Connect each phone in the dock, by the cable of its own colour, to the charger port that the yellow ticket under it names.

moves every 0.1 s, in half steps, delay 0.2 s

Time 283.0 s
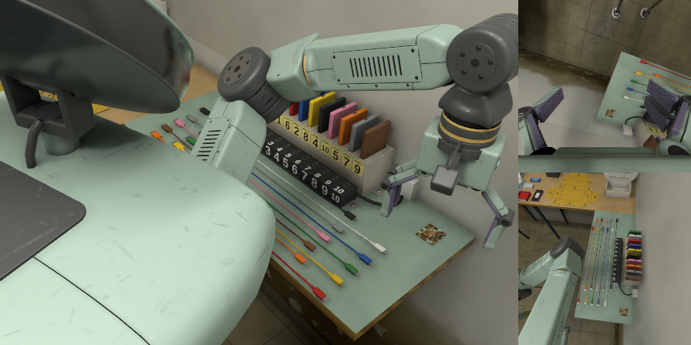C538 R558613366500600500416500554120e498590422

hold
R500494500
R500480500e500482500
R500464500e500464500
R500452500e500452500
R500452500e500454500
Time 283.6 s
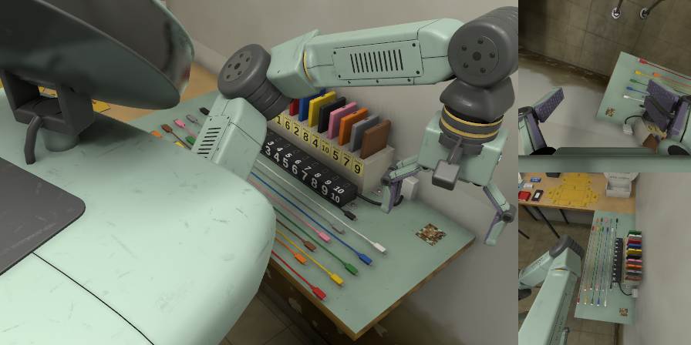C538 R558608366500600500416500554120e498587421

R500456500e500456500
R500472500e499466503
hold
hold
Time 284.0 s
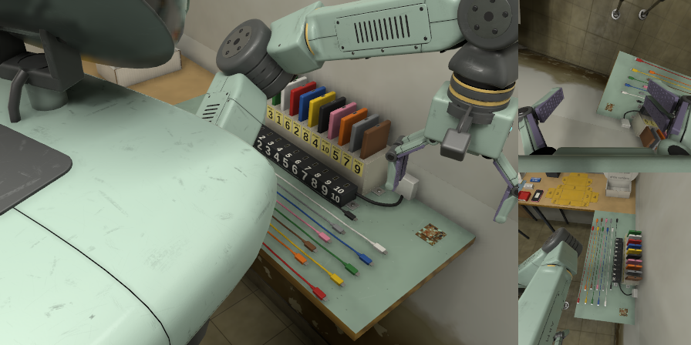C538 R558600366500600500416500554120e497578421

hold
hold
hold
hold
B501503499
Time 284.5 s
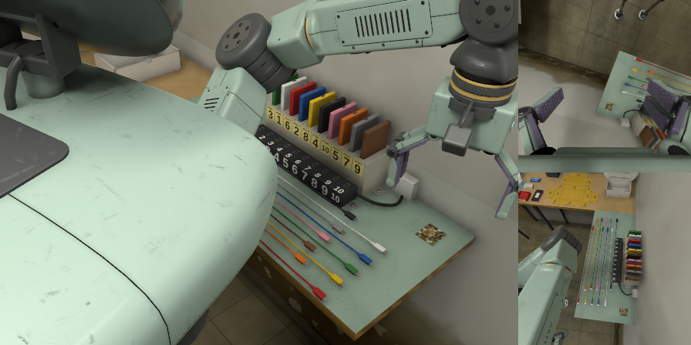C538 R558600367500600500416500554120e497577422

B502508498
B502513498
B503518497
B504522496
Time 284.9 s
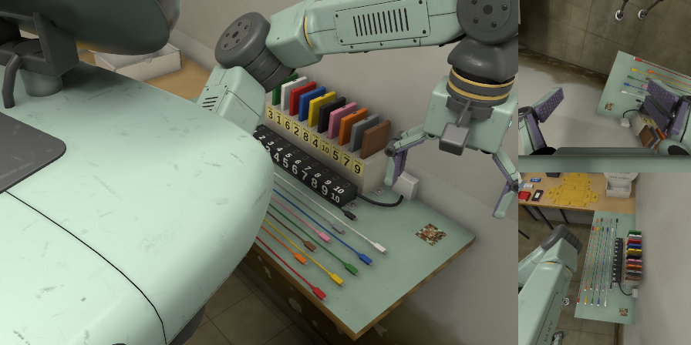C538 R556600368500600500416500555120e496577423

B506527494
B507531494
B507534493
B507536493
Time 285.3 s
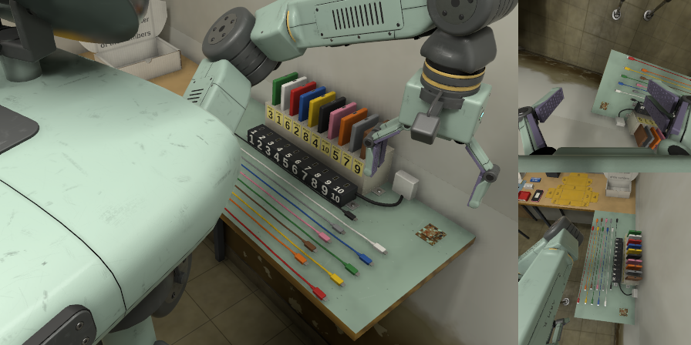C538 R549600374500600500417500556120e490577430

B508539492
B509542491
B509544491
B509545491
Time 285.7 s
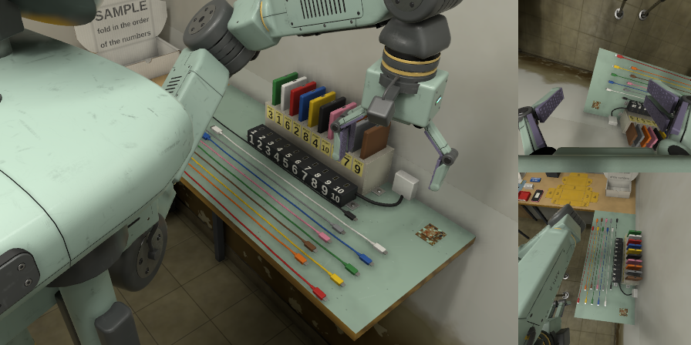C538 R539600383500600500418500558120e481577440

B509545491
B510544491
B509543491
B509543491
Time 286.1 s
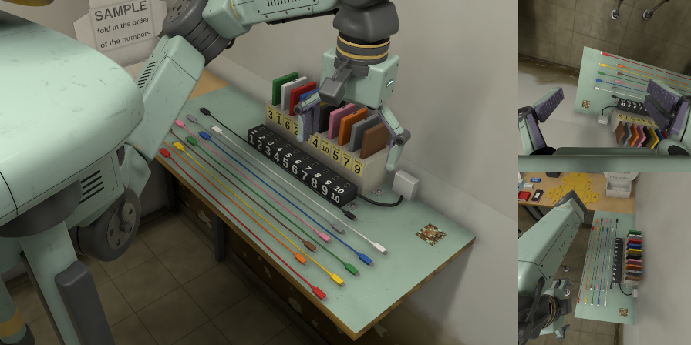C538 R527600394500600500420500560120e471577453

B508542492
B508539492
B508536493
B507532493
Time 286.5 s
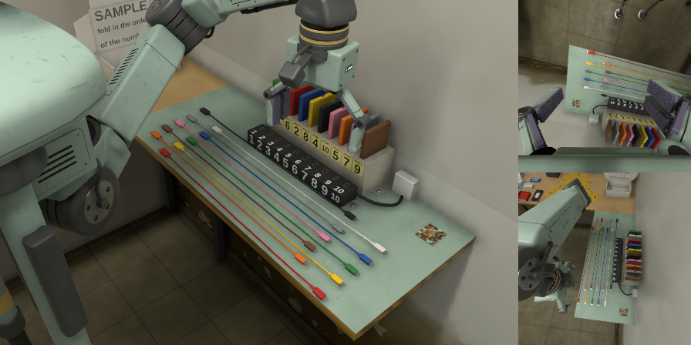C538 R517600404500600500421500562120e462577464

B506529494
B505525495
B504521496
B503516497
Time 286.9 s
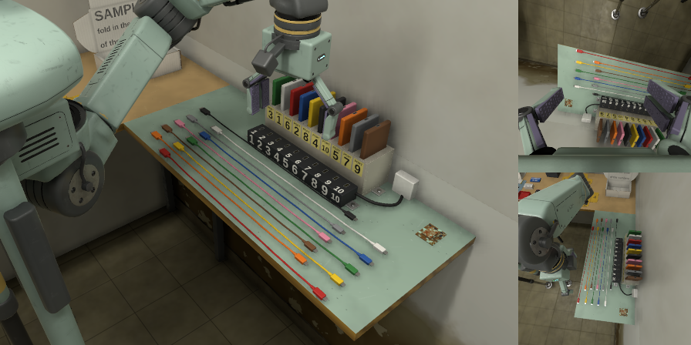C538 R510600412500600500423500563120e456577473

B502511498
B501506499
hold
hold
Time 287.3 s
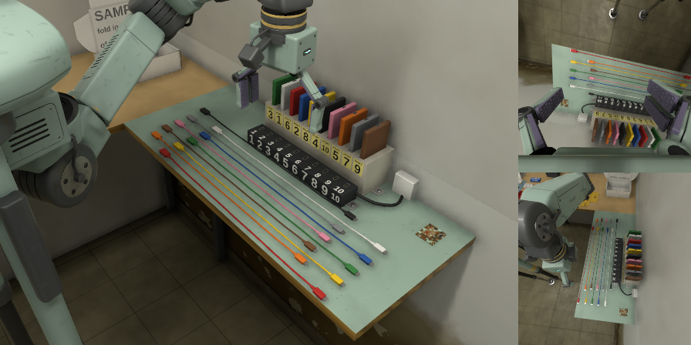C538 R507600415500600500423500564120e453577477

hold
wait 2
E493500
E471500
E440500
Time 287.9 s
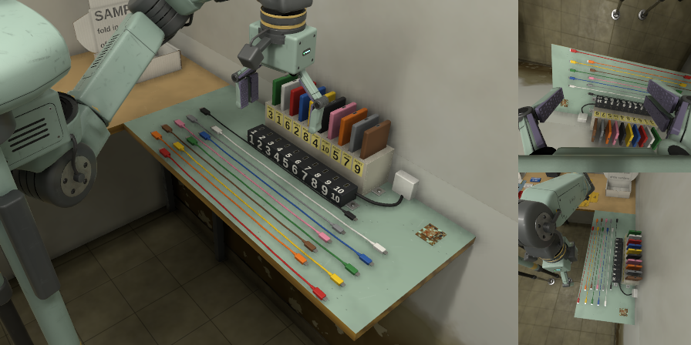C538 R507600415500600500423500564120e453577476

E414499
E405499
E418499
hold
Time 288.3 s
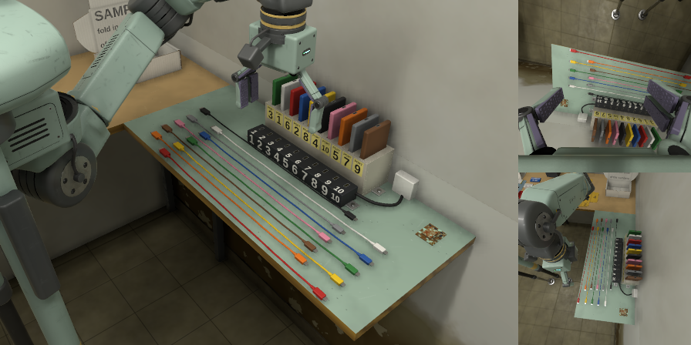C538 R507600415500600500423500564120e453577476

hold
hold
hold
hold
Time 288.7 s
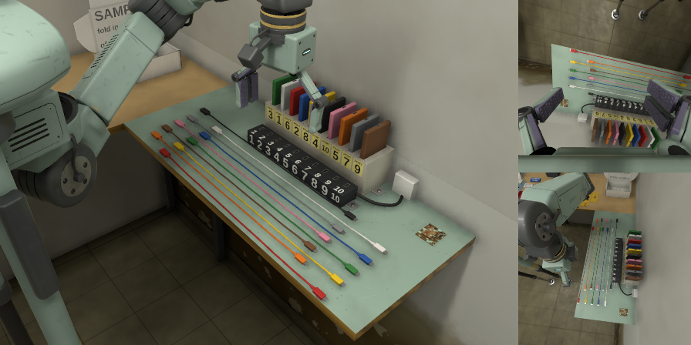C538 R507600415500600500423500564120e453577476

hold
hold
R503508517500502500500
R507518536500504500500
R514532566500506500500
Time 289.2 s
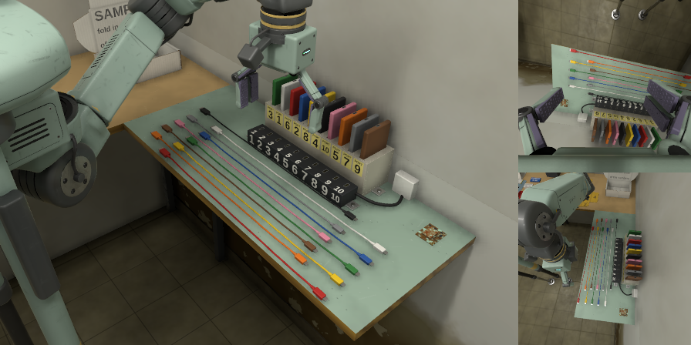C538 R507600416500600500423500564120e453578477

R517544590500510500500e455524535
R521552607500512500500e438516536
R522554612500512500500e437510530
R523554614500512500500e454528530
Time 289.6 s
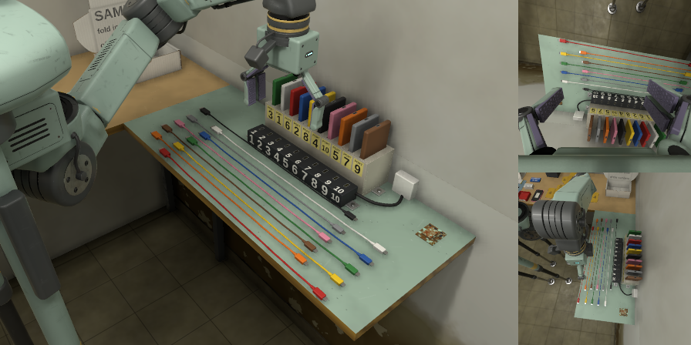C538 R510609433500600500428500569120e445583484

R523554614501512498500e460524524
R521554610501512498500e465516517
R520548600503512499500e474518514
R517536576501508498500
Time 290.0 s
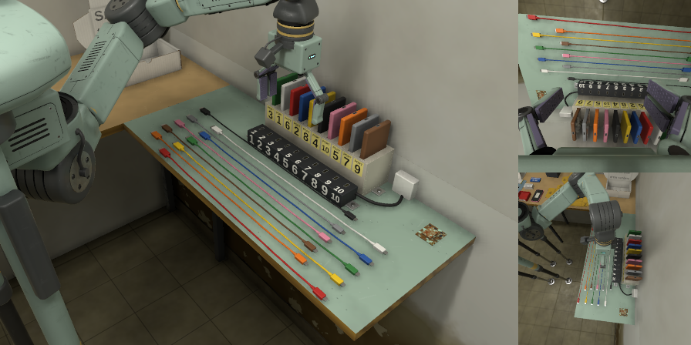C538 R515620456500600499434500575120e436588489

R510524550501504498500
R505510525
hold
hold
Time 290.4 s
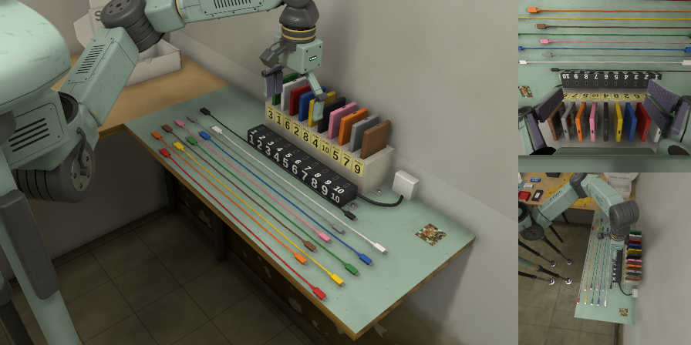C538 R517626468500600499437501578120e434592491

hold
hold
R500500500500502500500
R497500501500494500500
R494500501500482500500
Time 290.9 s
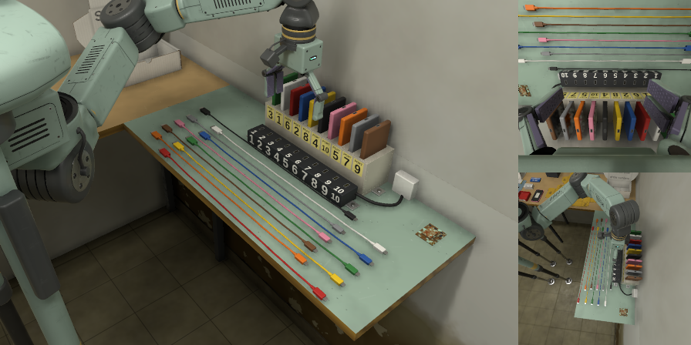C538 R518626468500600500437500578120e434592491

R489500505501462498500
R483500508501440496500
R479500510499422494500
R476500511496414495500
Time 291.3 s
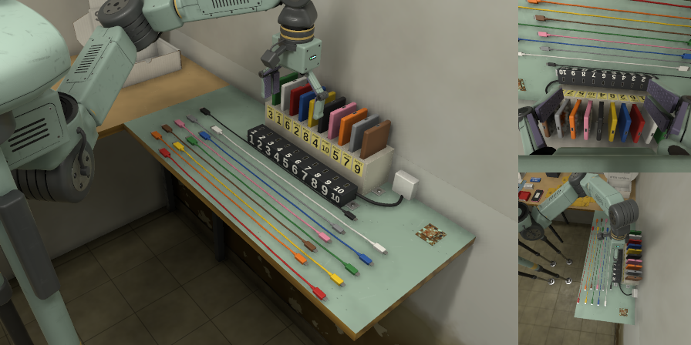C538 R516626469501600500423501564120e430590491

R475500512496412495500
R474500514496410495500
R475500512494412494500
R475500512494410494500e456486497
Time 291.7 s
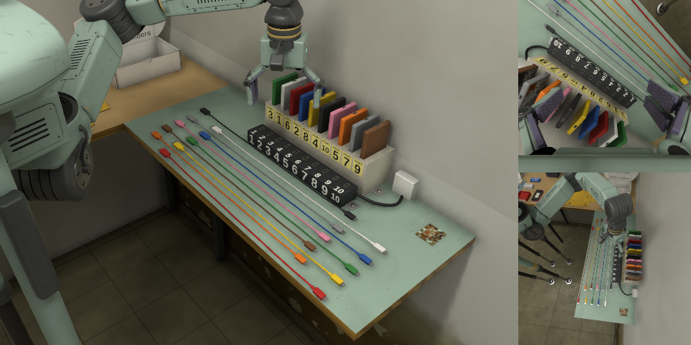C538 R511626471505600500400505508120e421586491

R473500511494410494500e460502502
R473500511493410493500e461502501
R475500512492410494500e465516506
R476498511490412493500e467510502
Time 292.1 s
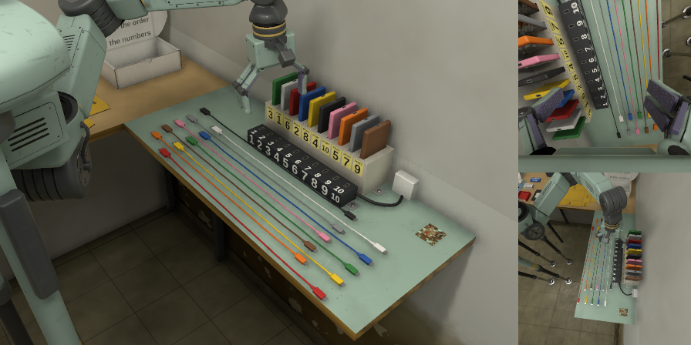C538 R506626474509600501416509446120e412584491

R476500511490412493500e460496495
R475500512490410493500e462504499
R475500512487412494500e467514502
R480504513484412495500e464502496
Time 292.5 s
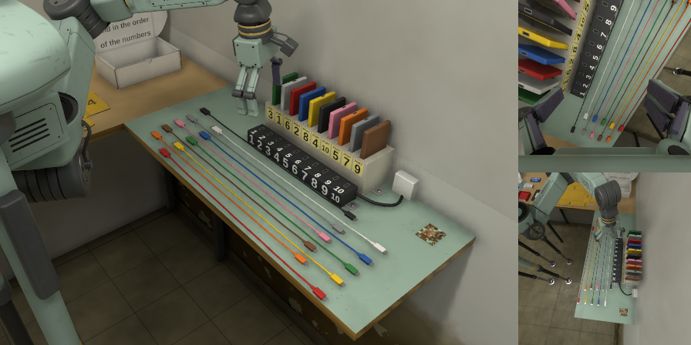C538 R500626476513599502467506406120e404586490

R485508516481412497500e470498495
R490510515475414498500e482520505
R493512517472414498500e484522506
R495514518473414501500
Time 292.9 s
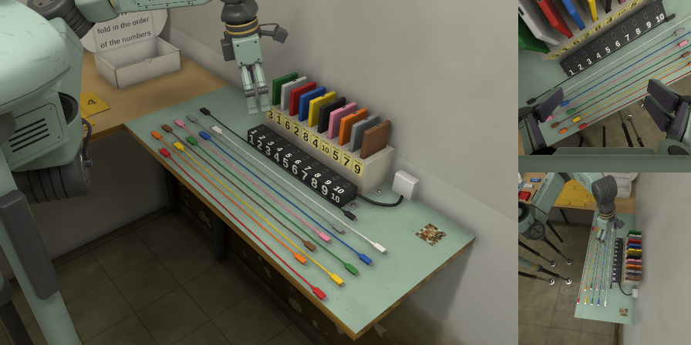C538 R496627479516599499530494405120e399588491

R495514518472416503500
R496514517471416505500
R497516519468414508500e487504498
R498516518469416511500e493522507
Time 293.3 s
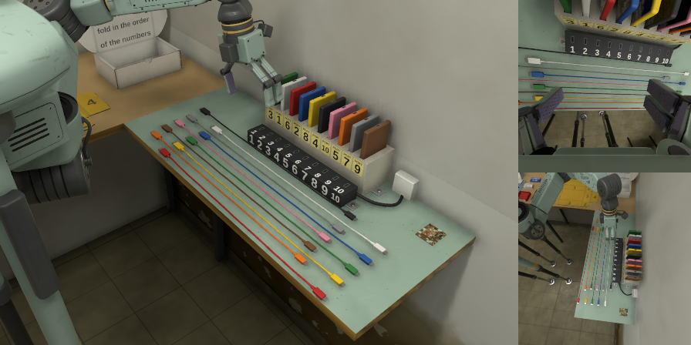C538 R495630483519597488584478450120e395588490

R496516517468416512500e492518504
R496514517468414515500e489500498
R495514518470418516500
R496514517470422516500
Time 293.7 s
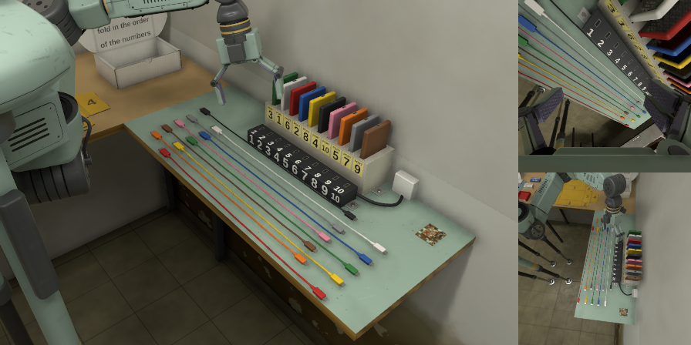C538 R495634487521595478597481513120e393590490

R497512515474436514500e495496497
R498508511481452511500e498518506
R499504504490474508500e501526510
R501502503496490502500
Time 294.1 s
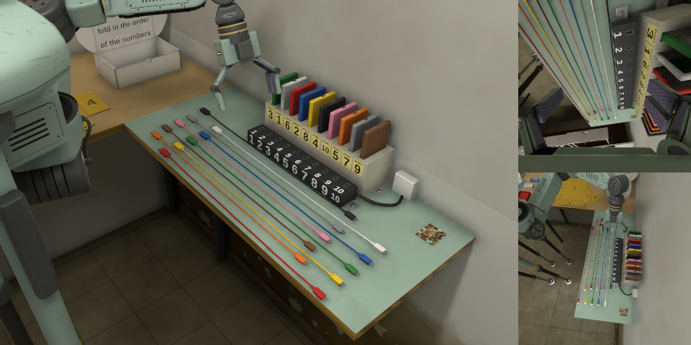C538 R494636490523593472583497556120e392590490

hold
hold
hold
R491496511503500499460
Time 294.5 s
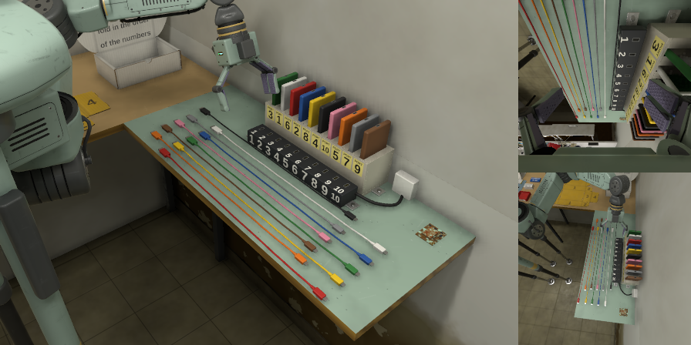C538 R494636490523593470578500562120e392592491

R477492528503500499460
R457484551506500499460
R442482570509498497460
R430492574512498500460
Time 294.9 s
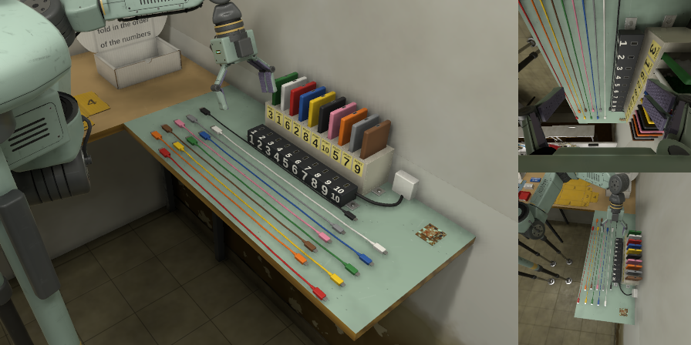C538 R489635496524593472578498562106e388592490

R423510569513500506460
R421536558516502513460
R419554550518502517460
R418564541518502519460
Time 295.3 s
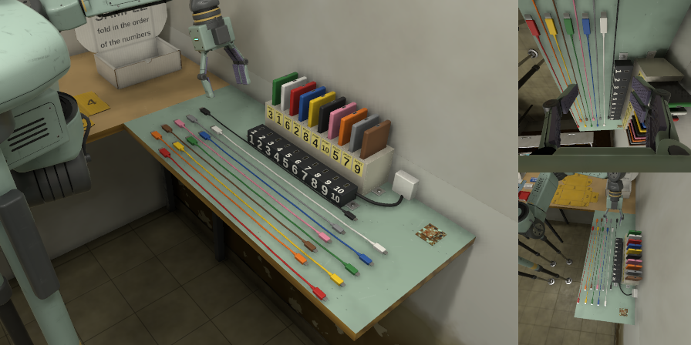C538 R474636510521596482578495562070e379591486

R416568540519502522465
R421568536519502522500e469504485
R430566533517502518500e474508488
R450562525513500513500e480516494
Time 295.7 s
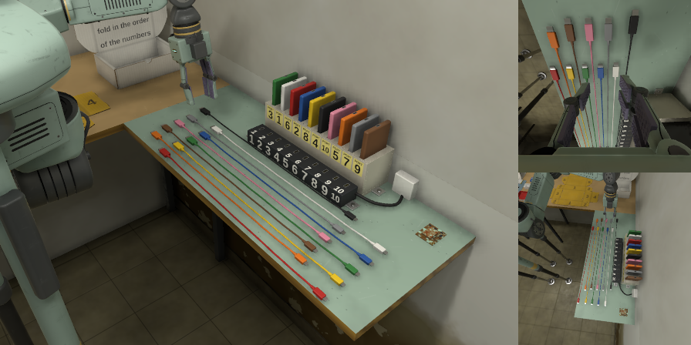C538 R457650519507600494580498561033e372592482

R471556515506500509500e490516501
R487542506
R496526502
R500512500
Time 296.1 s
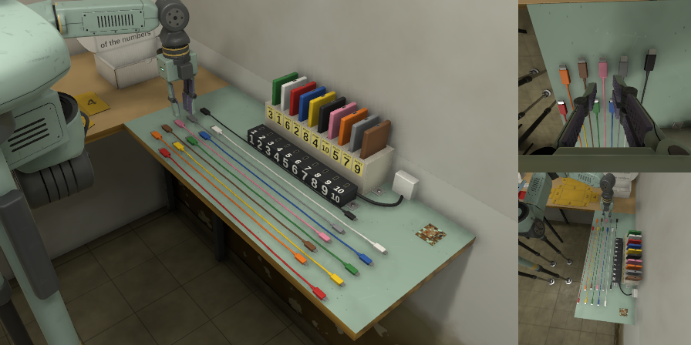C538 R450661522500600499580500560026e369595482

hold
hold
hold
R500508500
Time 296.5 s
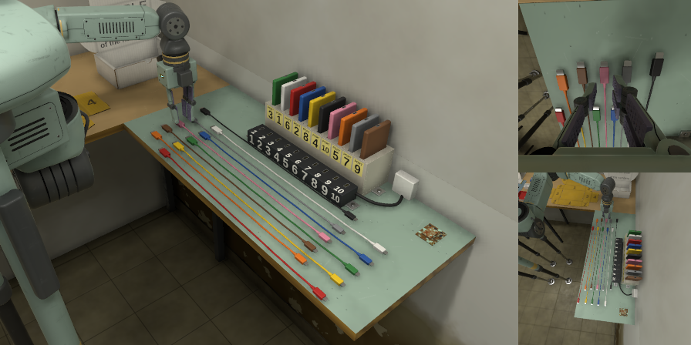C538 R449663522500600500580500560026e369596482

R499516502500498500500
R498526503
R497528505502496501500
R496524502
R500514500
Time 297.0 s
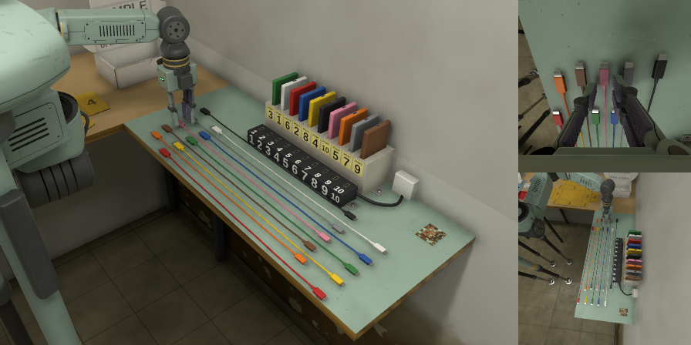C538 R449667523500600500579500561026e369598483

R500506500
hold
R500506500500500500490
R500506500500500500490
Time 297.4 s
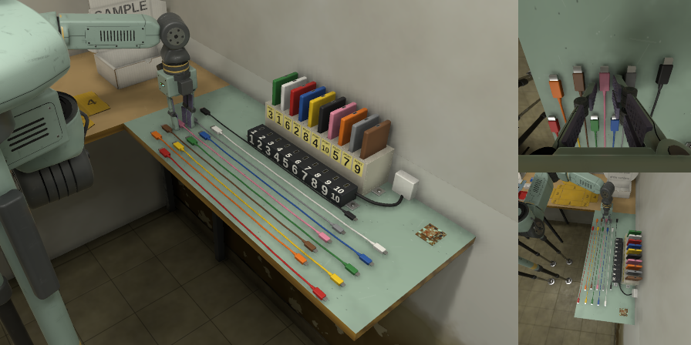C538 R449669523500600500579500562025e368598483

R500506500500500500490
R500506500500500500490
R500506500500500500492
R500506500500500500492
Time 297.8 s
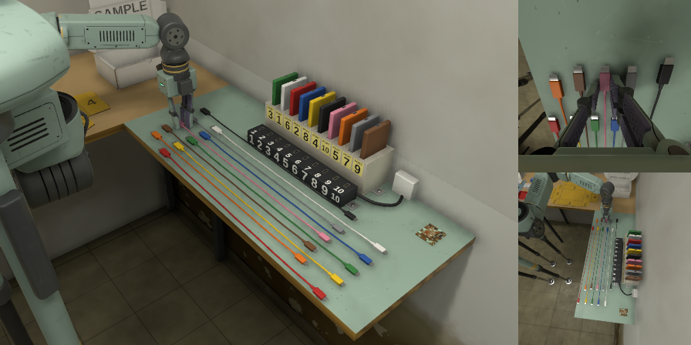C538 R449669523500600500579500562016e368598483

R500506500500500500492
hold
hold
hold
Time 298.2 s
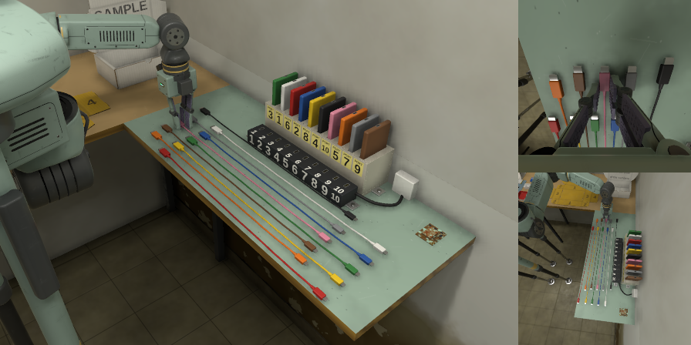C538 R449669523500600500579500562015e368598483

R503492499
R506476494498500499500
R514446483493500496500
R521420471486500488500
R531406460474500481500
R540402450465500472500
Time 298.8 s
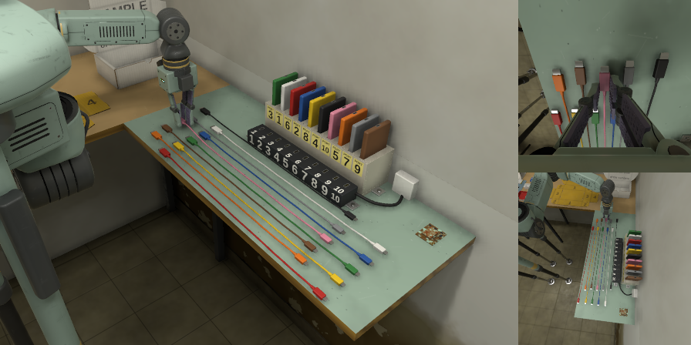C538 R451662520502600497579500562015e368595482

R546398444460500469500
R547396440457500467500
R547400440457500467500e508526513
R551402438457500467500e510528514
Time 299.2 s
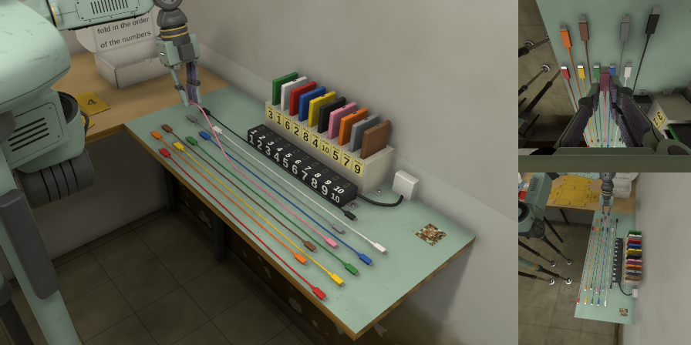C538 R460638508524593471578499562015e368596482

R557422435463500473500e513528516
R567442427469500477500e518524517
R578472418478500483500
R588494410484500487500
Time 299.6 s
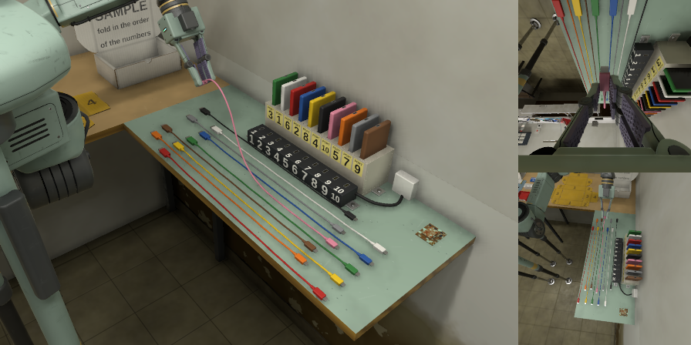C538 R470623497539578451578500562015e371601485

R592506407487500491500
R594508409487498491500
R596510405488498492500
R595510407489498491500
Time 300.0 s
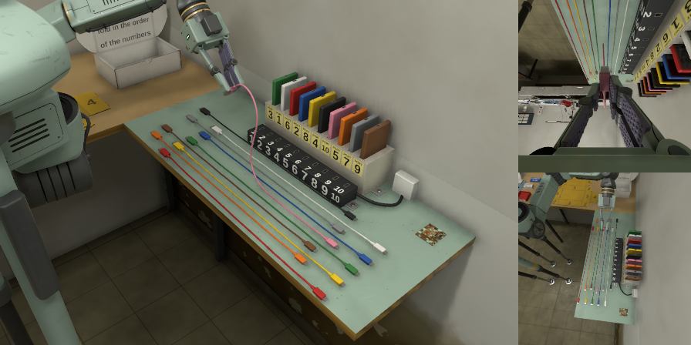C538 R488621478545568442578501562015e378603489

R595508407489498491500
R593510410489498491500
R593522417491498492500e572514521
R590536432494496491500
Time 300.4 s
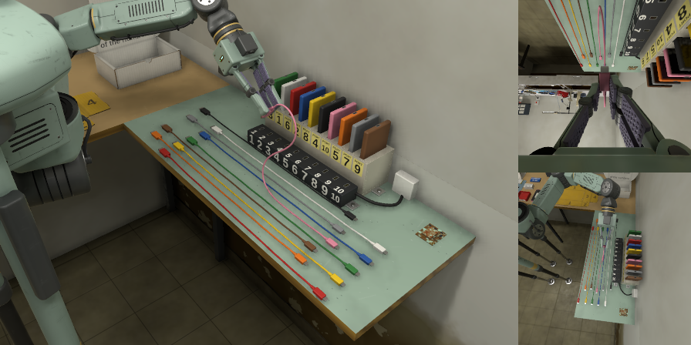C538 R508623459549561438578501563015e391603493

R585558455498494489500
R579574475500492488500
R573584491500492488500
R568580502502492489500
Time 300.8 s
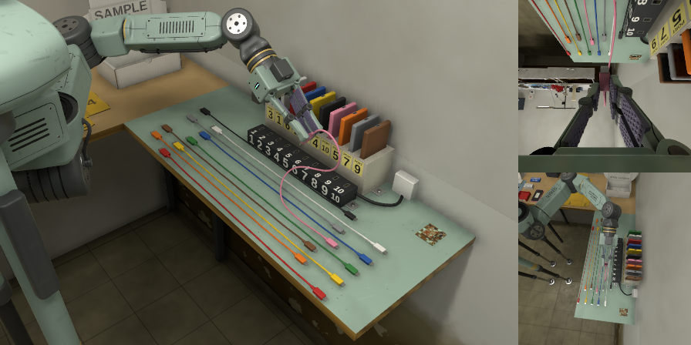C538 R526632446554555437577499564015e405608497

R564570509
R558558514502496497500
R549546516
R537536513
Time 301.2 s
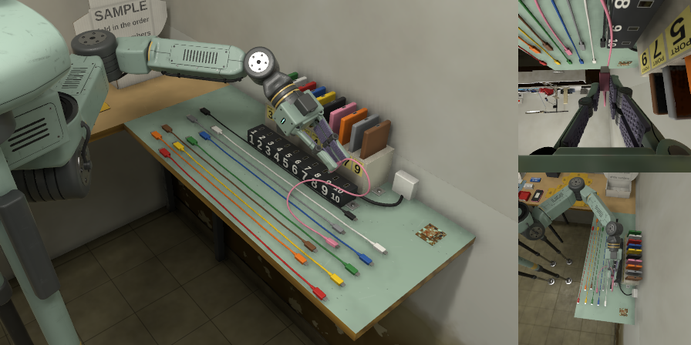C538 R540646447559552439574494567015e415615498

R523524508
R511514502
R503506499
hold
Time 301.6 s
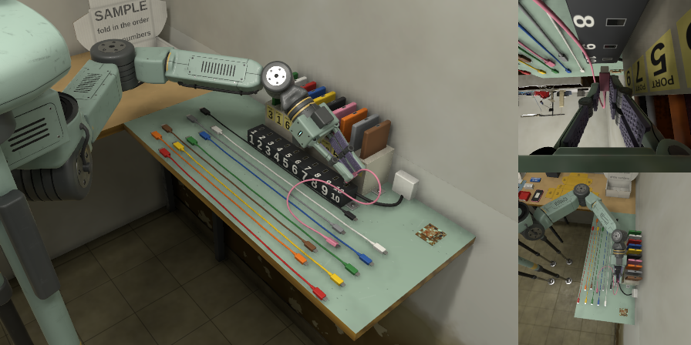C538 R547653449560552440573494568015e420618498

hold
hold
hold
hold
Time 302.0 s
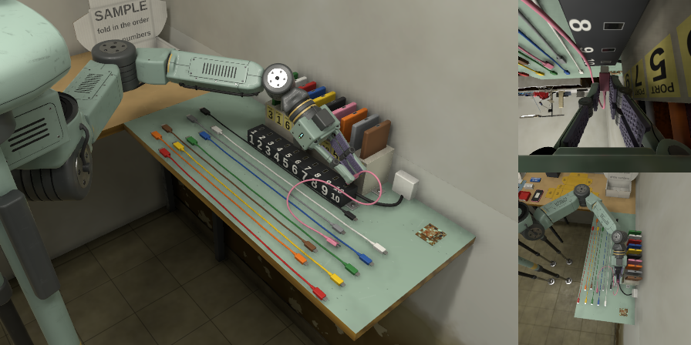C538 R547654448560553440573493568015e420618498

hold
hold
hold
hold
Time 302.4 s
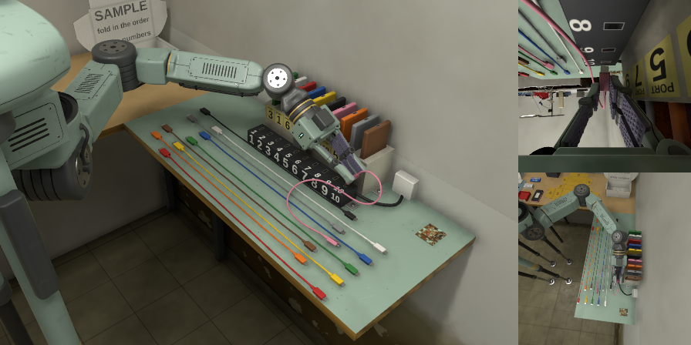C538 R547654448560553440573493568015e420618498

hold
hold
hold
hold
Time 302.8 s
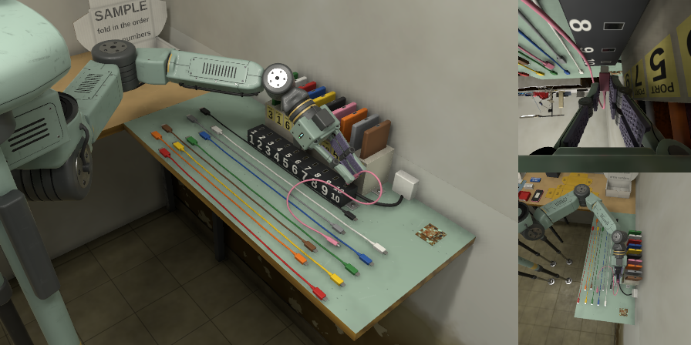C538 R547654448560553440573493568015e420618498

R502504501500498500500
R503510502
R503510502
R501508503500500500508
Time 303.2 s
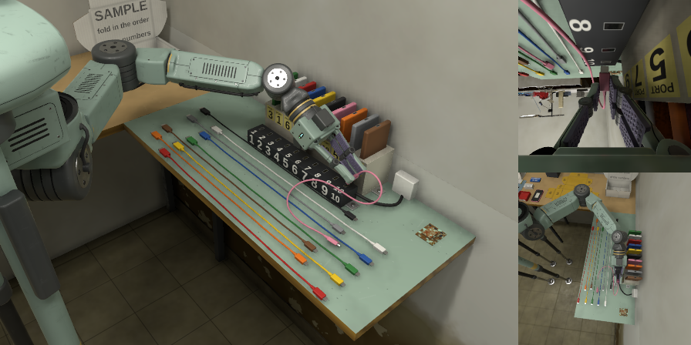C538 R547654449561553440573493568015e420618498

R498506503
R495504504502500501500
R494504506504500505500e503492499
R493502507508500510500e506476499
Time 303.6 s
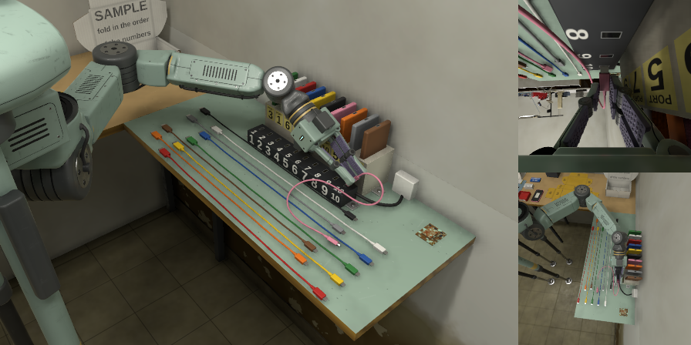C538 R547655449561552440573493568016e420619498

R493500507511502512500
R493498510511502512500
R493498510511502512500
R493500510512500510500
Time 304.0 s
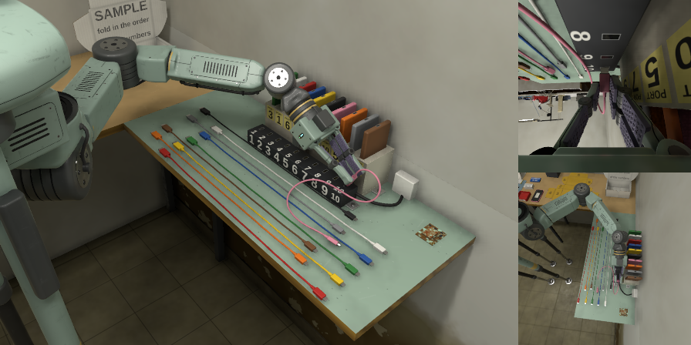C538 R546655450557559443574494567016e422614497

R493500510512500510500
R493500510511502509500
R496500507507502507500
hold
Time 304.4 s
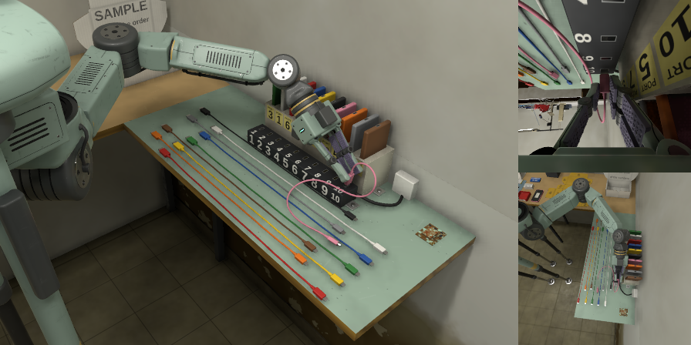C538 R545655452552567447575494566016e424606496

hold
R499502502500500500490
hold
hold
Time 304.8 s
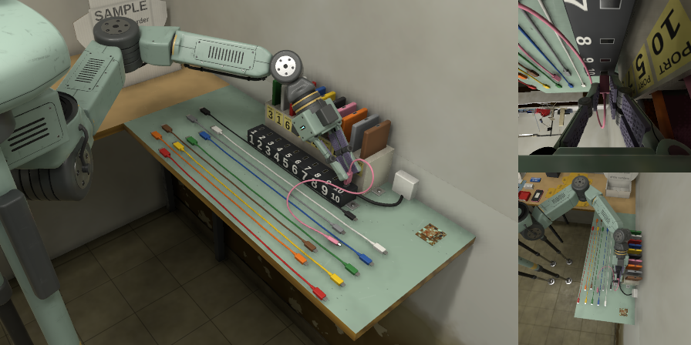C538 R545655452550569448575495566016e424605496

hold
hold
hold
hold
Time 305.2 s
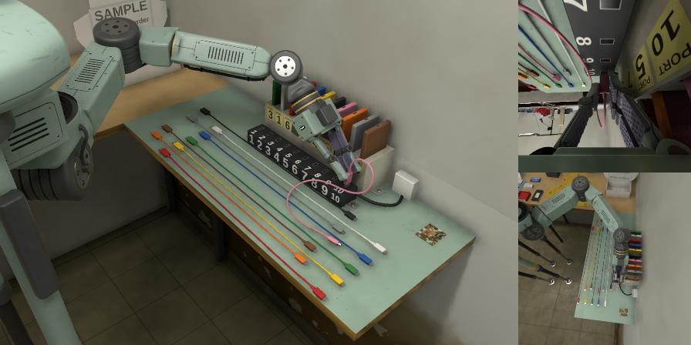C538 R545655452551569448575495566015e424606496

hold
hold
hold
R500506500
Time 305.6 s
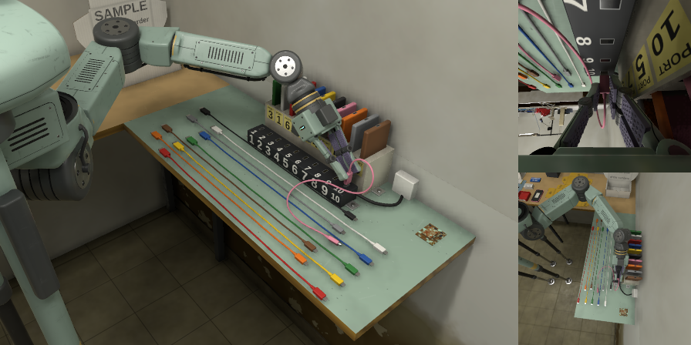C538 R545655452551569448575495566015e424606496

R502512501
R502520501502500501500
R503526499505500503500
R503532499
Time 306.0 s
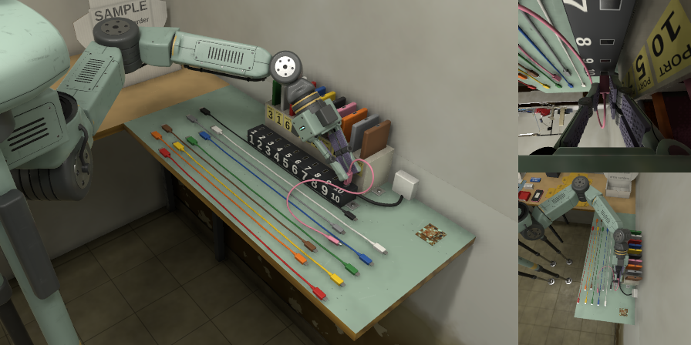C538 R545655452551569448575495566015e424606496

R503534499
R499534502494500498500
R498530503488500492500
R499526502496500499500
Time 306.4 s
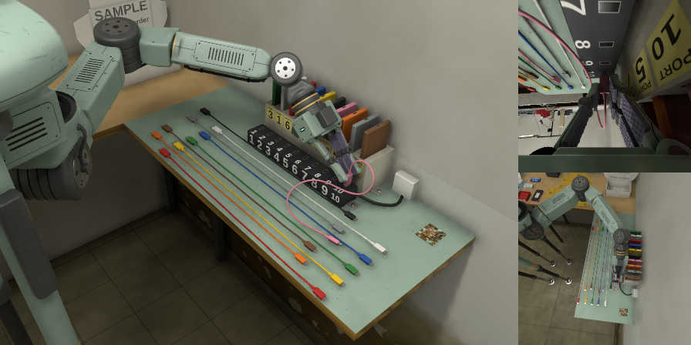C538 R545656452551569448575494566015e424608497

R502522497511500509500
R503514495
R502506497
hold
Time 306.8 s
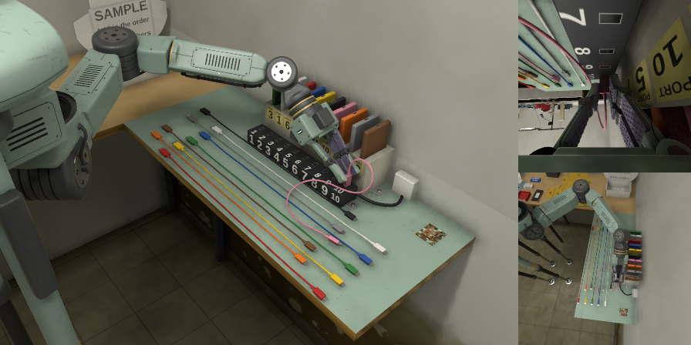C538 R545657452552567447575494566015e424608497

R499506497
hold
hold
hold
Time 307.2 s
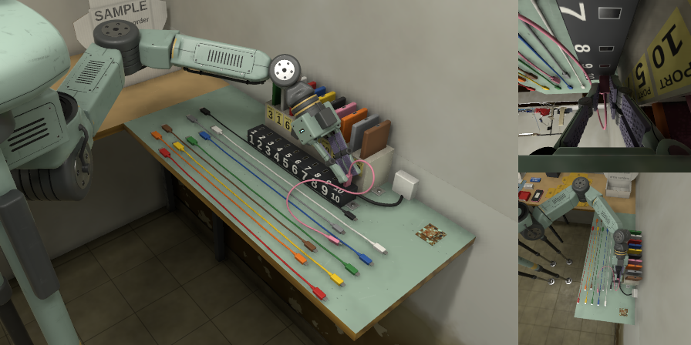C538 R545657452551568448575494566015e424607496

hold
hold
hold
hold
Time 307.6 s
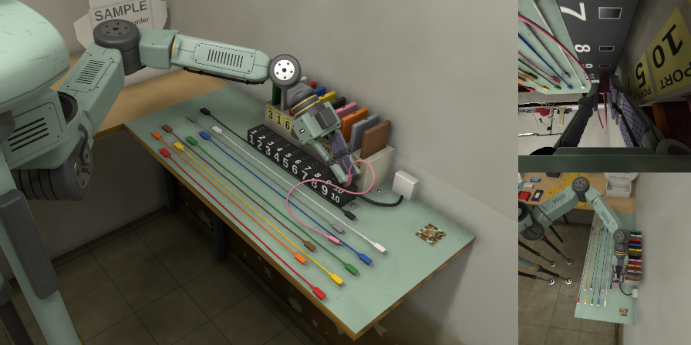C538 R545657452551568448575494566015e424607496

R501502498
R501500498502500501510
hold
hold
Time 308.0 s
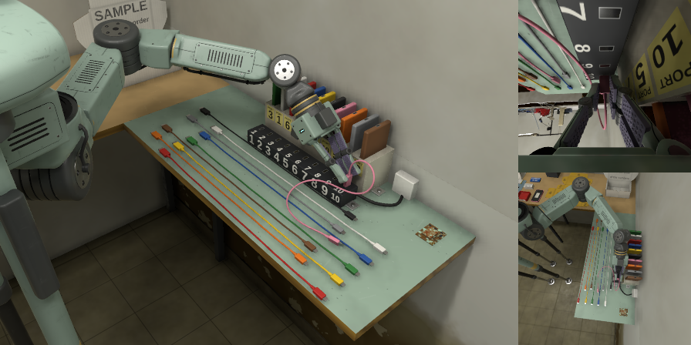C538 R545657452551568448575494566016e424607496

hold
R498500499
R496496502
R492488509
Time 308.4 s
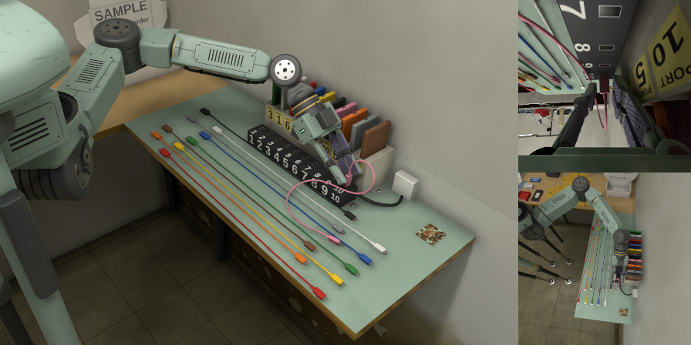C538 R545657452551569448575494566025e424606496

R483480515
R476474518
R475472517
R478476512
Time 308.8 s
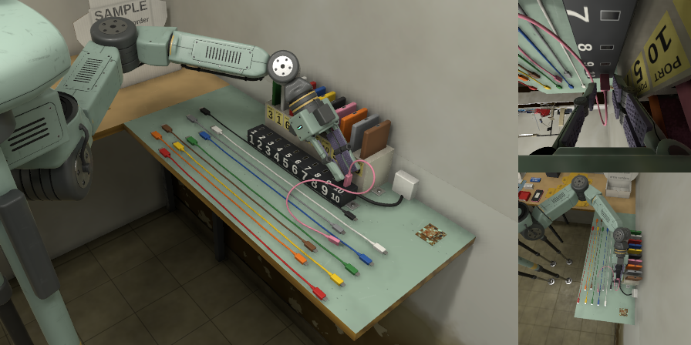C538 R542654454551569448575494566025e420605496

R486486507
hold
hold
hold
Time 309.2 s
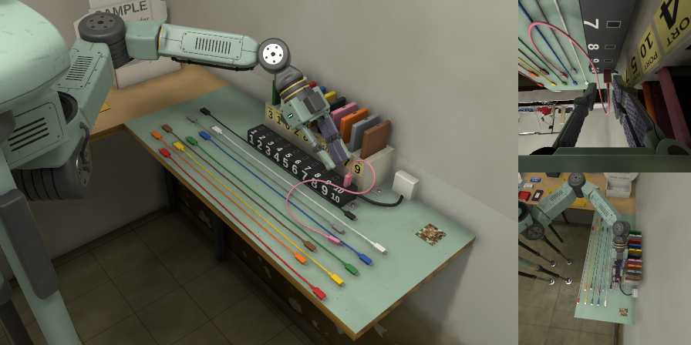C538 R538650456551569448575494566025e417603496

hold
hold
hold
R484496506507500507500
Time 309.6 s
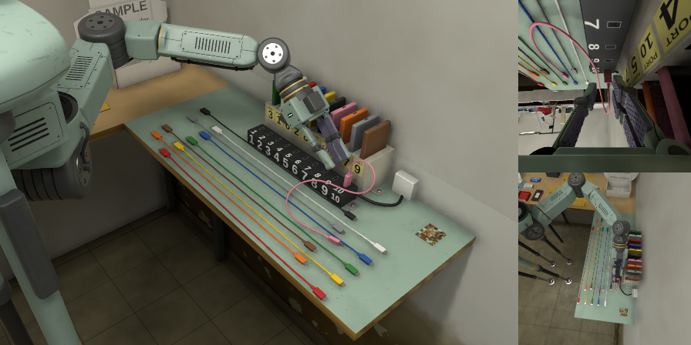C538 R538650456551569448575494566025e417603496

R464488515517500514500
R435476526531500525500e474418478
R409472536540502534500e468424476
R394476548540502534500e458464487
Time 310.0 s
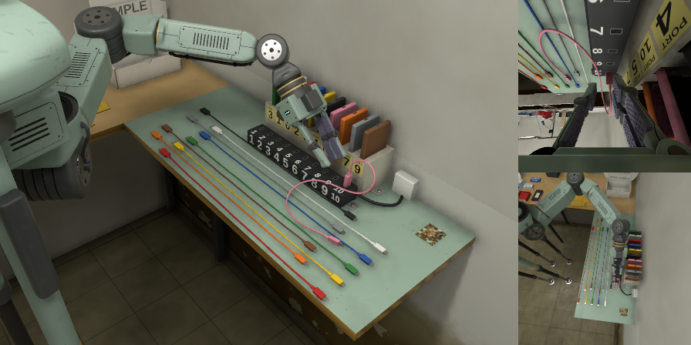C538 R533648459546576454575494566025e414594494

R390484557535500530500e449490493
R389498566527500525500e436496491
R392510570517500518500e427494488
R389518573512502515500e421522493
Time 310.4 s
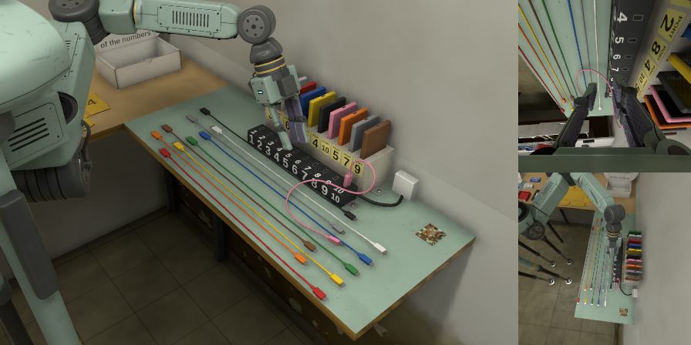C538 R512644469527594477577493564025e403588491

R391520574510502514500e420538495
R390522576508500513500e421530486
R393518575508500513500e426510478
R390520576510500514500
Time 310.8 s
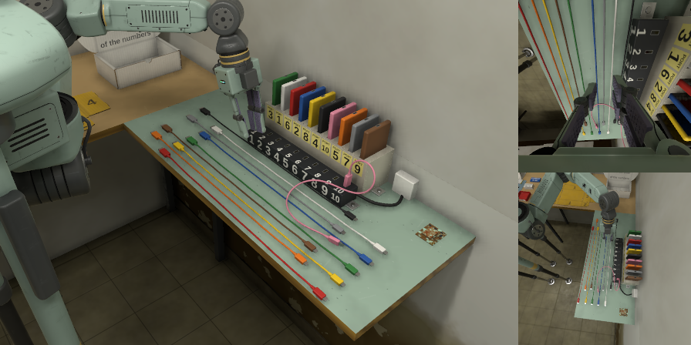C538 R489647484518597486578495563025e386593489

R392520573511500512500
R392520573511500512500
R393520571508502513500
R399522570508502513500
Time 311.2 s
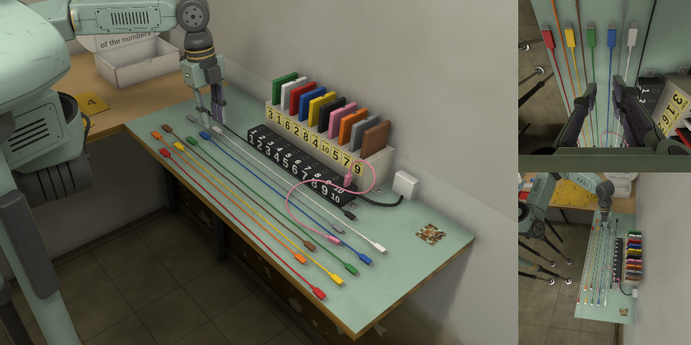C538 R466651500510599493578497563025e370594482

R405526567509500511500e457510474
R429532549507500507500e466518482
R453538531506500506500
R478536515
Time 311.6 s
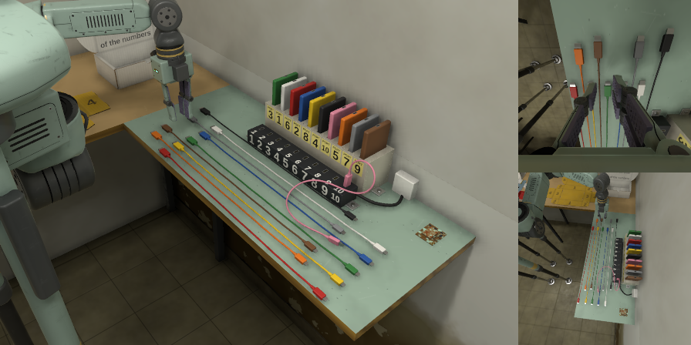C538 R445656514502600499578499562025e361596477

R494528506
hold
hold
R501500498
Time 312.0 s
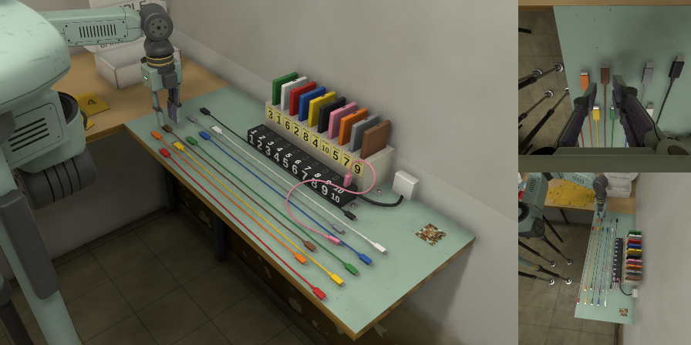C538 R441663517500600500578500562025e360598477

hold
hold
hold
R500508500
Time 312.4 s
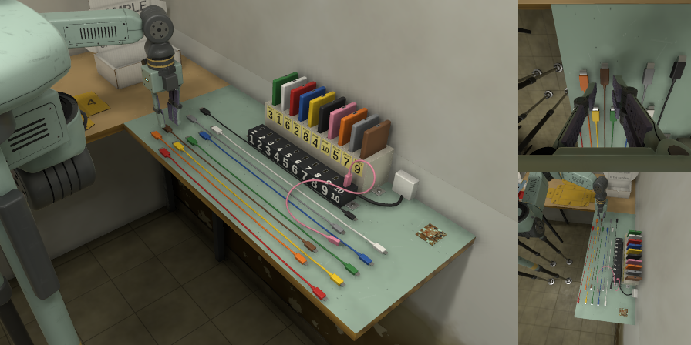C538 R441663517500600500578500562025e360598477

R499516502
R499524502
R501528503
R502524501
R500514500
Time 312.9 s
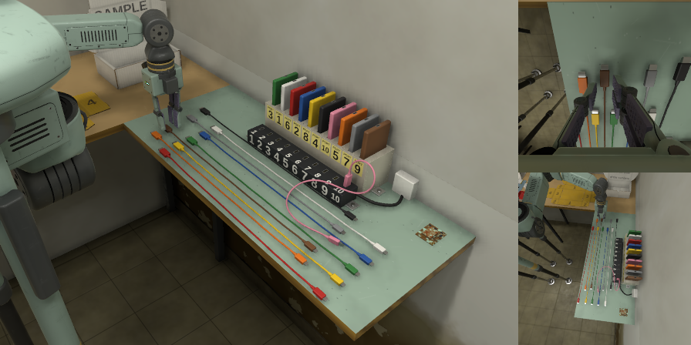C538 R441667517500600500578500562026e360600478

R498506499
hold
R500502500500500500475
hold
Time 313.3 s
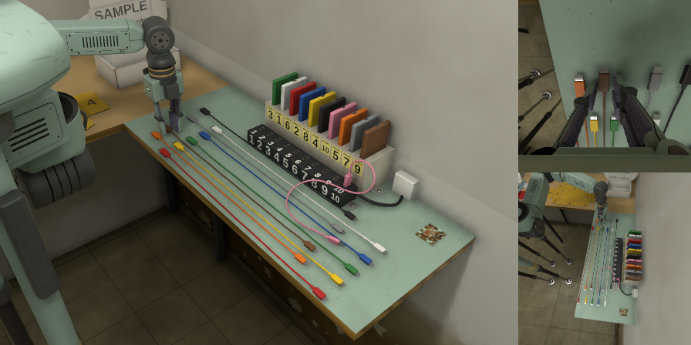C538 R441669517500600500578500562025e360601478

hold
hold
hold
hold
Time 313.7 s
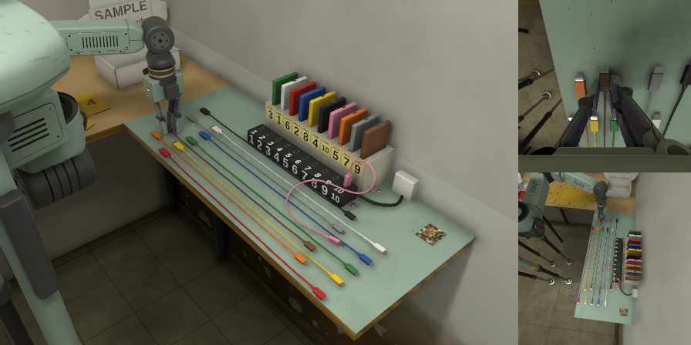C538 R441669517500600500578500562015e360601478

hold
hold
R501488498
R506472494498500499500
R514446486493500496500
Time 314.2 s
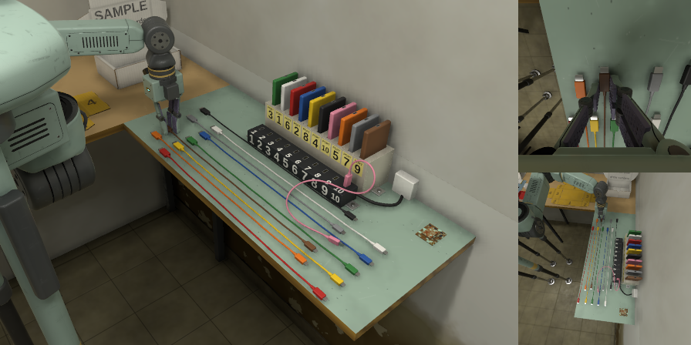C538 R441669517500600500578500562015e360601478

R525426476485500490500
R536410467476500482500
R547404457467500474500
R554402454462500470500e511514512
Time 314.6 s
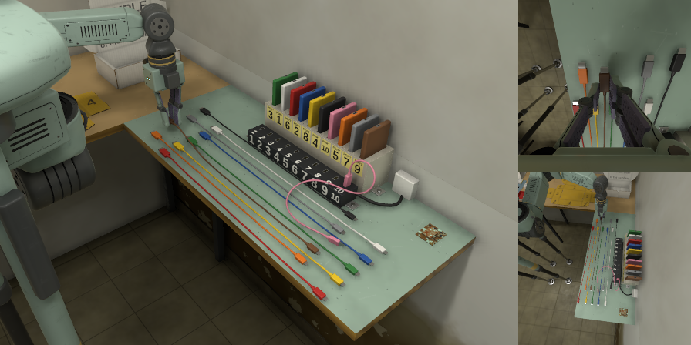C538 R445657513505600494578500562015e361597477

R556402451459500468500e515522517
R558402452459500468500e518522519
R557406449460500469500
R562420445464500471500
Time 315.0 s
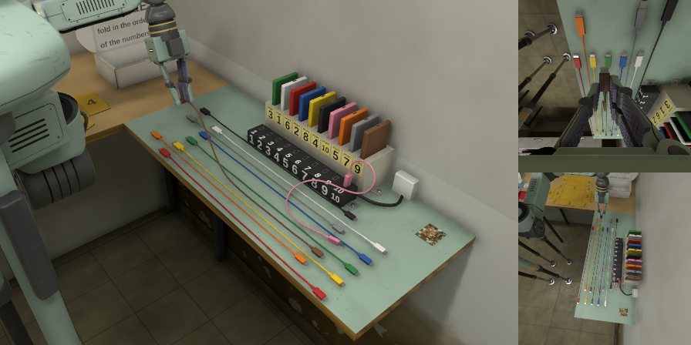C538 R456636504526591468578500562015e364600480

R571438439469498475500
R583466432474498481500
R591488424480500487500
R596504420485500490500
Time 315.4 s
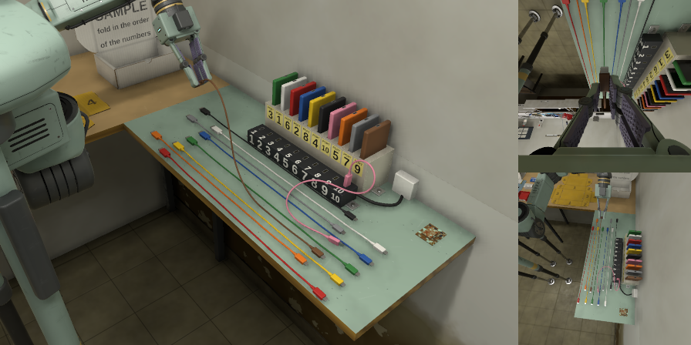C538 R470621492542575449578500563015e369603484

R596510420488498490500
R596510420489498491500
R596510420489498491500e554518526
R601512416488498492500
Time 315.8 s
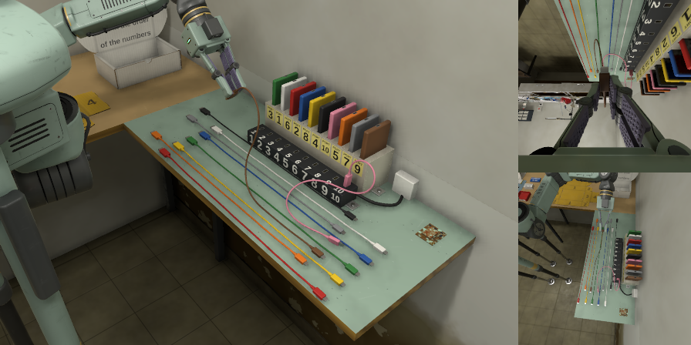C538 R489621475547566441578501563015e378605489

R598514421489498491500
R593526432492498490500
R587542447495496489500
R580562466498492489500
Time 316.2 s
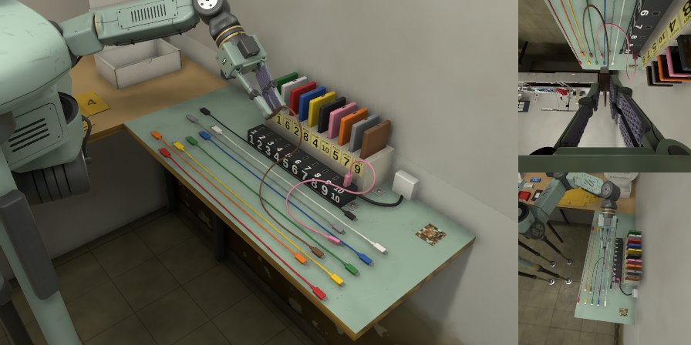C538 R510624458550559437578501563015e392607494

R575578485500492488500
R569584497502492489500
R564580504503492492500e541542508
R561568509503494495500
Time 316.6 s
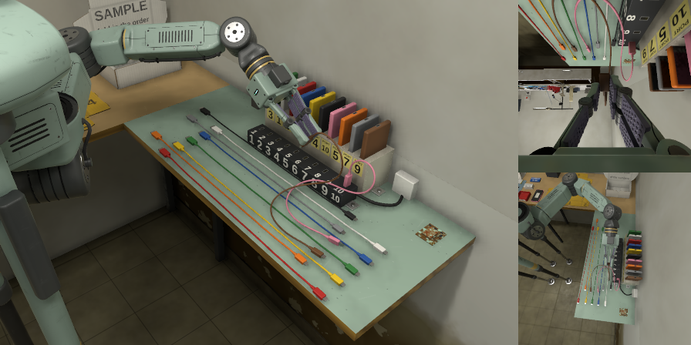C538 R528639452558553438575496566015e403614497

R557554516502496497500
R547542516
R534534513
R522524507
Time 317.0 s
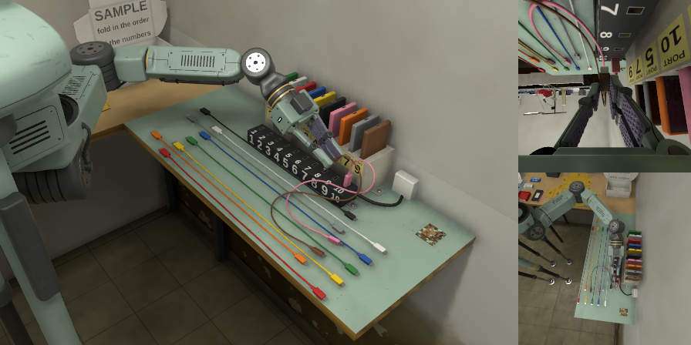C538 R538649454560552440573494568015e412621498

R509514501
R503506499
R500502500
hold
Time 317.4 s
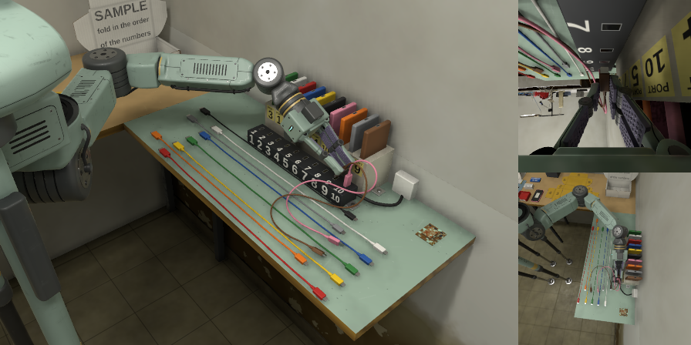C538 R542654455561553440573494568015e415623498

hold
hold
hold
hold
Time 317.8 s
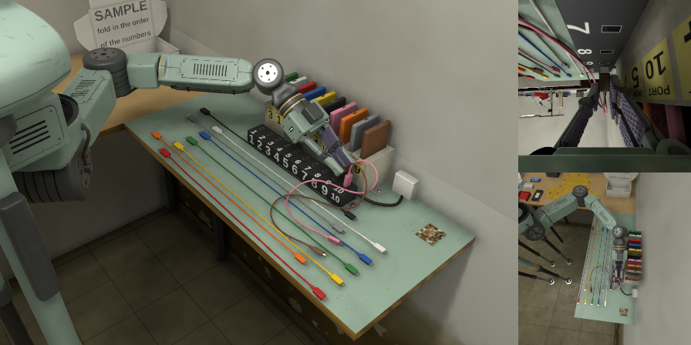C538 R542654455561553441573494568015e415623498

hold
hold
hold
hold
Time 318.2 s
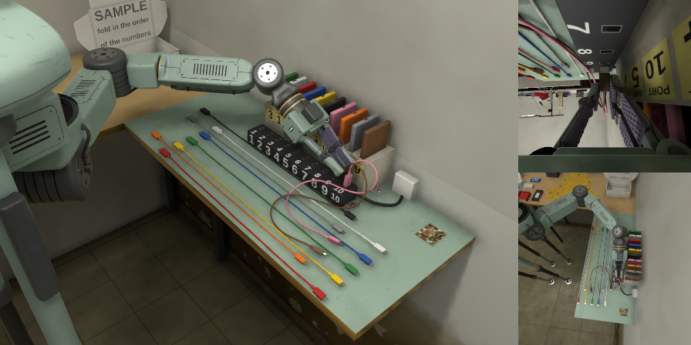C538 R542654455561553441573494568015e415623498

hold
hold
R501504498
R501508498
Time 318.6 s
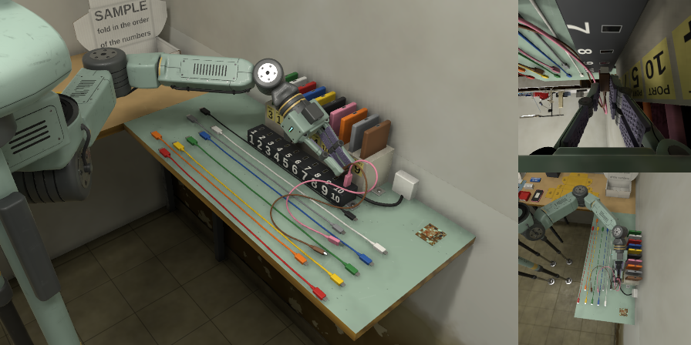C538 R542654455561553441573494568015e415623498

R500510500
R499508502500500500508
R498506503
R498504503
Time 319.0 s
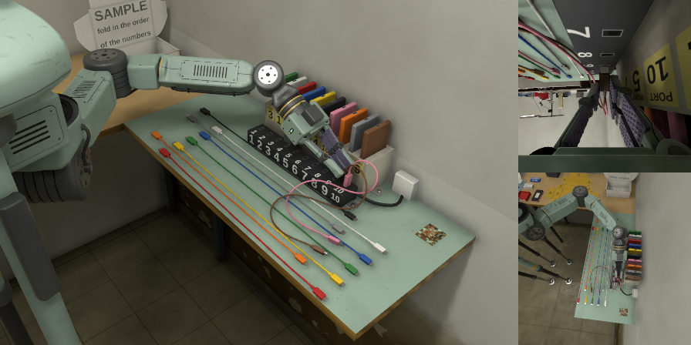C538 R542655455561553441573493569015e415623498

R496504507504500505500
R493502507508500510500
R492502509511502512500
R492500509511502512500
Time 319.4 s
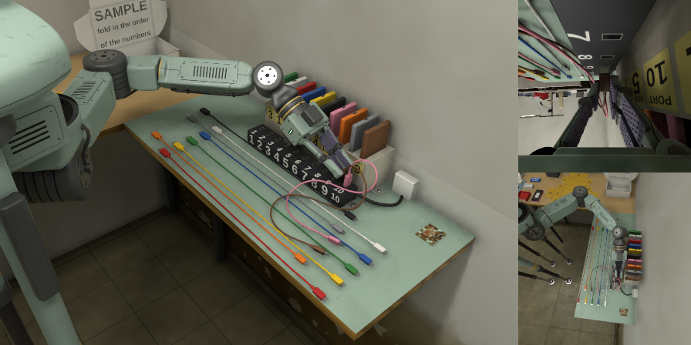C538 R542655456560554441573494568016e415621498

R493500510511502512500
R493500510511502512500
R493500510511500512500
R494500508512500510500
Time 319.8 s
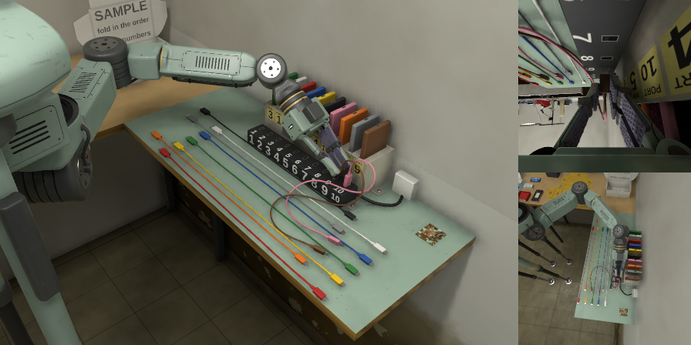C538 R541655457554563444574494567016e417614498

hold
hold
hold
R499502502502500501490
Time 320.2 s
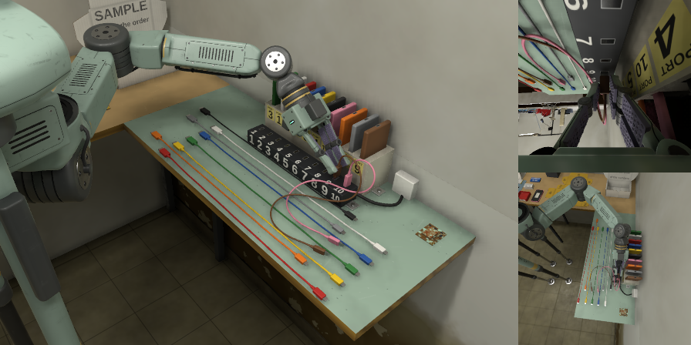C538 R540655458551569448575495566016e419609497

hold
hold
hold
hold
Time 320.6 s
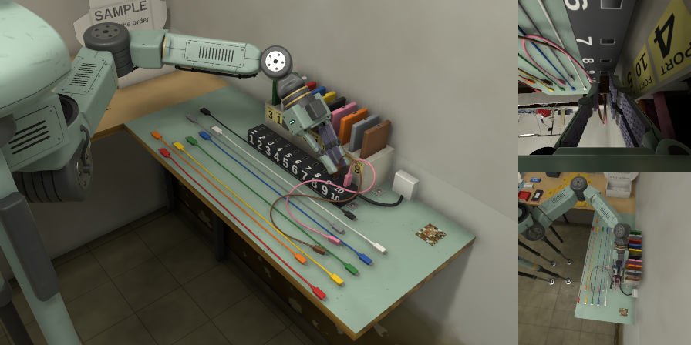C538 R540655458551569448575494566015e419609497

hold
R499506502498500499500
R499512502497500498500
R500520500498500499500
R502526501503500502500
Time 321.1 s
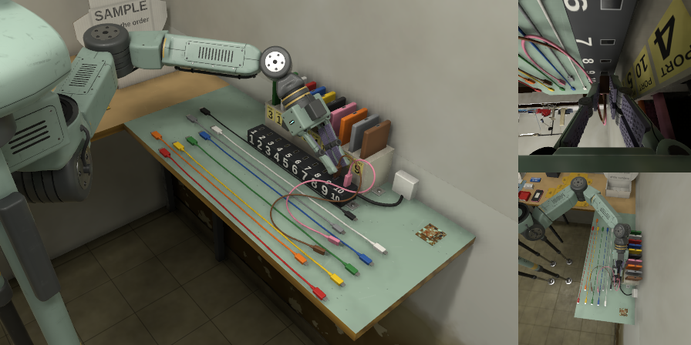C538 R540655458552567447575494566015e418610497

R503532499
R503538499504500505500
R501538503496500499500
R498538503490500493500
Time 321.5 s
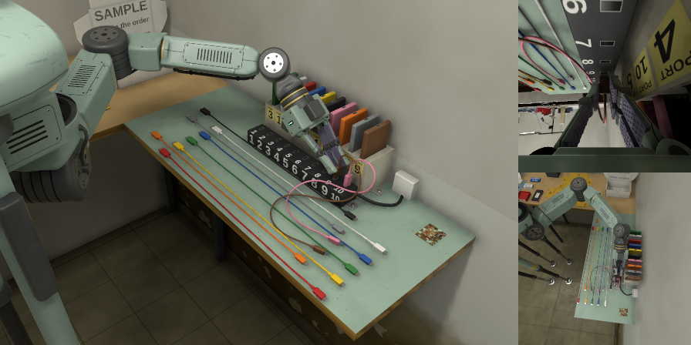C538 R539657458552567447575494566016e418611497

R500522500497500498500
R502520497509500508500
R503510495e516472498
R502504497e513486499
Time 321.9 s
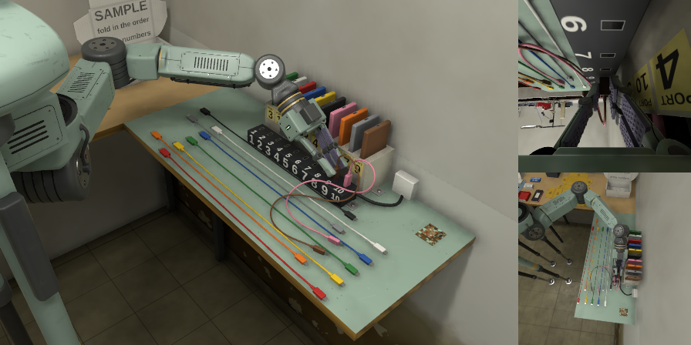C538 R539657459554564445575494566015e417615498

R502502497e503492499
Re503494499
hold
hold
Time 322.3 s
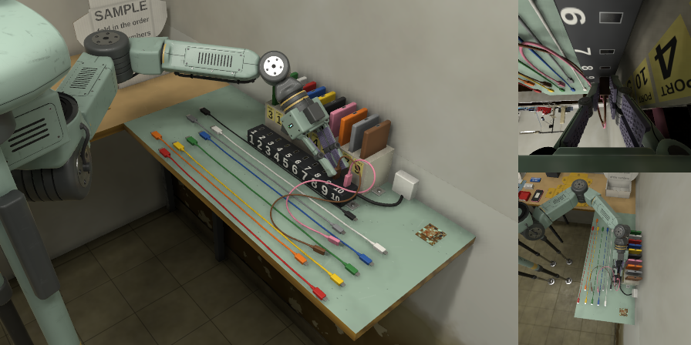C538 R540657459552567447575495566015e418613498

R499500497
R499498497502500501510
hold
R501500498
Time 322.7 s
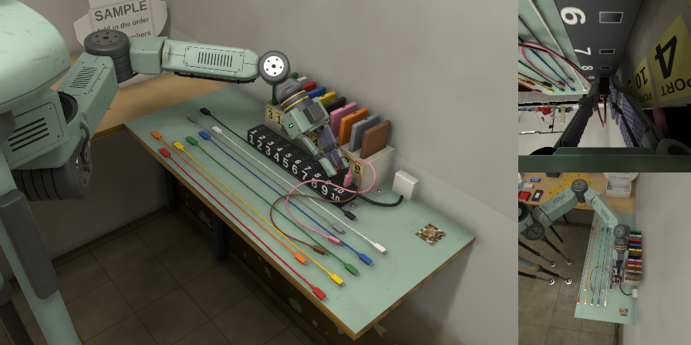C538 R540657459552567447575495566017e418612498

hold
hold
R496496502
R492490509
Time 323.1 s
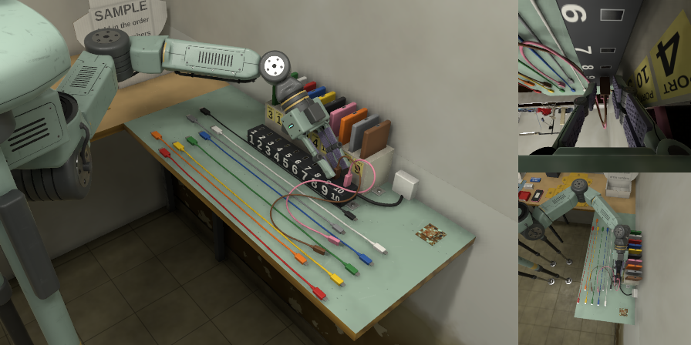C538 R540657458551568447575495566025e418612497

R483480515
R478474519
R475474517
R478478512
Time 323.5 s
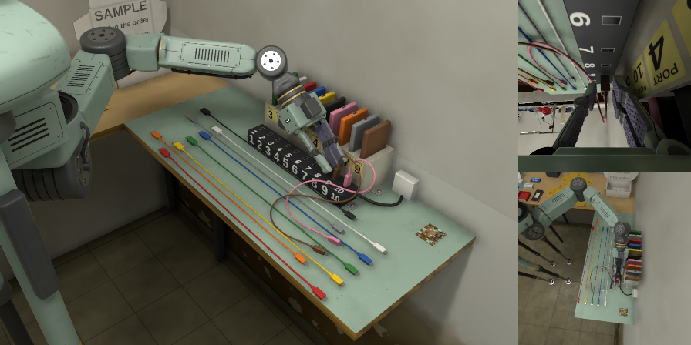C538 R536653461552568447575494566025e415611497

R486486507
hold
hold
hold
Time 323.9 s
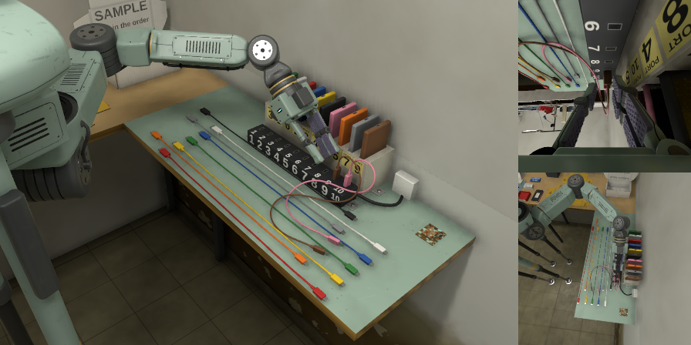C538 R533651463551568447575495566025e411609497

hold
R485496505507500504500
R466488511514500512500
R439478520526500522500
R417472527538500530500e469394470
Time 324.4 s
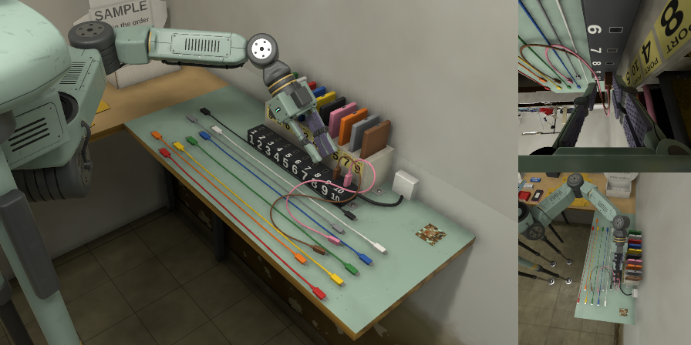C538 R530649464549572450575494566025e410605497

R400472535542500535500e462406467
R395478536538502533500e461454479
R392494544531502530500e450488489
R393508547523502523500e440512494
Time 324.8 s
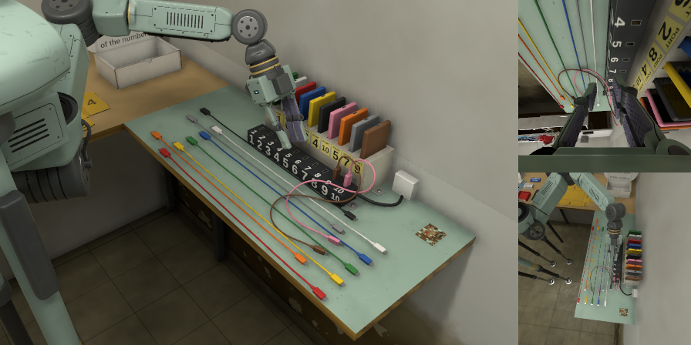C538 R511644470531591473577493564025e402588491

R392518548517500518500e431524493
R391522545512500518500e428518486
R394524545512500518500e431504478
R393526547513502516500
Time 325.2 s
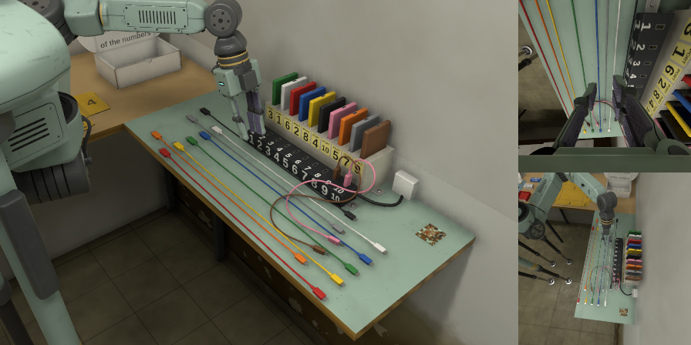C538 R486648481517598487577495563025e387591489

R392526548512502515500
R393526547511500517500
R402528543511500517500
R411530540510500514500
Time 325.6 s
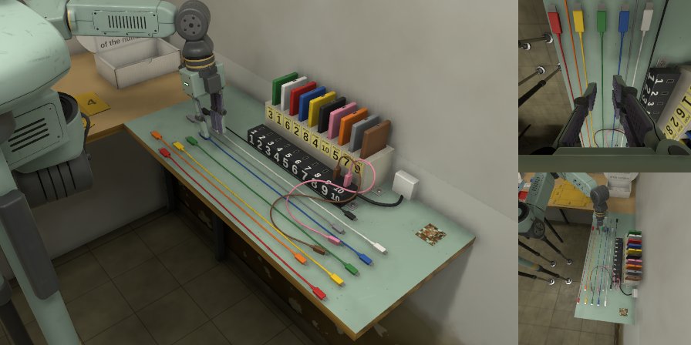C538 R466652490508600494578498562025e372591482

R434536528508500510500
R459540519506500506500
R483534508
R496524502
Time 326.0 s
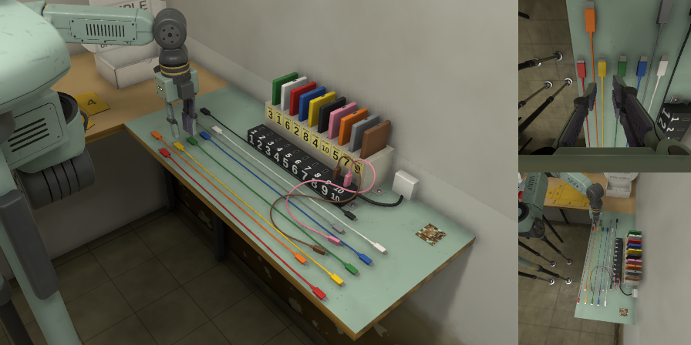C538 R452660496501600500578500562025e364591477

R500512500
hold
hold
R500500500
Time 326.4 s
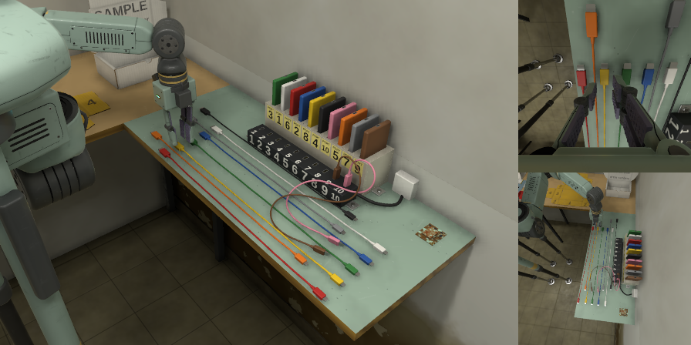C538 R452663496500600500578500562025e363593477

R500502500
R501508498
R503516499
R502524501
R500528500e500520507
R501524498
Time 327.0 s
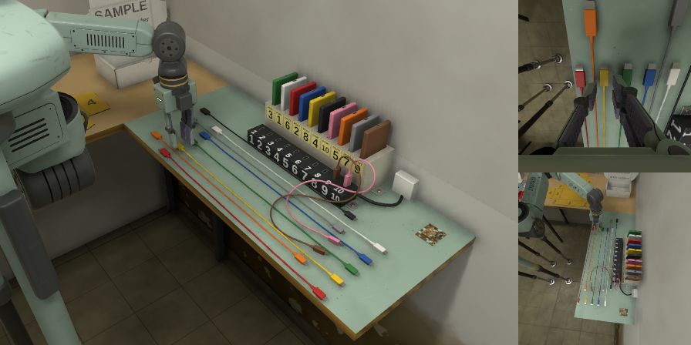C538 R452666496500600500578500562025e364594478

R500516500
hold
R500508500500500500475
hold
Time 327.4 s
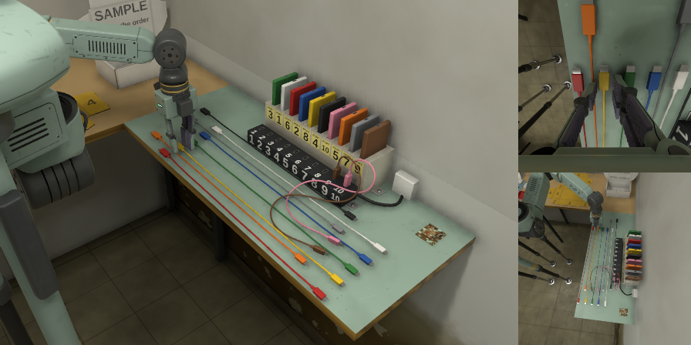C538 R452668496500600500578500562025e364596479

hold
hold
hold
hold
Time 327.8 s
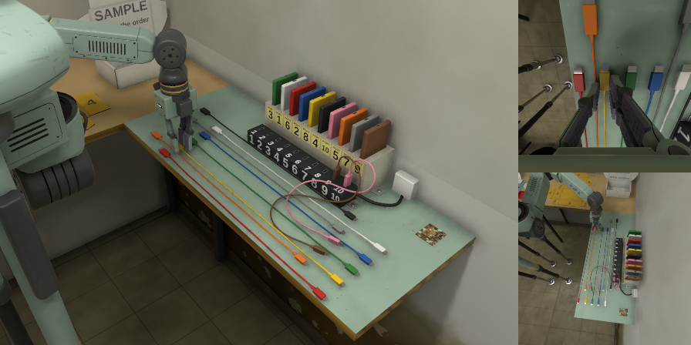C538 R451669496499600500578501562016e364596479

hold
hold
R504494501
R509478497
R518452488494500494500
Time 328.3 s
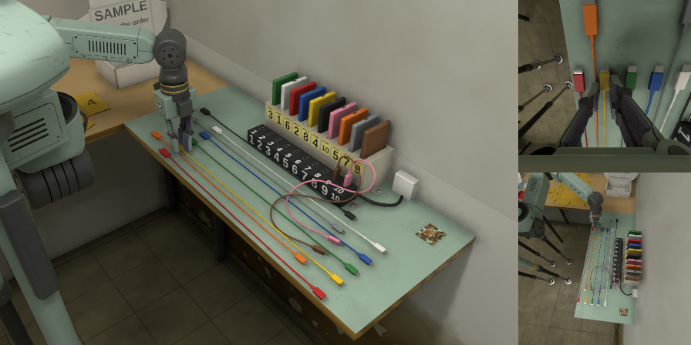C538 R451668496499600500578501562015e364596479

R526426479488500490500
R540412472476500482500
R552406465468500476500
R560404460464500471500
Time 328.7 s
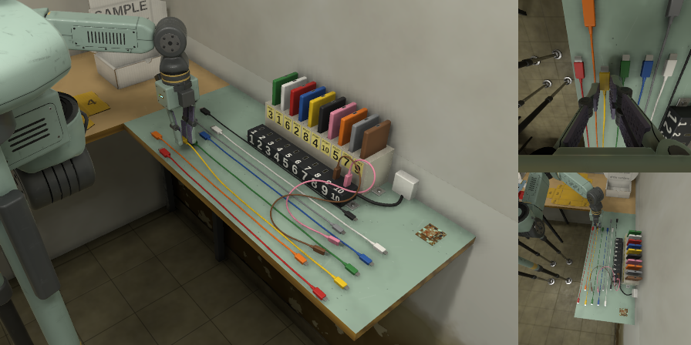C538 R456657493505600495578499562015e364593478

R562406460462500470500
R565404459460500469500e521538526
R565408459460500469500e526536526
R569420457462500470500e528534526
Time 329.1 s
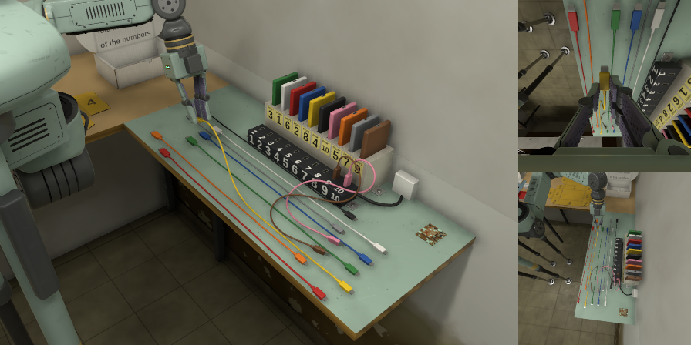C538 R468637485524592470578500563015e368598482

R576434454464500471500
R587462447469500475500
R597488444473498480500
R603508438478498483500
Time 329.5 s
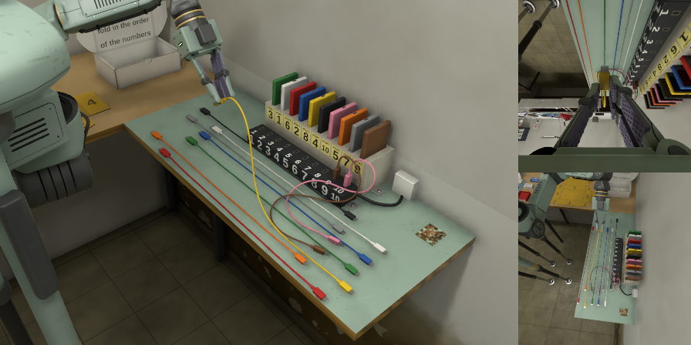C538 R483622476541575448578500563015e375604488

R605518440479498484500
R602532447484496485500
R593546461488494485500
R581564475494494487500e545548515
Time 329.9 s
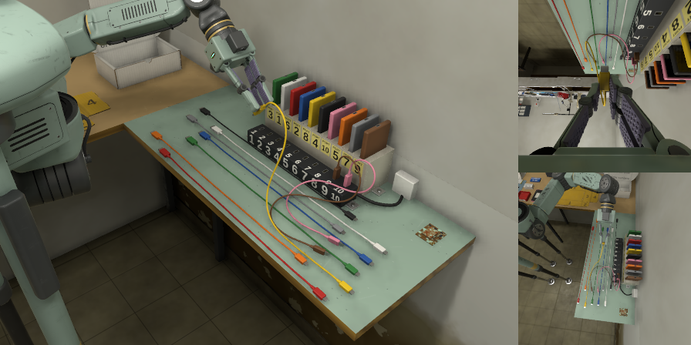C538 R504623463550560438578501563015e388611494

R574578486500492488500e540552512
R570584496502492489500
R565576502503492492500
R561566509
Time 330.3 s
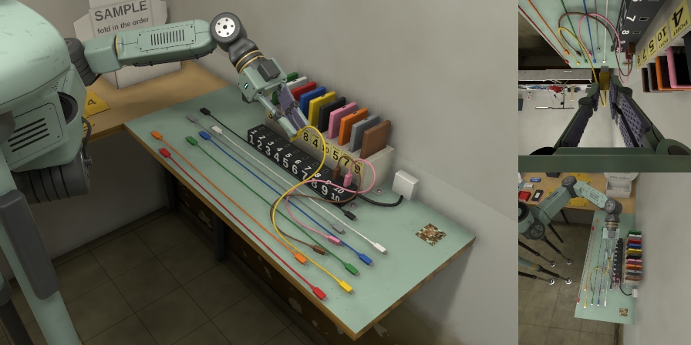C538 R521637459557554438575496566015e398621497

R555552515501496498500
R543542514501498498500
R534532510
R520522506
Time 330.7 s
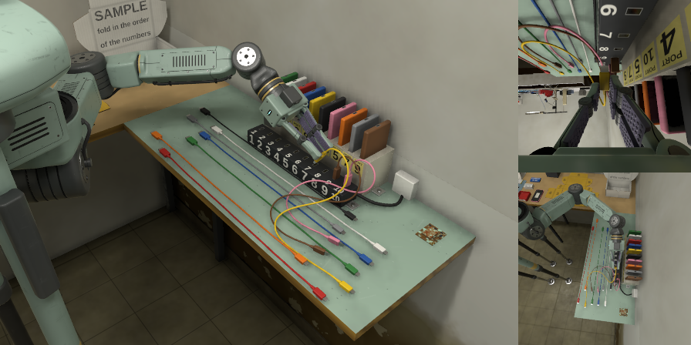C538 R533649461560552440573494568015e407626498

R509512501
R503506499
hold
hold
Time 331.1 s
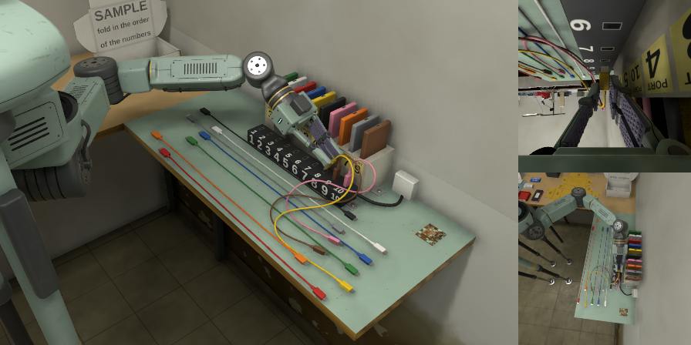C538 R537653462561552440573493568015e409628498

hold
hold
hold
hold
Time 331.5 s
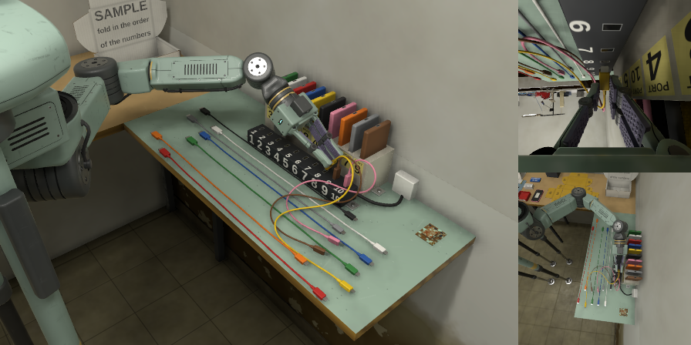C538 R537653462561552440573493568015e409628498

hold
R502504501
R502510501
R502510501
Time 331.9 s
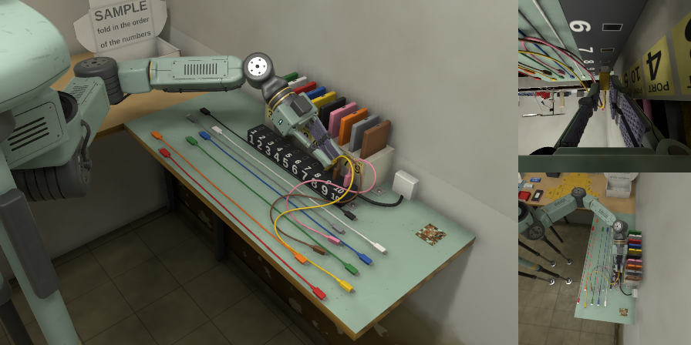C538 R537653462561552440573493568015e409628498

R499508502500500500508
R498506503
R498504503502500501500
R494504506506500506500
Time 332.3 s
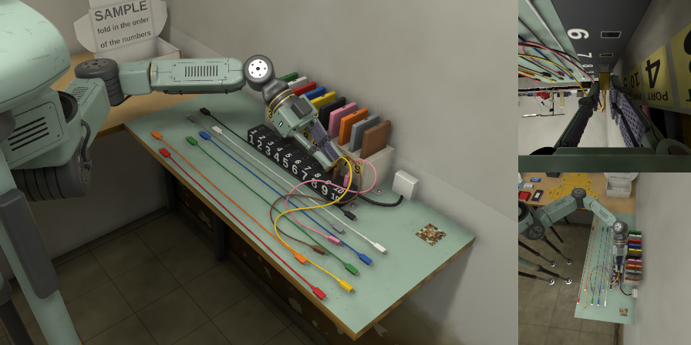C538 R537655462561552440573493568016e409629497

R492502509508500510500
R491502511511502512500
R493500510511502512500
R493500510511502512500
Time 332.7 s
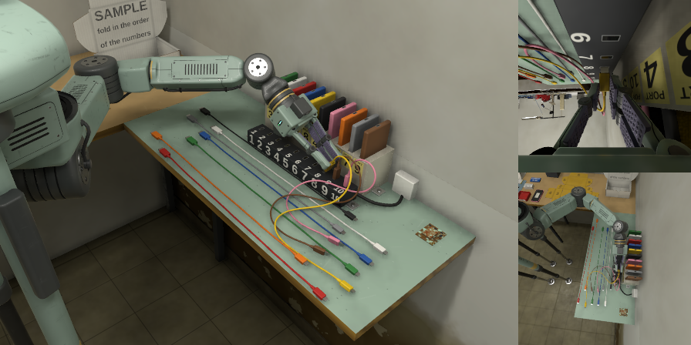C538 R536655463558558442573494568016e410624498

R493500510512500510500
R493500510512500510500
R493500510511502509500
R496502507
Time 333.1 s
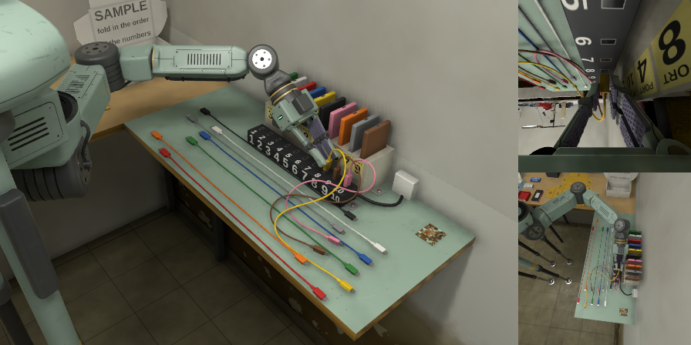C538 R534655465553566447574494567016e412617498

hold
hold
R500502500502500501490
hold
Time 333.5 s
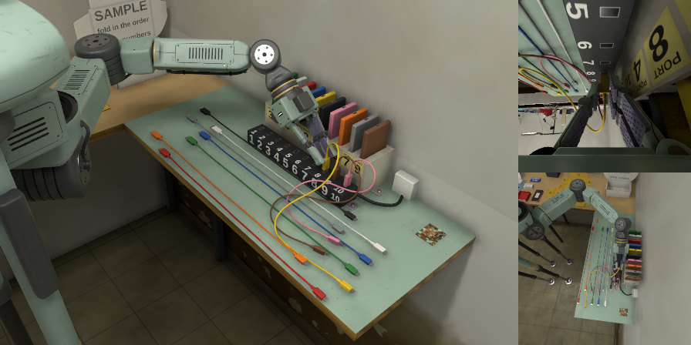C538 R534655466551569448575495566016e412615498

hold
hold
hold
hold
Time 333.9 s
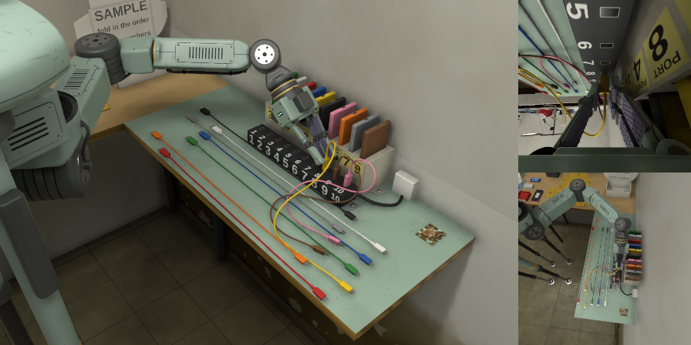C538 R534655466550569448575495566015e412614498

hold
hold
hold
hold
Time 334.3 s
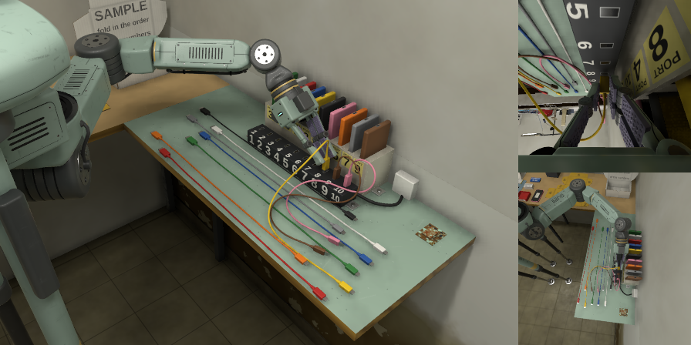C538 R534655466550569448575495566015e412614498

hold
R501506498506500506500
R504510498511500509500
R504518498512500508500
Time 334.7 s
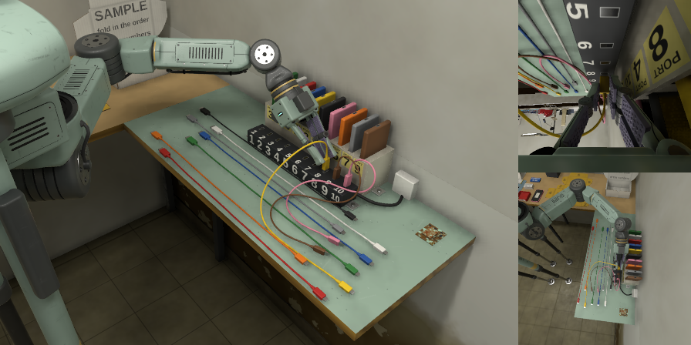C538 R534655466550569448575495566015e413613498

R503524499508500506500
R503528499
R504528501
R501526503495500497500
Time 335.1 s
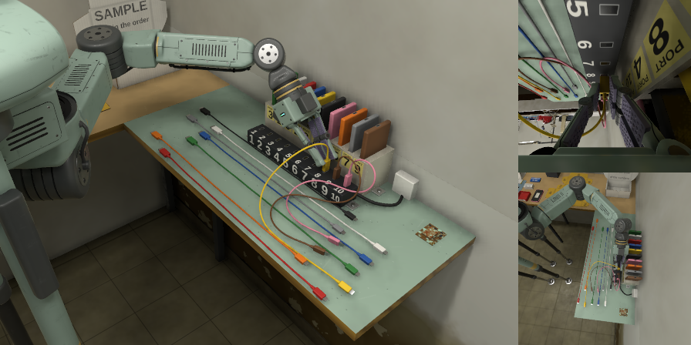C538 R534656465547574452576494565015e415610497

R498528503488500492500
R499526502497500498500
R504522498509500508500
R503512495512500510500
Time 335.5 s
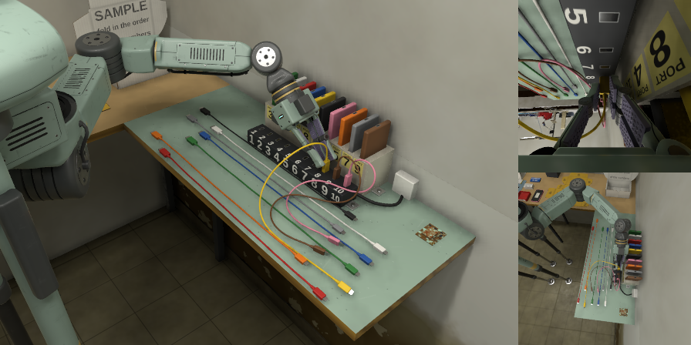C538 R534657466551568448575494566016e413616498

R502504497
R502502497
hold
hold
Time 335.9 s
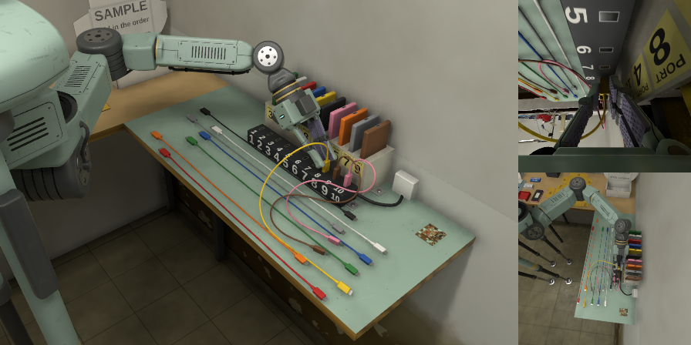C538 R534657465548573451575494566015e415611498

hold
hold
hold
hold
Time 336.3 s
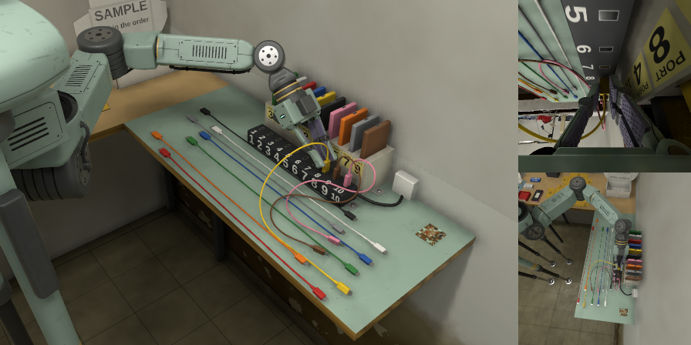C538 R534657465548574452575494566015e415611498

hold
hold
R501500498
R501500498500500500510e497508501
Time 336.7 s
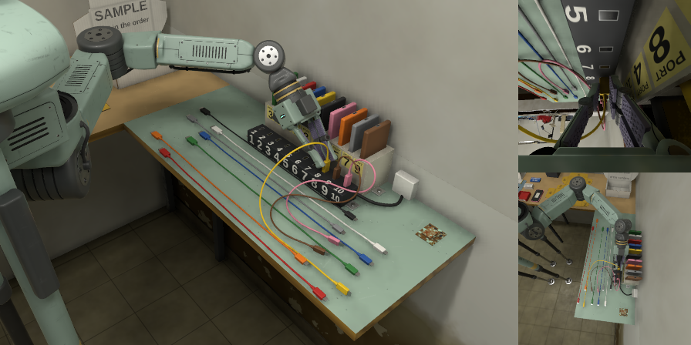C538 R534657465548574452575494566015e415611498

hold
hold
hold
R500500500
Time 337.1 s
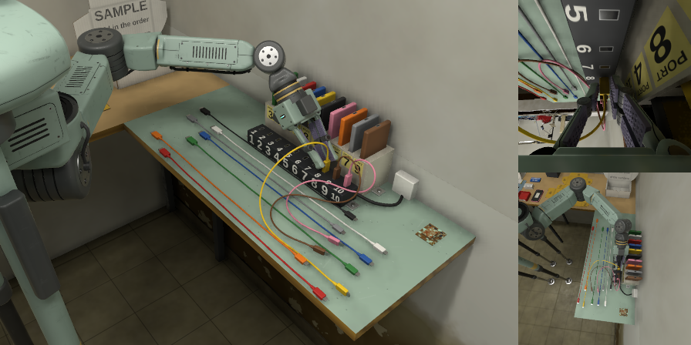C538 R534657465548574452575494566025e415612498

R496496502
R493488507
R484478513
R477472516
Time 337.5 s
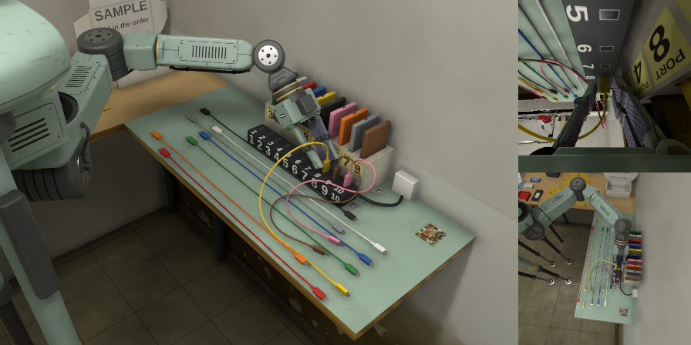C538 R533655466548574452575494566025e414611498

R476472515
R478476512
R487486506
hold
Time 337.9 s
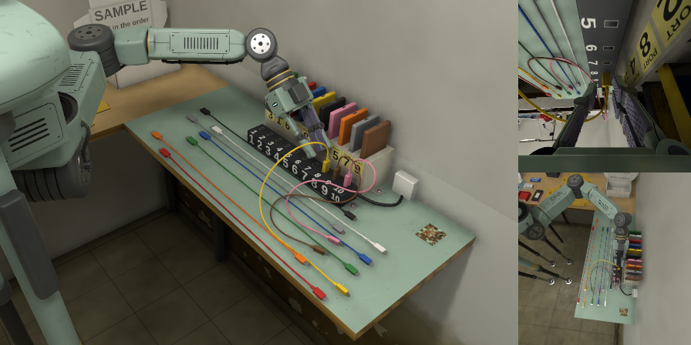C538 R529650469548574452575494566025e409609497

hold
hold
R488496511507500504500
R470488523514500512500
R448478540526500522500
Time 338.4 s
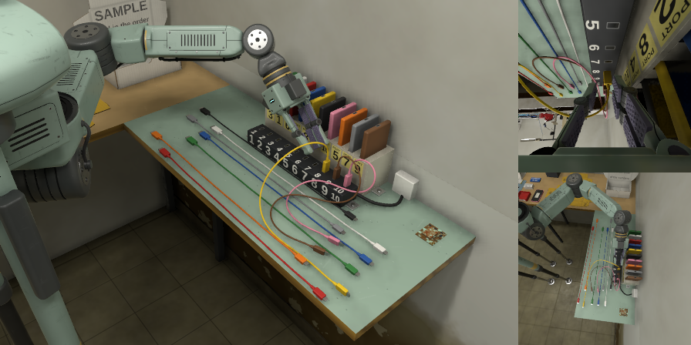C538 R528649469547574452575494566025e408608497

R428472555536500529500
R415476566538502530500
R412488571532500528500e469456482
R408504578522500524500e461498494
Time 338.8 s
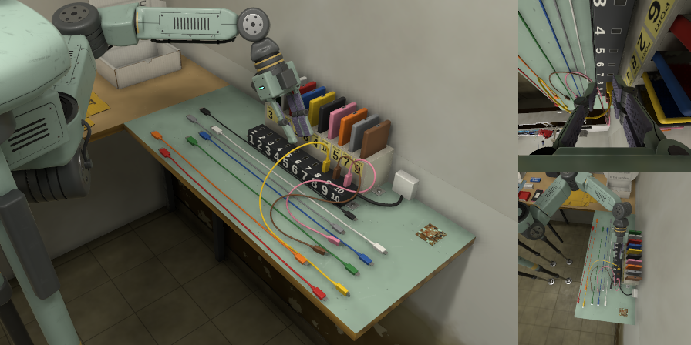C538 R514644480532590471577493564025e404591493

R408516578515500517500e451510494
R407522580513498516500e447502489
R407522580512498515500
R407522580512500515500
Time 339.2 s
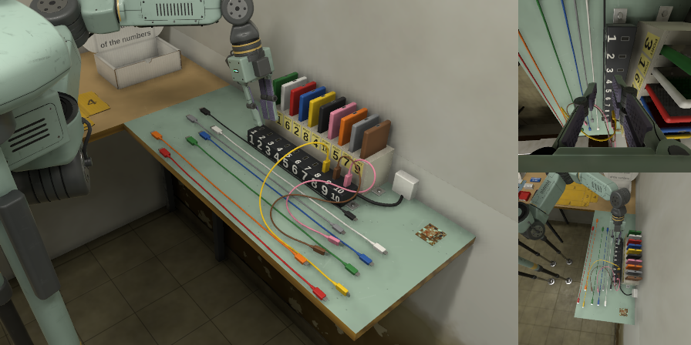C538 R497646494521596483577495563025e394591491

R407524580512500515500
R409522576512498515500
R412522576512498515500
R413526574510500514500
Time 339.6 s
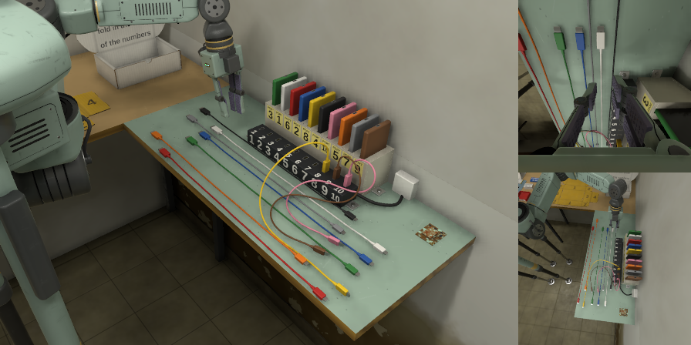C538 R475651513510599492577498564025e384590487

R420530567509500511500
R440536551508498510500
R463540531506500506500
R484536513
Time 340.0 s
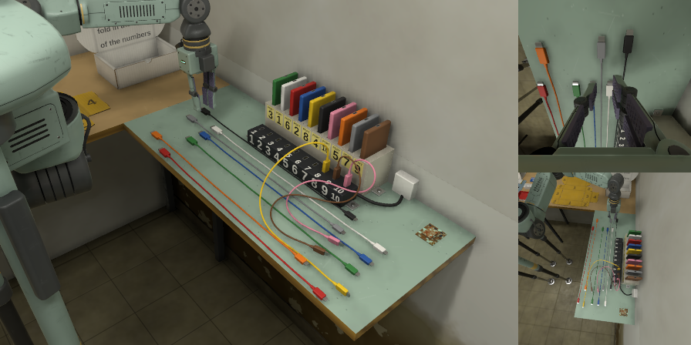C538 R460656526502600498577499564025e378591485

R495526504502500501500
R502512501
R503504499
hold
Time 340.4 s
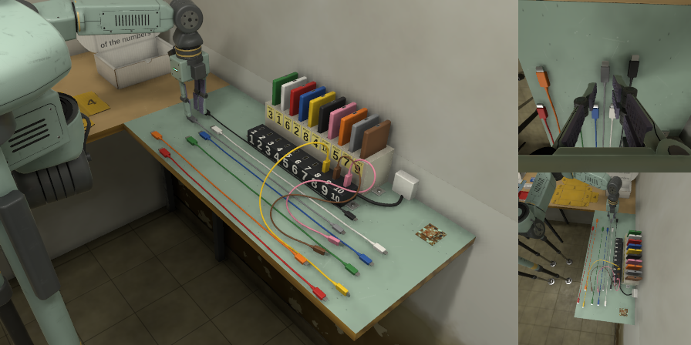C538 R457663528500600500577500564025e378593486

hold
R500508500500496500500
R499516502500492500500
R499526502500488500500
R499528502500488500500
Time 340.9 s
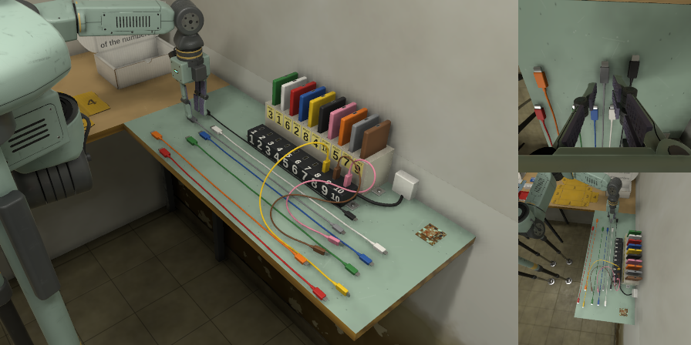C538 R457664528500600500575500566025e378594486

R499524502500492500500
R499514502
hold
hold
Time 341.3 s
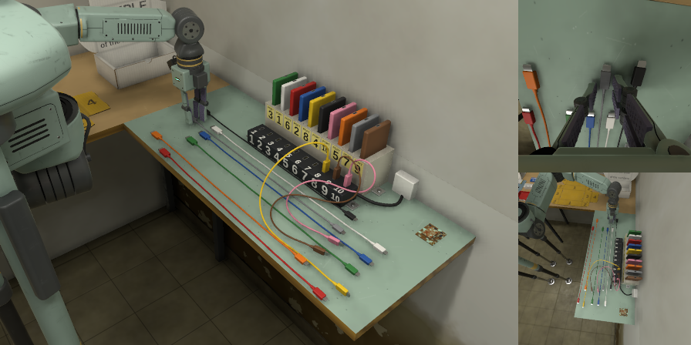C538 R457669529500600500571500571025e378596487

R500502500500500500475
hold
hold
hold
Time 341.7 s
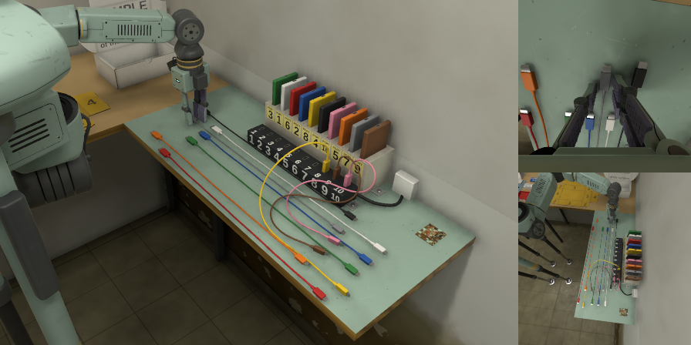C538 R457669529500600500571500571019e378596487

hold
hold
hold
hold
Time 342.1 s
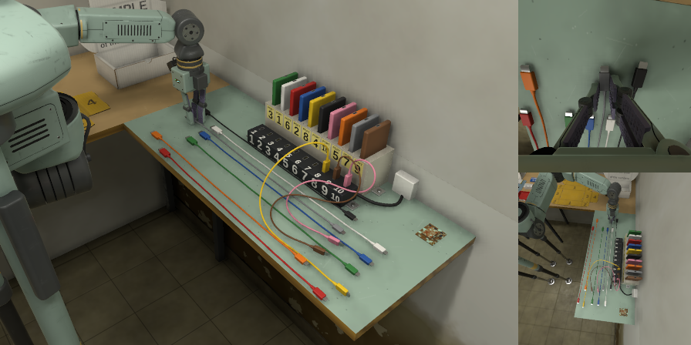C538 R457669529500600500571500571015e378596487

R502488497
R506470492498500499500
R514442483493500496500
R523420472486502488500e496490495
R534408460475502479500
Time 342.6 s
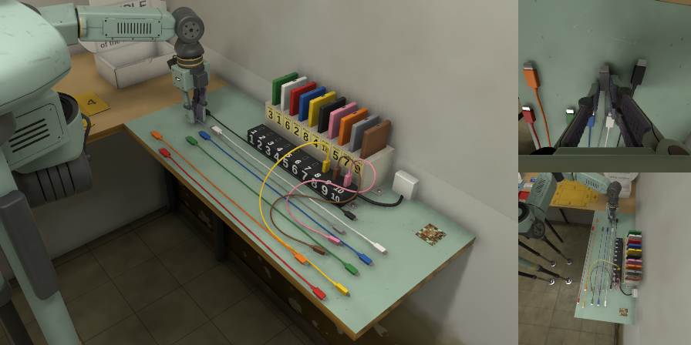C538 R458665528501600499571500571015e378593486

R541400448464502471500
R547396440457504467500
R550396439458506465500
R551396438458504465500
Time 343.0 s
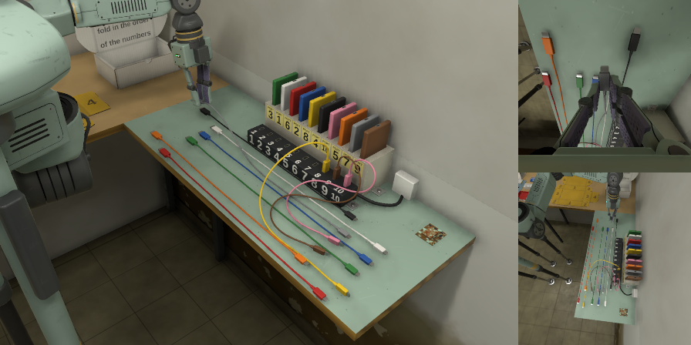C538 R465645519516597480572502569015e377594486

R553404434458504465500
R558426426463504469500
R565452420470502473500
R574478405475502479500
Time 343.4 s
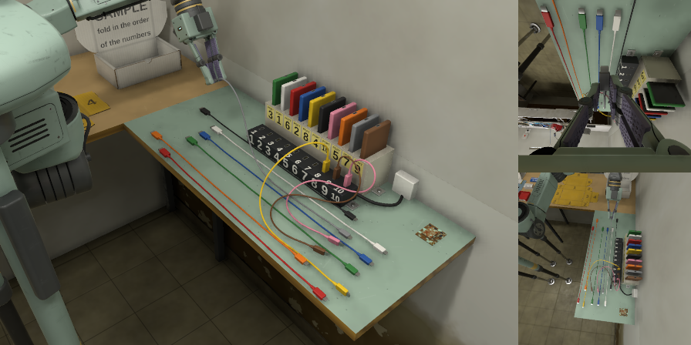C538 R475625506537581454575503566015e378598488

R576500399482502483500
R582512391484502485500
R582516394484502485500
R582524405487500484500e533542519
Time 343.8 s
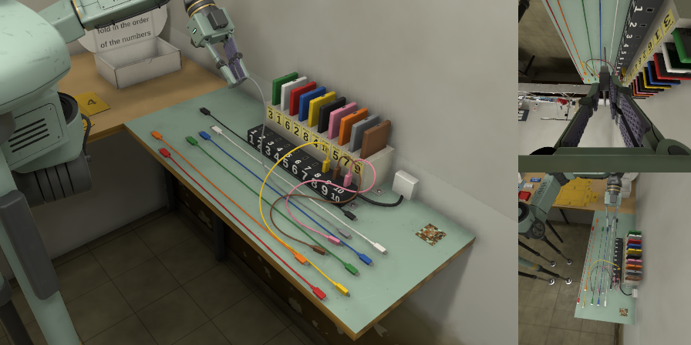C538 R490621486546567442576503564015e381604490

R580536419490498486500
R578556444494496487500
R575574470499494487500
R574584489500492488500
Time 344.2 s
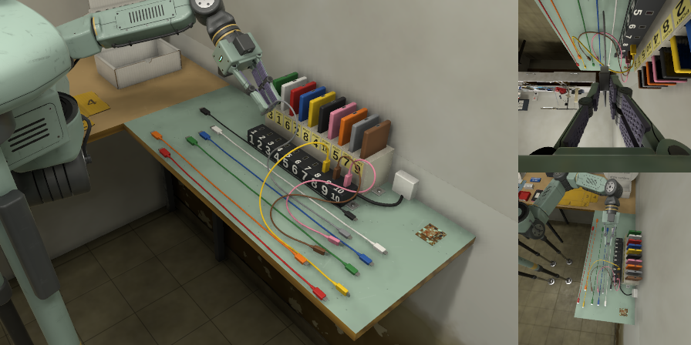C538 R507627467552557437577501564015e388611494

R572584500502490489500
R567574508
R561562514502496497500
R549548516
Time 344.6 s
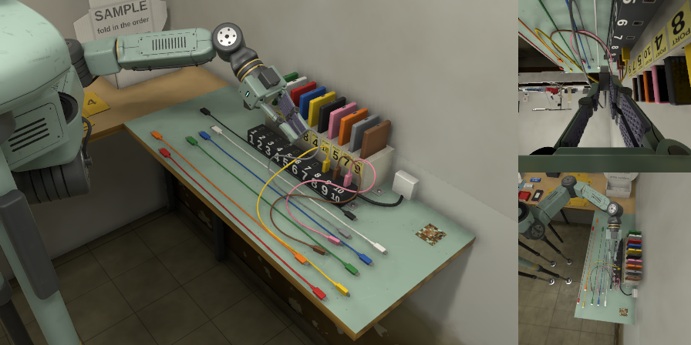C538 R524645465560552439573495568015e397620496

R539538514
R523526505
R511514502
R503506499
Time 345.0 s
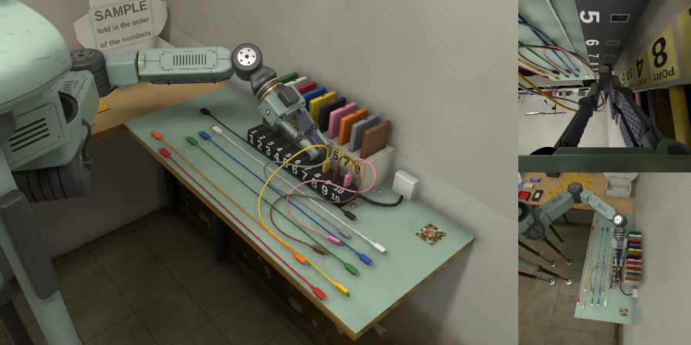C538 R532652468560552440573494568015e405624497

hold
hold
hold
hold
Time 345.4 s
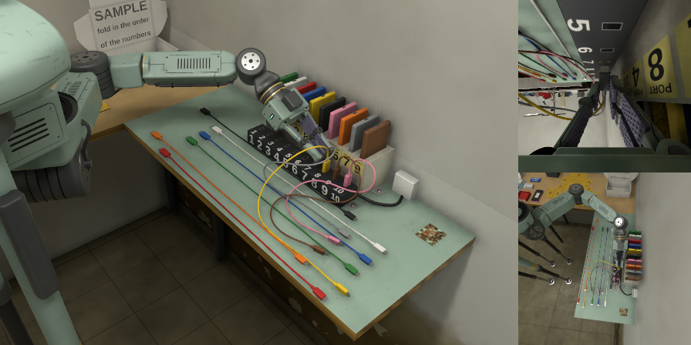C538 R532654467561552440573494568015e405624498

hold
hold
hold
hold
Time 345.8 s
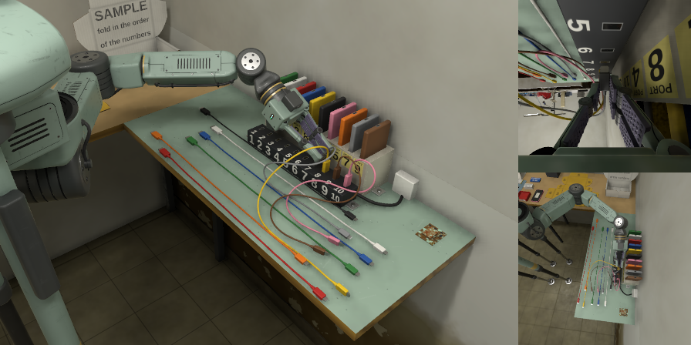C538 R532654467561553440573494568015e405624498

hold
hold
hold
hold
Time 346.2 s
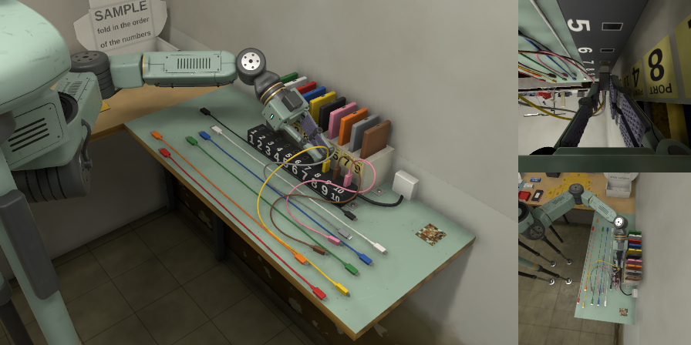C538 R532654467561553440573494568015e405624498

hold
R502504501
R502508501
R502510501
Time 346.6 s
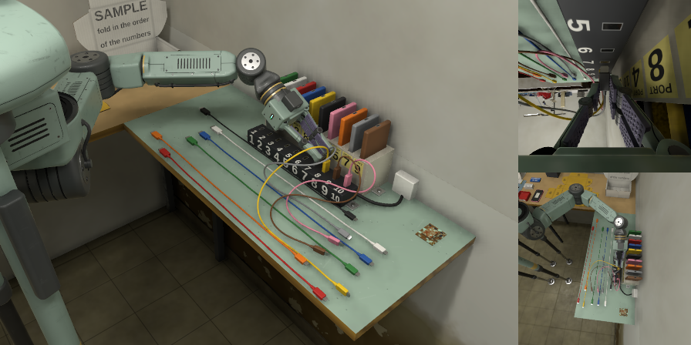C538 R532654467561553440573494568015e405624498

R500508500500500500508
R499506502
R496504502
R494504506504500505500
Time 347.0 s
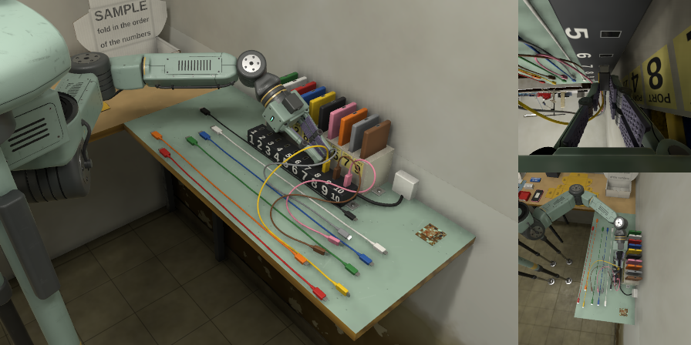C538 R532655468561552440573494568015e405625498

R493502507509500508500e502476501
R492502509511502512500e506468502
R493500507511502512500e509468501
R493498510511502512500
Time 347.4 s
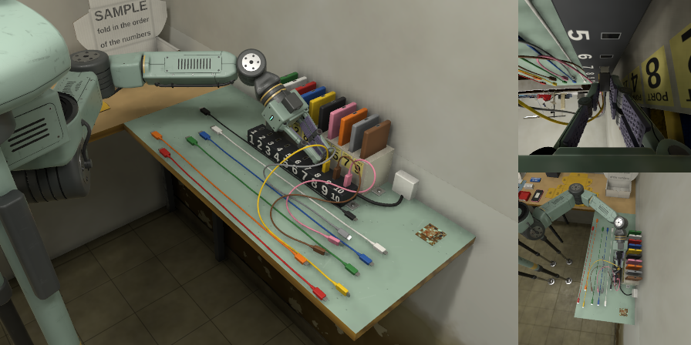C538 R531655469558557442573494568016e406622498

R493498510511500512500
R493500510511500512500
R494500508511502509500
hold
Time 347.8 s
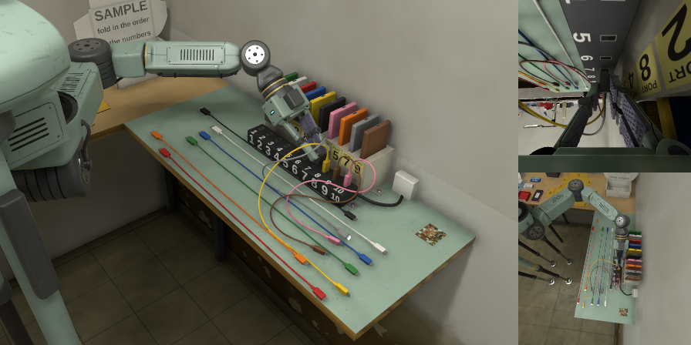C538 R530655470553565446574495567016e408614498

R498500503503500502500
hold
R499500502502500501490
hold
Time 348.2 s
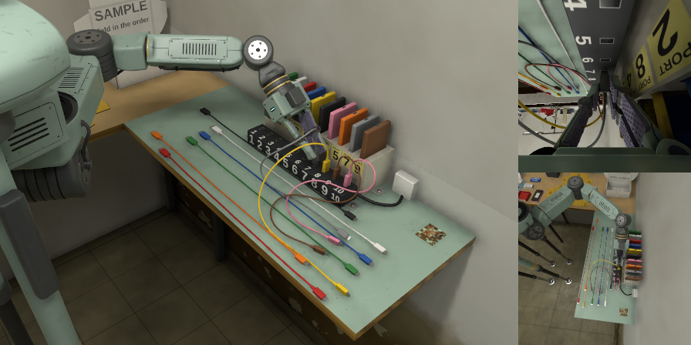C538 R530655471550569448575495566016e409612498

hold
hold
hold
hold
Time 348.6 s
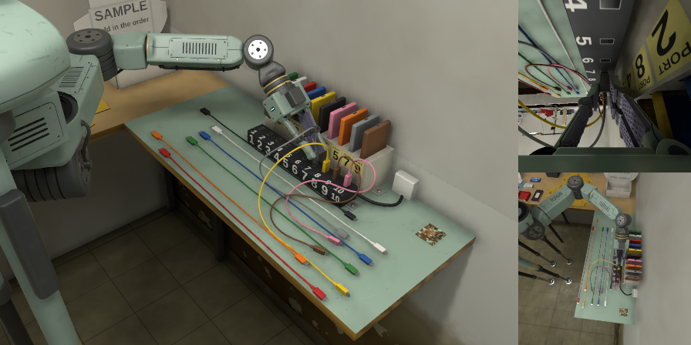C538 R530655471550569448575495566015e409612498

hold
hold
hold
hold
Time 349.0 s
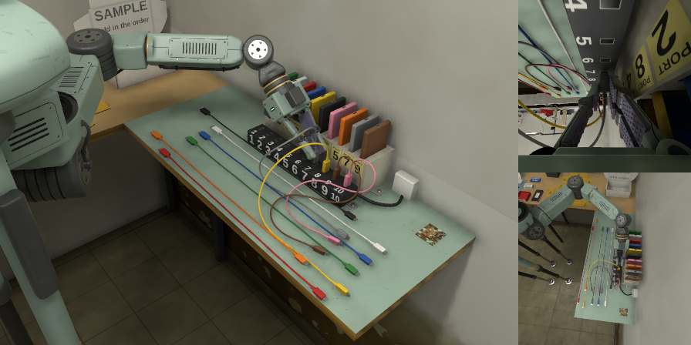C538 R530655471550569448575495566015e409612498

hold
R501506498507500504500
R504512498512500510500
R504518498512500510500
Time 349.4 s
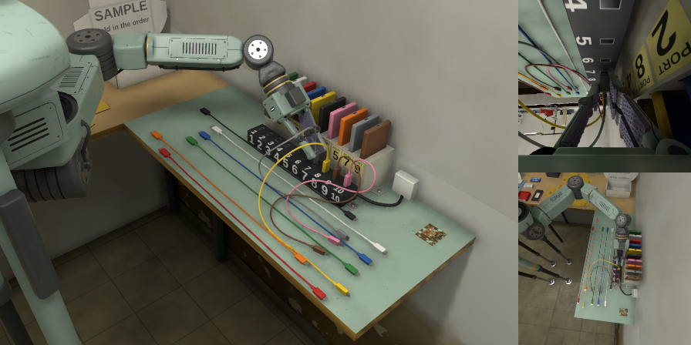C538 R530655471550569448575495566015e409611497

R504526498507500507500
R503530499505500503500
R503532502
R499528504495500497500
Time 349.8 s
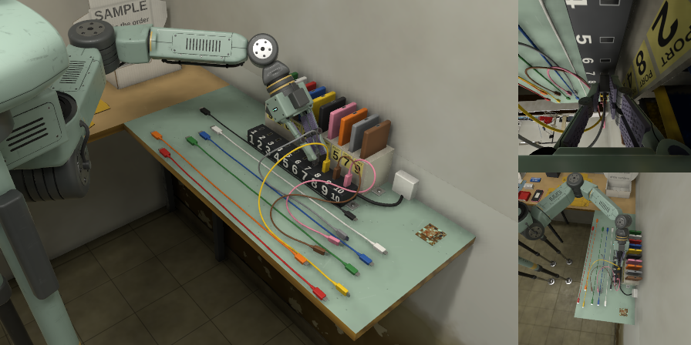C538 R530656470547575453575494565015e411607497

R498526506488498492500
R501526503495500497500
R503524499507500507500
R504516498511500509500
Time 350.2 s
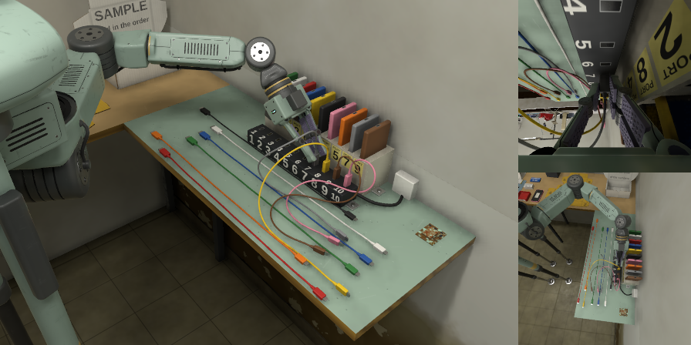C538 R530657471550570449575495566015e409612498

R503508499
R500506500
hold
hold
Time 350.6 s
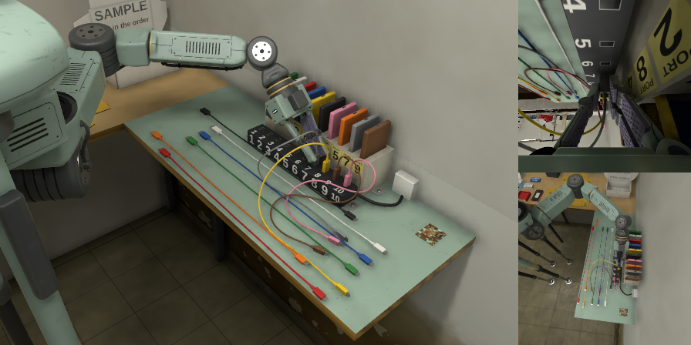C538 R530657470547573451575495565015e411609497

R500502500
R500500500503500502510
hold
hold
R500500500
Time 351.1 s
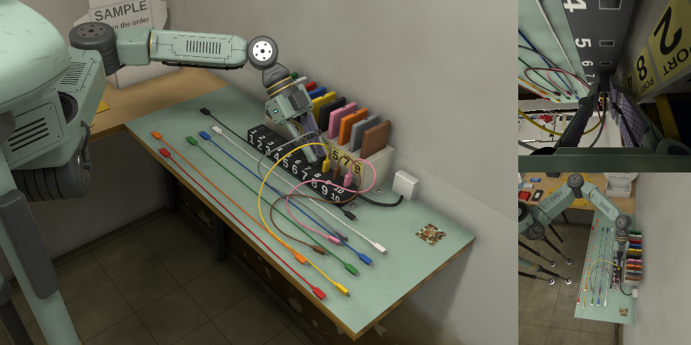C538 R530657470547574452575495565017e411608497

hold
R497494505
R493488507
R485478512
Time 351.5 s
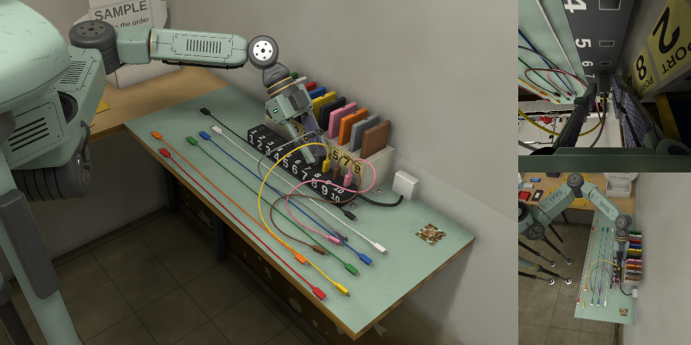C538 R530657470547574452575495565025e411607497

R478472515
R476472515
R478476512
R487486506
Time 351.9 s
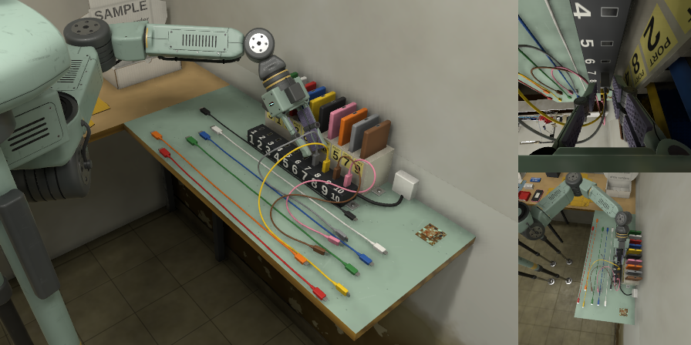C538 R527652473547574452575495566025e407605497

hold
hold
hold
R485496505505500503500
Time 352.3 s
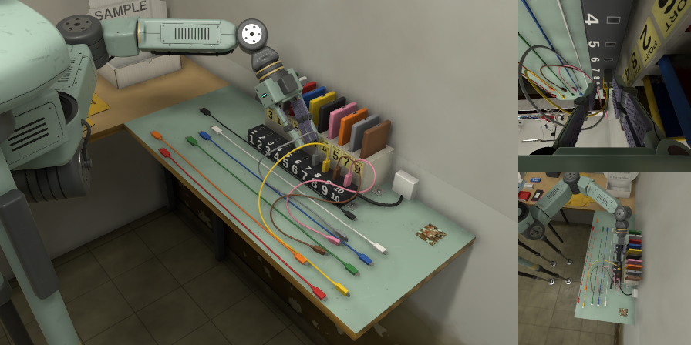C538 R524649474547574452575495565025e405604496

R464490507511500509500
R432482515522500517500
R406478519531500523500
R389478523533500526500e440436468
R382484523532500528500e436478477
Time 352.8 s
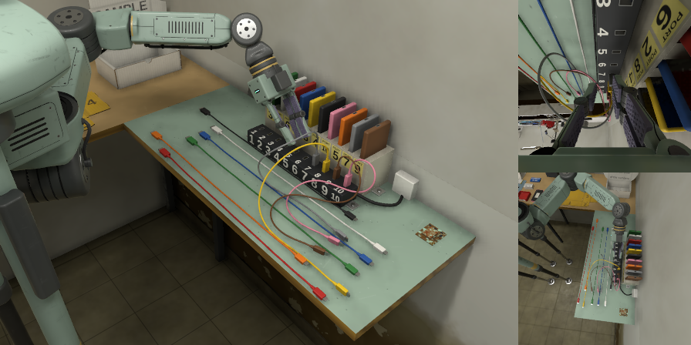C538 R515647476540583461576494565025e398593492

R381500524526500527500e434500480
R384514524521500523500e428496474
R379524521517500521500e426502470
R381528520516500520500e424520474
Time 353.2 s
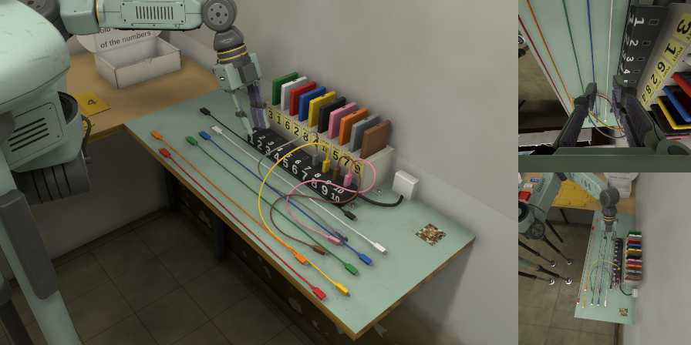C538 R487645482523596482577494564025e383589487

R380532522513498520500e423520468
R380532522514498519500e423506457
R385532518514498519500
R394534516512500518500
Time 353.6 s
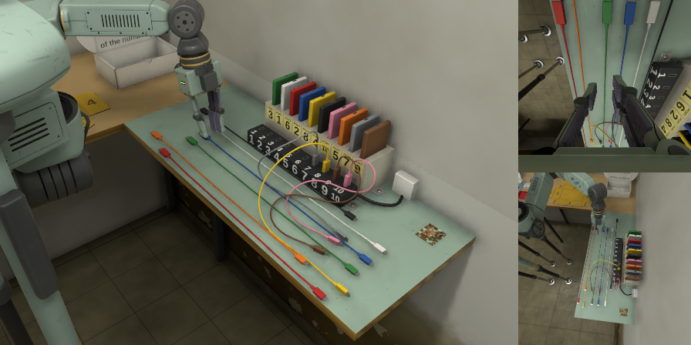C538 R462651486510599492576497564025e366592479

R423540511510500514500
R454544508506500509500
R478540505
R494526501
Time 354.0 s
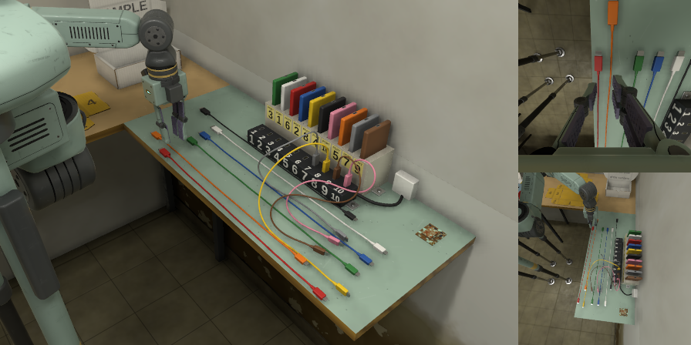C538 R446658488501600500576499565025e356592472

R500512500
hold
R500500500
hold
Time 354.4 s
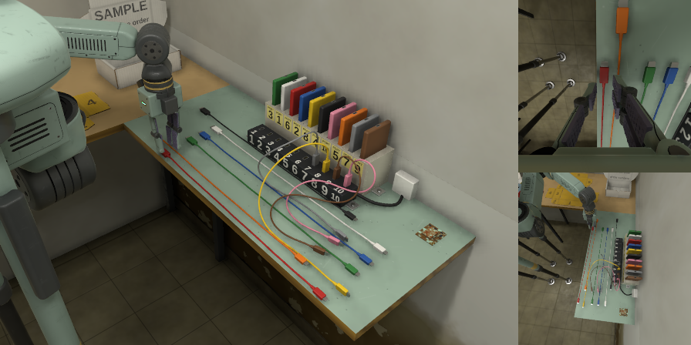C538 R445663489500600500576500565025e356593472

R500502500500500500497
R500508500500502500497
R498516499
R497524501500504500500
R496528502500506500500
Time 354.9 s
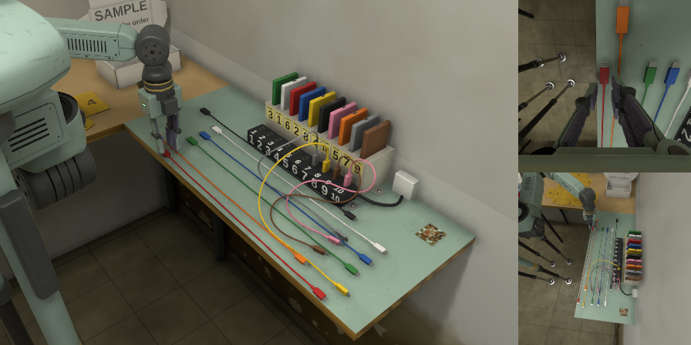C538 R444665489500600500577500564022e356594472

R497524501
R500514500
R500506500
hold
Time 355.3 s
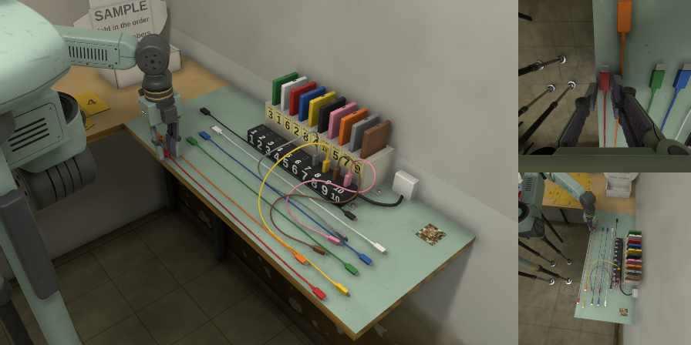C538 R444669489500600500579500562022e356596473

hold
R500502500500500500478
hold
hold
hold
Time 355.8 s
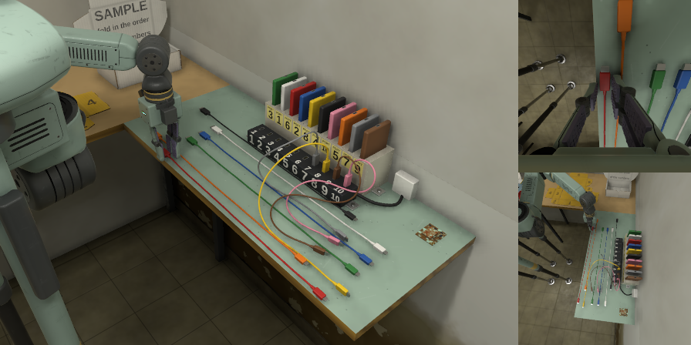C538 R444669489500600500579500562019e356596473

hold
hold
hold
hold
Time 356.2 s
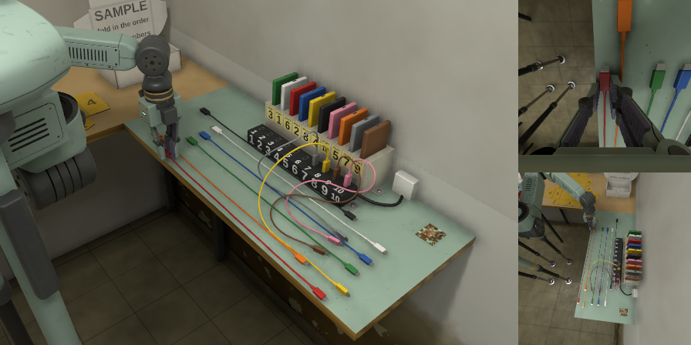C538 R444669489500600500579499562015e356596473

R502490497
R506474494
R517448489493500496500
R532426485487500491500e508494506
R551414481478500483500
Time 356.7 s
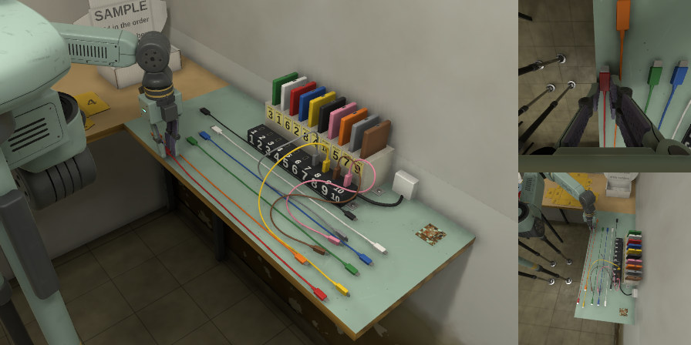C538 R446664488501600499579500562015e356594472

R566412479470500476500
R576408479464500471500
R580406476462500470500
R581408475462500470500
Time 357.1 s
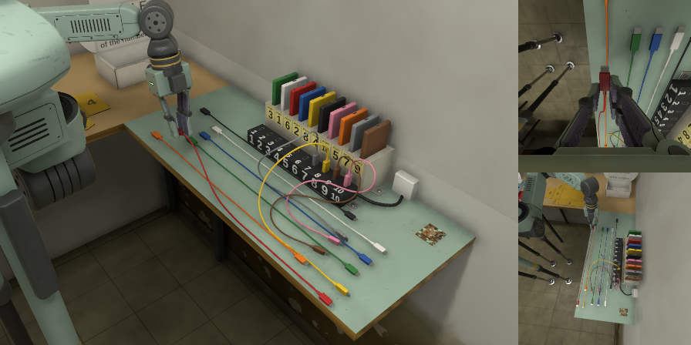C538 R458645484516597480579500562015e360596476

R581412475462500470500
R585420477460498469500
R589432475462498470500e548544539
R597462473464498471500
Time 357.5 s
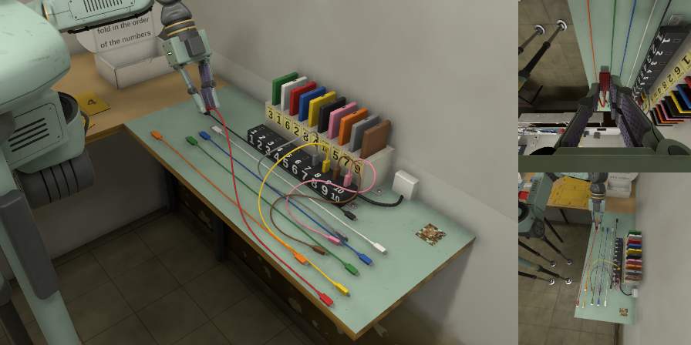C538 R477625478537580453578500562015e369600484

R607492472465498472500
R608524478470496476500
R599546481480494480500
R588568486489492483500
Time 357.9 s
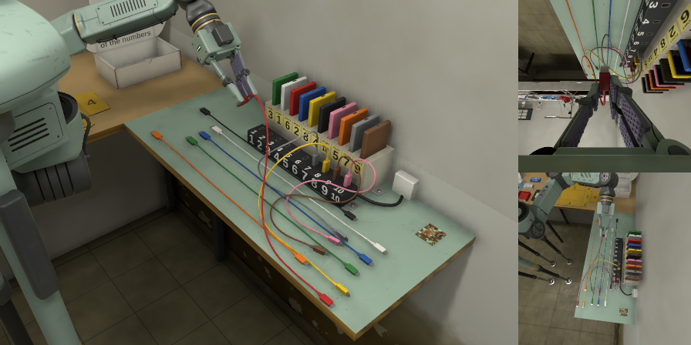C538 R496624473549562439578501563015e381612492

R578582491497490486500
R569584497500492488500
R565576502501492491500
R561564509503494495500
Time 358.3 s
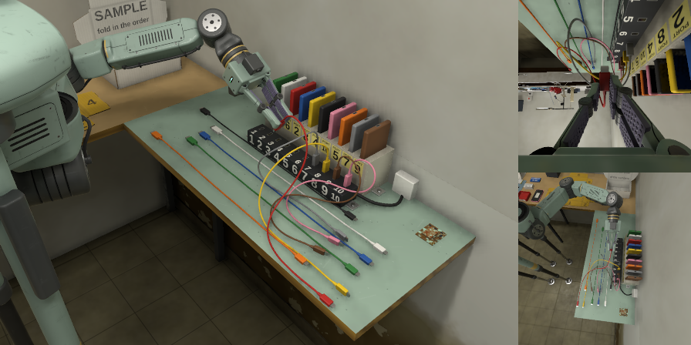C538 R513639471558553438575496566015e390623495

R555554515
R546544514e542526506
R536536511e534526503
R520524506e516514501
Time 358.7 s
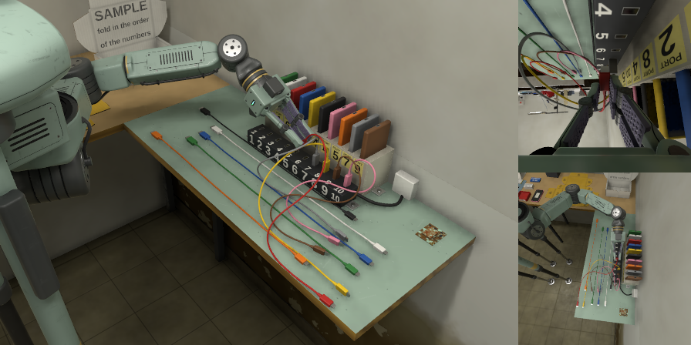C538 R524650473560553440573494568015e399629496

R511514502e509502501
hold
hold
hold
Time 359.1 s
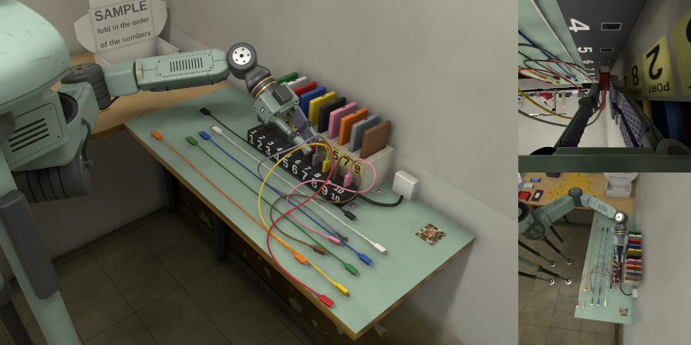C538 R527654474561553441573493568015e401631497

hold
hold
R501504498
R501508498
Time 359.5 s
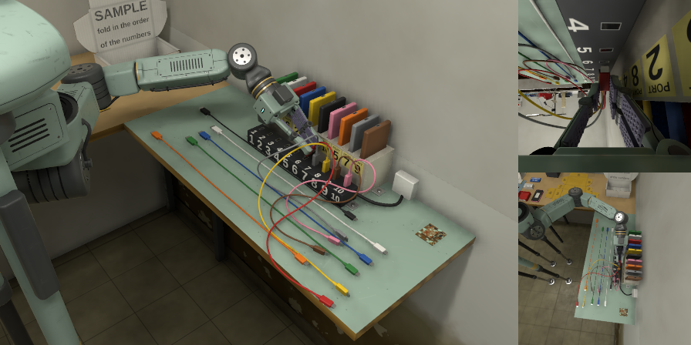C538 R527654474561553441573493568015e401631497

R501510498
R497508501498500499508
R496506502
R496504502500500500500
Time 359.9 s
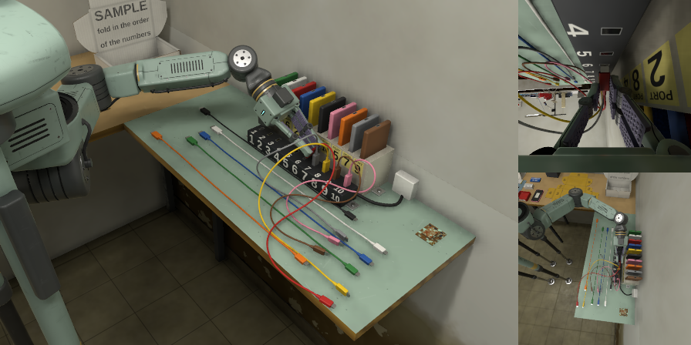C538 R527655474561552440573493568015e401632496

R494502506506500506500
R493502507509500511500
R492500509511502512500
R494500508511502512500
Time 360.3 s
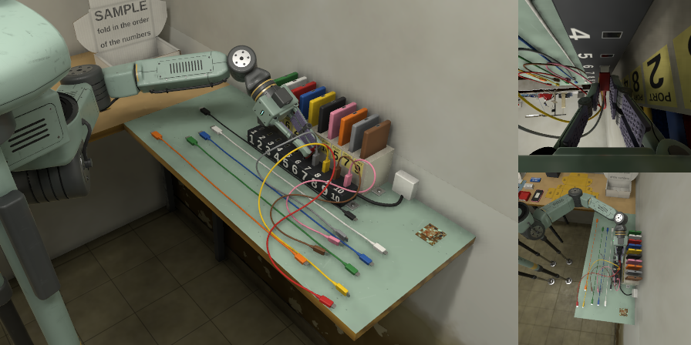C538 R527655474559556442573494568016e401630497

R493500510511502512500
R492500512511500512500
R492500512512500510500
R494500508511500509500
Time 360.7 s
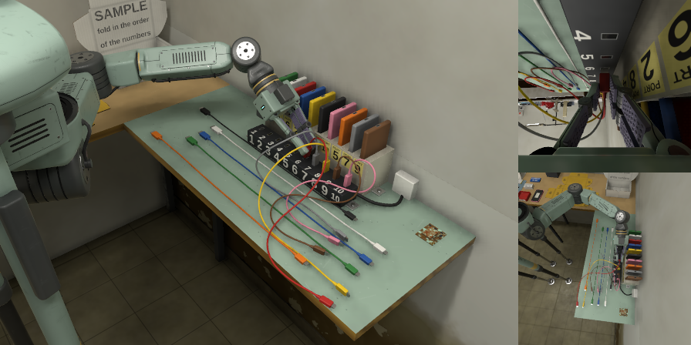C538 R525655476554564445574495567016e403623497

R496500507507500507500
hold
hold
R499500502500500500490
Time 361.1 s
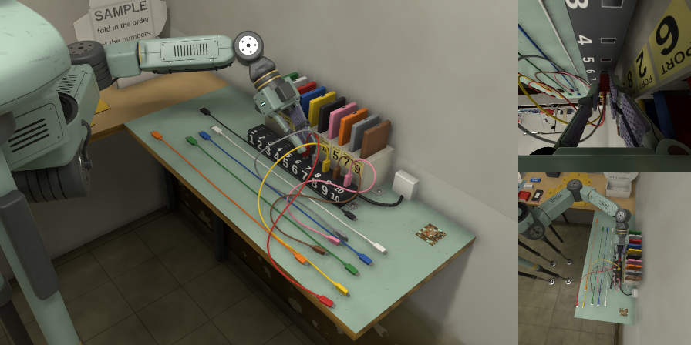C538 R525655477551569448575495566016e404618497

hold
hold
hold
hold
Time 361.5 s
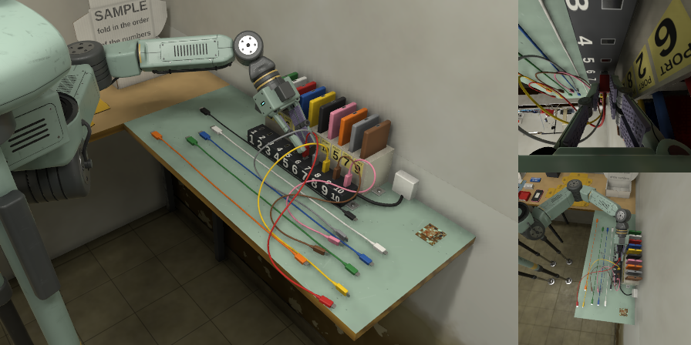C538 R525655477551569448575495566016e404619497

hold
hold
hold
hold
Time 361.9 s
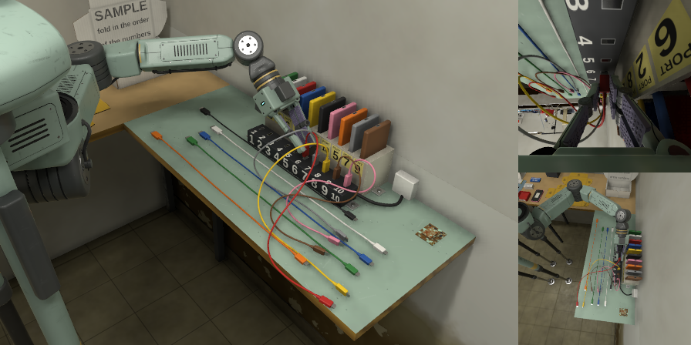C538 R525655477551569448575495566015e404619497

hold
R501506498505500503500
R504512498510500507500
R504518498511500509500
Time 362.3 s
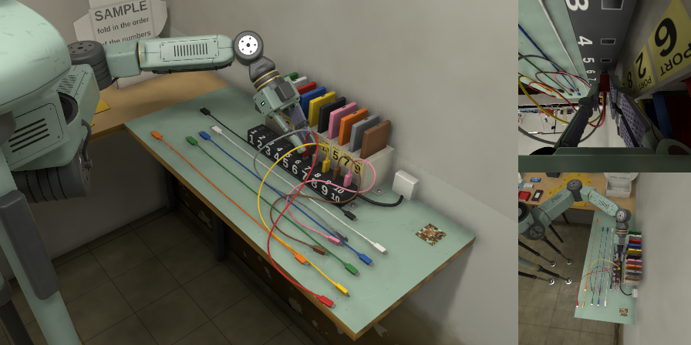C538 R525655477550570449575495566015e404618497

R503526499507500507500
R503532499
R503534499
R499528502494498498500
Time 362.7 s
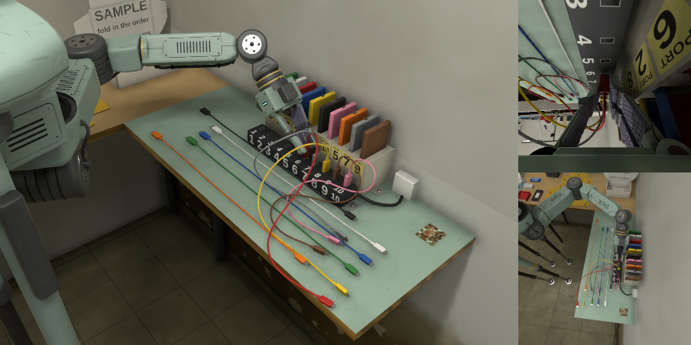C538 R525656477548573452575494566015e406615498

R498528503488500492500
R499528502496500499500
R502524497509500508500
R503516495512500510500
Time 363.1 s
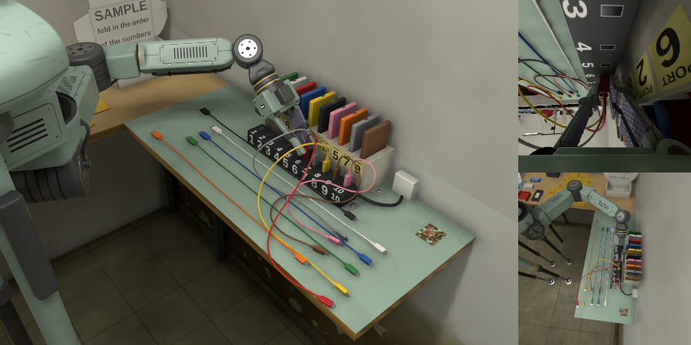C538 R525657477552568448574494567015e404620497

R502508497
R501506498
R499506497
hold
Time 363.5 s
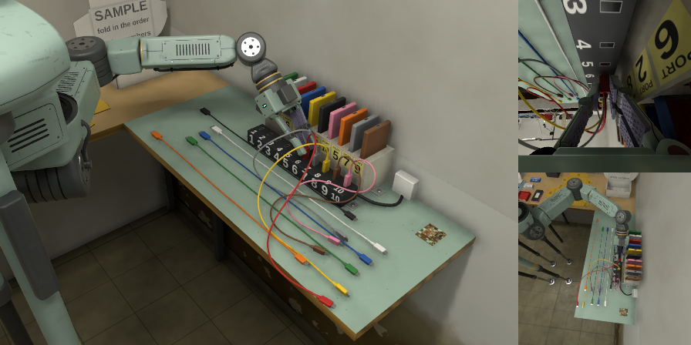C538 R525656477549572451575494566015e405616498

hold
R499502497
R499500497501502503510
hold
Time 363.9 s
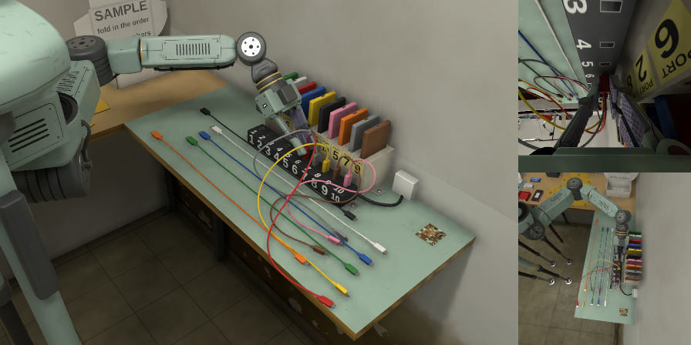C538 R525656477549573452574494566015e405616497

R498500499500500500500
R497494505
R492488509
R485480512
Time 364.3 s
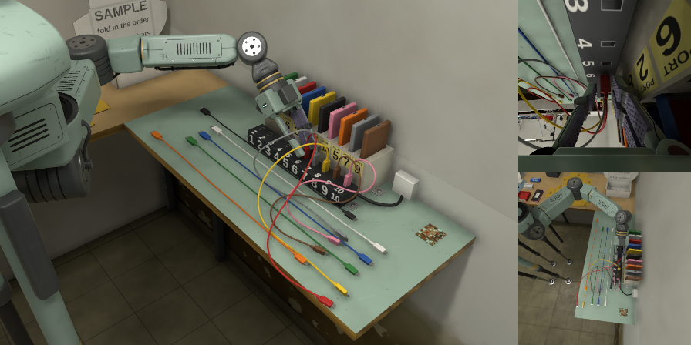C538 R525656477548573452575494566025e405615497

R478474515
R476472515
R478476512
R487486506
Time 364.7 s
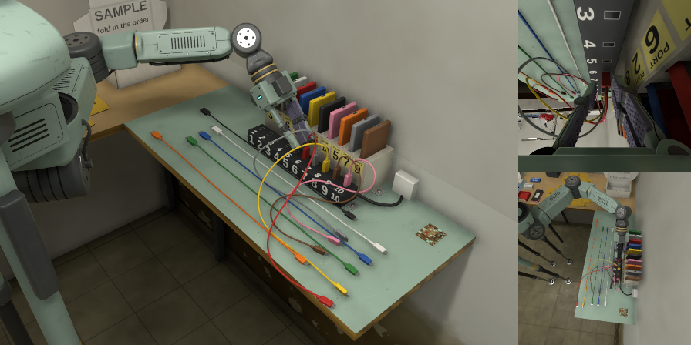C538 R521651480548573452575494566025e402613497

hold
R500500500
hold
R497498501
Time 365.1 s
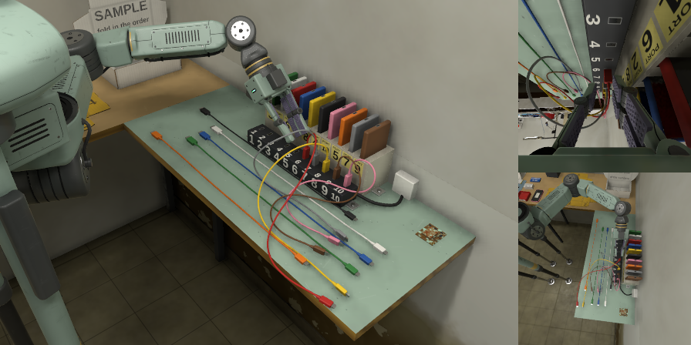C538 R519649480548573451575495566025e400612497

R484496506507500504500
R463490512514500512500
R430480519525502521500e465436484
R403474527535502528500e450420474
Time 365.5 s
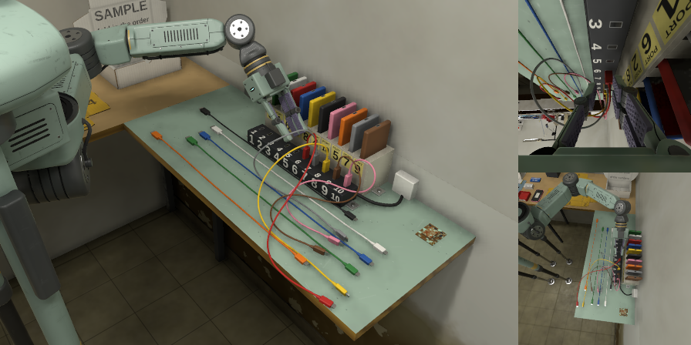C538 R515648482546577455575494566025e398609496

R386478535538500530500
R379488538533500529500
R374502542526500527500
R375516544518498524500
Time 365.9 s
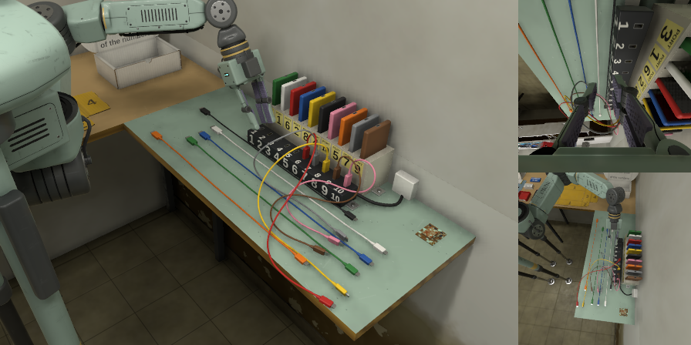C538 R494644488529593476576493564025e386593489

R375526544515496522500e427498466
R378528544514496519500e428524472
R378530544514498519500e428522467
R379530545512498518500e435506460
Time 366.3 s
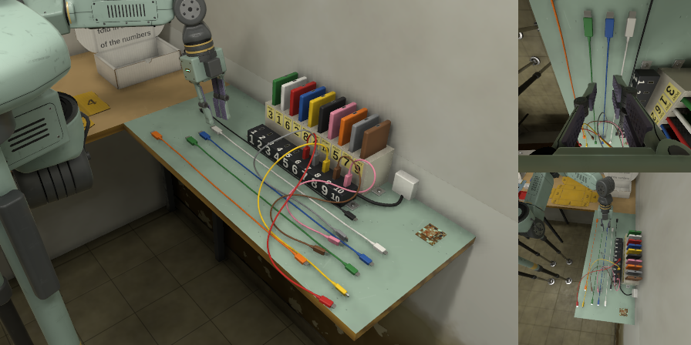C538 R468648497516598488576496565025e371591482

R384530541512496518500e440498456
R391532538512496518500
R418540530510498514500
R449544519506498509500
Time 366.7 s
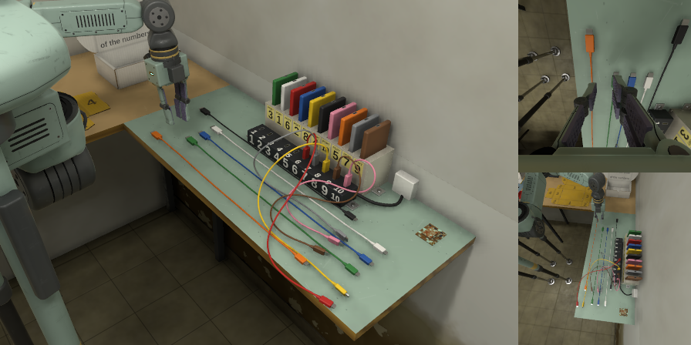C538 R443655506504600497574499567025e358592473

R475540510
R491526503
R500512500
hold
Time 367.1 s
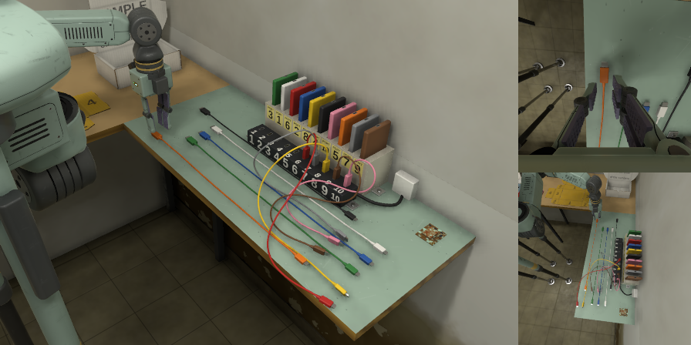C538 R436662509500600500574500568025e354594471

hold
R500500500
hold
hold
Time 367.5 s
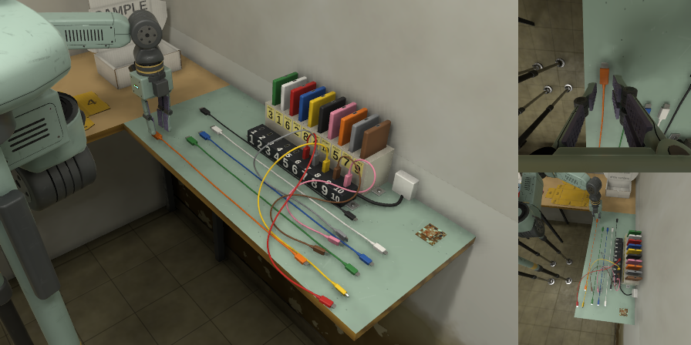C538 R436663509500600500574500568025e354595471

hold
hold
hold
R500508500500502500500
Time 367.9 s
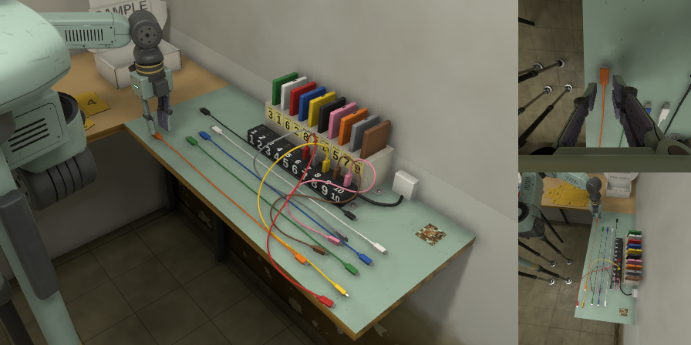C538 R436663509500600500574500568025e354595471

R500516500500504500500
R500526500500504500500
R500528500500504500500
R498524499
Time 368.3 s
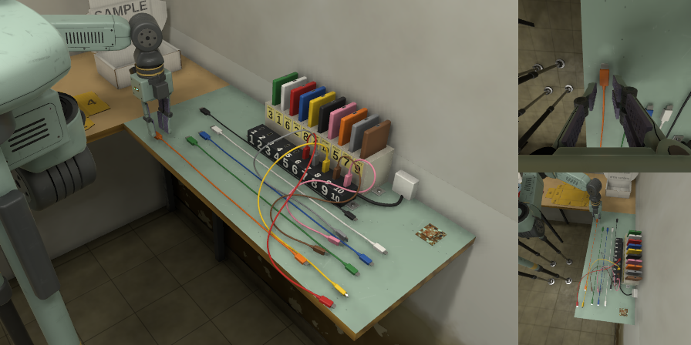C538 R436666509500600500575500566025e354596471

R498514499
R499506502
hold
R499502502500500500475
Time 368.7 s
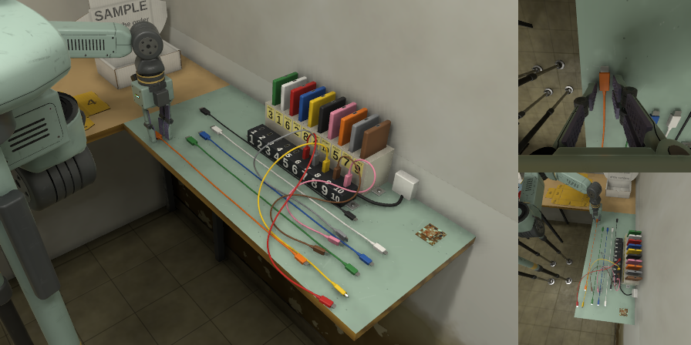C538 R436669509500600500576500565025e354598472

hold
hold
R500502500
hold
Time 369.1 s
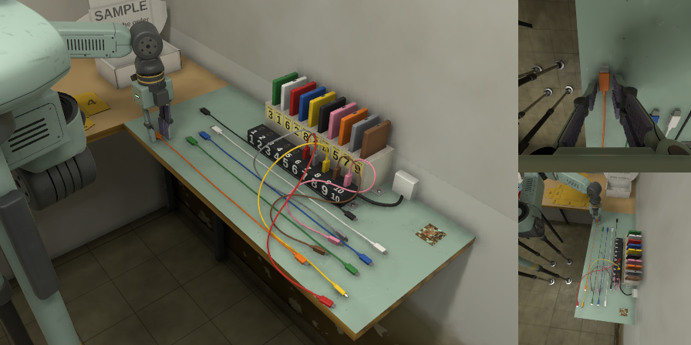C538 R436669509500600500576500565025e354598472

hold
hold
hold
hold
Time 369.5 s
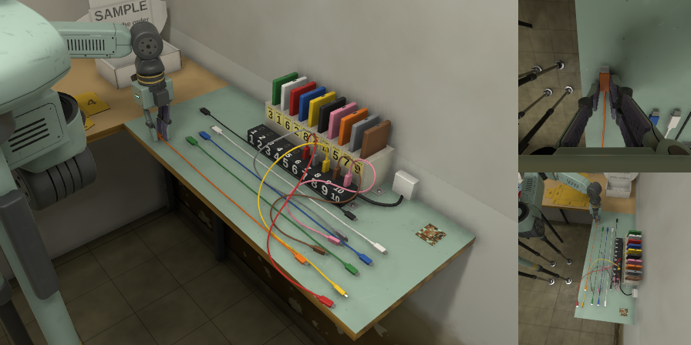C538 R436669509500600500576500565015e354598472

hold
hold
hold
hold
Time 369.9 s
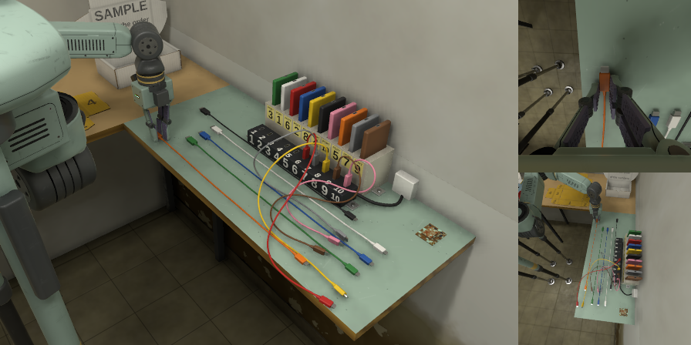C538 R436669509500600500576500565015e354598472

hold
hold
hold
hold
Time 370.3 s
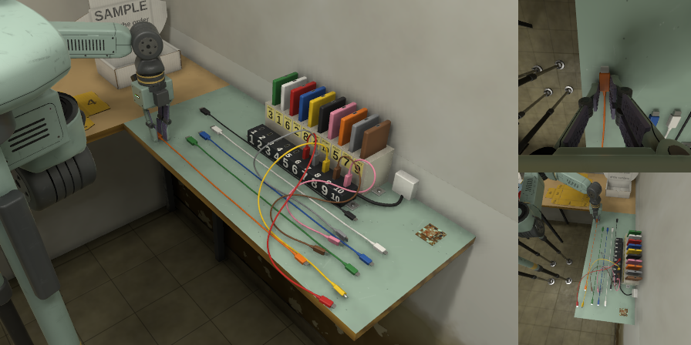C538 R436669509500600500576500565015e354598472

hold
hold
R502488497
R506472494498500499500
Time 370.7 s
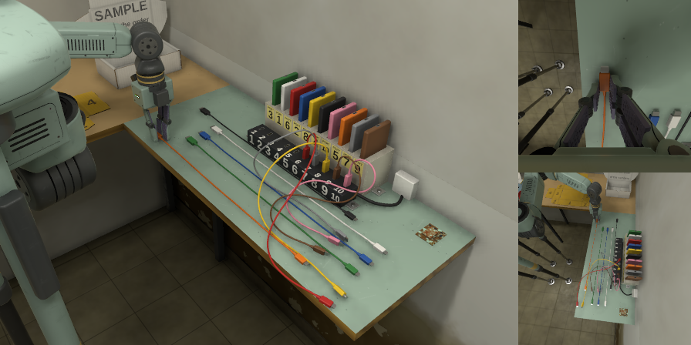C538 R436669509500600500576500565015e354598472

R518444488494500494500
R532422480486500488500
R551406474474502481500
R566400469465502472500e521512523
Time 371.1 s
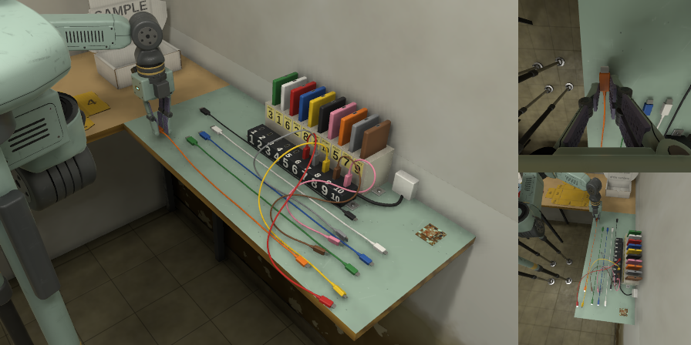C538 R441656505505600494576500565015e355594471

R574400465460502469500e525524531
R574402465459500468500
R576402464458500465500
R579404464460502466500
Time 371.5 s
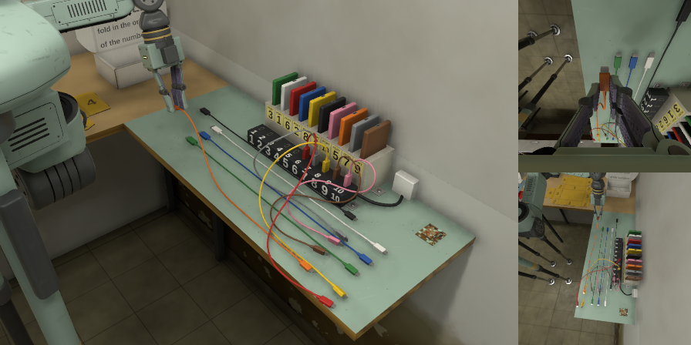C538 R454638499523593471576501564015e360597477

R584424460462502470500
R593448454465500472500
R607478446469500475500
R614504443472500477500
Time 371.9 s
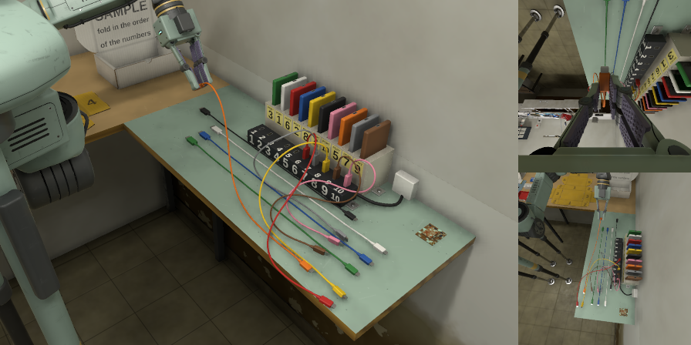C538 R471622491541575448577501563015e368601483

R613526445477498480500
R605540454483496482500
R596558467489494483500
R587578481497492486500
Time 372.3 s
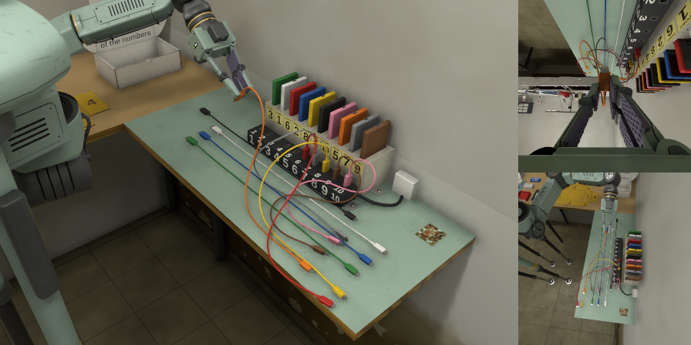C538 R494625480551559437577501563015e379611491

R578588491500490488500
R573586498502492489500
R565572507503494492500e538546511
R559560515e546536511
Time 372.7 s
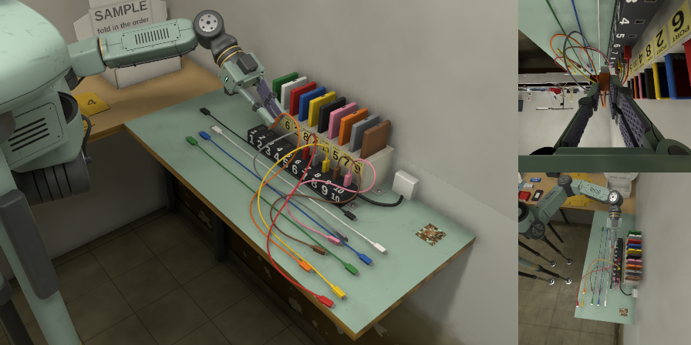C538 R510641477559553439574495567015e387622494

R549548516
R538538511
R523526505
R512514500
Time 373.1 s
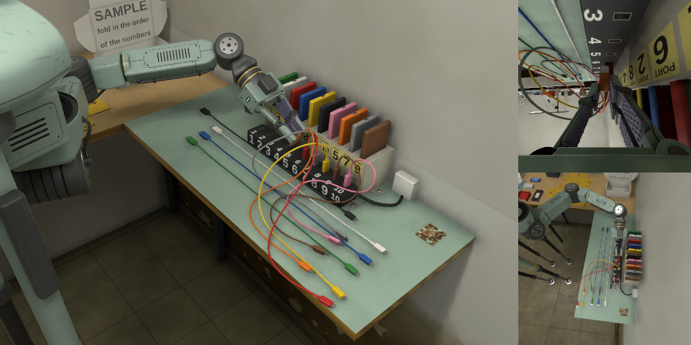C538 R521652480560552440573494568015e396627496

R503506499
hold
hold
hold
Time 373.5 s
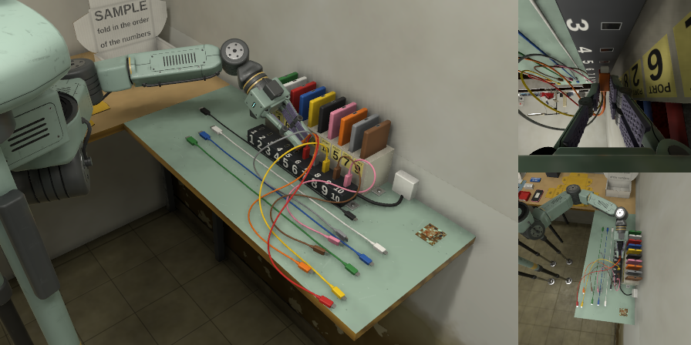C538 R522654480560552440573494568015e397628496

hold
hold
hold
hold
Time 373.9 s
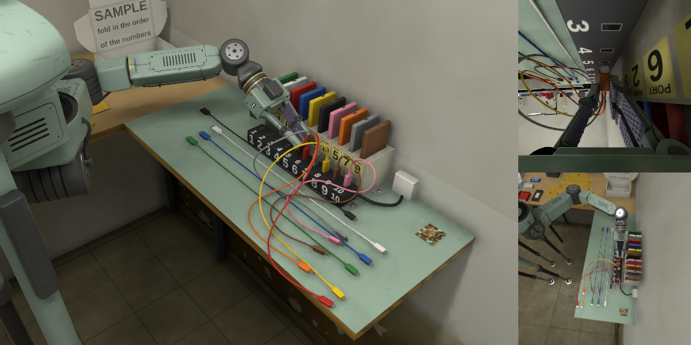C538 R522654480560553440573494568015e397628496

R502504501
R502508501
R500510500
R500508500500498500508
R499506502
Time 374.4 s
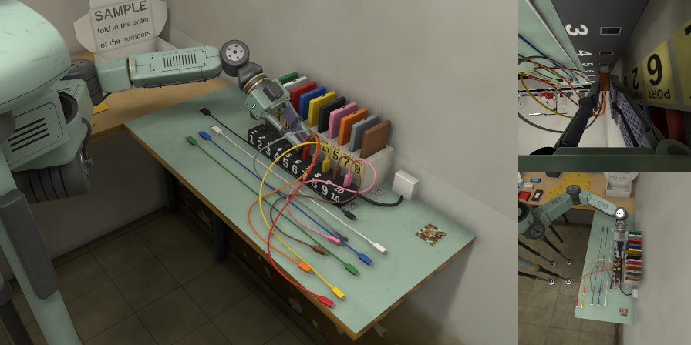C538 R522655480560552440573494568015e397629496

R498504503
R494502506504502505500
R493502507509502508500
R492500509511500512500
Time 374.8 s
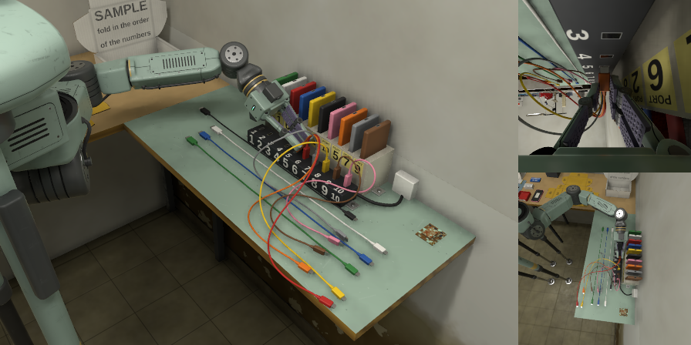C538 R522655481560554441573494568016e397629496

R493500510511500512500
R493500510511502512500
R493500510513502513500
R492500509513502513500
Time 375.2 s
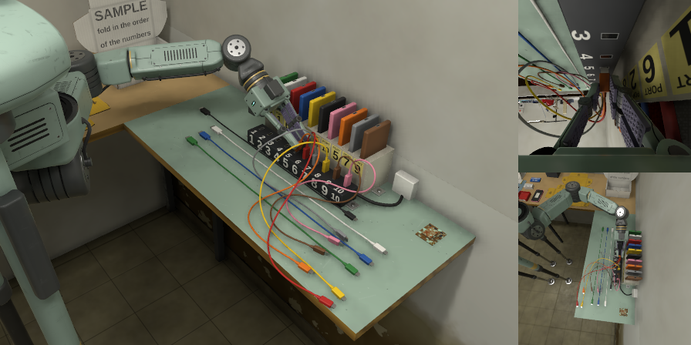C538 R521655482555562444574494567016e399622497

R492502509511500512500
R496502507
R498502503503500502500
hold
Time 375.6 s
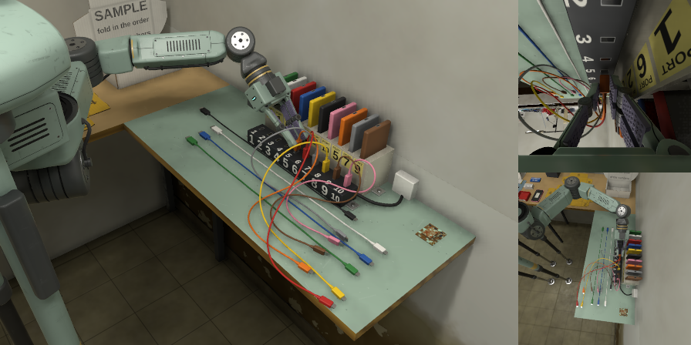C538 R520655483551569448575495566016e400616497

R498502503502500501490
hold
hold
hold
hold
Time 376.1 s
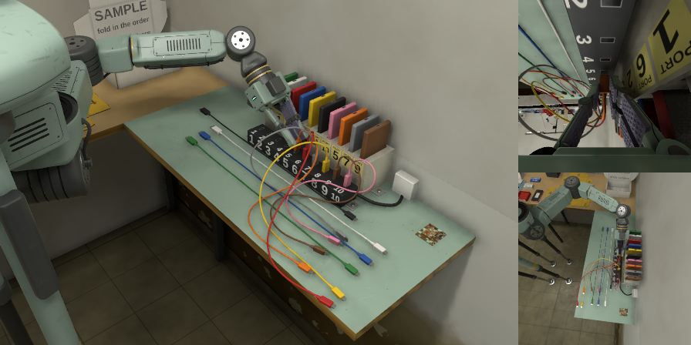C538 R520655483551569448575495566015e400616497

hold
R498508503497500498500
R499512504493500493500
R501518503495500497500
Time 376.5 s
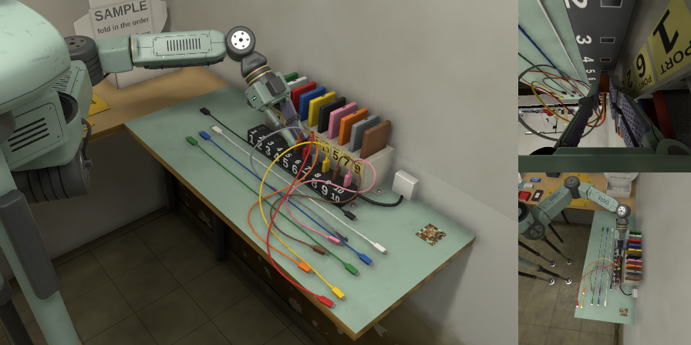C538 R520655483551568448575495566015e400617497

R502526501502500501500
R503532499506500506500
R504536501504500505500
R501538503496500499500
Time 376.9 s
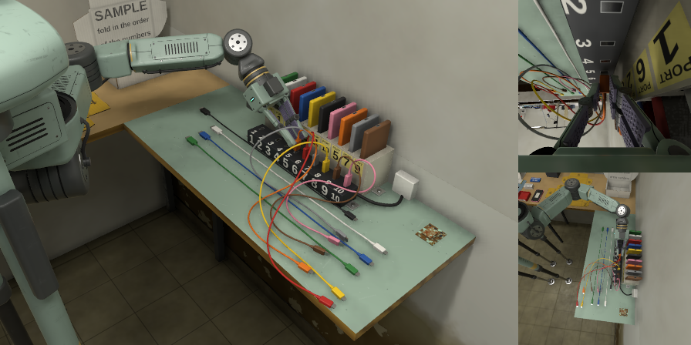C538 R519655483553565446575494566015e399619497

R497538505490500493500
R499526502497500498500
R504520498509498508500
R505506496511500512500
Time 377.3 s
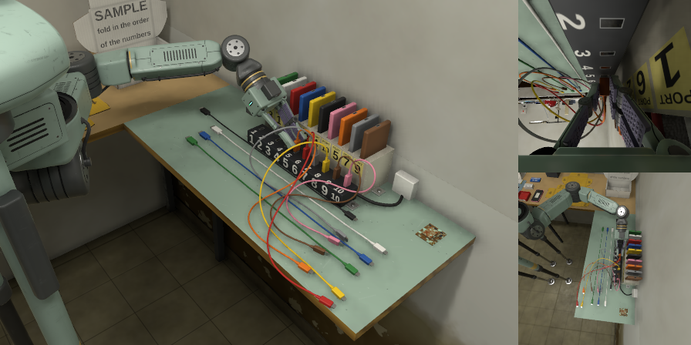C538 R519658484556560442574494567015e398625496

R504500498
R501498498
hold
hold
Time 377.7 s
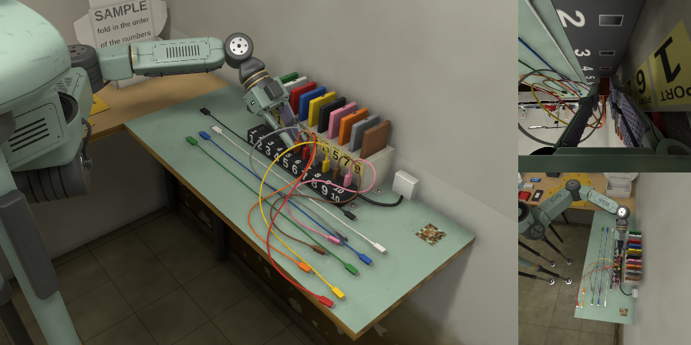C538 R520657484552565445575495566015e399620497

hold
R501498498500498500510
hold
R500500500
R497498505
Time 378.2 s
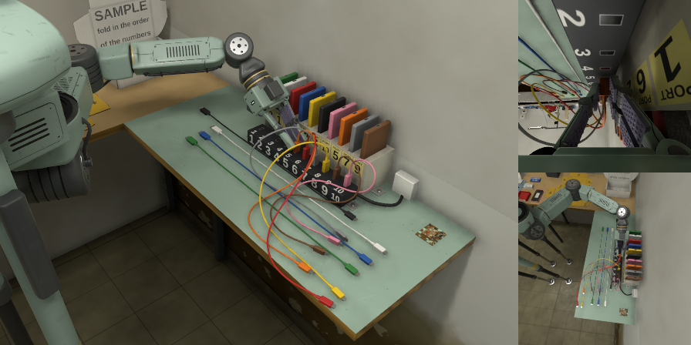C538 R520657484553565445575495566018e399620497

R492492509
R483482515
R476476518
R473474518
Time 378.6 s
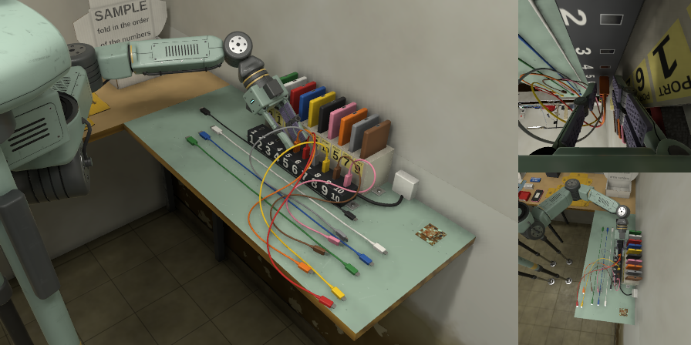C538 R518656485553565445575495567025e398619497

R476478515
R486488507
R496496502
hold
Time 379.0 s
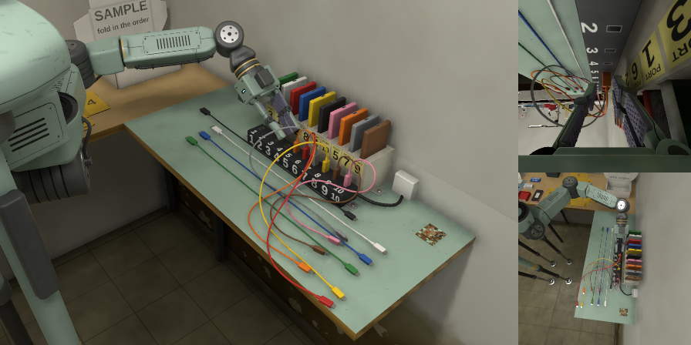C538 R513651488553565446574495567025e394617496

R500500500
R497500501502500501500
R490494512510500507500
R477484528521500516500e502450497
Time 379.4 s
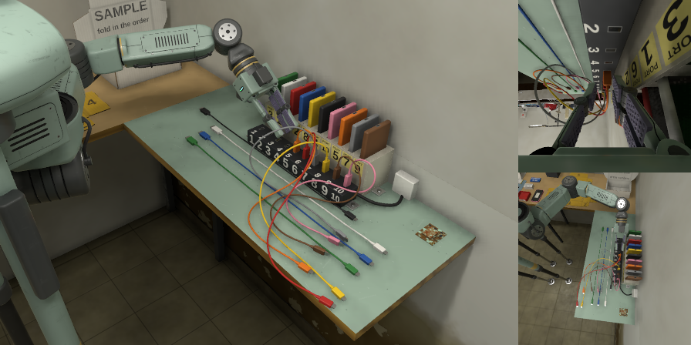C538 R513651488553565446574495567025e394617496

R456472552536500529500
R438466569547502538500
R424474582550502540500
R418490587544502539500
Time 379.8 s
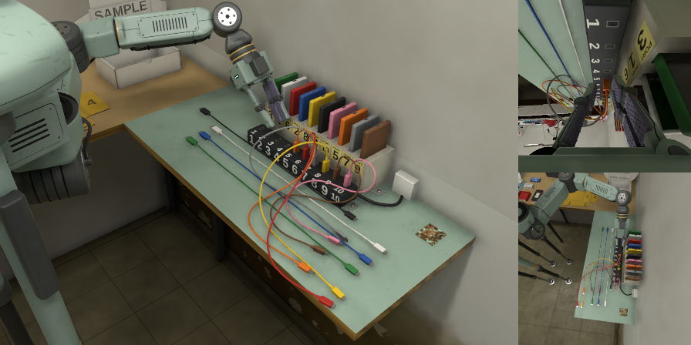C538 R505646498539584463576493565025e395601494

R414510590532502531500
R412524590522502524500
R409534591519502522500
R410534589517500521500e478514500
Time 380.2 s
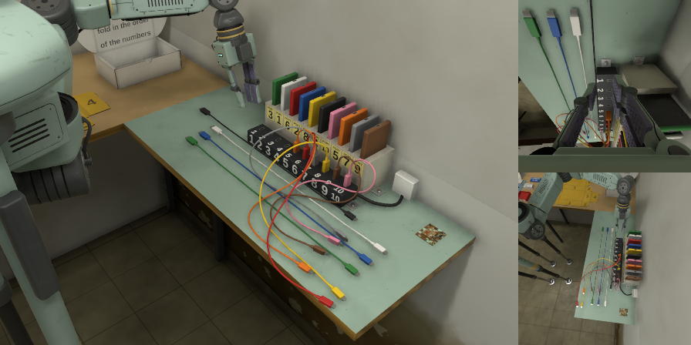C538 R487647516518597485578495562025e393589490

R413536584517500521500e480530506
R422540578515502517500e482528505
R443544558512502515500
R463546538508500510500
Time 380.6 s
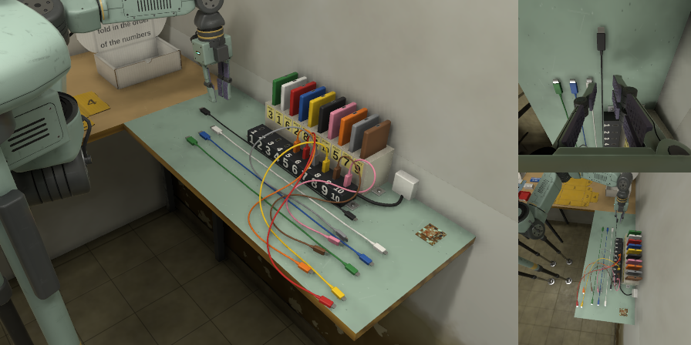C538 R469654534505600496579499561025e389593490

R485540516
R494530506
hold
R501504498
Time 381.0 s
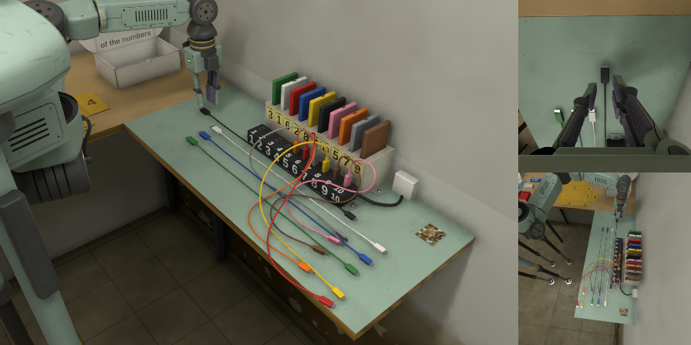C538 R464662539500600500579500561025e388596491

hold
hold
R500508500
R502516501
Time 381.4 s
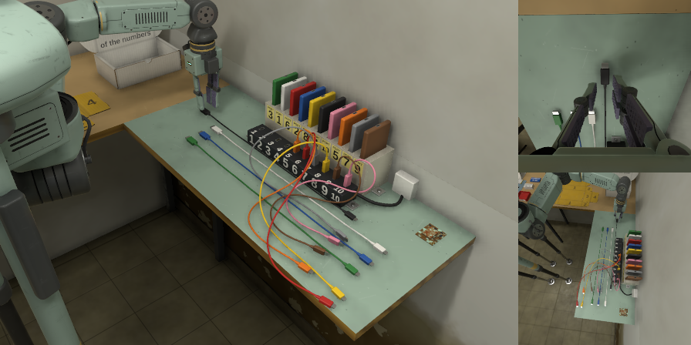C538 R464663539500600500579500561025e388596491

R502526501500498500500
R502530501
R503524499
R503514499
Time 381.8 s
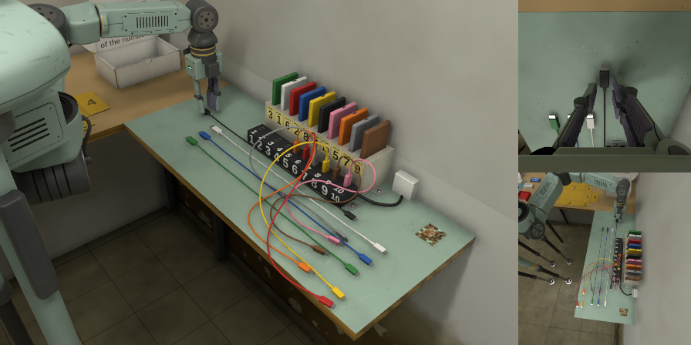C538 R464668539500600500578500562025e388598491

hold
hold
R498502499500498500475
hold
R500502500500500500500
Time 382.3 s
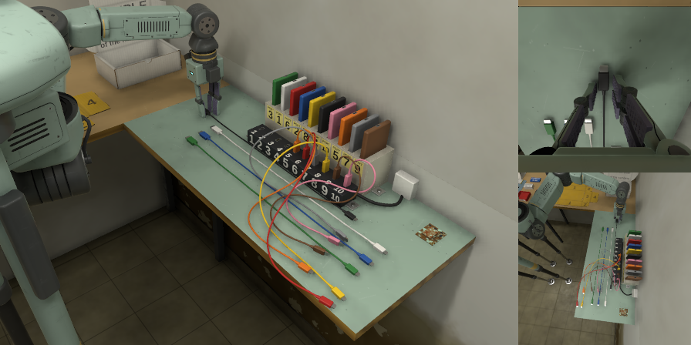C538 R465669539500600500578500562025e388599492

hold
hold
hold
hold
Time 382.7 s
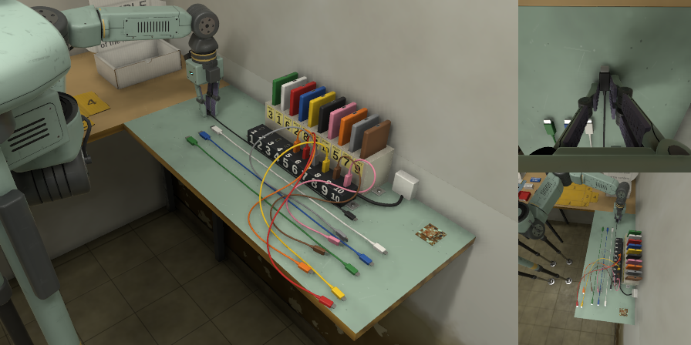C538 R465669539500600500578500563015e388599492

hold
R501488498
R504472493
R509446479493500496500
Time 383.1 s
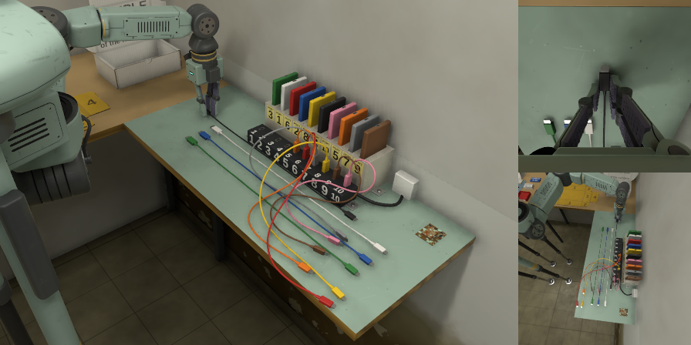C538 R465668539500600500578500563015e388598492

R515424467486500488500
R518410452476500482500
R522402438467500474500
R525400430462500470500
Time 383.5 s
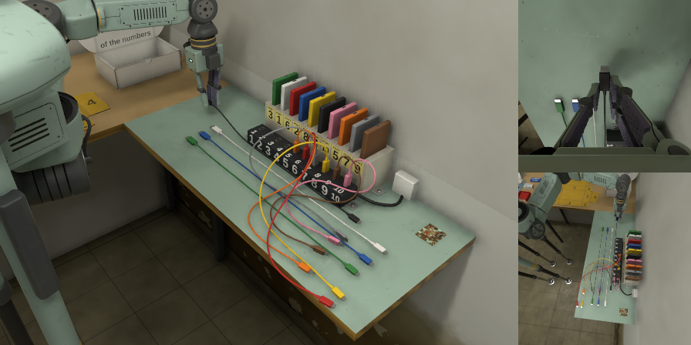C538 R467654532507599491578500563015e386594490

R523404429460500469500
R525404426459500468500
R525408426459500468500
R532420418459500468500
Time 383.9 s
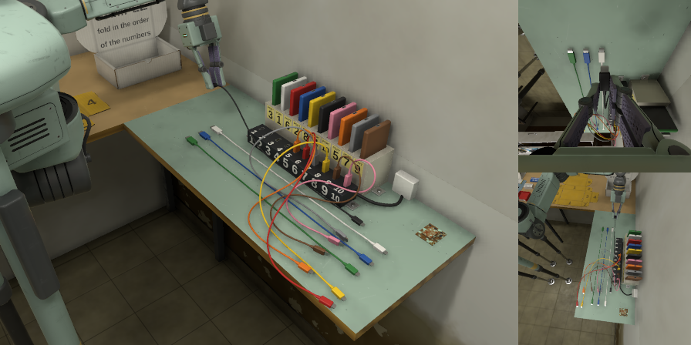C538 R472634517528590466578499563015e381595488

R540442414461500472500
R552474407466500475500
R563502405469500477500
R569528414474498481500e501568513
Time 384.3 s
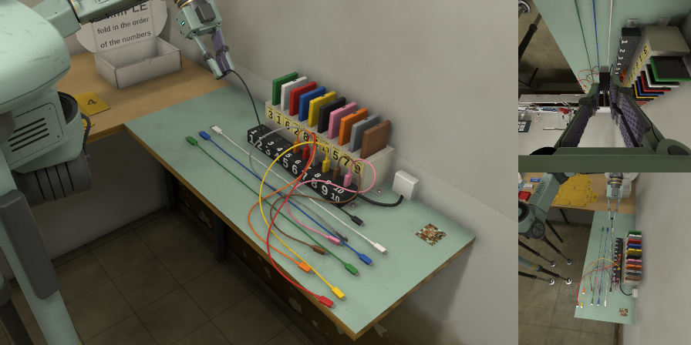C538 R481621500545571445578500563015e378601489

R571544429480496482500
R572564452489494483500
R571578475497492486500
R570584491500492488500
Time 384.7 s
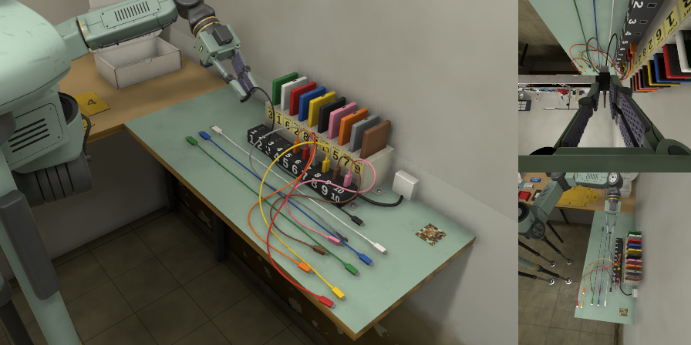C538 R497631484555555437576498565015e380614491

R569582500501492491500
R564570509
R558556514502496497500
R548546515
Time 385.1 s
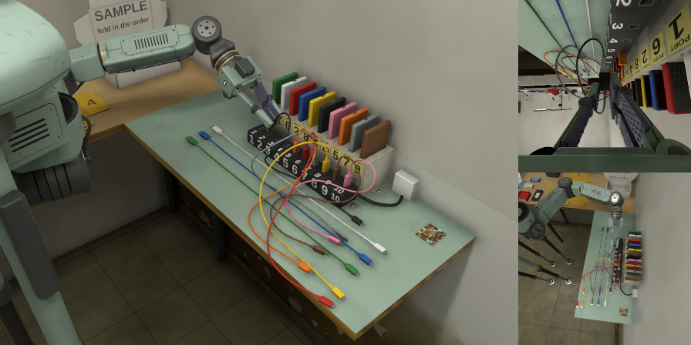C538 R509645484560552439573494568015e387624494

R536534511
R521524504
R512514500
hold
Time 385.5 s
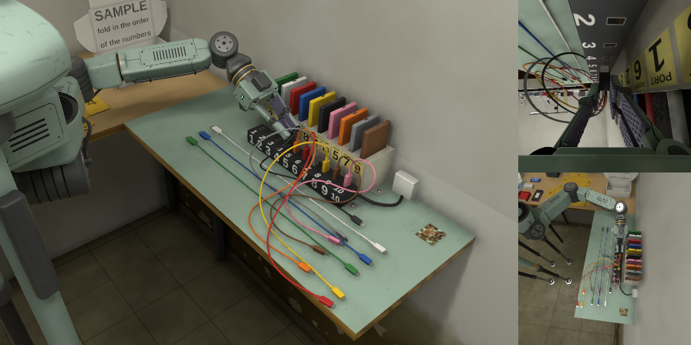C538 R517653486561552440573493568015e393627495

hold
hold
hold
hold
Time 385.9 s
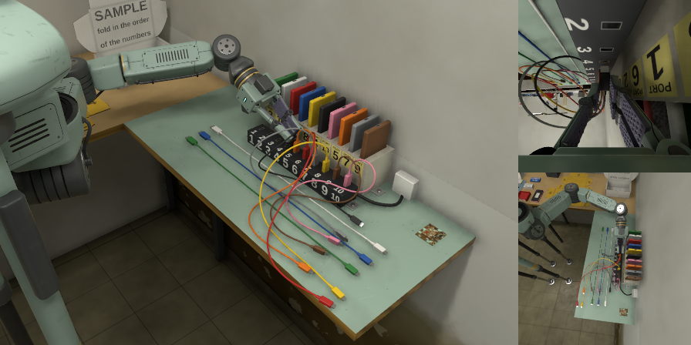C538 R517653486561552441573493568015e394627496

hold
hold
hold
hold
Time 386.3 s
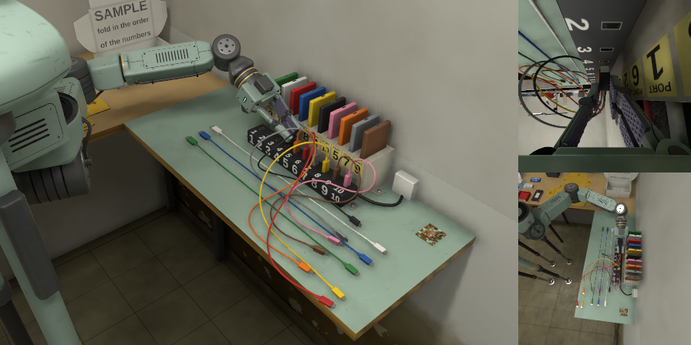C538 R517653486561552441573493568015e394627496

hold
hold
hold
hold
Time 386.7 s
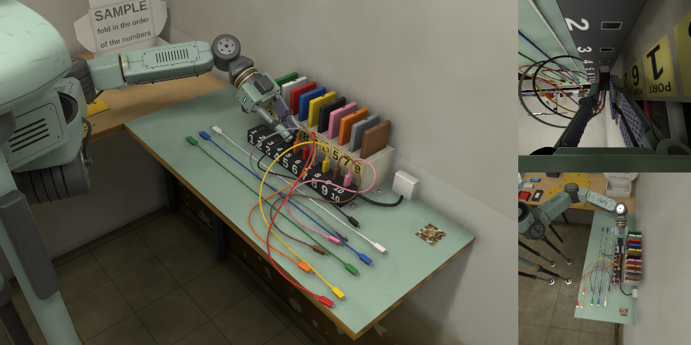C538 R517653486561552441573493568015e394627496

R500506500
R500510500
R500510500
R499508502500500500508
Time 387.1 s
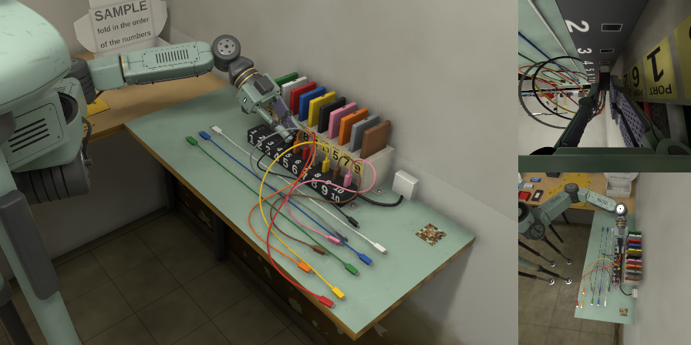C538 R517655486561552441573493568015e394628496

R499506502
R498506503501500503500
R496504507504500505500
R493504507508500510500
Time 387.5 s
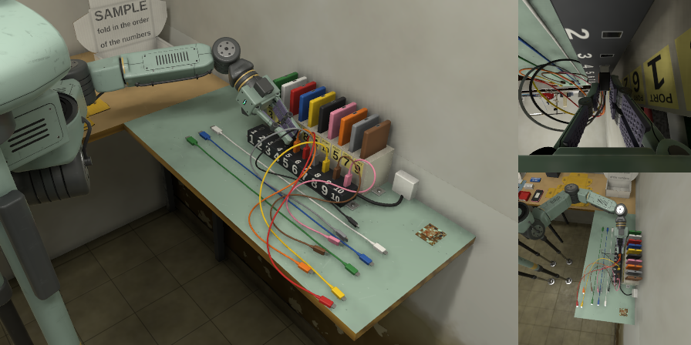C538 R517655486561553440573493568016e394628495

R492502509511500512500
R493500507511502512500
R492500509511502512500
R493498510511502512500
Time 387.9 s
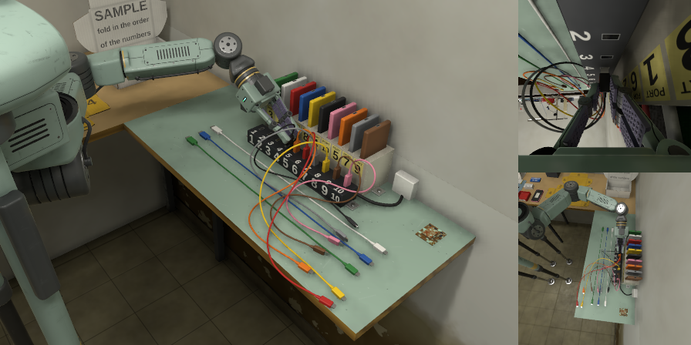C538 R516655488556561444574494567016e395622496

R494498508512502510500
R496500507511502509500
R497500505
hold
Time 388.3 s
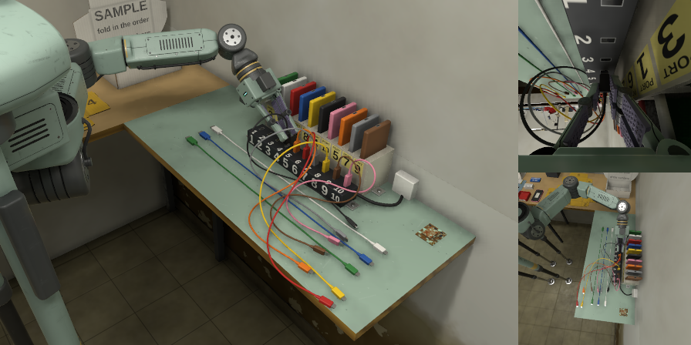C538 R515655489551568448575495566016e397616496

hold
R499500502500498500490
hold
R499500502502500501500
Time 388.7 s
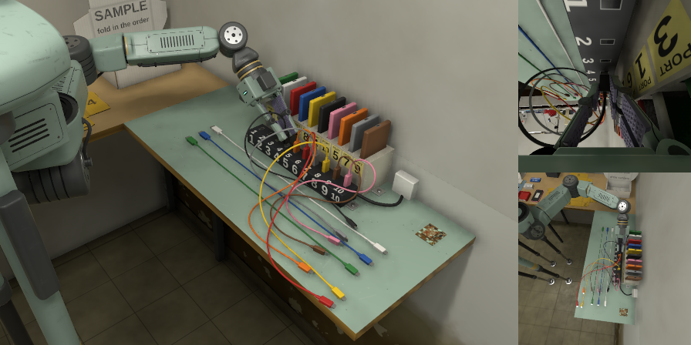C538 R515655489551569448575495566016e397615496

hold
hold
hold
hold
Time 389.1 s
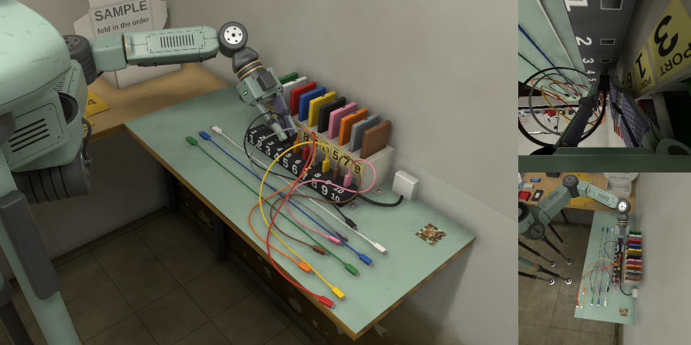C538 R515655489550569448575495566015e397615496

hold
hold
hold
R499500502500500500508
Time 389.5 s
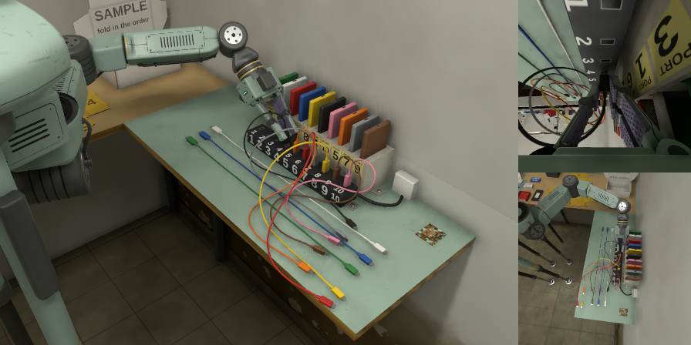C538 R515655489550569448575495566015e397615496

hold
hold
R499500502
R498500503
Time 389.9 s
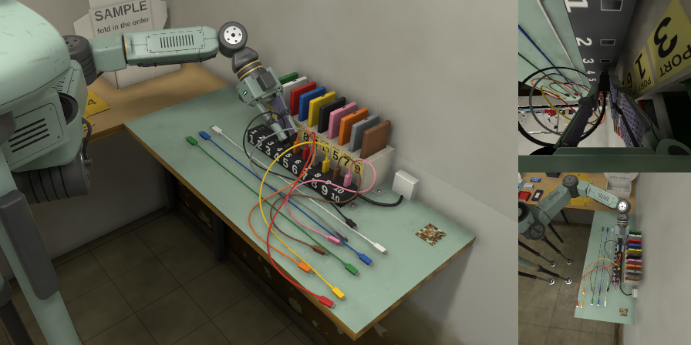C538 R514655490550569448575495566016e397615496

R497500505
R497500505
R497500505
R498500503500500500490
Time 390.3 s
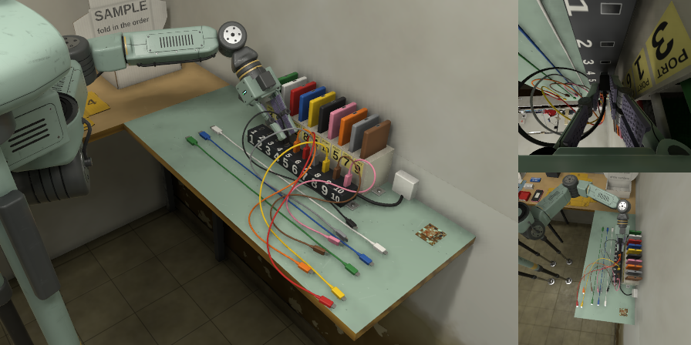C538 R514655490550569448575495566016e396615496

hold
hold
R501498498
hold
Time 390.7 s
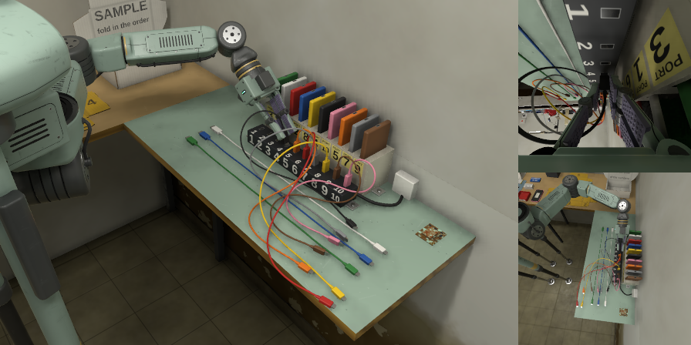C538 R514655491550569448575495566015e396615496

hold
R499506502493500496500
R497514505489500491500
R498522503
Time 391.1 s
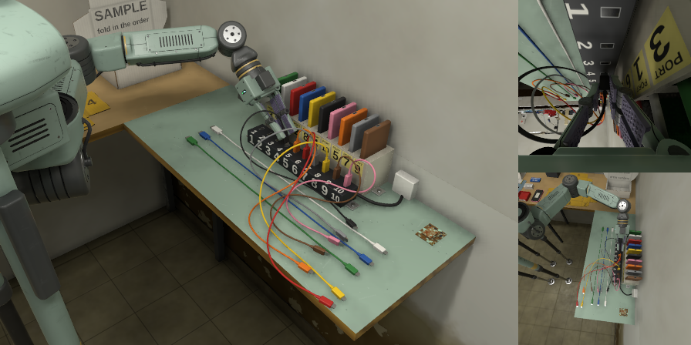C538 R514655491552567446575495566015e396616496

R502528501502500501500
R503532499506500506500
R504536501
R502536501494500498500
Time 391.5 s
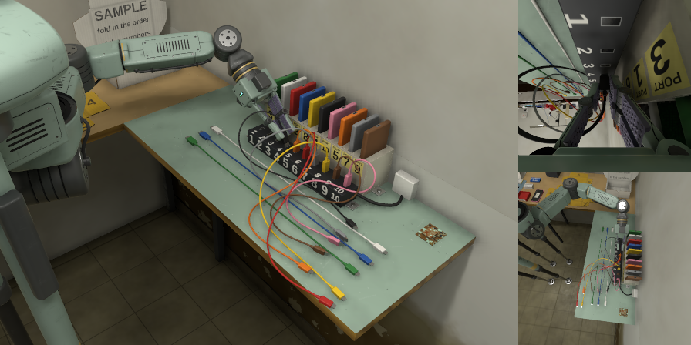C538 R513656491553565445575494566016e395620496

R500524500487500491500
R503522499494498498500
R505520496506500509500
R506510494
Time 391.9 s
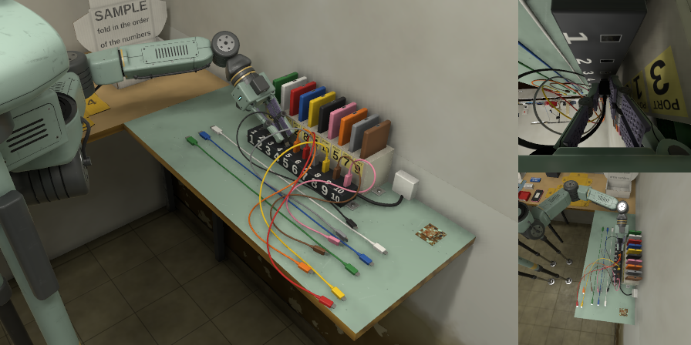C538 R513658492556560443574494567015e394624496

R505504496
R505502496
hold
hold
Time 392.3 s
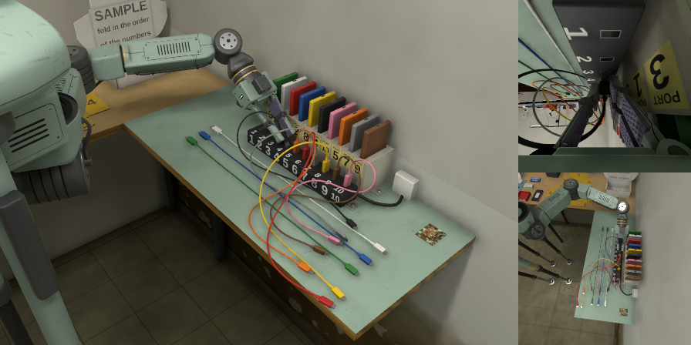C538 R513658492553564444575495566015e395621496

R502500497500500500500
R502498497500500500510
R502500497
R502502497
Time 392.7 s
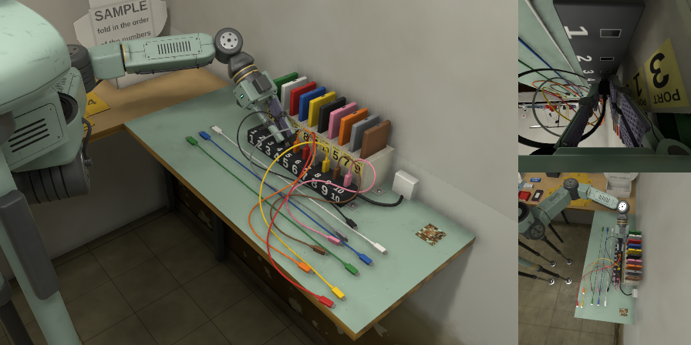C538 R513657491553564445575495566018e395620496

hold
R500500500
R497496505
R492490509
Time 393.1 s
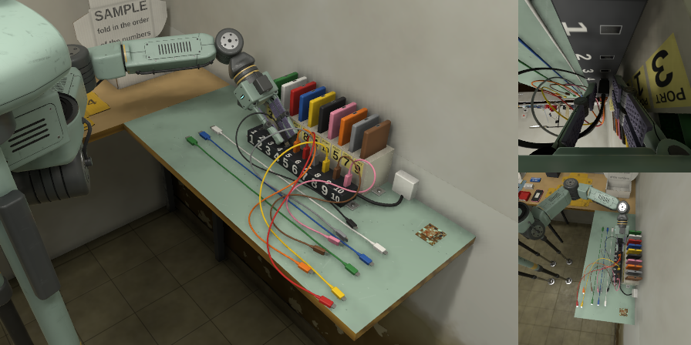C538 R514658491553564445575495566025e395620496

R483482515
R476476518e483498496
R473474518
R476478515
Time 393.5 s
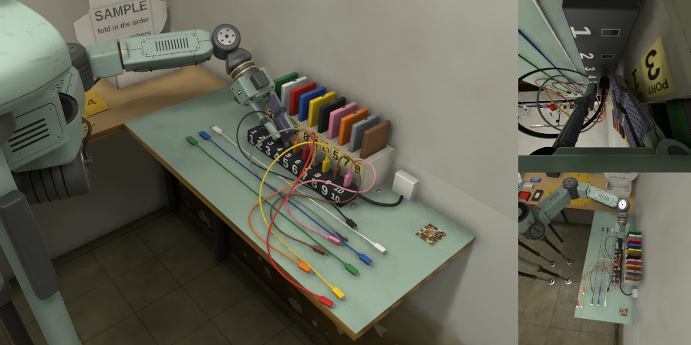C538 R510654494553564445575495566025e393619496

R486488507
hold
R500500500
hold
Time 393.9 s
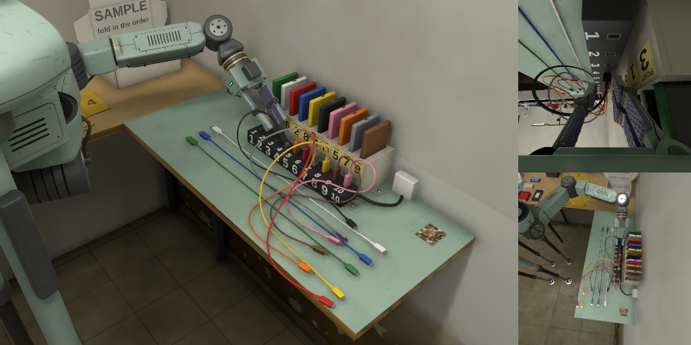C538 R507651496553564445575495566025e391619495

hold
R508504496503500502500
R514510493507500504500
R522516488508500506500
R522518485506500506500
R519516486
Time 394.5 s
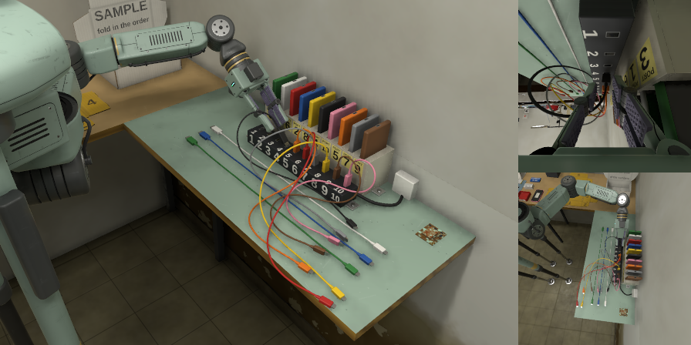C538 R509653495552567447575495566025e393617496

R511512491502500501500
hold
R501502498
hold
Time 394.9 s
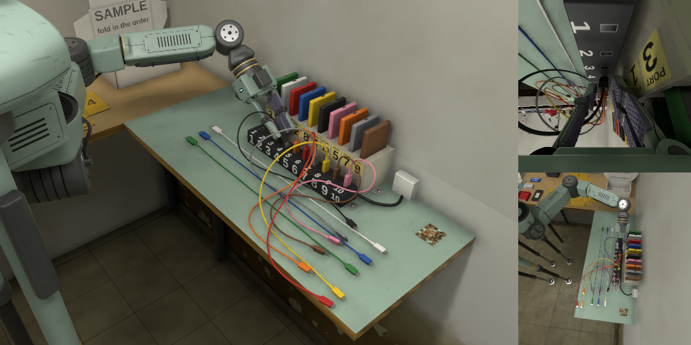C538 R512656492550569448575495566025e396616496

R500500500500500500475
hold
hold
hold
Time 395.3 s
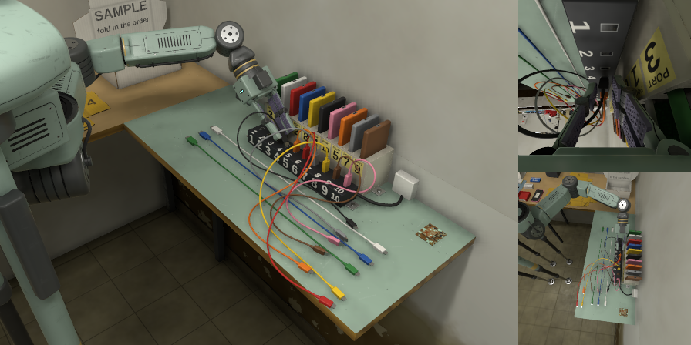C538 R512656492550569448575495566018e396616496

hold
hold
hold
hold
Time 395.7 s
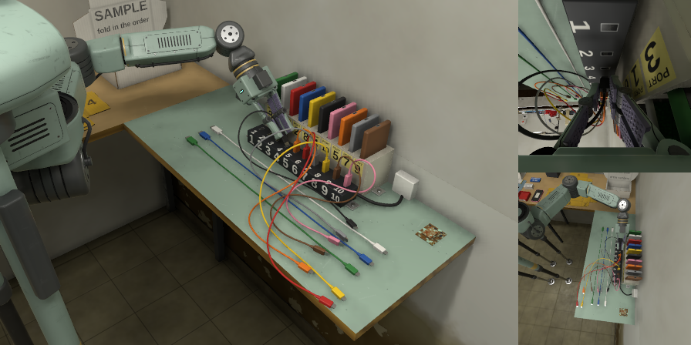C538 R512656492550569448575495566015e396616496

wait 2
R502498497512500510500
R506494492525498521500
R509494489532498528500
R509494489530500527500
R509496489528502526500
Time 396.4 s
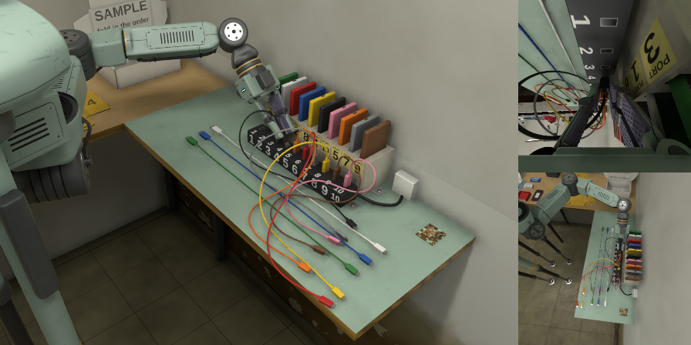C538 R513655491543579457575495566015e400605496

R508496488531500525500
R508498488531500525500e552440484
R508498491530500524500e550468490
R506500494517500514500e533492498
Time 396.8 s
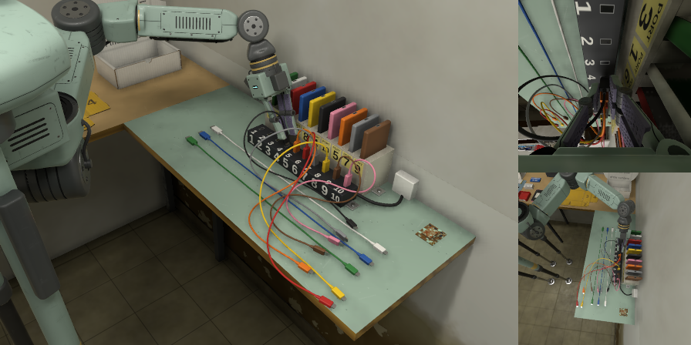C538 R515654489525594478577495564015e410590493

Re512500500
R500500500502500501500
hold
hold
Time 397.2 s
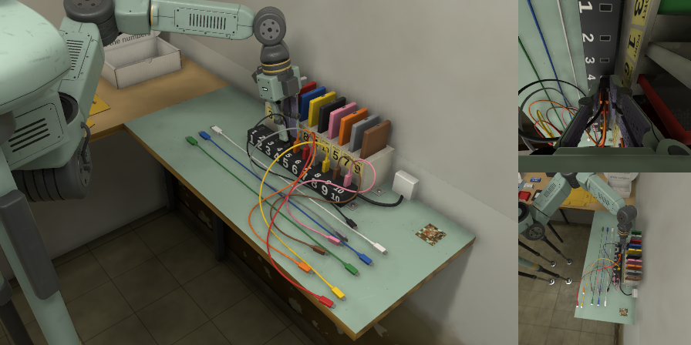C538 R516654488519597486577495564015e415589492

R499504502
R499510502
R500516500502500501500e502510504
R500522500504500505500e508516506
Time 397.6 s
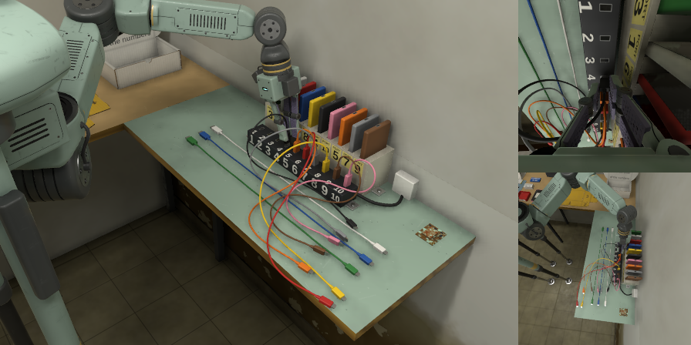C538 R516654488519597486577494564015e415589492

R503528499e510522507
R502524501e504524508
R499520504495500497500e488534511
R497518505489500491500e476534511
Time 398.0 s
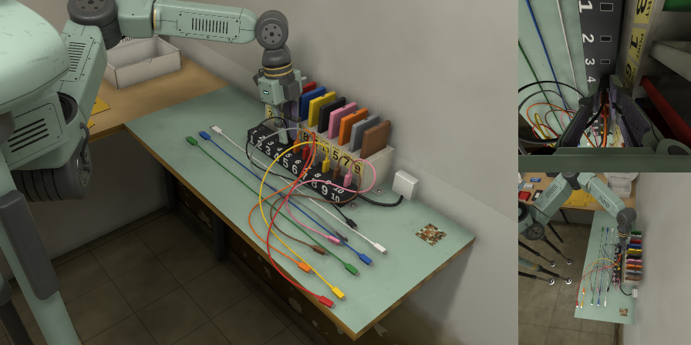C538 R516656488517598488577495564015e416592493

R498518503493500496500
R501518503503498502500
R500510500
R499502502
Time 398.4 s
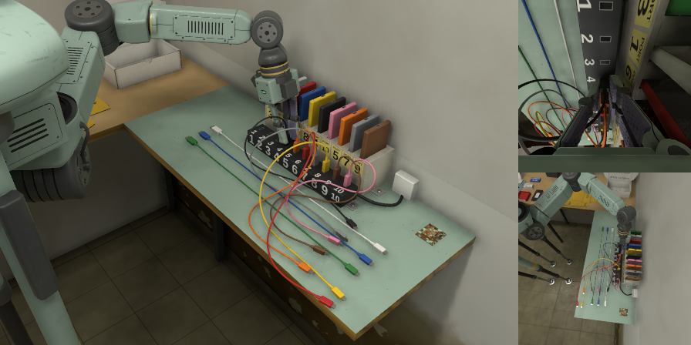C538 R516656488519597485577495564015e414594494

R499500502
hold
hold
hold
R499498502502500501510
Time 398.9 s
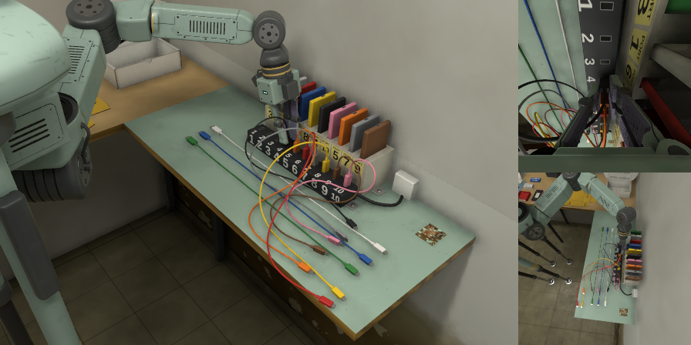C538 R516656488519597486577495564015e414594494

hold
hold
R498492503
R493482507497500498500
R481466518486500488500
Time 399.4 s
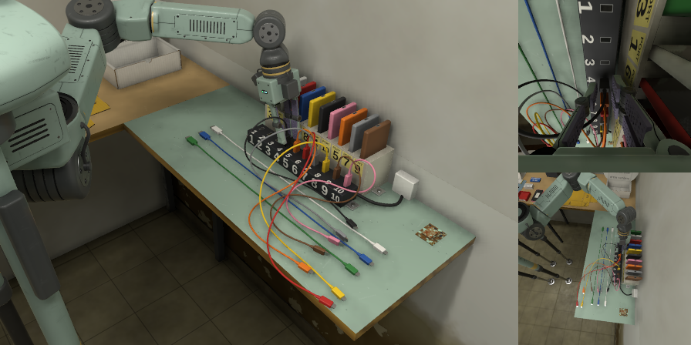C538 R516656488518597486577495564025e414593494

R470458528475500479500
R465462535470500473500
R470472531472500474500
R483486518482500483500
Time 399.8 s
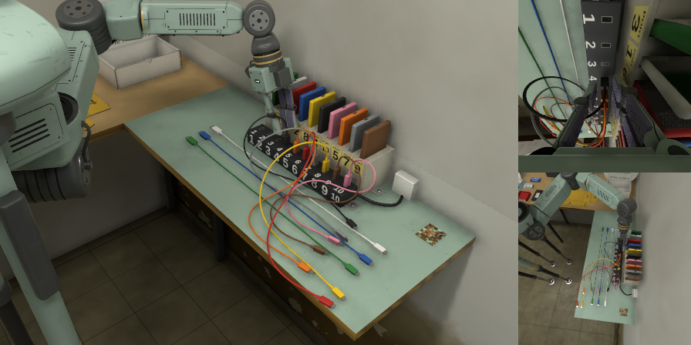C538 R511649492528593476576494565025e403599495

R494496506493500493500
hold
hold
R485496505504500505500
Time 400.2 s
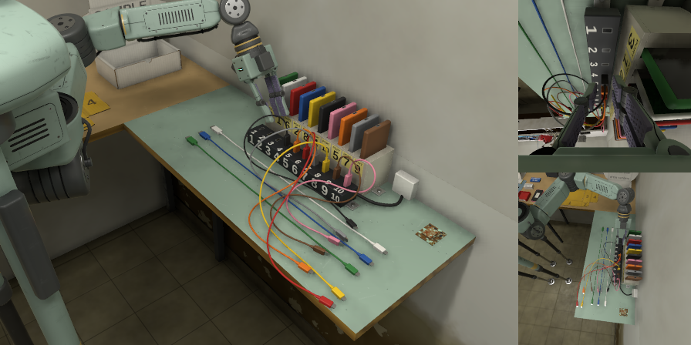C538 R508646495537586466575493565025e398604495

R467490510507502507500
R437482519514502512500
R414482522519502515500
R397494521521502519500e438464474
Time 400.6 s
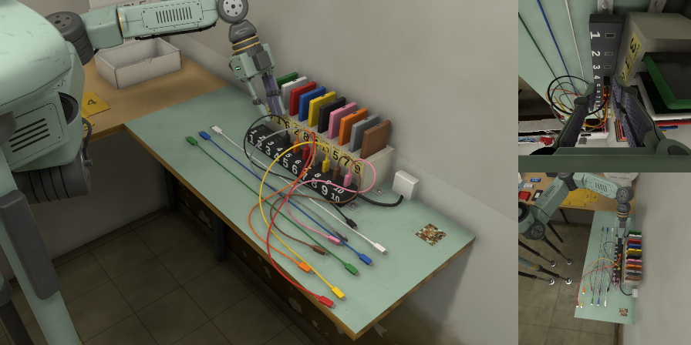C538 R504645497534589468576494565025e394600493

R394510516522500524500
R397532511523500527500
R397546507523500527500
R400552503521500526500e449484471
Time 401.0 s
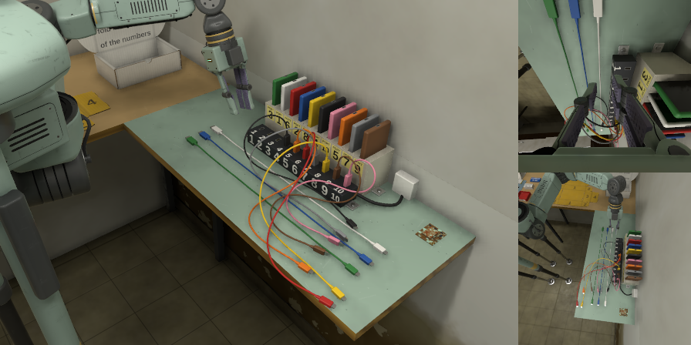C538 R483644501521596483577494564025e381592487

R412552502518498524500e458514484
R436554503514498519500e470528495
R460552502508500513500
R483540501
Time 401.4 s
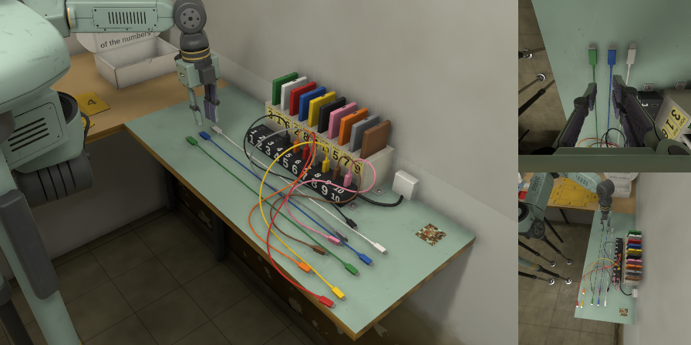C538 R463655502504600498577499564025e372593483

R496526499
R500514500
R501504498
hold
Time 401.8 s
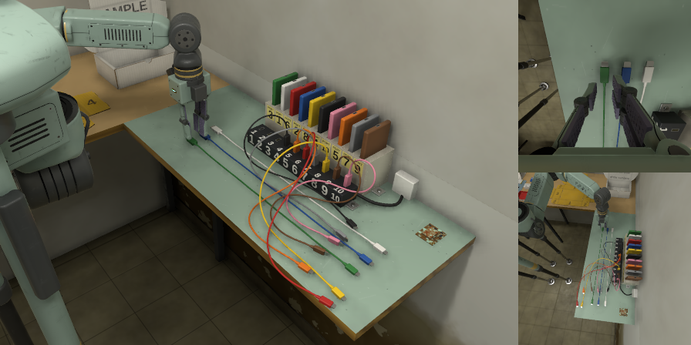C538 R460663502500600500577500563025e371595483

hold
R500508500
R499516502
R499524502500502500500
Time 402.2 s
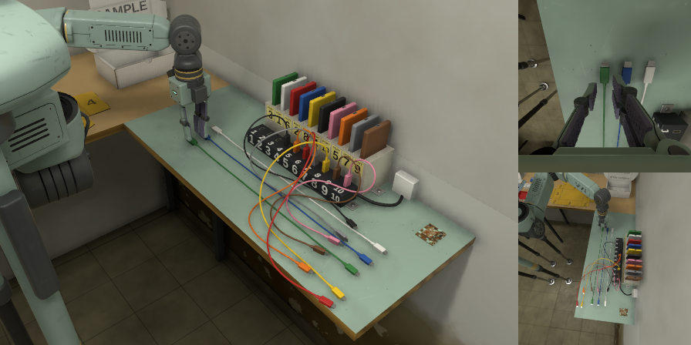C538 R460663502500600500577500563025e371595484

R498528503
R499524502
R500514500
R500506500
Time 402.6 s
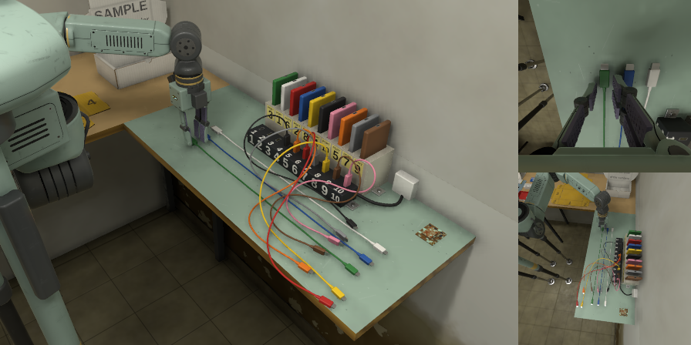C538 R459669502500600500578500563025e371598484

hold
R500502500500500500490
R500502500500500500490
R500502500500500500490
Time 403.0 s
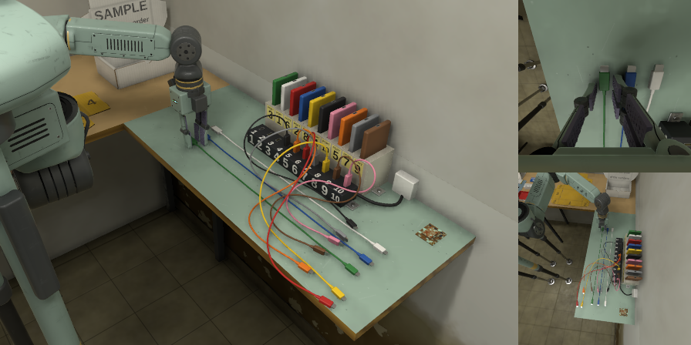C538 R459669502500600500578500563023e371598484

R499502502500500500479
hold
hold
hold
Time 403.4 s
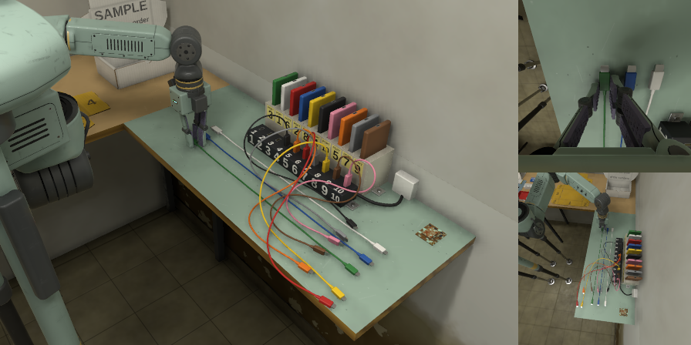C538 R459669502500600500578500563015e371598484

hold
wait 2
R502488497
R506470494498500499500
R514442486491500492500
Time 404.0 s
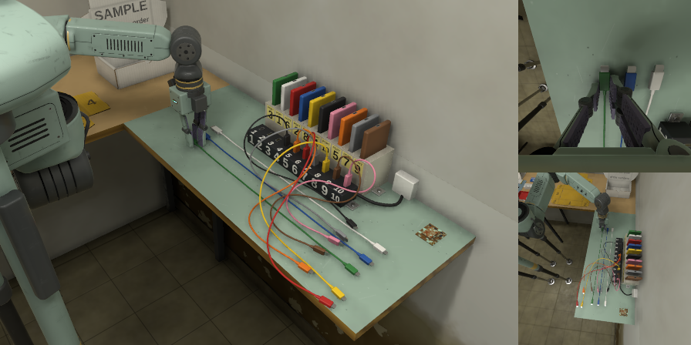C538 R459668502500600500578500563015e371598484

R522420474479500484500
R533402462464500471500
R540396454452500461500e482546502
R545396450443500455500
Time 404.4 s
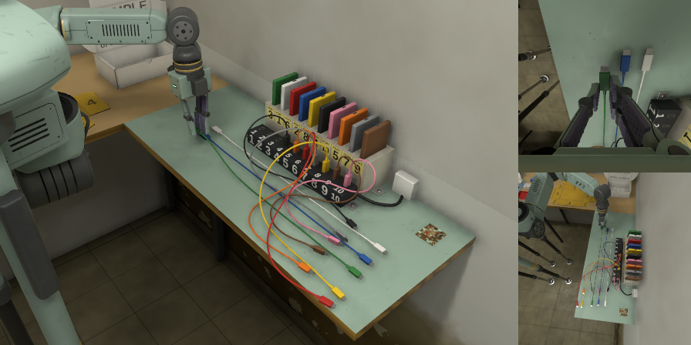C538 R464653497511599487578500563015e369597483

R550406454443500455500
R563434463451500458500
R576472479460498462500
R590512495469494467500
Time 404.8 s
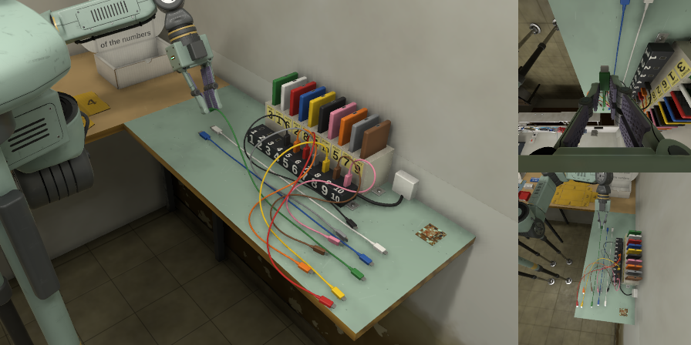C538 R474634488539579453578499563015e369609485

R601540507475492472500
R602554512482492476500
R597554513487494480500
R583550516491494485500
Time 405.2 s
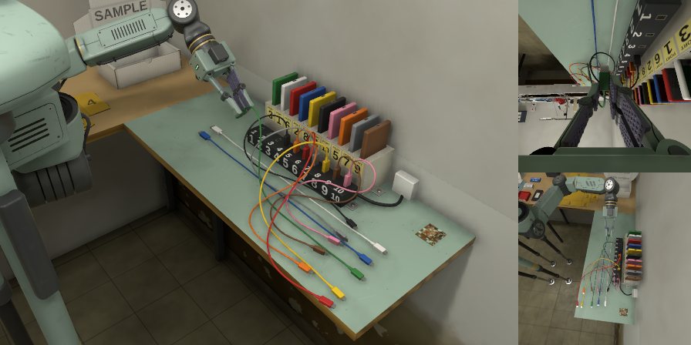C538 R494640488555560442575496566015e379625491

R572548519
R556542517498498496500
R538534511
R523524505
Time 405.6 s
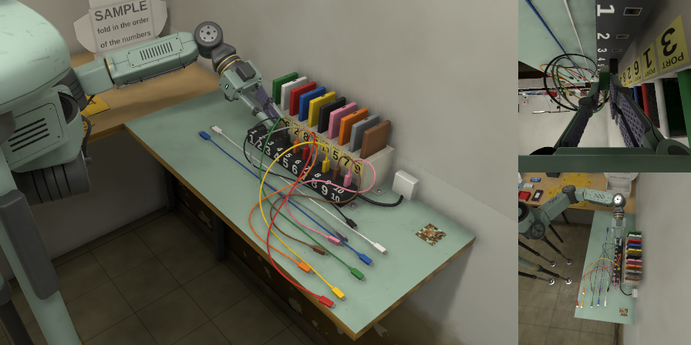C538 R509650492560552440573494568015e390633494

R512514500
R504506501
hold
hold
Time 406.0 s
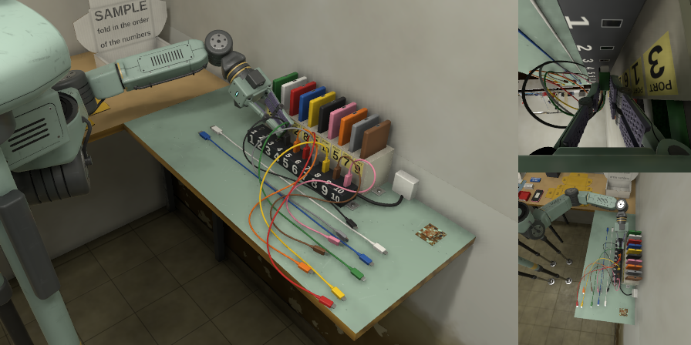C538 R512653492561552440573494568015e393635494

hold
hold
hold
hold
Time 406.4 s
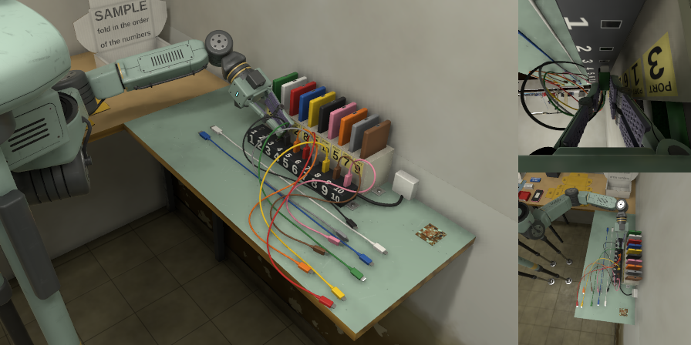C538 R512653492561552440573494568015e393634494

hold
hold
hold
hold
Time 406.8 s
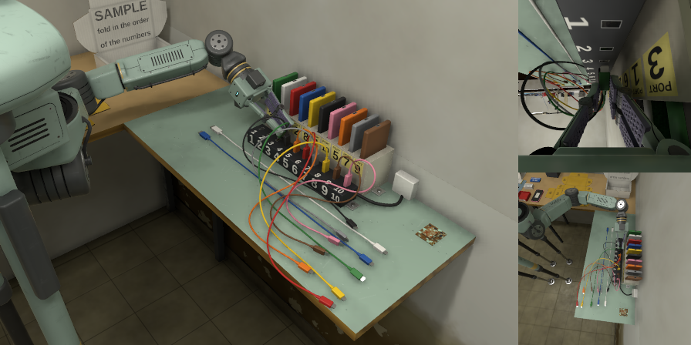C538 R512653492561552440573494568015e393634494

hold
hold
hold
R500506500
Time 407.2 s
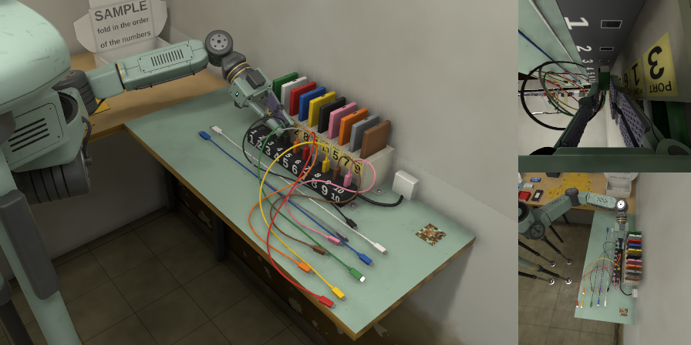C538 R512653492561552440573494568015e393634494

R500510500
R500512500
R500508500500500500508
R499506502
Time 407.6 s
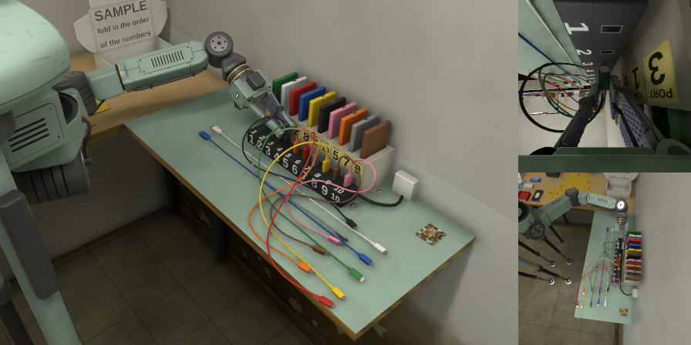C538 R512655493561552440573494568015e393635494

R498504503502500501500
R496504507504500505500
R493502507509500508500e501484503
R492502509511500512500
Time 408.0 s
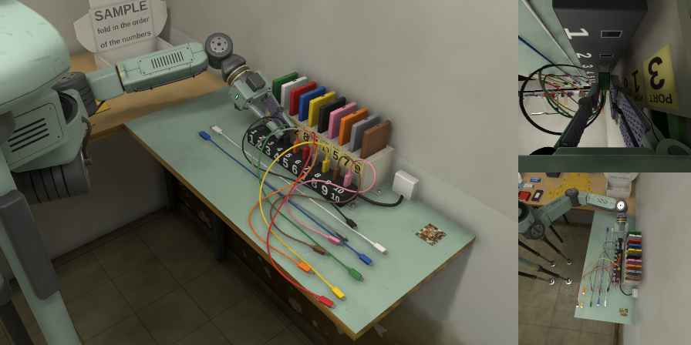C538 R512655493560553440573494568016e393635494

R492498509511502512500
R493498510511502512500
R493498510511502512500
R493500510511500512500
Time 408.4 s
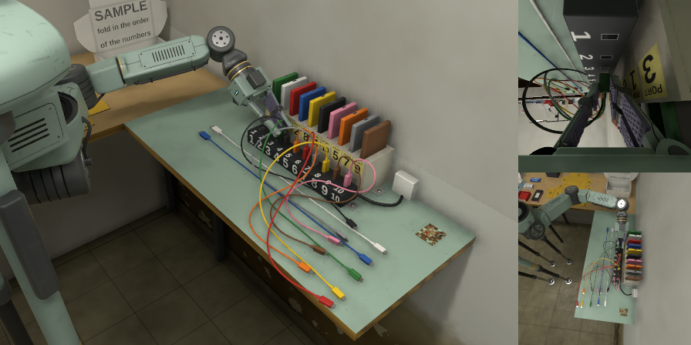C538 R511655494555562444574494567016e394629495

R494500508511500509500
hold
R498500503503500502500
hold
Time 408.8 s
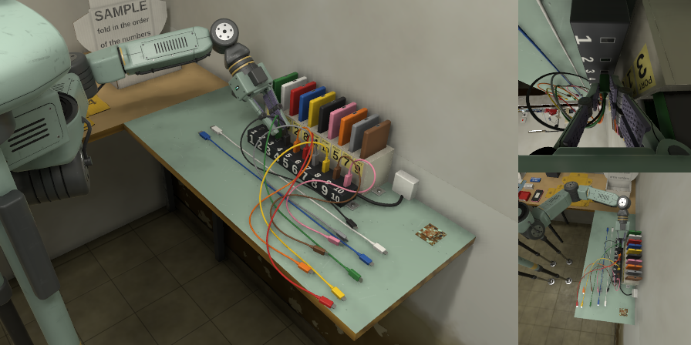C538 R510655495551569448575495566016e395624496

R499500502502500501490
hold
R500500500500500500500
hold
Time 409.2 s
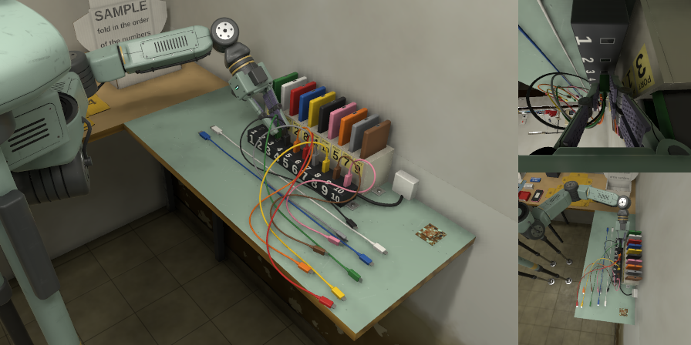C538 R510655496550569448575495566016e395624496

hold
hold
hold
hold
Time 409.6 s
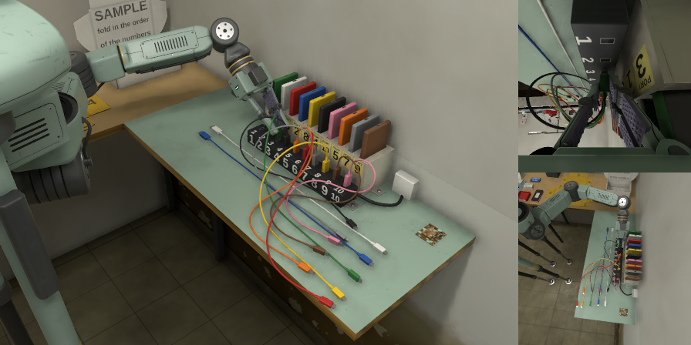C538 R510655496551569448575495566015e395624496

hold
hold
R500502500502500501500
R501506498507500504500
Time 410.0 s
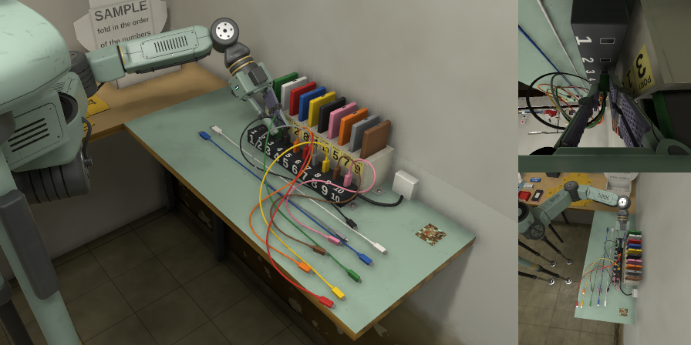C538 R510655496551569448575495566015e395624496

R504512498511500509500
R504518498511500509500
R504524498507500507500
R503530499
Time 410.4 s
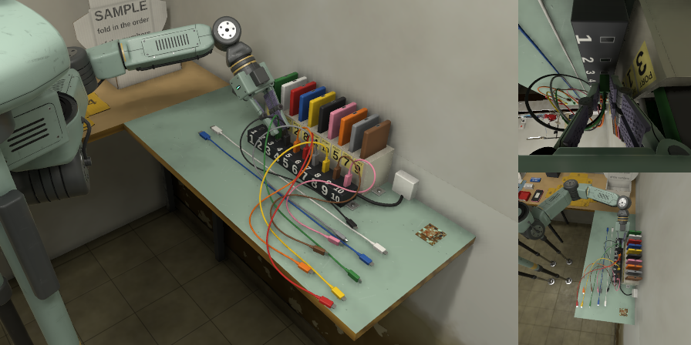C538 R510655495548574452575494566015e396621496

R503534499
R501528503495498497500
R498528503490500493500
R501526503497500498500
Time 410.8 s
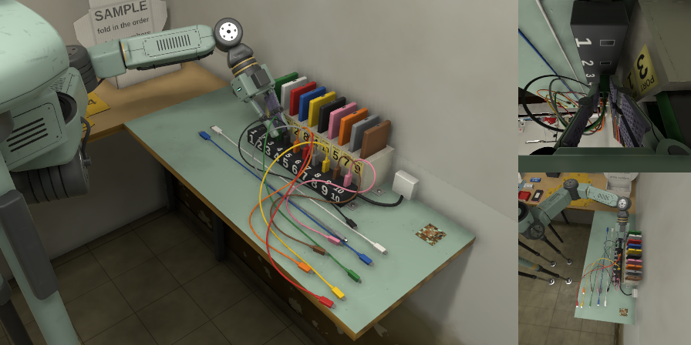C538 R510656495550571451575494566015e395622496

R503524499507500507500
R504516498511500509500
R504508498
R501506498
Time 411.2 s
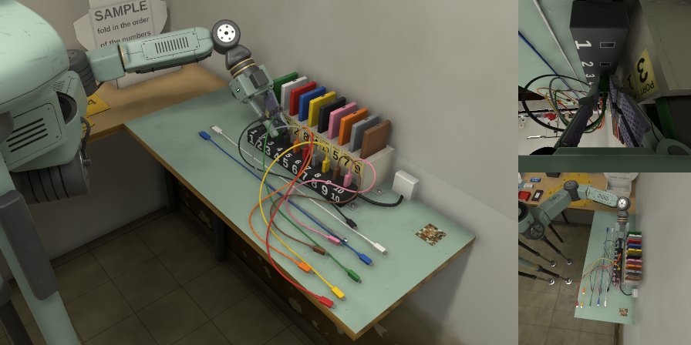C538 R510657495548573451575494566015e395622496

hold
hold
hold
hold
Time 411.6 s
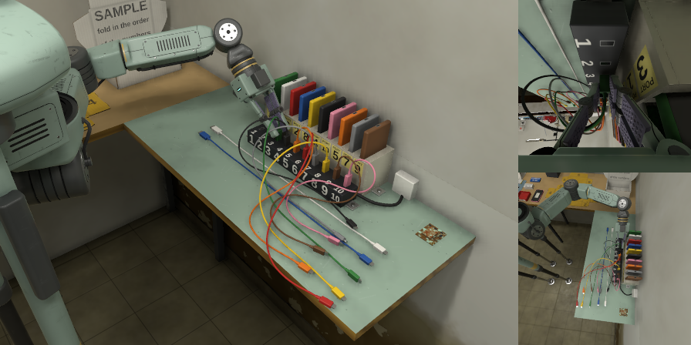C538 R510656495548573452575494566015e396621496

hold
hold
hold
R500502500
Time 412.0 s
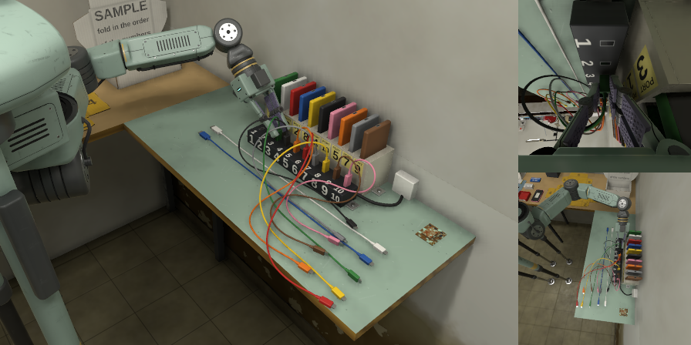C538 R510656495548573452575494566015e396621496

R500500500502500501510
hold
hold
R498494503
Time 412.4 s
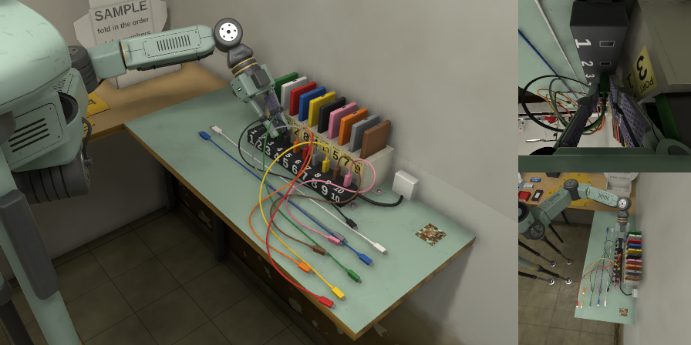C538 R510656495548574452575494566023e396621496

R493488507
R485478512
R478472515
R476472515
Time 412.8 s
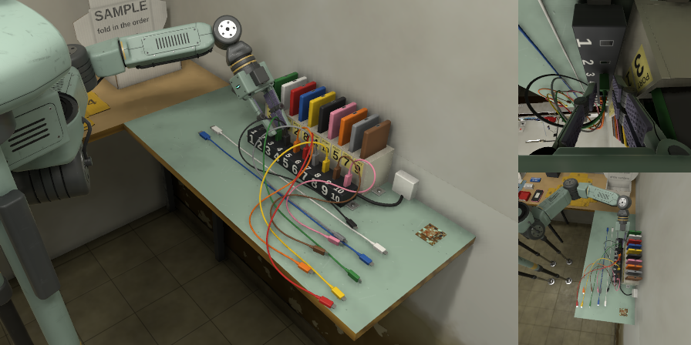C538 R508653497548574453575494566025e395620496

R478476512
R487486506
hold
hold
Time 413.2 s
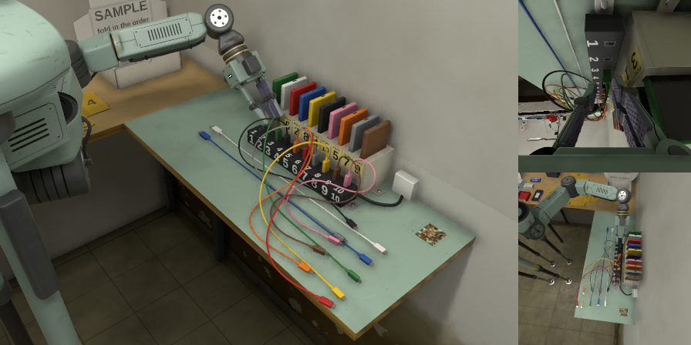C538 R504649499548574453575494566025e392617495

hold
R486494507509500508500
R468486515520500518500
R441478524535500528500
R418480530545502537500e478404478
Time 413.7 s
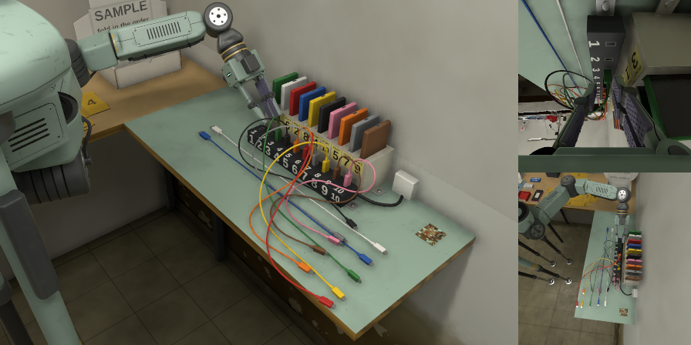C538 R503648500545577455575494566025e391612495

R402498529546502542500e470414473
R398524524540504541500e467432471
R397546518533504536500e464450471
R407554513527502532500e468468476
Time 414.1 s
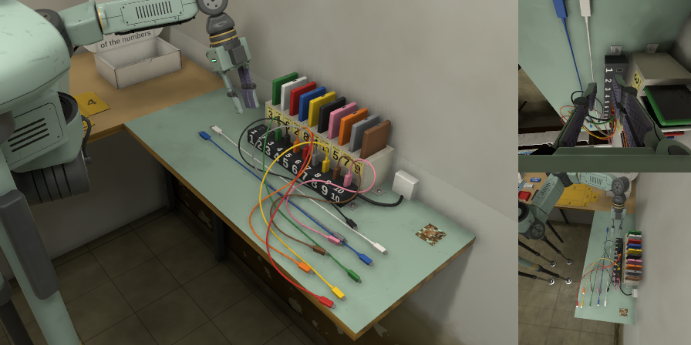C538 R485646505522596481577495563025e385595490

R432556508518502524500
R458554506512502515500
R479544503
R494530501
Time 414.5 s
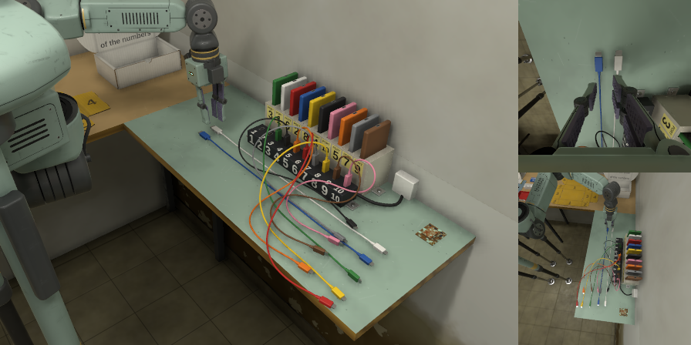C538 R468659508501600499579500561025e379592486

R501514498
hold
hold
hold
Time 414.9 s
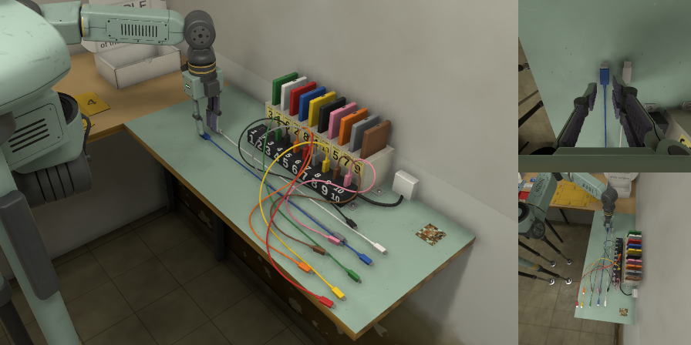C538 R467663508501600500579500561025e379593486

R502508501
R502516501502498501500
R502524501502496501500
R502526501
R502522501
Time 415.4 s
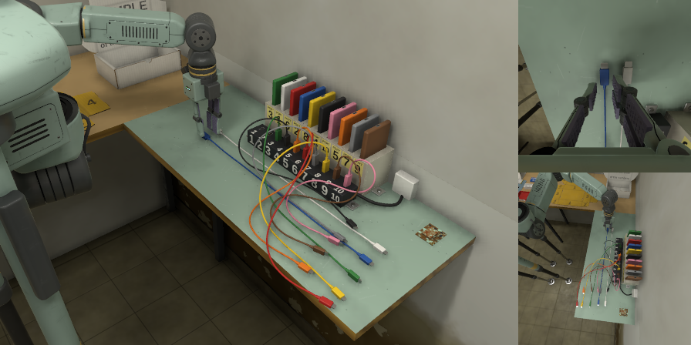C538 R467665508500600500579500562025e380594487

R499514502
R499506502
hold
R500502500500498500475
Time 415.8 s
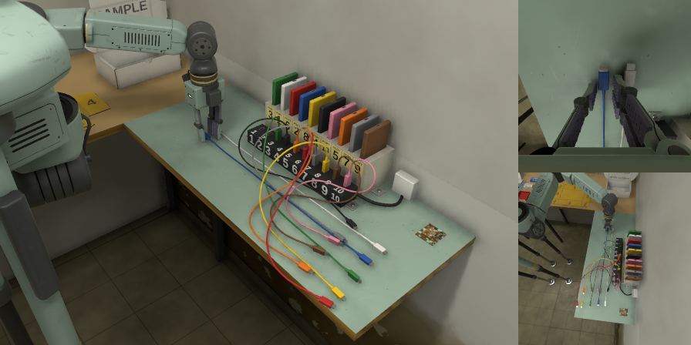C538 R467669508500600500578500562025e380595488

hold
R500502500500500500500
hold
hold
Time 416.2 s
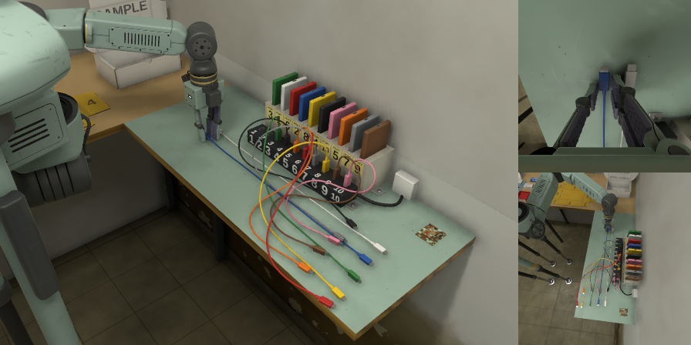C538 R467669508500600500578500563016e380595488

hold
hold
hold
R502488497
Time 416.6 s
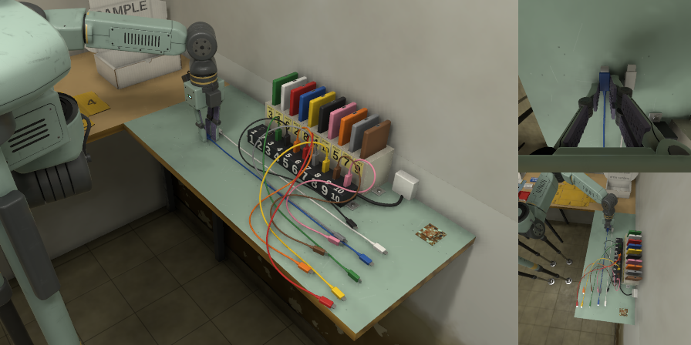C538 R467669508500600500578500563015e380595488

R504470493497500498500
R512442486488500492500
R518422476478500483500
R526406467460500469500
R534400460447500458500
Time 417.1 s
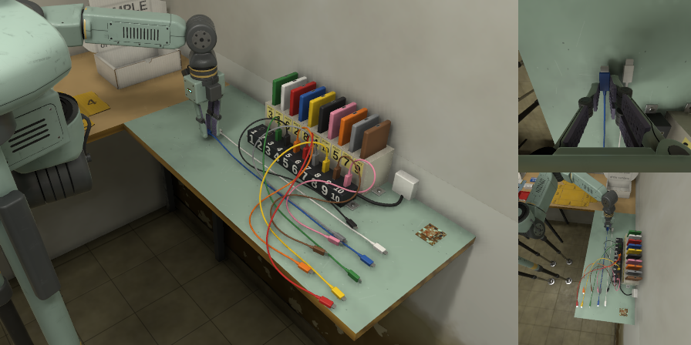C538 R469661506504600495578500563015e378593486

R542404458439500450500e481576511
R551420459440500449500e492590516
R564460473448496451500e508598520
R578500487458494458500
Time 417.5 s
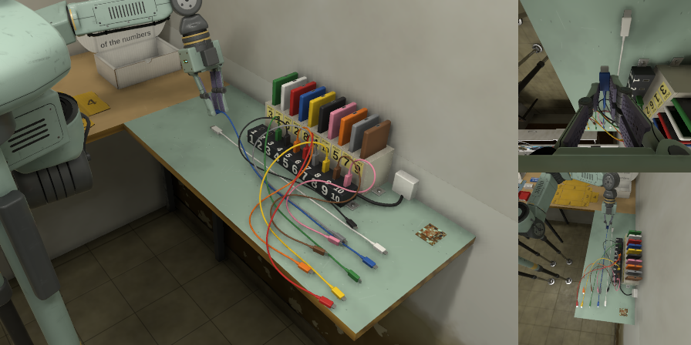C538 R476641498533586461578499563015e374606488

R589534496467492464500
R587550502477492470500
R578552508487494480500
R567546515495496489500
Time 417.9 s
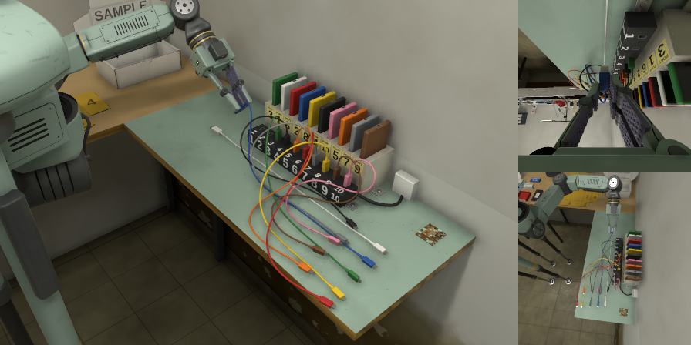C538 R492642496555559442575496567015e381626492

R552540515498498496500
R537532510
R521522504
R511514502
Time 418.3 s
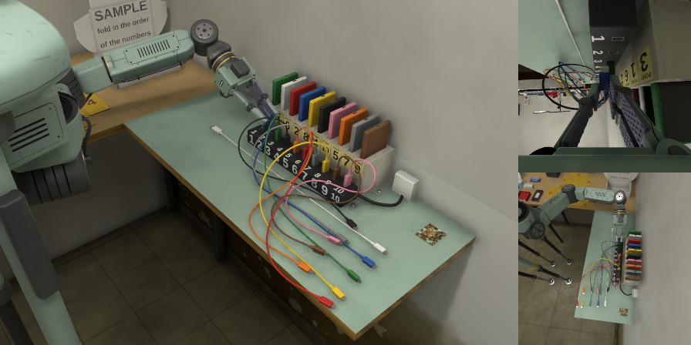C538 R505651498561552440573494568015e389632494

hold
R501502498
hold
hold
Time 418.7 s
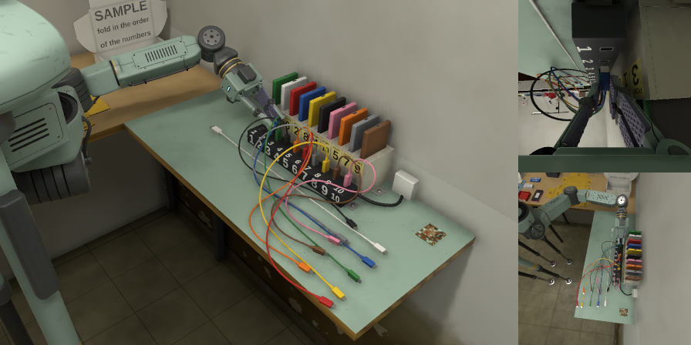C538 R507653499561552440573493568015e390633494

hold
hold
hold
R500506500
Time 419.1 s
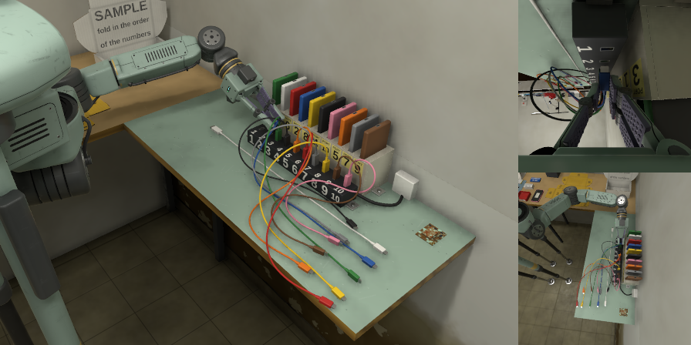C538 R507653499561552440573493568015e390633494

R502512501
R502512501
R500508500500500500508
R497504501
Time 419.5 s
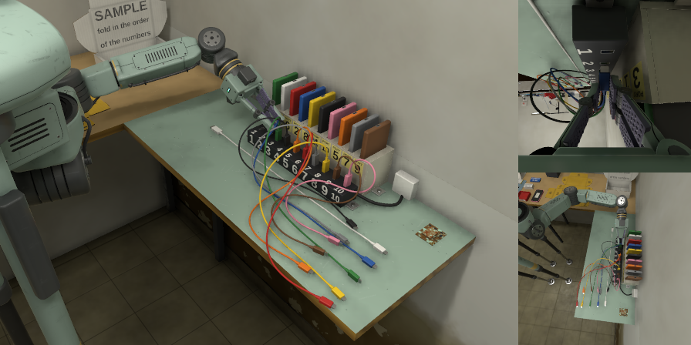C538 R507655499561552440573494568015e390634494

R496506502502500501500
R496504507504500505500
R493502507508500510500
R492502509511500512500
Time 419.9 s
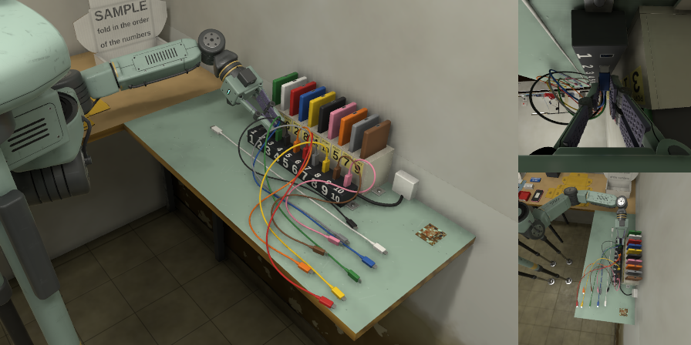C538 R507655499560553441573493568016e390633494

R492500509511502512500
R491498511511502512500
R492498512511502512500
R493500510511500512500
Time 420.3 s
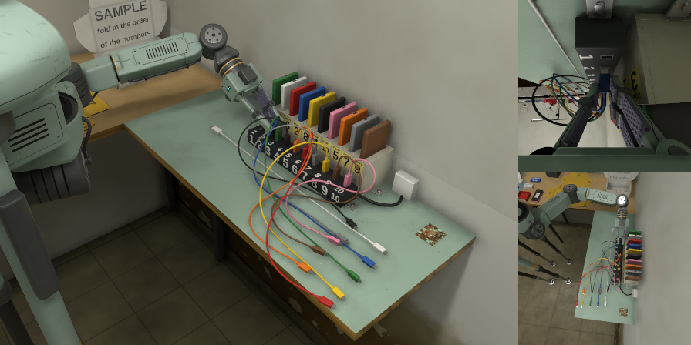C538 R506655500556560443574494567016e391627495

R493500510511500512500
hold
hold
R499502502502500501500
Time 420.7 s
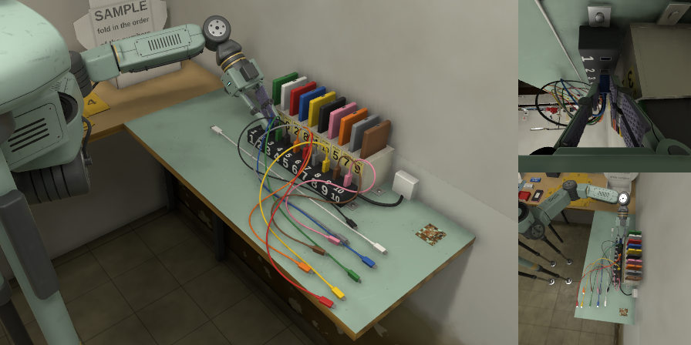C538 R505655502551569448575495566016e392622495

R499502502502500501490
hold
hold
hold
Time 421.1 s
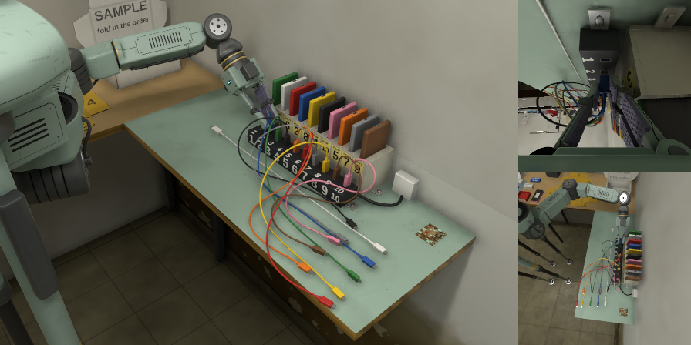C538 R505655502550569448575495566016e392622495

hold
hold
R498508503493500496500
R497514505488500490500
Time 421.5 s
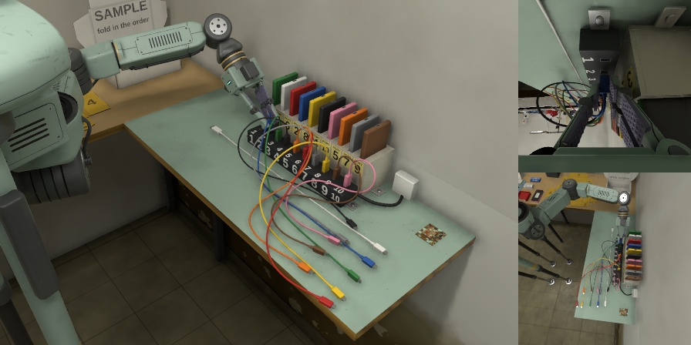C538 R505655502550569448575495566015e392622495

R498520503
R502524501500500500500
R503528499504500505500
R503530502
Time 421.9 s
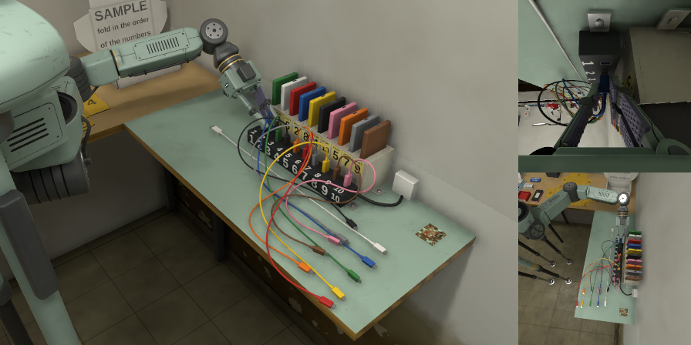C538 R504656502554563444575494566015e392627495

R501532503494500498500
R497526505488500492500
R498524503497498498500
R502520501507498507500
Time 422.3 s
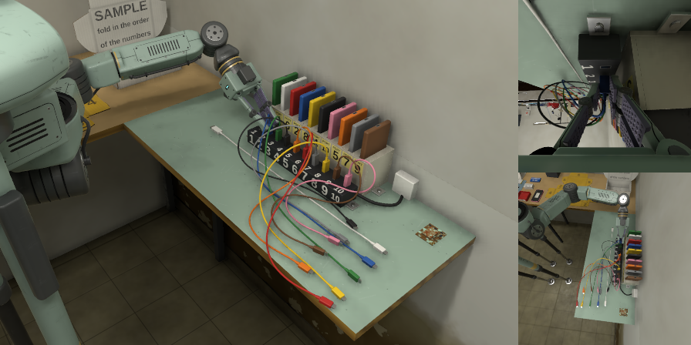C538 R504657503556558441575495566015e392630495

R503512499
R500504500506500506500
R500502500
hold
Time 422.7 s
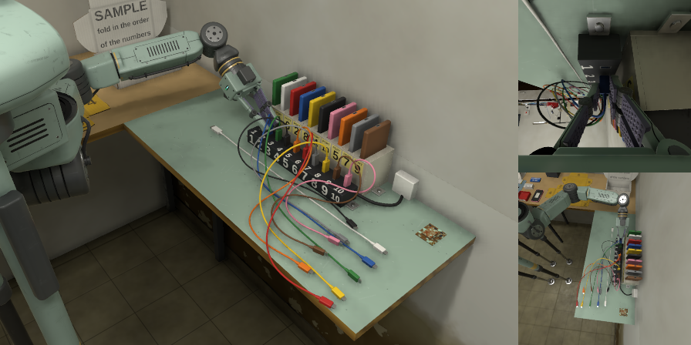C538 R505657502554562443575495566015e392628495

R499502502
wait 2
R499500502
R499498502502500501510
hold
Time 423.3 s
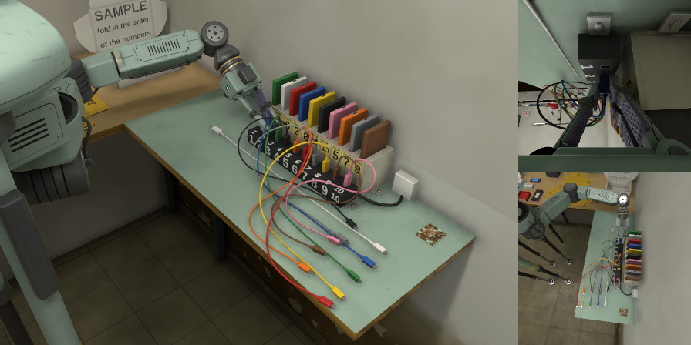C538 R505657502554563444575495566015e392627495

hold
R495496504
R492492509
R483482515
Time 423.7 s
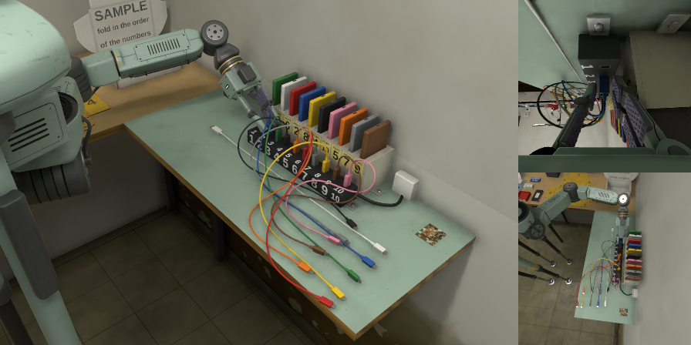C538 R504657503554563444575495566025e392627495

R476476518
R473476518
R477480513
R486488507
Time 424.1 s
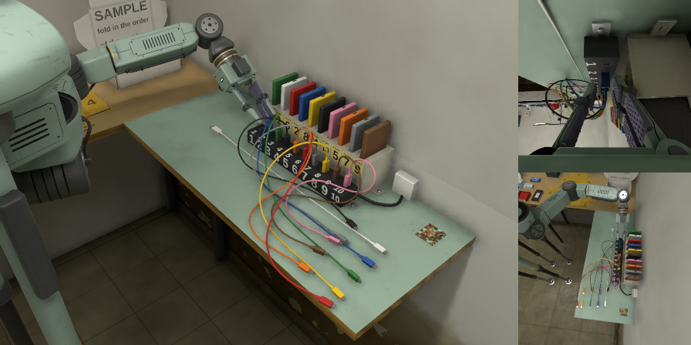C538 R500652506554563444575495566025e389624495

hold
hold
hold
R491502503507500507500
R478504507516500515500
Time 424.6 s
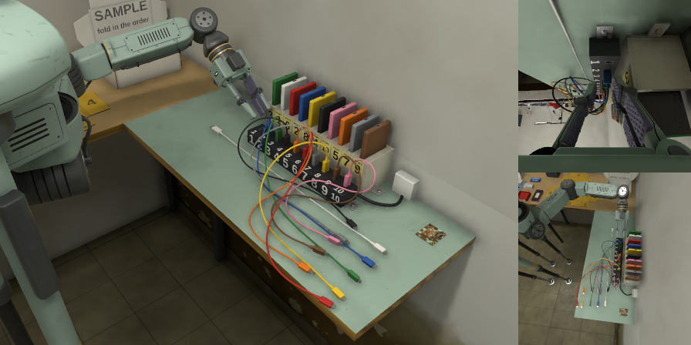C538 R498651507554563444575495566025e389624494

R461506512531500530500e491438496
R446510517543502540500e485418490
R435512519552502549500
R431514521555502551500
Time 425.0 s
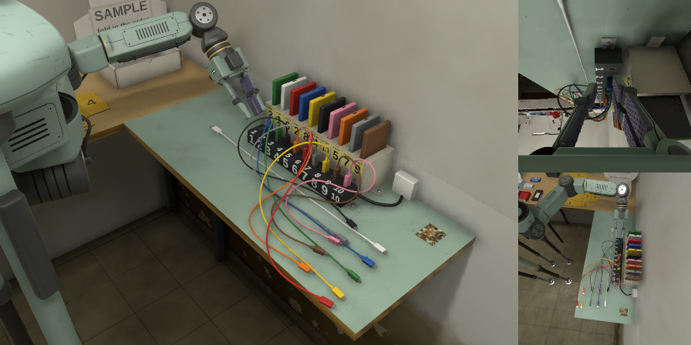C538 R492652509543578455575496566025e386612493

R437518519550502547500
R446522517543504543500
R462530511531502530500
R478536507518502517500
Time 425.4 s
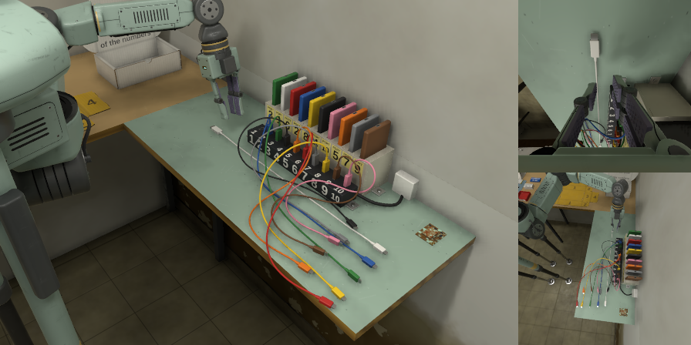C538 R478655513511599488577498563025e387593490

R491534503507500507500
R497524501
hold
hold
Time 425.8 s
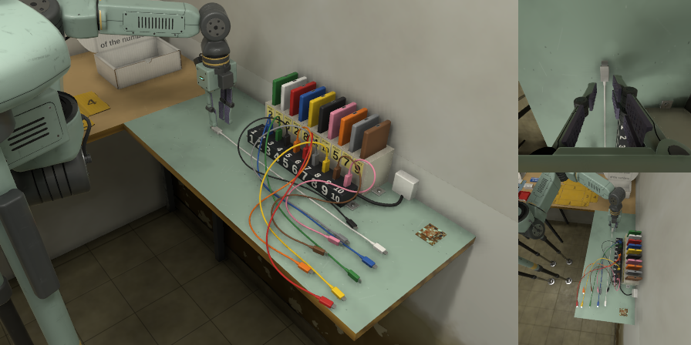C538 R474663514500600500578500563025e388591489

R500500500
hold
R500502500
R500508500
R502516501
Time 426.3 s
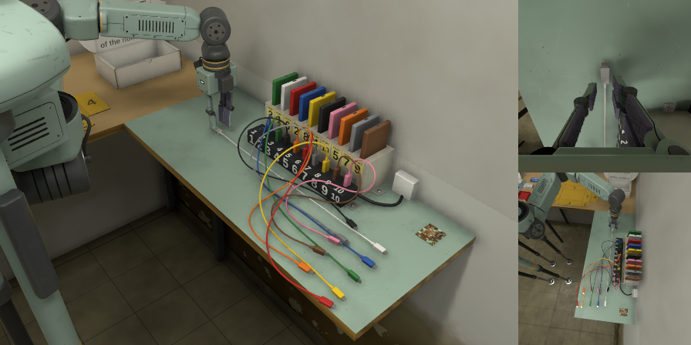C538 R474663514500600500578500563025e388592489

R501524503
R501528503
R499522502
R500514500
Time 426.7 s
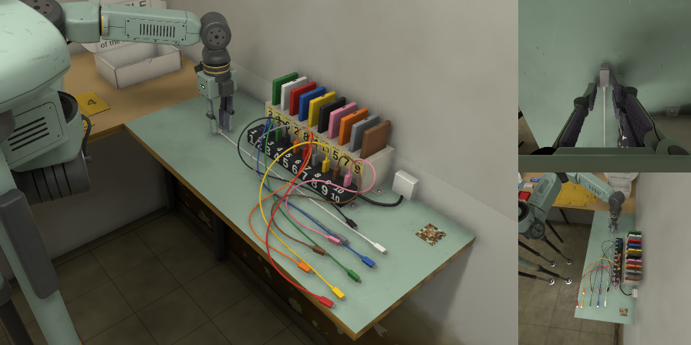C538 R474667515500600500578500563025e388594490

R500506500
hold
R500502500500500500490
R500502500500500500490
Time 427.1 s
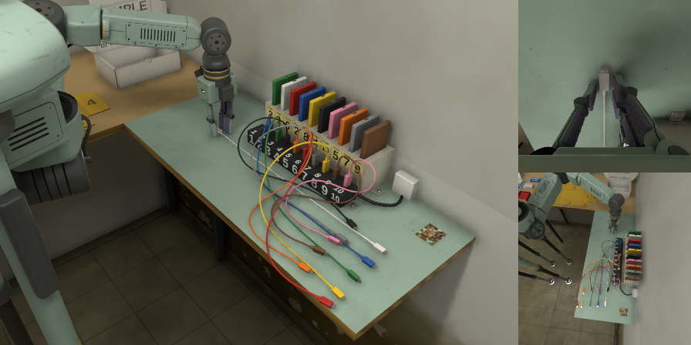C538 R474669515500600500578500563025e388595491

R500502500500500500490
R500502500500500500482
hold
hold
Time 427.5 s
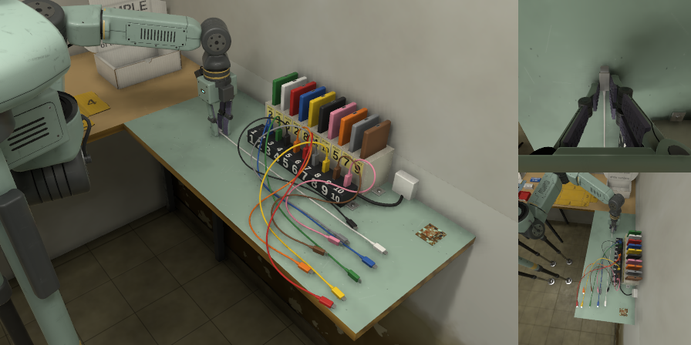C538 R474669515500600500578500563015e388595491

hold
hold
R504488498
R504470493498500499500
R508442484488500490500
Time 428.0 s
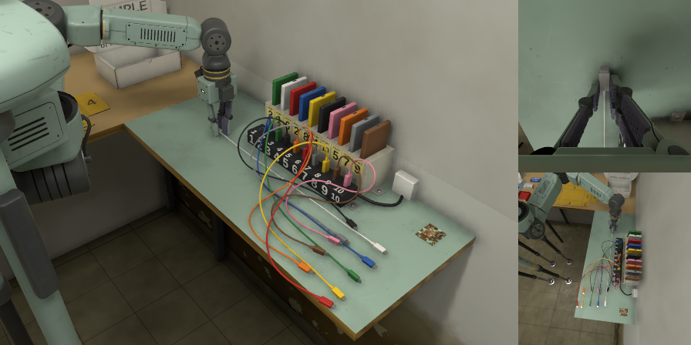C538 R474669515500600500578500563015e388594490

R512418474473500480500
R515406467454500465500e461540498
R519402460439500450500
R528416458433498442500
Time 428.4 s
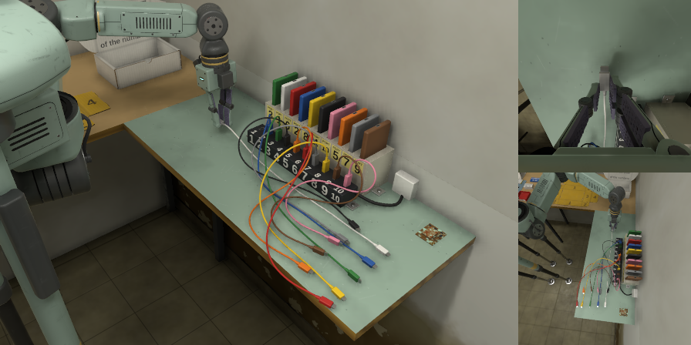C538 R477653510514598483578500563015e384595489

R540442464438498442500
R560486478446494448500
R573524491459492454500
R575544502473492468500
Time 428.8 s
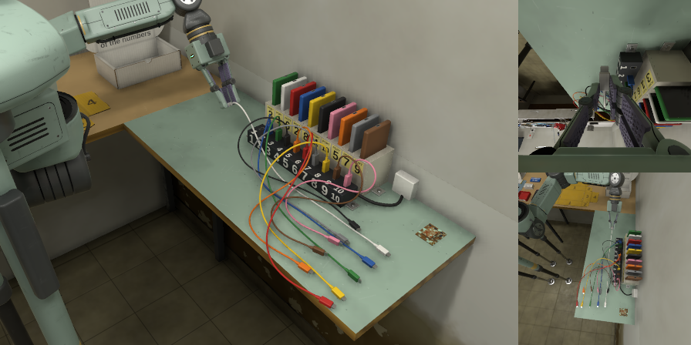C538 R483641503545573449577497564015e378615491

R570546510486494481500
R556542513494498491500
R541536510
R523524505
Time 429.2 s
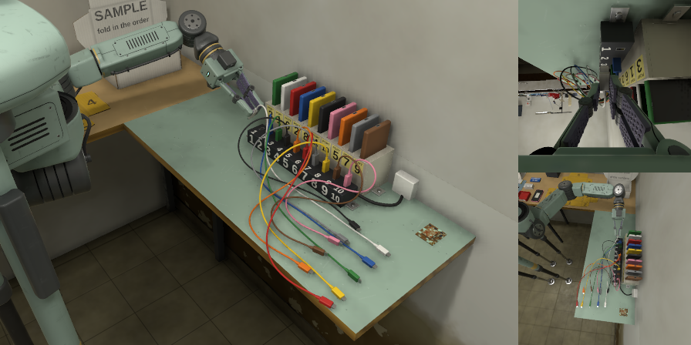C538 R498649504560553440573494568015e386630493

R511514502
R503506502
hold
hold
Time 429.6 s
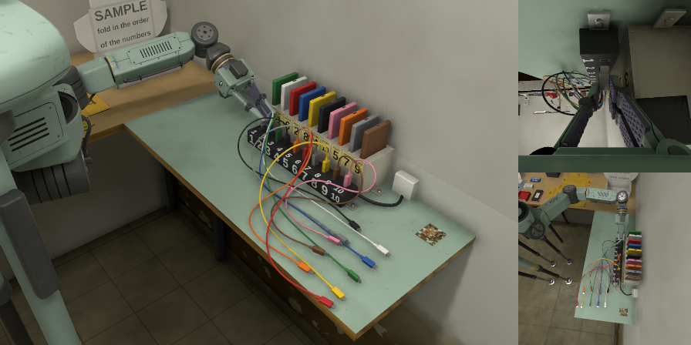C538 R502653505561552440573493568015e389631494

hold
hold
hold
hold
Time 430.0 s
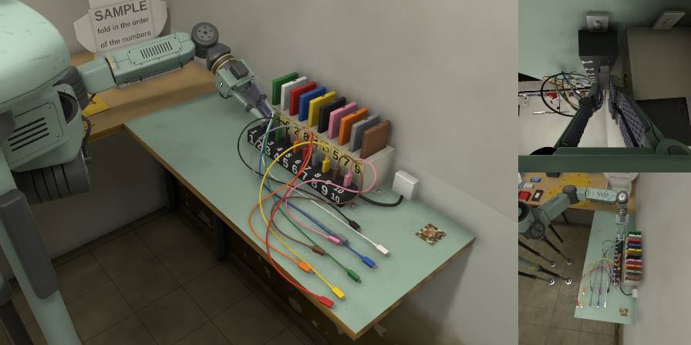C538 R502654505561552440573493568015e389631494

hold
hold
hold
R501506498
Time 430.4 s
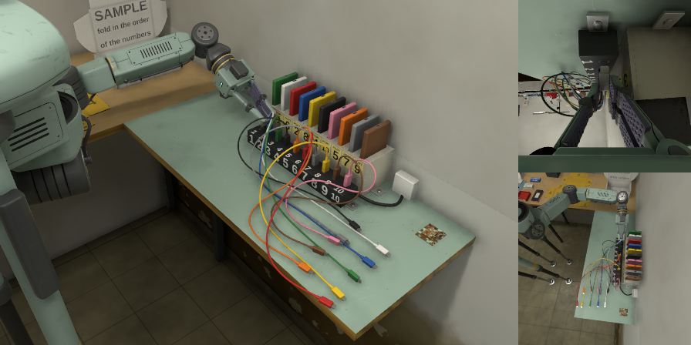C538 R502654505561552440573493568015e389631494

R501510498
R500510500
R499508502500500500508
R499506502
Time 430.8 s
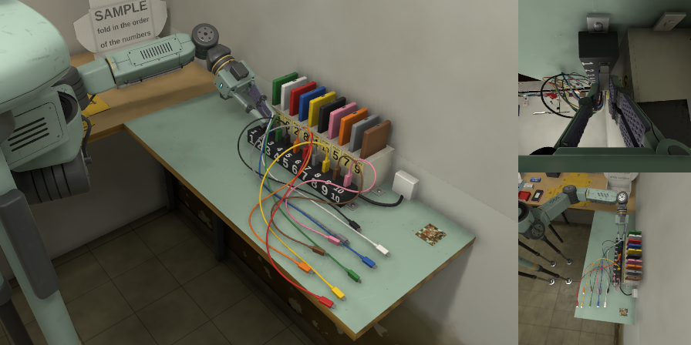C538 R503655505561552440573493568015e389632494

R498506503502500501500
R495504504506500506500
R493502507508500510500
R492500509511500512500
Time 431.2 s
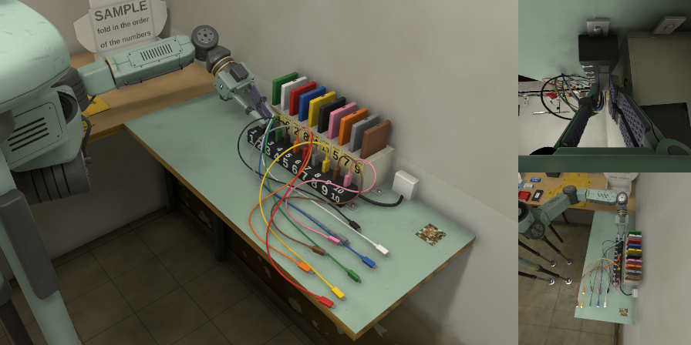C538 R502655505561552440573493568016e389632494

R492500509511502512500
R493498510511502512500
R493500510511500512500
R494500508512500510500
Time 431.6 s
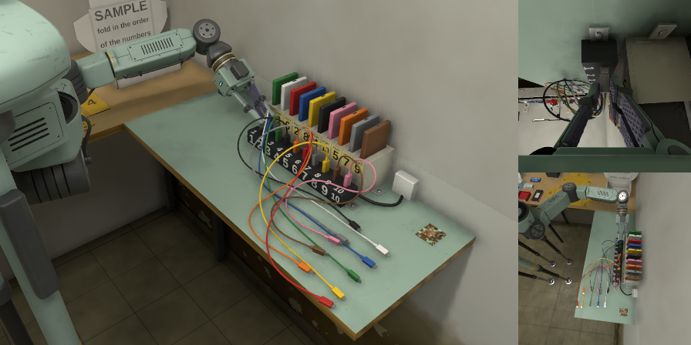C538 R501655507555562444574494567016e390626495

R494500506511502509500
hold
R498500503
hold
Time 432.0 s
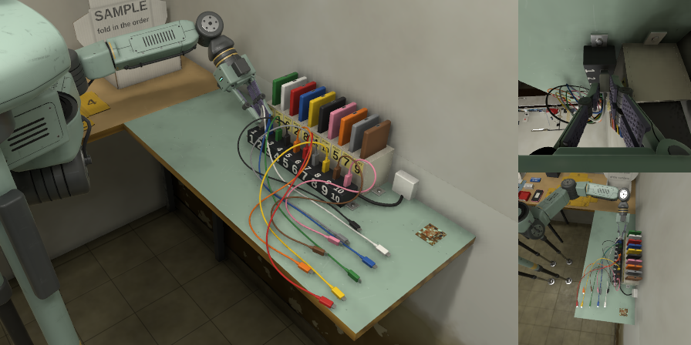C538 R500655508551569448575495566016e391621495

R499502502502500501490
R500502500
hold
hold
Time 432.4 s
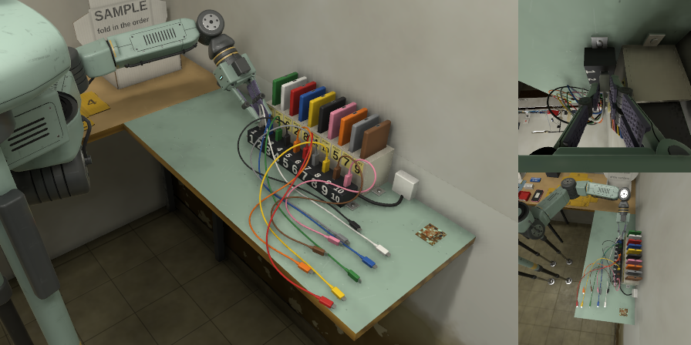C538 R500655508550569448575494566015e391621495

hold
hold
hold
hold
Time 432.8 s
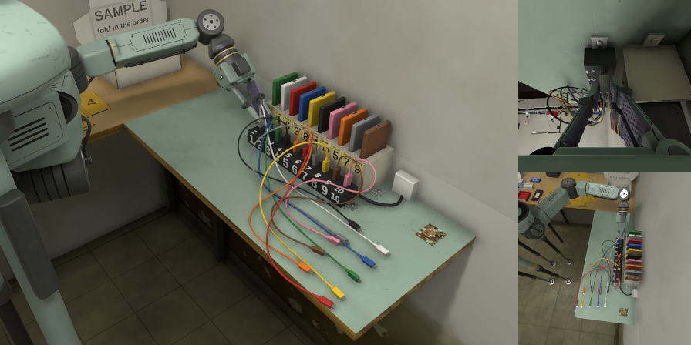C538 R500655508550569448575494566015e391621495

hold
hold
R503506499506500506500
R505512496511500509500
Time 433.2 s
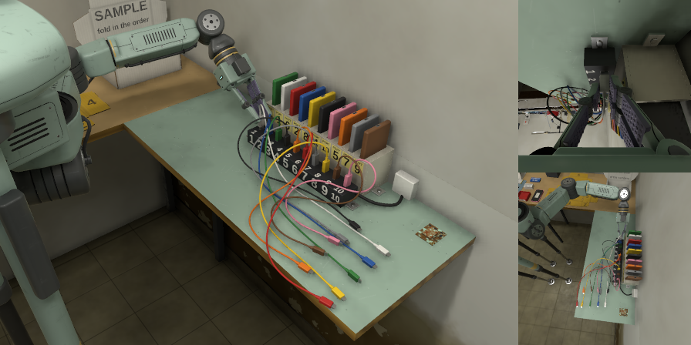C538 R500655508550569448575494566015e391621495

R505518496512500508500
R504524498508500506500
R503532499506500506500
R503536502502500504500
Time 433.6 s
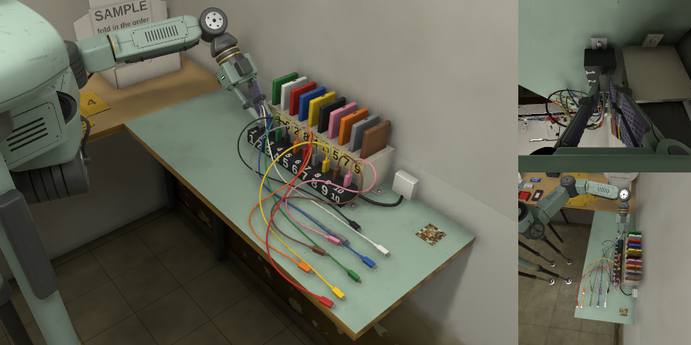C538 R500655507547574453575494565015e391618495

R501534503495498497500
R497526505488498492500
R499526502495500497500
R503522499506500506500
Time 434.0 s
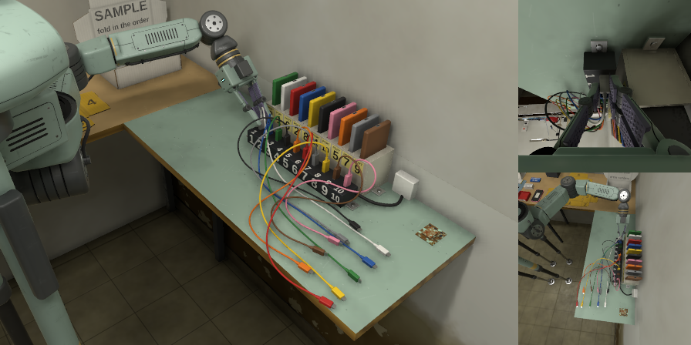C538 R500657508550570449575494566015e391621495

R503514499511500509500
R501506498
R500504500
hold
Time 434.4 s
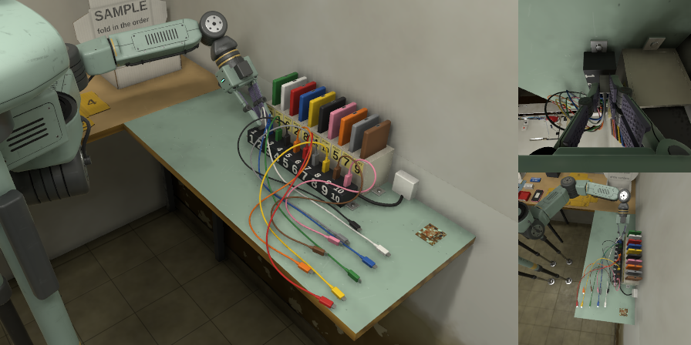C538 R500657508548573452575494566015e391619495

hold
R500502500
R500498500502500501510
hold
R499500502
R497496505
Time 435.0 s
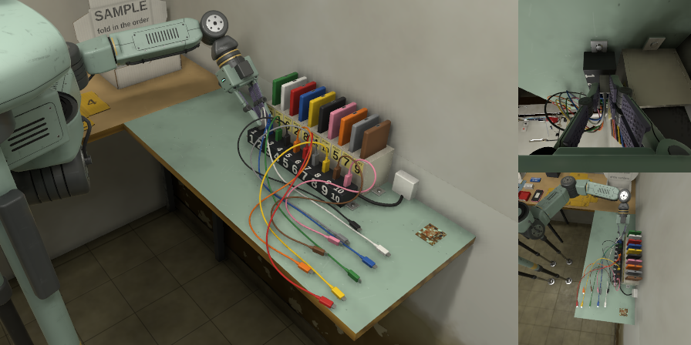C538 R500657508547574452575494566017e391618495

R493490507
R485478512
R478472515
R476470515
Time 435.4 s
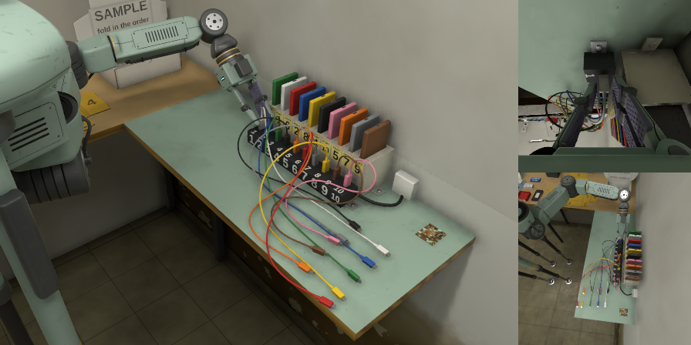C538 R499654509547574453575494566025e391617495

R479476510
R487486506
hold
R500500500
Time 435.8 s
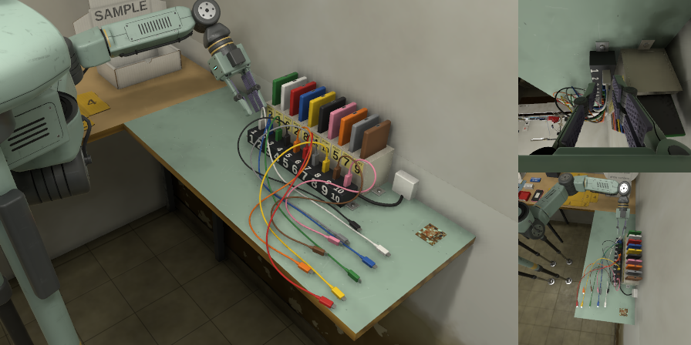C538 R495650511547574453575494566025e388615494

hold
R498498499500500500496
R492486494508504503500e491492496
R480468487518508505500
R464440474535514509500
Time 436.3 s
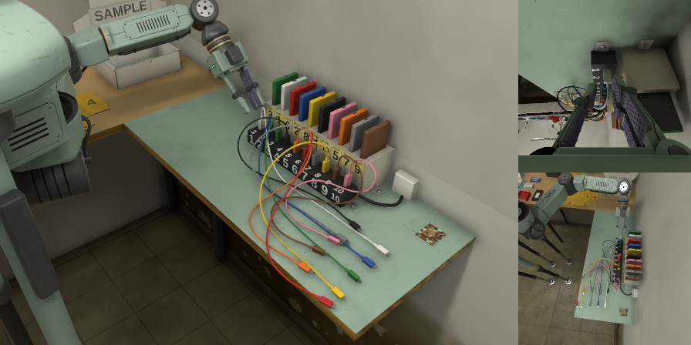C538 R494648511547575453576493565021e388614494

R454418465549520513500
R449404457556526517500
R451404451557534519500
R475426443549544516500e500426471
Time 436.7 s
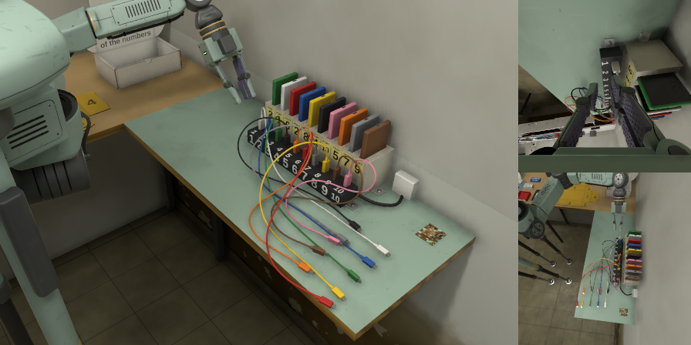C538 R486635506537588471583483553021e381596489

R504448436541556510500e532476499
R536472428532570507500e554502519
R556488422526580505500e572502526
R565496416521584504500
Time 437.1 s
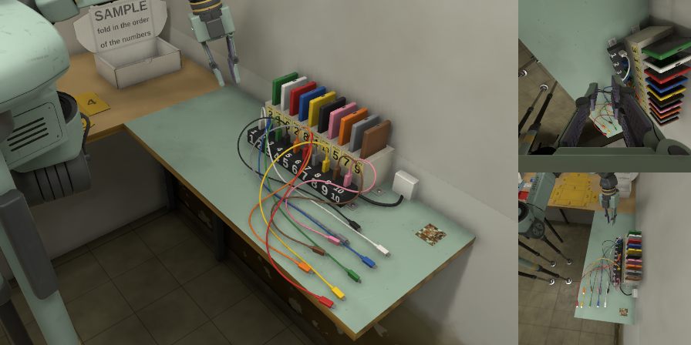C538 R483621493523597494597479515021e385587487

R568498415519584503500
R568498415518584505500
R567496417518584505500
R567496417517586507500
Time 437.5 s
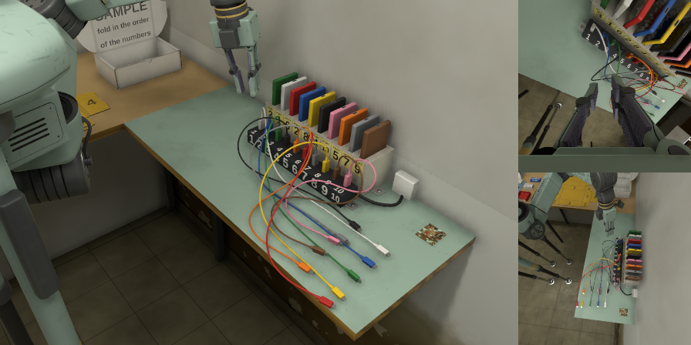C538 R496620476517599498588484455021e403586490

R567496417516586508500
R567498417514584507500
R566498419514582507500
R563504419512580508500e609506476
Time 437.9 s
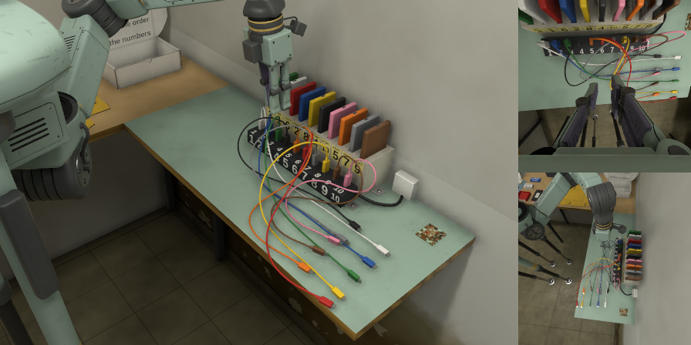C538 R510619459511599502544497410021e426584489

R563516419509580508500
R558544430503570509500e587516473
R553568437501562510500e576524476
R547582443497554508500
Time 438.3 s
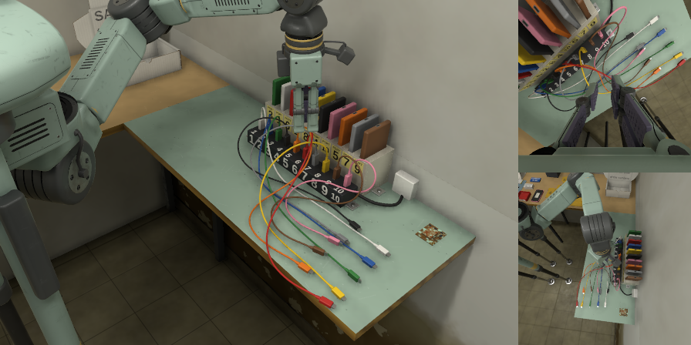C538 R525623440505600504482505402021e448585484

R542586447496548507500
R534570460495536504500
R521544475496522502500
R509522489499512502500
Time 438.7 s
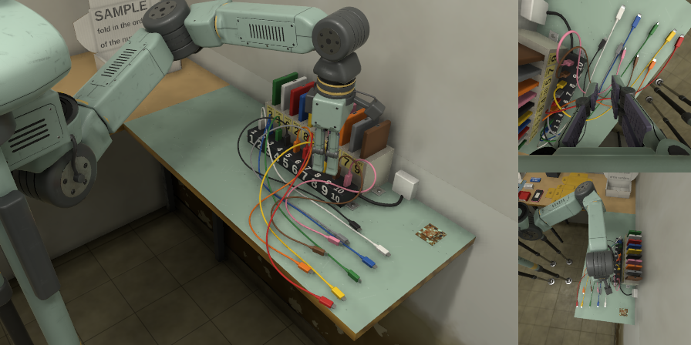C538 R533638430501600501452501412021e461594480

hold
R500500500
hold
R498502499
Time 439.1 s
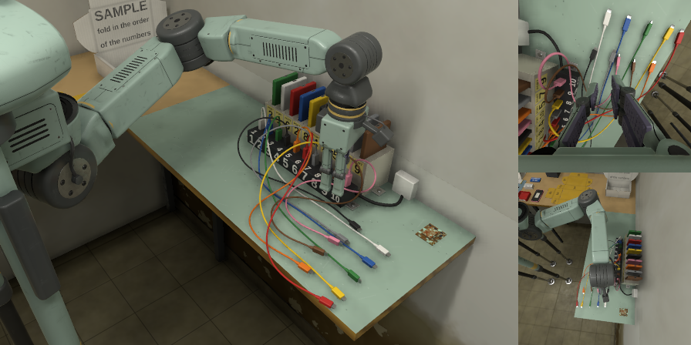C538 R535642428499600500445500416021e463596479

R492510490
R484522477498502499500
R473540458498504499500
R464554445500504500500
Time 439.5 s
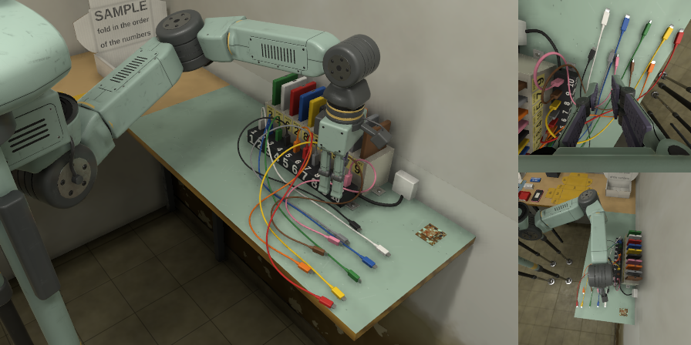C538 R534645425500600500445500417021e463596480

R464558442500504500500
R470554451
R479542470
R489526483
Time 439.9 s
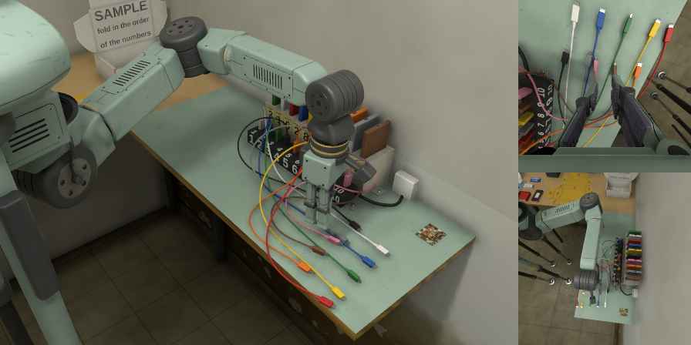C538 R527656414500600500443500418021e464600480

hold
hold
R500500500500502500500
hold
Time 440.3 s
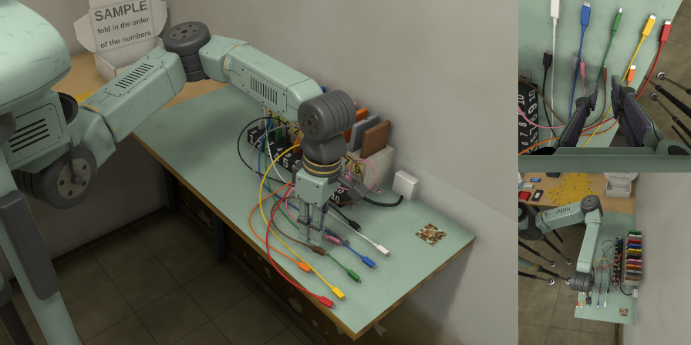C538 R525659412500600500443500418021e465602480

hold
R498512503492498487496
R493524507482496476500
R490534508482496473500
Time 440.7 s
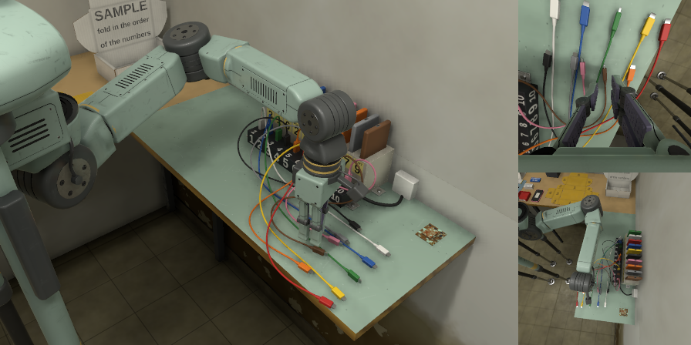C538 R525660412503600498442500418021e463603481

R496536502485498478500
R501530498492500487500
R501518498
R500508500
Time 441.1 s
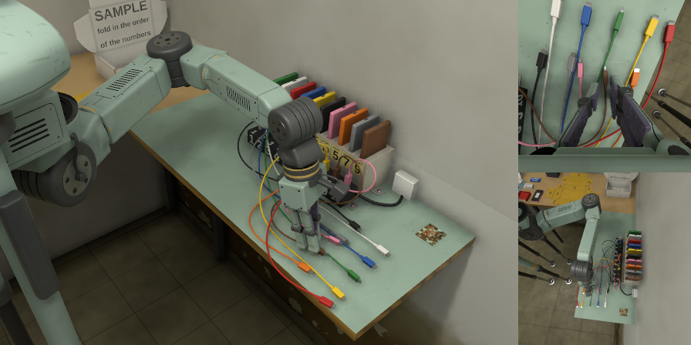C538 R524667413518598488444500417017e453611488

hold
R500502500499500502483
hold
hold
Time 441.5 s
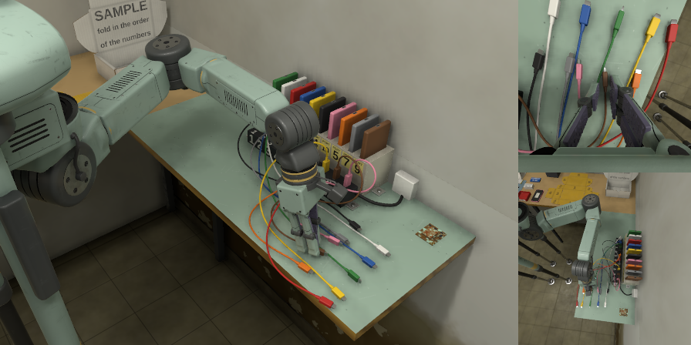C538 R524668413519597487444500417015e453611489

hold
hold
hold
hold
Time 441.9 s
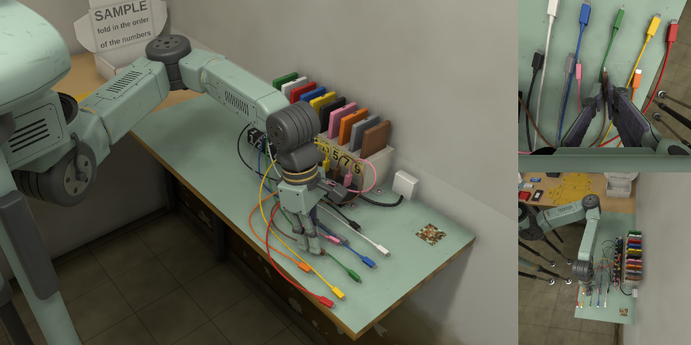C538 R524668413518597487444500417007e453612488

hold
R502488504
R503472509501500498500
R507448522507508497500e496480499
R512426529515520495500e494460498
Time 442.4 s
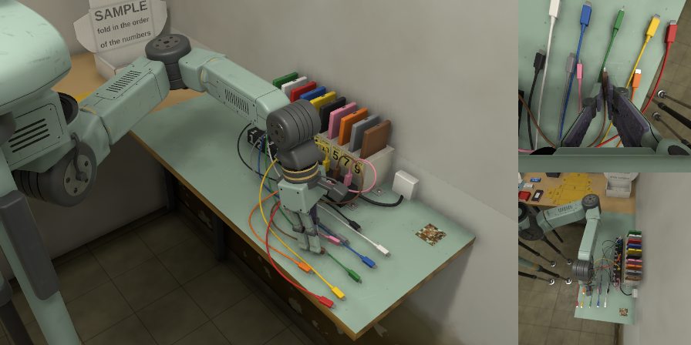C538 R525664414519597488443501418007e452610489

R515408536528540490500e500440488
R517400540541558489500
R516398542550568490500
R518396545553572492500
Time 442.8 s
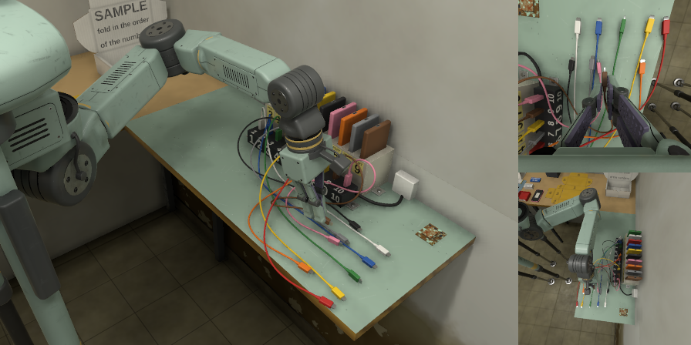C538 R528645422524597503421521442007e452600487

R521402548555572496500
R528410552559572498500
R541430558559570498500
R552446566559570498500e494490498
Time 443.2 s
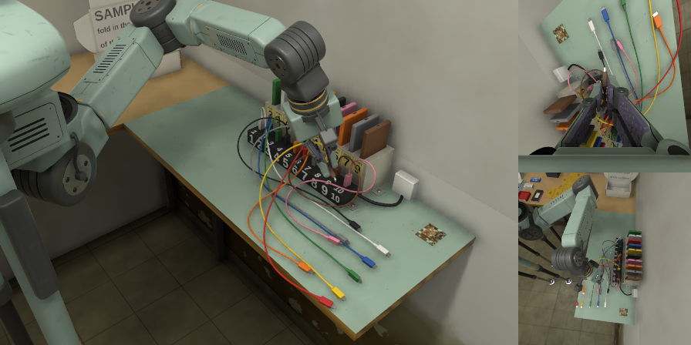C538 R532628431533592523407535493007e451585482

R562464572559566498500e497514508
R566472575562564497500e492518512
R569474577565560500500e494522513
R565480572561550502500e492516512
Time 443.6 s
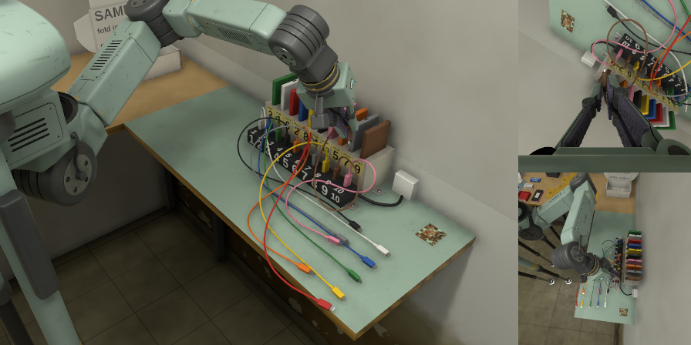C538 R544618446549577540418526551007e449585483

R561494564547536502500e496510507
R554508552532524502500
R544522539516514501500
R533528526506506499500
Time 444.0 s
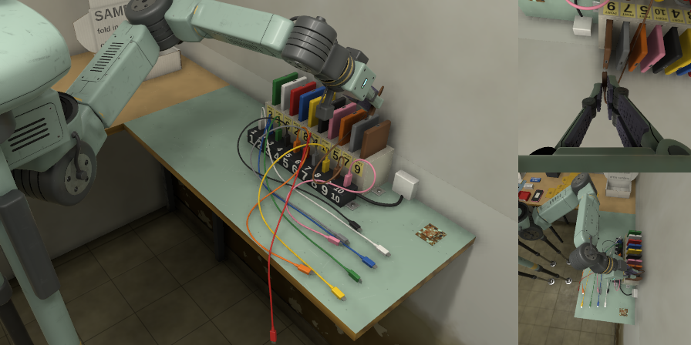C538 R557616459560563549436502576007e449587484

R518526512
R508516506
R502508501
hold
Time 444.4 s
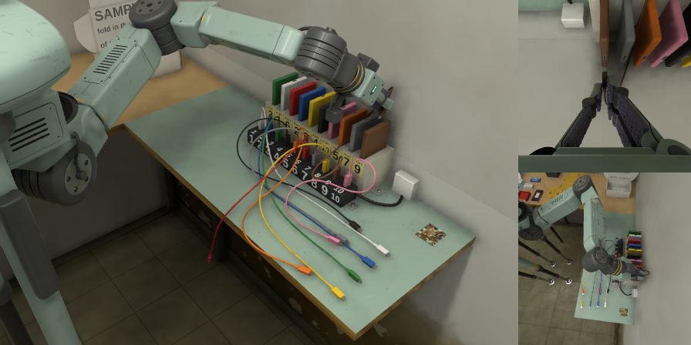C538 R561621463562561549438500578007e450590485

hold
hold
hold
hold
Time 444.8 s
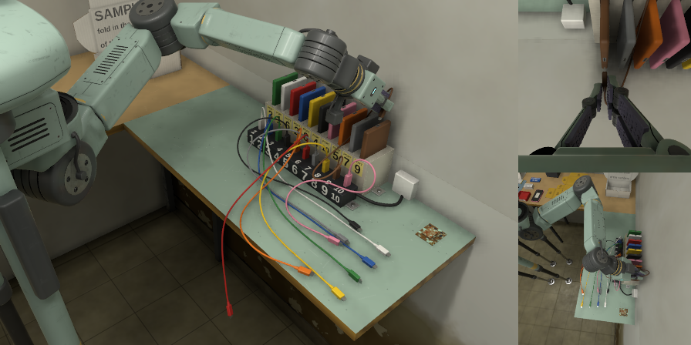C538 R561621463562562549438500578007e450590485

hold
hold
hold
hold
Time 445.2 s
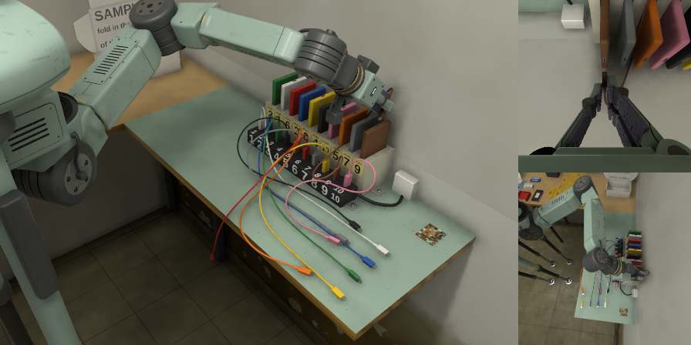C538 R561621463562562549438500578007e450590485

hold
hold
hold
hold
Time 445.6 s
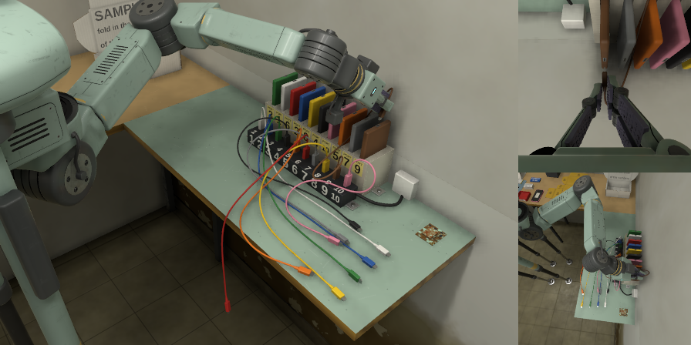C538 R561621463562562549438500578007e450590485

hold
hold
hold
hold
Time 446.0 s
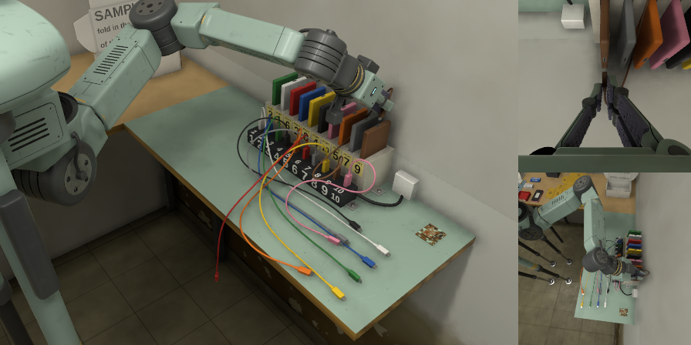C538 R561621463562562549438500578007e450590485

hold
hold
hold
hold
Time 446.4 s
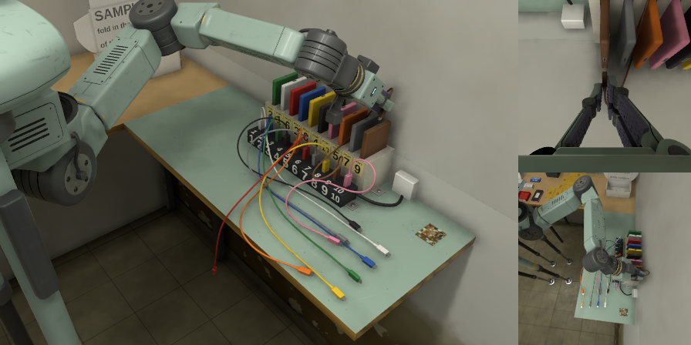C538 R561621463562562549438500578007e450590485

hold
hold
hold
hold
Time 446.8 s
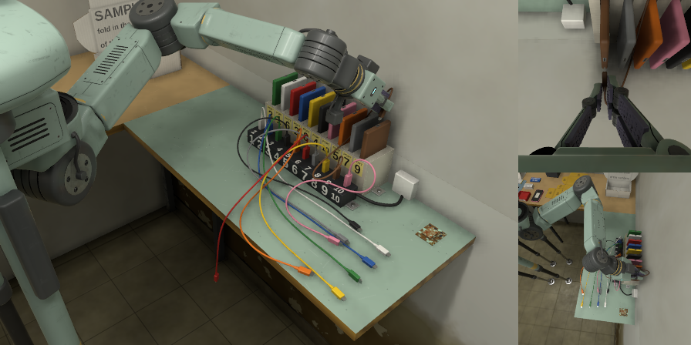C538 R561621463562562549438500578007e450590485

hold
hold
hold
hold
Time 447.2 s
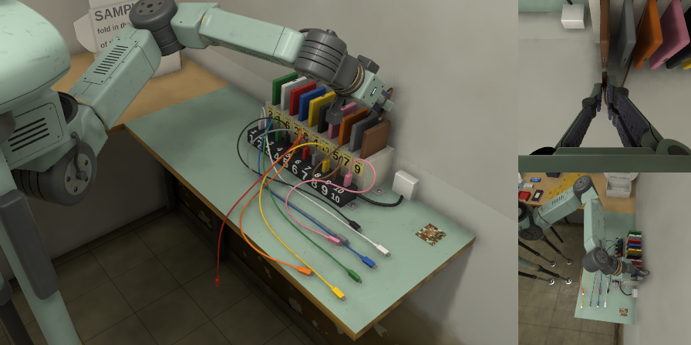C538 R561621463562562549438500578007e450590485

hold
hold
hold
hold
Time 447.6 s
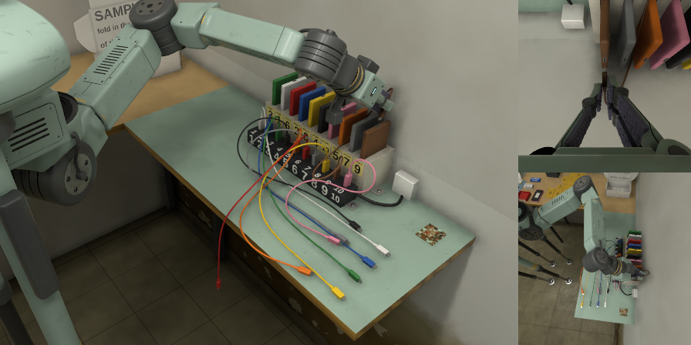C538 R561621463562562549438500578007e450590485

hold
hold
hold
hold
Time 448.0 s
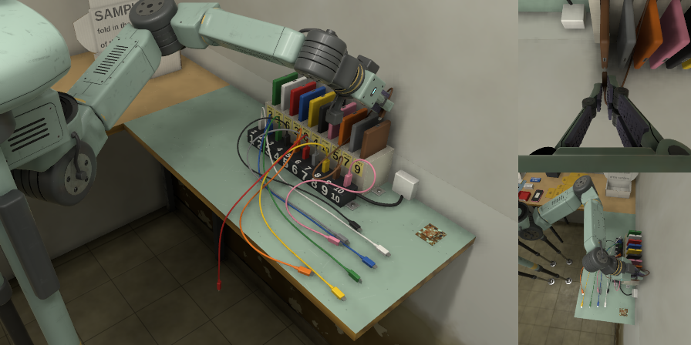C538 R561621463562562549438500578007e450590485

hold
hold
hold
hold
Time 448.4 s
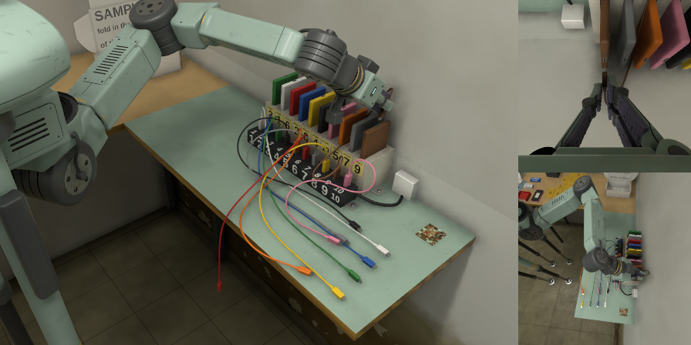C538 R561621463562562549438500578007e450590485

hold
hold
R498502496506500494500
R494506494512500486500
R490510493516500479500
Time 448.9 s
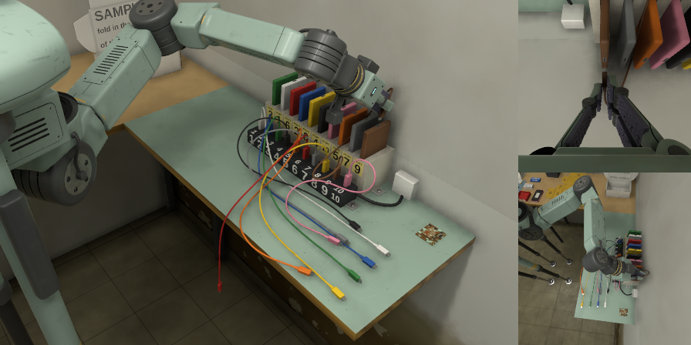C538 R561621463562560550438500578007e450590485

R488512492517500478500
R491510492516500479500
R494510494513500484500
R497510498508500491500
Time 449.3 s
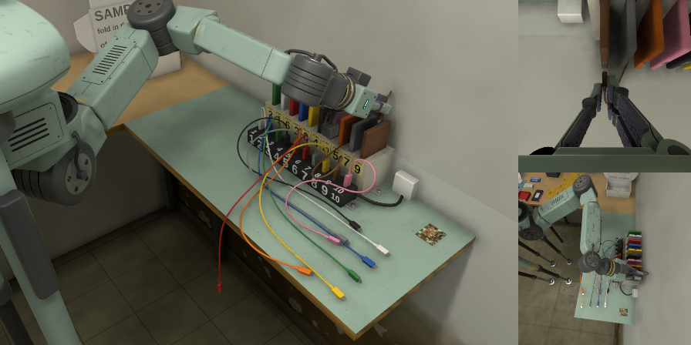C538 R559623461570544556438500578007e448591486

R500508500
R502506501503500495500
R502504501506500492500
R502506501509500489500
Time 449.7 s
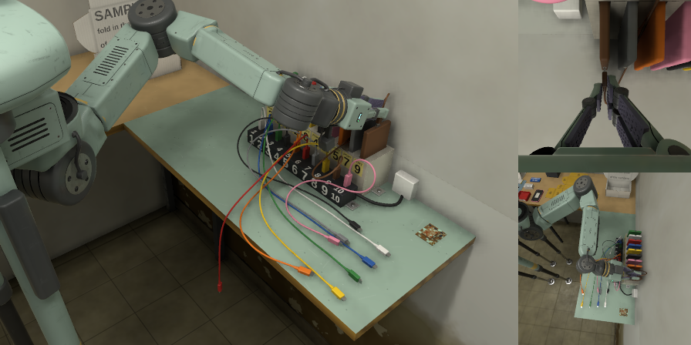C538 R559624461572537558438500578007e448592486

R501508503512500486500
R498508499512500486500
R495510497509500489500
R495512497
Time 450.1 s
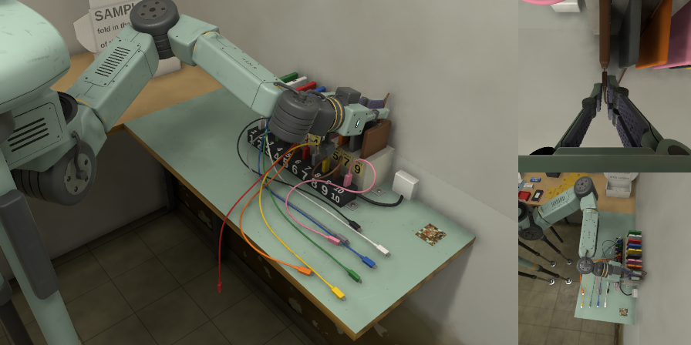C538 R559625461575527560438500578007e449593486

R497512498
R502512501
R505514503
hold
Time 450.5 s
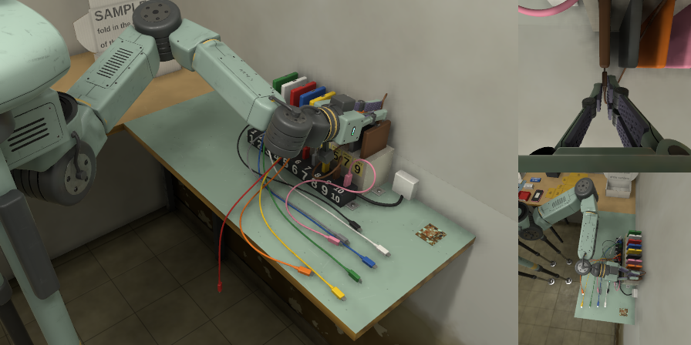C538 R558625460576521561438500578007e450593486

R503514502
R502514501
hold
hold
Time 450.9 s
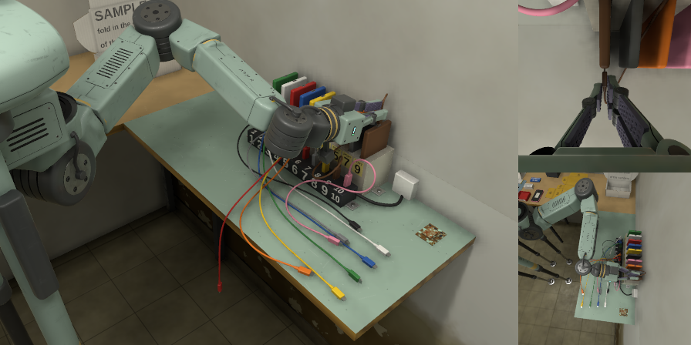C538 R558625460576521561438500578007e450593486

R501518503497500505500
R501522503496500507500
R502524504
R507526504496500507500
R505528503
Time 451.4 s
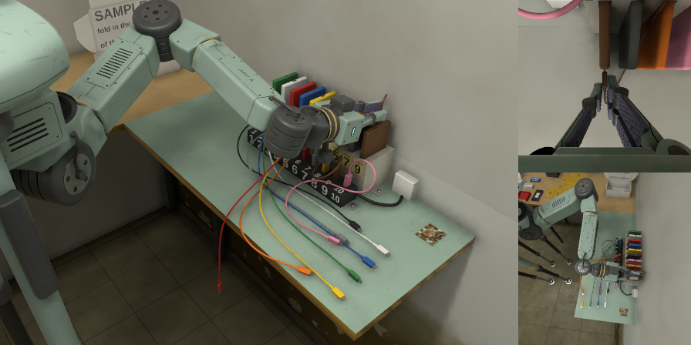C538 R558626460576522561438500578007e450594486

R502522501
R502524501494500506500
R503522502
R503514502497500505500e501510503
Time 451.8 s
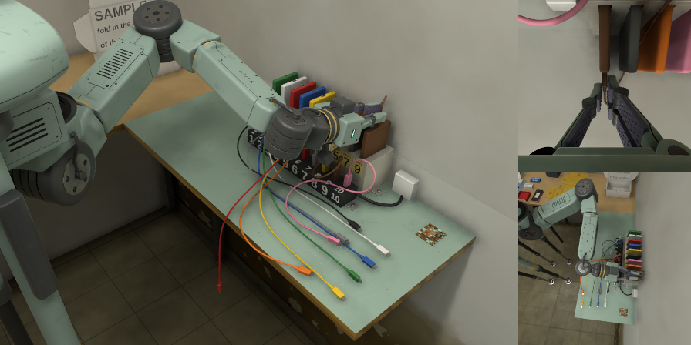C538 R558627460576522561438500578007e450594486

R502506501499500502500
hold
R502504501
hold
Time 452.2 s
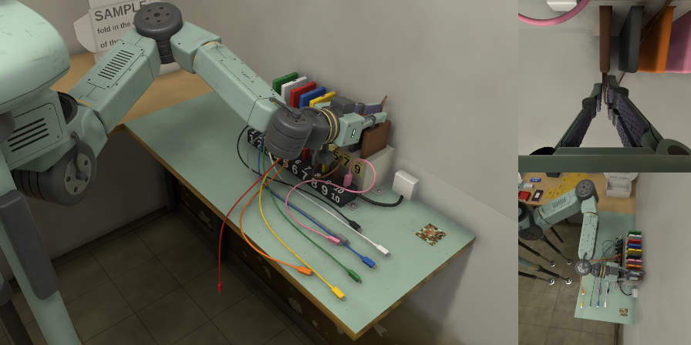C538 R558627460576523561437500578007e450595486

hold
R502502501
R502498501500500500510
hold
R500500500
R493500496
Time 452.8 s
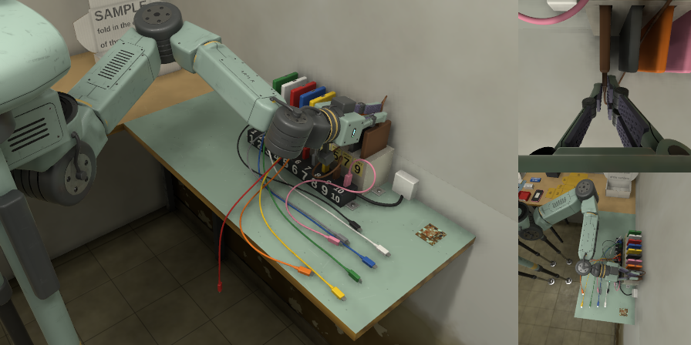C538 R558626460576523561437500578011e450595486

R485496490
R476488482
R470480476
R470476476
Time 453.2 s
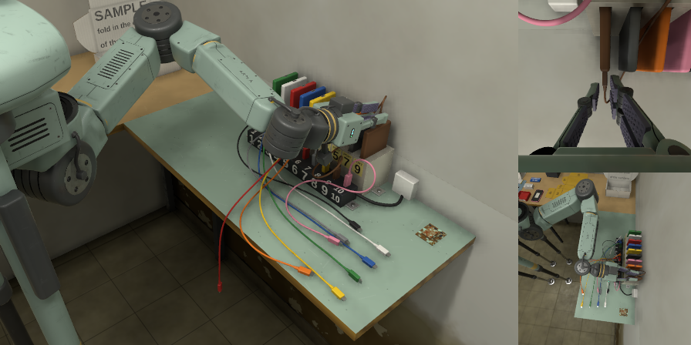C538 R555625458576523561437500578017e449594486

R478476483
R488484490
hold
hold
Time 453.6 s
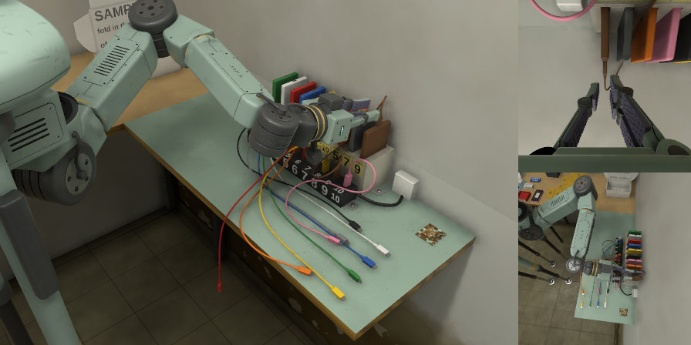C538 R551621454576523561438500578017e448590486

hold
R491498492489498502503
R480494480474494507500
R464488464456490512500
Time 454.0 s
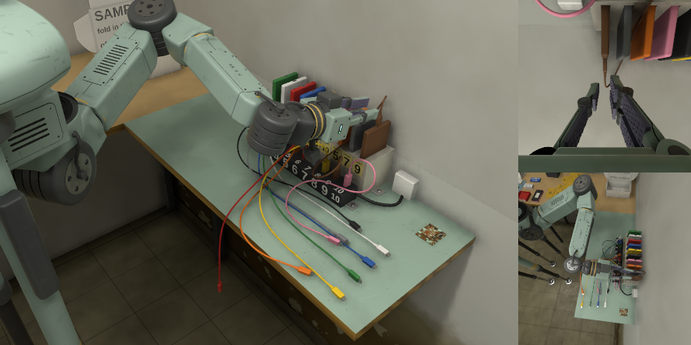C538 R550621453576525561437502578019e448591486

R453486452441482514500e514526504
R452492449429474513500e523524498
R461498453426466514500e524502489
R472504460427460512500e515476484
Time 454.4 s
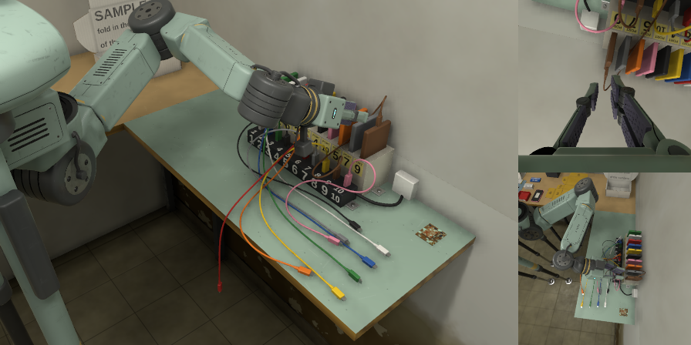C538 R541618445566554553428525564020e450594486

R480508465432454513500e520482484
R484512466434448514500e518480483
R488516468439446517500e521486483
R487514470445442519500
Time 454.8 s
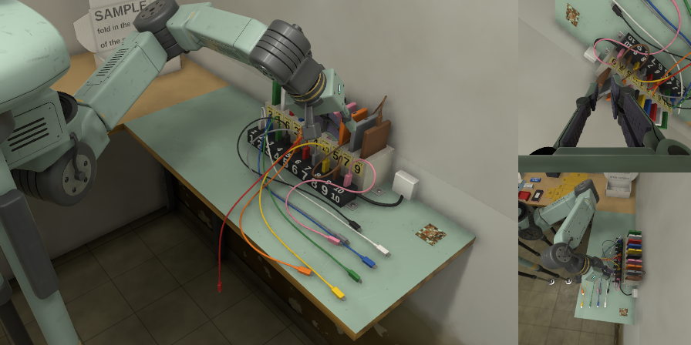C538 R536620437545582536411540520020e454591483

R487518470449440524500e524498485
R489534473456444524500e515494488
R492552480464450522500
R493582488473458518500
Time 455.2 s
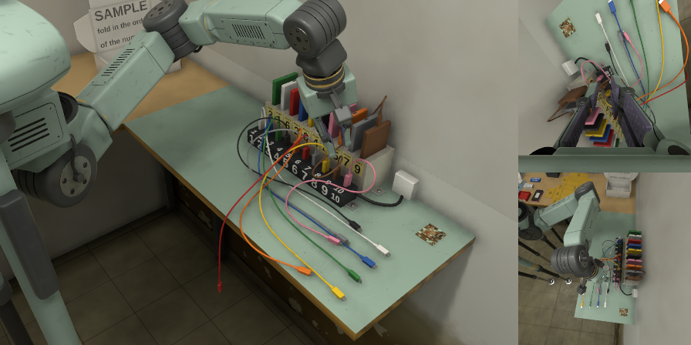C538 R534624431520597516408524470020e458589480

R496606495479466517500
R498614499486472514500
R498606499490478512500
R497594501493486507500
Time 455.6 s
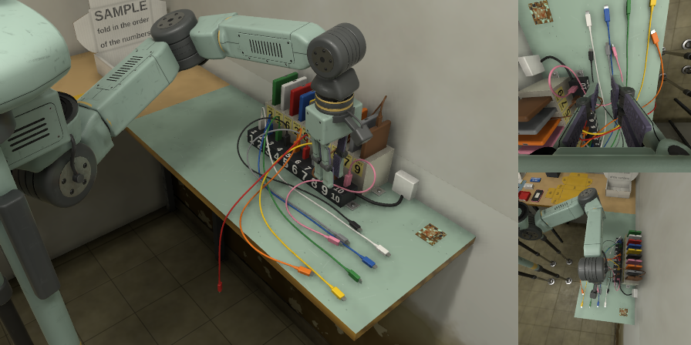C538 R533644429504600504418506444020e460599482

R498576503495492504500
R497552505
R498530503
R499512502
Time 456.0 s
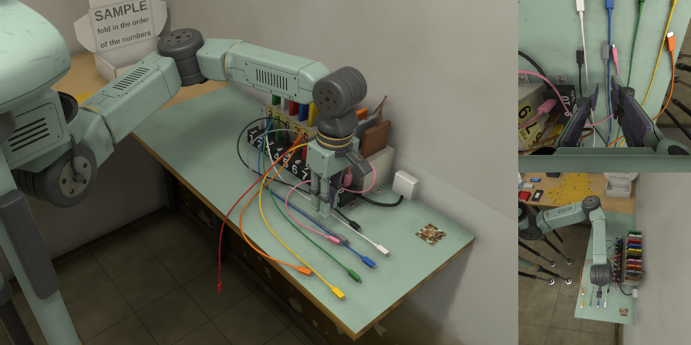C538 R532660429500600500422500437020e461608484

hold
hold
hold
R499510502
R498520503
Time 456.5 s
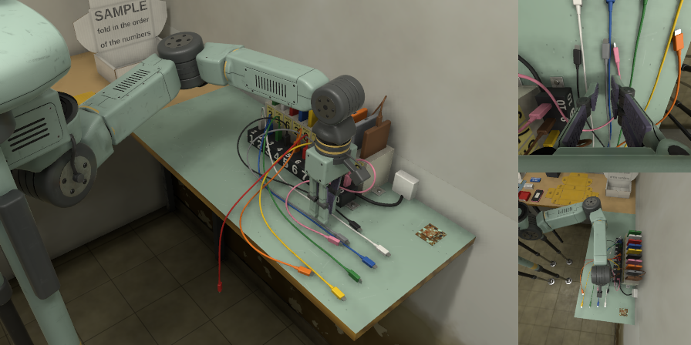C538 R532662430500600500422500437020e460608484

R498528503
R500528500
R506520492
R511510483
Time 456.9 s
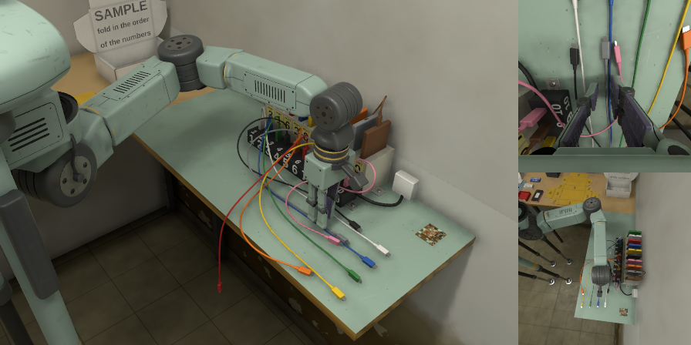C538 R532667430500600500422500438020e460611485

R516502479
R516500479
R515500481
R515500481
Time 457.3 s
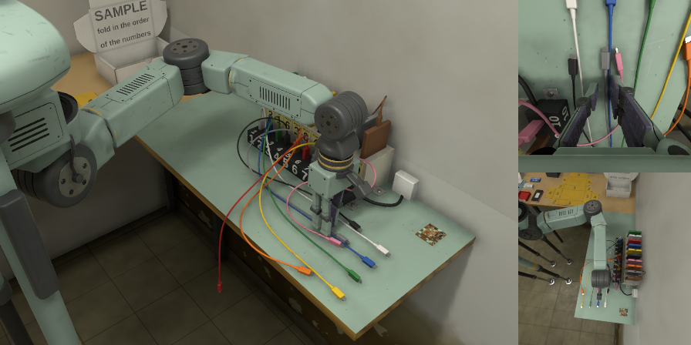C538 R534668426500600500422500438020e464611482

R514500483
R513500484
R510500488
R508500491
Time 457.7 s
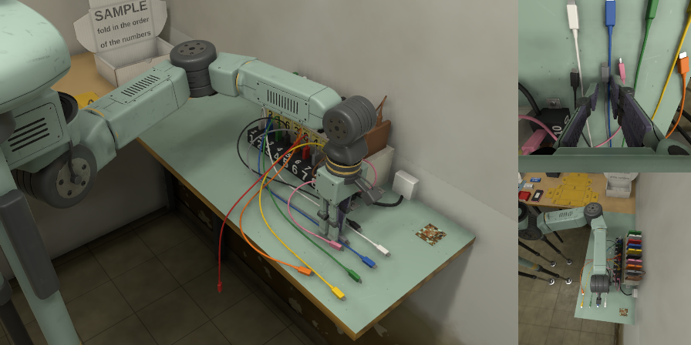C538 R537668423500600500422500438020e467611480

hold
hold
R500500500
hold
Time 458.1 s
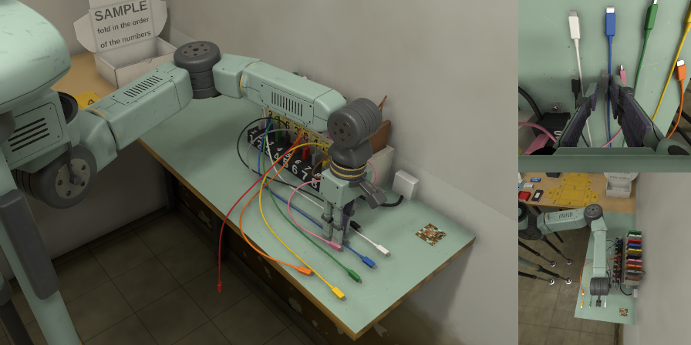C538 R538668421500600500422500438020e469611479

R500500500500500500492
hold
R498500499
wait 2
R503498502
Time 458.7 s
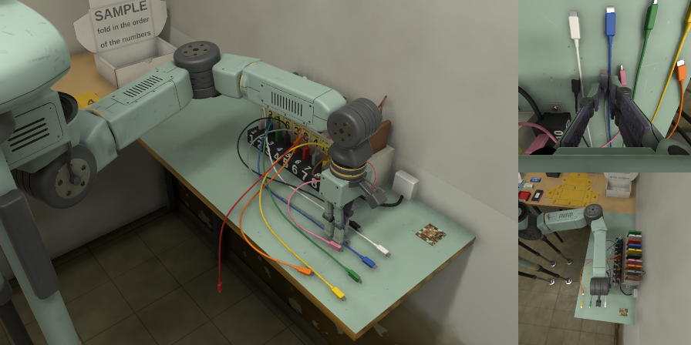C538 R538668421500600500422500438013e469611479

R508496506
R512496510
R514500512
R511504509
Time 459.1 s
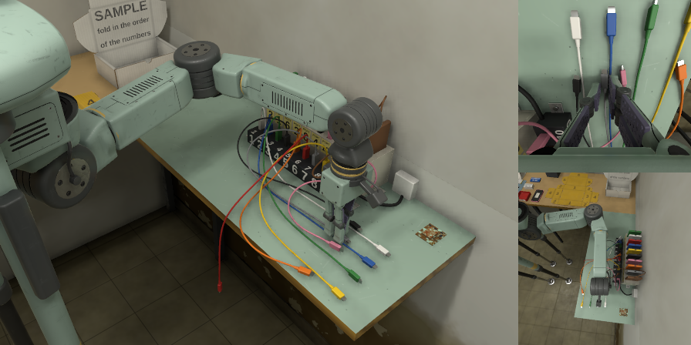C538 R540668422500600500422500438013e469611478

R507508504
R503510502
R502508501
R500506500
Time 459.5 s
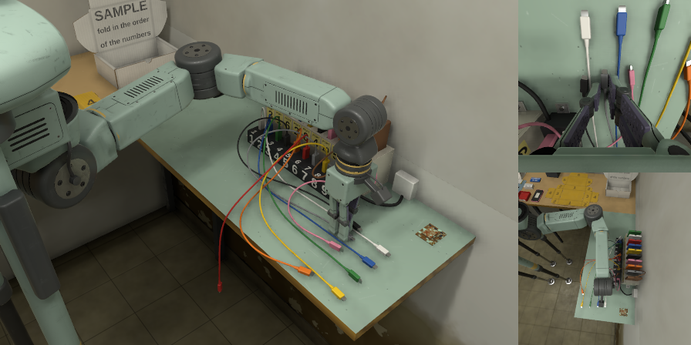C538 R541669423500600500422500438013e469611478

R500504500500500500494
R500504500500500500494
R500504500500500500494
hold
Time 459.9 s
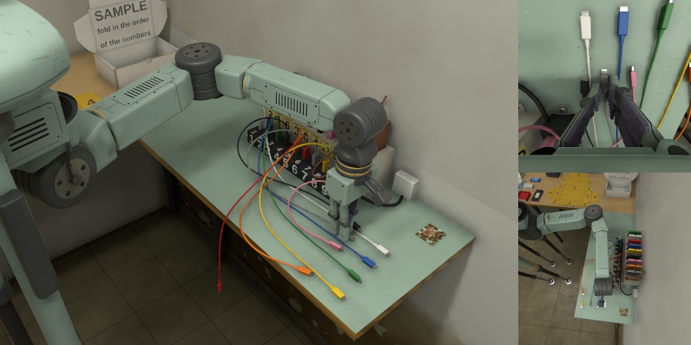C538 R541669424500600500422500438012e469612478

hold
hold
hold
hold
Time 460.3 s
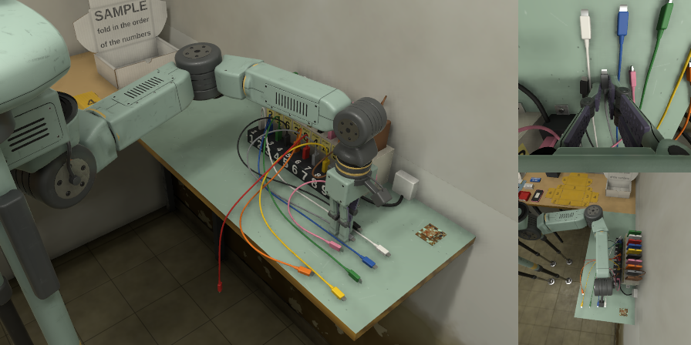C538 R541669423500600500422500438011e469612478

R499490504
R498476511500498500500
R495454516498488499500
R491440521499476497500e482474510
R490434519499454494500e474472514
R487438516494436494500
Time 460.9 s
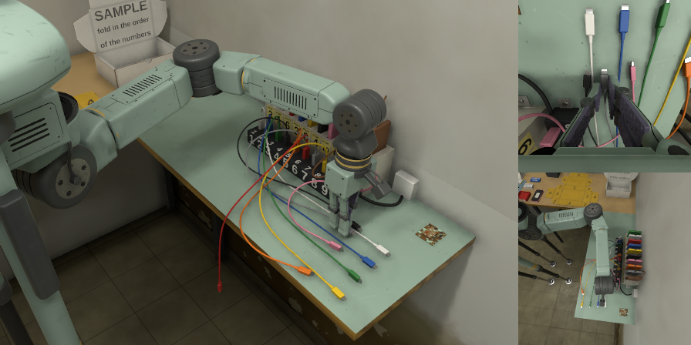C538 R541663426501600499426500433011e467608480

R486440510493422493500
R485440509491416492500
R485440509491414492500
R485444509488416492500
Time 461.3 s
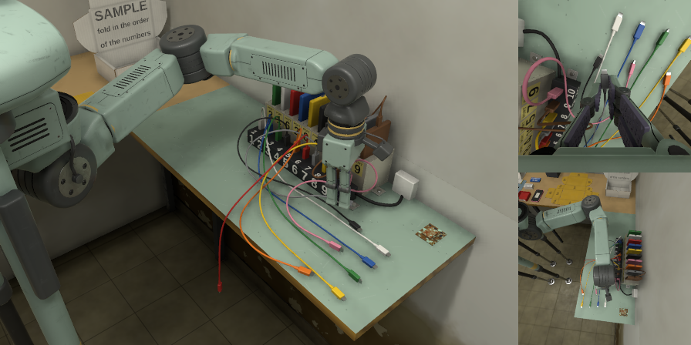C538 R538650429507600498465500406011e460601483

R486444510486414493500
R486444510483414493500
R485440512482414495500
R485442512480414494500e460470507
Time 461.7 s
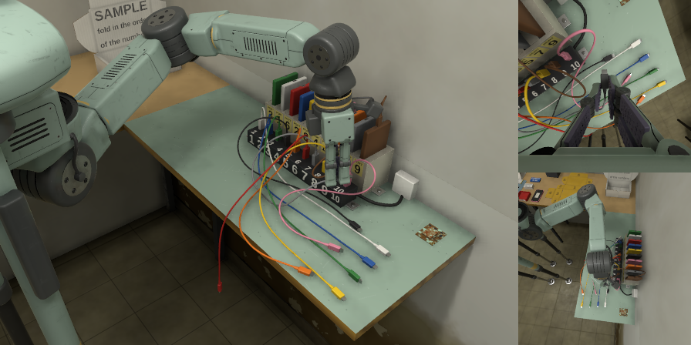C538 R535638431515599495525492404011e452593485

R490448515474418495500
R496454524467420495500
R508462539457426493500
R517472550448430492500
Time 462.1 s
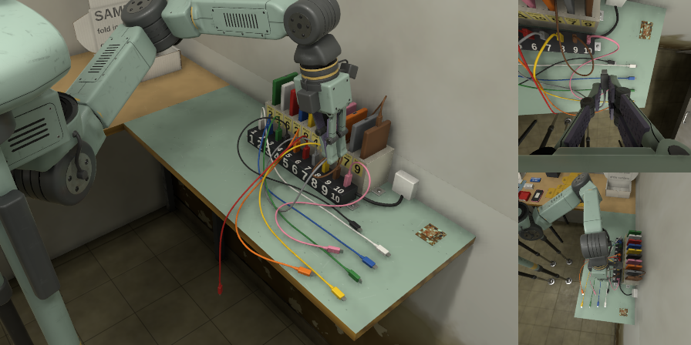C538 R532626434523597490575476438011e442588487

R524478559438436495500
R527482564435438498500
R529482565431442503500
R527482564432446505500
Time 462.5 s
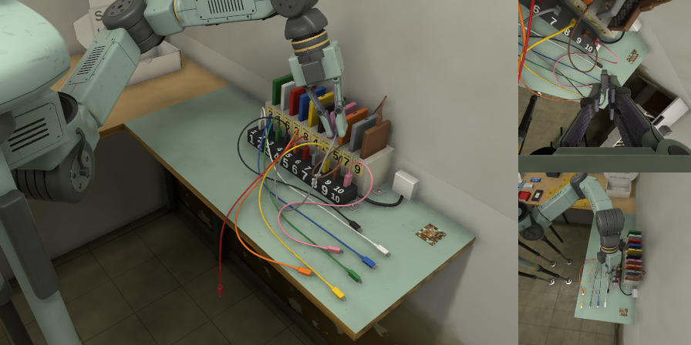C538 R537619446538585465591460502011e432597493

R527482564427448509500e480568516
R528486559429454513500e488568511
R534496554439464513500
R539506543455476511500
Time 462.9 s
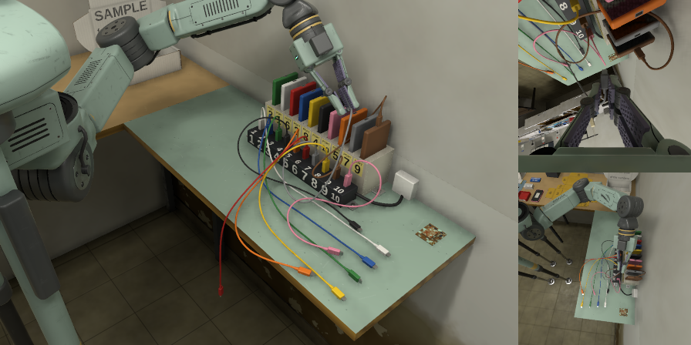C538 R542616458550567445585476547011e428611496

R545520530474486507500
R549530520489494502500
R544534513497498501500
R535532509
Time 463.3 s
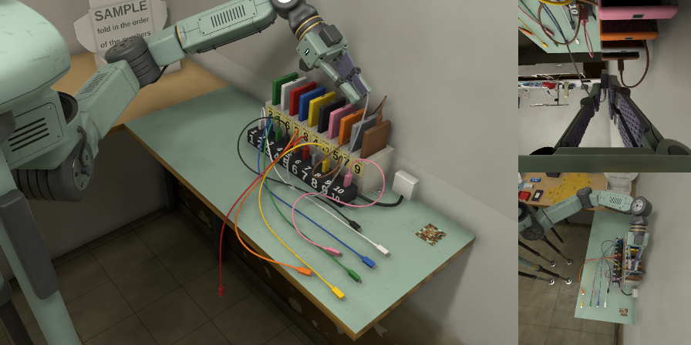C538 R550618466555553435577498564011e434617496

R521522504
R509512501
R503504499
R501502498
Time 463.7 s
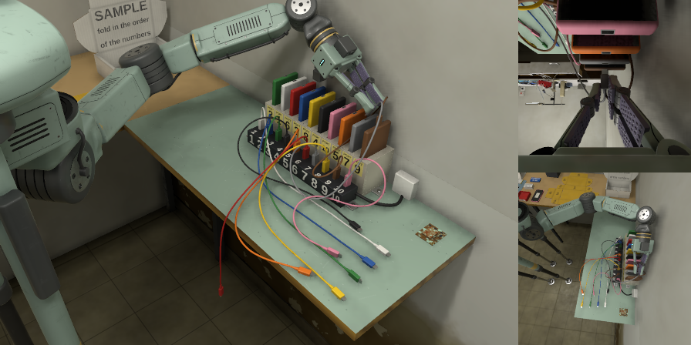C538 R557624468555553435577499564011e438619495

hold
hold
R501504498
R501508496
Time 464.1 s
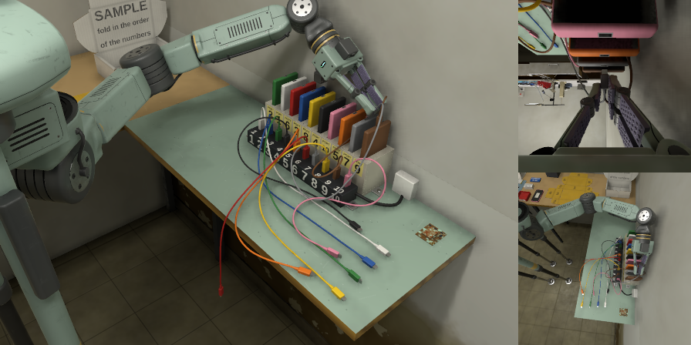C538 R557624468555553435577498564011e438619495

R499508497
R499506502
R498504503
R497504505
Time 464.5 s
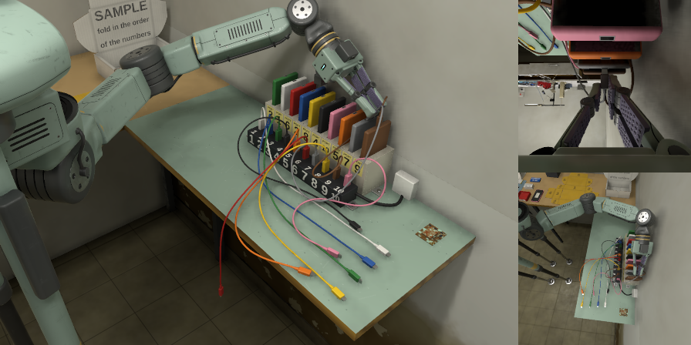C538 R557626467555553435577498564011e437620495

R497504505
R497504505
hold
hold
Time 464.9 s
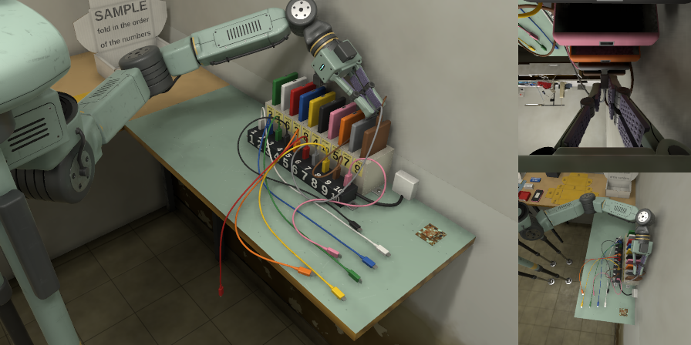C538 R556626468555553435577498564011e437620495

R498502503502500501508
hold
R497500505506500506500
R494498508511498509500
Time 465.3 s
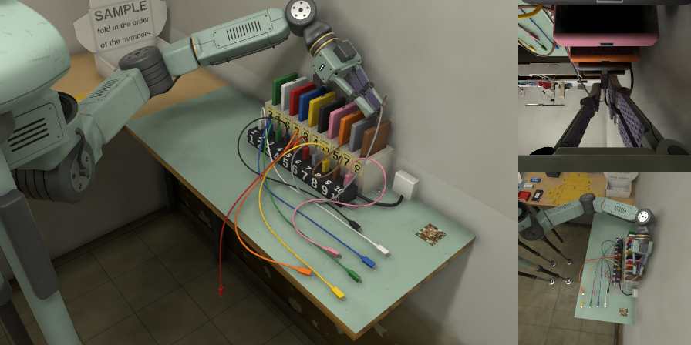C538 R556626468555553435577498564012e437620495

R493496510514498512500
R491496513513500513500
R492500512511500512500
R493500510512500510500
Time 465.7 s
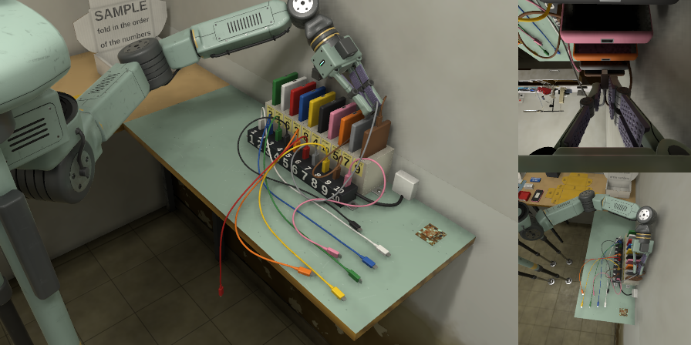C538 R555625469551561440577499564012e438614494

hold
R499498502503500502490
hold
R501500498
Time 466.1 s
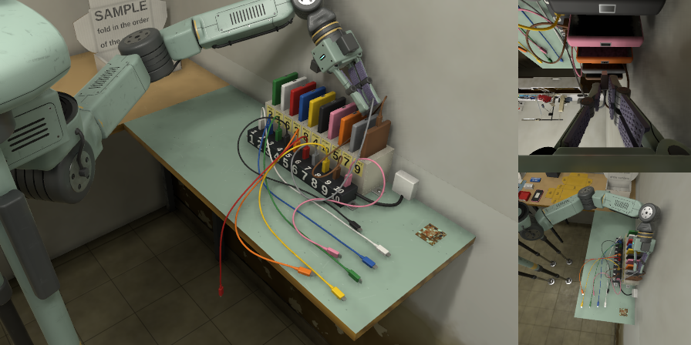C538 R554625470548567443577499564012e439610494

hold
hold
hold
R500504500
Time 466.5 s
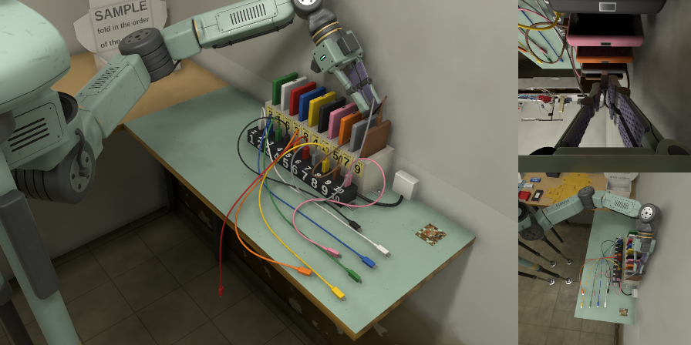C538 R554625470548567443577499564011e439610494

R500510500
R501516498505500503500
R501516498509500508500
R502516497511500509500
R502522497
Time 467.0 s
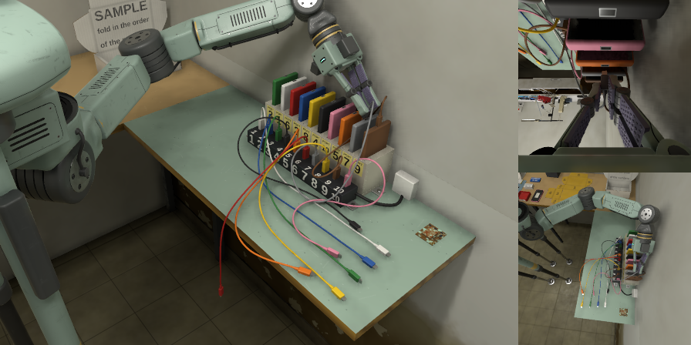C538 R554626470547569445577498564011e439609494

R500524500494500498500
R497524505483500489500
R496526507475500483500
R496526507477500485500
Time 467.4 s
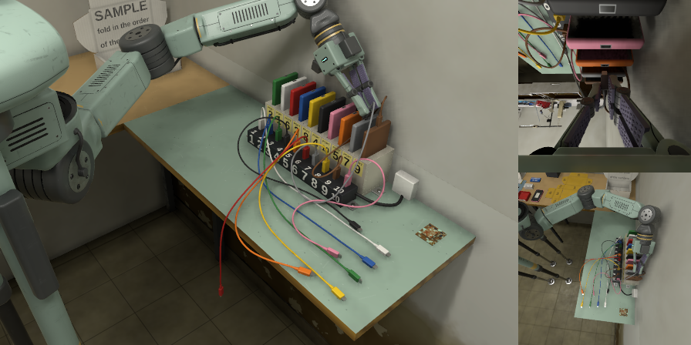C538 R554626470548568445577498564011e438612494

R499524502494500498500
R505520496513500513500
R506512494516502515500
R502504497508502510500
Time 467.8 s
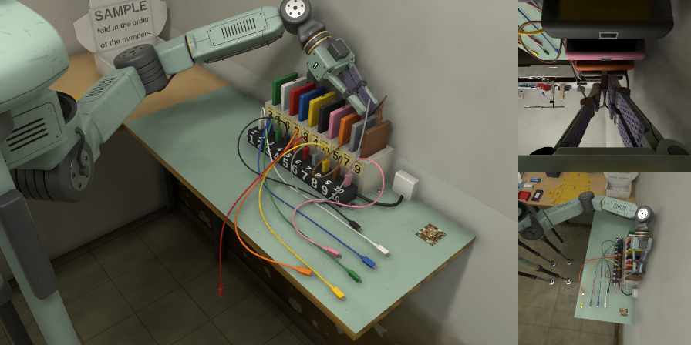C538 R553627471554556438576498565011e436617495

R501504498
hold
R501504498
hold
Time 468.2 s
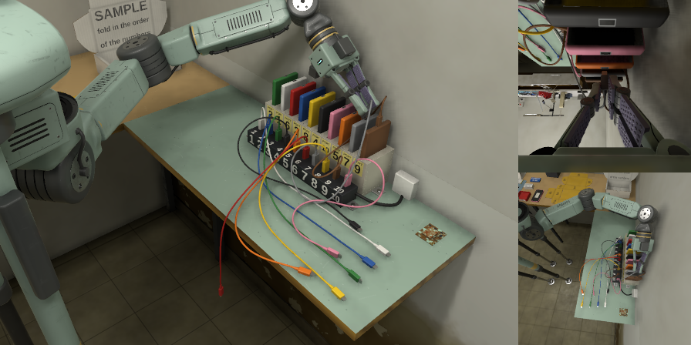C538 R554627471551563441577499564011e437614495

hold
R501500498
R501498498500500500510
hold
R500500500
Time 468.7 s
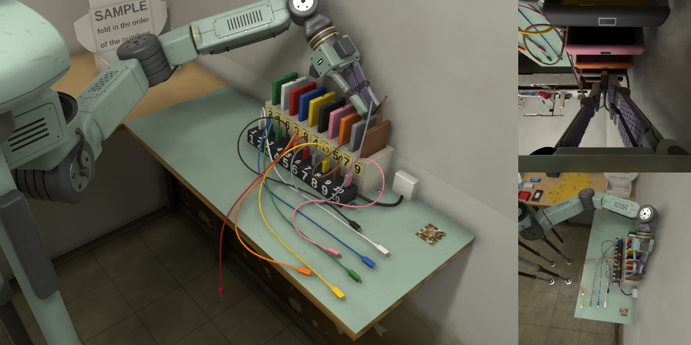C538 R554627471550563441577499564011e437614495

hold
hold
R495496504
R492490509
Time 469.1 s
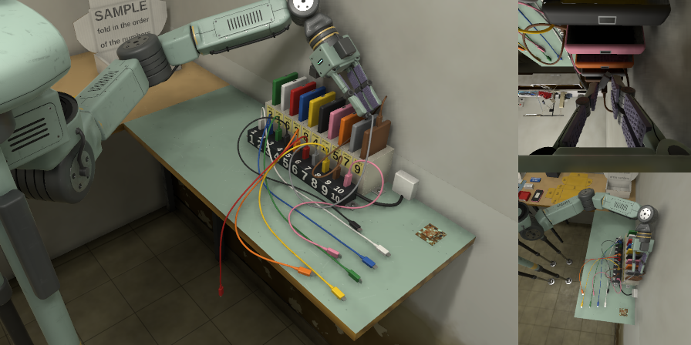C538 R554627471550563441577499564021e437614495

R485480516
R477476521
R475476520
R478480515
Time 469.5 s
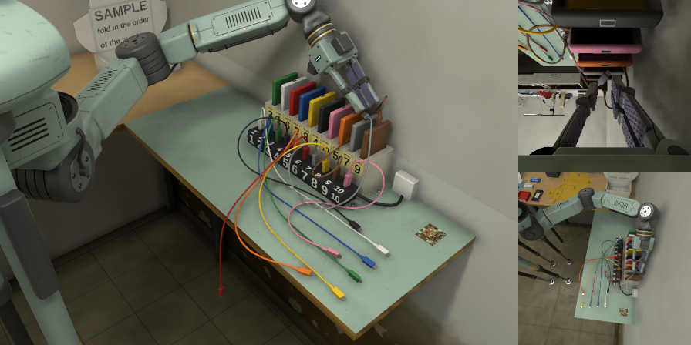C538 R552624473551563441577499564021e435612495

R487488508
hold
hold
R500500500
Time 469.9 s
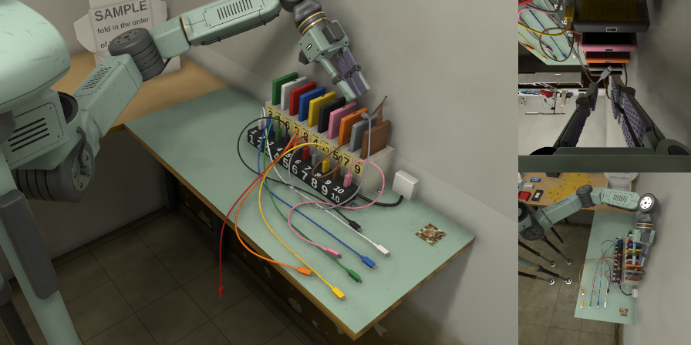C538 R548620476551563441577499564021e433611495

hold
hold
hold
hold
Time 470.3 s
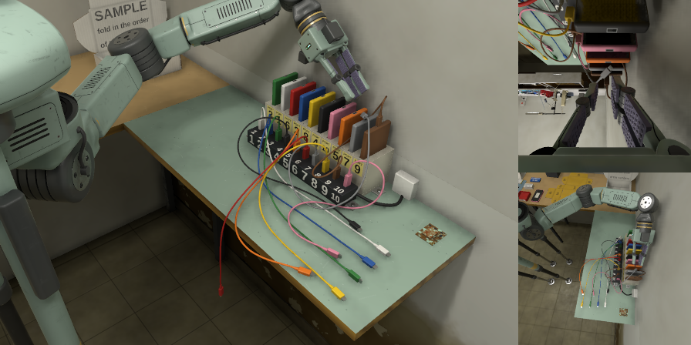C538 R548620476550563441577499564021e433611495

hold
hold
hold
hold
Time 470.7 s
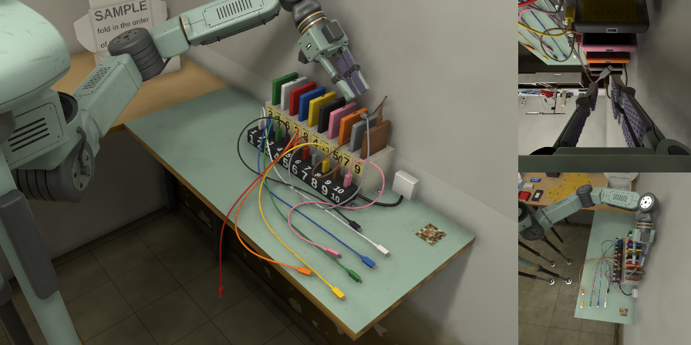C538 R548620476550563441577499564021e433611495

hold
hold
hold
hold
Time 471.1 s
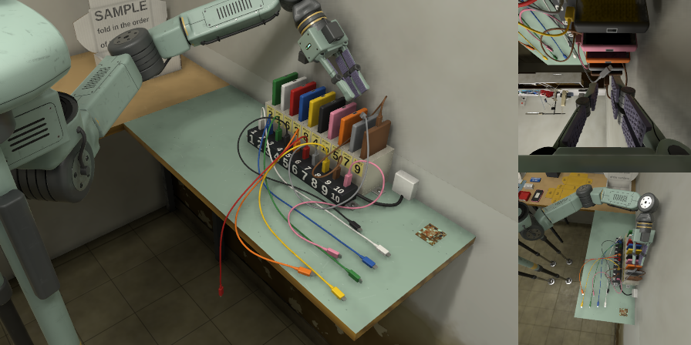C538 R548620476550563441577499564021e433611495

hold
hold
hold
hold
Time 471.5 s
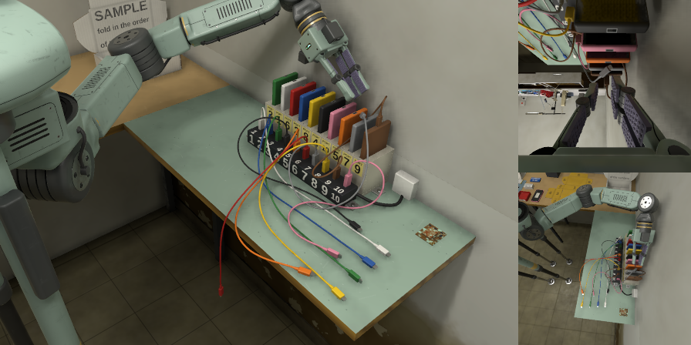C538 R548620476550563441577499564021e433611495

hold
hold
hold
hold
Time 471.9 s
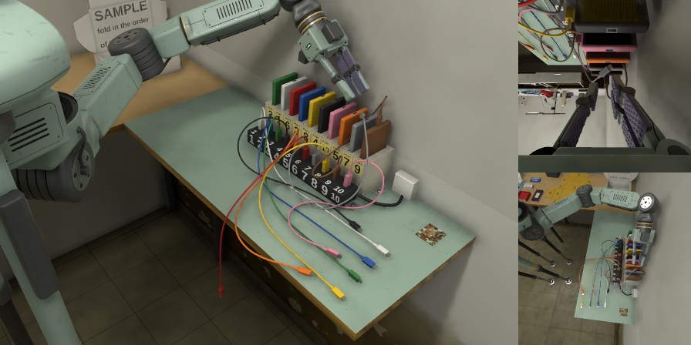C538 R548620476550563441577499564021e433611495

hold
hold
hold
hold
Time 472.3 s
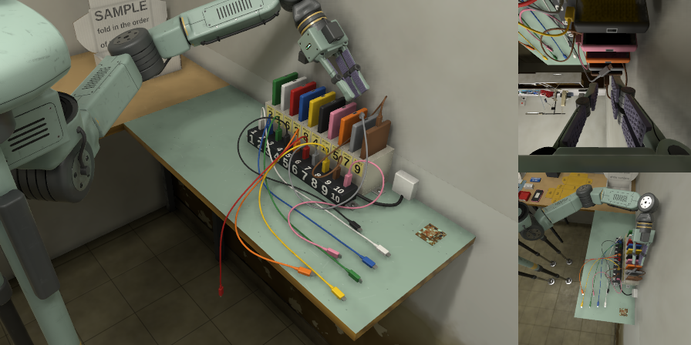C538 R548620476550563441577499564021e433611495

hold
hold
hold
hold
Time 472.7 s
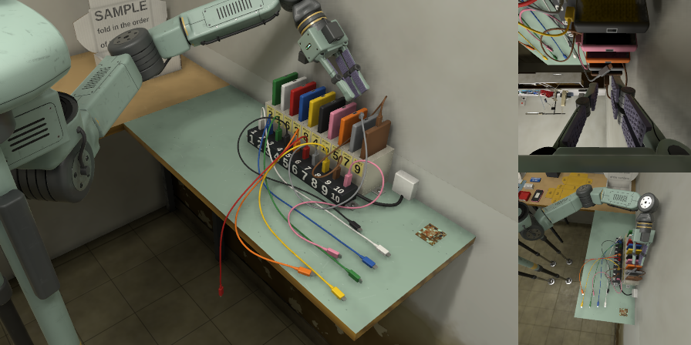C538 R548620476550563441577499564021e433611495

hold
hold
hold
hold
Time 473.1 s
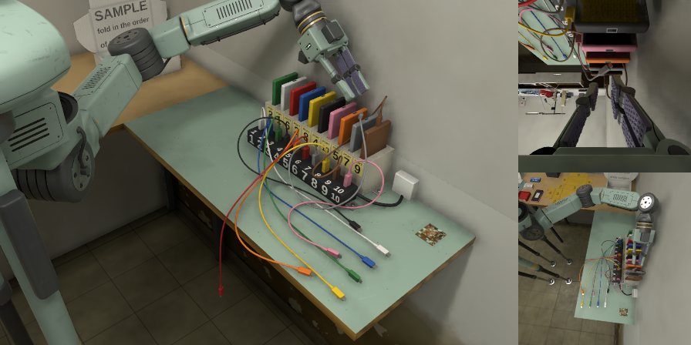C538 R548620476550563441577499564021e433611495

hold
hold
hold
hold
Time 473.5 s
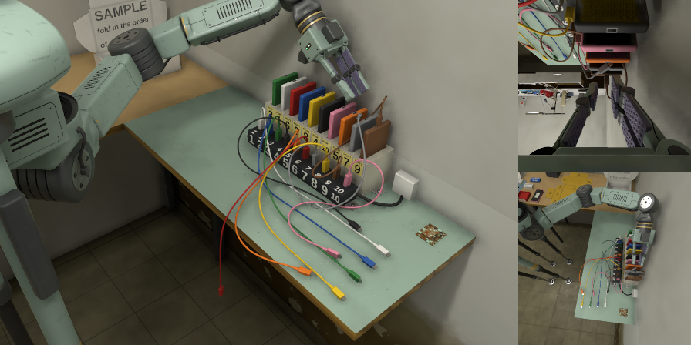C538 R548620476550563441577499564021e433611495

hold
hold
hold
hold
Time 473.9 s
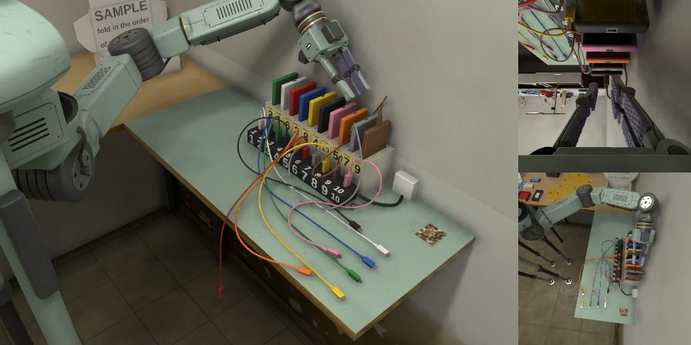C538 R548620476550563441577499564021e433611495

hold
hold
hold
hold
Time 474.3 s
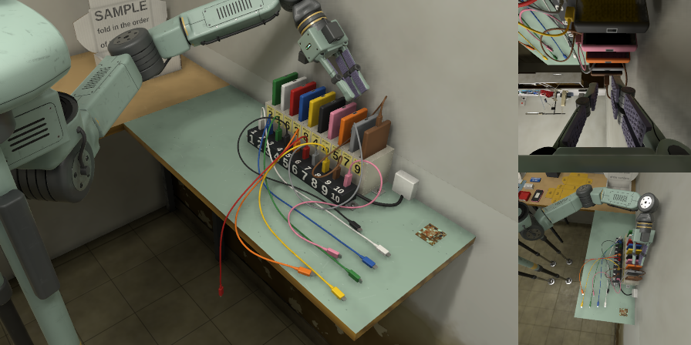C538 R548620476550563441577499564021e433611495

R492492490514500500496e493486500
R484482477532500499500
R473468458554500498500
R465466444575504495500
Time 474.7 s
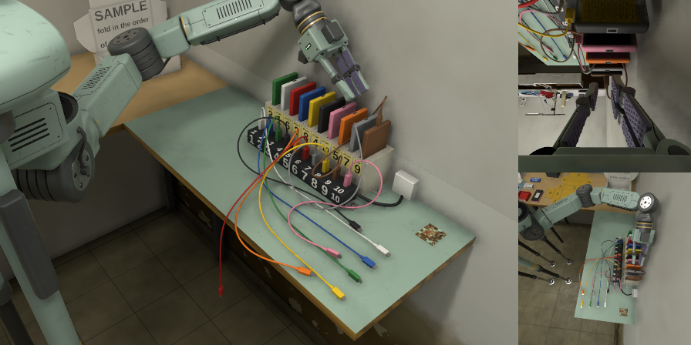C538 R546619474551568447577492563018e431608495

R468482436590510487500
R476504434595516483500e477430480
R487526439593522482500e509484494
R497536438596526482500e537506498
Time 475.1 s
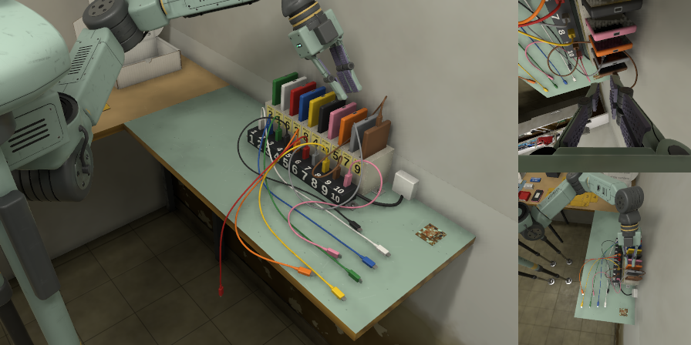C538 R541615463554583486577457547017e422587491

R501542441598524486500e567520496
R501542441596520489500e590520487
R506544451584516493500e595514479
R509542468564510497500e585518480
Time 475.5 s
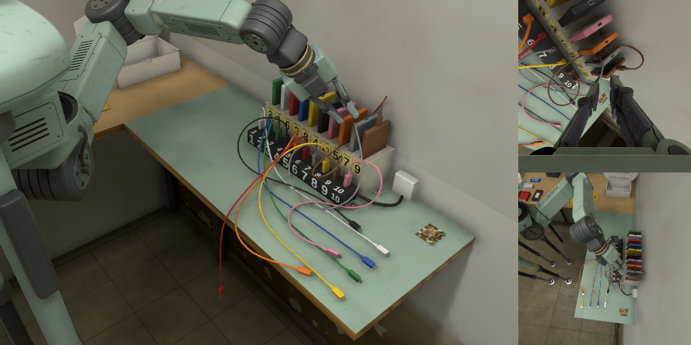C538 R539622450565570531575434493017e435590490

R513542487540506500500e561526487
R517542504519502500500e530518494
R517534511e513512499
R512522508
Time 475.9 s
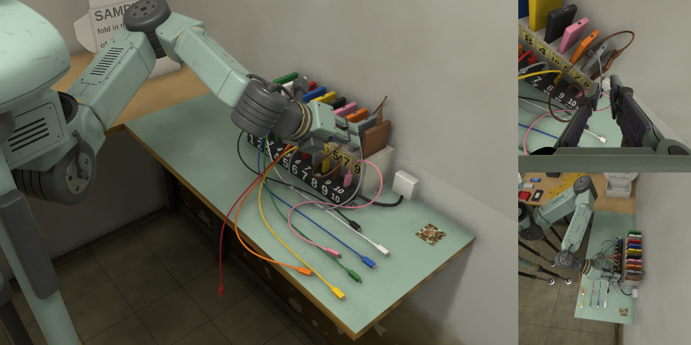C538 R542631444569552551572442462017e448594487

R505510503
hold
hold
R500500500
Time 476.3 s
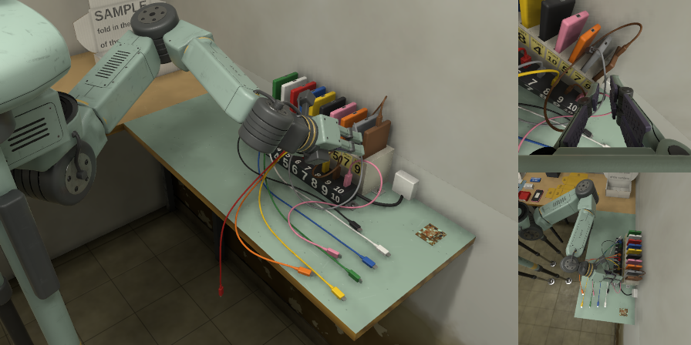C538 R544635446569551551572442462017e449595487

R502502501
R505504503
R510506507
R517510511
R522512514
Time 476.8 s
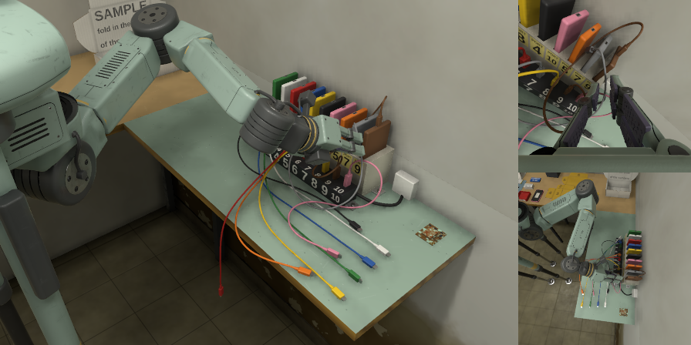C538 R545636446569551551572442462017e449596487

R518512512
R513510509
hold
hold
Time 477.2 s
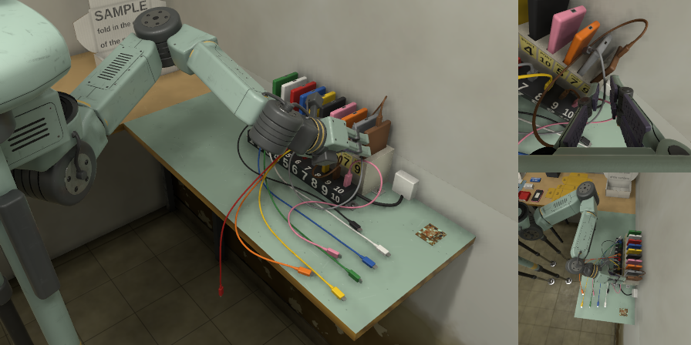C538 R548638449569551552572442462017e450598487

R500500500
R500500500500500500483
hold
hold
hold
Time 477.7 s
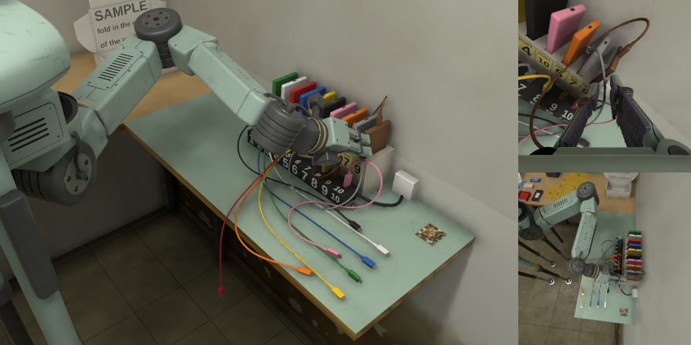C538 R549639449569551551572442462014e450598487

hold
hold
hold
hold
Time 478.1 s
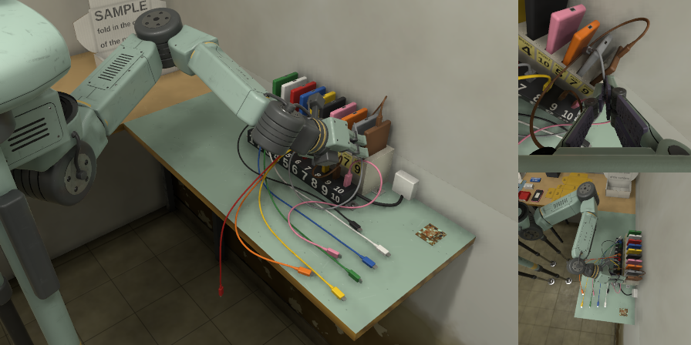C538 R549639449569551551572442462002e450598487

hold
hold
hold
hold
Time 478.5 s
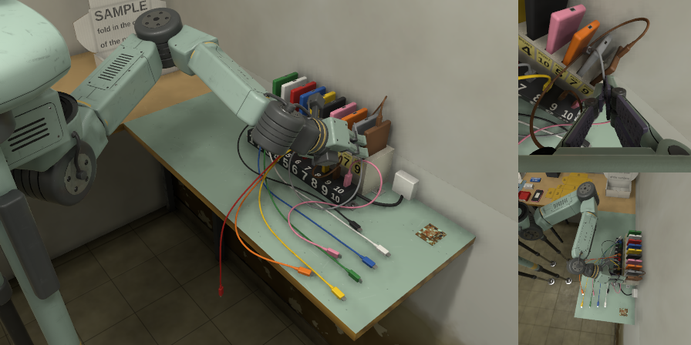C538 R549639449569551551572442462002e450598487

R497494501
R492486502
R483474501501500506500
R477464499502498511500
R471454493505496522500
R466454490505494532500
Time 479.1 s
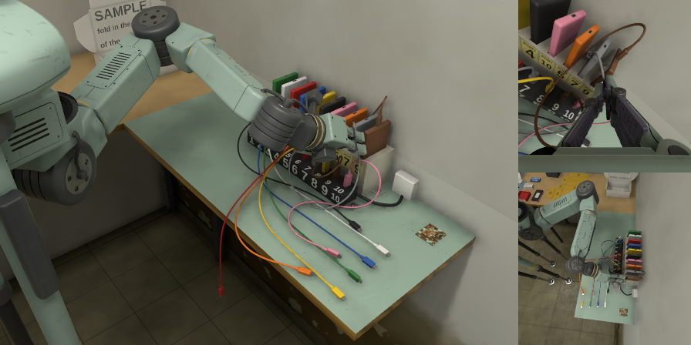C538 R545634449567553552574445461002e448595487

R464452486506494538500
R465454484506498542500
R468456476503510550500
R469460470497520555500
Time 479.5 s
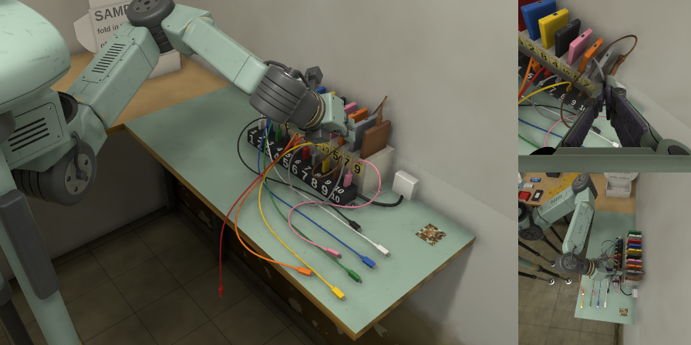C538 R539625447553564556585463462002e450584482

R474466466491532557500
R479474467486538553500
R485482471487534542500
R490488482490524527500
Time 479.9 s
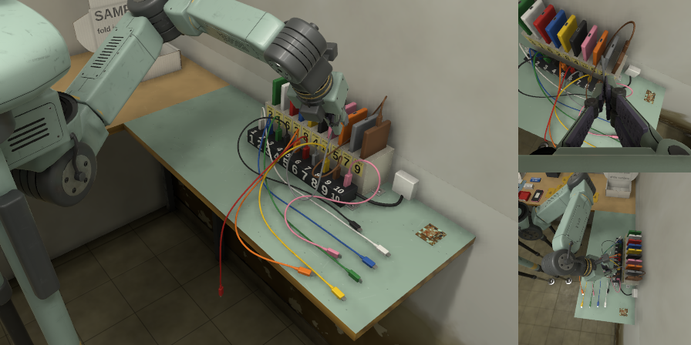C538 R533617440531584544583499444002e453580478

R496494492496512514500
R499498497499504504500
hold
R500500500
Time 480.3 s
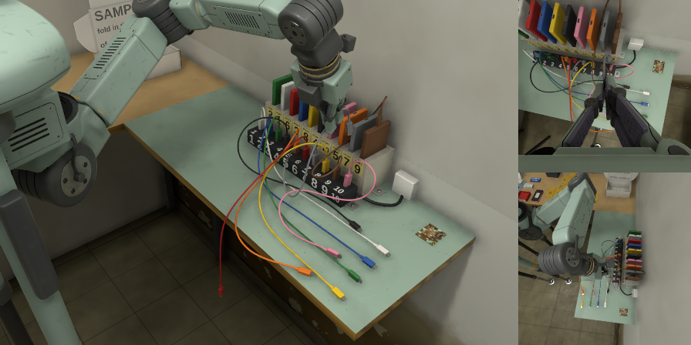C538 R531615437524590537576506435002e455580477

hold
hold
hold
R501504496499510504500
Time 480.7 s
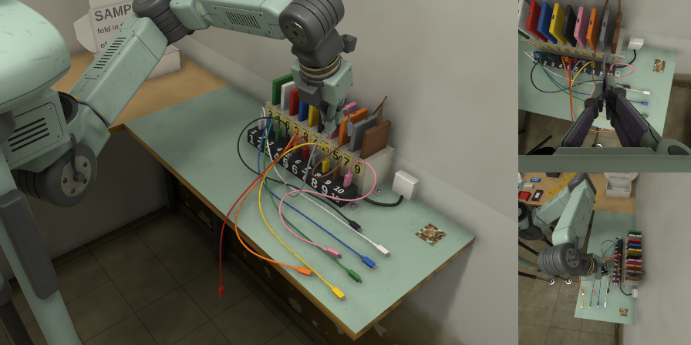C538 R531615437524590537576506435002e455580477

R502508489500524512500
R503512481497544522500
R505516474496562528500
R504520472493574529500
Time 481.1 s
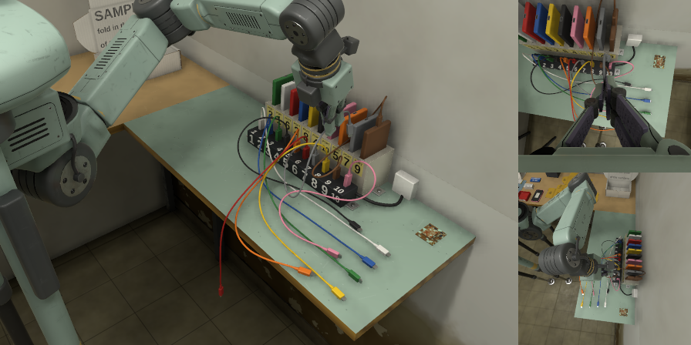C538 R532616435522592532563512423002e456582478

R506524468493578529500
R509528468491582528500e518520498
R514534471492582526500e519520496
R524544475492584523500e530534494
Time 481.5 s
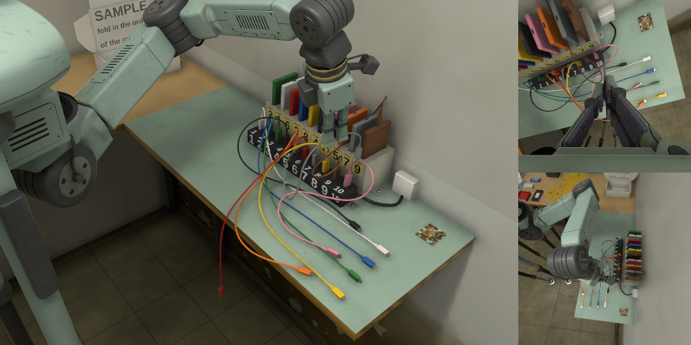C538 R533620430517597519518516403002e460588478

R533556479494584520500e531528489
R540568483494584520500e534526484
R540568486495580516500e539540485
R531564489492566512500e531540489
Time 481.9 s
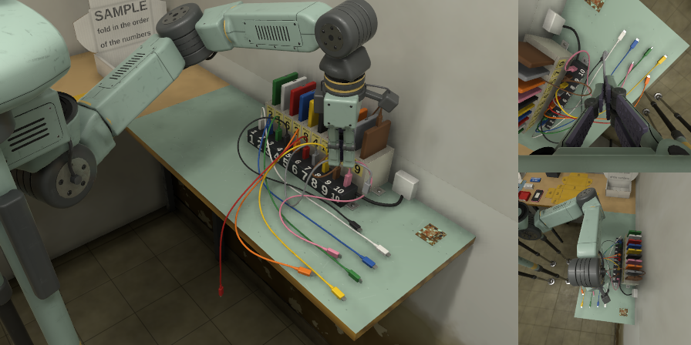C538 R539633424506600505450507414002e467593475

R521564497494550508500e512520496
R507556507498526503500e497508505
R495546516501510503500
R487540520503502502500
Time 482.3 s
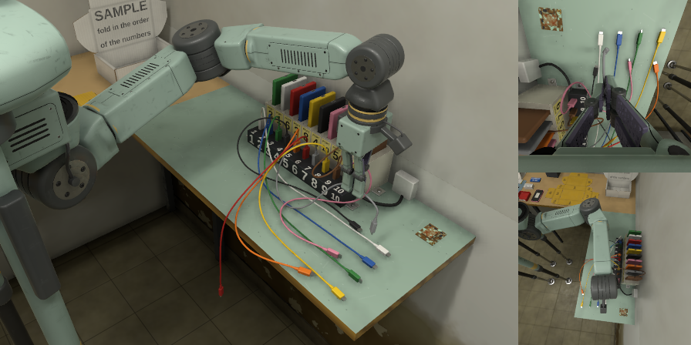C538 R544646423500600500423500437002e471599474

R485538523505500503500
R483532522505500503500
R480532523506500506500
R483532522506500506500
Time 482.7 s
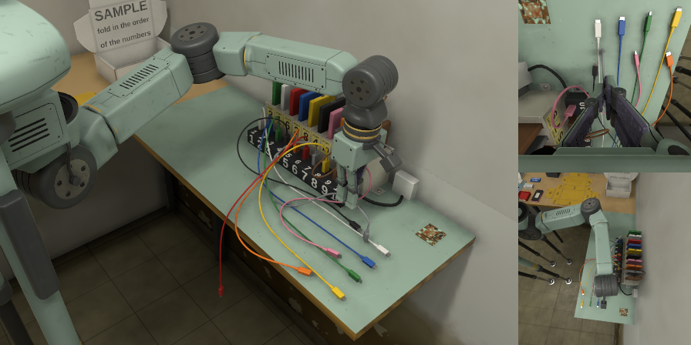C538 R541654428498600503422500438002e468602477

R485532519507500504500
R487532516507500504500
R488532514505500503500
R490530512504500505500
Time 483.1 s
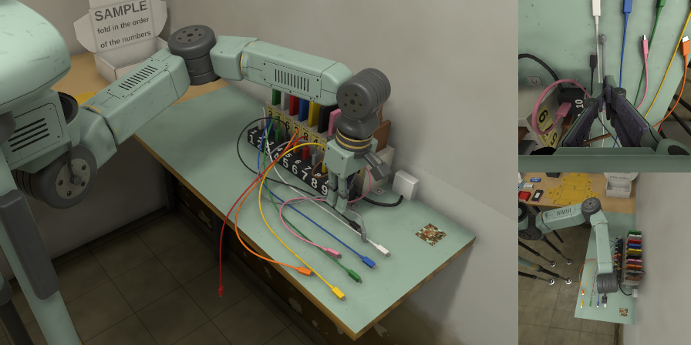C538 R538660432495600507422500438002e467603479

R490528512505500503500
R493520510
R496514507502500501500
hold
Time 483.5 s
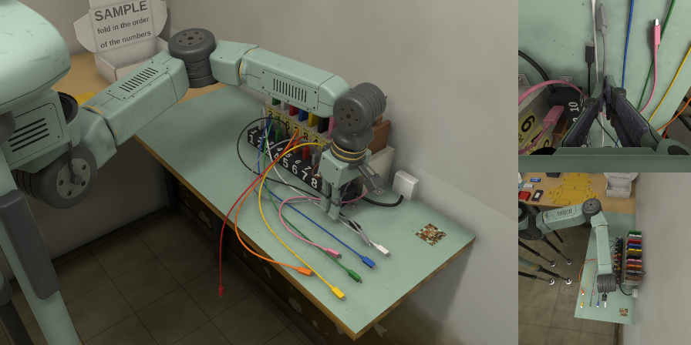C538 R536666434492599510422500438002e466605479

hold
hold
hold
R500500500
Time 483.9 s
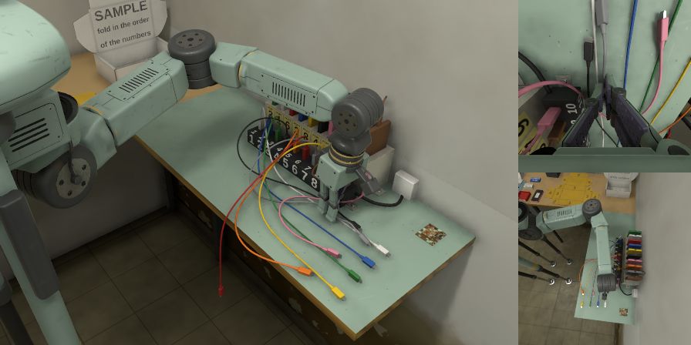C538 R536667435492599511422500438002e466606479

R500500500500500500519
hold
hold
hold
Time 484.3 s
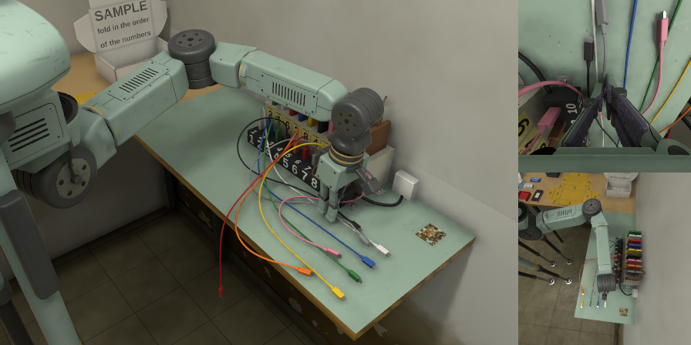C538 R536667435492599511422500438007e466606479

hold
hold
hold
hold
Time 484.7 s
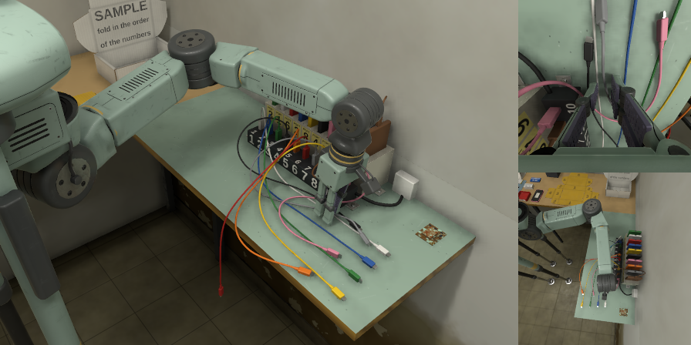C538 R536667435492599511422500438021e466606479

R500498500
R500490500
R499480497
R501470484498500499500
R504462469497500498500
R505462448493500496500
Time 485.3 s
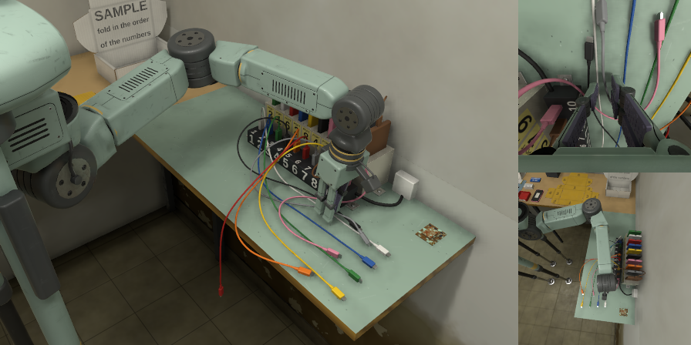C538 R536663433492599510422500438021e466604479

R506466432491500492500
R508466426491500492500
R507468431490500493500
R506472440492500494500
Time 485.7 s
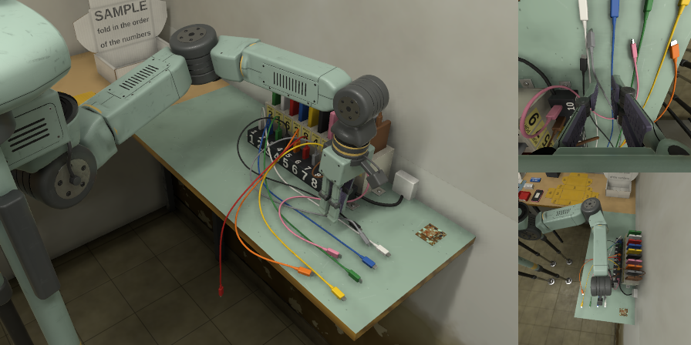C538 R537657423496600506422500438021e470601476

R506482458493500496500
R504490476
hold
hold
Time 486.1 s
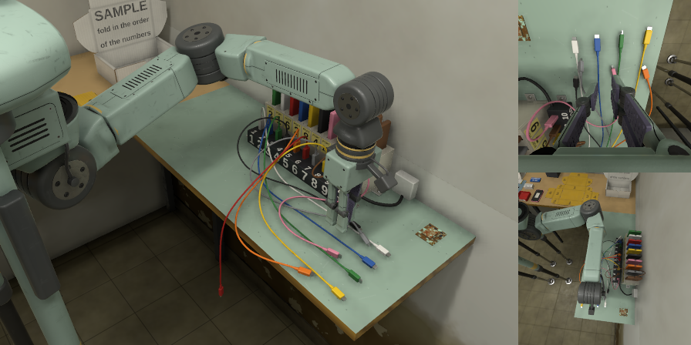C538 R538651412500600500422500438021e473600473

R499500502
R501500503
R509504508500502500500
R521508516500506500500
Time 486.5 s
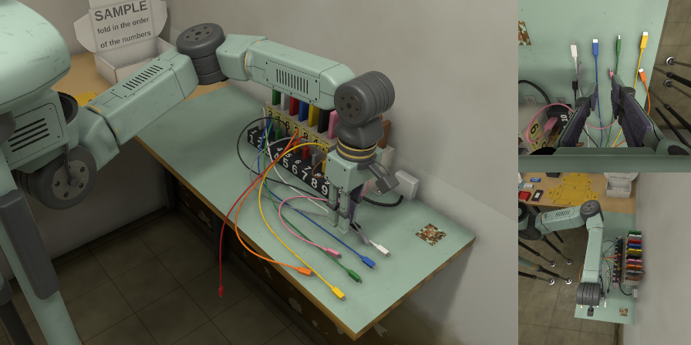C538 R538651411500600500422500438021e473600473

R535516528500510500500
R545524534500514500500
R543530533500512500500
R531532525501508498500
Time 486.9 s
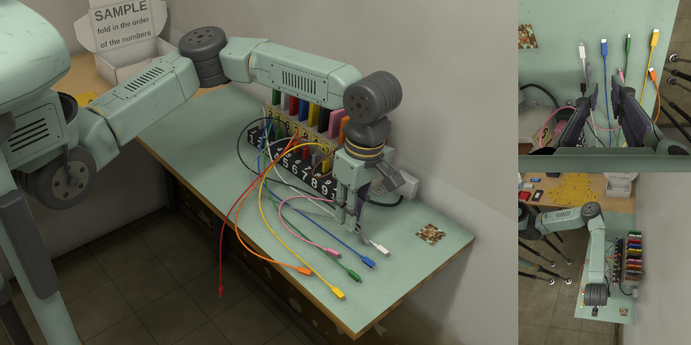C538 R546655418499600500417499444021e474602472

R518526517501504498500
R509516508
R504508501
hold
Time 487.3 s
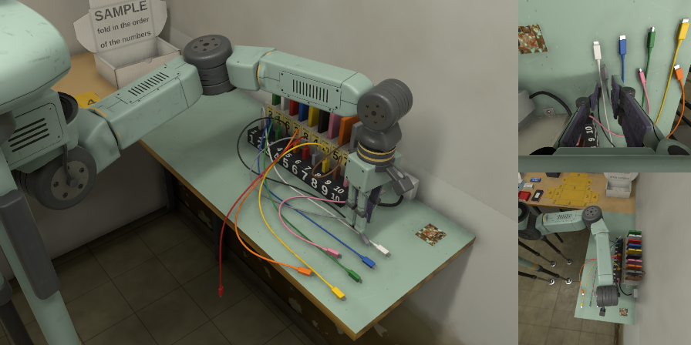C538 R549660420499600500416500446021e475605472

hold
hold
R496502499506504487496
R491504496516510472500
R486508493529514457500e467480524
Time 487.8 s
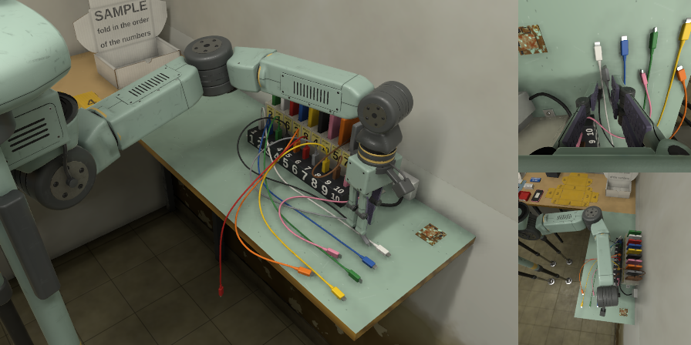C538 R549660420503600502415503447021e475605472

R485510490536518449500e472476517
R484514487540520447500
R487514491537516450500
R496518495528512465500
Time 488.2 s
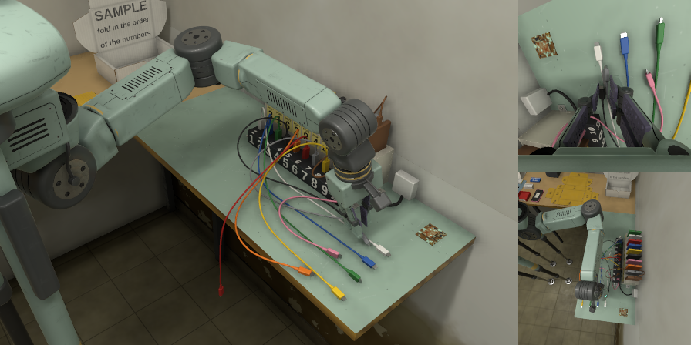C538 R546662419537590523418543463017e469600476

R506520502513506484500
R509518504504502493500
R507510504501500498483
R503504502
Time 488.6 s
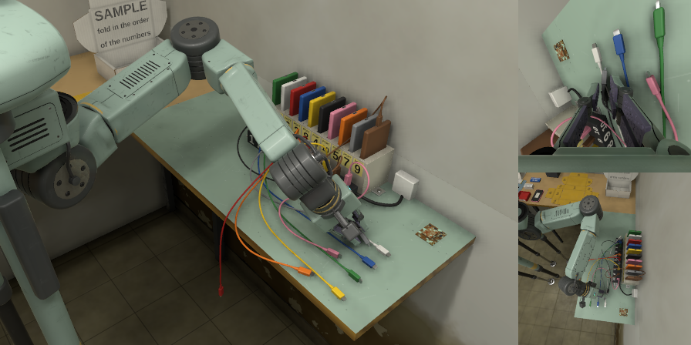C538 R546666418553579531425560474017e469599476

R502502501
hold
hold
hold
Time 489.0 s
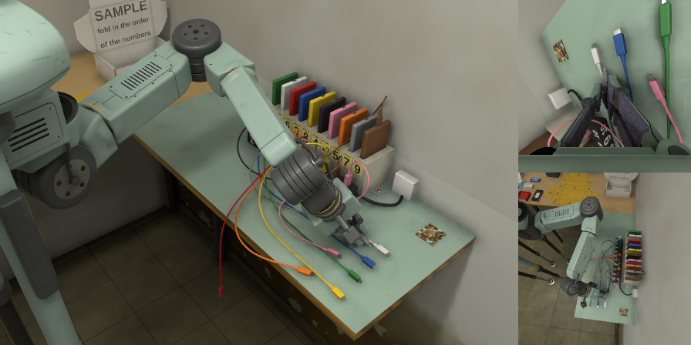C538 R547667419553579531425561474008e469599475

hold
hold
R499488504
R495472511
R487444520503508507500
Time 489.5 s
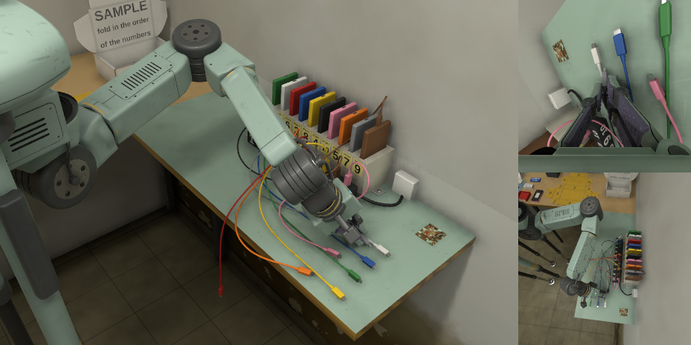C538 R547667419553579531425561474007e469599476

R478420526508516513500
R469400530515528524500e454466520
R460388531518540534500e455474518
R456386533521548538500e453464512
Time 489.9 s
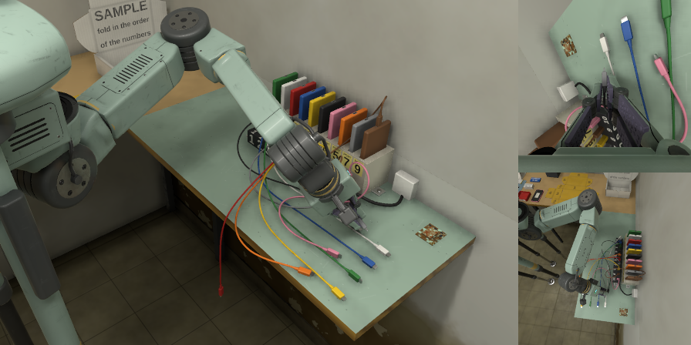C538 R544653423550581530419557483007e461591479

R457386536523552537500e455450504
R475400548529552529500e468476505
R500420565536552519500e478502512
R525440589546552506500e470504516
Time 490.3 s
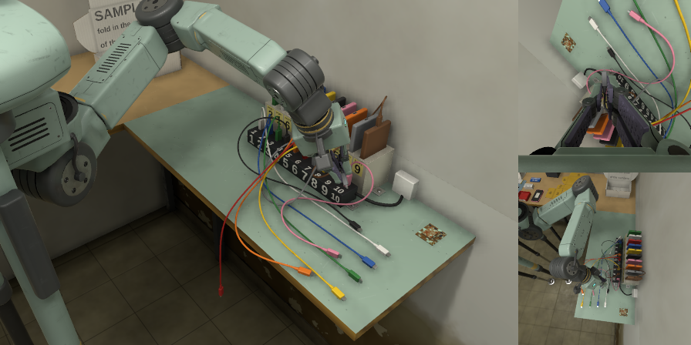C538 R535630430539588528408535520007e451584481

R544456604553552496500
R555466606556548491500e462510521
R559474603554542490500e470528523
R557490588543530493500e481528518
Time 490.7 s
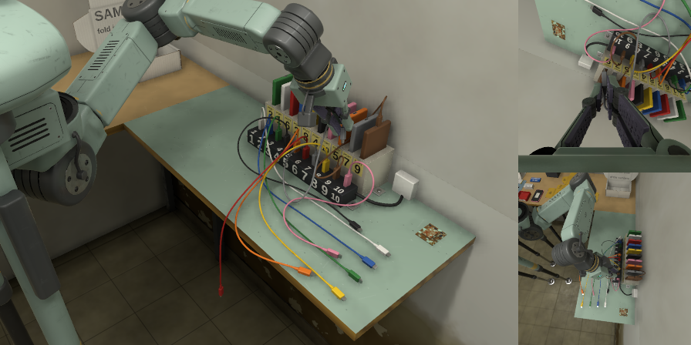C538 R541618449549578539423517561007e444586485

R553504573532520495500e491520511
R542516549518510498500
R532526531
R521524516
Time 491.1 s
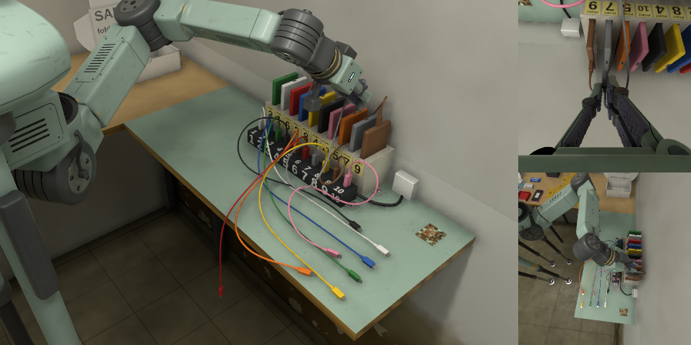C538 R552616466560564548437501578007e442590488

R509518508
R503506502
hold
hold
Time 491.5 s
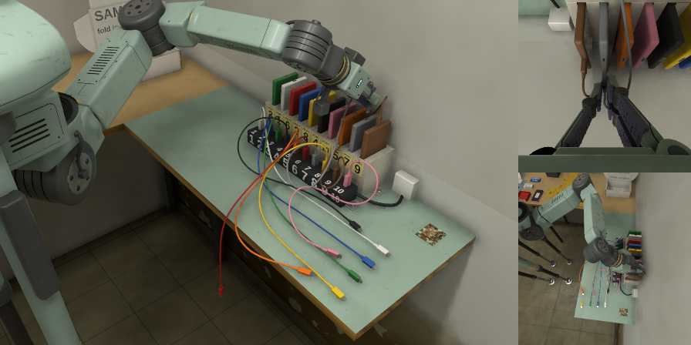C538 R555621469560563549437500578007e443592488

hold
R497508498501500498500
R496514495502500497500
R496516495504500493500
R496510495507500490500
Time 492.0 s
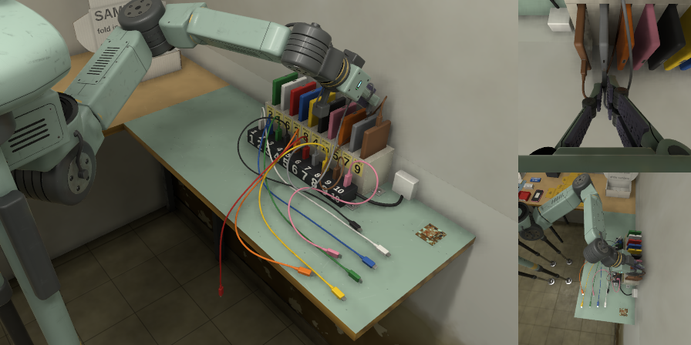C538 R555622468561562549437500578007e443592488

R497508498506500492500
R498508499
R500508500505500496500
R502506501507500493500
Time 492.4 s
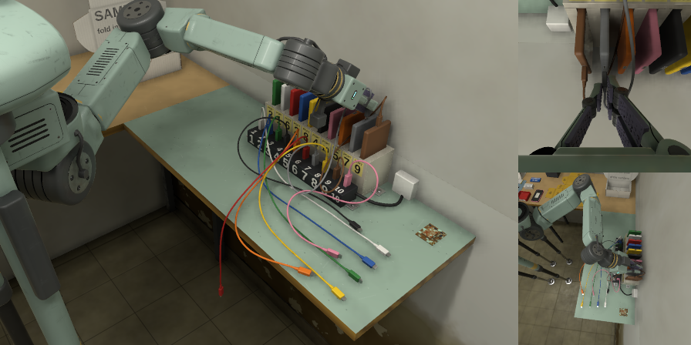C538 R554624468564557551437500578007e442593489

R502506501509500489500
R502506501512500486500
R498508499510500485500
R498508496508500488500
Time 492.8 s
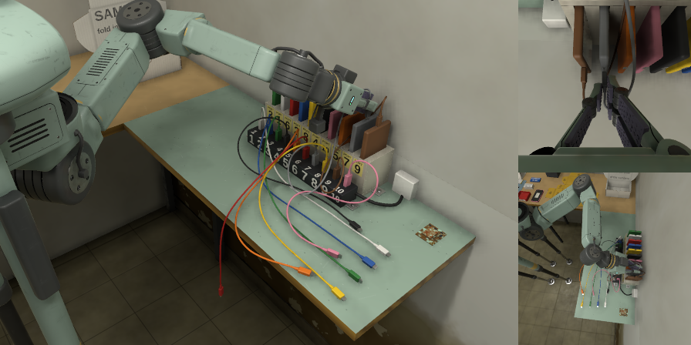C538 R554624467569546556437500578007e441594489

R494510494
R496512495500500500500
R500514500
R505514503
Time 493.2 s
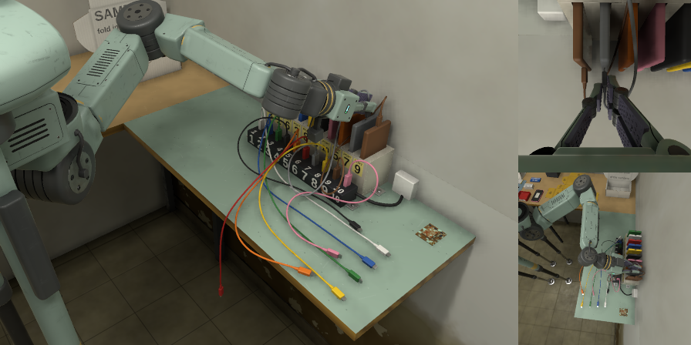C538 R554625467571541557437500578007e441595490

hold
R502514501
hold
hold
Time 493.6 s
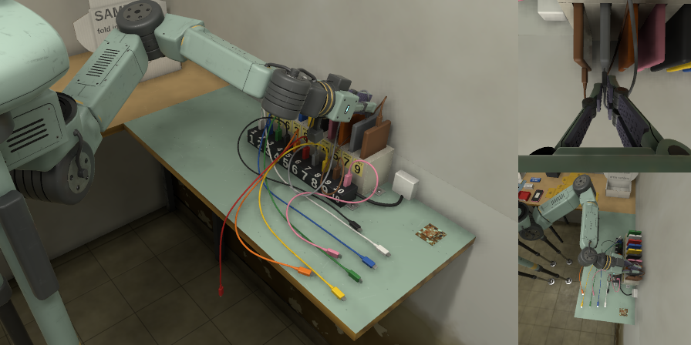C538 R554625467571541557437500578007e441595490

R501518503497500505500
R501522503496500507500
R502526504494500508500
R504530505
R502532504494500508500
R501534503
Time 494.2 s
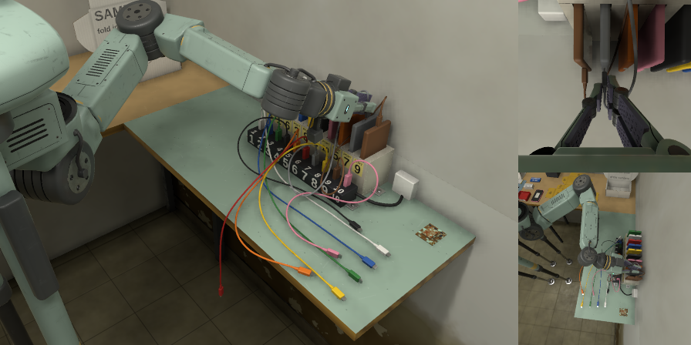C538 R554625467571541557437500578007e441595490

R502534504
hold
R504522505497500505500
R504516505498500503500
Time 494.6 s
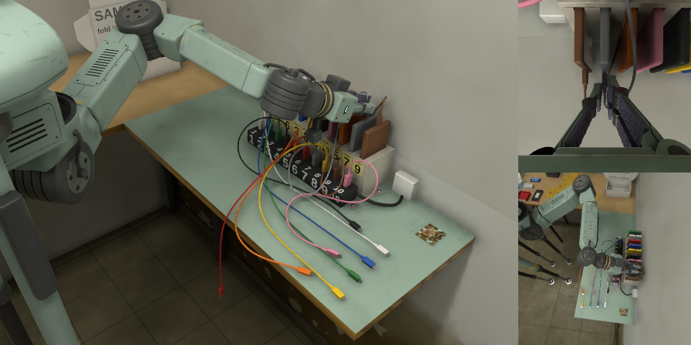C538 R553625466571542557438500578007e441595490

R504514505
hold
hold
hold
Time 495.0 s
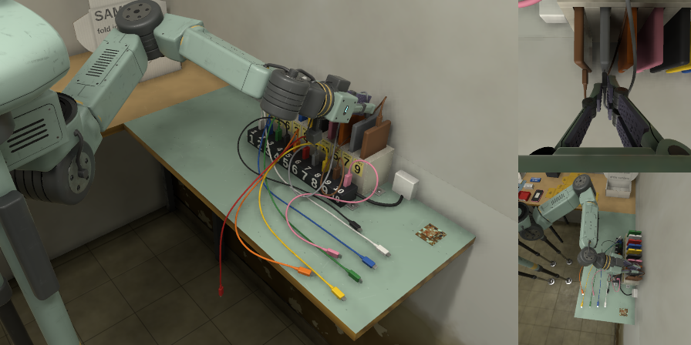C538 R553625466571542557438500578007e441595490

R504510505494500508500e504506501
R506506506490500512500
R504504505487498516500
R502504504488500514500
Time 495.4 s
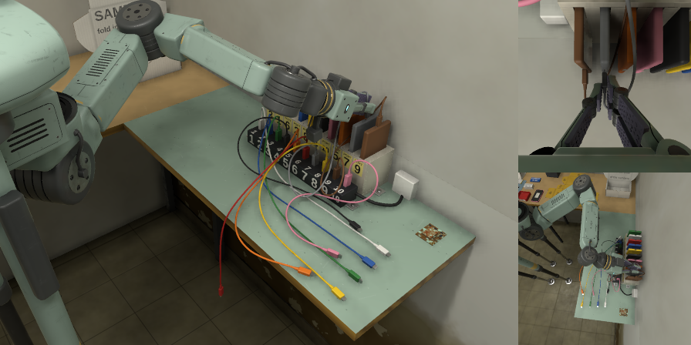C538 R554625467569548555438500578007e441595490

R501508503493500510500
R501514503
R500518500
R500522500498500503500
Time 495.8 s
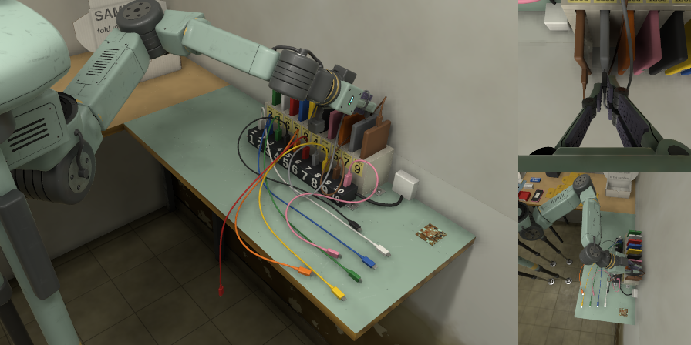C538 R554625467566552553438500578007e441594489

R502526504496500507500
R504528505
R502530504
R501532503
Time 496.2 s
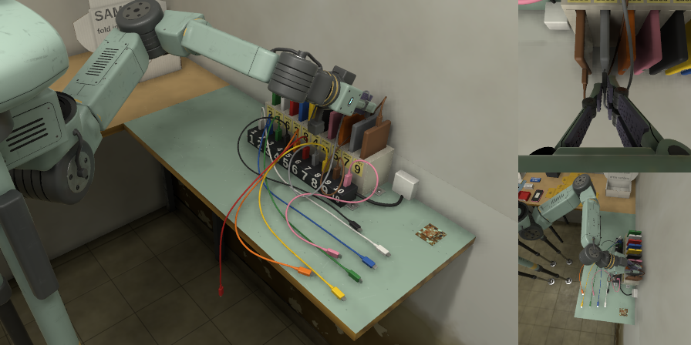C538 R554625467567552553438500578007e442594489

hold
hold
R504522505497500505500
R504516505498500503500
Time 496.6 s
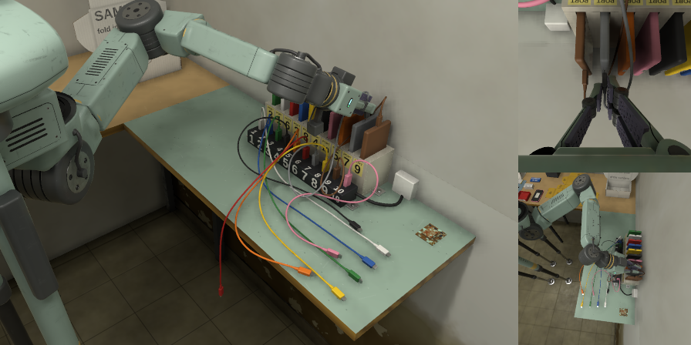C538 R554625467567552553438500578007e441594490

R502514504
hold
hold
R502514504499500502500
hold
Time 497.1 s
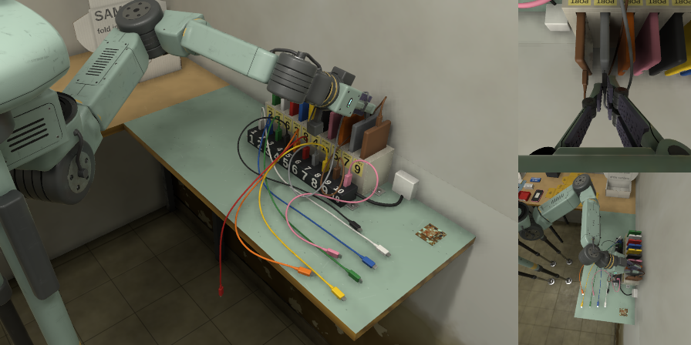C538 R554625467567552553438500578007e441594490

hold
R504508505496498507500
R504504505492498512500
R507502507485500519500
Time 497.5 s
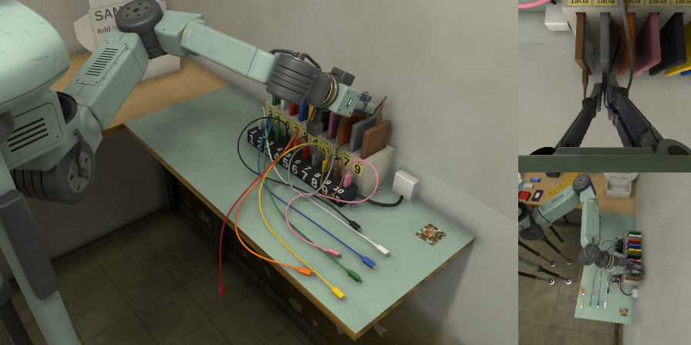C538 R554625467567552553438500578007e441594489

R509502508480500523500
R506504506486500517500
R503504502494500508500
hold
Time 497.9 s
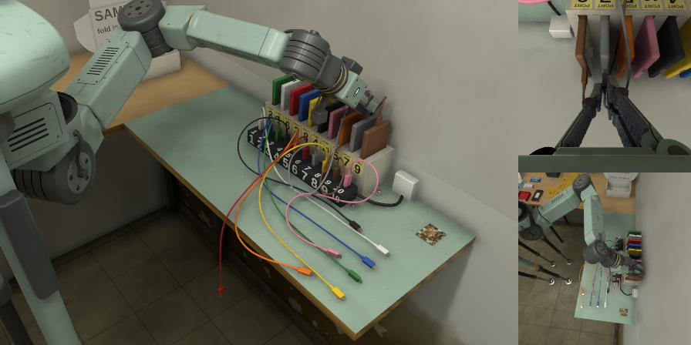C538 R555624468559566547437500578007e444592488

hold
R499502502498500503500
R499500502497500505500
R498500499
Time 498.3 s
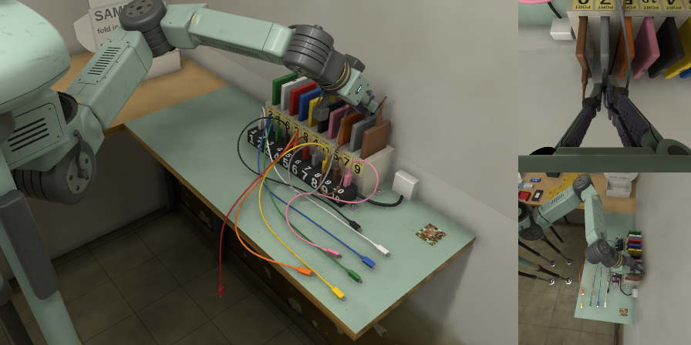C538 R555624468558567546437500578007e444592488

R498502496
R498504496
R498508499
R500510500
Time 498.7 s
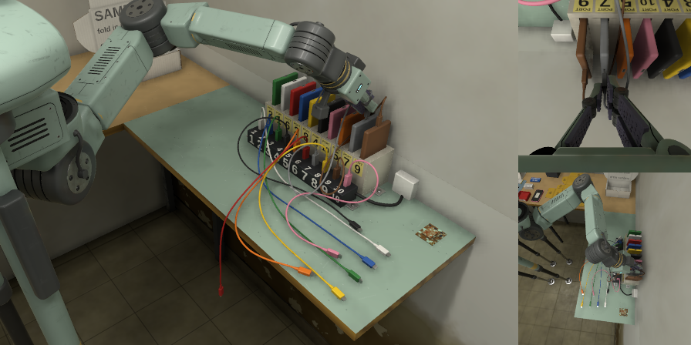C538 R554624468557568546437500578007e444592488

R501510503
hold
hold
R503514502498500503500
R505518503497500505500
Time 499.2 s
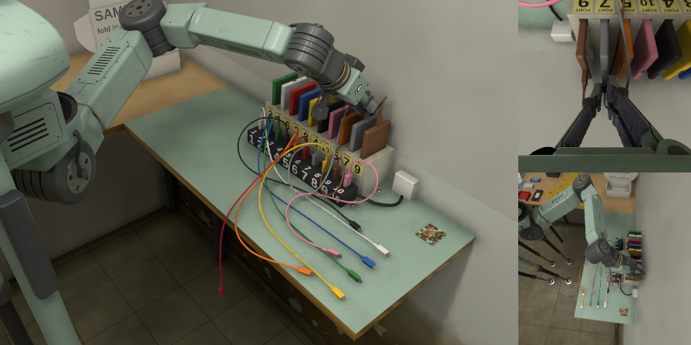C538 R554624468557568546437500578007e444592488

R506522506497500505500
R506526506495500504500
R506526506
R507530507
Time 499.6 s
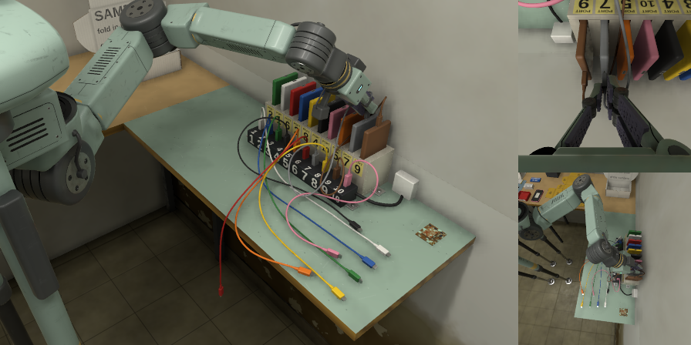C538 R555625468557569545438500578007e444593488

R506528506
R502522501
R502514501499500502500
R500508500500500500500
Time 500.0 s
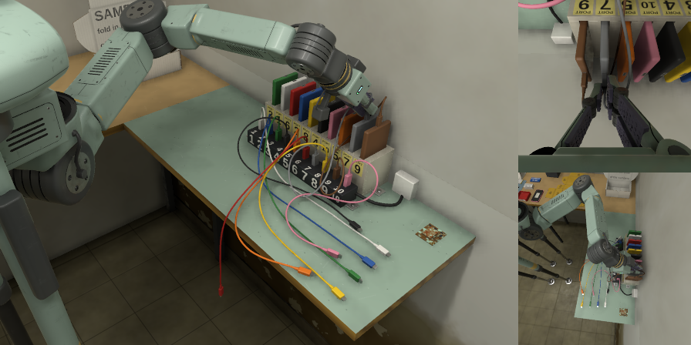C538 R555626468557569545438500578007e444593488

R500506500
hold
hold
R500502500
R500498500500500500510
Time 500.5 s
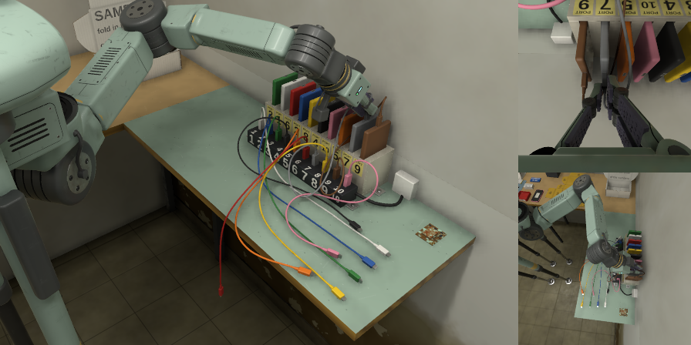C538 R555626468557569545437500578007e444593488

hold
hold
R495496497e499504502
R490488493
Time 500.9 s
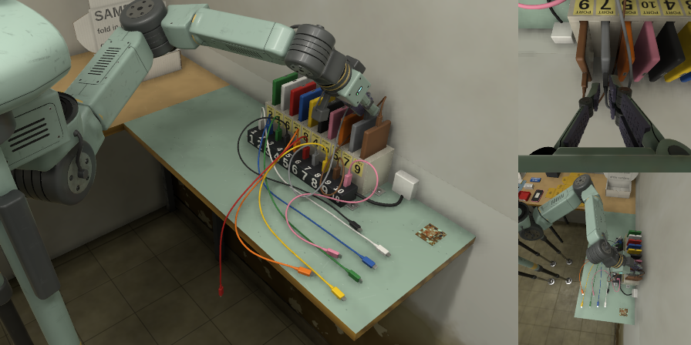C538 R555626468557569545438500578017e444592488

R483472486
R478458483
R478454483
R483462486
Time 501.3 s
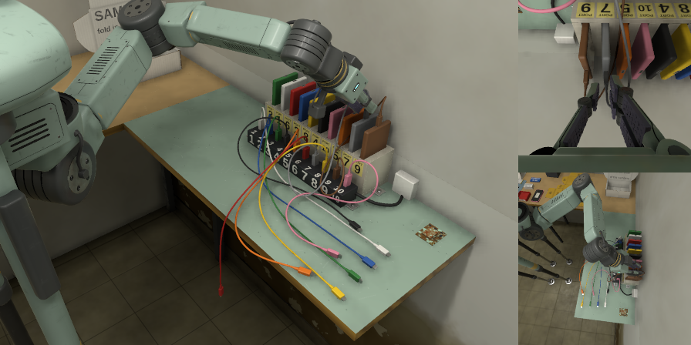C538 R551620465557569545437500578017e442590488

R489476491
hold
hold
hold
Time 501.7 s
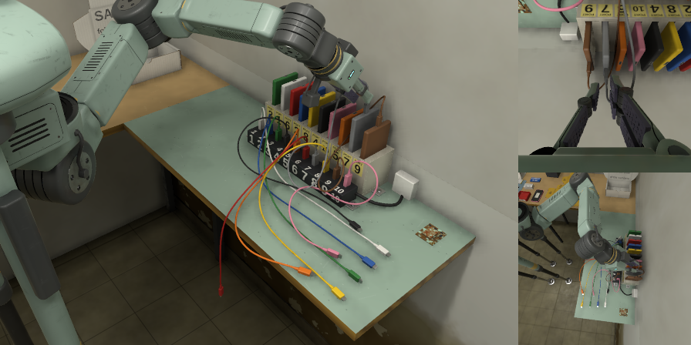C538 R549616463557569545438500578017e441587487

R498504499
R498510499
R497518498
R497522498
R497520498
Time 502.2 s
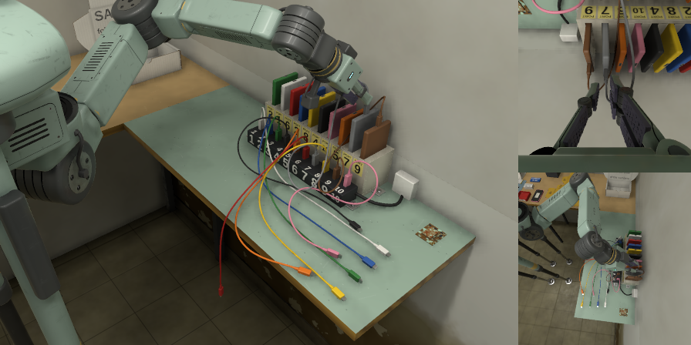C538 R549618463557569545438500578017e441588487

R497516498
R498508499
hold
hold
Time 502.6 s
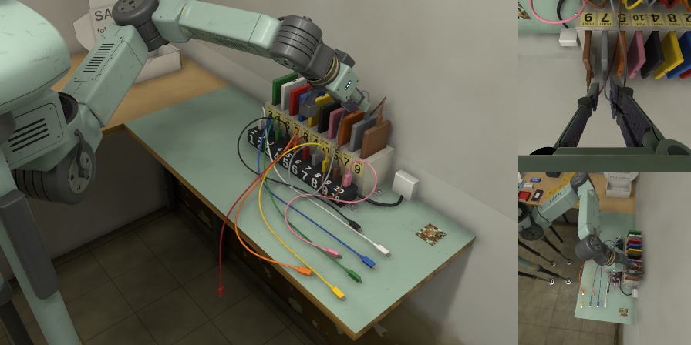C538 R548621463557568545437500578017e441589488

R487498487497492493504
R472494470492484483500e498506503
R453488445482472469500
R441486430472462462500
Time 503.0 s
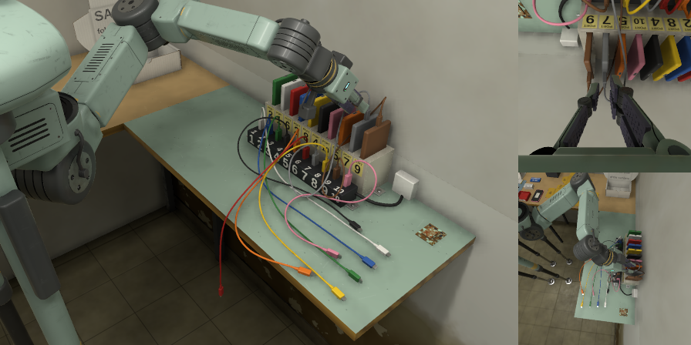C538 R545620459559566547432509573021e441589488

R439490422459454468500
R447496424446450476500
R460502430437446490500e541496481
R468506436432444501500e538488479
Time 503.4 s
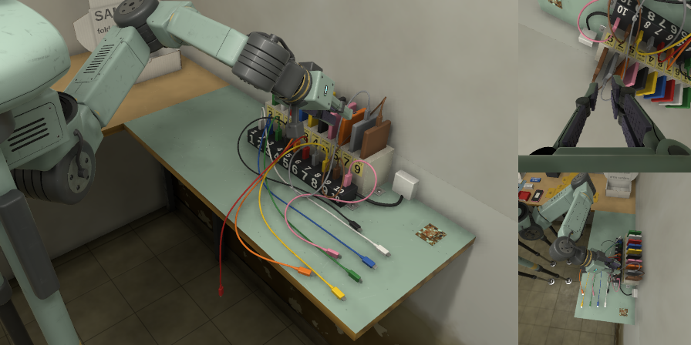C538 R533618443557568546418543539021e444591488

R470506437433440506500e535480475
R471508435436436510500e528472475
R471508438442434515500e531478475
R473512439446432517500
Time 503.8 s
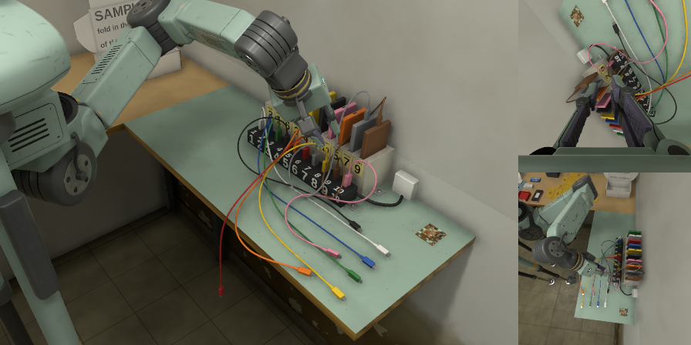C538 R526620430537588530412544480021e451587483

R480530446451430520500
R489550455457430522500
R500576467464430522500
R508592477472436520500
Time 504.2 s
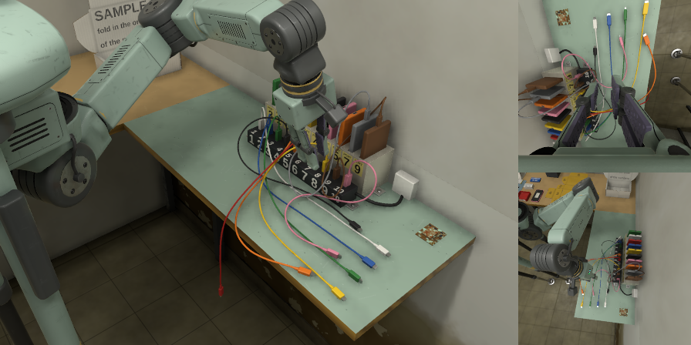C538 R523625420515598513428520434021e458588480

R510580488482454517500
R507554493488470511500
R505526496494484506500
hold
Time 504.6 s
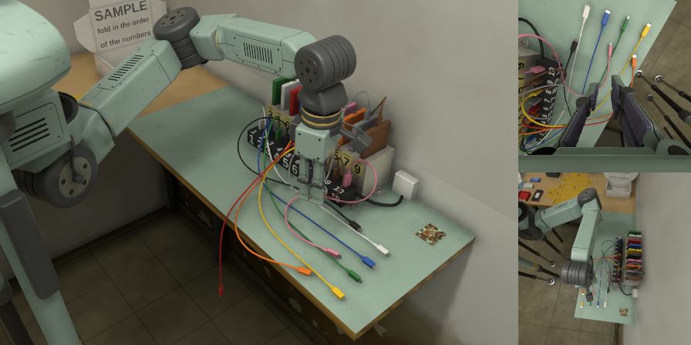C538 R525642417500600500457500410021e462596480

R500500500
hold
R498502499
R496510488
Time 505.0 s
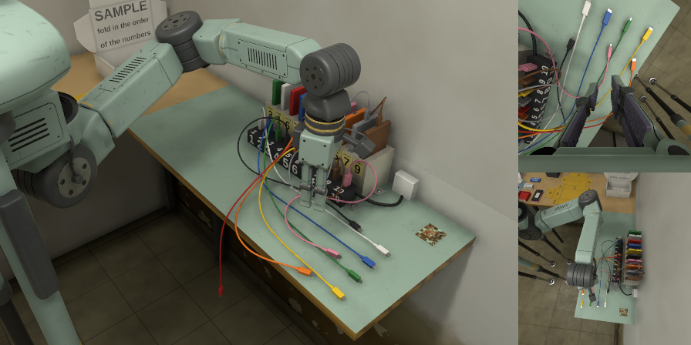C538 R525642417499600500457500409021e462596480

R489522473500502500500
R480542451500504500500
R474556437500504500500
R471562435500504500500e527526489
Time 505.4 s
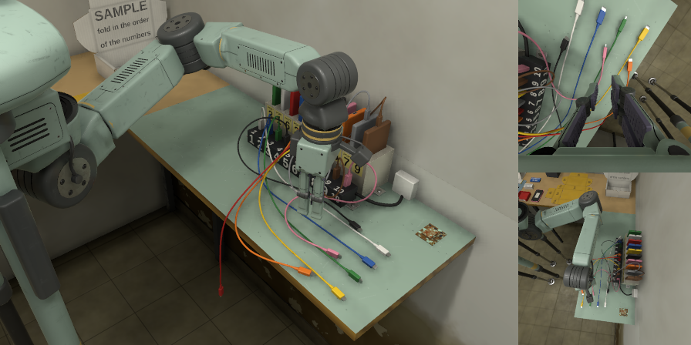C538 R522649409499600500456500410021e464598479

R476556449498504499500e525528488
R484544463e517522492
R492526483e509510494
R496512492500500500500e503504499
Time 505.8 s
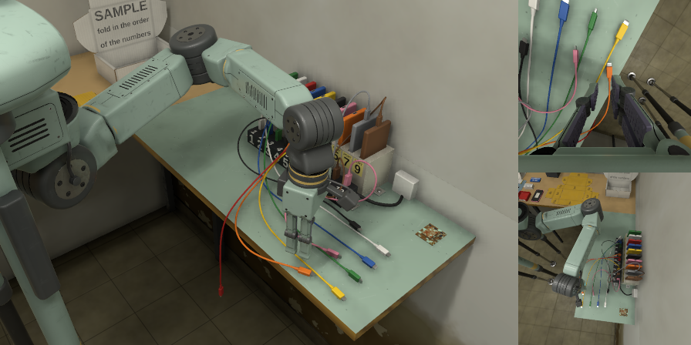C538 R518658400500600500454500411021e469602476

Re503506499
hold
hold
R494506501500496500500
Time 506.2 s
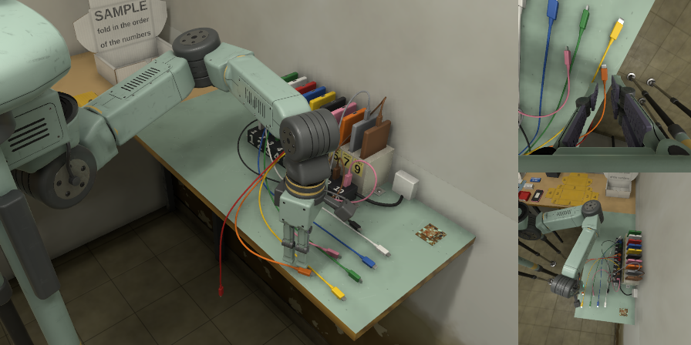C538 R517660399500600500454500411021e470604476

R486512503500494500500
R486528503500494500500
R494538501
R502538497
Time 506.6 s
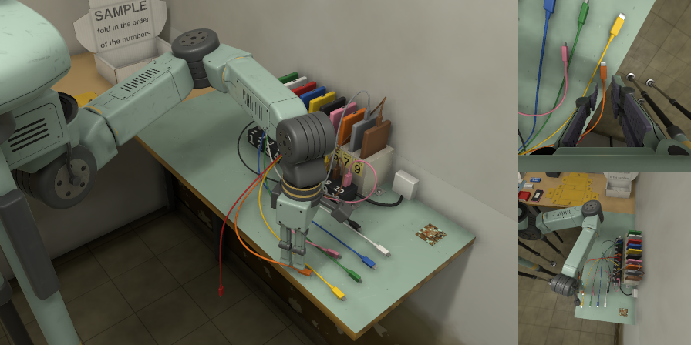C538 R515663400500600500457500410021e469605477

R511528495
R511518495
R509508497
hold
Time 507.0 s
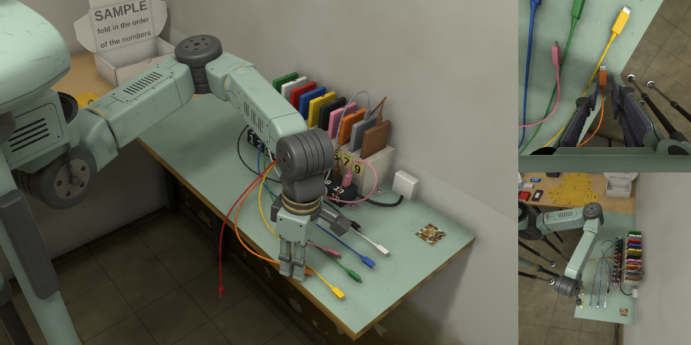C538 R517669399500600500457500410021e471607477

hold
R501502498500500500479
hold
hold
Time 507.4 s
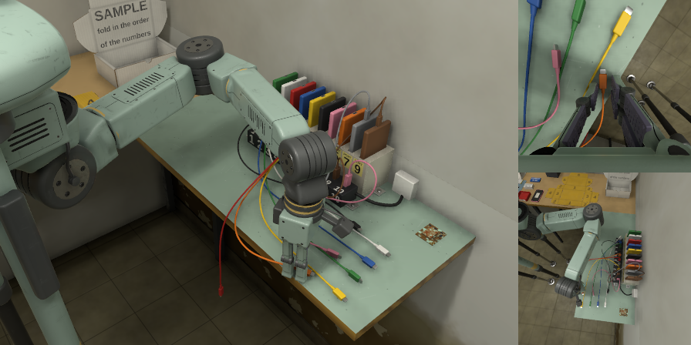C538 R517669399500600500457500410019e471607476

hold
hold
hold
hold
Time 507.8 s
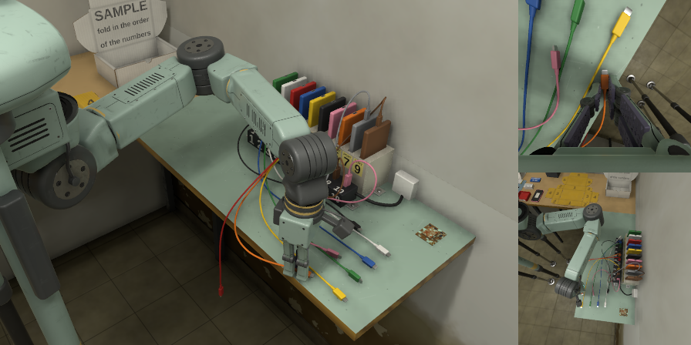C538 R517669398500600500457500410011e471607476

hold
R502484508500498500500
R502466518498494499500
R504442534498480496500
R507428548498462496500
R513422561496440492500
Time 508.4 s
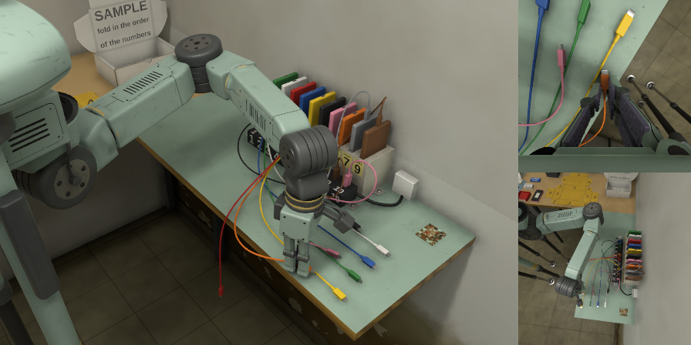C538 R517665401501600499460500408011e468604478

R515426568492424490500
R516430570491416489500
R516430570489412491500
R517432569487414491500e440470518
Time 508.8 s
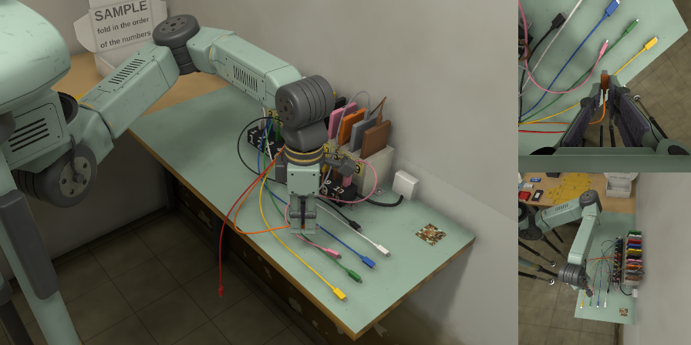C538 R520649414508600497505497400011e455596484

R517434569484416492500e442474515
R518432571481412492500e442472512
R516434570478416493500e446474510
R518440574471418493500e442490515
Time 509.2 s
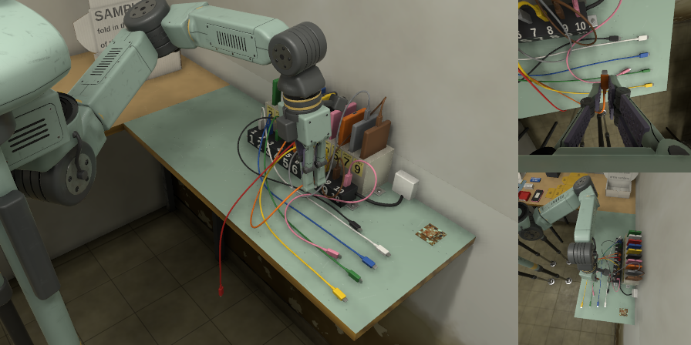C538 R524633430518598493567483428011e442590488

R519452577462424492500e438512521
R521464581449430490500e435542529
R521472584439436491500
R522476586431440493500
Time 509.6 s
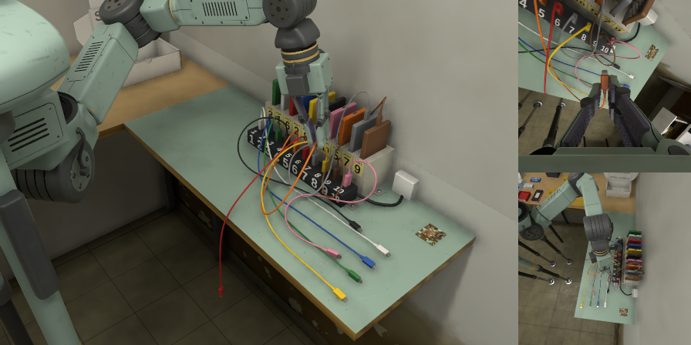C538 R528622446530593480592466482011e430592492

R522478586427444498500
R522480586424448503500
R526484584423452507500
R537494575434462509500
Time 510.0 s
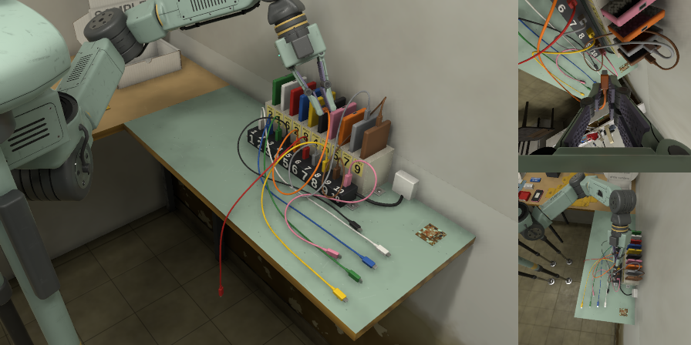C538 R532617464546574451588471538011e421607497

R550506562444472509500
R563524535465484506500
R568534509484492502500
R559532486497496501500
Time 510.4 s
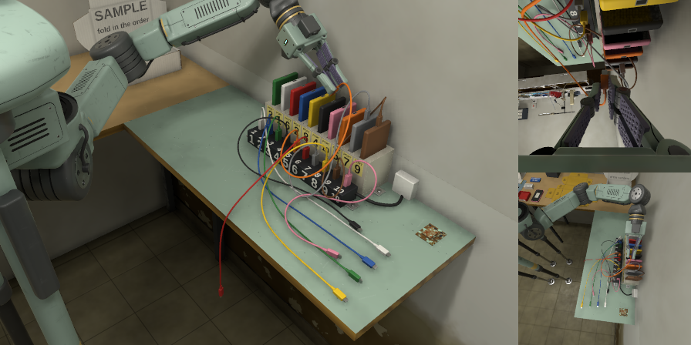C538 R540617477554555436578496562011e426617497

R540526479
R521516483
R510512488
hold
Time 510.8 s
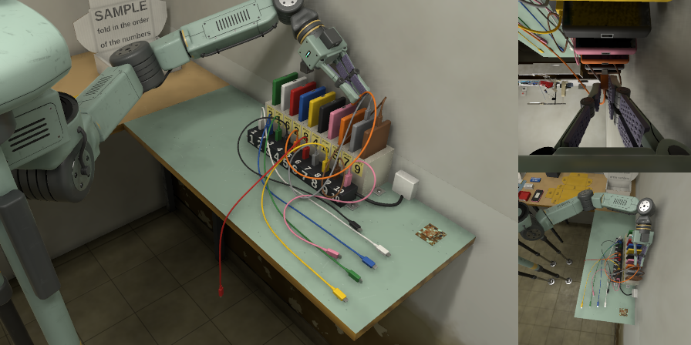C538 R551623475555553435577498564011e433619496

hold
hold
hold
hold
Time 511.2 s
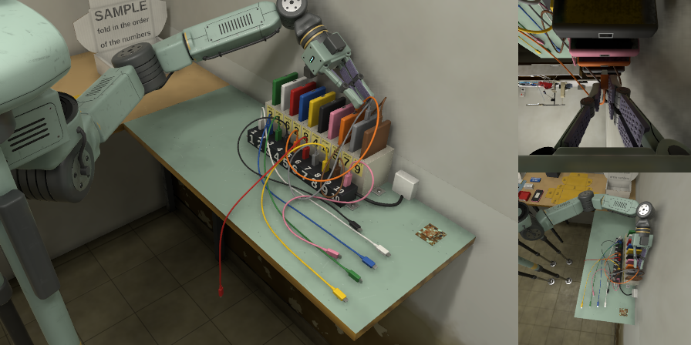C538 R552624474555553436577498564011e433619496

R502504497e503512499
R503510495e506514499
R502512497e504506501
R500508500
R496504502
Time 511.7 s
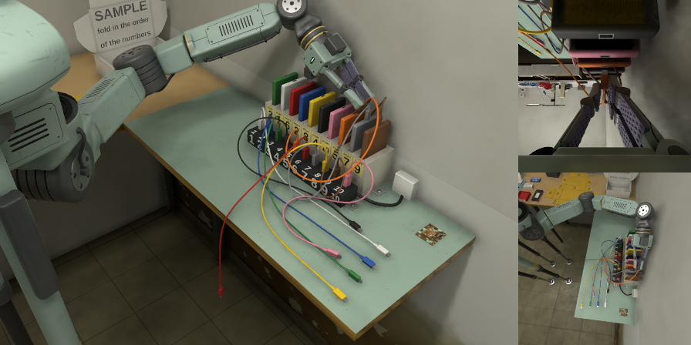C538 R552625473555553436577498564011e434621496

R495504504
R497504505
R497504505
hold
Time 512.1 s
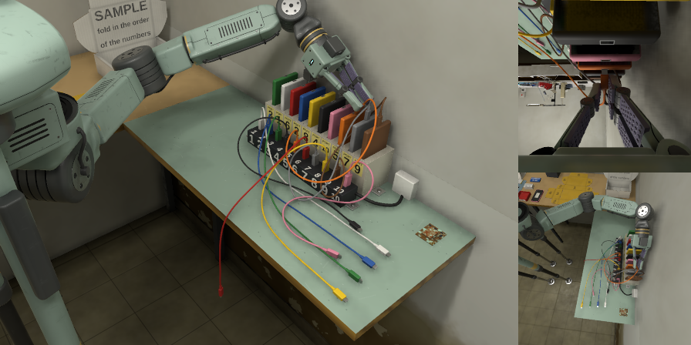C538 R551626474555553435577498564011e433621496

hold
R499502502499500502508
hold
hold
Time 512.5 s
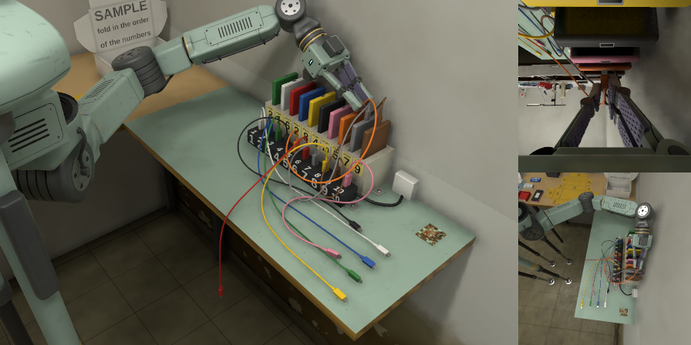C538 R551626474555553435577498564011e433621496

R499502502502500501500
R498500503507500504500
R496498507511500509500
R493496510513500513500
R492496512514500512500
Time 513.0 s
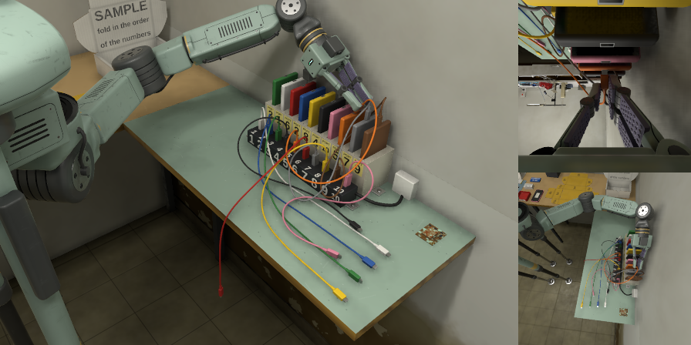C538 R551626474553556437577498564012e434619496

R492498512514500512500
R492500512512498510500
hold
R498500503502500504490
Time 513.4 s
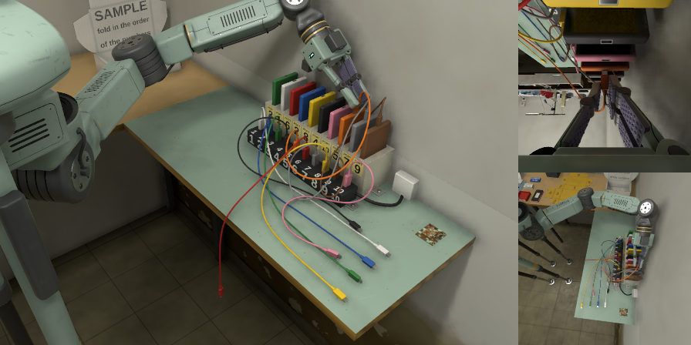C538 R550625476549564441577499564012e435612495

R500500500
R501500498
R501500498
hold
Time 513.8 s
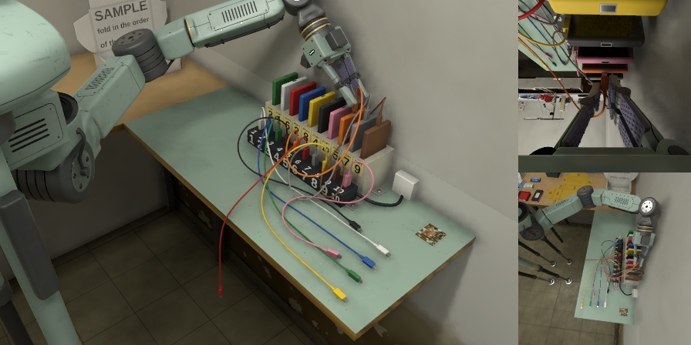C538 R549625476548567443577500564011e435611495

hold
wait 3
R502502501
R502504501
R502506501
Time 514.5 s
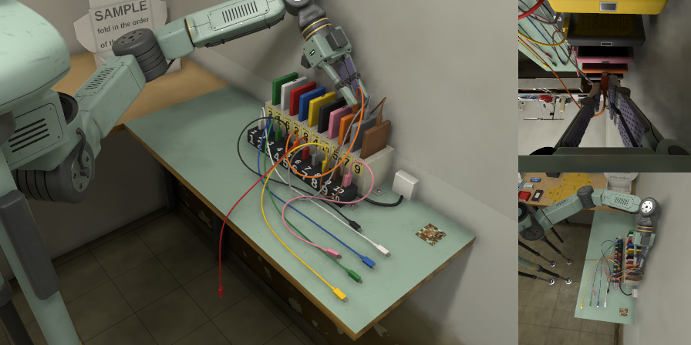C538 R549625476548567443577499564011e435611495

hold
R500504500
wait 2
R500508500
R500512500
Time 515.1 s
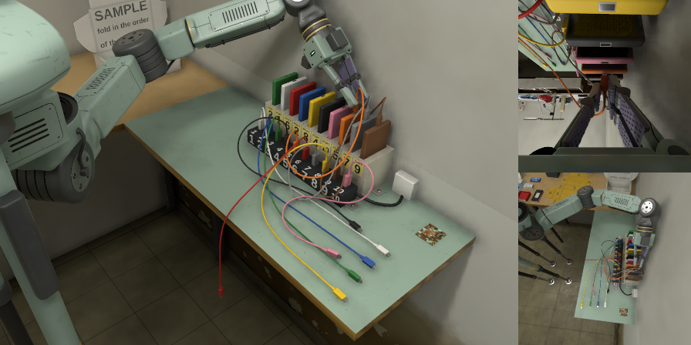C538 R550625476548566443577499564011e435611495

R501516498505500503500
R501522498509500508500
R502528497511500509500
R503530499508500510500
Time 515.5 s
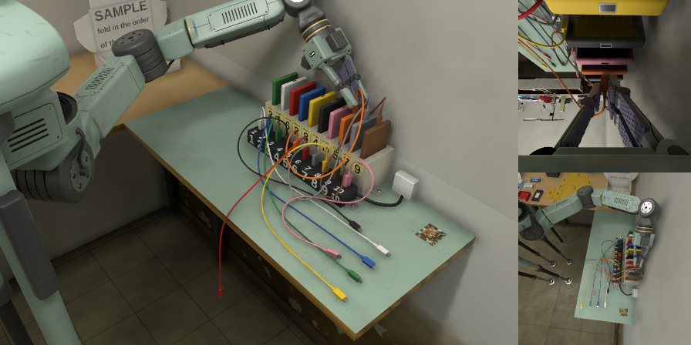C538 R550626476548568444577498564011e435611495

R501526503496500499500
R497526505483500489500
R494526508477500485500
R494526508478502486500
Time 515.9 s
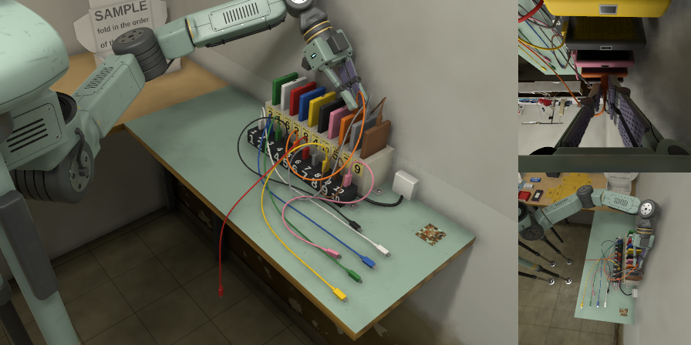C538 R549627477551562441577498564011e434613495

R499524502496502499500
R504522498511500512500
R505512496514500514500
R504506498
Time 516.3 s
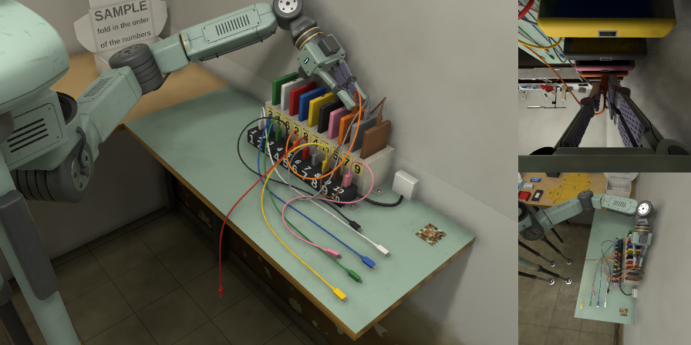C538 R549627477552560439577498564011e432618496

R500504500
hold
hold
hold
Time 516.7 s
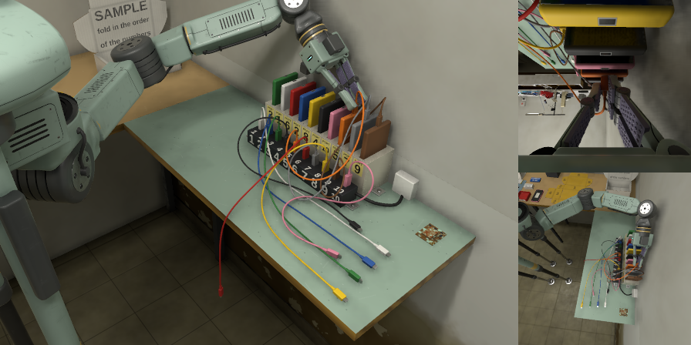C538 R549627477551562440577499564011e433615496

R500500500
R500498500501500503510
hold
R500500500
hold
R499502502
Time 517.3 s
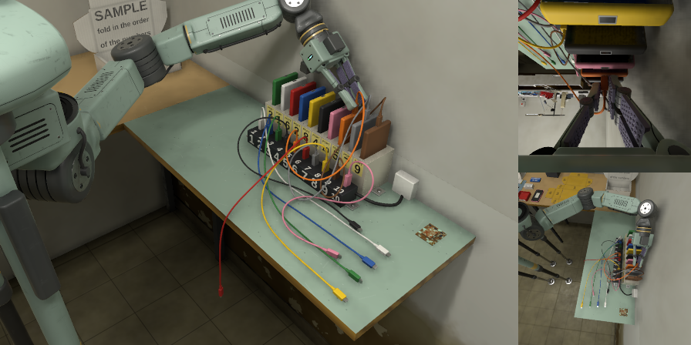C538 R549627477550563440577499564019e434614495

R497496505
R491490511
R485482516
R477476521
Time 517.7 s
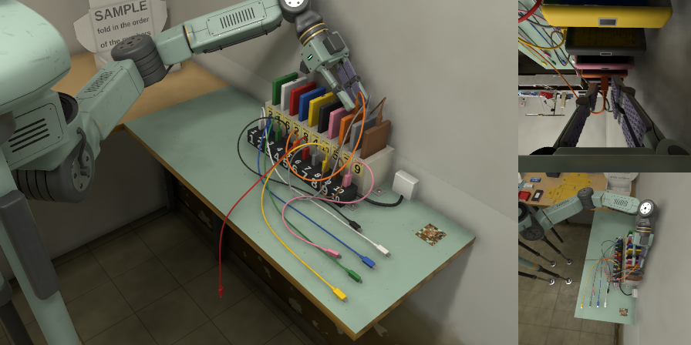C538 R549626477550563440577500564021e433614496

R475474520
R478480515
R487488508
hold
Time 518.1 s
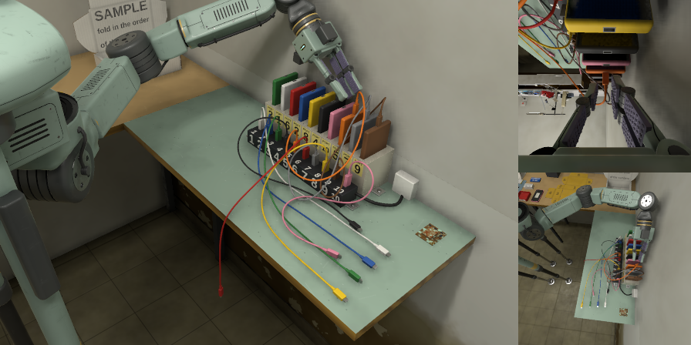C538 R544621481550563440577499564021e430612496

hold
hold
hold
R487494491513502499500
R471484479527504499500
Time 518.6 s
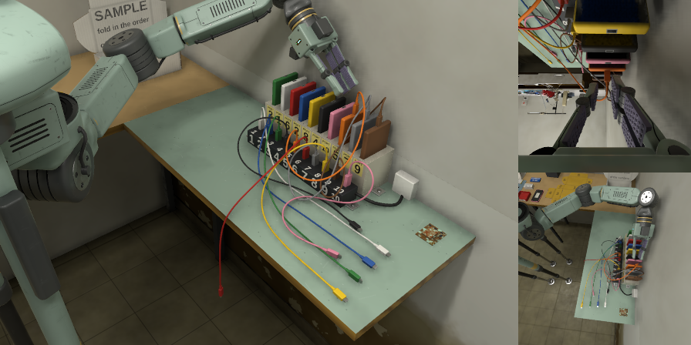C538 R543621482550563440577500564021e430612496

R449468461550510500500e452436497
R433458449571516501500e444408487
R425454436582526503500
R428460428579536504500
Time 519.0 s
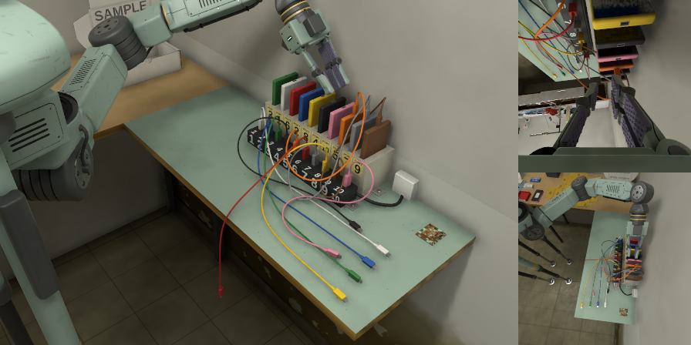C538 R532614473546582466582475552021e421600495

R446476421567550504500e500444481
R464492416556562506500e532482492
R479502412545572508500e550490493
R486506409538576508500e554486488
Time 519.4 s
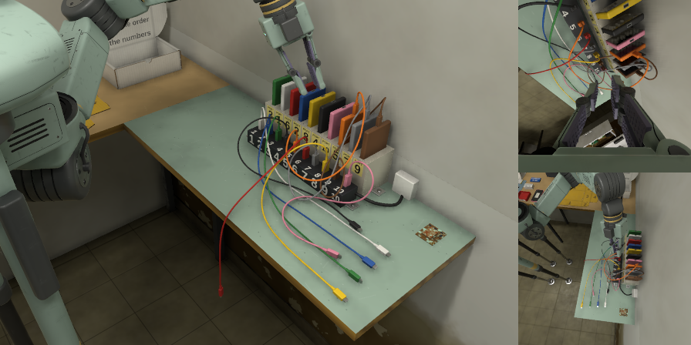C538 R521610457537593493593463503021e419586491

R486506405534580510500e559482484
R486506405533582512500e565484481
R488506406530582513500
R488506409528580512500
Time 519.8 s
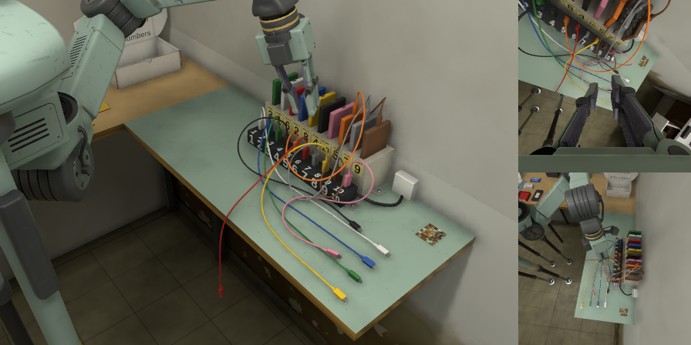C538 R519611439528596498582475449021e431582488

R487508407527582513500
R487508410525580517500
R487508410522580517500e582494459
R490514410520582518500e586502456
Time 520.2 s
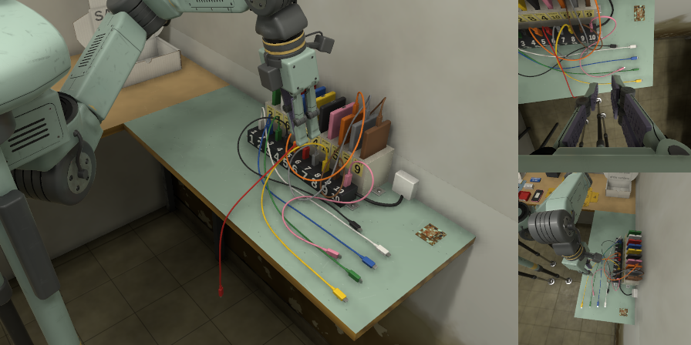C538 R516612418517598505534499406021e445579481

R496534423513576516500e579518464
R502558439508570517500
R513588456502566516500e552544486
R519608467497562515500e543558497
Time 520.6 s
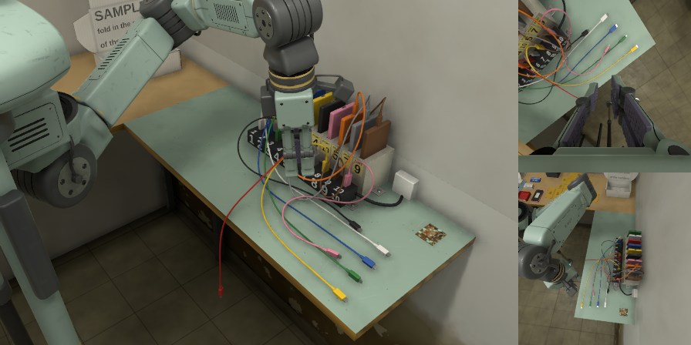C538 R515621403509599507480508402021e462582473

R521612475494556513500
R520608477493552510500
R515580484494538506500
R508552488495526504500
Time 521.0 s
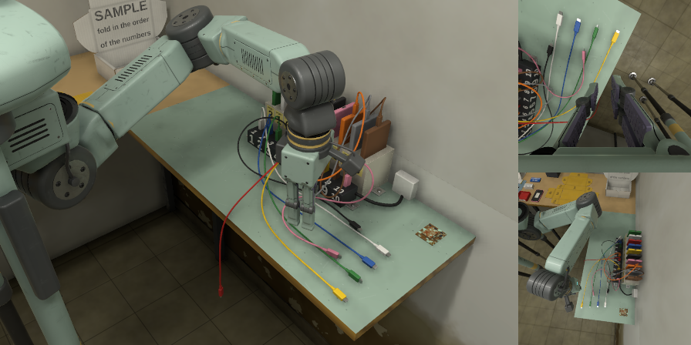C538 R520644397501600501443502418021e471595473

R503524495
hold
hold
R500500500500500500500
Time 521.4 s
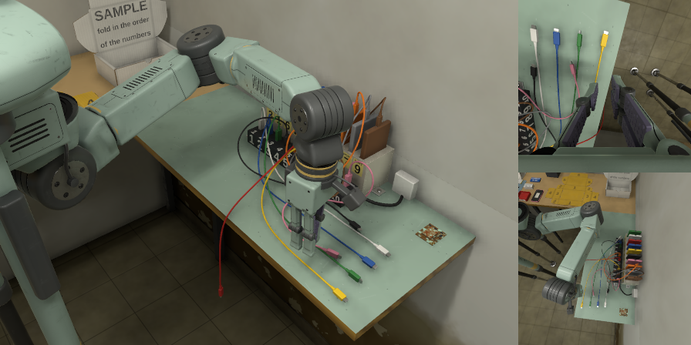C538 R520649396500600500437500423021e473600473

R502500501
R509504511500498500500
R521510523500494500500
R533522541500490500500
R544530553500486500500
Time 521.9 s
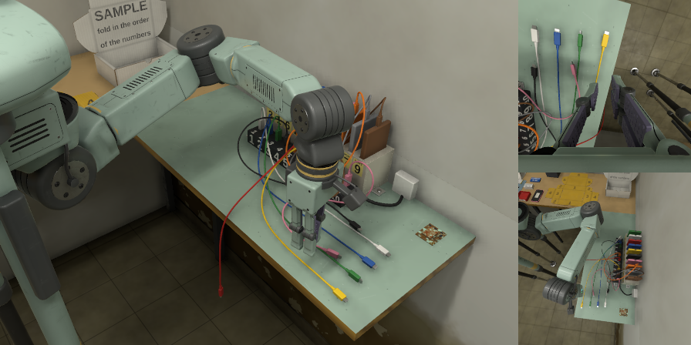C538 R522650398500600500438500422021e473601473

R544534553500486500500
R535536542500490500500
R520530525501496498500
R511520512
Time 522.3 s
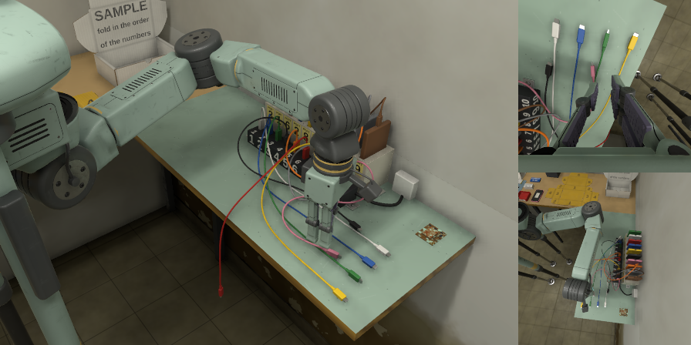C538 R530656408499600499444499417021e471605476

R505510503
hold
hold
hold
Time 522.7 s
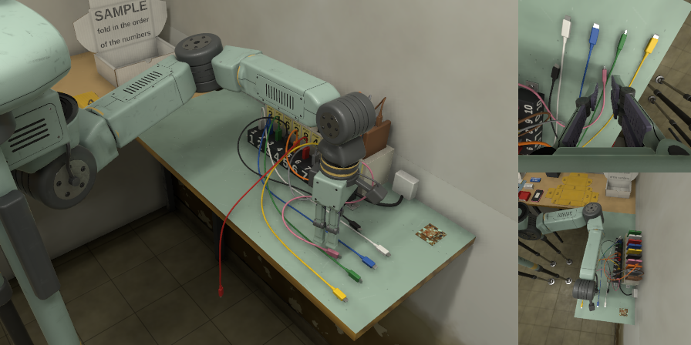C538 R532660410500600500445500416021e471606476

R495512504492500487496
R491524506483500475500e448546547
R491534506482500473500e441556550
R495536504485502478500
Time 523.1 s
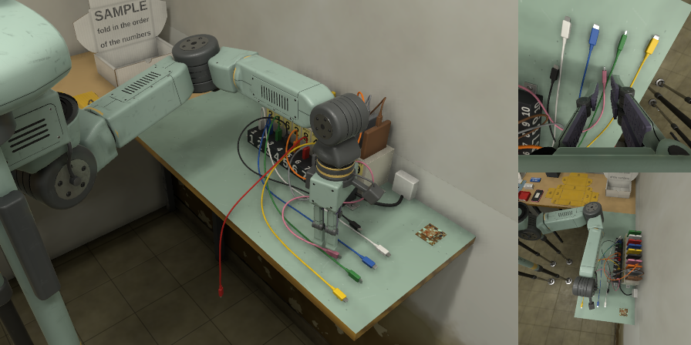C538 R531662411508599495445500416017e466610481

R500530500492502487500
R501518498
R501508498
hold
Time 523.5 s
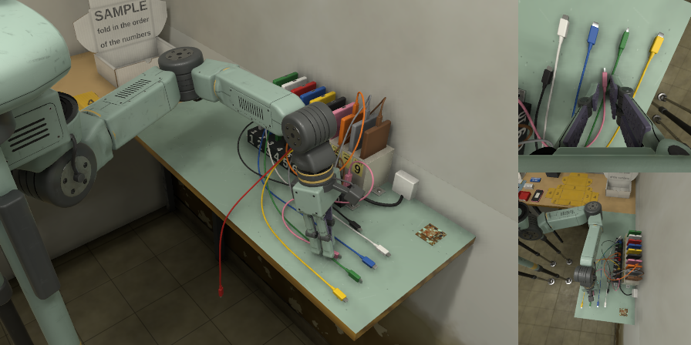C538 R531668411519597487445500417017e459617486

hold
R500502500500500500483
hold
hold
hold
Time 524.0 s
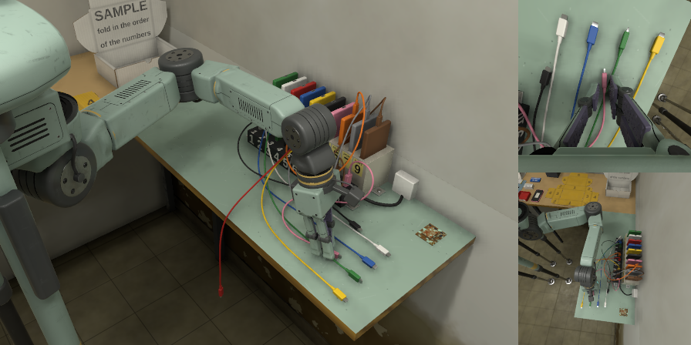C538 R531668411519597487445500417013e459617486

hold
hold
hold
hold
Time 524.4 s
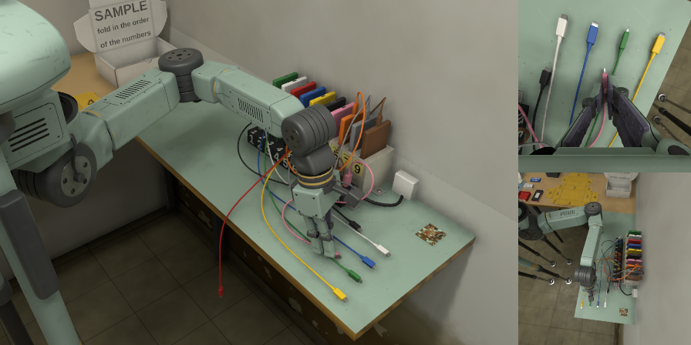C538 R531668411519597487445500417007e459617486

R502488504
R504472512
R503446524507508497500
R500426536515522495500
R493408551528542490500
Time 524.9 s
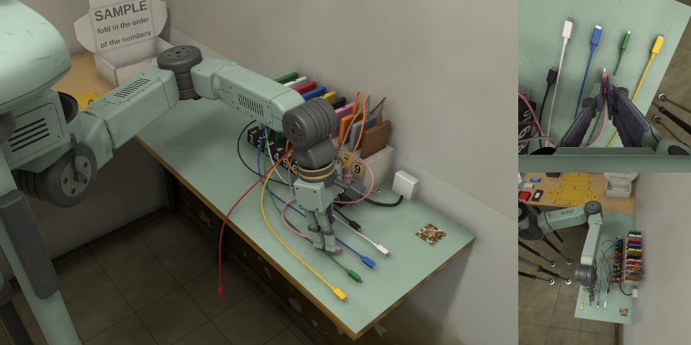C538 R531661414520597490441503419007e458614486

R486402561539556488500
R482398567549566491500
R481398572554572495500
R486404575556572499500
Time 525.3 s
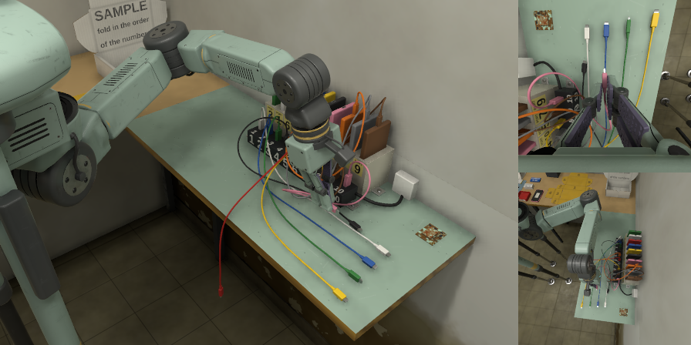C538 R529642426526596506418525448007e452599487

R493412579559572498500e456450502
R508430586559570498500
R522448598559570498500
R533462606560566499500
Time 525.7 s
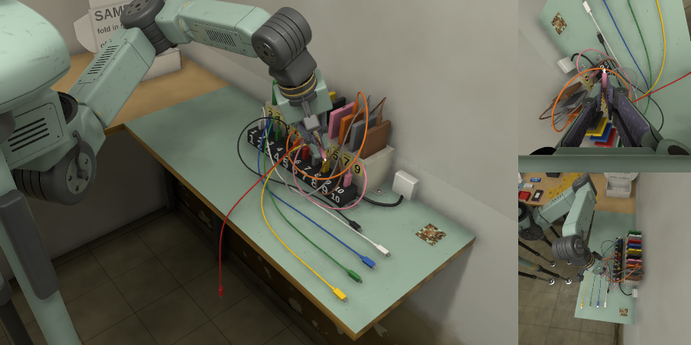C538 R528624442537589528407536508007e443589487

R537468611563564499500
R539474607565560500500
R540480603561554502500
R542494585548538503500
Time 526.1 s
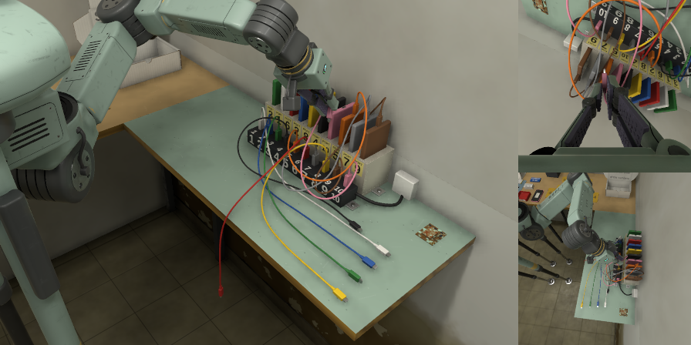C538 R536617467555571545426516565007e430588490

R545506570535526501500e488516507
R540520548519512500500
R531528530506504499500
R520524513
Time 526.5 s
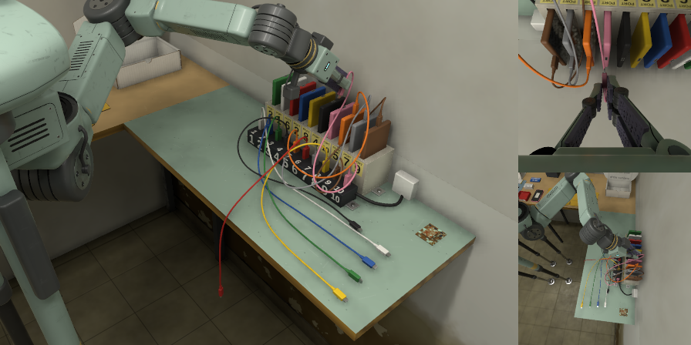C538 R543618479561562550437500578007e427590492

R508516506
hold
hold
R501500498
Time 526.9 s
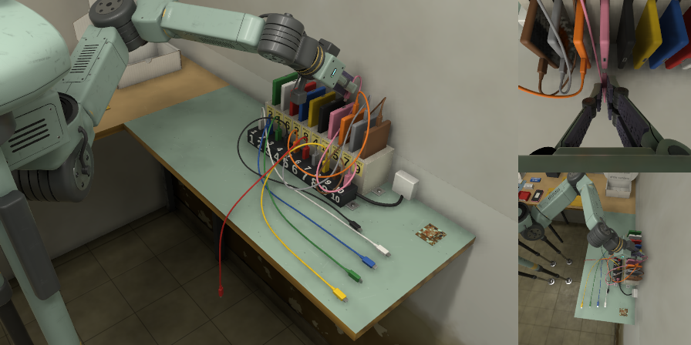C538 R546621481562561549437500578007e428592492

hold
R500502500
R497504498506500494500
R493506496512500486500
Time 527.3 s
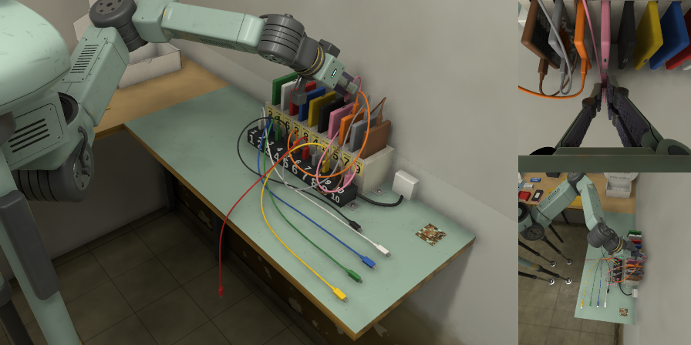C538 R546621481562561550437500578007e428592492

R492510494515500481500
R490510493517500478500
R493510493516500479500
R494510494513500484500
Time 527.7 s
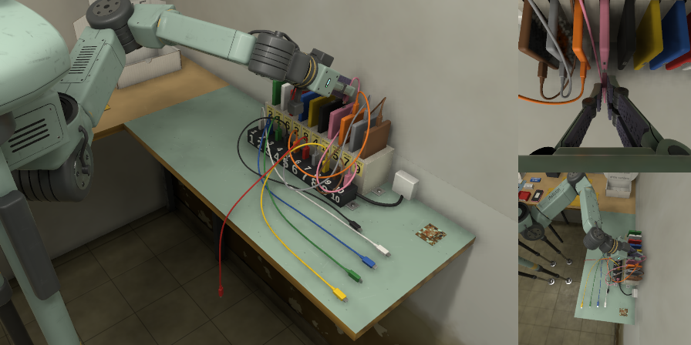C538 R544623480568548555437500578007e425594493

R498510496507500493500
R498508499503500495500
R501506503503500495500
R501506503507500493500
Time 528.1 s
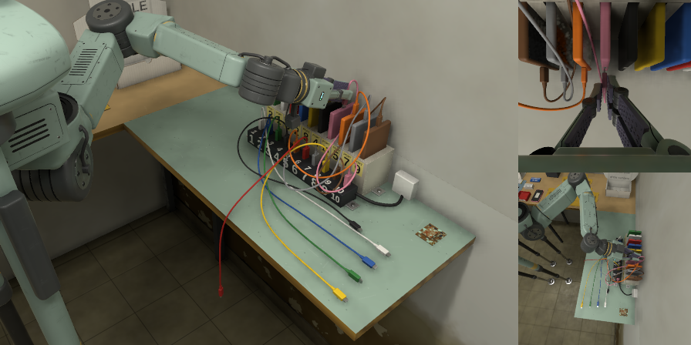C538 R544625479572539558437500578007e424596494

R502504501510500488500
R501506498512500486500
R498508499510500488500
R496508495509500489500
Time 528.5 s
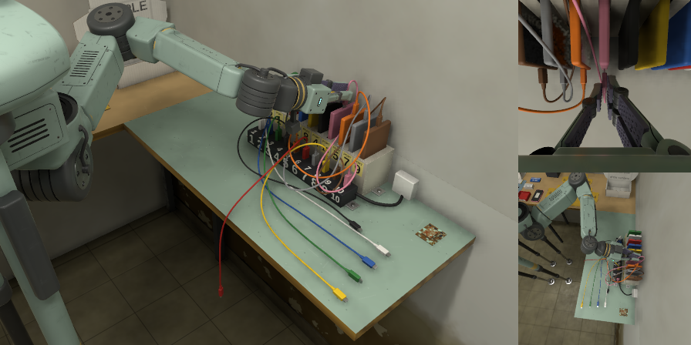C538 R544625479575527560437500578007e424599495

hold
hold
R500506500
hold
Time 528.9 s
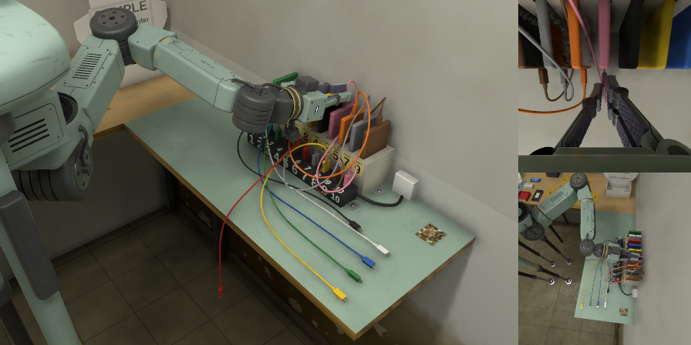C538 R543625479576522561437500578007e425600495

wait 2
R499508497
R498510496
R499512497
R502512501
R503514502
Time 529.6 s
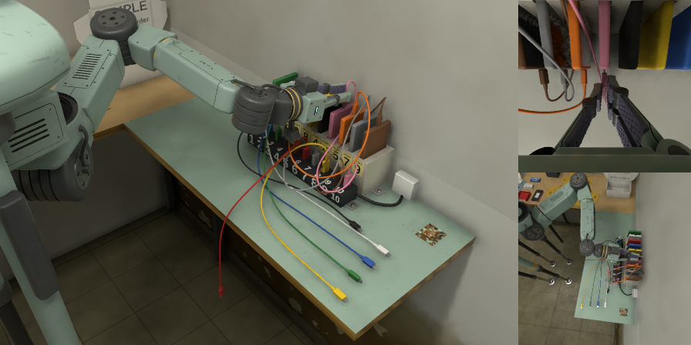C538 R543626479576521561437500578007e425601495

hold
R502514501
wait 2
R502516501495500504500
R502520501494500506500
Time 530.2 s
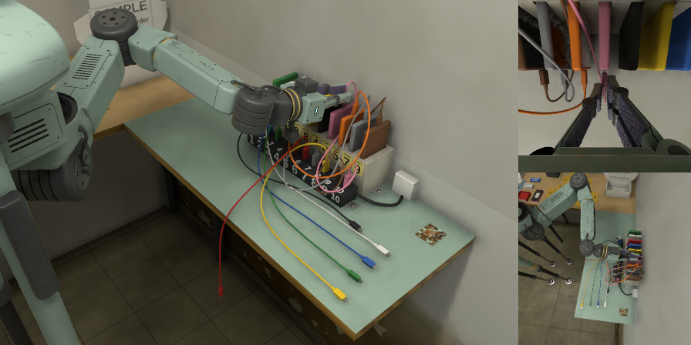C538 R543626479576521561437500578007e425601495

R505524503493500507500
R507526504
R503522502
R500524500
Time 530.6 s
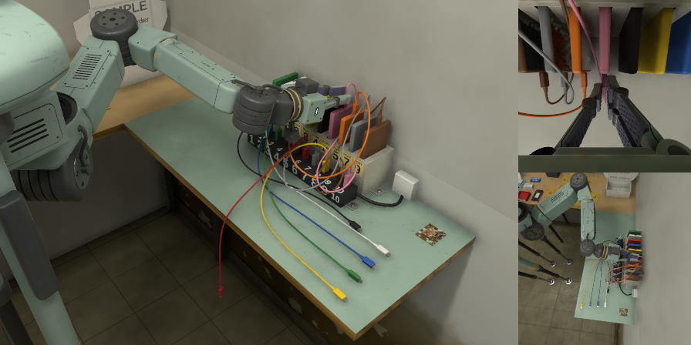C538 R543627479576523561437500578007e425601495

hold
R503522502
R503514502497500505500e501510503
R502506501499500502500e499504502
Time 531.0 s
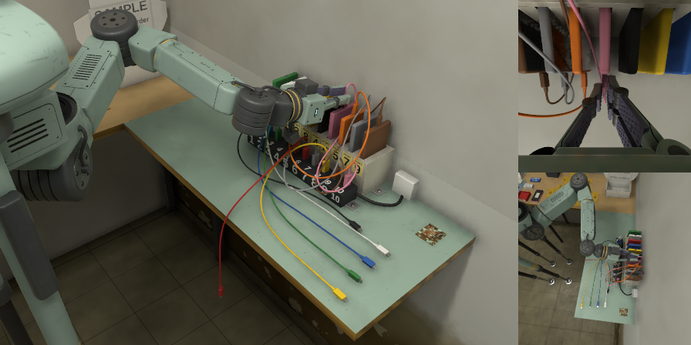C538 R543627479576523561437500578007e425601495

Re499502502
hold
hold
hold
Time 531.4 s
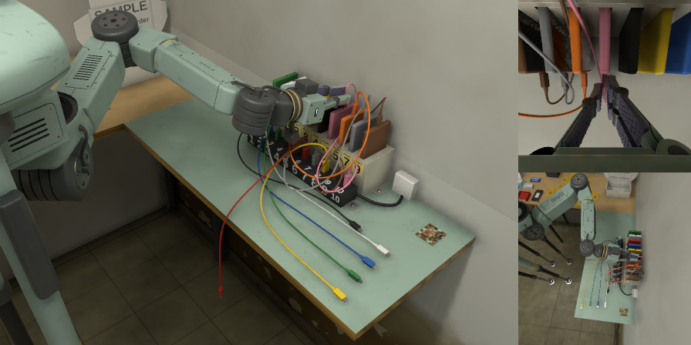C538 R543627479576523561437500578007e425602495

R502502501
R502498501499500502510
hold
R500500500
R494500494
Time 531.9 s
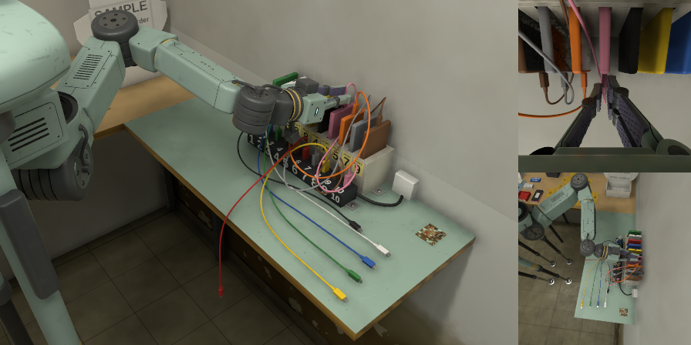C538 R543627479576524561437500578016e425602495

R488496490
R476486482
R469478477
R470476476
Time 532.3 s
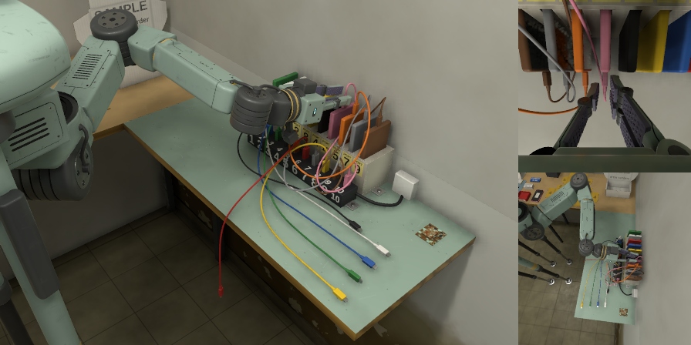C538 R539625476576524561437500578017e424600495

R479476481
R488486490
hold
hold
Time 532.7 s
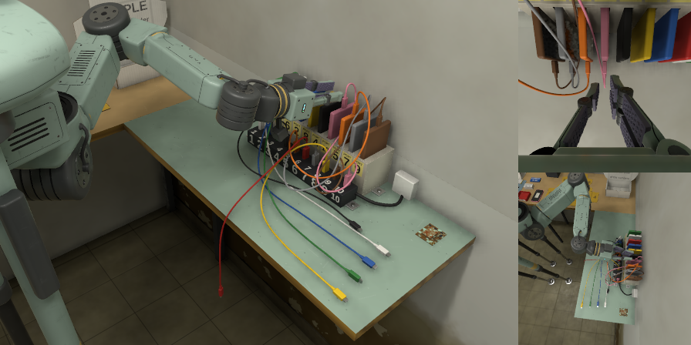C538 R536621473576524561437500578017e422597495

hold
R500500500
R498500499497500501504
R492496487488498504500
R483492472474496507500
R470486447453488512500
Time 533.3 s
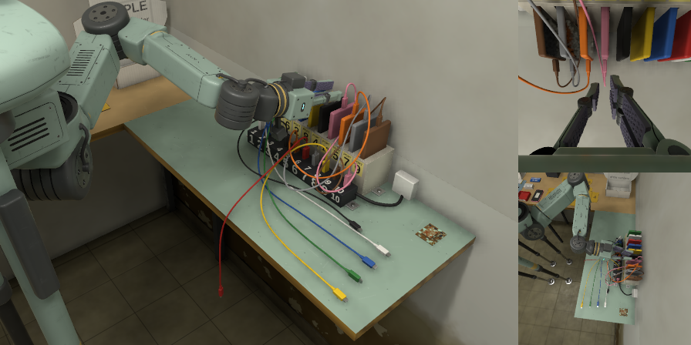C538 R535621472575525561437501578020e421597495

R461486424434480516500
R465490412424472517500
R474496409421462518500e576478479
R486502409423454519500e575454466
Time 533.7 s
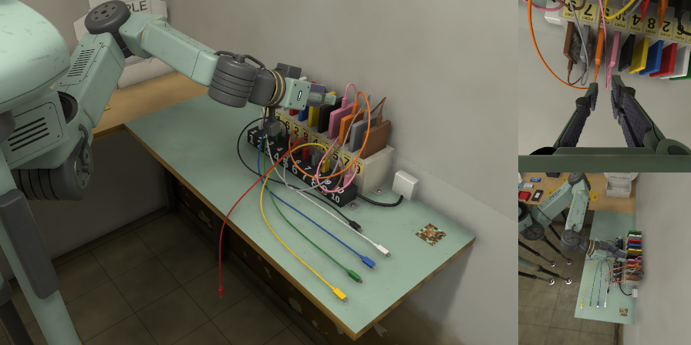C538 R529619460566553553429522566021e430597493

R493506409429448520500e567444460
R496510408432442523500
R497514414437440526500
R503530423445440529500
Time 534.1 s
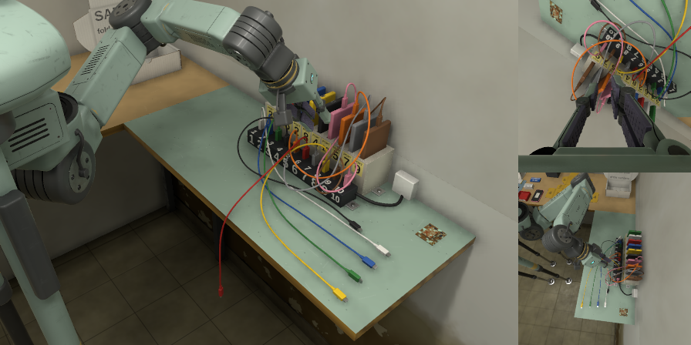C538 R526619441541584534409536521021e445588486

R509552432452442529500
R517578449464446526500
R521592464473454523500e541536489
R519582474482464517500e523514491
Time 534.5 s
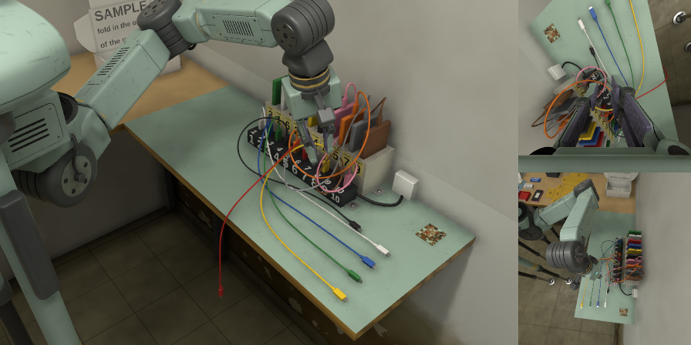C538 R527627426513599511406516470021e459592481

R513554484488478511500e511504495
R506526494494490506500
hold
hold
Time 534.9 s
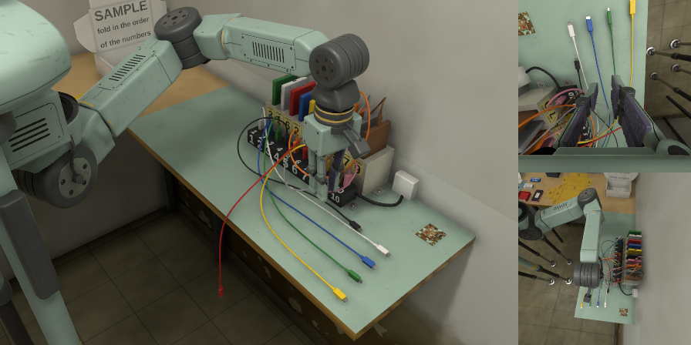C538 R530642421500600500414500449021e463595479

hold
R514510504501498498500
R531524508
R553544514500498500500
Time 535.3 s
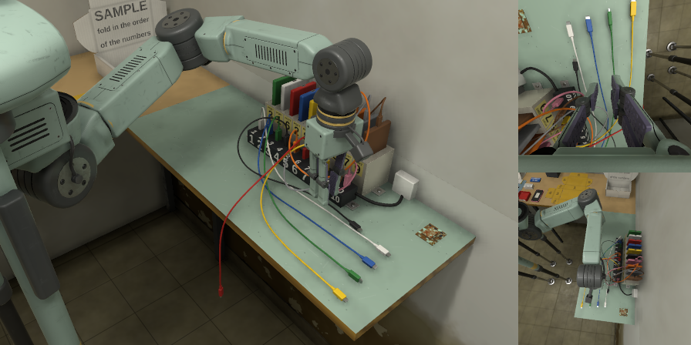C538 R530642421500600500414500448021e463595479

R567556518500498500500
R569562519500496500500
R558556517
R540544512
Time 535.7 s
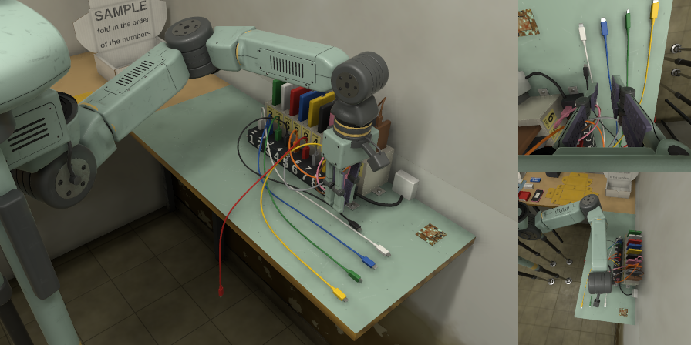C538 R542652424499600500415499447021e470601476

R521526504
R509512501
hold
hold
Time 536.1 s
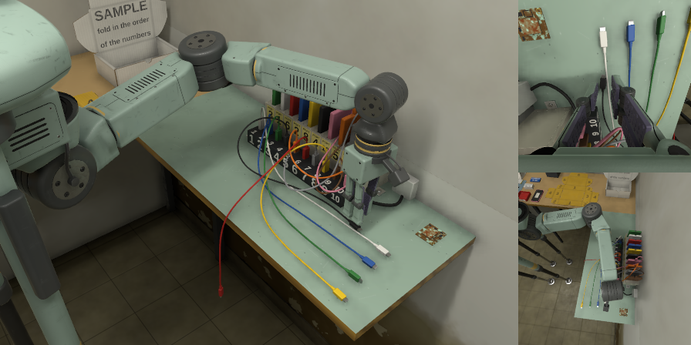C538 R549660426499600500416500446021e473604474

hold
R497506505500502500500
R494514508500504500500
R491524513500506500500
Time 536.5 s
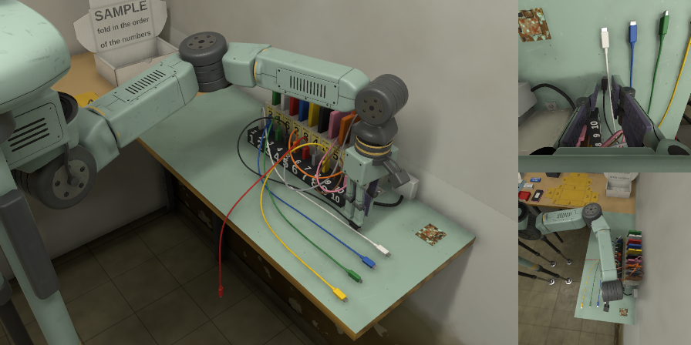C538 R549660426500600500416500446021e473605474

R489528517498508499500
R490528515
R492522512500504500500
R496516507
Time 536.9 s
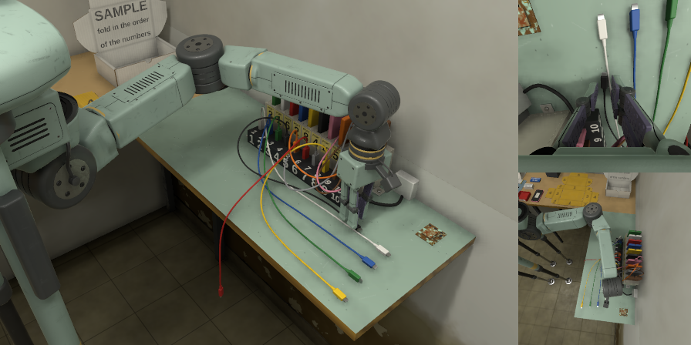C538 R547666430500600500413500450021e470608477

R498510506500500500491
R502504504
R507502504
R510500507
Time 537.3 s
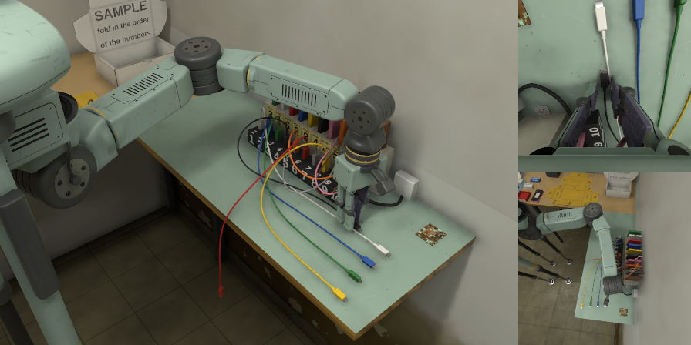C538 R547668431500600500413500451014e469609478

R512500508
R513500506
R511502505
R507504504
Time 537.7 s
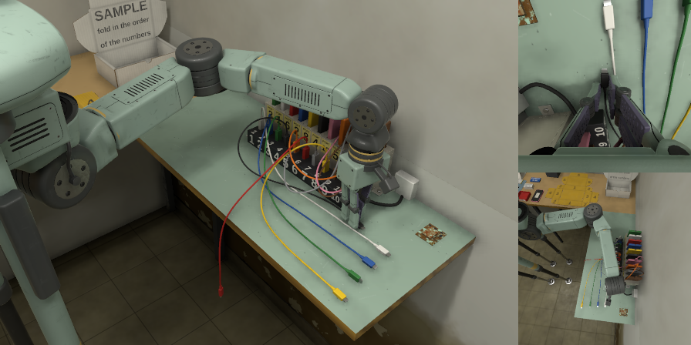C538 R549668432500600500413500451012e470609477

R503506502500500500494
R500506500500500500488
R500506500
hold
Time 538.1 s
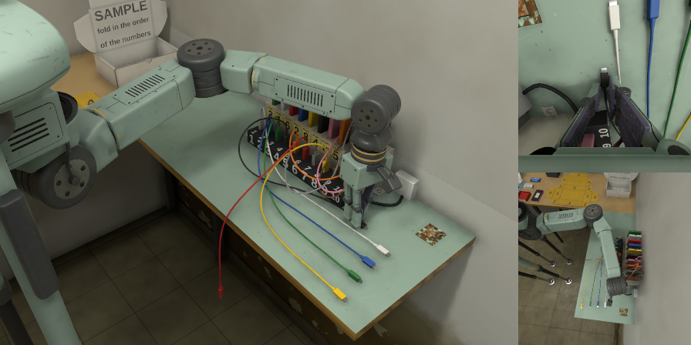C538 R550668433500600500413500451012e471609477

hold
R500508500500500500510
R500508500500500500503
R500506500
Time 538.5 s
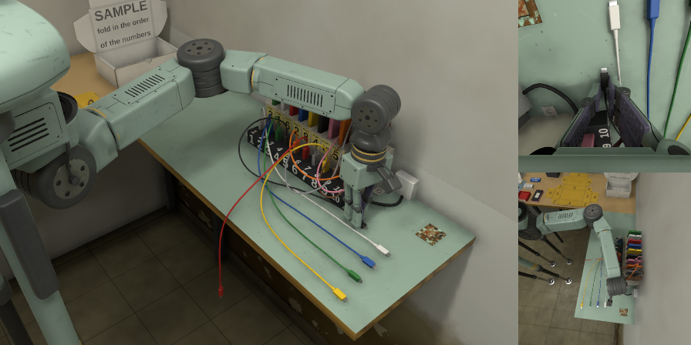C538 R550669433500600500413500451012e471609477

hold
R500500500500500500486
hold
hold
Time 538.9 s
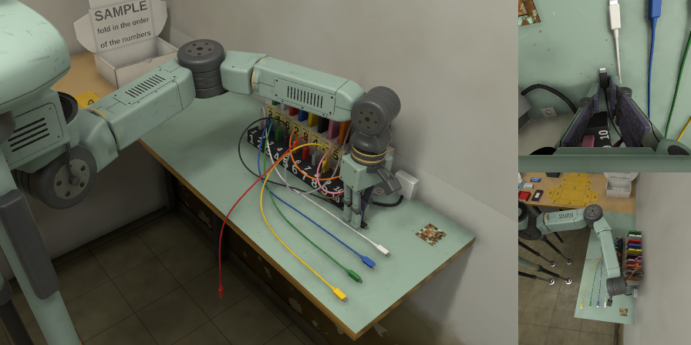C538 R550669433500600500413500451012e471609477

hold
hold
hold
hold
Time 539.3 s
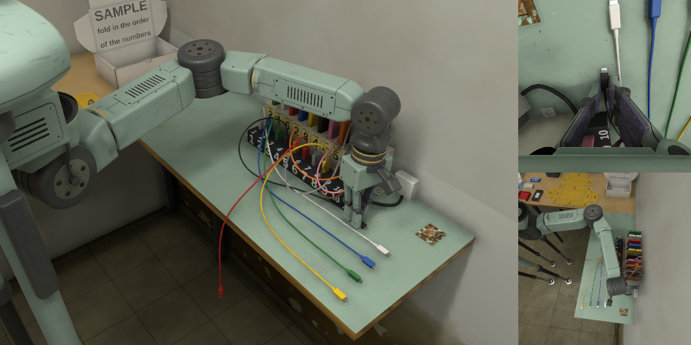C538 R550669433500600500413500451011e471609477

hold
R496488495
R491474489
R477454477501492498500
R464442467502484497500
R448436459502476497500
R437440458502468497500
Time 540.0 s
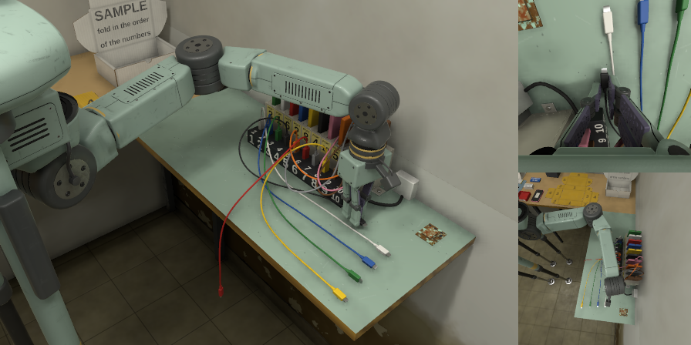C538 R545661428502600501416502446011e469604477

R433442468501456496500
R436444481499446494500
R440444504494432494500
R442446522491422492500
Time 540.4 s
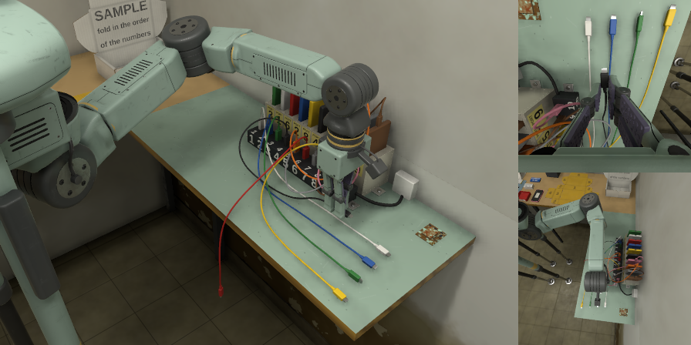C538 R534650422505600503432505427011e461595480

R443446532487414491500e418468530
R444446535487412491500e416478529
R451450537484414492500e427504531
R456452545481412492500e422510530
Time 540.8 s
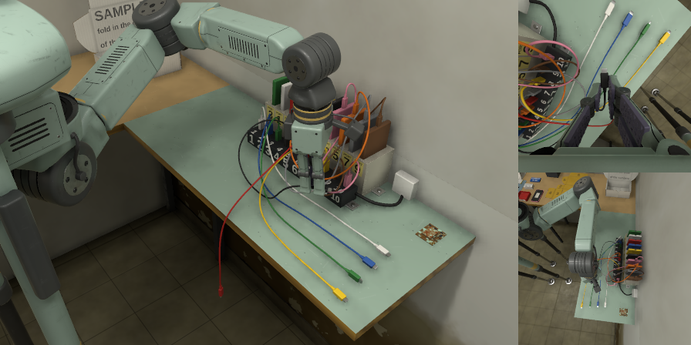C538 R522639426511599500481502402011e445588486

R467458557476412493500
R478466567473416494500
R485470574468416494500
R487470578466416494500
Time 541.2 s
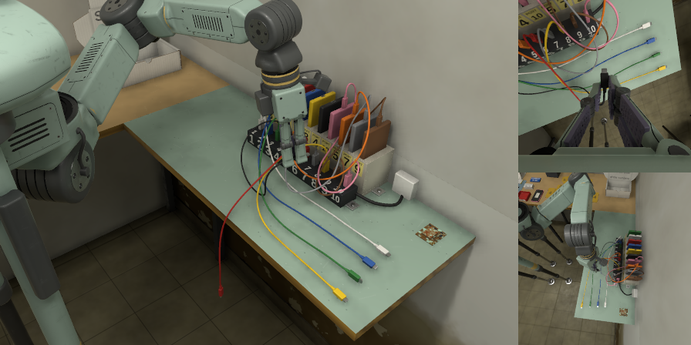C538 R513629436518598494542487410011e428589491

R488472576464420496500
R492472578461420498500
R503474576455426499500
R515476575446430498500e460540510
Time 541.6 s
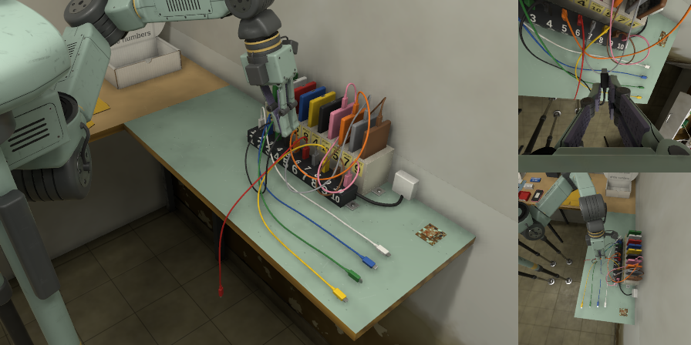C538 R510622454530594482586465463011e410591493

R534480573438436500500
R545482570431444503500
R553484569427450505500
R556486568426452506500
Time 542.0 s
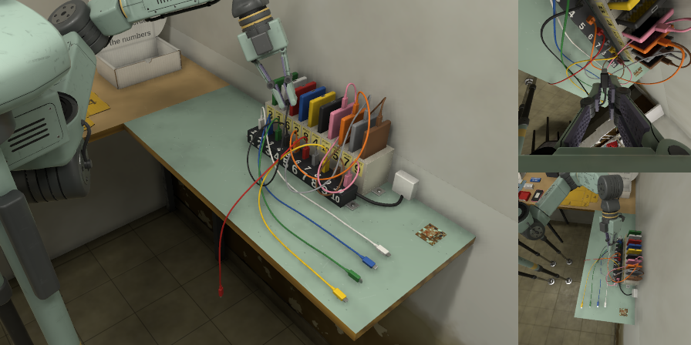C538 R515618468541583463591462515011e406600495

R557492562431460510500
R561500557441470509500
R565516543460480507500
R568530528479490503500
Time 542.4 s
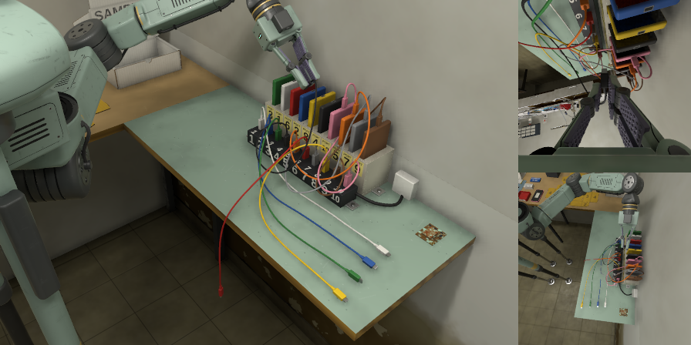C538 R528615483553558438580491560011e414610497

R557534509493496500500
R543532497
R523524494
R511514495
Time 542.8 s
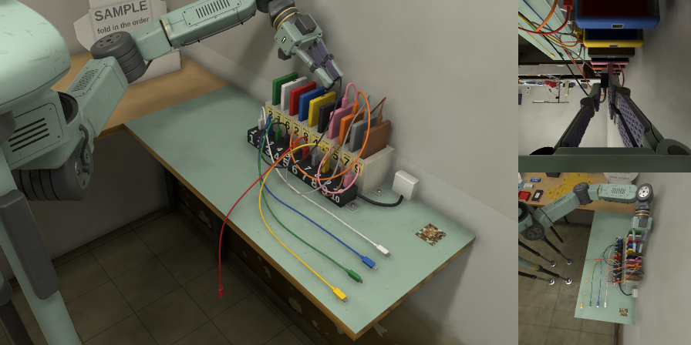C538 R540622487555552435577499564011e425615497

hold
R501502498
hold
hold
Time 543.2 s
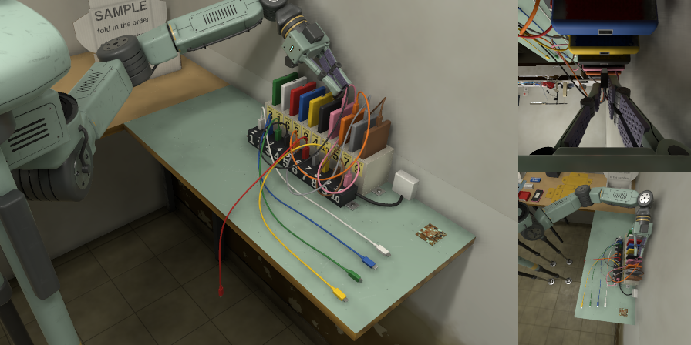C538 R542624486555552435577498564011e426616497

R499506497
R501510496
R501510498
R502506501
R498504503
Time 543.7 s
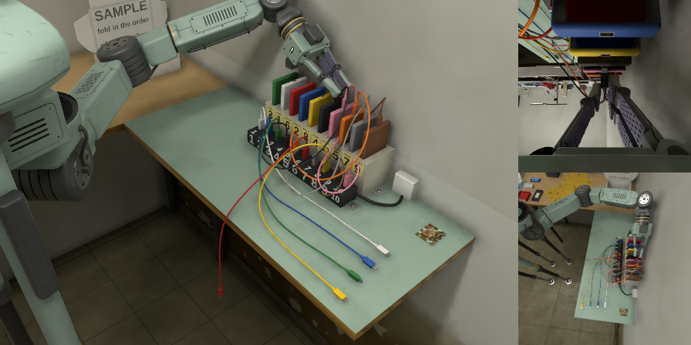C538 R542625486555553435577498564011e426616497

R497504505
R496504507
R497504505
R497502505
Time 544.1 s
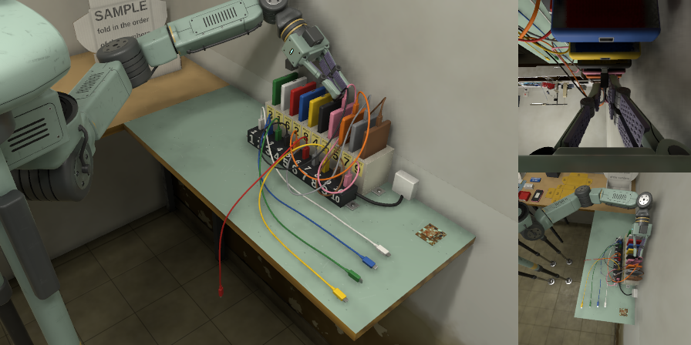C538 R541625486555552435577498564011e425617497

hold
hold
R498502503502500501508
R499502502
hold
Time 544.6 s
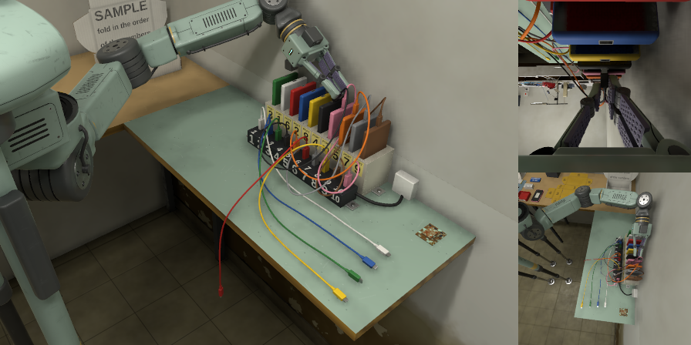C538 R541625486555552435577498564011e425617497

hold
R497500505506498506500
R493498510509498511500
R492496512513500513500
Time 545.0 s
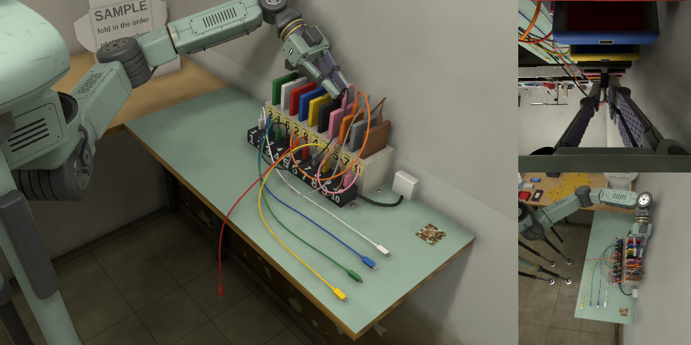C538 R541625486555554436577498564012e425616497

R492498512514500512500
R492498512514500512500
R492498512512500510500
R496500507507500507500
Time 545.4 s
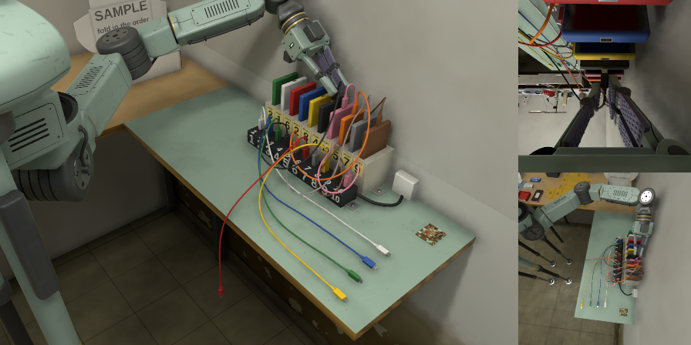C538 R540624488550563441577499564012e426609496

R499500502503500502490
R500502500502500501500
R501502498
hold
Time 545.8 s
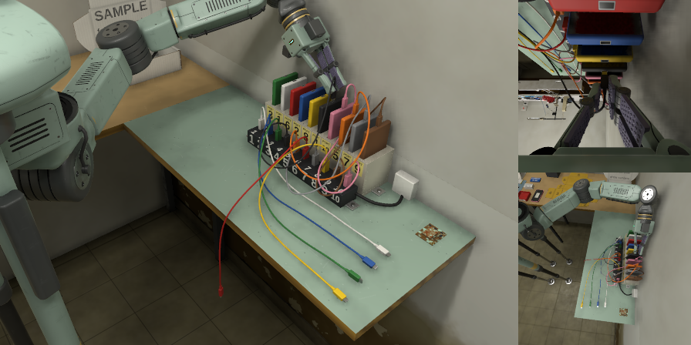C538 R539624489548567443577499564012e427607496

hold
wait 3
R500506500
R500512500
R501516498504500505500
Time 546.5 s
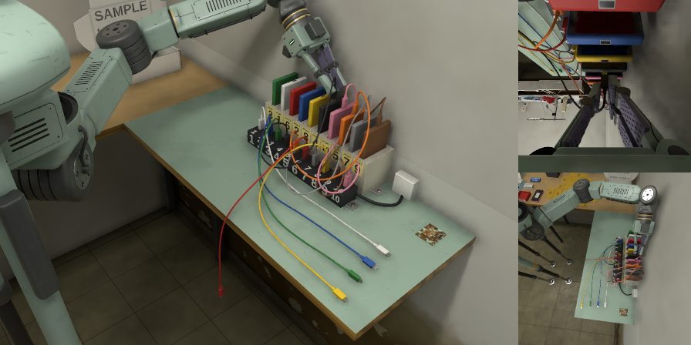C538 R539624489548567443577499564011e427607496

R501522498509500508500
R502526497511500509500
R501528498
R499524502496500499500
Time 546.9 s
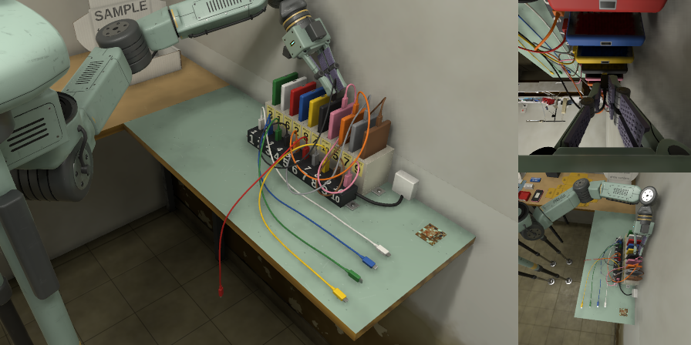C538 R540626488547570446577498564011e428606496

R496524507485500490500
R493526510477500485500
R494526508478502486500
R499524502494502498500
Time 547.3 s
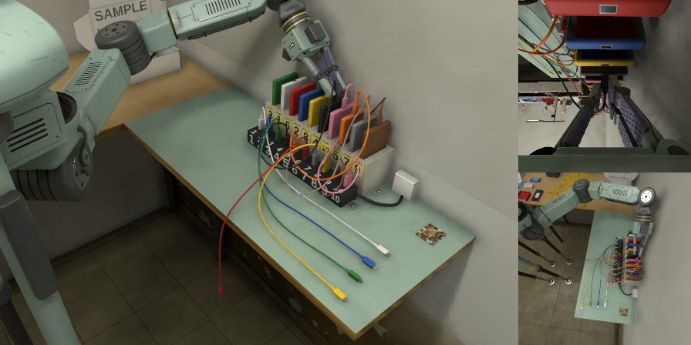C538 R539626489552561440577498564011e425612497

R502522497511500512500
R503512495514500514500
R502506497
R500504500
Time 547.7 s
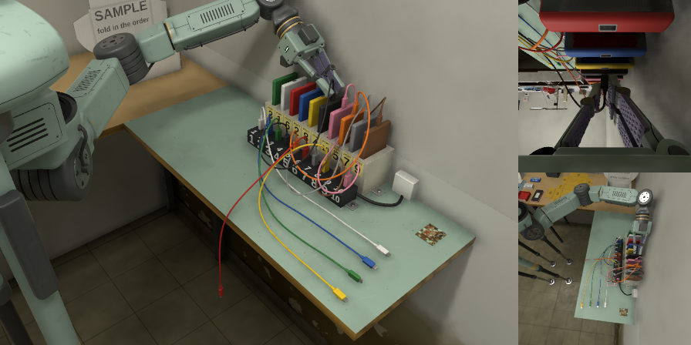C538 R539626489552560440577498564011e425612497

R500504500501500503500
hold
hold
R500500500
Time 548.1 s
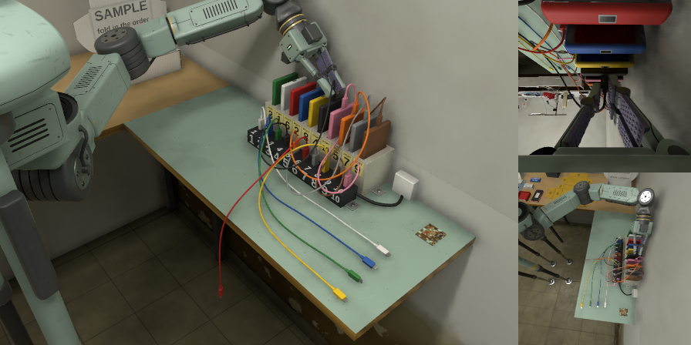C538 R539626489551563441577499564011e425611497

R500498500499500502510
hold
R500500500
hold
hold
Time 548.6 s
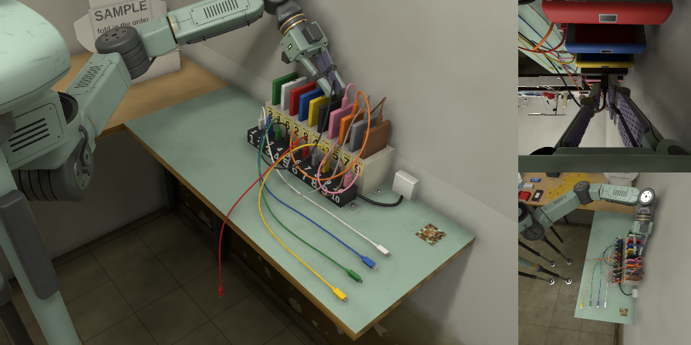C538 R539626489550563440577499564011e426610497

hold
hold
hold
R499500502
R495496504
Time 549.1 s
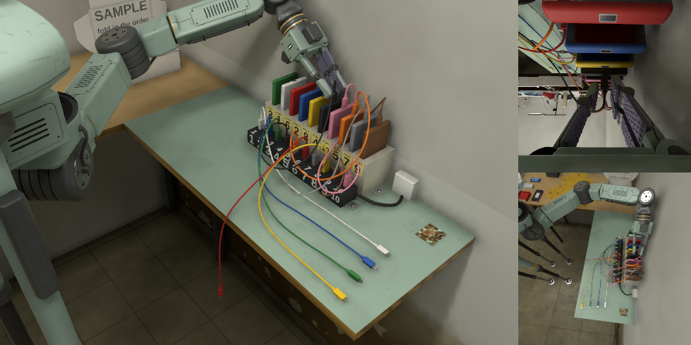C538 R539626489550563440577499564021e426610497

R492490509
R485482516
R477476521e490496501
R475476520
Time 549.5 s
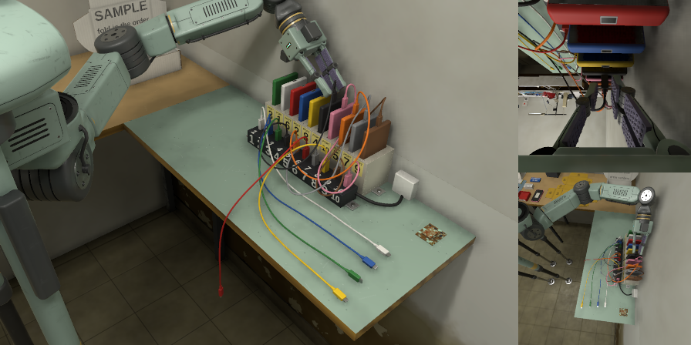C538 R537624491550563440577499564021e425609497

R478480515
R486488507
hold
hold
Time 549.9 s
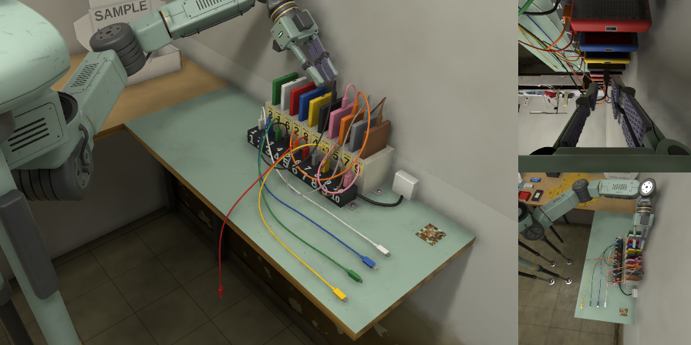C538 R533620494550563440577499564021e423608497

hold
R489494491513502499500
R474486481530506498500
R451470465552512498500
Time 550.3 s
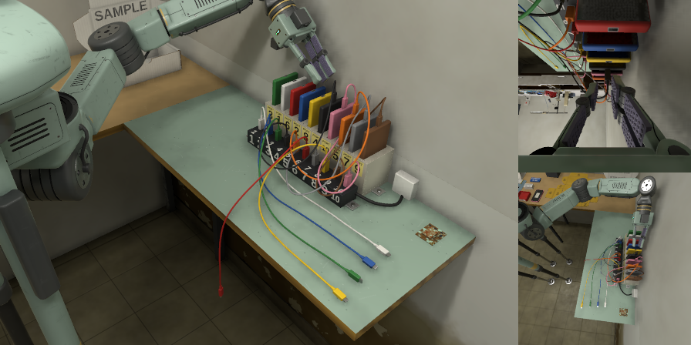C538 R532620494550564442577497564021e421607497

R434460452569518500500
R430458439578526501500
R438464430579536504500e458426472
R467478426566548505500e504464486
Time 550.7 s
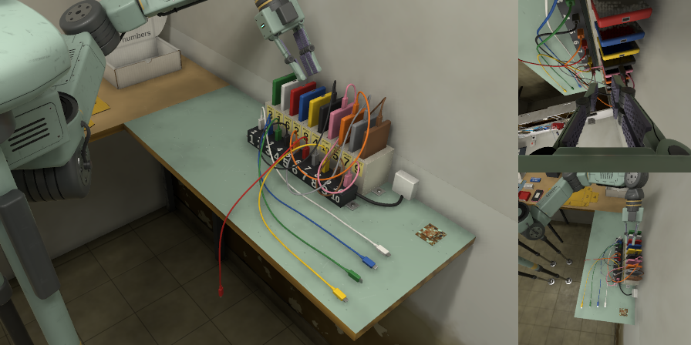C538 R520612484545584471584471546021e407591493

R494490419556562506500e537482495
R517498413544570505500e570506506
R527502408539578506500e587508502
R534508408535580509500e590500495
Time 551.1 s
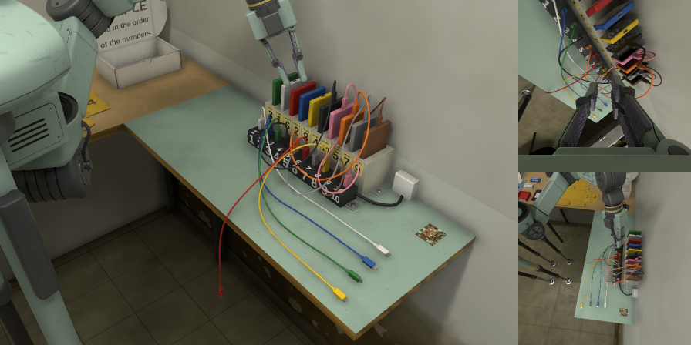C538 R517609468536593493593463494021e413586491

R532508411533578508500
R532506408531580508500
R532506408529580510500
R533506409528580512500
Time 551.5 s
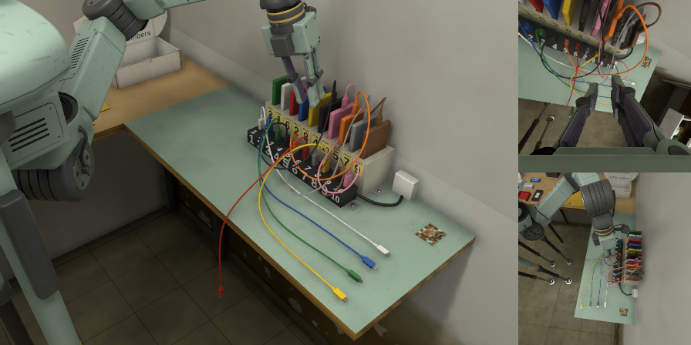C538 R524611446527596499569480430021e431584489

R532506411526580512500
R532506411523580513500
R531508410522580514500
R531510410521580516500e593502442
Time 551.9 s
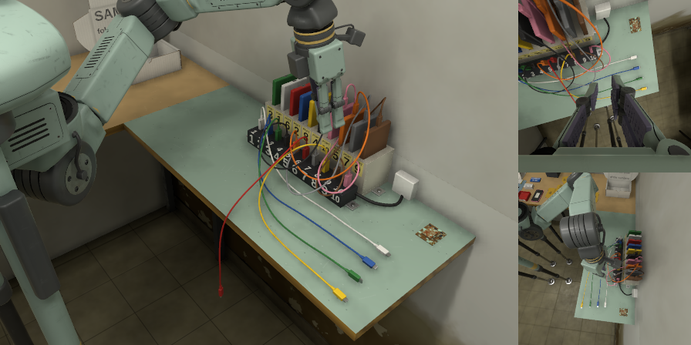C538 R530612430519598503526498404021e451581480

R533518414518580517500
R533540424512576515500
R534564438506570513500e559524462
R533590450501566513500
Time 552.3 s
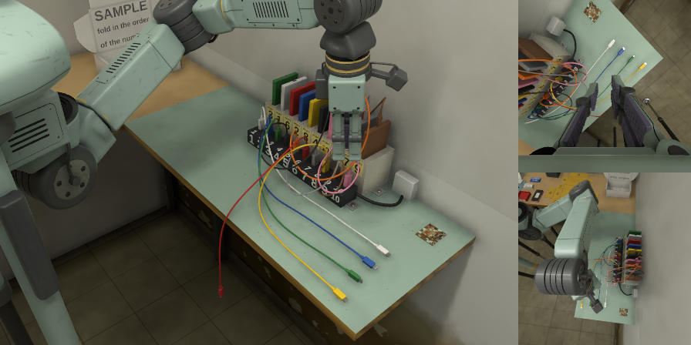C538 R537616412510599507470510405021e469582468

R535604458497562512500
R533608462493558510500
R530604465493554510500
R522578474496540507500
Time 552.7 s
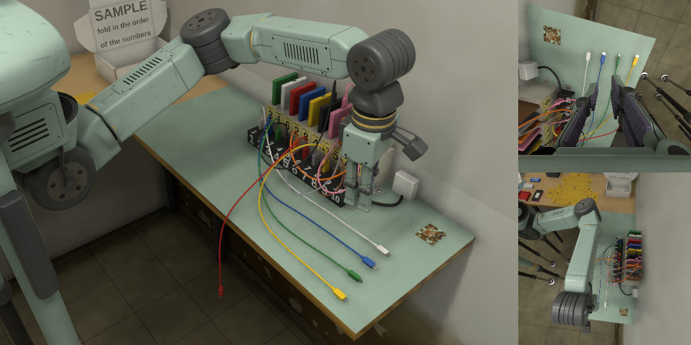C538 R545640401503600502427503432021e480593463

R514548483495526504500
R507522493
hold
R500500500501500498500
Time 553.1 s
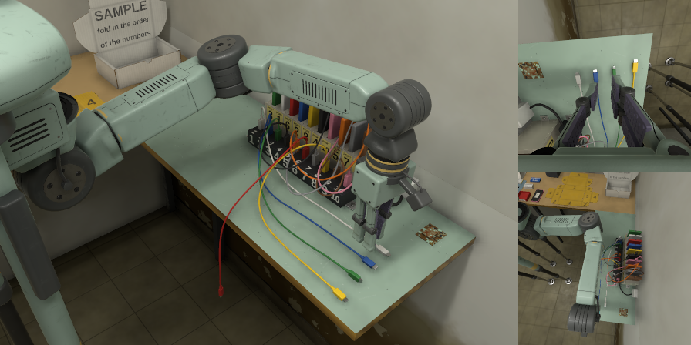C538 R548649398499600500417499445021e484601461

hold
R498500499500500500500
R488504492
R476512482500498500500
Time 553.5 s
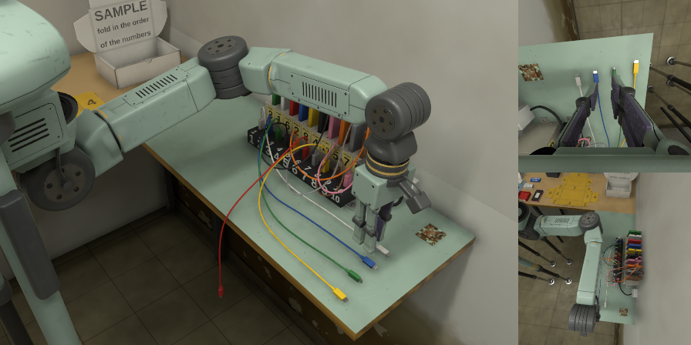C538 R548649398500600500416500445021e484601461

R456522469500496500500
R443530460500494500500
R444536461
R455538466
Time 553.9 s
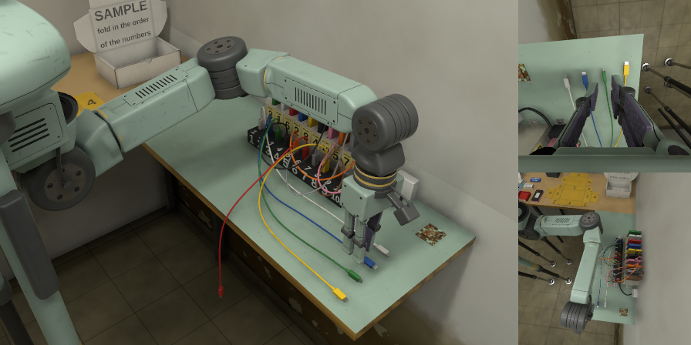C538 R538654391501600500418501443021e483602462

R473530480499498502500
R488520490
R495510497
hold
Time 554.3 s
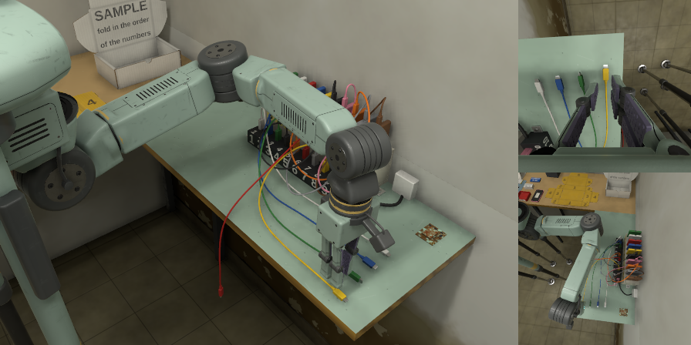C538 R533659387500600500419500442021e483604463

hold
hold
R502514501
R502530501
R501540503500498500500
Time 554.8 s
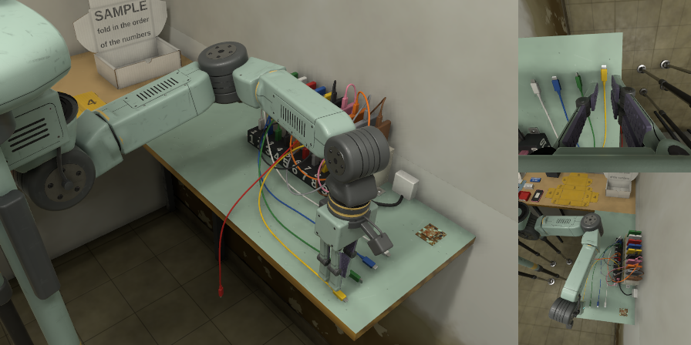C538 R533661387500600500419500442021e483605463

R499540502
R499528502
R500518500
hold
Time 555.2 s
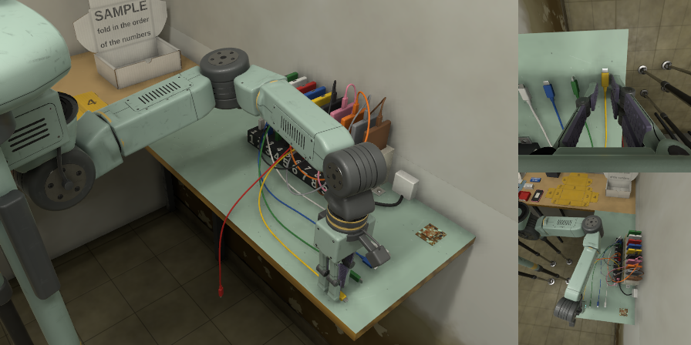C538 R533669387500600500419500441021e484609463

hold
R500502500500500500490
R500502500500500500490
R500502500500500500490
R500502500500500500483
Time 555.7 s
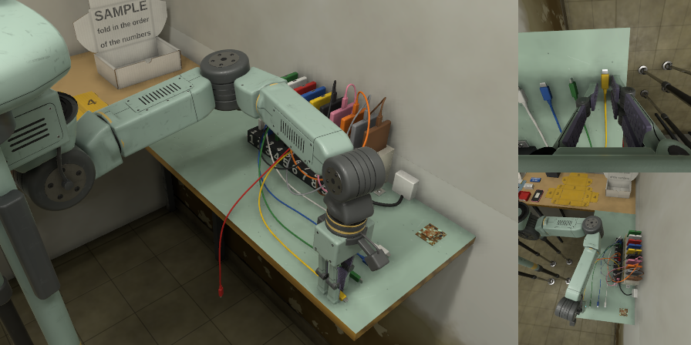C538 R533669387500600500419500441020e484609464

hold
hold
hold
hold
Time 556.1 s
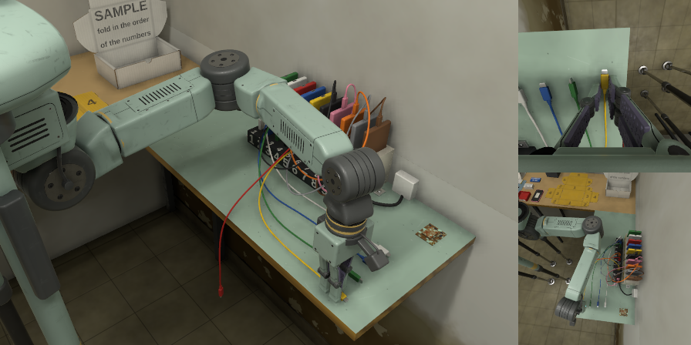C538 R533669387500600500419500441011e484609464

hold
hold
R500484507
R499466516500496500500
R496446531499480497500e478482522
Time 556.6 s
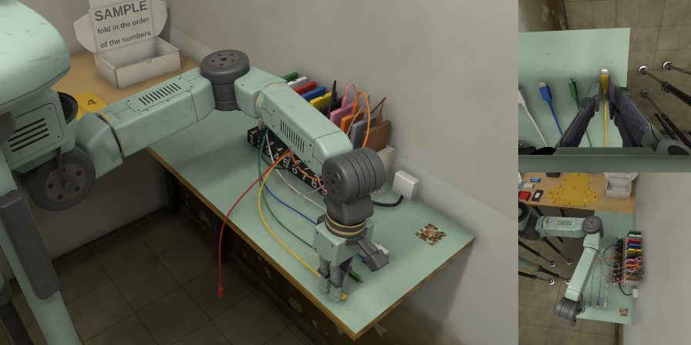C538 R533668388500600500419500441011e483609464

R492432548498462496500e462472535
R489430564497442493500
R483438570494428494500
R481442572491418492500
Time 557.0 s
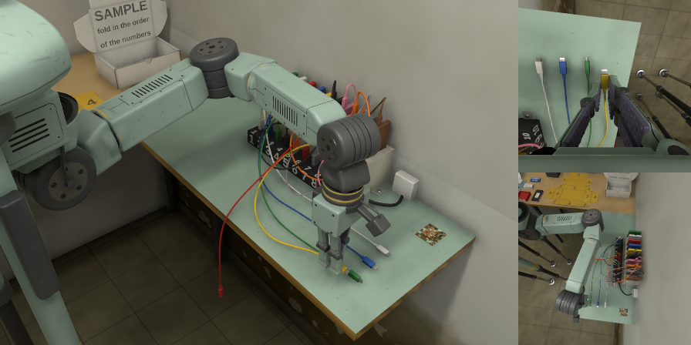C538 R531656397503600499437501423011e476603471

R481444572491416492500
R480444573490416493500
R479444575487414494500
R480444573484414495500e421478536
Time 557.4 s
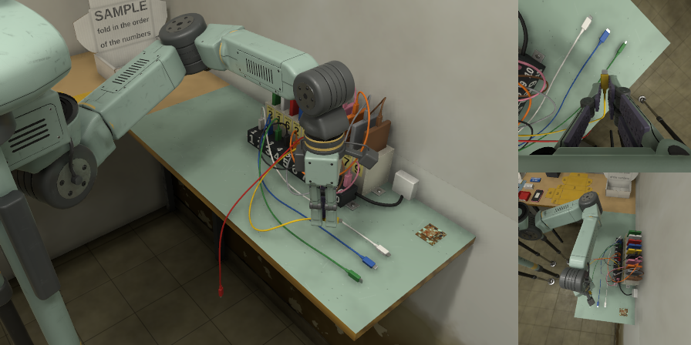C538 R527642414512599496500496400011e460595481

R481444572484416495500e422480530
R483446573483418496500
R483446577480416494500
R486450579473420494500
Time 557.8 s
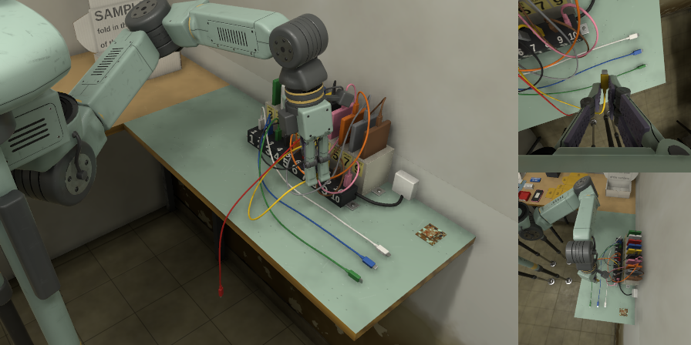C538 R523632428518598494550485415011e443590488

R490456584466424494500
R497468592456430495500
R503474600446432495500
R505480601440438496500e437572526
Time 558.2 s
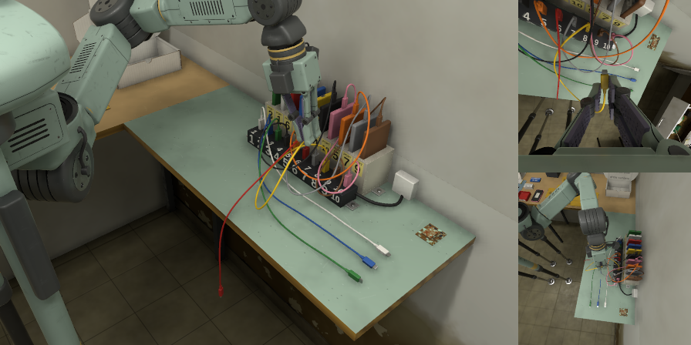C538 R521622448530593480588464467011e425592493

R507482603436440499500e448574521
R508484601433442504500
R508482601431446507500
R508484604428450510500
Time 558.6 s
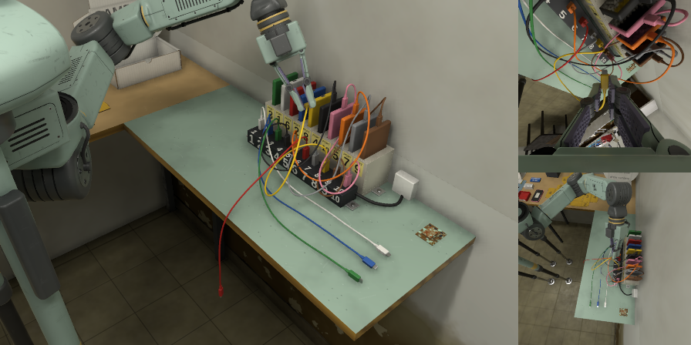C538 R522618467542580458591461518011e414606497

R512488599431456514500
R521496581442466515500
R530506560457478510500
R542520535477488506500
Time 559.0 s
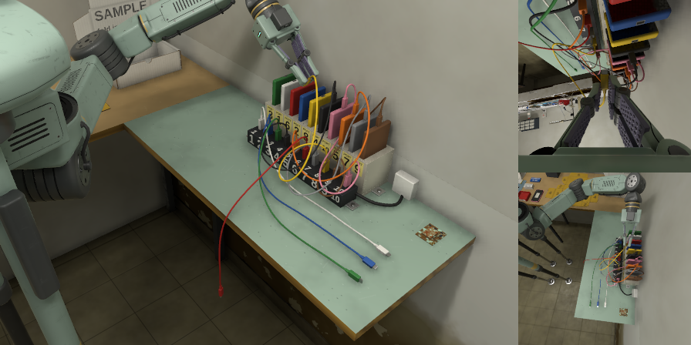C538 R525615487553558438580490559011e414615498

R548532518492494502500
R544534505500498500500
R535530501
R523520498
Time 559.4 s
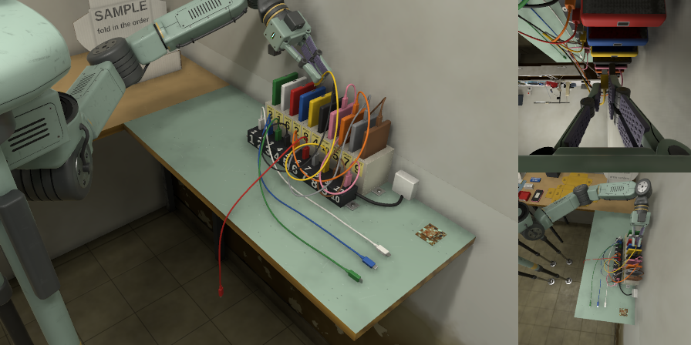C538 R535622492555553435577499564011e422618498

R511512498
hold
R500502500
hold
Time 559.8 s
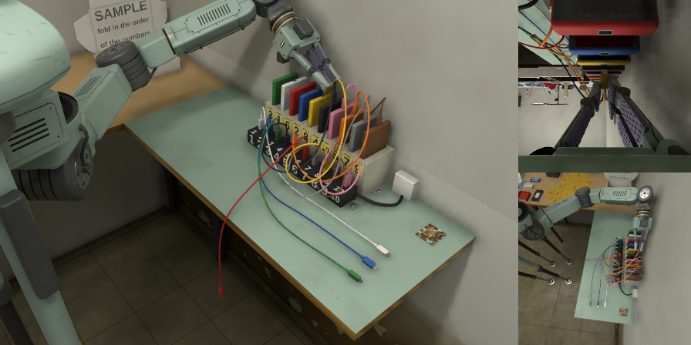C538 R537624492555553435577498564011e424619497

hold
R499504497
R501508496
R501510498
R500508500
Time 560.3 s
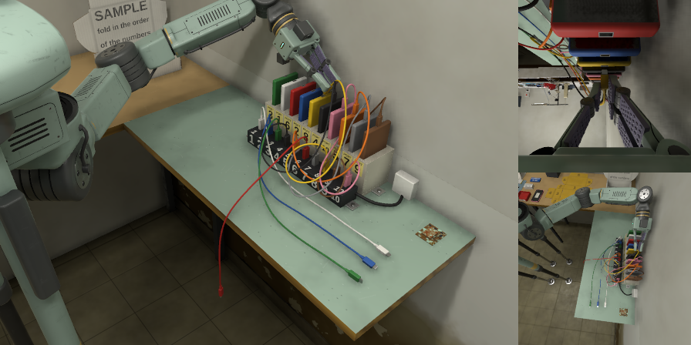C538 R537625492555553435577498564011e424620497

R498506503
R497504505
R497504505
R497504505
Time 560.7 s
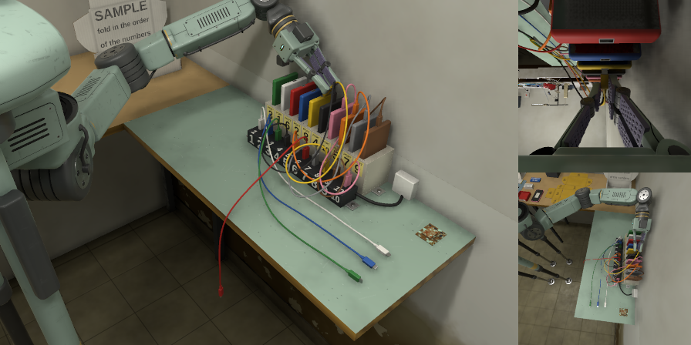C538 R536626492555553435577498564011e424620497

hold
R498502503
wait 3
R499502502500500500508
hold
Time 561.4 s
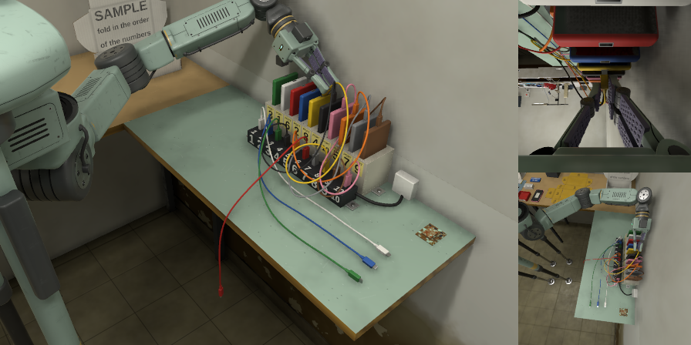C538 R536626493555553435577498564011e424620497

hold
R499502502501500503500
R498500503506500506500
R494498506511500509500
R492496509514500512500
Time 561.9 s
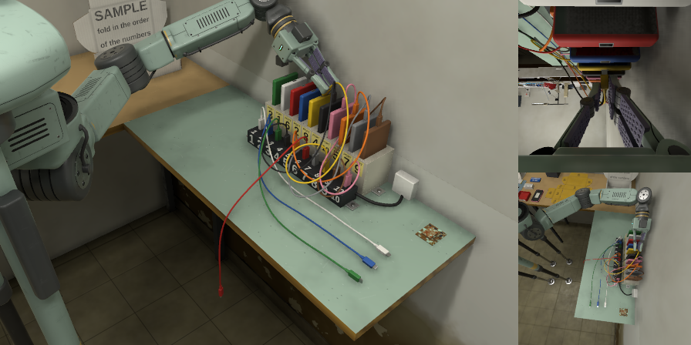C538 R536626493555553435577499564012e424620497

R492496512514500512500
R491498513513498513500
R491498513511498512500
R494500508507500507500
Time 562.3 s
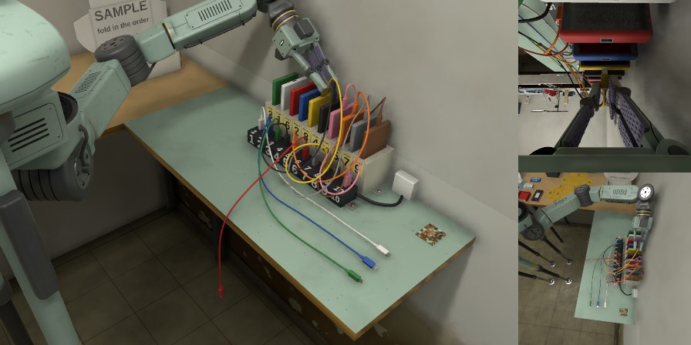C538 R535625494551562440577499563012e425613497

R498500503503500502490
R501500498
hold
R501500498
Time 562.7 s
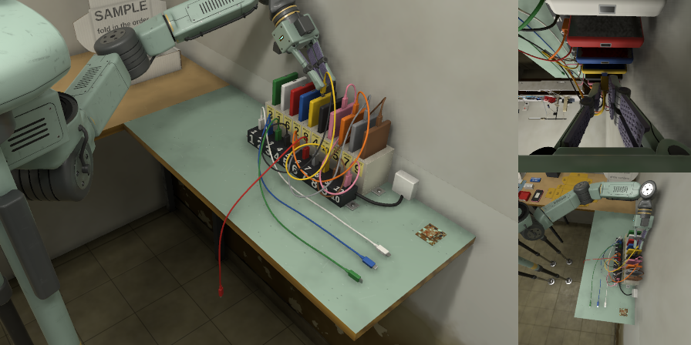C538 R534625495548567443577499564012e425611497

hold
hold
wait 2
R500506500
R501512498502500501500
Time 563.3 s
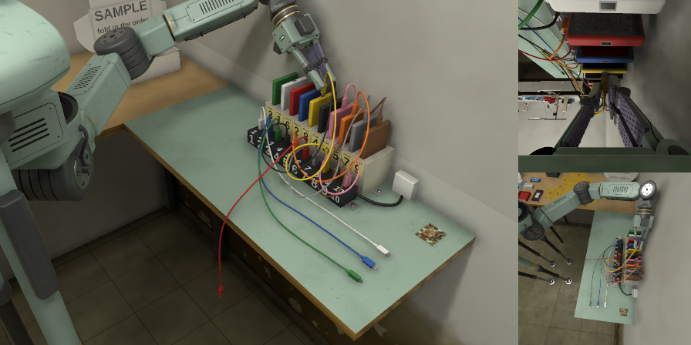C538 R534625495548567443577499564011e425611497

R501516498505500503500
R501520498509500508500
R502524497511500509500
R501526498
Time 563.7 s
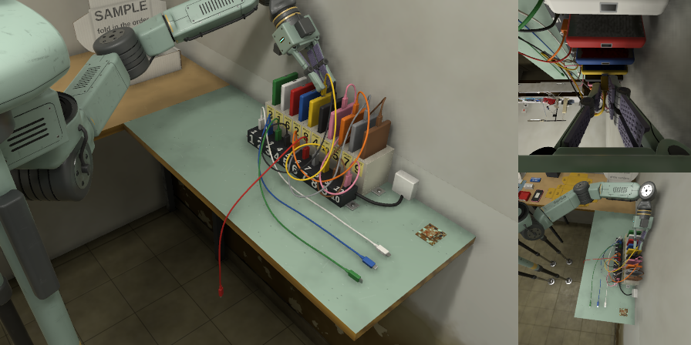C538 R535626495548569445577498564011e425611497

R498522503496500499500
R496524507483502489500
R494526508477502485500
R494524508478500486500
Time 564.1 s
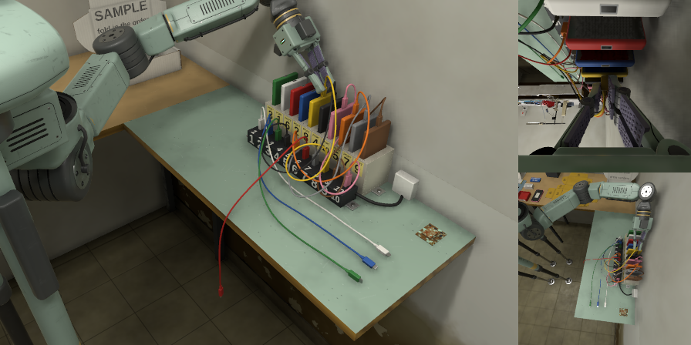C538 R534627495550565443577498564011e424613497

R499522502496500499500
R503520495511500512500
R503512495514502514500
R502504497
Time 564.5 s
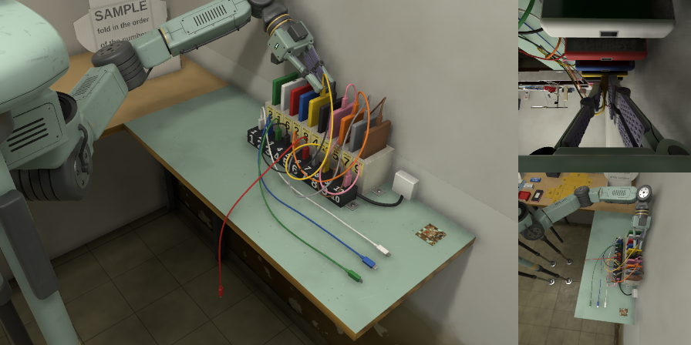C538 R534627496553559439577498564011e423617497

R501502498
hold
R500502500
hold
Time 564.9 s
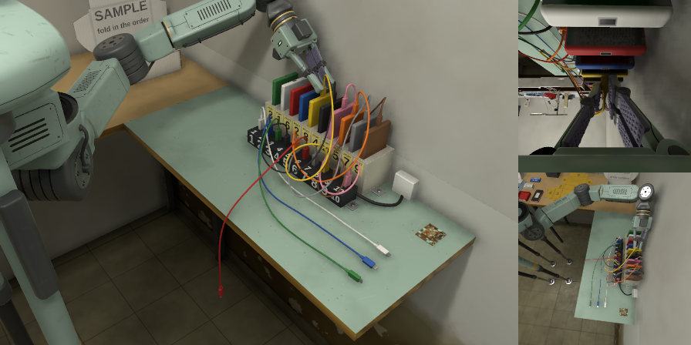C538 R534627495550563440577499564011e424615497

hold
R500500500
R500498500500500500510
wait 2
R495496504
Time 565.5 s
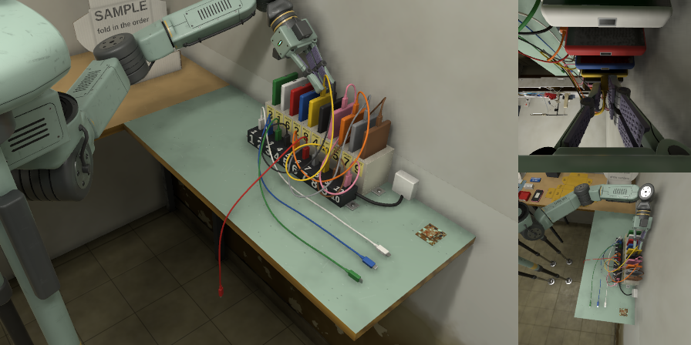C538 R534627495550563440577499564015e424614497

R492492509
R485482516
R480476520
R475476520
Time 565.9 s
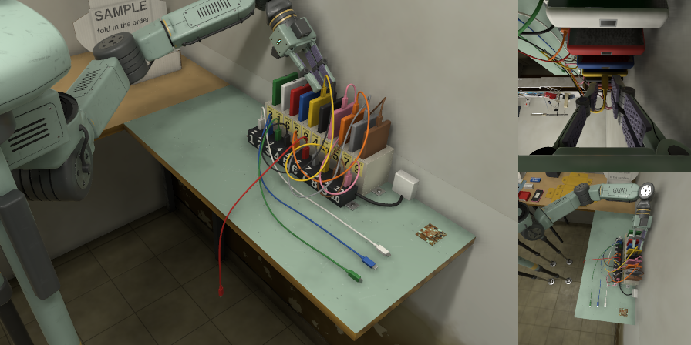C538 R533626497550563440577499564021e423613497

R476478515
R486488507
hold
hold
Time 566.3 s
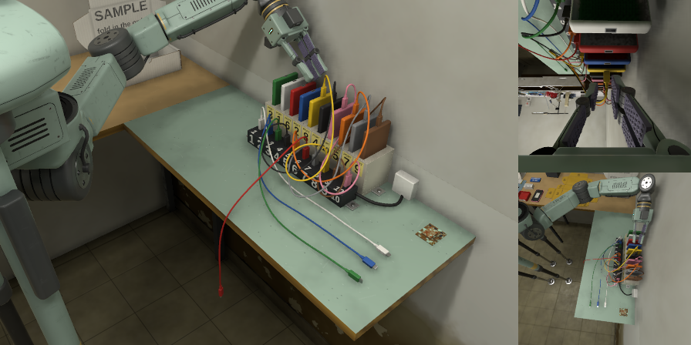C538 R528621500550563440577499564021e421611497

hold
R500500500
R493496496507500500500
R480488487522504500500e474486500
R459474471542510499500
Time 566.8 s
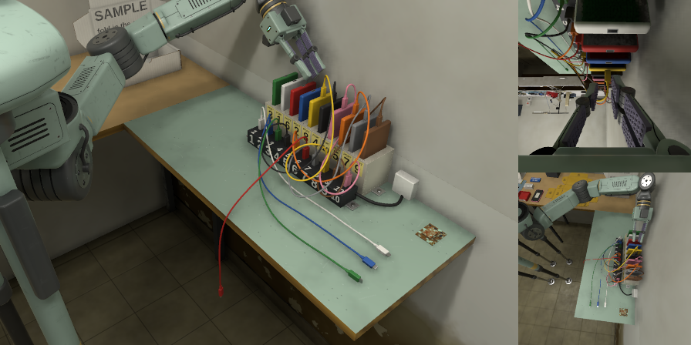C538 R528621500550564441577498564021e420611497

R437460454565516500500
R428454438578524501500
R432458429582534503500
R452472416574548504500
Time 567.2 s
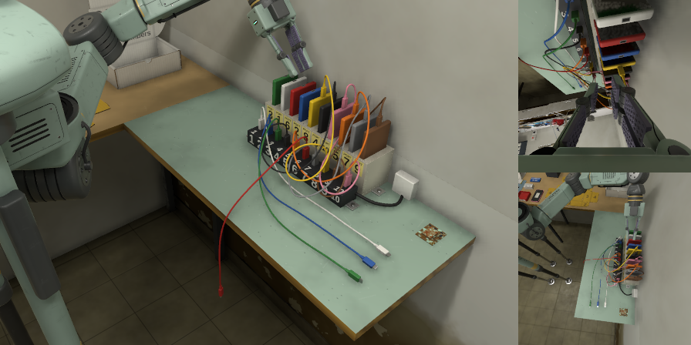C538 R516613491545583467583474549021e407598495

R480486403563564503500
R504498392550576504500
R517504391541580508500
R521506389537584510500e579482497
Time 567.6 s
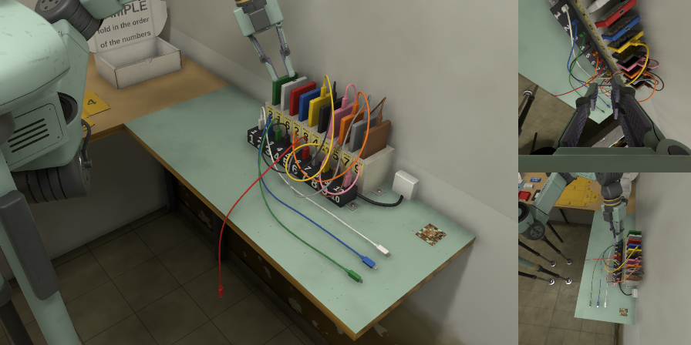C538 R510610472536593493593463494021e405586491

R521506385536586511500e589482492
R522506387531584511500e594482485
R521506385531586511500e599480477
R521506389528586512500
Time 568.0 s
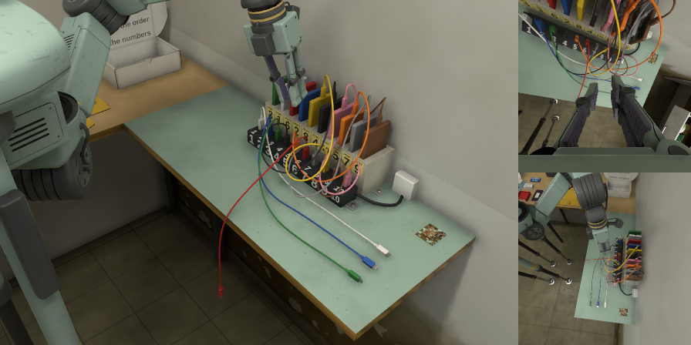C538 R515611448526596499571479433021e423582489

R521508389526586515500
R521508389523586515500
R522510387522588517500
R524524394518586517500
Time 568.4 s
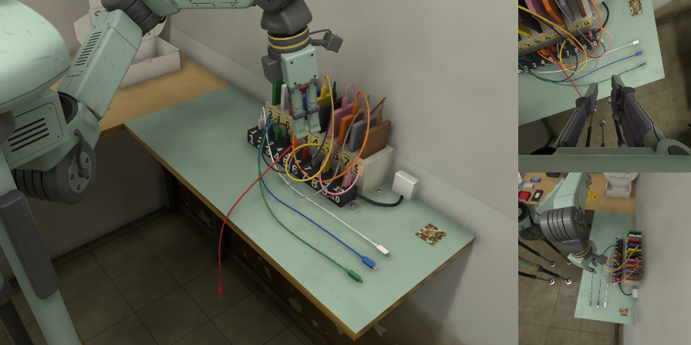C538 R519612425518598504519501402021e445577481

R527546408512580518500
R531574427506574516500e587550466
R535598444500568514500e575572480
R535612454494562513500
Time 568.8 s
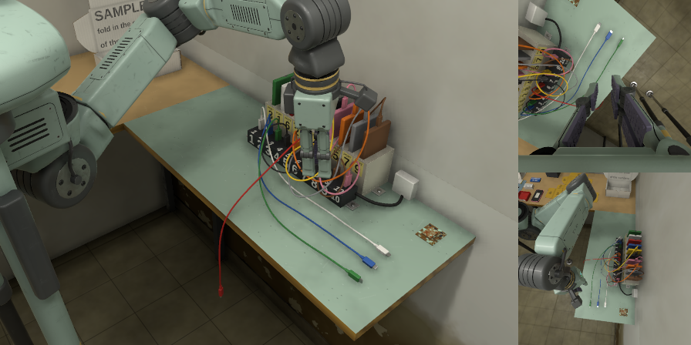C538 R526624403507599507455509411021e466581470

R534612460492558512500
R529596467494550508500
R522570478495536504500
R512540489496520502500
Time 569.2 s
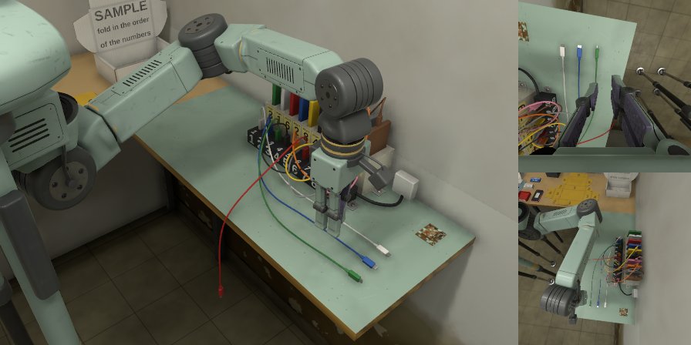C538 R532646395500600502424501435021e478596467

R505514496497508501500
hold
R500500500
hold
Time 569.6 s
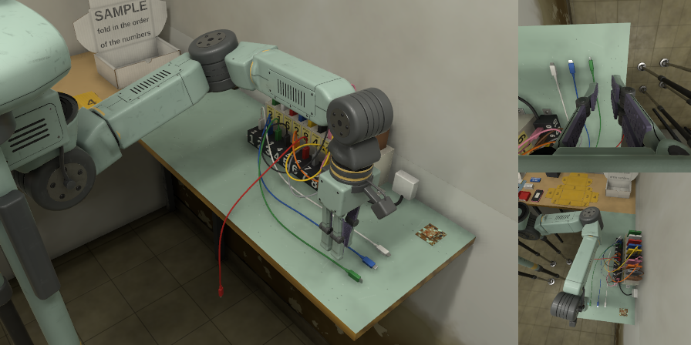C538 R533649394500600500420500440021e479600466

R507502504
R517506514500498500500
R534516525
R552526537500496500500
R559534541500496500500
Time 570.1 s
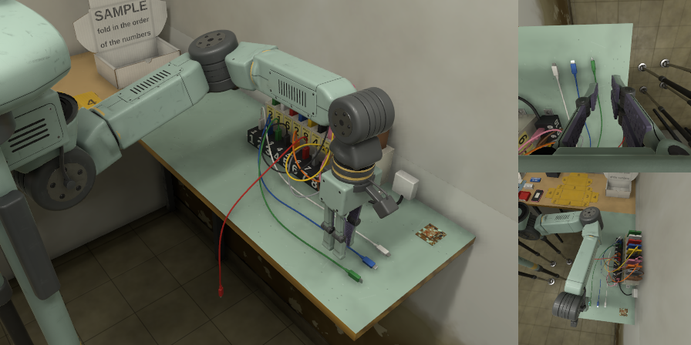C538 R537650397500600500421500439021e480601466

R552538537500496500500
R537534527
R521524516
R508514506501500498500
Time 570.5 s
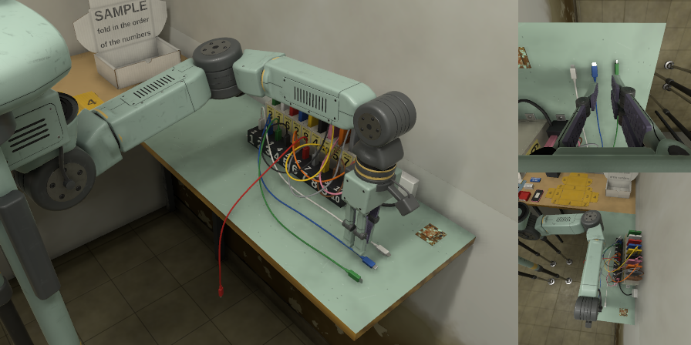C538 R547657404499600500422499437021e481605465

R503506502
hold
R500500500
hold
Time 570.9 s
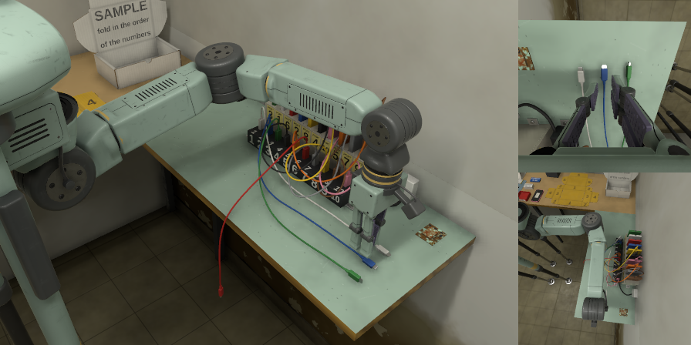C538 R549660406500600500422500437021e482606465

R500508500
R500522500
R499536502500498500500
R499542502
R497536501
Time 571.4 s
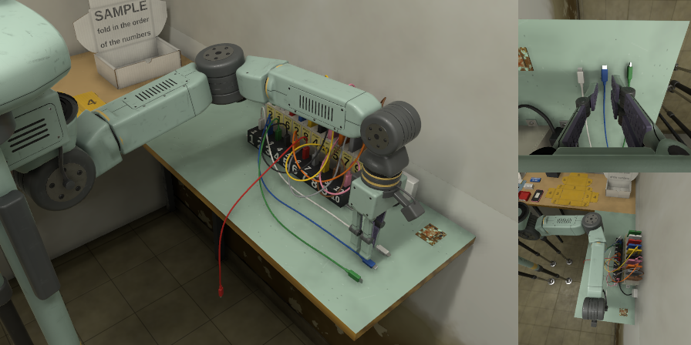C538 R549663405500600500422500437021e482608466

R498526499
R500510500
R500502500
R500502500500500500479
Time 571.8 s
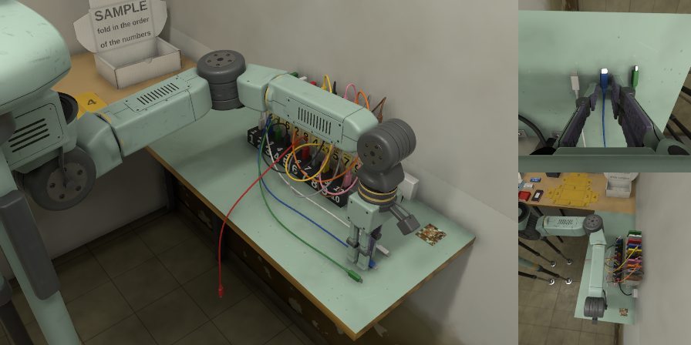C538 R548669406500600500423500436021e482611466

hold
hold
hold
hold
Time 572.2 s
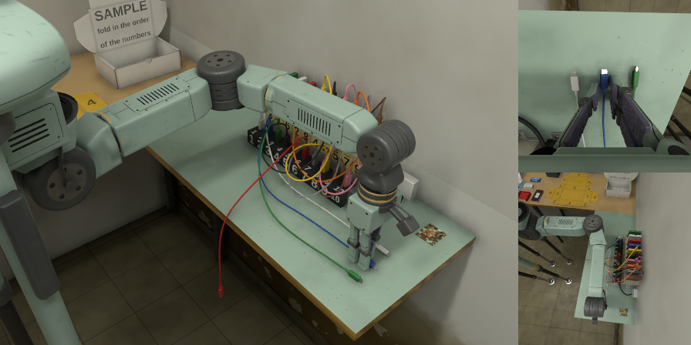C538 R548669406500600500423500437013e481611466

hold
hold
hold
R500500500500500500510
R500500500500500500505
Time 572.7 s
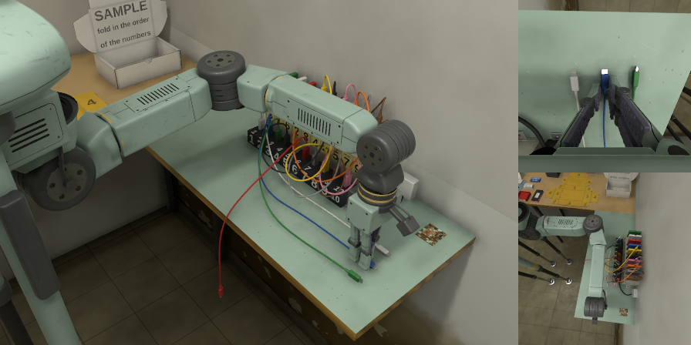C538 R548669406500600500423500437012e482611466

hold
hold
R500500500
R500496500
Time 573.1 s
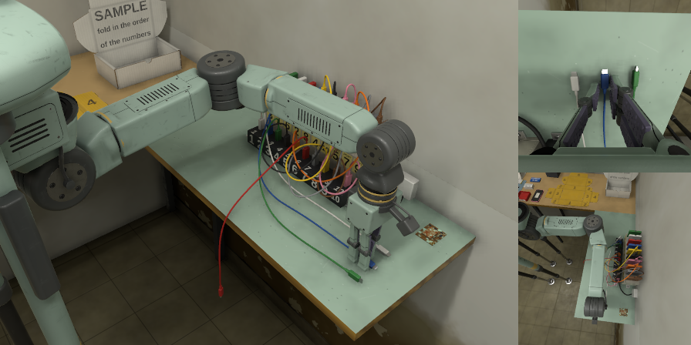C538 R548669406500600500423500436017e481611466

R500494500500500500495
hold
hold
hold
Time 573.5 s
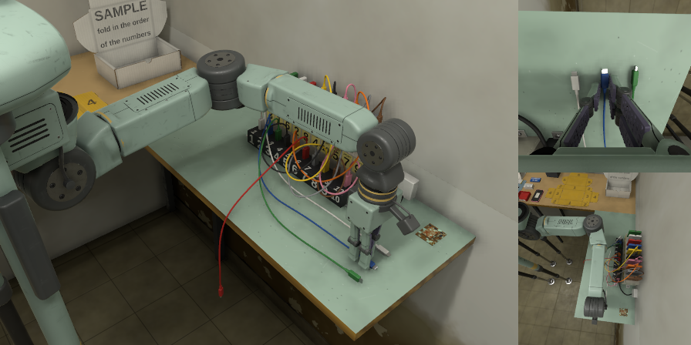C538 R548668406500600500423500436013e481610466

hold
R500504500
R500506500
R500506500
R500506500
hold
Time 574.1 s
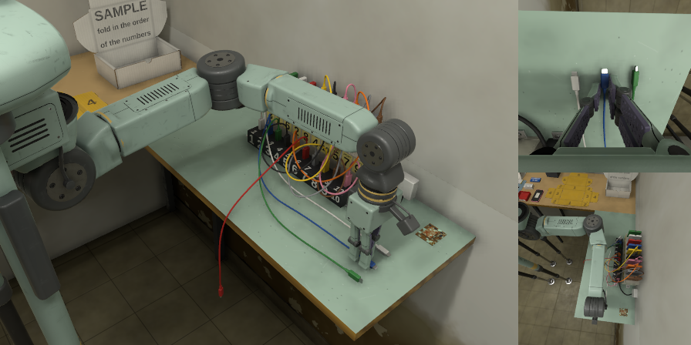C538 R548669406500600500423500436012e481611466

R500502500500500500494
R500502500500500500494
R500502500500500500494
hold
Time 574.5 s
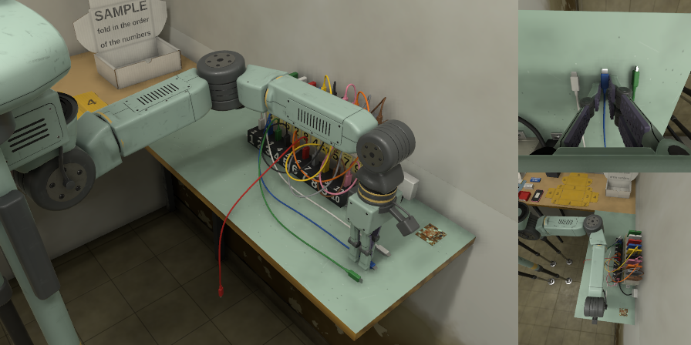C538 R548669406500600500423500437012e481611466

hold
hold
hold
hold
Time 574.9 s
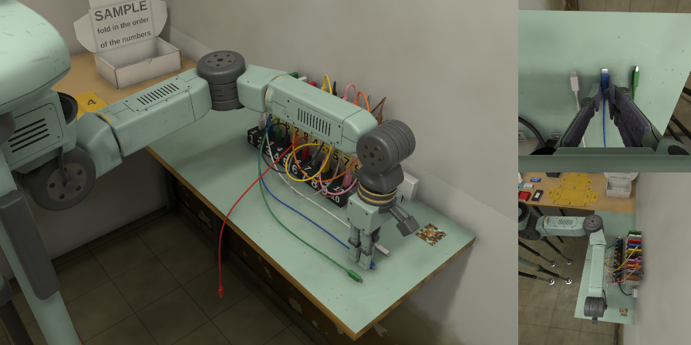C538 R548669406500600500423500437011e481611466

R497486508500498500500
R492468516500494500500
R480442527499478497500
R464428536498460496500
R451426545496438492500e437466552
R442434548494422491500
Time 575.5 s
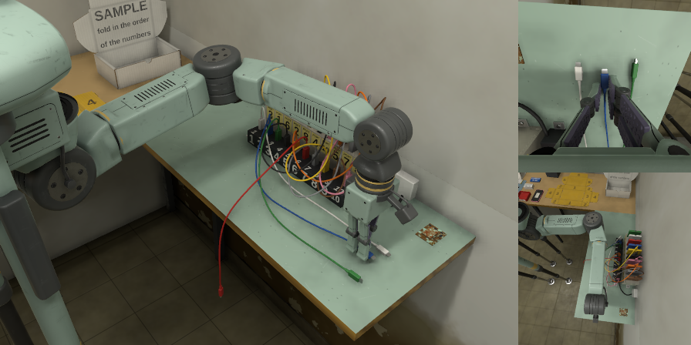C538 R545661410501600500430501428011e476605471

R439438549491412492500
R438438547488410492500
R439440546486412493500
R438440547484410495500
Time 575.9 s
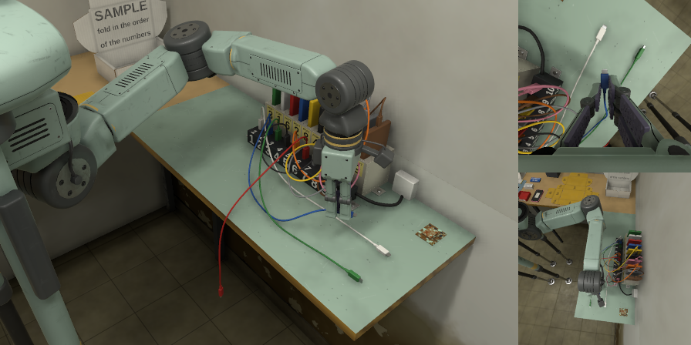C538 R533647420510600497480499402011e459598483

R438438550482408495500
R439438549482412495500e401474526
R440440554476410496500
R449444560472412496500
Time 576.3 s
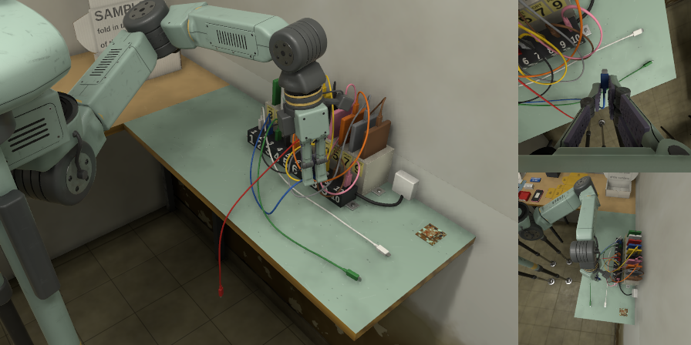C538 R519632431519598494549485414011e438591489

R470454578462418496500
R489462596451424494500
R506472614440428494500
R515478623436434496500
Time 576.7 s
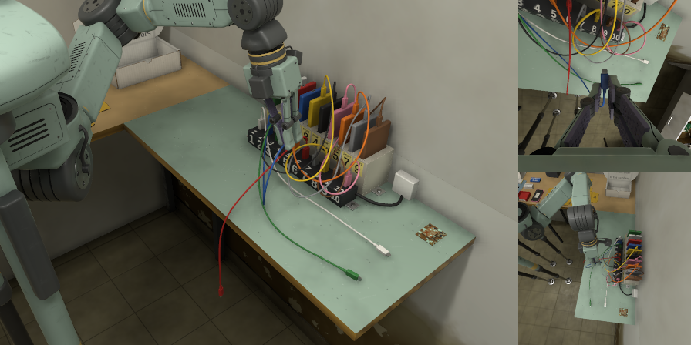C538 R512622447529594482587466464011e416593494

R520480626431438500500e461578515
R521482624428442503500
R520484626427444509500
R521484621426450514500
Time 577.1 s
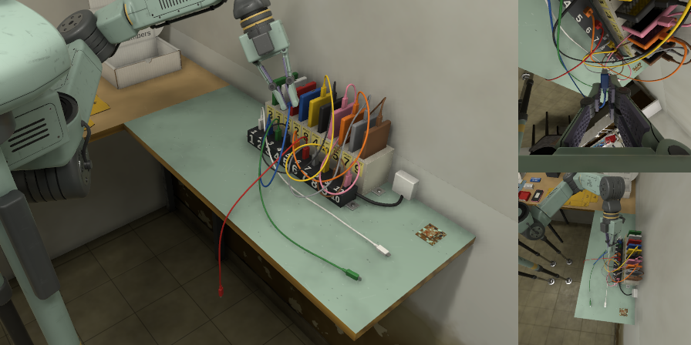C538 R514618469542580458591462518011e406608497

R528492602436462513500
R537504582449472512500
R546518550471484507500
R552530527486492503500
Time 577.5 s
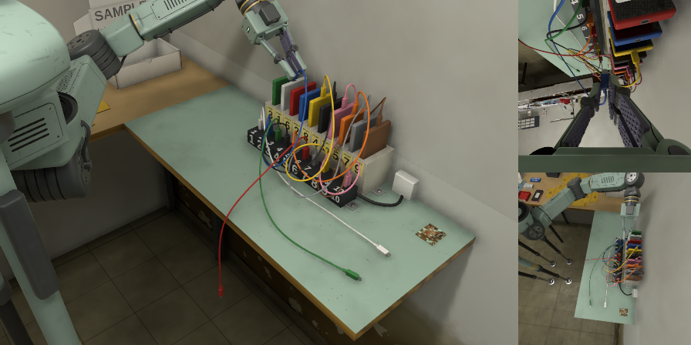C538 R520616495554556437579493561011e412615498

R549534509497498501500
R540532500
R526522498
R511512498
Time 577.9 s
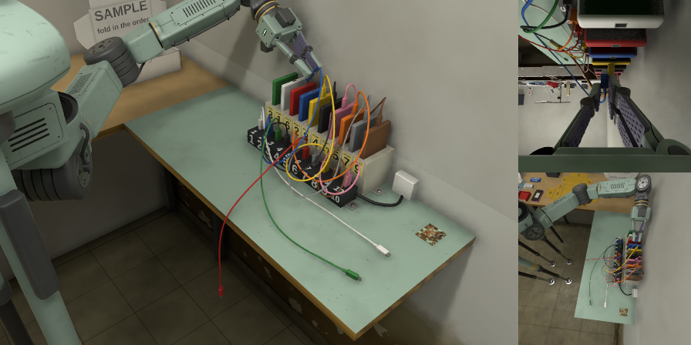C538 R530622499555553435577499564011e421618498

R503506499
hold
R500500500
hold
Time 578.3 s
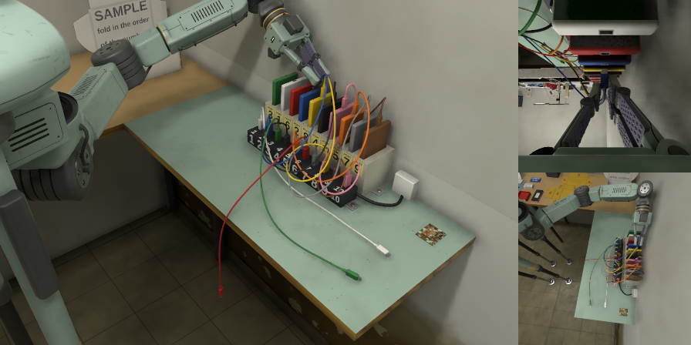C538 R532624499555553435577498564011e422618498

hold
R501504498
R502508497
R501510498
R500508500
R498506503
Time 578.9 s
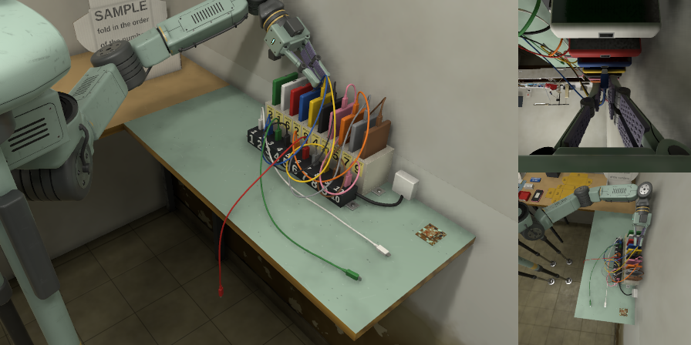C538 R532625498555553435577498564011e422619498

R497504505
R496504507
R497504505
hold
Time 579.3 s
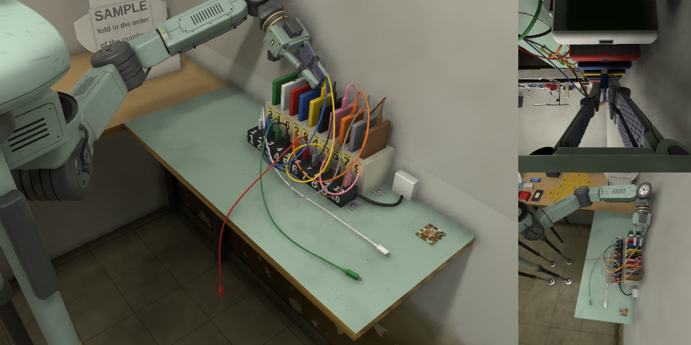C538 R531626499555553435577498563011e421619498

hold
hold
R498502503501498503508
R499502502
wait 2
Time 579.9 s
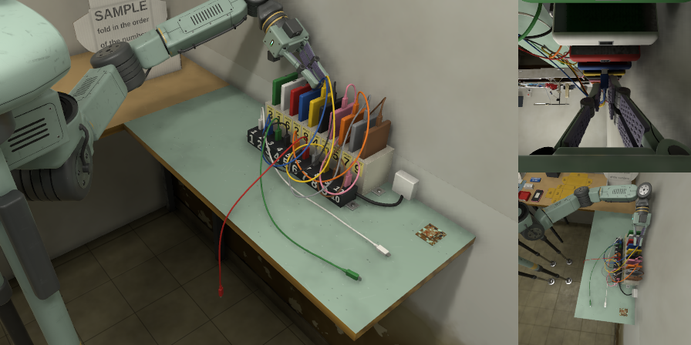C538 R531626499555553435577498564011e421619498

R497500505504500505500
R494498508509500508500
R492496512514500512500
R492498512514500512500
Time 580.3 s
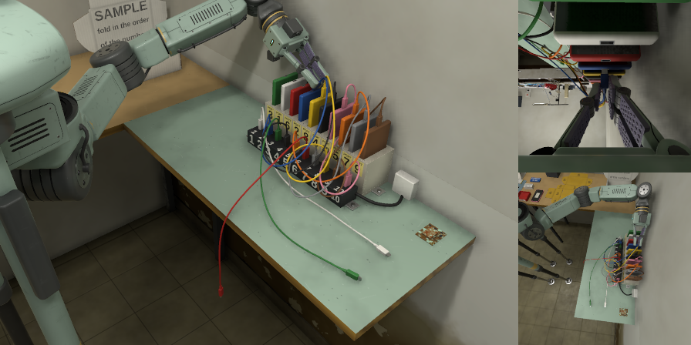C538 R531625499554555436577499564012e422617498

R491498511513500513500
R491500511511500512500
R494500508509500508500
R499500502505500503490
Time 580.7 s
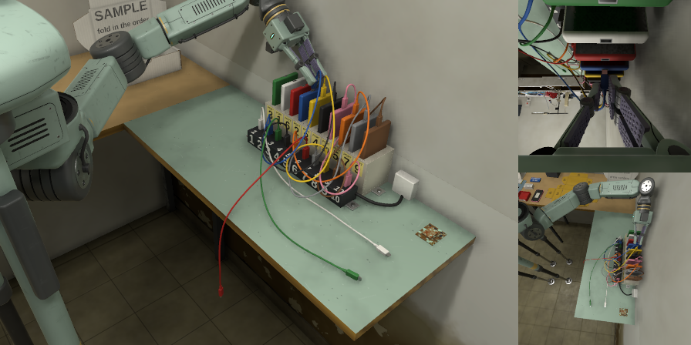C538 R530625501549564441577499564012e423611497

hold
R502500497
hold
hold
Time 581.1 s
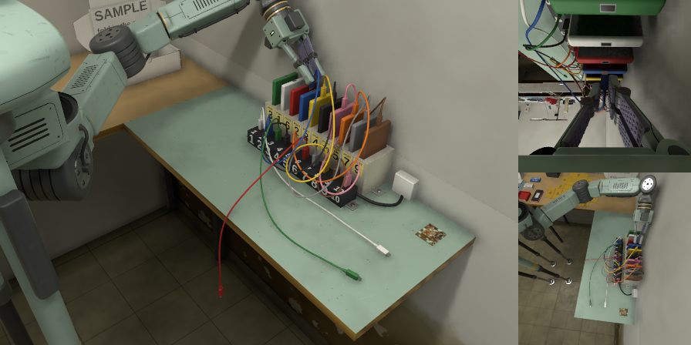C538 R529625501548567443577499564011e423610497

hold
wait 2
R501496498498500499500
R503494495
R507496493499500497500
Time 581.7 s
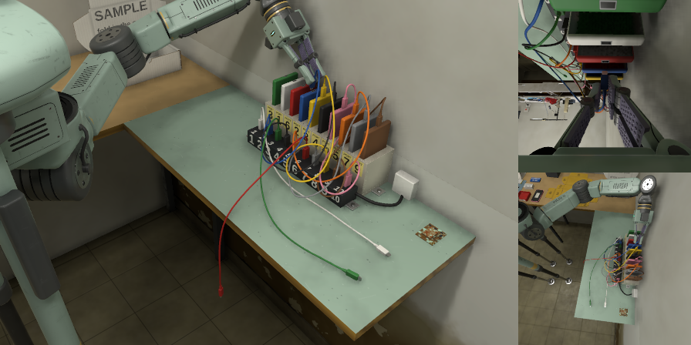C538 R529625501548567443577499564011e423610497

R508502491499500497500
R504506493
R501508498498500499500
R498506503
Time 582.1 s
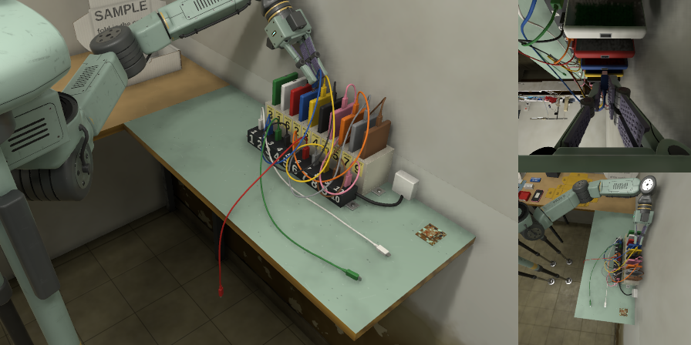C538 R531625499549566443577499564011e423611497

R497504505
R494504506
R494504506
R497504505
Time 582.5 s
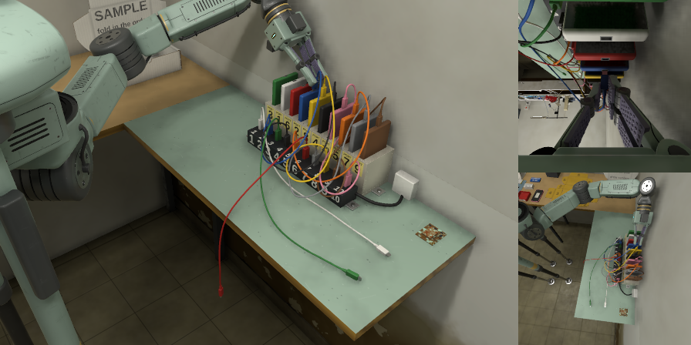C538 R530625500549565442577498564011e423612497

hold
hold
hold
R498504503494500494500
R498504503486500488500
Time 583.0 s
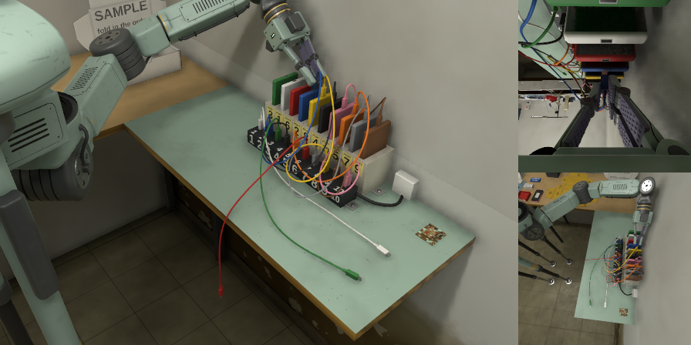C538 R530625500549565442577498564011e423612497

R497506505483500486500
R498506503483500486500
R498506503486500488500
R499506502490500493500
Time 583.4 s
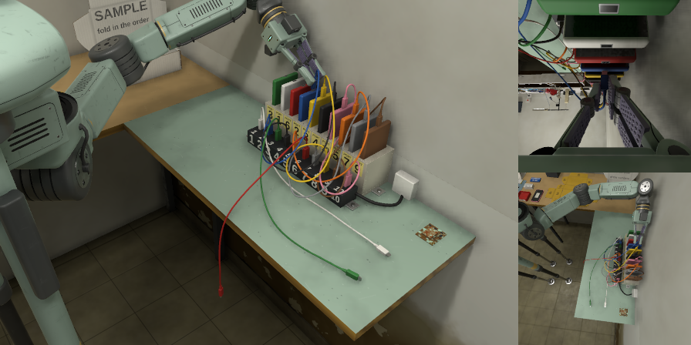C538 R529625501554555436577498564011e420619498

R499504502495500497500
hold
hold
hold
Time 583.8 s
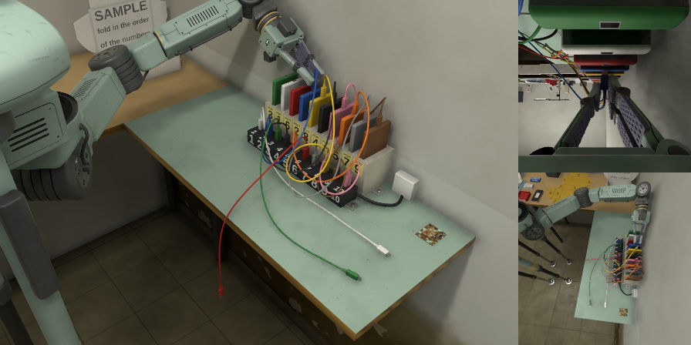C538 R529625501557548433577498564011e420622498

R502504501
hold
R503508499
R503514499502500501500
R504518498505500503500
R504524498507500507500
R505526496508500510500
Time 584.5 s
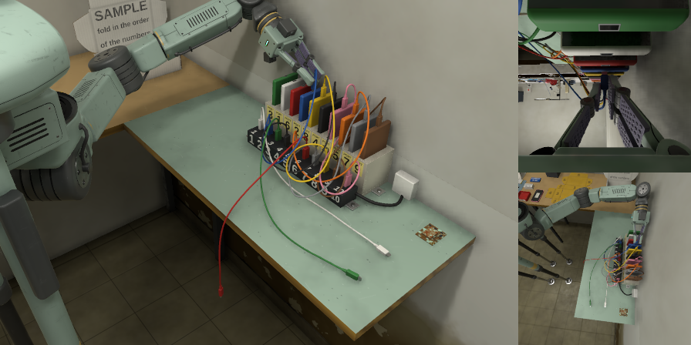C538 R529626501557548433577498564011e420622498

R505528496506500509500
R503530499497500501500
R501530503490500493500
R502524501494500498500
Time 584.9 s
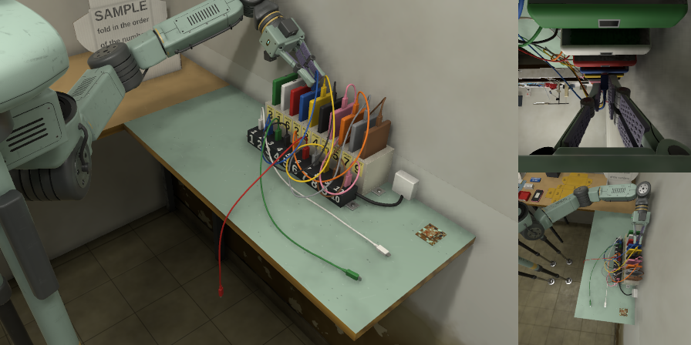C538 R529627501557550435577497564011e420621498

R504520498506500509500
R505512496511502512500
R503504499
hold
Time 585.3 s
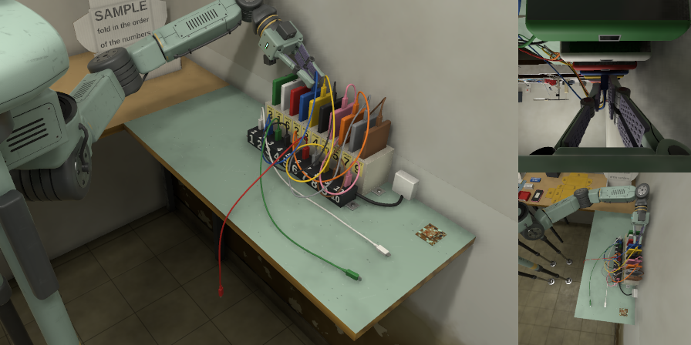C538 R529627501557550434577498564011e420622498

R500504500
hold
hold
R500500500
R500498500502500501510
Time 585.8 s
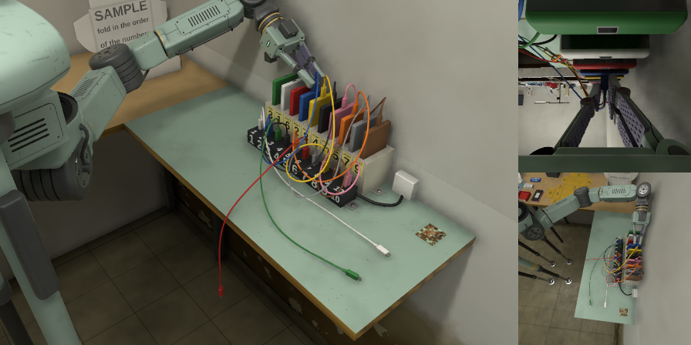C538 R529627501556551434577498564011e420621498

hold
R500500500
hold
hold
R497496505
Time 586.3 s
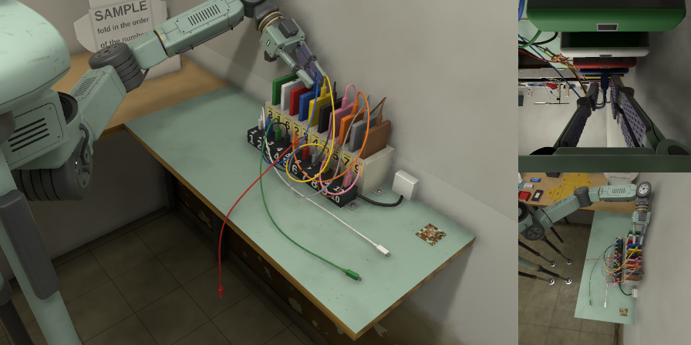C538 R529627501555552435577498564021e420620498

R491492511
R482484517
R476480522
R473478523
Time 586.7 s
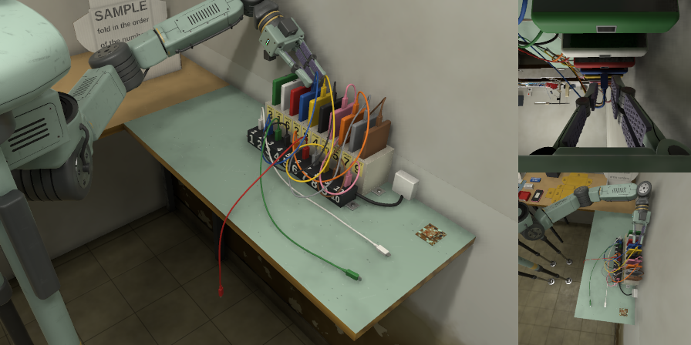C538 R528626503555552435577498564021e420619498

R475484517
R485490509
hold
hold
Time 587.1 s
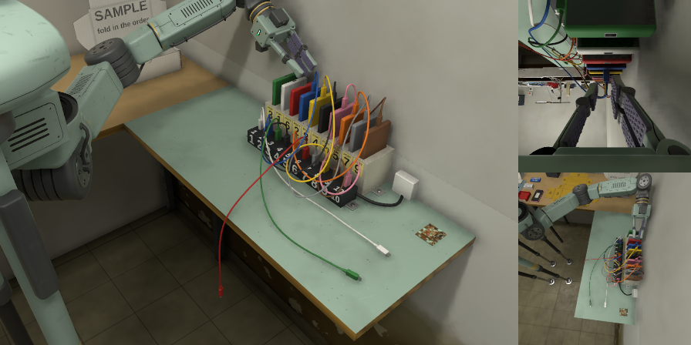C538 R523622507556552435577498564021e418617498

hold
hold
hold
R490494493512502500507
R476484482529504500500
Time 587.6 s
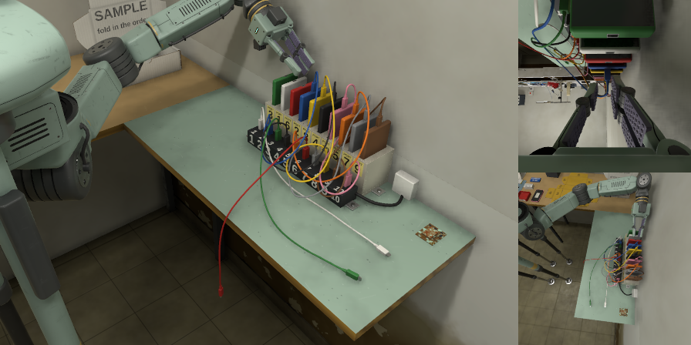C538 R523622507555552435577498564021e418617498

R456470469555510500500e438452495
R440460456575516502500e424428488
R432456448587524507500e423408478
R432460443588532508500e435406471
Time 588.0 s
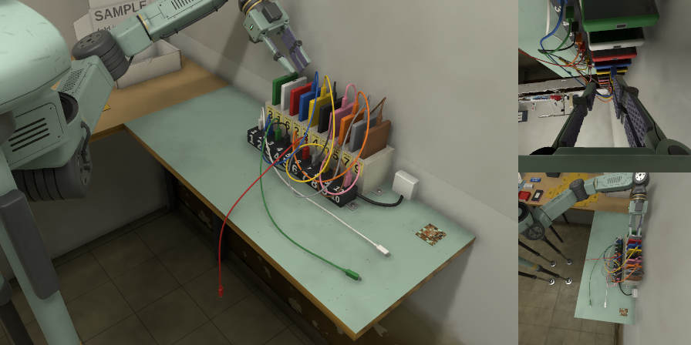C538 R516617502552568449580481557028e407608497

R444474436577544507500e457428474
R455490430565556507500e476456482
R467508426553570506500
R475518421543580504500
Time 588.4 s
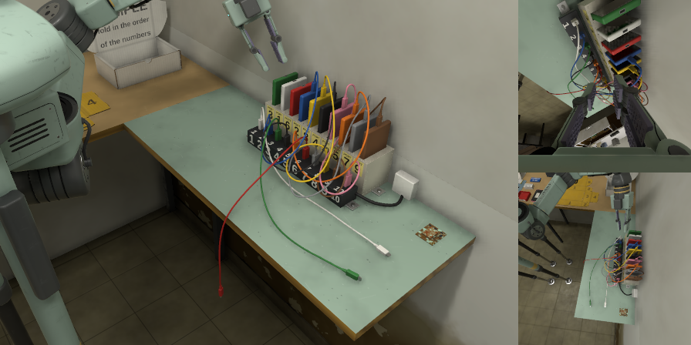C538 R504610489541590485591461516028e396593492

R478524421536586507500
R481524420533586508500
R481522420531586508500
R480524422529586510500
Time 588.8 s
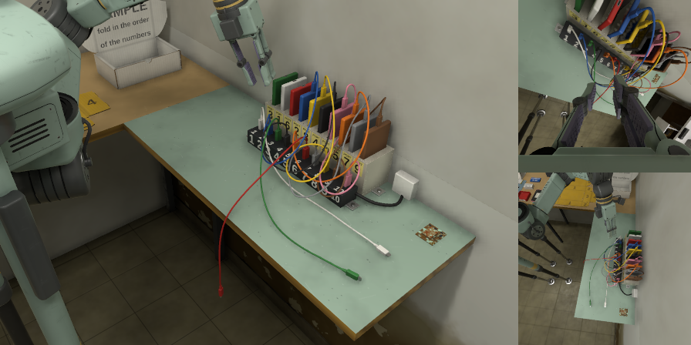C538 R498615471531595495579471445028e398593492

R480524422527586510500e541514510
R479524419526588512500
R481524420523588513500e539484499
R481524420523590513500e539474495
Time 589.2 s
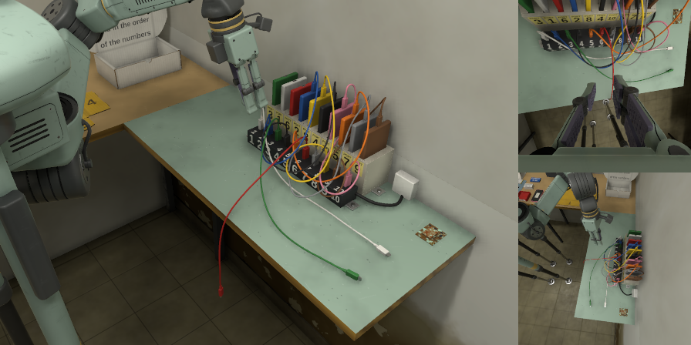C538 R493620455522597499531492405028e406595494

R478524421520590513500e550486497
R478524421517590514500e568502499
R481526423516588515500e568492495
R480532425517586518500e565470485
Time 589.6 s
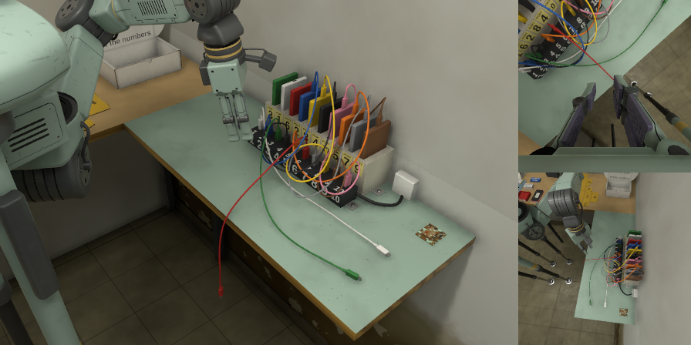C538 R489625438513599503467507406028e416592493

R477548425518582524500e579468478
R475566429522576529500
R475584433526568534500
R474594435528564538500
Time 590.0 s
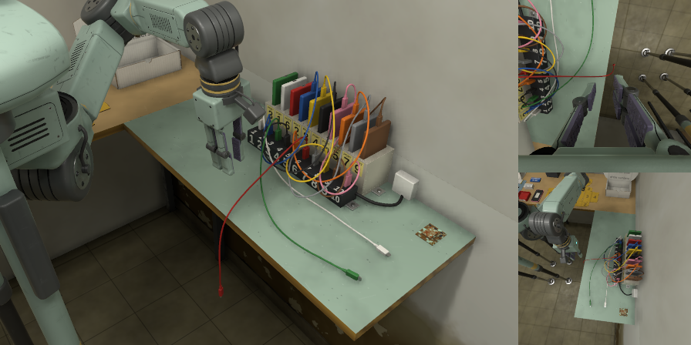C538 R485633424503599510423509437028e434586489

R474598437526562541500
R476602441523558541500
R482604455522544529500e631538414
R489610466525532517500
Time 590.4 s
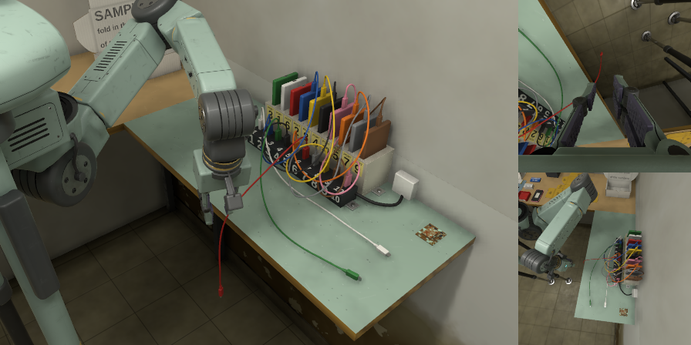C538 R479653411485593533402492480028e465586474

R495616482529522503500
R503618495530512491500
R504618501530508484500e577550402
R504620501531508482500e574546381
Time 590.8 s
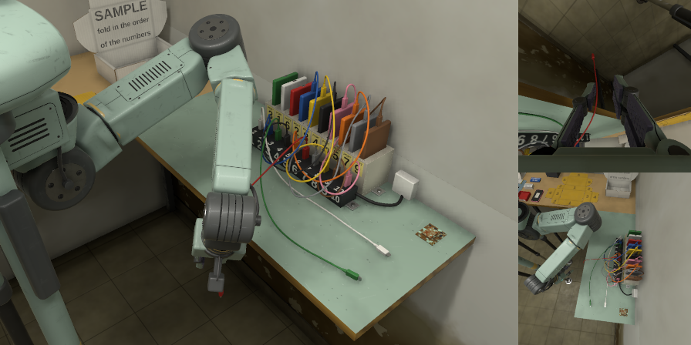C538 R477676405485582555401484498028e487596454

R504616501531508482500e564560377
R505608503530506484500
R503582502521504490500
R502554501514504493500
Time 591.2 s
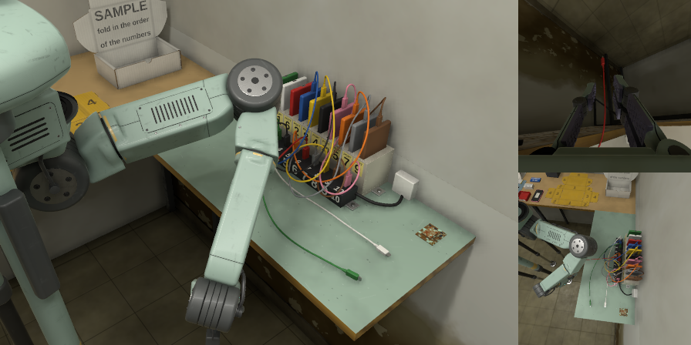C538 R479701405498568573400496501028e501610430

R500524500
hold
R500500500
hold
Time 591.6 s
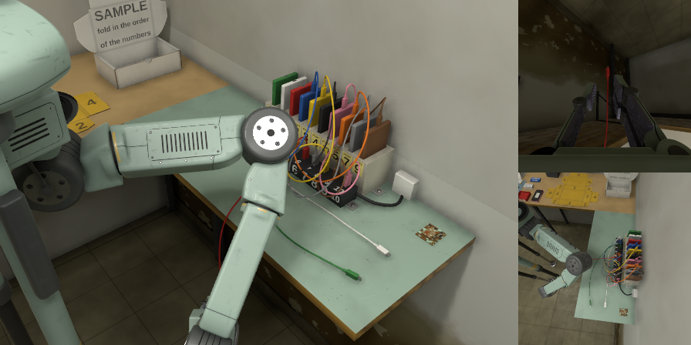C538 R479711406502561579400500502028e503617423

R500500500500500500496
R499504509500502500500
R497508519497504501500
R493516536497508501500
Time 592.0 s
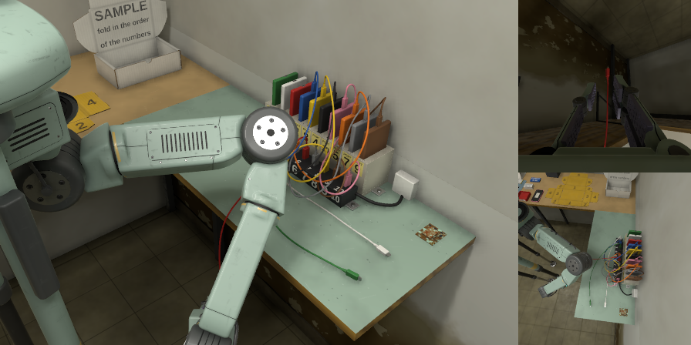C538 R479711406502561579400500503025e503617423

R491522549497512501500
R490524558497514501500
R491522557496514499500
R492518545497510501500
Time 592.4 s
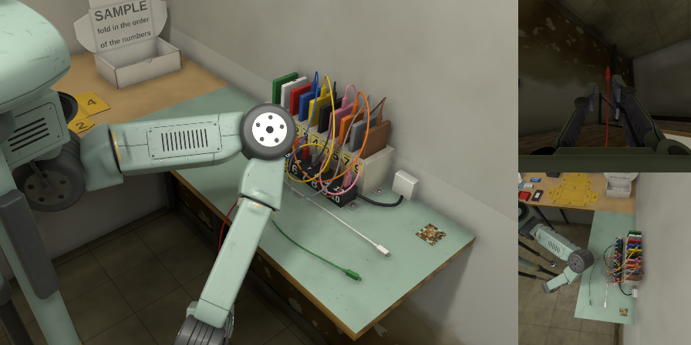C538 R477715414507563578400500509024e501616429

R494512527497506501500
R497506512
hold
hold
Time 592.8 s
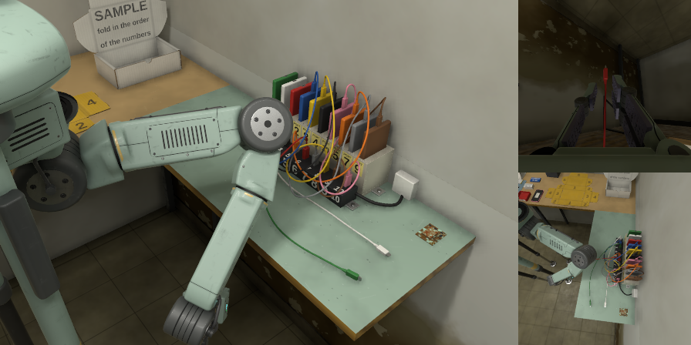C538 R476718422512565575401500516024e500616433

R501506506500502500497
R503512514
R502518523497504501500
R502520526
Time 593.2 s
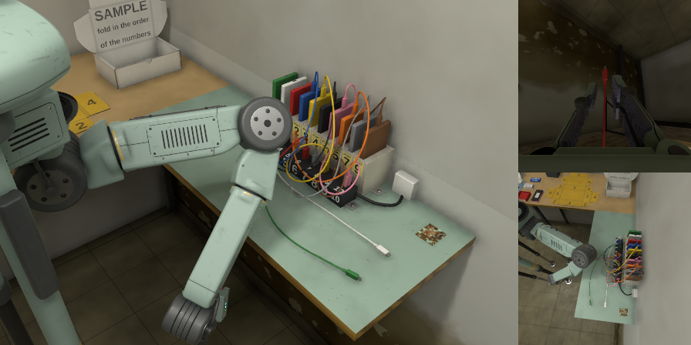C538 R476720424513565575401500517021e500616434

R502520526497504501500e491510532
R503518521e487520537
R502514516e490518534
R502508511e492512523
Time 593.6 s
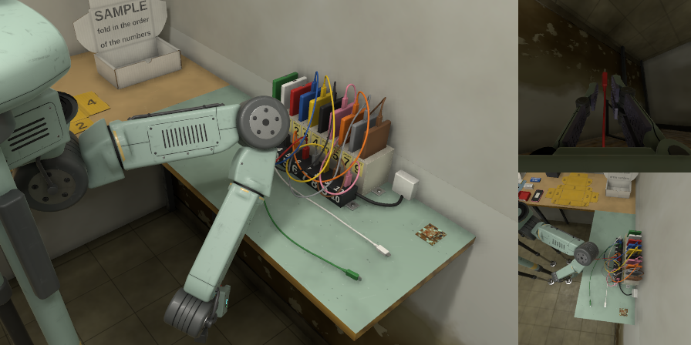C538 R477724429514566574402500519021e498619439

R501502506
hold
hold
R500500500500500500491
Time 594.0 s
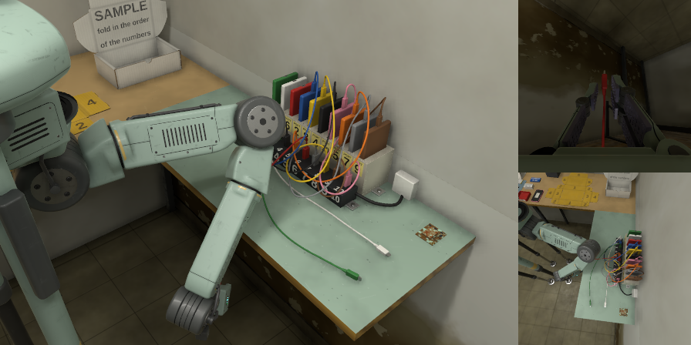C538 R477725430514566574402500519021e497620442

hold
hold
hold
R500500500500500500488
hold
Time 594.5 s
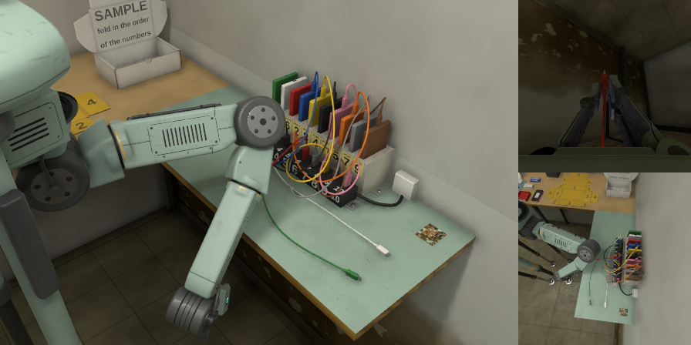C538 R477725430514566574402500519012e497620442

hold
hold
hold
hold
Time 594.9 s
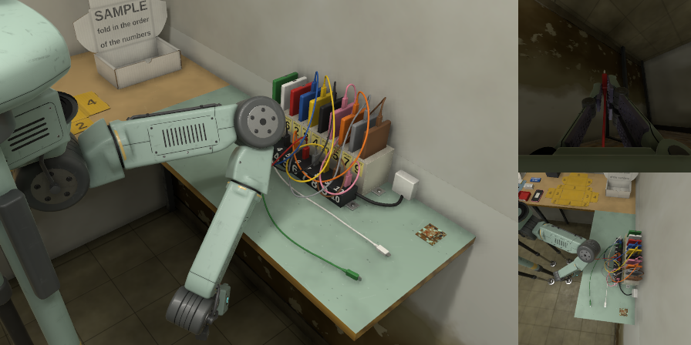C538 R477725430514566574402500519007e497620442

hold
hold
R499486490
R495470478
R494446462502500504500
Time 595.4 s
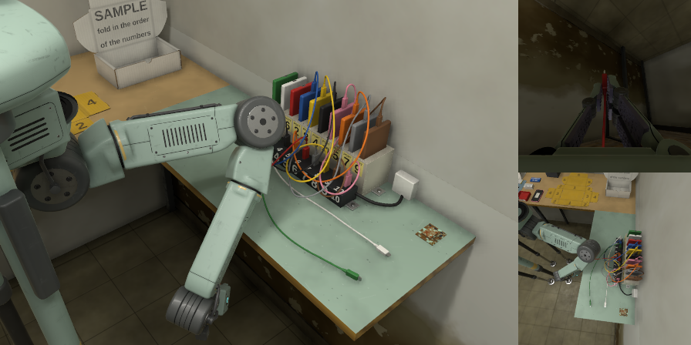C538 R477723429514566574402500519007e497620442

R491424451503500509500
R496406452505496515500
R500396457505492522500
R504390464500490526500
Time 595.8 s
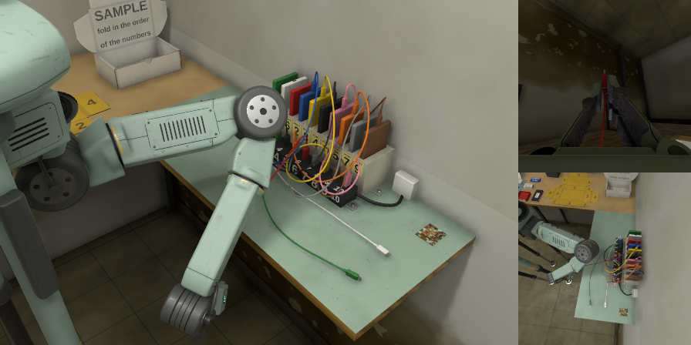C538 R476709421510566575402494519007e498611439

R505386470494488527500
R505388474486488522500
R507386476481488518500
R505386484478490515500e432430567
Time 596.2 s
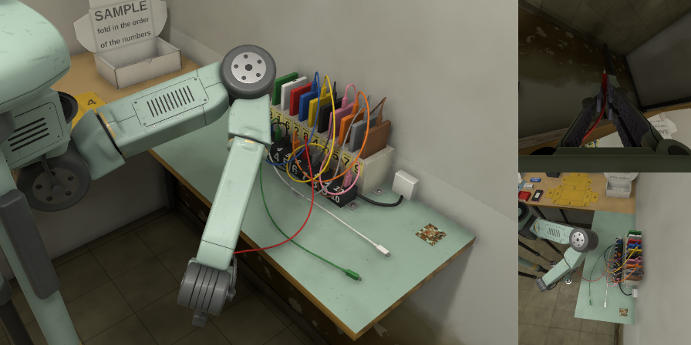C538 R476686414493570571403478512007e491593445

R506384494478492512500e420436570
R508388513482500510500e421462577
R510392528486506507500e424488579
R510392543484510502500e412492583
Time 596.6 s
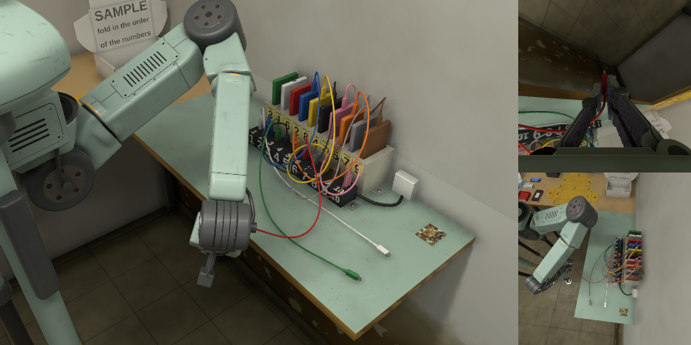C538 R478659413485580558405471514007e476581459

R510394550483514496500e395484579
R512400558479518491500e378488575
R515412568479520488500e372508578
R520430585483524486500e357510571
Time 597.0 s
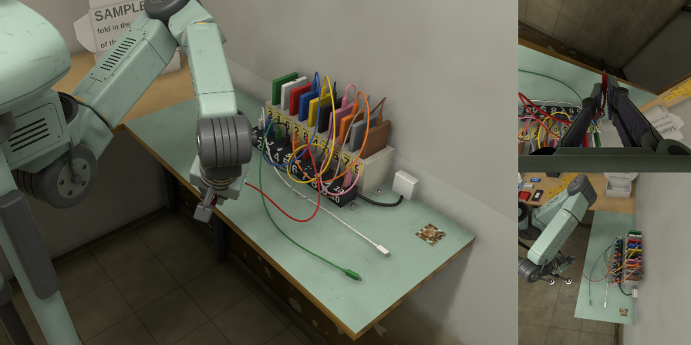C538 R480640422492587549406477526007e454579477

R526448599487528484500e351514555
R527458604490530482500e351520541
R529462608493530481500e355528531
R528464610496530481500e367536520
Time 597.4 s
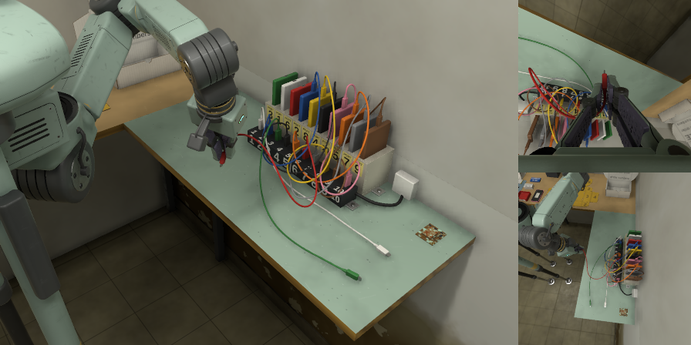C538 R485627444512592537413492548007e424582489

R528464610499530480500e377534508
R534464609500530481500e406540505
R540468603504526483500
R552476599507520486500
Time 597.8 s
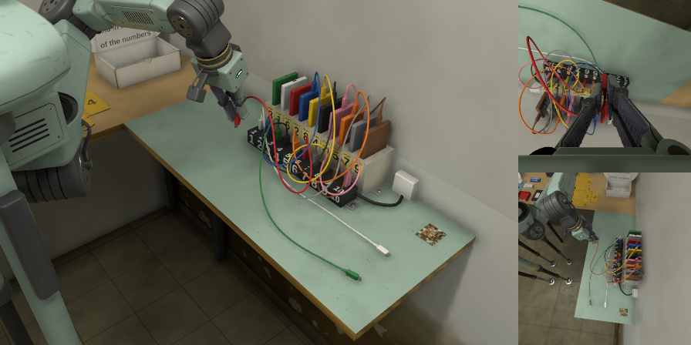C538 R491620463529590531423503564007e400590492

R564484595509516489500
R573488589513512492500
R576490584514510493500
R578492585514508493500
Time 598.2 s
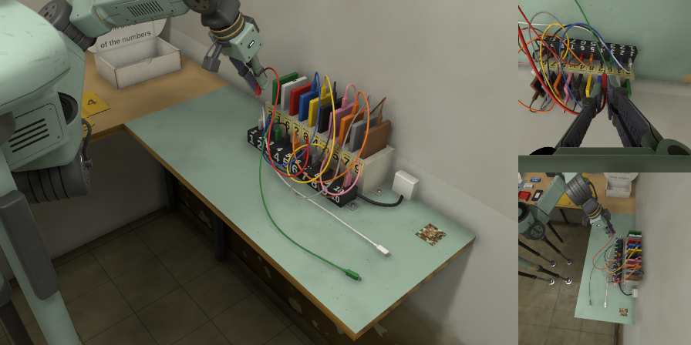C538 R503616483540586532432504573007e400596494

R574496580512508493500
R568506571509506494500
R560516559507504497500
R549524542504502498500e536520507
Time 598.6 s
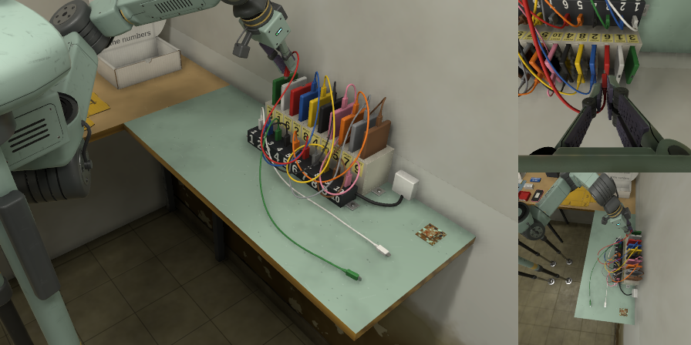C538 R518615499545582536437501577007e408597495

R536528529
R519524515
R508516506
hold
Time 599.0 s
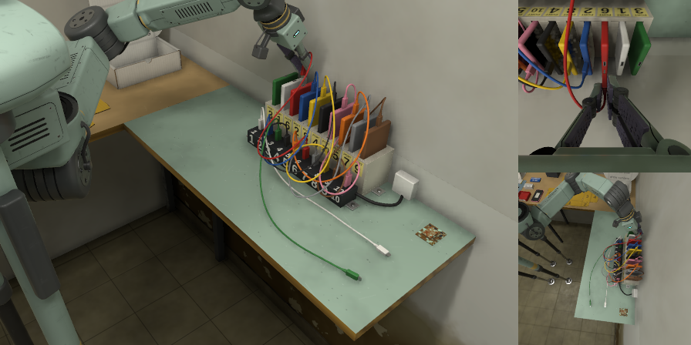C538 R526620506546581537437500578007e413601496

hold
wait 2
R498508499501500498500
R497514498503500495500
R496514499507500493500
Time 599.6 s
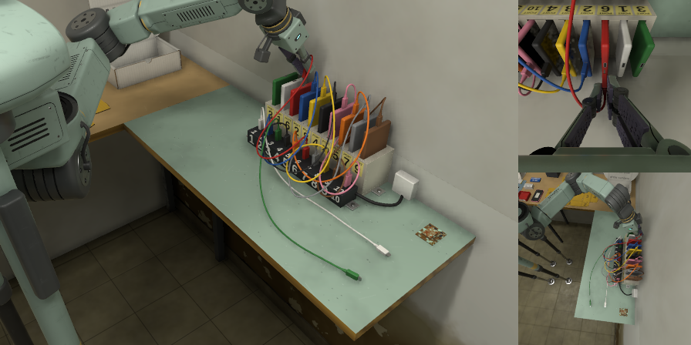C538 R526621506546581537437500578007e413601496

R497510498507500493500
R498508499503500495500
R500506500
R502506501503500495500
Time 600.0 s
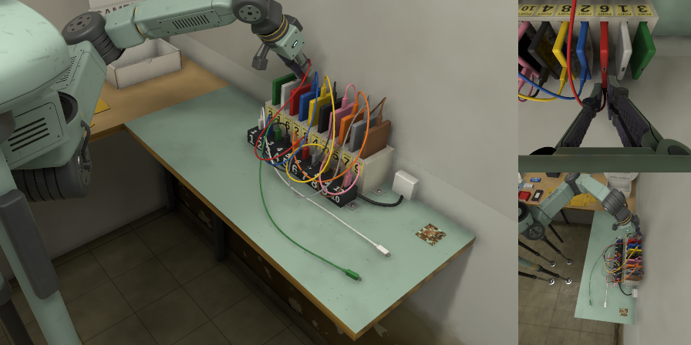C538 R525624506550577540437500578007e410604496

R502504501508500491500
R500502500510500488500
R498502499512500486500
R497504498512500486500
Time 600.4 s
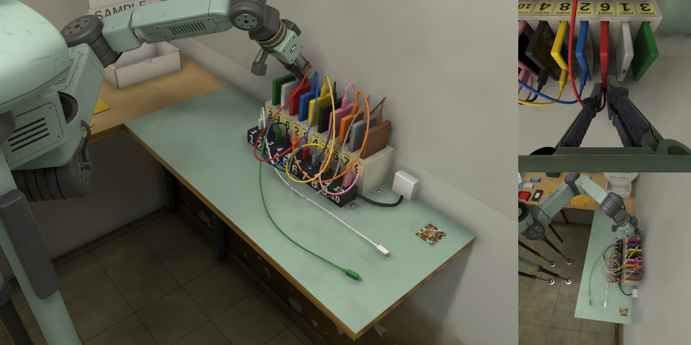C538 R526625506554572544437500578007e407606497

R495506497508500488500
R497506498504500493500
hold
hold
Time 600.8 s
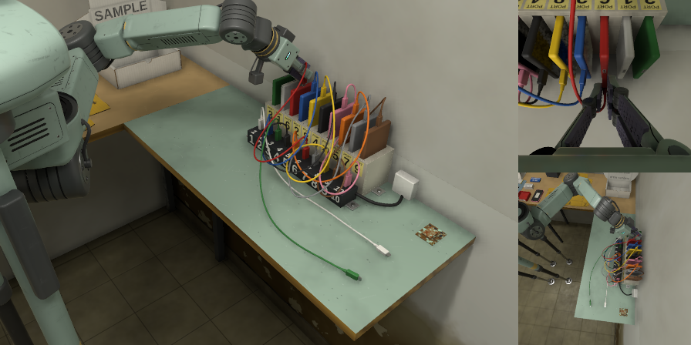C538 R525625505560564548437500578007e403609497

hold
R502510501498500503500
R502514501497500505500
R503518502
R505522503495500504500
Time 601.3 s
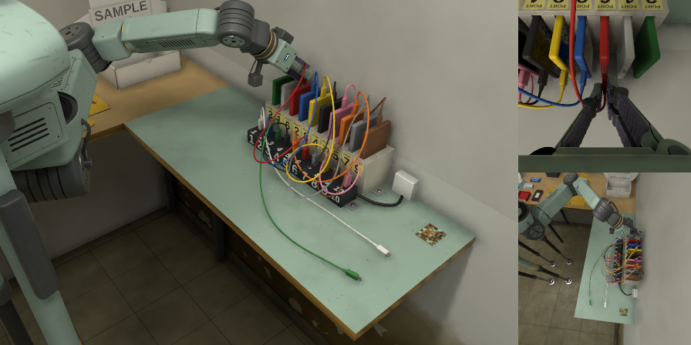C538 R525625505560564548437500578007e403609497

R507524504
R505520503
R503520502
R502520501
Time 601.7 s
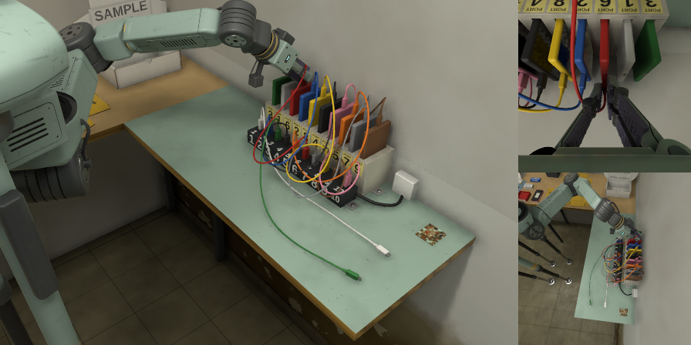C538 R525626505559565547437500578007e404609497

R500512500499500502500
R498506499500500500500
R498504499500500500500
hold
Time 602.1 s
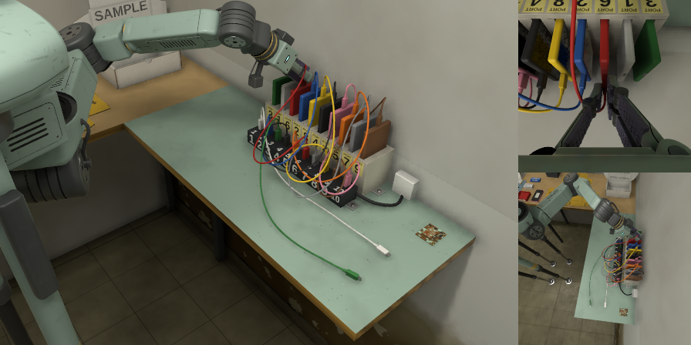C538 R525626505559565548437500578007e403609497

hold
R500502500
R500500500500500500510
hold
hold
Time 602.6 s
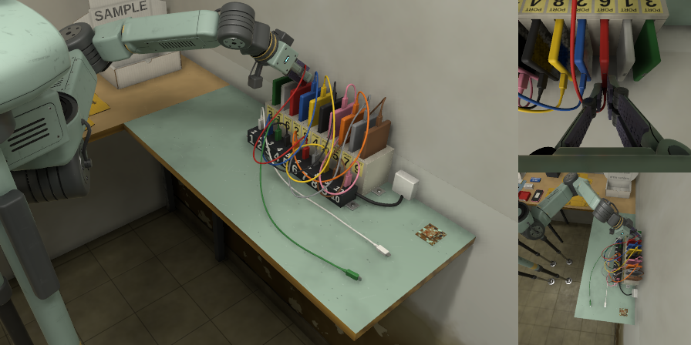C538 R525626505560564548437500578008e403609497

hold
hold
R497498498
R493498493
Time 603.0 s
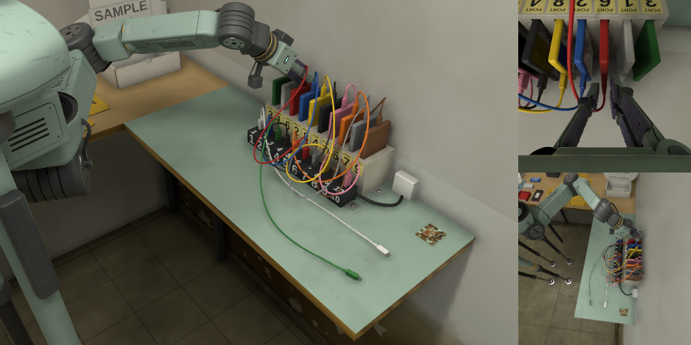C538 R525626505560564548437500578017e403609497

R486496488
R481494485
R473492480e481500497
R469490475e481504497
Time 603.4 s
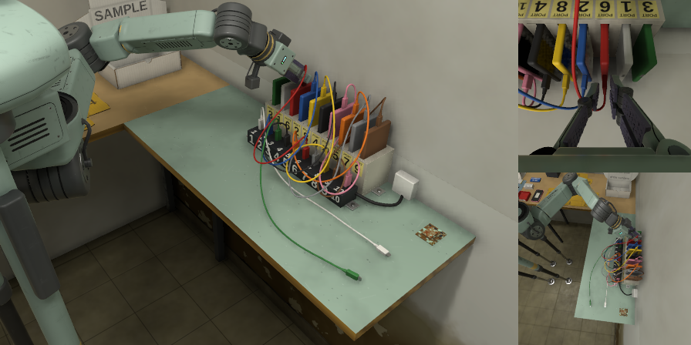C538 R522625503560564548437500578017e401608496

R470492476e481502497
R480494482e488496497
R489498491e492494497
hold
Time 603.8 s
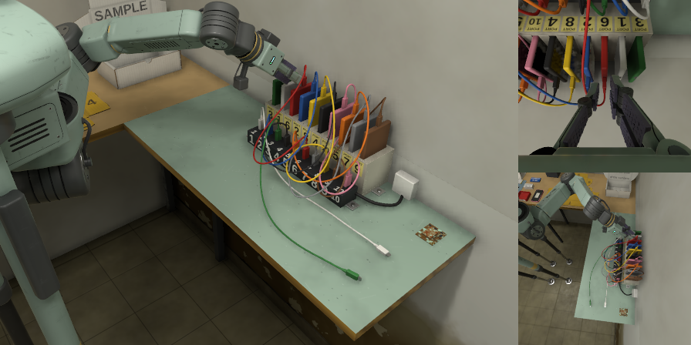C538 R516624498560564548437500578017e397609496

hold
hold
R490492493500500500504
R479482481
R463470461496498499500
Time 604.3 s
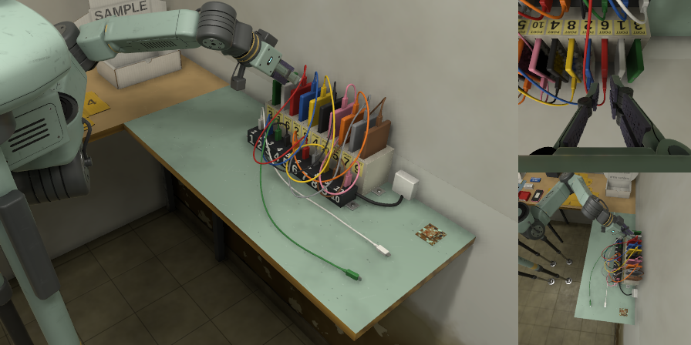C538 R516624498560564548437500578017e396608495

R455462441490494501500
R462466420478484500500
R476472395467474500500
R493484380458466501500e579444500
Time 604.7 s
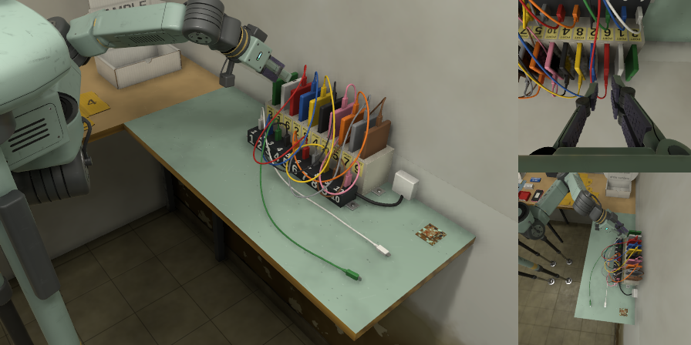C538 R507616486558568546433506574021e393602494

R506492375453460502500
R526500373452454504500
R541510376452452507500
R554516375454450508500
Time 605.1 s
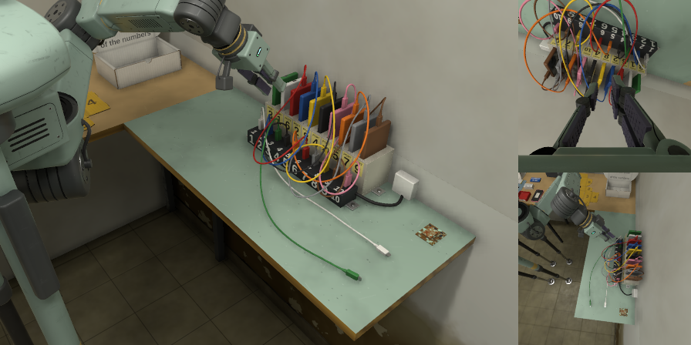C538 R508614461545581537416525548021e412590493

R556518379456448509500
R557518382459448511500
R558522380461446512500
R557532392467448514500e626516451
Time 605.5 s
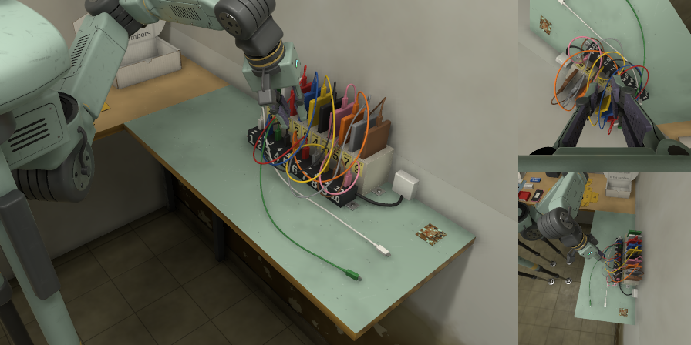C538 R519618435527593523404527505021e439579484

R557544399471450515500e623542454
R554570414476456515500
R552588429480462513500
R551600440483464511500
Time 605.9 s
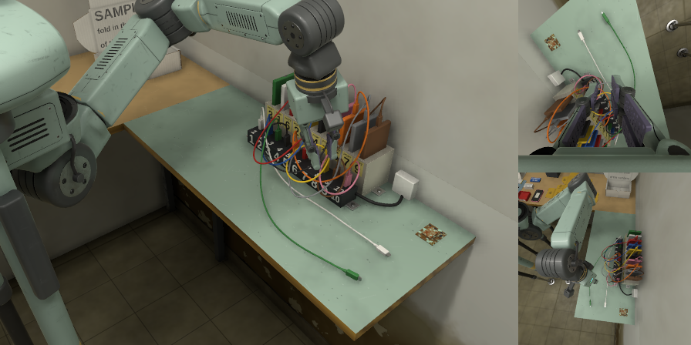C538 R529625416512599511406515470021e464584473

R547596450486470510500
R537578462490478508500
R523550477492486504500
R511524491497492501500
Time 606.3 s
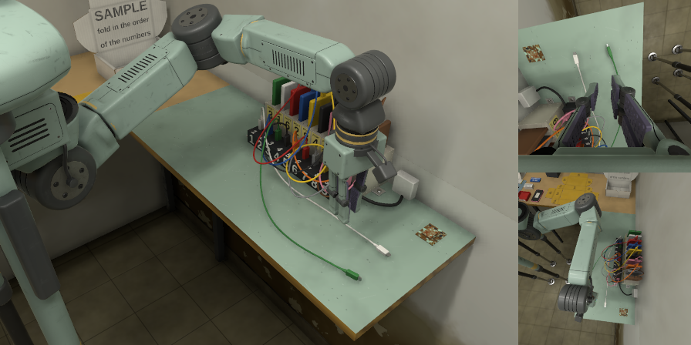C538 R539644404501600502415502447021e476593466

hold
hold
R500500500
R502502501
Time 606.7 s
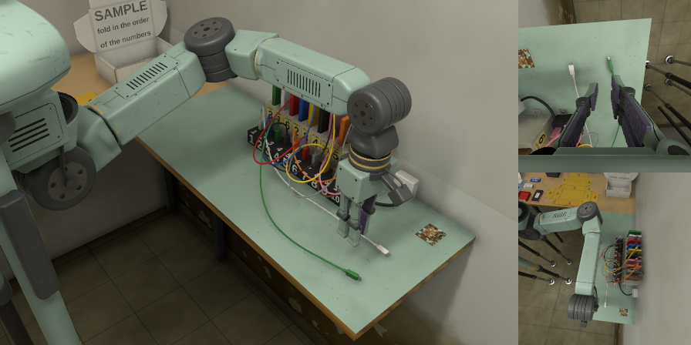C538 R541649402500600501418500443021e478594466

R512506508498498499500
R526512519500496500500
R545522534500494500500
R558530543500492500500
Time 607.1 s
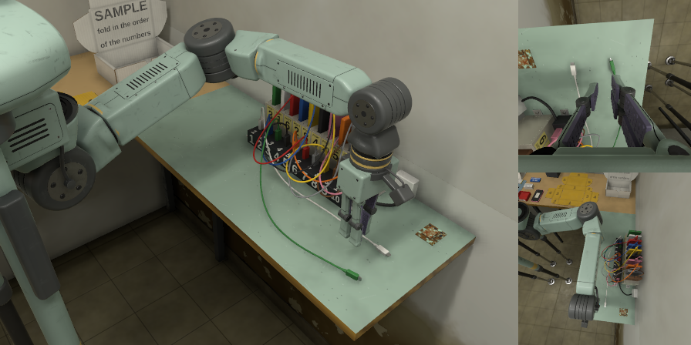C538 R545651405500600500419500441021e478595466

R556536542500492500500
R546538535500494500500
R529532521
R514522512
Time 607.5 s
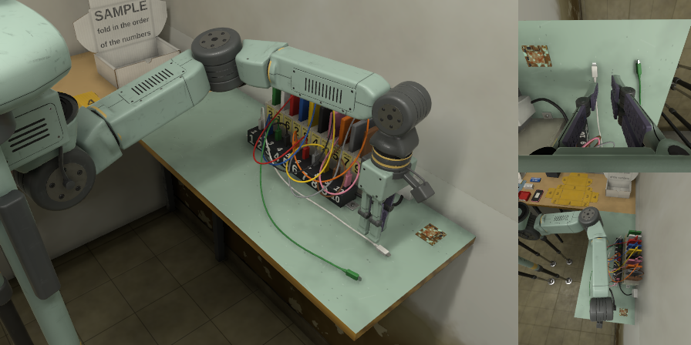C538 R555657412499600500422499438021e481600464

R505510503
hold
hold
hold
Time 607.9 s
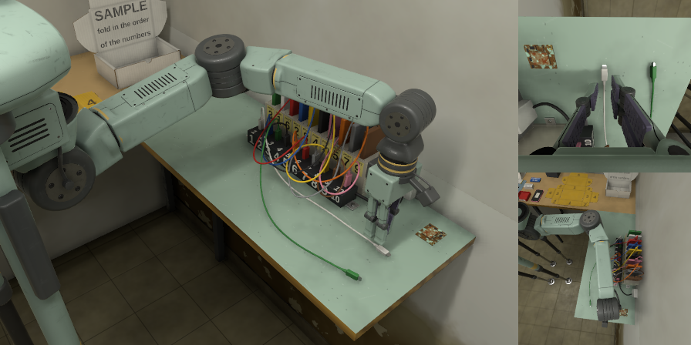C538 R557660413500600500422500437021e482602464

R499514502
R499530502
R499540502500502500500
R500540500
R498528499
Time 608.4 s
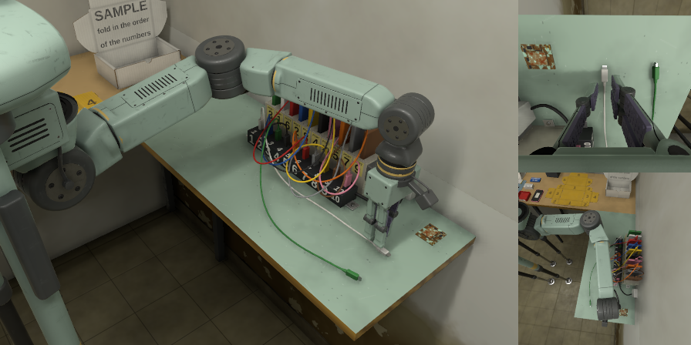C538 R557665414500600500422500438021e482604464

R498518499
hold
hold
R502502501500500500490
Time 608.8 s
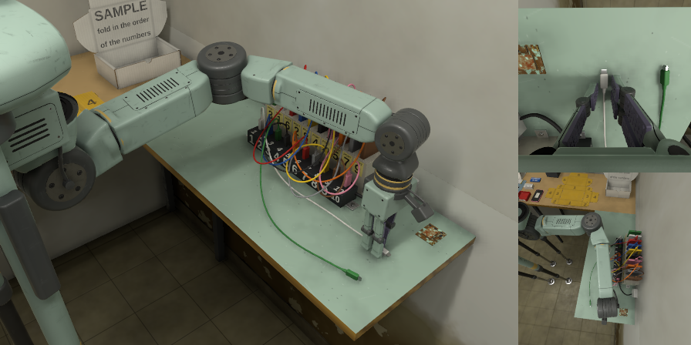C538 R556669413500600500421500438021e482606465

R500502500500500500490
R500502500500500500490
R500502500500500500483
hold
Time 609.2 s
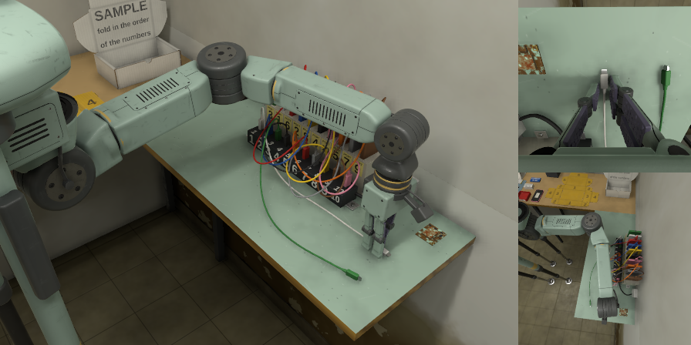C538 R556669413500600500421500438012e482606465

hold
hold
hold
hold
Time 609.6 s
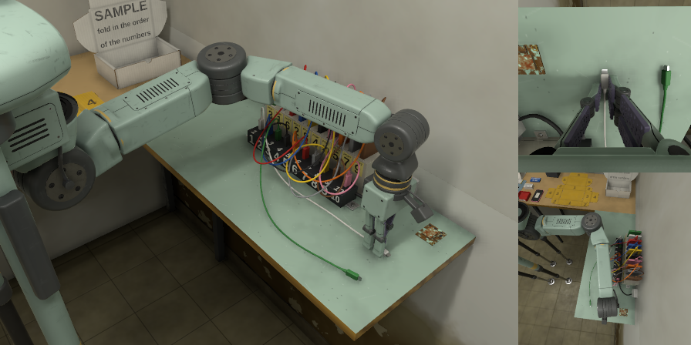C538 R556669414500600500421500438011e482606465

hold
R491486499500498500500
R478472497500496500500
R454454494501486498500
R429448491502472497500
R407450492502460497500
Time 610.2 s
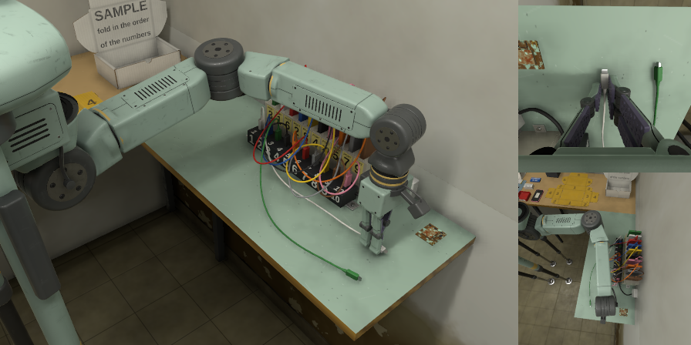C538 R550663413501600501426501433011e479603467

R393456494502448497500
R391456505501438496500
R397452518496432495500e414458546
R401448538492422494500e406488555
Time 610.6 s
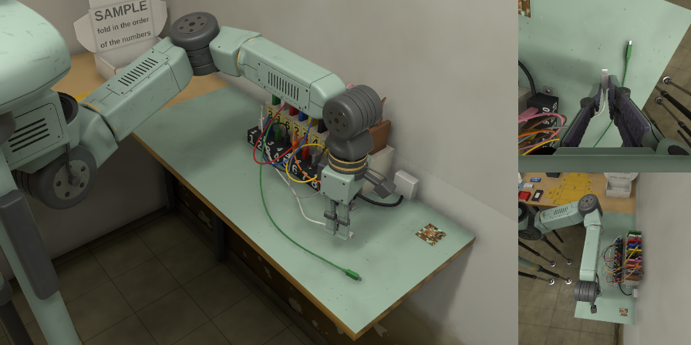C538 R528653413505600503457505410011e466592476

R408446552490414493500e398500557
R414446561489410495500
R415444566487410494500
R424446575483412493500
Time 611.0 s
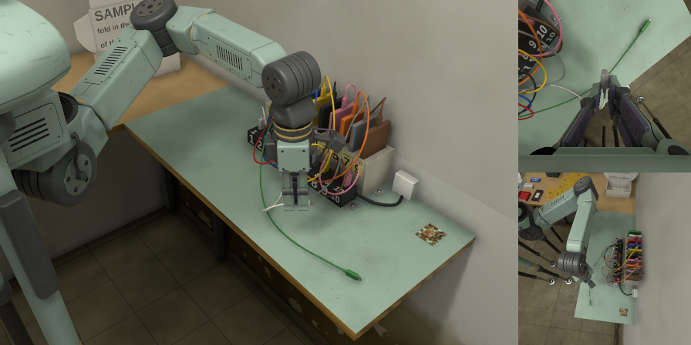C538 R512643422510600500509500400011e444589487

R437452585479416491500
R451456600474418492500
R464462606471426490500e366536510
R468462613468426491500e376542502
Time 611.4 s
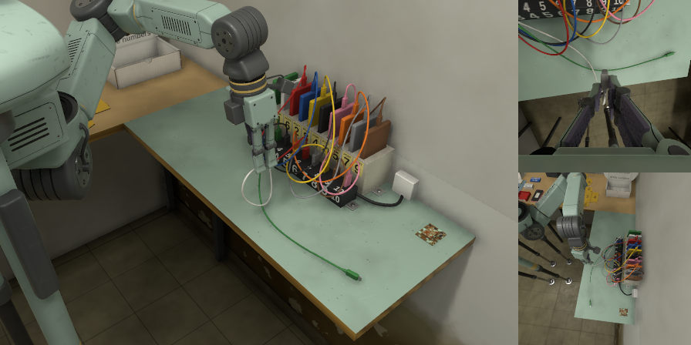C538 R497632442519598492568482429011e413588492

R468462613467428492500e392538493
R468462613464428496500
R473464614461430498500
R487468611455436499500e448508485
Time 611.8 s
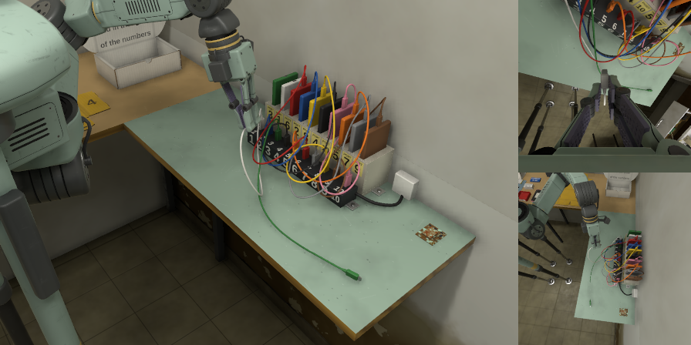C538 R491625462529594482590466472011e389596491

R507472610451440499500e477510495
R533476603443448499500
R555478601436454499500
R565484598433462499500
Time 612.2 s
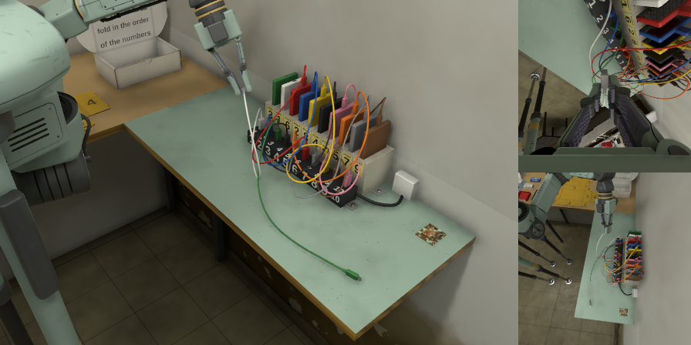C538 R492618485541584464591466526011e384600491

R569486596431466503500
R569494581438472503500
R568502564452480504500
R566518541472488503500
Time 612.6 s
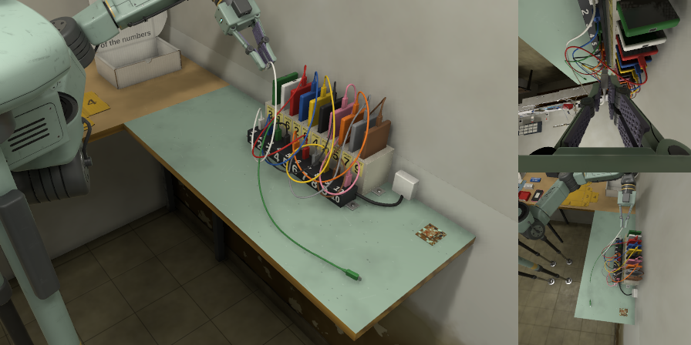C538 R506615505552561440580489558011e401607496

R562530519490494501500
R553534506498498499500
R542532501500500500500
R526522500
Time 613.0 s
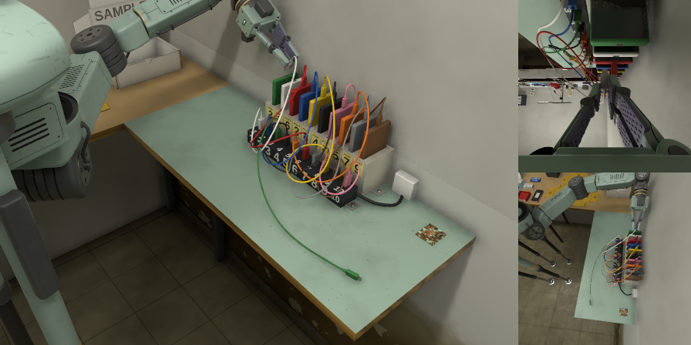C538 R519621511555553435577498564011e415611498

R513514499
R504506498
hold
hold
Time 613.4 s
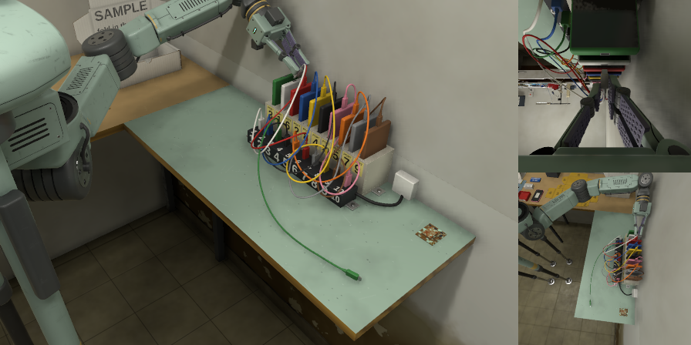C538 R522624511555553435577498564011e418612498

hold
R501504498
R502510497
R501510498
R500508500
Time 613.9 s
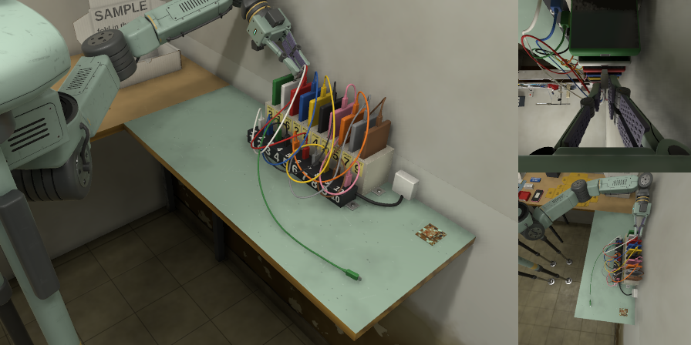C538 R522625511555553435577498564011e418613498

R498504503
R497504505
R497504505
R497504505
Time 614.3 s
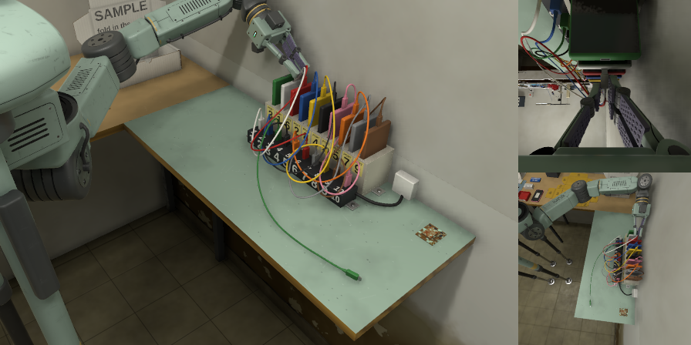C538 R521626511555553435577498564011e418614498

hold
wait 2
R498502503502498501508
R499502502
hold
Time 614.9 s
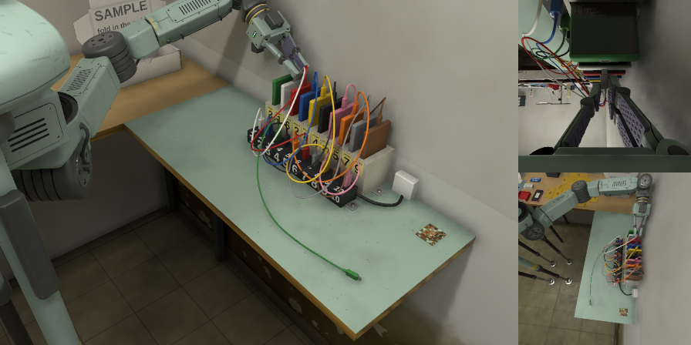C538 R521626511555553435577498564011e417614498

hold
R497500505504500505500
R493498510509500508500
R492496512514500512500
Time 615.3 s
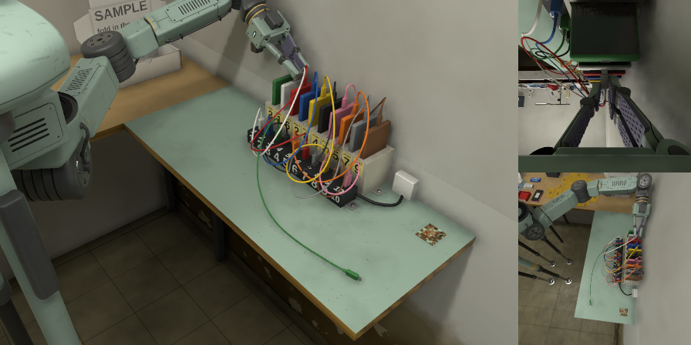C538 R521626511555554436577498564012e417613498

R491498513514500512500
R492500512513500513500
R492500512511498512500
R494500508509498508500
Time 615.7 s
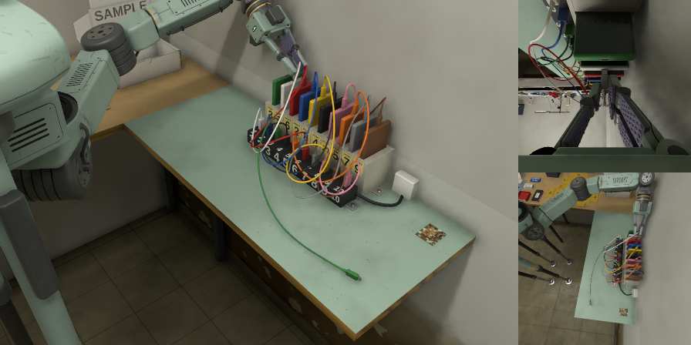C538 R520625513549564441577499564012e419608497

R497500505505500503490
R500502500
R501502498500500500500
hold
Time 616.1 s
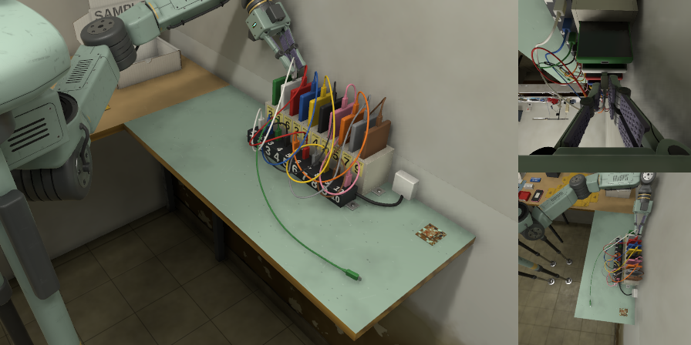C538 R519625514548567443577499564011e419605497

hold
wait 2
R501506498
R501510498
R501516498504500505500
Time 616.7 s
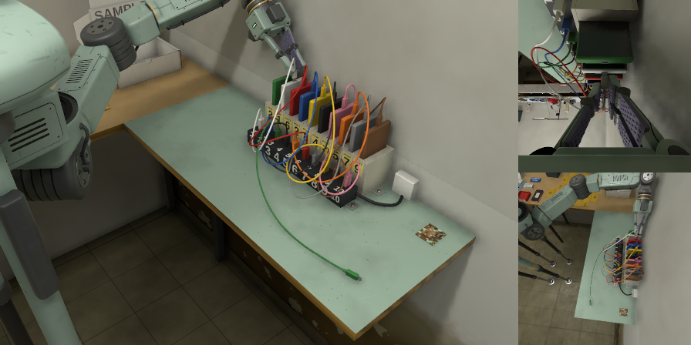C538 R519625514548567443577499564011e419606497

R501522498509500508500
R502526497511500509500
R501528498509500508500
R499528502496500499500
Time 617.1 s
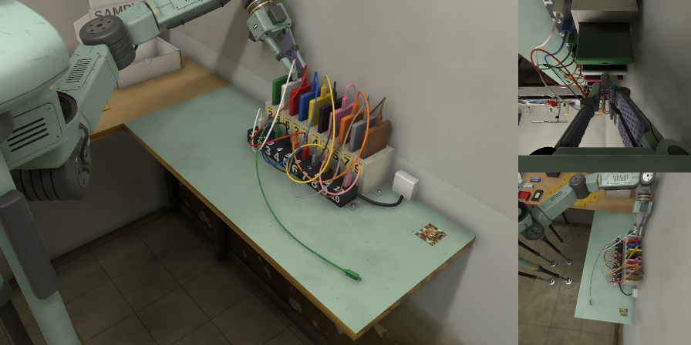C538 R520627513547571447577498564011e419604496

R496524507482502491500
R493526510475502483500
R496526507477500485500
R499524502494500498500
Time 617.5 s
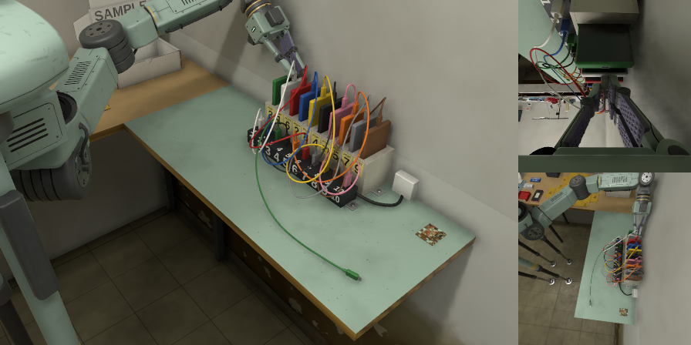C538 R519627514552561440577498564011e418610497

R502520497511500512500
R502510497514500514500
R501504498
R500502500
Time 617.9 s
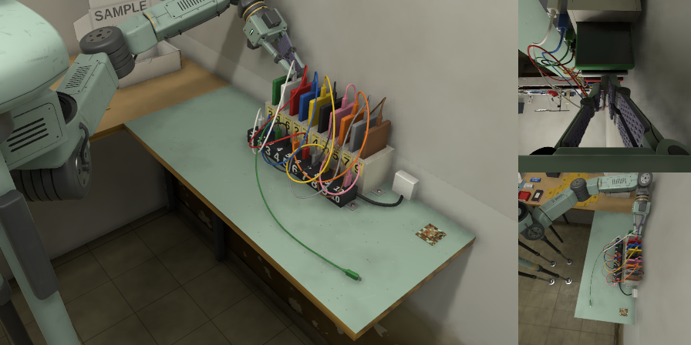C538 R519627514552562440577498564011e417610497

hold
R500502500501500503500
hold
hold
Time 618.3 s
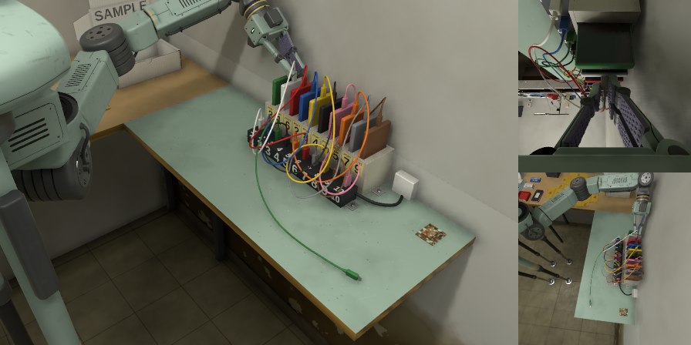C538 R519627514551562441577499564011e418609497

R499500502
R499498502501500503510
hold
R500500500500500500500
hold
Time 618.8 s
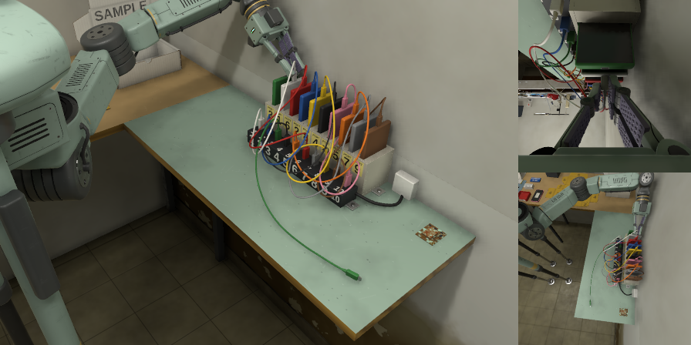C538 R519627514550563441577499564015e418608497

R500500500
R495496504
R492490509
R485482516
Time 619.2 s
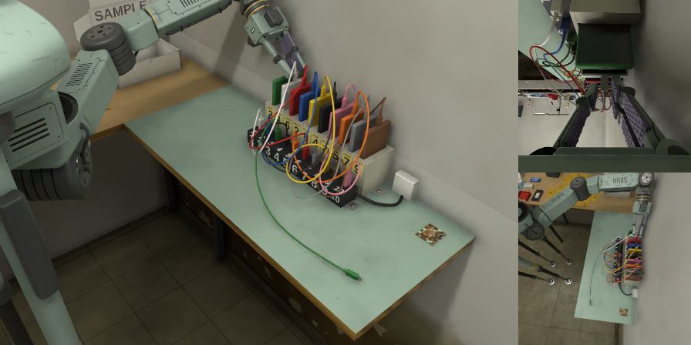C538 R519627514550563441577499564021e418609497

R478476519
R475476520
R478480515
R487488508
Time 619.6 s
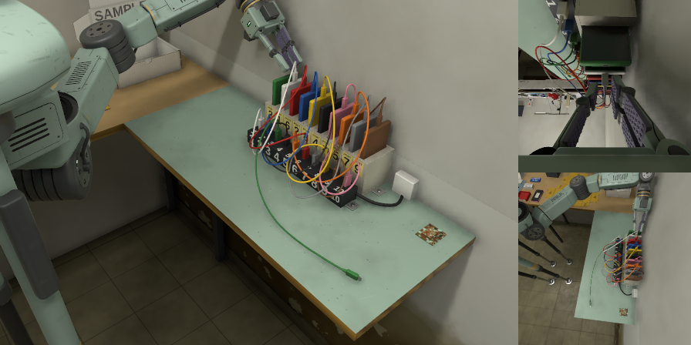C538 R515622518550563441577499564021e418606497

hold
hold
hold
R485492490514504500500
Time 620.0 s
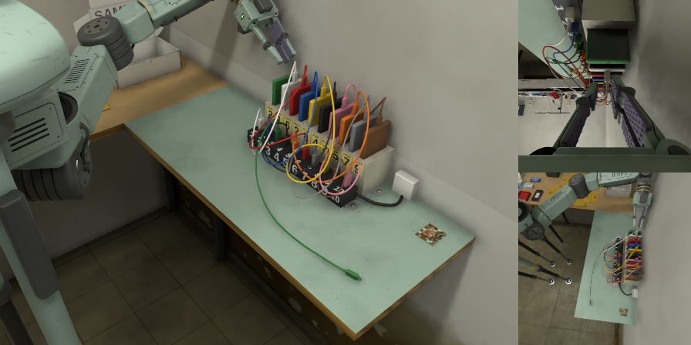C538 R513621519550563441577499564021e418605497

R469482477532506499500
R444464461555512500500
R428456445574518501500
R427456425582526503500e389422458
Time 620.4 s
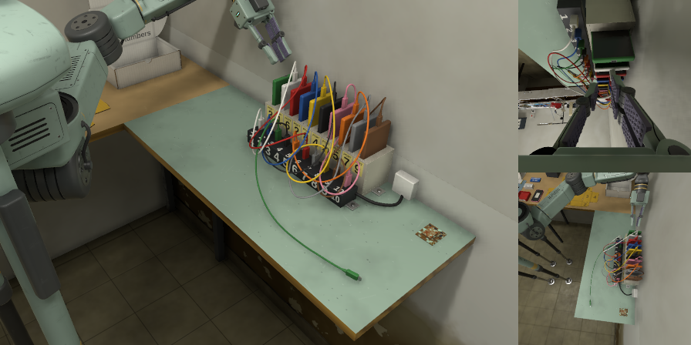C538 R505616514547577458580482557021e406599495

R440462410578536506500e415438458
R473480396562548505500e464476481
R501494383547558505500e502492497
R517502372536566507500e531490504
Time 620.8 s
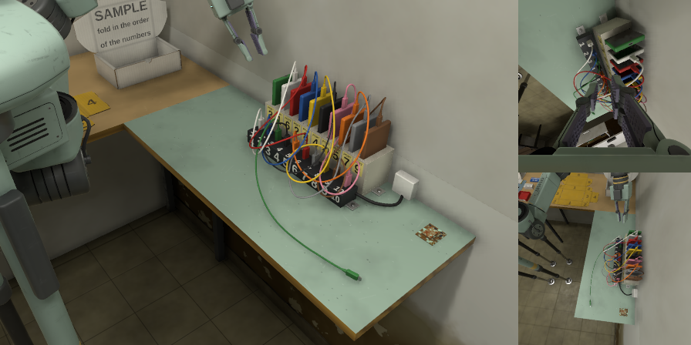C538 R495609497540591489590463523021e388587488

R525504368532568509500e547480505
R528506363531570508500e573498517
R528506363528570509500e589504518
R527508369525568509500e597490506
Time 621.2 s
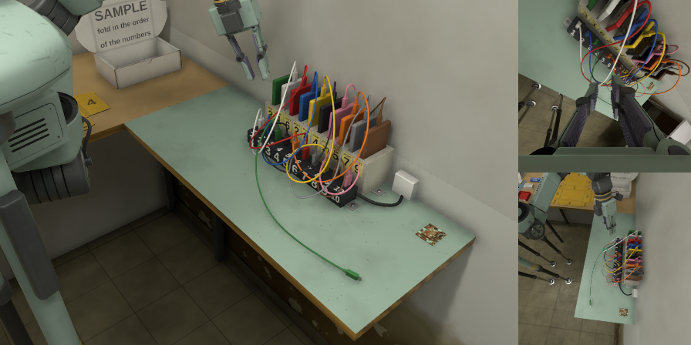C538 R499610470532595497590469469021e398584489

R525506368526570512500e601472492
R525504363523572513500e612466483
R526506366523570513500e632488482
R525508371520570513500e640494473
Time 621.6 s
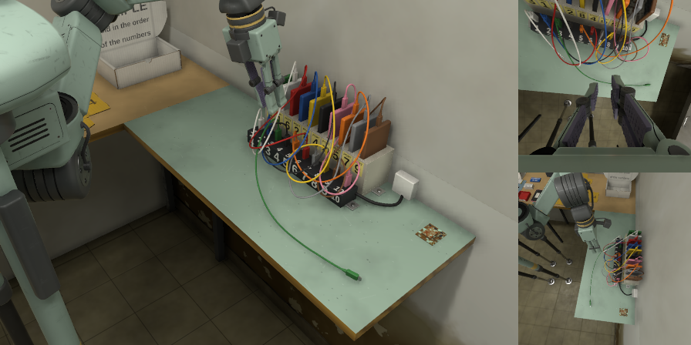C538 R505611438522598502560488421021e419580488

R526508366519572515500e638484454
R527510369517570514500e626476439
R528518375514568514500e620486431
R533540392509564515500
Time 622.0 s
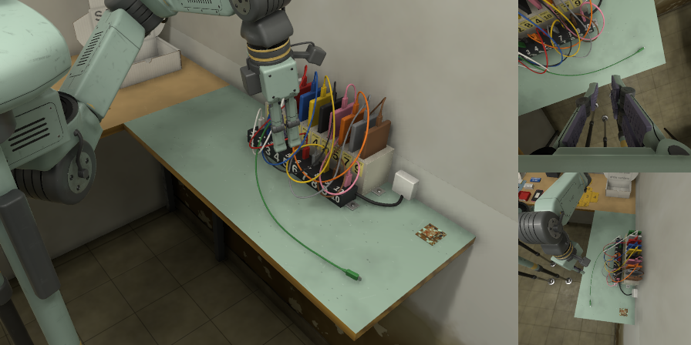C538 R510613414515599506519504402021e448576479

R537564412505560515500
R543590428498558513500
R547606440495556511500
R547612447492552512500
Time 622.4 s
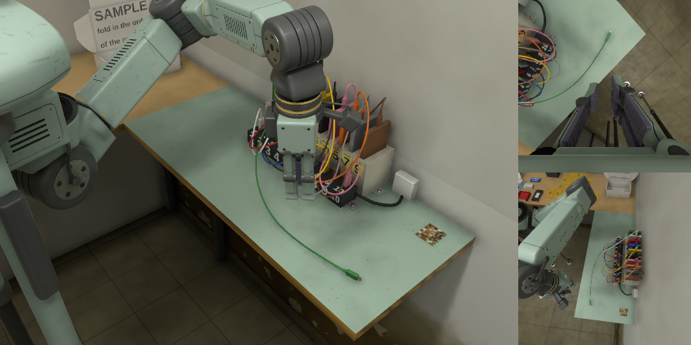C538 R519628393506600506469508405021e469581467

R542604454492548509500
R533580464494536506500e537544481
R523552479495522504500
R513524492497510501500
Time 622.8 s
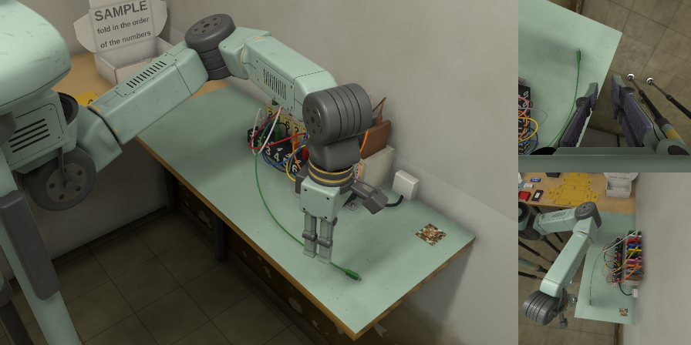C538 R526647383500600502441501419021e481593461

R504510498
R500502500498500499500
hold
R502500504
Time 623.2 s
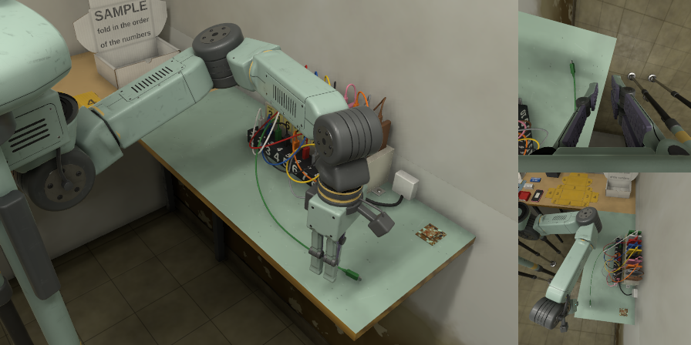C538 R527649383500600500439500421021e482595461

R510504514
R520510525
R535520542
R546530554
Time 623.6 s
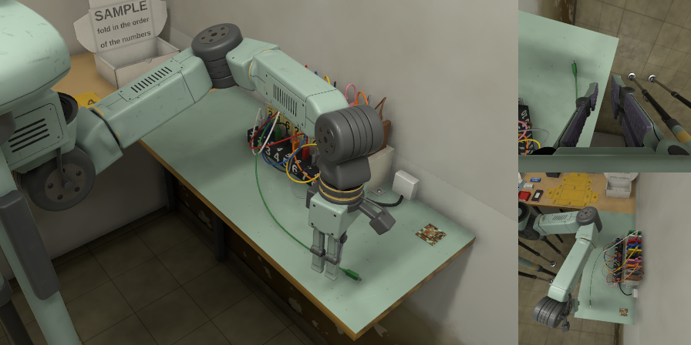C538 R529650385500600500439500421021e482596462

R545536556
R535538545
R523528527
R513520513
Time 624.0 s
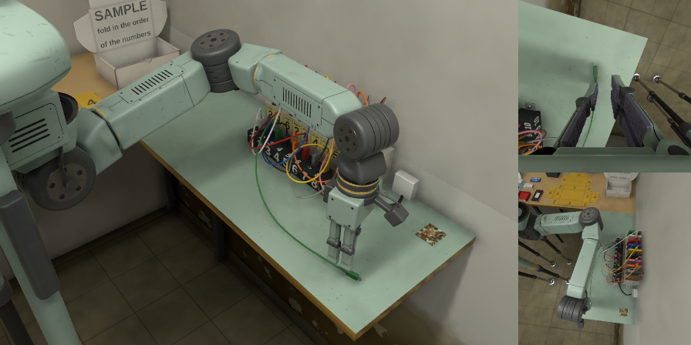C538 R538658397500600500439499421021e480601465

R504510505
hold
hold
hold
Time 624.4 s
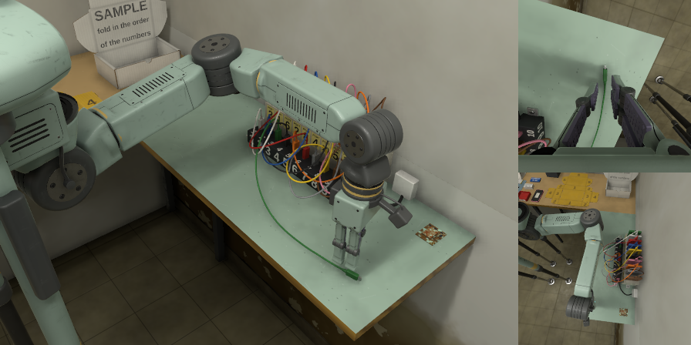C538 R539659398500600500439500421021e480602466

R498512503492502487496
R494524506482502476500
R493534507479504474500
R496538502483504479500
R499530497491502489500
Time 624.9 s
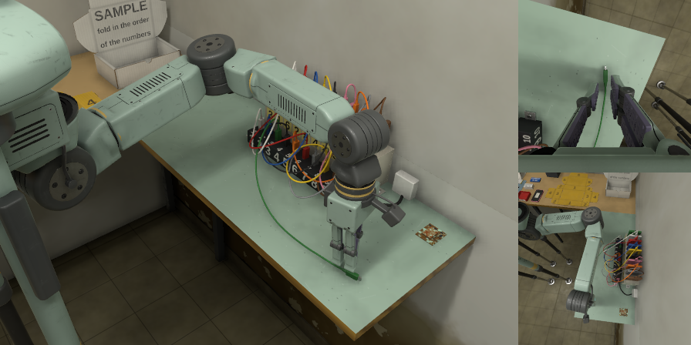C538 R538664399513599490438500422017e473607474

R499518497
R501508498
hold
R500502500500500500483
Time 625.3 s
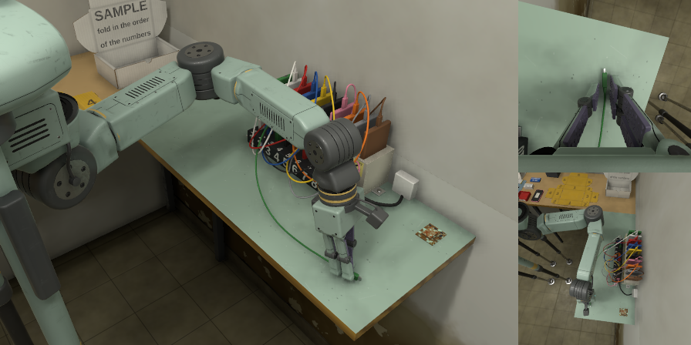C538 R538668398518597486437500423017e471611477

hold
hold
hold
hold
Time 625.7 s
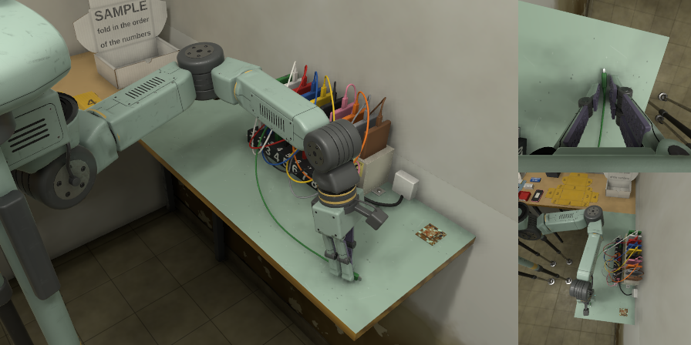C538 R538668398518597486437500423008e471611477

hold
hold
hold
R498484506
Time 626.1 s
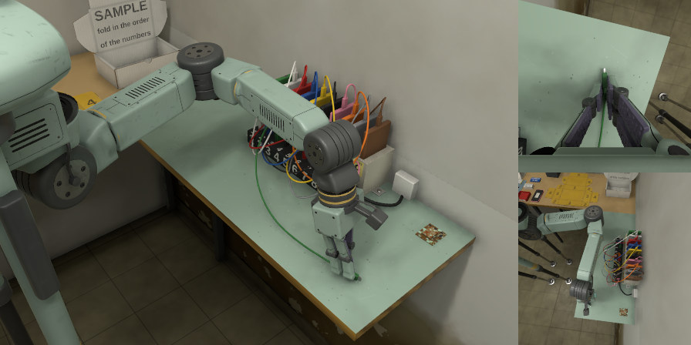C538 R538668398518597486437500423007e471611477

R493464514502502501500
R480436530506510502500
R467418543512518500500
R451410556519528500500
R439412563522536503500e451450520
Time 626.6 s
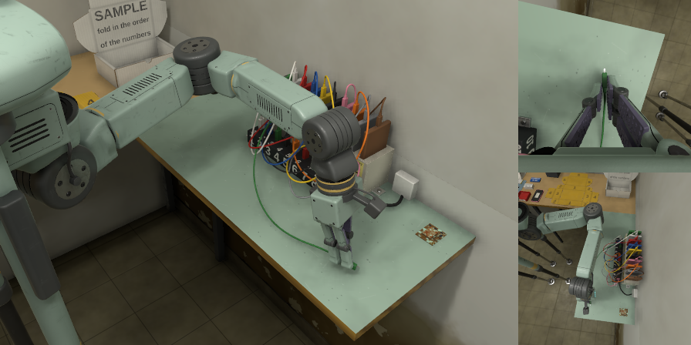C538 R536659402517598488433502425007e466604479

R434416567524538507500e449454519
R432416567524540507500e446456517
R431422572526542505500e440460518
R430428576527544503500e430470523
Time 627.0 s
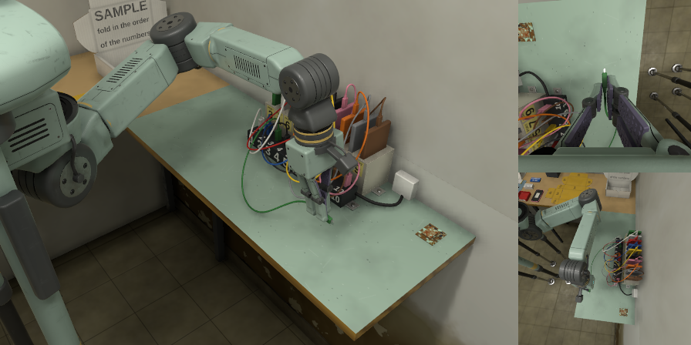C538 R523641416514599499417511445007e455595484

R432440585526548498500e416486529
R428448594528554494500e384480531
R429456597528556494500e371486528
R427458600530556494500e355488520
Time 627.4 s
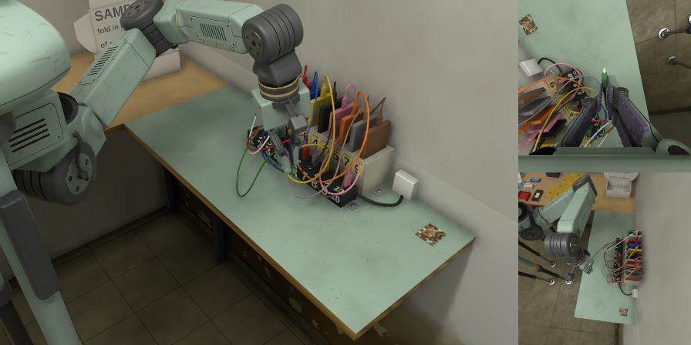C538 R509627432517598512404520478007e436590490

R428460599530556494500e352500510
R431460601532554495500e351508500
R448466600534548496500e368512490
R468472606535544494500e385522486
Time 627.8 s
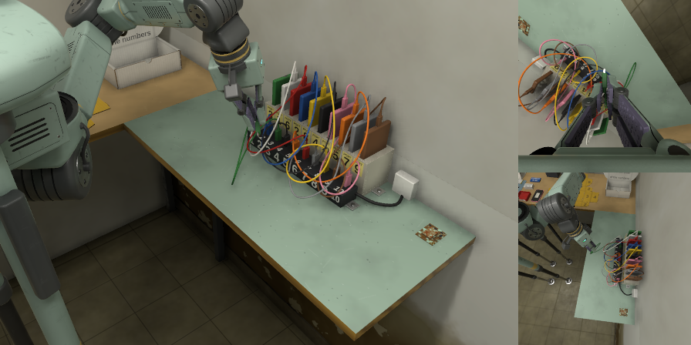C538 R494618452530593523406525522007e406590492

R500482605534538492500e427540495
R527492611534532492500e459550504
R544498615535528490500
R549500614537524488500
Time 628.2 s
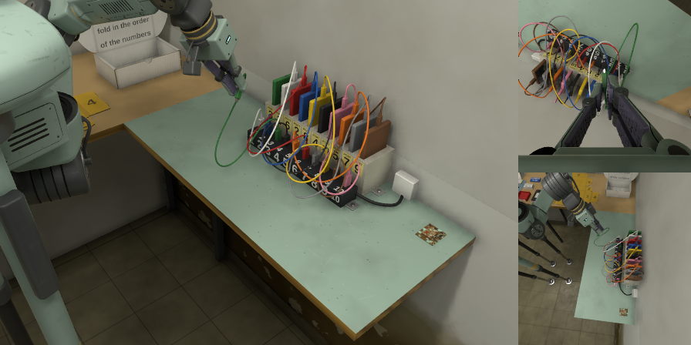C538 R491613478544583535420518558007e388598491

R551500615537524488500
R553502612537522488500
R554506600532518492500
R553514583523512494500
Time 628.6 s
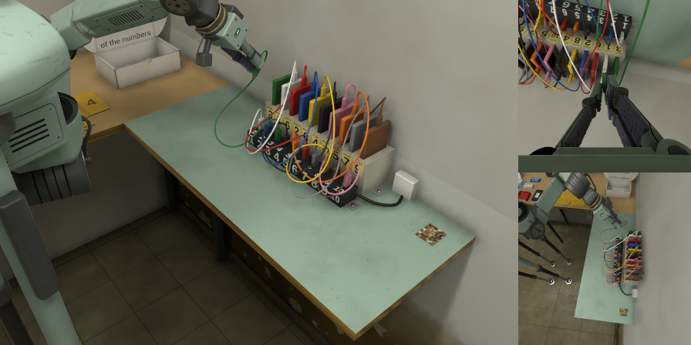C538 R499612499555571544431509572007e385607492

R553522561515506495500e530530513
R551528543
R543530529
R536528519
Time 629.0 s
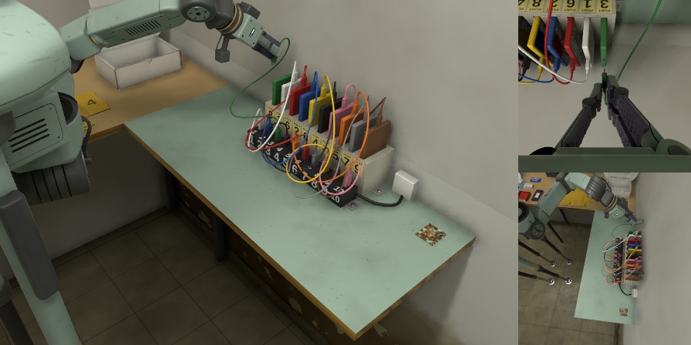C538 R510616515561562549437500578007e390612495

R521522512
R511514505
hold
hold
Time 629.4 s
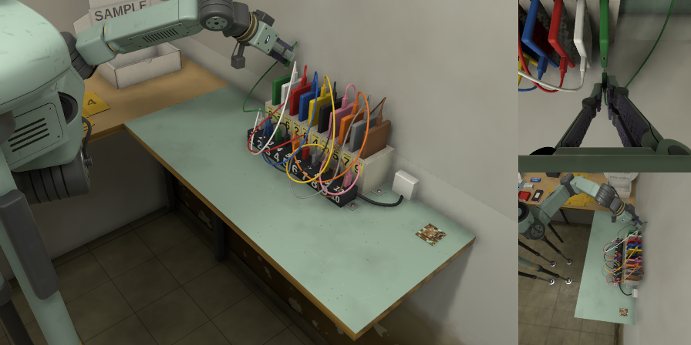C538 R516621519561561550437500578007e394614496

R501500498500502500500
hold
hold
hold
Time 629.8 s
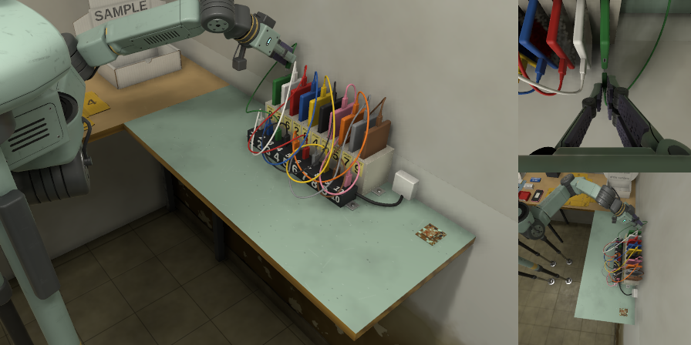C538 R516621519562561549438500578007e394615496

hold
hold
hold
R497504498504500493500
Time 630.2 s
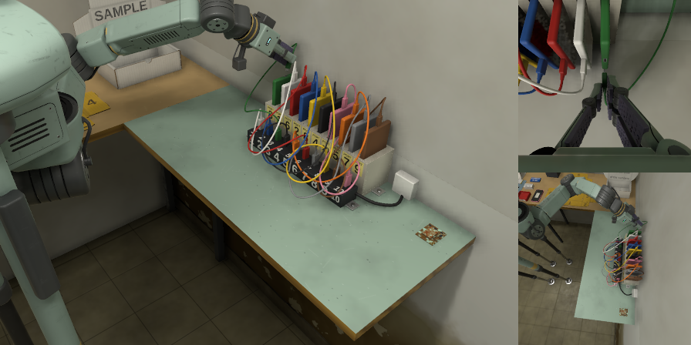C538 R516621519562561549438500578007e394615496

R493508496512500486500
R490510493516500479500
R488510492517500478500
R490510493516500479500
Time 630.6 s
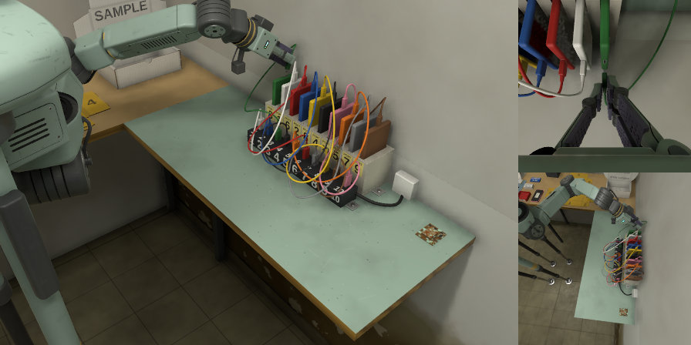C538 R515622518565555552438500578007e389620495

R493510496513500484500
R498510496508500491500
R501508498
R502506501503500495500
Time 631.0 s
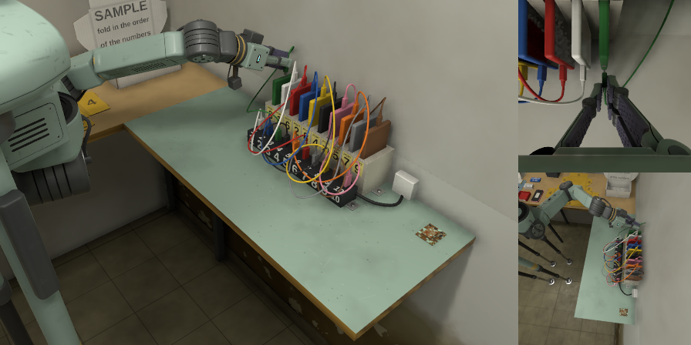C538 R513624517572540557437500578007e384629493

R502504501507500490500
R500506500509500487500
R500506500510500488500
R498508499510500488500
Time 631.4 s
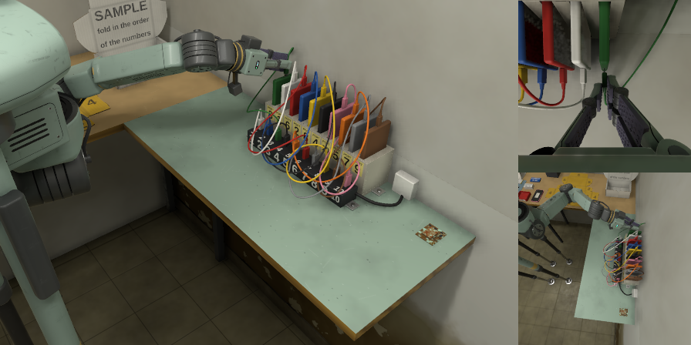C538 R513625517574534559437500578007e383634492

R497508498509500489500
R497508498504500493500
hold
hold
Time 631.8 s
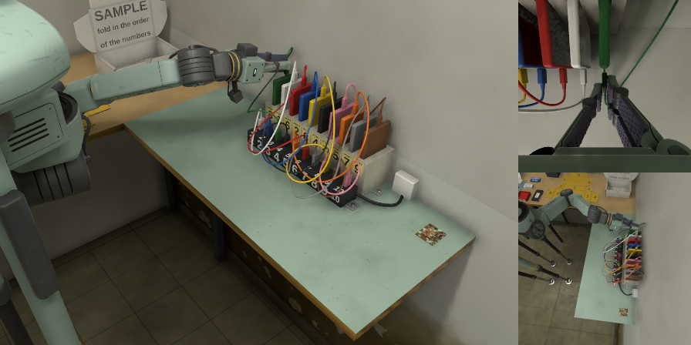C538 R513625516576522561437500578007e381642489

R500506500
R498508499
hold
R498512499
R502514501
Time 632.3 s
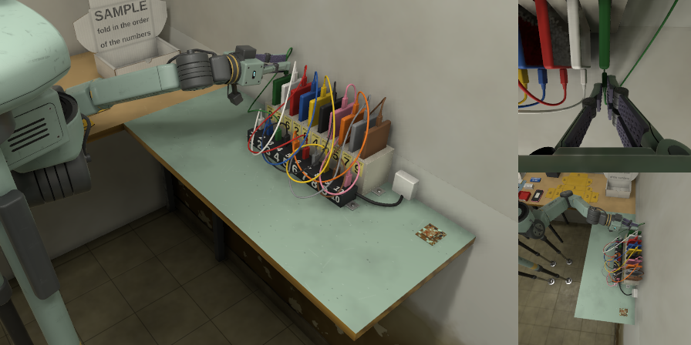C538 R513626516576521561437500578007e381642489

R505514503
R505514503
R503514502
hold
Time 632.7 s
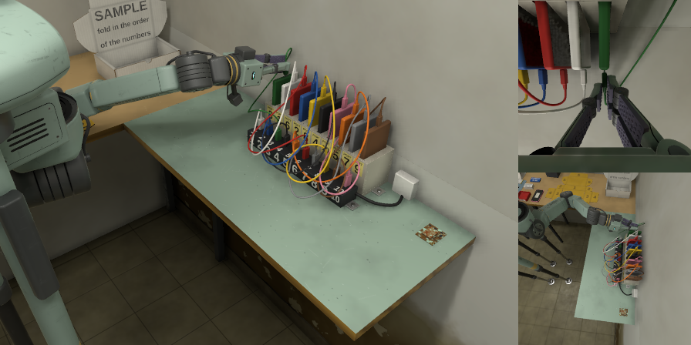C538 R513626516576521561437500578007e381642489

hold
R502516501497500505500
R502520504496500507500
R504522505493500507500
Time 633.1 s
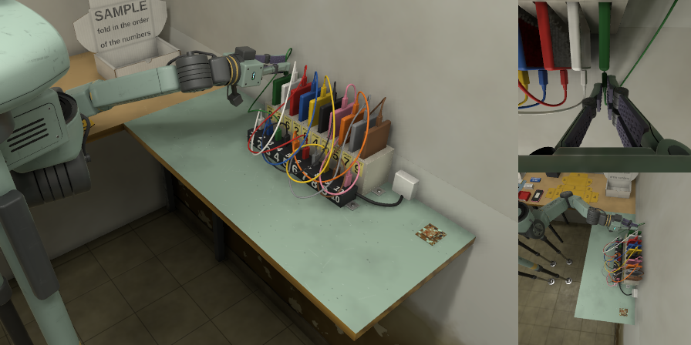C538 R513626516576521561437500578007e381643489

R507526504
R505526503
R502524501
hold
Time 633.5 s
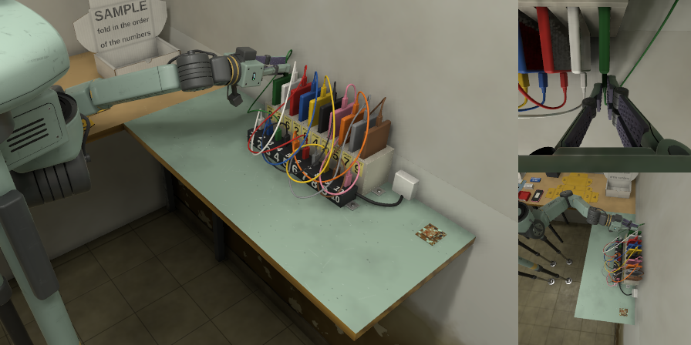C538 R513627516576523561437500578007e381642489

R503522502
R503514502495500504500
R502506501497500501500
hold
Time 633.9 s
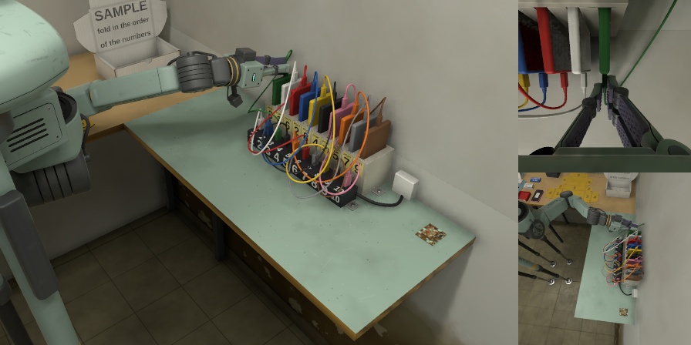C538 R513627516576522561437500578007e381642489

R502504501499500502500
hold
hold
R501502503
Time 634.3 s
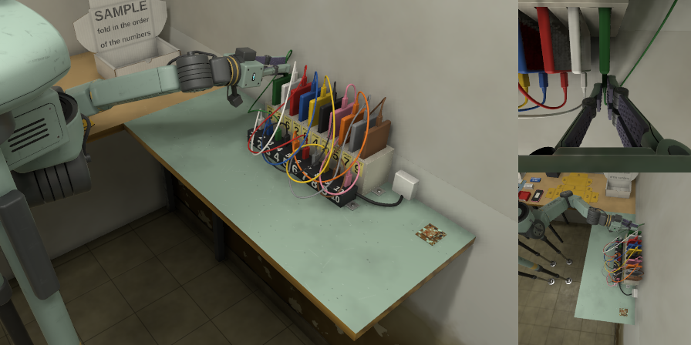C538 R513627516576523561437500578007e381642489

R501498503499500502510
hold
R500500500500500500500
R494500494
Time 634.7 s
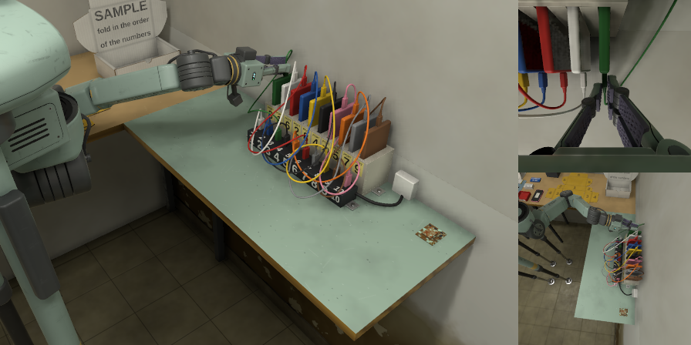C538 R513627516576523561437500578014e381641489

R488496490
R476488482e481502492
R470480476
R470476476
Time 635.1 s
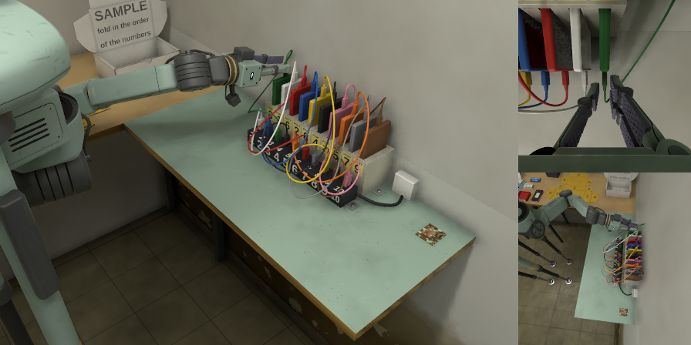C538 R510626514576523561438500578017e379641488

R477476480
R487486491
hold
R500500500
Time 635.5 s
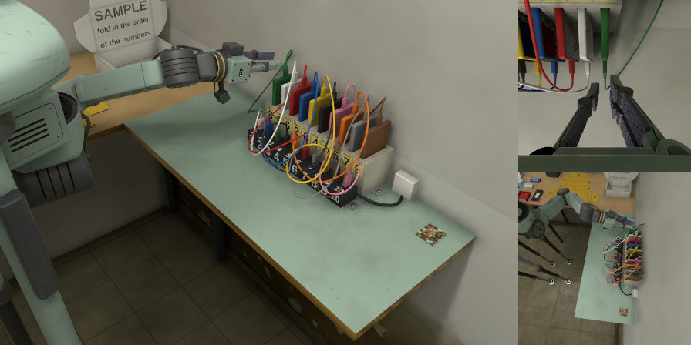C538 R505621510576523561437500578017e375639487

hold
R499498497
R491490489494500506500
R479478474488500514540
R466464454482500524540
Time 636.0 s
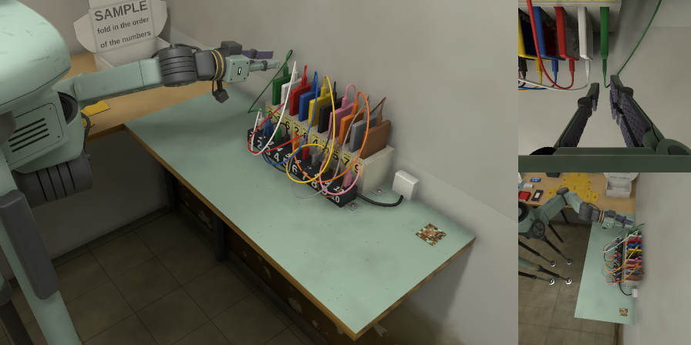C538 R505621509576525560437500578017e375637488

R461460439476500530540
R473464432476500530540
R488474435482500524540e534418510
R502484442486500517540
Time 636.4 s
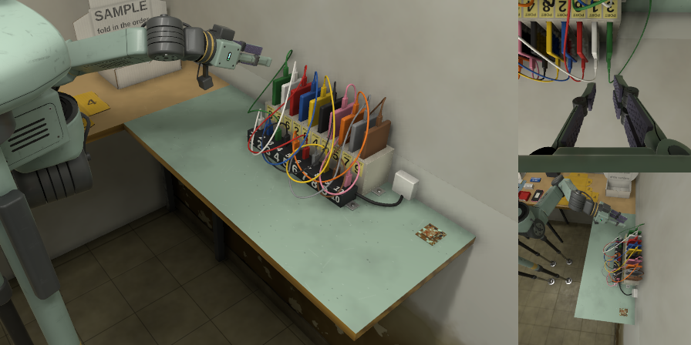C538 R497612496568549554437500578041e375616489

R507488442487500516540
R509488443488500514540
R509488443488500514540
R509490446488500514540
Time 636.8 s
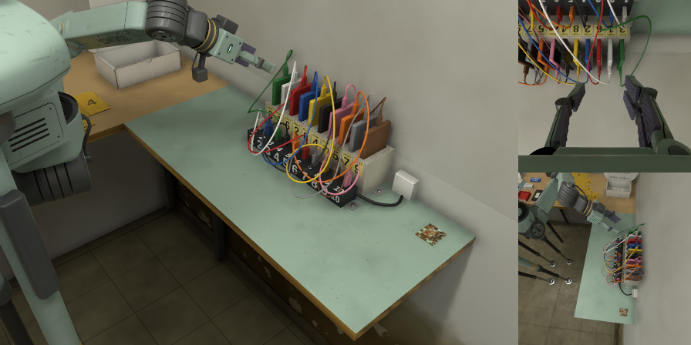C538 R498610486563560550437500578072e383604491

R510490444488500514539
R510490444488500514500
R510488444488500514500
R509490446490502512500
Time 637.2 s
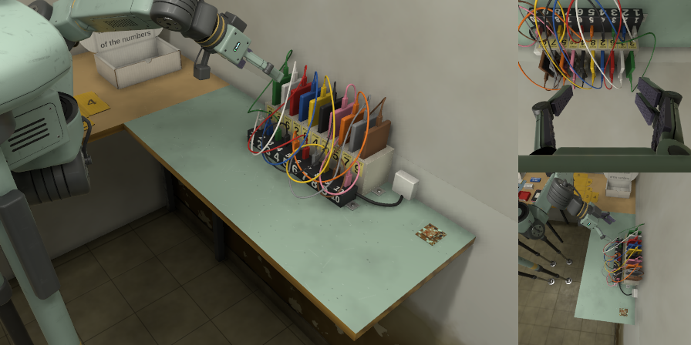C538 R500607472555571545437500578111e393593491

R509490451491502511500
R505494463493500510500
R504496476496500507500
R502498489
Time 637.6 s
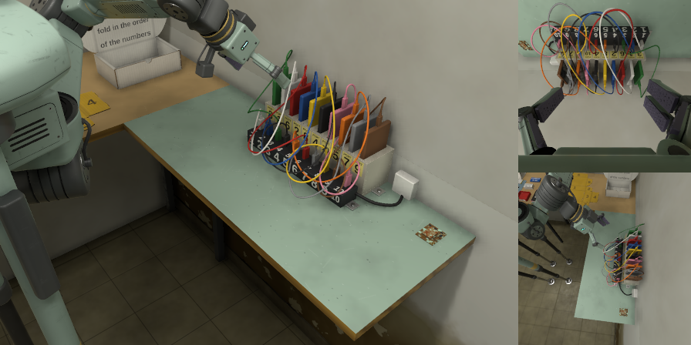C538 R502606464550577540437500578120e401585490

hold
hold
R500500500
hold
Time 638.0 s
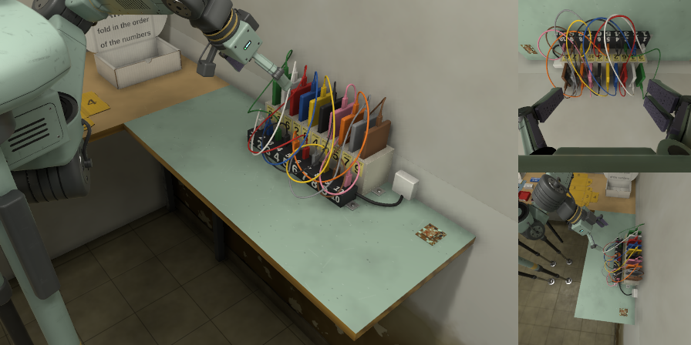C538 R502605462549577540437500578120e402584490

hold
hold
hold
hold
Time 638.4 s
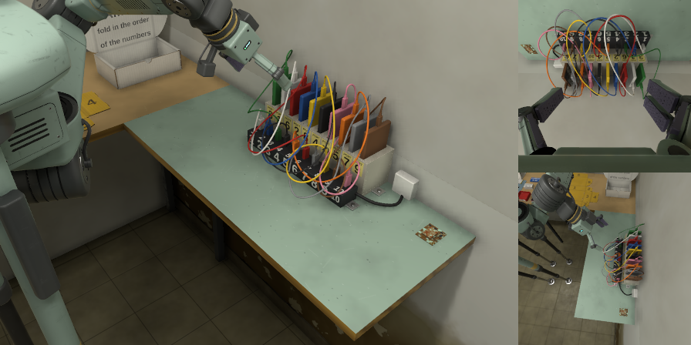C538 R502605462549577540437500578120e402584490

hold
hold
hold
hold
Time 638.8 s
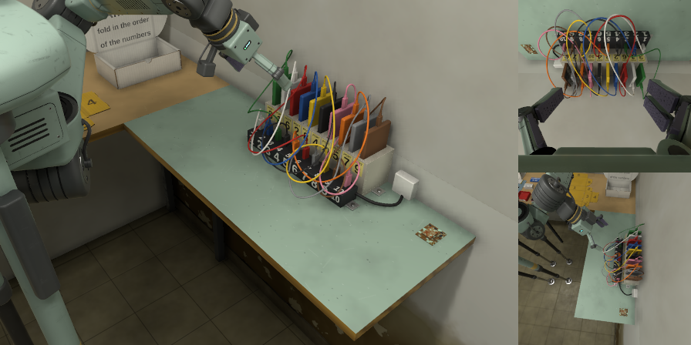C538 R502605462549577540437500578120e402584490

done
